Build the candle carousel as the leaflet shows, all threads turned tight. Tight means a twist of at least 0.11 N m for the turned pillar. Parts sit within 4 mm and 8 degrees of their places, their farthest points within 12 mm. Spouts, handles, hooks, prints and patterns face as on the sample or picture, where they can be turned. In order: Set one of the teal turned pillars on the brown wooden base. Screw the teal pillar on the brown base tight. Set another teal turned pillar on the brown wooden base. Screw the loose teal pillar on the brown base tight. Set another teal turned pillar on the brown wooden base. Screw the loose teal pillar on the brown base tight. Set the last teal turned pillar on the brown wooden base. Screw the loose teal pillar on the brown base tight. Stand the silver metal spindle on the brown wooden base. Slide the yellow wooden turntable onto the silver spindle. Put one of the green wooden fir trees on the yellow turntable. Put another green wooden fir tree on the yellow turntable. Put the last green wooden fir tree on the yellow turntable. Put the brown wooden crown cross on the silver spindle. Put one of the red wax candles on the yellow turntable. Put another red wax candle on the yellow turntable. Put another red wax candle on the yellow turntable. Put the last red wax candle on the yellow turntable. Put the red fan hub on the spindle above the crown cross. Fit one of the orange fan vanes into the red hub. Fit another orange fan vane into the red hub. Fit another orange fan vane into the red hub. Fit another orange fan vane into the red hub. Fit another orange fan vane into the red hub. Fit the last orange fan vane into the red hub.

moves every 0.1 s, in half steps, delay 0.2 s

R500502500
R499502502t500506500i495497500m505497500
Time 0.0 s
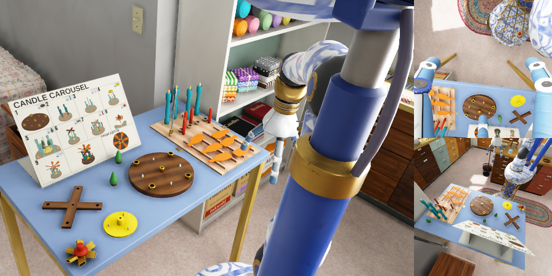C533 R561632434500600501410501457142t500418647i571541647m429541647e555546356

R497502505t500512500i490494500m510494500
R497502505i490494500m510494500
Rt500509499i491495499m509495499
Rt500506500i491495500m509495500
Rt500506500i490495500m510495500
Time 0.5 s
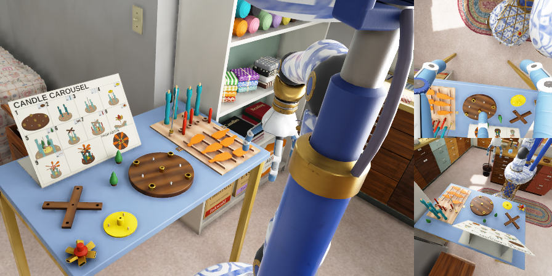C533 R560632435500600501410501457127t500428647i562536647m438536647e555547357

Rt500506500i490494500m510494500
Rt500507500i490494500m510494500
Rt500507500i490494500m510494500
R500504500t500508500i490494500m510494500
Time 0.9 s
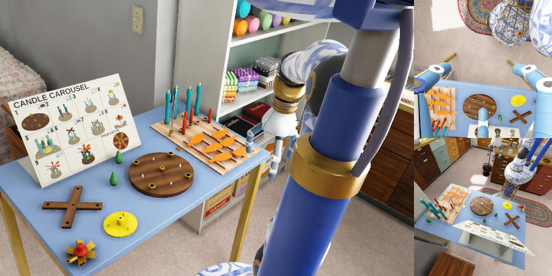C533 R560632435500600501410501457106t500436647i551530647m449530647e555547357

Rt500508500i490494500m510494500
Rt500509500i490494500m510494500
Rt500509500i489494500m511494500
Rt500509500i489494500m511494500
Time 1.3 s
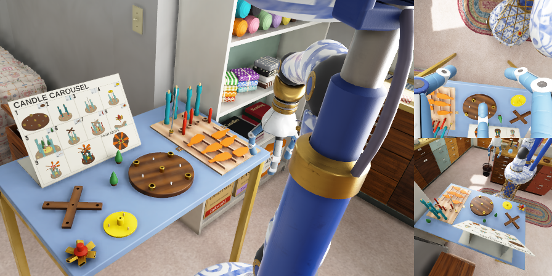C533 R560632435500600501410501457082t500445647i540523647m460523647e555547357

Rt500512500i489494500m511494500
Rt500512500i495497500m505497500
Rt500512500i496497500m504497500
Rt500512500
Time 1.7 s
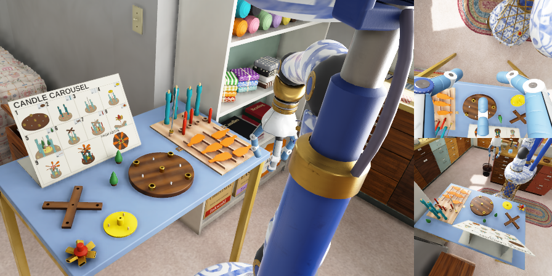C533 R560632435500600501410501457056t500456647i528516647m472516647e555547357

R500498500t500507498i488493496m512493496
R500484500t500502500i499500500m501500500e500482500
R500468500t500503499i497499499m503499499e500464500
R502458501t500502501i505503502m495503502e500454500
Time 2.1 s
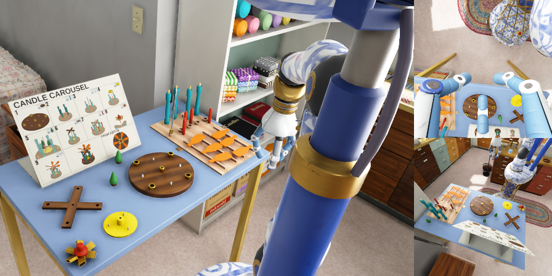C533 R560632435500600501410501457038t500471647i523513646m477513646e555547357

R500460500i503502501m497502501e500456500
R500466500e500460500
R500482500e500476500
hold
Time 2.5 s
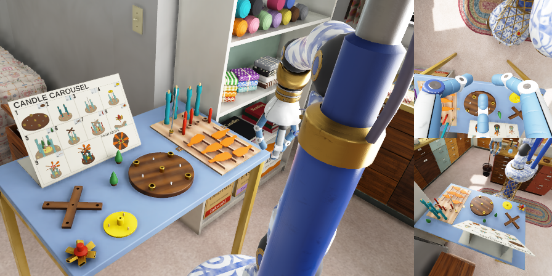C533 R561623435500600501410501457036t500473646i522513647m478513647e555538357

hold
hold
hold
hold
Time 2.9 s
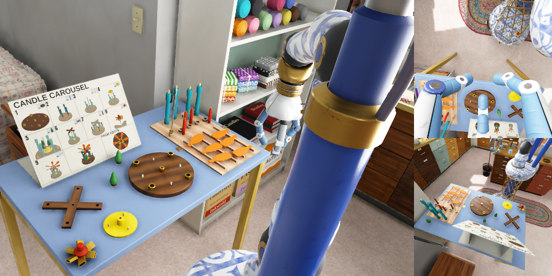C533 R561621435500600501410501457038t500473647i523514647m477514647e555535357

B502498501
B505493504
B510486507
B515480511
B521474514
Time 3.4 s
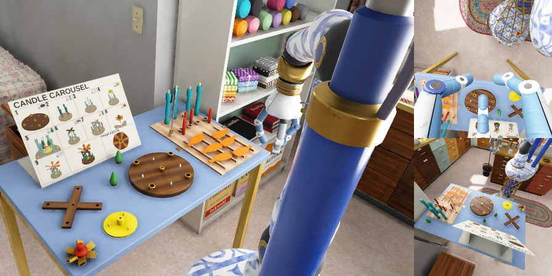C533 R560620436500600501410501457038t500473647i523514647m477514647e556535358

B525468517
B529463520
B533458523
B536454525
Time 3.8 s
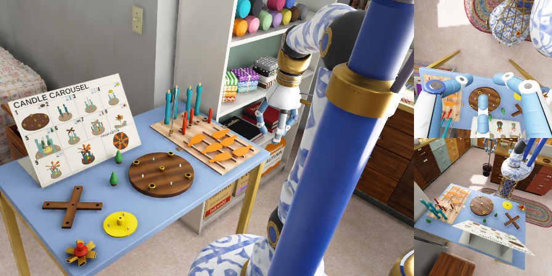C533 R563621450500600501412501452038t500473647i523514647m477514647e561535370

B538450527
B539448529
B542446529
B545443530
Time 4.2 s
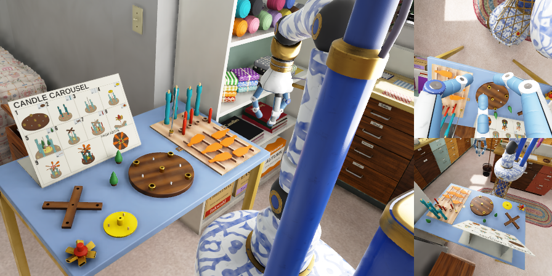C533 R563621474501600501416501446038t500473647i523514647m477514647e569535392

B546443530
B546444530
B546443529
B543446529
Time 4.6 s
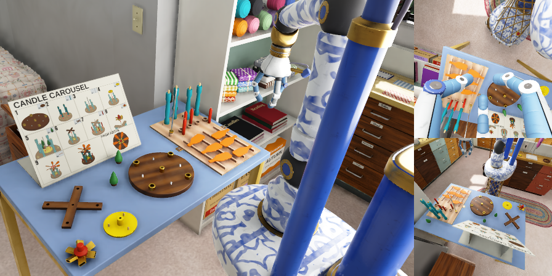C533 R567622504500600500421500439038t500473647i523514647m477514647e577535419

B541449528
B539452526
B535455524
B532459522
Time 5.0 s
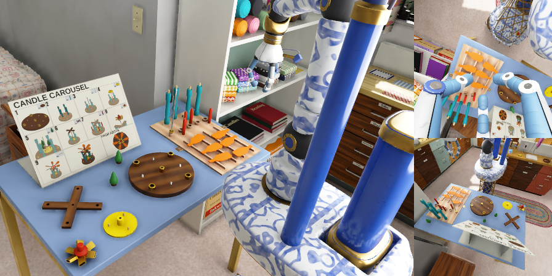C533 R564621528500600501427500432038t500473647i523514647m477514647e584535444

B528465519
B523470516
B518476513
B513482509
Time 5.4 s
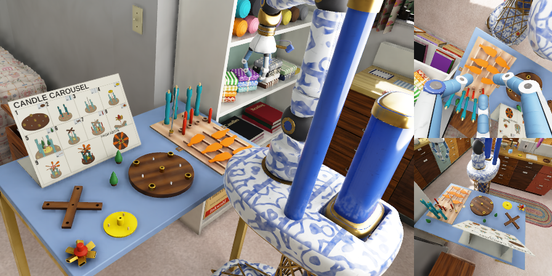C533 R561621547500600500431500428038t500473647i523514647m477514647e586535466

B509489506
B504495503
hold
hold
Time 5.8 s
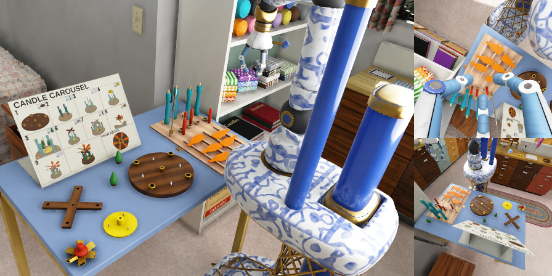C533 R560621554500600500433500426038t500473647i523514647m477514647e587535476

hold
hold
R476510504500490500500
R449520513500480500500
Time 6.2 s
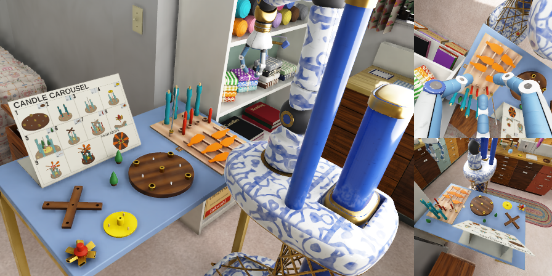C533 R560621554500600501433501426038t500473647i523514647m477514647e587535476

R421530524500470500500
R406534531500464500500
R398536531502462501500
R394538531501460503500
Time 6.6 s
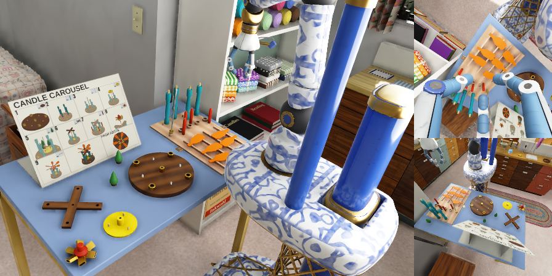C533 R547625558501600500446501416038t500473647i523514647m477514647e582536482

R396538532501460503500
R395538534501460503500
R395538534501462503500
R396538532501462503500
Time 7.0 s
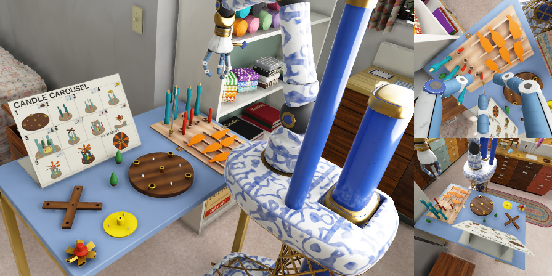C533 R524633565501600500473500404038t500473647i523514647m477514647e568541495

R396538532501460503500
R396538532502460501500
R397538533503460502500
R404538530502462504500
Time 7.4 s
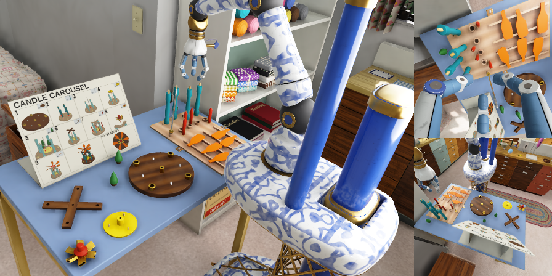C533 R501641572501600499502499400038t500473647i523514647m477514647e554551508

R431538521501474503500
R462536512501484503500
R486522503
hold
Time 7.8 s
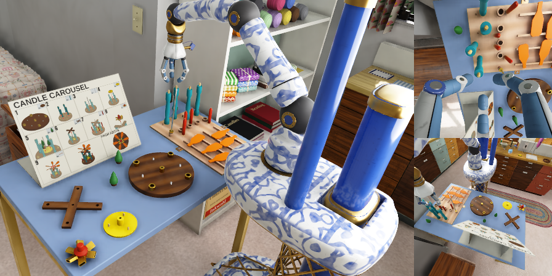C533 R483649578501600499524499403038t500473647i523514647m477514647e542566518

hold
hold
hold
hold
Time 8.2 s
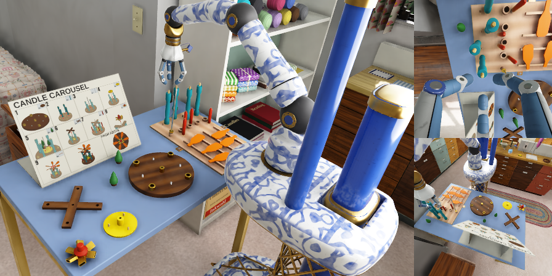C533 R482651579500600500526500403038t500473647i523514647m477514647e541568520

R506500494
hold
R505500496
hold
hold
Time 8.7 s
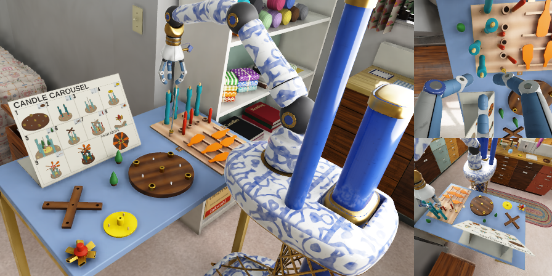C533 R482650578500600500526500403038t500473647i523514647m477514647e541568519

R502524497
R500546496
R498558496
R498560496
R500554496e469550516
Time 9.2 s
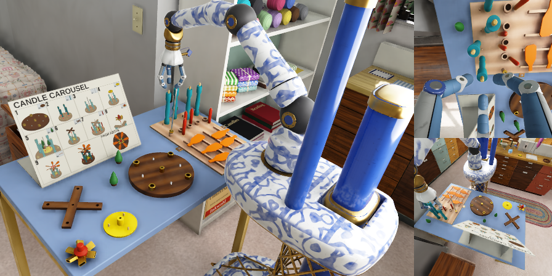C533 R482657578500600500526500403038t500473647i523514647m477514647e540569520

R502544497
R502526497
R504512498
R504504498
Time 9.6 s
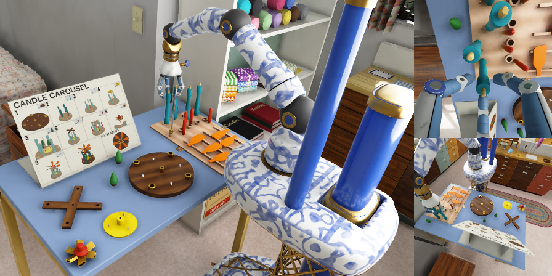C533 R481667578500600500526500404038t500473647i523514647m477514647e537573521

hold
Rt500503500i497498500m503498500
Rt500509500i492495500m508495500
Rt500505500i496498500m504498500
Rt500506498i493496497m507496497
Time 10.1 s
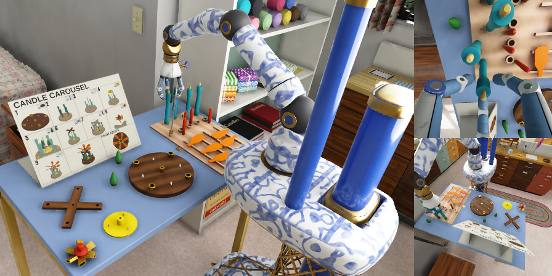C533 R481668578500600500526500403035t500475647i522513647m478513647e537574521

Rt500502500i498499500m502499500
Rt500504500i496498500m504498500
Ri502501501m498501501
Rt500501499i498498499m502498499
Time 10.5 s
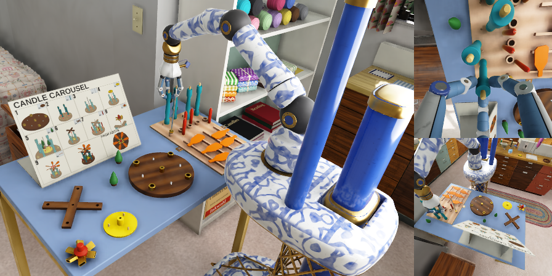C533 R481668578500600500526500403022t500481646i516510646m484510646e537574522

Rt500507496i490494494m510494494
Rt500512494i482489490m518489490
Rt500514493i480489488m519489489
Rt500514493i481490489m518490490
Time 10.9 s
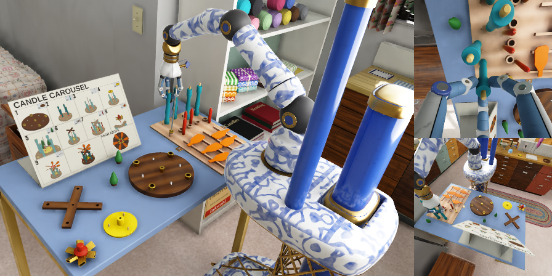C533 R481668578500600500526500403020t500482646i516509646m484509646e537574522

Rm517491490
hold
hold
R503474492500498500500
R496450483500494500500
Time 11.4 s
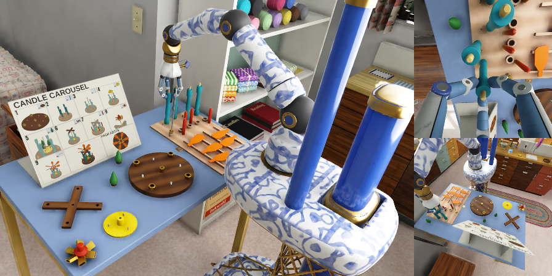C533 R481668578500600500526500403018t500483645i515509645m485508645e537574522

R478448451500484500500
R460464416500474500500
R455474394500466500500
R465480386500462500500
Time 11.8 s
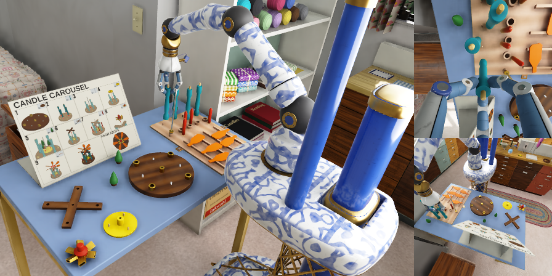C533 R479660574500600500531500405018t500483645i515509645m485508645e538570518

R492488384498462499500
R517496381498464499500
R535500383500464500500i482489489m518492490
R541502380498464499500
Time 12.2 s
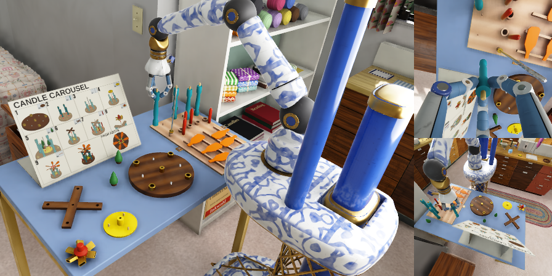C533 R472656551500600500555500417018t500483645i515509645m485508645e538561507

R542502383498464499500
R540504386498464499500e513478463
R542504383498464499500e511482462
R542502383498464499500
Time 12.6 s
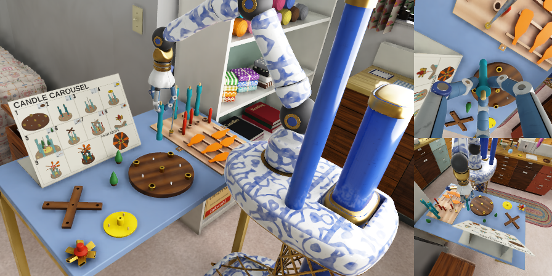C533 R479656526500600500575500434018t500483645i515508645m486509645e546550497

R541502384498464499500
R541504384498464499500
R541504384498464499500
R539504392497468498500
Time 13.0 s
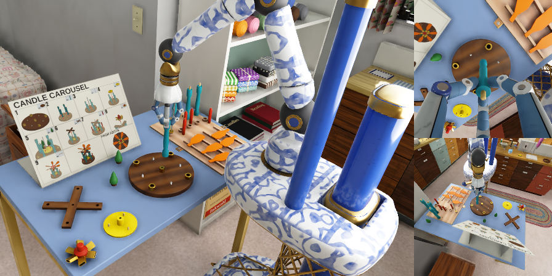C533 R487657502500600500590500457018t500483645i515508645m486509645e553543486

R528514421497476498500
R516522451498486499500
R506518478498494499500
hold
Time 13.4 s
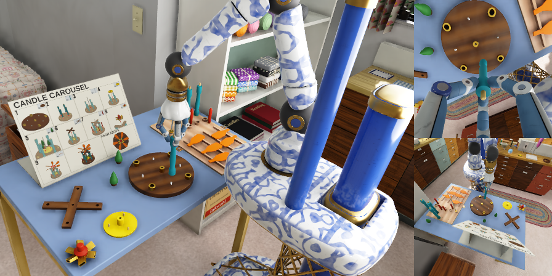C533 R495658480501600499598499479018t500483645i515508645m486509645e558541480

hold
hold
hold
hold
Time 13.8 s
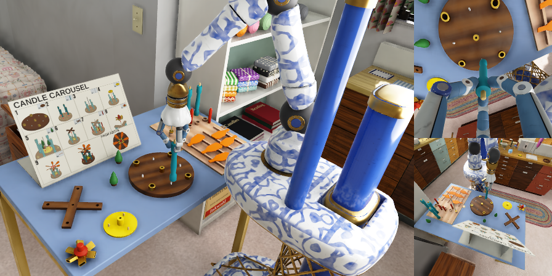C533 R495660477502600499598498481018t500483645i515508645m486509645e557541479

hold
R501502498
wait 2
Rm517492491
hold
R502506497503500502500
R500514496504500505500
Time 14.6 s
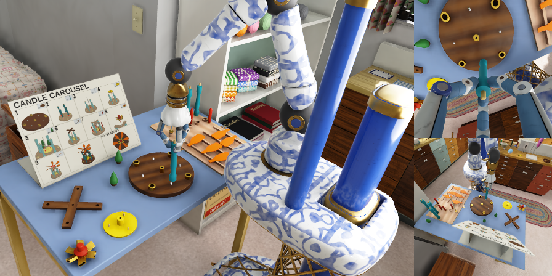C533 R495660477502600499598498481018t500483645i515508645m486509645e556541480

R499514494504500505500
hold
hold
hold
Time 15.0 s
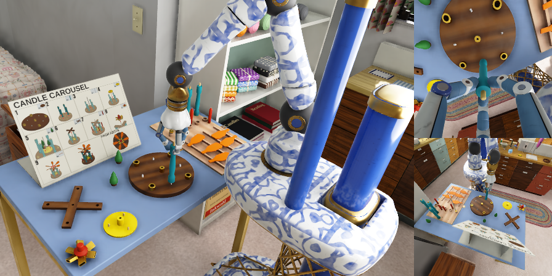C533 R495662477499600501598501481018t500483645i515508645m486509645e556541479

R504506498
R504508498
R504508498
R502508497
R502510497
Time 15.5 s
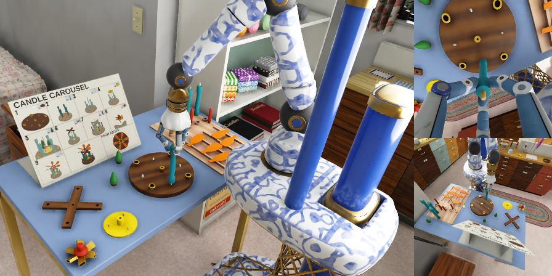C533 R495663477499600501598501481018t500483645i515508645m486509645e555542479

R502510497
R503508499
hold
hold
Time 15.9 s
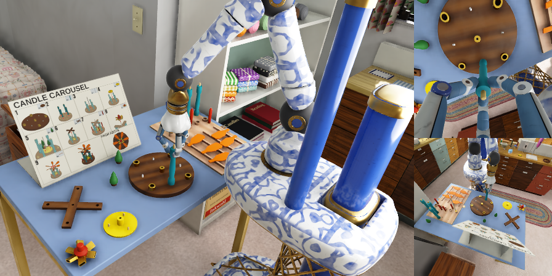C533 R495665477499600501598501481018t500484645i515508645m486509645e554542479

R502504497502528501500t501517491i477487485m521490488
R502504497502560501500t501526483i467481473m532483476
R501504498501588498500t501529481i464480469m534482473
R503504499501608498500t501529481
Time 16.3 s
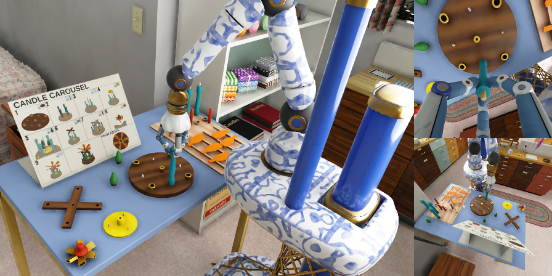C533 R495665477499600501597502474018t500484645i515508645m486509645e554542479

R503504499500616500500t501528481i463481468m533481473e477510484
R504504498500618500500t501528481
R504504498501616498500t501528481
R504504498503618499500
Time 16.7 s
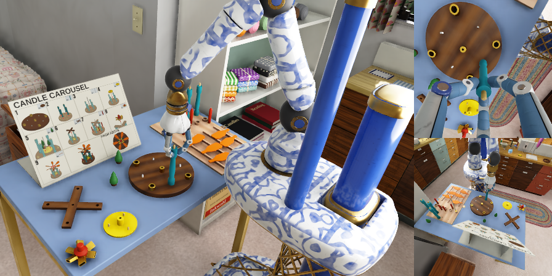C533 R495665477500600501555501416017t500484645i515508645m487509645e553542475

R502504497503616499500
R502504497501616498500
R502504497500618500500
R502504497500618500500
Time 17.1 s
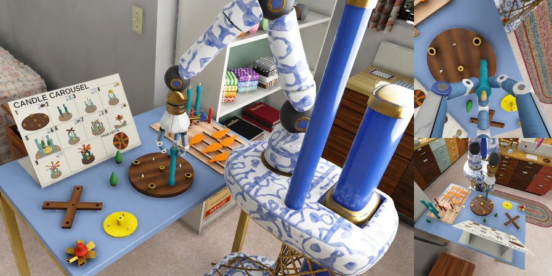C533 R495665477501600501473501404016t500485645i515508645m487509645e552542471

R502504497501616498500e477512481
R502504497501618498500
R502504497501616498500
R502504497501616498500
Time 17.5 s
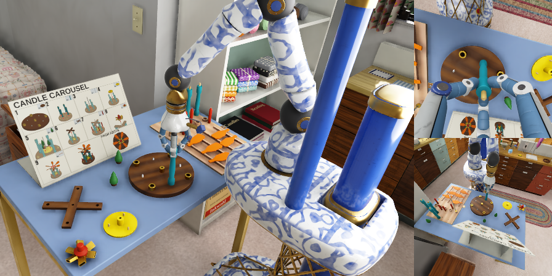C533 R495665477501600499415501448016t500485644i515508645m487509645e552543467

R500504496501616498500t501528482
R500504496500616500500
R502504497502618501500e477514472
R502504497501618498500
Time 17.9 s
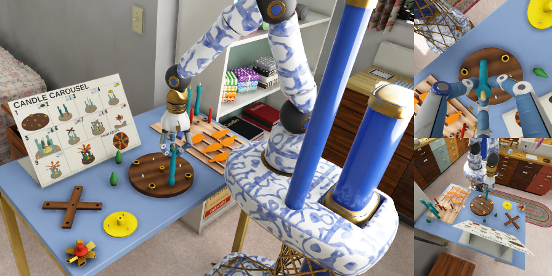C533 R495665477501600498408502540016t500485645i515508645m486509645e552543463

R500504496501618498500t501528482
R501504498501618498500t501528482
R501504498500620500500t501528482
R502504497500618500500t501528482m533481473
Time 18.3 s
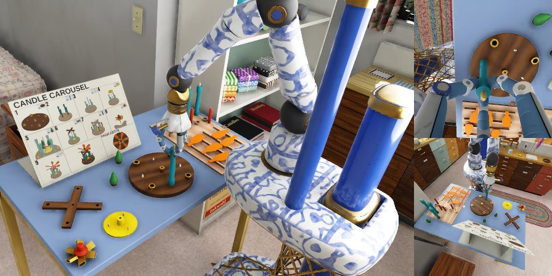C533 R495665477499600498469502595016t500485645i515508645m486509645e552544458

R501504498503616499500t501528482e472524457
R501504498503618499500t501528482i463481468
R501504498502618501500t501528482
R501504498500618500500t501528482
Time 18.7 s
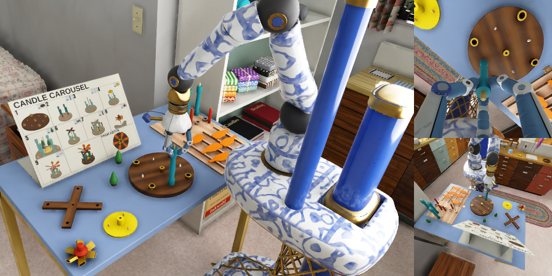C533 R495665477498600499552502585016t500484645i515508645m486509645e552545451

R501504498501616498500t501528482e466540448
R501504498501614498500t501528482
R501504498502598501500t501527482
R503504499502576501500t501527482
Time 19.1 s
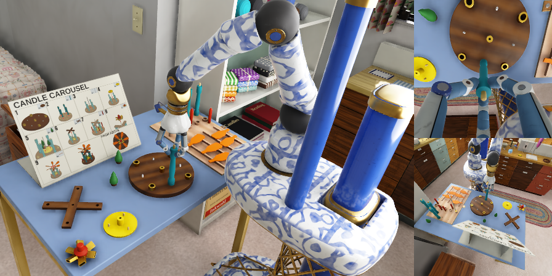C533 R495665477499600501599501516016t500485645i515508645m486509645e550549440

R504504498500544500500t501527482
Rt501527482
Rt501527482
Rt502527482
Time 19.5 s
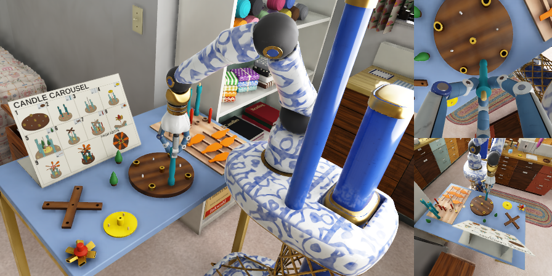C533 R495665477499600501593501462016t500485644i515508645m486509645e549554433

Rt501521488i470484478m526485482
Rt500508496i488494494m510494495
R502502497t500499500i500500501m500500501
R501500498498500499500t500499500i501501500m499501500
R501500498497498498500t500499500i501501500m499501500
R503500499498486499500t500498499i501501499m499501499
R504500498500466500500t500494500i504503500m495503500
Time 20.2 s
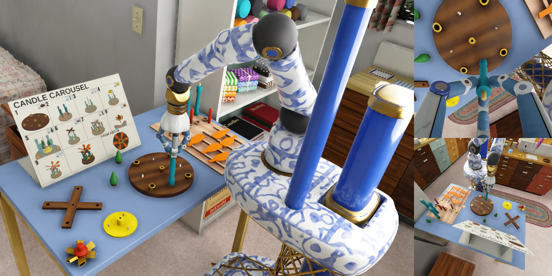C533 R495665477500600500592500461021t500482645i517509646m484510646e549554433

R504500498499432502500t500489501i509505500m490505500
R502500497499402502500t500491502i508504501m491505501
R501500498499388502500m494503501
R502500497499382502500t500498501i502501501e483492543
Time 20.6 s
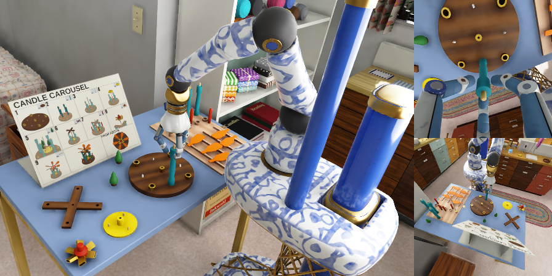C533 R495665477500600500600500497035t500475645i522513646m479513646e549552437

R504498498499382502500
R504498498500384500500t500499500
R503500499500384500500
R503500499499384502500
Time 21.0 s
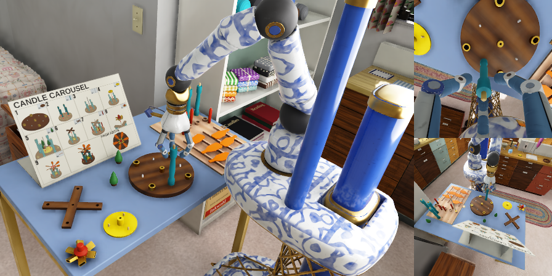C533 R495665477500600499567500574043t500471647i526515647m475515646e551547447

R502500497499384502500
R504500498499382502500
R504500498500384500500
R503500499500384500500
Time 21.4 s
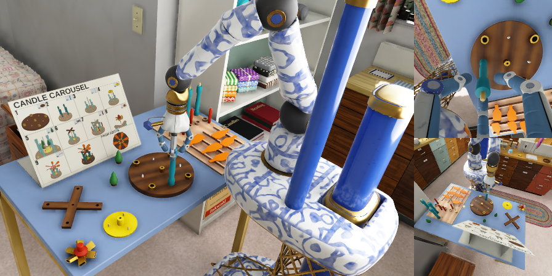C533 R495665477500600500498500600043t500471646i526515647m475515646e552544455

R501500498499384502500e481506523
R502500497499382502500
R504500498500382500500
R503500499500382500500
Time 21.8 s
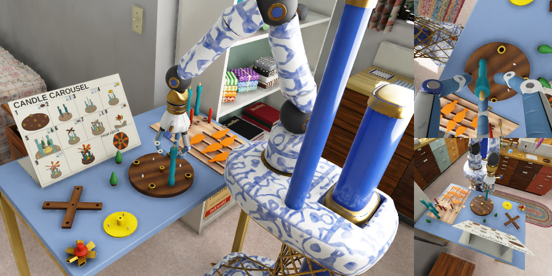C533 R495665477500600500416500555043t500471646i526515647m475515646e552543461

R501500498500386500500
R502500497500384500500
R504500498500382500500
R504502498498384499500
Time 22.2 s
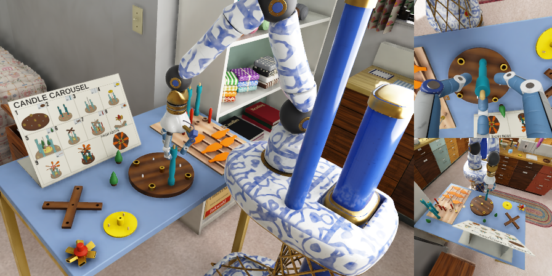C533 R495665477500600500404500471043t500471646i526515647m475515646e553542466

R501502498498384499500
R501500498499384502500e482508522
R501500498499382502500
R504500498500384500500
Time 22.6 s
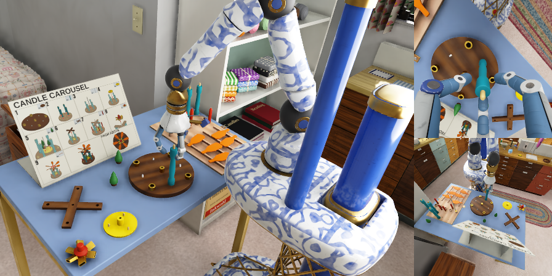C533 R495665477500600500460500409043t500471646i526515647m475515646e553542471

R504502498500382500500
R502502497499384502500t500502500i497499500m502498500
R501500498499384502500t500503499i495497499m504497499
R503500499500386500500t500514495i482490492m517490492
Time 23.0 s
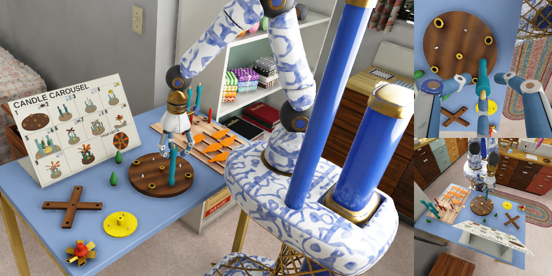C533 R495665477500600500544500410043t500471646i526515647m475515646e553542474

R503502499500398500500t500501500i499499500m501499500
R502502497500416500500t500511496i487492494m513492494e483510520
R501500498499450502500t500495503i507504504m494504504
hold
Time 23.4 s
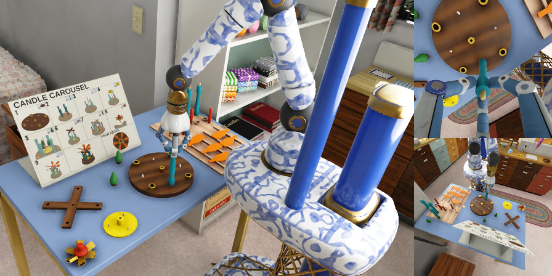C533 R495665477500600500595500468025t500478644i517510644m483509644e553542479

R501502498500498500500i508504503m492505504
Ri504502501m496503501
Rt500502500i498498500m502499500
Rt500504499i493496498m506497498
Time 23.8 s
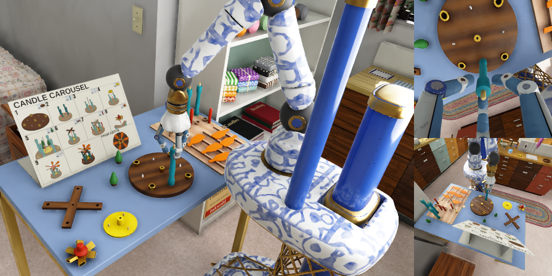C533 R495665477500600500598500482035t500475647i522513647m478512647e553542479

R504500498t500514494i481489491m519489491
Rt500502499i497498499m503498499
Rt500509497i489494495m510494495
Rt500518491i476487484m522488485
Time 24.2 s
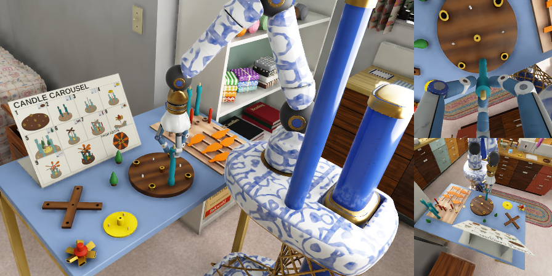C533 R495665477500600500598500482020t500481644i516509645m485508644e553542479

R501502498t500528483i465481471m533481472
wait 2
Rm532482474
R502502497
hold
R502504497
R502506497
R502506497500506500500
R502506497500530500500
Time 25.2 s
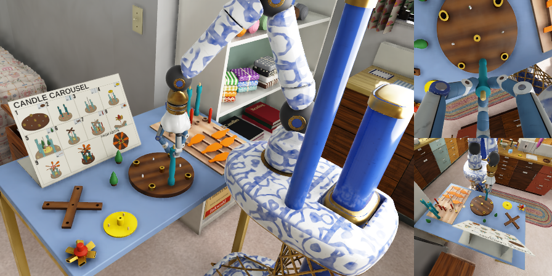C533 R495665477500600500598500482017t500484644i514508644m486508644e553542479

R502506497500558500500
R502506497500586500500
R502506497500608500500
R502506497501618498500
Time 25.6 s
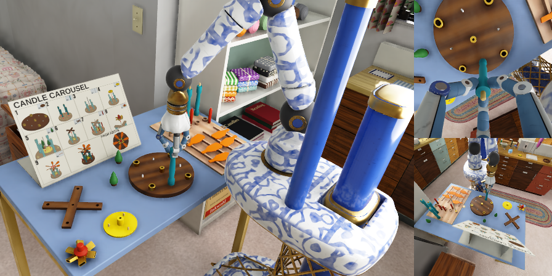C533 R495665477500600500592500462017t500484644i514508644m486508643e553542478

R502506497501618498500
R502506497501620498500e477510481
R502506497503620499500
R502506497503620499500
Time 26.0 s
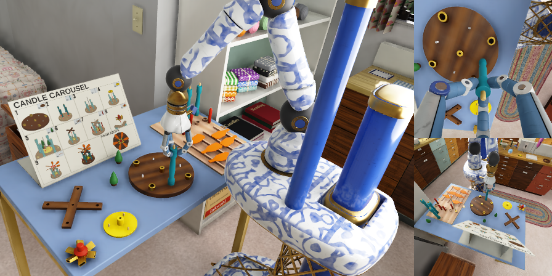C533 R495665477500600500535500406017t500484644i514508644m486508643e553542475

R502506497500618500500
R502506497500620500500
R502506497501618498500
R502508497501618498500e474514477
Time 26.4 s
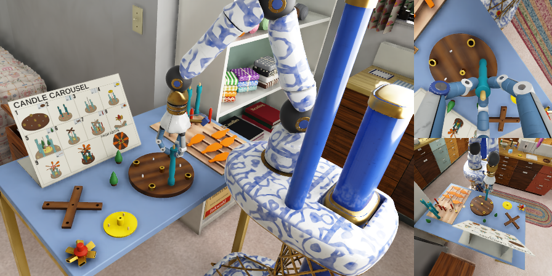C533 R495665477500600500451500413017t500483644i514508644m486508643e553542470

R502508497501620498500e474514474
R502506497501618498500
R502508497501618498500
R502508497502618501500
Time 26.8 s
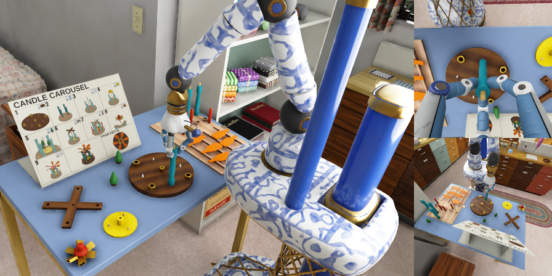C533 R495665477500600500402500482017t500484644i514508644m486508643e552543465

R502506497502620501500
R502508497501620498500i467483473
R502508497501618498500e469520467
R503508495500618500500e471522463
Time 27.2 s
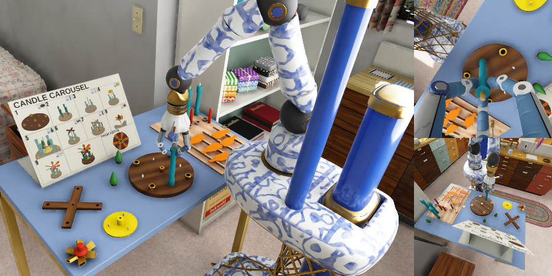C533 R495666477500600500422500563017t500484644i514508644m486508643e552543460

R502508497500620500500
R502508497501620498500
R502508497501620498500
R502508497501620498500
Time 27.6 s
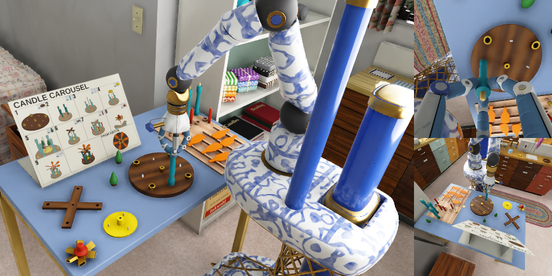C533 R495666477500600499497501600017t500484644i514508644m486508643e551545453

R502508497503618499500
R502508497503620499500e468536452
R502508497500620500500e467538451
R502508497500620500500
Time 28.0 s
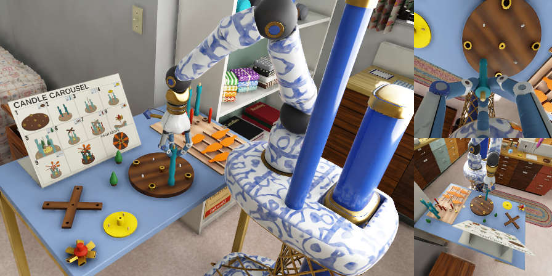C533 R495666477500600500575500566017t500484644i514508644m486508643e550548446

R502508497501616498500
R502508497501600498500
R502508497501580498500
R502508497500544500500
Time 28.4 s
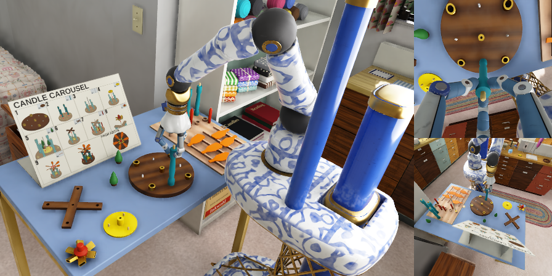C533 R495666477500600499599500487017t500484644i514508644m486508643e549553435

R502508497502516501500
hold
hold
R502506497t500519490i473487481m526485482
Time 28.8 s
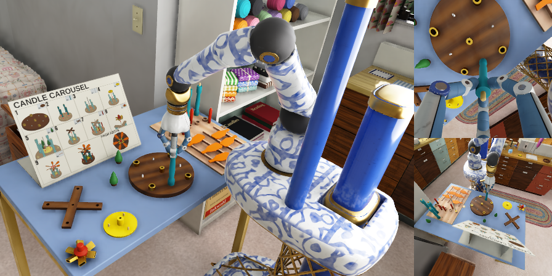C533 R495666477499600500588500452017t500484643i514508644m486508643e548556431

R502504497t500507497i490495495m510494495
Rt500499500i500500501m500500501
R502502497500498500500t500499500i501500500m499500500
R502502497500486500500t500498500i501501500m499501500
R502504497500466500500i501501499m499501499
R502502497500430500500t500494500i505503500m494503500
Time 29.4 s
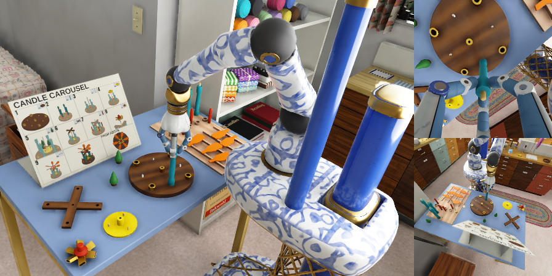C533 R495665477500600500588500452020t500482644i516509645m485509644e548556431

R501500498500400500500t500488501i510506501m490506501
R503500499499386502500t500489502i512506502m490505502
R504500498499382502500i507504502m493504502
R504500498499380502500e484490544
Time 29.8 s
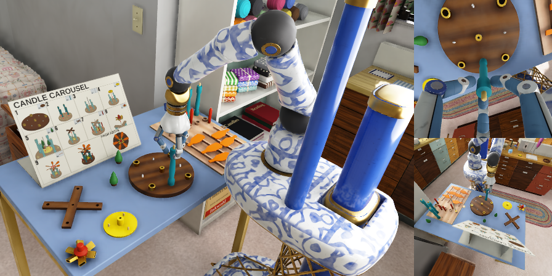C533 R495666477500600500600500497031t500476644i520512645m480512644e549552437

R502500497500382500500m498501501
R502500497500382500500
R503498499499382502500
R503498499499382502500
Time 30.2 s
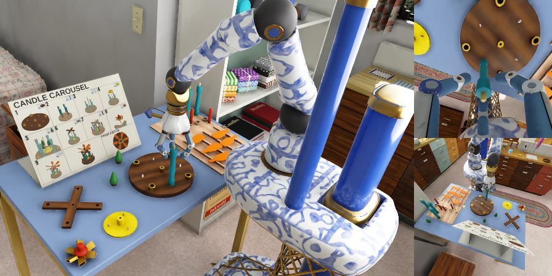C533 R495666477500600500567500575046t500469646i528516647m474515646e550548446

R504500498500382500500t500499500
R504500498500384500500
R502500497499382502500
R504500498499382502500e480504528
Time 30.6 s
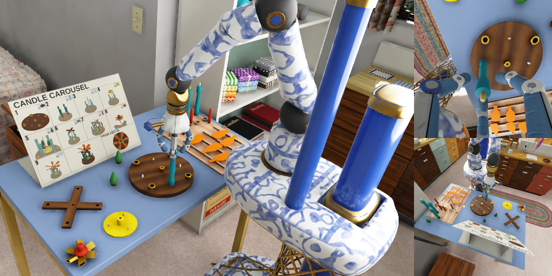C533 R495666477500600500485500599047t500469646i528516647m473516646e551545455

R503500499500382500500
R502500497500380500500
R501500498500382500500
R503500499500384500500
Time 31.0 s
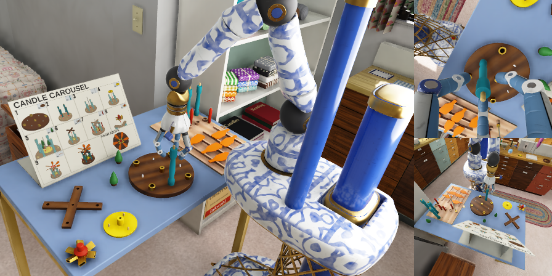C533 R495666477500600500415500552047t500468646i527516647m473516646e552543460

R504500498498382499500
R504502498498382499500
R501502498500382500500e482510522
R502500497499384502500
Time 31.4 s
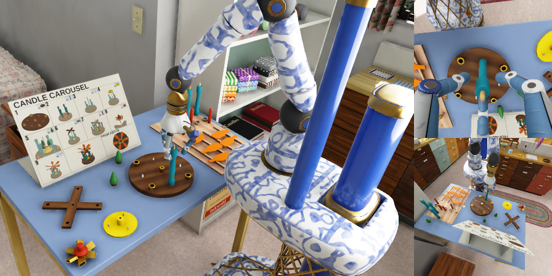C533 R495666477500600500405500468047t500468646i527516647m473516646e552542466

R502500497499382502500
R503500499500382500500
R503502499500382500500
R502502497500382500500
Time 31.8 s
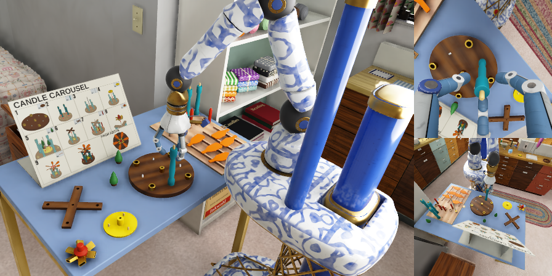C533 R495666477500600500464500407047t500468646i527516647m473516646e553542470

R503502499499382502500t500502500i497498500m502499500
R503500499499382502500t500504500i495497500m504498500e483508524
R502500497500384500500
R502502497500396500500t500504500m504498500
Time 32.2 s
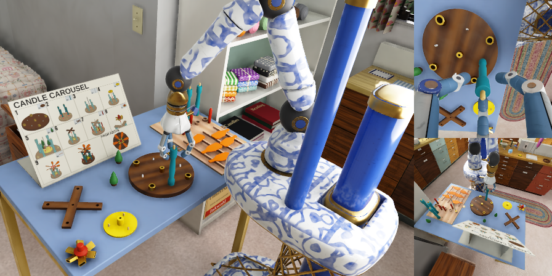C533 R495666477500600500539500408047t500468646i527516647m473516646e553542475

R501502498500414500500i496498499m503498499
R503500499500450500500t500512496i484490492m516491493
Rt500501500i497498499m502499499
Rt500510497i488493495m512493495
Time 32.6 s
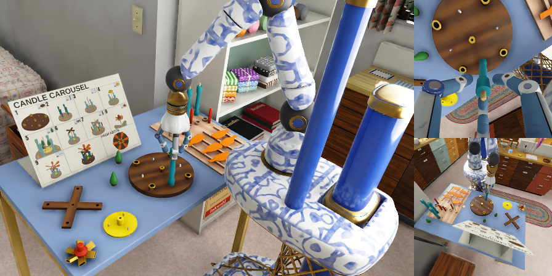C533 R495666477500600500595500470037t500473646i522513647m478513646e553542478

Rt500495502i507505503m493504503
Rt500499502i505503503m496502503
R499500497t500499501i499500500m500500501
R499498497t500512495i484491492m515491493
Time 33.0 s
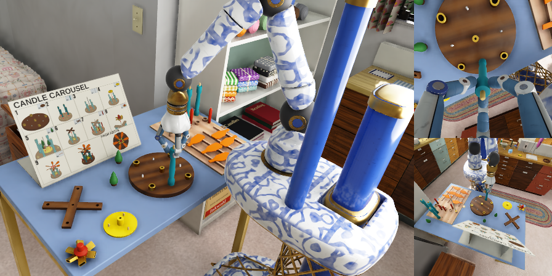C533 R495666477500600500597500477021t500480644i516509644m485509644e553542479

Rt500523488i470482480m529483481
R502502497t500501502i503502502m497502502
Rt500504499i492496497m508496497
R503502499t500516492i478488486m522488486
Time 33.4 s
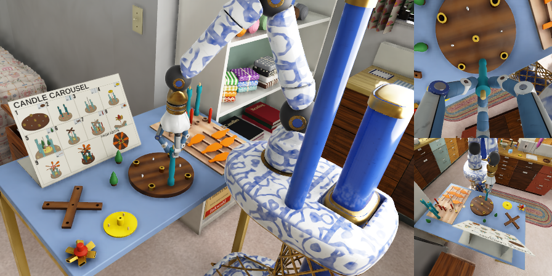C533 R495665477500600500597500477018t500482644i515508644m485508644e553542479

R503506499t500528481i465480470m535480470
R502508497t500527482
R502510497t500526483i467481472
R503510499500504500500m533481472
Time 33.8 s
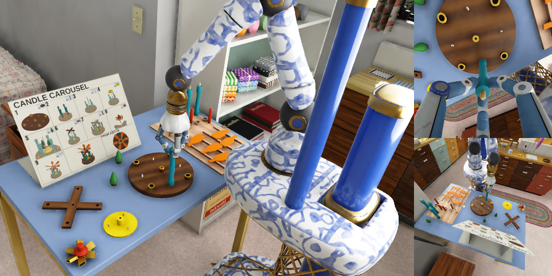C533 R495665477500600500597500477017t500483644i514509644m486508644e553542479

R504510498500528500500t500525484
R504510498500556500500
R504510498500584500500
R504512498501604498500
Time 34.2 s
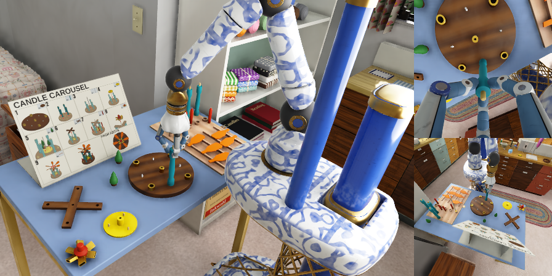C533 R495666477500600500595500469016t500484644i514509644m486508644e553542478

R504512498501614498500
R504510498501616498500e476512483
R504510498500616500500e475514480
R502512497501616498500
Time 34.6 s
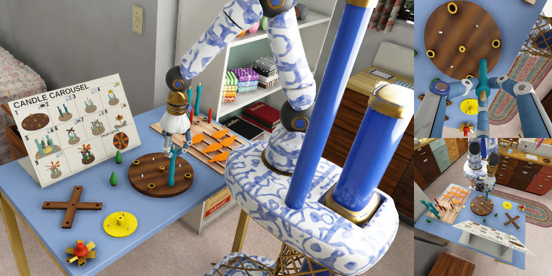C533 R495666477500600500553500415016t500484644i514509644m486508644e552542475

R504512498501614498500
R504512498501616498500
R504512498501616498500
R504512498501612498500
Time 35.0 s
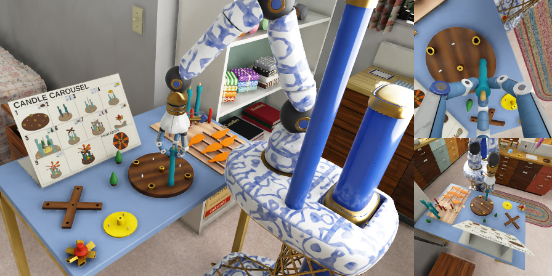C533 R494666477500600500472500404016t500484644i514509644m486508644e552542470

R502512497500596500500
R504510498500576500500
R504510498501544498500
R502512497501516498500
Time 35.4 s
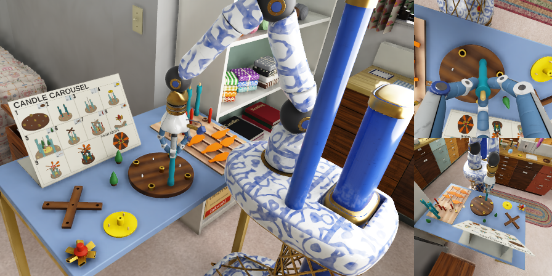C533 R494666477500600500412500452016t500484644i514509644m486508644e552542467

hold
R504510498
R504510498500504500500
R504512498500522500500
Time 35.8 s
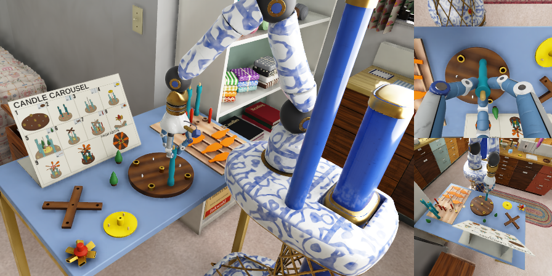C533 R494666477500600500405500470016t500484644i514509644m486508644e552543466

R504512498501542498500e472516488
R502510497501564498500e471516482
R502510497501578498500e471516482
R504512498500570500500e471516487
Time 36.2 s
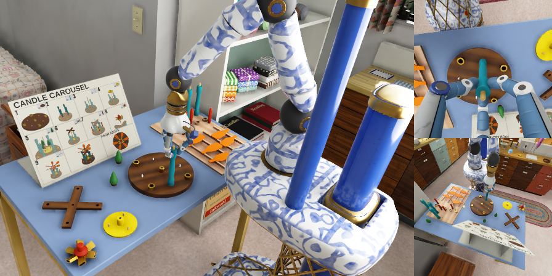C533 R495666477500600500401500485016t500484644i514509644m486508644e552543464

R504512498500556500500
R502510497500534500500
hold
hold
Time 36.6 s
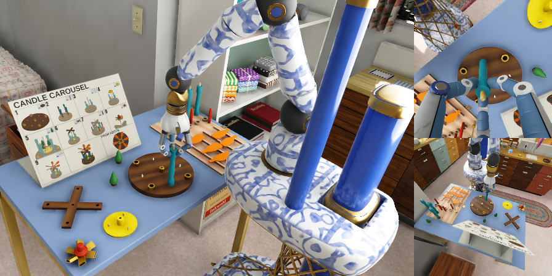C533 R495666477500600500404500529016t500484644i514509644m486508644e552543461

R502512497501522498500
R504512498501544498500
R504510498501564498500
R502512497500576500500
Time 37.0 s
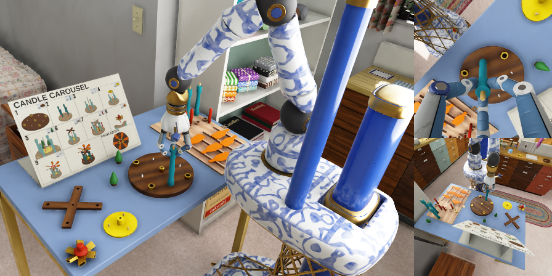C533 R494666477500600500410500544016t500484644i514509644m486508644e551543460

R502512497500572500500
R502510497501558498500
R502510497501532498500
R502510497500512500500
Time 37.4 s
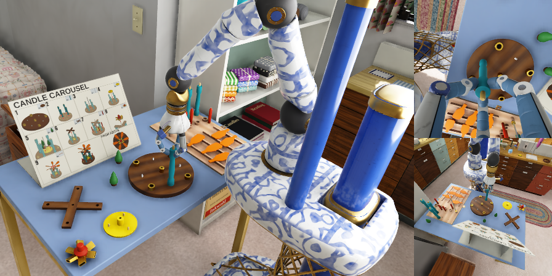C533 R495666477500600500441500581016t500484644i514509644m486508644e551544457

hold
hold
R502512497501520498500
R502512497501544498500
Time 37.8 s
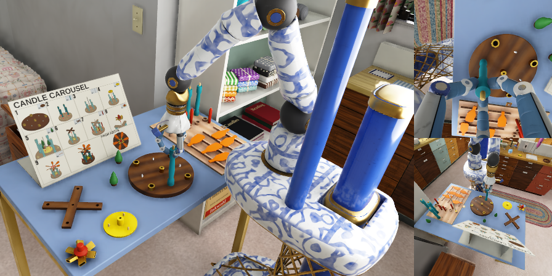C533 R494666477500600499454500589016t500484644i514509644m486508644e551544456

R502510497501566498500e470520477
R502512497500578500500e470522472
R502512497502572501500
R502510497503556499500
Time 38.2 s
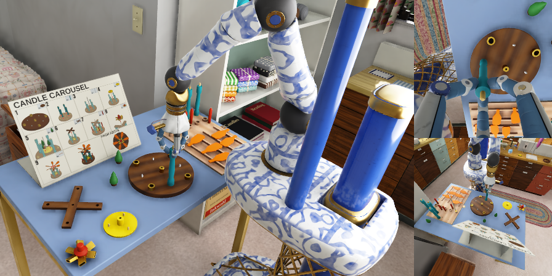C533 R495666477500600500480501598016t500484644i514509644m486508644e551545454

R502510497501534498500
hold
hold
R502512497500522500500
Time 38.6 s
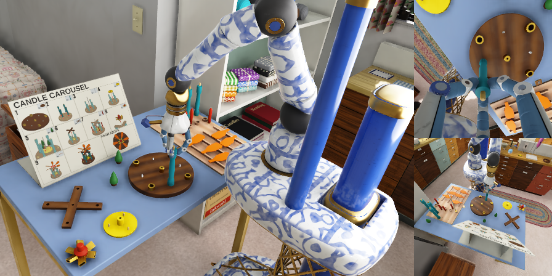C533 R495666477500600500521500598016t500484644i514509644m486508644e550546450

R502512497500544500500
R502510497501564498500
R502512497501578498500
R502512497501572498500
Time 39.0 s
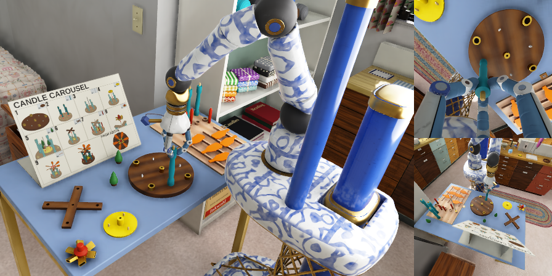C533 R495666477500600499536501593016t500484644i514509644m486508644e550547449

R502510497500558500500
R502512497500534500500
hold
hold
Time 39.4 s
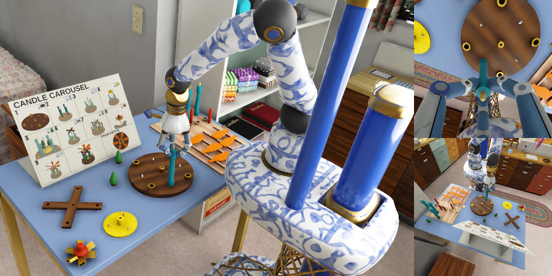C533 R495666477500600499576501565016t500484644i514509644m486508644e550549444

R502510497501522498500
R502510497501544498500e470528477
R502512497503564499500
R502512497502576501500
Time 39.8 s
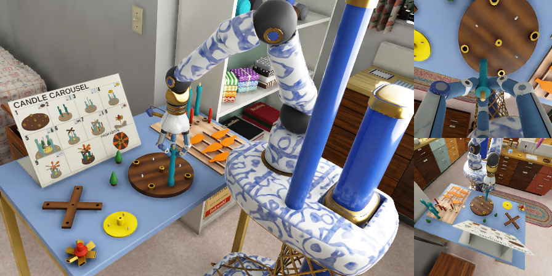C533 R495666477500600499583500556016t500484644i514509644m486508644e549549443

R501512498500574500500
R501510498500558500500
R501510498501534498500
hold
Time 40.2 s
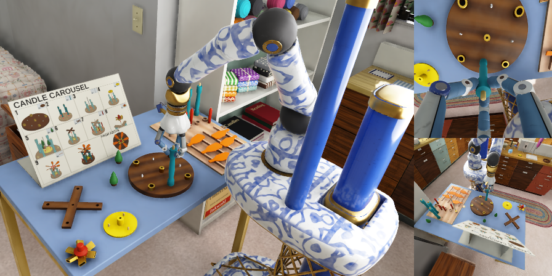C533 R495666477499600500599501510016t500484644i515507644m488510643e549552436

Rm529479474
hold
R503510499500504500500
R502510501500524500500
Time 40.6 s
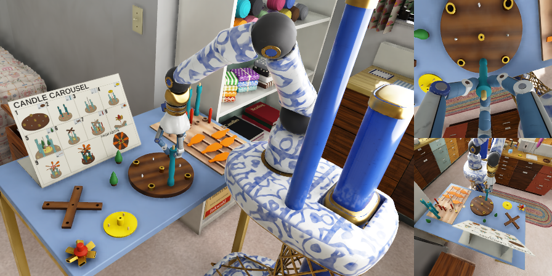C533 R495666476500600500600500496017t500484644i517506644m489511643e549554434

R502510501500542500500
R502510501500534500500
R503510502i462486472m526476475
hold
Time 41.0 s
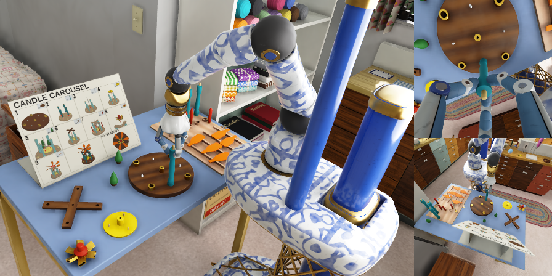C533 R494666476500600500598500478017t500484643i518504644m492512643e548555433

hold
R503510502500490500500i461488472m524475475
R503508502500482500500t500519489i470487481m521483483
R503508502498486499500t500507497i488496496m507493496
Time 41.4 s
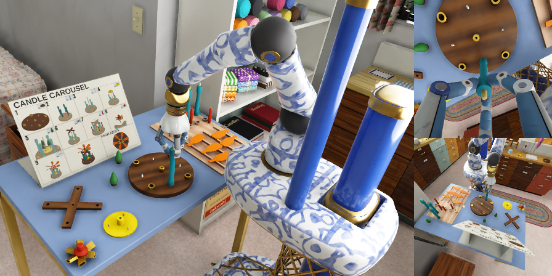C533 R494666476500600500597501477017t500484643i519504644m492512643e548555432

R503506502t500499500i500499500m500501500
Rt500499500i501500500m500501500
R503504502t500499500i502500500m500501500
Rt500498500i502500500m499501500
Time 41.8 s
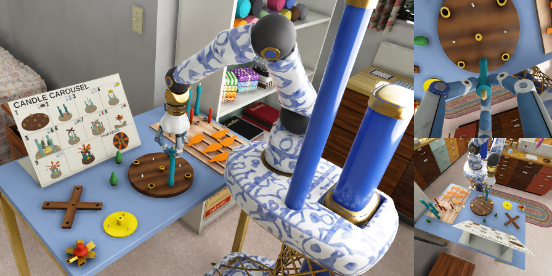C533 R495666476500600499599500485020t500482644i519505645m489512644e548554434

R503496499t500494500i505503500m494503500
R503480499t500488501i506507501m487503501
R501464498t500489502i505508502m485503502
R502458497t500494502i503507502m489501502e499498502
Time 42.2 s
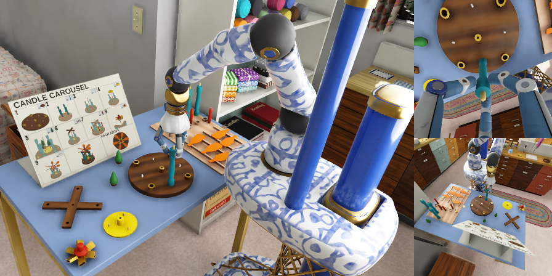C533 R495665477500600499599500485027t500478644i522506644m486515644e548554434

R502464497t500498501
R504478498m498499501
Ri501502500
hold
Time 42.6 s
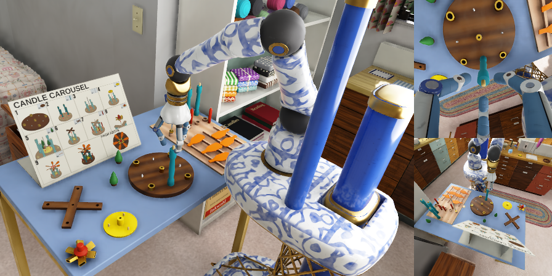C533 R494657477500600499599500485045t500470646i526514646m474516646e553552434

hold
Rt500499501
R503496499502498501500t500501501i498499500m502499500
R500480514502488501500t500502500i496498499m504498499
R501462533500474500500t500514495i482490493m518490493
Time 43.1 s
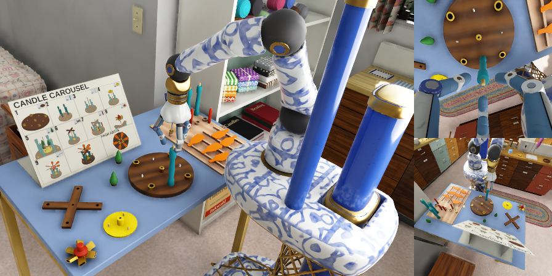C533 R495657477500600499599500485046t500469646i527516646m473516647e553551434

R499448563500454500500t500502500i499499500m501499500
R498442586500440500500t500512496i487492494m514492494
R498444598499432502500t500495502i507504503m493504503
R497452604499428502500
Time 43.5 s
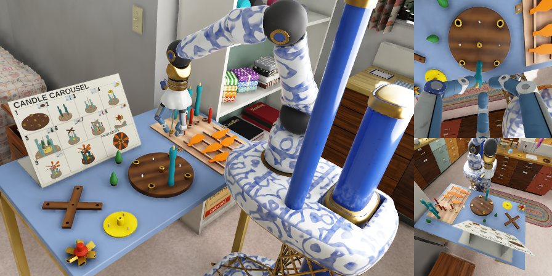C533 R494648487500600500599500510027t500477645i518510644m482510644e555548440

R495470610502428501500t500493503i508505504
R496490613502430501500
R496500613502430501500
R497500616501432503500
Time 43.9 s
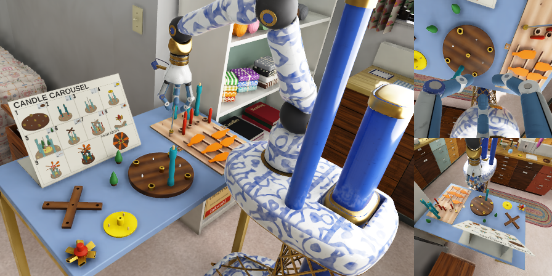C533 R492640510500600499581500559037t500473646i522513646m477513646e552544456

R497500618501430503500
R498502617501430503500
R497502616501432503500
R497500616502432501500e444556595
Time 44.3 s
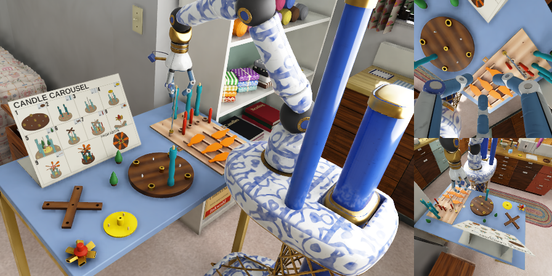C533 R491640536501600499541501591038t500473647i523514647m477514646e542548472

R497504618503430502500e450564601
R497510616502430504500
R498526609501430503500
R499546605501428503500
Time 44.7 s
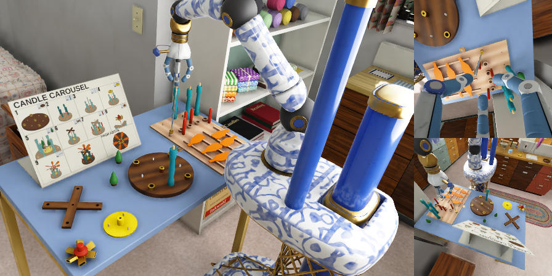C533 R489641561501600499491501600038t500473647i523514647m477514646e534556489

R500560599501430503500
R502562588501436503500
R502556562503454502500
R501548533503474502500
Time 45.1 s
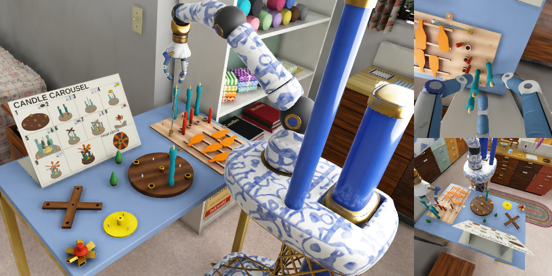C533 R488649581501600499448502585038t500473647i523514647m477514646e531569510

R502526508502488501500
R503510499502496501500
hold
R503500495
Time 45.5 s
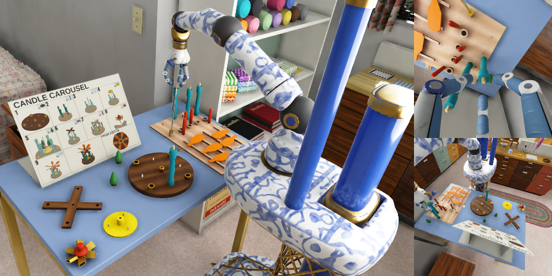C533 R488658591501600499429501570038t500473647i523514647m477514646e531579520

hold
hold
R505520496
R502540497
R502546497
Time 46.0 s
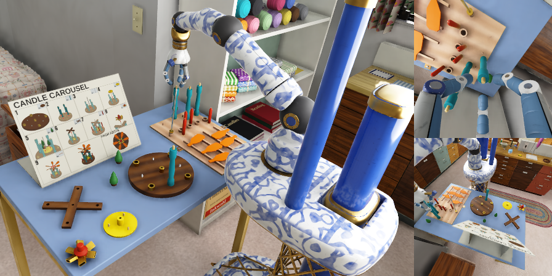C533 R488658591500600500429501570038t500473647i523514647m477514646e531579519

R504538498
R505524496
R505514496
hold
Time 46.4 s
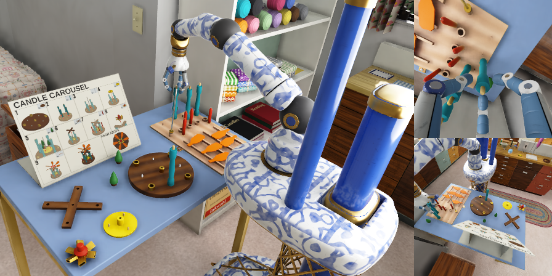C533 R488666591501600500429501570038t500473647i523514647m477514646e530582520

hold
Rt500504500i498498500m501499501
Rt500509500i493496500m506496501
Rt500512500i490494500m510494500
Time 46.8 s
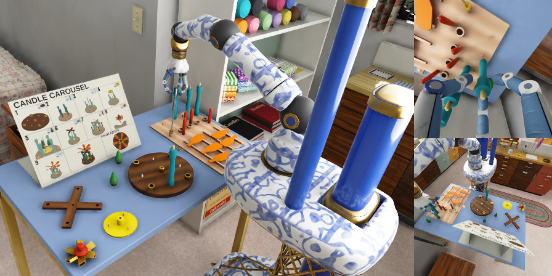C533 R488668591500600500429501570038t500473647i523514647m477514646e530582521

Rt500503499i497498499m504498499
Rt500508496i490494495m510494495
Rt500513493i483490491m516491491
Rt500517492i479488488m520489488
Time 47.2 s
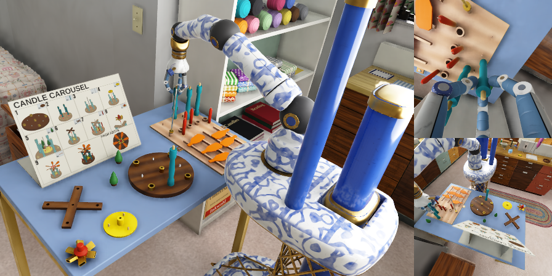C533 R488668591500600500429501570022t500481647i517510647m483510647e530582521

Ri481489489m519489489
Rt500515493
hold
hold
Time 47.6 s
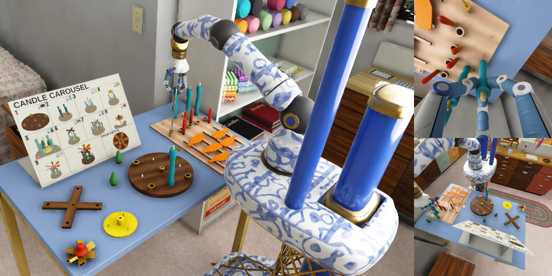C533 R488668591500600500429501570018t500484645i514509645m485509645e530582521

R501474494500498500500t500510496i487492493m513493494
R500450486500488500500
R485456456502458501500
R469474424502426501500e483486466
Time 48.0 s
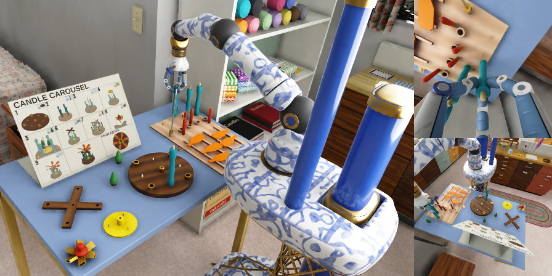C533 R488664590500600500428501569018t500484646i515509646m484509646e530581520

R461486408500408500500t500511495i486492493m515492493e482486461
R460490405500404500500t500513494i484490491m516491491
R460492405500402500500t500515493i482489490m518490490
R461492403500402500500i481489489m519490489
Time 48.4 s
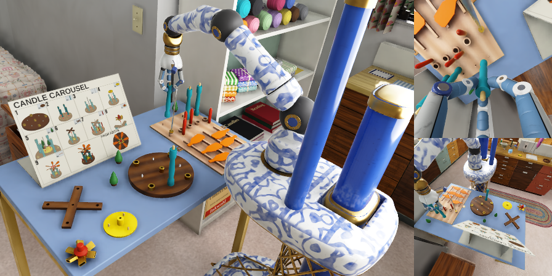C533 R480659575500600501402500521018t500483646i515509646m485509646e530572511

R461490403500404500500
R460490405500404500500
R462492406500404500500
R465494405499402502500e486506482
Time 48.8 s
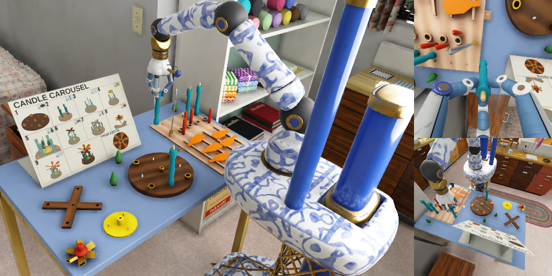C533 R471657555500600501413500452018t500484646i515509646m485509646e531564502

R478496402499404502500
R495498398500404500500
R507500398500404500500
R512504397500402500500
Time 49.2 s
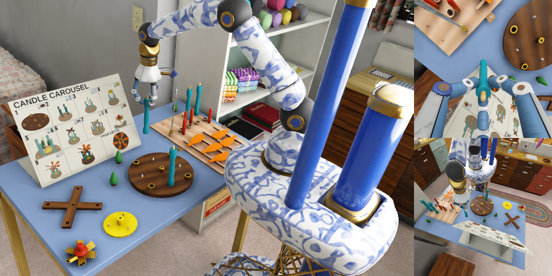C533 R465656535499600501466500406018t500484646i515509646m485509646e532560495

R512504397500404500500
R513504395500404500500
R514504394500402500500
R513504395502402501500
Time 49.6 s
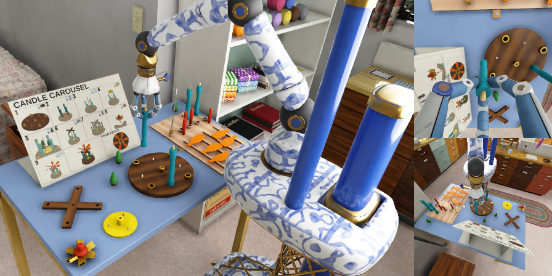C533 R466656513499600501537501407018t500484646i515509646m485509646e538553489

R514504398502404501500e493502484
R513506402501408498500
R510514424501430498500
R507522455500458500500
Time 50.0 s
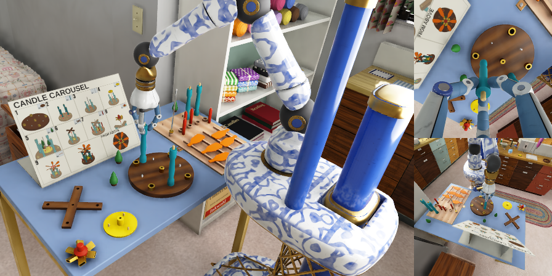C533 R469657491498600501589502455018t500484646i515509646m485509646e541550484

R505518480
R503506492498494499500
hold
hold
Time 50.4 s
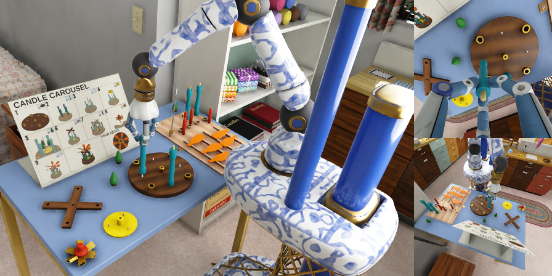C533 R470660482498600501598502481018t500484646i515509646m485509646e540550482

R502506501
R502510504
R500512504
R501510503
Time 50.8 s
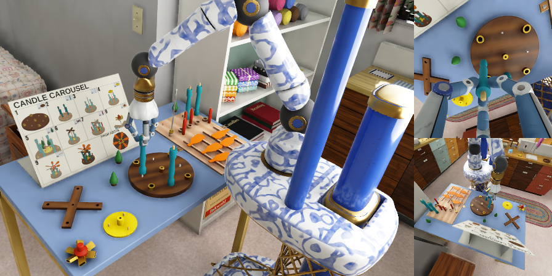C533 R469661482499600501598501482018t500484646i515509646m485509646e540550483

R502508501501500503500
R503504499
hold
hold
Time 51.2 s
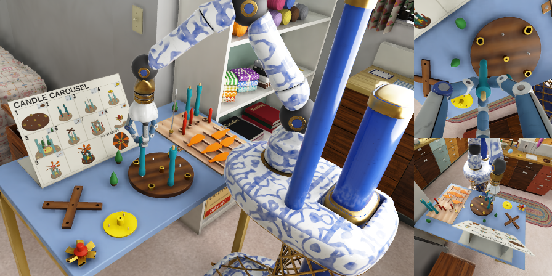C533 R469663483498600501598502482018t500484646i515509646m485509646e539551483

R502500497
R503500495501500498500
hold
hold
hold
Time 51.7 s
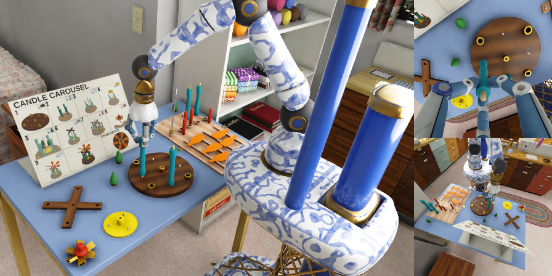C533 R469663483498600501598502482018t500484646i515509646m485509646e539551483

R503504499
R504510498498500499500
R504514498
R501514498
hold
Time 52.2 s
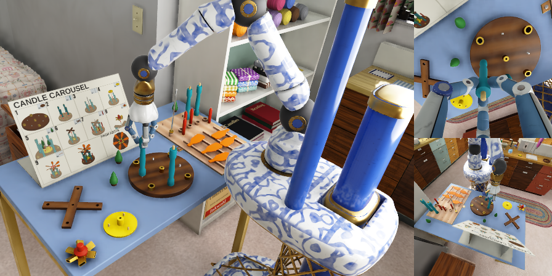C533 R469664483499600501598501482018t500484646i515509646m485509646e538551483

hold
hold
R503502499500530500500t500518490i477486484m523487485
R503502499500562500500t500523486i471483478m529483479
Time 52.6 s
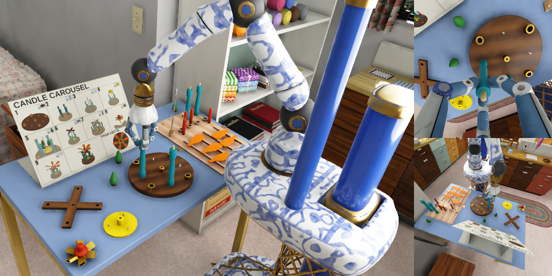C533 R469665483499600501598501482018t500484646i515509646m485509646e538552484

R504502498502588501500t500522488i473484480m527484481
R504502498502606501500t500525484i469482475m531482475
R504502498500614500500t500528481i466480470m534480471
R504502498501616498500t500529480i464479468m536479469
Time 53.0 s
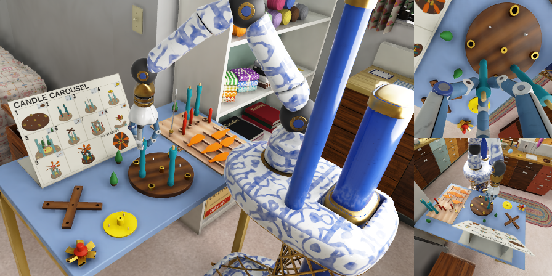C533 R469665483499600501578502437017t500485646i514509646m485509646e537552481

R504502498501616498500
R504502498501616498500
R502502497500618500500
R502502497503616499500
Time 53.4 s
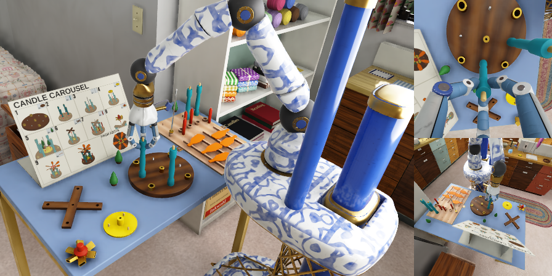C533 R470665483500600501503501400017t500485645i514509645m485509645e537552475

R503502495503616499500e475518473
R503502495501618498500
R502502497500618500500
R502502497500618500500
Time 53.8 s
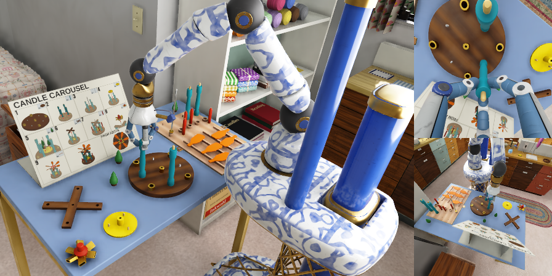C533 R470665483501600501426502433017t500485645i514509645m485509645e536552469

R502502497501616498500e476524474
R500502496501616498500
R500502496501618498500
R501502498500618500500
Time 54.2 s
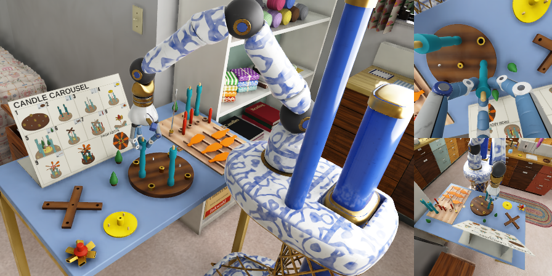C533 R470665483502600499401502513017t500485645i514509645m485509645e535553463

R501502498500616500500
R501502498501618498500e476528471
R501504498501618498500
R501504498503616499500
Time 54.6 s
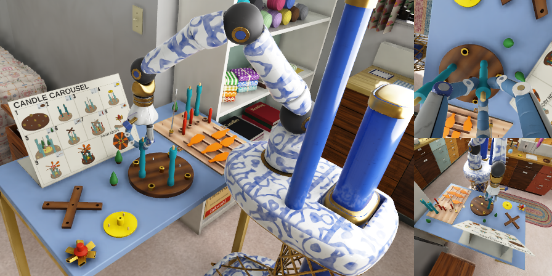C533 R469665482500600498446502584017t500485645i514509645m485509645e534555457

R500502500501616498500
R500504500500616500500
R502504501502616501500e474536470
R502504501501616498500
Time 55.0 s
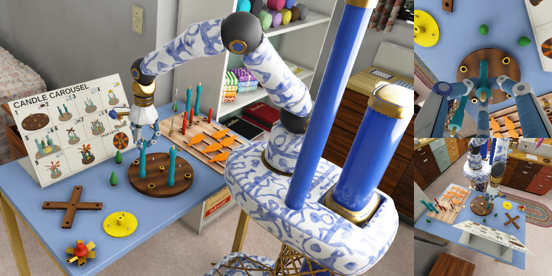C533 R469665482500600498529502596016t500485645i514509645m485509645e533558449

R502504501501616498500
R502504501501616498500
R503504499503616499500e473546472
R503504499503614499500
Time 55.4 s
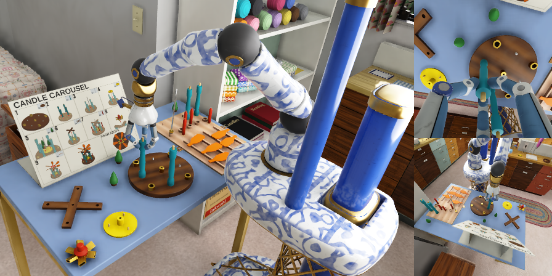C533 R469665483499600499591502541016t500485645i514509645m485509645e532563441

R503504499500598500500
R503504502500576500500
R503504499500542500500
R503504499501516498500
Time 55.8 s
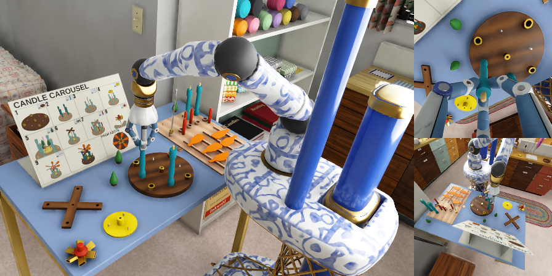C533 R469665483498600500596502473016t500485645i514509645m485509645e531569434

hold
hold
R503502499t500522487i471482479m529483479
R503500499t500508496i489493494m511494494
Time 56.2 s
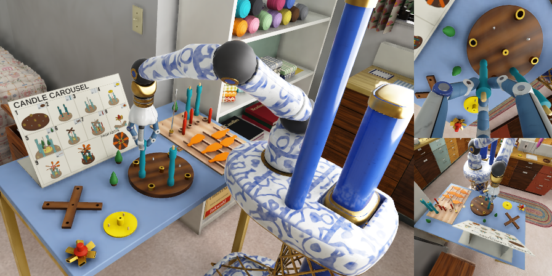C533 R469665483499600501589501454017t500485645i514509645m485509645e530570432

R503500499498498499500t500499500i500500501m500500501
R502498501498496499500t500499500i501501500m499501500
R502498501498484499500t500499500i501501500m499501500
R503500499500466500500t500498499i501501499m499501499e481510519
R504502498500434500500t500494500i505502499m496502499
R504502498500402500500t500489501i509504500m492505500
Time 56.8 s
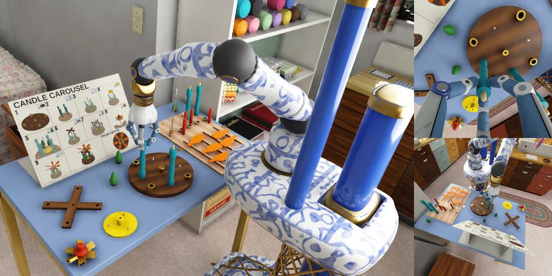C533 R469665483500600500591500459022t500483646i516511646m483511647e530570434

R503500499499386502500m492504500
R504500498499382502500t500493501m495503501
R504500498499384502500i503501501e486490541
R503500499499384502500
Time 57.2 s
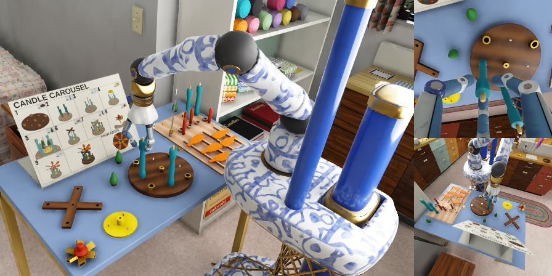C533 R469665483500600500598500522038t500474646i523514646m476514646e531565439

R501500498499382502500
R502498497500382500500
R504500498500384500500
R504500498499382502500e486498541
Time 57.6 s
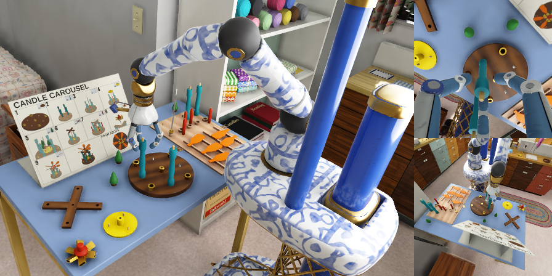C533 R469665483500600499546500589043t500471647i526515647m474515647e532560446

R503500499499384502500
R503500499499384502500
R503500499499382502500
R503500499500382500500
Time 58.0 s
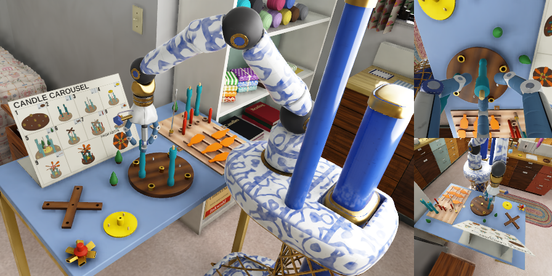C533 R469665483500600500463500593043t500471647i526515647m474515647e534556453

R502500497500382500500
R502500497499384502500e485508535
R503500499499384502500
R504502498500384500500
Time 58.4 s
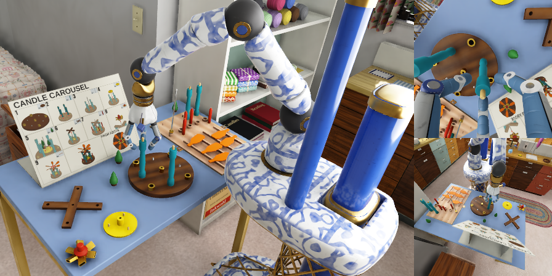C533 R469665483500600500405500531043t500471647i526515647m474515647e535554461

R501500498500384500500
R501500498500384500500
R504500498500382500500
R504502498500384500500
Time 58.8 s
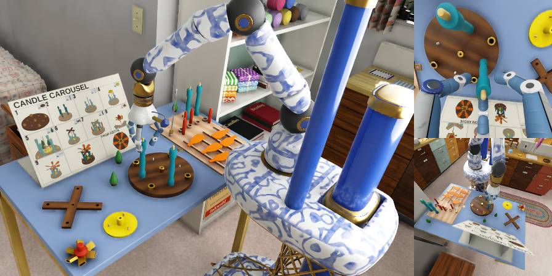C533 R469665483500600500414500448043t500471647i526515647m474515647e536552467

R503502499499382502500e485512535
R501500498497382501500
R502500497500382500500
R503502499500384500500t500503500i497498500m502498500
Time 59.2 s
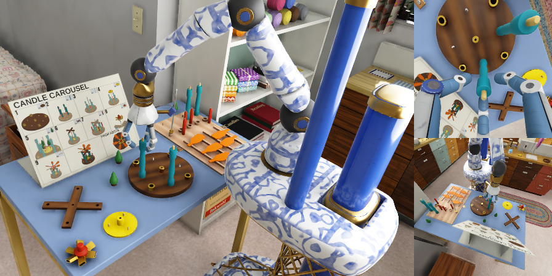C533 R469665483500600500484500401043t500471647i526515647m474515647e536552474

R504502498499384502500t500504499i495497498m505496498
R503500499499386502500t500515495i481489492m518489492
R503500499500398500500t500502499i497498499m503498499e486516531
R501500498500416500500t500511496i486492494m514492494
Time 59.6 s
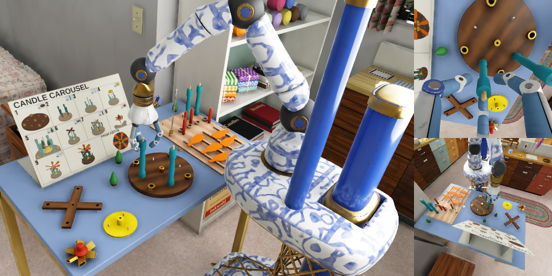C533 R469665483500600500565500424039t500473646i524514647m476514646e537552480

R501502498500452500500t500494503i507504504m495504504
R503502499500482500500i508504503m494505503
Rt500492503i510505504m492506504
Rt500497501i505503501m496503501
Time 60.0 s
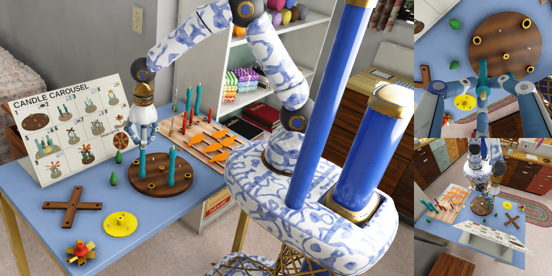C533 R469665483500600500597500474021t500481644i515509644m483508644e537552484

Rt500503500i497499500m502499500
R503500495t500508497i489494495m512493495
R504500493t500502500i498499499m503498499
Rt500504500i496498500m504498500
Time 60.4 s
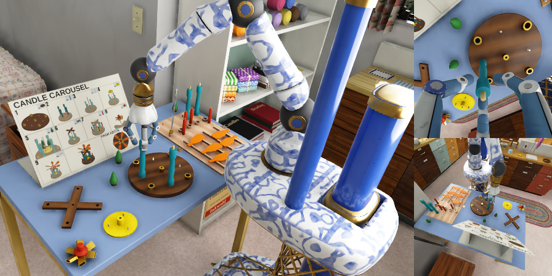C533 R469665483500600500597500475037t500475647i523513647m477513647e537552484

Rt500501502m501500502
Rt500503501m502499501
Rt500504500i497498500m504498500
Rt500499500i496498500m503498500
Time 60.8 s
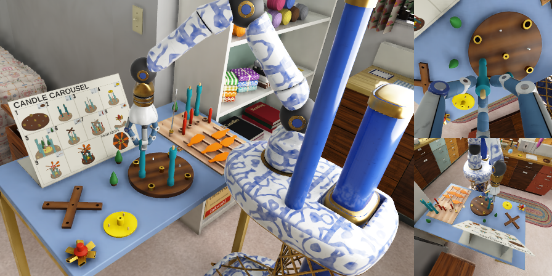C533 R469665482500600500597500475024t500480646i518511646m483510646e537552484

Rt500502499i499499499m502499499
Rt500515493i484490491m516490490
Rt500527485i471483479m529483478
Rt500533478i464479468m536479467
Rt500531479m535479468
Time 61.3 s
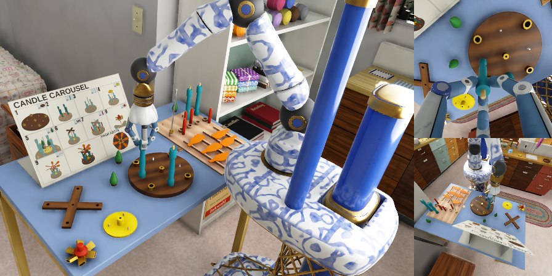C533 R469665482500600500597500475018t500482646i515509646m486508646e537552484

Ri465479469m535480469
R503502499t500530480
hold
R504502498
R504504498
R504506498500504500500
R503506499500528500500
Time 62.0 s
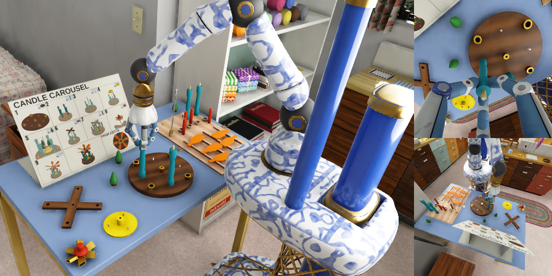C533 R469665482500600500597500475017t500484645i515509645m487508645e537552484

R503506499500558500500
R504506498500588500500
R504506498500606500500
R504506498501614498500
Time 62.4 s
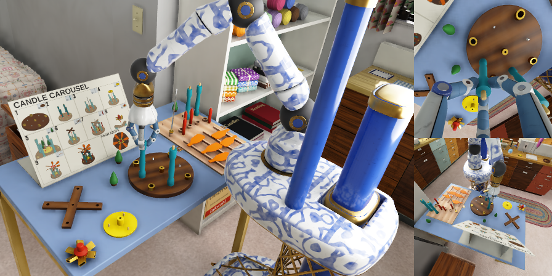C533 R469665482500600500586500449016t500484645i515509645m487508645e537552483

R504506498501618498500e479516473
R504506498501618498500
R504506498500618500500
R504506498500616500500
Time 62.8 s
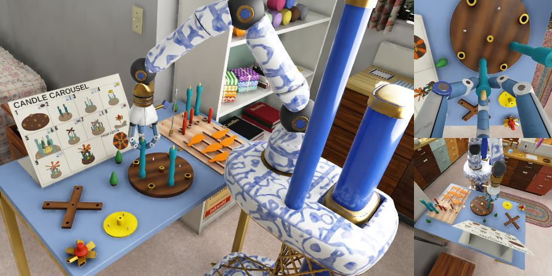C533 R469665483500600500520500402016t500484645i514509645m487508645e537552477

R505506496501616498500
R503506495501616498500e475518473
R503506495501618498500
R505506496501618498500
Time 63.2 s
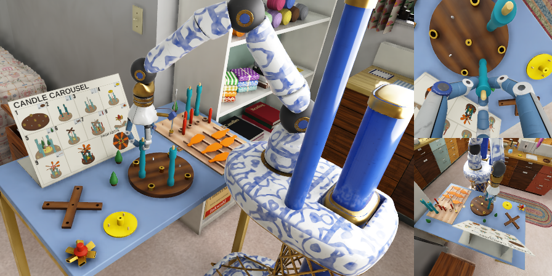C533 R469665483500600500439500420016t500484645i514509645m487508645e536552471

R503506495501618498500
R503506495501618498500
R503506495501616498500e474526470
R502508497500618500500
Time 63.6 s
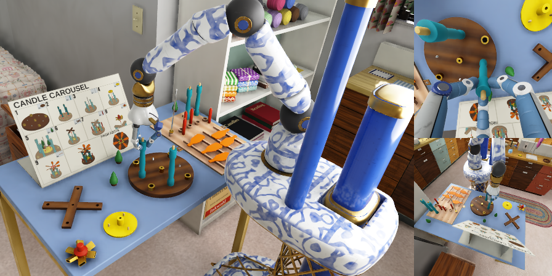C533 R469665483500600500400500494016t500484645i514509645m487508645e535553464

R502508497503618499500
R502506497501618498500
R500508496501616498500
R502508497502616501500e472534469
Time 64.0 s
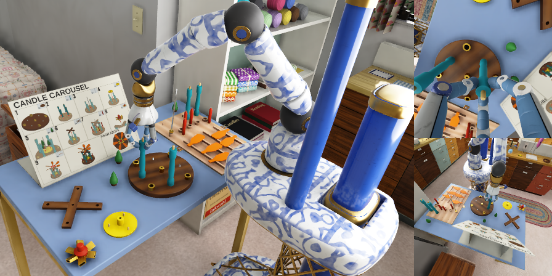C533 R470665483500600500430500572016t500484645i514509645m487508645e534555457

R502508497503618499500e472536466
R502508497501618498500e471538470
R501508498500616500500e472538473
R501508498500616500500e472540473
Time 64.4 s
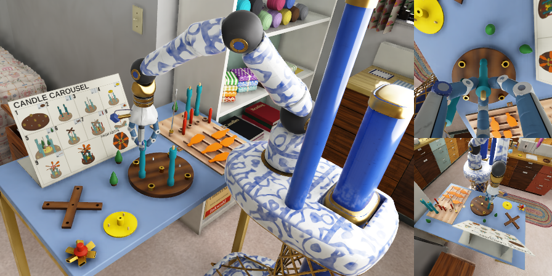C533 R470665483500600500508500600016t500484645i514509645m487508645e533558449

R501508498501618498500
R501508498501618498500
R501508498503618499500
R501508498501618498500
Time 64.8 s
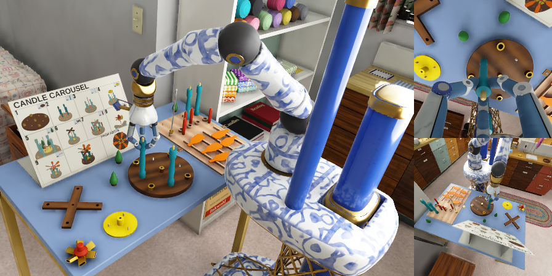C533 R469665482500600499580500560016t500484645i514509645m487508645e532562442

R501508498501614498500e470548477
R503508499500598500500t500529481i466478469e471546482
R503508499500576500500
R503508499501544498500
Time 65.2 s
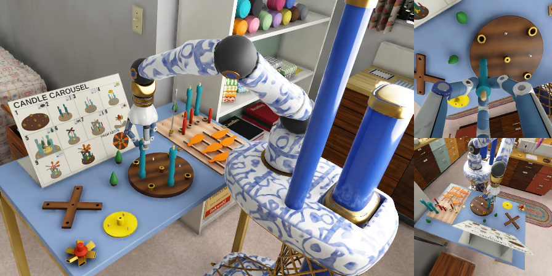C533 R469665482500600500598500481016t500484645i514509645m487508645e530568435

hold
hold
hold
R503506499t500516492i480487488m520489488
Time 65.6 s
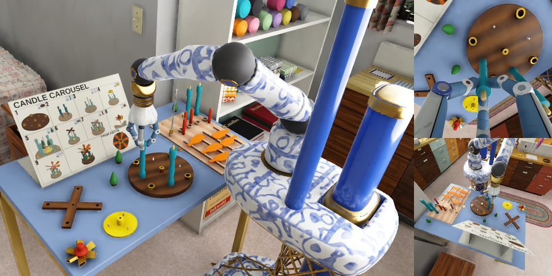C533 R469665482500600500590500456016t500484645i514509645m487508645e530571432

R503504499t500500501i499500500m501500500
Rt500499500i501500500m499500500
R503502499500498500500t500499500i501500500m499501500
R503502499500486500500t500498499i501500499m499501499
R503502499502468501500t500498499i502501499m499501499
R503502499501432503500t500490500i508504500m491505500
R504502498499400502500t500490501i509505501m489506501
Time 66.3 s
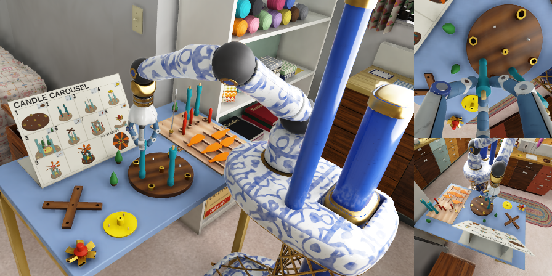C533 R469665482500600499591499459022t500481646i517510646m484509646e530571433

R503500499500386500500i507504501m491505501e485488543
R501500498500384500500m496502501
R502500497499384502500
R503500499499384502500i501500501
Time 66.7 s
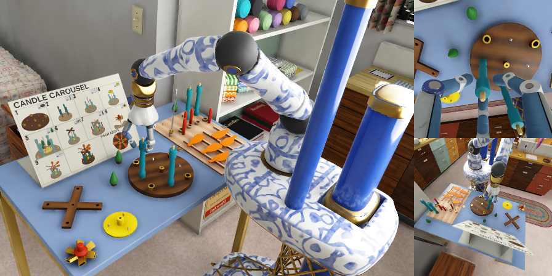C533 R470666483500600500597500522041t500472646i524514646m475514646e531566438

R503500499499382502500e486492541
R502500497499382502500
R502500497499382502500
R503500499499384502500
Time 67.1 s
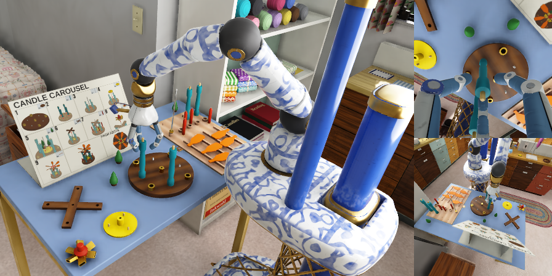C533 R469666483500600500556500583043t500471647i526515646m474515647e532560445

R503500499500384500500
R504500498500382500500
R504500498499382502500e487504537
R503500499499384502500
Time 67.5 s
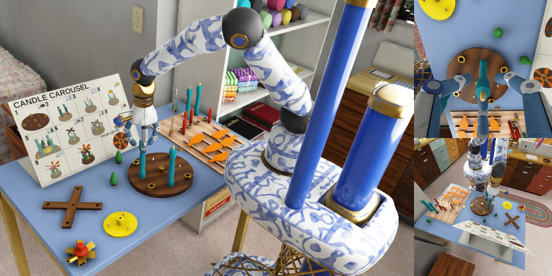C533 R469666483500600500462500593043t500471647i526515647m474515647e534556453

R502500497500384500500
R501500498500384500500
R503500499499384502500
R503502499499384502500
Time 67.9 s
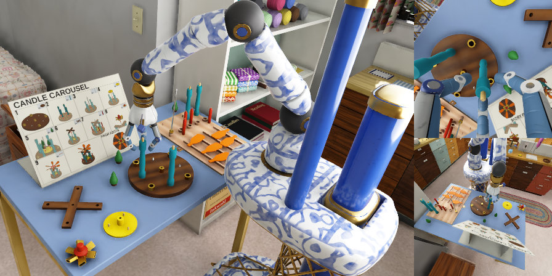C533 R469666482500600500405500531043t500471647i526515647m474515647e535554460

R504500498500384500500
R502500497500382500500e483510534
R501500498500384500500
R503502499500384500500
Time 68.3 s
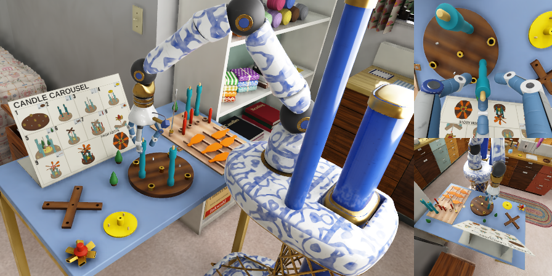C533 R469665483500600500415500447043t500471647i526515647m474515647e536552467

R503502499499384502500
R504500498499384502500
R502500497500382500500e485514535
R501500498500382500500t500503500i497498500m502499500
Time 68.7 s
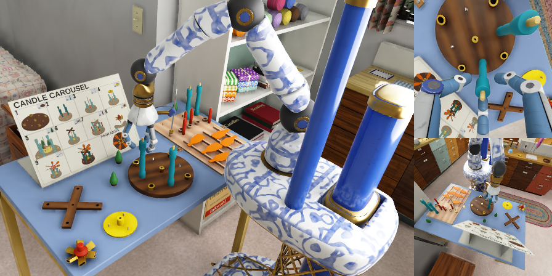C533 R469666483500600500485500401043t500471647i526515647m474515647e536552474

R501502498500384500500t500504499i495497499m505497499
R503502499500386500500t500514495i482490492m518490492
R504502498497398501500t500501500i498499500m501499500
R504500498497416501500t500511496i487492494m513493494e487516529
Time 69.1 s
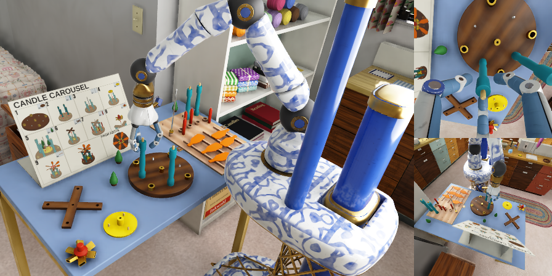C533 R469665482500600500566500425039t500473646i524514647m476514646e537552480

R503500499500450500500t500495503i507504503m493505504
Rt500496502m495503503
Rt500493503i508504504m492505504
Rt500497501i504502502m496502502
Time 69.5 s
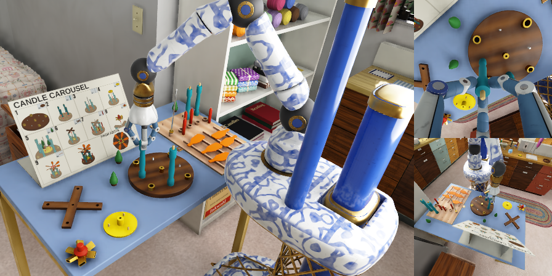C533 R469665483500600499596500473021t500480644i516509644m484509643e537552484

Rt500503500i498499500m502499500
R502500497t500504499i494497498m506497498
R502498497t500512496i484491493m516491493
Rt500504500i496497500m504498500
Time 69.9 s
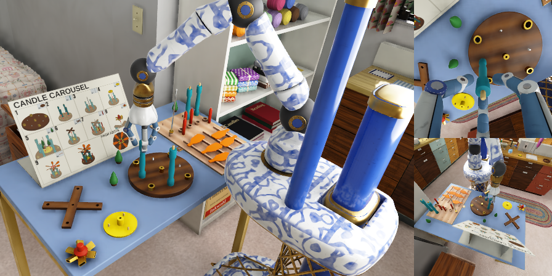C533 R469665483500600500597500476035t500475647i523513647m478513647e537552484

R503502499t500503501i501500501m502499501
Rt500506498i492495496m507496497
R503504499t500518490i476486484m523486484
R503506499t500528481i465480470m534480470
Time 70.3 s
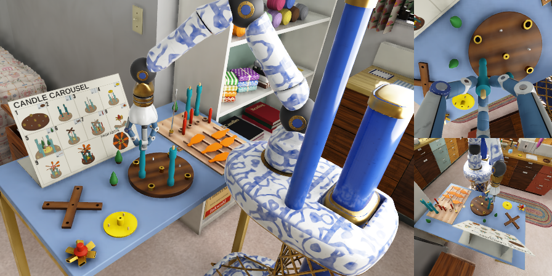C533 R469665482500600500597500476022t500481647i517510646m484509646e537552484

R503506499m533480470
R502508497m533481471
R502508497500504500500
R503508499500528500500i467480473m532481472
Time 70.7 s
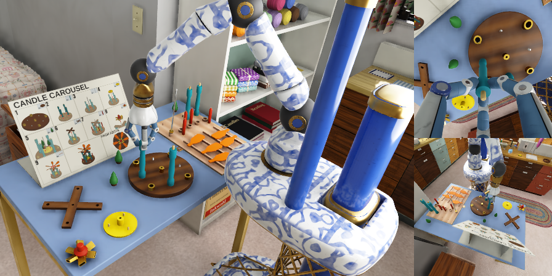C533 R469666483500600500597500476017t500484644i514509644m487508644e537553484

R503508499500560500500
R504508498500590500500
R502510497500610500500
R502510497501618498500
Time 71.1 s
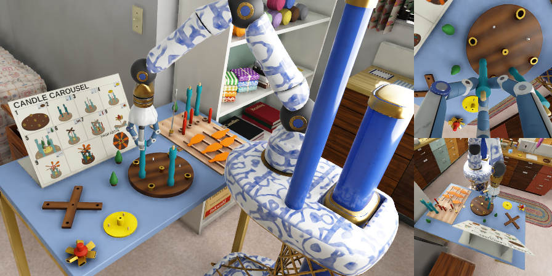C533 R469666483500600500586500448016t500484644i514509644m487508644e537552483

R504508498501620498500
R504510498501620498500e477516472
R504510498501622498500e476518471
R504510498501622498500e475520473
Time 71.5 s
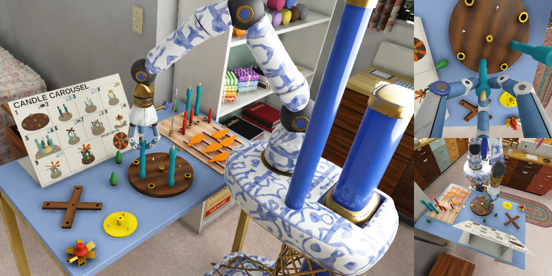C533 R469666483499600500517500401016t500484644i514509644m487508644e536552477

R504510498501624498500
R504510498501622498500
R504510498500620500500
R504510498500622500500
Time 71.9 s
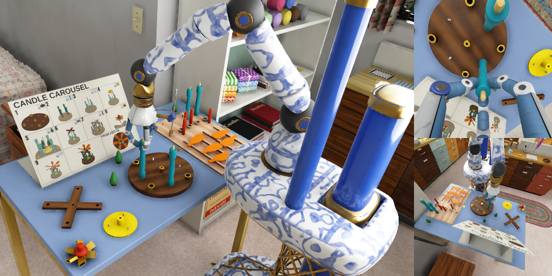C533 R469666483500600500442500418016t500484644i514509644m487508644e536552469

R502510497501622498500e472526469
R502510497501622498500e472528466
R503510495501620498500
R502510497501622498500
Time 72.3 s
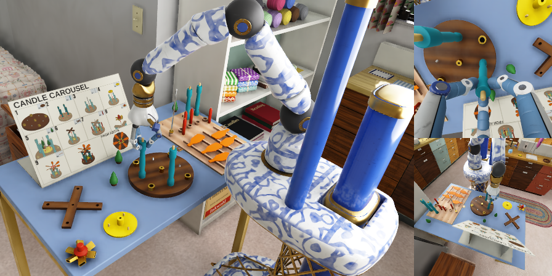C533 R469666483500600500400500504016t500484644i514509644m487508644e535554463

R502510497501622498500
R502510497501622498500
R502510497501620498500e472534466
R502510497503620499500e471538463
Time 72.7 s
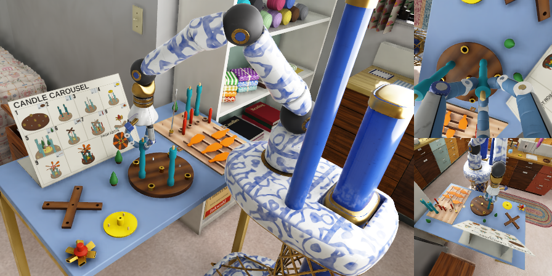C533 R469666483500600500440500580016t500484644i514509644m487508644e534556456

R502510497503622499500e472538466
R502510497500622500500e471540470
R501510498500622500500
R499510497501620498500
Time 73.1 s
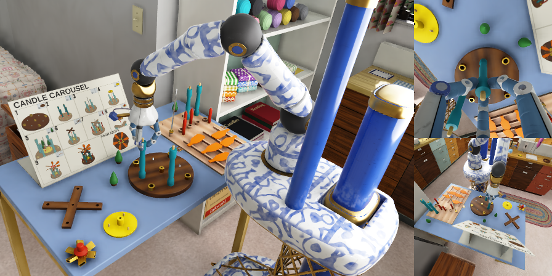C533 R470666483500600500524500597016t500484644i514509644m487508644e532559447

R499510497501622498500
R501510498501622498500
R501510498501618498500e471550475
R501510498501602498500e470548479
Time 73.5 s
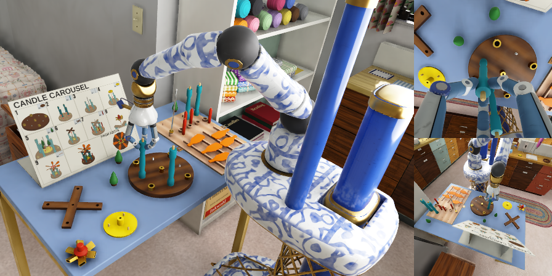C533 R470666482500600499591500542016t500484644i514509644m487508644e531564440

R501510498501580498500i466483473e471540489
R500510500500546500500e474530500
R502510501i464486473m528478474e476522509
Rt500525484i462487473m526476474
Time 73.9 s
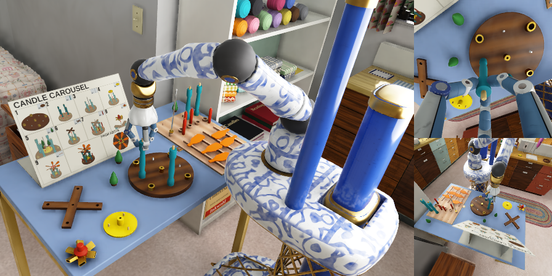C533 R469666482500600500598500478017t500484644i517506644m491511643e530570433

hold
R503510502500506500500
R503510502500518500500i461488472m525475474
R503510502500530500500
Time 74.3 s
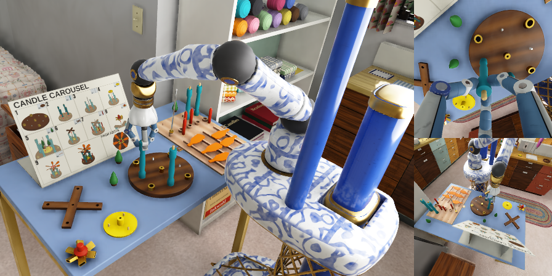C533 R469666482500600500597500475017t500484644i518506644m491511643e530570433

R503510502500524500500
Rt501525484i460491472m524473475
hold
Rt501525484i459492472m523472474
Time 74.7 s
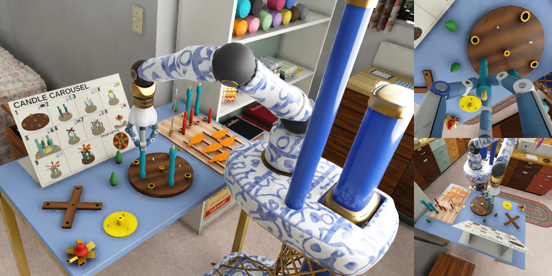C533 R469666482499600500593501462017t500484644i518504644m492512643e530571432

R503508502
R503508502500492500500t501525484i459493472m523471474
R503508502500482500500t501520489i466492479m521478480
R503506502498486499500t500507497i488497496m507492496
Rt500499500i501499500m501501500
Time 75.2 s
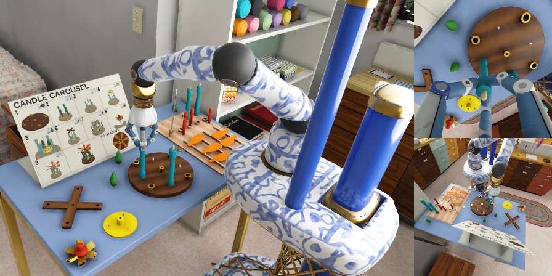C533 R469666482499600500594501467017t500484644i518505644m491511643e530571432

R502504501500500500500t500499500i501500500m500501500
Rt500499499i502500500m500501499
R503502499t500498499i502500500m500500499
R503496499t500494500i505503500m494502500
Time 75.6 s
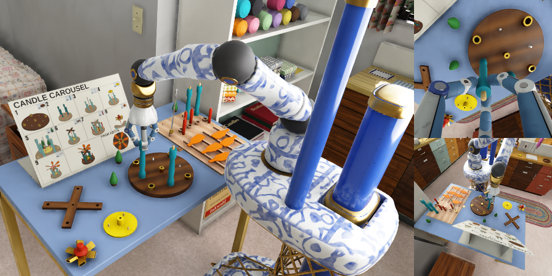C533 R469666482500600500596500471021t500482644i519506644m489513644e530570433

R503480499t500489502i507507502m488503502
R503464499i506508502m485504502
R501460498t500494502m489501502
R501464498i501504501m495499501
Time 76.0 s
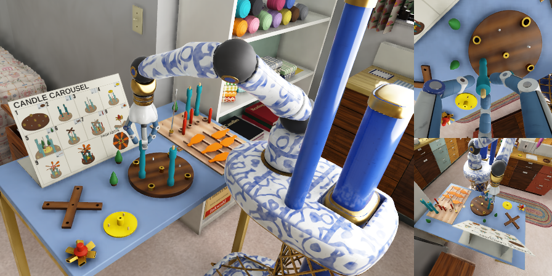C533 R469663483500600500596500471035t500474645i524509645m481515645e530570433

R502478497t500499501
R504492498
hold
hold
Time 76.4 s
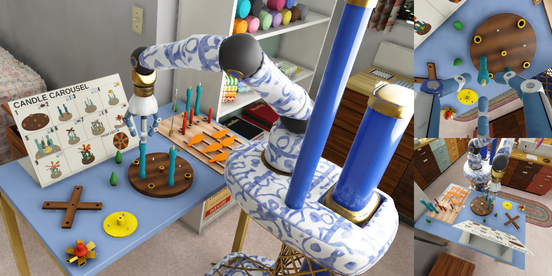C533 R469657483500600500596500471044t500470646i526514646m474516646e533566433

R508482514500486500500t500503500i497499500m503498501
R513462536500468500500t500509497i490494496m509495497
R522446563500444500500t500502500i498499500m501500500
R528442583499426502500t500505498i494496498m506496498e490472574
R533446595499418502500t500497501i503502502m497501502
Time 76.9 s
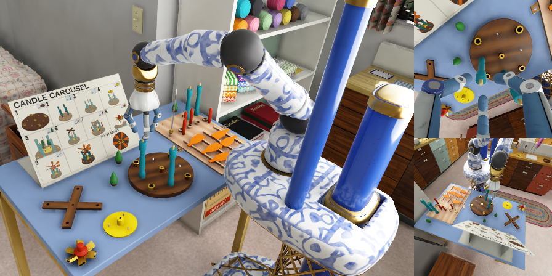C533 R470653486500600500598500481038t500473646i523513646m476514646e534564436

R534454601502414501500
R534474605502416501500
R536490609502416501500t500499501
R536498609500416500500
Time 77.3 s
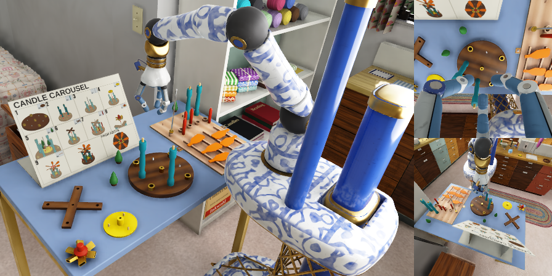C533 R476642506500600499592500539035t500474646i521512646m478512646e536555451

R538500610502416501500
R537500612501416503500
R538500610501416503500e471528593
R538502610502416501500
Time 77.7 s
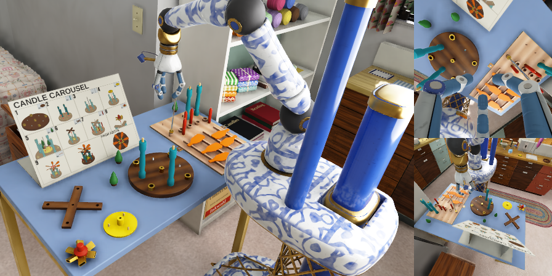C533 R484640530500600500552500585038t500473647i523513647m477513647e536552469

R537502612502416501500
R537502612502416501500
R538508610502416501500
R535526604501416503500
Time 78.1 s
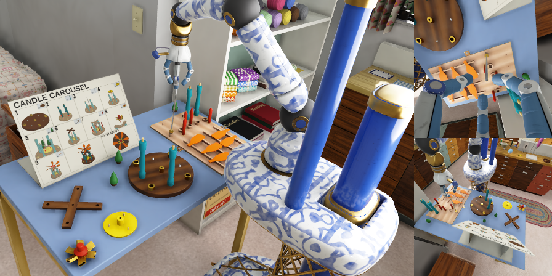C533 R491640555500600499493501600038t500473647i523513647m476513647e535554486

R533546598501416503500
R533558595502416501500
R531562587502420501500
R523556561502444501500
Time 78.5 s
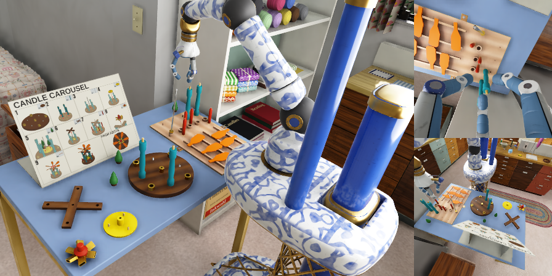C533 R497644575500600499442501582038t500473647i523513647m476513647e536561505

R513546532502470501500
R506528509502486501500e486544527
R504510500e486532515
R504500498502500501500
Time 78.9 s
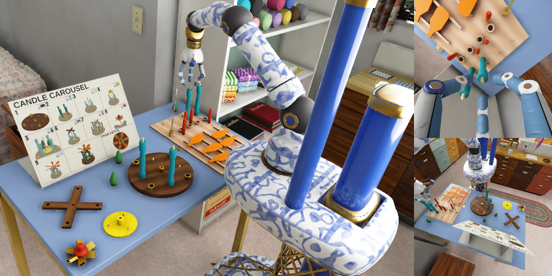C533 R502657592501600499410501543038t500473647i523513647m476513647e537571519

hold
R502504497
R501520494
R501536494
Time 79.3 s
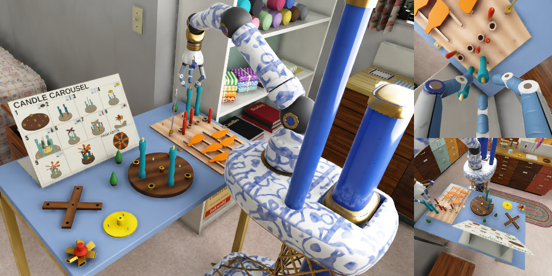C533 R502658593500600500409500542038t500473647i523513647m476513647e536571519

R502542497
R504536498
R504524498
R504512498
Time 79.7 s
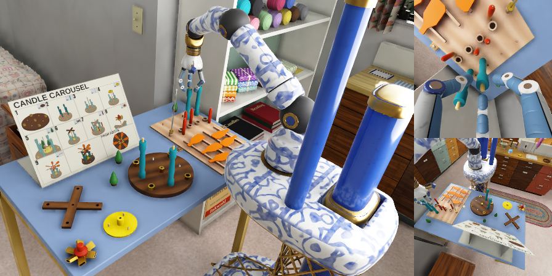C533 R502664592500600500409500542038t500473647i523513647m476513647e535573520

hold
hold
Rt500503500i498499500m503499500
Rt500509500i493496500m508496500
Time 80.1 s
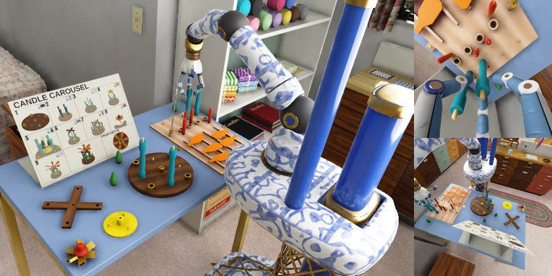C533 R502668592500600500409500542038t500473647i523513647m476513647e535575520

Rt500505500i497498500m504498500
Rt500506498i493496497m507496497
Rt500502500i498499500m502499500
Rt500505500i496498500m504498500
Rt500503501i498499501
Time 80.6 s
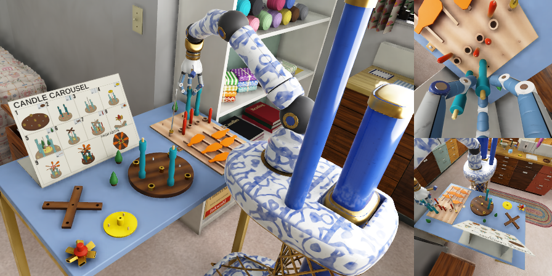C533 R502668592500600500409500542025t500480646i518510646m482510646e535575520

Rt500499500i497498500m501499500
Rt500505497i494496496m507496496
Rt500511494i486492492m514491492
Rt500517491i481489488m520489487
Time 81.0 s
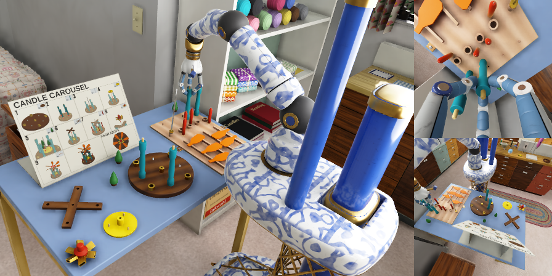C533 R502668592500600500409500542021t500481647i516509647m484509647e535574520

Rt500516492m519489488
Rm519489489
Rt500515493m518489489
hold
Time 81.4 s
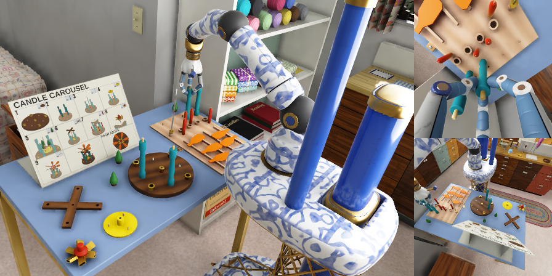C533 R502668592500600500409500542018t500483646i515508645m485509646e535575520

hold
hold
hold
R503500495
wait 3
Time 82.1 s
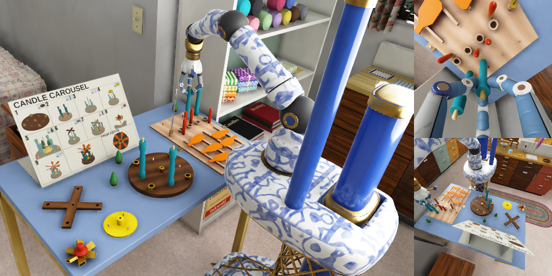C533 R502668592500600500409500542018t500483646i515508645m485509646e535574520

R502470497500498500500
R503440492500490500500
R503414476502458501500
R502402459502424501500
R501404442500406500500e520460472
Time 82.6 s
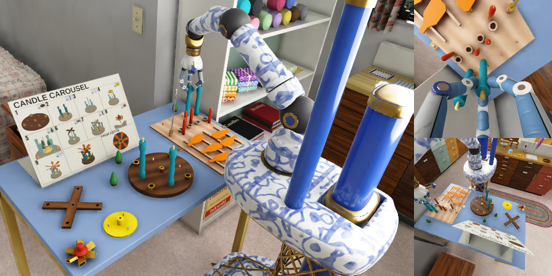C533 R502664592500600500408500540018t500483646i515508645m485509646e536572519

R501422430500402500500e518462467
R500454408500400500500
R502482386500398500500
R500498378501398498500
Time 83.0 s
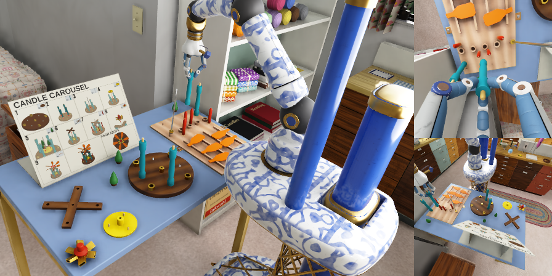C533 R502642581500600501403500477018t500483646i515508645m485509646e544558509

R499502377499398497500
R500510378498400499500
R501518381498400499500
R502530383500400500500
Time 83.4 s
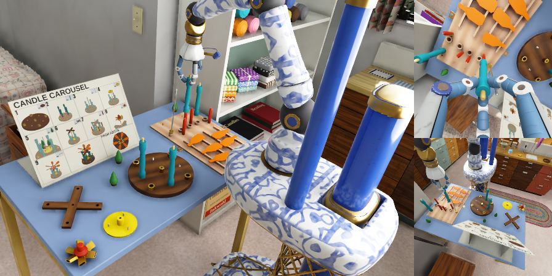C533 R501640556500600502445501416018t500483646i515508645m485509646e554546496

R499540384500398500500
R501544385501398498500
R501544388499400497500
R501544388498400499500
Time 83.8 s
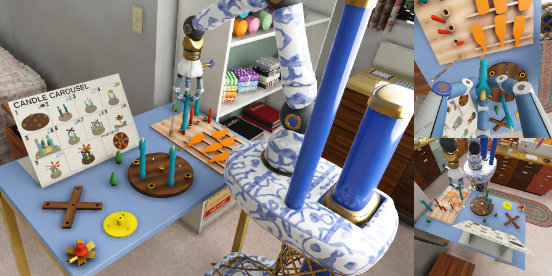C533 R501646531499600502517502402018t500483646i515508645m485509646e561540487

R501542392498406499500
R503542419500430500500e466512498
R502538452500458500500
R502524478500480500500
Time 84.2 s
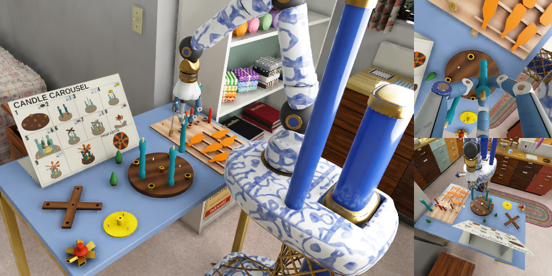C533 R501656508500600502579501439018t500483646i515508645m485509646e562539483

hold
hold
hold
hold
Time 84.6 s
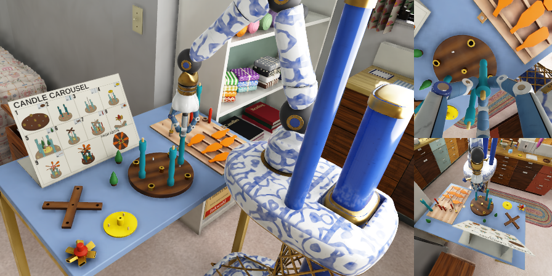C533 R501661501500600502590501456018t500483646i515508645m485509646e560540482

hold
R501502498
R500502500
hold
hold
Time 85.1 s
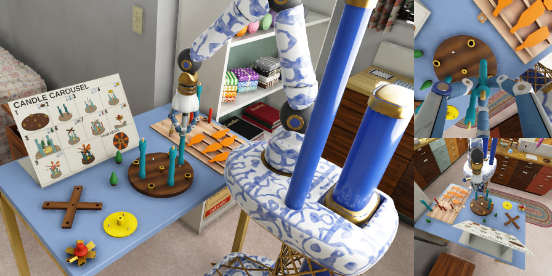C533 R500661502499600502589501455018t500483646i515508645m485509646e560540482

hold
R504506498499500502500i482491490m517488490
R504512498
R504510498499500502500
hold
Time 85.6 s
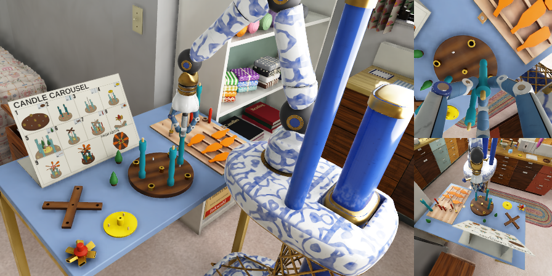C533 R500662502499600501589502455018t500483646i514509645m485508646e560540482

Ri483490490m519489489
hold
hold
R502506501499500502500
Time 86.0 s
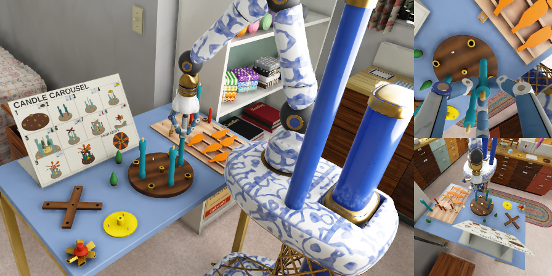C533 R501662502498600501589502455018t500484646i514509645m484508646e559540483

R502510501497500501500
R502512501e473514528
R503514499e475514529
R504514498
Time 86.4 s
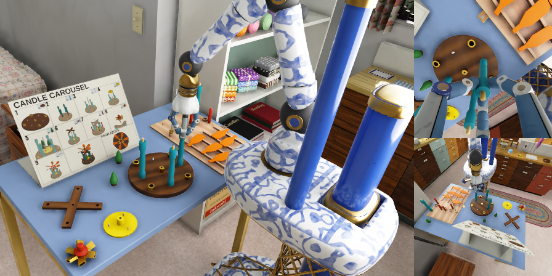C533 R500663502498600500589502455018t500484646i514509645m485508646e559541484

R502514497
R502514497
hold
hold
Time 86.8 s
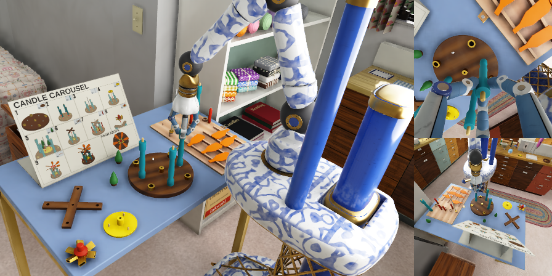C533 R500664502498600500589502455017t500484645i514509645m485508646e559541485

R504508498
R504502498
R502498497e486510522
R502494497
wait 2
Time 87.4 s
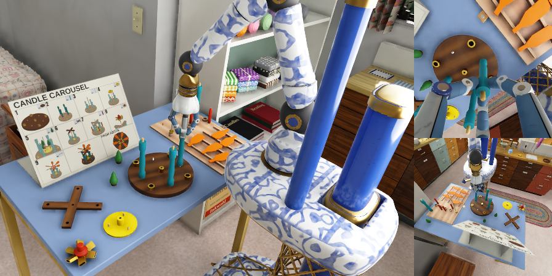C533 R500663502498600500590502455018t500483646i514509645m485508646e559541486

R501500498
hold
hold
R501504498499500502500
R501508498
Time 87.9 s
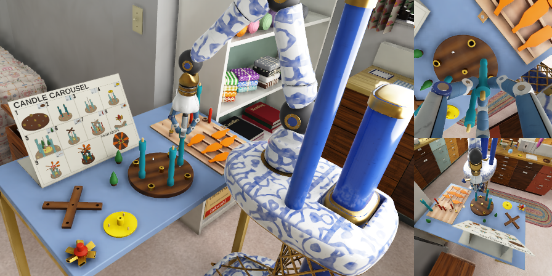C533 R500662502498600500589502455018t500483646i514509645m485508646e560541486

R503508499
R504508498
R502510497
R501510498
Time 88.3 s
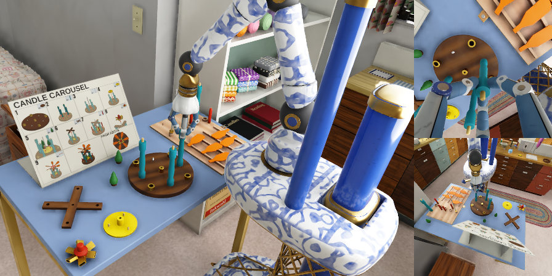C533 R500664502497600499589502455018t500483646i514509645m485508646e559541486

R501506498
hold
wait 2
R501502498500530500500t500518491i479487486m523487485
R502504497500562500500t500527483i468481474m534481473
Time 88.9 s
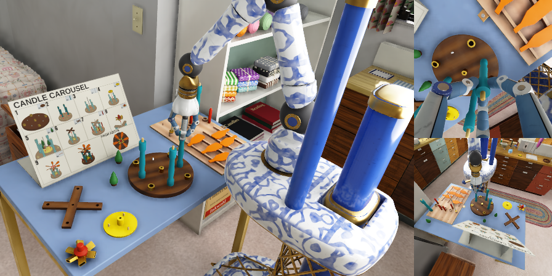C533 R500665502498600499589502455018t500484646i514509645m485508646e558541487

R502504497500588500500t500529481i466480470m536479469
R504502498500608500500t500529480i465480469m536479468
R502502497503616499500
R502502497501618498500
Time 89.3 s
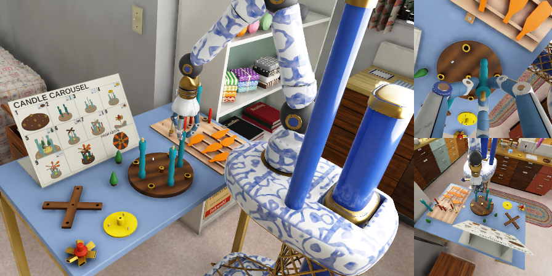C533 R500665502497600500565502424017t500484645i514508645m485509646e558541485

R502502497500618500500t500529481
R502502497501618498500
R500502496501618498500
R500502496501618498500
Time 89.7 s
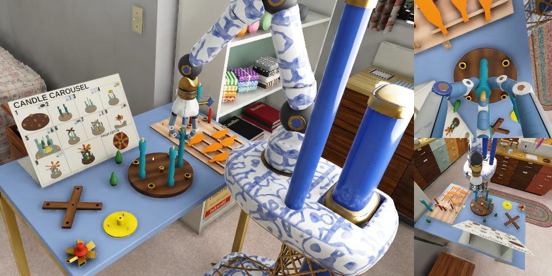C533 R500665502498600502496502400016t500485645i514508645m485509645e556541481

R499502497503620499500
R499502497503620499500
R499502497500618500500
R499502497500618500500e465516485
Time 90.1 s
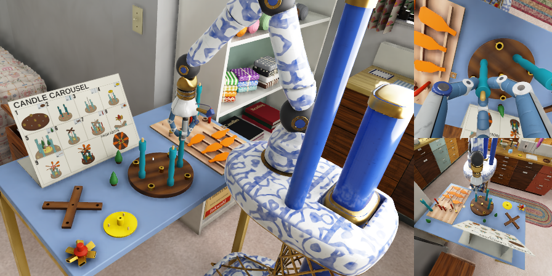C533 R500665502501600503415502448016t500485645i514508645m485509645e554542477

R499502497500618500500
R499502497501618498500
R500502500501618498500
R500502500500616500500
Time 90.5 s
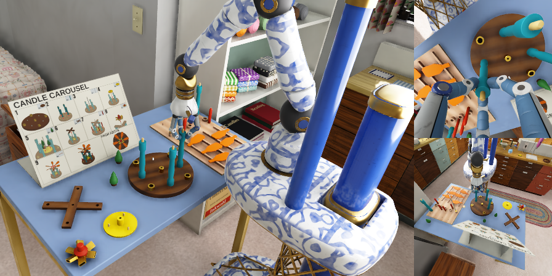C533 R500665502502600501405502532016t500484645i513508645m485508645e552543473

R500502500502618501500
R500502500501618498500e463520480
R501504498501618498500
R501504498500616500500
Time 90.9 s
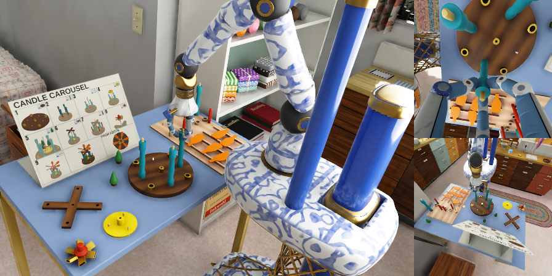C533 R500665502502600499463502593016t500484645i513508645m485508645e550544470

R503502499500618500500
R503502499501620498500
R503504499501616498500e462526467
R503504499503618499500
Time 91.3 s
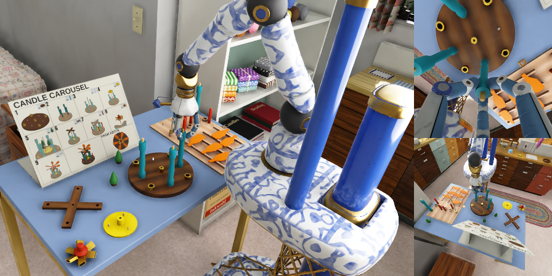C533 R500665502501600497548503588016t500485645i513508644m485509645e547545464

R503504499503618499500
R504504498500618500500
R504504498500618500500
R504504498501614498500i465481470m535478468
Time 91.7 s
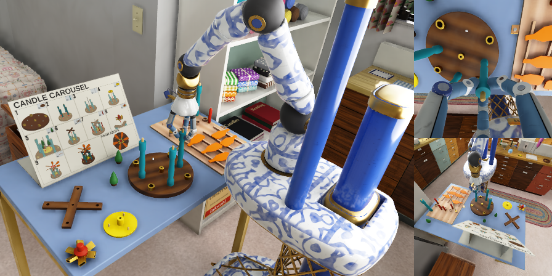C533 R500665502499600498595502531016t500485645i513509644m485509645e545548456

R502504497501598498500
R502504497501576498500
R502504497500544500500
hold
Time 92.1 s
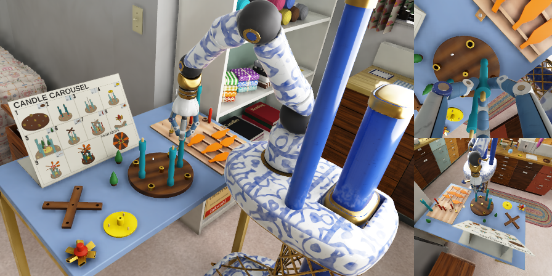C533 R500665502497600499582502443016t500485645i513509645m485509645e542552448

hold
R501502498t500522487i472484479m529482478
R501500498501498498500t500508497i489494495m511493495
R501500498500498496500t500499500i500500501m500500501
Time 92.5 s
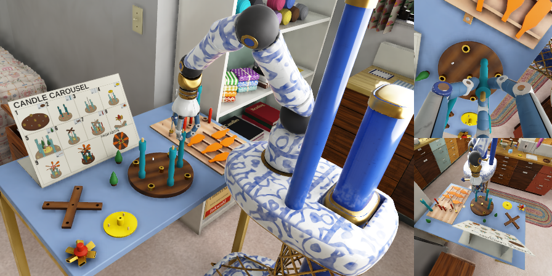C533 R500665502497600500569502428016t500485645i513509645m485508645e541553445

R502498497500496496500t500499500i501500500m499500500
R501500498500484496500t500498499i501501499m499501499e471518508
R501500498501466498500t500498499i501501499m499501499
R504500498500432500500t500494500i504502500m495503500
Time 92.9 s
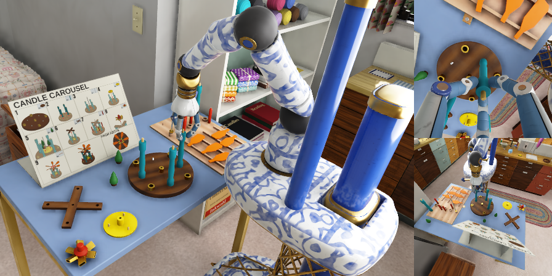C533 R500665502499600500571500429021t500482646i516510646m483510647e540554445

R504500498499402502500t500490501i510504500m492505500
R504500498499386502500i509504501
R504500498500382500500t500494501i506503501
R504500498500382500500m498501501
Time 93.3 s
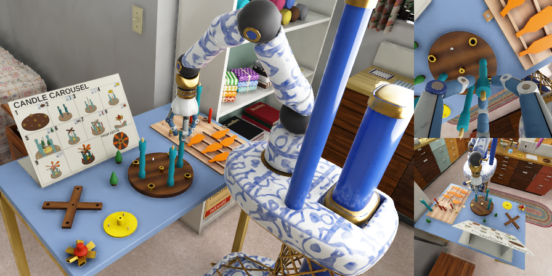C533 R500665502500600500597500478034t500475646i521513646m478513646e542551450

R501498498499384502500
R501498498499384502500t500499500e491498537
R504500498499384502500
R504500498499384502500
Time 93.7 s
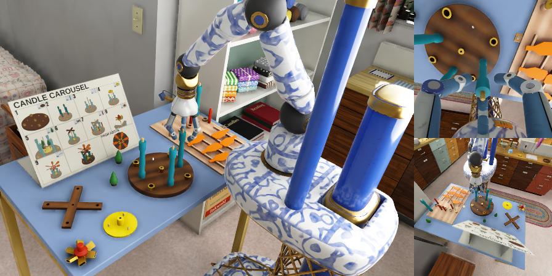C533 R500665502500600500580500560042t500471646i525515646m475515647e546546459

R503500499499384502500
R504498498500384500500
R502500497500384500500
R502500497499384502500
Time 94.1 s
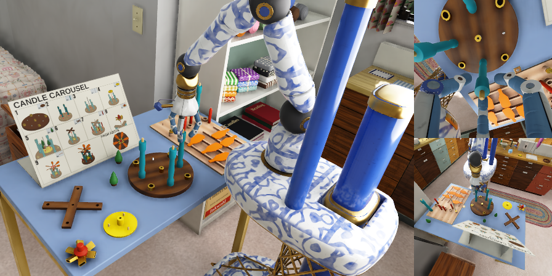C533 R500665502500600499506500600043t500471646i525515646m475515647e549544466

R503500499499382502500
R503500499499384502500
R502500497500384500500
R502500497500384500500e483508520
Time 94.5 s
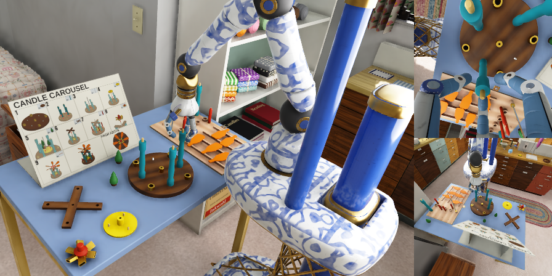C533 R500665502500600500427500569043t500471646i525515646m475515647e552542472

R501500498499384502500
R503500499499384502500
R503500499500382500500
R504500498500384500500
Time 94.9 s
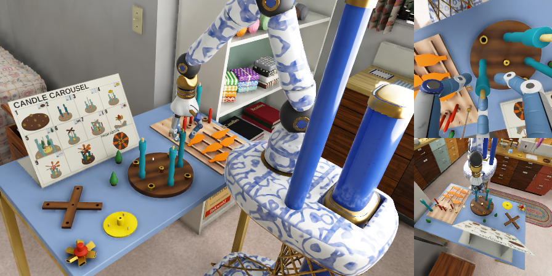C533 R500665502500600500401500489043t500471646i525515646m475515647e553542476

R502502497500384500500
R501502498499382502500
R501500498499384502500
R504500498500384500500
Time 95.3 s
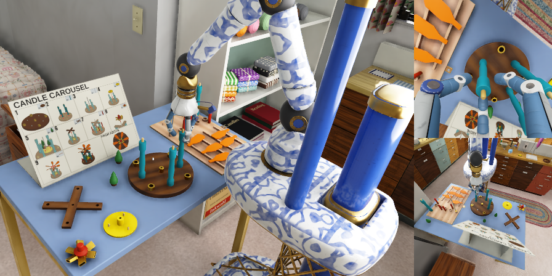C533 R500665502500600500435500424043t500471646i525515646m475515647e555542480

R504500498500384500500t500502500i498498500m503498500
R501502498499384502500t500503499i496497499m505497498e484510526
R501502498499386502500t500514495i483490492m518489491
R504502498500396500500t500501500i499499500m502499499
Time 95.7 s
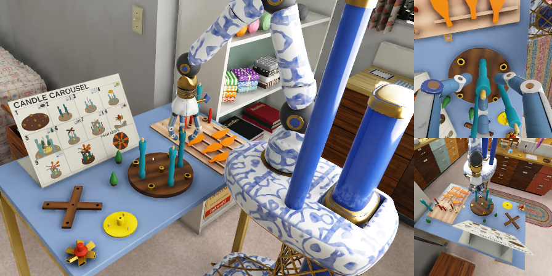C533 R500665502500600500516500401042t500471646i525515646m475514647e557542484

R503500499500416500500t500510496i487493494m513492494
R503500499499450502500t500515493i480488488m521489488
Rt500497502i505503503m494505503
R501500498500498500500t500492504i509505504m491508504
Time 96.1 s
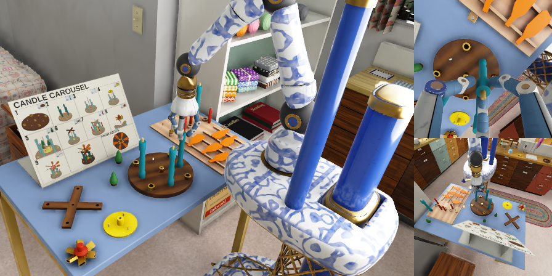C533 R500665502500600500582500442022t500480644i516509643m484508643e557542487

Rt500490505i510506505m490509505
Rt500495502i506504502m494504502
Rt500502500i498499500m502499500
Rt500506498i493496497m507495497
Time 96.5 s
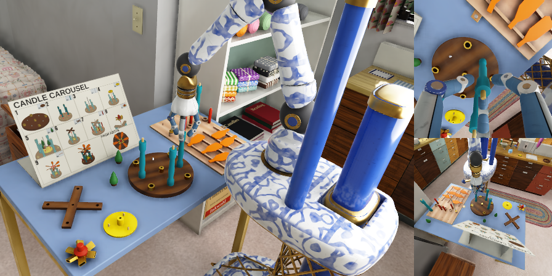C533 R500665502500600500584500445037t500474647i523513647m476514647e557542487

Rt500516493i480489490m520488490
Rt500501499i498499499m502499499
Rt500509497i489494495m511493495
Rt500512495i484491491m516491491
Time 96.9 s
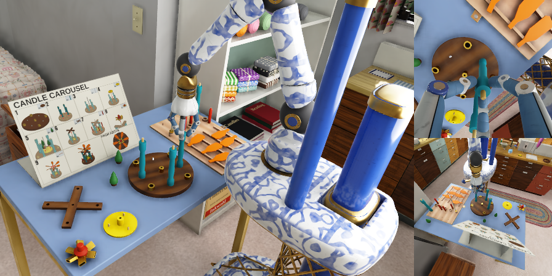C533 R500665502500600500583500445020t500482644i515509644m485509644e557542487

Rt500517492i478487487m522488487
Rt500525485i469482476m530483476
Rt500526484i469482474m531482474
R501502498m531482474
hold
R502504497t500525484i469481474
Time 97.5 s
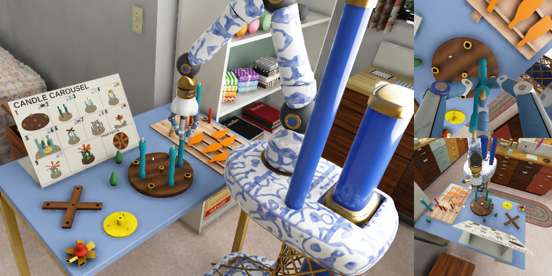C533 R500665502500600500583500445017t500484644i514508644m486509644e557542487

hold
R501506498
R501506498500504500500
R502506497500528500500
R502506497500558500500
R502506497500586500500
R501506498501604498500
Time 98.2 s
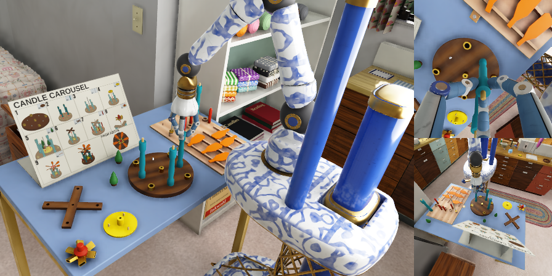C533 R500665502500600500579500438017t500484644i514508644m486509643e557542487

R501506498501614498500
R502508497501616498500
R502508497500618500500e470512488
R502506497500618500500
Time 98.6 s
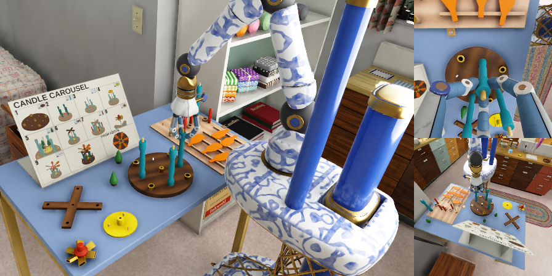C533 R500665502500600500520500402017t500484644i514508644m486509643e556542484

R502506497501616498500
R501508498501616498500
R501508498501616498500
R502508497501616498500
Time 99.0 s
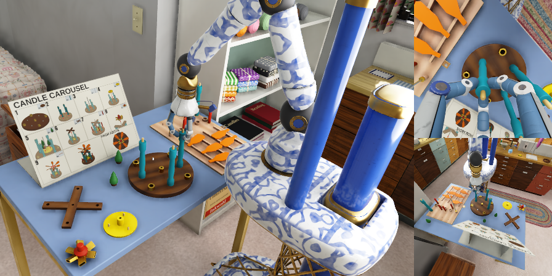C533 R500665502500600500439500421017t500484644i514508644m486509643e555542480

R502508497501616498500
R502508497500616500500
R502508497500616500500e465516481
R501508498501616498500
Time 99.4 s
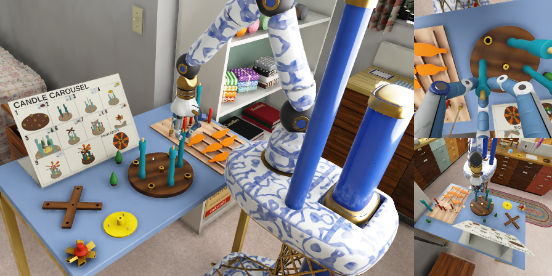C533 R500665502500600500400500493017t500484644i514508643m486509643e553542476

R501508498501618498500
R502508497501618498500
R502508497501616498500
R502508497501616498500
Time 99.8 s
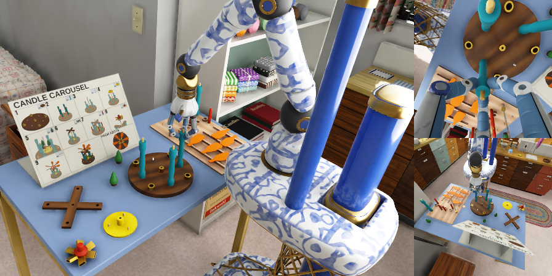C533 R500665502500600500429500571017t500484644i514508643m486508643e551543471

R502508497501616498500e459524472
R502508497501616498500e458526469
R502508497501618498500e458526469
R502508497501616498500e458528469
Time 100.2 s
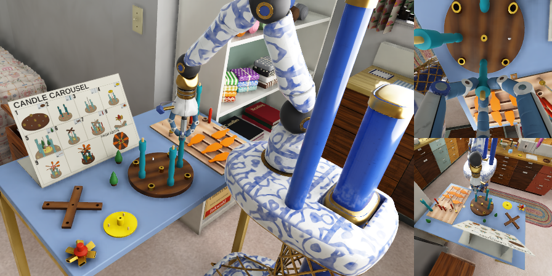C533 R500665502500600499506501600017t500484644i514508643m486509643e549544466

R502508497501616498500e456532465
R502508497501616498500i469482474m530481476
R502508497501616498500
R502508497501618498500
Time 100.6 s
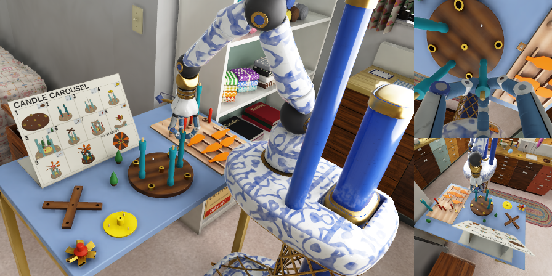C533 R500665502500600499579501561017t500484644i514508643m486509643e546547458

R502508497501616498500
R502508497501614498500
R501508498501598498500
R501508498501576498500
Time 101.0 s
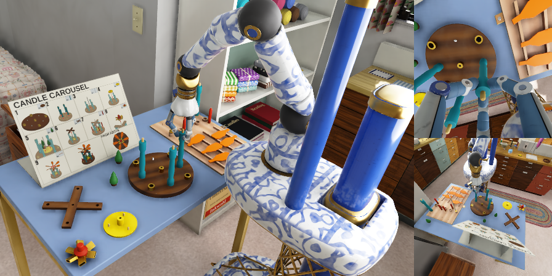C533 R500665502500600499598500482016t500484644i513509643m486509643e542551450

R501508498501544498500
R502508497500516500500
hold
hold
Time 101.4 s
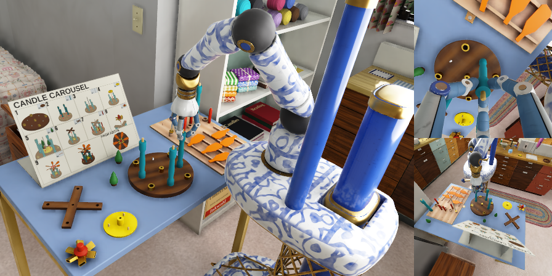C533 R500665502500600500575500434016t500484644i513509643m486509643e539555444

R499506497t500513493i483490489m517490490
Rt500501500i499500500m501500500
R501504498t500499500i501500500m499500500
R502502497500498500500t500498500i501500500m499500500
R502502497500486500500t500498500i501500500m499500500
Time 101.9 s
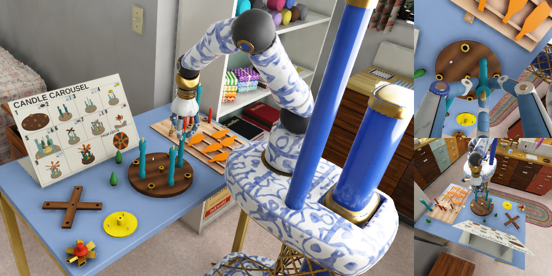C533 R500665502500600499573500432019t500483644i515510644m485510644e539555444

R502502497502466501500t500497500i501500500m498501500e479510515
R501502498502432501500t500489501i509505501m491505501
R502500497500402500500t500489502i512506502m490506502
R503500499500386500500t500491502m491505502
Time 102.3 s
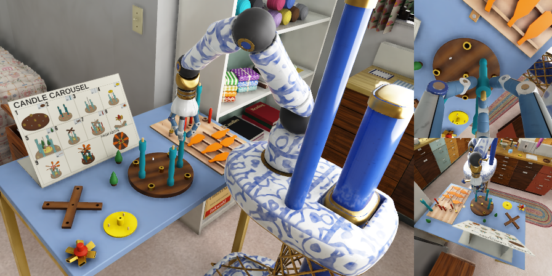C533 R500666502500600500584500446024t500480644i517511644m483510644e539555445

R503500499499384502500i506503502
R504498498499384502500t500498501
R504498498499382502500i500500501
R504500498501384503500t500499500
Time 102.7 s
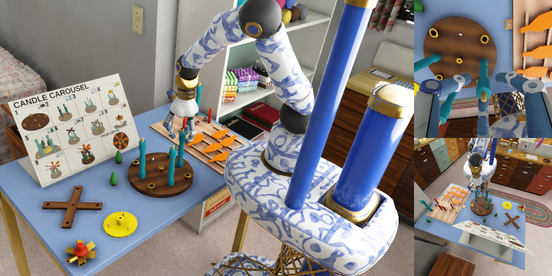C533 R500666502500600500599500515046t500470646i527516646m474515646e543549453

R501500498501384503500t500499500m499500501
R502500497500384500500
R502500497500382500500
R504500498500384500500e487504529
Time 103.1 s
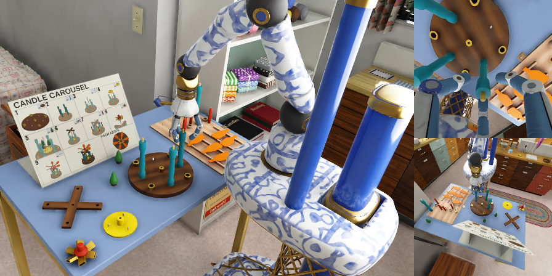C533 R500666502500600500543500590047t500468646i527516647m473516646e547545462

R503500499499384502500
R502500497499382502500
R503498499500384500500
R503500499500384500500
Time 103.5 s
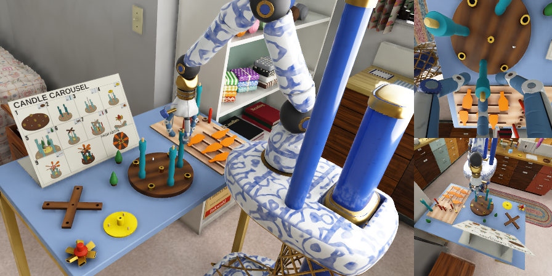C533 R500666502500600500459500591048t500468647i527516647m472516647e550543468

R502500497500382500500
R504500498499382502500
R504500498499384502500e485510524
R501500498500384500500
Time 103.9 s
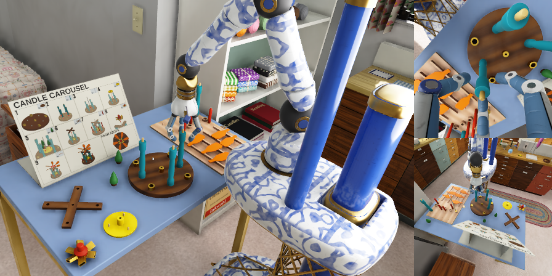C533 R500665502500600500404500527048t500468647i527516647m472516647e552542474

R501500498500384500500
R503500499500384500500
R504502498500382500500
R502502497500384500500
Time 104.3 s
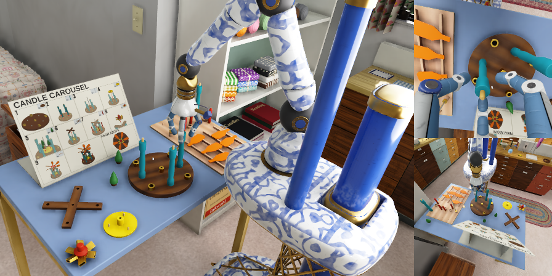C533 R500665502500600500417500445048t500468647i527516647m472516647e554542477

R501500498499384502500
R501500498499382502500
R504502498500382500500t500503500i497498500m503498500
R504502498500384500500t500505500i495497500m505497500
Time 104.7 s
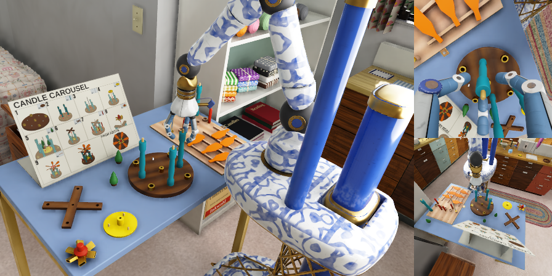C533 R500665502500600500489500401048t500468647i527516647m472516647e555542482

R501500498500386500500e486512527
R501500498499398502500t500501500i498499499m502499499
R502502497499414502500t500508497i489493495m511494495
R503502499500450500500t500502500i499499500m501499500
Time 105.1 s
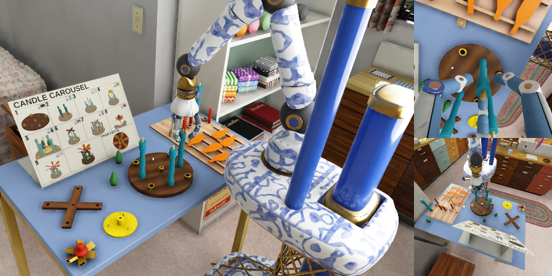C533 R500665502500600500566500425038t500473646i523514647m476513647e557542486

R503500499500482500500t500506498i492495497m508496497
Rt500511496i487492494m514492494
Rt500498501i503502501m497502501
Ri507504503m493504503
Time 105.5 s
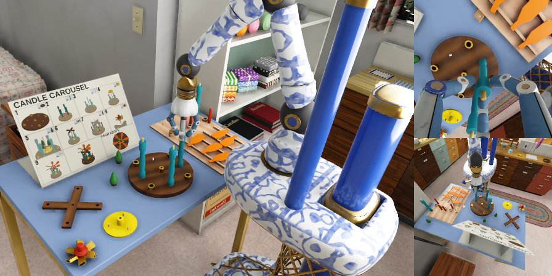C533 R500665502500600500586500450026t500477645i517510645m482510645e557542487

Rt500497501i501501501m499501501
R501498498t500510496i486492494m514492494
Rt500519492i476486487m524486487
Rt500501502i503502502m497502502
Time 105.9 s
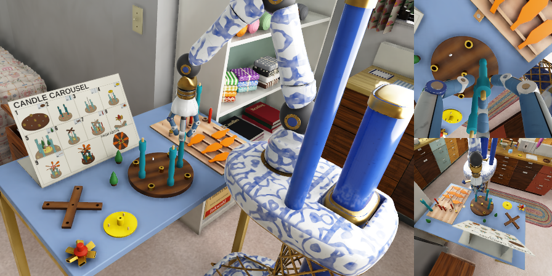C533 R500665502500600500586500449031t500476646i520512646m480512646e557542487

Rt500501500i495498498m504498498
R501502498t500513494i480489488m519490489
Rt500525484i466481473m533481474
R502506497t500526483i465481471m534481472
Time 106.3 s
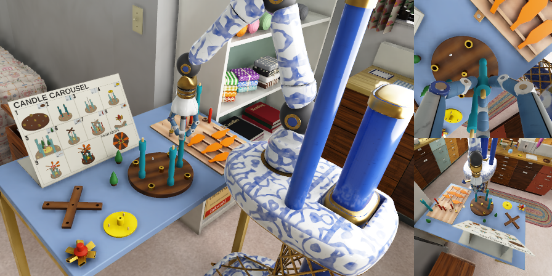C533 R500665502500600500586500449021t500481645i516509645m485509645e558542487

R502506497i466481471
R501508498m532482473
R501510498500504500500
R501510498500528500500t500524485
R502510497500556500500
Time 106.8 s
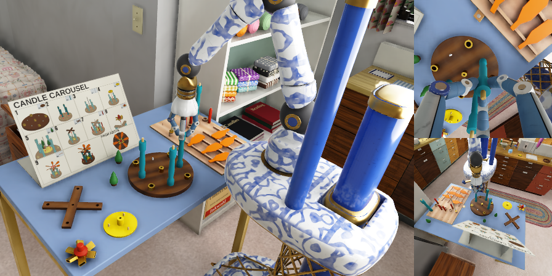C533 R500665502500600500586500449016t500484643i515508644m486508644e557542487

R502510497500586500500
R502510497501604498500
R502510497501614498500
R502510497500616500500e465512488
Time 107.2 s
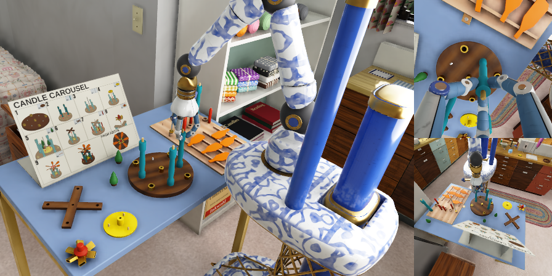C533 R500666502499600500561500421016t500484643i515508644m487507644e557542486

R504510498500614500500
R502510497501614498500
R502510497501616498500
R502510497501616498500
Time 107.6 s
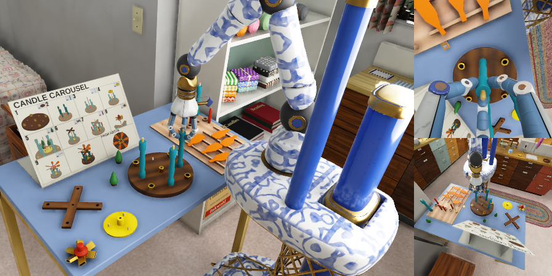C533 R500666502499600500483500401016t500483643i515508644m486507643e555542481

R502510497500614500500
R502510497500614500500i466482472m532484474
R503510495501614498500
R503510495499614497500e462518481
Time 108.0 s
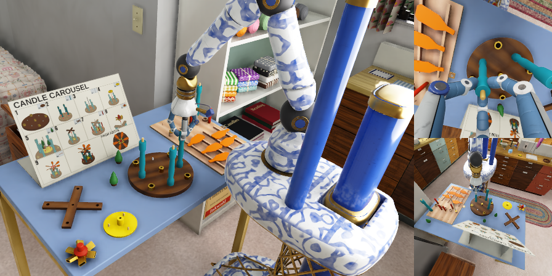C533 R500666502500600500415500447016t500483644i515507644m486507643e553542478

R502512497500616500500
R503512495501616498500
R503510495501616498500
R500510496501616498500
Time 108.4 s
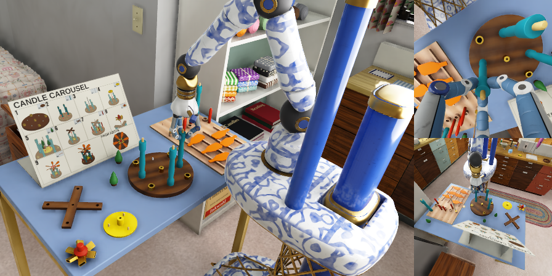C533 R500666502500600500401500517016t500483643i514508644m486507643e552543473

R500512496500614500500
R500512496500614500500e457524474
R500510496501616498500i467481473m532482474
R500512496501616498500
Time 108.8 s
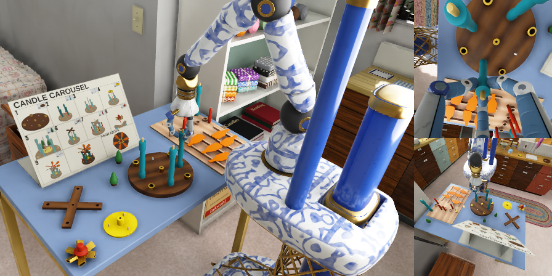C533 R500666502500600500456500590016t500483643i514508644m486507643e550544469

R500512496501614498500
R500512496501616498500
R500512496501614498500
R500512496500614500500e452536463
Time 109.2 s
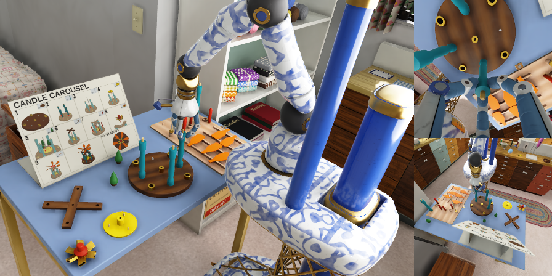C533 R500666502500600500538500593016t500483643i514508644m486507643e547546462

R500512496500616500500
R500512496501614498500
R499512497501614498500
R499512497501612498500
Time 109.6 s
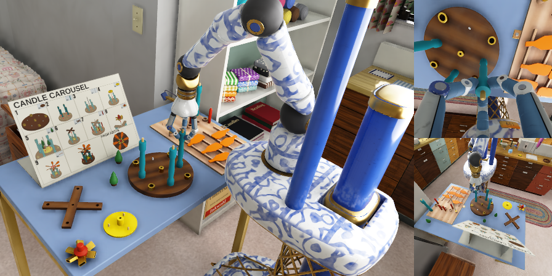C533 R500666502499600499594501533016t500483643i515508644m486507643e543549454

R501512498501598498500
R501512498501576498500
R501512498500544500500
hold
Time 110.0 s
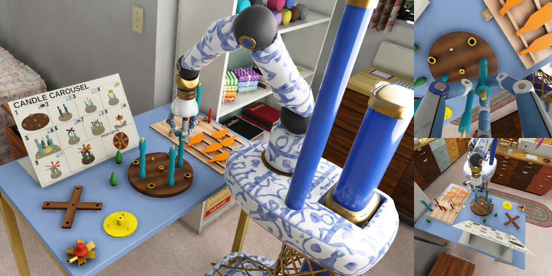C533 R500666502500600500590500457017t500484643i517505644m489510643e539554445

R503510502
hold
hold
hold
hold
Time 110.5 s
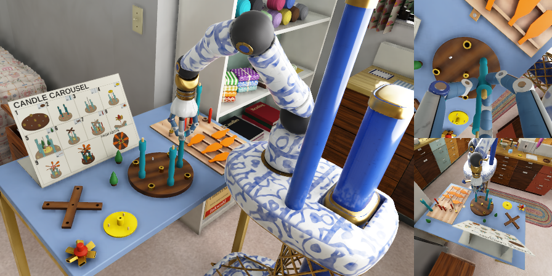C533 R500666502500600500581500441017t500484643i520502644m493512642e538556443

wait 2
R503510502500518500500
R503510502500530500500
R503510502500524500500
R505510503
Ri460490473m522476477
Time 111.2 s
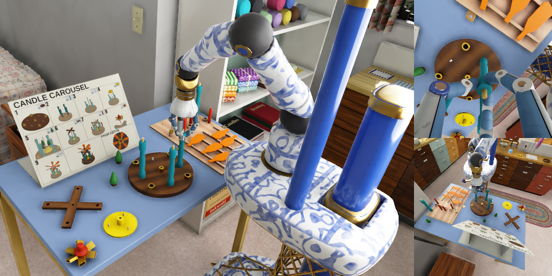C533 R500666501500600500573500432018t500484643i521500643m495513642e538557442

hold
hold
R508508503500490500500
R508508503500480500500t500518490i468489480m519483483e473514516
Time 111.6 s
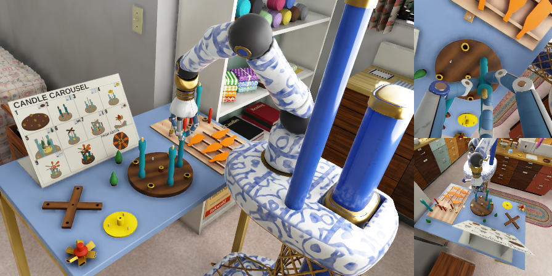C533 R499666501500600500572500431018t500484643i521500643m495513642e538557442

R505508503500484500500t500507497i488497496m507493496
R505506503t500499500i500499500m501501500
R503504502i501499500m500501500
Rt500498500i501500500m500501499
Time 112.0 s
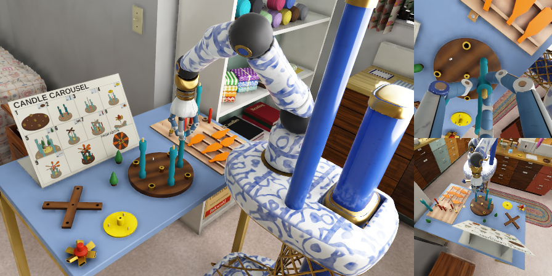C533 R500666502500600500579500438019t500484643i521501644m494513643e538557442

R504502500t500498500i502501500m499500499
R504496500t500493500i505505500m493502500
R503480499t500487502i505509501m485504502
R504464498t500489503i504511502m481503503
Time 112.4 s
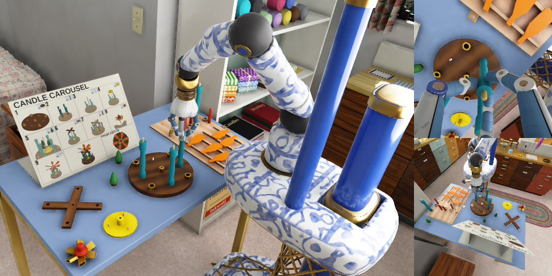C533 R500666502500600500579500438024t500481643i523501644m491515643e538557442

R504458498t500494503i502509502m486500503
R501462498i501506501m493498502
R501478498t500500501i500504501
R502492497t500499500
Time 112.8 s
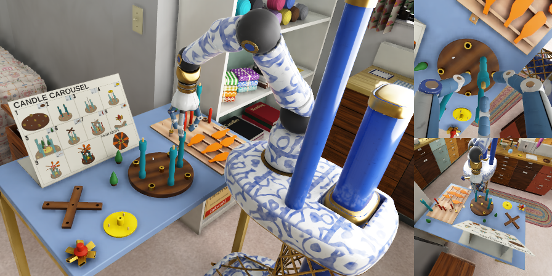C533 R500659502500600500578500438045t500469646i527512646m474517646e542554442

hold
hold
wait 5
R505484515500480500500t500504500i496498500m503498500
R507468537500456500500t500508498i489494497m510494497
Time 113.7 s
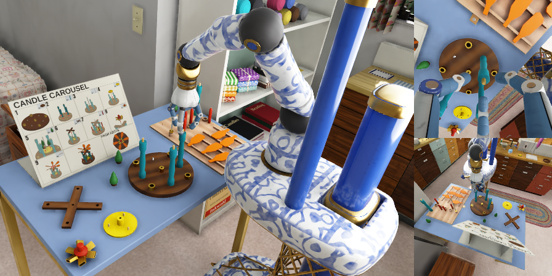C533 R500657502500600500579500438046t500469646i527515647m473516646e543554441

R512468564499432502500t500501500i498499500m501499500
R513476581499412502500t500505499i493496498m507496498
R514488591500404500500t500499501i503502501m498501501
R515496594502402501500
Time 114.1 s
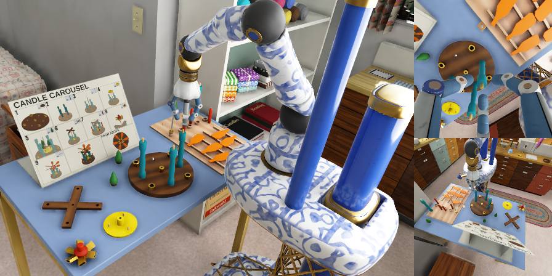C533 R501652510500600499593500464033t500474645i521512645m479512645e545549449

R515500594501404503500m497502502
R515498594501402503500m498501501
R515500597502402501500
R515500597502402501500e465532584
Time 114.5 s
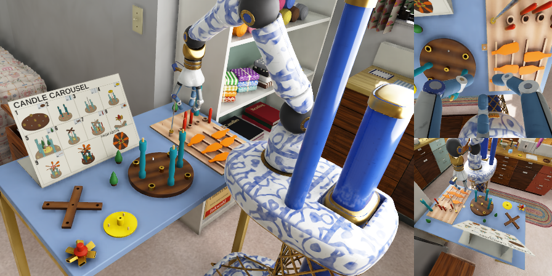C533 R503651530500600499594500533037t500473646i523513646m478513646e543547468

R515502597501402503500e468536586
R517506595501402503500
R515508594501404503500
R515508594501404503500
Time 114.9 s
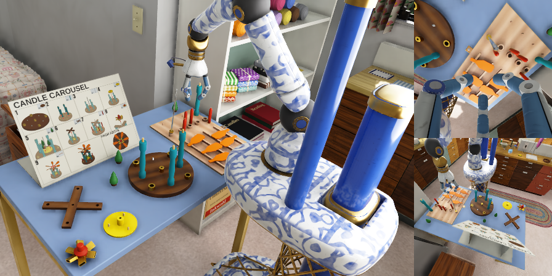C533 R506651551501600499548500588038t500473646i523514646m477514647e540550484

R515510594501402503500
R517510595502402504500
R517510595503402502500
R515510594502404501500
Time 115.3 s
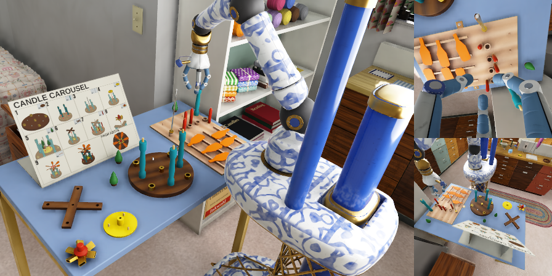C533 R508652572501600499478501598038t500473646i523514646m477514647e540556501

R515512594502402501500
R515512589501406503500e503584591
R513518567501428503500
R507526537502458501500
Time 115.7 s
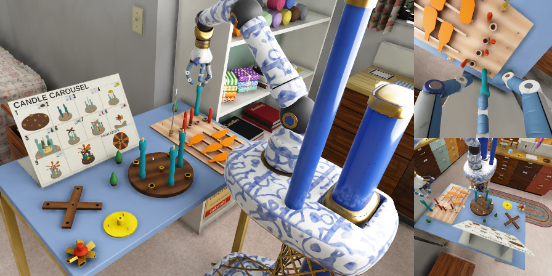C533 R511654592501600499419501559038t500473646i523514646m477514647e543565519

R505520515502480501500
hold
hold
hold
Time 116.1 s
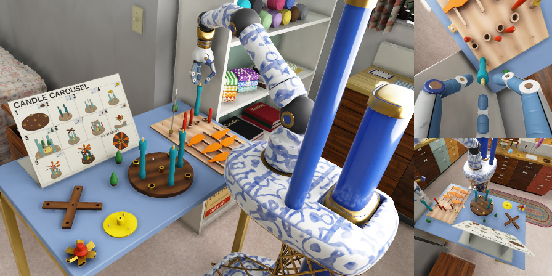C533 R513658603501600499403501526038t500473646i523514646m477514647e545574528

R502518497
R501536498
R501542498
R504534498
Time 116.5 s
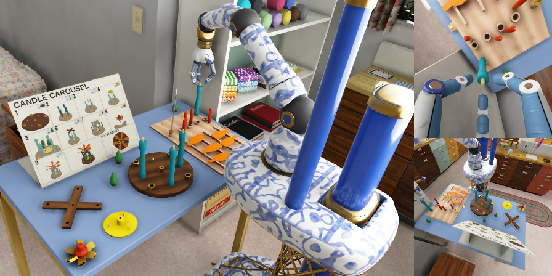C533 R513659603500600499403500525038t500473646i523514646m477514647e545574528

R505524496
R503512495
R502504497
hold
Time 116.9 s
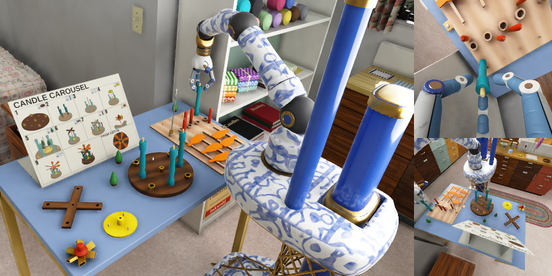C533 R512667603500600499403500526038t500473646i523514646m477514647e544577530

Rt500502500i498499500m502499500
Rt500508500i493496500m507496500
Rt500511500i490494500m510494500
Rt500502500i499499500m502499500
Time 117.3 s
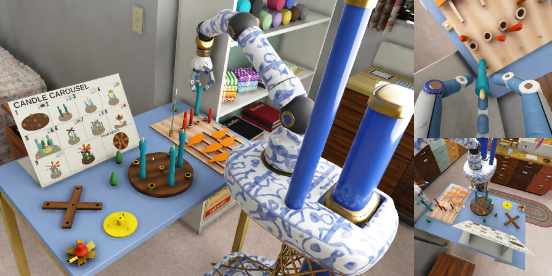C533 R512668603500600499403500526036t500474646i523513646m477513647e544577530

Rt500506497i492495496m509495496
Rt500501499i498499499m502499499
Rt500508497i490495496m510494496
Rt500513495i485491493m516491492
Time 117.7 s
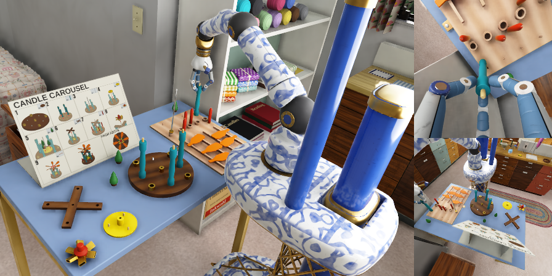C533 R512667603500600499403500526021t500481645i516509645m484509646e544577530

Rt500516493i480489489m520488488
Ri481489489
hold
hold
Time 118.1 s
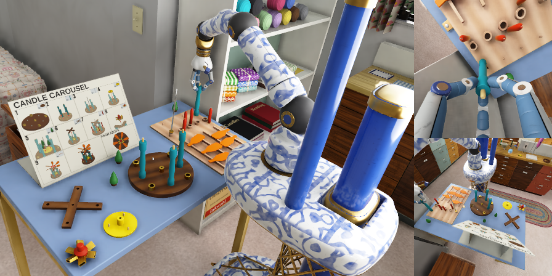C533 R512667603500600499403500526018t500483646i515509645m486509646e544577530

R505472491502496501500
R507448481502486501500
R517448442502458501500
R526464405500426500500
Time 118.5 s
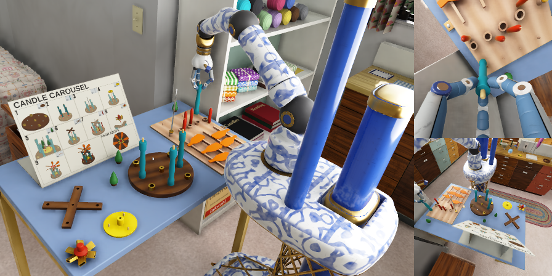C533 R513664603500600500403500523018t500483646i514509645m486508646e544575529

R527472380500406500500
R519480375501402498500
R497488376501402498500
R473496377499400497500
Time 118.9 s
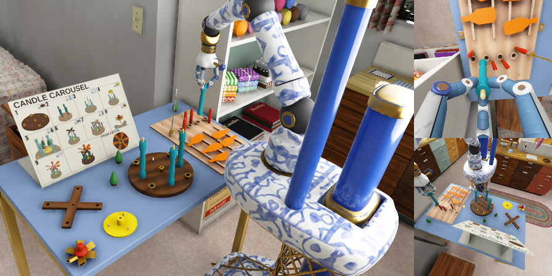C533 R517656583499600501405500469018t500483646i514509645m486508646e551558516

R458500378498402499500
R455500378498402499500
R457500379499402497500
R457500379499402497500e485496474
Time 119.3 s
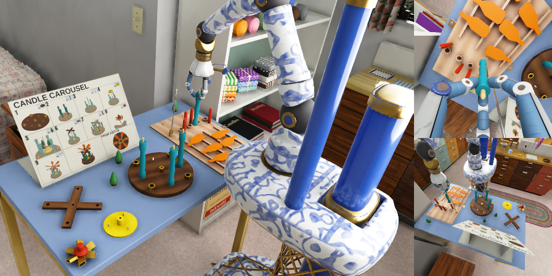C533 R511655558499600502449501414018t500483646i514509645m486508646e557547503

R456500381498404499500e481498477
R455502383498404499500
R443504394500404500500
R425506404500402500500
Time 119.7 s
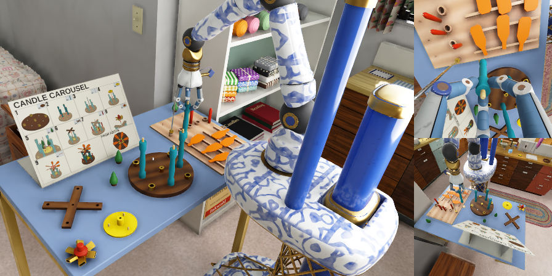C533 R501655532500600502519502402018t500483646i514509645m486508646e559543494

R410510418498404499500i483488490m519489489
R407514430498408499500
R429522451500432500500
R458526469500460500500
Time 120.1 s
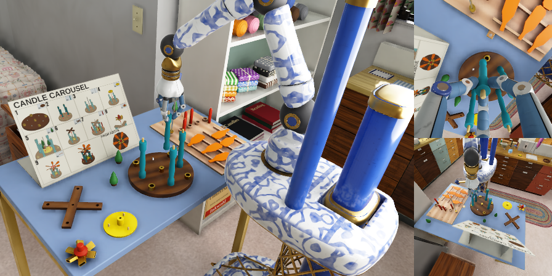C533 R484656513500600502579501439018t500483646i515508645m486508646e553545492

R482518487499484502500
R498508496499496502500
Ri481489489m518489489
hold
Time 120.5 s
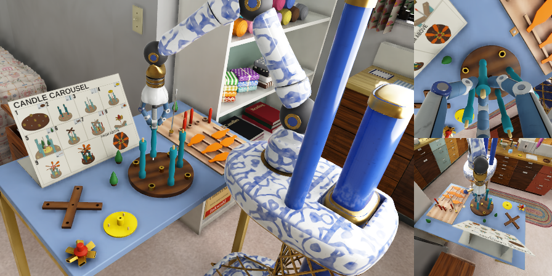C533 R475660508500600502592501462018t500483646i515508646m486508646e544550494

hold
R503500499
R502500501
R502500501
hold
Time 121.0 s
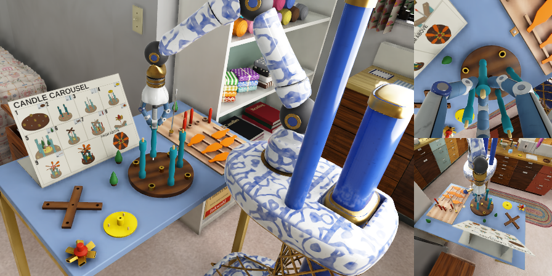C533 R475660508500600502592501461018t500483646i515508646m486508646e545550494

hold
R502508497502500501500
R502514497
R502516497
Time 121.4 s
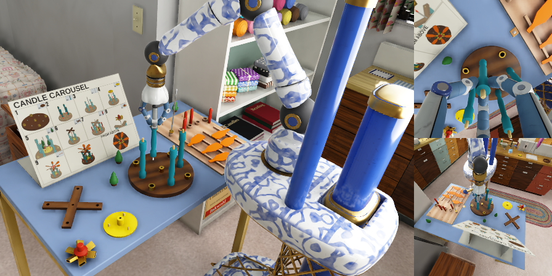C533 R475660508500600502592501461018t500483646i515508646m486508646e545550495

R504512498
R504512498
R502512497
R501508498
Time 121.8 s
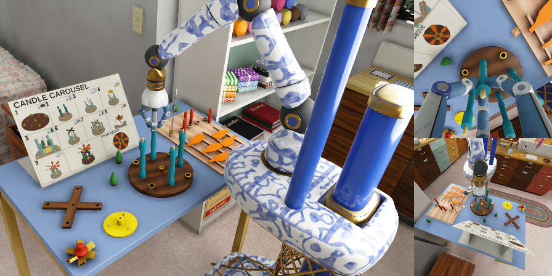C533 R475663508500600503592501461018t500483646i515508646m486508646e543551495

hold
hold
R502502497500528500500t500519490i478486485m522486485
R502504497500560500500t500528482i467481473m532480473
R501504498502588501500t500531480i465479469m535479469
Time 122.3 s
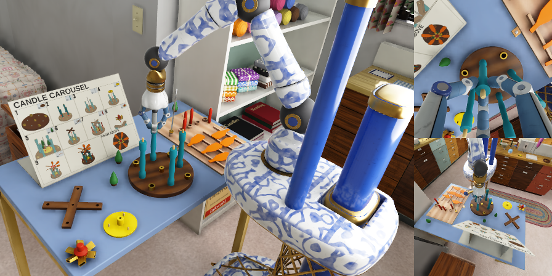C533 R475664508500600503592502461018t500483646i515508646m486508646e543551495

R501502498501606498500e468518480
R501502498501616498500i465479469
R501502498501616498500
R501502498500616500500
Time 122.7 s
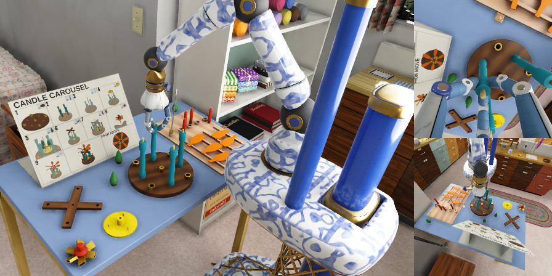C533 R475665508501600502555501416017t500484645i514508645m487508645e541551491

R501502498500614500500
R501502498501614498500
R503502499501616498500
R503502499501616498500
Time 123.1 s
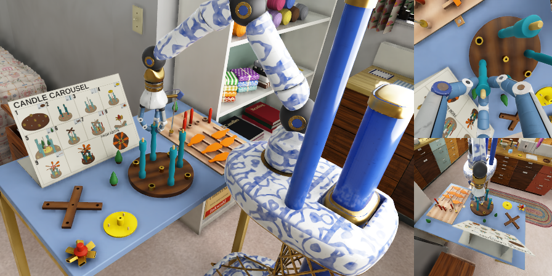C533 R475665508503600500473501404016t500484645i515508645m487508645e538552486

R503502499501616498500e469520481
R503502499501616498500
R501502498500616500500
R503502499500616500500t500530480i464480469m533478470
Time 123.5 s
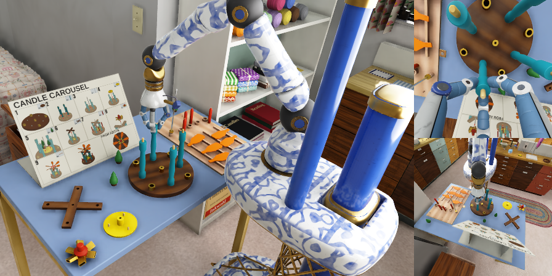C533 R475665508503600498409502458016t500484645i515508645m487508645e536553481

R504504498501616498500
R504504498501616498500
R504504498501614498500
R504504498501614498500e471524475
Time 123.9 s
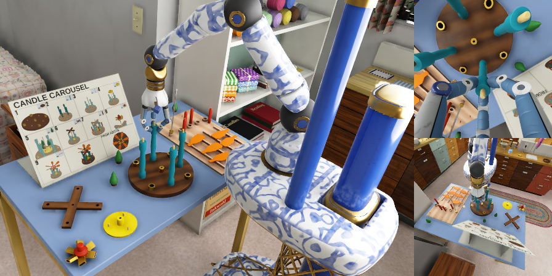C533 R475665508501600497409502541016t500483645i514508645m487508645e535553476

R504504498501616498500
R504504498500616500500
R504504498500616500500
R504504498501616498500e468532468
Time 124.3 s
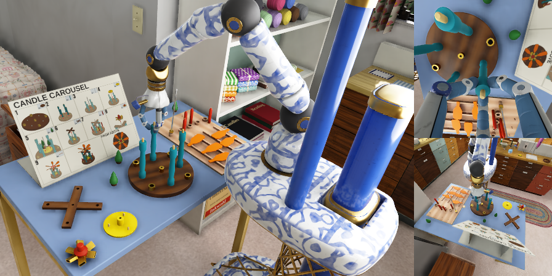C533 R475665508498600497471502596016t500483645i514508645m486508645e533554469

R502504497501616498500
R502504497501616498500
R502504497501616498500
R502504497501614498500
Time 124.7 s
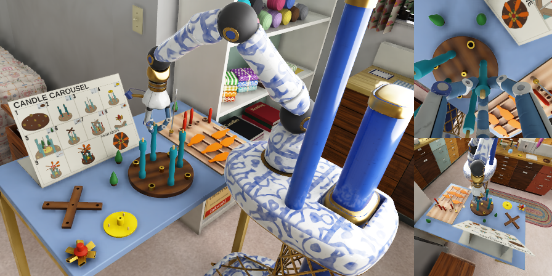C533 R475665508497600499553502585016t500484645i514508645m486508645e531557461

R502504497501614498500e461550469
R501504498501616498500
R501504498501612498500
R501504498501596498500
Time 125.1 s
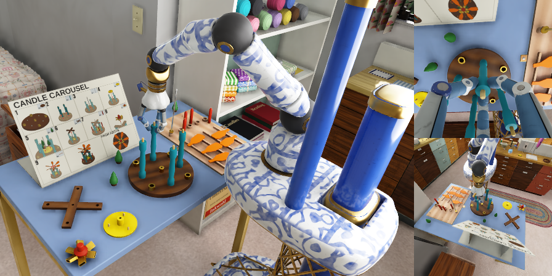C533 R475665508498600502599502515016t500484645i514508645m486508645e528562452

R501504498501576498500
R501504498500542500500
R503504499500516500500
hold
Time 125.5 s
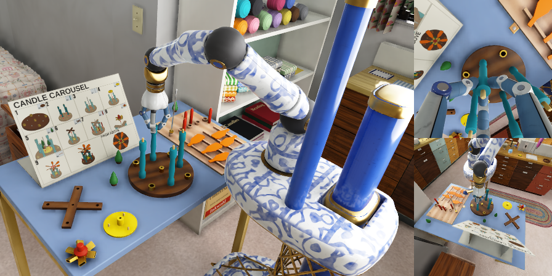C533 R475665508500600503585501448016t500484645i514508645m487508645e525568446

hold
Rt500524486i472483478m527482479
R503502499t500508496i489493495m510493495
R503500499497498501500t500499500i500500501m500500501
R503498499494496501500t500499500i501500500m499500500
R501500498496484500500t500499500i501501500m499501500
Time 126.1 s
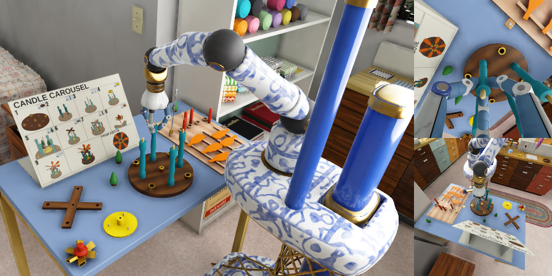C533 R475665508500600503581502441017t500483645i514508645m486508645e524569446

R501502498498466499500t500498499i501501499m499501499
R503500499499432502500t500494499i505502499m495503499e488502530
R504500498499400502500t500489501i510504500m490505500
R504500498499386502500t500492501i510505500m491505500
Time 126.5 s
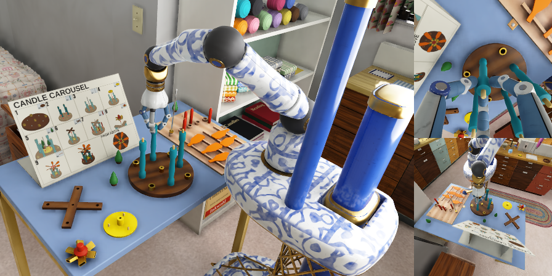C533 R475664508500600500588500452022t500481646i516511646m484510646e525567448

R501500498501382503500t500495501i506503501m494503501
R503500499501384503500
R504500498500382500500
R504500498500384500500e492500540
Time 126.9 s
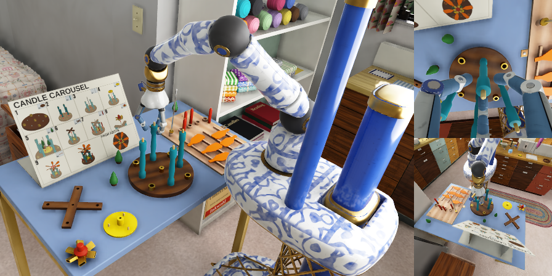C533 R475665508500600499596500528042t500472646i526515646m475514646e528562455

R501500498499384502500
R502500497499384502500
R503500499499382502500
R503500499499382502500
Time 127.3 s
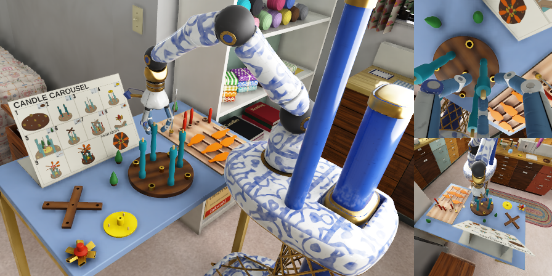C533 R475665508500600500541500591043t500471646i526515646m474515647e530557461

R503500499500384500500
R502500497502384501500
R502500497499384502500e491506534
R504500498499384502500
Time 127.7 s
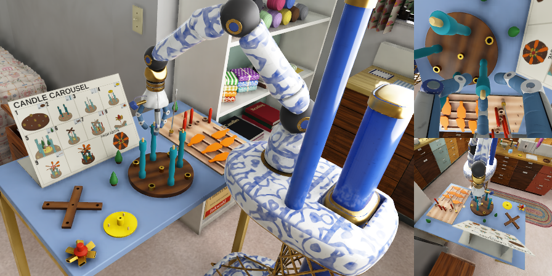C533 R475665508501600500456501590043t500471646i526515646m474515647e533554469

R503500499499384502500
R503500499500382500500
R502500497500382500500
R502500497500384500500
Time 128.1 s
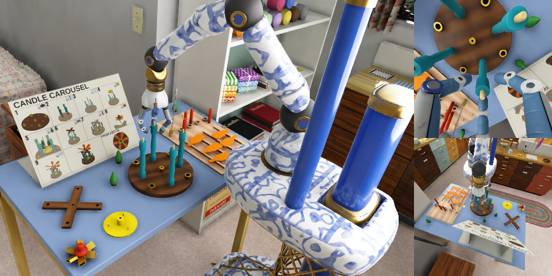C533 R475664508500600500403500526043t500471646i526515646m474515647e536552475

R504500498500384500500
R503500499499384502500e491514534
R501502498499384502500
R502502497500384500500
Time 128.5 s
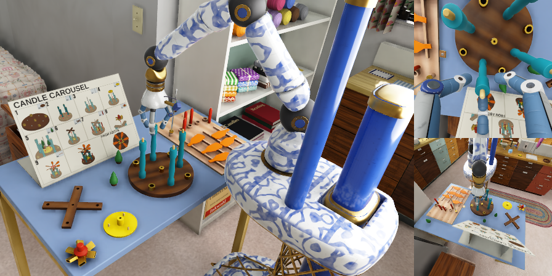C533 R475664508500600500418500443043t500471646i526515646m474515647e538551482

R504500498500384500500
R503500499500382500500
R503500499499382502500t500502500i498499500m502499500
R502502497499384502500i496498499m504498499
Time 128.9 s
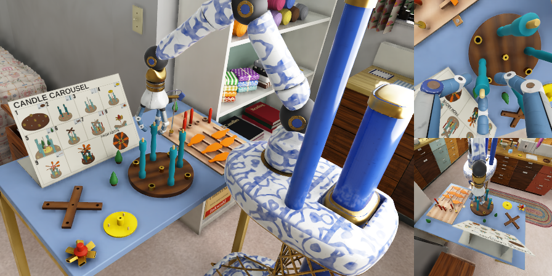C533 R475664508500600500490500400043t500471646i526515646m474515647e540551487

R504502498500386500500t500513496i483490493m517490493
R503500499500398500500t500502500i497499500m502499500e489520533
R501500498499416502500t500510497i488493495m513493495
R502500497499452502500t500495502i506504503m493504503
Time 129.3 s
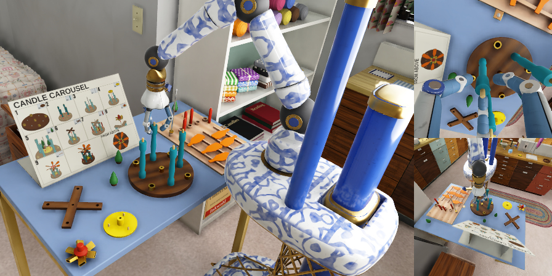C533 R475665508500600500570500428033t500475646i521512645m479512645e542551494

Ri506503503
R503500499500498500500i508504503m492505503
Ri504502502m496502502
Ri501500500
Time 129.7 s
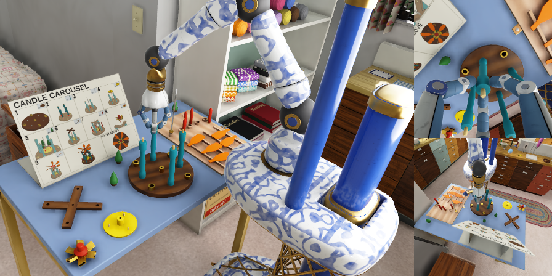C533 R475664508500600500592500461029t500477646i519511645m481511645e543552496

R501502498t500502500i497498500m502499500
R501504498t500503499i494497498m505497498
R503504499t500512496i484491493m516491493
R503504499t500503501i497498500m504498500
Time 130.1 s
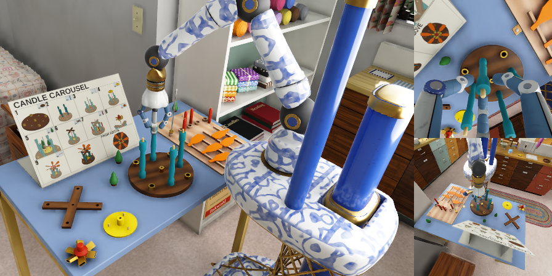C533 R475664508500600500592500461036t500475646i523513647m477513647e543552496

Rt500506502i499499502m501499502
Rt500502499i495497498m505498498
Rt500515491i479488486m521488486
Rt500525482i467481472m533481472
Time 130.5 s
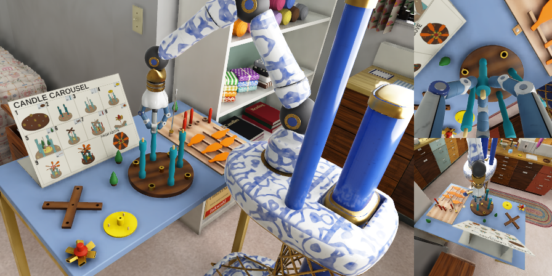C533 R475665508500600500592500461022t500481645i516509645m484509645e543552496

Rt500526483i466481471m533481472
Ri467481472
R503500499m532482474
hold
R504502498
hold
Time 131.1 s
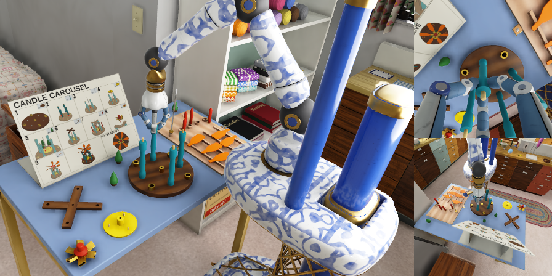C533 R475665508500600500592500461017t500484644i515508644m486508644e543552496

R501504498500504500500
R501504498500530500500
R504504498500558500500
R504504498501588498500
R503504499501608498500
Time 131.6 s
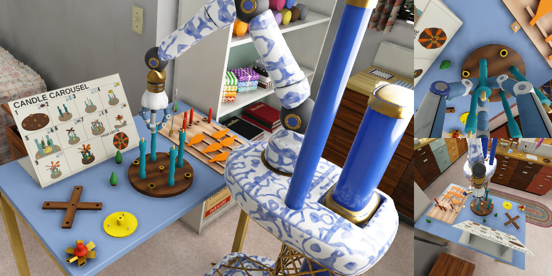C533 R475665508500600500585500448017t500484644i515508644m486508644e542552496

R502504497500618500500
R504504498500618500500e470514477
R504504498501618498500
R502504497501618498500
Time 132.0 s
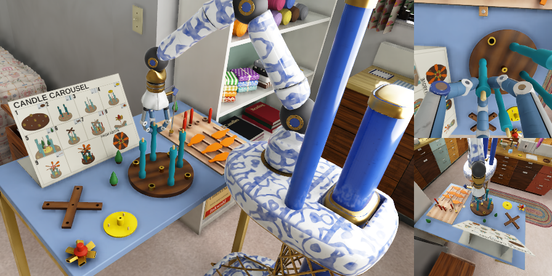C533 R475666508499600499524500403017t500484644i515508644m486508644e541552491

R504504498501618498500
R504504498501620498500
R502504497501620498500
R502504497501618498500
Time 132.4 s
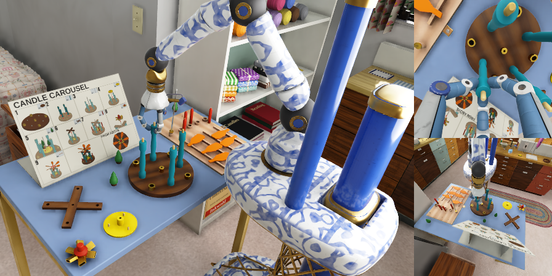C533 R475666508500600500442500419017t500484644i515508644m486508644e539551484

R502506497501620498500e466522474
R502506497501620498500
R502506497501620498500
R502506497500620500500
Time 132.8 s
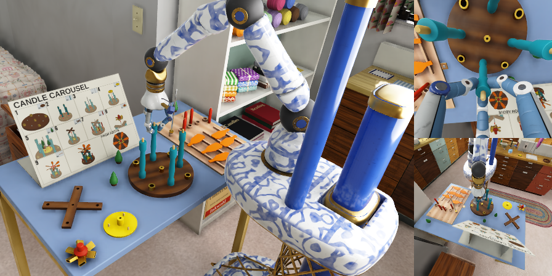C533 R475666508500600500400500492017t500484644i515508644m486508644e536552478

R502506497500620500500
R502506497501620498500e465530473
R501506498501618498500
R501506498501618498500t500524485
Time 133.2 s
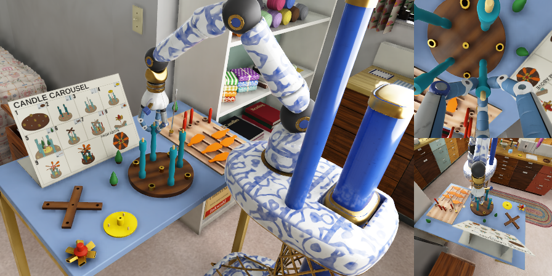C533 R475666508500600500430500571017t500484644i515508644m486508644e534553472

R502506497501618498500
R501506498501620498500
R501506498500620500500e464540471
R501506498500620500500
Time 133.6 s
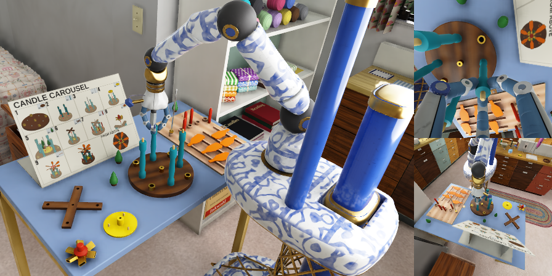C533 R475666508500600500508500600017t500484644i514508644m486507644e531556465

R501506498501618498500
R501506498501620498500
R501506498501620498500
R501506498501618498500
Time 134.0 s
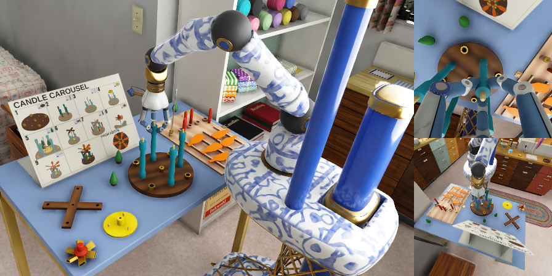C533 R475666508500600499582500558017t500484644i514508644m486507644e528560458

R501506498501620498500e464550478
R503506499501616498500
R501506498501600498500
R503506499501578498500
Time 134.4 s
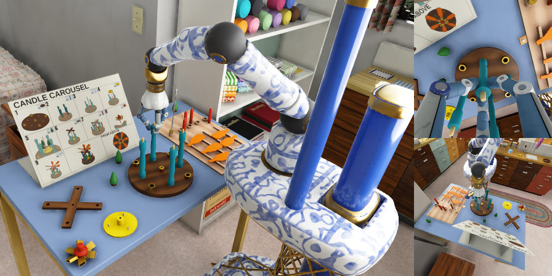C533 R475666508500600499599500486017t500484644i514508644m486507644e525566451

R503506499502544501500
R501506498502518501500
hold
hold
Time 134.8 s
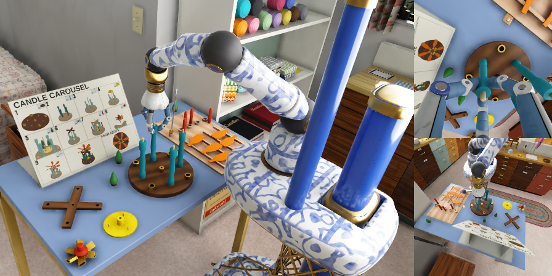C533 R475666508500600500576500435017t500484644i514508644m486507644e523570447

R503504499t500518490i474484481m526486482
R503502499t500506497i490494495m510495495
Rt500499500i500500501m500500501
R503500499500498500500t500499500i501501500m499500500
R503500499500486500500t500499500i501501500m499501500
R501502498500466500500t500498499i501501499m499501499
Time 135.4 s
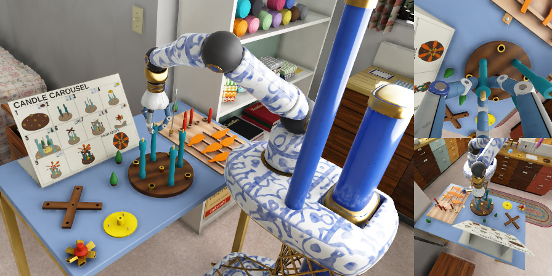C533 R475665508500600500575500434019t500483644i515508645m485508644e523570446

R501502498500432500500t500494500i506503500m495504500e487504529
R503500499500400500500t500489502i511505501m490507501
R504500498499384502500i510505502
R502500497499382502500t500493502m493504502
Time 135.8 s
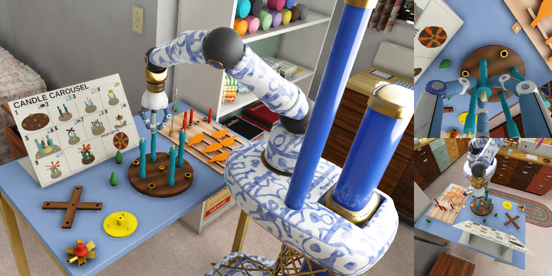C533 R475666508500600500594500465027t500478644i519511645m481510645e524568448

R501500498501384503500e495492542
R501500498501382503500
R504500498499382502500
R504500498500382500500t500499500
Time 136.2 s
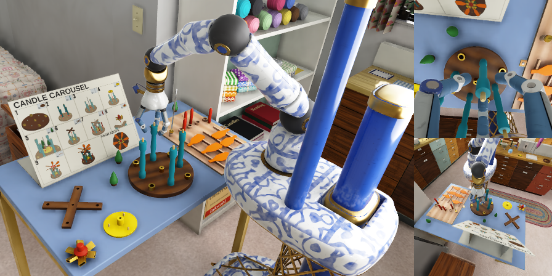C533 R475666508500600500587500549046t500470646i527515646m473516647e527562455

R504500498500382500500
R501500498499382502500e494500541
R503500499499380502500
R503500499499380502500
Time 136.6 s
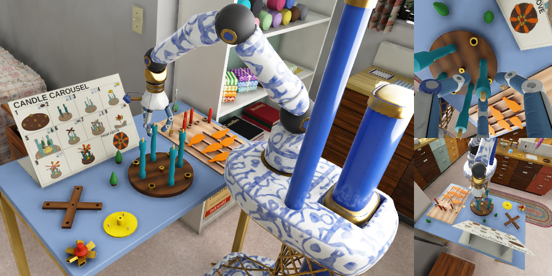C533 R475666508501600500519500598047t500469646i527515646m473516647e530557462

R504500498500382500500
R502500497500384500500
R502500497499384502500
R503500499499384502500e491508537
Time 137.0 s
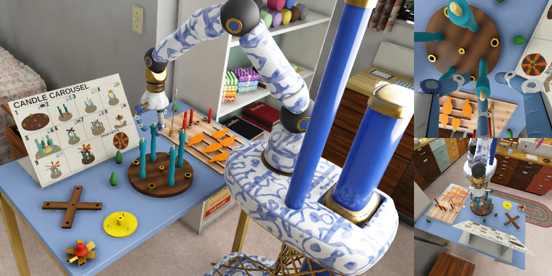C533 R475666508500600500444500583047t500469646i527515646m473516647e533554469

R503500499500384500500
R502500497500380500500
R503500499499382502500
R503500499499382502500
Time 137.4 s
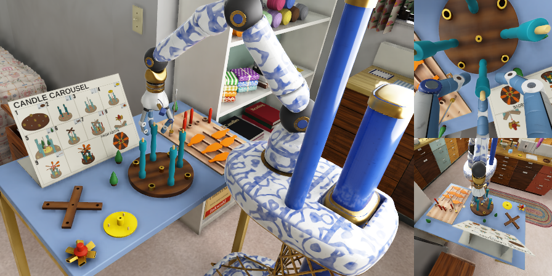C533 R475666508500600500400500501047t500469646i527515646m473516647e535553475

R504502498500384500500
R502502497500384500500
R503500499500382500500e491514534
R503500499499382502500
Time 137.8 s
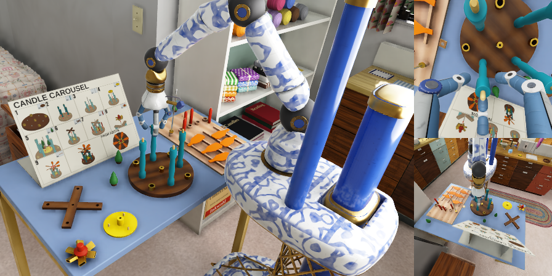C533 R475666508500600500427500431047t500469646i527515646m473516647e538551482

R502500497499382502500
R502500497500382500500t500502500i498499500m503499500
R504500498500382500500t500504500i496498500m505497500
R503502499499384502500t500504500
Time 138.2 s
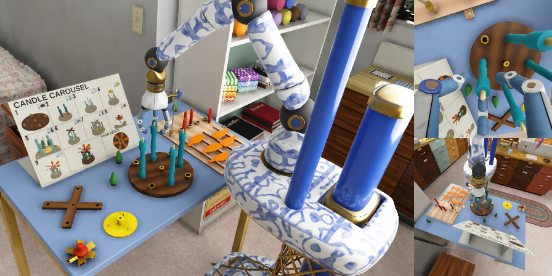C533 R475665508500600500517500401047t500469646i527515646m473516647e540551488

R503502499499396502500t500504500i496498500e491520534
R501502498500414500500t500507498i490495497m510494496
R500500496500450500500t500501500i499499500m501500500
R503500499500482500500t500507498i491495497m510495496
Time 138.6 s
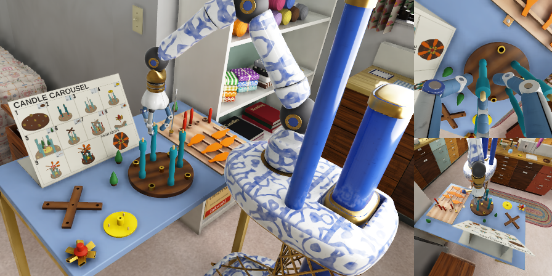C533 R475666508500600500582500443037t500473646i523513646m477513647e542552494

Rt500498501i503502501m496502501
Ri503502501m497502501
Rm494503502
hold
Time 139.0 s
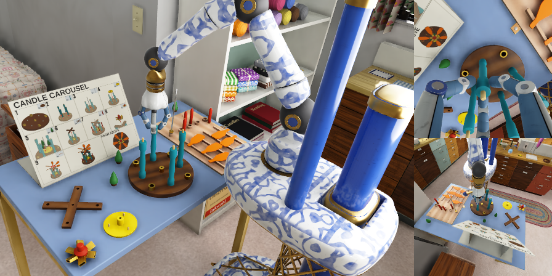C533 R475665508500600500590500456027t500477645i518510645m482510645e542552496

R502502497m499501501
hold
hold
hold
R504498498t500501500i499500500m501499499
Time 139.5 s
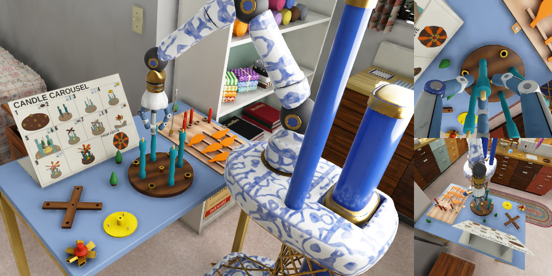C533 R475666508500600500590500456035t500475646i522513646m478513647e542552495

R504494498t500507498i492495497m510494496
Rt500501501i499499501m502498500
R501502498t500506501i495497501m503498501
Rt500502501i499499502m501499502
R502504497t500505500i496498500m503498500
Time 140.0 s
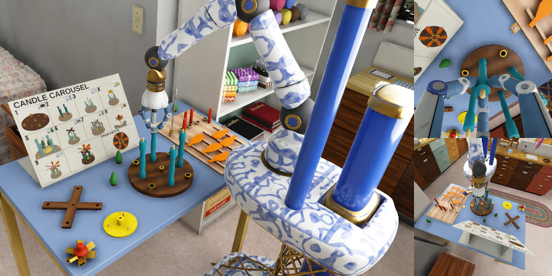C533 R475665508500600500590500456026t500478646i518510646m483510645e543552495

R504504498t500505500i495497500m505497500
R504506498t500511495i486492493m513493493
R503508499t500519490i476486484m523487485
R502510497500504500500t500524485i471483477m528484478
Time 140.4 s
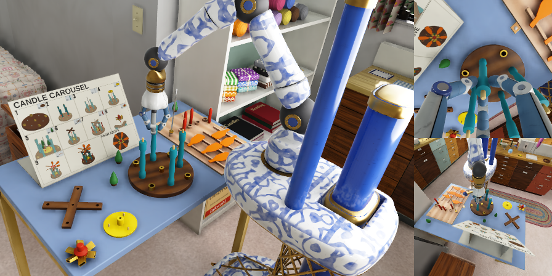C533 R475665508500600500590500456020t500482647i516509647m484509647e542552495

R502508497500528500500i471483478m528484479
R504506498500558500500t500527483i467481473m532482474
R504506498500588500500t500529481i465480470m534481471
R504506498500606500500t500529480i464479468m534481470
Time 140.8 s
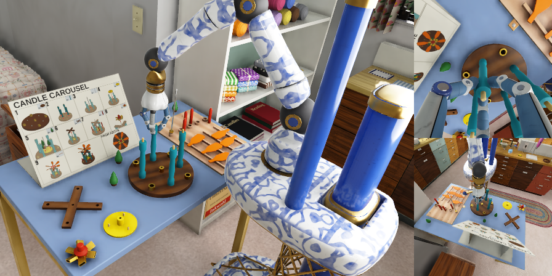C533 R475666508500600500586500449017t500484646i515508646m486508645e542552495

R504506498500616500500
R502506497501618498500e469516478
R502506497501620498500t500529481
R502506497501620498500
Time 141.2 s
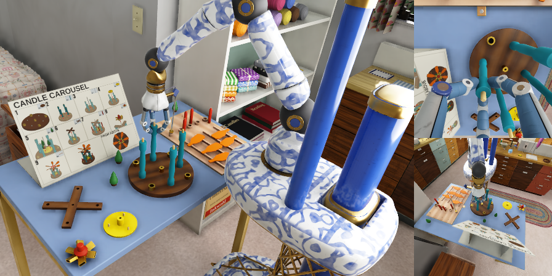C533 R475666508499600500520500402016t500484645i514508646m486508645e541552490

R504506498500618500500
R504506498500618500500
R503506495501620498500e466520474
R503506495501620498500
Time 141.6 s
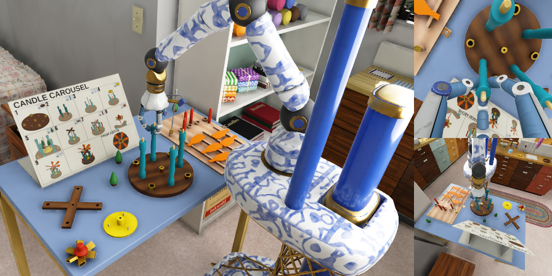C533 R475666508500600500438500421016t500484645i514508646m486508645e538552484

R502506497501618498500
R502506497501618498500
R502506497501618498500
R502506497500618500500e466528474
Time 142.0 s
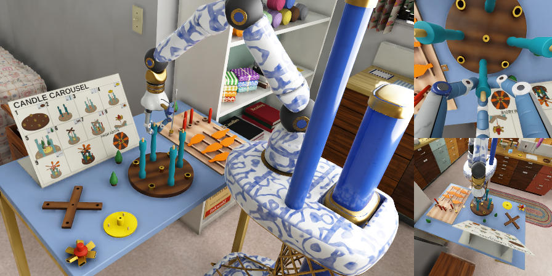C533 R475666508500600500401500485016t500484645i514508646m486508645e536552478

R502506497500618500500
R502506497501618498500
R502506497501618498500
R502508497501618498500
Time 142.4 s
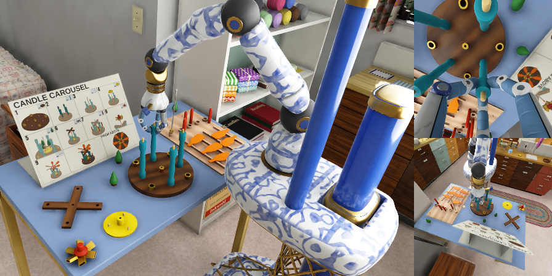C533 R475666508500600500432500573016t500484645i514508645m486508645e533554471

R502508497501620498500
R502506497501620498500e463538472
R502506497501618498500
R501508498501618498500
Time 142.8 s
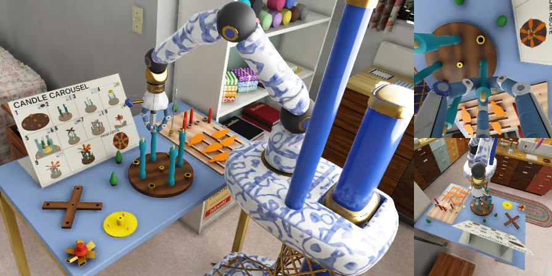C533 R475666508500600500512500599016t500484645i514508645m486508645e531557464

R501508498500618500500
R501508498501620498500e464546475
R501508498501618498500e462550474
R501508498501614498500e464548478
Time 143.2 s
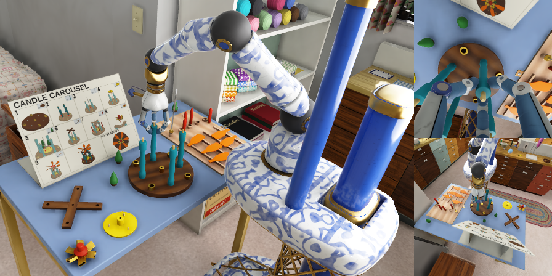C533 R475666508500600499583501555016t500484645i514508645m486508645e528561457

R503508499500598500500e468544487
R503506499500576500500
R503506499501546498500
Ri461483469m531477472
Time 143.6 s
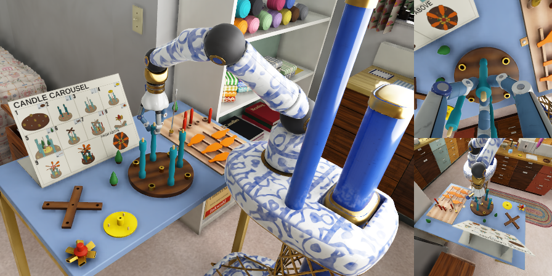C533 R475666508500600499599500483016t500484645i516506645m489510645e525566450

R503506502500504500500
R503506502i459485468m528475472
R503506502500504500500
R503506502500516500500
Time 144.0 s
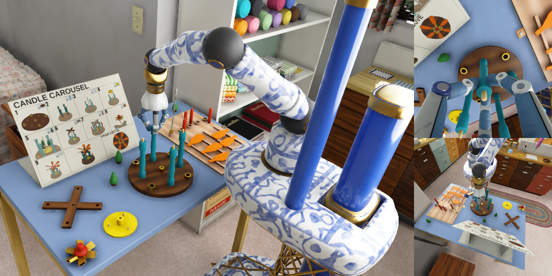C533 R475666507500600500595500470017t500484645i518505645m490511644e524568448

R503506502500528500500i459487468m528474472
R504506500500524500500
Rt501529481i457489468m526473473
R504506500t501529481m524472473
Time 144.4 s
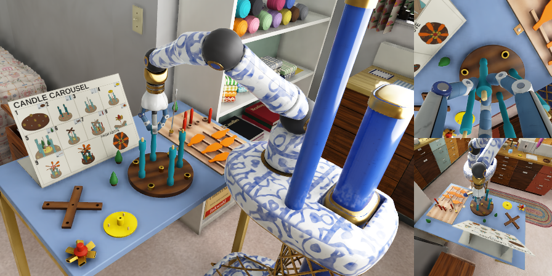C533 R475666508500600500591500459017t500484645i519504645m491511644e524569448

hold
R504506500500500500500t501529481i456490467m524471473
R504506500500490500500
R504504500498482499500t501523487i463489475m522477480
R504504500498488499500t500508496i487496494m508492495
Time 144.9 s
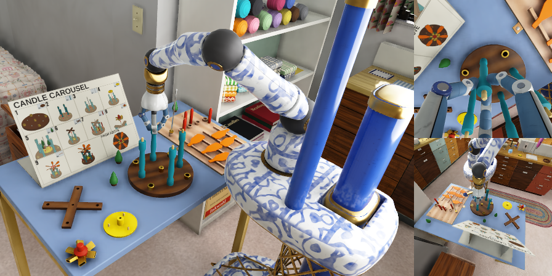C533 R475666508500600500591500458017t500484645i519504645m492511644e524569447

R503502499t500499500i501499500m501501500
R503502499500500500500t500499500i501500500m500501499
R504500500t500499500i501500500m499501499
Rt500498500i501501500m499501499
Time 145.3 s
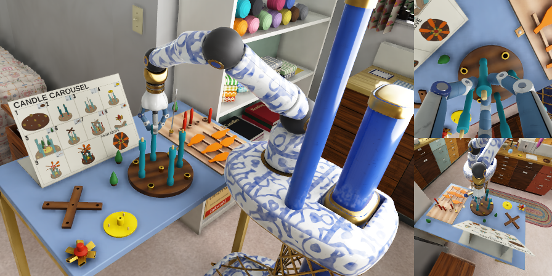C533 R475666508500600500594500467019t500483645i520505646m490512645e524568448

R503496499t500494500i504504500m494503500
R503480499t500489500i506507500m488503501
R503464499i504507501m488502502
R502458497t500495501i502506501m491500502
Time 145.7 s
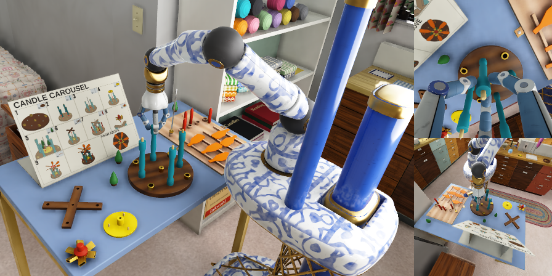C533 R475665508500600500594500466027t500478646i522507646m487514644e524568448

R502462497
R502478497i500502500
Rm499500500
R503500499
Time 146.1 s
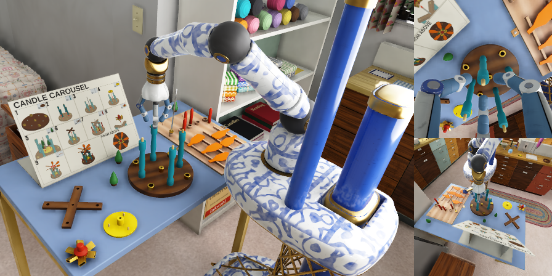C533 R475657508500600500594500467041t500471647i525514647m476515646e527564448

hold
R504498500500498500500t500503500i497499500m502498500
R508484514499482502500t500505500i495498500m504497500
R513468532501460503500t500505500
R522464556501436503500t500505500i495497500m504498500e493488557
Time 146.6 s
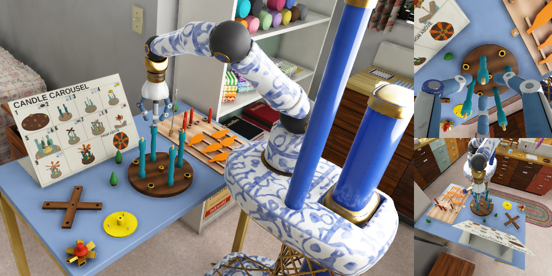C533 R475657508500600500594500467041t500472647i525514647m476515646e528564448

R529464574502418504500t500503499i496497499m504498499e492488573
R530470584502410504500t500513495i483490492m516491492
R532474588503406502500t500502499i497498499m502499499
R534476589503404502500t500510496i488493494m512493494
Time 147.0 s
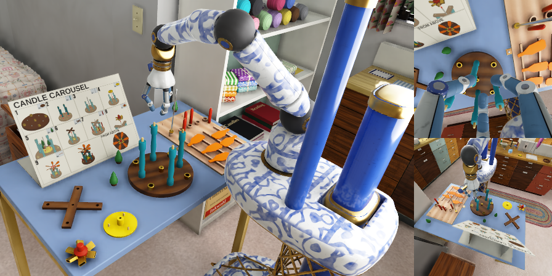C533 R479650519499600500600501510029t500478646i519511647m480512646e530558457

R532478588502406504500t500494503i508504504m493504504
R533478587504408505500
R533480584505410503500
R523496561503432502500
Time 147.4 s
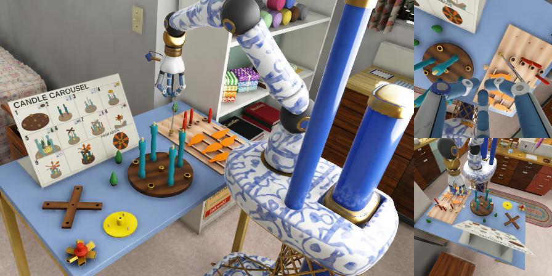C533 R485644539497600500570502571009t500486643i510505642m489506642e534554474

R513510536502460501500
R508512514502482501500
R506506501502494501500
hold
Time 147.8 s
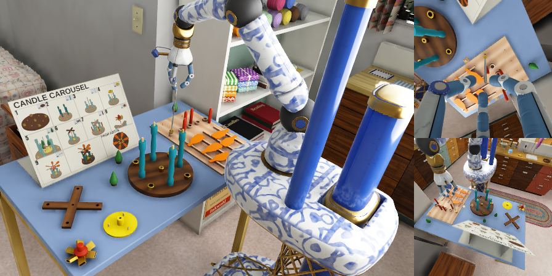C533 R490643553496600500528501596026t500479647i518510647m482511646e536553485

hold
hold
hold
R503514499502500501500
R504528500503500502500e469528512
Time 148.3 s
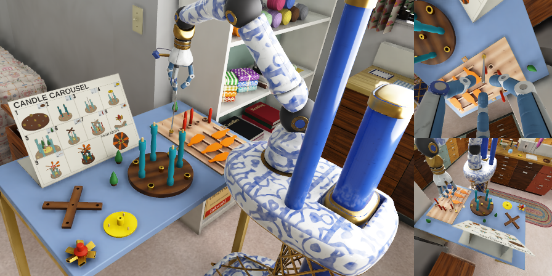C533 R490644553496600500525501597026t500479647i518510647m482511646e536553485

R504540500
R503546499
R500550500
R501550498
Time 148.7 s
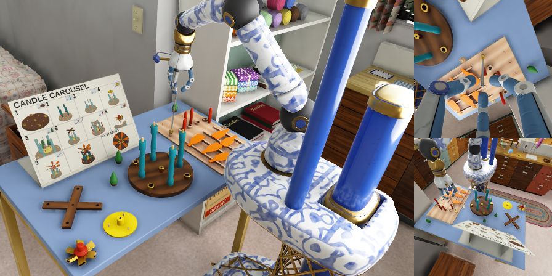C533 R491649554495600502525500597026t500479647i518510647m482511646e534555485

R501544498
R501534498
R501520498
hold
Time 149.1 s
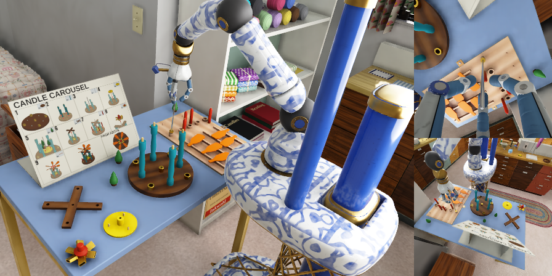C533 R490659554495600502525500597026t500479647i518510647m482511646e531558487

hold
Rt500503500i497499500m502499500
Rt500505500i495498500m504498500
Rt500505500
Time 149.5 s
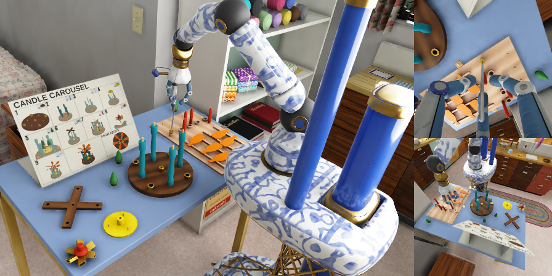C533 R490662554495600502525500597026t500479647i518510647m482511646e530559488

Rt500505500i495497500m504498500
Rt500505500i495497500m504497500
Rt500505500m504497500
Rt500505500i495497500m504497500
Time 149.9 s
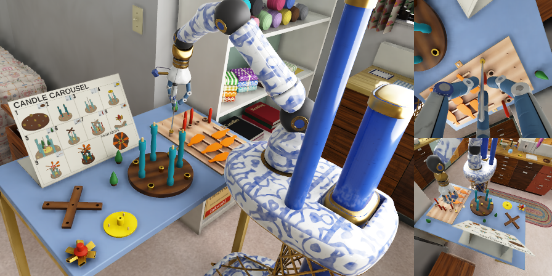C533 R490662554495600502525500597016t500485647i513508647m486509646e530559488

Rt500505500i495497500m504498500
Rt500505500i495497500m504498500
Rt500505500i495497500m504498500
Rt500502499i497498498m503498499
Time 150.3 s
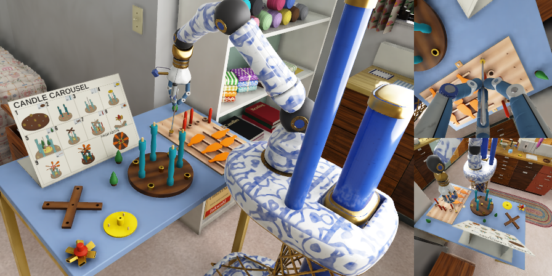C533 R490662554495600502525500597006t500490647i509505647m489506647e530559488

Rt500505497i493496495m507496496
Rt500506496i491495493m509495494
hold
hold
Ri492496495
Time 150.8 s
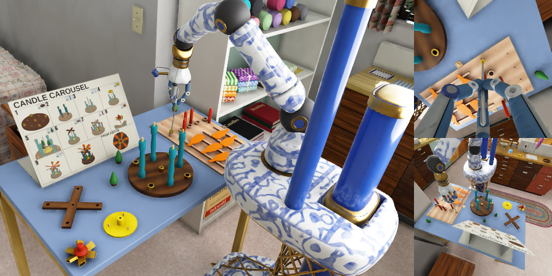C533 R490662554495600502525500597001t500492647i507504647m491505647e530559488

hold
R504496498t500508495i489494493m511494493
R504474498t500516490i480489485m520488485
R505452491500498500500t500524483i471484474m529483474
R502450463501482498500i470484474m530483474
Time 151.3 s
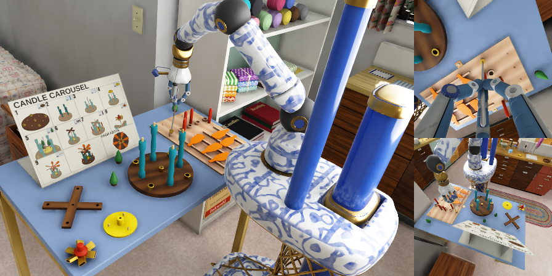C533 R490661554495600502525500597001t500493646i506504646m491505646e530559488

R498462431503464499500
R494478403504450498500t500522485
R492488387502442497500i471485475
R491492382502438497500
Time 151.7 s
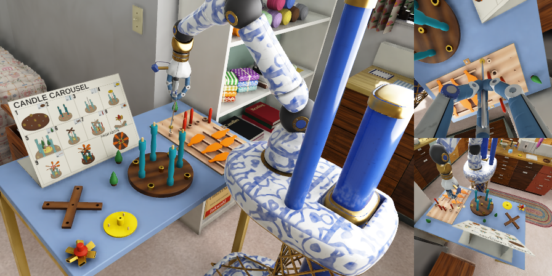C533 R489652545495600502508498600000t500494645i506503645m491505646e536553482

R491492382500438496500e511490462
R493492383500440496500
R491492382500440496500
R493492383500438496500
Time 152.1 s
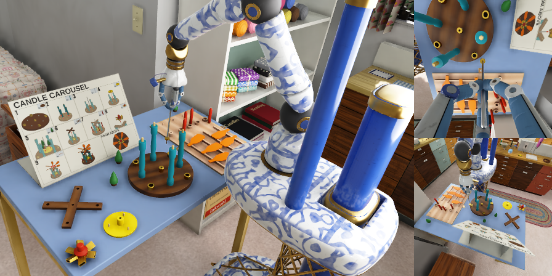C533 R487650520497600502463497593000t500494645i506503645m491505646e545546472

R495494391500444496500
R497508418499458497500
R499518452500476500500i470486476m530483474
R501516479500490500500
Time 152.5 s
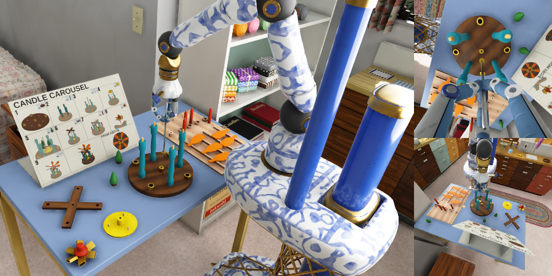C533 R485649496499600502428498569000t500494645i506503645m491505646e552542466

hold
R501500498498500499500
hold
hold
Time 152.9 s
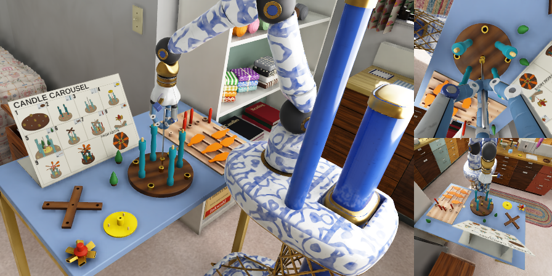C533 R485651492499600502423498563000t500494645i505503646m491504646e552543464

R504502498502500501500
R504504498503500502500
R504508498503500502500i470487475m531484473
R503512495503500502500
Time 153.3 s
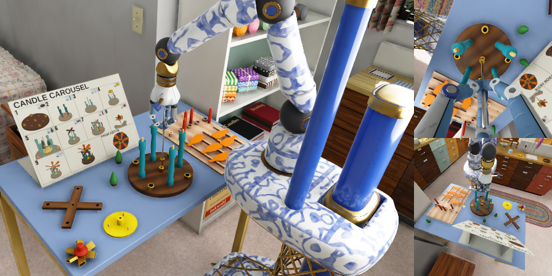C533 R485651492499600502423498563000t500494645i505503646m491504646e551543464

R503512495503500502500
R502508497503500502500
hold
hold
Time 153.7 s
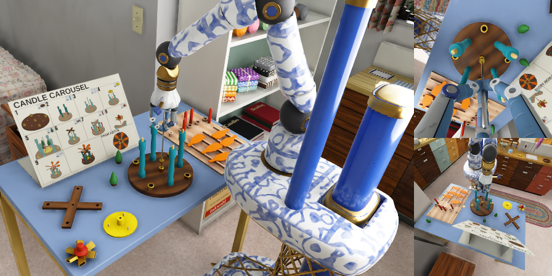C533 R485654492498600504422495563000t500494645i505503646m491505646e551543464

hold
R504504498
R505508496
R505512496
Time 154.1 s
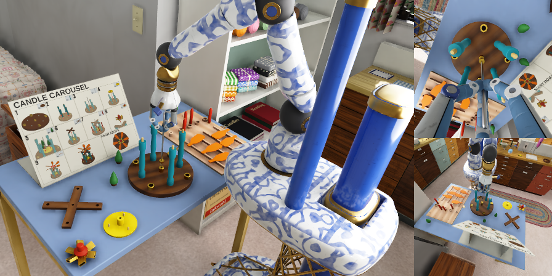C533 R485654492497600505423495563000t500494645i505503646m491505646e551543463

R504510498
R503506499
hold
hold
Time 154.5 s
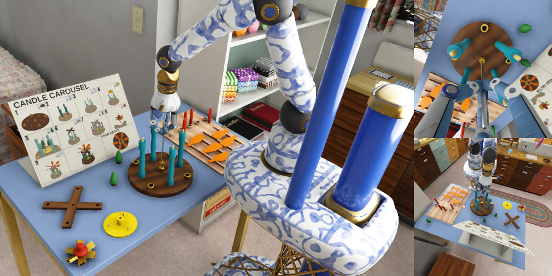C533 R485656492497600505423495563000t500494645i505503646m491505646e550544463

Rt499521486i470487475
R502500497
R502506497
R502510497
R503512499
R504512498
R504508498
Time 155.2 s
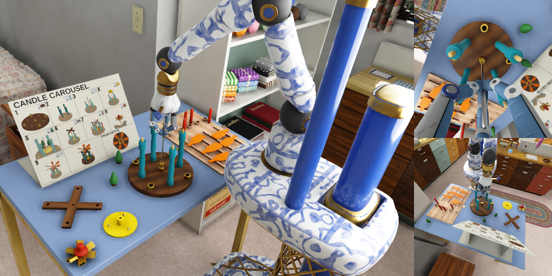C533 R485657492497600505423495563000t500494645i505503646m491505646e549544463

hold
hold
Rt499516490i476489482m525487481
Rt500506497i491497495m509495495
Rt500499500i501500500m499500500
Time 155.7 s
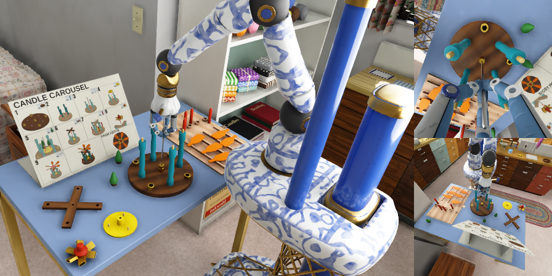C533 R485659492497600505423495563000t500494645i505503646m491505646e548545463

Rt500499500i501501500m499500500
Rt500498500i501501500m499501500
Rt500498499i501501499m499501499
Rt500494499i506504499m496503499
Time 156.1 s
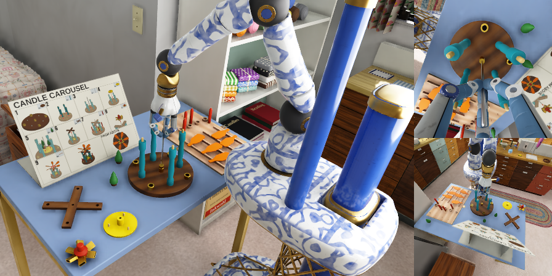C533 R485659492497600505423495563003t500492646i507504646m489506646e548545463

Rt500489500i511506500m491505500
Rt500490501i510506501m492505501
Rm496503501
Rt500497501
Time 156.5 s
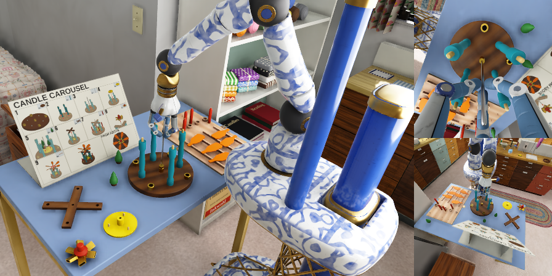C533 R485659492497600505423495563013t500486645i512507645m486508646e548545463

R502498497
hold
hold
R503498499
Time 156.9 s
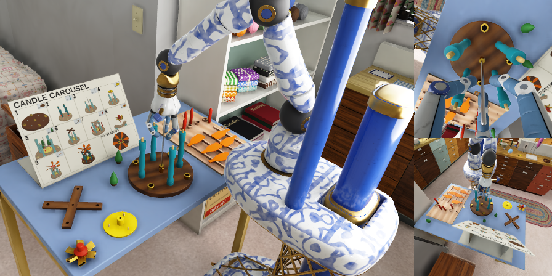C533 R485659492497600505423495563026t500479646i518511646m482511647e548545463

hold
R504494498
R504472498
R502448497
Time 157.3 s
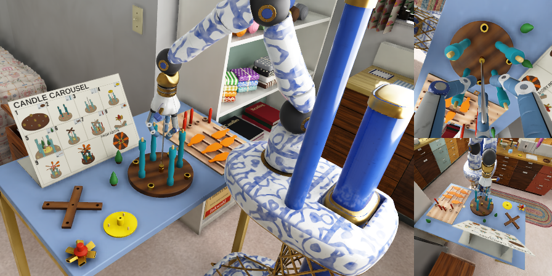C533 R485658492497600505423495563026t500479646i518511647m482511647e549544463

R501428498
R503420499
R504428498
R504446498
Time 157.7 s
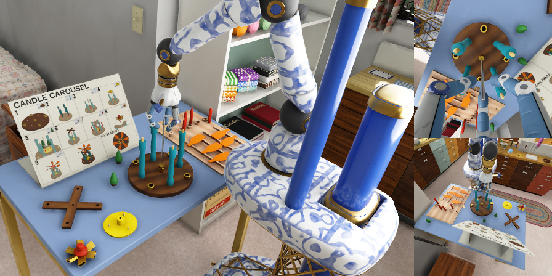C533 R485649492497600505423495563026t500479646i518511647m482511647e555542464

R502470497
R502490497
hold
hold
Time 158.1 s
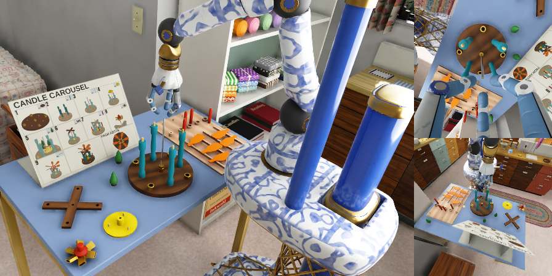C533 R485637492497600505423495563026t500479647i518511647m482511647e561539466

R492498471503490499500t500496500i503502500m497501500
R482498442507478497500e466514472
R474514416510468495500e454522460
R470534404510460495500e444530454
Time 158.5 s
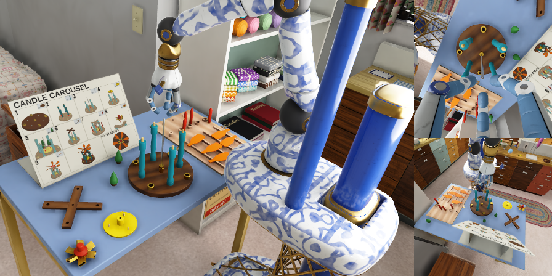C533 R484636490497600505421495561027t500479647i519511647m481511647e561539465

R470558404511456493500
R471574409511456493500
R473580415510458492500
R474582416510458492500
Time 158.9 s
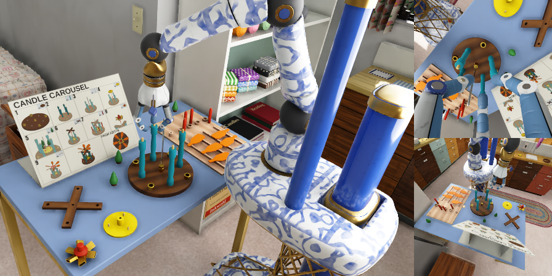C533 R477643472499599513407495536033t500475647i521513647m479512647e553543456

R474582416510458492500
R473582415509456489500
R472582417509458489500
R472582417507458488500
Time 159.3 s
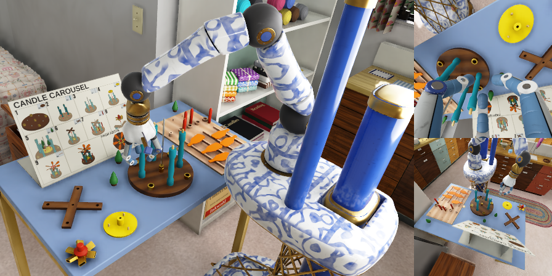C533 R471660454501598521400500505033t500475647i521513647m479512647e541554444

R473580418507458488500
R475576423507462488500
R483566445505474491500
R489552468502484497500
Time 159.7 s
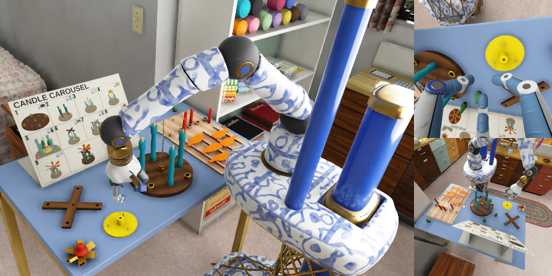C533 R465677436503596528404511474033t500475647i521513647m479512647e530570433

R496528488
R500508496500498500500
hold
R503500499
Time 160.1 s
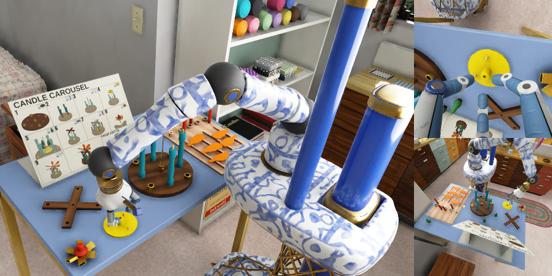C533 R462688428504595532409516462033t500475647i521513647m479512647e525582428

R503504499
R501520498
R499536497499498502500
R499542497
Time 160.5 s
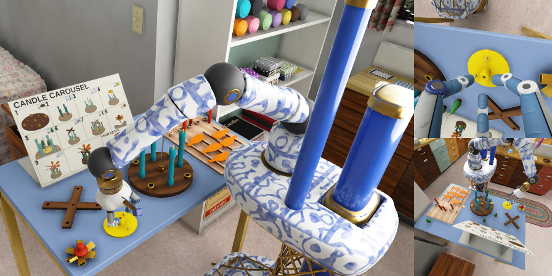C533 R462688428504595532409516462033t500475647i521513647m479512647e525582428

R501536498
R503524499500500500500
R503512499
hold
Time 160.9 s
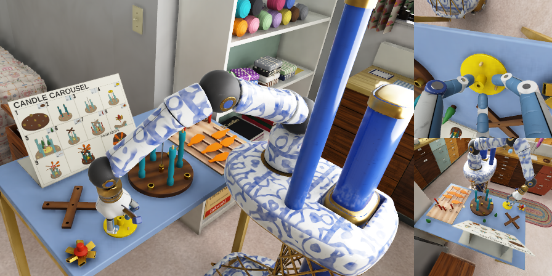C533 R461696428503595532409516461033t500475647i521513647m479512647e523587427

R503502499
Rt500503500i498498500m503499500
Rt500505500i496497500m504498500
Rm504498500
Rt500502500i498499500m501499500
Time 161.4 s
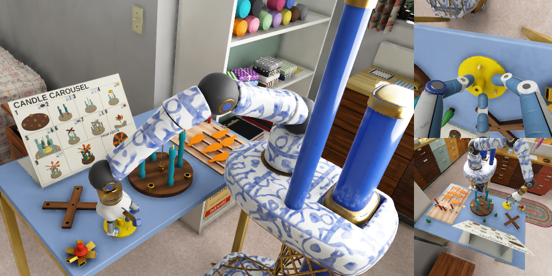C533 R461698428503595531409516461033t500476647i521512647m479512647e523587427

Rt500508497i490494495m511494495
Rt500517492i479488488m521488488
Rt500522488i474485482m527484482
Rt500519489i482490487m520484485
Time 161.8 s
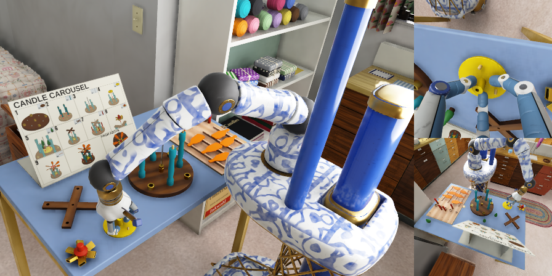C533 R461698428503595531409516461023t500481646i517509646m483510646e523587427

Rt500516492i490495494m513484490
Rt500509497i499500501m503487497
Rt500508497i501500501m501487497
R503498499t500507498i503501502m499487498
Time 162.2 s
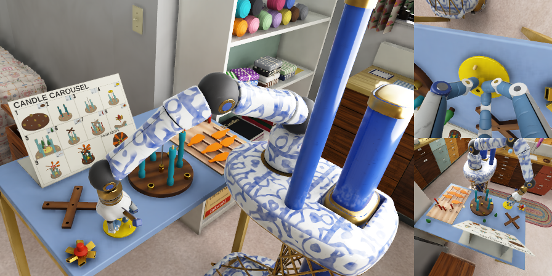C533 R461698428503595531409516461008t500484645i505503640m492511644e523587427

R503474502t500506497i505502502m499490498
R505446508t500503499i506503503m498495500e507472511
R514426530502502501500t500503499i505503503m499497500e511450523
R524416552502504501500m501497499e517434537
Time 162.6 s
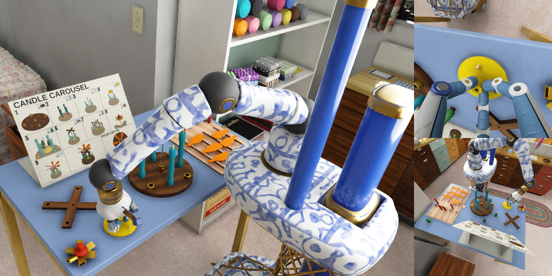C533 R461696428503595531409516461013t500482646i508504642m486508646e523586427

R528412569502506501500
R530410573502506501500t500502499i502501501m502498499
R532410574503506499500t500501499
R530412573503506499500i502502500m501499499
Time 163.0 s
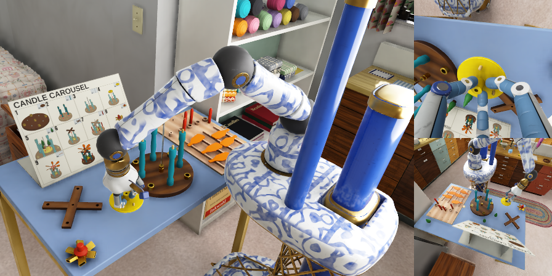C533 R465678438503595532408515463018t500482646i512507645m484509647e530571432

R528410576503506499500i502502500
R531410576502506501500t500502499i500500499m503498498
R531410576503506502500t500505498i496497498m507495497
R531410576504506500500t500509496i491494495m511492494
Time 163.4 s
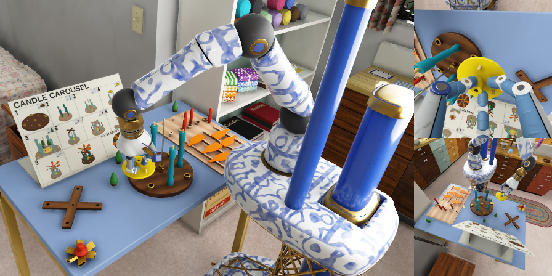C533 R471659454503595532407514467020t500481646i514508645m484509646e540556442

R529412574503506499500t500513494i486492492m515489491
R530418577503506499500i490494494m513489492
R535440588502506501500t500510496i496498498m509489494
R539472592502506501500t500508497i501501502m504489496
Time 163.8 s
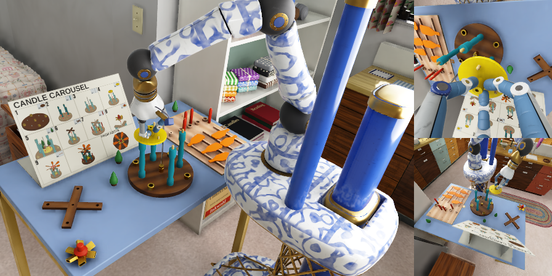C533 R477640470503594533405513471011t500483645i507504641m488510645e551545453

R530504570503504499500t500506498i504502503m502490498
R516524538t500504499i506504504m499492499
R509522512t500502499i507504504m498495500
hold
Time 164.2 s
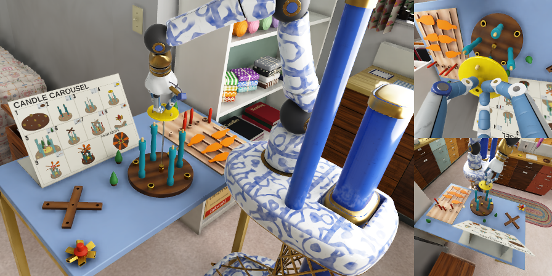C533 R484633488504594533404513474010t500483646i506503641m488510645e559540461

Rm500497499
Rt500502499i503502501m501498499
Rm501499499
Rt500501500
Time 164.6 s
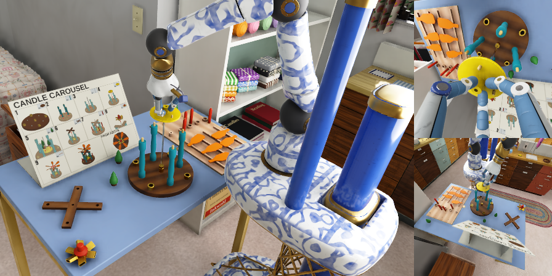C533 R484635490504594534404513475017t500482646i512507645m484508647e558540462

R503504499499500502500
R503508499496498502500t500502499i499500499m503497498
R504512498495498504500
R504512498494498506500t500503499m503497499
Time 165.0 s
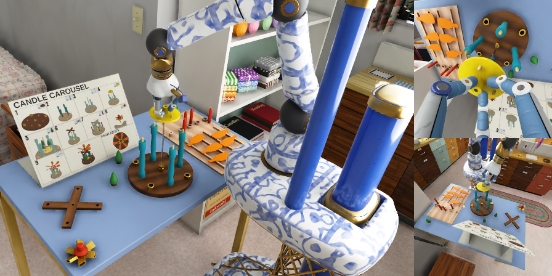C533 R484636490504594534404513475019t500482647i514508646m484509646e558540462

R504510498495498504500t500503499i499499500m503497499
hold
Rt500503499
hold
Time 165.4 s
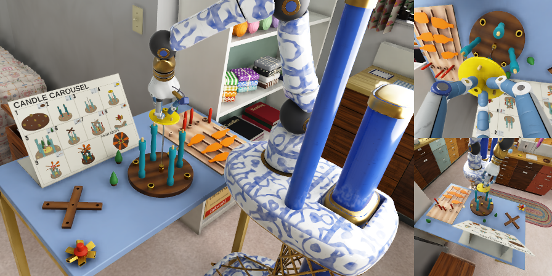C533 R484638490501595530404509472018t500482646i513508645m485509646e559540463

hold
R501500494501498498500e472512488
R501498491501496494500t500502499i501501500m501497499
R501498491503494492500
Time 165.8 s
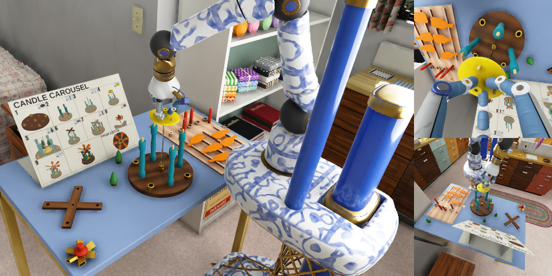C533 R484638490501596530404509472017t500482646i512507645m485509646e559540463

R503498492503494492500t500501500i502501501m500498500
R503498495503496495500
Rt500502499i500500501m502497499
hold
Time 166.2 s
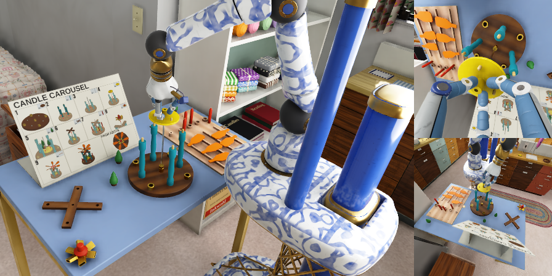C533 R484637489504595531406515469019t500482647i513508645m484509647e557541461

Rt500502499i501500500m502498499
R502502497t500501500m501498499
R502506497500496500500i501501500
R504510498500492500500m501499499
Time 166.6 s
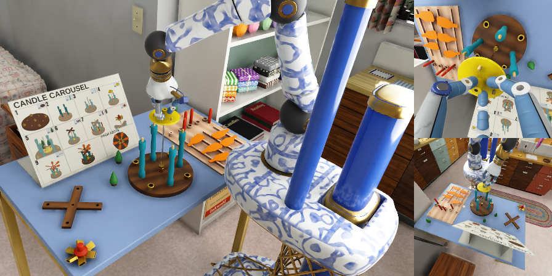C533 R484637489505595532406515468019t500482646i514508646m484509647e557541460

R506512499
R504510498
R502510497i501500500
R504510498
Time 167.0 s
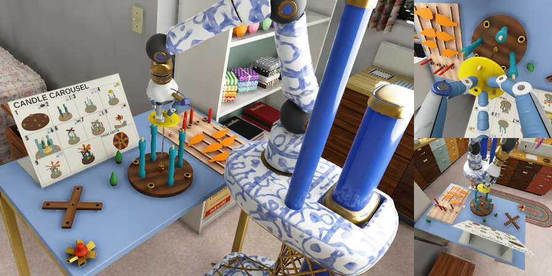C533 R484639489504595532408516465020t500482647i514509646m484509646e557541460

R504508498
hold
hold
hold
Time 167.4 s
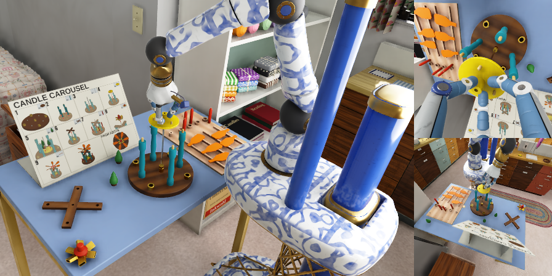C533 R484641489504595532408516465020t500482647i515509646m484510646e556542460

R504516498
R504536498
R502548497503504499500
R499550497503508499500
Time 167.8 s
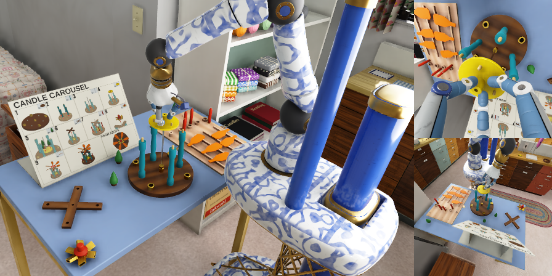C533 R484643489504595532408516465020t500482647i515509646m484510646e555542460

R499552497506510499500
R501552498507510500500
R502554497506508499500
R502558497503506499500
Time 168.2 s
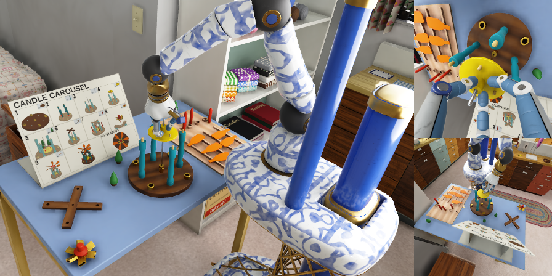C533 R484654489507594535406518471020t500482647i515509646m484510646e548546456

R501560498503504499500
R504562498
R504562498
R503560499m501499500
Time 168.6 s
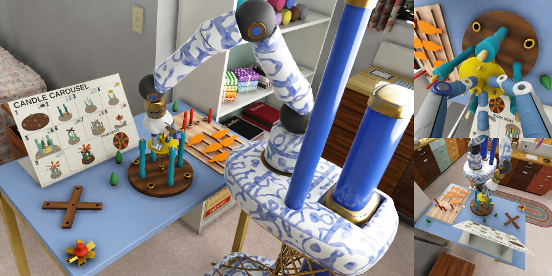C533 R484666489509592537405519476020t500482647i515509646m484510646e540552453

R503554499
R502544497499500502500
R502534497
R503526499
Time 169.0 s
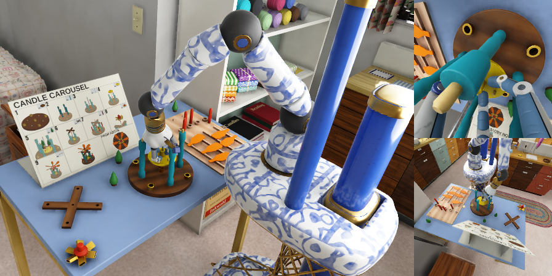C533 R484679489509592537405519476020t500482647i515509646m484510647e533558450

R503514499
hold
hold
hold
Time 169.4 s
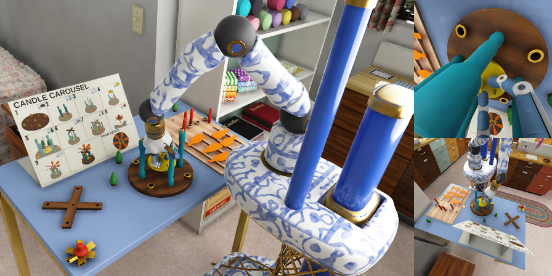C533 R484683489509593536405519476020t500482647i515509646m484510647e530561450

hold
Rt500500499
Rt500501500m500499500
Rt500499500m499500500
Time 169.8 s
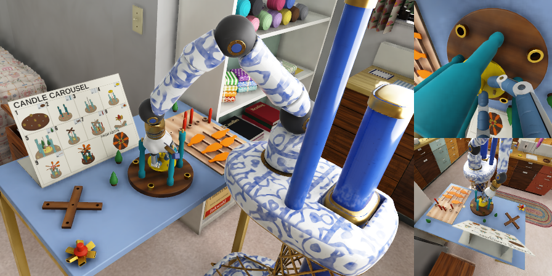C533 R484683489509593536405519475020t500482647i515509646m484510647e530561450

Rt500499500i501501500m499501500
Rt500498500i502501500m498501500
Rt500497500i503502500m497502500
Rt500494500i505503500m495503500
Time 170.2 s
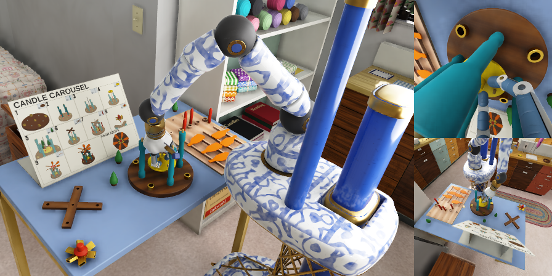C533 R484683489509593536405519475022t500481647i516509646m483510647e530561450

Rm496502500
Rt500497500i504502501
hold
hold
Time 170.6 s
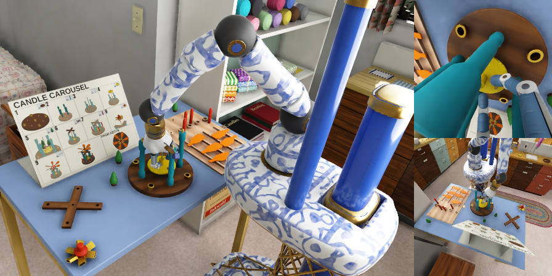C533 R484683489509593536405519475031t500476647i520511646m479512647e530561450

hold
hold
hold
R501498498
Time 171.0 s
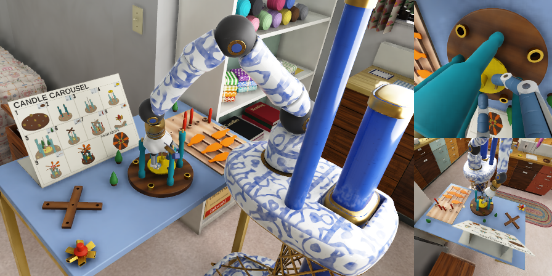C533 R484683489509593536405519475034t500475647i522512647m478513647e530561450

R501482498
R504464498e505492508
R504450498
R502444497
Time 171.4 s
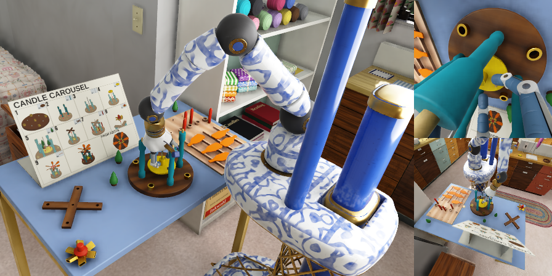C533 R484681489509593536405519475034t500475647i522512647m478513647e531560450

R503452499
R503464499
R501480498
hold
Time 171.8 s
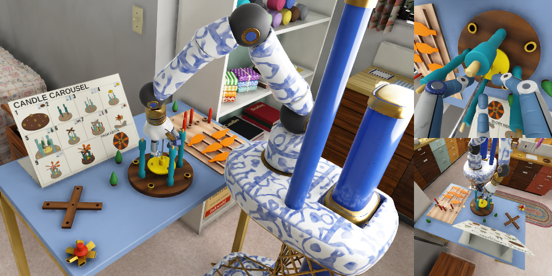C533 R484670489509593536405519475034t500475647i522512647m478513647e537554451

hold
hold
R504472498
R504442498
R503424499
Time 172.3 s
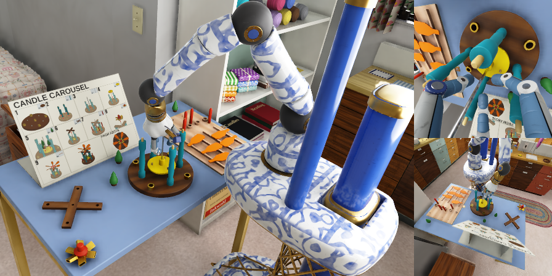C533 R484668489509593536405519475034t500475647i522512647m478513647e538553451

R500416500
R499412502
R495416511500500500500t500503500i497499500m503498500
R478438543499502502500t500506498i492496497m508495497
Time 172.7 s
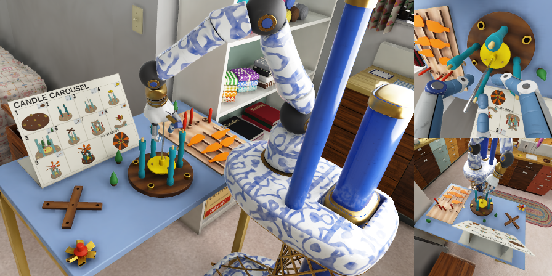C533 R484655489509593536405518475034t500475647i522512647m478513647e547547455

R458462575495504504500t500502500i498499500m502498500
R447478597494504506500
R451490606496504507500t500499501
R471510611496504507500m499501500e436536543
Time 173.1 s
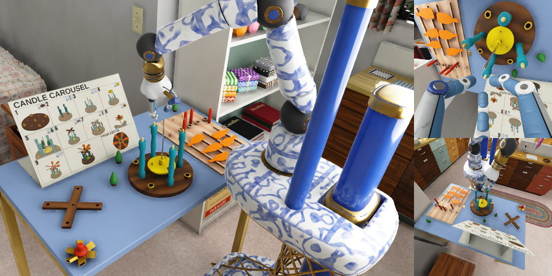C533 R478639498508594534404517476024t500479646i517510645m483510646e549545461

R493530613495504509500
R512542611495504509500
R521550610495504509500
R524554609495504509500
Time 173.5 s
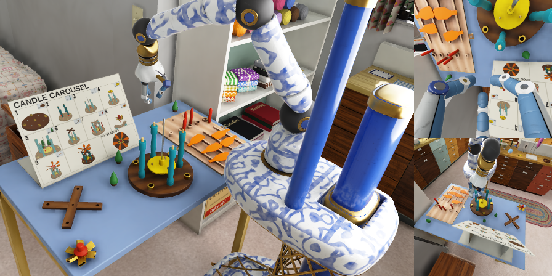C533 R471640521505595530403512479028t500478647i519511647m481511647e540549469

R525552607495504509500
R525552607495504509500
R524552609496504507500
R523552608496504507500
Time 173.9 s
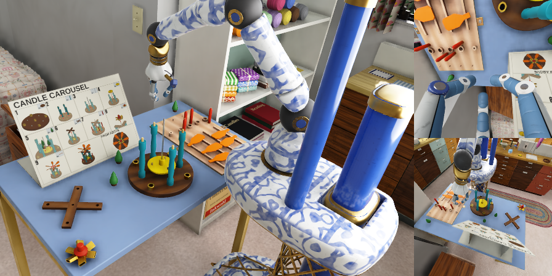C533 R475651545501597525402506481028t500478647i519511647m481511646e536553482

R523552608495504509500
R524554609495504509500
R525552607495504509500
R524552606495504509500e488594599
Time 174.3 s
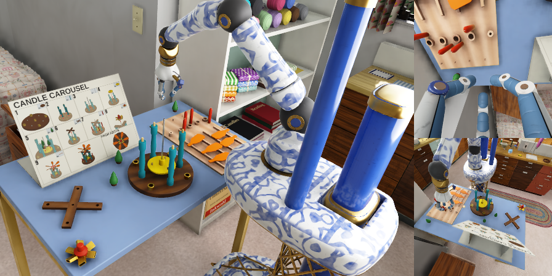C533 R480662569497598521401501484028t500478647i519511647m481511646e532562499

R524552609494504506500
R524554606494504506500
R523552596496504507500
R520548571496504507500
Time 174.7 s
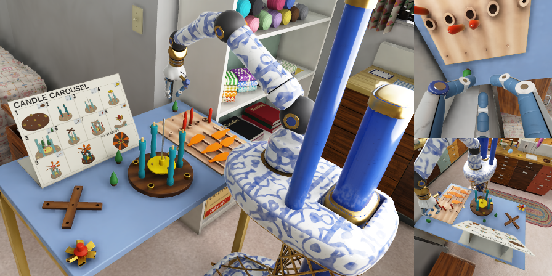C533 R484673593494598516401496488028t500478647i519511647m481511646e532576518

R514542539
R507526511
hold
R503500495
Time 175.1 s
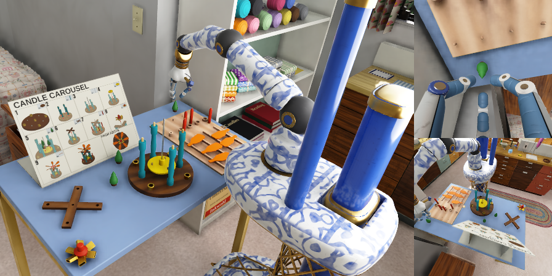C533 R488683609491599513401493490028t500478647i519511647m481511646e536593533

hold
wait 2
R503498495
R501498494
R503500495
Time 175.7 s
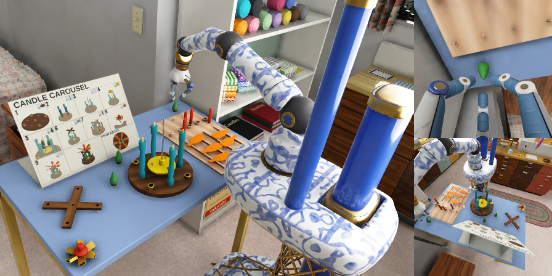C533 R488684610491599513401492490028t500478647i519511647m481511646e536594533

hold
hold
hold
R503518495
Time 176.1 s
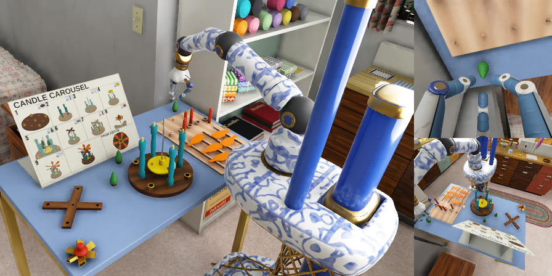C533 R487684610491599513401492490028t500478647i519511647m481511646e535594533

R503536495
R506542494
R506534494
R506522494
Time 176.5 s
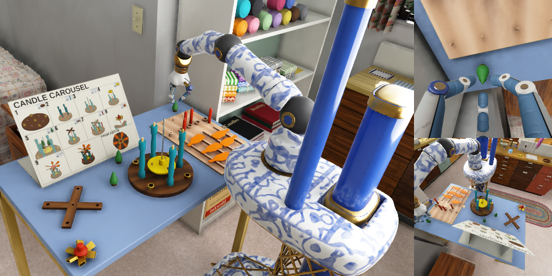C533 R487689610491599513401492490028t500478647i519511647m481511646e535597534

R505512496
R505504496
hold
Rt500503500i497499500m502499500
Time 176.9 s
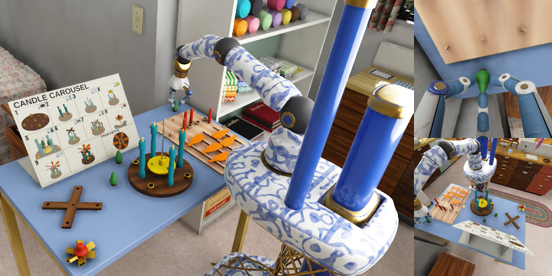C533 R487693610491599513401492490028t500478647i519511647m481511646e535600534

Rt500505500i495498500m504498500
Rt500505500i495497500
Rt500505500i495497500m504497500
Rt500505500i495497500m504497500
Rt500505500i495497500m504497500
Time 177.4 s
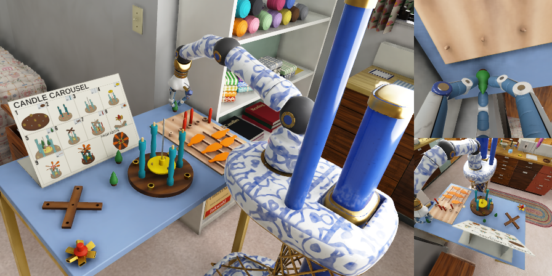C533 R487693610491599513401492490019t500483647i515509647m484509646e535600534

Rt500505500i495497500m504498500
Rt500503498i496497497m504498498
Rt500508495i489493493m511494494
Rt500514492i482489488m517490489
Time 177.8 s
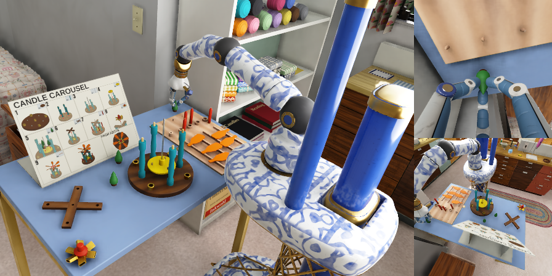C533 R487693610491599513401492490013t500487648i512507648m487508647e535600534

Rt500515492i481489487m518489488
hold
Rm518490489
Ri482490488
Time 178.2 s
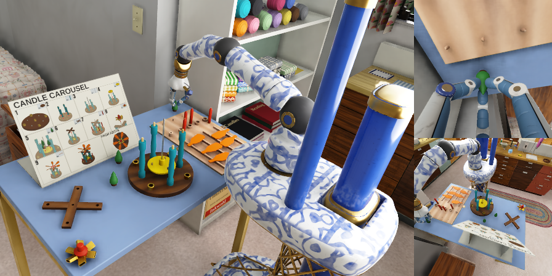C533 R487693610491599513401492490010t500488646i511506646m488507646e535600534

hold
R505496491
R506478483500496500500
R504458467498490499500
R502454433498478496500
R500462401496468495500
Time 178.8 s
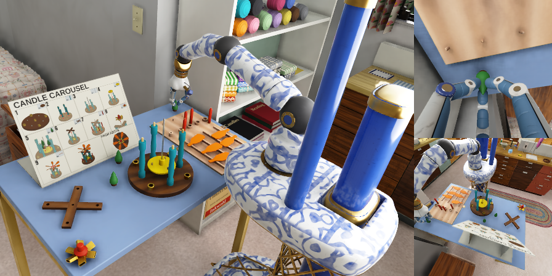C533 R487691609491599513401492489010t500488646i511506646m488507646e535597533

R502466386496464495500
R503468382494462494500
R501468381494460494500
R501468381493460496500
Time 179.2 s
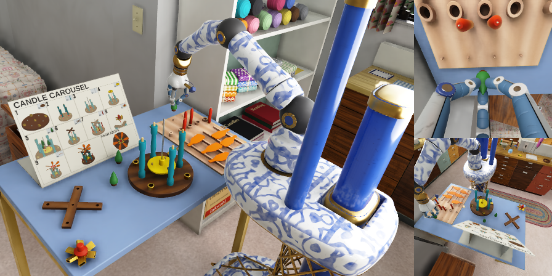C533 R487683591491599510405494469010t500488646i511506646m488507646e535579524

R503468382491460495500e500464458
R503466382491460495500e500468458
R500468382492462497500e503470462
R500468382492462497500
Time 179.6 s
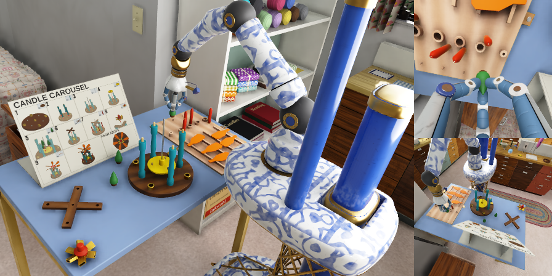C533 R487676566492600503418496443010t500488646i511506646m488506646e538564512

R501468381492460497500
R501468381492460497500
R503468382493460500500
R502468383493460500500
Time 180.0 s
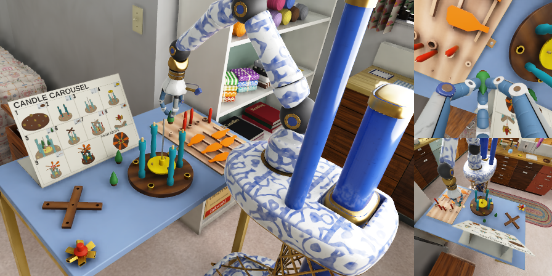C533 R487669541494600497437494423010t500488646i511506646m488506646e543554501

R501468385491462499500
R501470388490464501500
R502476409492470502500
R502482436494478501500
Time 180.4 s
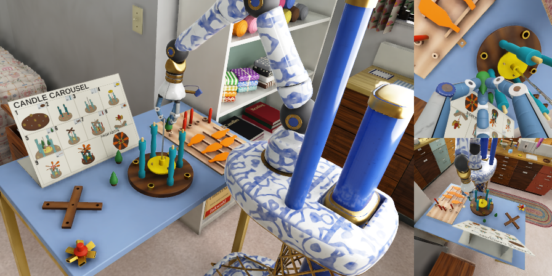C533 R487662517496600491461490408010t500488646i511506646m488507646e549547492

R500492465
hold
hold
hold
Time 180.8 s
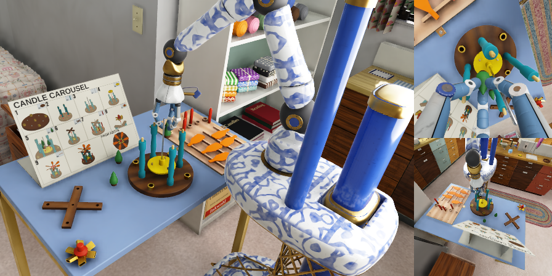C533 R487658502497599487477487404010t500488646i511506646m488507646e552544487

hold
hold
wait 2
R503518499
R502536501500498500500
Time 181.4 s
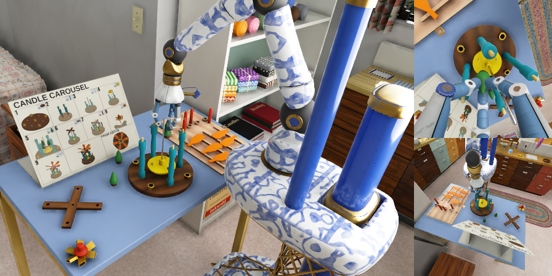C533 R487658502497599486476486404010t500488646i511506646m488507646e552544488

R502546501
R503552499
R504556498
R501556498
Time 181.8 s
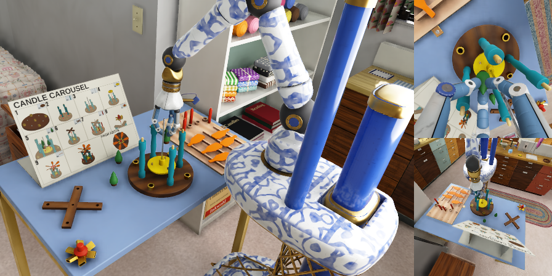C533 R487665503497599486477486404010t500488646i511506646m488507646e549546490

R501550498
R504540498
R504524498
hold
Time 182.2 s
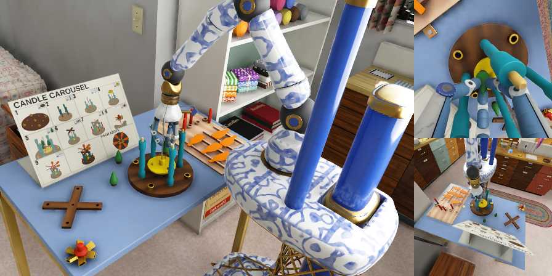C533 R487677503497599486477486404010t500488646i511506646m488506646e543551493

hold
hold
R500506496
R500510496499502502500
R501512498
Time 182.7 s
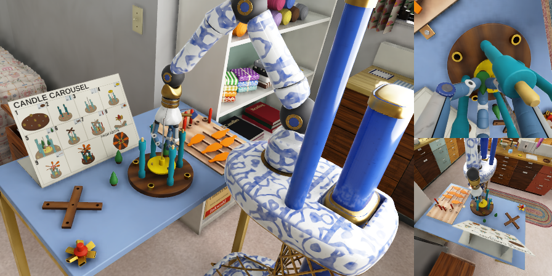C533 R487678503497599486477486404010t500488646i511506646m488507646e541552494

R502512501496500502500
R503516499494500501500
R504520498
R505522496497500501500
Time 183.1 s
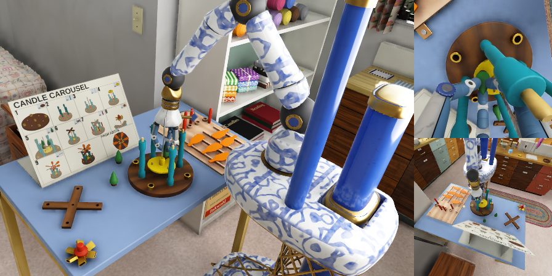C533 R486680503496599485477484404010t500488646i511506646m488507646e540553496

R505522496e475526513
R503520495
hold
hold
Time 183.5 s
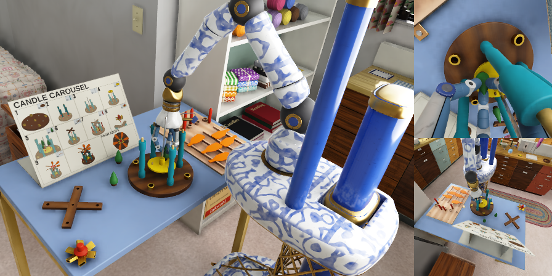C533 R487683503495598482477482404009t500489645i511507646m489507645e539555498

hold
hold
hold
hold
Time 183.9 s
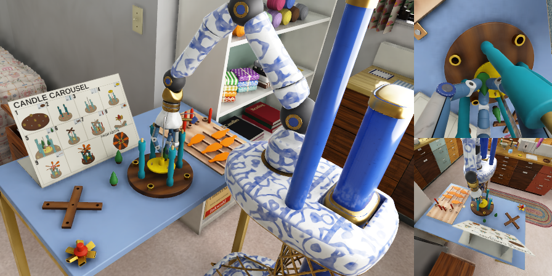C533 R487683502495598482477481405009t500490645i511508646m489508646e539555497

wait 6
R506522499
R504526500
hold
hold
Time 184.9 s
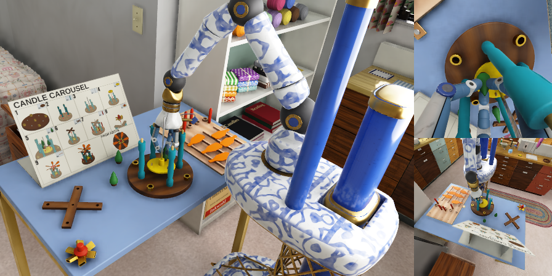C533 R487683502495598482477481404009t500490645i511508646m489509646e539555497

R506530499
R506534499
hold
hold
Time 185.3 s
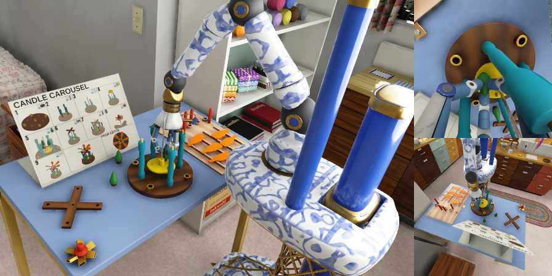C533 R487683502494598482477481404009t500491644i510509645m488509645e539555498

R503520495502500497500
R503510492t500508496i486490493m513490493
R503504492504500498500t500503499i495497498m505497498
R503500492504500498500t500500499i500501500m500501500
R501496491t500499500i501501500m499501500
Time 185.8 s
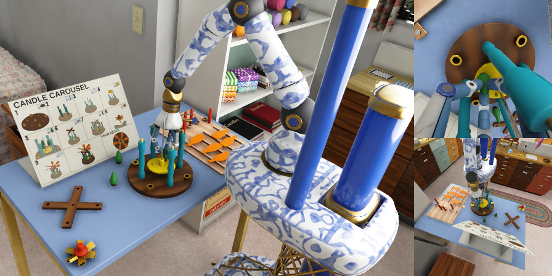C533 R487683502495598483477482404009t500491644i511509645m488509645e539555497

R500492493t500499499i501501499m499501499
R501490494503500499500t500498499i502501499m499501499
R501488494t500501499i499500499m502500499
R503492495t500502500i498499500
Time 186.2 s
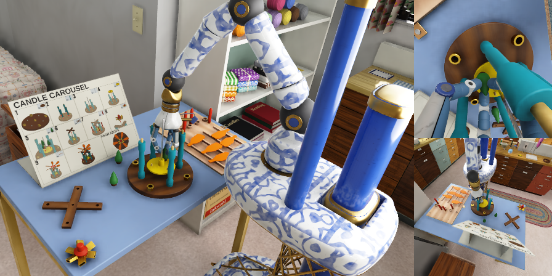C533 R487682501496599484477484404014t500489644i512510646m486510646e539554495

R507498497502500501500t500495503i503498501m498499501
R512502496502500504500t500501500i496494497m504494497
R516502493503500507500t500506497i489491493m511490494
R517502492503502507500t500497501i501500501m499499501
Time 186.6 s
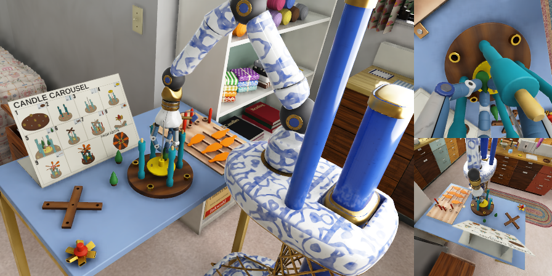C533 R487680501496599486477485404013t500489644i512510645m487511645e540553493

R518500490505502508500t500494502i505503503m496501503
R517502487506500506500t500493502i506504504m496502503
R516502486506500506500t500497501i504502502
R510502487i501501501
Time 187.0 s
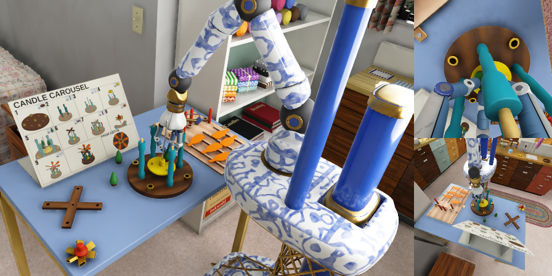C533 R489680500492599488477486404011t500487645i511506644m488507645e543550492

R508500491503500502500t500501500m501500500
Ri499500500
R502502497
R501502498
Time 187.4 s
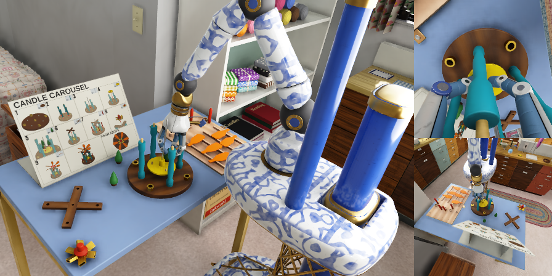C533 R492680497488599491477489403020t500482647i515509647m485508647e545548490

hold
R503498499t500498500i502501500m497502500
R501482498t500496500i504502500m496502500
R501466498
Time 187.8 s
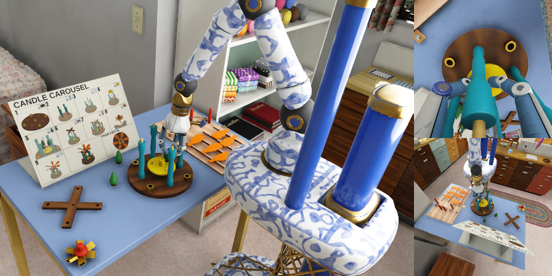C533 R492680497488599492477489403018t500483647i515509647m486508647e545548490

R504460498
R504464498
R501478498
hold
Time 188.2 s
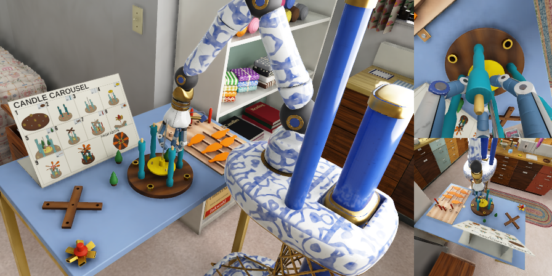C533 R492674497488599492477489403026t500479647i518511647m482510647e549545487

hold
hold
R502472497
R502440497
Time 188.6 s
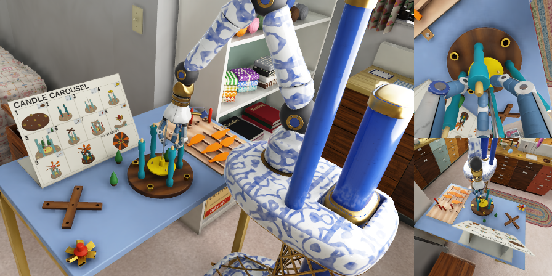C533 R492671497488599492477489403026t500479647i518511647m482510647e551544487

R504414498
R503400499
R500392500
R501396498
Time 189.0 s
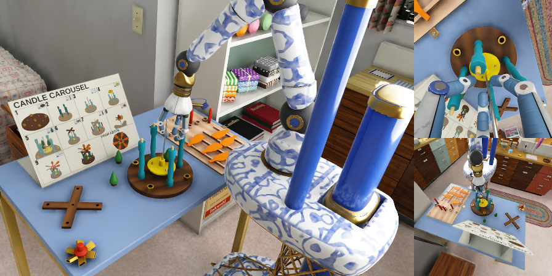C533 R492660497488599492477489403026t500479647i518511647m482510647e559540483

R501412498
R502436497
R501466498
R501490498
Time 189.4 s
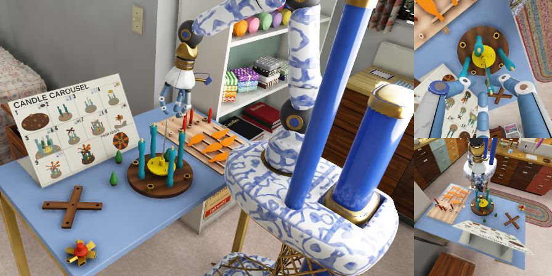C533 R492638497488599492477489403026t500479647i518511647m482510647e571537478

hold
R502502497
hold
hold
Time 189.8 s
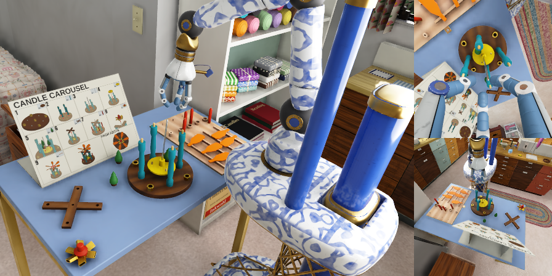C533 R492633497488599492477489403026t500479647i518511647m482510647e573536477

B499502500
B497509500
B494519500
B492528500
B490534500
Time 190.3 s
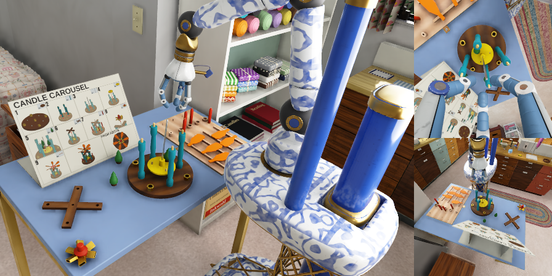C533 R492633496488599492477489403026t500479647i518511647m482510647e572536475

B489536500
B489535500
B491531500
B493525500
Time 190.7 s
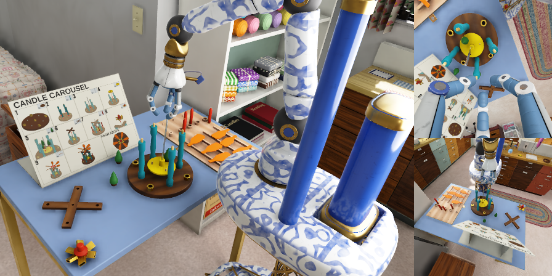C533 R484634481488599492477489403026t500479647i518511647m482510647e566536463

B495516500
hold
hold
hold
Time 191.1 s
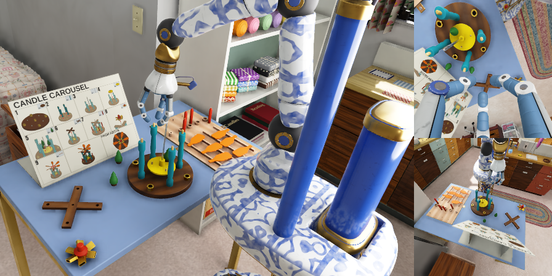C533 R480634472488599492477489403026t500479647i518511647m482510647e561536452

hold
hold
hold
R500504500500504500500
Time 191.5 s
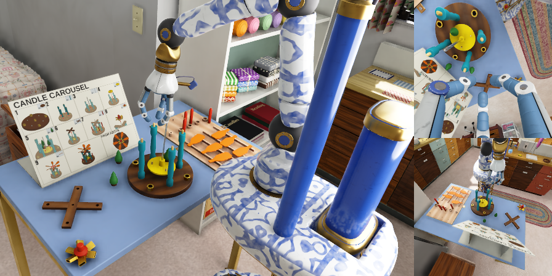C533 R480634473488599492477489403026t500479647i518511647m482510647e561536452

R488518512499518497500t500499500m499501500
R473534525499538494500
R454552540498558492500
R444564548496574491500
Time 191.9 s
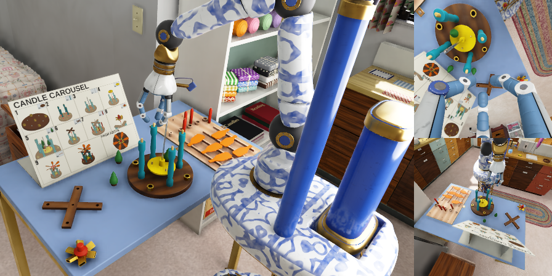C533 R478636475489599492468489406027t500478647i518511647m481511647e559537453

R440570552496582491500
R437572555498584492500
R439572556501584491500
R440572555501584491500
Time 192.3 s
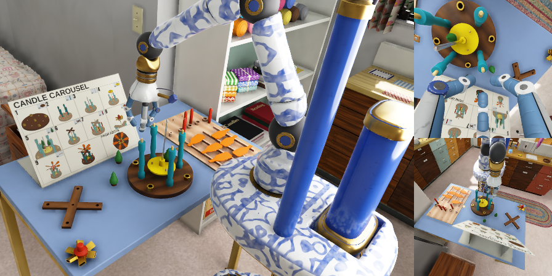C533 R466649485493600494423491437028t500478647i518511647m481511647e542543461

R441576553501584494500
R442580551503584495500
R449584544503582495500
R459584536503576495500
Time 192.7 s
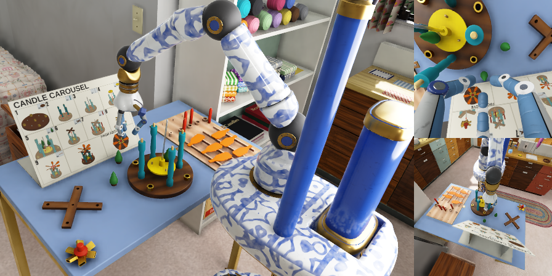C533 R453665498498600497400497493028t500478647i518511647m481511647e522557466

R474572524504554498500e437590510
R487552513504530500500
R498526503503512502500
hold
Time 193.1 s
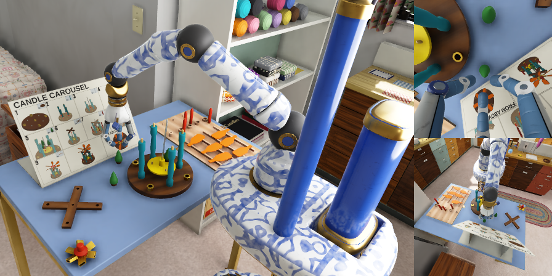C533 R445681505501600499408501539028t500478647i518511647m481511647e508574468

hold
hold
R502522497
R500540496
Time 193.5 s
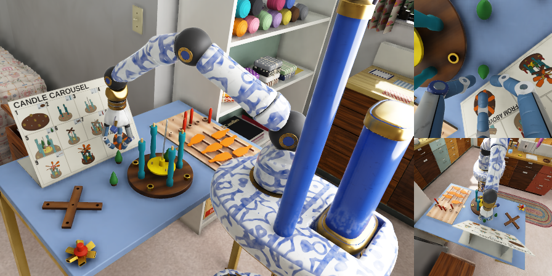C533 R445683505500600500409500542028t500478647i518511647m481511647e506576467

R502544497
R504536498
R504524498
R502512497
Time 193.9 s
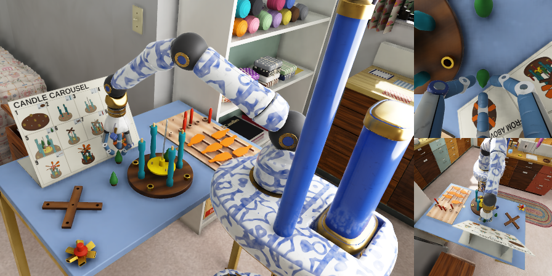C533 R444691505500600500409500542028t500478647i518511647m481511647e504579468

R502504497
hold
Rt500505500i495497500m505497500
R503500499
Rt500505500m505497500
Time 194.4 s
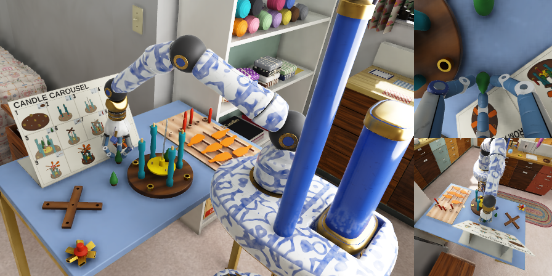C533 R444693504500600500409500542028t500478647i518511647m481511647e503581468

Rt500505500i495497499m505497499
Rt500505500i495497500m505497500
Rt500505500i495497500m505497500
Rt500501499i499499499m502499499
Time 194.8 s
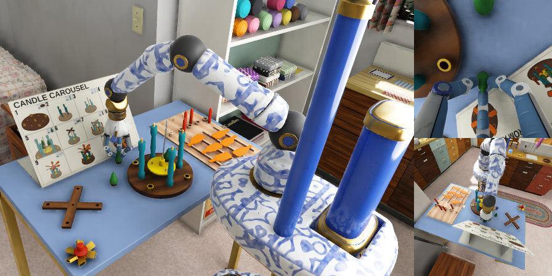C533 R444693505500600500409500542016t500484647i513508647m486508647e503581468

Rt500506497i492495495m508495495
Rt500512493i485491489m515491489
Rt500515492i481489487m519489487
Ri482490488m518490488
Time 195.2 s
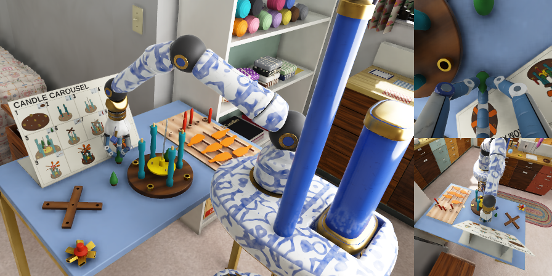C533 R444693505500600500409500542012t500486647i512507647m488507647e503581468

Rm517490489
Ri483490489
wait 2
R508474495500506500500
R517446492499514497500
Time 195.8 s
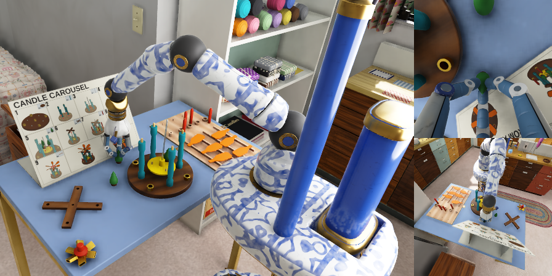C533 R444693505500600500409500542009t500487646i511506646m489506646e503581468

R542424481499534494500
R563416473501552491500
R574412468502562489500
R577410467503564488500
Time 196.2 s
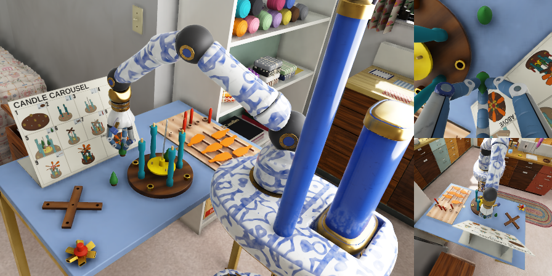C533 R450681502502600500418502557009t500487646i511506646m489506646e507573465

R577412467504564486500
R575420466504562486500
R568448469503550488500
R555474475504536490500
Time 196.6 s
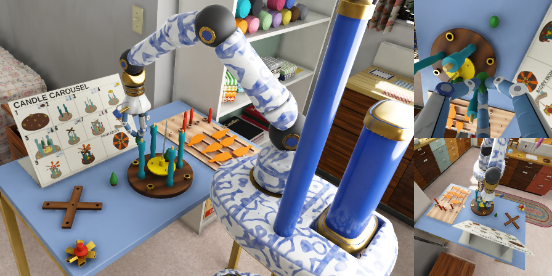C533 R466663496509600499452505588009t500487646i511506646m489506646e518558455

R532492487501520494500
R513498494
hold
hold
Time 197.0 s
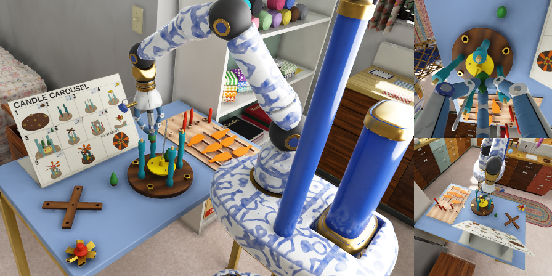C533 R475657492513599498473506596009t500487646i511506646m489506646e526551450

R504518498e467526503
R504536498e461532506
R501548498
R503552499
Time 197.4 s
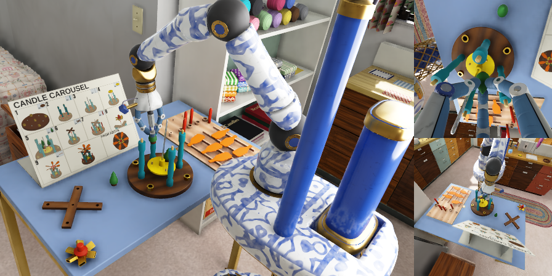C533 R475660492514599498473506596009t500487646i511506646m489506646e525552450

R504556498
R502554497502500501500
R501548498
R503540499
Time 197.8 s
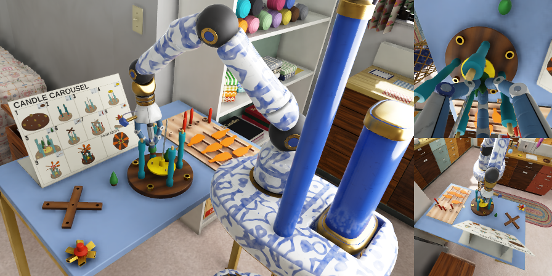C533 R475671492514599498473506596009t500487646i511506646m489506646e519556451

R504524498
R504508498
hold
hold
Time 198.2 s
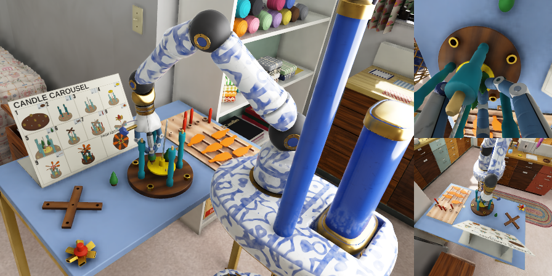C533 R475678492514599498473506596009t500487646i511506646m489506646e515560452

R501504498
R499510497
R498512499
R496508502499500497500
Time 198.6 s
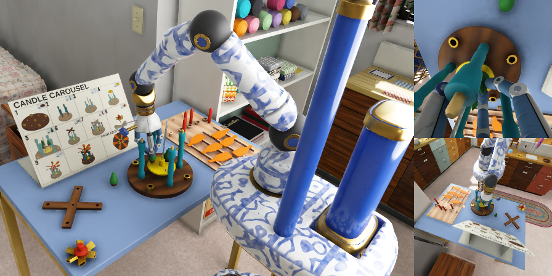C533 R475678492514599498473506596009t500487646i511506646m489506646e515560452

R499504506
R502504508498500499500
R503506507498500499500
R502510504498500499500
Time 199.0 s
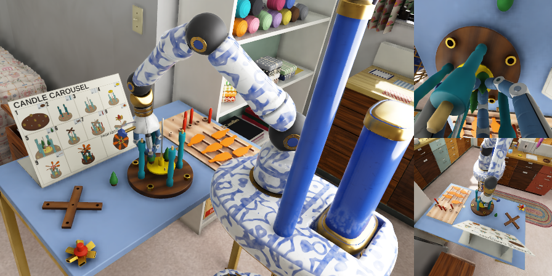C533 R474680493515599498473507596009t500487646i511506646m489506646e514562453

R503514499499500497500
R506518499499500497500
R507520497499500497500
R507520497
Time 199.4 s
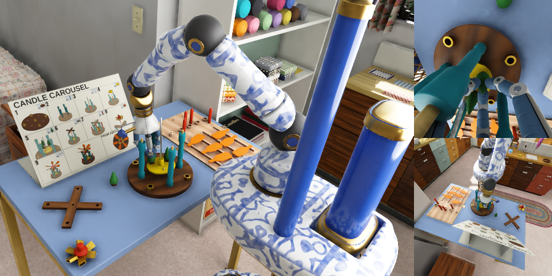C533 R474682494517599496473508596009t500487646i511506646m489506646e512564454

R507520497
hold
hold
hold
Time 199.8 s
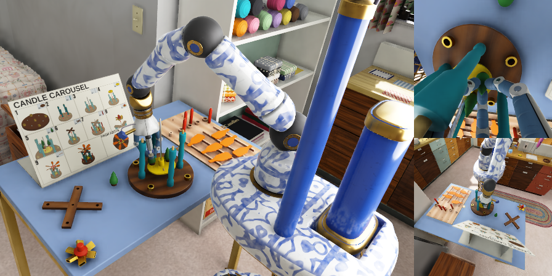C533 R475683494518598496473508596009t500487646i510506645m488506646e511565455

R507518497
R509520496
hold
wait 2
R507510497
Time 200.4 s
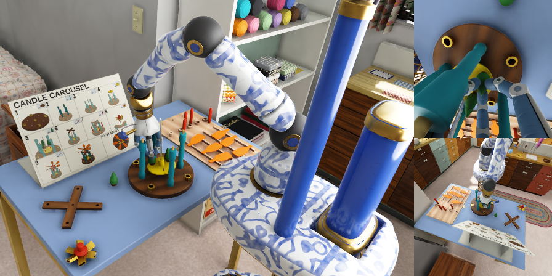C533 R475683494518598496473509596009t500487646i510506645m488506645e511565454

R508504498501500503500t500510495i488492493m514493492
R508500498t500504499i495497498m505497498
R507496497502500504500t500499500i500500499m499500500
R507494497t500499500i501500500m499500500
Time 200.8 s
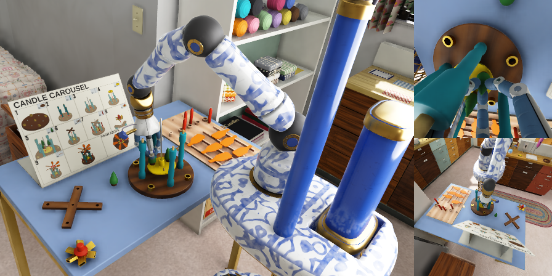C533 R475682494517598496473508596010t500487646i510506645m489506646e512564454

R506494499501502503500t500498499i501501499m499501499
R503492499t500498499i502501500m499501499
R503492499501500503500t500501499i500500499m501500499
R503494499i499500500m501499500
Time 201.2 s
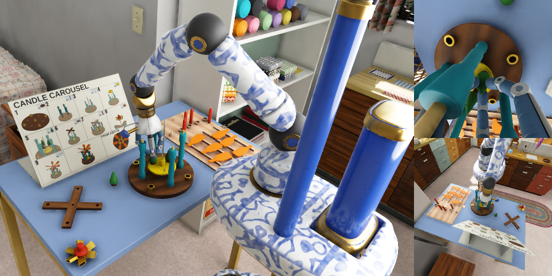C533 R476681494515599497474507596014t500484646i511507645m486507646e513563454

R503498502499500502500t500501500i500499500
R503500507497500501500t500505498i494496497m508496496
R505500510494500501500t500510495i488492493m514493492
R510500514493502503500t500508496i490494494m511494493
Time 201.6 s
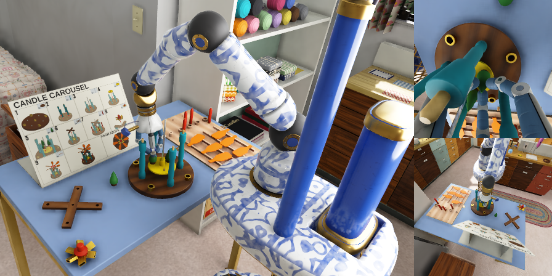C533 R476680494514599496473507596014t500484645i512507645m487507646e514561454

R512500515492502505500t500506497i492495496m508496496
R512500515492500505500t500504499i495497498m506497498
R513502513494500506500i496497498m505498498
R511502509497500505500t500503499i497498499m504498498
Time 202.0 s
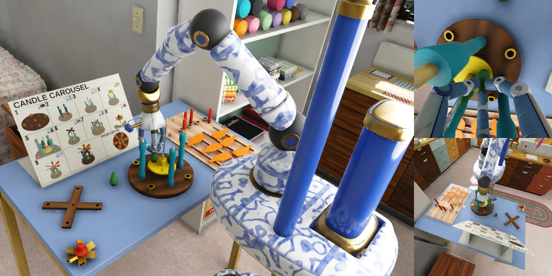C533 R478680497512599491474512596010t500486645i510506644m489506645e515561459

R510500504498500503500t500502499i498499499m502499499
Rt500500499i500499500m501500500
Rt500499500i501500500m499500500
hold
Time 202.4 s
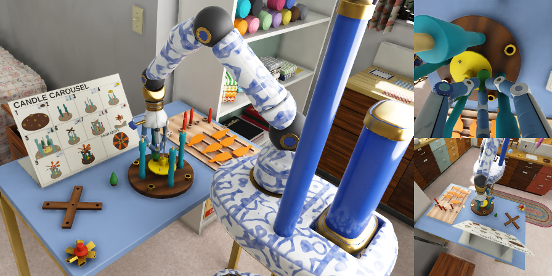C533 R479680499509599489473513595011t500486645i511506645m489506645e517560462

Ri501501501
hold
R503502499i500500501
Ri500500499
Rt500499500i501500499m499501500
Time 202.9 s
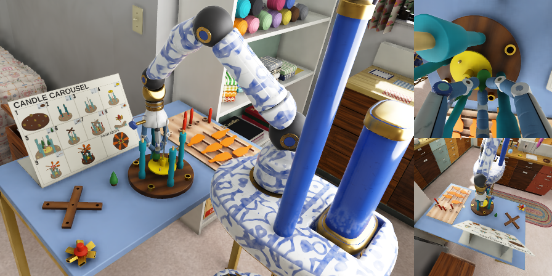C533 R479680499509599489473514595013t500484645i512507646m487506645e517560462

Rt500497500i502501499m498501500
Rm497502500
Ri503502501m496503501
Rt500498501i504502501
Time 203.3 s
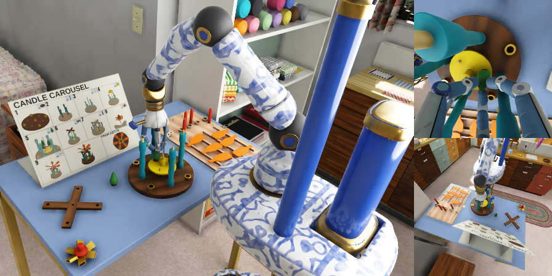C533 R479680499509599489473514595016t500483645i513508645m486507645e517560462

Rt500498501m497502501
Rt500498501i503502501
hold
Rm499501500
hold
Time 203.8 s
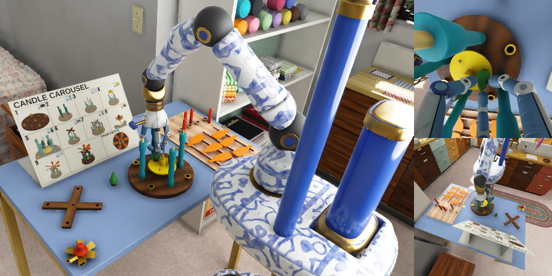C533 R479680499509599489473514595025t500480646i518510646m482510646e517560462

R502498497
R502482497
R503464499
R503458499
R503464499
R501480498
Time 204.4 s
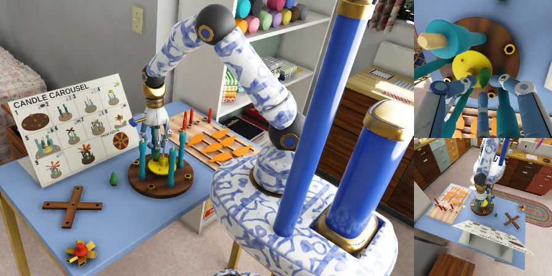C533 R479676499509599489473514595026t500480647i518510646m482510646e519558461

hold
hold
hold
R503474499
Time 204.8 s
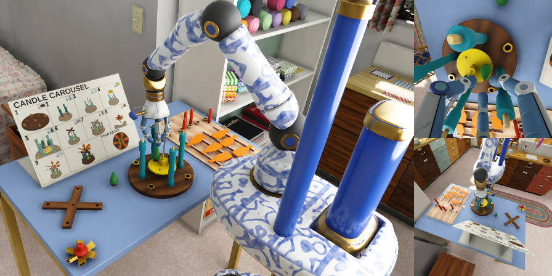C533 R479671499509599489473514595026t500480647i518510646m482510646e521556460

R503446499
R504426498
R502420497
R501416498e508494495
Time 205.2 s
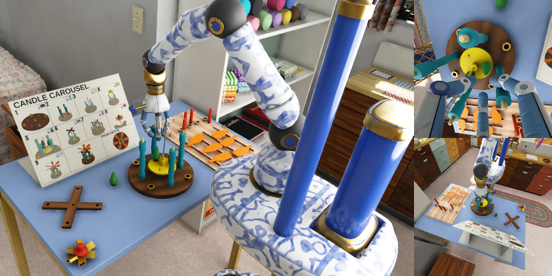C533 R479664499509599489473513595026t500480647i518511646m482510646e524554459

R498418496500496500500t500499500i501500500m499501500
R478440479501482503500
R456466461500466504500t500499500
R434500447500448507500t500499500
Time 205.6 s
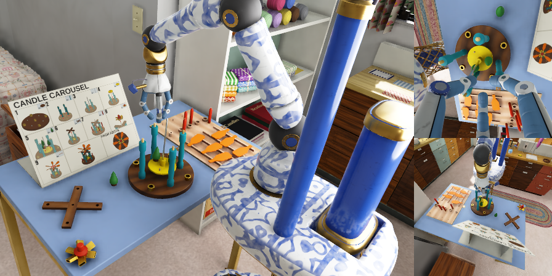C533 R478646498509599489471513595026t500479647i518511646m481511646e532548456

R423530438501438510500
R430560442502432513500
R444584454503432511500
R453598462503432511500
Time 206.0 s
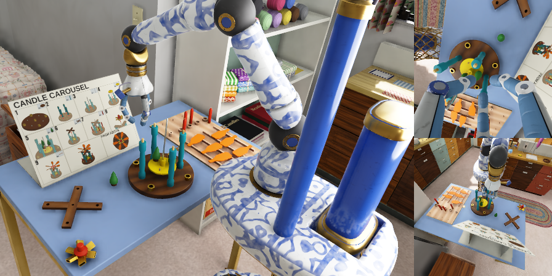C533 R466646489507599492441511580028t500478647i519511646m481511646e528550454

R457602464503434511500
R459602463504434509500
R462596467505438508500
R473582476503456507500
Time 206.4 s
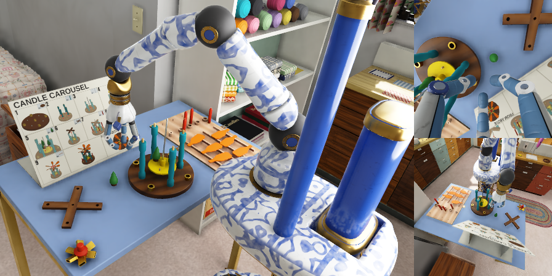C533 R454665480504600497409505541028t500478647i519511646m481511646e518558454

R488560485502476504500
R499532494
R502510497501498503500
hold
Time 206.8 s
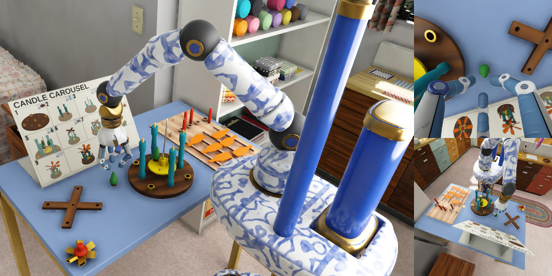C533 R447683475501600500400501508028t500478647i519511646m481511646e510567454

hold
R501522498
R501540498
R501544498
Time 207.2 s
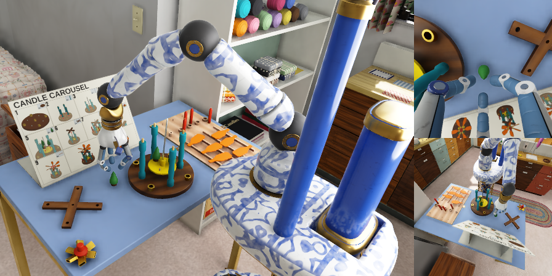C533 R447684475500600500400500508028t500478647i519511646m481511646e510567454

R501536498
R502524497
R504514498
hold
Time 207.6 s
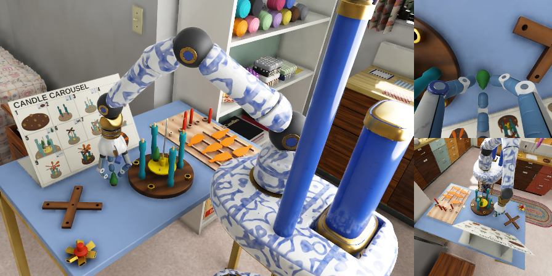C533 R447691475500600500400500508028t500478647i519511646m481511646e506572455

R503502499
hold
Rt500505500i496498500m504498500
hold
Rt500505500m504497500
Rt500505500i496498500m504497500
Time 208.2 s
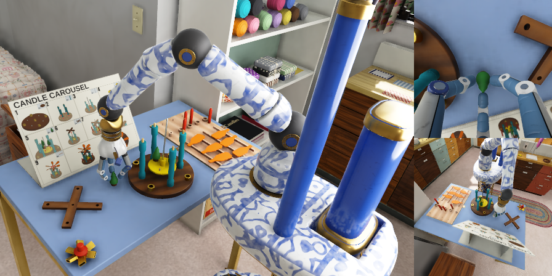C533 R447693475500600500400500508027t500479647i518510646m481511646e506573455

Rt500505500i496498500m504497500
Rt500505500i496498500m504498500
Rt500505500i496498500m504498500
Rt500503499i497498499m503498499
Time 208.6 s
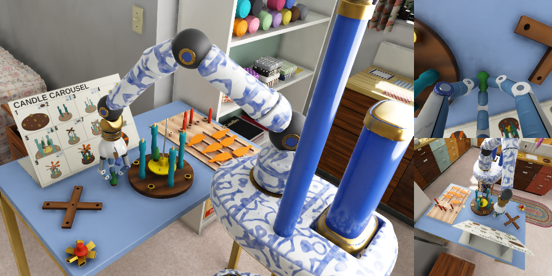C533 R447693475500600500400500508015t500485647i514508646m486508647e506573455

Rt500508496i490494494m510494494
Rt500513492i483490489m517490489
Rt500515491i481489487m519489487
Rt500514492i482489488m518490488
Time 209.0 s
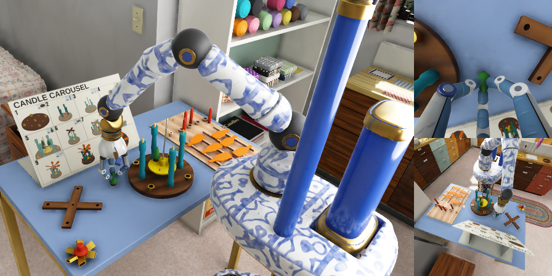C533 R447693475500600500400500508012t500488647i512507647m488507647e506573455

hold
hold
R509476496500498500500e498502499
R521450492503496499500e514478492
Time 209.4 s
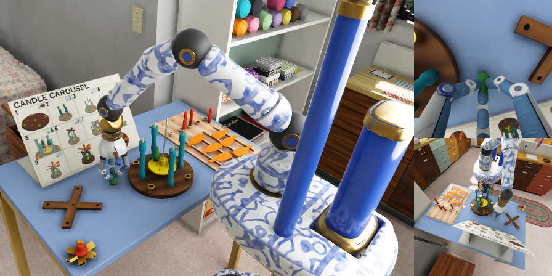C533 R447693475500600500400500508009t500489646i511507646m489507646e506573455

R550436484506490499500e532456489
R577434477506482499500e549440486
R590432476507480497500e560436483
R593432475509480496500
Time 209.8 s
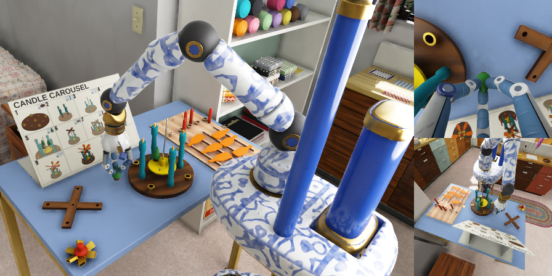C533 R452685473500600502400500505009t500489646i511507646m489507646e511565452

R594432478509478496500
R592432489509478494500
R575438527509478494500
R551450562509480494500
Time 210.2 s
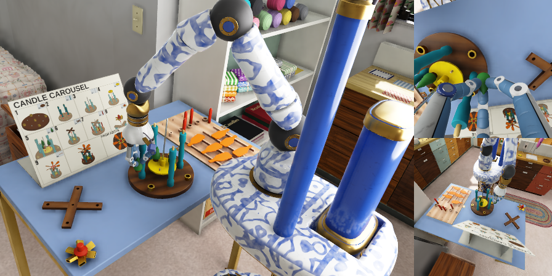C533 R471670469500600507401501489009t500489646i511507646m489507646e529549447

R533464568506484494500
R521478550503490495500
R509490527504494498500
hold
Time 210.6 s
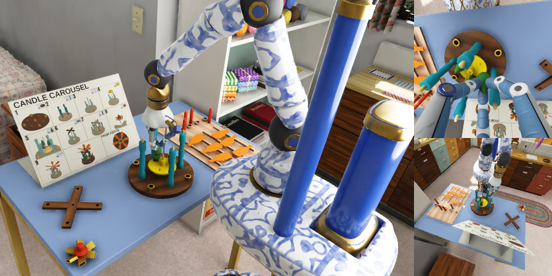C533 R483659479502599512403505475009t500489646i511507646m489507646e542542449

hold
hold
R504518498
R507536497
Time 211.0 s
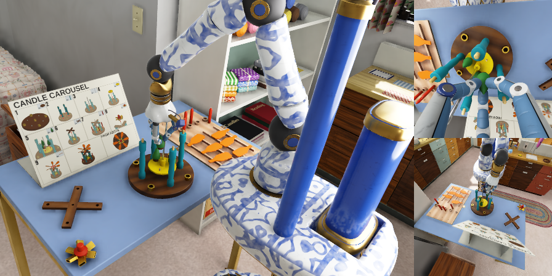C533 R484657482503599514404506473009t500489646i511507646m489507646e543541450

R505546496500502500500
R504550498
R504554498
R504556498
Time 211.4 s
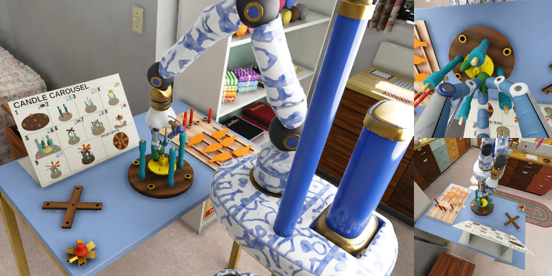C533 R484664482503599514404507473009t500489646i511507646m489507646e539543450

R501548498
R501540498
R504524498
hold
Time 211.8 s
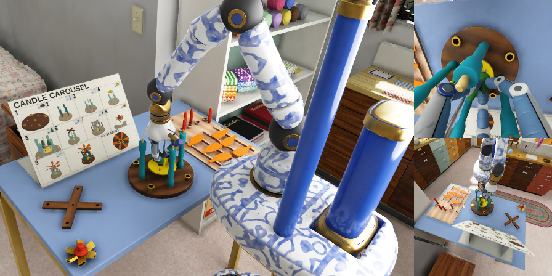C533 R484674482503599514404507474009t500489646i511507646m489507646e531548451

hold
R501500498
hold
R499506497
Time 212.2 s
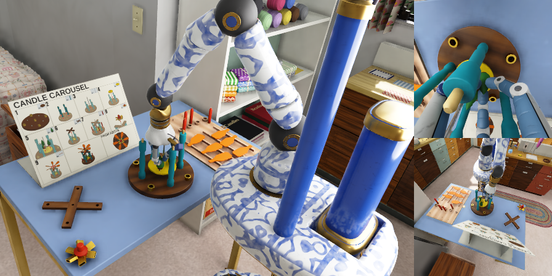C533 R484678482503599514404506474009t500489646i511507646m489507646e529549451

R499512497500498500500
R498512496503498499500
R498512496506500499500
R500514496506500499500
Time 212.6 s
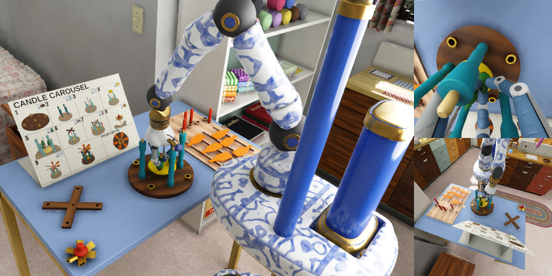C533 R484679482503599514404507473009t500489646i511507646m489507646e528550452

R504518498
R506520499503500499500
R506522499503500499500t500513493i482491489m517490489
hold
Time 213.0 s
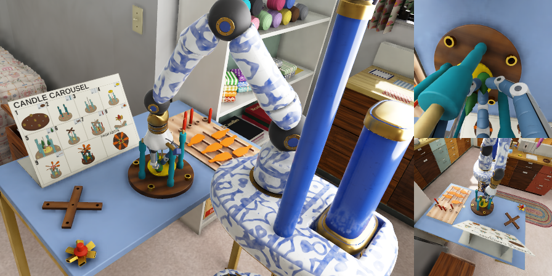C533 R483682482504599517404508473009t500489646i511507646m489507646e525552450

hold
hold
R504516498
hold
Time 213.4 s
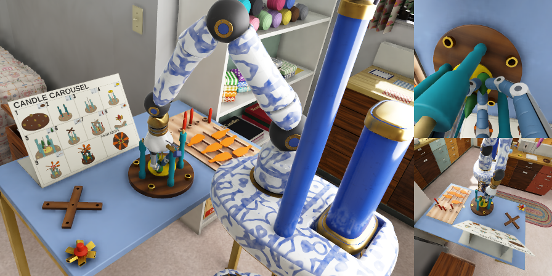C533 R483683482504598518404509473009t500488646i510507645m488506646e524552448

hold
hold
hold
hold
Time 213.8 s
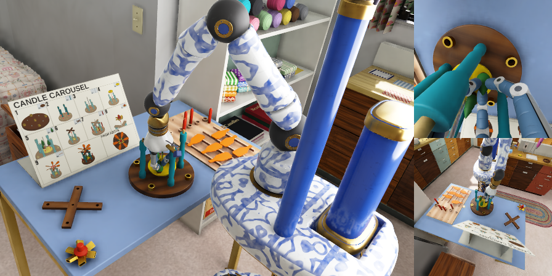C533 R483683482504598518404509473009t500489646i510507645m487506646e524552448

R504516498
hold
hold
hold
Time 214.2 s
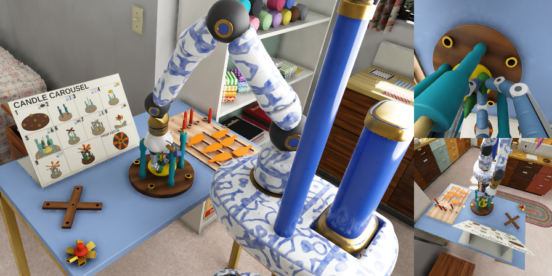C533 R483683482504598518404508473009t500489646i510507645m487506646e524552448

R504516500
R503518502
Ri484489490
hold
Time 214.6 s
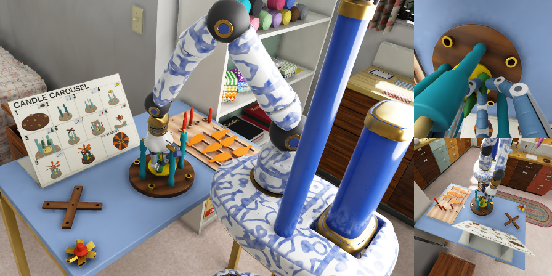C533 R484683482503598518404508473009t500489646i510507645m487506646e524552449

hold
hold
hold
hold
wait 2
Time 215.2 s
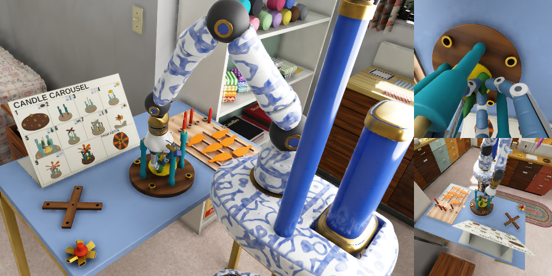C533 R483683482503598518404508473009t500488646i510507645m487506646e524552449

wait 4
R504510500498500499500
R504502500497500501500t500510495i488492493m515493492
R503498502t500503499i496497498m505497498
R503496502497500501500t500499500i500500499m499500500
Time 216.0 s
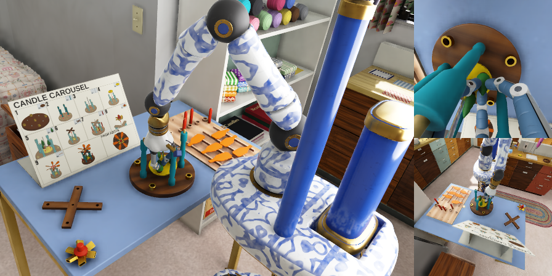C533 R484683482503598518404508473009t500488646i510507645m487506646e524552449

R502494501497500501500t500499500i501501500
R502492501497500501500t500498499i501501499m498501499
R502492501497500501500t500498500i502501500
R502492501t500493500i505503500m495503500
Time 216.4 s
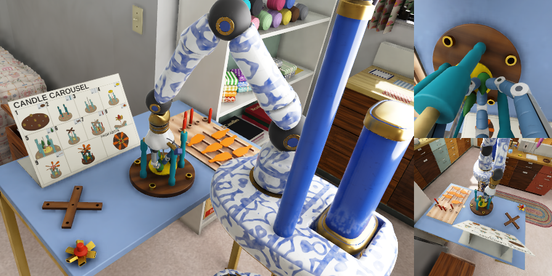C533 R484682483503599516404508473012t500487646i511508645m486506646e526551451

R503494499t500493500i506503501m495504500
R504494498m497504501
R503480499i504501501
R501466498
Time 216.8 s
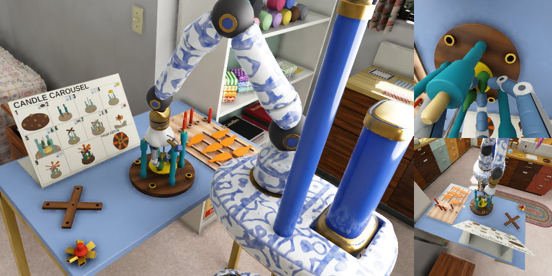C533 R484680484503599515404507473022t500481646i515510645m482509646e527550452

R501460498
R501464498
R504480498500502500500
R504494498
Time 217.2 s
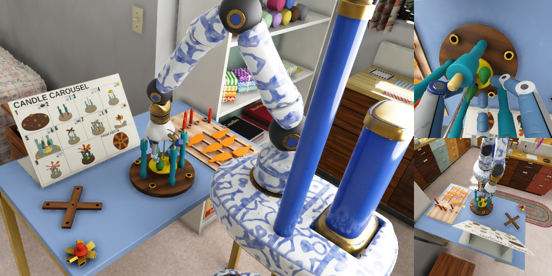C533 R484673484503599515404507473028t500478646i518511646m480511646e532547451

hold
hold
R501516498i499499500m502499499
R500532500498498499500t500504498i494496497m507496497
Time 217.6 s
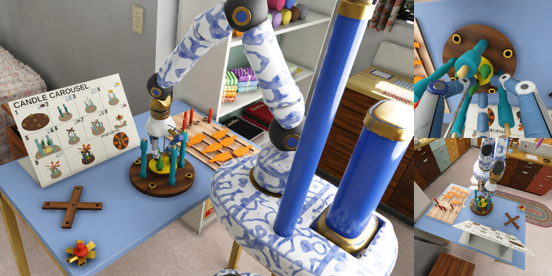C533 R484670484503599515404507474028t500478646i518511646m480511646e534546451

R499538502t500499500i500499500m501500500e452532513
R502532501t500504499i494497498m506497498
R503526499500500500500t500509497i490494495m511494495
R503522499t500499501i501501501m499500501
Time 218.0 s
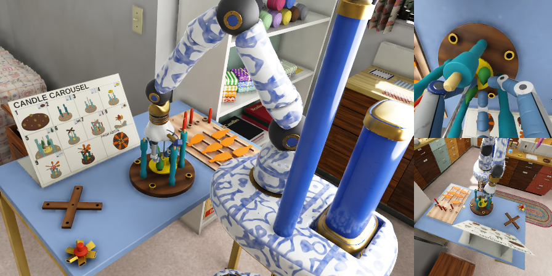C533 R483676484503599514404507473022t500480645i516509645m484509645e530548452

R501516498t500498502
Rt500498501i501501501m499501501
Rt500504498i495497498m505498498
R503502499t500506498i493496497m507496497
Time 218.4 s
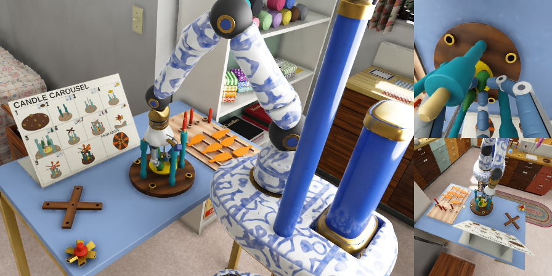C533 R483680484504599514404507473019t500481646i515509645m485508645e526551452

Rt500502501i500500502m500500502
Rt500498501i502501502m498500501
Rt500504498i495497497m506496497
Rt500509495i488493492m513492491
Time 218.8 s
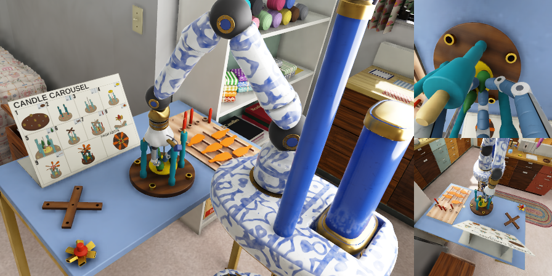C533 R483681484504599514404507473013t500484646i512507645m488508645e526551452

Rt500505498i494496496m507496496
Rt500505498i494497497m507496497
Rt500506497i493496496m507496496
Rm508495496
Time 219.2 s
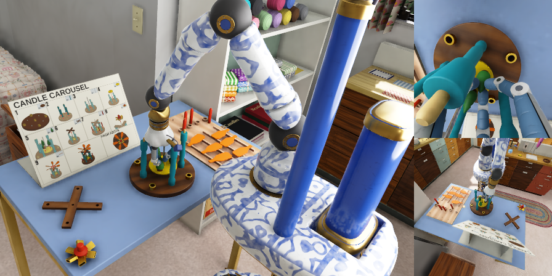C533 R483681484504599514404507473010t500484645i510506644m490506644e526551452

Rt500507497m508495495
Ri492496496
Rt500507497m509494495
R502496497i491495495
R502494497t500508496m509494494
Rm510493494
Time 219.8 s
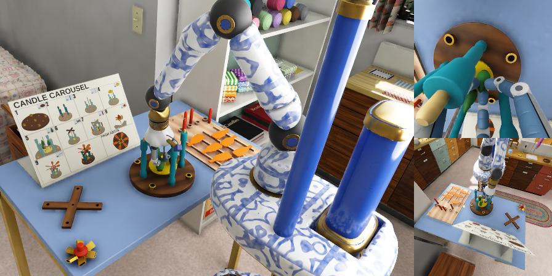C533 R483681484504599514404507473010t500485645i510506644m490506644e526551452

hold
R503500499t500509496i490494494
hold
Rt500509495m511493493
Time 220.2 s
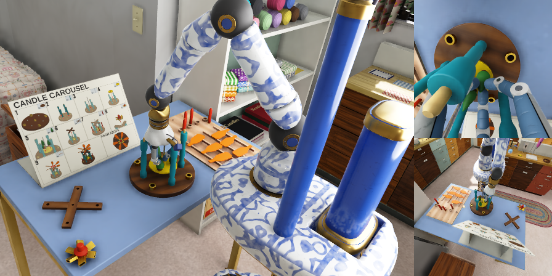C533 R483680484503599514404507473010t500485645i510506644m490506644e527551452

Rm511492493
R500504496t500510495i489493493m512492492
R501508494503500499500
R501512491506500499500
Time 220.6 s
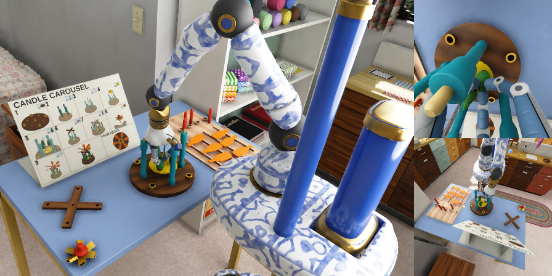C533 R483680484503599514404507473010t500485644i510506644m490506644e527551452

R500512488506500499500
R502512489506500499500
R504516493
R505520496
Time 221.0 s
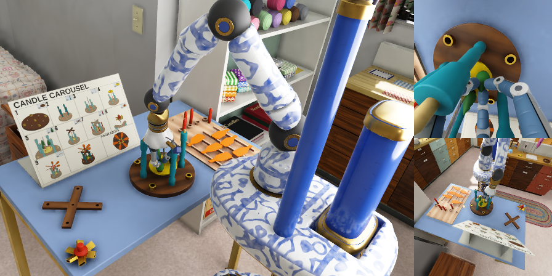C533 R483681483504599516404509473009t500485644i510505644m490506644e525552450

R507526497
R508526495
R507520497
hold
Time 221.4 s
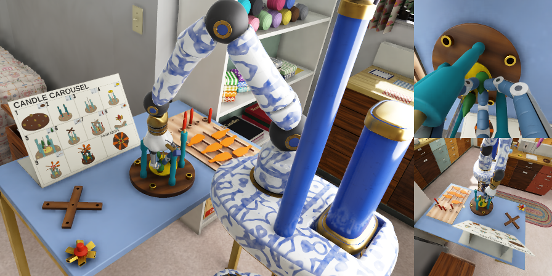C533 R483683482504598518404509473010t500484644i509505642m489506643e523553448

hold
hold
hold
hold
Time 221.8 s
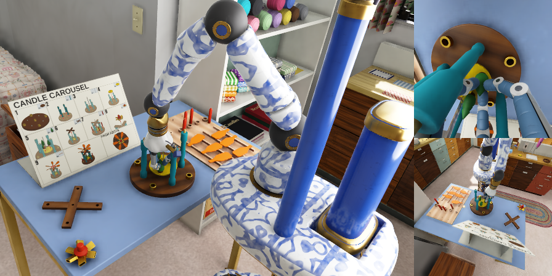C533 R483683482504598518404509473010t500485644i509505642m488507644e523553448

hold
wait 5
R504512498
R501504498
R500496500
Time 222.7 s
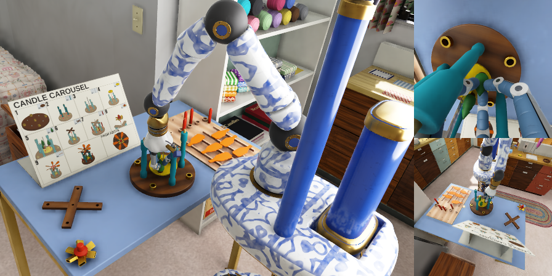C533 R484683482504598518404509473010t500485644i508505642m488507644e523553448

R499490502497500501500
R501488506494500501500
R505492510492500502500
R503496507i489494493
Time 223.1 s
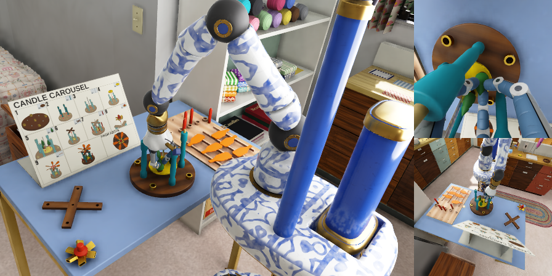C533 R483682483505599517404509473010t500484645i509505643m489507644e524552449

hold
hold
hold
R503504499495500504500
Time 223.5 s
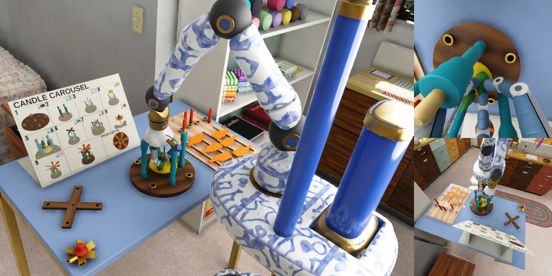C533 R483681484504599513404507473010t500485645i509505643m489507644e526551453

R504506498489500507500
hold
hold
hold
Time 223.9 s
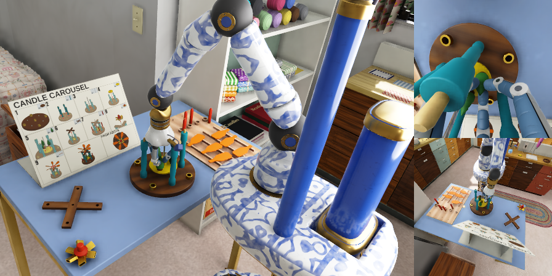C533 R483681484501600509404503472010t500485645i509505643m489507644e527551456

R501502498
hold
Rt500508496i492495495m510493494
Rt500503499i497498499m503498499
Rt500499500i501500500m499500500
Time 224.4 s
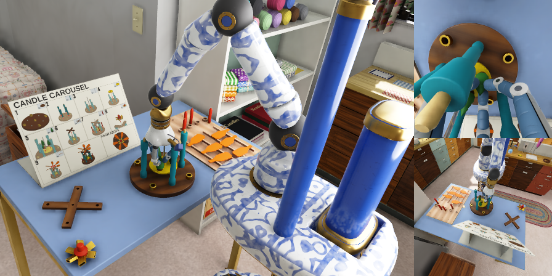C533 R483681484501600508404503472010t500485645i509505643m489507644e527551456

Rt500499500i501501500m499501500
Rt500498500i502501500m498501500
Rt500498500i502501500m498501500
Rt500497500i503502500m497501500
Rt500497500
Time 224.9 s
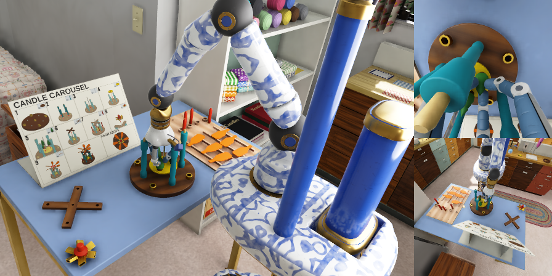C533 R483681484501600508404503472013t500483645i510506643m487508645e527551456

Ri504502501m497502500
Rt500498501i506503502m496502501
Rt500498501i506503502m496502501
R503502499t500498501i505503502m496502502
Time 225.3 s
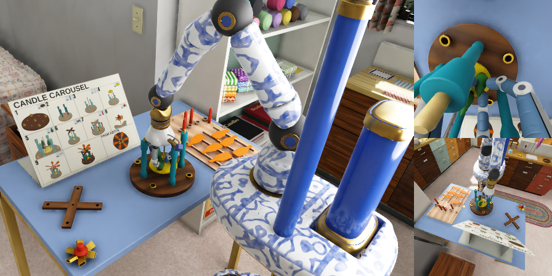C533 R483681484501600508404503472020t500479645i513508643m485509645e527551457

Rt500498501i504502502
hold
R502498497i502501501
R500482496
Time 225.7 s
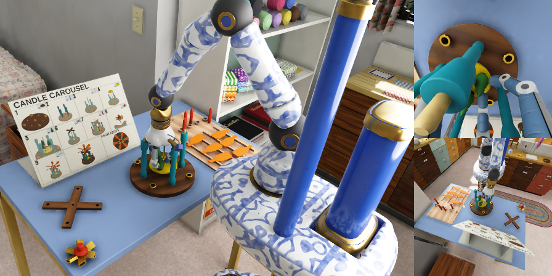C533 R483682484501600508404503472030t500477646i519511646m480512646e527551457

R500462496
R501454494
R503460495
R502476497
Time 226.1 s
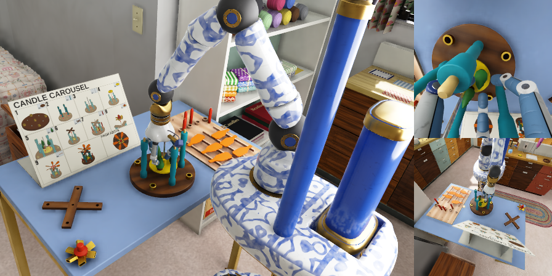C533 R483677484501600508404503472031t500476647i521512647m480512647e530549456

R501492498
hold
hold
R503474499
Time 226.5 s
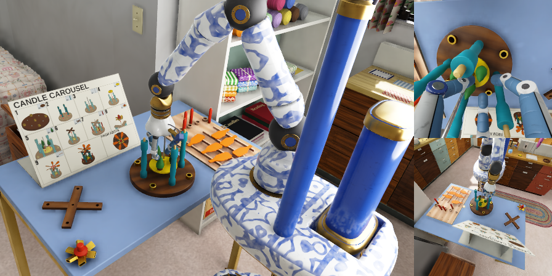C533 R483672483501600508404503472031t500476647i521512647m480512647e534546455

R501444498t500497500i502501500m497501500
R494422491500496500500t500492500i507504500m492504500
R479416485500492500500t500487500i512507500m488507500
R452420471498486499500t500483500i515509500m485509500
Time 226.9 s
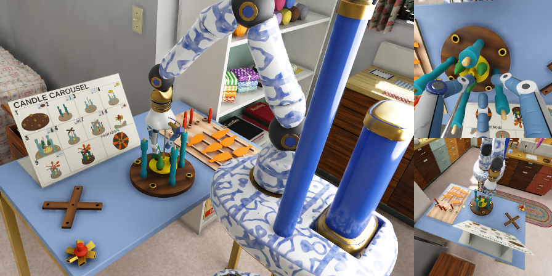C533 R483664483501600508404503472033t500475647i521512647m479512647e538544454

R430436457497478498500t500488500
R418486449497474498500
R413536446496472500500
R416568446496474500500
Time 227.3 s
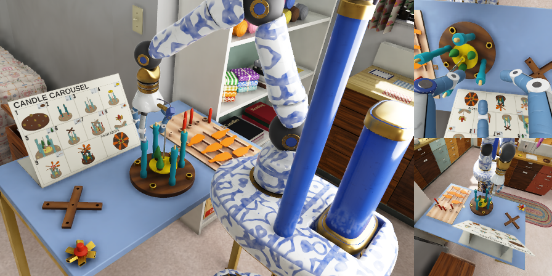C533 R472648477501600507408503460067t500458647i536520647m464520647e542542452

R419580448496476500500e394574500
R421584449494476501500e397582500
R420584451496476502500
R422584452496476502500
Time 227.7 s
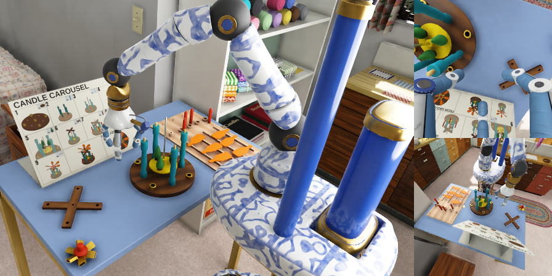C533 R453662466501600504417504444070t500457647i537521647m463521647e525552451

R421586449496474502500
R423584450496476502500
R428582453496478502500
R448570466498484503500
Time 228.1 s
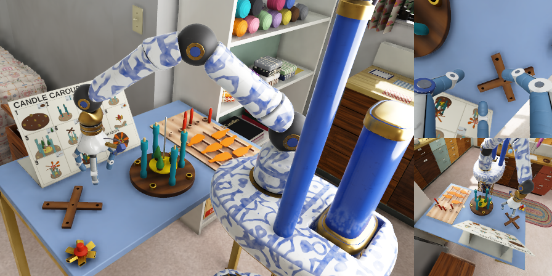C533 R436679455501600502429502430070t500457647i537521647m463521647e509568449

R471556478498490503500
R490532489
R499514497
hold
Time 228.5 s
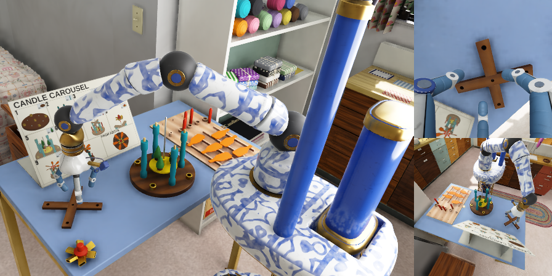C533 R426692449501600500437501423070t500457647i537521647m463521647e498585448

hold
R504516498500498500500
R502528497
R502532497
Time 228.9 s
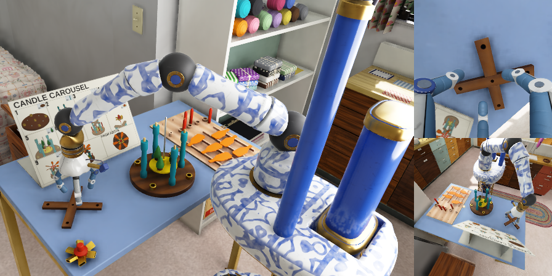C533 R426693449500600500437500423070t500457647i537521647m463521647e498586448

R503528495
R504524498
R503520499
R503514499
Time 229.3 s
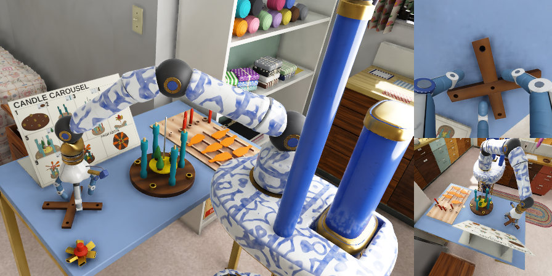C533 R426699449501600500437500422070t500457647i537521647m463521647e496590448

hold
hold
Rt500503500i497499500m502499500
Rt500505500i496497500m504498500
Rt500505500i496497500
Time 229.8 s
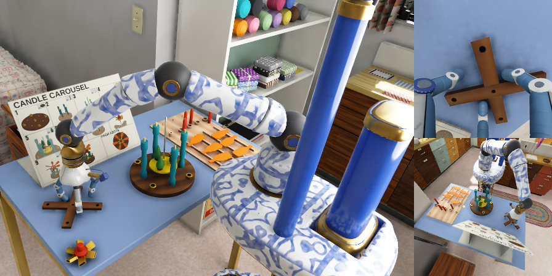C533 R426701449500600500437500422070t500457647i537521647m463521646e496592448

R502502497t500505500i496497500m504498500
Rt500505500i495497500m504498500
Rt500505500i495498500m504498500
Rt500505500i495498500m504498500
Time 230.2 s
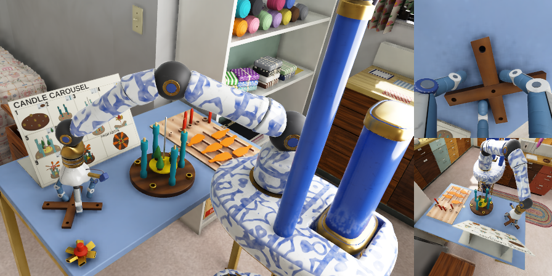C533 R426701449500600500437500422063t500462647i534519647m465520646e496592448

Rt500505500i495498500m504498500
Rt500505500i495497500m504498500
Rt500505500i495497500m504498500
Rt500505500i495497500m504498500
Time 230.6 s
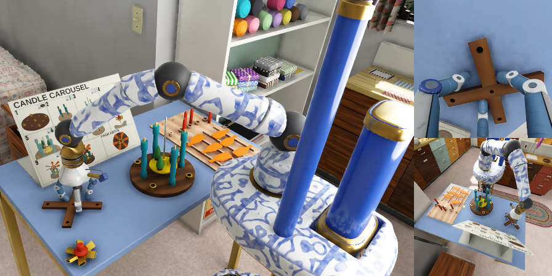C533 R425701448500600500437500422051t500469647i528517647m468518646e496592448

Rt500505500i500500499m500501500
Rt500505500i500500499m500501500
R504502500t500505500
Rt500505500
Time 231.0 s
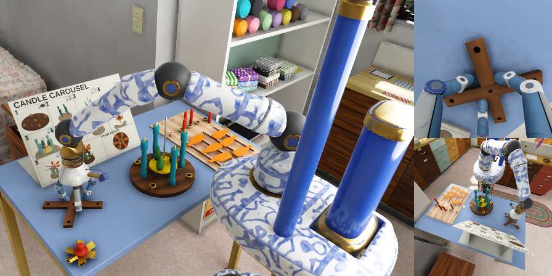C533 R425701448500600500437500422044t500475647i526515647m469517647e496592448

Rt500505500
Rt500505500
Rt500505500
Rt500505500
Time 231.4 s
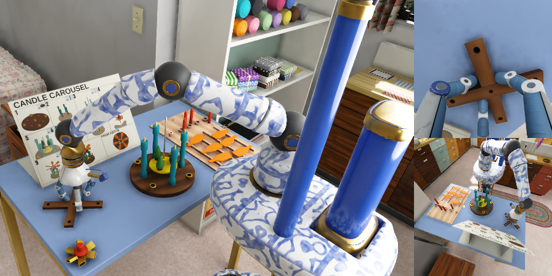C533 R426701449500600500437500422041t500481647i527515647m470518646e496592448

Rt500505500
Rt500506500
Rt500503498i495497499m505497499
Rt500508495i487492495m513492496
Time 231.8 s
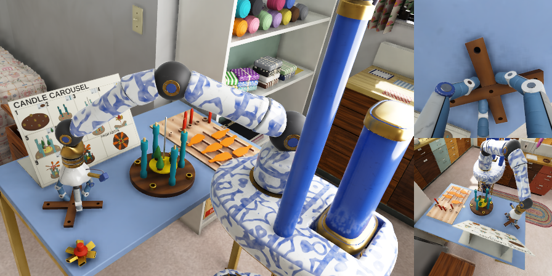C533 R426701449500600500437500422038t500485647i527515647m470518646e496592448

Rt500513492i479487491m521488492
Rt500514492i479487490m521489492
R502500497t500511494i481490492m516493494
Rt500508496i485492494m512495496
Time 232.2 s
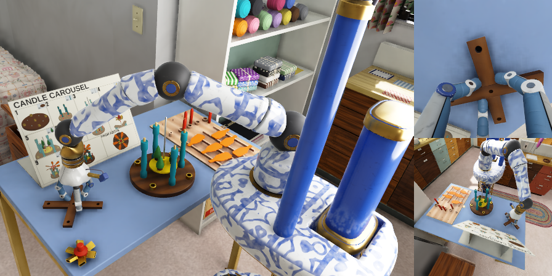C533 R426701449500600500437500422033t500489646i526515646m472515646e496592448

R503500495
R502500497m513496496
R502500497
hold
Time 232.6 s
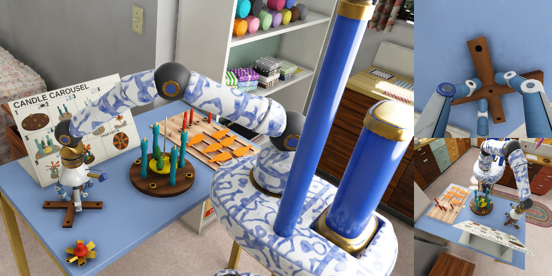C533 R425701448500600500437500422032t500489645i526514646m472515646e496592448

hold
hold
hold
hold
hold
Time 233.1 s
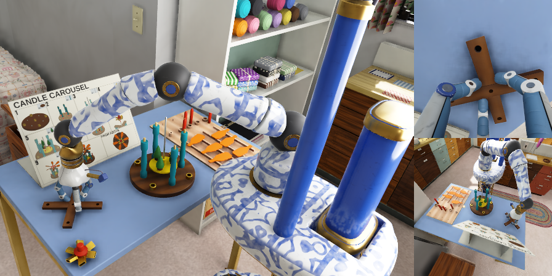C533 R425701448500600500437500422032t500489645i526514646m473516646e496592447

hold
hold
hold
hold
Ri484492494m513496496
hold
hold
hold
hold
Rt501507497i483492494m514496496
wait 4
R504476500t501507497i482492493
R511448505502504501500
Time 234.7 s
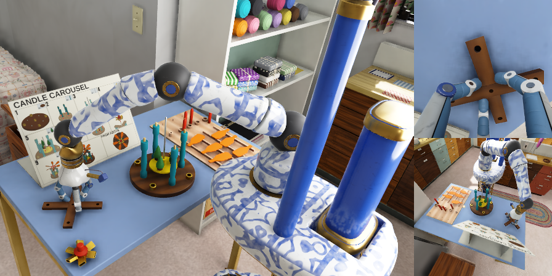C533 R425701448500600500437500422033t500489646i526514646m473517646e496592448

R530428521502516501500
R549422539500530500500
R560418551498538499500t501507496i481491492m515495495
R565418554500540500500t501509496i479490491m517494494
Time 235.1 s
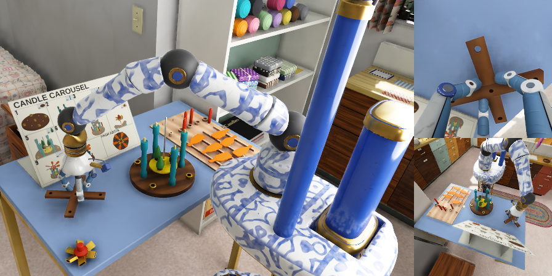C533 R429690451500600501431500427033t500489646i526514646m473517646e499584448

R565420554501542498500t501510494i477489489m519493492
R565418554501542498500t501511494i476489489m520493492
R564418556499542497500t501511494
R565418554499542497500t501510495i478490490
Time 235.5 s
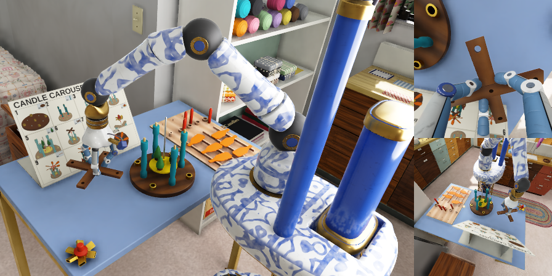C533 R442672463499600500413499451032t500489645i526514646m473517646e511565452

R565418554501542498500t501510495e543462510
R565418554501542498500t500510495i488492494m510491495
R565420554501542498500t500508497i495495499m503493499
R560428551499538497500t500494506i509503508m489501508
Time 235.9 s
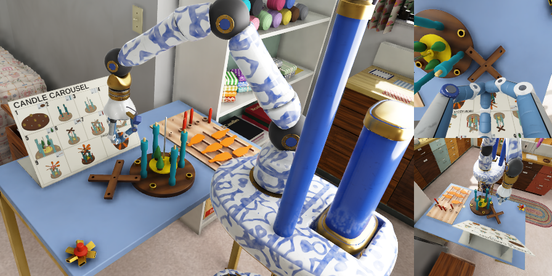C533 R455655475499600500402499479002t500498641i508507639m491511639e525552453

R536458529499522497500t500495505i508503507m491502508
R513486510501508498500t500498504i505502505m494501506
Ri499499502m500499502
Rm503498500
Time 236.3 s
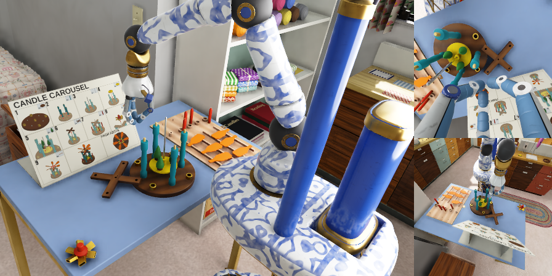C533 R465643483500600500400500501012t500494646i515509646m484510646e537545454

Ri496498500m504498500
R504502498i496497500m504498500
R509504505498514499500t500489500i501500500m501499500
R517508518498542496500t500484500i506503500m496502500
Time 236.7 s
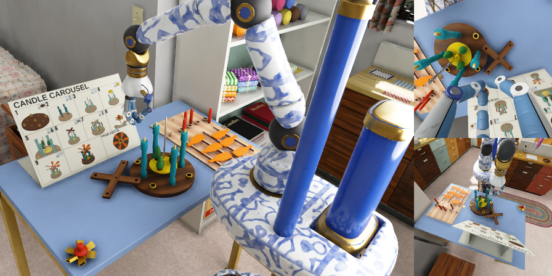C533 R465643483500600500400500501007t500496647i512507647m486508646e536545454

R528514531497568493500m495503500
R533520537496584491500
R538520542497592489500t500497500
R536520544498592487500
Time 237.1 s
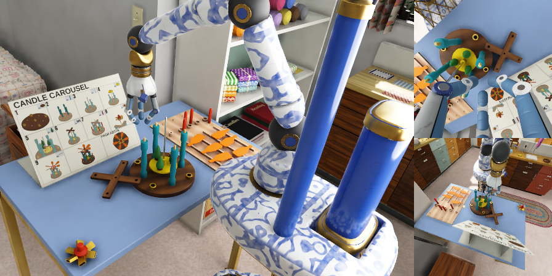C533 R469645488503600497407504536021t500481647i516509646m484509646e536545455

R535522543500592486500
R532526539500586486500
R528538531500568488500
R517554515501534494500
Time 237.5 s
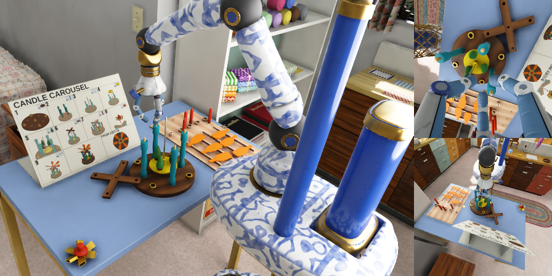C533 R475649497508599492444511582025t500480647i518510647m482510647e532548457

R506564501
R502566497
R504560498e454540514
R505550496
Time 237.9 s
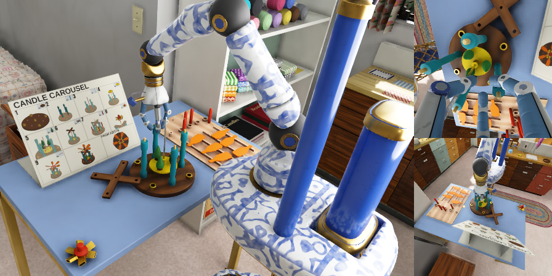C533 R478661501511599489473513595025t500480647i518510647m482510647e526552460

R505536496
R504518498
hold
R502500497
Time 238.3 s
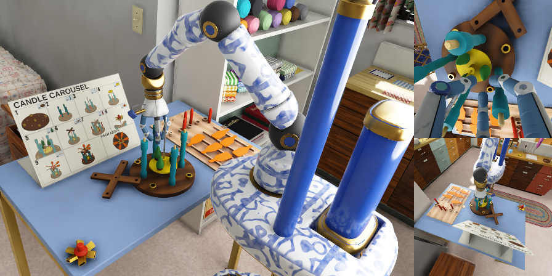C533 R479671501511599490472513595025t500480647i518510647m482510647e521556461

hold
hold
R507514500
R510528499499502502500t500502500i498499500m502499500
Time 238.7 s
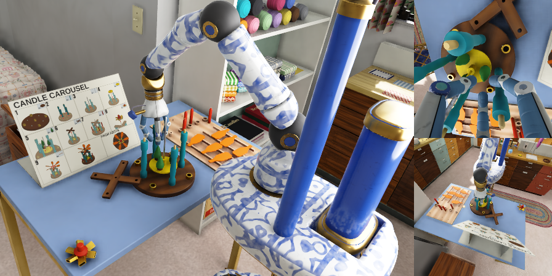C533 R479671500511599490472513595025t500480647i518510647m482510647e521556461

R510534499t500504498i495497498m505497498
R506530499499500502500t500503500i498499500m502499500
R502526497t500503499i497498499m503498499
R500524493503500499500t500507497i492495496m508495496
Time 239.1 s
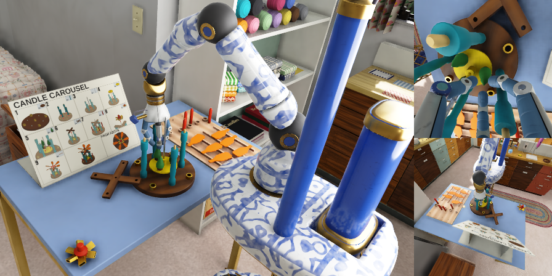C533 R480676501510599489473513595019t500482646i515509646m485509646e520558462

R496516488505500496500t500501499i498499499m502499499
R490506482508500495500t500498501i502501501m499501501
R491504480508500495500i504503503m496503503
R494506482507498497500t500500501i499500500m501500500
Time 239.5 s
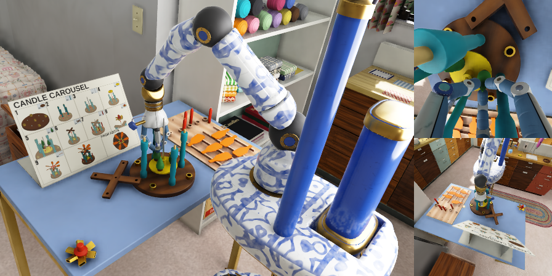C533 R479680499512599491473512595011t500486644i512506644m488506644e517560462

R497506489t500507497i490495495m509495495
Rt500514494i483490490m517490490
Rt500499501i501501501m499501501
Rt500504498i495497498m505497498
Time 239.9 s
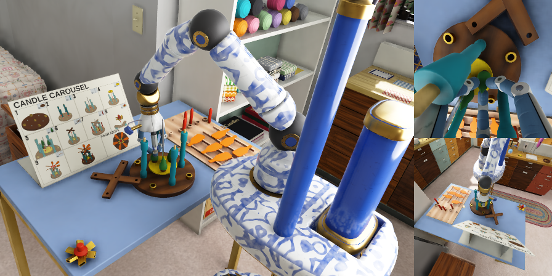C533 R477681497514599495472509596012t500485645i512507645m488507645e515561458

Rt500510495i488494493m511493493
Rt500514493i483491490m516490490
hold
R501502498501500498500t500512494m515491491
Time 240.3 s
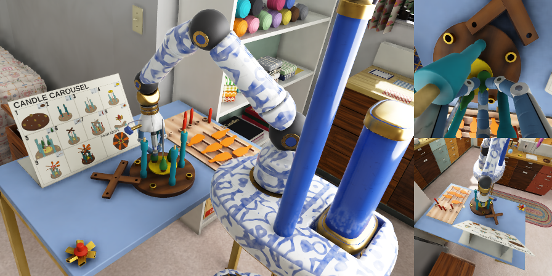C533 R477681497514599494472509596011t500486645i511506645m489507645e515561458

R498506496505500496500
R495510497509500494500i485491490
R498516496
R503520495503500499500
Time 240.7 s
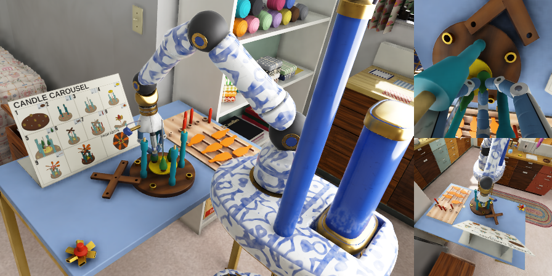C533 R477682496516599497473508596010t500487645i511506645m489507645e514562458

R505518496
hold
hold
R504508498
R504500498
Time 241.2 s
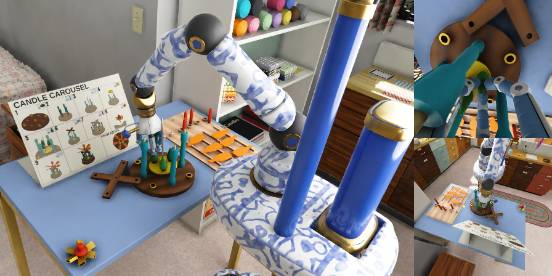C533 R476683496517599498472506596010t500486645i510506644m489506644e513564456

R508498495504500505500
R512496496504500509500
R512498496
hold
R502502497502500501500
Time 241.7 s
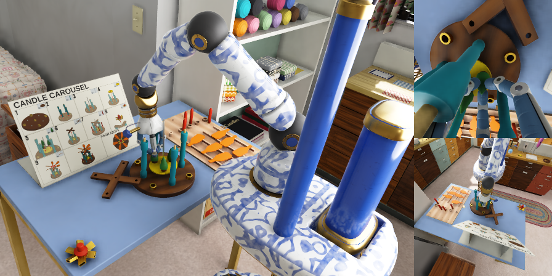C533 R477682496514599500472504596010t500486645i511506644m489506644e515561455

hold
hold
R503502499
Rt500509495i488494493m511493493
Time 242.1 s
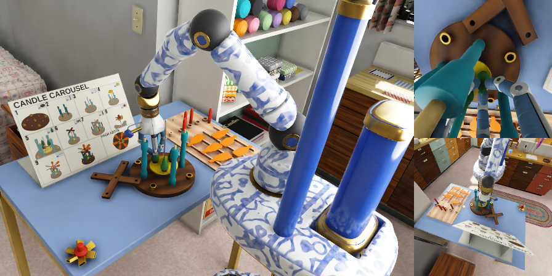C533 R478682496512599500472503596010t500486645i511506644m489506645e515561455

Rt500503498i496498498m504498498
Rt500499500i501500500m499500500
Rt500499500i501501500m499501500
Rt500498500i502501500m499501500
Rt500498500i502501500m498501500
Rt500494500i505503500m495503500
Ri506504501m494504501
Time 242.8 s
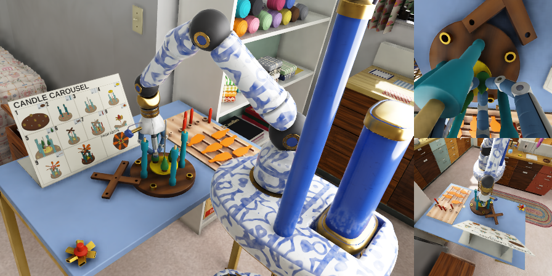C533 R478682496513599500472503596014t500484646i512506644m487507645e515561455

Rt500495501i506504502
hold
Rm498501501
hold
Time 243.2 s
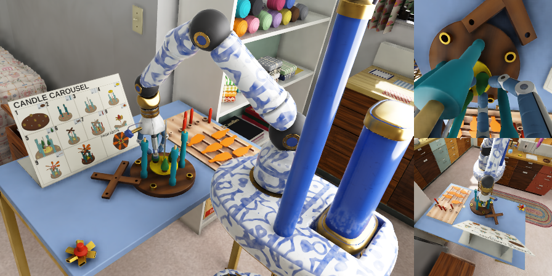C533 R478682496512599500472503596026t500478646i518510645m482510645e515561455

hold
R501502498i501501500
R501498498
R500478500
R500456500
R498448499
R498454499
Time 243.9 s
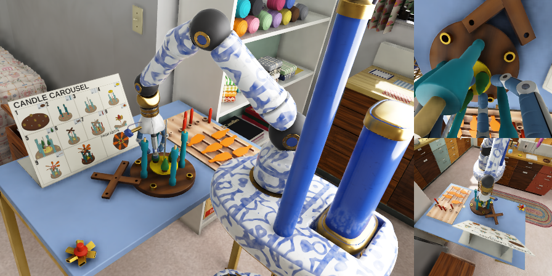C533 R477680496512599500472503596030t500477647i520512646m480511646e516560455

R498472499
hold
hold
hold
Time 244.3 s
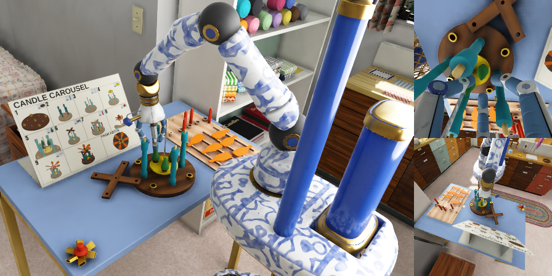C533 R477671496512599500472503596030t500477647i520512646m480511646e520556454

hold
hold
R503474499
R501446498t500497500i502501500m497502500
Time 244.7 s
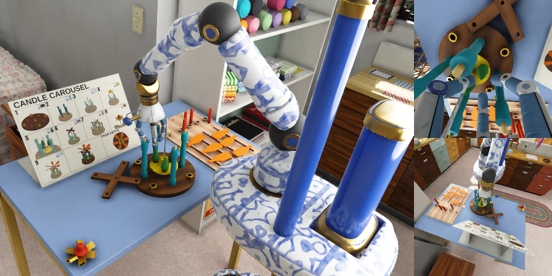C533 R477671496512599500472503596030t500477647i520512646m480511646e520556454

R499424494500496500500t500491500i507504500m492505500
R492420490500490500500t500486500i512507500m488507500
R466426474498476499500t500483500i515509500m485509500
R439442458498464499500
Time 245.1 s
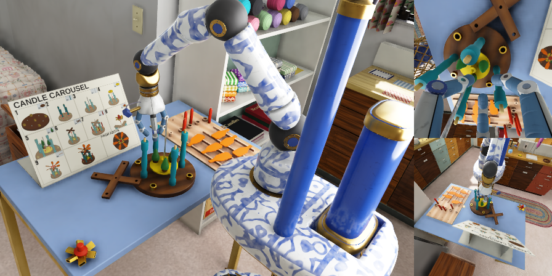C533 R476661496512599500471503596035t500474647i522513646m478513646e525552452

R422484447499458497500
R418526442499454497500
R432566451498454499500e420570495
R447592460498456499500
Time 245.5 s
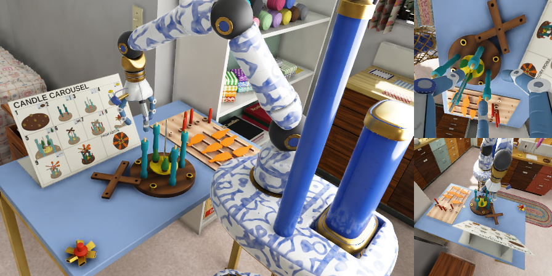C533 R465649489513599503450504586068t500458647i536521646m464521646e525552450

R456606465498458499500
R458610469498458499500
R458610469498458499500
R461604471498462499500
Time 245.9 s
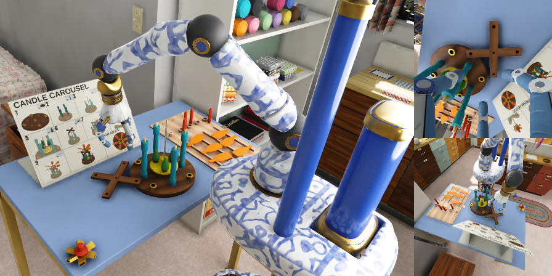C533 R452666480514599506425506566070t500457647i537522646m463522646e512564448

R477584481499474502500
R490564489499484502500
R500534496
hold
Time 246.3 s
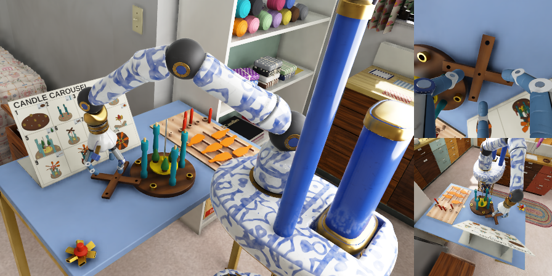C533 R443687474514599509411509544070t500457647i537522646m463522646e502578447

hold
hold
R503502499
R503504499
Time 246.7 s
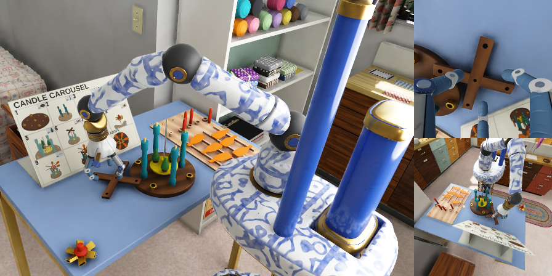C533 R443691474513599509409508541070t500457647i537522646m463522646e501580448

R503514499
R506526499501504503500
R506530499
R506526499
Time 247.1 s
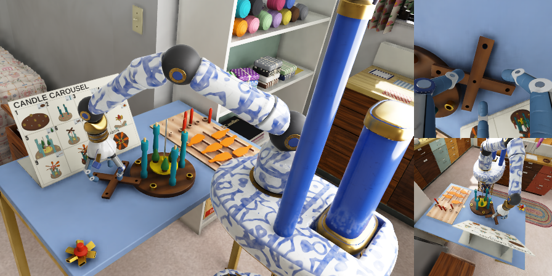C533 R443693474513599509409508542070t500457647i537522646m463522646e500581448

R504524500
R506520501t500503500i498499500m502499500
R506512501t500505500i496497500m504497500
Rt500505500
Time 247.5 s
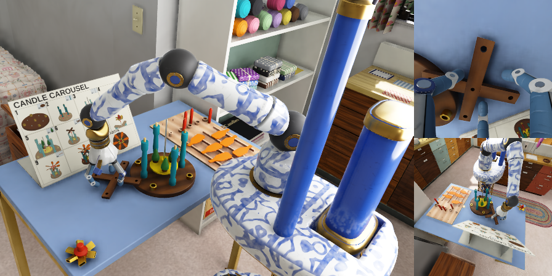C533 R444699474512599509410507543070t500457647i537522646m463522646e499584448

R504502500t500505500i496498500m504497500
R506502501t500505500i496498500m504498500
Rt500506500i496498500m504498500
R504500500t500506500i496498500m504498500
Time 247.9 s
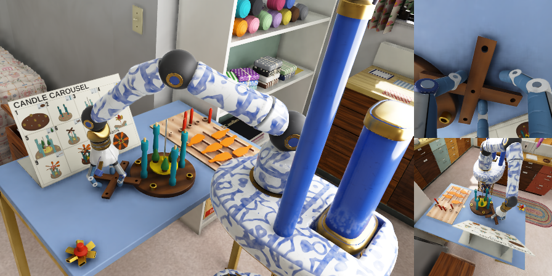C533 R444700475512599509410507543061t500462647i534519646m466519646e499584448

Rt500506500i496498500m504498500
Rt500506500i496498500m504498500
R504502498t500506500i496498500m504497500
Rt500500499i496498500m500499500
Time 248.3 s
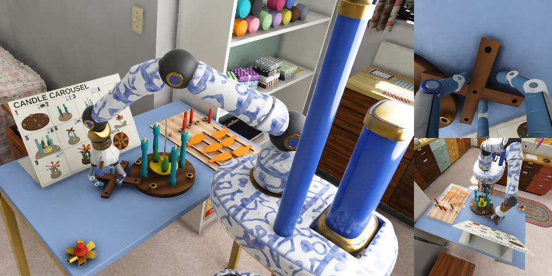C533 R444700475512599509410507543050t500469647i529517646m470517647e499584449

Ri496498500
Ri496498500
Ri496497500
Ri496497500
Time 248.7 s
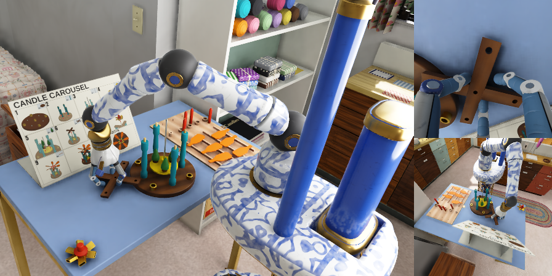C533 R444700475512599509410507543046t500469646i524514646m470518647e499584449

Ri496497500
Ri496498500
Ri496498500
Ri496498500
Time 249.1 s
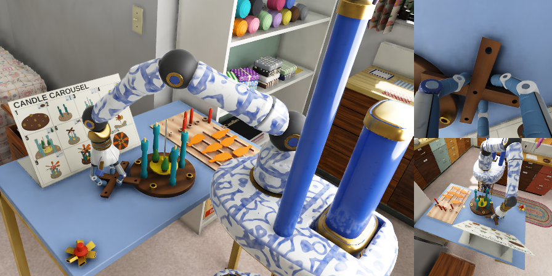C533 R444700475512599509410507543043t500469646i520511646m470518647e499584449

Ri496498500
Ri496498500
Ri496498500
Rt500499500i496497500
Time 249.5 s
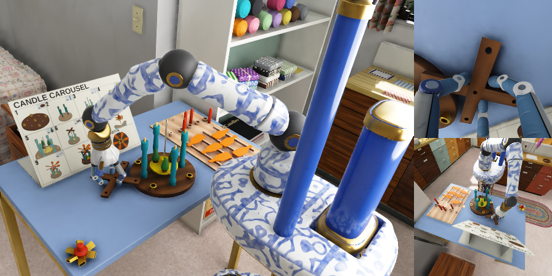C533 R444700475512599509410507543040t500469646i515509647m470518647e499584449

Ri496497500
Ri496497500
Ri498499500
R503500499t500506499i493496496m509495498
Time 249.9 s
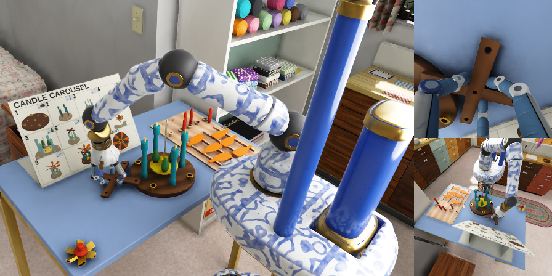C533 R444700475512599509410507543037t500468646i512507647m470517647e499584449

Rt500513496i486492491m517491494
Rt500518494i481489487m522488491
Rm519488491
Rt500516494i483489488
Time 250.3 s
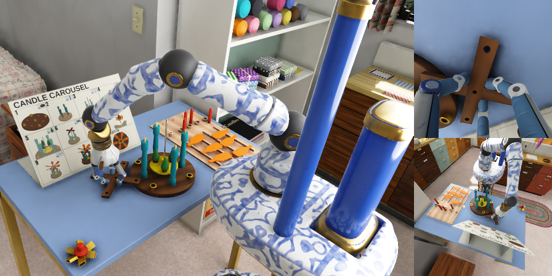C533 R444700475512599509410507543033t500470646i509506646m473516646e499584449

R504496498
R504472498500502500500
R504442500500504500500m517487492
R511412505501512503500
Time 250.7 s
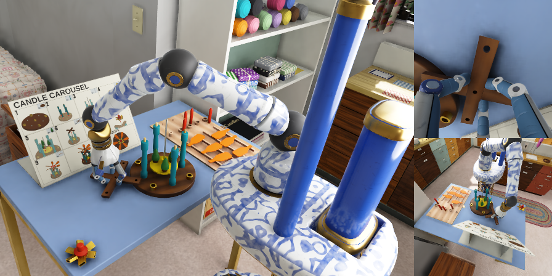C533 R445699475512599509410507543031t500470646i509505646m474516646e499584449

R516394508500522504500
R518384509500528504500
R517380511501530506500
R517378511502530504500
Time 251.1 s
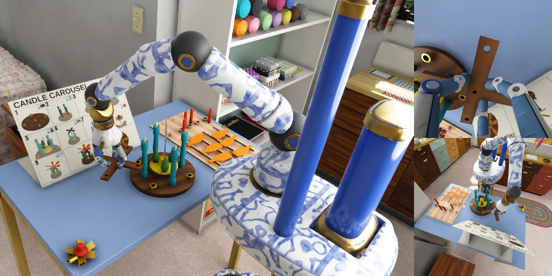C533 R446682476511599507414505551031t500470646i509505645m473516646e505572448

R519378512501530503500e529468502
R519376512500530504500i485489489
R522382514500530504500
R541404528501532503500
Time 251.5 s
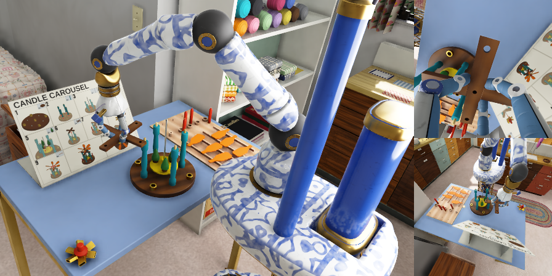C533 R450653479508600505429502571031t500470646i509505645m473515646e517559447

R561432545501534503500
R583470560500534504500
R596502569498532503500
R600516571499530502500
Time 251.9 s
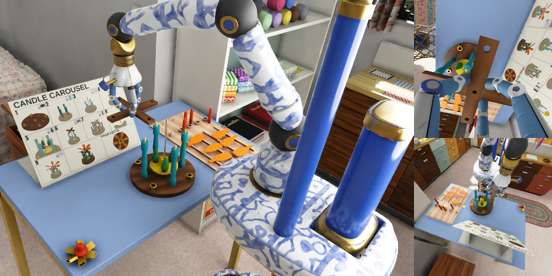C533 R460635487505600503448500585031t500470646i509505645m474515646e529549448

R593518570499528502500
R577514555499524502500
R557508537500516500500
R531504519502508501500m517487492
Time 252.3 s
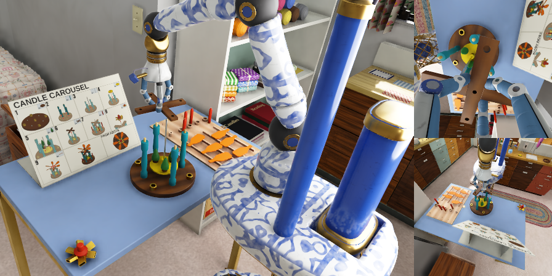C533 R479638502503600501468500595031t500470646i509505645m474515646e540543453

R511502505
hold
R502500497501500498500i486488490
hold
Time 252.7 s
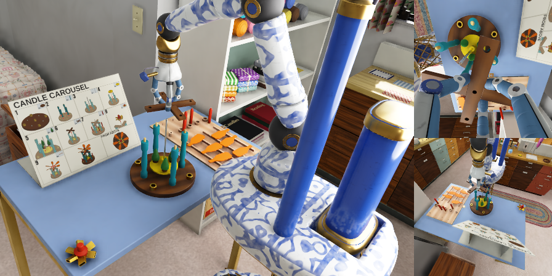C533 R485638506502600501473500596031t500470646i509505645m473515646e543542454

R501500494
R499504478
R496506460498498499500m516486492
R494508449
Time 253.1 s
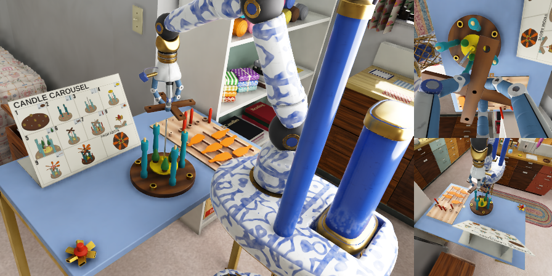C533 R484638505503600501473500596031t500470646i509505645m473515646e543542454

R494510449499498497500
R495514462
R498516477
R502512489
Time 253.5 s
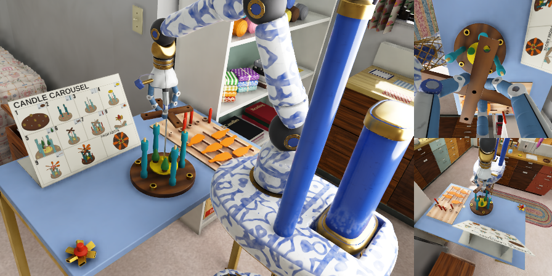C533 R483640496504600501472500596031t500469646i509505645m473515646e544541452

Rt500517493i487489490
hold
hold
R501506498499500502500i488488491
R500510500
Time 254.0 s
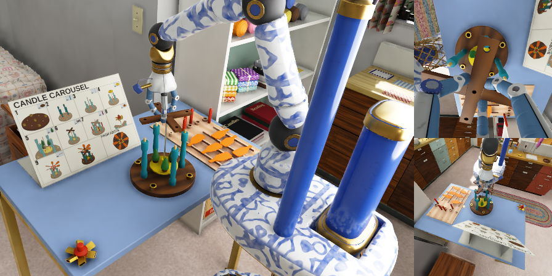C533 R482642494504600500472501596031t500469646i509505645m473514646e543541451

R501512498
R503512499
R504514498
R504512498
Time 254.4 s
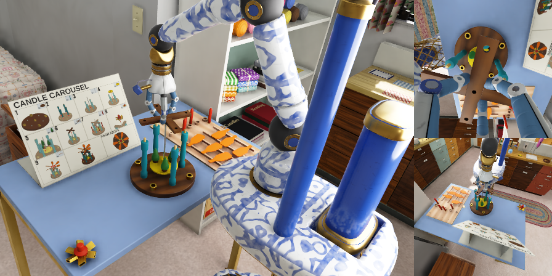C533 R482644494503600500472501596032t500469646i509504645m473514646e542542451

R502508497
hold
hold
hold
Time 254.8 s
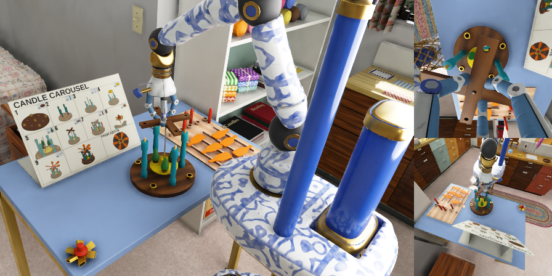C533 R482646494503600500471501596032t500469646i509504645m473514646e541542452

R504514498t500526488i479484483m526481486
R506528499t500532483i472480475m533478479e457522504
R504534498t500533482i472480474m533477478
R504532498
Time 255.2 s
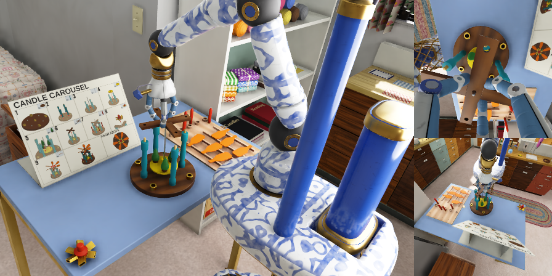C533 R482647494503600500471501596031t500469646i509504645m473514646e541542452

R504530498500500500500t500531483
R506528499
R504518498
hold
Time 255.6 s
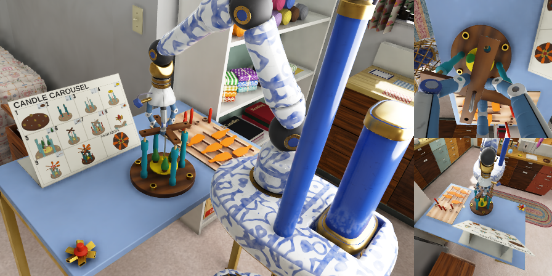C533 R482655494504600500471501596030t500470645i508504645m474514646e537544451

hold
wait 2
R504504498502500501500
R506510499503498502500
R506514499
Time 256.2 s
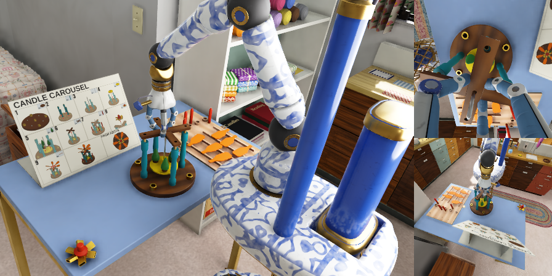C533 R483657494504600500471501596030t500470645i508504645m474514646e535545452

R504514498
R504516498t500531484i473479475m533478478
R504518498
R504518498
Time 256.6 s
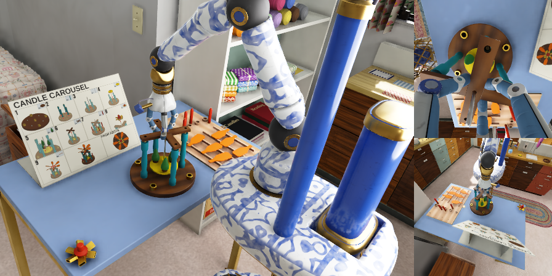C533 R483659494503600501471500596030t500470645i508504645m474514646e535545452

R504520498
R504528498
R504528498t500530486i468482470m536480477
R504528498
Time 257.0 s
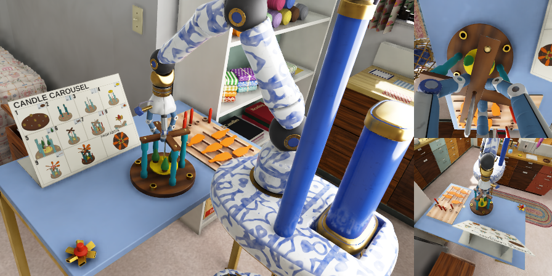C533 R483661494502600501471500596030t500470645i508504645m474514645e533546452

R504528498
hold
hold
R504520498
R504514498t500523491i475486481m528485486
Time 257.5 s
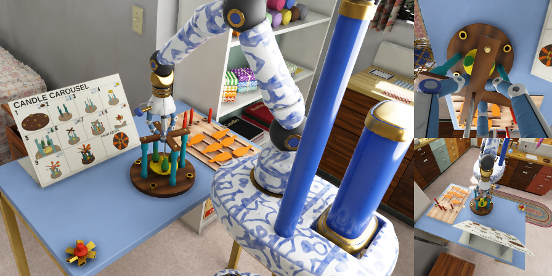C533 R483662494503600501471500596029t500471645i508504644m474514645e533547452

R504508498t500508498i491495495m510494497
R504506498t500499500i499500500m500500501
R506504499t500499500i501500500m499500500
Rt500498500i501500500m499500500
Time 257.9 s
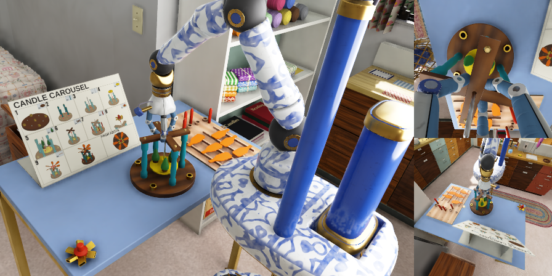C533 R483661494503600501471500596031t500470645i508505644m473515645e533546452

R504502498t500498500i501501500m499501500
Rt500494500i506504500m496503500
R504500498t500490501i516510501m493505501
Rt500488501i524514501m492505501
R504498498t500490502i518511502m496502501
R503496499t500496501i510506501m501500500
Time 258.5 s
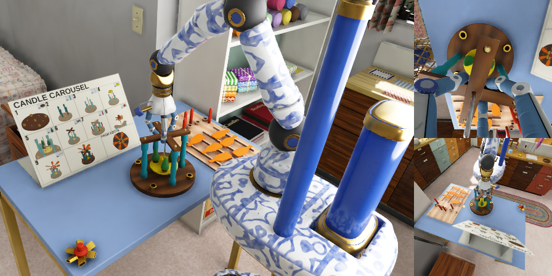C533 R483661494503600501471500596043t500463645i515508645m469518646e534546452

R501486498t500502500m503498500
R501474498t500506500
R502472497t500506500
R504476498t500506500
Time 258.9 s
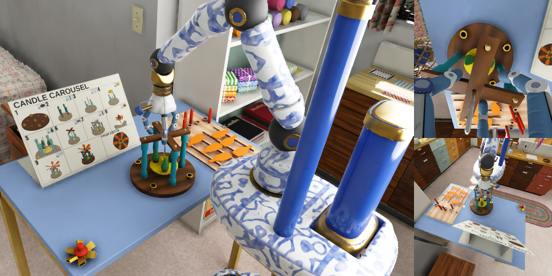C533 R483660494503600501470500596064t500455647i532519646m466519646e535546452

R503486499
hold
hold
hold
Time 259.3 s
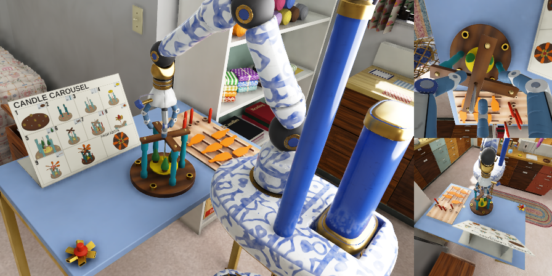C533 R483655494503600501470500596059t500462647i532519646m468518646e538544451

R504472498
R503444499t500503500i498499500m502499500
R508424514500502500500t500508500i493496500m507496500
R511418532500504500500t500512500i490494500m510494500
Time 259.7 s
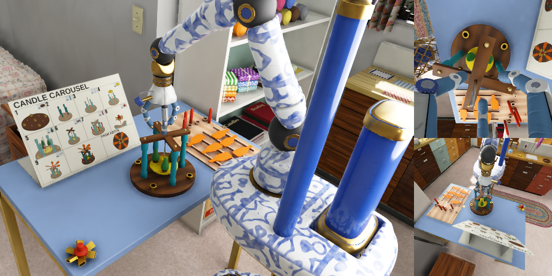C533 R483651494503600501471500596058t500463647i532519646m468518646e539543451

R518422558500506500500t500512500i490494500m510494500
R524438579500508500500t500511500i490494500m510494500
R526490591500508500500t500504499i495497499m505498499
R526542594502508501500t500513494i483490492m517490492
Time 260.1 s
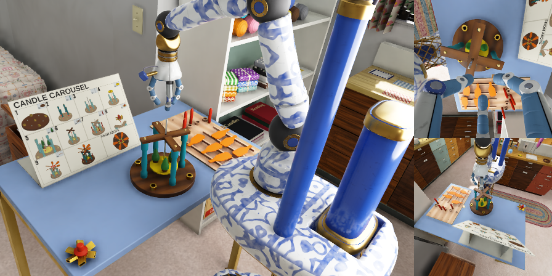C533 R486634504502600501474500596035t500475647i522513647m477513646e546540453

R528570592502510501500t500502500i497498500m503499500
R529578591501510503500t500507497i491495496m509495496e423554563
R530580589501508503500t500514494i483490490m517490490
R528580588502508501500t500499501i500500501m500500501
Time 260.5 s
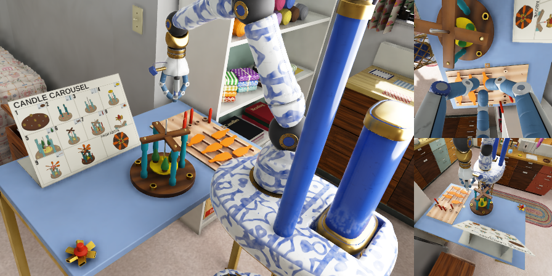C533 R491642524502600500480500598013t500484644i512507644m488507644e539544461

R526578587502508501500t500505499i493496497m507496497
R525580589501508503500t500490505i510507506m490507506
R525580589502508504500t500493503
R527576582502508504500
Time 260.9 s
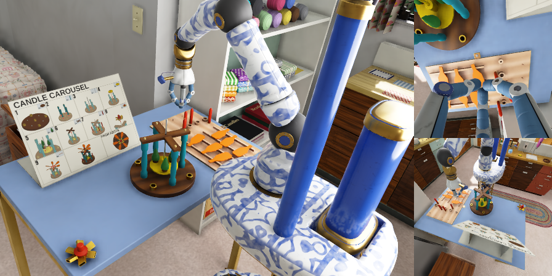C533 R496659543501600499486501599002t500489643i507504642m493504642e529554474

R520566559
R512554533502502501500
R505530510i501500500
hold
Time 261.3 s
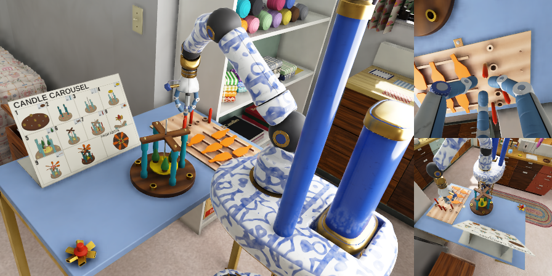C533 R500674559500600499490501600021t500481646i516509647m484509646e526567490

R502502497
hold
hold
hold
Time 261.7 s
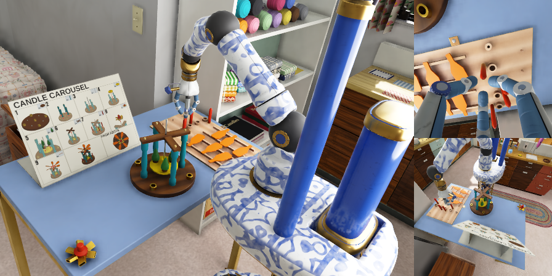C533 R500676560500600500490500600022t500481646i516509646m484510647e525569492

R503520499
R501540498
R501544498
R502538497
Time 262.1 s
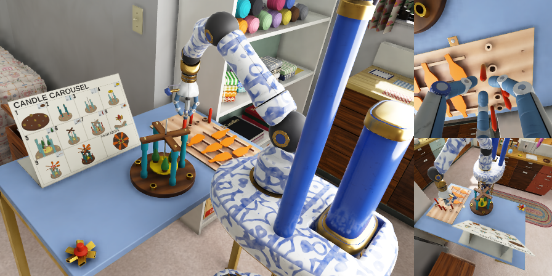C533 R500679560500600500490500600022t500481646i516509646m484510647e525570492

R502524497
R504512498
R504504498
hold
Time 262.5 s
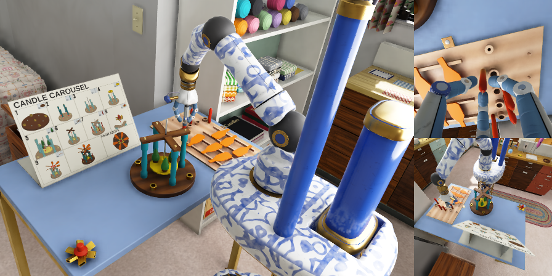C533 R500686560500600500490500600022t500481646i516509646m484510647e523574494

Rt500503500i498499500m502498500
Rt500505500i496498500m504497500
hold
Rt500505500i496498500m504498500
Rt500505500i496497500m505498500
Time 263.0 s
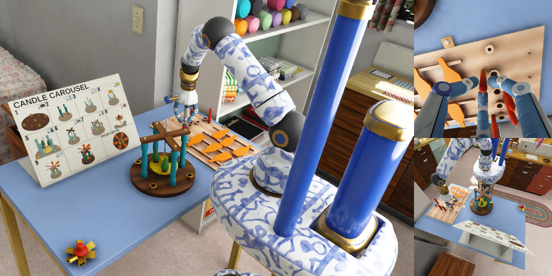C533 R500686560500600500490500600016t500484647i514508647m486508647e523574495

Rt500505500i496497500m505498500
Rt500503499i496497498m504497498
Rt500508495i488493492m511493492
Rt500514491i481489486m518489486
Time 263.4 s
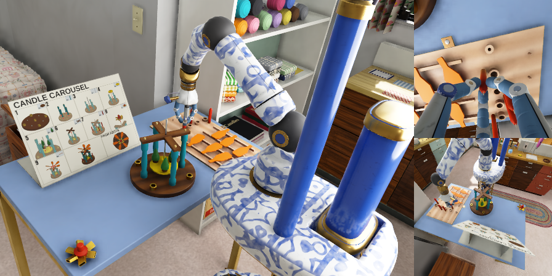C533 R500686560500600500490500600011t500488647i512507648m489507648e523574495

Rt500516490i480489486m520489486
Rt500515491m519489487
Ri482490488
hold
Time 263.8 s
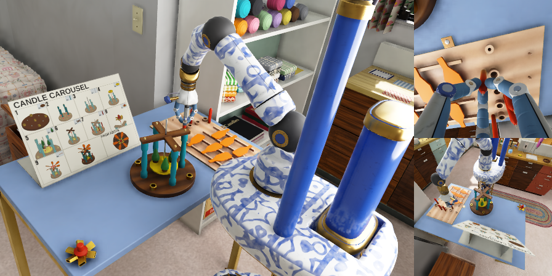C533 R500686560500600500490500600008t500488646i510506646m490506646e523574495

hold
R502474497
R500448488
R494432461500494500500
R489428434500488500500
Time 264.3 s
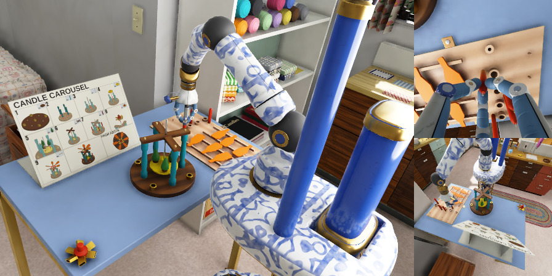C533 R500684560500600500490500600008t500488646i510506646m490506646e524573494

R483424417500486500500
R483424410500484500500e504456437
R484426408498484499500
R482426407498484499500
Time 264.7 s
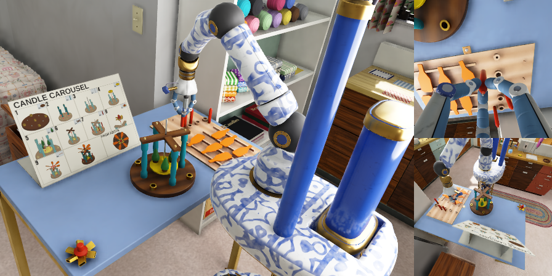C533 R498669548499600501484499599008t500488646i510506646m490506646e527560482

R481424408498484499500
R483426410498484499500
R481426408500484500500
R482426407500482500500
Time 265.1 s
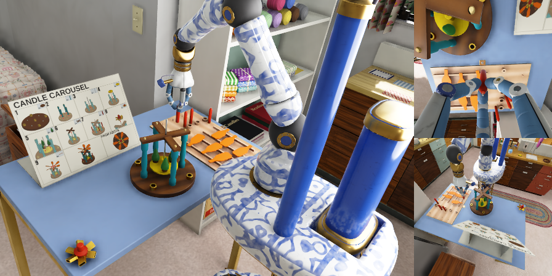C533 R494652529499600500472499596008t500488646i510506646m490506646e535548466

R483424405498482499500
R482426407498484499500
R481424408498484499500
R484432408499484497500
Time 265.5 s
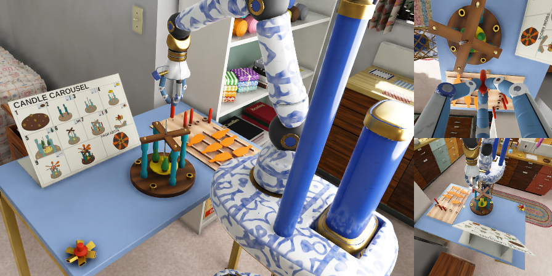C533 R490637510499600500460499592008t500488646i510506646m490506646e548540456

R485472411501482498500
R484520415500480500500
R487568431497480501500
R490598447497482501500
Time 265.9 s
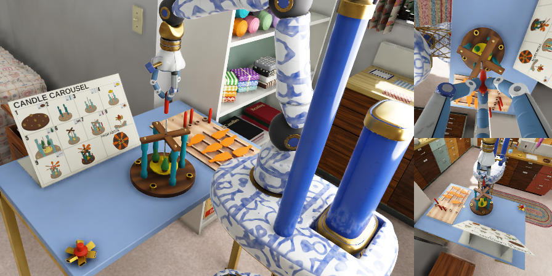C533 R486624491499600501449499586008t500488646i510506646m490506646e558537451

R494608456500484500500
R496612457500484500500
R496610457499486502500
R495608459501486503500e414538491
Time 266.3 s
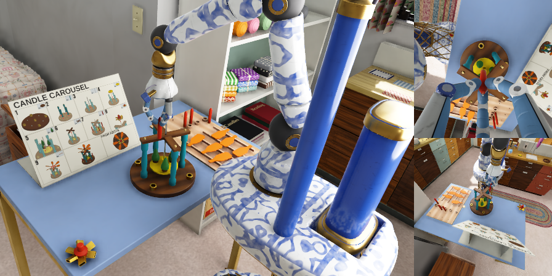C533 R483640480499600500439500579008t500488646i510506646m490506646e551538449

R497598470501488503500
R499586478500492500500
R501570491
R502552497
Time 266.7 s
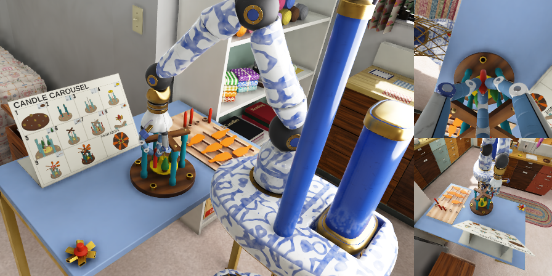C533 R481665471499600500430499571008t500488646i510506646m490506646e538544446

R504528498501500503500
R504510498
hold
hold
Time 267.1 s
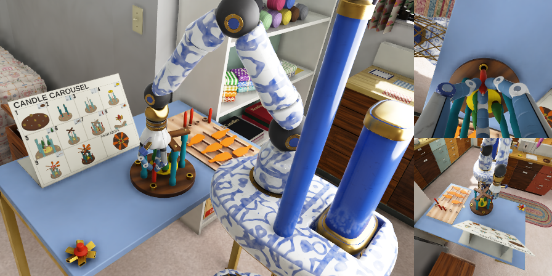C533 R481677470500600500429500570008t500488646i510506646m490506646e529549447

hold
R501506498498500499500
R501510498496500500500
R501514498
R501512498497500501500
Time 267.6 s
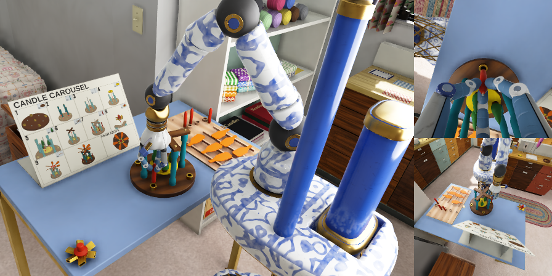C533 R481677470499600500429500570008t500488646i510506646m490506646e529549447

R501508498
hold
hold
hold
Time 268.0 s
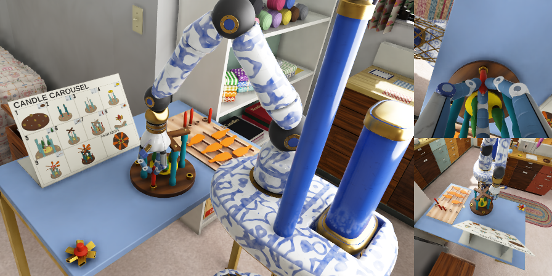C533 R481680470499600497429501571008t500488646i510506646m490506646e527550449

R501506498
R503512499i482489488m518489488
R504514498
R504512498
hold
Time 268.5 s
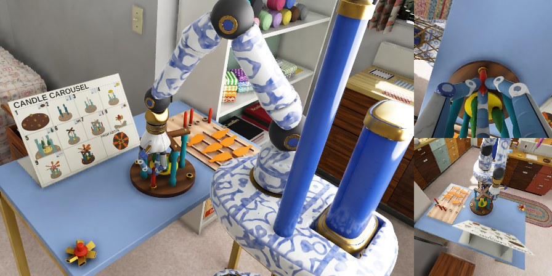C533 R481681470499600497429501571008t500488646i510506646m490506646e527551450

R501506498
hold
hold
R501512498t500517490i478488485m521487485
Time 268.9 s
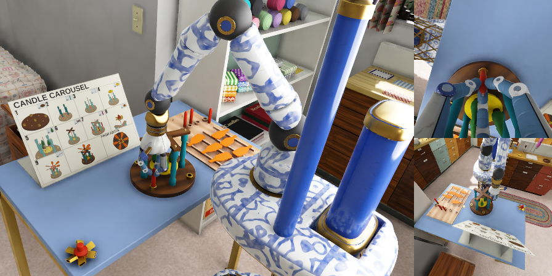C533 R481682470499600497429501571008t500488646i510506646m490506646e526551450

R503520499t500524485i471483477m529483477
R504524498t500524484i470483475m530483475
R502524497t500524484
R502518497m530483475
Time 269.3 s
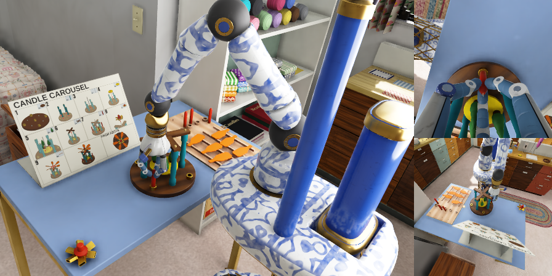C533 R481684470499600498429501570007t500489645i510506646m490506646e525552450

R503518499
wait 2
R503512499
R503508499t500519489i477486483m524487483
R503506499t500507497i491495496m509495496
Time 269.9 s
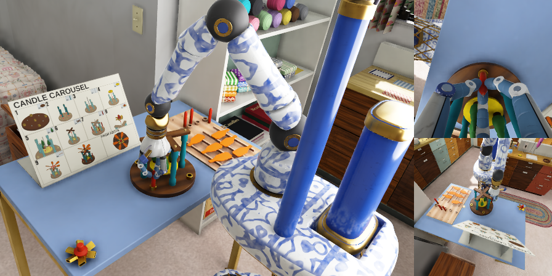C533 R481684470499600497429501571007t500489645i510506645m490505645e524552451

R503504499t500499500i500500501m500500501
Rt500499500i501501500m499500500
R504504498t500499499i501501499m499501499
R504502498t500499499i501501499m498501499
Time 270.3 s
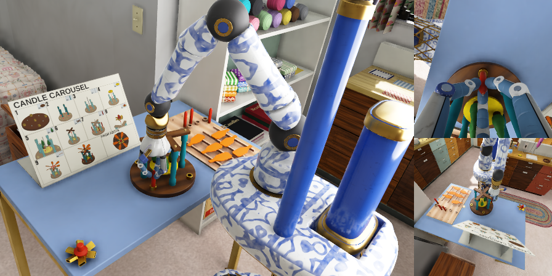C533 R481684470499600497429501570010t500487646i511506646m489506646e524552450

R501498498t500495500i504503500m495503500
R501488498t500493501i506503501m494504501
R504480498
R504478498
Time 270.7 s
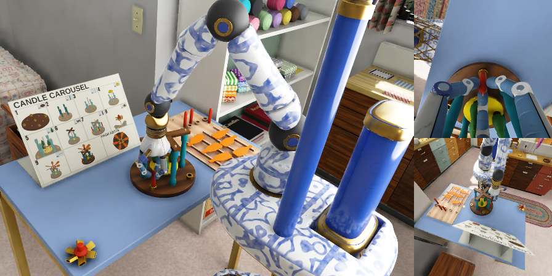C533 R481684470499600497429501571016t500484645i514508646m486508645e524552450

R501480498
R501488498
hold
hold
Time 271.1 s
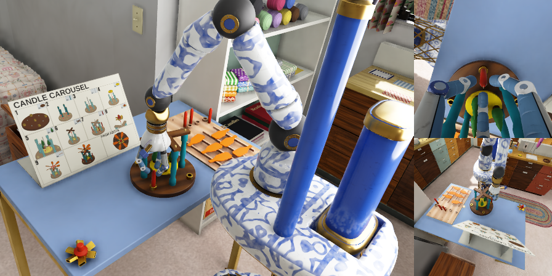C533 R481679470499600497429501571026t500479646i518510646m482510646e528550449

hold
R501472498
R501442498
R502422501
R497414505501498498500t500502500i498499500m502499500
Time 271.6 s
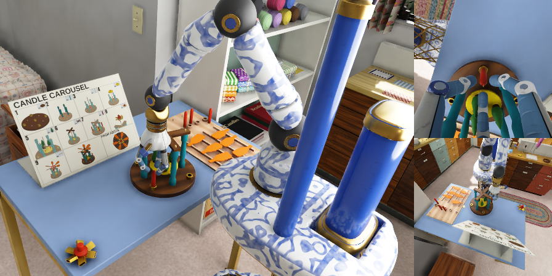C533 R481677470499600497429501571026t500479646i518510646m482511646e529549449

R480410521501494498500t500505498i492496497m507496497
R463406536500490500500t500501500i498499500m501499500
R452406550500488500500t500506498i491495496m508495496
R453412560500486500500t500513494i483491490m516490491
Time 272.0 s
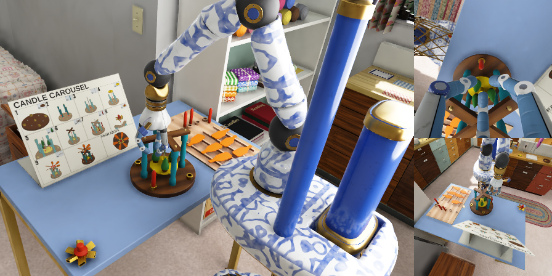C533 R480661471499600498428501570024t500480646i518510646m483510646e540543448

R472432584500484500500t500501500i499499500m501500500
R494462605500486500500t500495503i508504504m493504504
R512484618502486501500e453530546
R521496621502486501500t500495502
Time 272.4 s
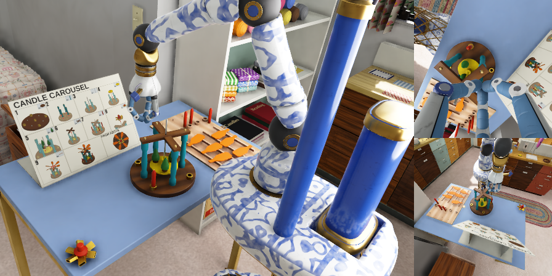C533 R470640485499600498421501562000t500490642i506503641m493503641e540543452

R525502619502486501500
R527506620503486499500i501501500
R533522614503486499500
R540538607502486501500
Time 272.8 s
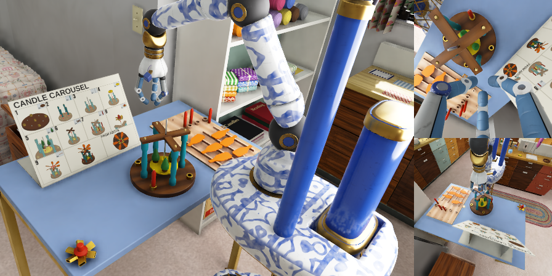C533 R473638511500600498415501553021t500481646i516509647m484509646e536546462

R544554600503488502500
R548562593503488502500
R549568592502486501500
R551568593502486501500
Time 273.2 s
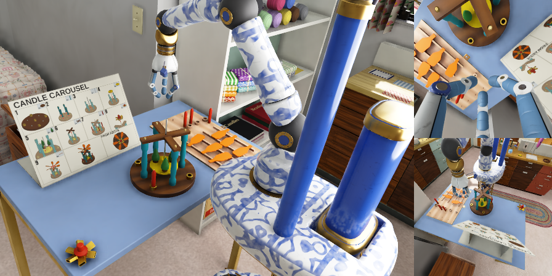C533 R481645535500600498410501544022t500481646i517509646m484509647e532553474

R549566592502488501500
R549566592502486501500
R549568592504486500500
R546566585504488500500
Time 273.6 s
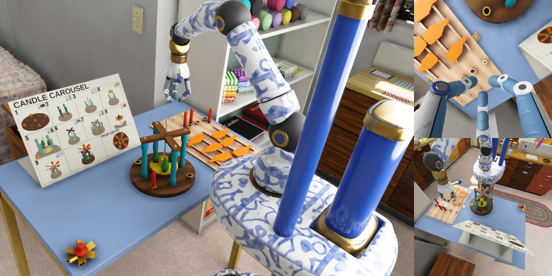C533 R491659556500600498406501535022t500481646i517509646m484509647e531562490

R533556560502492501500
R521546534502496501500
R510528511
R503510499502498501500
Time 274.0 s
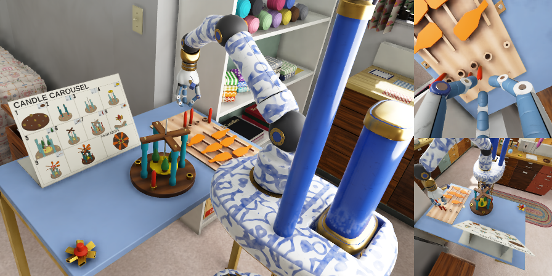C533 R500673574500600499404501527022t500481646i517509646m484509647e533575504

hold
hold
hold
hold
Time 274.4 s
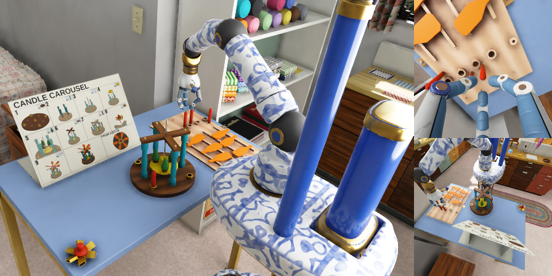C533 R501676575500600499403500525022t500481646i517509646m484509647e533577506

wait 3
R502520497
R504540498
R504546498e480552518
R504538498
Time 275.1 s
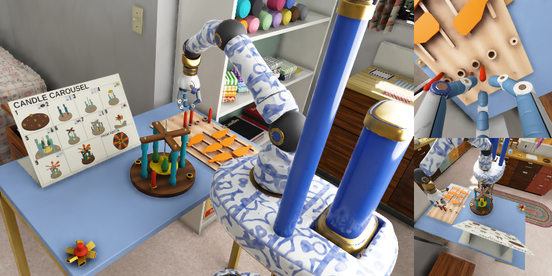C533 R501679575500600500403500525022t500481646i517509646m484509647e533578506

R502524497
R502512497
R502504497
hold
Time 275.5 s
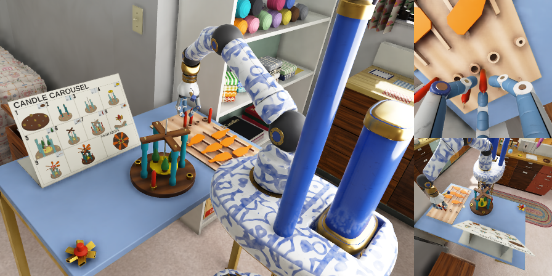C533 R501686576500600499403500525022t500481646i517509646m484509647e531582508

Rt500502500i498499500m502499500
Rt500505500i496498500m504498500
hold
Rt500505500i496498500m504498500
Rt500505500i496498500m504497500
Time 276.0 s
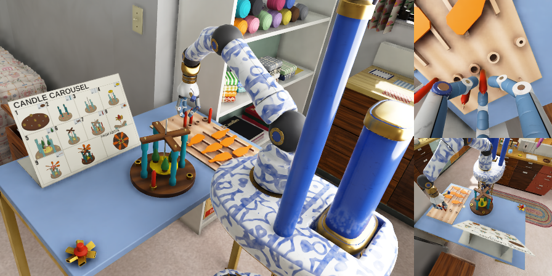C533 R501686575500600499403500525017t500484646i515508647m486508647e531582508

Rt500505500i496498500m504497500
Rt500500499i499499499m501499499
Rt500506497i492495495m509495495
Rt500512493i484491490m516491489
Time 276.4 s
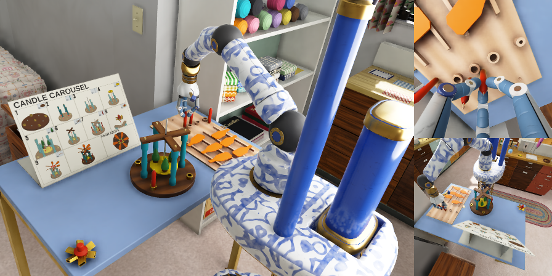C533 R501686575500600500403500525011t500488647i512507647m488507648e531582508

Rt500516491i480489487m520489486
hold
hold
R504472493
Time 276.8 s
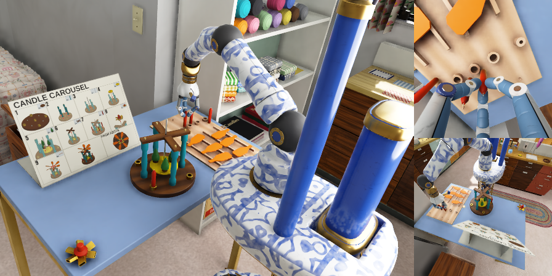C533 R501686575500600499403500525008t500489646i511506646m489506646e531582508

R508446484500496500500
R524442449500484500500
R541454415500472500500
R550460397500466500500
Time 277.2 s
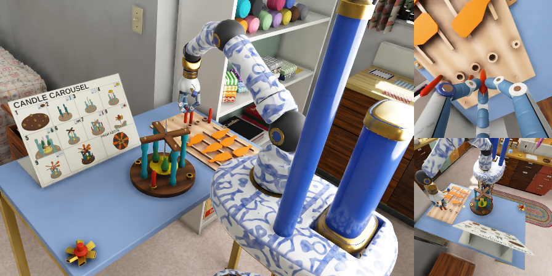C533 R502679573500600500403500523008t500489646i511506646m489506646e532578506

R551462391500462500500
R552462389498462499500
R552462386498462499500
R546468387498464499500
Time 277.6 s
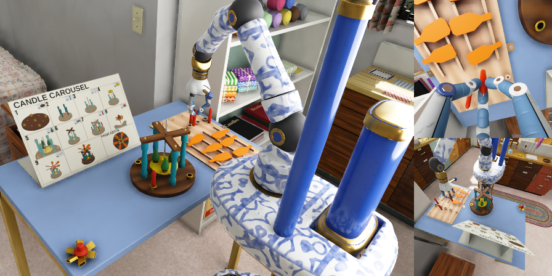C533 R512670552499600501400499497008t500489646i511506646m489506646e539558492

R540474382498462499500
R531486378497462498500
R521496374497462498500
R514500375498464499500
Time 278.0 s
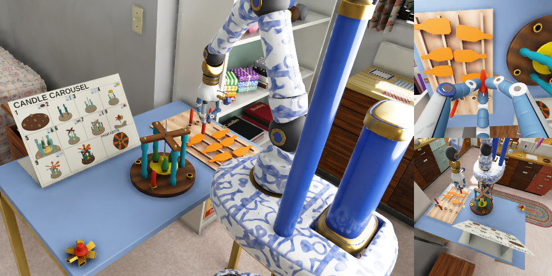C533 R519664531499600501403499474008t500489646i511506646m489506646e551544476

R509502376497462501500
R481508387497462501500
R452518400498462499500
R440534423498468499500
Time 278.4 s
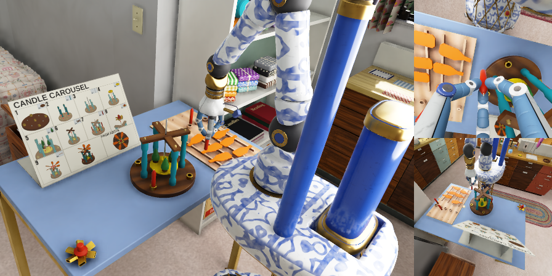C533 R522664502499600500416499446008t500489646i511506646m489506646e560538462

R447546449497476501500
R467552473497486501500
R488552488
R499534497
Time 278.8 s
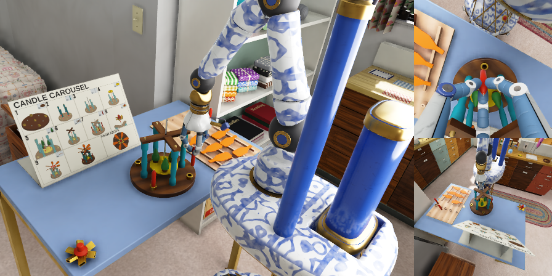C533 R511671488500600499429499429008t500489646i511506646m489506646e553539461

hold
hold
hold
R503506499
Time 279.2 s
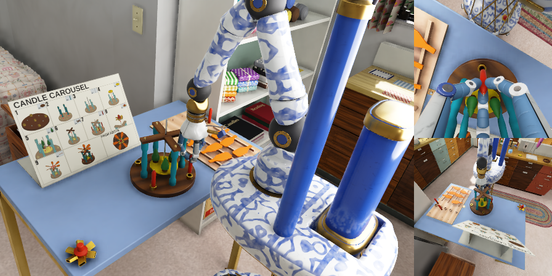C533 R510677487500600499430499429008t500489646i511506646m489506646e547542465

R503510499502500501500
R504512500
R506512499
hold
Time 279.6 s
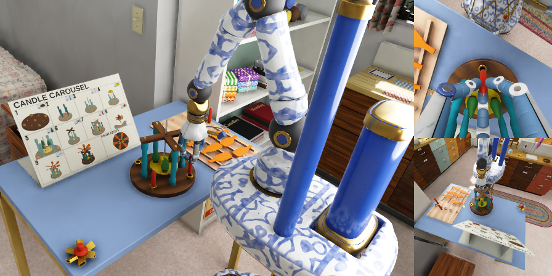C533 R510678487499600499430499429008t500489646i511506646m489506646e546542466

hold
hold
R501506498501500498500
R501512498502500497500
R501514498
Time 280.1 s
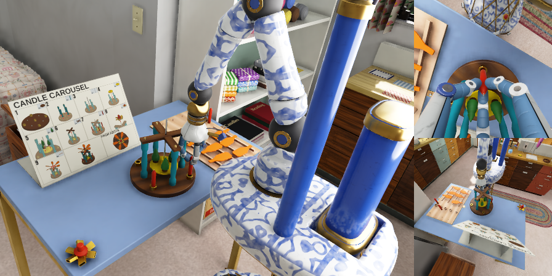C533 R510679487499600499430499429008t500489646i511506646m489506646e545543466

R501512498
R503508499
hold
Rm518489488
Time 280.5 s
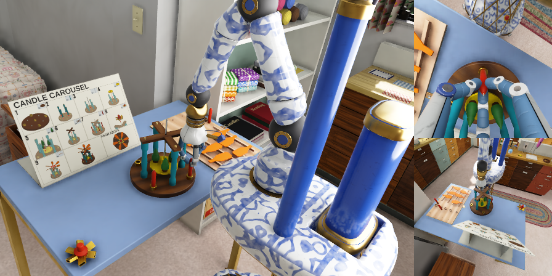C533 R510681488501600500430501429008t500489646i511506646m489506646e542544467

hold
R501504498t500517490i478488484m522487484
R501510498t500523485i471484476m529483476
R501516498t500524484i470483475m530482475
R501522498
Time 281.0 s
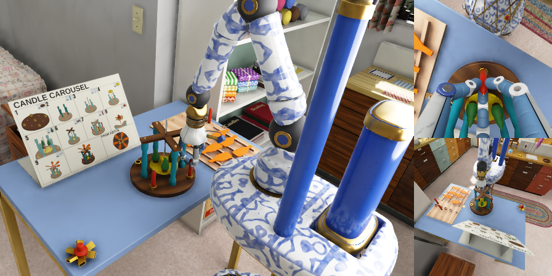C533 R510682488501600500430501429008t500489646i510506645m489506646e542545467

R504522498
R503516499
hold
hold
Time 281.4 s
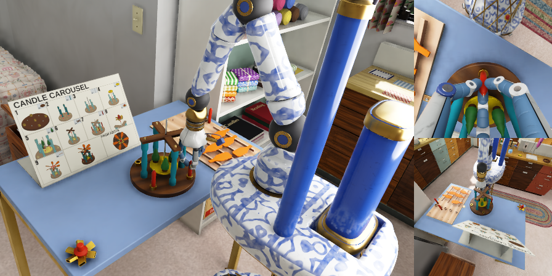C533 R510684488501600500430501429007t500490645i510506645m490506645e540546469

R501510498
R501506498t500518489i477486483m524486482
Rt500506497i491495496m509495496
R501504498t500499500i500501500m500500501e480512509
Rt500499500i501501500m499501500e481512507
R503504499t500499500i501501500m499501500
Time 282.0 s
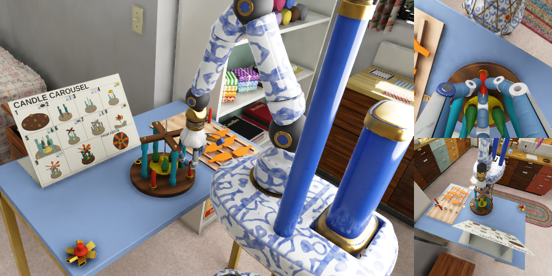C533 R510684488501600500430501429008t500489645i511506645m489506646e540546468

R503502499t500498499i501501499m498501499
R501498498t500495500i504502500m496502500
R501488498t500493501i506503501m494503500
R502478497
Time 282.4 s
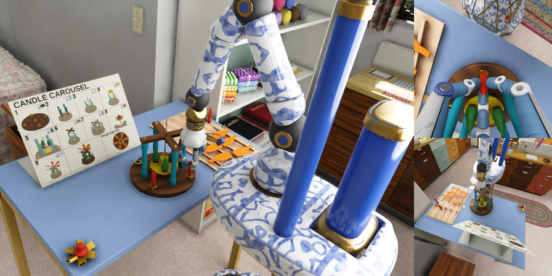C533 R510684488501600500430501429013t500486645i513508645m487508646e540546468

R504478498i503502501m497502501
R501482498
R501490498t500499500
hold
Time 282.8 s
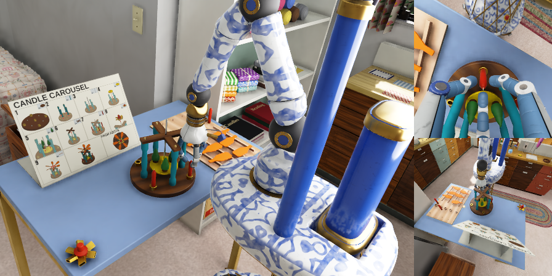C533 R510680488501600500430501429025t500480646i518510646m482510646e543544466

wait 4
R503502499
hold
hold
hold
R501474498
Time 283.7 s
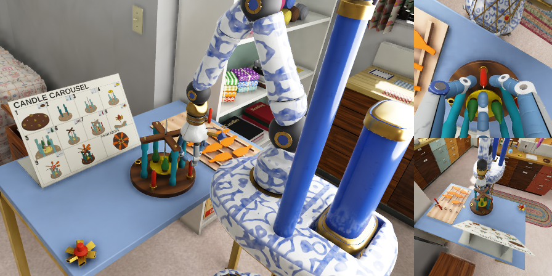C533 R510679488501600500430501429026t500479646i518510646m482511647e544543465

R501444498
R503422499500502500500
R501416506498508499500t500502500i499499500m502499499
R500410526498526499500t500504499i494496498m507496497
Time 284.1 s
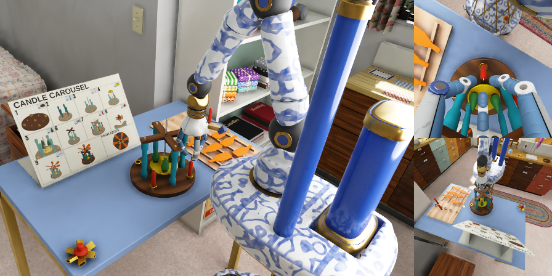C533 R510671488501600500430501429026t500479646i518510646m482511647e549541462

R500412549500546500500t500501500i499499500m502499500
R500430580500562500500t500506498i492495497m508495497
R498454602501570498500t500499501i502501501m498501501
R497480616501572498500
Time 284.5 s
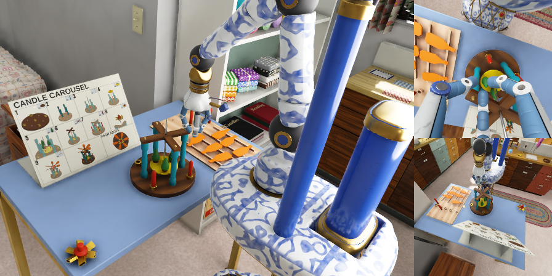C533 R510652495500600500415500448019t500482646i515508646m485509646e562536456

R496496620501570498500
R499504624502570501500
R500510622502570501500
R500524618503570499500
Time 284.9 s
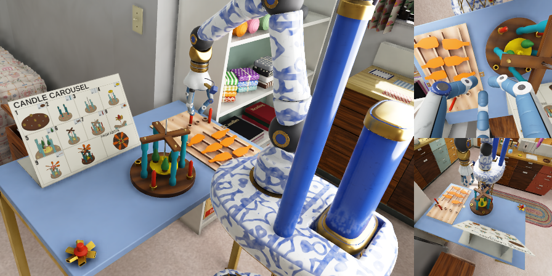C533 R509648520501600499400501497021t500481647i516509646m484509646e556539464

R499540612503570499500
R497552611502570501500e422578588
R498558609503568502500e429586588
R498560607504568500500
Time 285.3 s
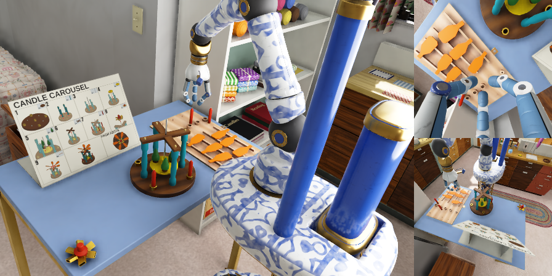C533 R508652542501600499409501541021t500481647i516509646m484509646e544548479

R499560605503570499500
R499562608502570501500
R500560599503564502500
R502556572503548502500
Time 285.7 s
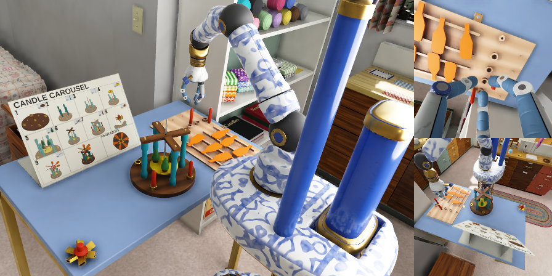C533 R507665569501600499446502584021t500481647i516509646m484509646e534564495

R502546539503528502500
R502528515502512501500
R503512502
hold
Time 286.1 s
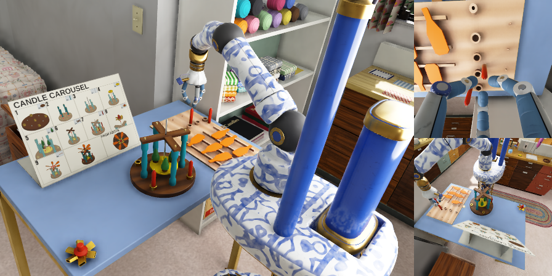C533 R507675582500600499473501596021t500481647i516509646m484509646e531581507

hold
R499522497
R499542497
R501546498
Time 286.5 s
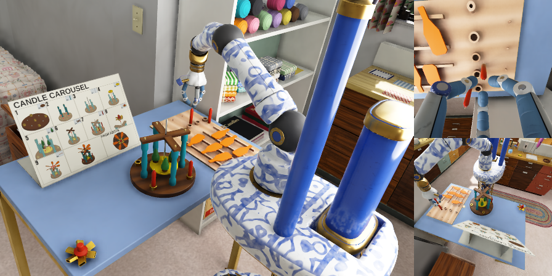C533 R507676583500600499474501596021t500481647i516509646m484509646e531582508

R502536497
R502524497
R502512497
hold
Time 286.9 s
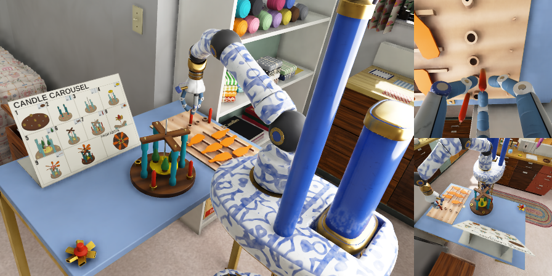C533 R507685583500600499474501596021t500481647i516509646m484509646e530586510

R505502496
Rt500503500i498499500m501499500
Rt500505500i496498500m503498500
R502500497t500505500
Rt500505500i496498500m504498500
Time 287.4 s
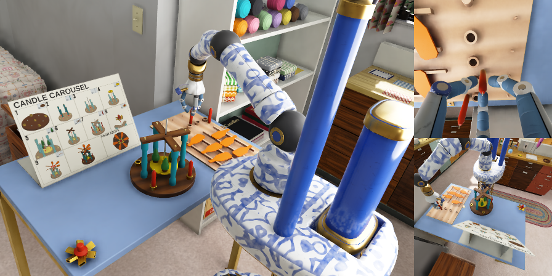C533 R507686583500600499473500596021t500482647i516509646m484509646e530587510

Rt500505500i496498500m504498500
Rt500505500i496498500
Rt500503498i496498498m503498498
Rt500508495i489493493m511494493
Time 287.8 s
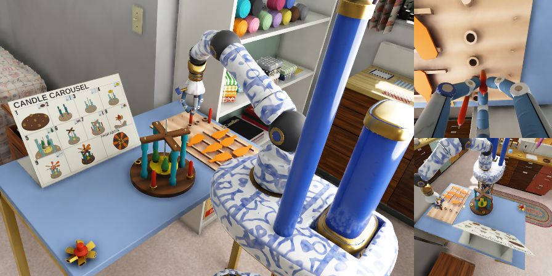C533 R507686583500600499473500596012t500487647i512507647m487507646e530587510

Rt500514491i482489487m518489488
Rt500515491i481489486m519489487
Ri481489488
Ri482490488
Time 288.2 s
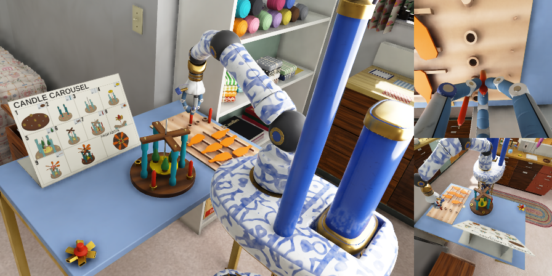C533 R507686583500600499473500596009t500489646i511506646m488507646e530587510

hold
hold
R501474494
R494450487500504500500
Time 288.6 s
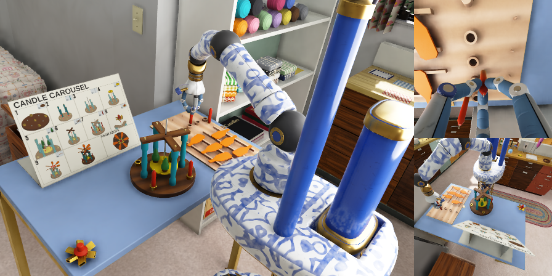C533 R507686583500600499473500596008t500490646i510506646m489506645e530587510

R468446464501514498500
R444456439501524498500
R427462424501530498500
R426464419500534500500
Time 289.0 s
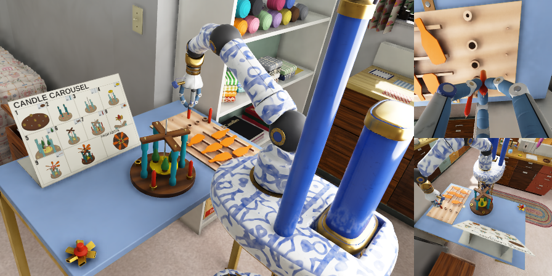C533 R502677578500600500480500598008t500490646i510506646m489506645e529582506

R425466420500534500500
R423466419500532500500e453508450
R424468418500532500500
R428472415500532500500
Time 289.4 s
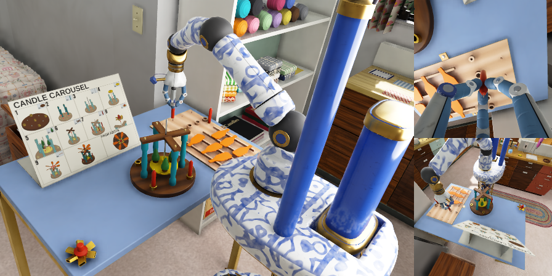C533 R485669561500600501505499600008t500490646i510506646m489506645e521574493

R434480410500534500500
R438488403500534500500
R442496396499534497500
R449498396499532497500
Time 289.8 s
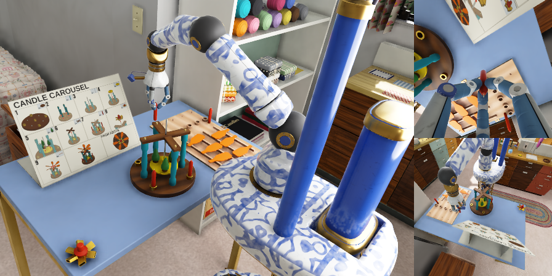C533 R469664543500600501529499596008t500490646i510506646m489506645e515570479

R453502393500532500500
R461504391502534501500
R493510390500536500500
R525518395500534500500e496492439
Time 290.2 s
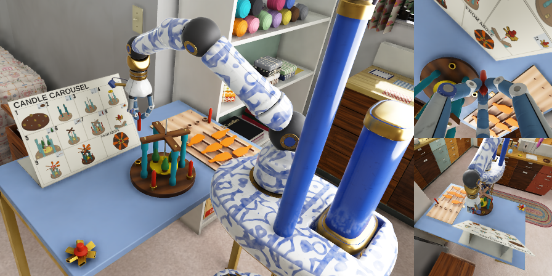C533 R458664521501600501551499586008t500490646i510506646m489506645e511568464

R537532417500526500500
R531546442500518500500
R518554471498510499500
R509550489
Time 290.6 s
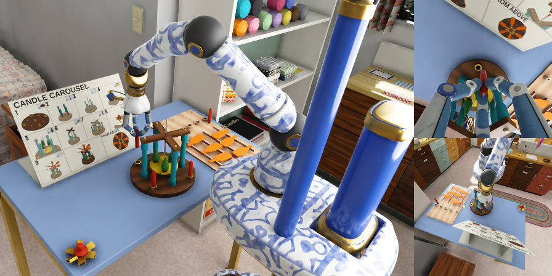C533 R462669501501600501568499573008t500490646i510506646m489506645e512563449

R504530498
hold
hold
hold
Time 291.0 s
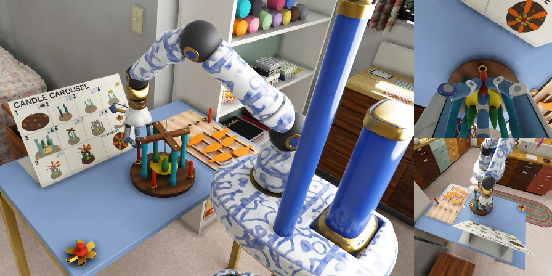C533 R463677499501600500570499571008t500490646i510506646m489506645e510566448

hold
R501508498503500502500
R499514497504500505500
R500512496
hold
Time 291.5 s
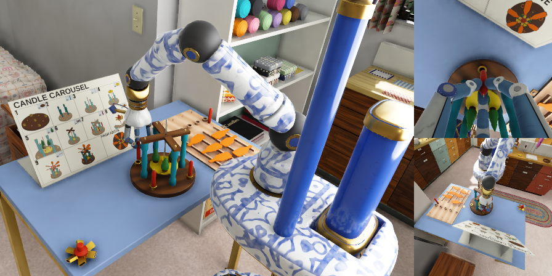C533 R463678499500600501570499571008t500490646i510506646m489506645e510566448

hold
hold
R504506498
R502510497
R502512497
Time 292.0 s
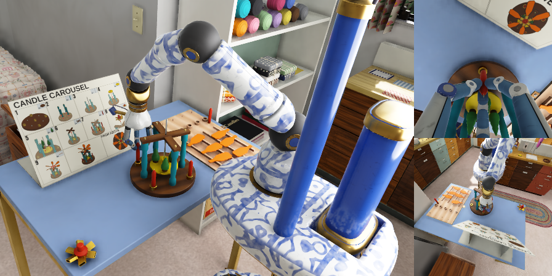C533 R462679499499600502570499571008t500490646i510506646m489506645e510566448

R502510497
R503508499
hold
hold
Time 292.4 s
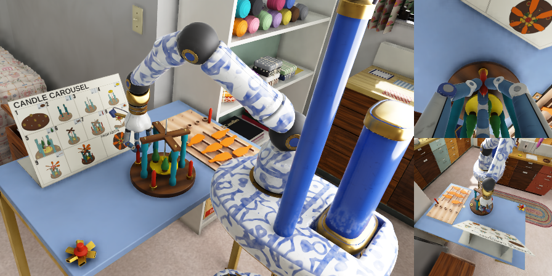C533 R463682499499600502570499571008t500490646i510506646m489506645e509567448

hold
R502508497t499520488i474485480m527486480
R502514497t499523485i470483476m530484476
R502516497i470483475m531484475
R503518499t499523485
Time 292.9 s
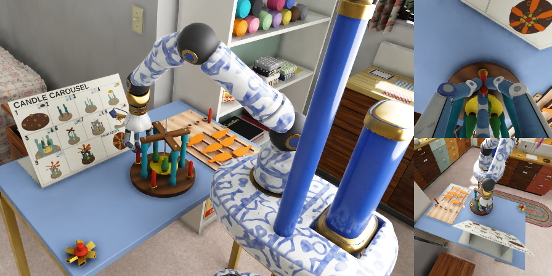C533 R463682499499600502570499571008t500490646i510506646m489506645e509567449

R503518499m530483475
R503518499
hold
Rt500524484m529483476
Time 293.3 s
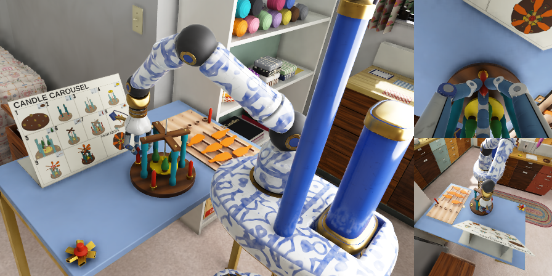C533 R463684499499600502570499571007t500490645i510506645m489507645e508569449

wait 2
R501512498
R501508498t500518489i477486483m523487484
R503506499t500506497i491495496m509495496
R503504499t500499500i500500501m500500501
Rt500499500i501500500m499500500
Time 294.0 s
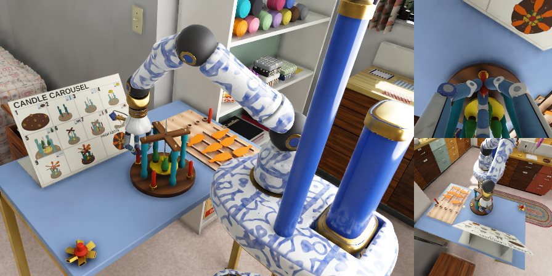C533 R462684499499600502570499571007t500490645i510506645m489506645e508569449

R501504498t500499499i501501499m499501499
R501502498t500498499i502501499m499501499
R503496499t500494500i504503500m496503500
R504488498t500492501i506503501m494503501
R504480498
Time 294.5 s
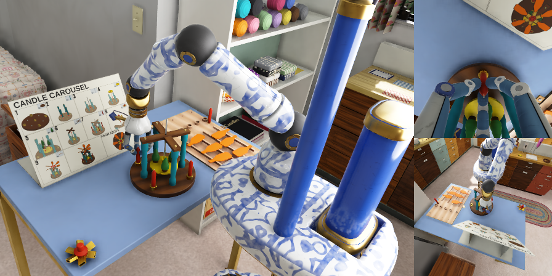C533 R462684499499600502570499571012t500488645i512507645m487508645e508569449

R501476498m498501501
R501480498t500499501
R501488498t500499501
hold
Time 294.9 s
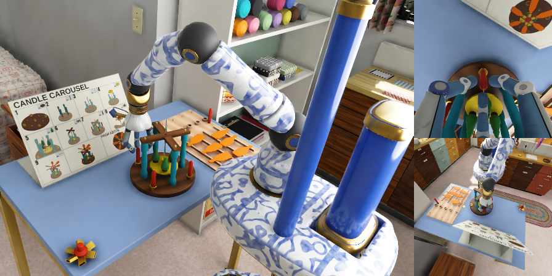C533 R463681499499600502570499571025t500480646i518510646m481511646e510566448

hold
hold
R504474498
R503444499t500502500i498499500m502499500
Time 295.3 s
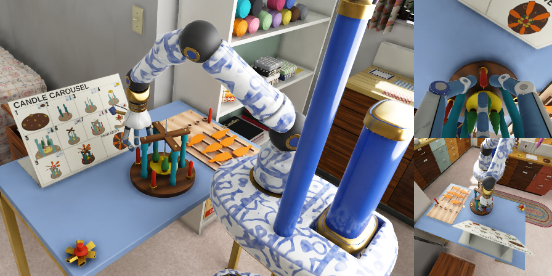C533 R462679499499600502570499571026t500479647i518510646m482510646e510566448

R500426507t500505498i494497498m505497498
R495424520t500502500i499499500m501500500
R485440554500502500500t500506498i494496497m506497497
R480458589500506500500t500499501i502501501m499501501
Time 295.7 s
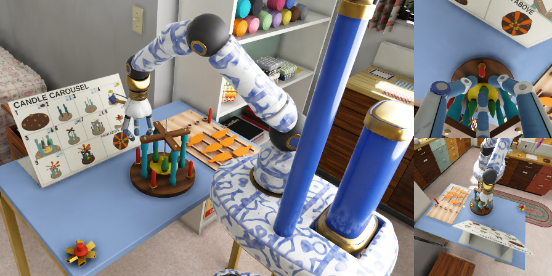C533 R462667500499600502570499571020t500482646i515509646m484509646e514561447

R499478608498506499500
R530488608498506499500
R555494605e489536575
R568498599502504501500t500499500e495530570
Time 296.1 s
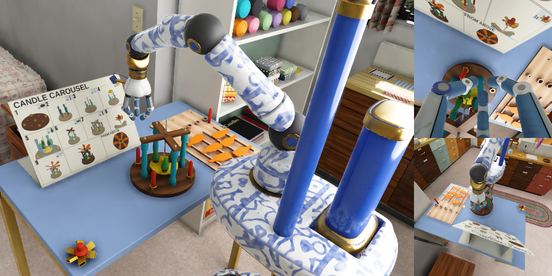C533 R460659519500600501573499569020t500482646i516509646m485509646e513564457

R572500596502506501500e500530573
R573502595500506500500
R577506592500504500500
R580510587502504501500
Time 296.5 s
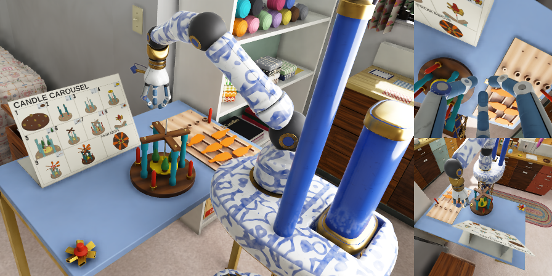C533 R474658540500600501575500566022t500481647i516509646m484509646e514566469

R587518580502506501500
R589526574500506500500
R592532571500506500500
R594532572
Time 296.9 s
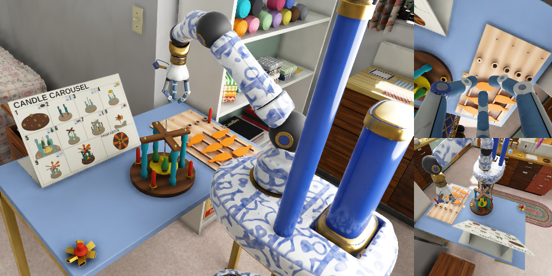C533 R491661559500600500578500563022t500481647i516509646m484509646e519568483

R593530570500504500500
R592530571500506500500
R591532570503506499500e526562572
R587532565503504499500e528566569
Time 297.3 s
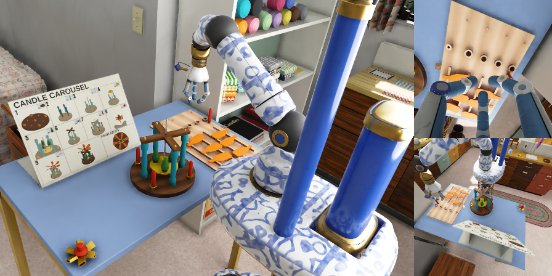C533 R511668575500600499580501560022t500481647i516509646m484509646e525573496

R564532544e522560556
R539532524500502500500
R518522509
hold
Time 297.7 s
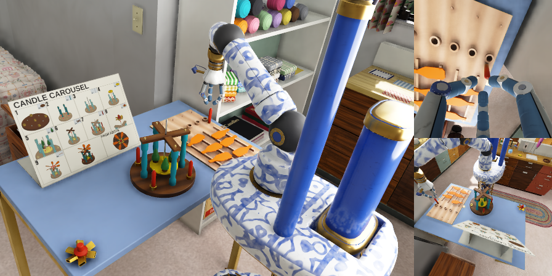C533 R526674587500600499581500558022t500481647i516509646m484509646e532582508

hold
hold
hold
R501520498
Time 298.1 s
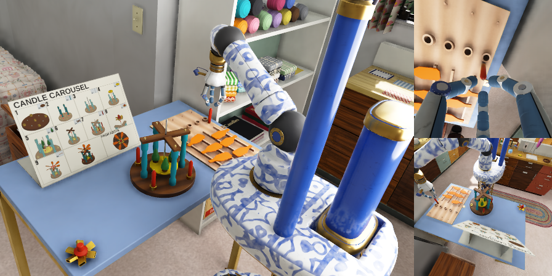C533 R527676588500600500582500558022t500481647i516509646m484509646e533584510

R501540498
R501544498
R502536497
R502524497
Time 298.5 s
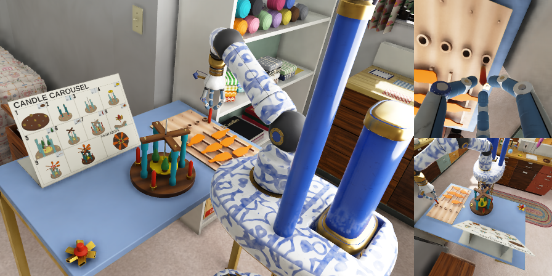C533 R527682589500600499582500558022t500481647i516509646m484509646e533586511

R504512498
hold
R502502497
hold
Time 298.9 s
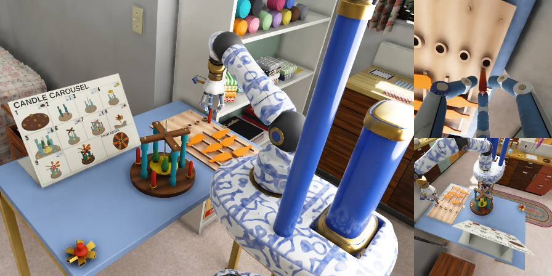C533 R527686589500600500582500558022t500481647i516509646m484509646e532589512

Rt500505500i496498500m503498500
hold
Rt500505500i496498500m504498500
Rt500505500i496498500m504498500
Rt500505500i496498500m504498500
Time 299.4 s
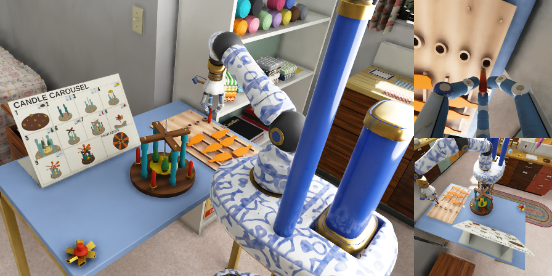C533 R527686588500600500582500558017t500484647i514508647m486508646e532589512

Rt500503500i496498500m501499500
Rt500503498i495497497m505497497
Rt500509494i488493492m512492492
Rt500515491i481489487m519488487
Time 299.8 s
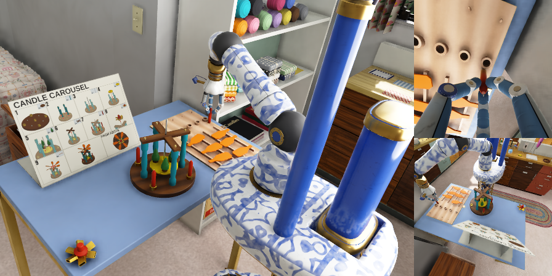C533 R527686588500600500582500558011t500488647i512507647m488508647e532589512

Rt500516491i481489487m519489487
hold
hold
R501474494
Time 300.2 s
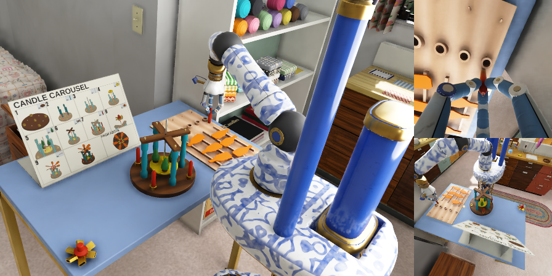C533 R527686588500600500582500558008t500489646i510506646m489506646e532589512

R496450483502498501500
R479450450502490501500
R463464416500482500500
R451474397500478500500
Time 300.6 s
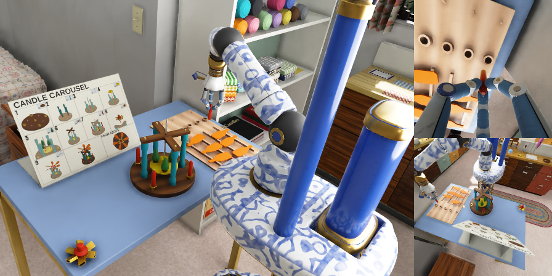C533 R526679586500600500581500559008t500489646i510506646m489506646e532585510

R450480391500478500500
R450482391498478499500
R450480391498478499500e470472434
R449480389498478499500
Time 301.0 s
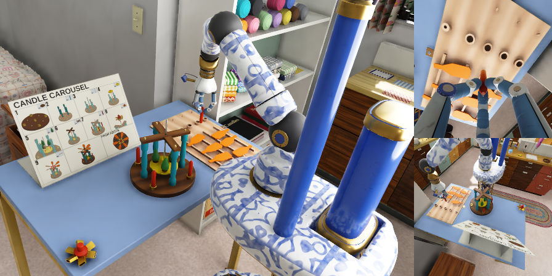C533 R516674565499600501571500571008t500489646i510506646m489506646e527570495

R449480389498478499500
R450480391498476499500
R450480394497476501500
R450482394499478502500
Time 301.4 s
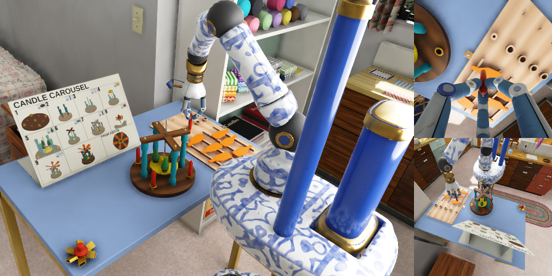C533 R505670542500600501558500581008t500489646i510506646m489506646e525559478

R452486395500480500500
R464510421498484499500
R480538452498490499500
R493552481
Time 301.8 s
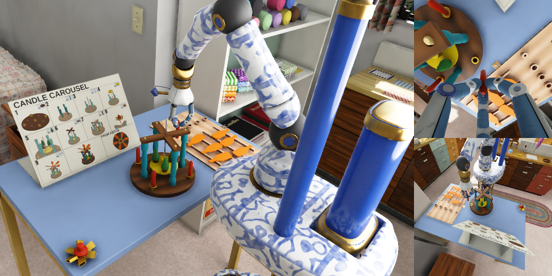C533 R494667520499600501545500590008t500489646i510506646m489506646e527552463

R500550493
R504530498
R504512498
hold
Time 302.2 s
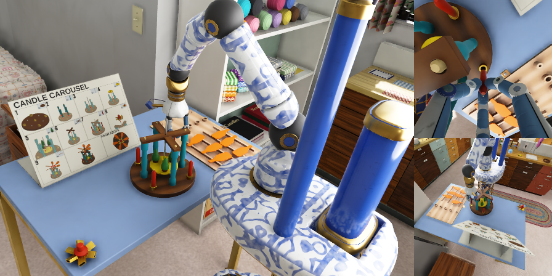C533 R492677517500600500542500591008t500489646i510506646m489506646e523555463

hold
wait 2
R501506498
R501512498501500503500
R503514499
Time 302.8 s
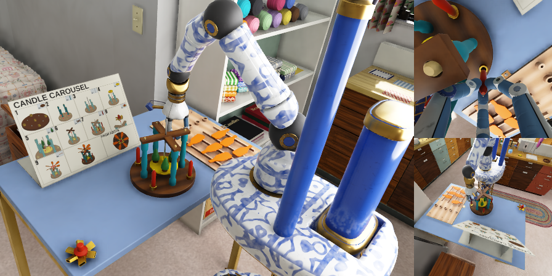C533 R492677517500600500542500591008t500489646i510506646m489506646e523556464

R503514499
R503514499
R501512498
R501510498
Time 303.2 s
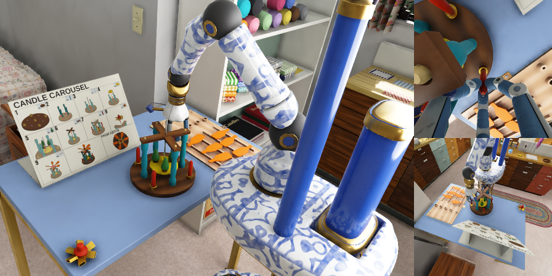C533 R492680517499600500542501591008t500489646i510506646m489506646e522557465

R501510498
R503508499
Rm518490489
hold
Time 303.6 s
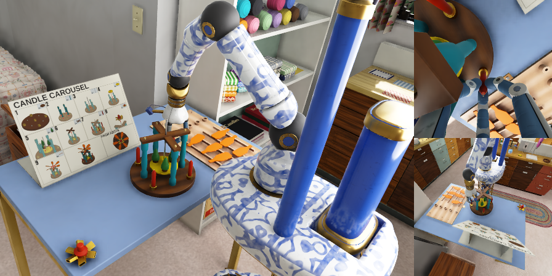C533 R492682517499600500542501591008t500489646i510506646m489506645e521558466

hold
R502512497t500521487i474485479m526486481
R502520497t500524484i471483475m530484477
R503526499i470483475m530483476
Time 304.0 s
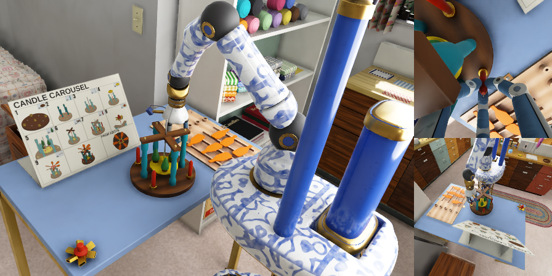C533 R492682517498600500542501591008t500489646i510506646m489506645e521558466

R503526499
Rt500524484
R501518498
hold
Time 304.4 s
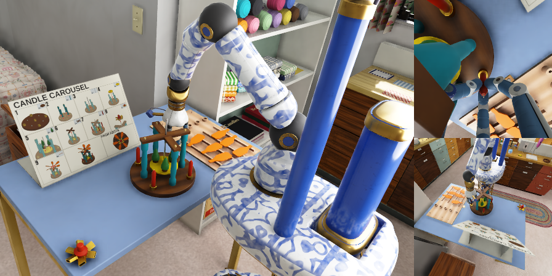C533 R492685517498600500542501591007t500490645i510506645m489507645e520559467

hold
R501526498
R501530498
R503530499
hold
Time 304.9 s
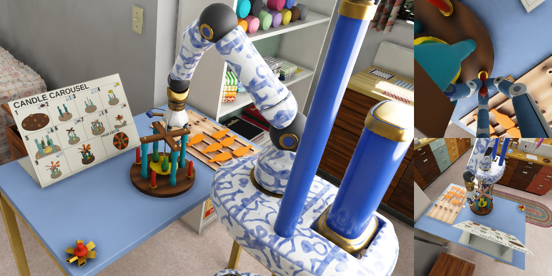C533 R492685517498600500542500591007t500490645i510506645m489507644e520559467

hold
R501522498
R501514498t500518489i477487483m523486484e477526507
R501510498t500506497i491495496m509495496e478524505
R501506498t500499500i499500500m501500500
R503504499t500499500i501500500m500501500
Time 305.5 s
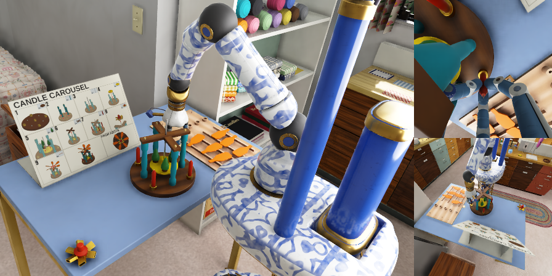C533 R492685517498600500542501591007t500490645i510505645m489507644e520559467

R503504499t500499500i501501500m499501500
R502502497t500499500i501501500m499501500
R502498497t500495500i505503500m496503500
R503488499t500492501i506504501m494503501
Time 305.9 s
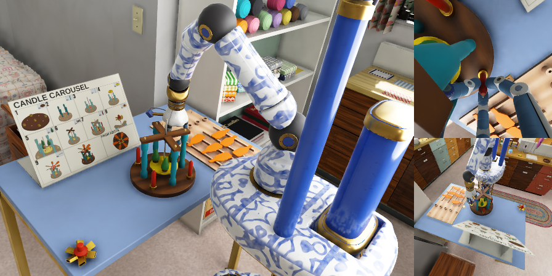C533 R492684517499600500542501591011t500487645i512506645m488507645e520559467

R503480499i506504501m494503501
R501478498i504502501m497501501
R501480498
hold
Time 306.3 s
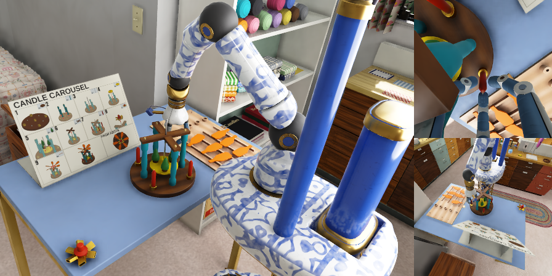C533 R492682517498600500542501591024t500480646i517510646m483510646e521558466

hold
hold
R502474497
R504444498
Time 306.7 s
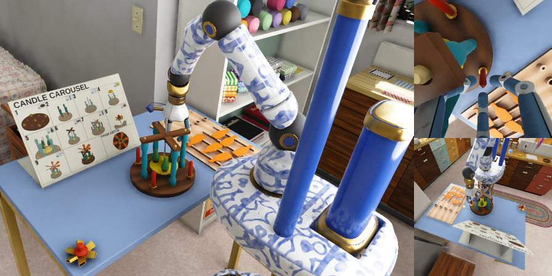C533 R492679517499600500542501591026t500479646i519510646m482511646e522557465

R504424498
R500418496500498500500t500499500m499500500
R494412487500490500500
R491406473500480500500
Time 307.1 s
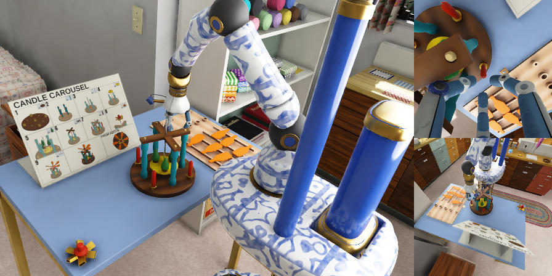C533 R492671517498600500542501591026t500479646i519510646m482511646e527552461

R486400458501470498500
R480402445501464498500
R470422427501460498500
R464446410498458499500
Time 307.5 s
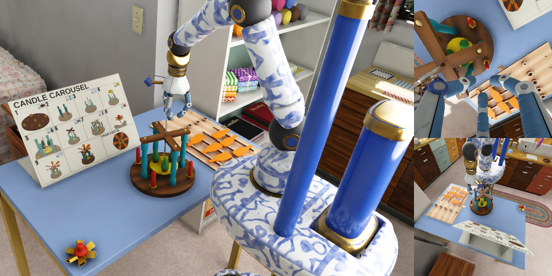C533 R490649512498600500529500596027t500478646i519510646m481511646e538544455

R458474397498458499500
R455492390500460500500
R455500387500460500500
R455500387500460500500e462514470
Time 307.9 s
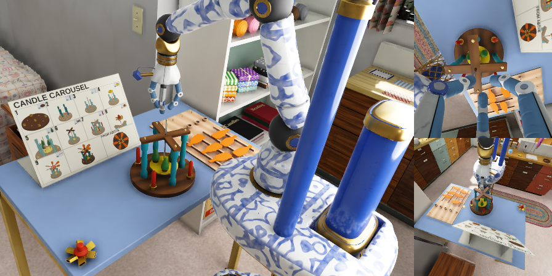C533 R483637497498600500504500600027t500478646i519510646m481511646e547540449

R456502388500460500500
R457508391500462500500
R459526395498462499500
R460546398498460499500
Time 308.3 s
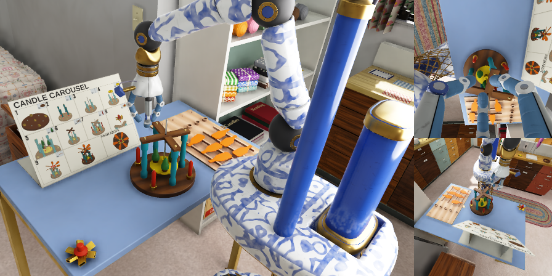C533 R472636470499600501470499595027t500478646i519510646m481511646e546540443

R461560403499460502500
R464568410499460502500
R465570412499462502500
R464572410499462502500
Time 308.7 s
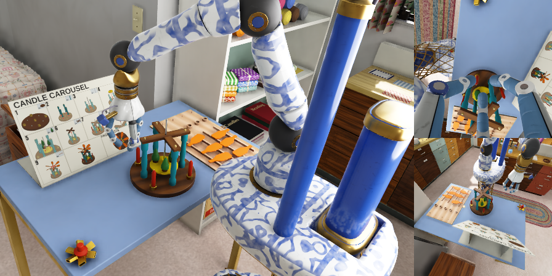C533 R462645449500600500444500583027t500478646i519510646m481511646e538544436

R463570411499462502500
R463570411499460502500
R463572411499460502500
R463572411499460502500
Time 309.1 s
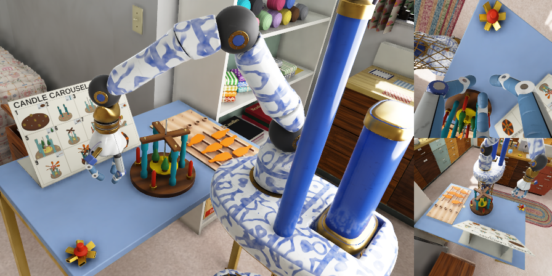C533 R455658432500600500425500566027t500478646i519510646m481511646e526553429

R464570414499462502500
R466568418499464502500
R476560440499474502500
R487548468499486502500
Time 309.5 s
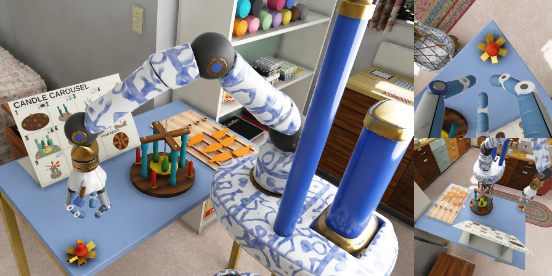C533 R446674411500600500408500538027t500478646i519510646m481511646e515566421

R495528490499494502500
hold
hold
R503500499
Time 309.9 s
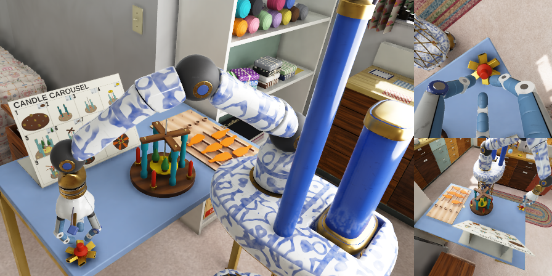C533 R442684402501600500403500526028t500478646i519510646m481511646e510575417

R503504499
R502520497
R501538494
R500546496
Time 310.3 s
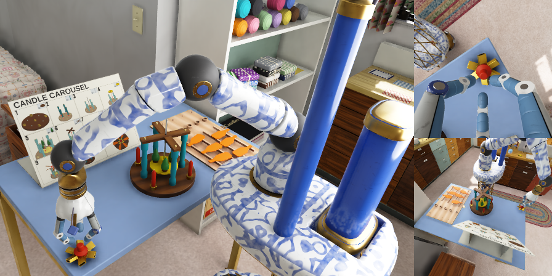C533 R442685402500600500403500525028t500478646i519510646m481511646e510575417

R501538498e479536499
R503526499
R504514498
hold
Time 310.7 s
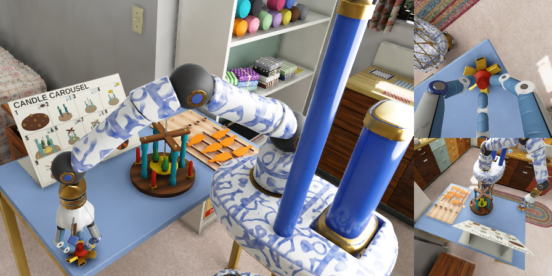C533 R442693401500600500403500525028t500478646i519510646m481511646e507580416

hold
Rt500502500i498499500m502499500
Rt500504500i496498500m504498500
hold
Rt500504500i496498500m504498500
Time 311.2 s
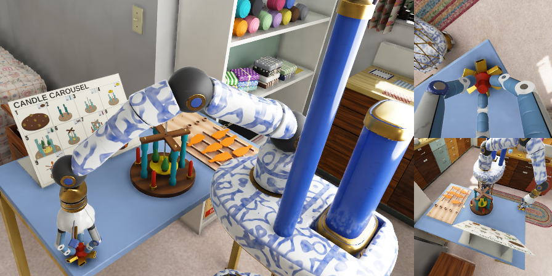C533 R442694401500600500403500525026t500479646i518510646m481510646e507581415

Rt500504500i496498500m504498500
Rt500504500i496498500m504498500
Rt500504500i496498500m504498500
Rt500501500i499499500m501500500
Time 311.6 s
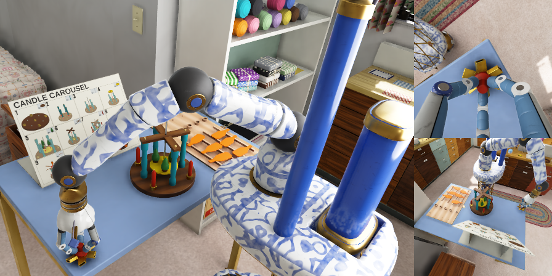C533 R442694401500600500403500525016t500484646i514508647m486508646e507581415

Rt500506497i492495495m508495495
Rt500512493i484491490m515491490
Rt500516491i480489486m520489487
Rt500515492i481489488m519490488
hold
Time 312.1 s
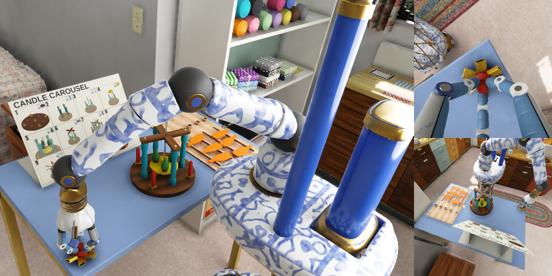C533 R442694401500600500403500525012t500486646i512507646m488507646e507581415

hold
R503474502t500514493
R507446511500504500500
R521432541500512500500
R534434570500520500500
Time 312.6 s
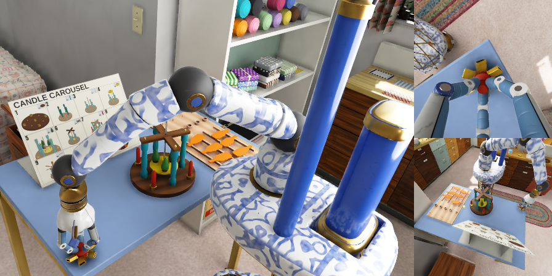C533 R442693401500600500403500525011t500486646i511507646m488507646e508580415

R540434588500524500500
R544434593501526498500
R544434593501526498500
R544434593503526499500
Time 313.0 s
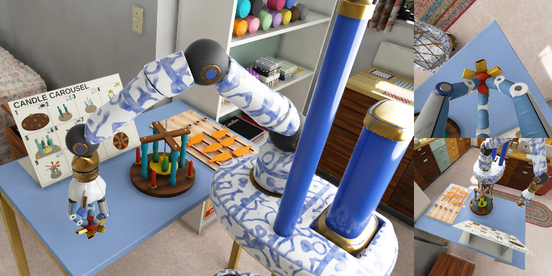C533 R447678414499600499407500537011t500486646i511507646m488507646e515566422

R544436593503526499500
R544436593501526498500
R543434595501526498500
R541434594501526498500
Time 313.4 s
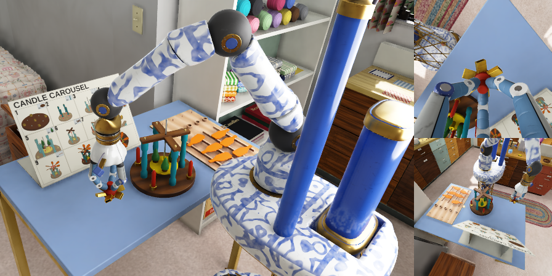C533 R456664434499600500416499554011t500486646i511507646m488507646e526553432

R544434593501528498500
R544436593501528498500
R543434595501526498500
R543434595501526498500
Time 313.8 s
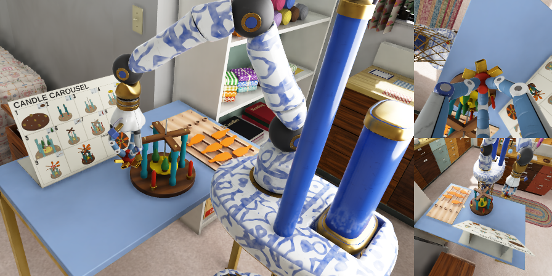C533 R465650454499600499428500569011t500486646i511507646m488507646e537544440

R543440595501526498500
R545448598503526499500
R547466602503526499500
R547482599501526498500e475510522
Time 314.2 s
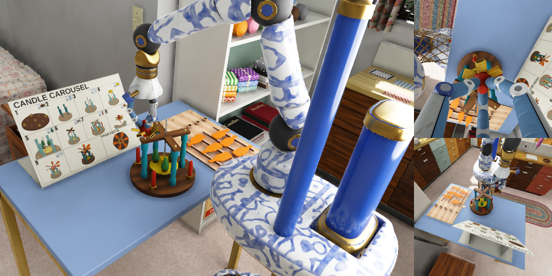C533 R474636475499600499443500582011t500486646i511507646m488507646e547540447

R538492580501520498500e466514517
R528494557503514499500i482489488m518489489
R517498529503508499500
hold
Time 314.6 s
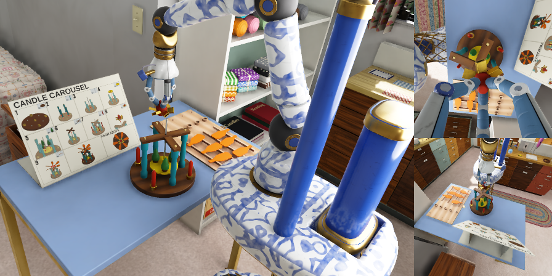C533 R483631496500600500458500591011t500486646i511507646m488507646e550539451

hold
hold
hold
hold
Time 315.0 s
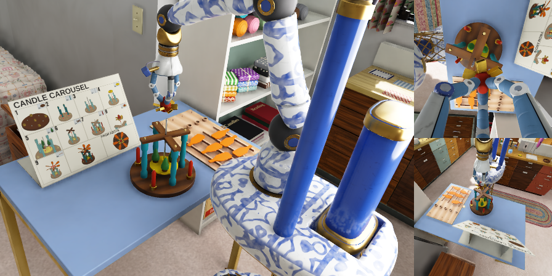C533 R484631500500600500461500592011t500486646i511507646m488507646e549539452

hold
R503498495
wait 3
R511506479
R517512461
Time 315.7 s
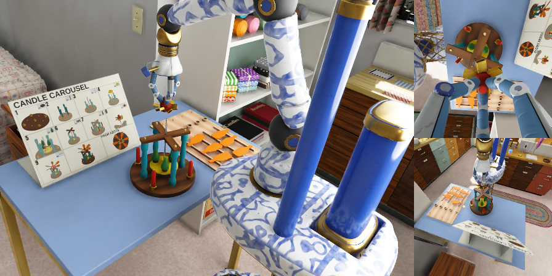C533 R484631499500600501461499592011t500486646i511507646m488507646e550539451

R517516466
R511518479
R506512490498500499500
hold
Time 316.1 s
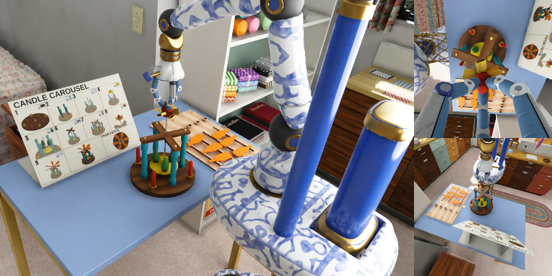C533 R487633494500600501461499592011t500486646i511507646m488507646e553538450

hold
R502500497
R502502497
R502508497
R501514498
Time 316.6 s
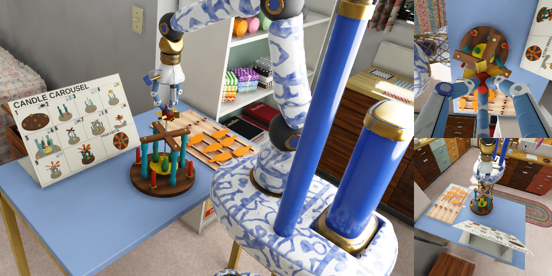C533 R487635493500600500461500592011t500486646i511507646m488507646e553538450

R499516497
R502516497
R502512497
hold
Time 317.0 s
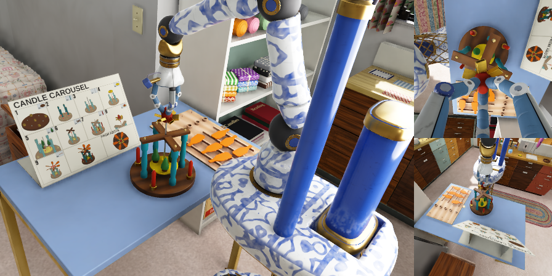C533 R486637493500600500461500592011t500486646i511507646m488507646e551538450

hold
R504504498
R504506498t500517490i479487485m521487485
R504512498t500526482i469481473m531482473
R502518497t500528481i467480471m533481471
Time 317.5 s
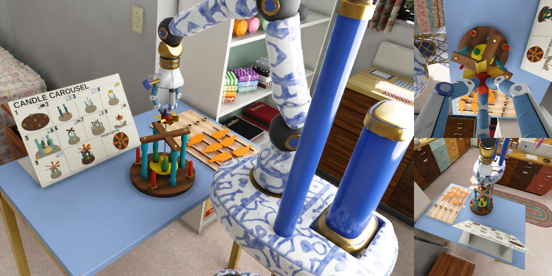C533 R486638493500600500461500592011t500486646i511507646m488507646e551539450

R502522497
R502522497i467480471
R504516498
hold
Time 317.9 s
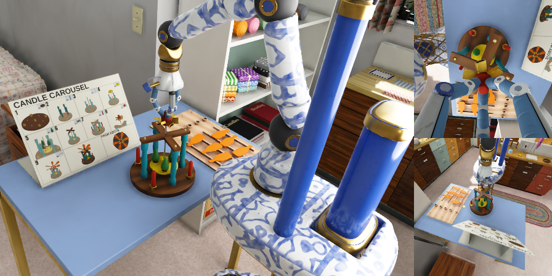C533 R486641493500600500461500592010t500487645i511507645m489507645e549539451

hold
R502512497
hold
R502510497
R504506498t500521488i473484480m526485481
Rt500507497i490494495m510494495
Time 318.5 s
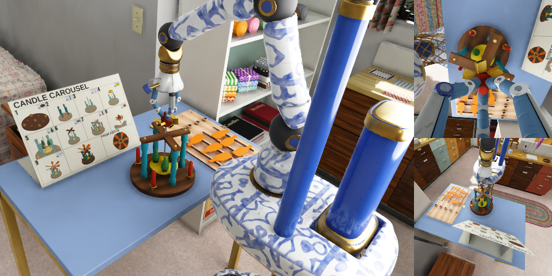C533 R486641493500600500461500592010t500487645i511507645m489507645e549539451

R502504497t500499500i500500501m500500501
Rt500499500i501501500m499500500
R502504497t500499499i501501499m499501499
R504502498t500499499i501501499m499501499
R504496498t500495500i505503500m496503500
R504482498t500493501i507504501m494503501
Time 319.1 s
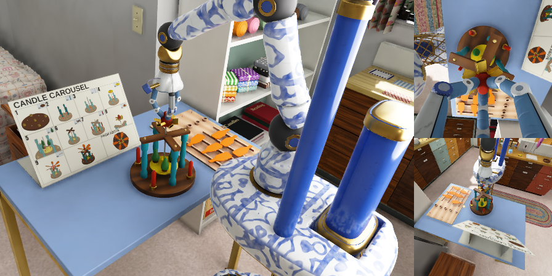C533 R486641493500600500461500592015t500485645i513508646m487508646e549539451

R504468498i506503501
R502464497
R502470497i501500500
R502482497
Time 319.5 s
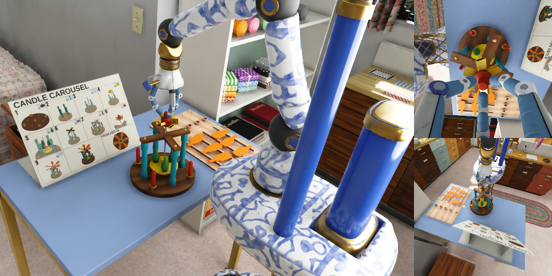C533 R487638493500600500461500592027t500479646i519511646m482511646e551539451

hold
hold
hold
hold
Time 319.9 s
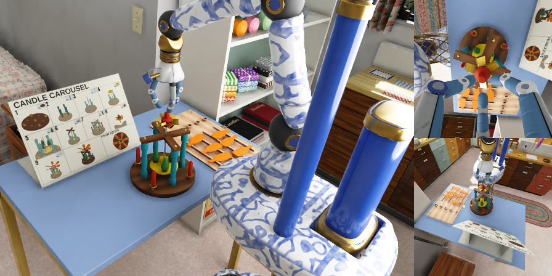C533 R486633493500600500461500592029t500477646i520511646m481511646e553538450

hold
Rt500497501i503502501m497502501
Rt500483506i515509505m485509505
Rt500462506i533519505m467519505
Rt500451501i544526501m456526501
Rt500456495i538522496m461522496
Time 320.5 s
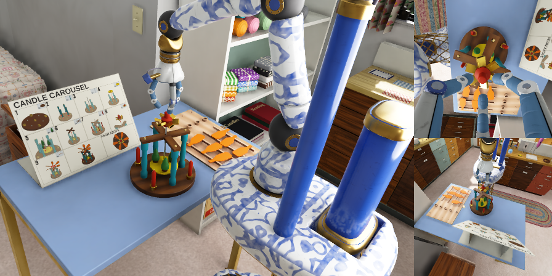C533 R486633493500600500461500592046t500468650i527516649m473515649e553538450

Rt500474494i524514494
Rm489506496
hold
hold
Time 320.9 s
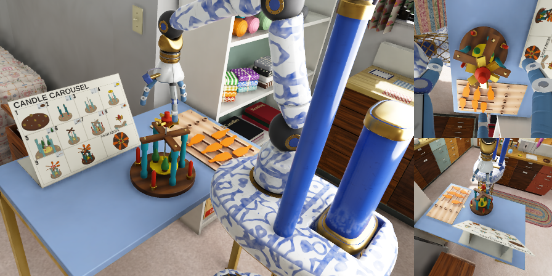C533 R486633493500600500461500592140t500421648i567539649m433539648e553538450

hold
hold
R517510522500478500500t500509500i495497500m505498500
R531520552500456500500t500513500i490494500m510495500
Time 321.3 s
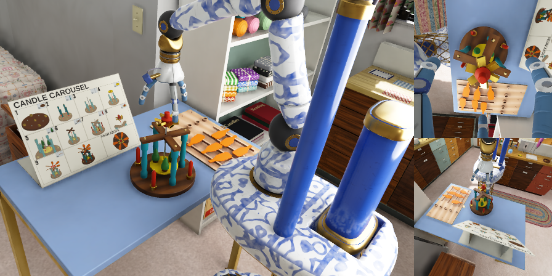C533 R486633493500600500461500592142t500418647i571541647m429541647e553538450

R545528580500436500500t500512500i490494500m510495500
R553532594499422502500t500509500i491495500m509495500
R556538600501416503500t500506500i490495500m509495500
R556546600502412501500t500505500i490494500m509494500
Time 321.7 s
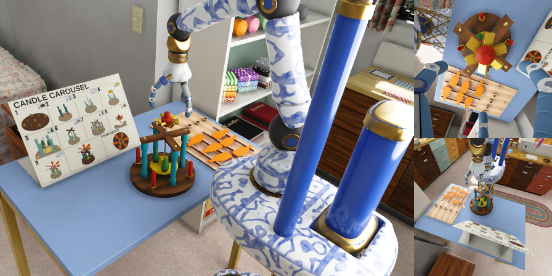C533 R493638506501600500431501572124t500431647i561535647m439536647e551539454

R550564587502412501500t500504500i490494500m509495500
R543584576502412501500t500506500i491494500m509495500
R538594568502412501500t500507500i490494500m509495500
R537598565502414501500t500508500i490494500m509494500
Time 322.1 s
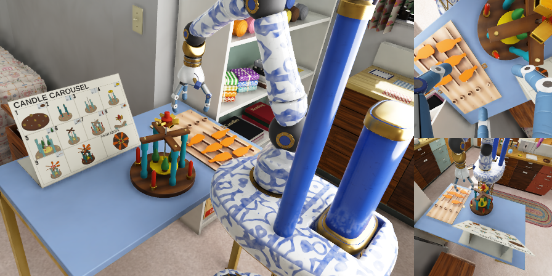C533 R504650526500600499401500516104t500437647i550529647m449530647e546542465

R537600563502414501500t500508500i490494497m509494499e462562596
R537602563501412503500t500508499i490494492m510494495e473570601
R534600563501412503500t500508500i490494489m510494491
R531596559502420501500t500508500i495498494m510494488
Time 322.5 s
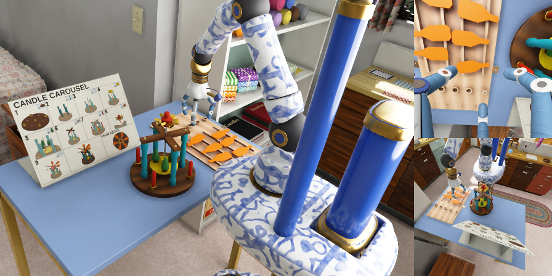C533 R511670541500600499411500454080t500446647i538522646m459523647e540551482

R524580541503442502500t500511495i496498494m504498494
R514562523503464502500t500512490m503498495
R506532509502484501500t500511488
Rt500510496i492495496m509495495
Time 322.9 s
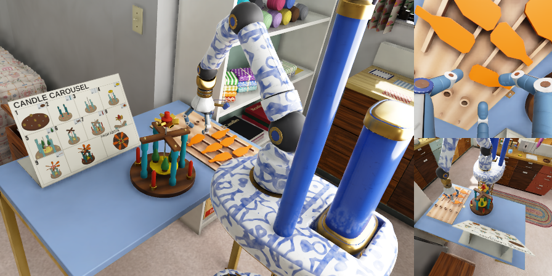C533 R517689552500600499444499417058t500458644i530517636m470517636e541563500

Rt500498501i500500499m501500499
Rt500500499
hold
hold
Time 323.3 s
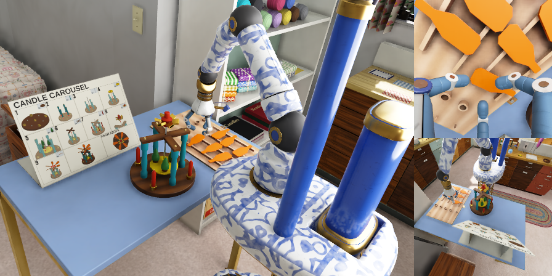C533 R518692553500600499448500415044t500468638i525515633m475514633e542566502

Rt500501498
R501500498m499500500
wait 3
R502522501502498501500
R502544501
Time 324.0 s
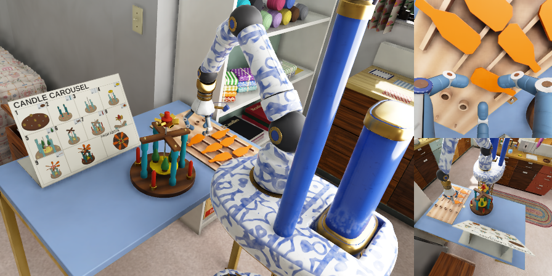C533 R517691553500600500448500415050t500467634i529517633m472516634e541566502

R502546501
R503536499
R502520497
hold
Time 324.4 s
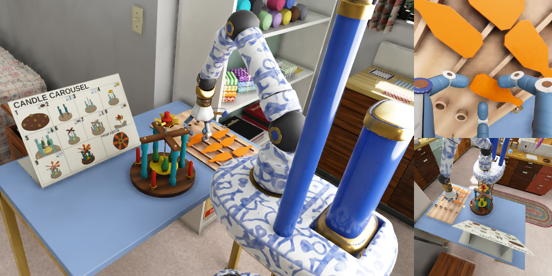C533 R517698554500600500448500414050t500467634i529517633m471516634e540570505

hold
Rt500503499i497498499m502499499
Rt500505499i495497499m504498499
hold
Ri496498499m503498499
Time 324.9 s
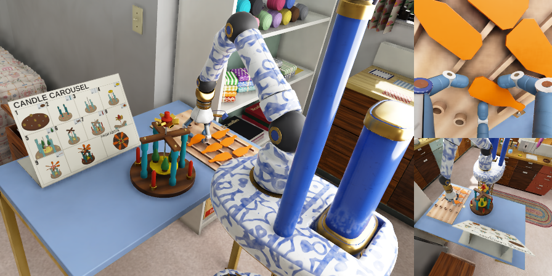C533 R517701553500600500448500414050t500467634i529516633m472516634e540571506

Ri499500500m501500500
hold
Rt500504499i498499499m502499499
Rt500506498i495497498m505497498
Ri494497497m506497497
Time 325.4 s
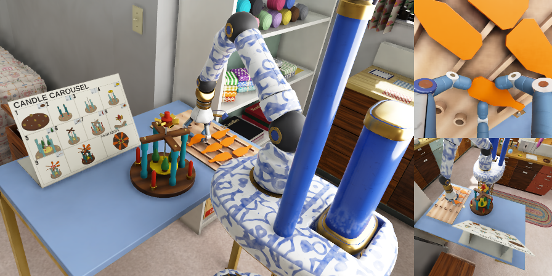C533 R517701553500600500448500414042t500472633i525514633m474515633e540571506

hold
hold
hold
R503486499
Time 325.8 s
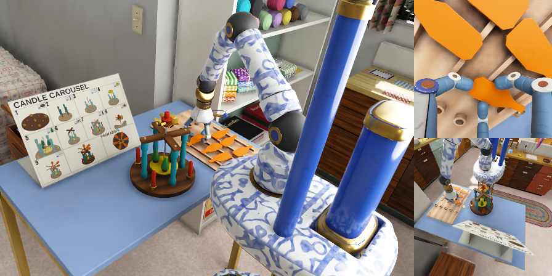C533 R517701553500600500448500414040t500475632i525514633m474514633e540571506

R503470495501502498500
R505450477502514497500
R504436455503528492500
R506424440503540488500
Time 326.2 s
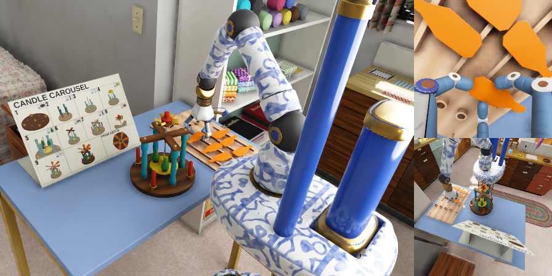C533 R518696553501600501447501415039t500475633i525513633m474514633e540569505

R506416429504546486500e465456415
R507410424504550486500i494499498m506498498e473456410
R508410423506552487500
R507412424507552485500
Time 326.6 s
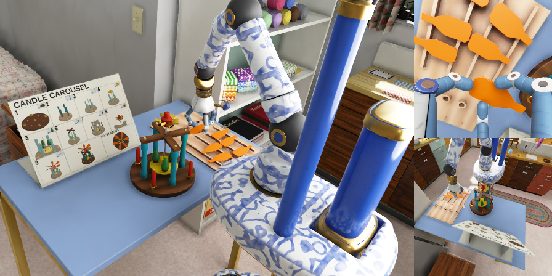C533 R519679540509600503425508435039t500475633i525513633m474514633e538557489

R507412424508550484500
R507410424509550485500
R508410423511550486500
R509408421514550485500i493499497m506498498
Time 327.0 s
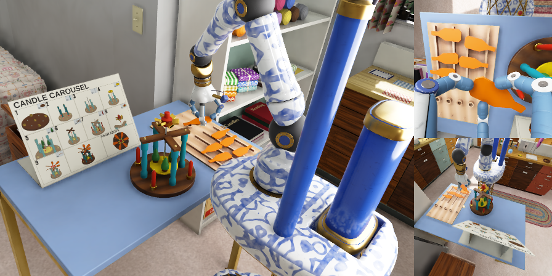C533 R520660524519598503407519467039t500475632i525514633m474515633e541545468

R508412423514550485500
R503426412516552486500
R494444403517552484500
R486468393518552486500
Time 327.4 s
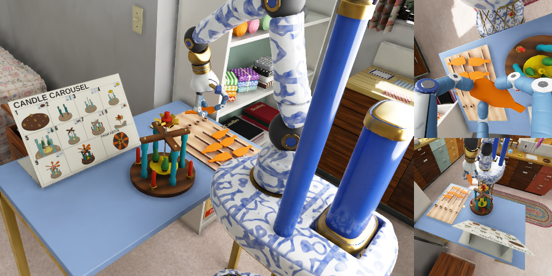C533 R521641507528596505404528506039t500475632i525514633m474515633e554538455

R478488383520550487500
R478500380520548487500
R474504383520548487500
R458512394525550487500
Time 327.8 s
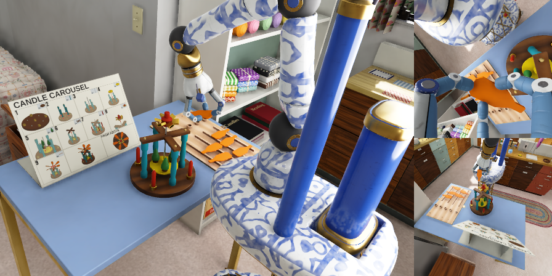C533 R518635485539592506416532543039t500475632i525514633m474515633e561536450

R438520410526550488500e385536450
R420532432525546487500e367552446
R414538454522542490500
R437542484515526495500
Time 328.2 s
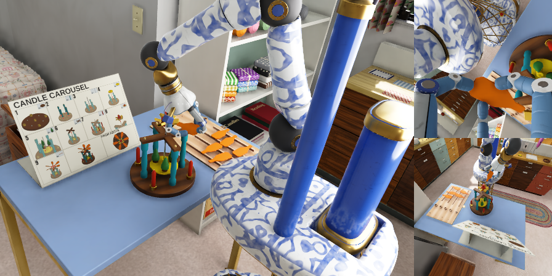C533 R507638465549587507440528575039t500475632i525514633m474515633e550539443

R468538506506512499500t500501500m507499498
R490522508
R498508503m507499497
hold
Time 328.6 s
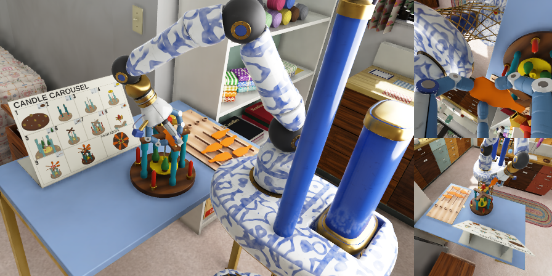C533 R496645462554584506454523586039t500475632i525514633m474515633e532548436

hold
R519492500502496504500
R532484501503494507500
R534486507501494506500
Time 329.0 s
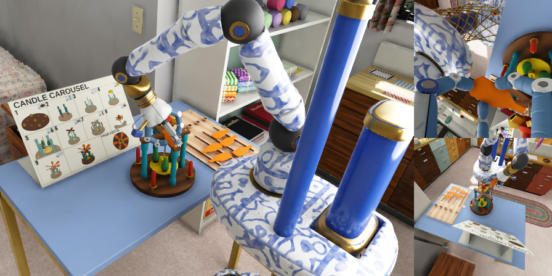C533 R496646463554584506454523586039t500475633i525514633m474515633e531548437

R523498512
R511502509502498501500
hold
R504500498
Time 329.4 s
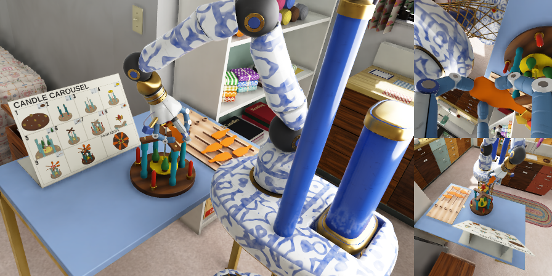C533 R501644465551586509450521584039t500475633i525514633m474515633e538544438

R504502498501500498500
R503502499
R503502502
R506504506
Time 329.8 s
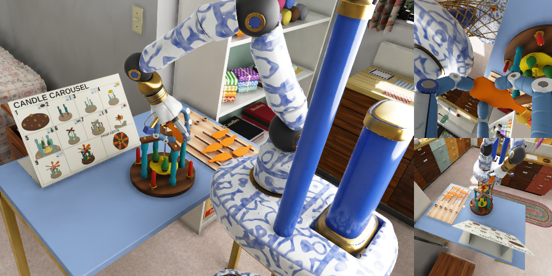C533 R502644465551586510450520584039t500475633i525514633m474515633e538544438

R506506509
R505504508
R500504507
R497504508
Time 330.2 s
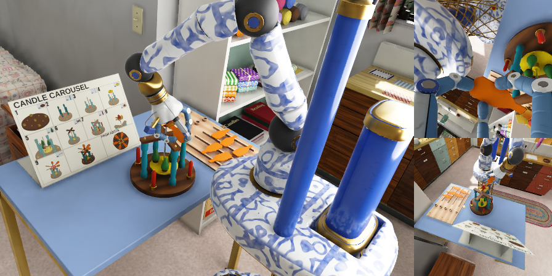C533 R502644467551586510450520584039t500475633i525514633m474515633e538544438

R494504510
R493504512499500502500
R492504516m506499498
R492502516
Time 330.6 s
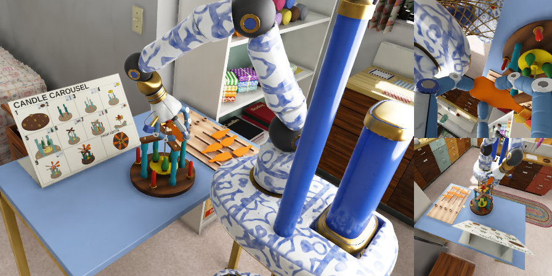C533 R501645469551586510450520584039t500475633i525514633m474515632e536545439

hold
hold
hold
Rt500501499i496500498m503500499
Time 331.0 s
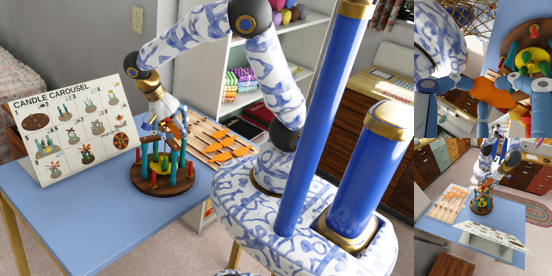C533 R499645471550586509450520584039t500475633i525514633m474514633e535546440

R502500497t500500501i499500500m500499500
R503500495t500499500i501501500m499501500
R504500493t500498500i502501500m498501500
R506500494t500497500i503502500m498502501
R504498493t500495500i503502501m497502502
R500490493t500495501
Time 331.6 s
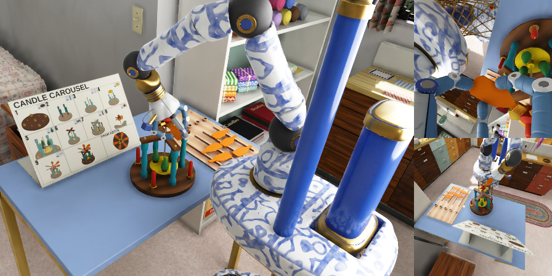C533 R500645471550586509450520584042t500474633i526514633m473515633e535545439

R496480491t500496501m499501500
R498476492
R501476494
R503484495t500499500
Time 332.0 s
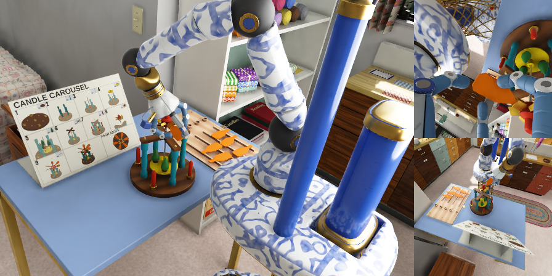C533 R499642470550586509450520584049t500468634i528516634m471516634e536545439

hold
hold
hold
hold
R509486515503506502500
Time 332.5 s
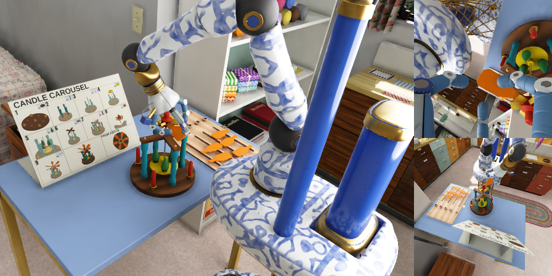C533 R499639469550586509450520584050t500467634i528516634m471517634e538544440

R517470537506512506500
R529460563509520512500
R538464583513528517500
R543490595514534518500
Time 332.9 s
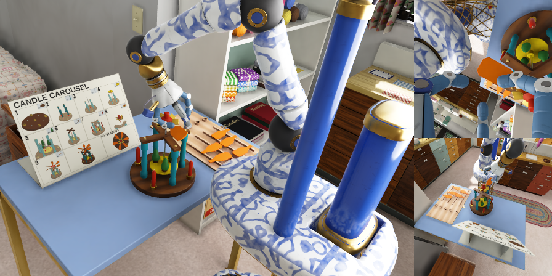C533 R501635475548587509454516587050t500467634i528516634m471517634e541542441

R544522596514534518500
R541548589513534517500
R540562584511534516500e447522521
R538570583511534516500
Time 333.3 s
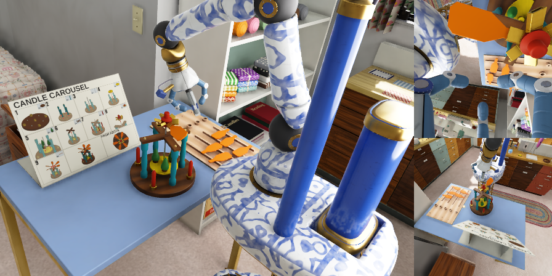C533 R509635495538592506476503597050t500467634i528516634m471517634e549539447

R537572581511532516500
R538570583510532518500
R538572583510534518500
R538572583508534517500
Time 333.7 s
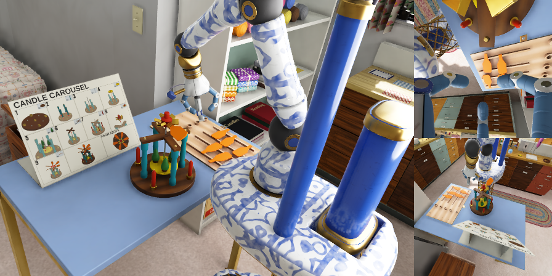C533 R516650513528596504501496600050t500467634i529516634m471517634e542542452

R537572584507534516500
R537572584506534518500
R537572584506536518500
R537574584504536517500
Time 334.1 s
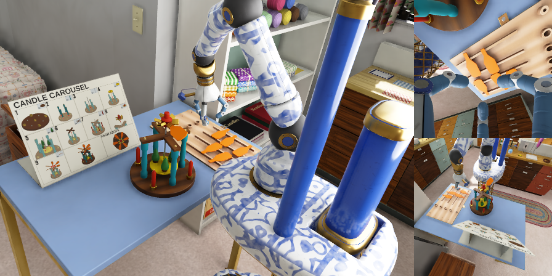C533 R523663529519598503524493597050t500467634i529516634m471517634e533548465

R537574584501534517500
R537574581501534517500
R535570576502532515500
R524560552502524513500
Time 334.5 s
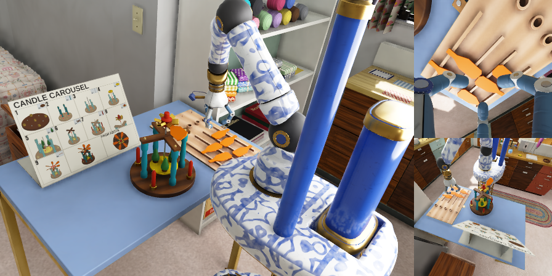C533 R531680549507600500551496586050t500467634i529516634m471517634e531559485

R514550527500514507500
R506530509
hold
R501502498
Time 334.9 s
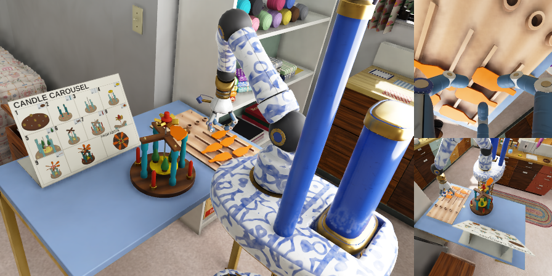C533 R536691559501600499564500577050t500467634i528516634m471517634e534569500

hold
R501504498
R502522497
R503540495
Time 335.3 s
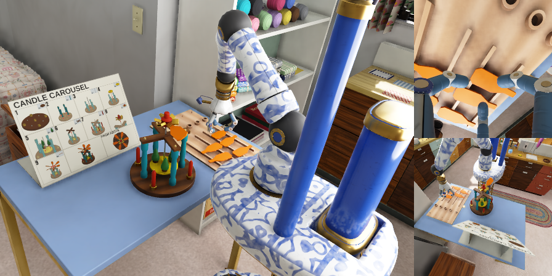C533 R535692560500600500564500577050t500467634i528516634m471517634e534569501

R502544497
R502536497
R502520497
R503506499502502501500
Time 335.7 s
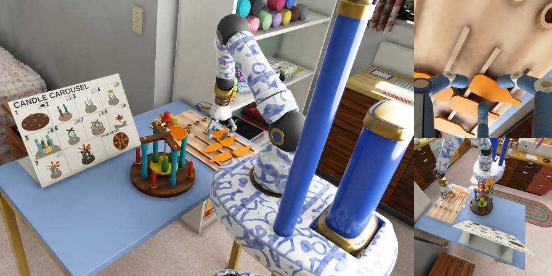C533 R536699559500600500564500577050t500467634i528516634m471517634e534573504

hold
Rt500503499i498499499m503498499
Rt500505499i496498499m505497499
hold
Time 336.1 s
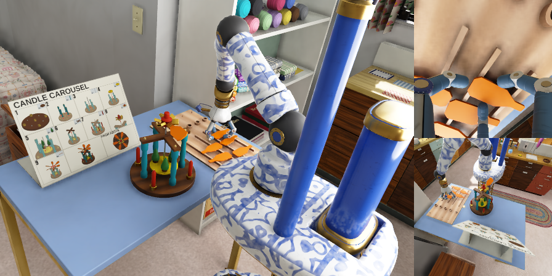C533 R536701559500600500565500576050t500467634i528516634m471517634e534574505

Rm504498499
Ri499500500m501500500
Rt500496500i498499499m502499499
Rt500499500i495498498m505498498
R502502497i494497497m506497497
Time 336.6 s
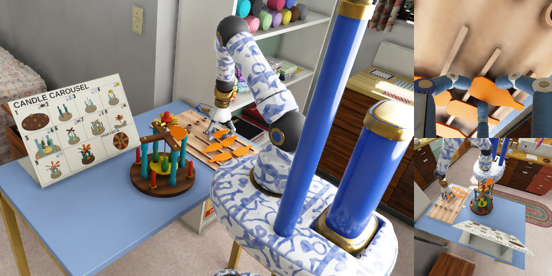C533 R536700559500600500565500576043t500472633i526515633m474514633e534574505

Rt500503498i492496497m507496497
Rt500503498
hold
Rm507498498
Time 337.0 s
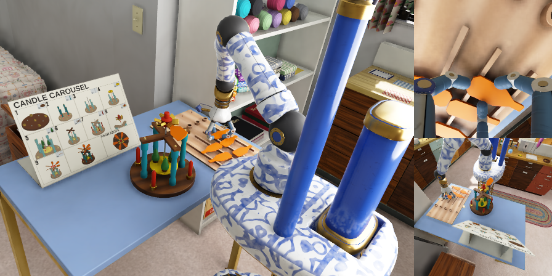C533 R536701559500600500565500576041t500470633i525513632m475513632e534574505

hold
hold
R501486498
R500466496
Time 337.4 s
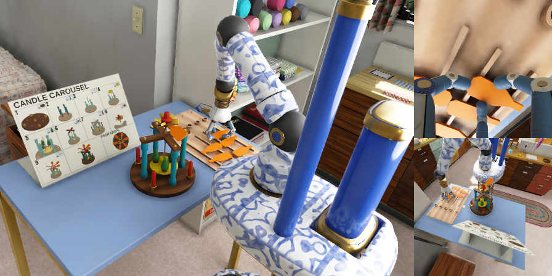C533 R536701559500600500565500576041t500471632i525513633m475513633e534574505

R488442481497498498500
R473428464493496496500
R459416449491496495500
R451414434488496493500
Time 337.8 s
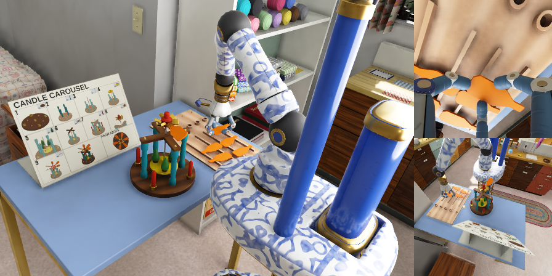C533 R534691557501600499564500577041t500471632i525512633m475513633e533570501

R446410431486494492500e467476435
R446412431486494492500i493498497m508499497
R446410431486494492500
R449410431487496490500
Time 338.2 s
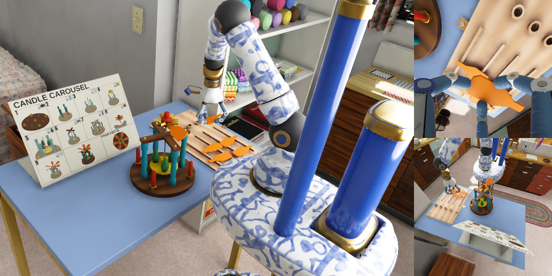C533 R524675545505600493561503579041t500471632i525512633m475513633e530560485

R446410431487496490500t500501500
R444410430486494492500
R445410429485494493500
R445412429486494492500i492499497
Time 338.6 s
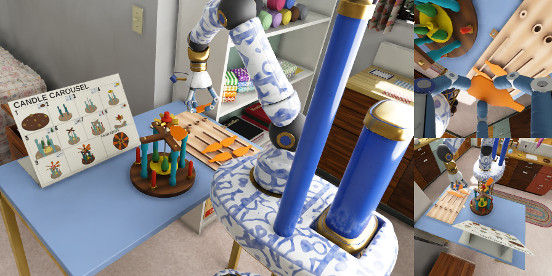C533 R511653529512598484559506581041t500471632i525512633m475513633e531552472

R441426424486496492500
R433442414485496491500
R428470408484494492500
R423490403485494493500
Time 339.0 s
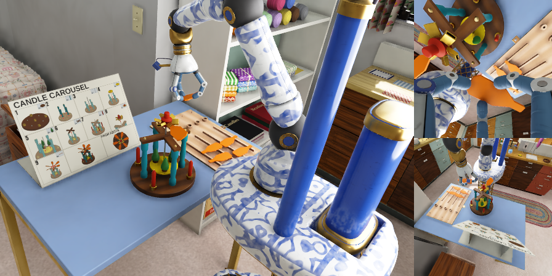C533 R499636513518595476556510582041t500471632i525512633m475513633e534548463

R422500398485496493500m508498496e437542487
R422502398485496493500
R423508400487496494500
R425516402487496494500
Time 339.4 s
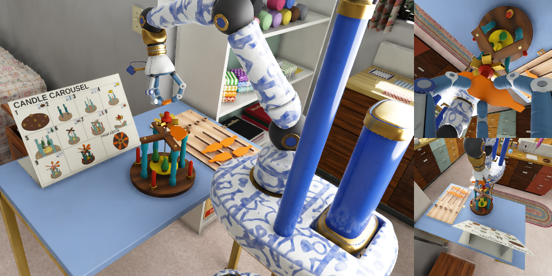C533 R483633493525591467554516583041t500471632i525512633m475513633e528550458

R430536407485496493500
R441554421486496496500
R469554459491498499500
R497544493
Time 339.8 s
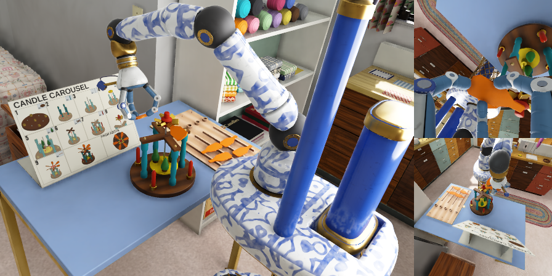C533 R467638473531586460551520583041t500471632i525512633m475513633e518558454

R508526510
hold
hold
R504500498500500500500
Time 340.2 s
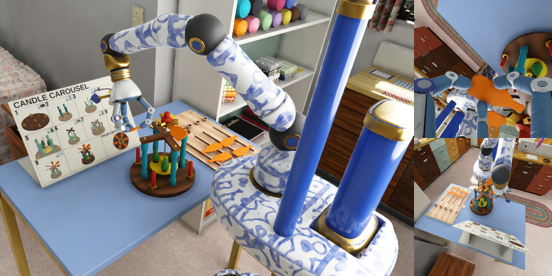C533 R465646471532585457551523583041t500471632i525512633m475513633e513563455

hold
hold
R509496489
R514490481499500497500
R519486477
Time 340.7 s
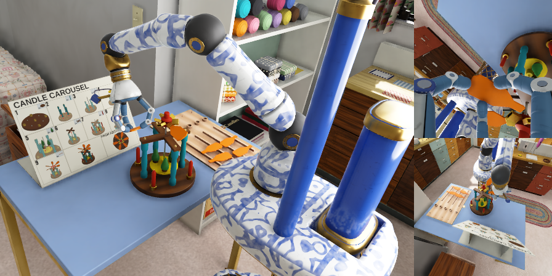C533 R465646471532585457551523583041t500471632i525512633m475513633e513563455

R521490478500500496500
R520496487
R518504494
hold
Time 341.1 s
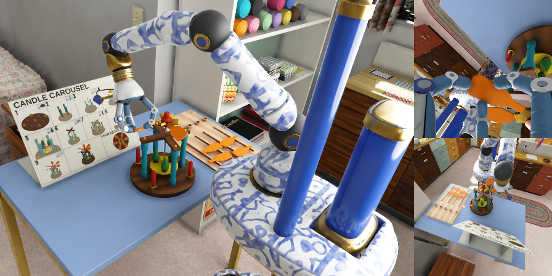C533 R469643467534584457552522583041t500471632i525512633m475513633e515560452

R506502499
R504500498
hold
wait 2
R507502500
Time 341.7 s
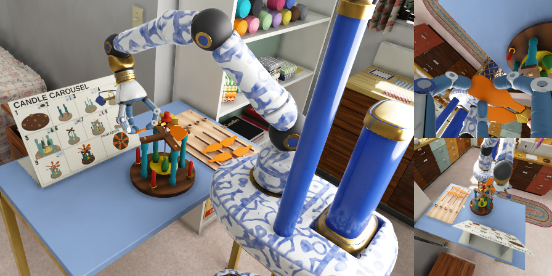C533 R470644467534584457552522583041t500471632i525512633m475513633e516559452

R512504500
R513506501
R513506501
R511504505
R509504508
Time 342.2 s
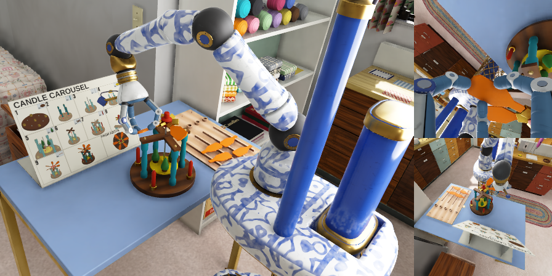C533 R471644467534584457552522583041t500471632i525512633m475513633e517559452

R512504512
R512504515
R513504517t500501500
R511504516
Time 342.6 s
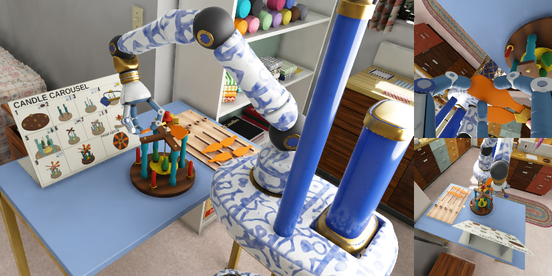C533 R473645469534584457551522583041t500471633i525512633m475512632e517558453

R509502508
R506502501
hold
hold
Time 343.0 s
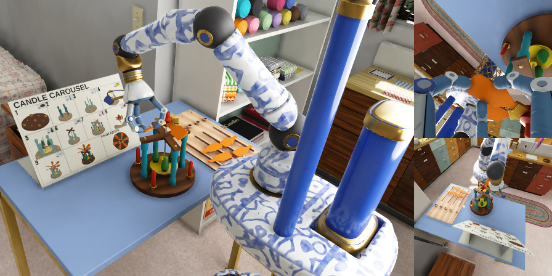C533 R475645472534584457552522583041t500471633i525512633m475512632e517558454

R502500497t500501500i494500498m506499498
R500500496t500501500i498500499m502500499
R501500494t500499500i501500500m499500500
R501500494t500498500i501501500m499501500
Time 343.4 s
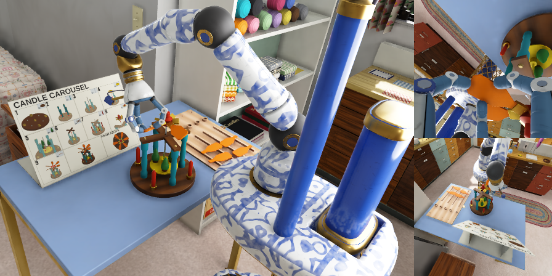C533 R475645472534584457552521583041t500471633i525512633m475512632e517558454

R500500493t500497500i502501500m498501500
R499498494t500497500i502502500m498502500
R497490498t500497501i503502501m497502501
R494480501i502503501m498502501
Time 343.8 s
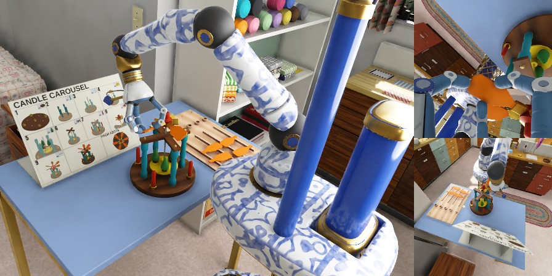C533 R474645471534584457552521583044t500469633i527513633m474513633e517558454

R496474500t500499501m499502501
R499474497
R502484497t500501500
hold
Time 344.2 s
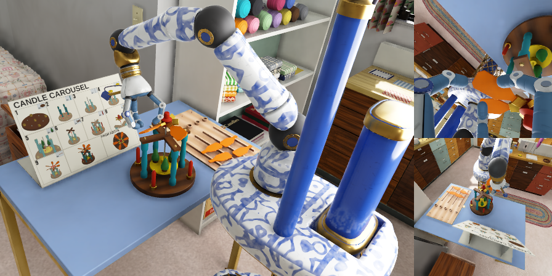C533 R473641471534584457552521583050t500466634i529516634m472515634e518558454

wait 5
R504502498
hold
hold
hold
R514480508503502502500
R527458521505502503500e505496508
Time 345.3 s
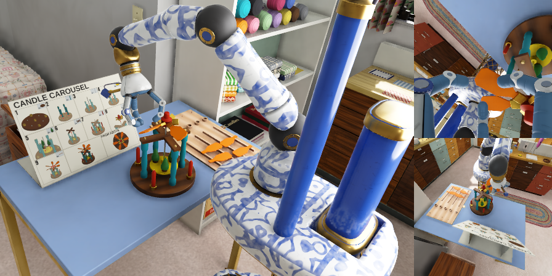C533 R473640471534584457552522583049t500468634i529516634m472516634e518557454

R548450544509502505500
R565454562512502507500
R579470577512502507500
R586488581513502506500
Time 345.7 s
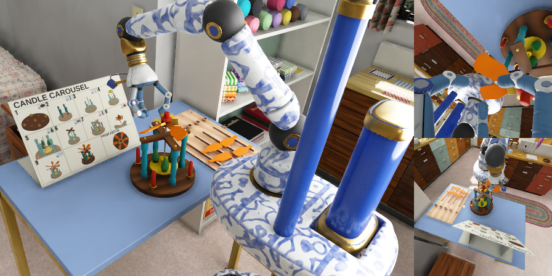C533 R476634475532585459552520583049t500468634i529516634m472516634e524553454

R585498583515502507500
R583502582514502508500
R583508582514504508500
R582518581515504507500
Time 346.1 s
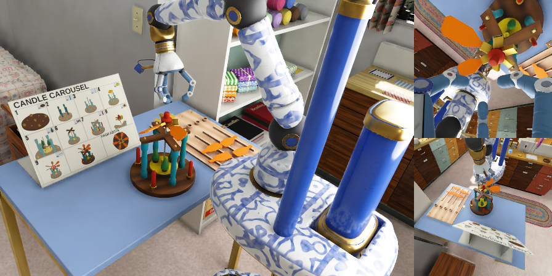C533 R494629494525591467553516583049t500468634i529516634m472516634e535545457

R572544570515502507500
R564570561515502507500
R560584556515502507500
R556588554514504508500e460530539
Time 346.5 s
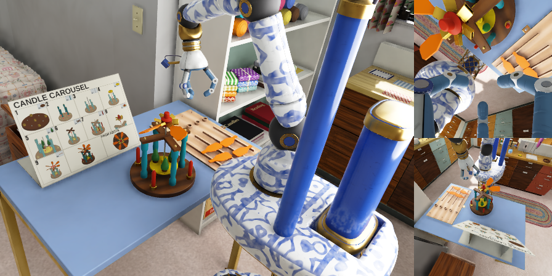C533 R510633511519595475554511583049t500468634i529516634m472516634e542543461

R556590554514504508500
R556590554514502508500
R555588553514502508500
R556590554515504509500
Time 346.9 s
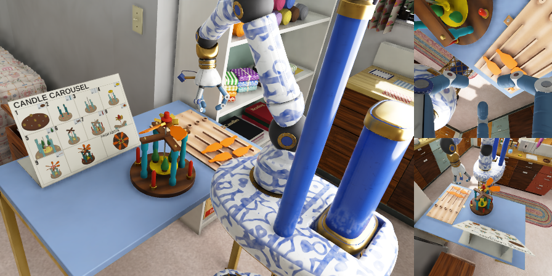C533 R522652524513598483556507583049t500468634i529516634m472516634e539546467

R555590553515504509500
R556590551514504508500
R555590553513504510500
R552588549513502510500
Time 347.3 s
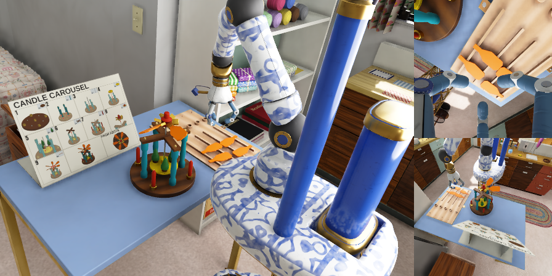C533 R534671536507599491557503582049t500468634i529516634m472516634e536552479

R537572535510502506500
R520554517507502504500
R507532507
hold
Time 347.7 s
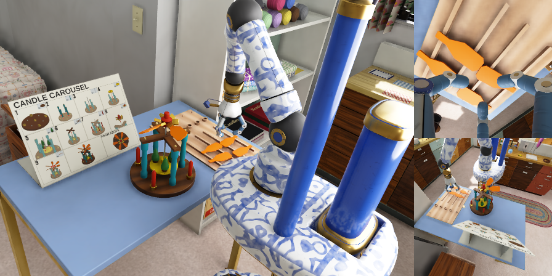C533 R544688546501600498559500581049t500468634i529516634m472516634e539560495

hold
hold
hold
hold
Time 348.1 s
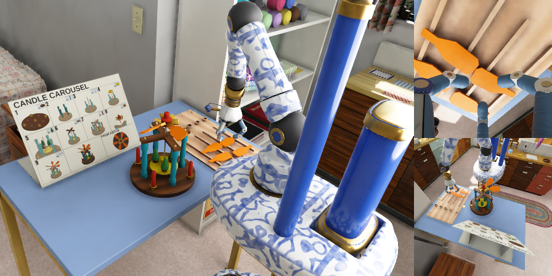C533 R544692547500600500559500581049t500468634i529516634m472516634e540562498

R501500498
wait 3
R518516490492502497500
R531530484485504493500
R530534486487504494500
R519530488492502497500
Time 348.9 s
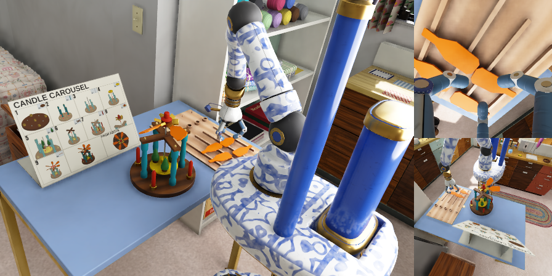C533 R545693547501600498559501580049t500468634i529516634m472516634e540563498

R515520488
R517512484
R520504482
R520498482i500501501
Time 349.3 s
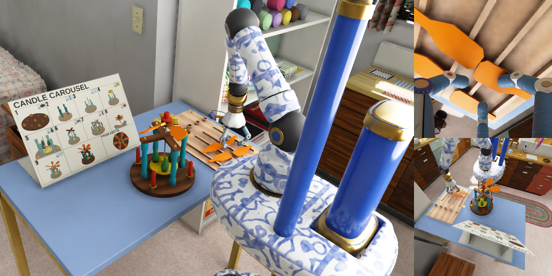C533 R550699544504600491561505579049t500468634i529516634m472516634e539568503

R506490490502500501500
R492484502506500501500
R478488510511500505500
R474496512515500507500
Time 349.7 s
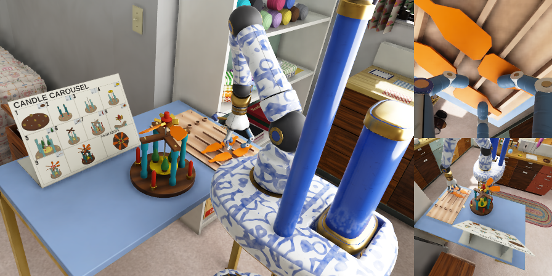C533 R553698541503600492561505579049t500467634i529517634m472516634e541566502

R483502508
hold
hold
hold
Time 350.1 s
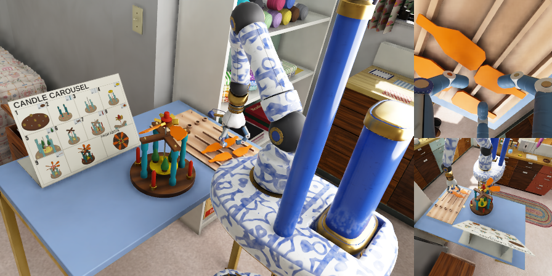C533 R548696544500600500561500579049t500467634i529517634m472516634e542563500

R511504497490500496500
R521510497483500494500
R521516497487500494500
R514516492
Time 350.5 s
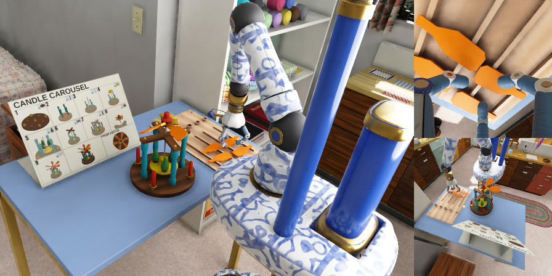C533 R548696544500600499561501579049t500467634i528517634m472516634e541564501

R516508486
R517498484
R505490491502502501500
R490484501506500501500
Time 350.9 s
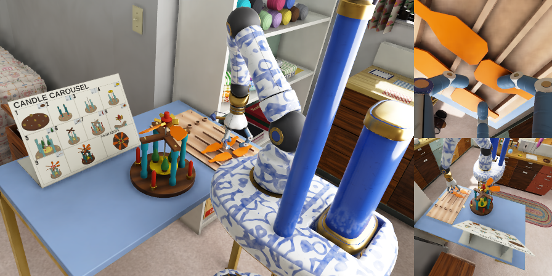C533 R552699542504600491561505579049t500467634i528516633m472516634e540567503

R478488510511500505500
R475496513515500507500
R483502508
hold
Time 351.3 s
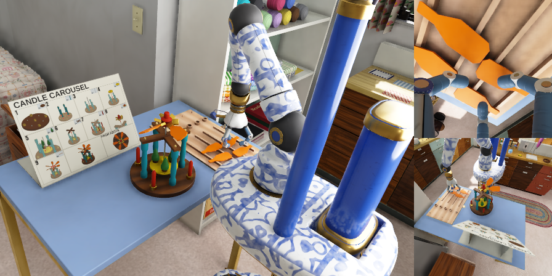C533 R551696542503600494561503579049t500467634i528517634m472516634e541564500

R501502498
hold
R501502498502500501500
R495510504
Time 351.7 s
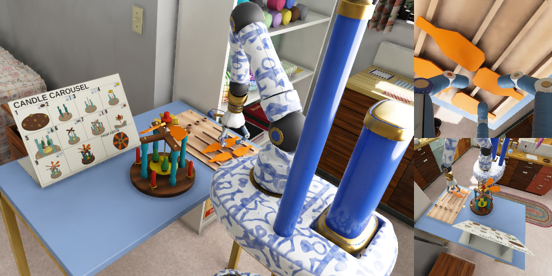C533 R548696544500600500561500579049t500467634i528517634m472516634e542563500

R492518509502502501500
R494524506
R499522502
hold
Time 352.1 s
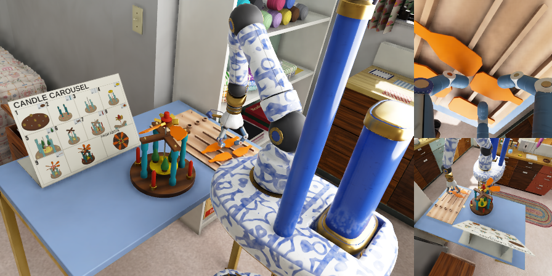C533 R546698545500600500561500579049t500467634i528517634m472516634e541565501

R501506498
hold
Rt500504499i496497499m504498499
hold
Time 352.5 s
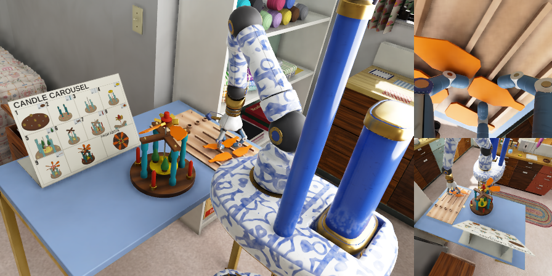C533 R546701546500600501562500579049t500468634i528517634m472516634e541566503

R504502498t500504499
Ri499500499m501500499
hold
Rt500497501i497499499m503499499
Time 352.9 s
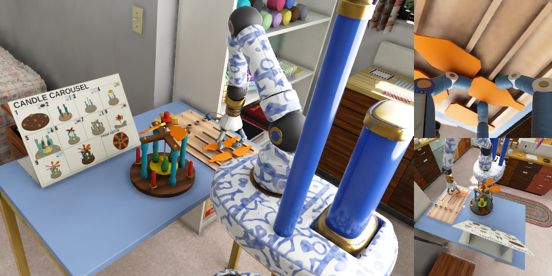C533 R546701546500600501562500579043t500471633i526514633m474514633e541566503

Rt500499500i494497498m506497498
hold
Rt500503498i492496497m507496497
hold
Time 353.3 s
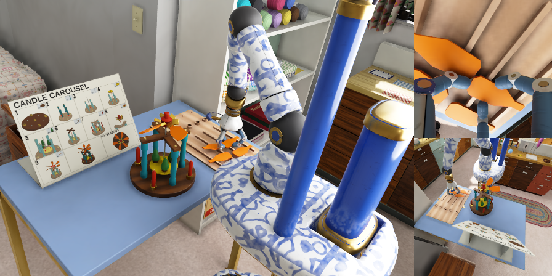C533 R546701546500600501562500579042t500470633i525514633m475514633e541566503

hold
Rm507498498
hold
hold
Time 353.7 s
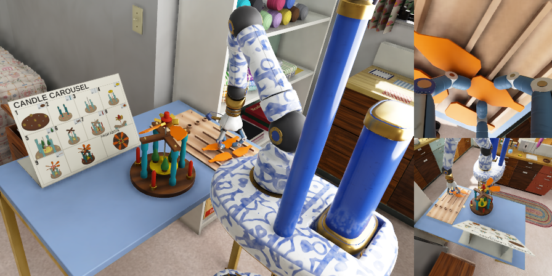C533 R546701546500600501562500579041t500471632i525513633m475512632e541566503

R501488498
R498472499
R480458495498506503500
R459450491493512503500
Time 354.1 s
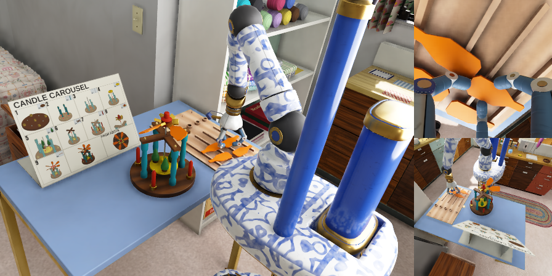C533 R546699546500600501562500579041t500471632i525513633m475512633e541566502

R430448487489516503500
R409450484485522505500e442512464
R400452483485524505500
R400452483483524504500m508499497
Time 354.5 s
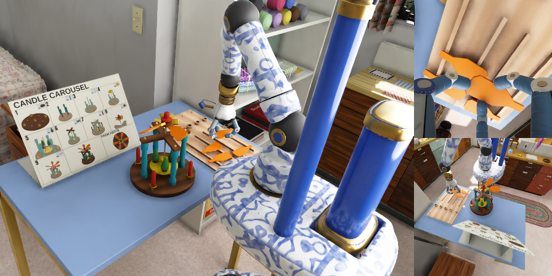C533 R534688544497600495569505572041t500471632i525513633m475512633e537561494

R399452485483524504500
R399452485482524503500
R401452481482524503500i493498497
R403452478482524503500t500501500
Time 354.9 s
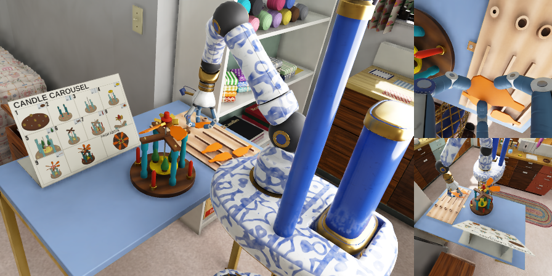C533 R515678540493599486579514560040t500471632i525513633m475513633e529561487

R406450465482524503500
R415452452483524501500
R420450439481524500500i492499497
R424450432481524500500
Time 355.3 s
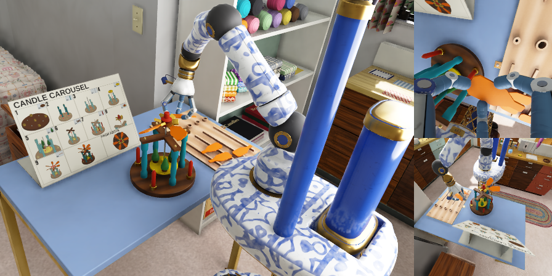C533 R491666534488596473589522540040t500471632i525512633m475513633e525563483

R425452430481524500500
R427452429480522497500
R425452430480522497500m508498496
R427452431480522497500
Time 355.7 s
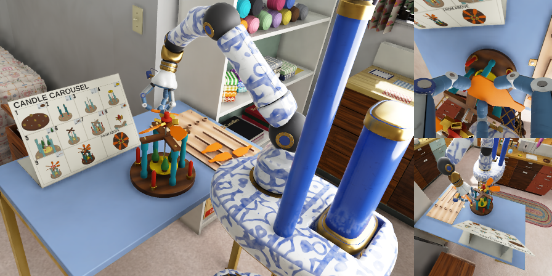C533 R474655519484591463595525520040t500471632i525513633m475513633e523561477

R429454432480522497500
R437460438480520497500e469528497
R471488459487512499500
R504514482
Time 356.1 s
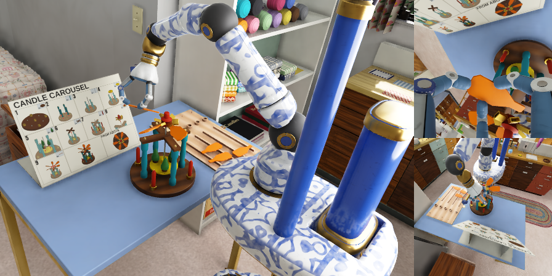C533 R458645505479586454597524501040t500471632i525513633m475513633e521560472

R515516495
hold
R504502498500500500500
hold
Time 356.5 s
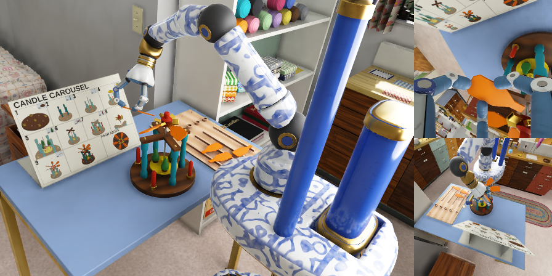C533 R457646501478584451597524497040t500471632i525513633m476512633e520560470

R504500498
R500494488503502499500
R498488477
R496486472504502498500
R498488473504502498500
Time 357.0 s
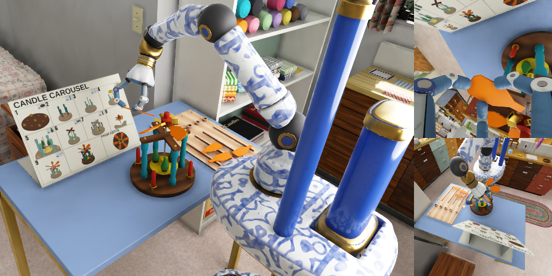C533 R456645500478584451597523497040t500471632i525513633m476512633e520560470

R505496477
R509502482
R508504491
hold
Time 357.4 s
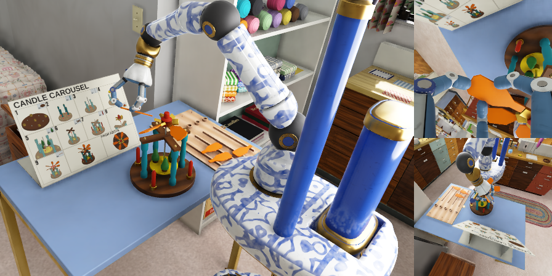C533 R456643495479586453597522496040t500471632i525513633m476512633e522557466

hold
hold
R504502493
R506504490
R509504489
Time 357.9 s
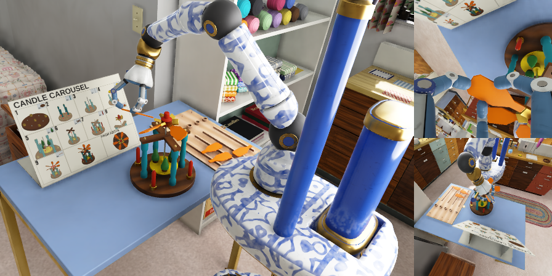C533 R456644494478586453597522496040t500471632i525513633m476512633e522556465

R510504492
R512504496
R515504498
R520504498
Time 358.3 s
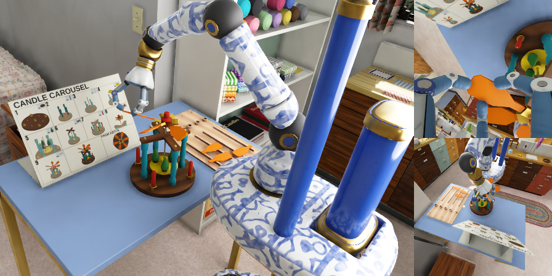C533 R458644493478586453597522496040t500471632i525513633m476512633e523556464

R521504497m508499497
R523504498t500501500
R522504499
R514502500
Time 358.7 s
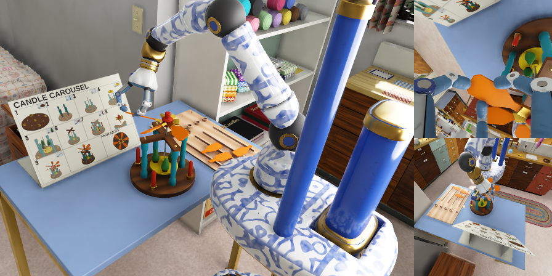C533 R461645492478586453597522496040t500471633i525512633m476512632e525554464

hold
Ri491500497
hold
Rt500501500i494500498m506499498
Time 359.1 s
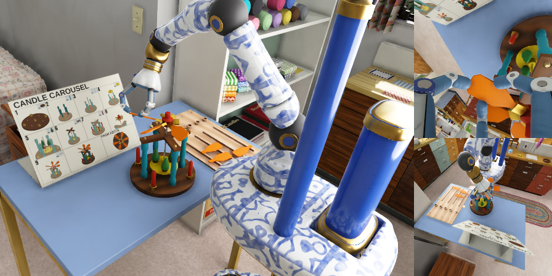C533 R463646493478586453597522496040t500471633i525512633m476512632e526553464

Rt500501500i498500499m502500499
R501500498t500499500i501500500m499500500
R499500497t500498500i501501500m499501500
R499500497t500497500i502501500m498501500
R497500498t500497500i502502500m498502500
R498498499t500497501i503502501m497502501
R501488503i503502501m497502501
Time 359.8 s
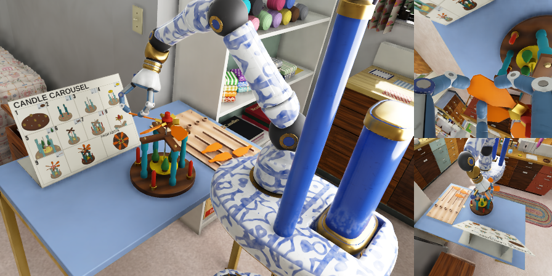C533 R463645493479586453597522496043t500469633i526512633m475512633e525553464

R500478507t500499501i501502501m498502501
R500474504i500502500
R499476502t500501500m500502500
R501484498
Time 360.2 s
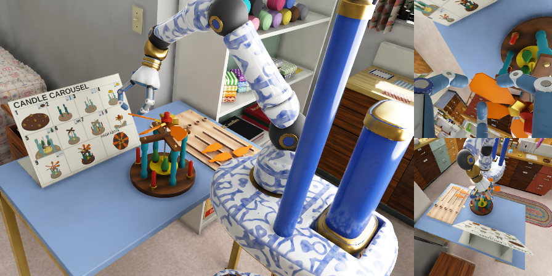C533 R462643494479586453597522496050t500466634i529515634m471515633e526553464

hold
hold
hold
R507498519502502497500
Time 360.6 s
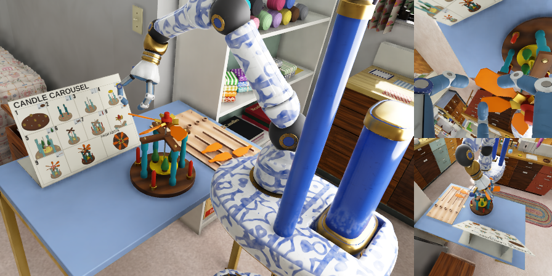C533 R462639494478586453597522496050t500467634i529516634m472516633e527553464

R514498542506504494500
R525512570509506494500
R535526588512506491500
R550538587515508491500
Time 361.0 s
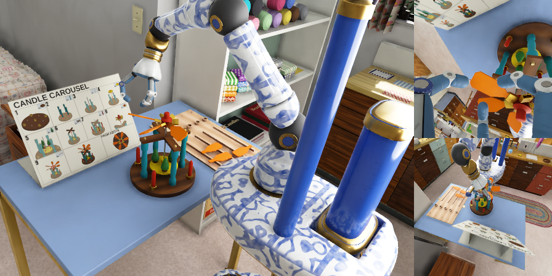C533 R463639500480587456598520494050t500467634i529516634m471516633e526553465

R565548571515508491500
R582554551515508491500e483524520
R592560538516508489500
R591560528516508489500
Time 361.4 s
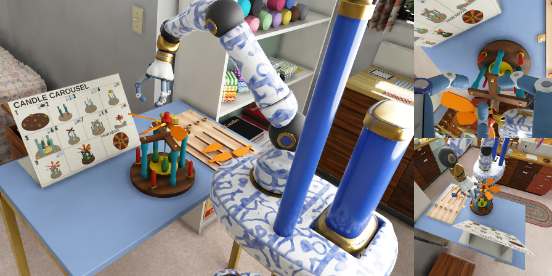C533 R475648518484592465599513491050t500467634i529516634m471516633e524557472

R595562528516508489500
R594560530515508491500
R594562530515508491500
R593562529515508491500
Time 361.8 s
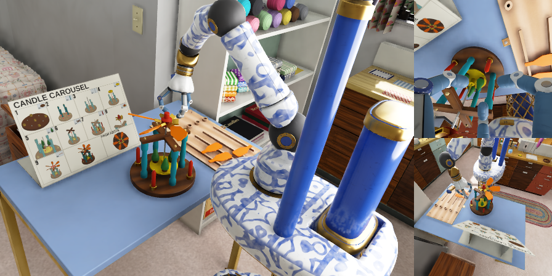C533 R495661526489597476599508486050t500467634i529516634m471516633e525557472

R594562530515508491500
R594560530515508491500
R593562529517508492500
R591560528517508492500
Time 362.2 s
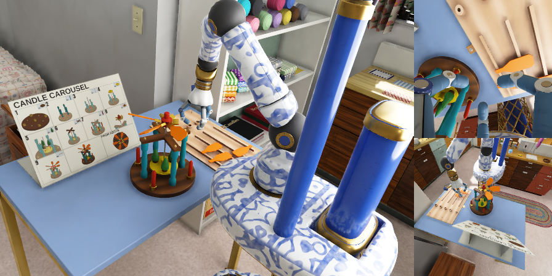C533 R514675533494599487598503480050t500467634i529516634m471516633e526558477

R585558527515508491500
R563552520511506493500
R534542509507504497500
R516526501
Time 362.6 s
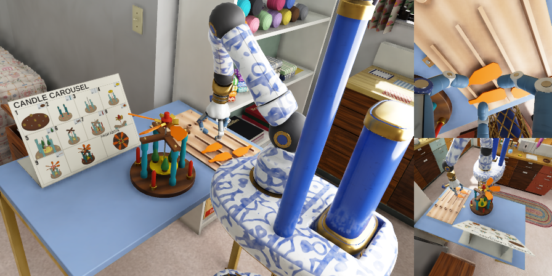C533 R531686539499600497597500475050t500467634i529516634m471516633e527562485

R507510497503500499500
hold
R501500498
R503504499
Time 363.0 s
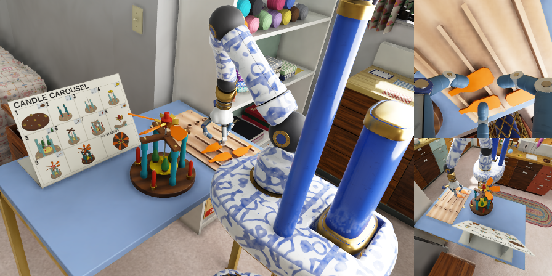C533 R536692540501600500596499474050t500467634i529516634m471516633e527565489

R500522500
R498540499501502503500
R501544498
R501536498
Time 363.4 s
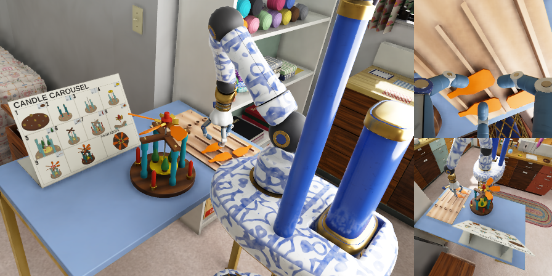C533 R535695541500600500596500474050t500467634i529516634m471516633e527566490

R501520498
hold
hold
Rt500502499i497499499m503498499
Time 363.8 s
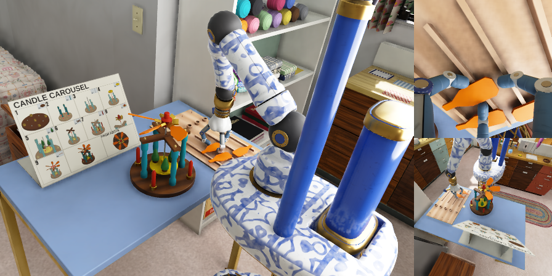C533 R535700541500600500596500473049t500468633i529516634m471516633e527569494

Rt500504499i496498499m505497499
Ri496498499
Ri496498500m504498500
Rt500499501i498499499m503499499
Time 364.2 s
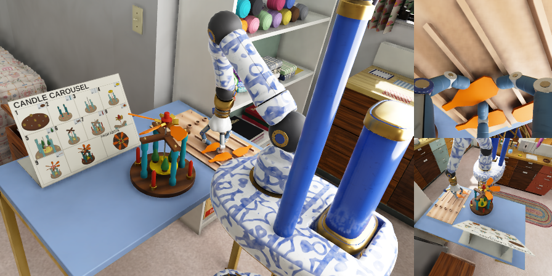C533 R535701541499600500596501473044t500470632i526515633m474515633e527569494

Rt500501500i496498498m505497497
hold
Rt500505498i495497498m508496497
hold
Rm506496498
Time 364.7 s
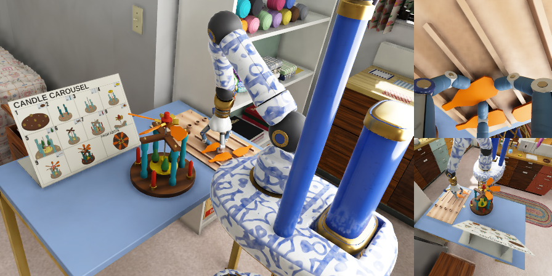C533 R535701540499600500596501473042t500470633i523513632m474514633e527569494

Rt500504498
hold
hold
R502488497
R499472497500498500500
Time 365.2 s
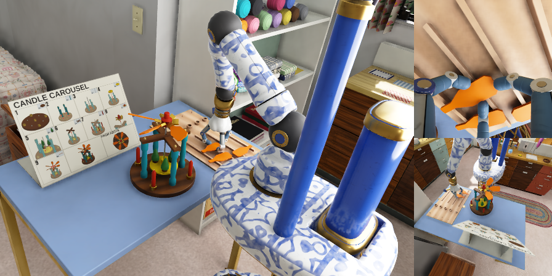C533 R535701541500600500596500473040t500470633i523513632m476514633e527569494

R485454493500488504500
R467438489501476510500
R451426484499464516500
R439416481500458519500
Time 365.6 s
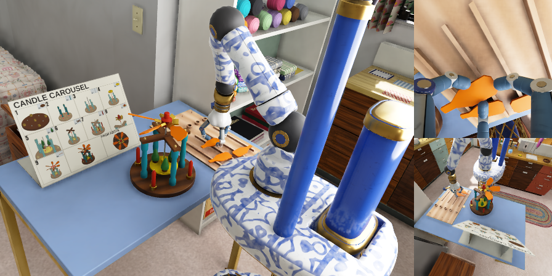C533 R532693540497600500598503479040t500470633i523513632m476514633e528565490

R437414480505456519500
R435412479506454520500
R435414479506454520500m505495498
R434414481506456520500
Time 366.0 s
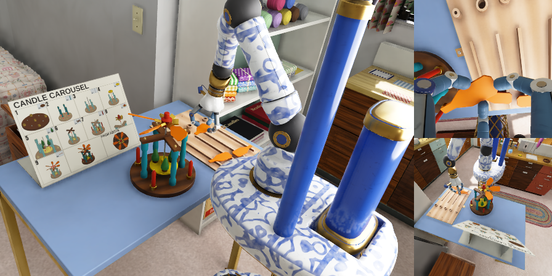C533 R519675536484599500598516510040t500470633i523513632m476514633e536553480

R433414480508456521500
R431420478511456521500
R422432478512456522500
R410444475514456523500
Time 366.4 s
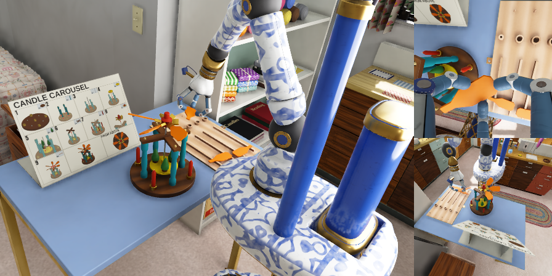C533 R504656532471596498586527543040t500470633i523513632m475514633e545545472

R403454471515458521500
R403460471517460522500i497498499m505494497e469512504
R405462472519460523500
R410464470518462520500
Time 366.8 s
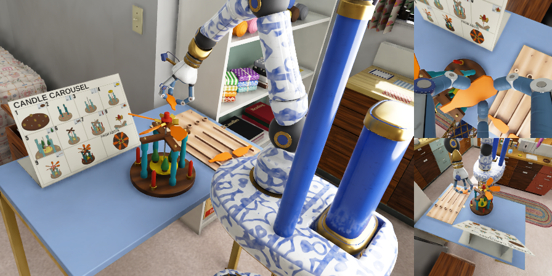C533 R484644526458591497563532570040t500470633i523513632m475514633e549542468

R441480470514474516500
R474498470508486510500
R495502481504494505500t500504498i499498499m504496497
Rt500503498i499499500m504496498
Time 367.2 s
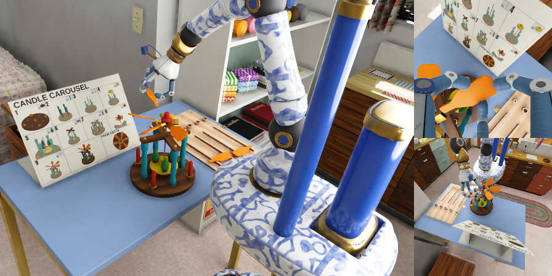C533 R467638520448585495541530586040t500470633i523513632m475514633e547542466

hold
hold
R517510503498502503500i499499499
R528518508498504503500t500504499i498498499
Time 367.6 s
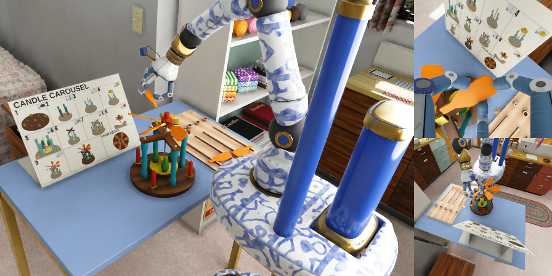C533 R467638519447585496539529587040t500470632i523513633m475514633e548542465

R528520503t500504498m505495497
R518518494
R509514494t500505498
hold
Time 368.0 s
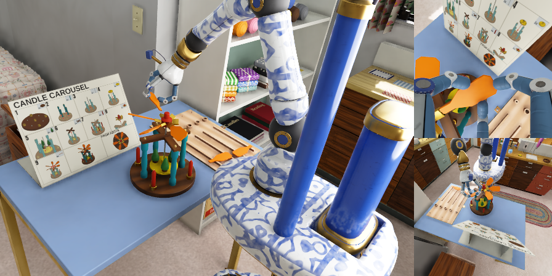C533 R471641520445584495540531586040t500470632i523512633m475514633e549542467

hold
hold
R506504494502502501500
R507508493
R506508490
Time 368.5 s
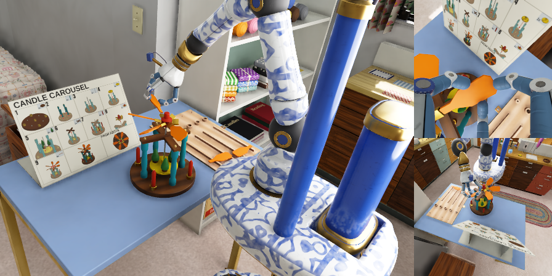C533 R471643520446584496540531586040t500470632i523512633m475514633e549542467

R507508488
R509506485
R511504483
R513504480t500504499m504495498
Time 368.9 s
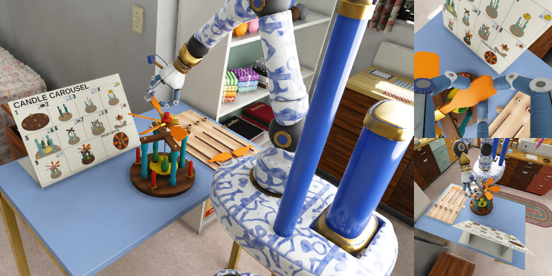C533 R472644518445584497541530586040t500470632i523512633m475514633e550541466

R514504478t500504498
R509502485i497498498m505494497
hold
hold
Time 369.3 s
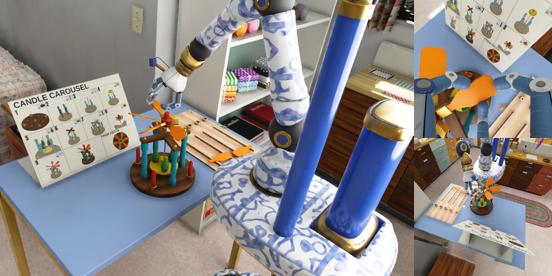C533 R474645515445584497541530586040t500470633i523512633m476514633e552540465

R495500492500490500500
R487500487500478500500
R478502482500466500500
R471500478500456500500
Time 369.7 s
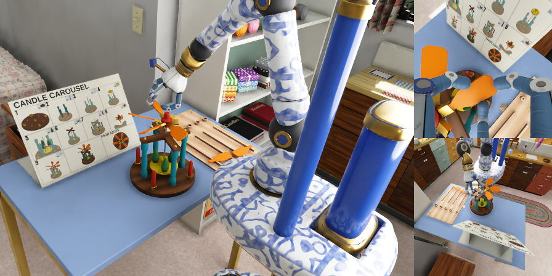C533 R475645514445584496540530586040t500470632i524513633m476514633e551540465

R470500472499452502500
R472500469499452502500
R476500466499452502500
R478500463499450502500
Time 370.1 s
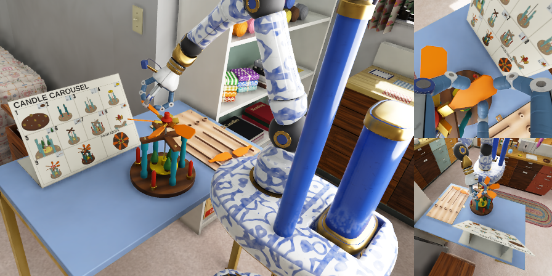C533 R468645509449584479511530595040t500470632i524512633m476514633e546544469

R484500462499450502500
R486500461500452500500
R489500460500452500500
R493500458499454502500
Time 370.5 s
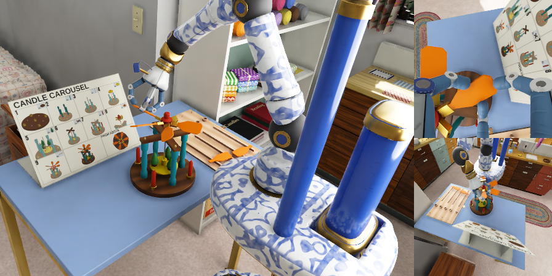C533 R464645501460583462477531592040t500470632i524512633m476514633e540548473

R496500465499464502500
R500500474500472500500
R502502485500484500500
hold
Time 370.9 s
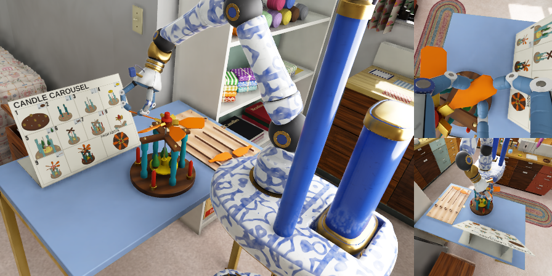C533 R462645493474583451448530580040t500470632i524512633m476514633e535551475

hold
hold
R501500498t500503499i497499499m504496498
R499500497t500501500i499500500m501499500
Rt500500501i501500500m499500500
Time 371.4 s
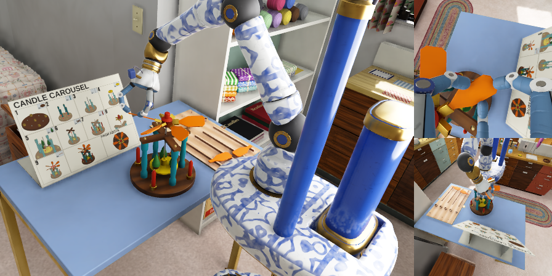C533 R462645492478583450443530576040t500470632i523512633m476514633e534552475

R499500497t500499501i502501500m499501500
Rt500498503m498501500
R500498500t500499502i502502500
R500490504t500499501i502501500
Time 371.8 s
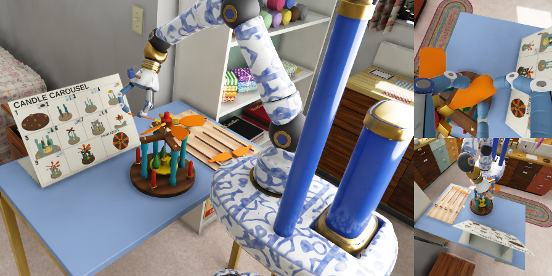C533 R461645491477583450443530576043t500469633i524512633m474515633e533552475

R502480508i504503501m497502501
R501474506t500500499
R500474500
R499486497
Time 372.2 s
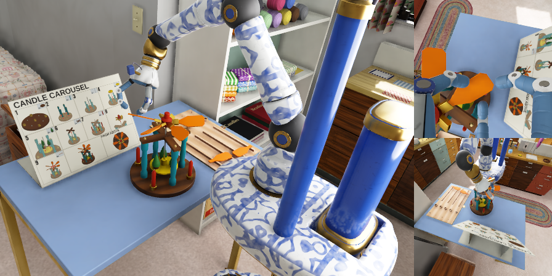C533 R461642493477583450443530576047t500468635i527514633m473516634e534552475

R501496498t500499499i500501500
hold
Rt500499500
R504500500
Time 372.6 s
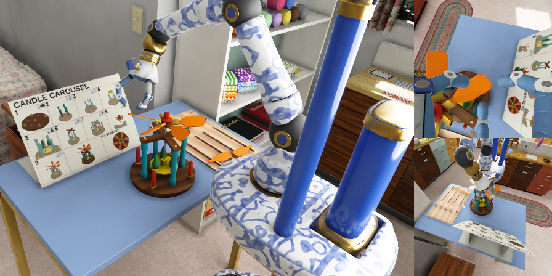C533 R460639493477583450443530576050t500468634i529516634m471517634e534551475

R514498516504496500500
R526500535508492503500
R542510561512488503500
R557524580517484503500e485526535
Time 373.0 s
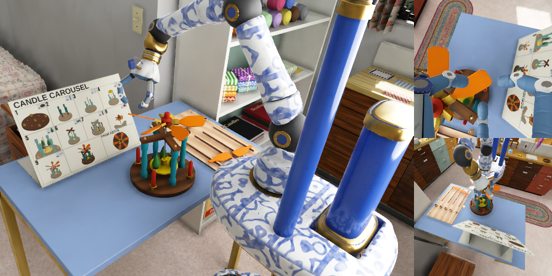C533 R462639496478584451441529576050t500467634i528516634m471517634e535551475

R570534581520482503500
R579540570521480501500
R590548549521480501500
R600554529521480501500
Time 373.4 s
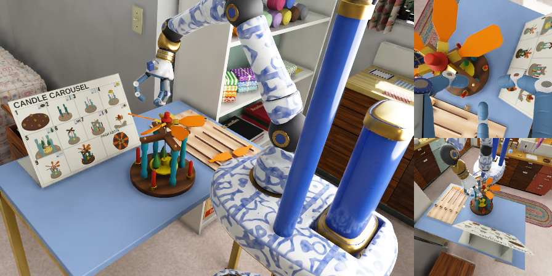C533 R474644512482589459432519571050t500467634i528516634m471517634e536552479

R605554520519480500500
R604554518519480500500
R602554518517480499500
R602554518518480497500
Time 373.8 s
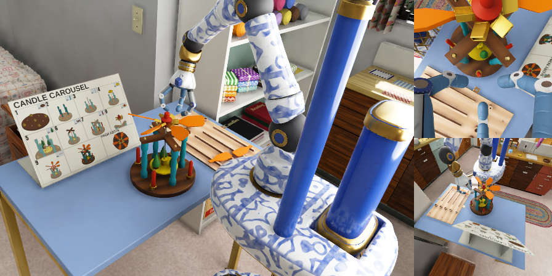C533 R495655520486594469422508562050t500467634i528516634m471517634e542549480

R602554518518480497500
R602554518518480497500
R603556519517478496500
R602556518517478496500
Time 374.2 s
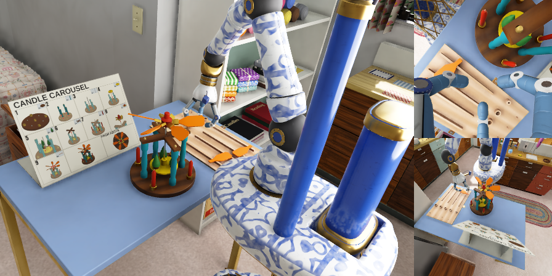C533 R514666524490597478414502551050t500467634i528516634m471517634e548547481

R602556518518480494500
R604556518518480494500
R600554517516480493500
R594552516516480493500
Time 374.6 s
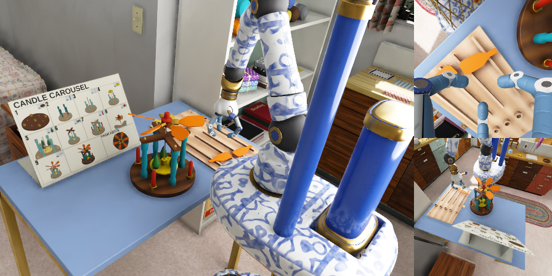C533 R539679529495599491407499536050t500467634i528516634m471517634e553548486

R568548512510486495500
R541542506507492497500
R517526503
R506510499
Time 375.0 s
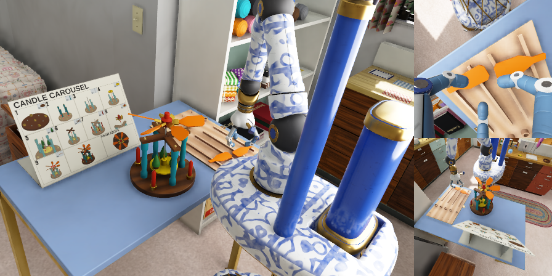C533 R556690532500600499403500524050t500467634i528516634m471517634e559552495

hold
hold
R515512491494500499500
R528524485486500496500
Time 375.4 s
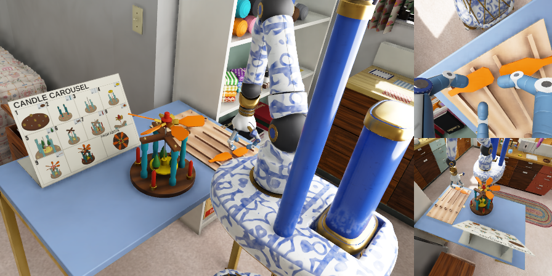C533 R557692533500600500403500523050t500467634i528516634m471517634e560554498

R528528485486502496500
R522526488490502496500
R516522493
R512518496e483524520
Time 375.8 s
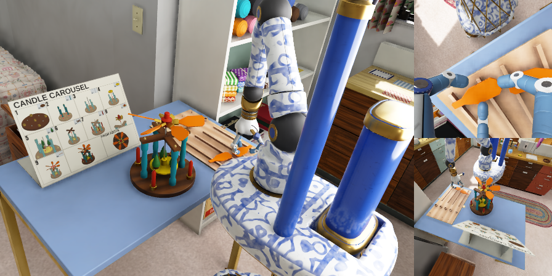C533 R561696530502600492403504524050t500467634i528516634m471517634e560557501

R512504496e485514509
R511492493e487504502
R500488500503500502500e486500496
R489488507508500503500
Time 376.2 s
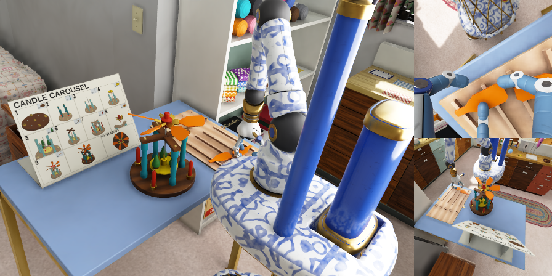C533 R564698529503600491403505524050t500467634i528516634m471517634e560559504

R478494512512500503500
R475498513514500504500
R484502507510500504500
hold
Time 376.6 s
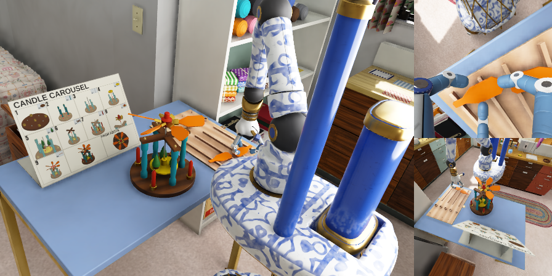C533 R560696531501600497403502524050t500467634i528516634m471517634e560557501

hold
hold
R515502491489500498500
R525506483480500495500
R521516485
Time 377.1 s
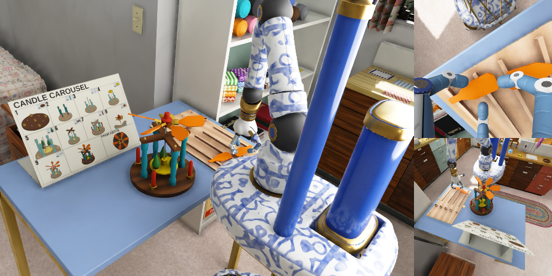C533 R559696532500600500403500524050t500467634i528516634m471517634e561556501

R512520491494500499500
R513510494
R515498495500500500500
R506490499504500500500
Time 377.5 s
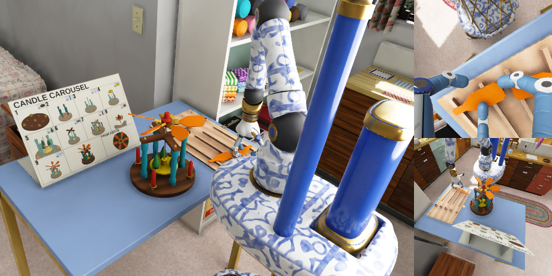C533 R562698530503600491403505524050t500467634i528516634m471517634e560559504

R490486505508500503500
R478490512511500505500
R475498513514500504500
R486502508510500504500
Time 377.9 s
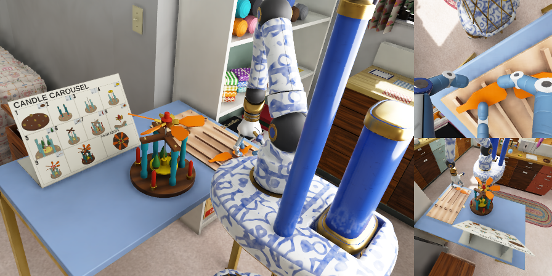C533 R563696530502600493403504524050t500467634i528516634m471517634e561557502

R494502501
hold
hold
R497510501
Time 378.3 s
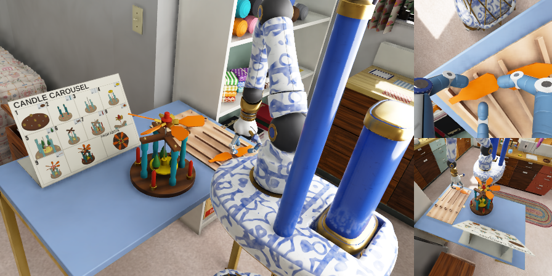C533 R559696532500600500403500524050t500467634i528516634m471517634e561556501

R493520500501502498500
R493524500
R498520499
R504512498
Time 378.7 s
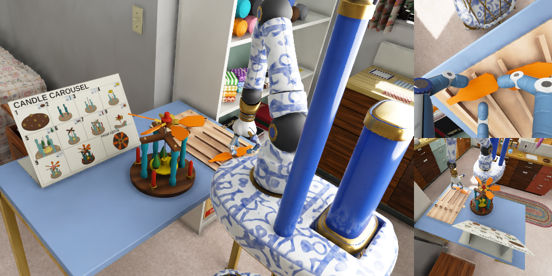C533 R558698533500600500403500524050t500467634i528516634m471517634e560558503

R502506497
hold
Rt500503498i498498500m503498498
Rt500505498i496498500m505497498
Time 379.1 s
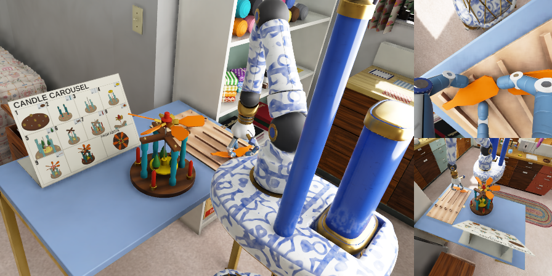C533 R557700533501600500403501525050t500467634i527516633m471517634e560560504

Rt500505499
Rm500501500
Rt500497501m502499499
Rt500499500i497498499m505497498
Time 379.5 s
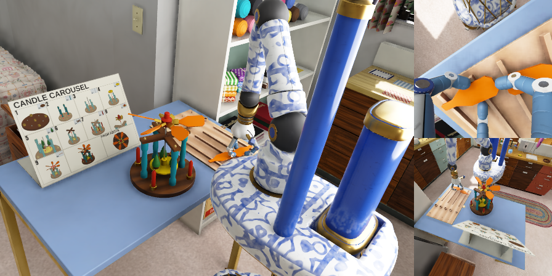C533 R557700533501600500403501525043t500471632i524514633m473515633e559560504

Rt500500499i496497497m506497497
Rt500504498i494496498m507496498
Rt500505498i495498499
Ri497499500
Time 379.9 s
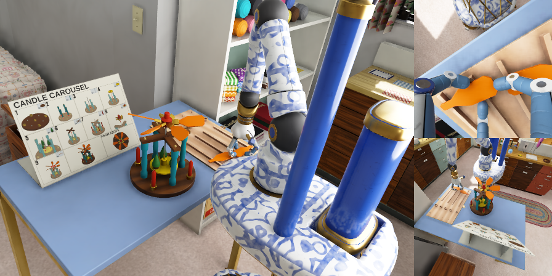C533 R557700533501600500403501524042t500469633i522513632m475514632e559560504

hold
Rm504495498
Rm504494498
R503500499
R503488499
R499472497501502503500
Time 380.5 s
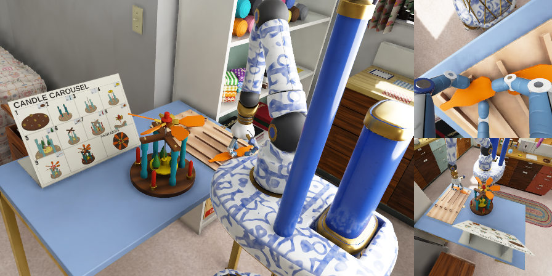C533 R557700533501600500403501524039t500469633i520512632m476515633e559560504

R480454495500514504500
R457440494497530508500i500499500m504493497
R430436492496544514500
R413434489493556519500
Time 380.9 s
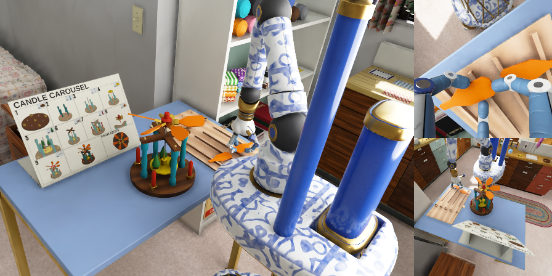C533 R555694532499600500404499528039t500469633i520512632m476515633e559555499

R406434489490562520500i498499499m505494497
R403434489487562520500
R405434490486560519500
R405434490484560518500
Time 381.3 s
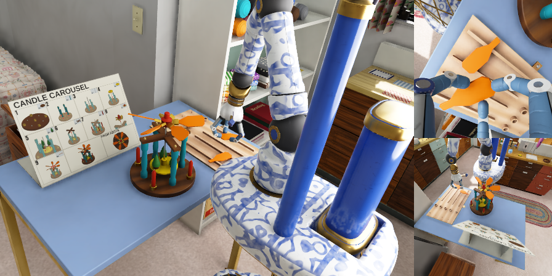C533 R537680531487599498422491562039t500469633i520511632m475515633e556548487

R406434489481560519500
R405434490480558518500
R405434490477558519500
R405434490475558517500
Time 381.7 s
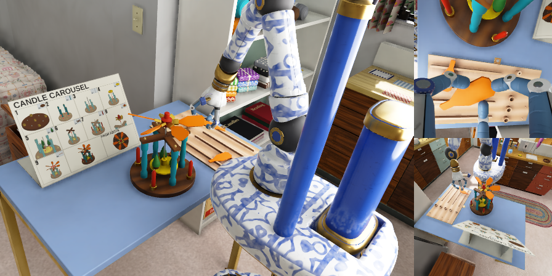C533 R516665528473596496459492591039t500469633i520511632m475515633e554543477

R406434489473556516500
R406434489472556518500
R406436489470554519500
R414442487469550516500
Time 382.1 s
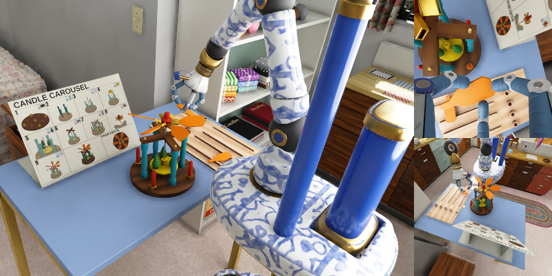C533 R498653527461592494495504600039t500469633i520511632m475515633e553542472

R441462482477538511500
R471484478486522508500
R493496484494510506500
hold
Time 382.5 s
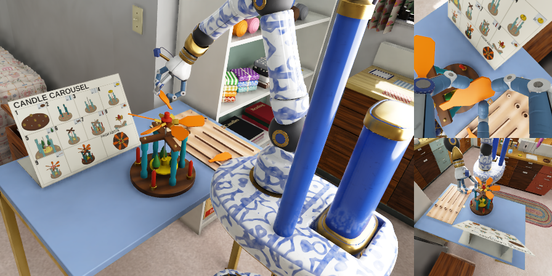C533 R477639524448585492533528590039t500469633i520511632m475515633e551541469

hold
hold
R504500498
hold
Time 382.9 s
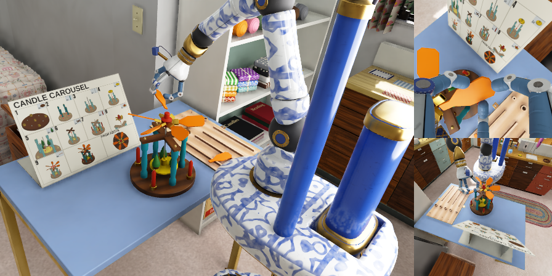C533 R475638522445583492536532588039t500469633i520511632m475515633e552541468

R505500496
hold
hold
hold
R489506498498496496500
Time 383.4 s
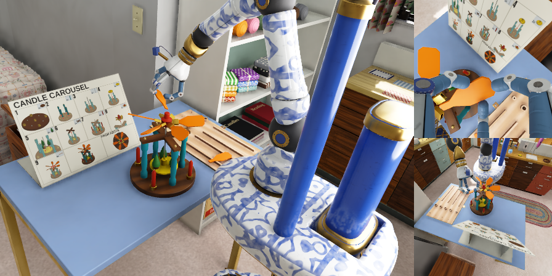C533 R476638522445583492536532588039t500469633i520511632m475515633e552541468

R477510495497494493500
R469514493497492493500
R472514492498492496500e446530523
R486514492498494496500i499499500m504494497e455524519
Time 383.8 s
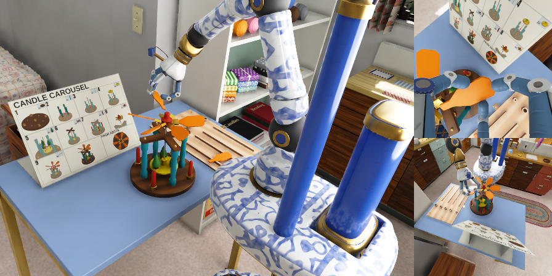C533 R472639521448585489534532588039t500469633i520511632m475515633e550542469

R499514490
R505508491
hold
hold
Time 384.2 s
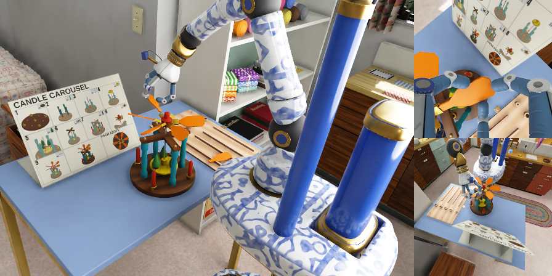C533 R469642520451586486532532589039t500469633i520511632m475515633e545544470

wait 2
R505506496
R504510493
R504510493
R506508494
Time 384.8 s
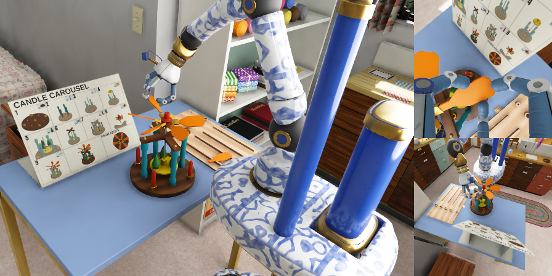C533 R470643519451586486532532589039t500469633i520511632m475515633e545544470

R508504491
R509502489
R511504486
R511504483
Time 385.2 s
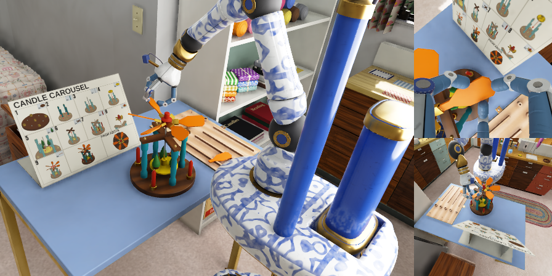C533 R470644518451586486532532589039t500469633i520511632m475515633e545544470

R512504481
R512502481
R510502487
hold
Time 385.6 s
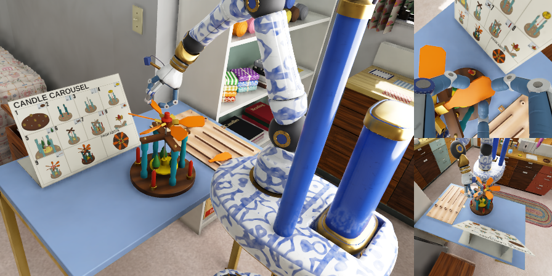C533 R472645515451586486532532589039t500469633i520511632m476515633e547543469

hold
Rt500504498i498498498
R501500494
R495500492499490502500
R487500487499480502500
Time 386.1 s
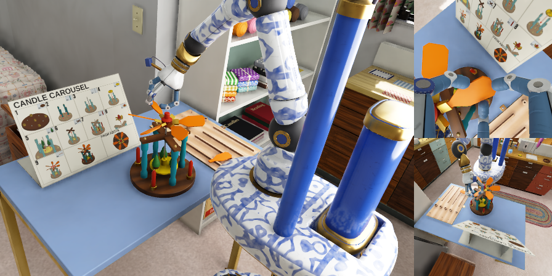C533 R473645514451586486532532589039t500469633i520511633m476515633e548542468

R478502482500468500500
R473500476502458501500
R473500472500454500500
R475500468499454502500
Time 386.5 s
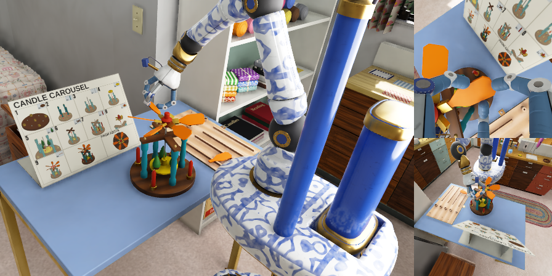C533 R471645513452586481523533592039t500469633i521511632m476515633e545544470

R479500466499456502500
R481500462499456502500
R484500462500454500500
R486500461500454500500
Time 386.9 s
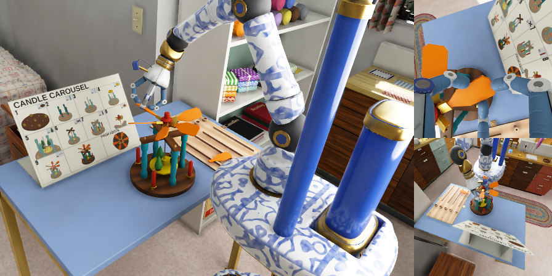C533 R465645506461586467491533594039t500469633i520511632m476515633e539548474

R492500460499454502500
R495502459499456502500
R498502466499464502500
R500502474500476500500
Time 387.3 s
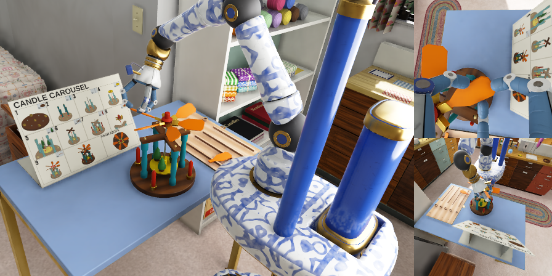C533 R461645497476586454456533584039t500469633i520510631m476515633e534552476

R502500485500488500500
hold
hold
R503500499500500500500
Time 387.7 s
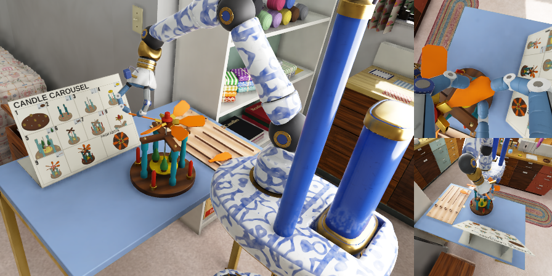C533 R461645492486586450441533574039t500469633i520510631m476515633e531554476

hold
Rt500504499i499500500m503496498
Rt500501499m501499499
R501502498t500499501i501500500m499500500
R499500497t500498502i502501500m499501500
R499500497m498501500
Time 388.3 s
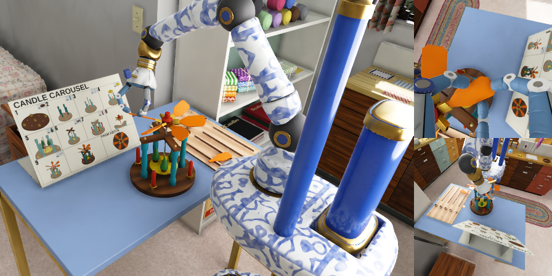C533 R461645492486586450441533573039t500469633i520510631m475515633e531554476

Rt500497503i506504500m496502501
R501500498t500499500i507505502
R501490503t500501498
R500480507i504503502
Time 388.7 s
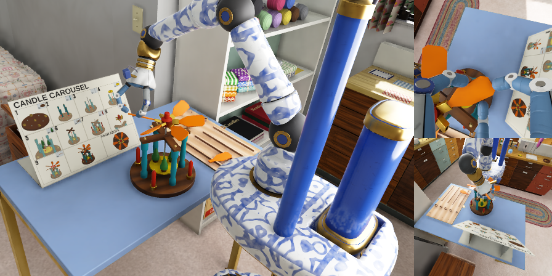C533 R461645492486586450441533573045t500466636i523512631m473516633e531554476

R501474506
R502474501
R501484498
hold
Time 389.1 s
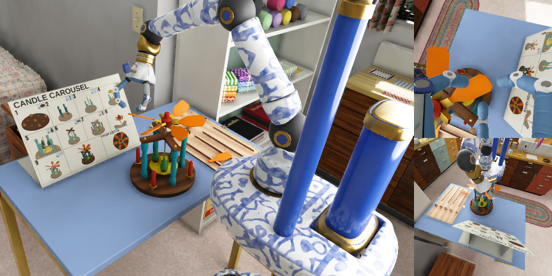C533 R460641493486586450441533573049t500468634i528516633m471516634e531554476

R501500498
hold
R504502500
R515502514501510494500
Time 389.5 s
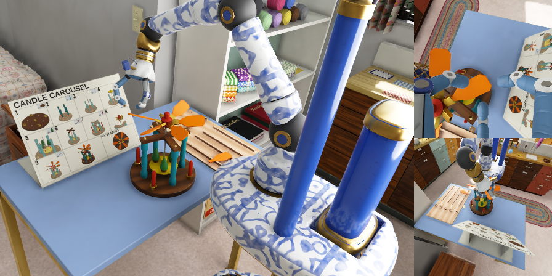C533 R460639493486586450441533573050t500468634i528516634m471516634e532553476

R528506531502524485500
R545522553504542474500
R556540572506556468500
R563550581505562465500
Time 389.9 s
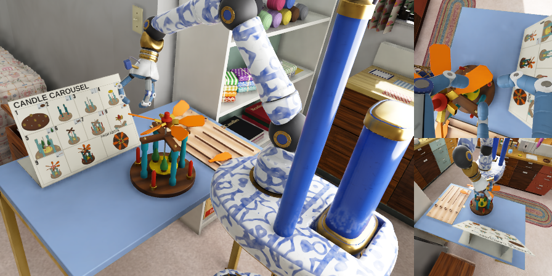C533 R462639497486587452448535578050t500468634i528516634m471516634e532553476

R564552582507564466500e470536529
R564552582508566468500
R564550582508566468500
R566550583509566470500
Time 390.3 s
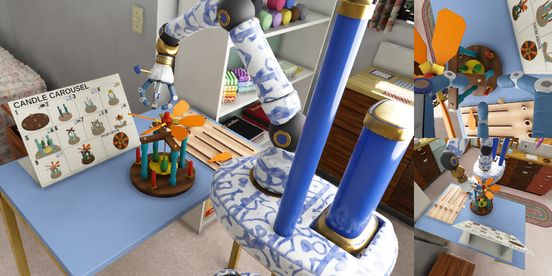C533 R476650516489592462503539592050t500468634i528516634m471516634e531555479

R566550579510568473500
R578552556511570474500
R589552527510572476500
R599550500511572479500
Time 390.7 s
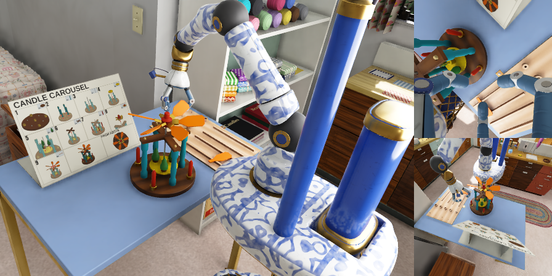C533 R490661534492596472554528579050t500468634i528516634m471516634e529560484

R605550483513570480500
R603548474512568481500
R604548473512570484500
R606550474512570484500e483510497
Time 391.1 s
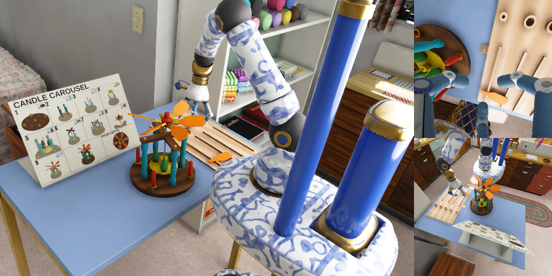C533 R511672534494598483590512541050t500468634i529516634m471516634e530557482

R603548474513568487500e482516506
R603550474514570490500e488518516
R599548477512566491500
R573546484509546494500
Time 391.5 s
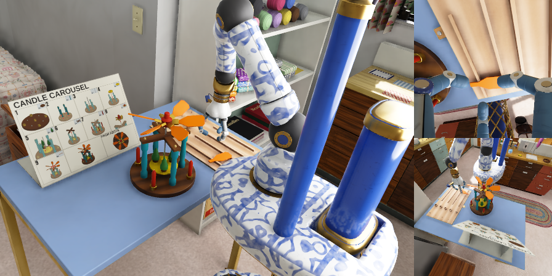C533 R533682529498600494600502491050t500468634i529516634m471516634e531556480

R540540489505526496500
R518524494
R507508497
hold
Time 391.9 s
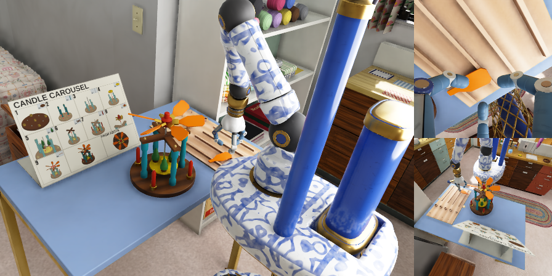C533 R546691527500600499593500462050t500468634i529516634m471516634e533558485

R501502498500500500500
hold
R501506498
R498524499502500501500
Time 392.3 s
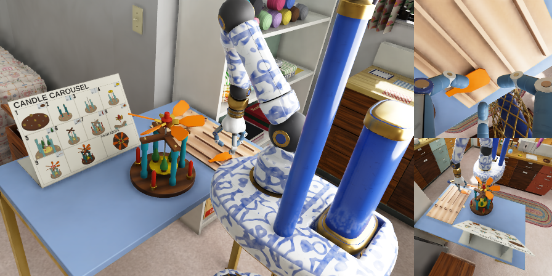C533 R546691527500600499592499461050t500468634i529516634m471516634e533558486

R496544500
R498546499502502501500
R501538498
R502522497
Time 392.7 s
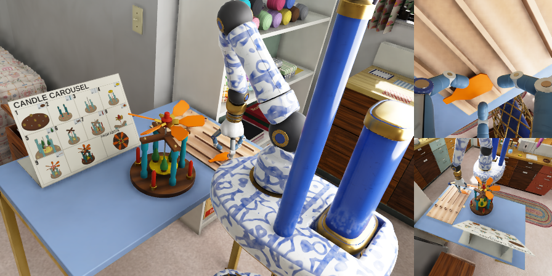C533 R546696527500600500592500461050t500468634i529516634m471516634e532561490

hold
hold
Rt500502499i498499499m503499499
Rt500508499i493496499m507496499
Rt500501500i498500500m502499500
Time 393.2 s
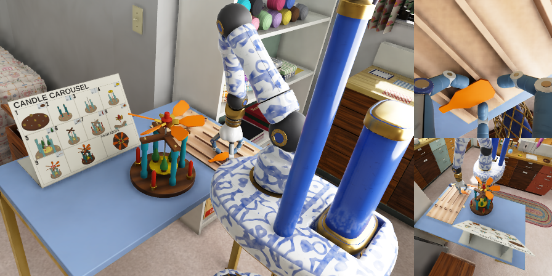C533 R545701527500600500592500460050t500468634i529516634m471516634e533564493

Rt500501500i497499499m503498499
Rt500500499i499499499m503498498
Rt500503498i497498498m504497497
Ri497498498
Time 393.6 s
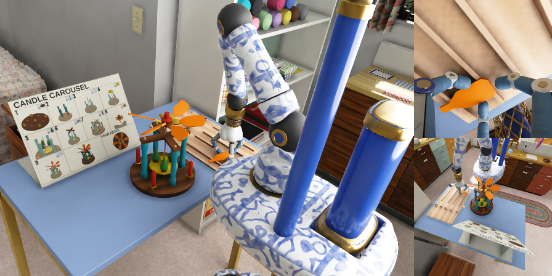C533 R545701527500600500592500460043t500470633i525515633m474516634e533564493

Rt500506498i496498498m504496498
hold
hold
Rt500504499m504495498
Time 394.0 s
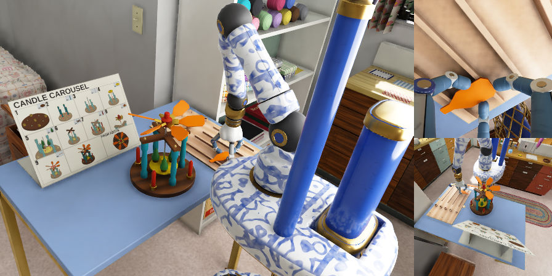C533 R545701527500600500592500460039t500471632i522512631m476515632e533564493

hold
R501504498
hold
hold
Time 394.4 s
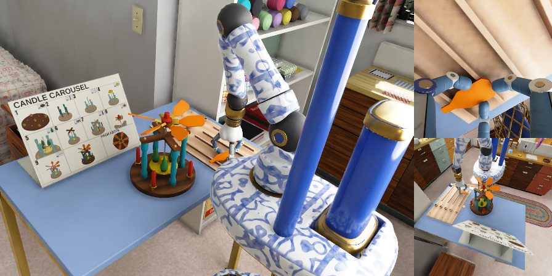C533 R545701527500600500592500460037t500472633i520512630m476516632e533564493

hold
R504490498
R500474500501498503500
R488456509500490504500m503494498
R469444523499480509500
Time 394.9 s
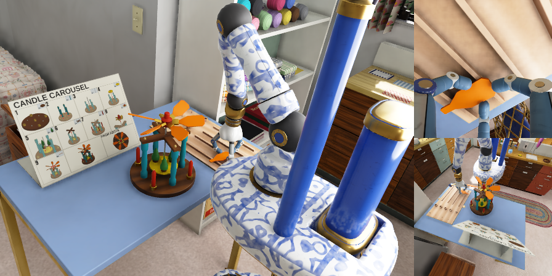C533 R545700527500600500592500460037t500472633i520512630m476516632e532563493

R448440538500466512500
R433438551499456516500
R424436547501452517500
R418436534505454519500
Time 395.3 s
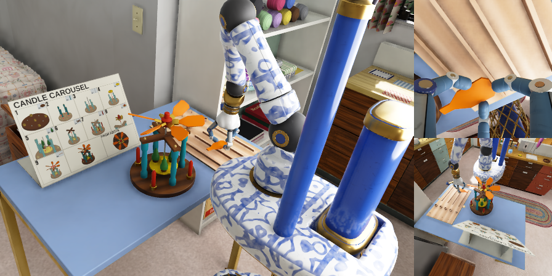C533 R540690531495600500595504470038t500472633i520512630m476516633e534557486

R411436515506454520500
R409440498506454520500
R405440490506454520500
R408440490508456521500
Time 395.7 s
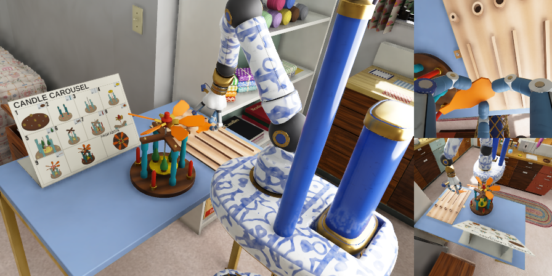C533 R523676539484599498599516504038t500472633i520512630m476516633e537553482

R408440490511456521500
R406440489512456522500
R406440489512456522500
R409440484514458523500
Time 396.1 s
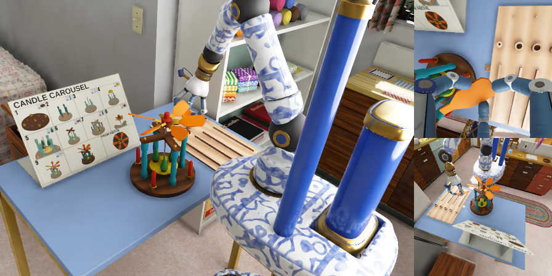C533 R499661538470595496586529542038t500472633i520512630m476516633e540549478

R415442466517458522500
R420442446517458522500
R429446432519458523500
R440452430518462520500
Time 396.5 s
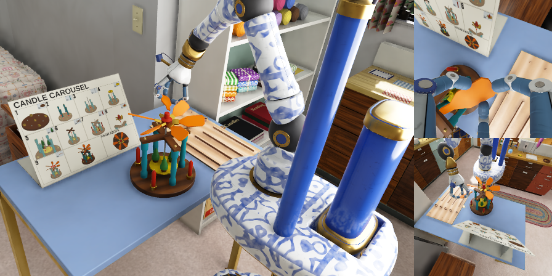C533 R481650535459591494566535567038t500472633i520512630m476516633e542547475

R465472436514474516500
R490492451506486509500
R501500475502494504500
hold
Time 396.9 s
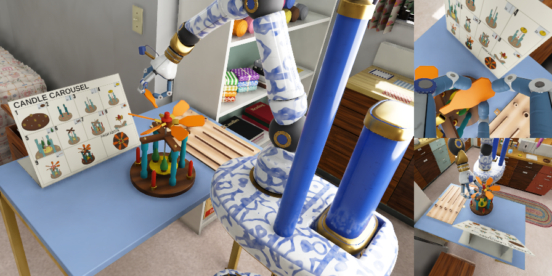C533 R465638520447585492537531587038t500472633i520512630m476516633e546543468

hold
R503502499499500502500
hold
hold
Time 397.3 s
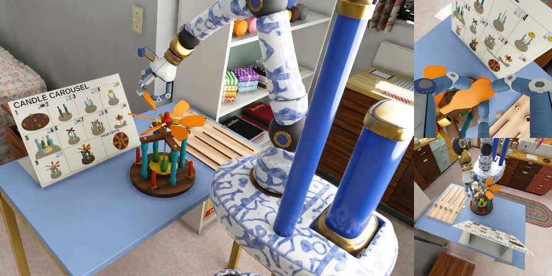C533 R465638517446584491534531589038t500472633i520512630m476516633e548542467

R513506510499502497500
R523514519496502495500
R524520515
R518520502498502499500
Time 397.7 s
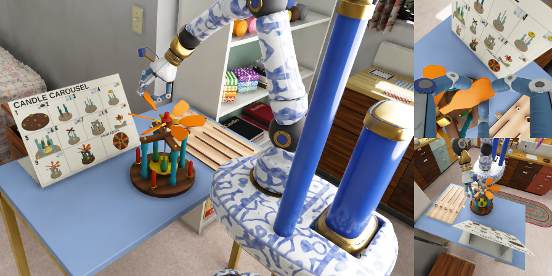C533 R466639517446584491534531588038t500472633i520512630m476516633e548542468

hold
R505504496
hold
hold
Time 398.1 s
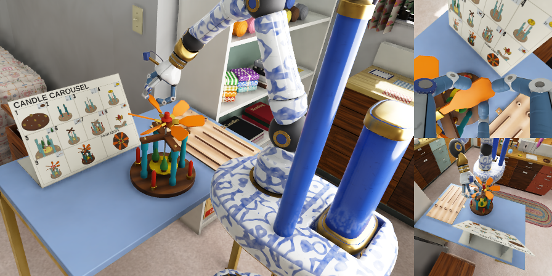C533 R469642519447585490536533587038t500472633i520512630m476516633e547543469

hold
hold
hold
R503498499
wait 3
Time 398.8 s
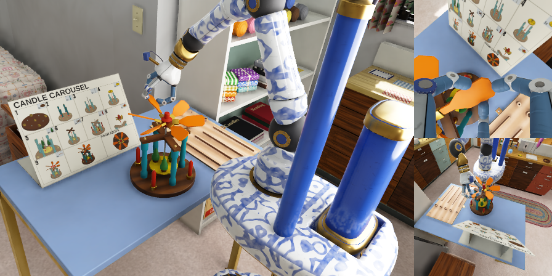C533 R469642519448585490536533587038t500472633i520512630m476516633e547543469

R503504495
R504508493
R505510491
R507508493
R508506491
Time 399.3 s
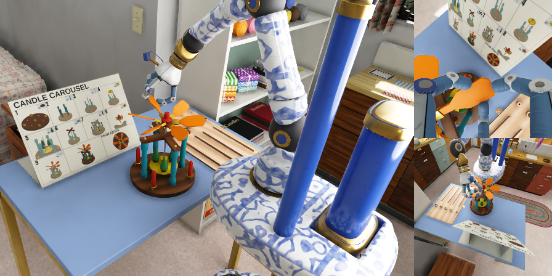C533 R470643519448585490536532587038t500472633i520512630m476516633e547543469

R509504489
R508502486
R511504483
R514504481
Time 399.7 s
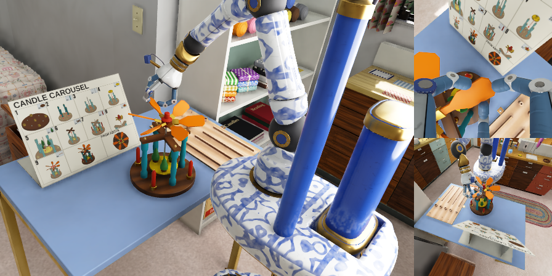C533 R470644518448585490536533587038t500472633i520512630m476516633e548543469

R513504482
R507502488
R504502493
hold
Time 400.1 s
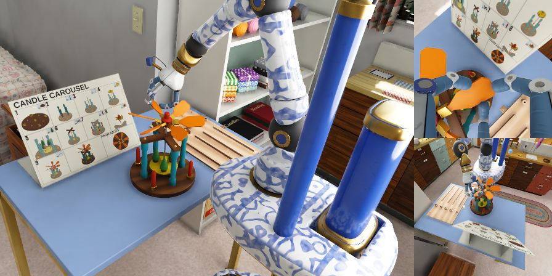C533 R473645514447585490536533587037t500472633i520512630m476516633e550542467

hold
hold
R502500497t500502499m501497499
R503500499t500499500m501500500
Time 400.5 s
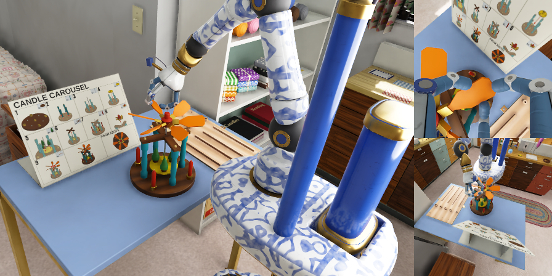C533 R473645514447585490536533587037t500472633i520512630m476516633e550541467

R502500501i501501500m499500500
Rt500498500i502501500m498501500
R499500502t500498500i503502500m497501500
R501498503t500497500i503502500m497502501
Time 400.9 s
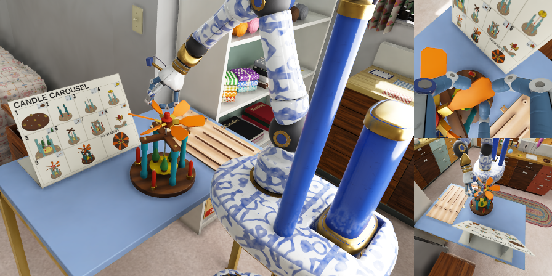C533 R473645514448585490536533587039t500471633i520512630m476517633e550542467

R505490503t500496501i505503502m497501502
R510480504500500500500t500497501i505503503m498500501
R509474505m499499500
R504476505i503501502
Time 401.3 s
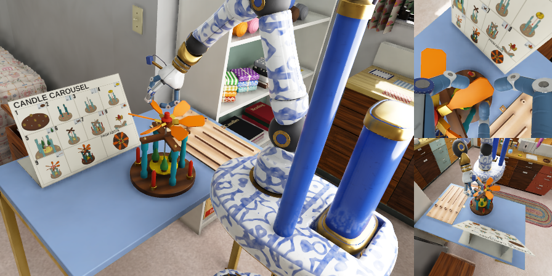C533 R473643515448585490536532587047t500468633i524514631m472518634e550542467

R502484501i502501501m500499500
hold
hold
hold
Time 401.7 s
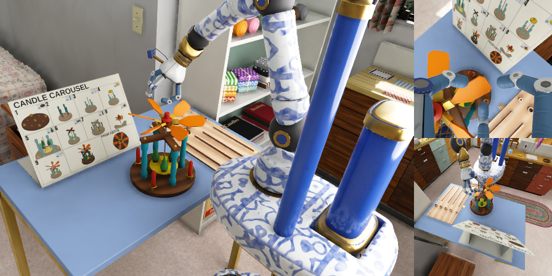C533 R473639516448585490536533587050t500467634i528516633m472517634e551541466

R496484510
R490464520
R486450527
R484444530
R485450528e465518518
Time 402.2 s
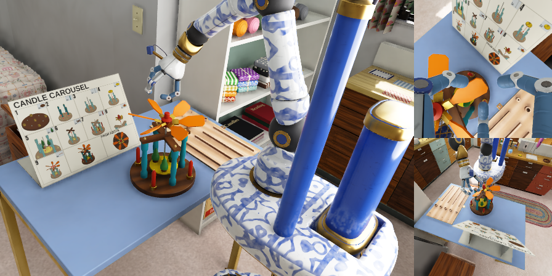C533 R472635519448585490536533587050t500467634i528516634m472517634e551541466

R487462520
R495480509
hold
hold
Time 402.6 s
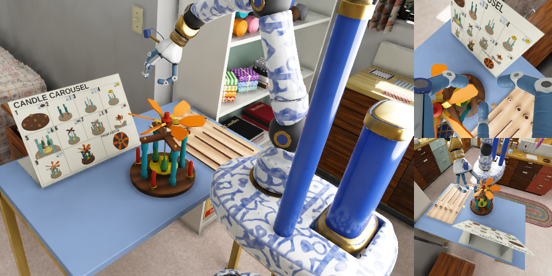C533 R468625524448585490536533587050t500467634i528516634m472517634e550541467

hold
hold
hold
hold
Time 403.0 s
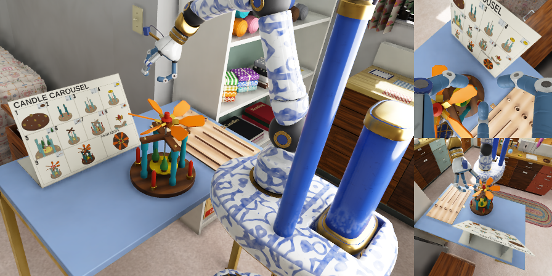C533 R468624525448585490536533587050t500467634i528516634m472517634e550542467

hold
hold
hold
hold
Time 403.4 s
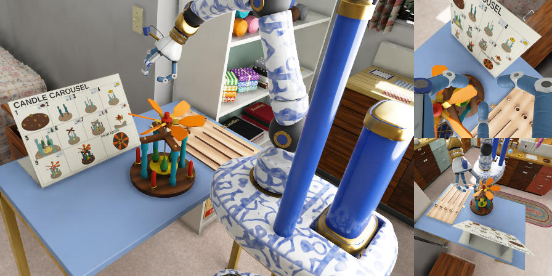C533 R468624525448585490536533587050t500467634i528516634m472517634e550541467

hold
hold
hold
hold
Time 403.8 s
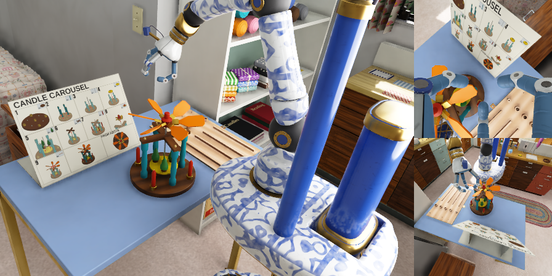C533 R468624525448585490536533587050t500467634i528516634m472517634e550541467

done
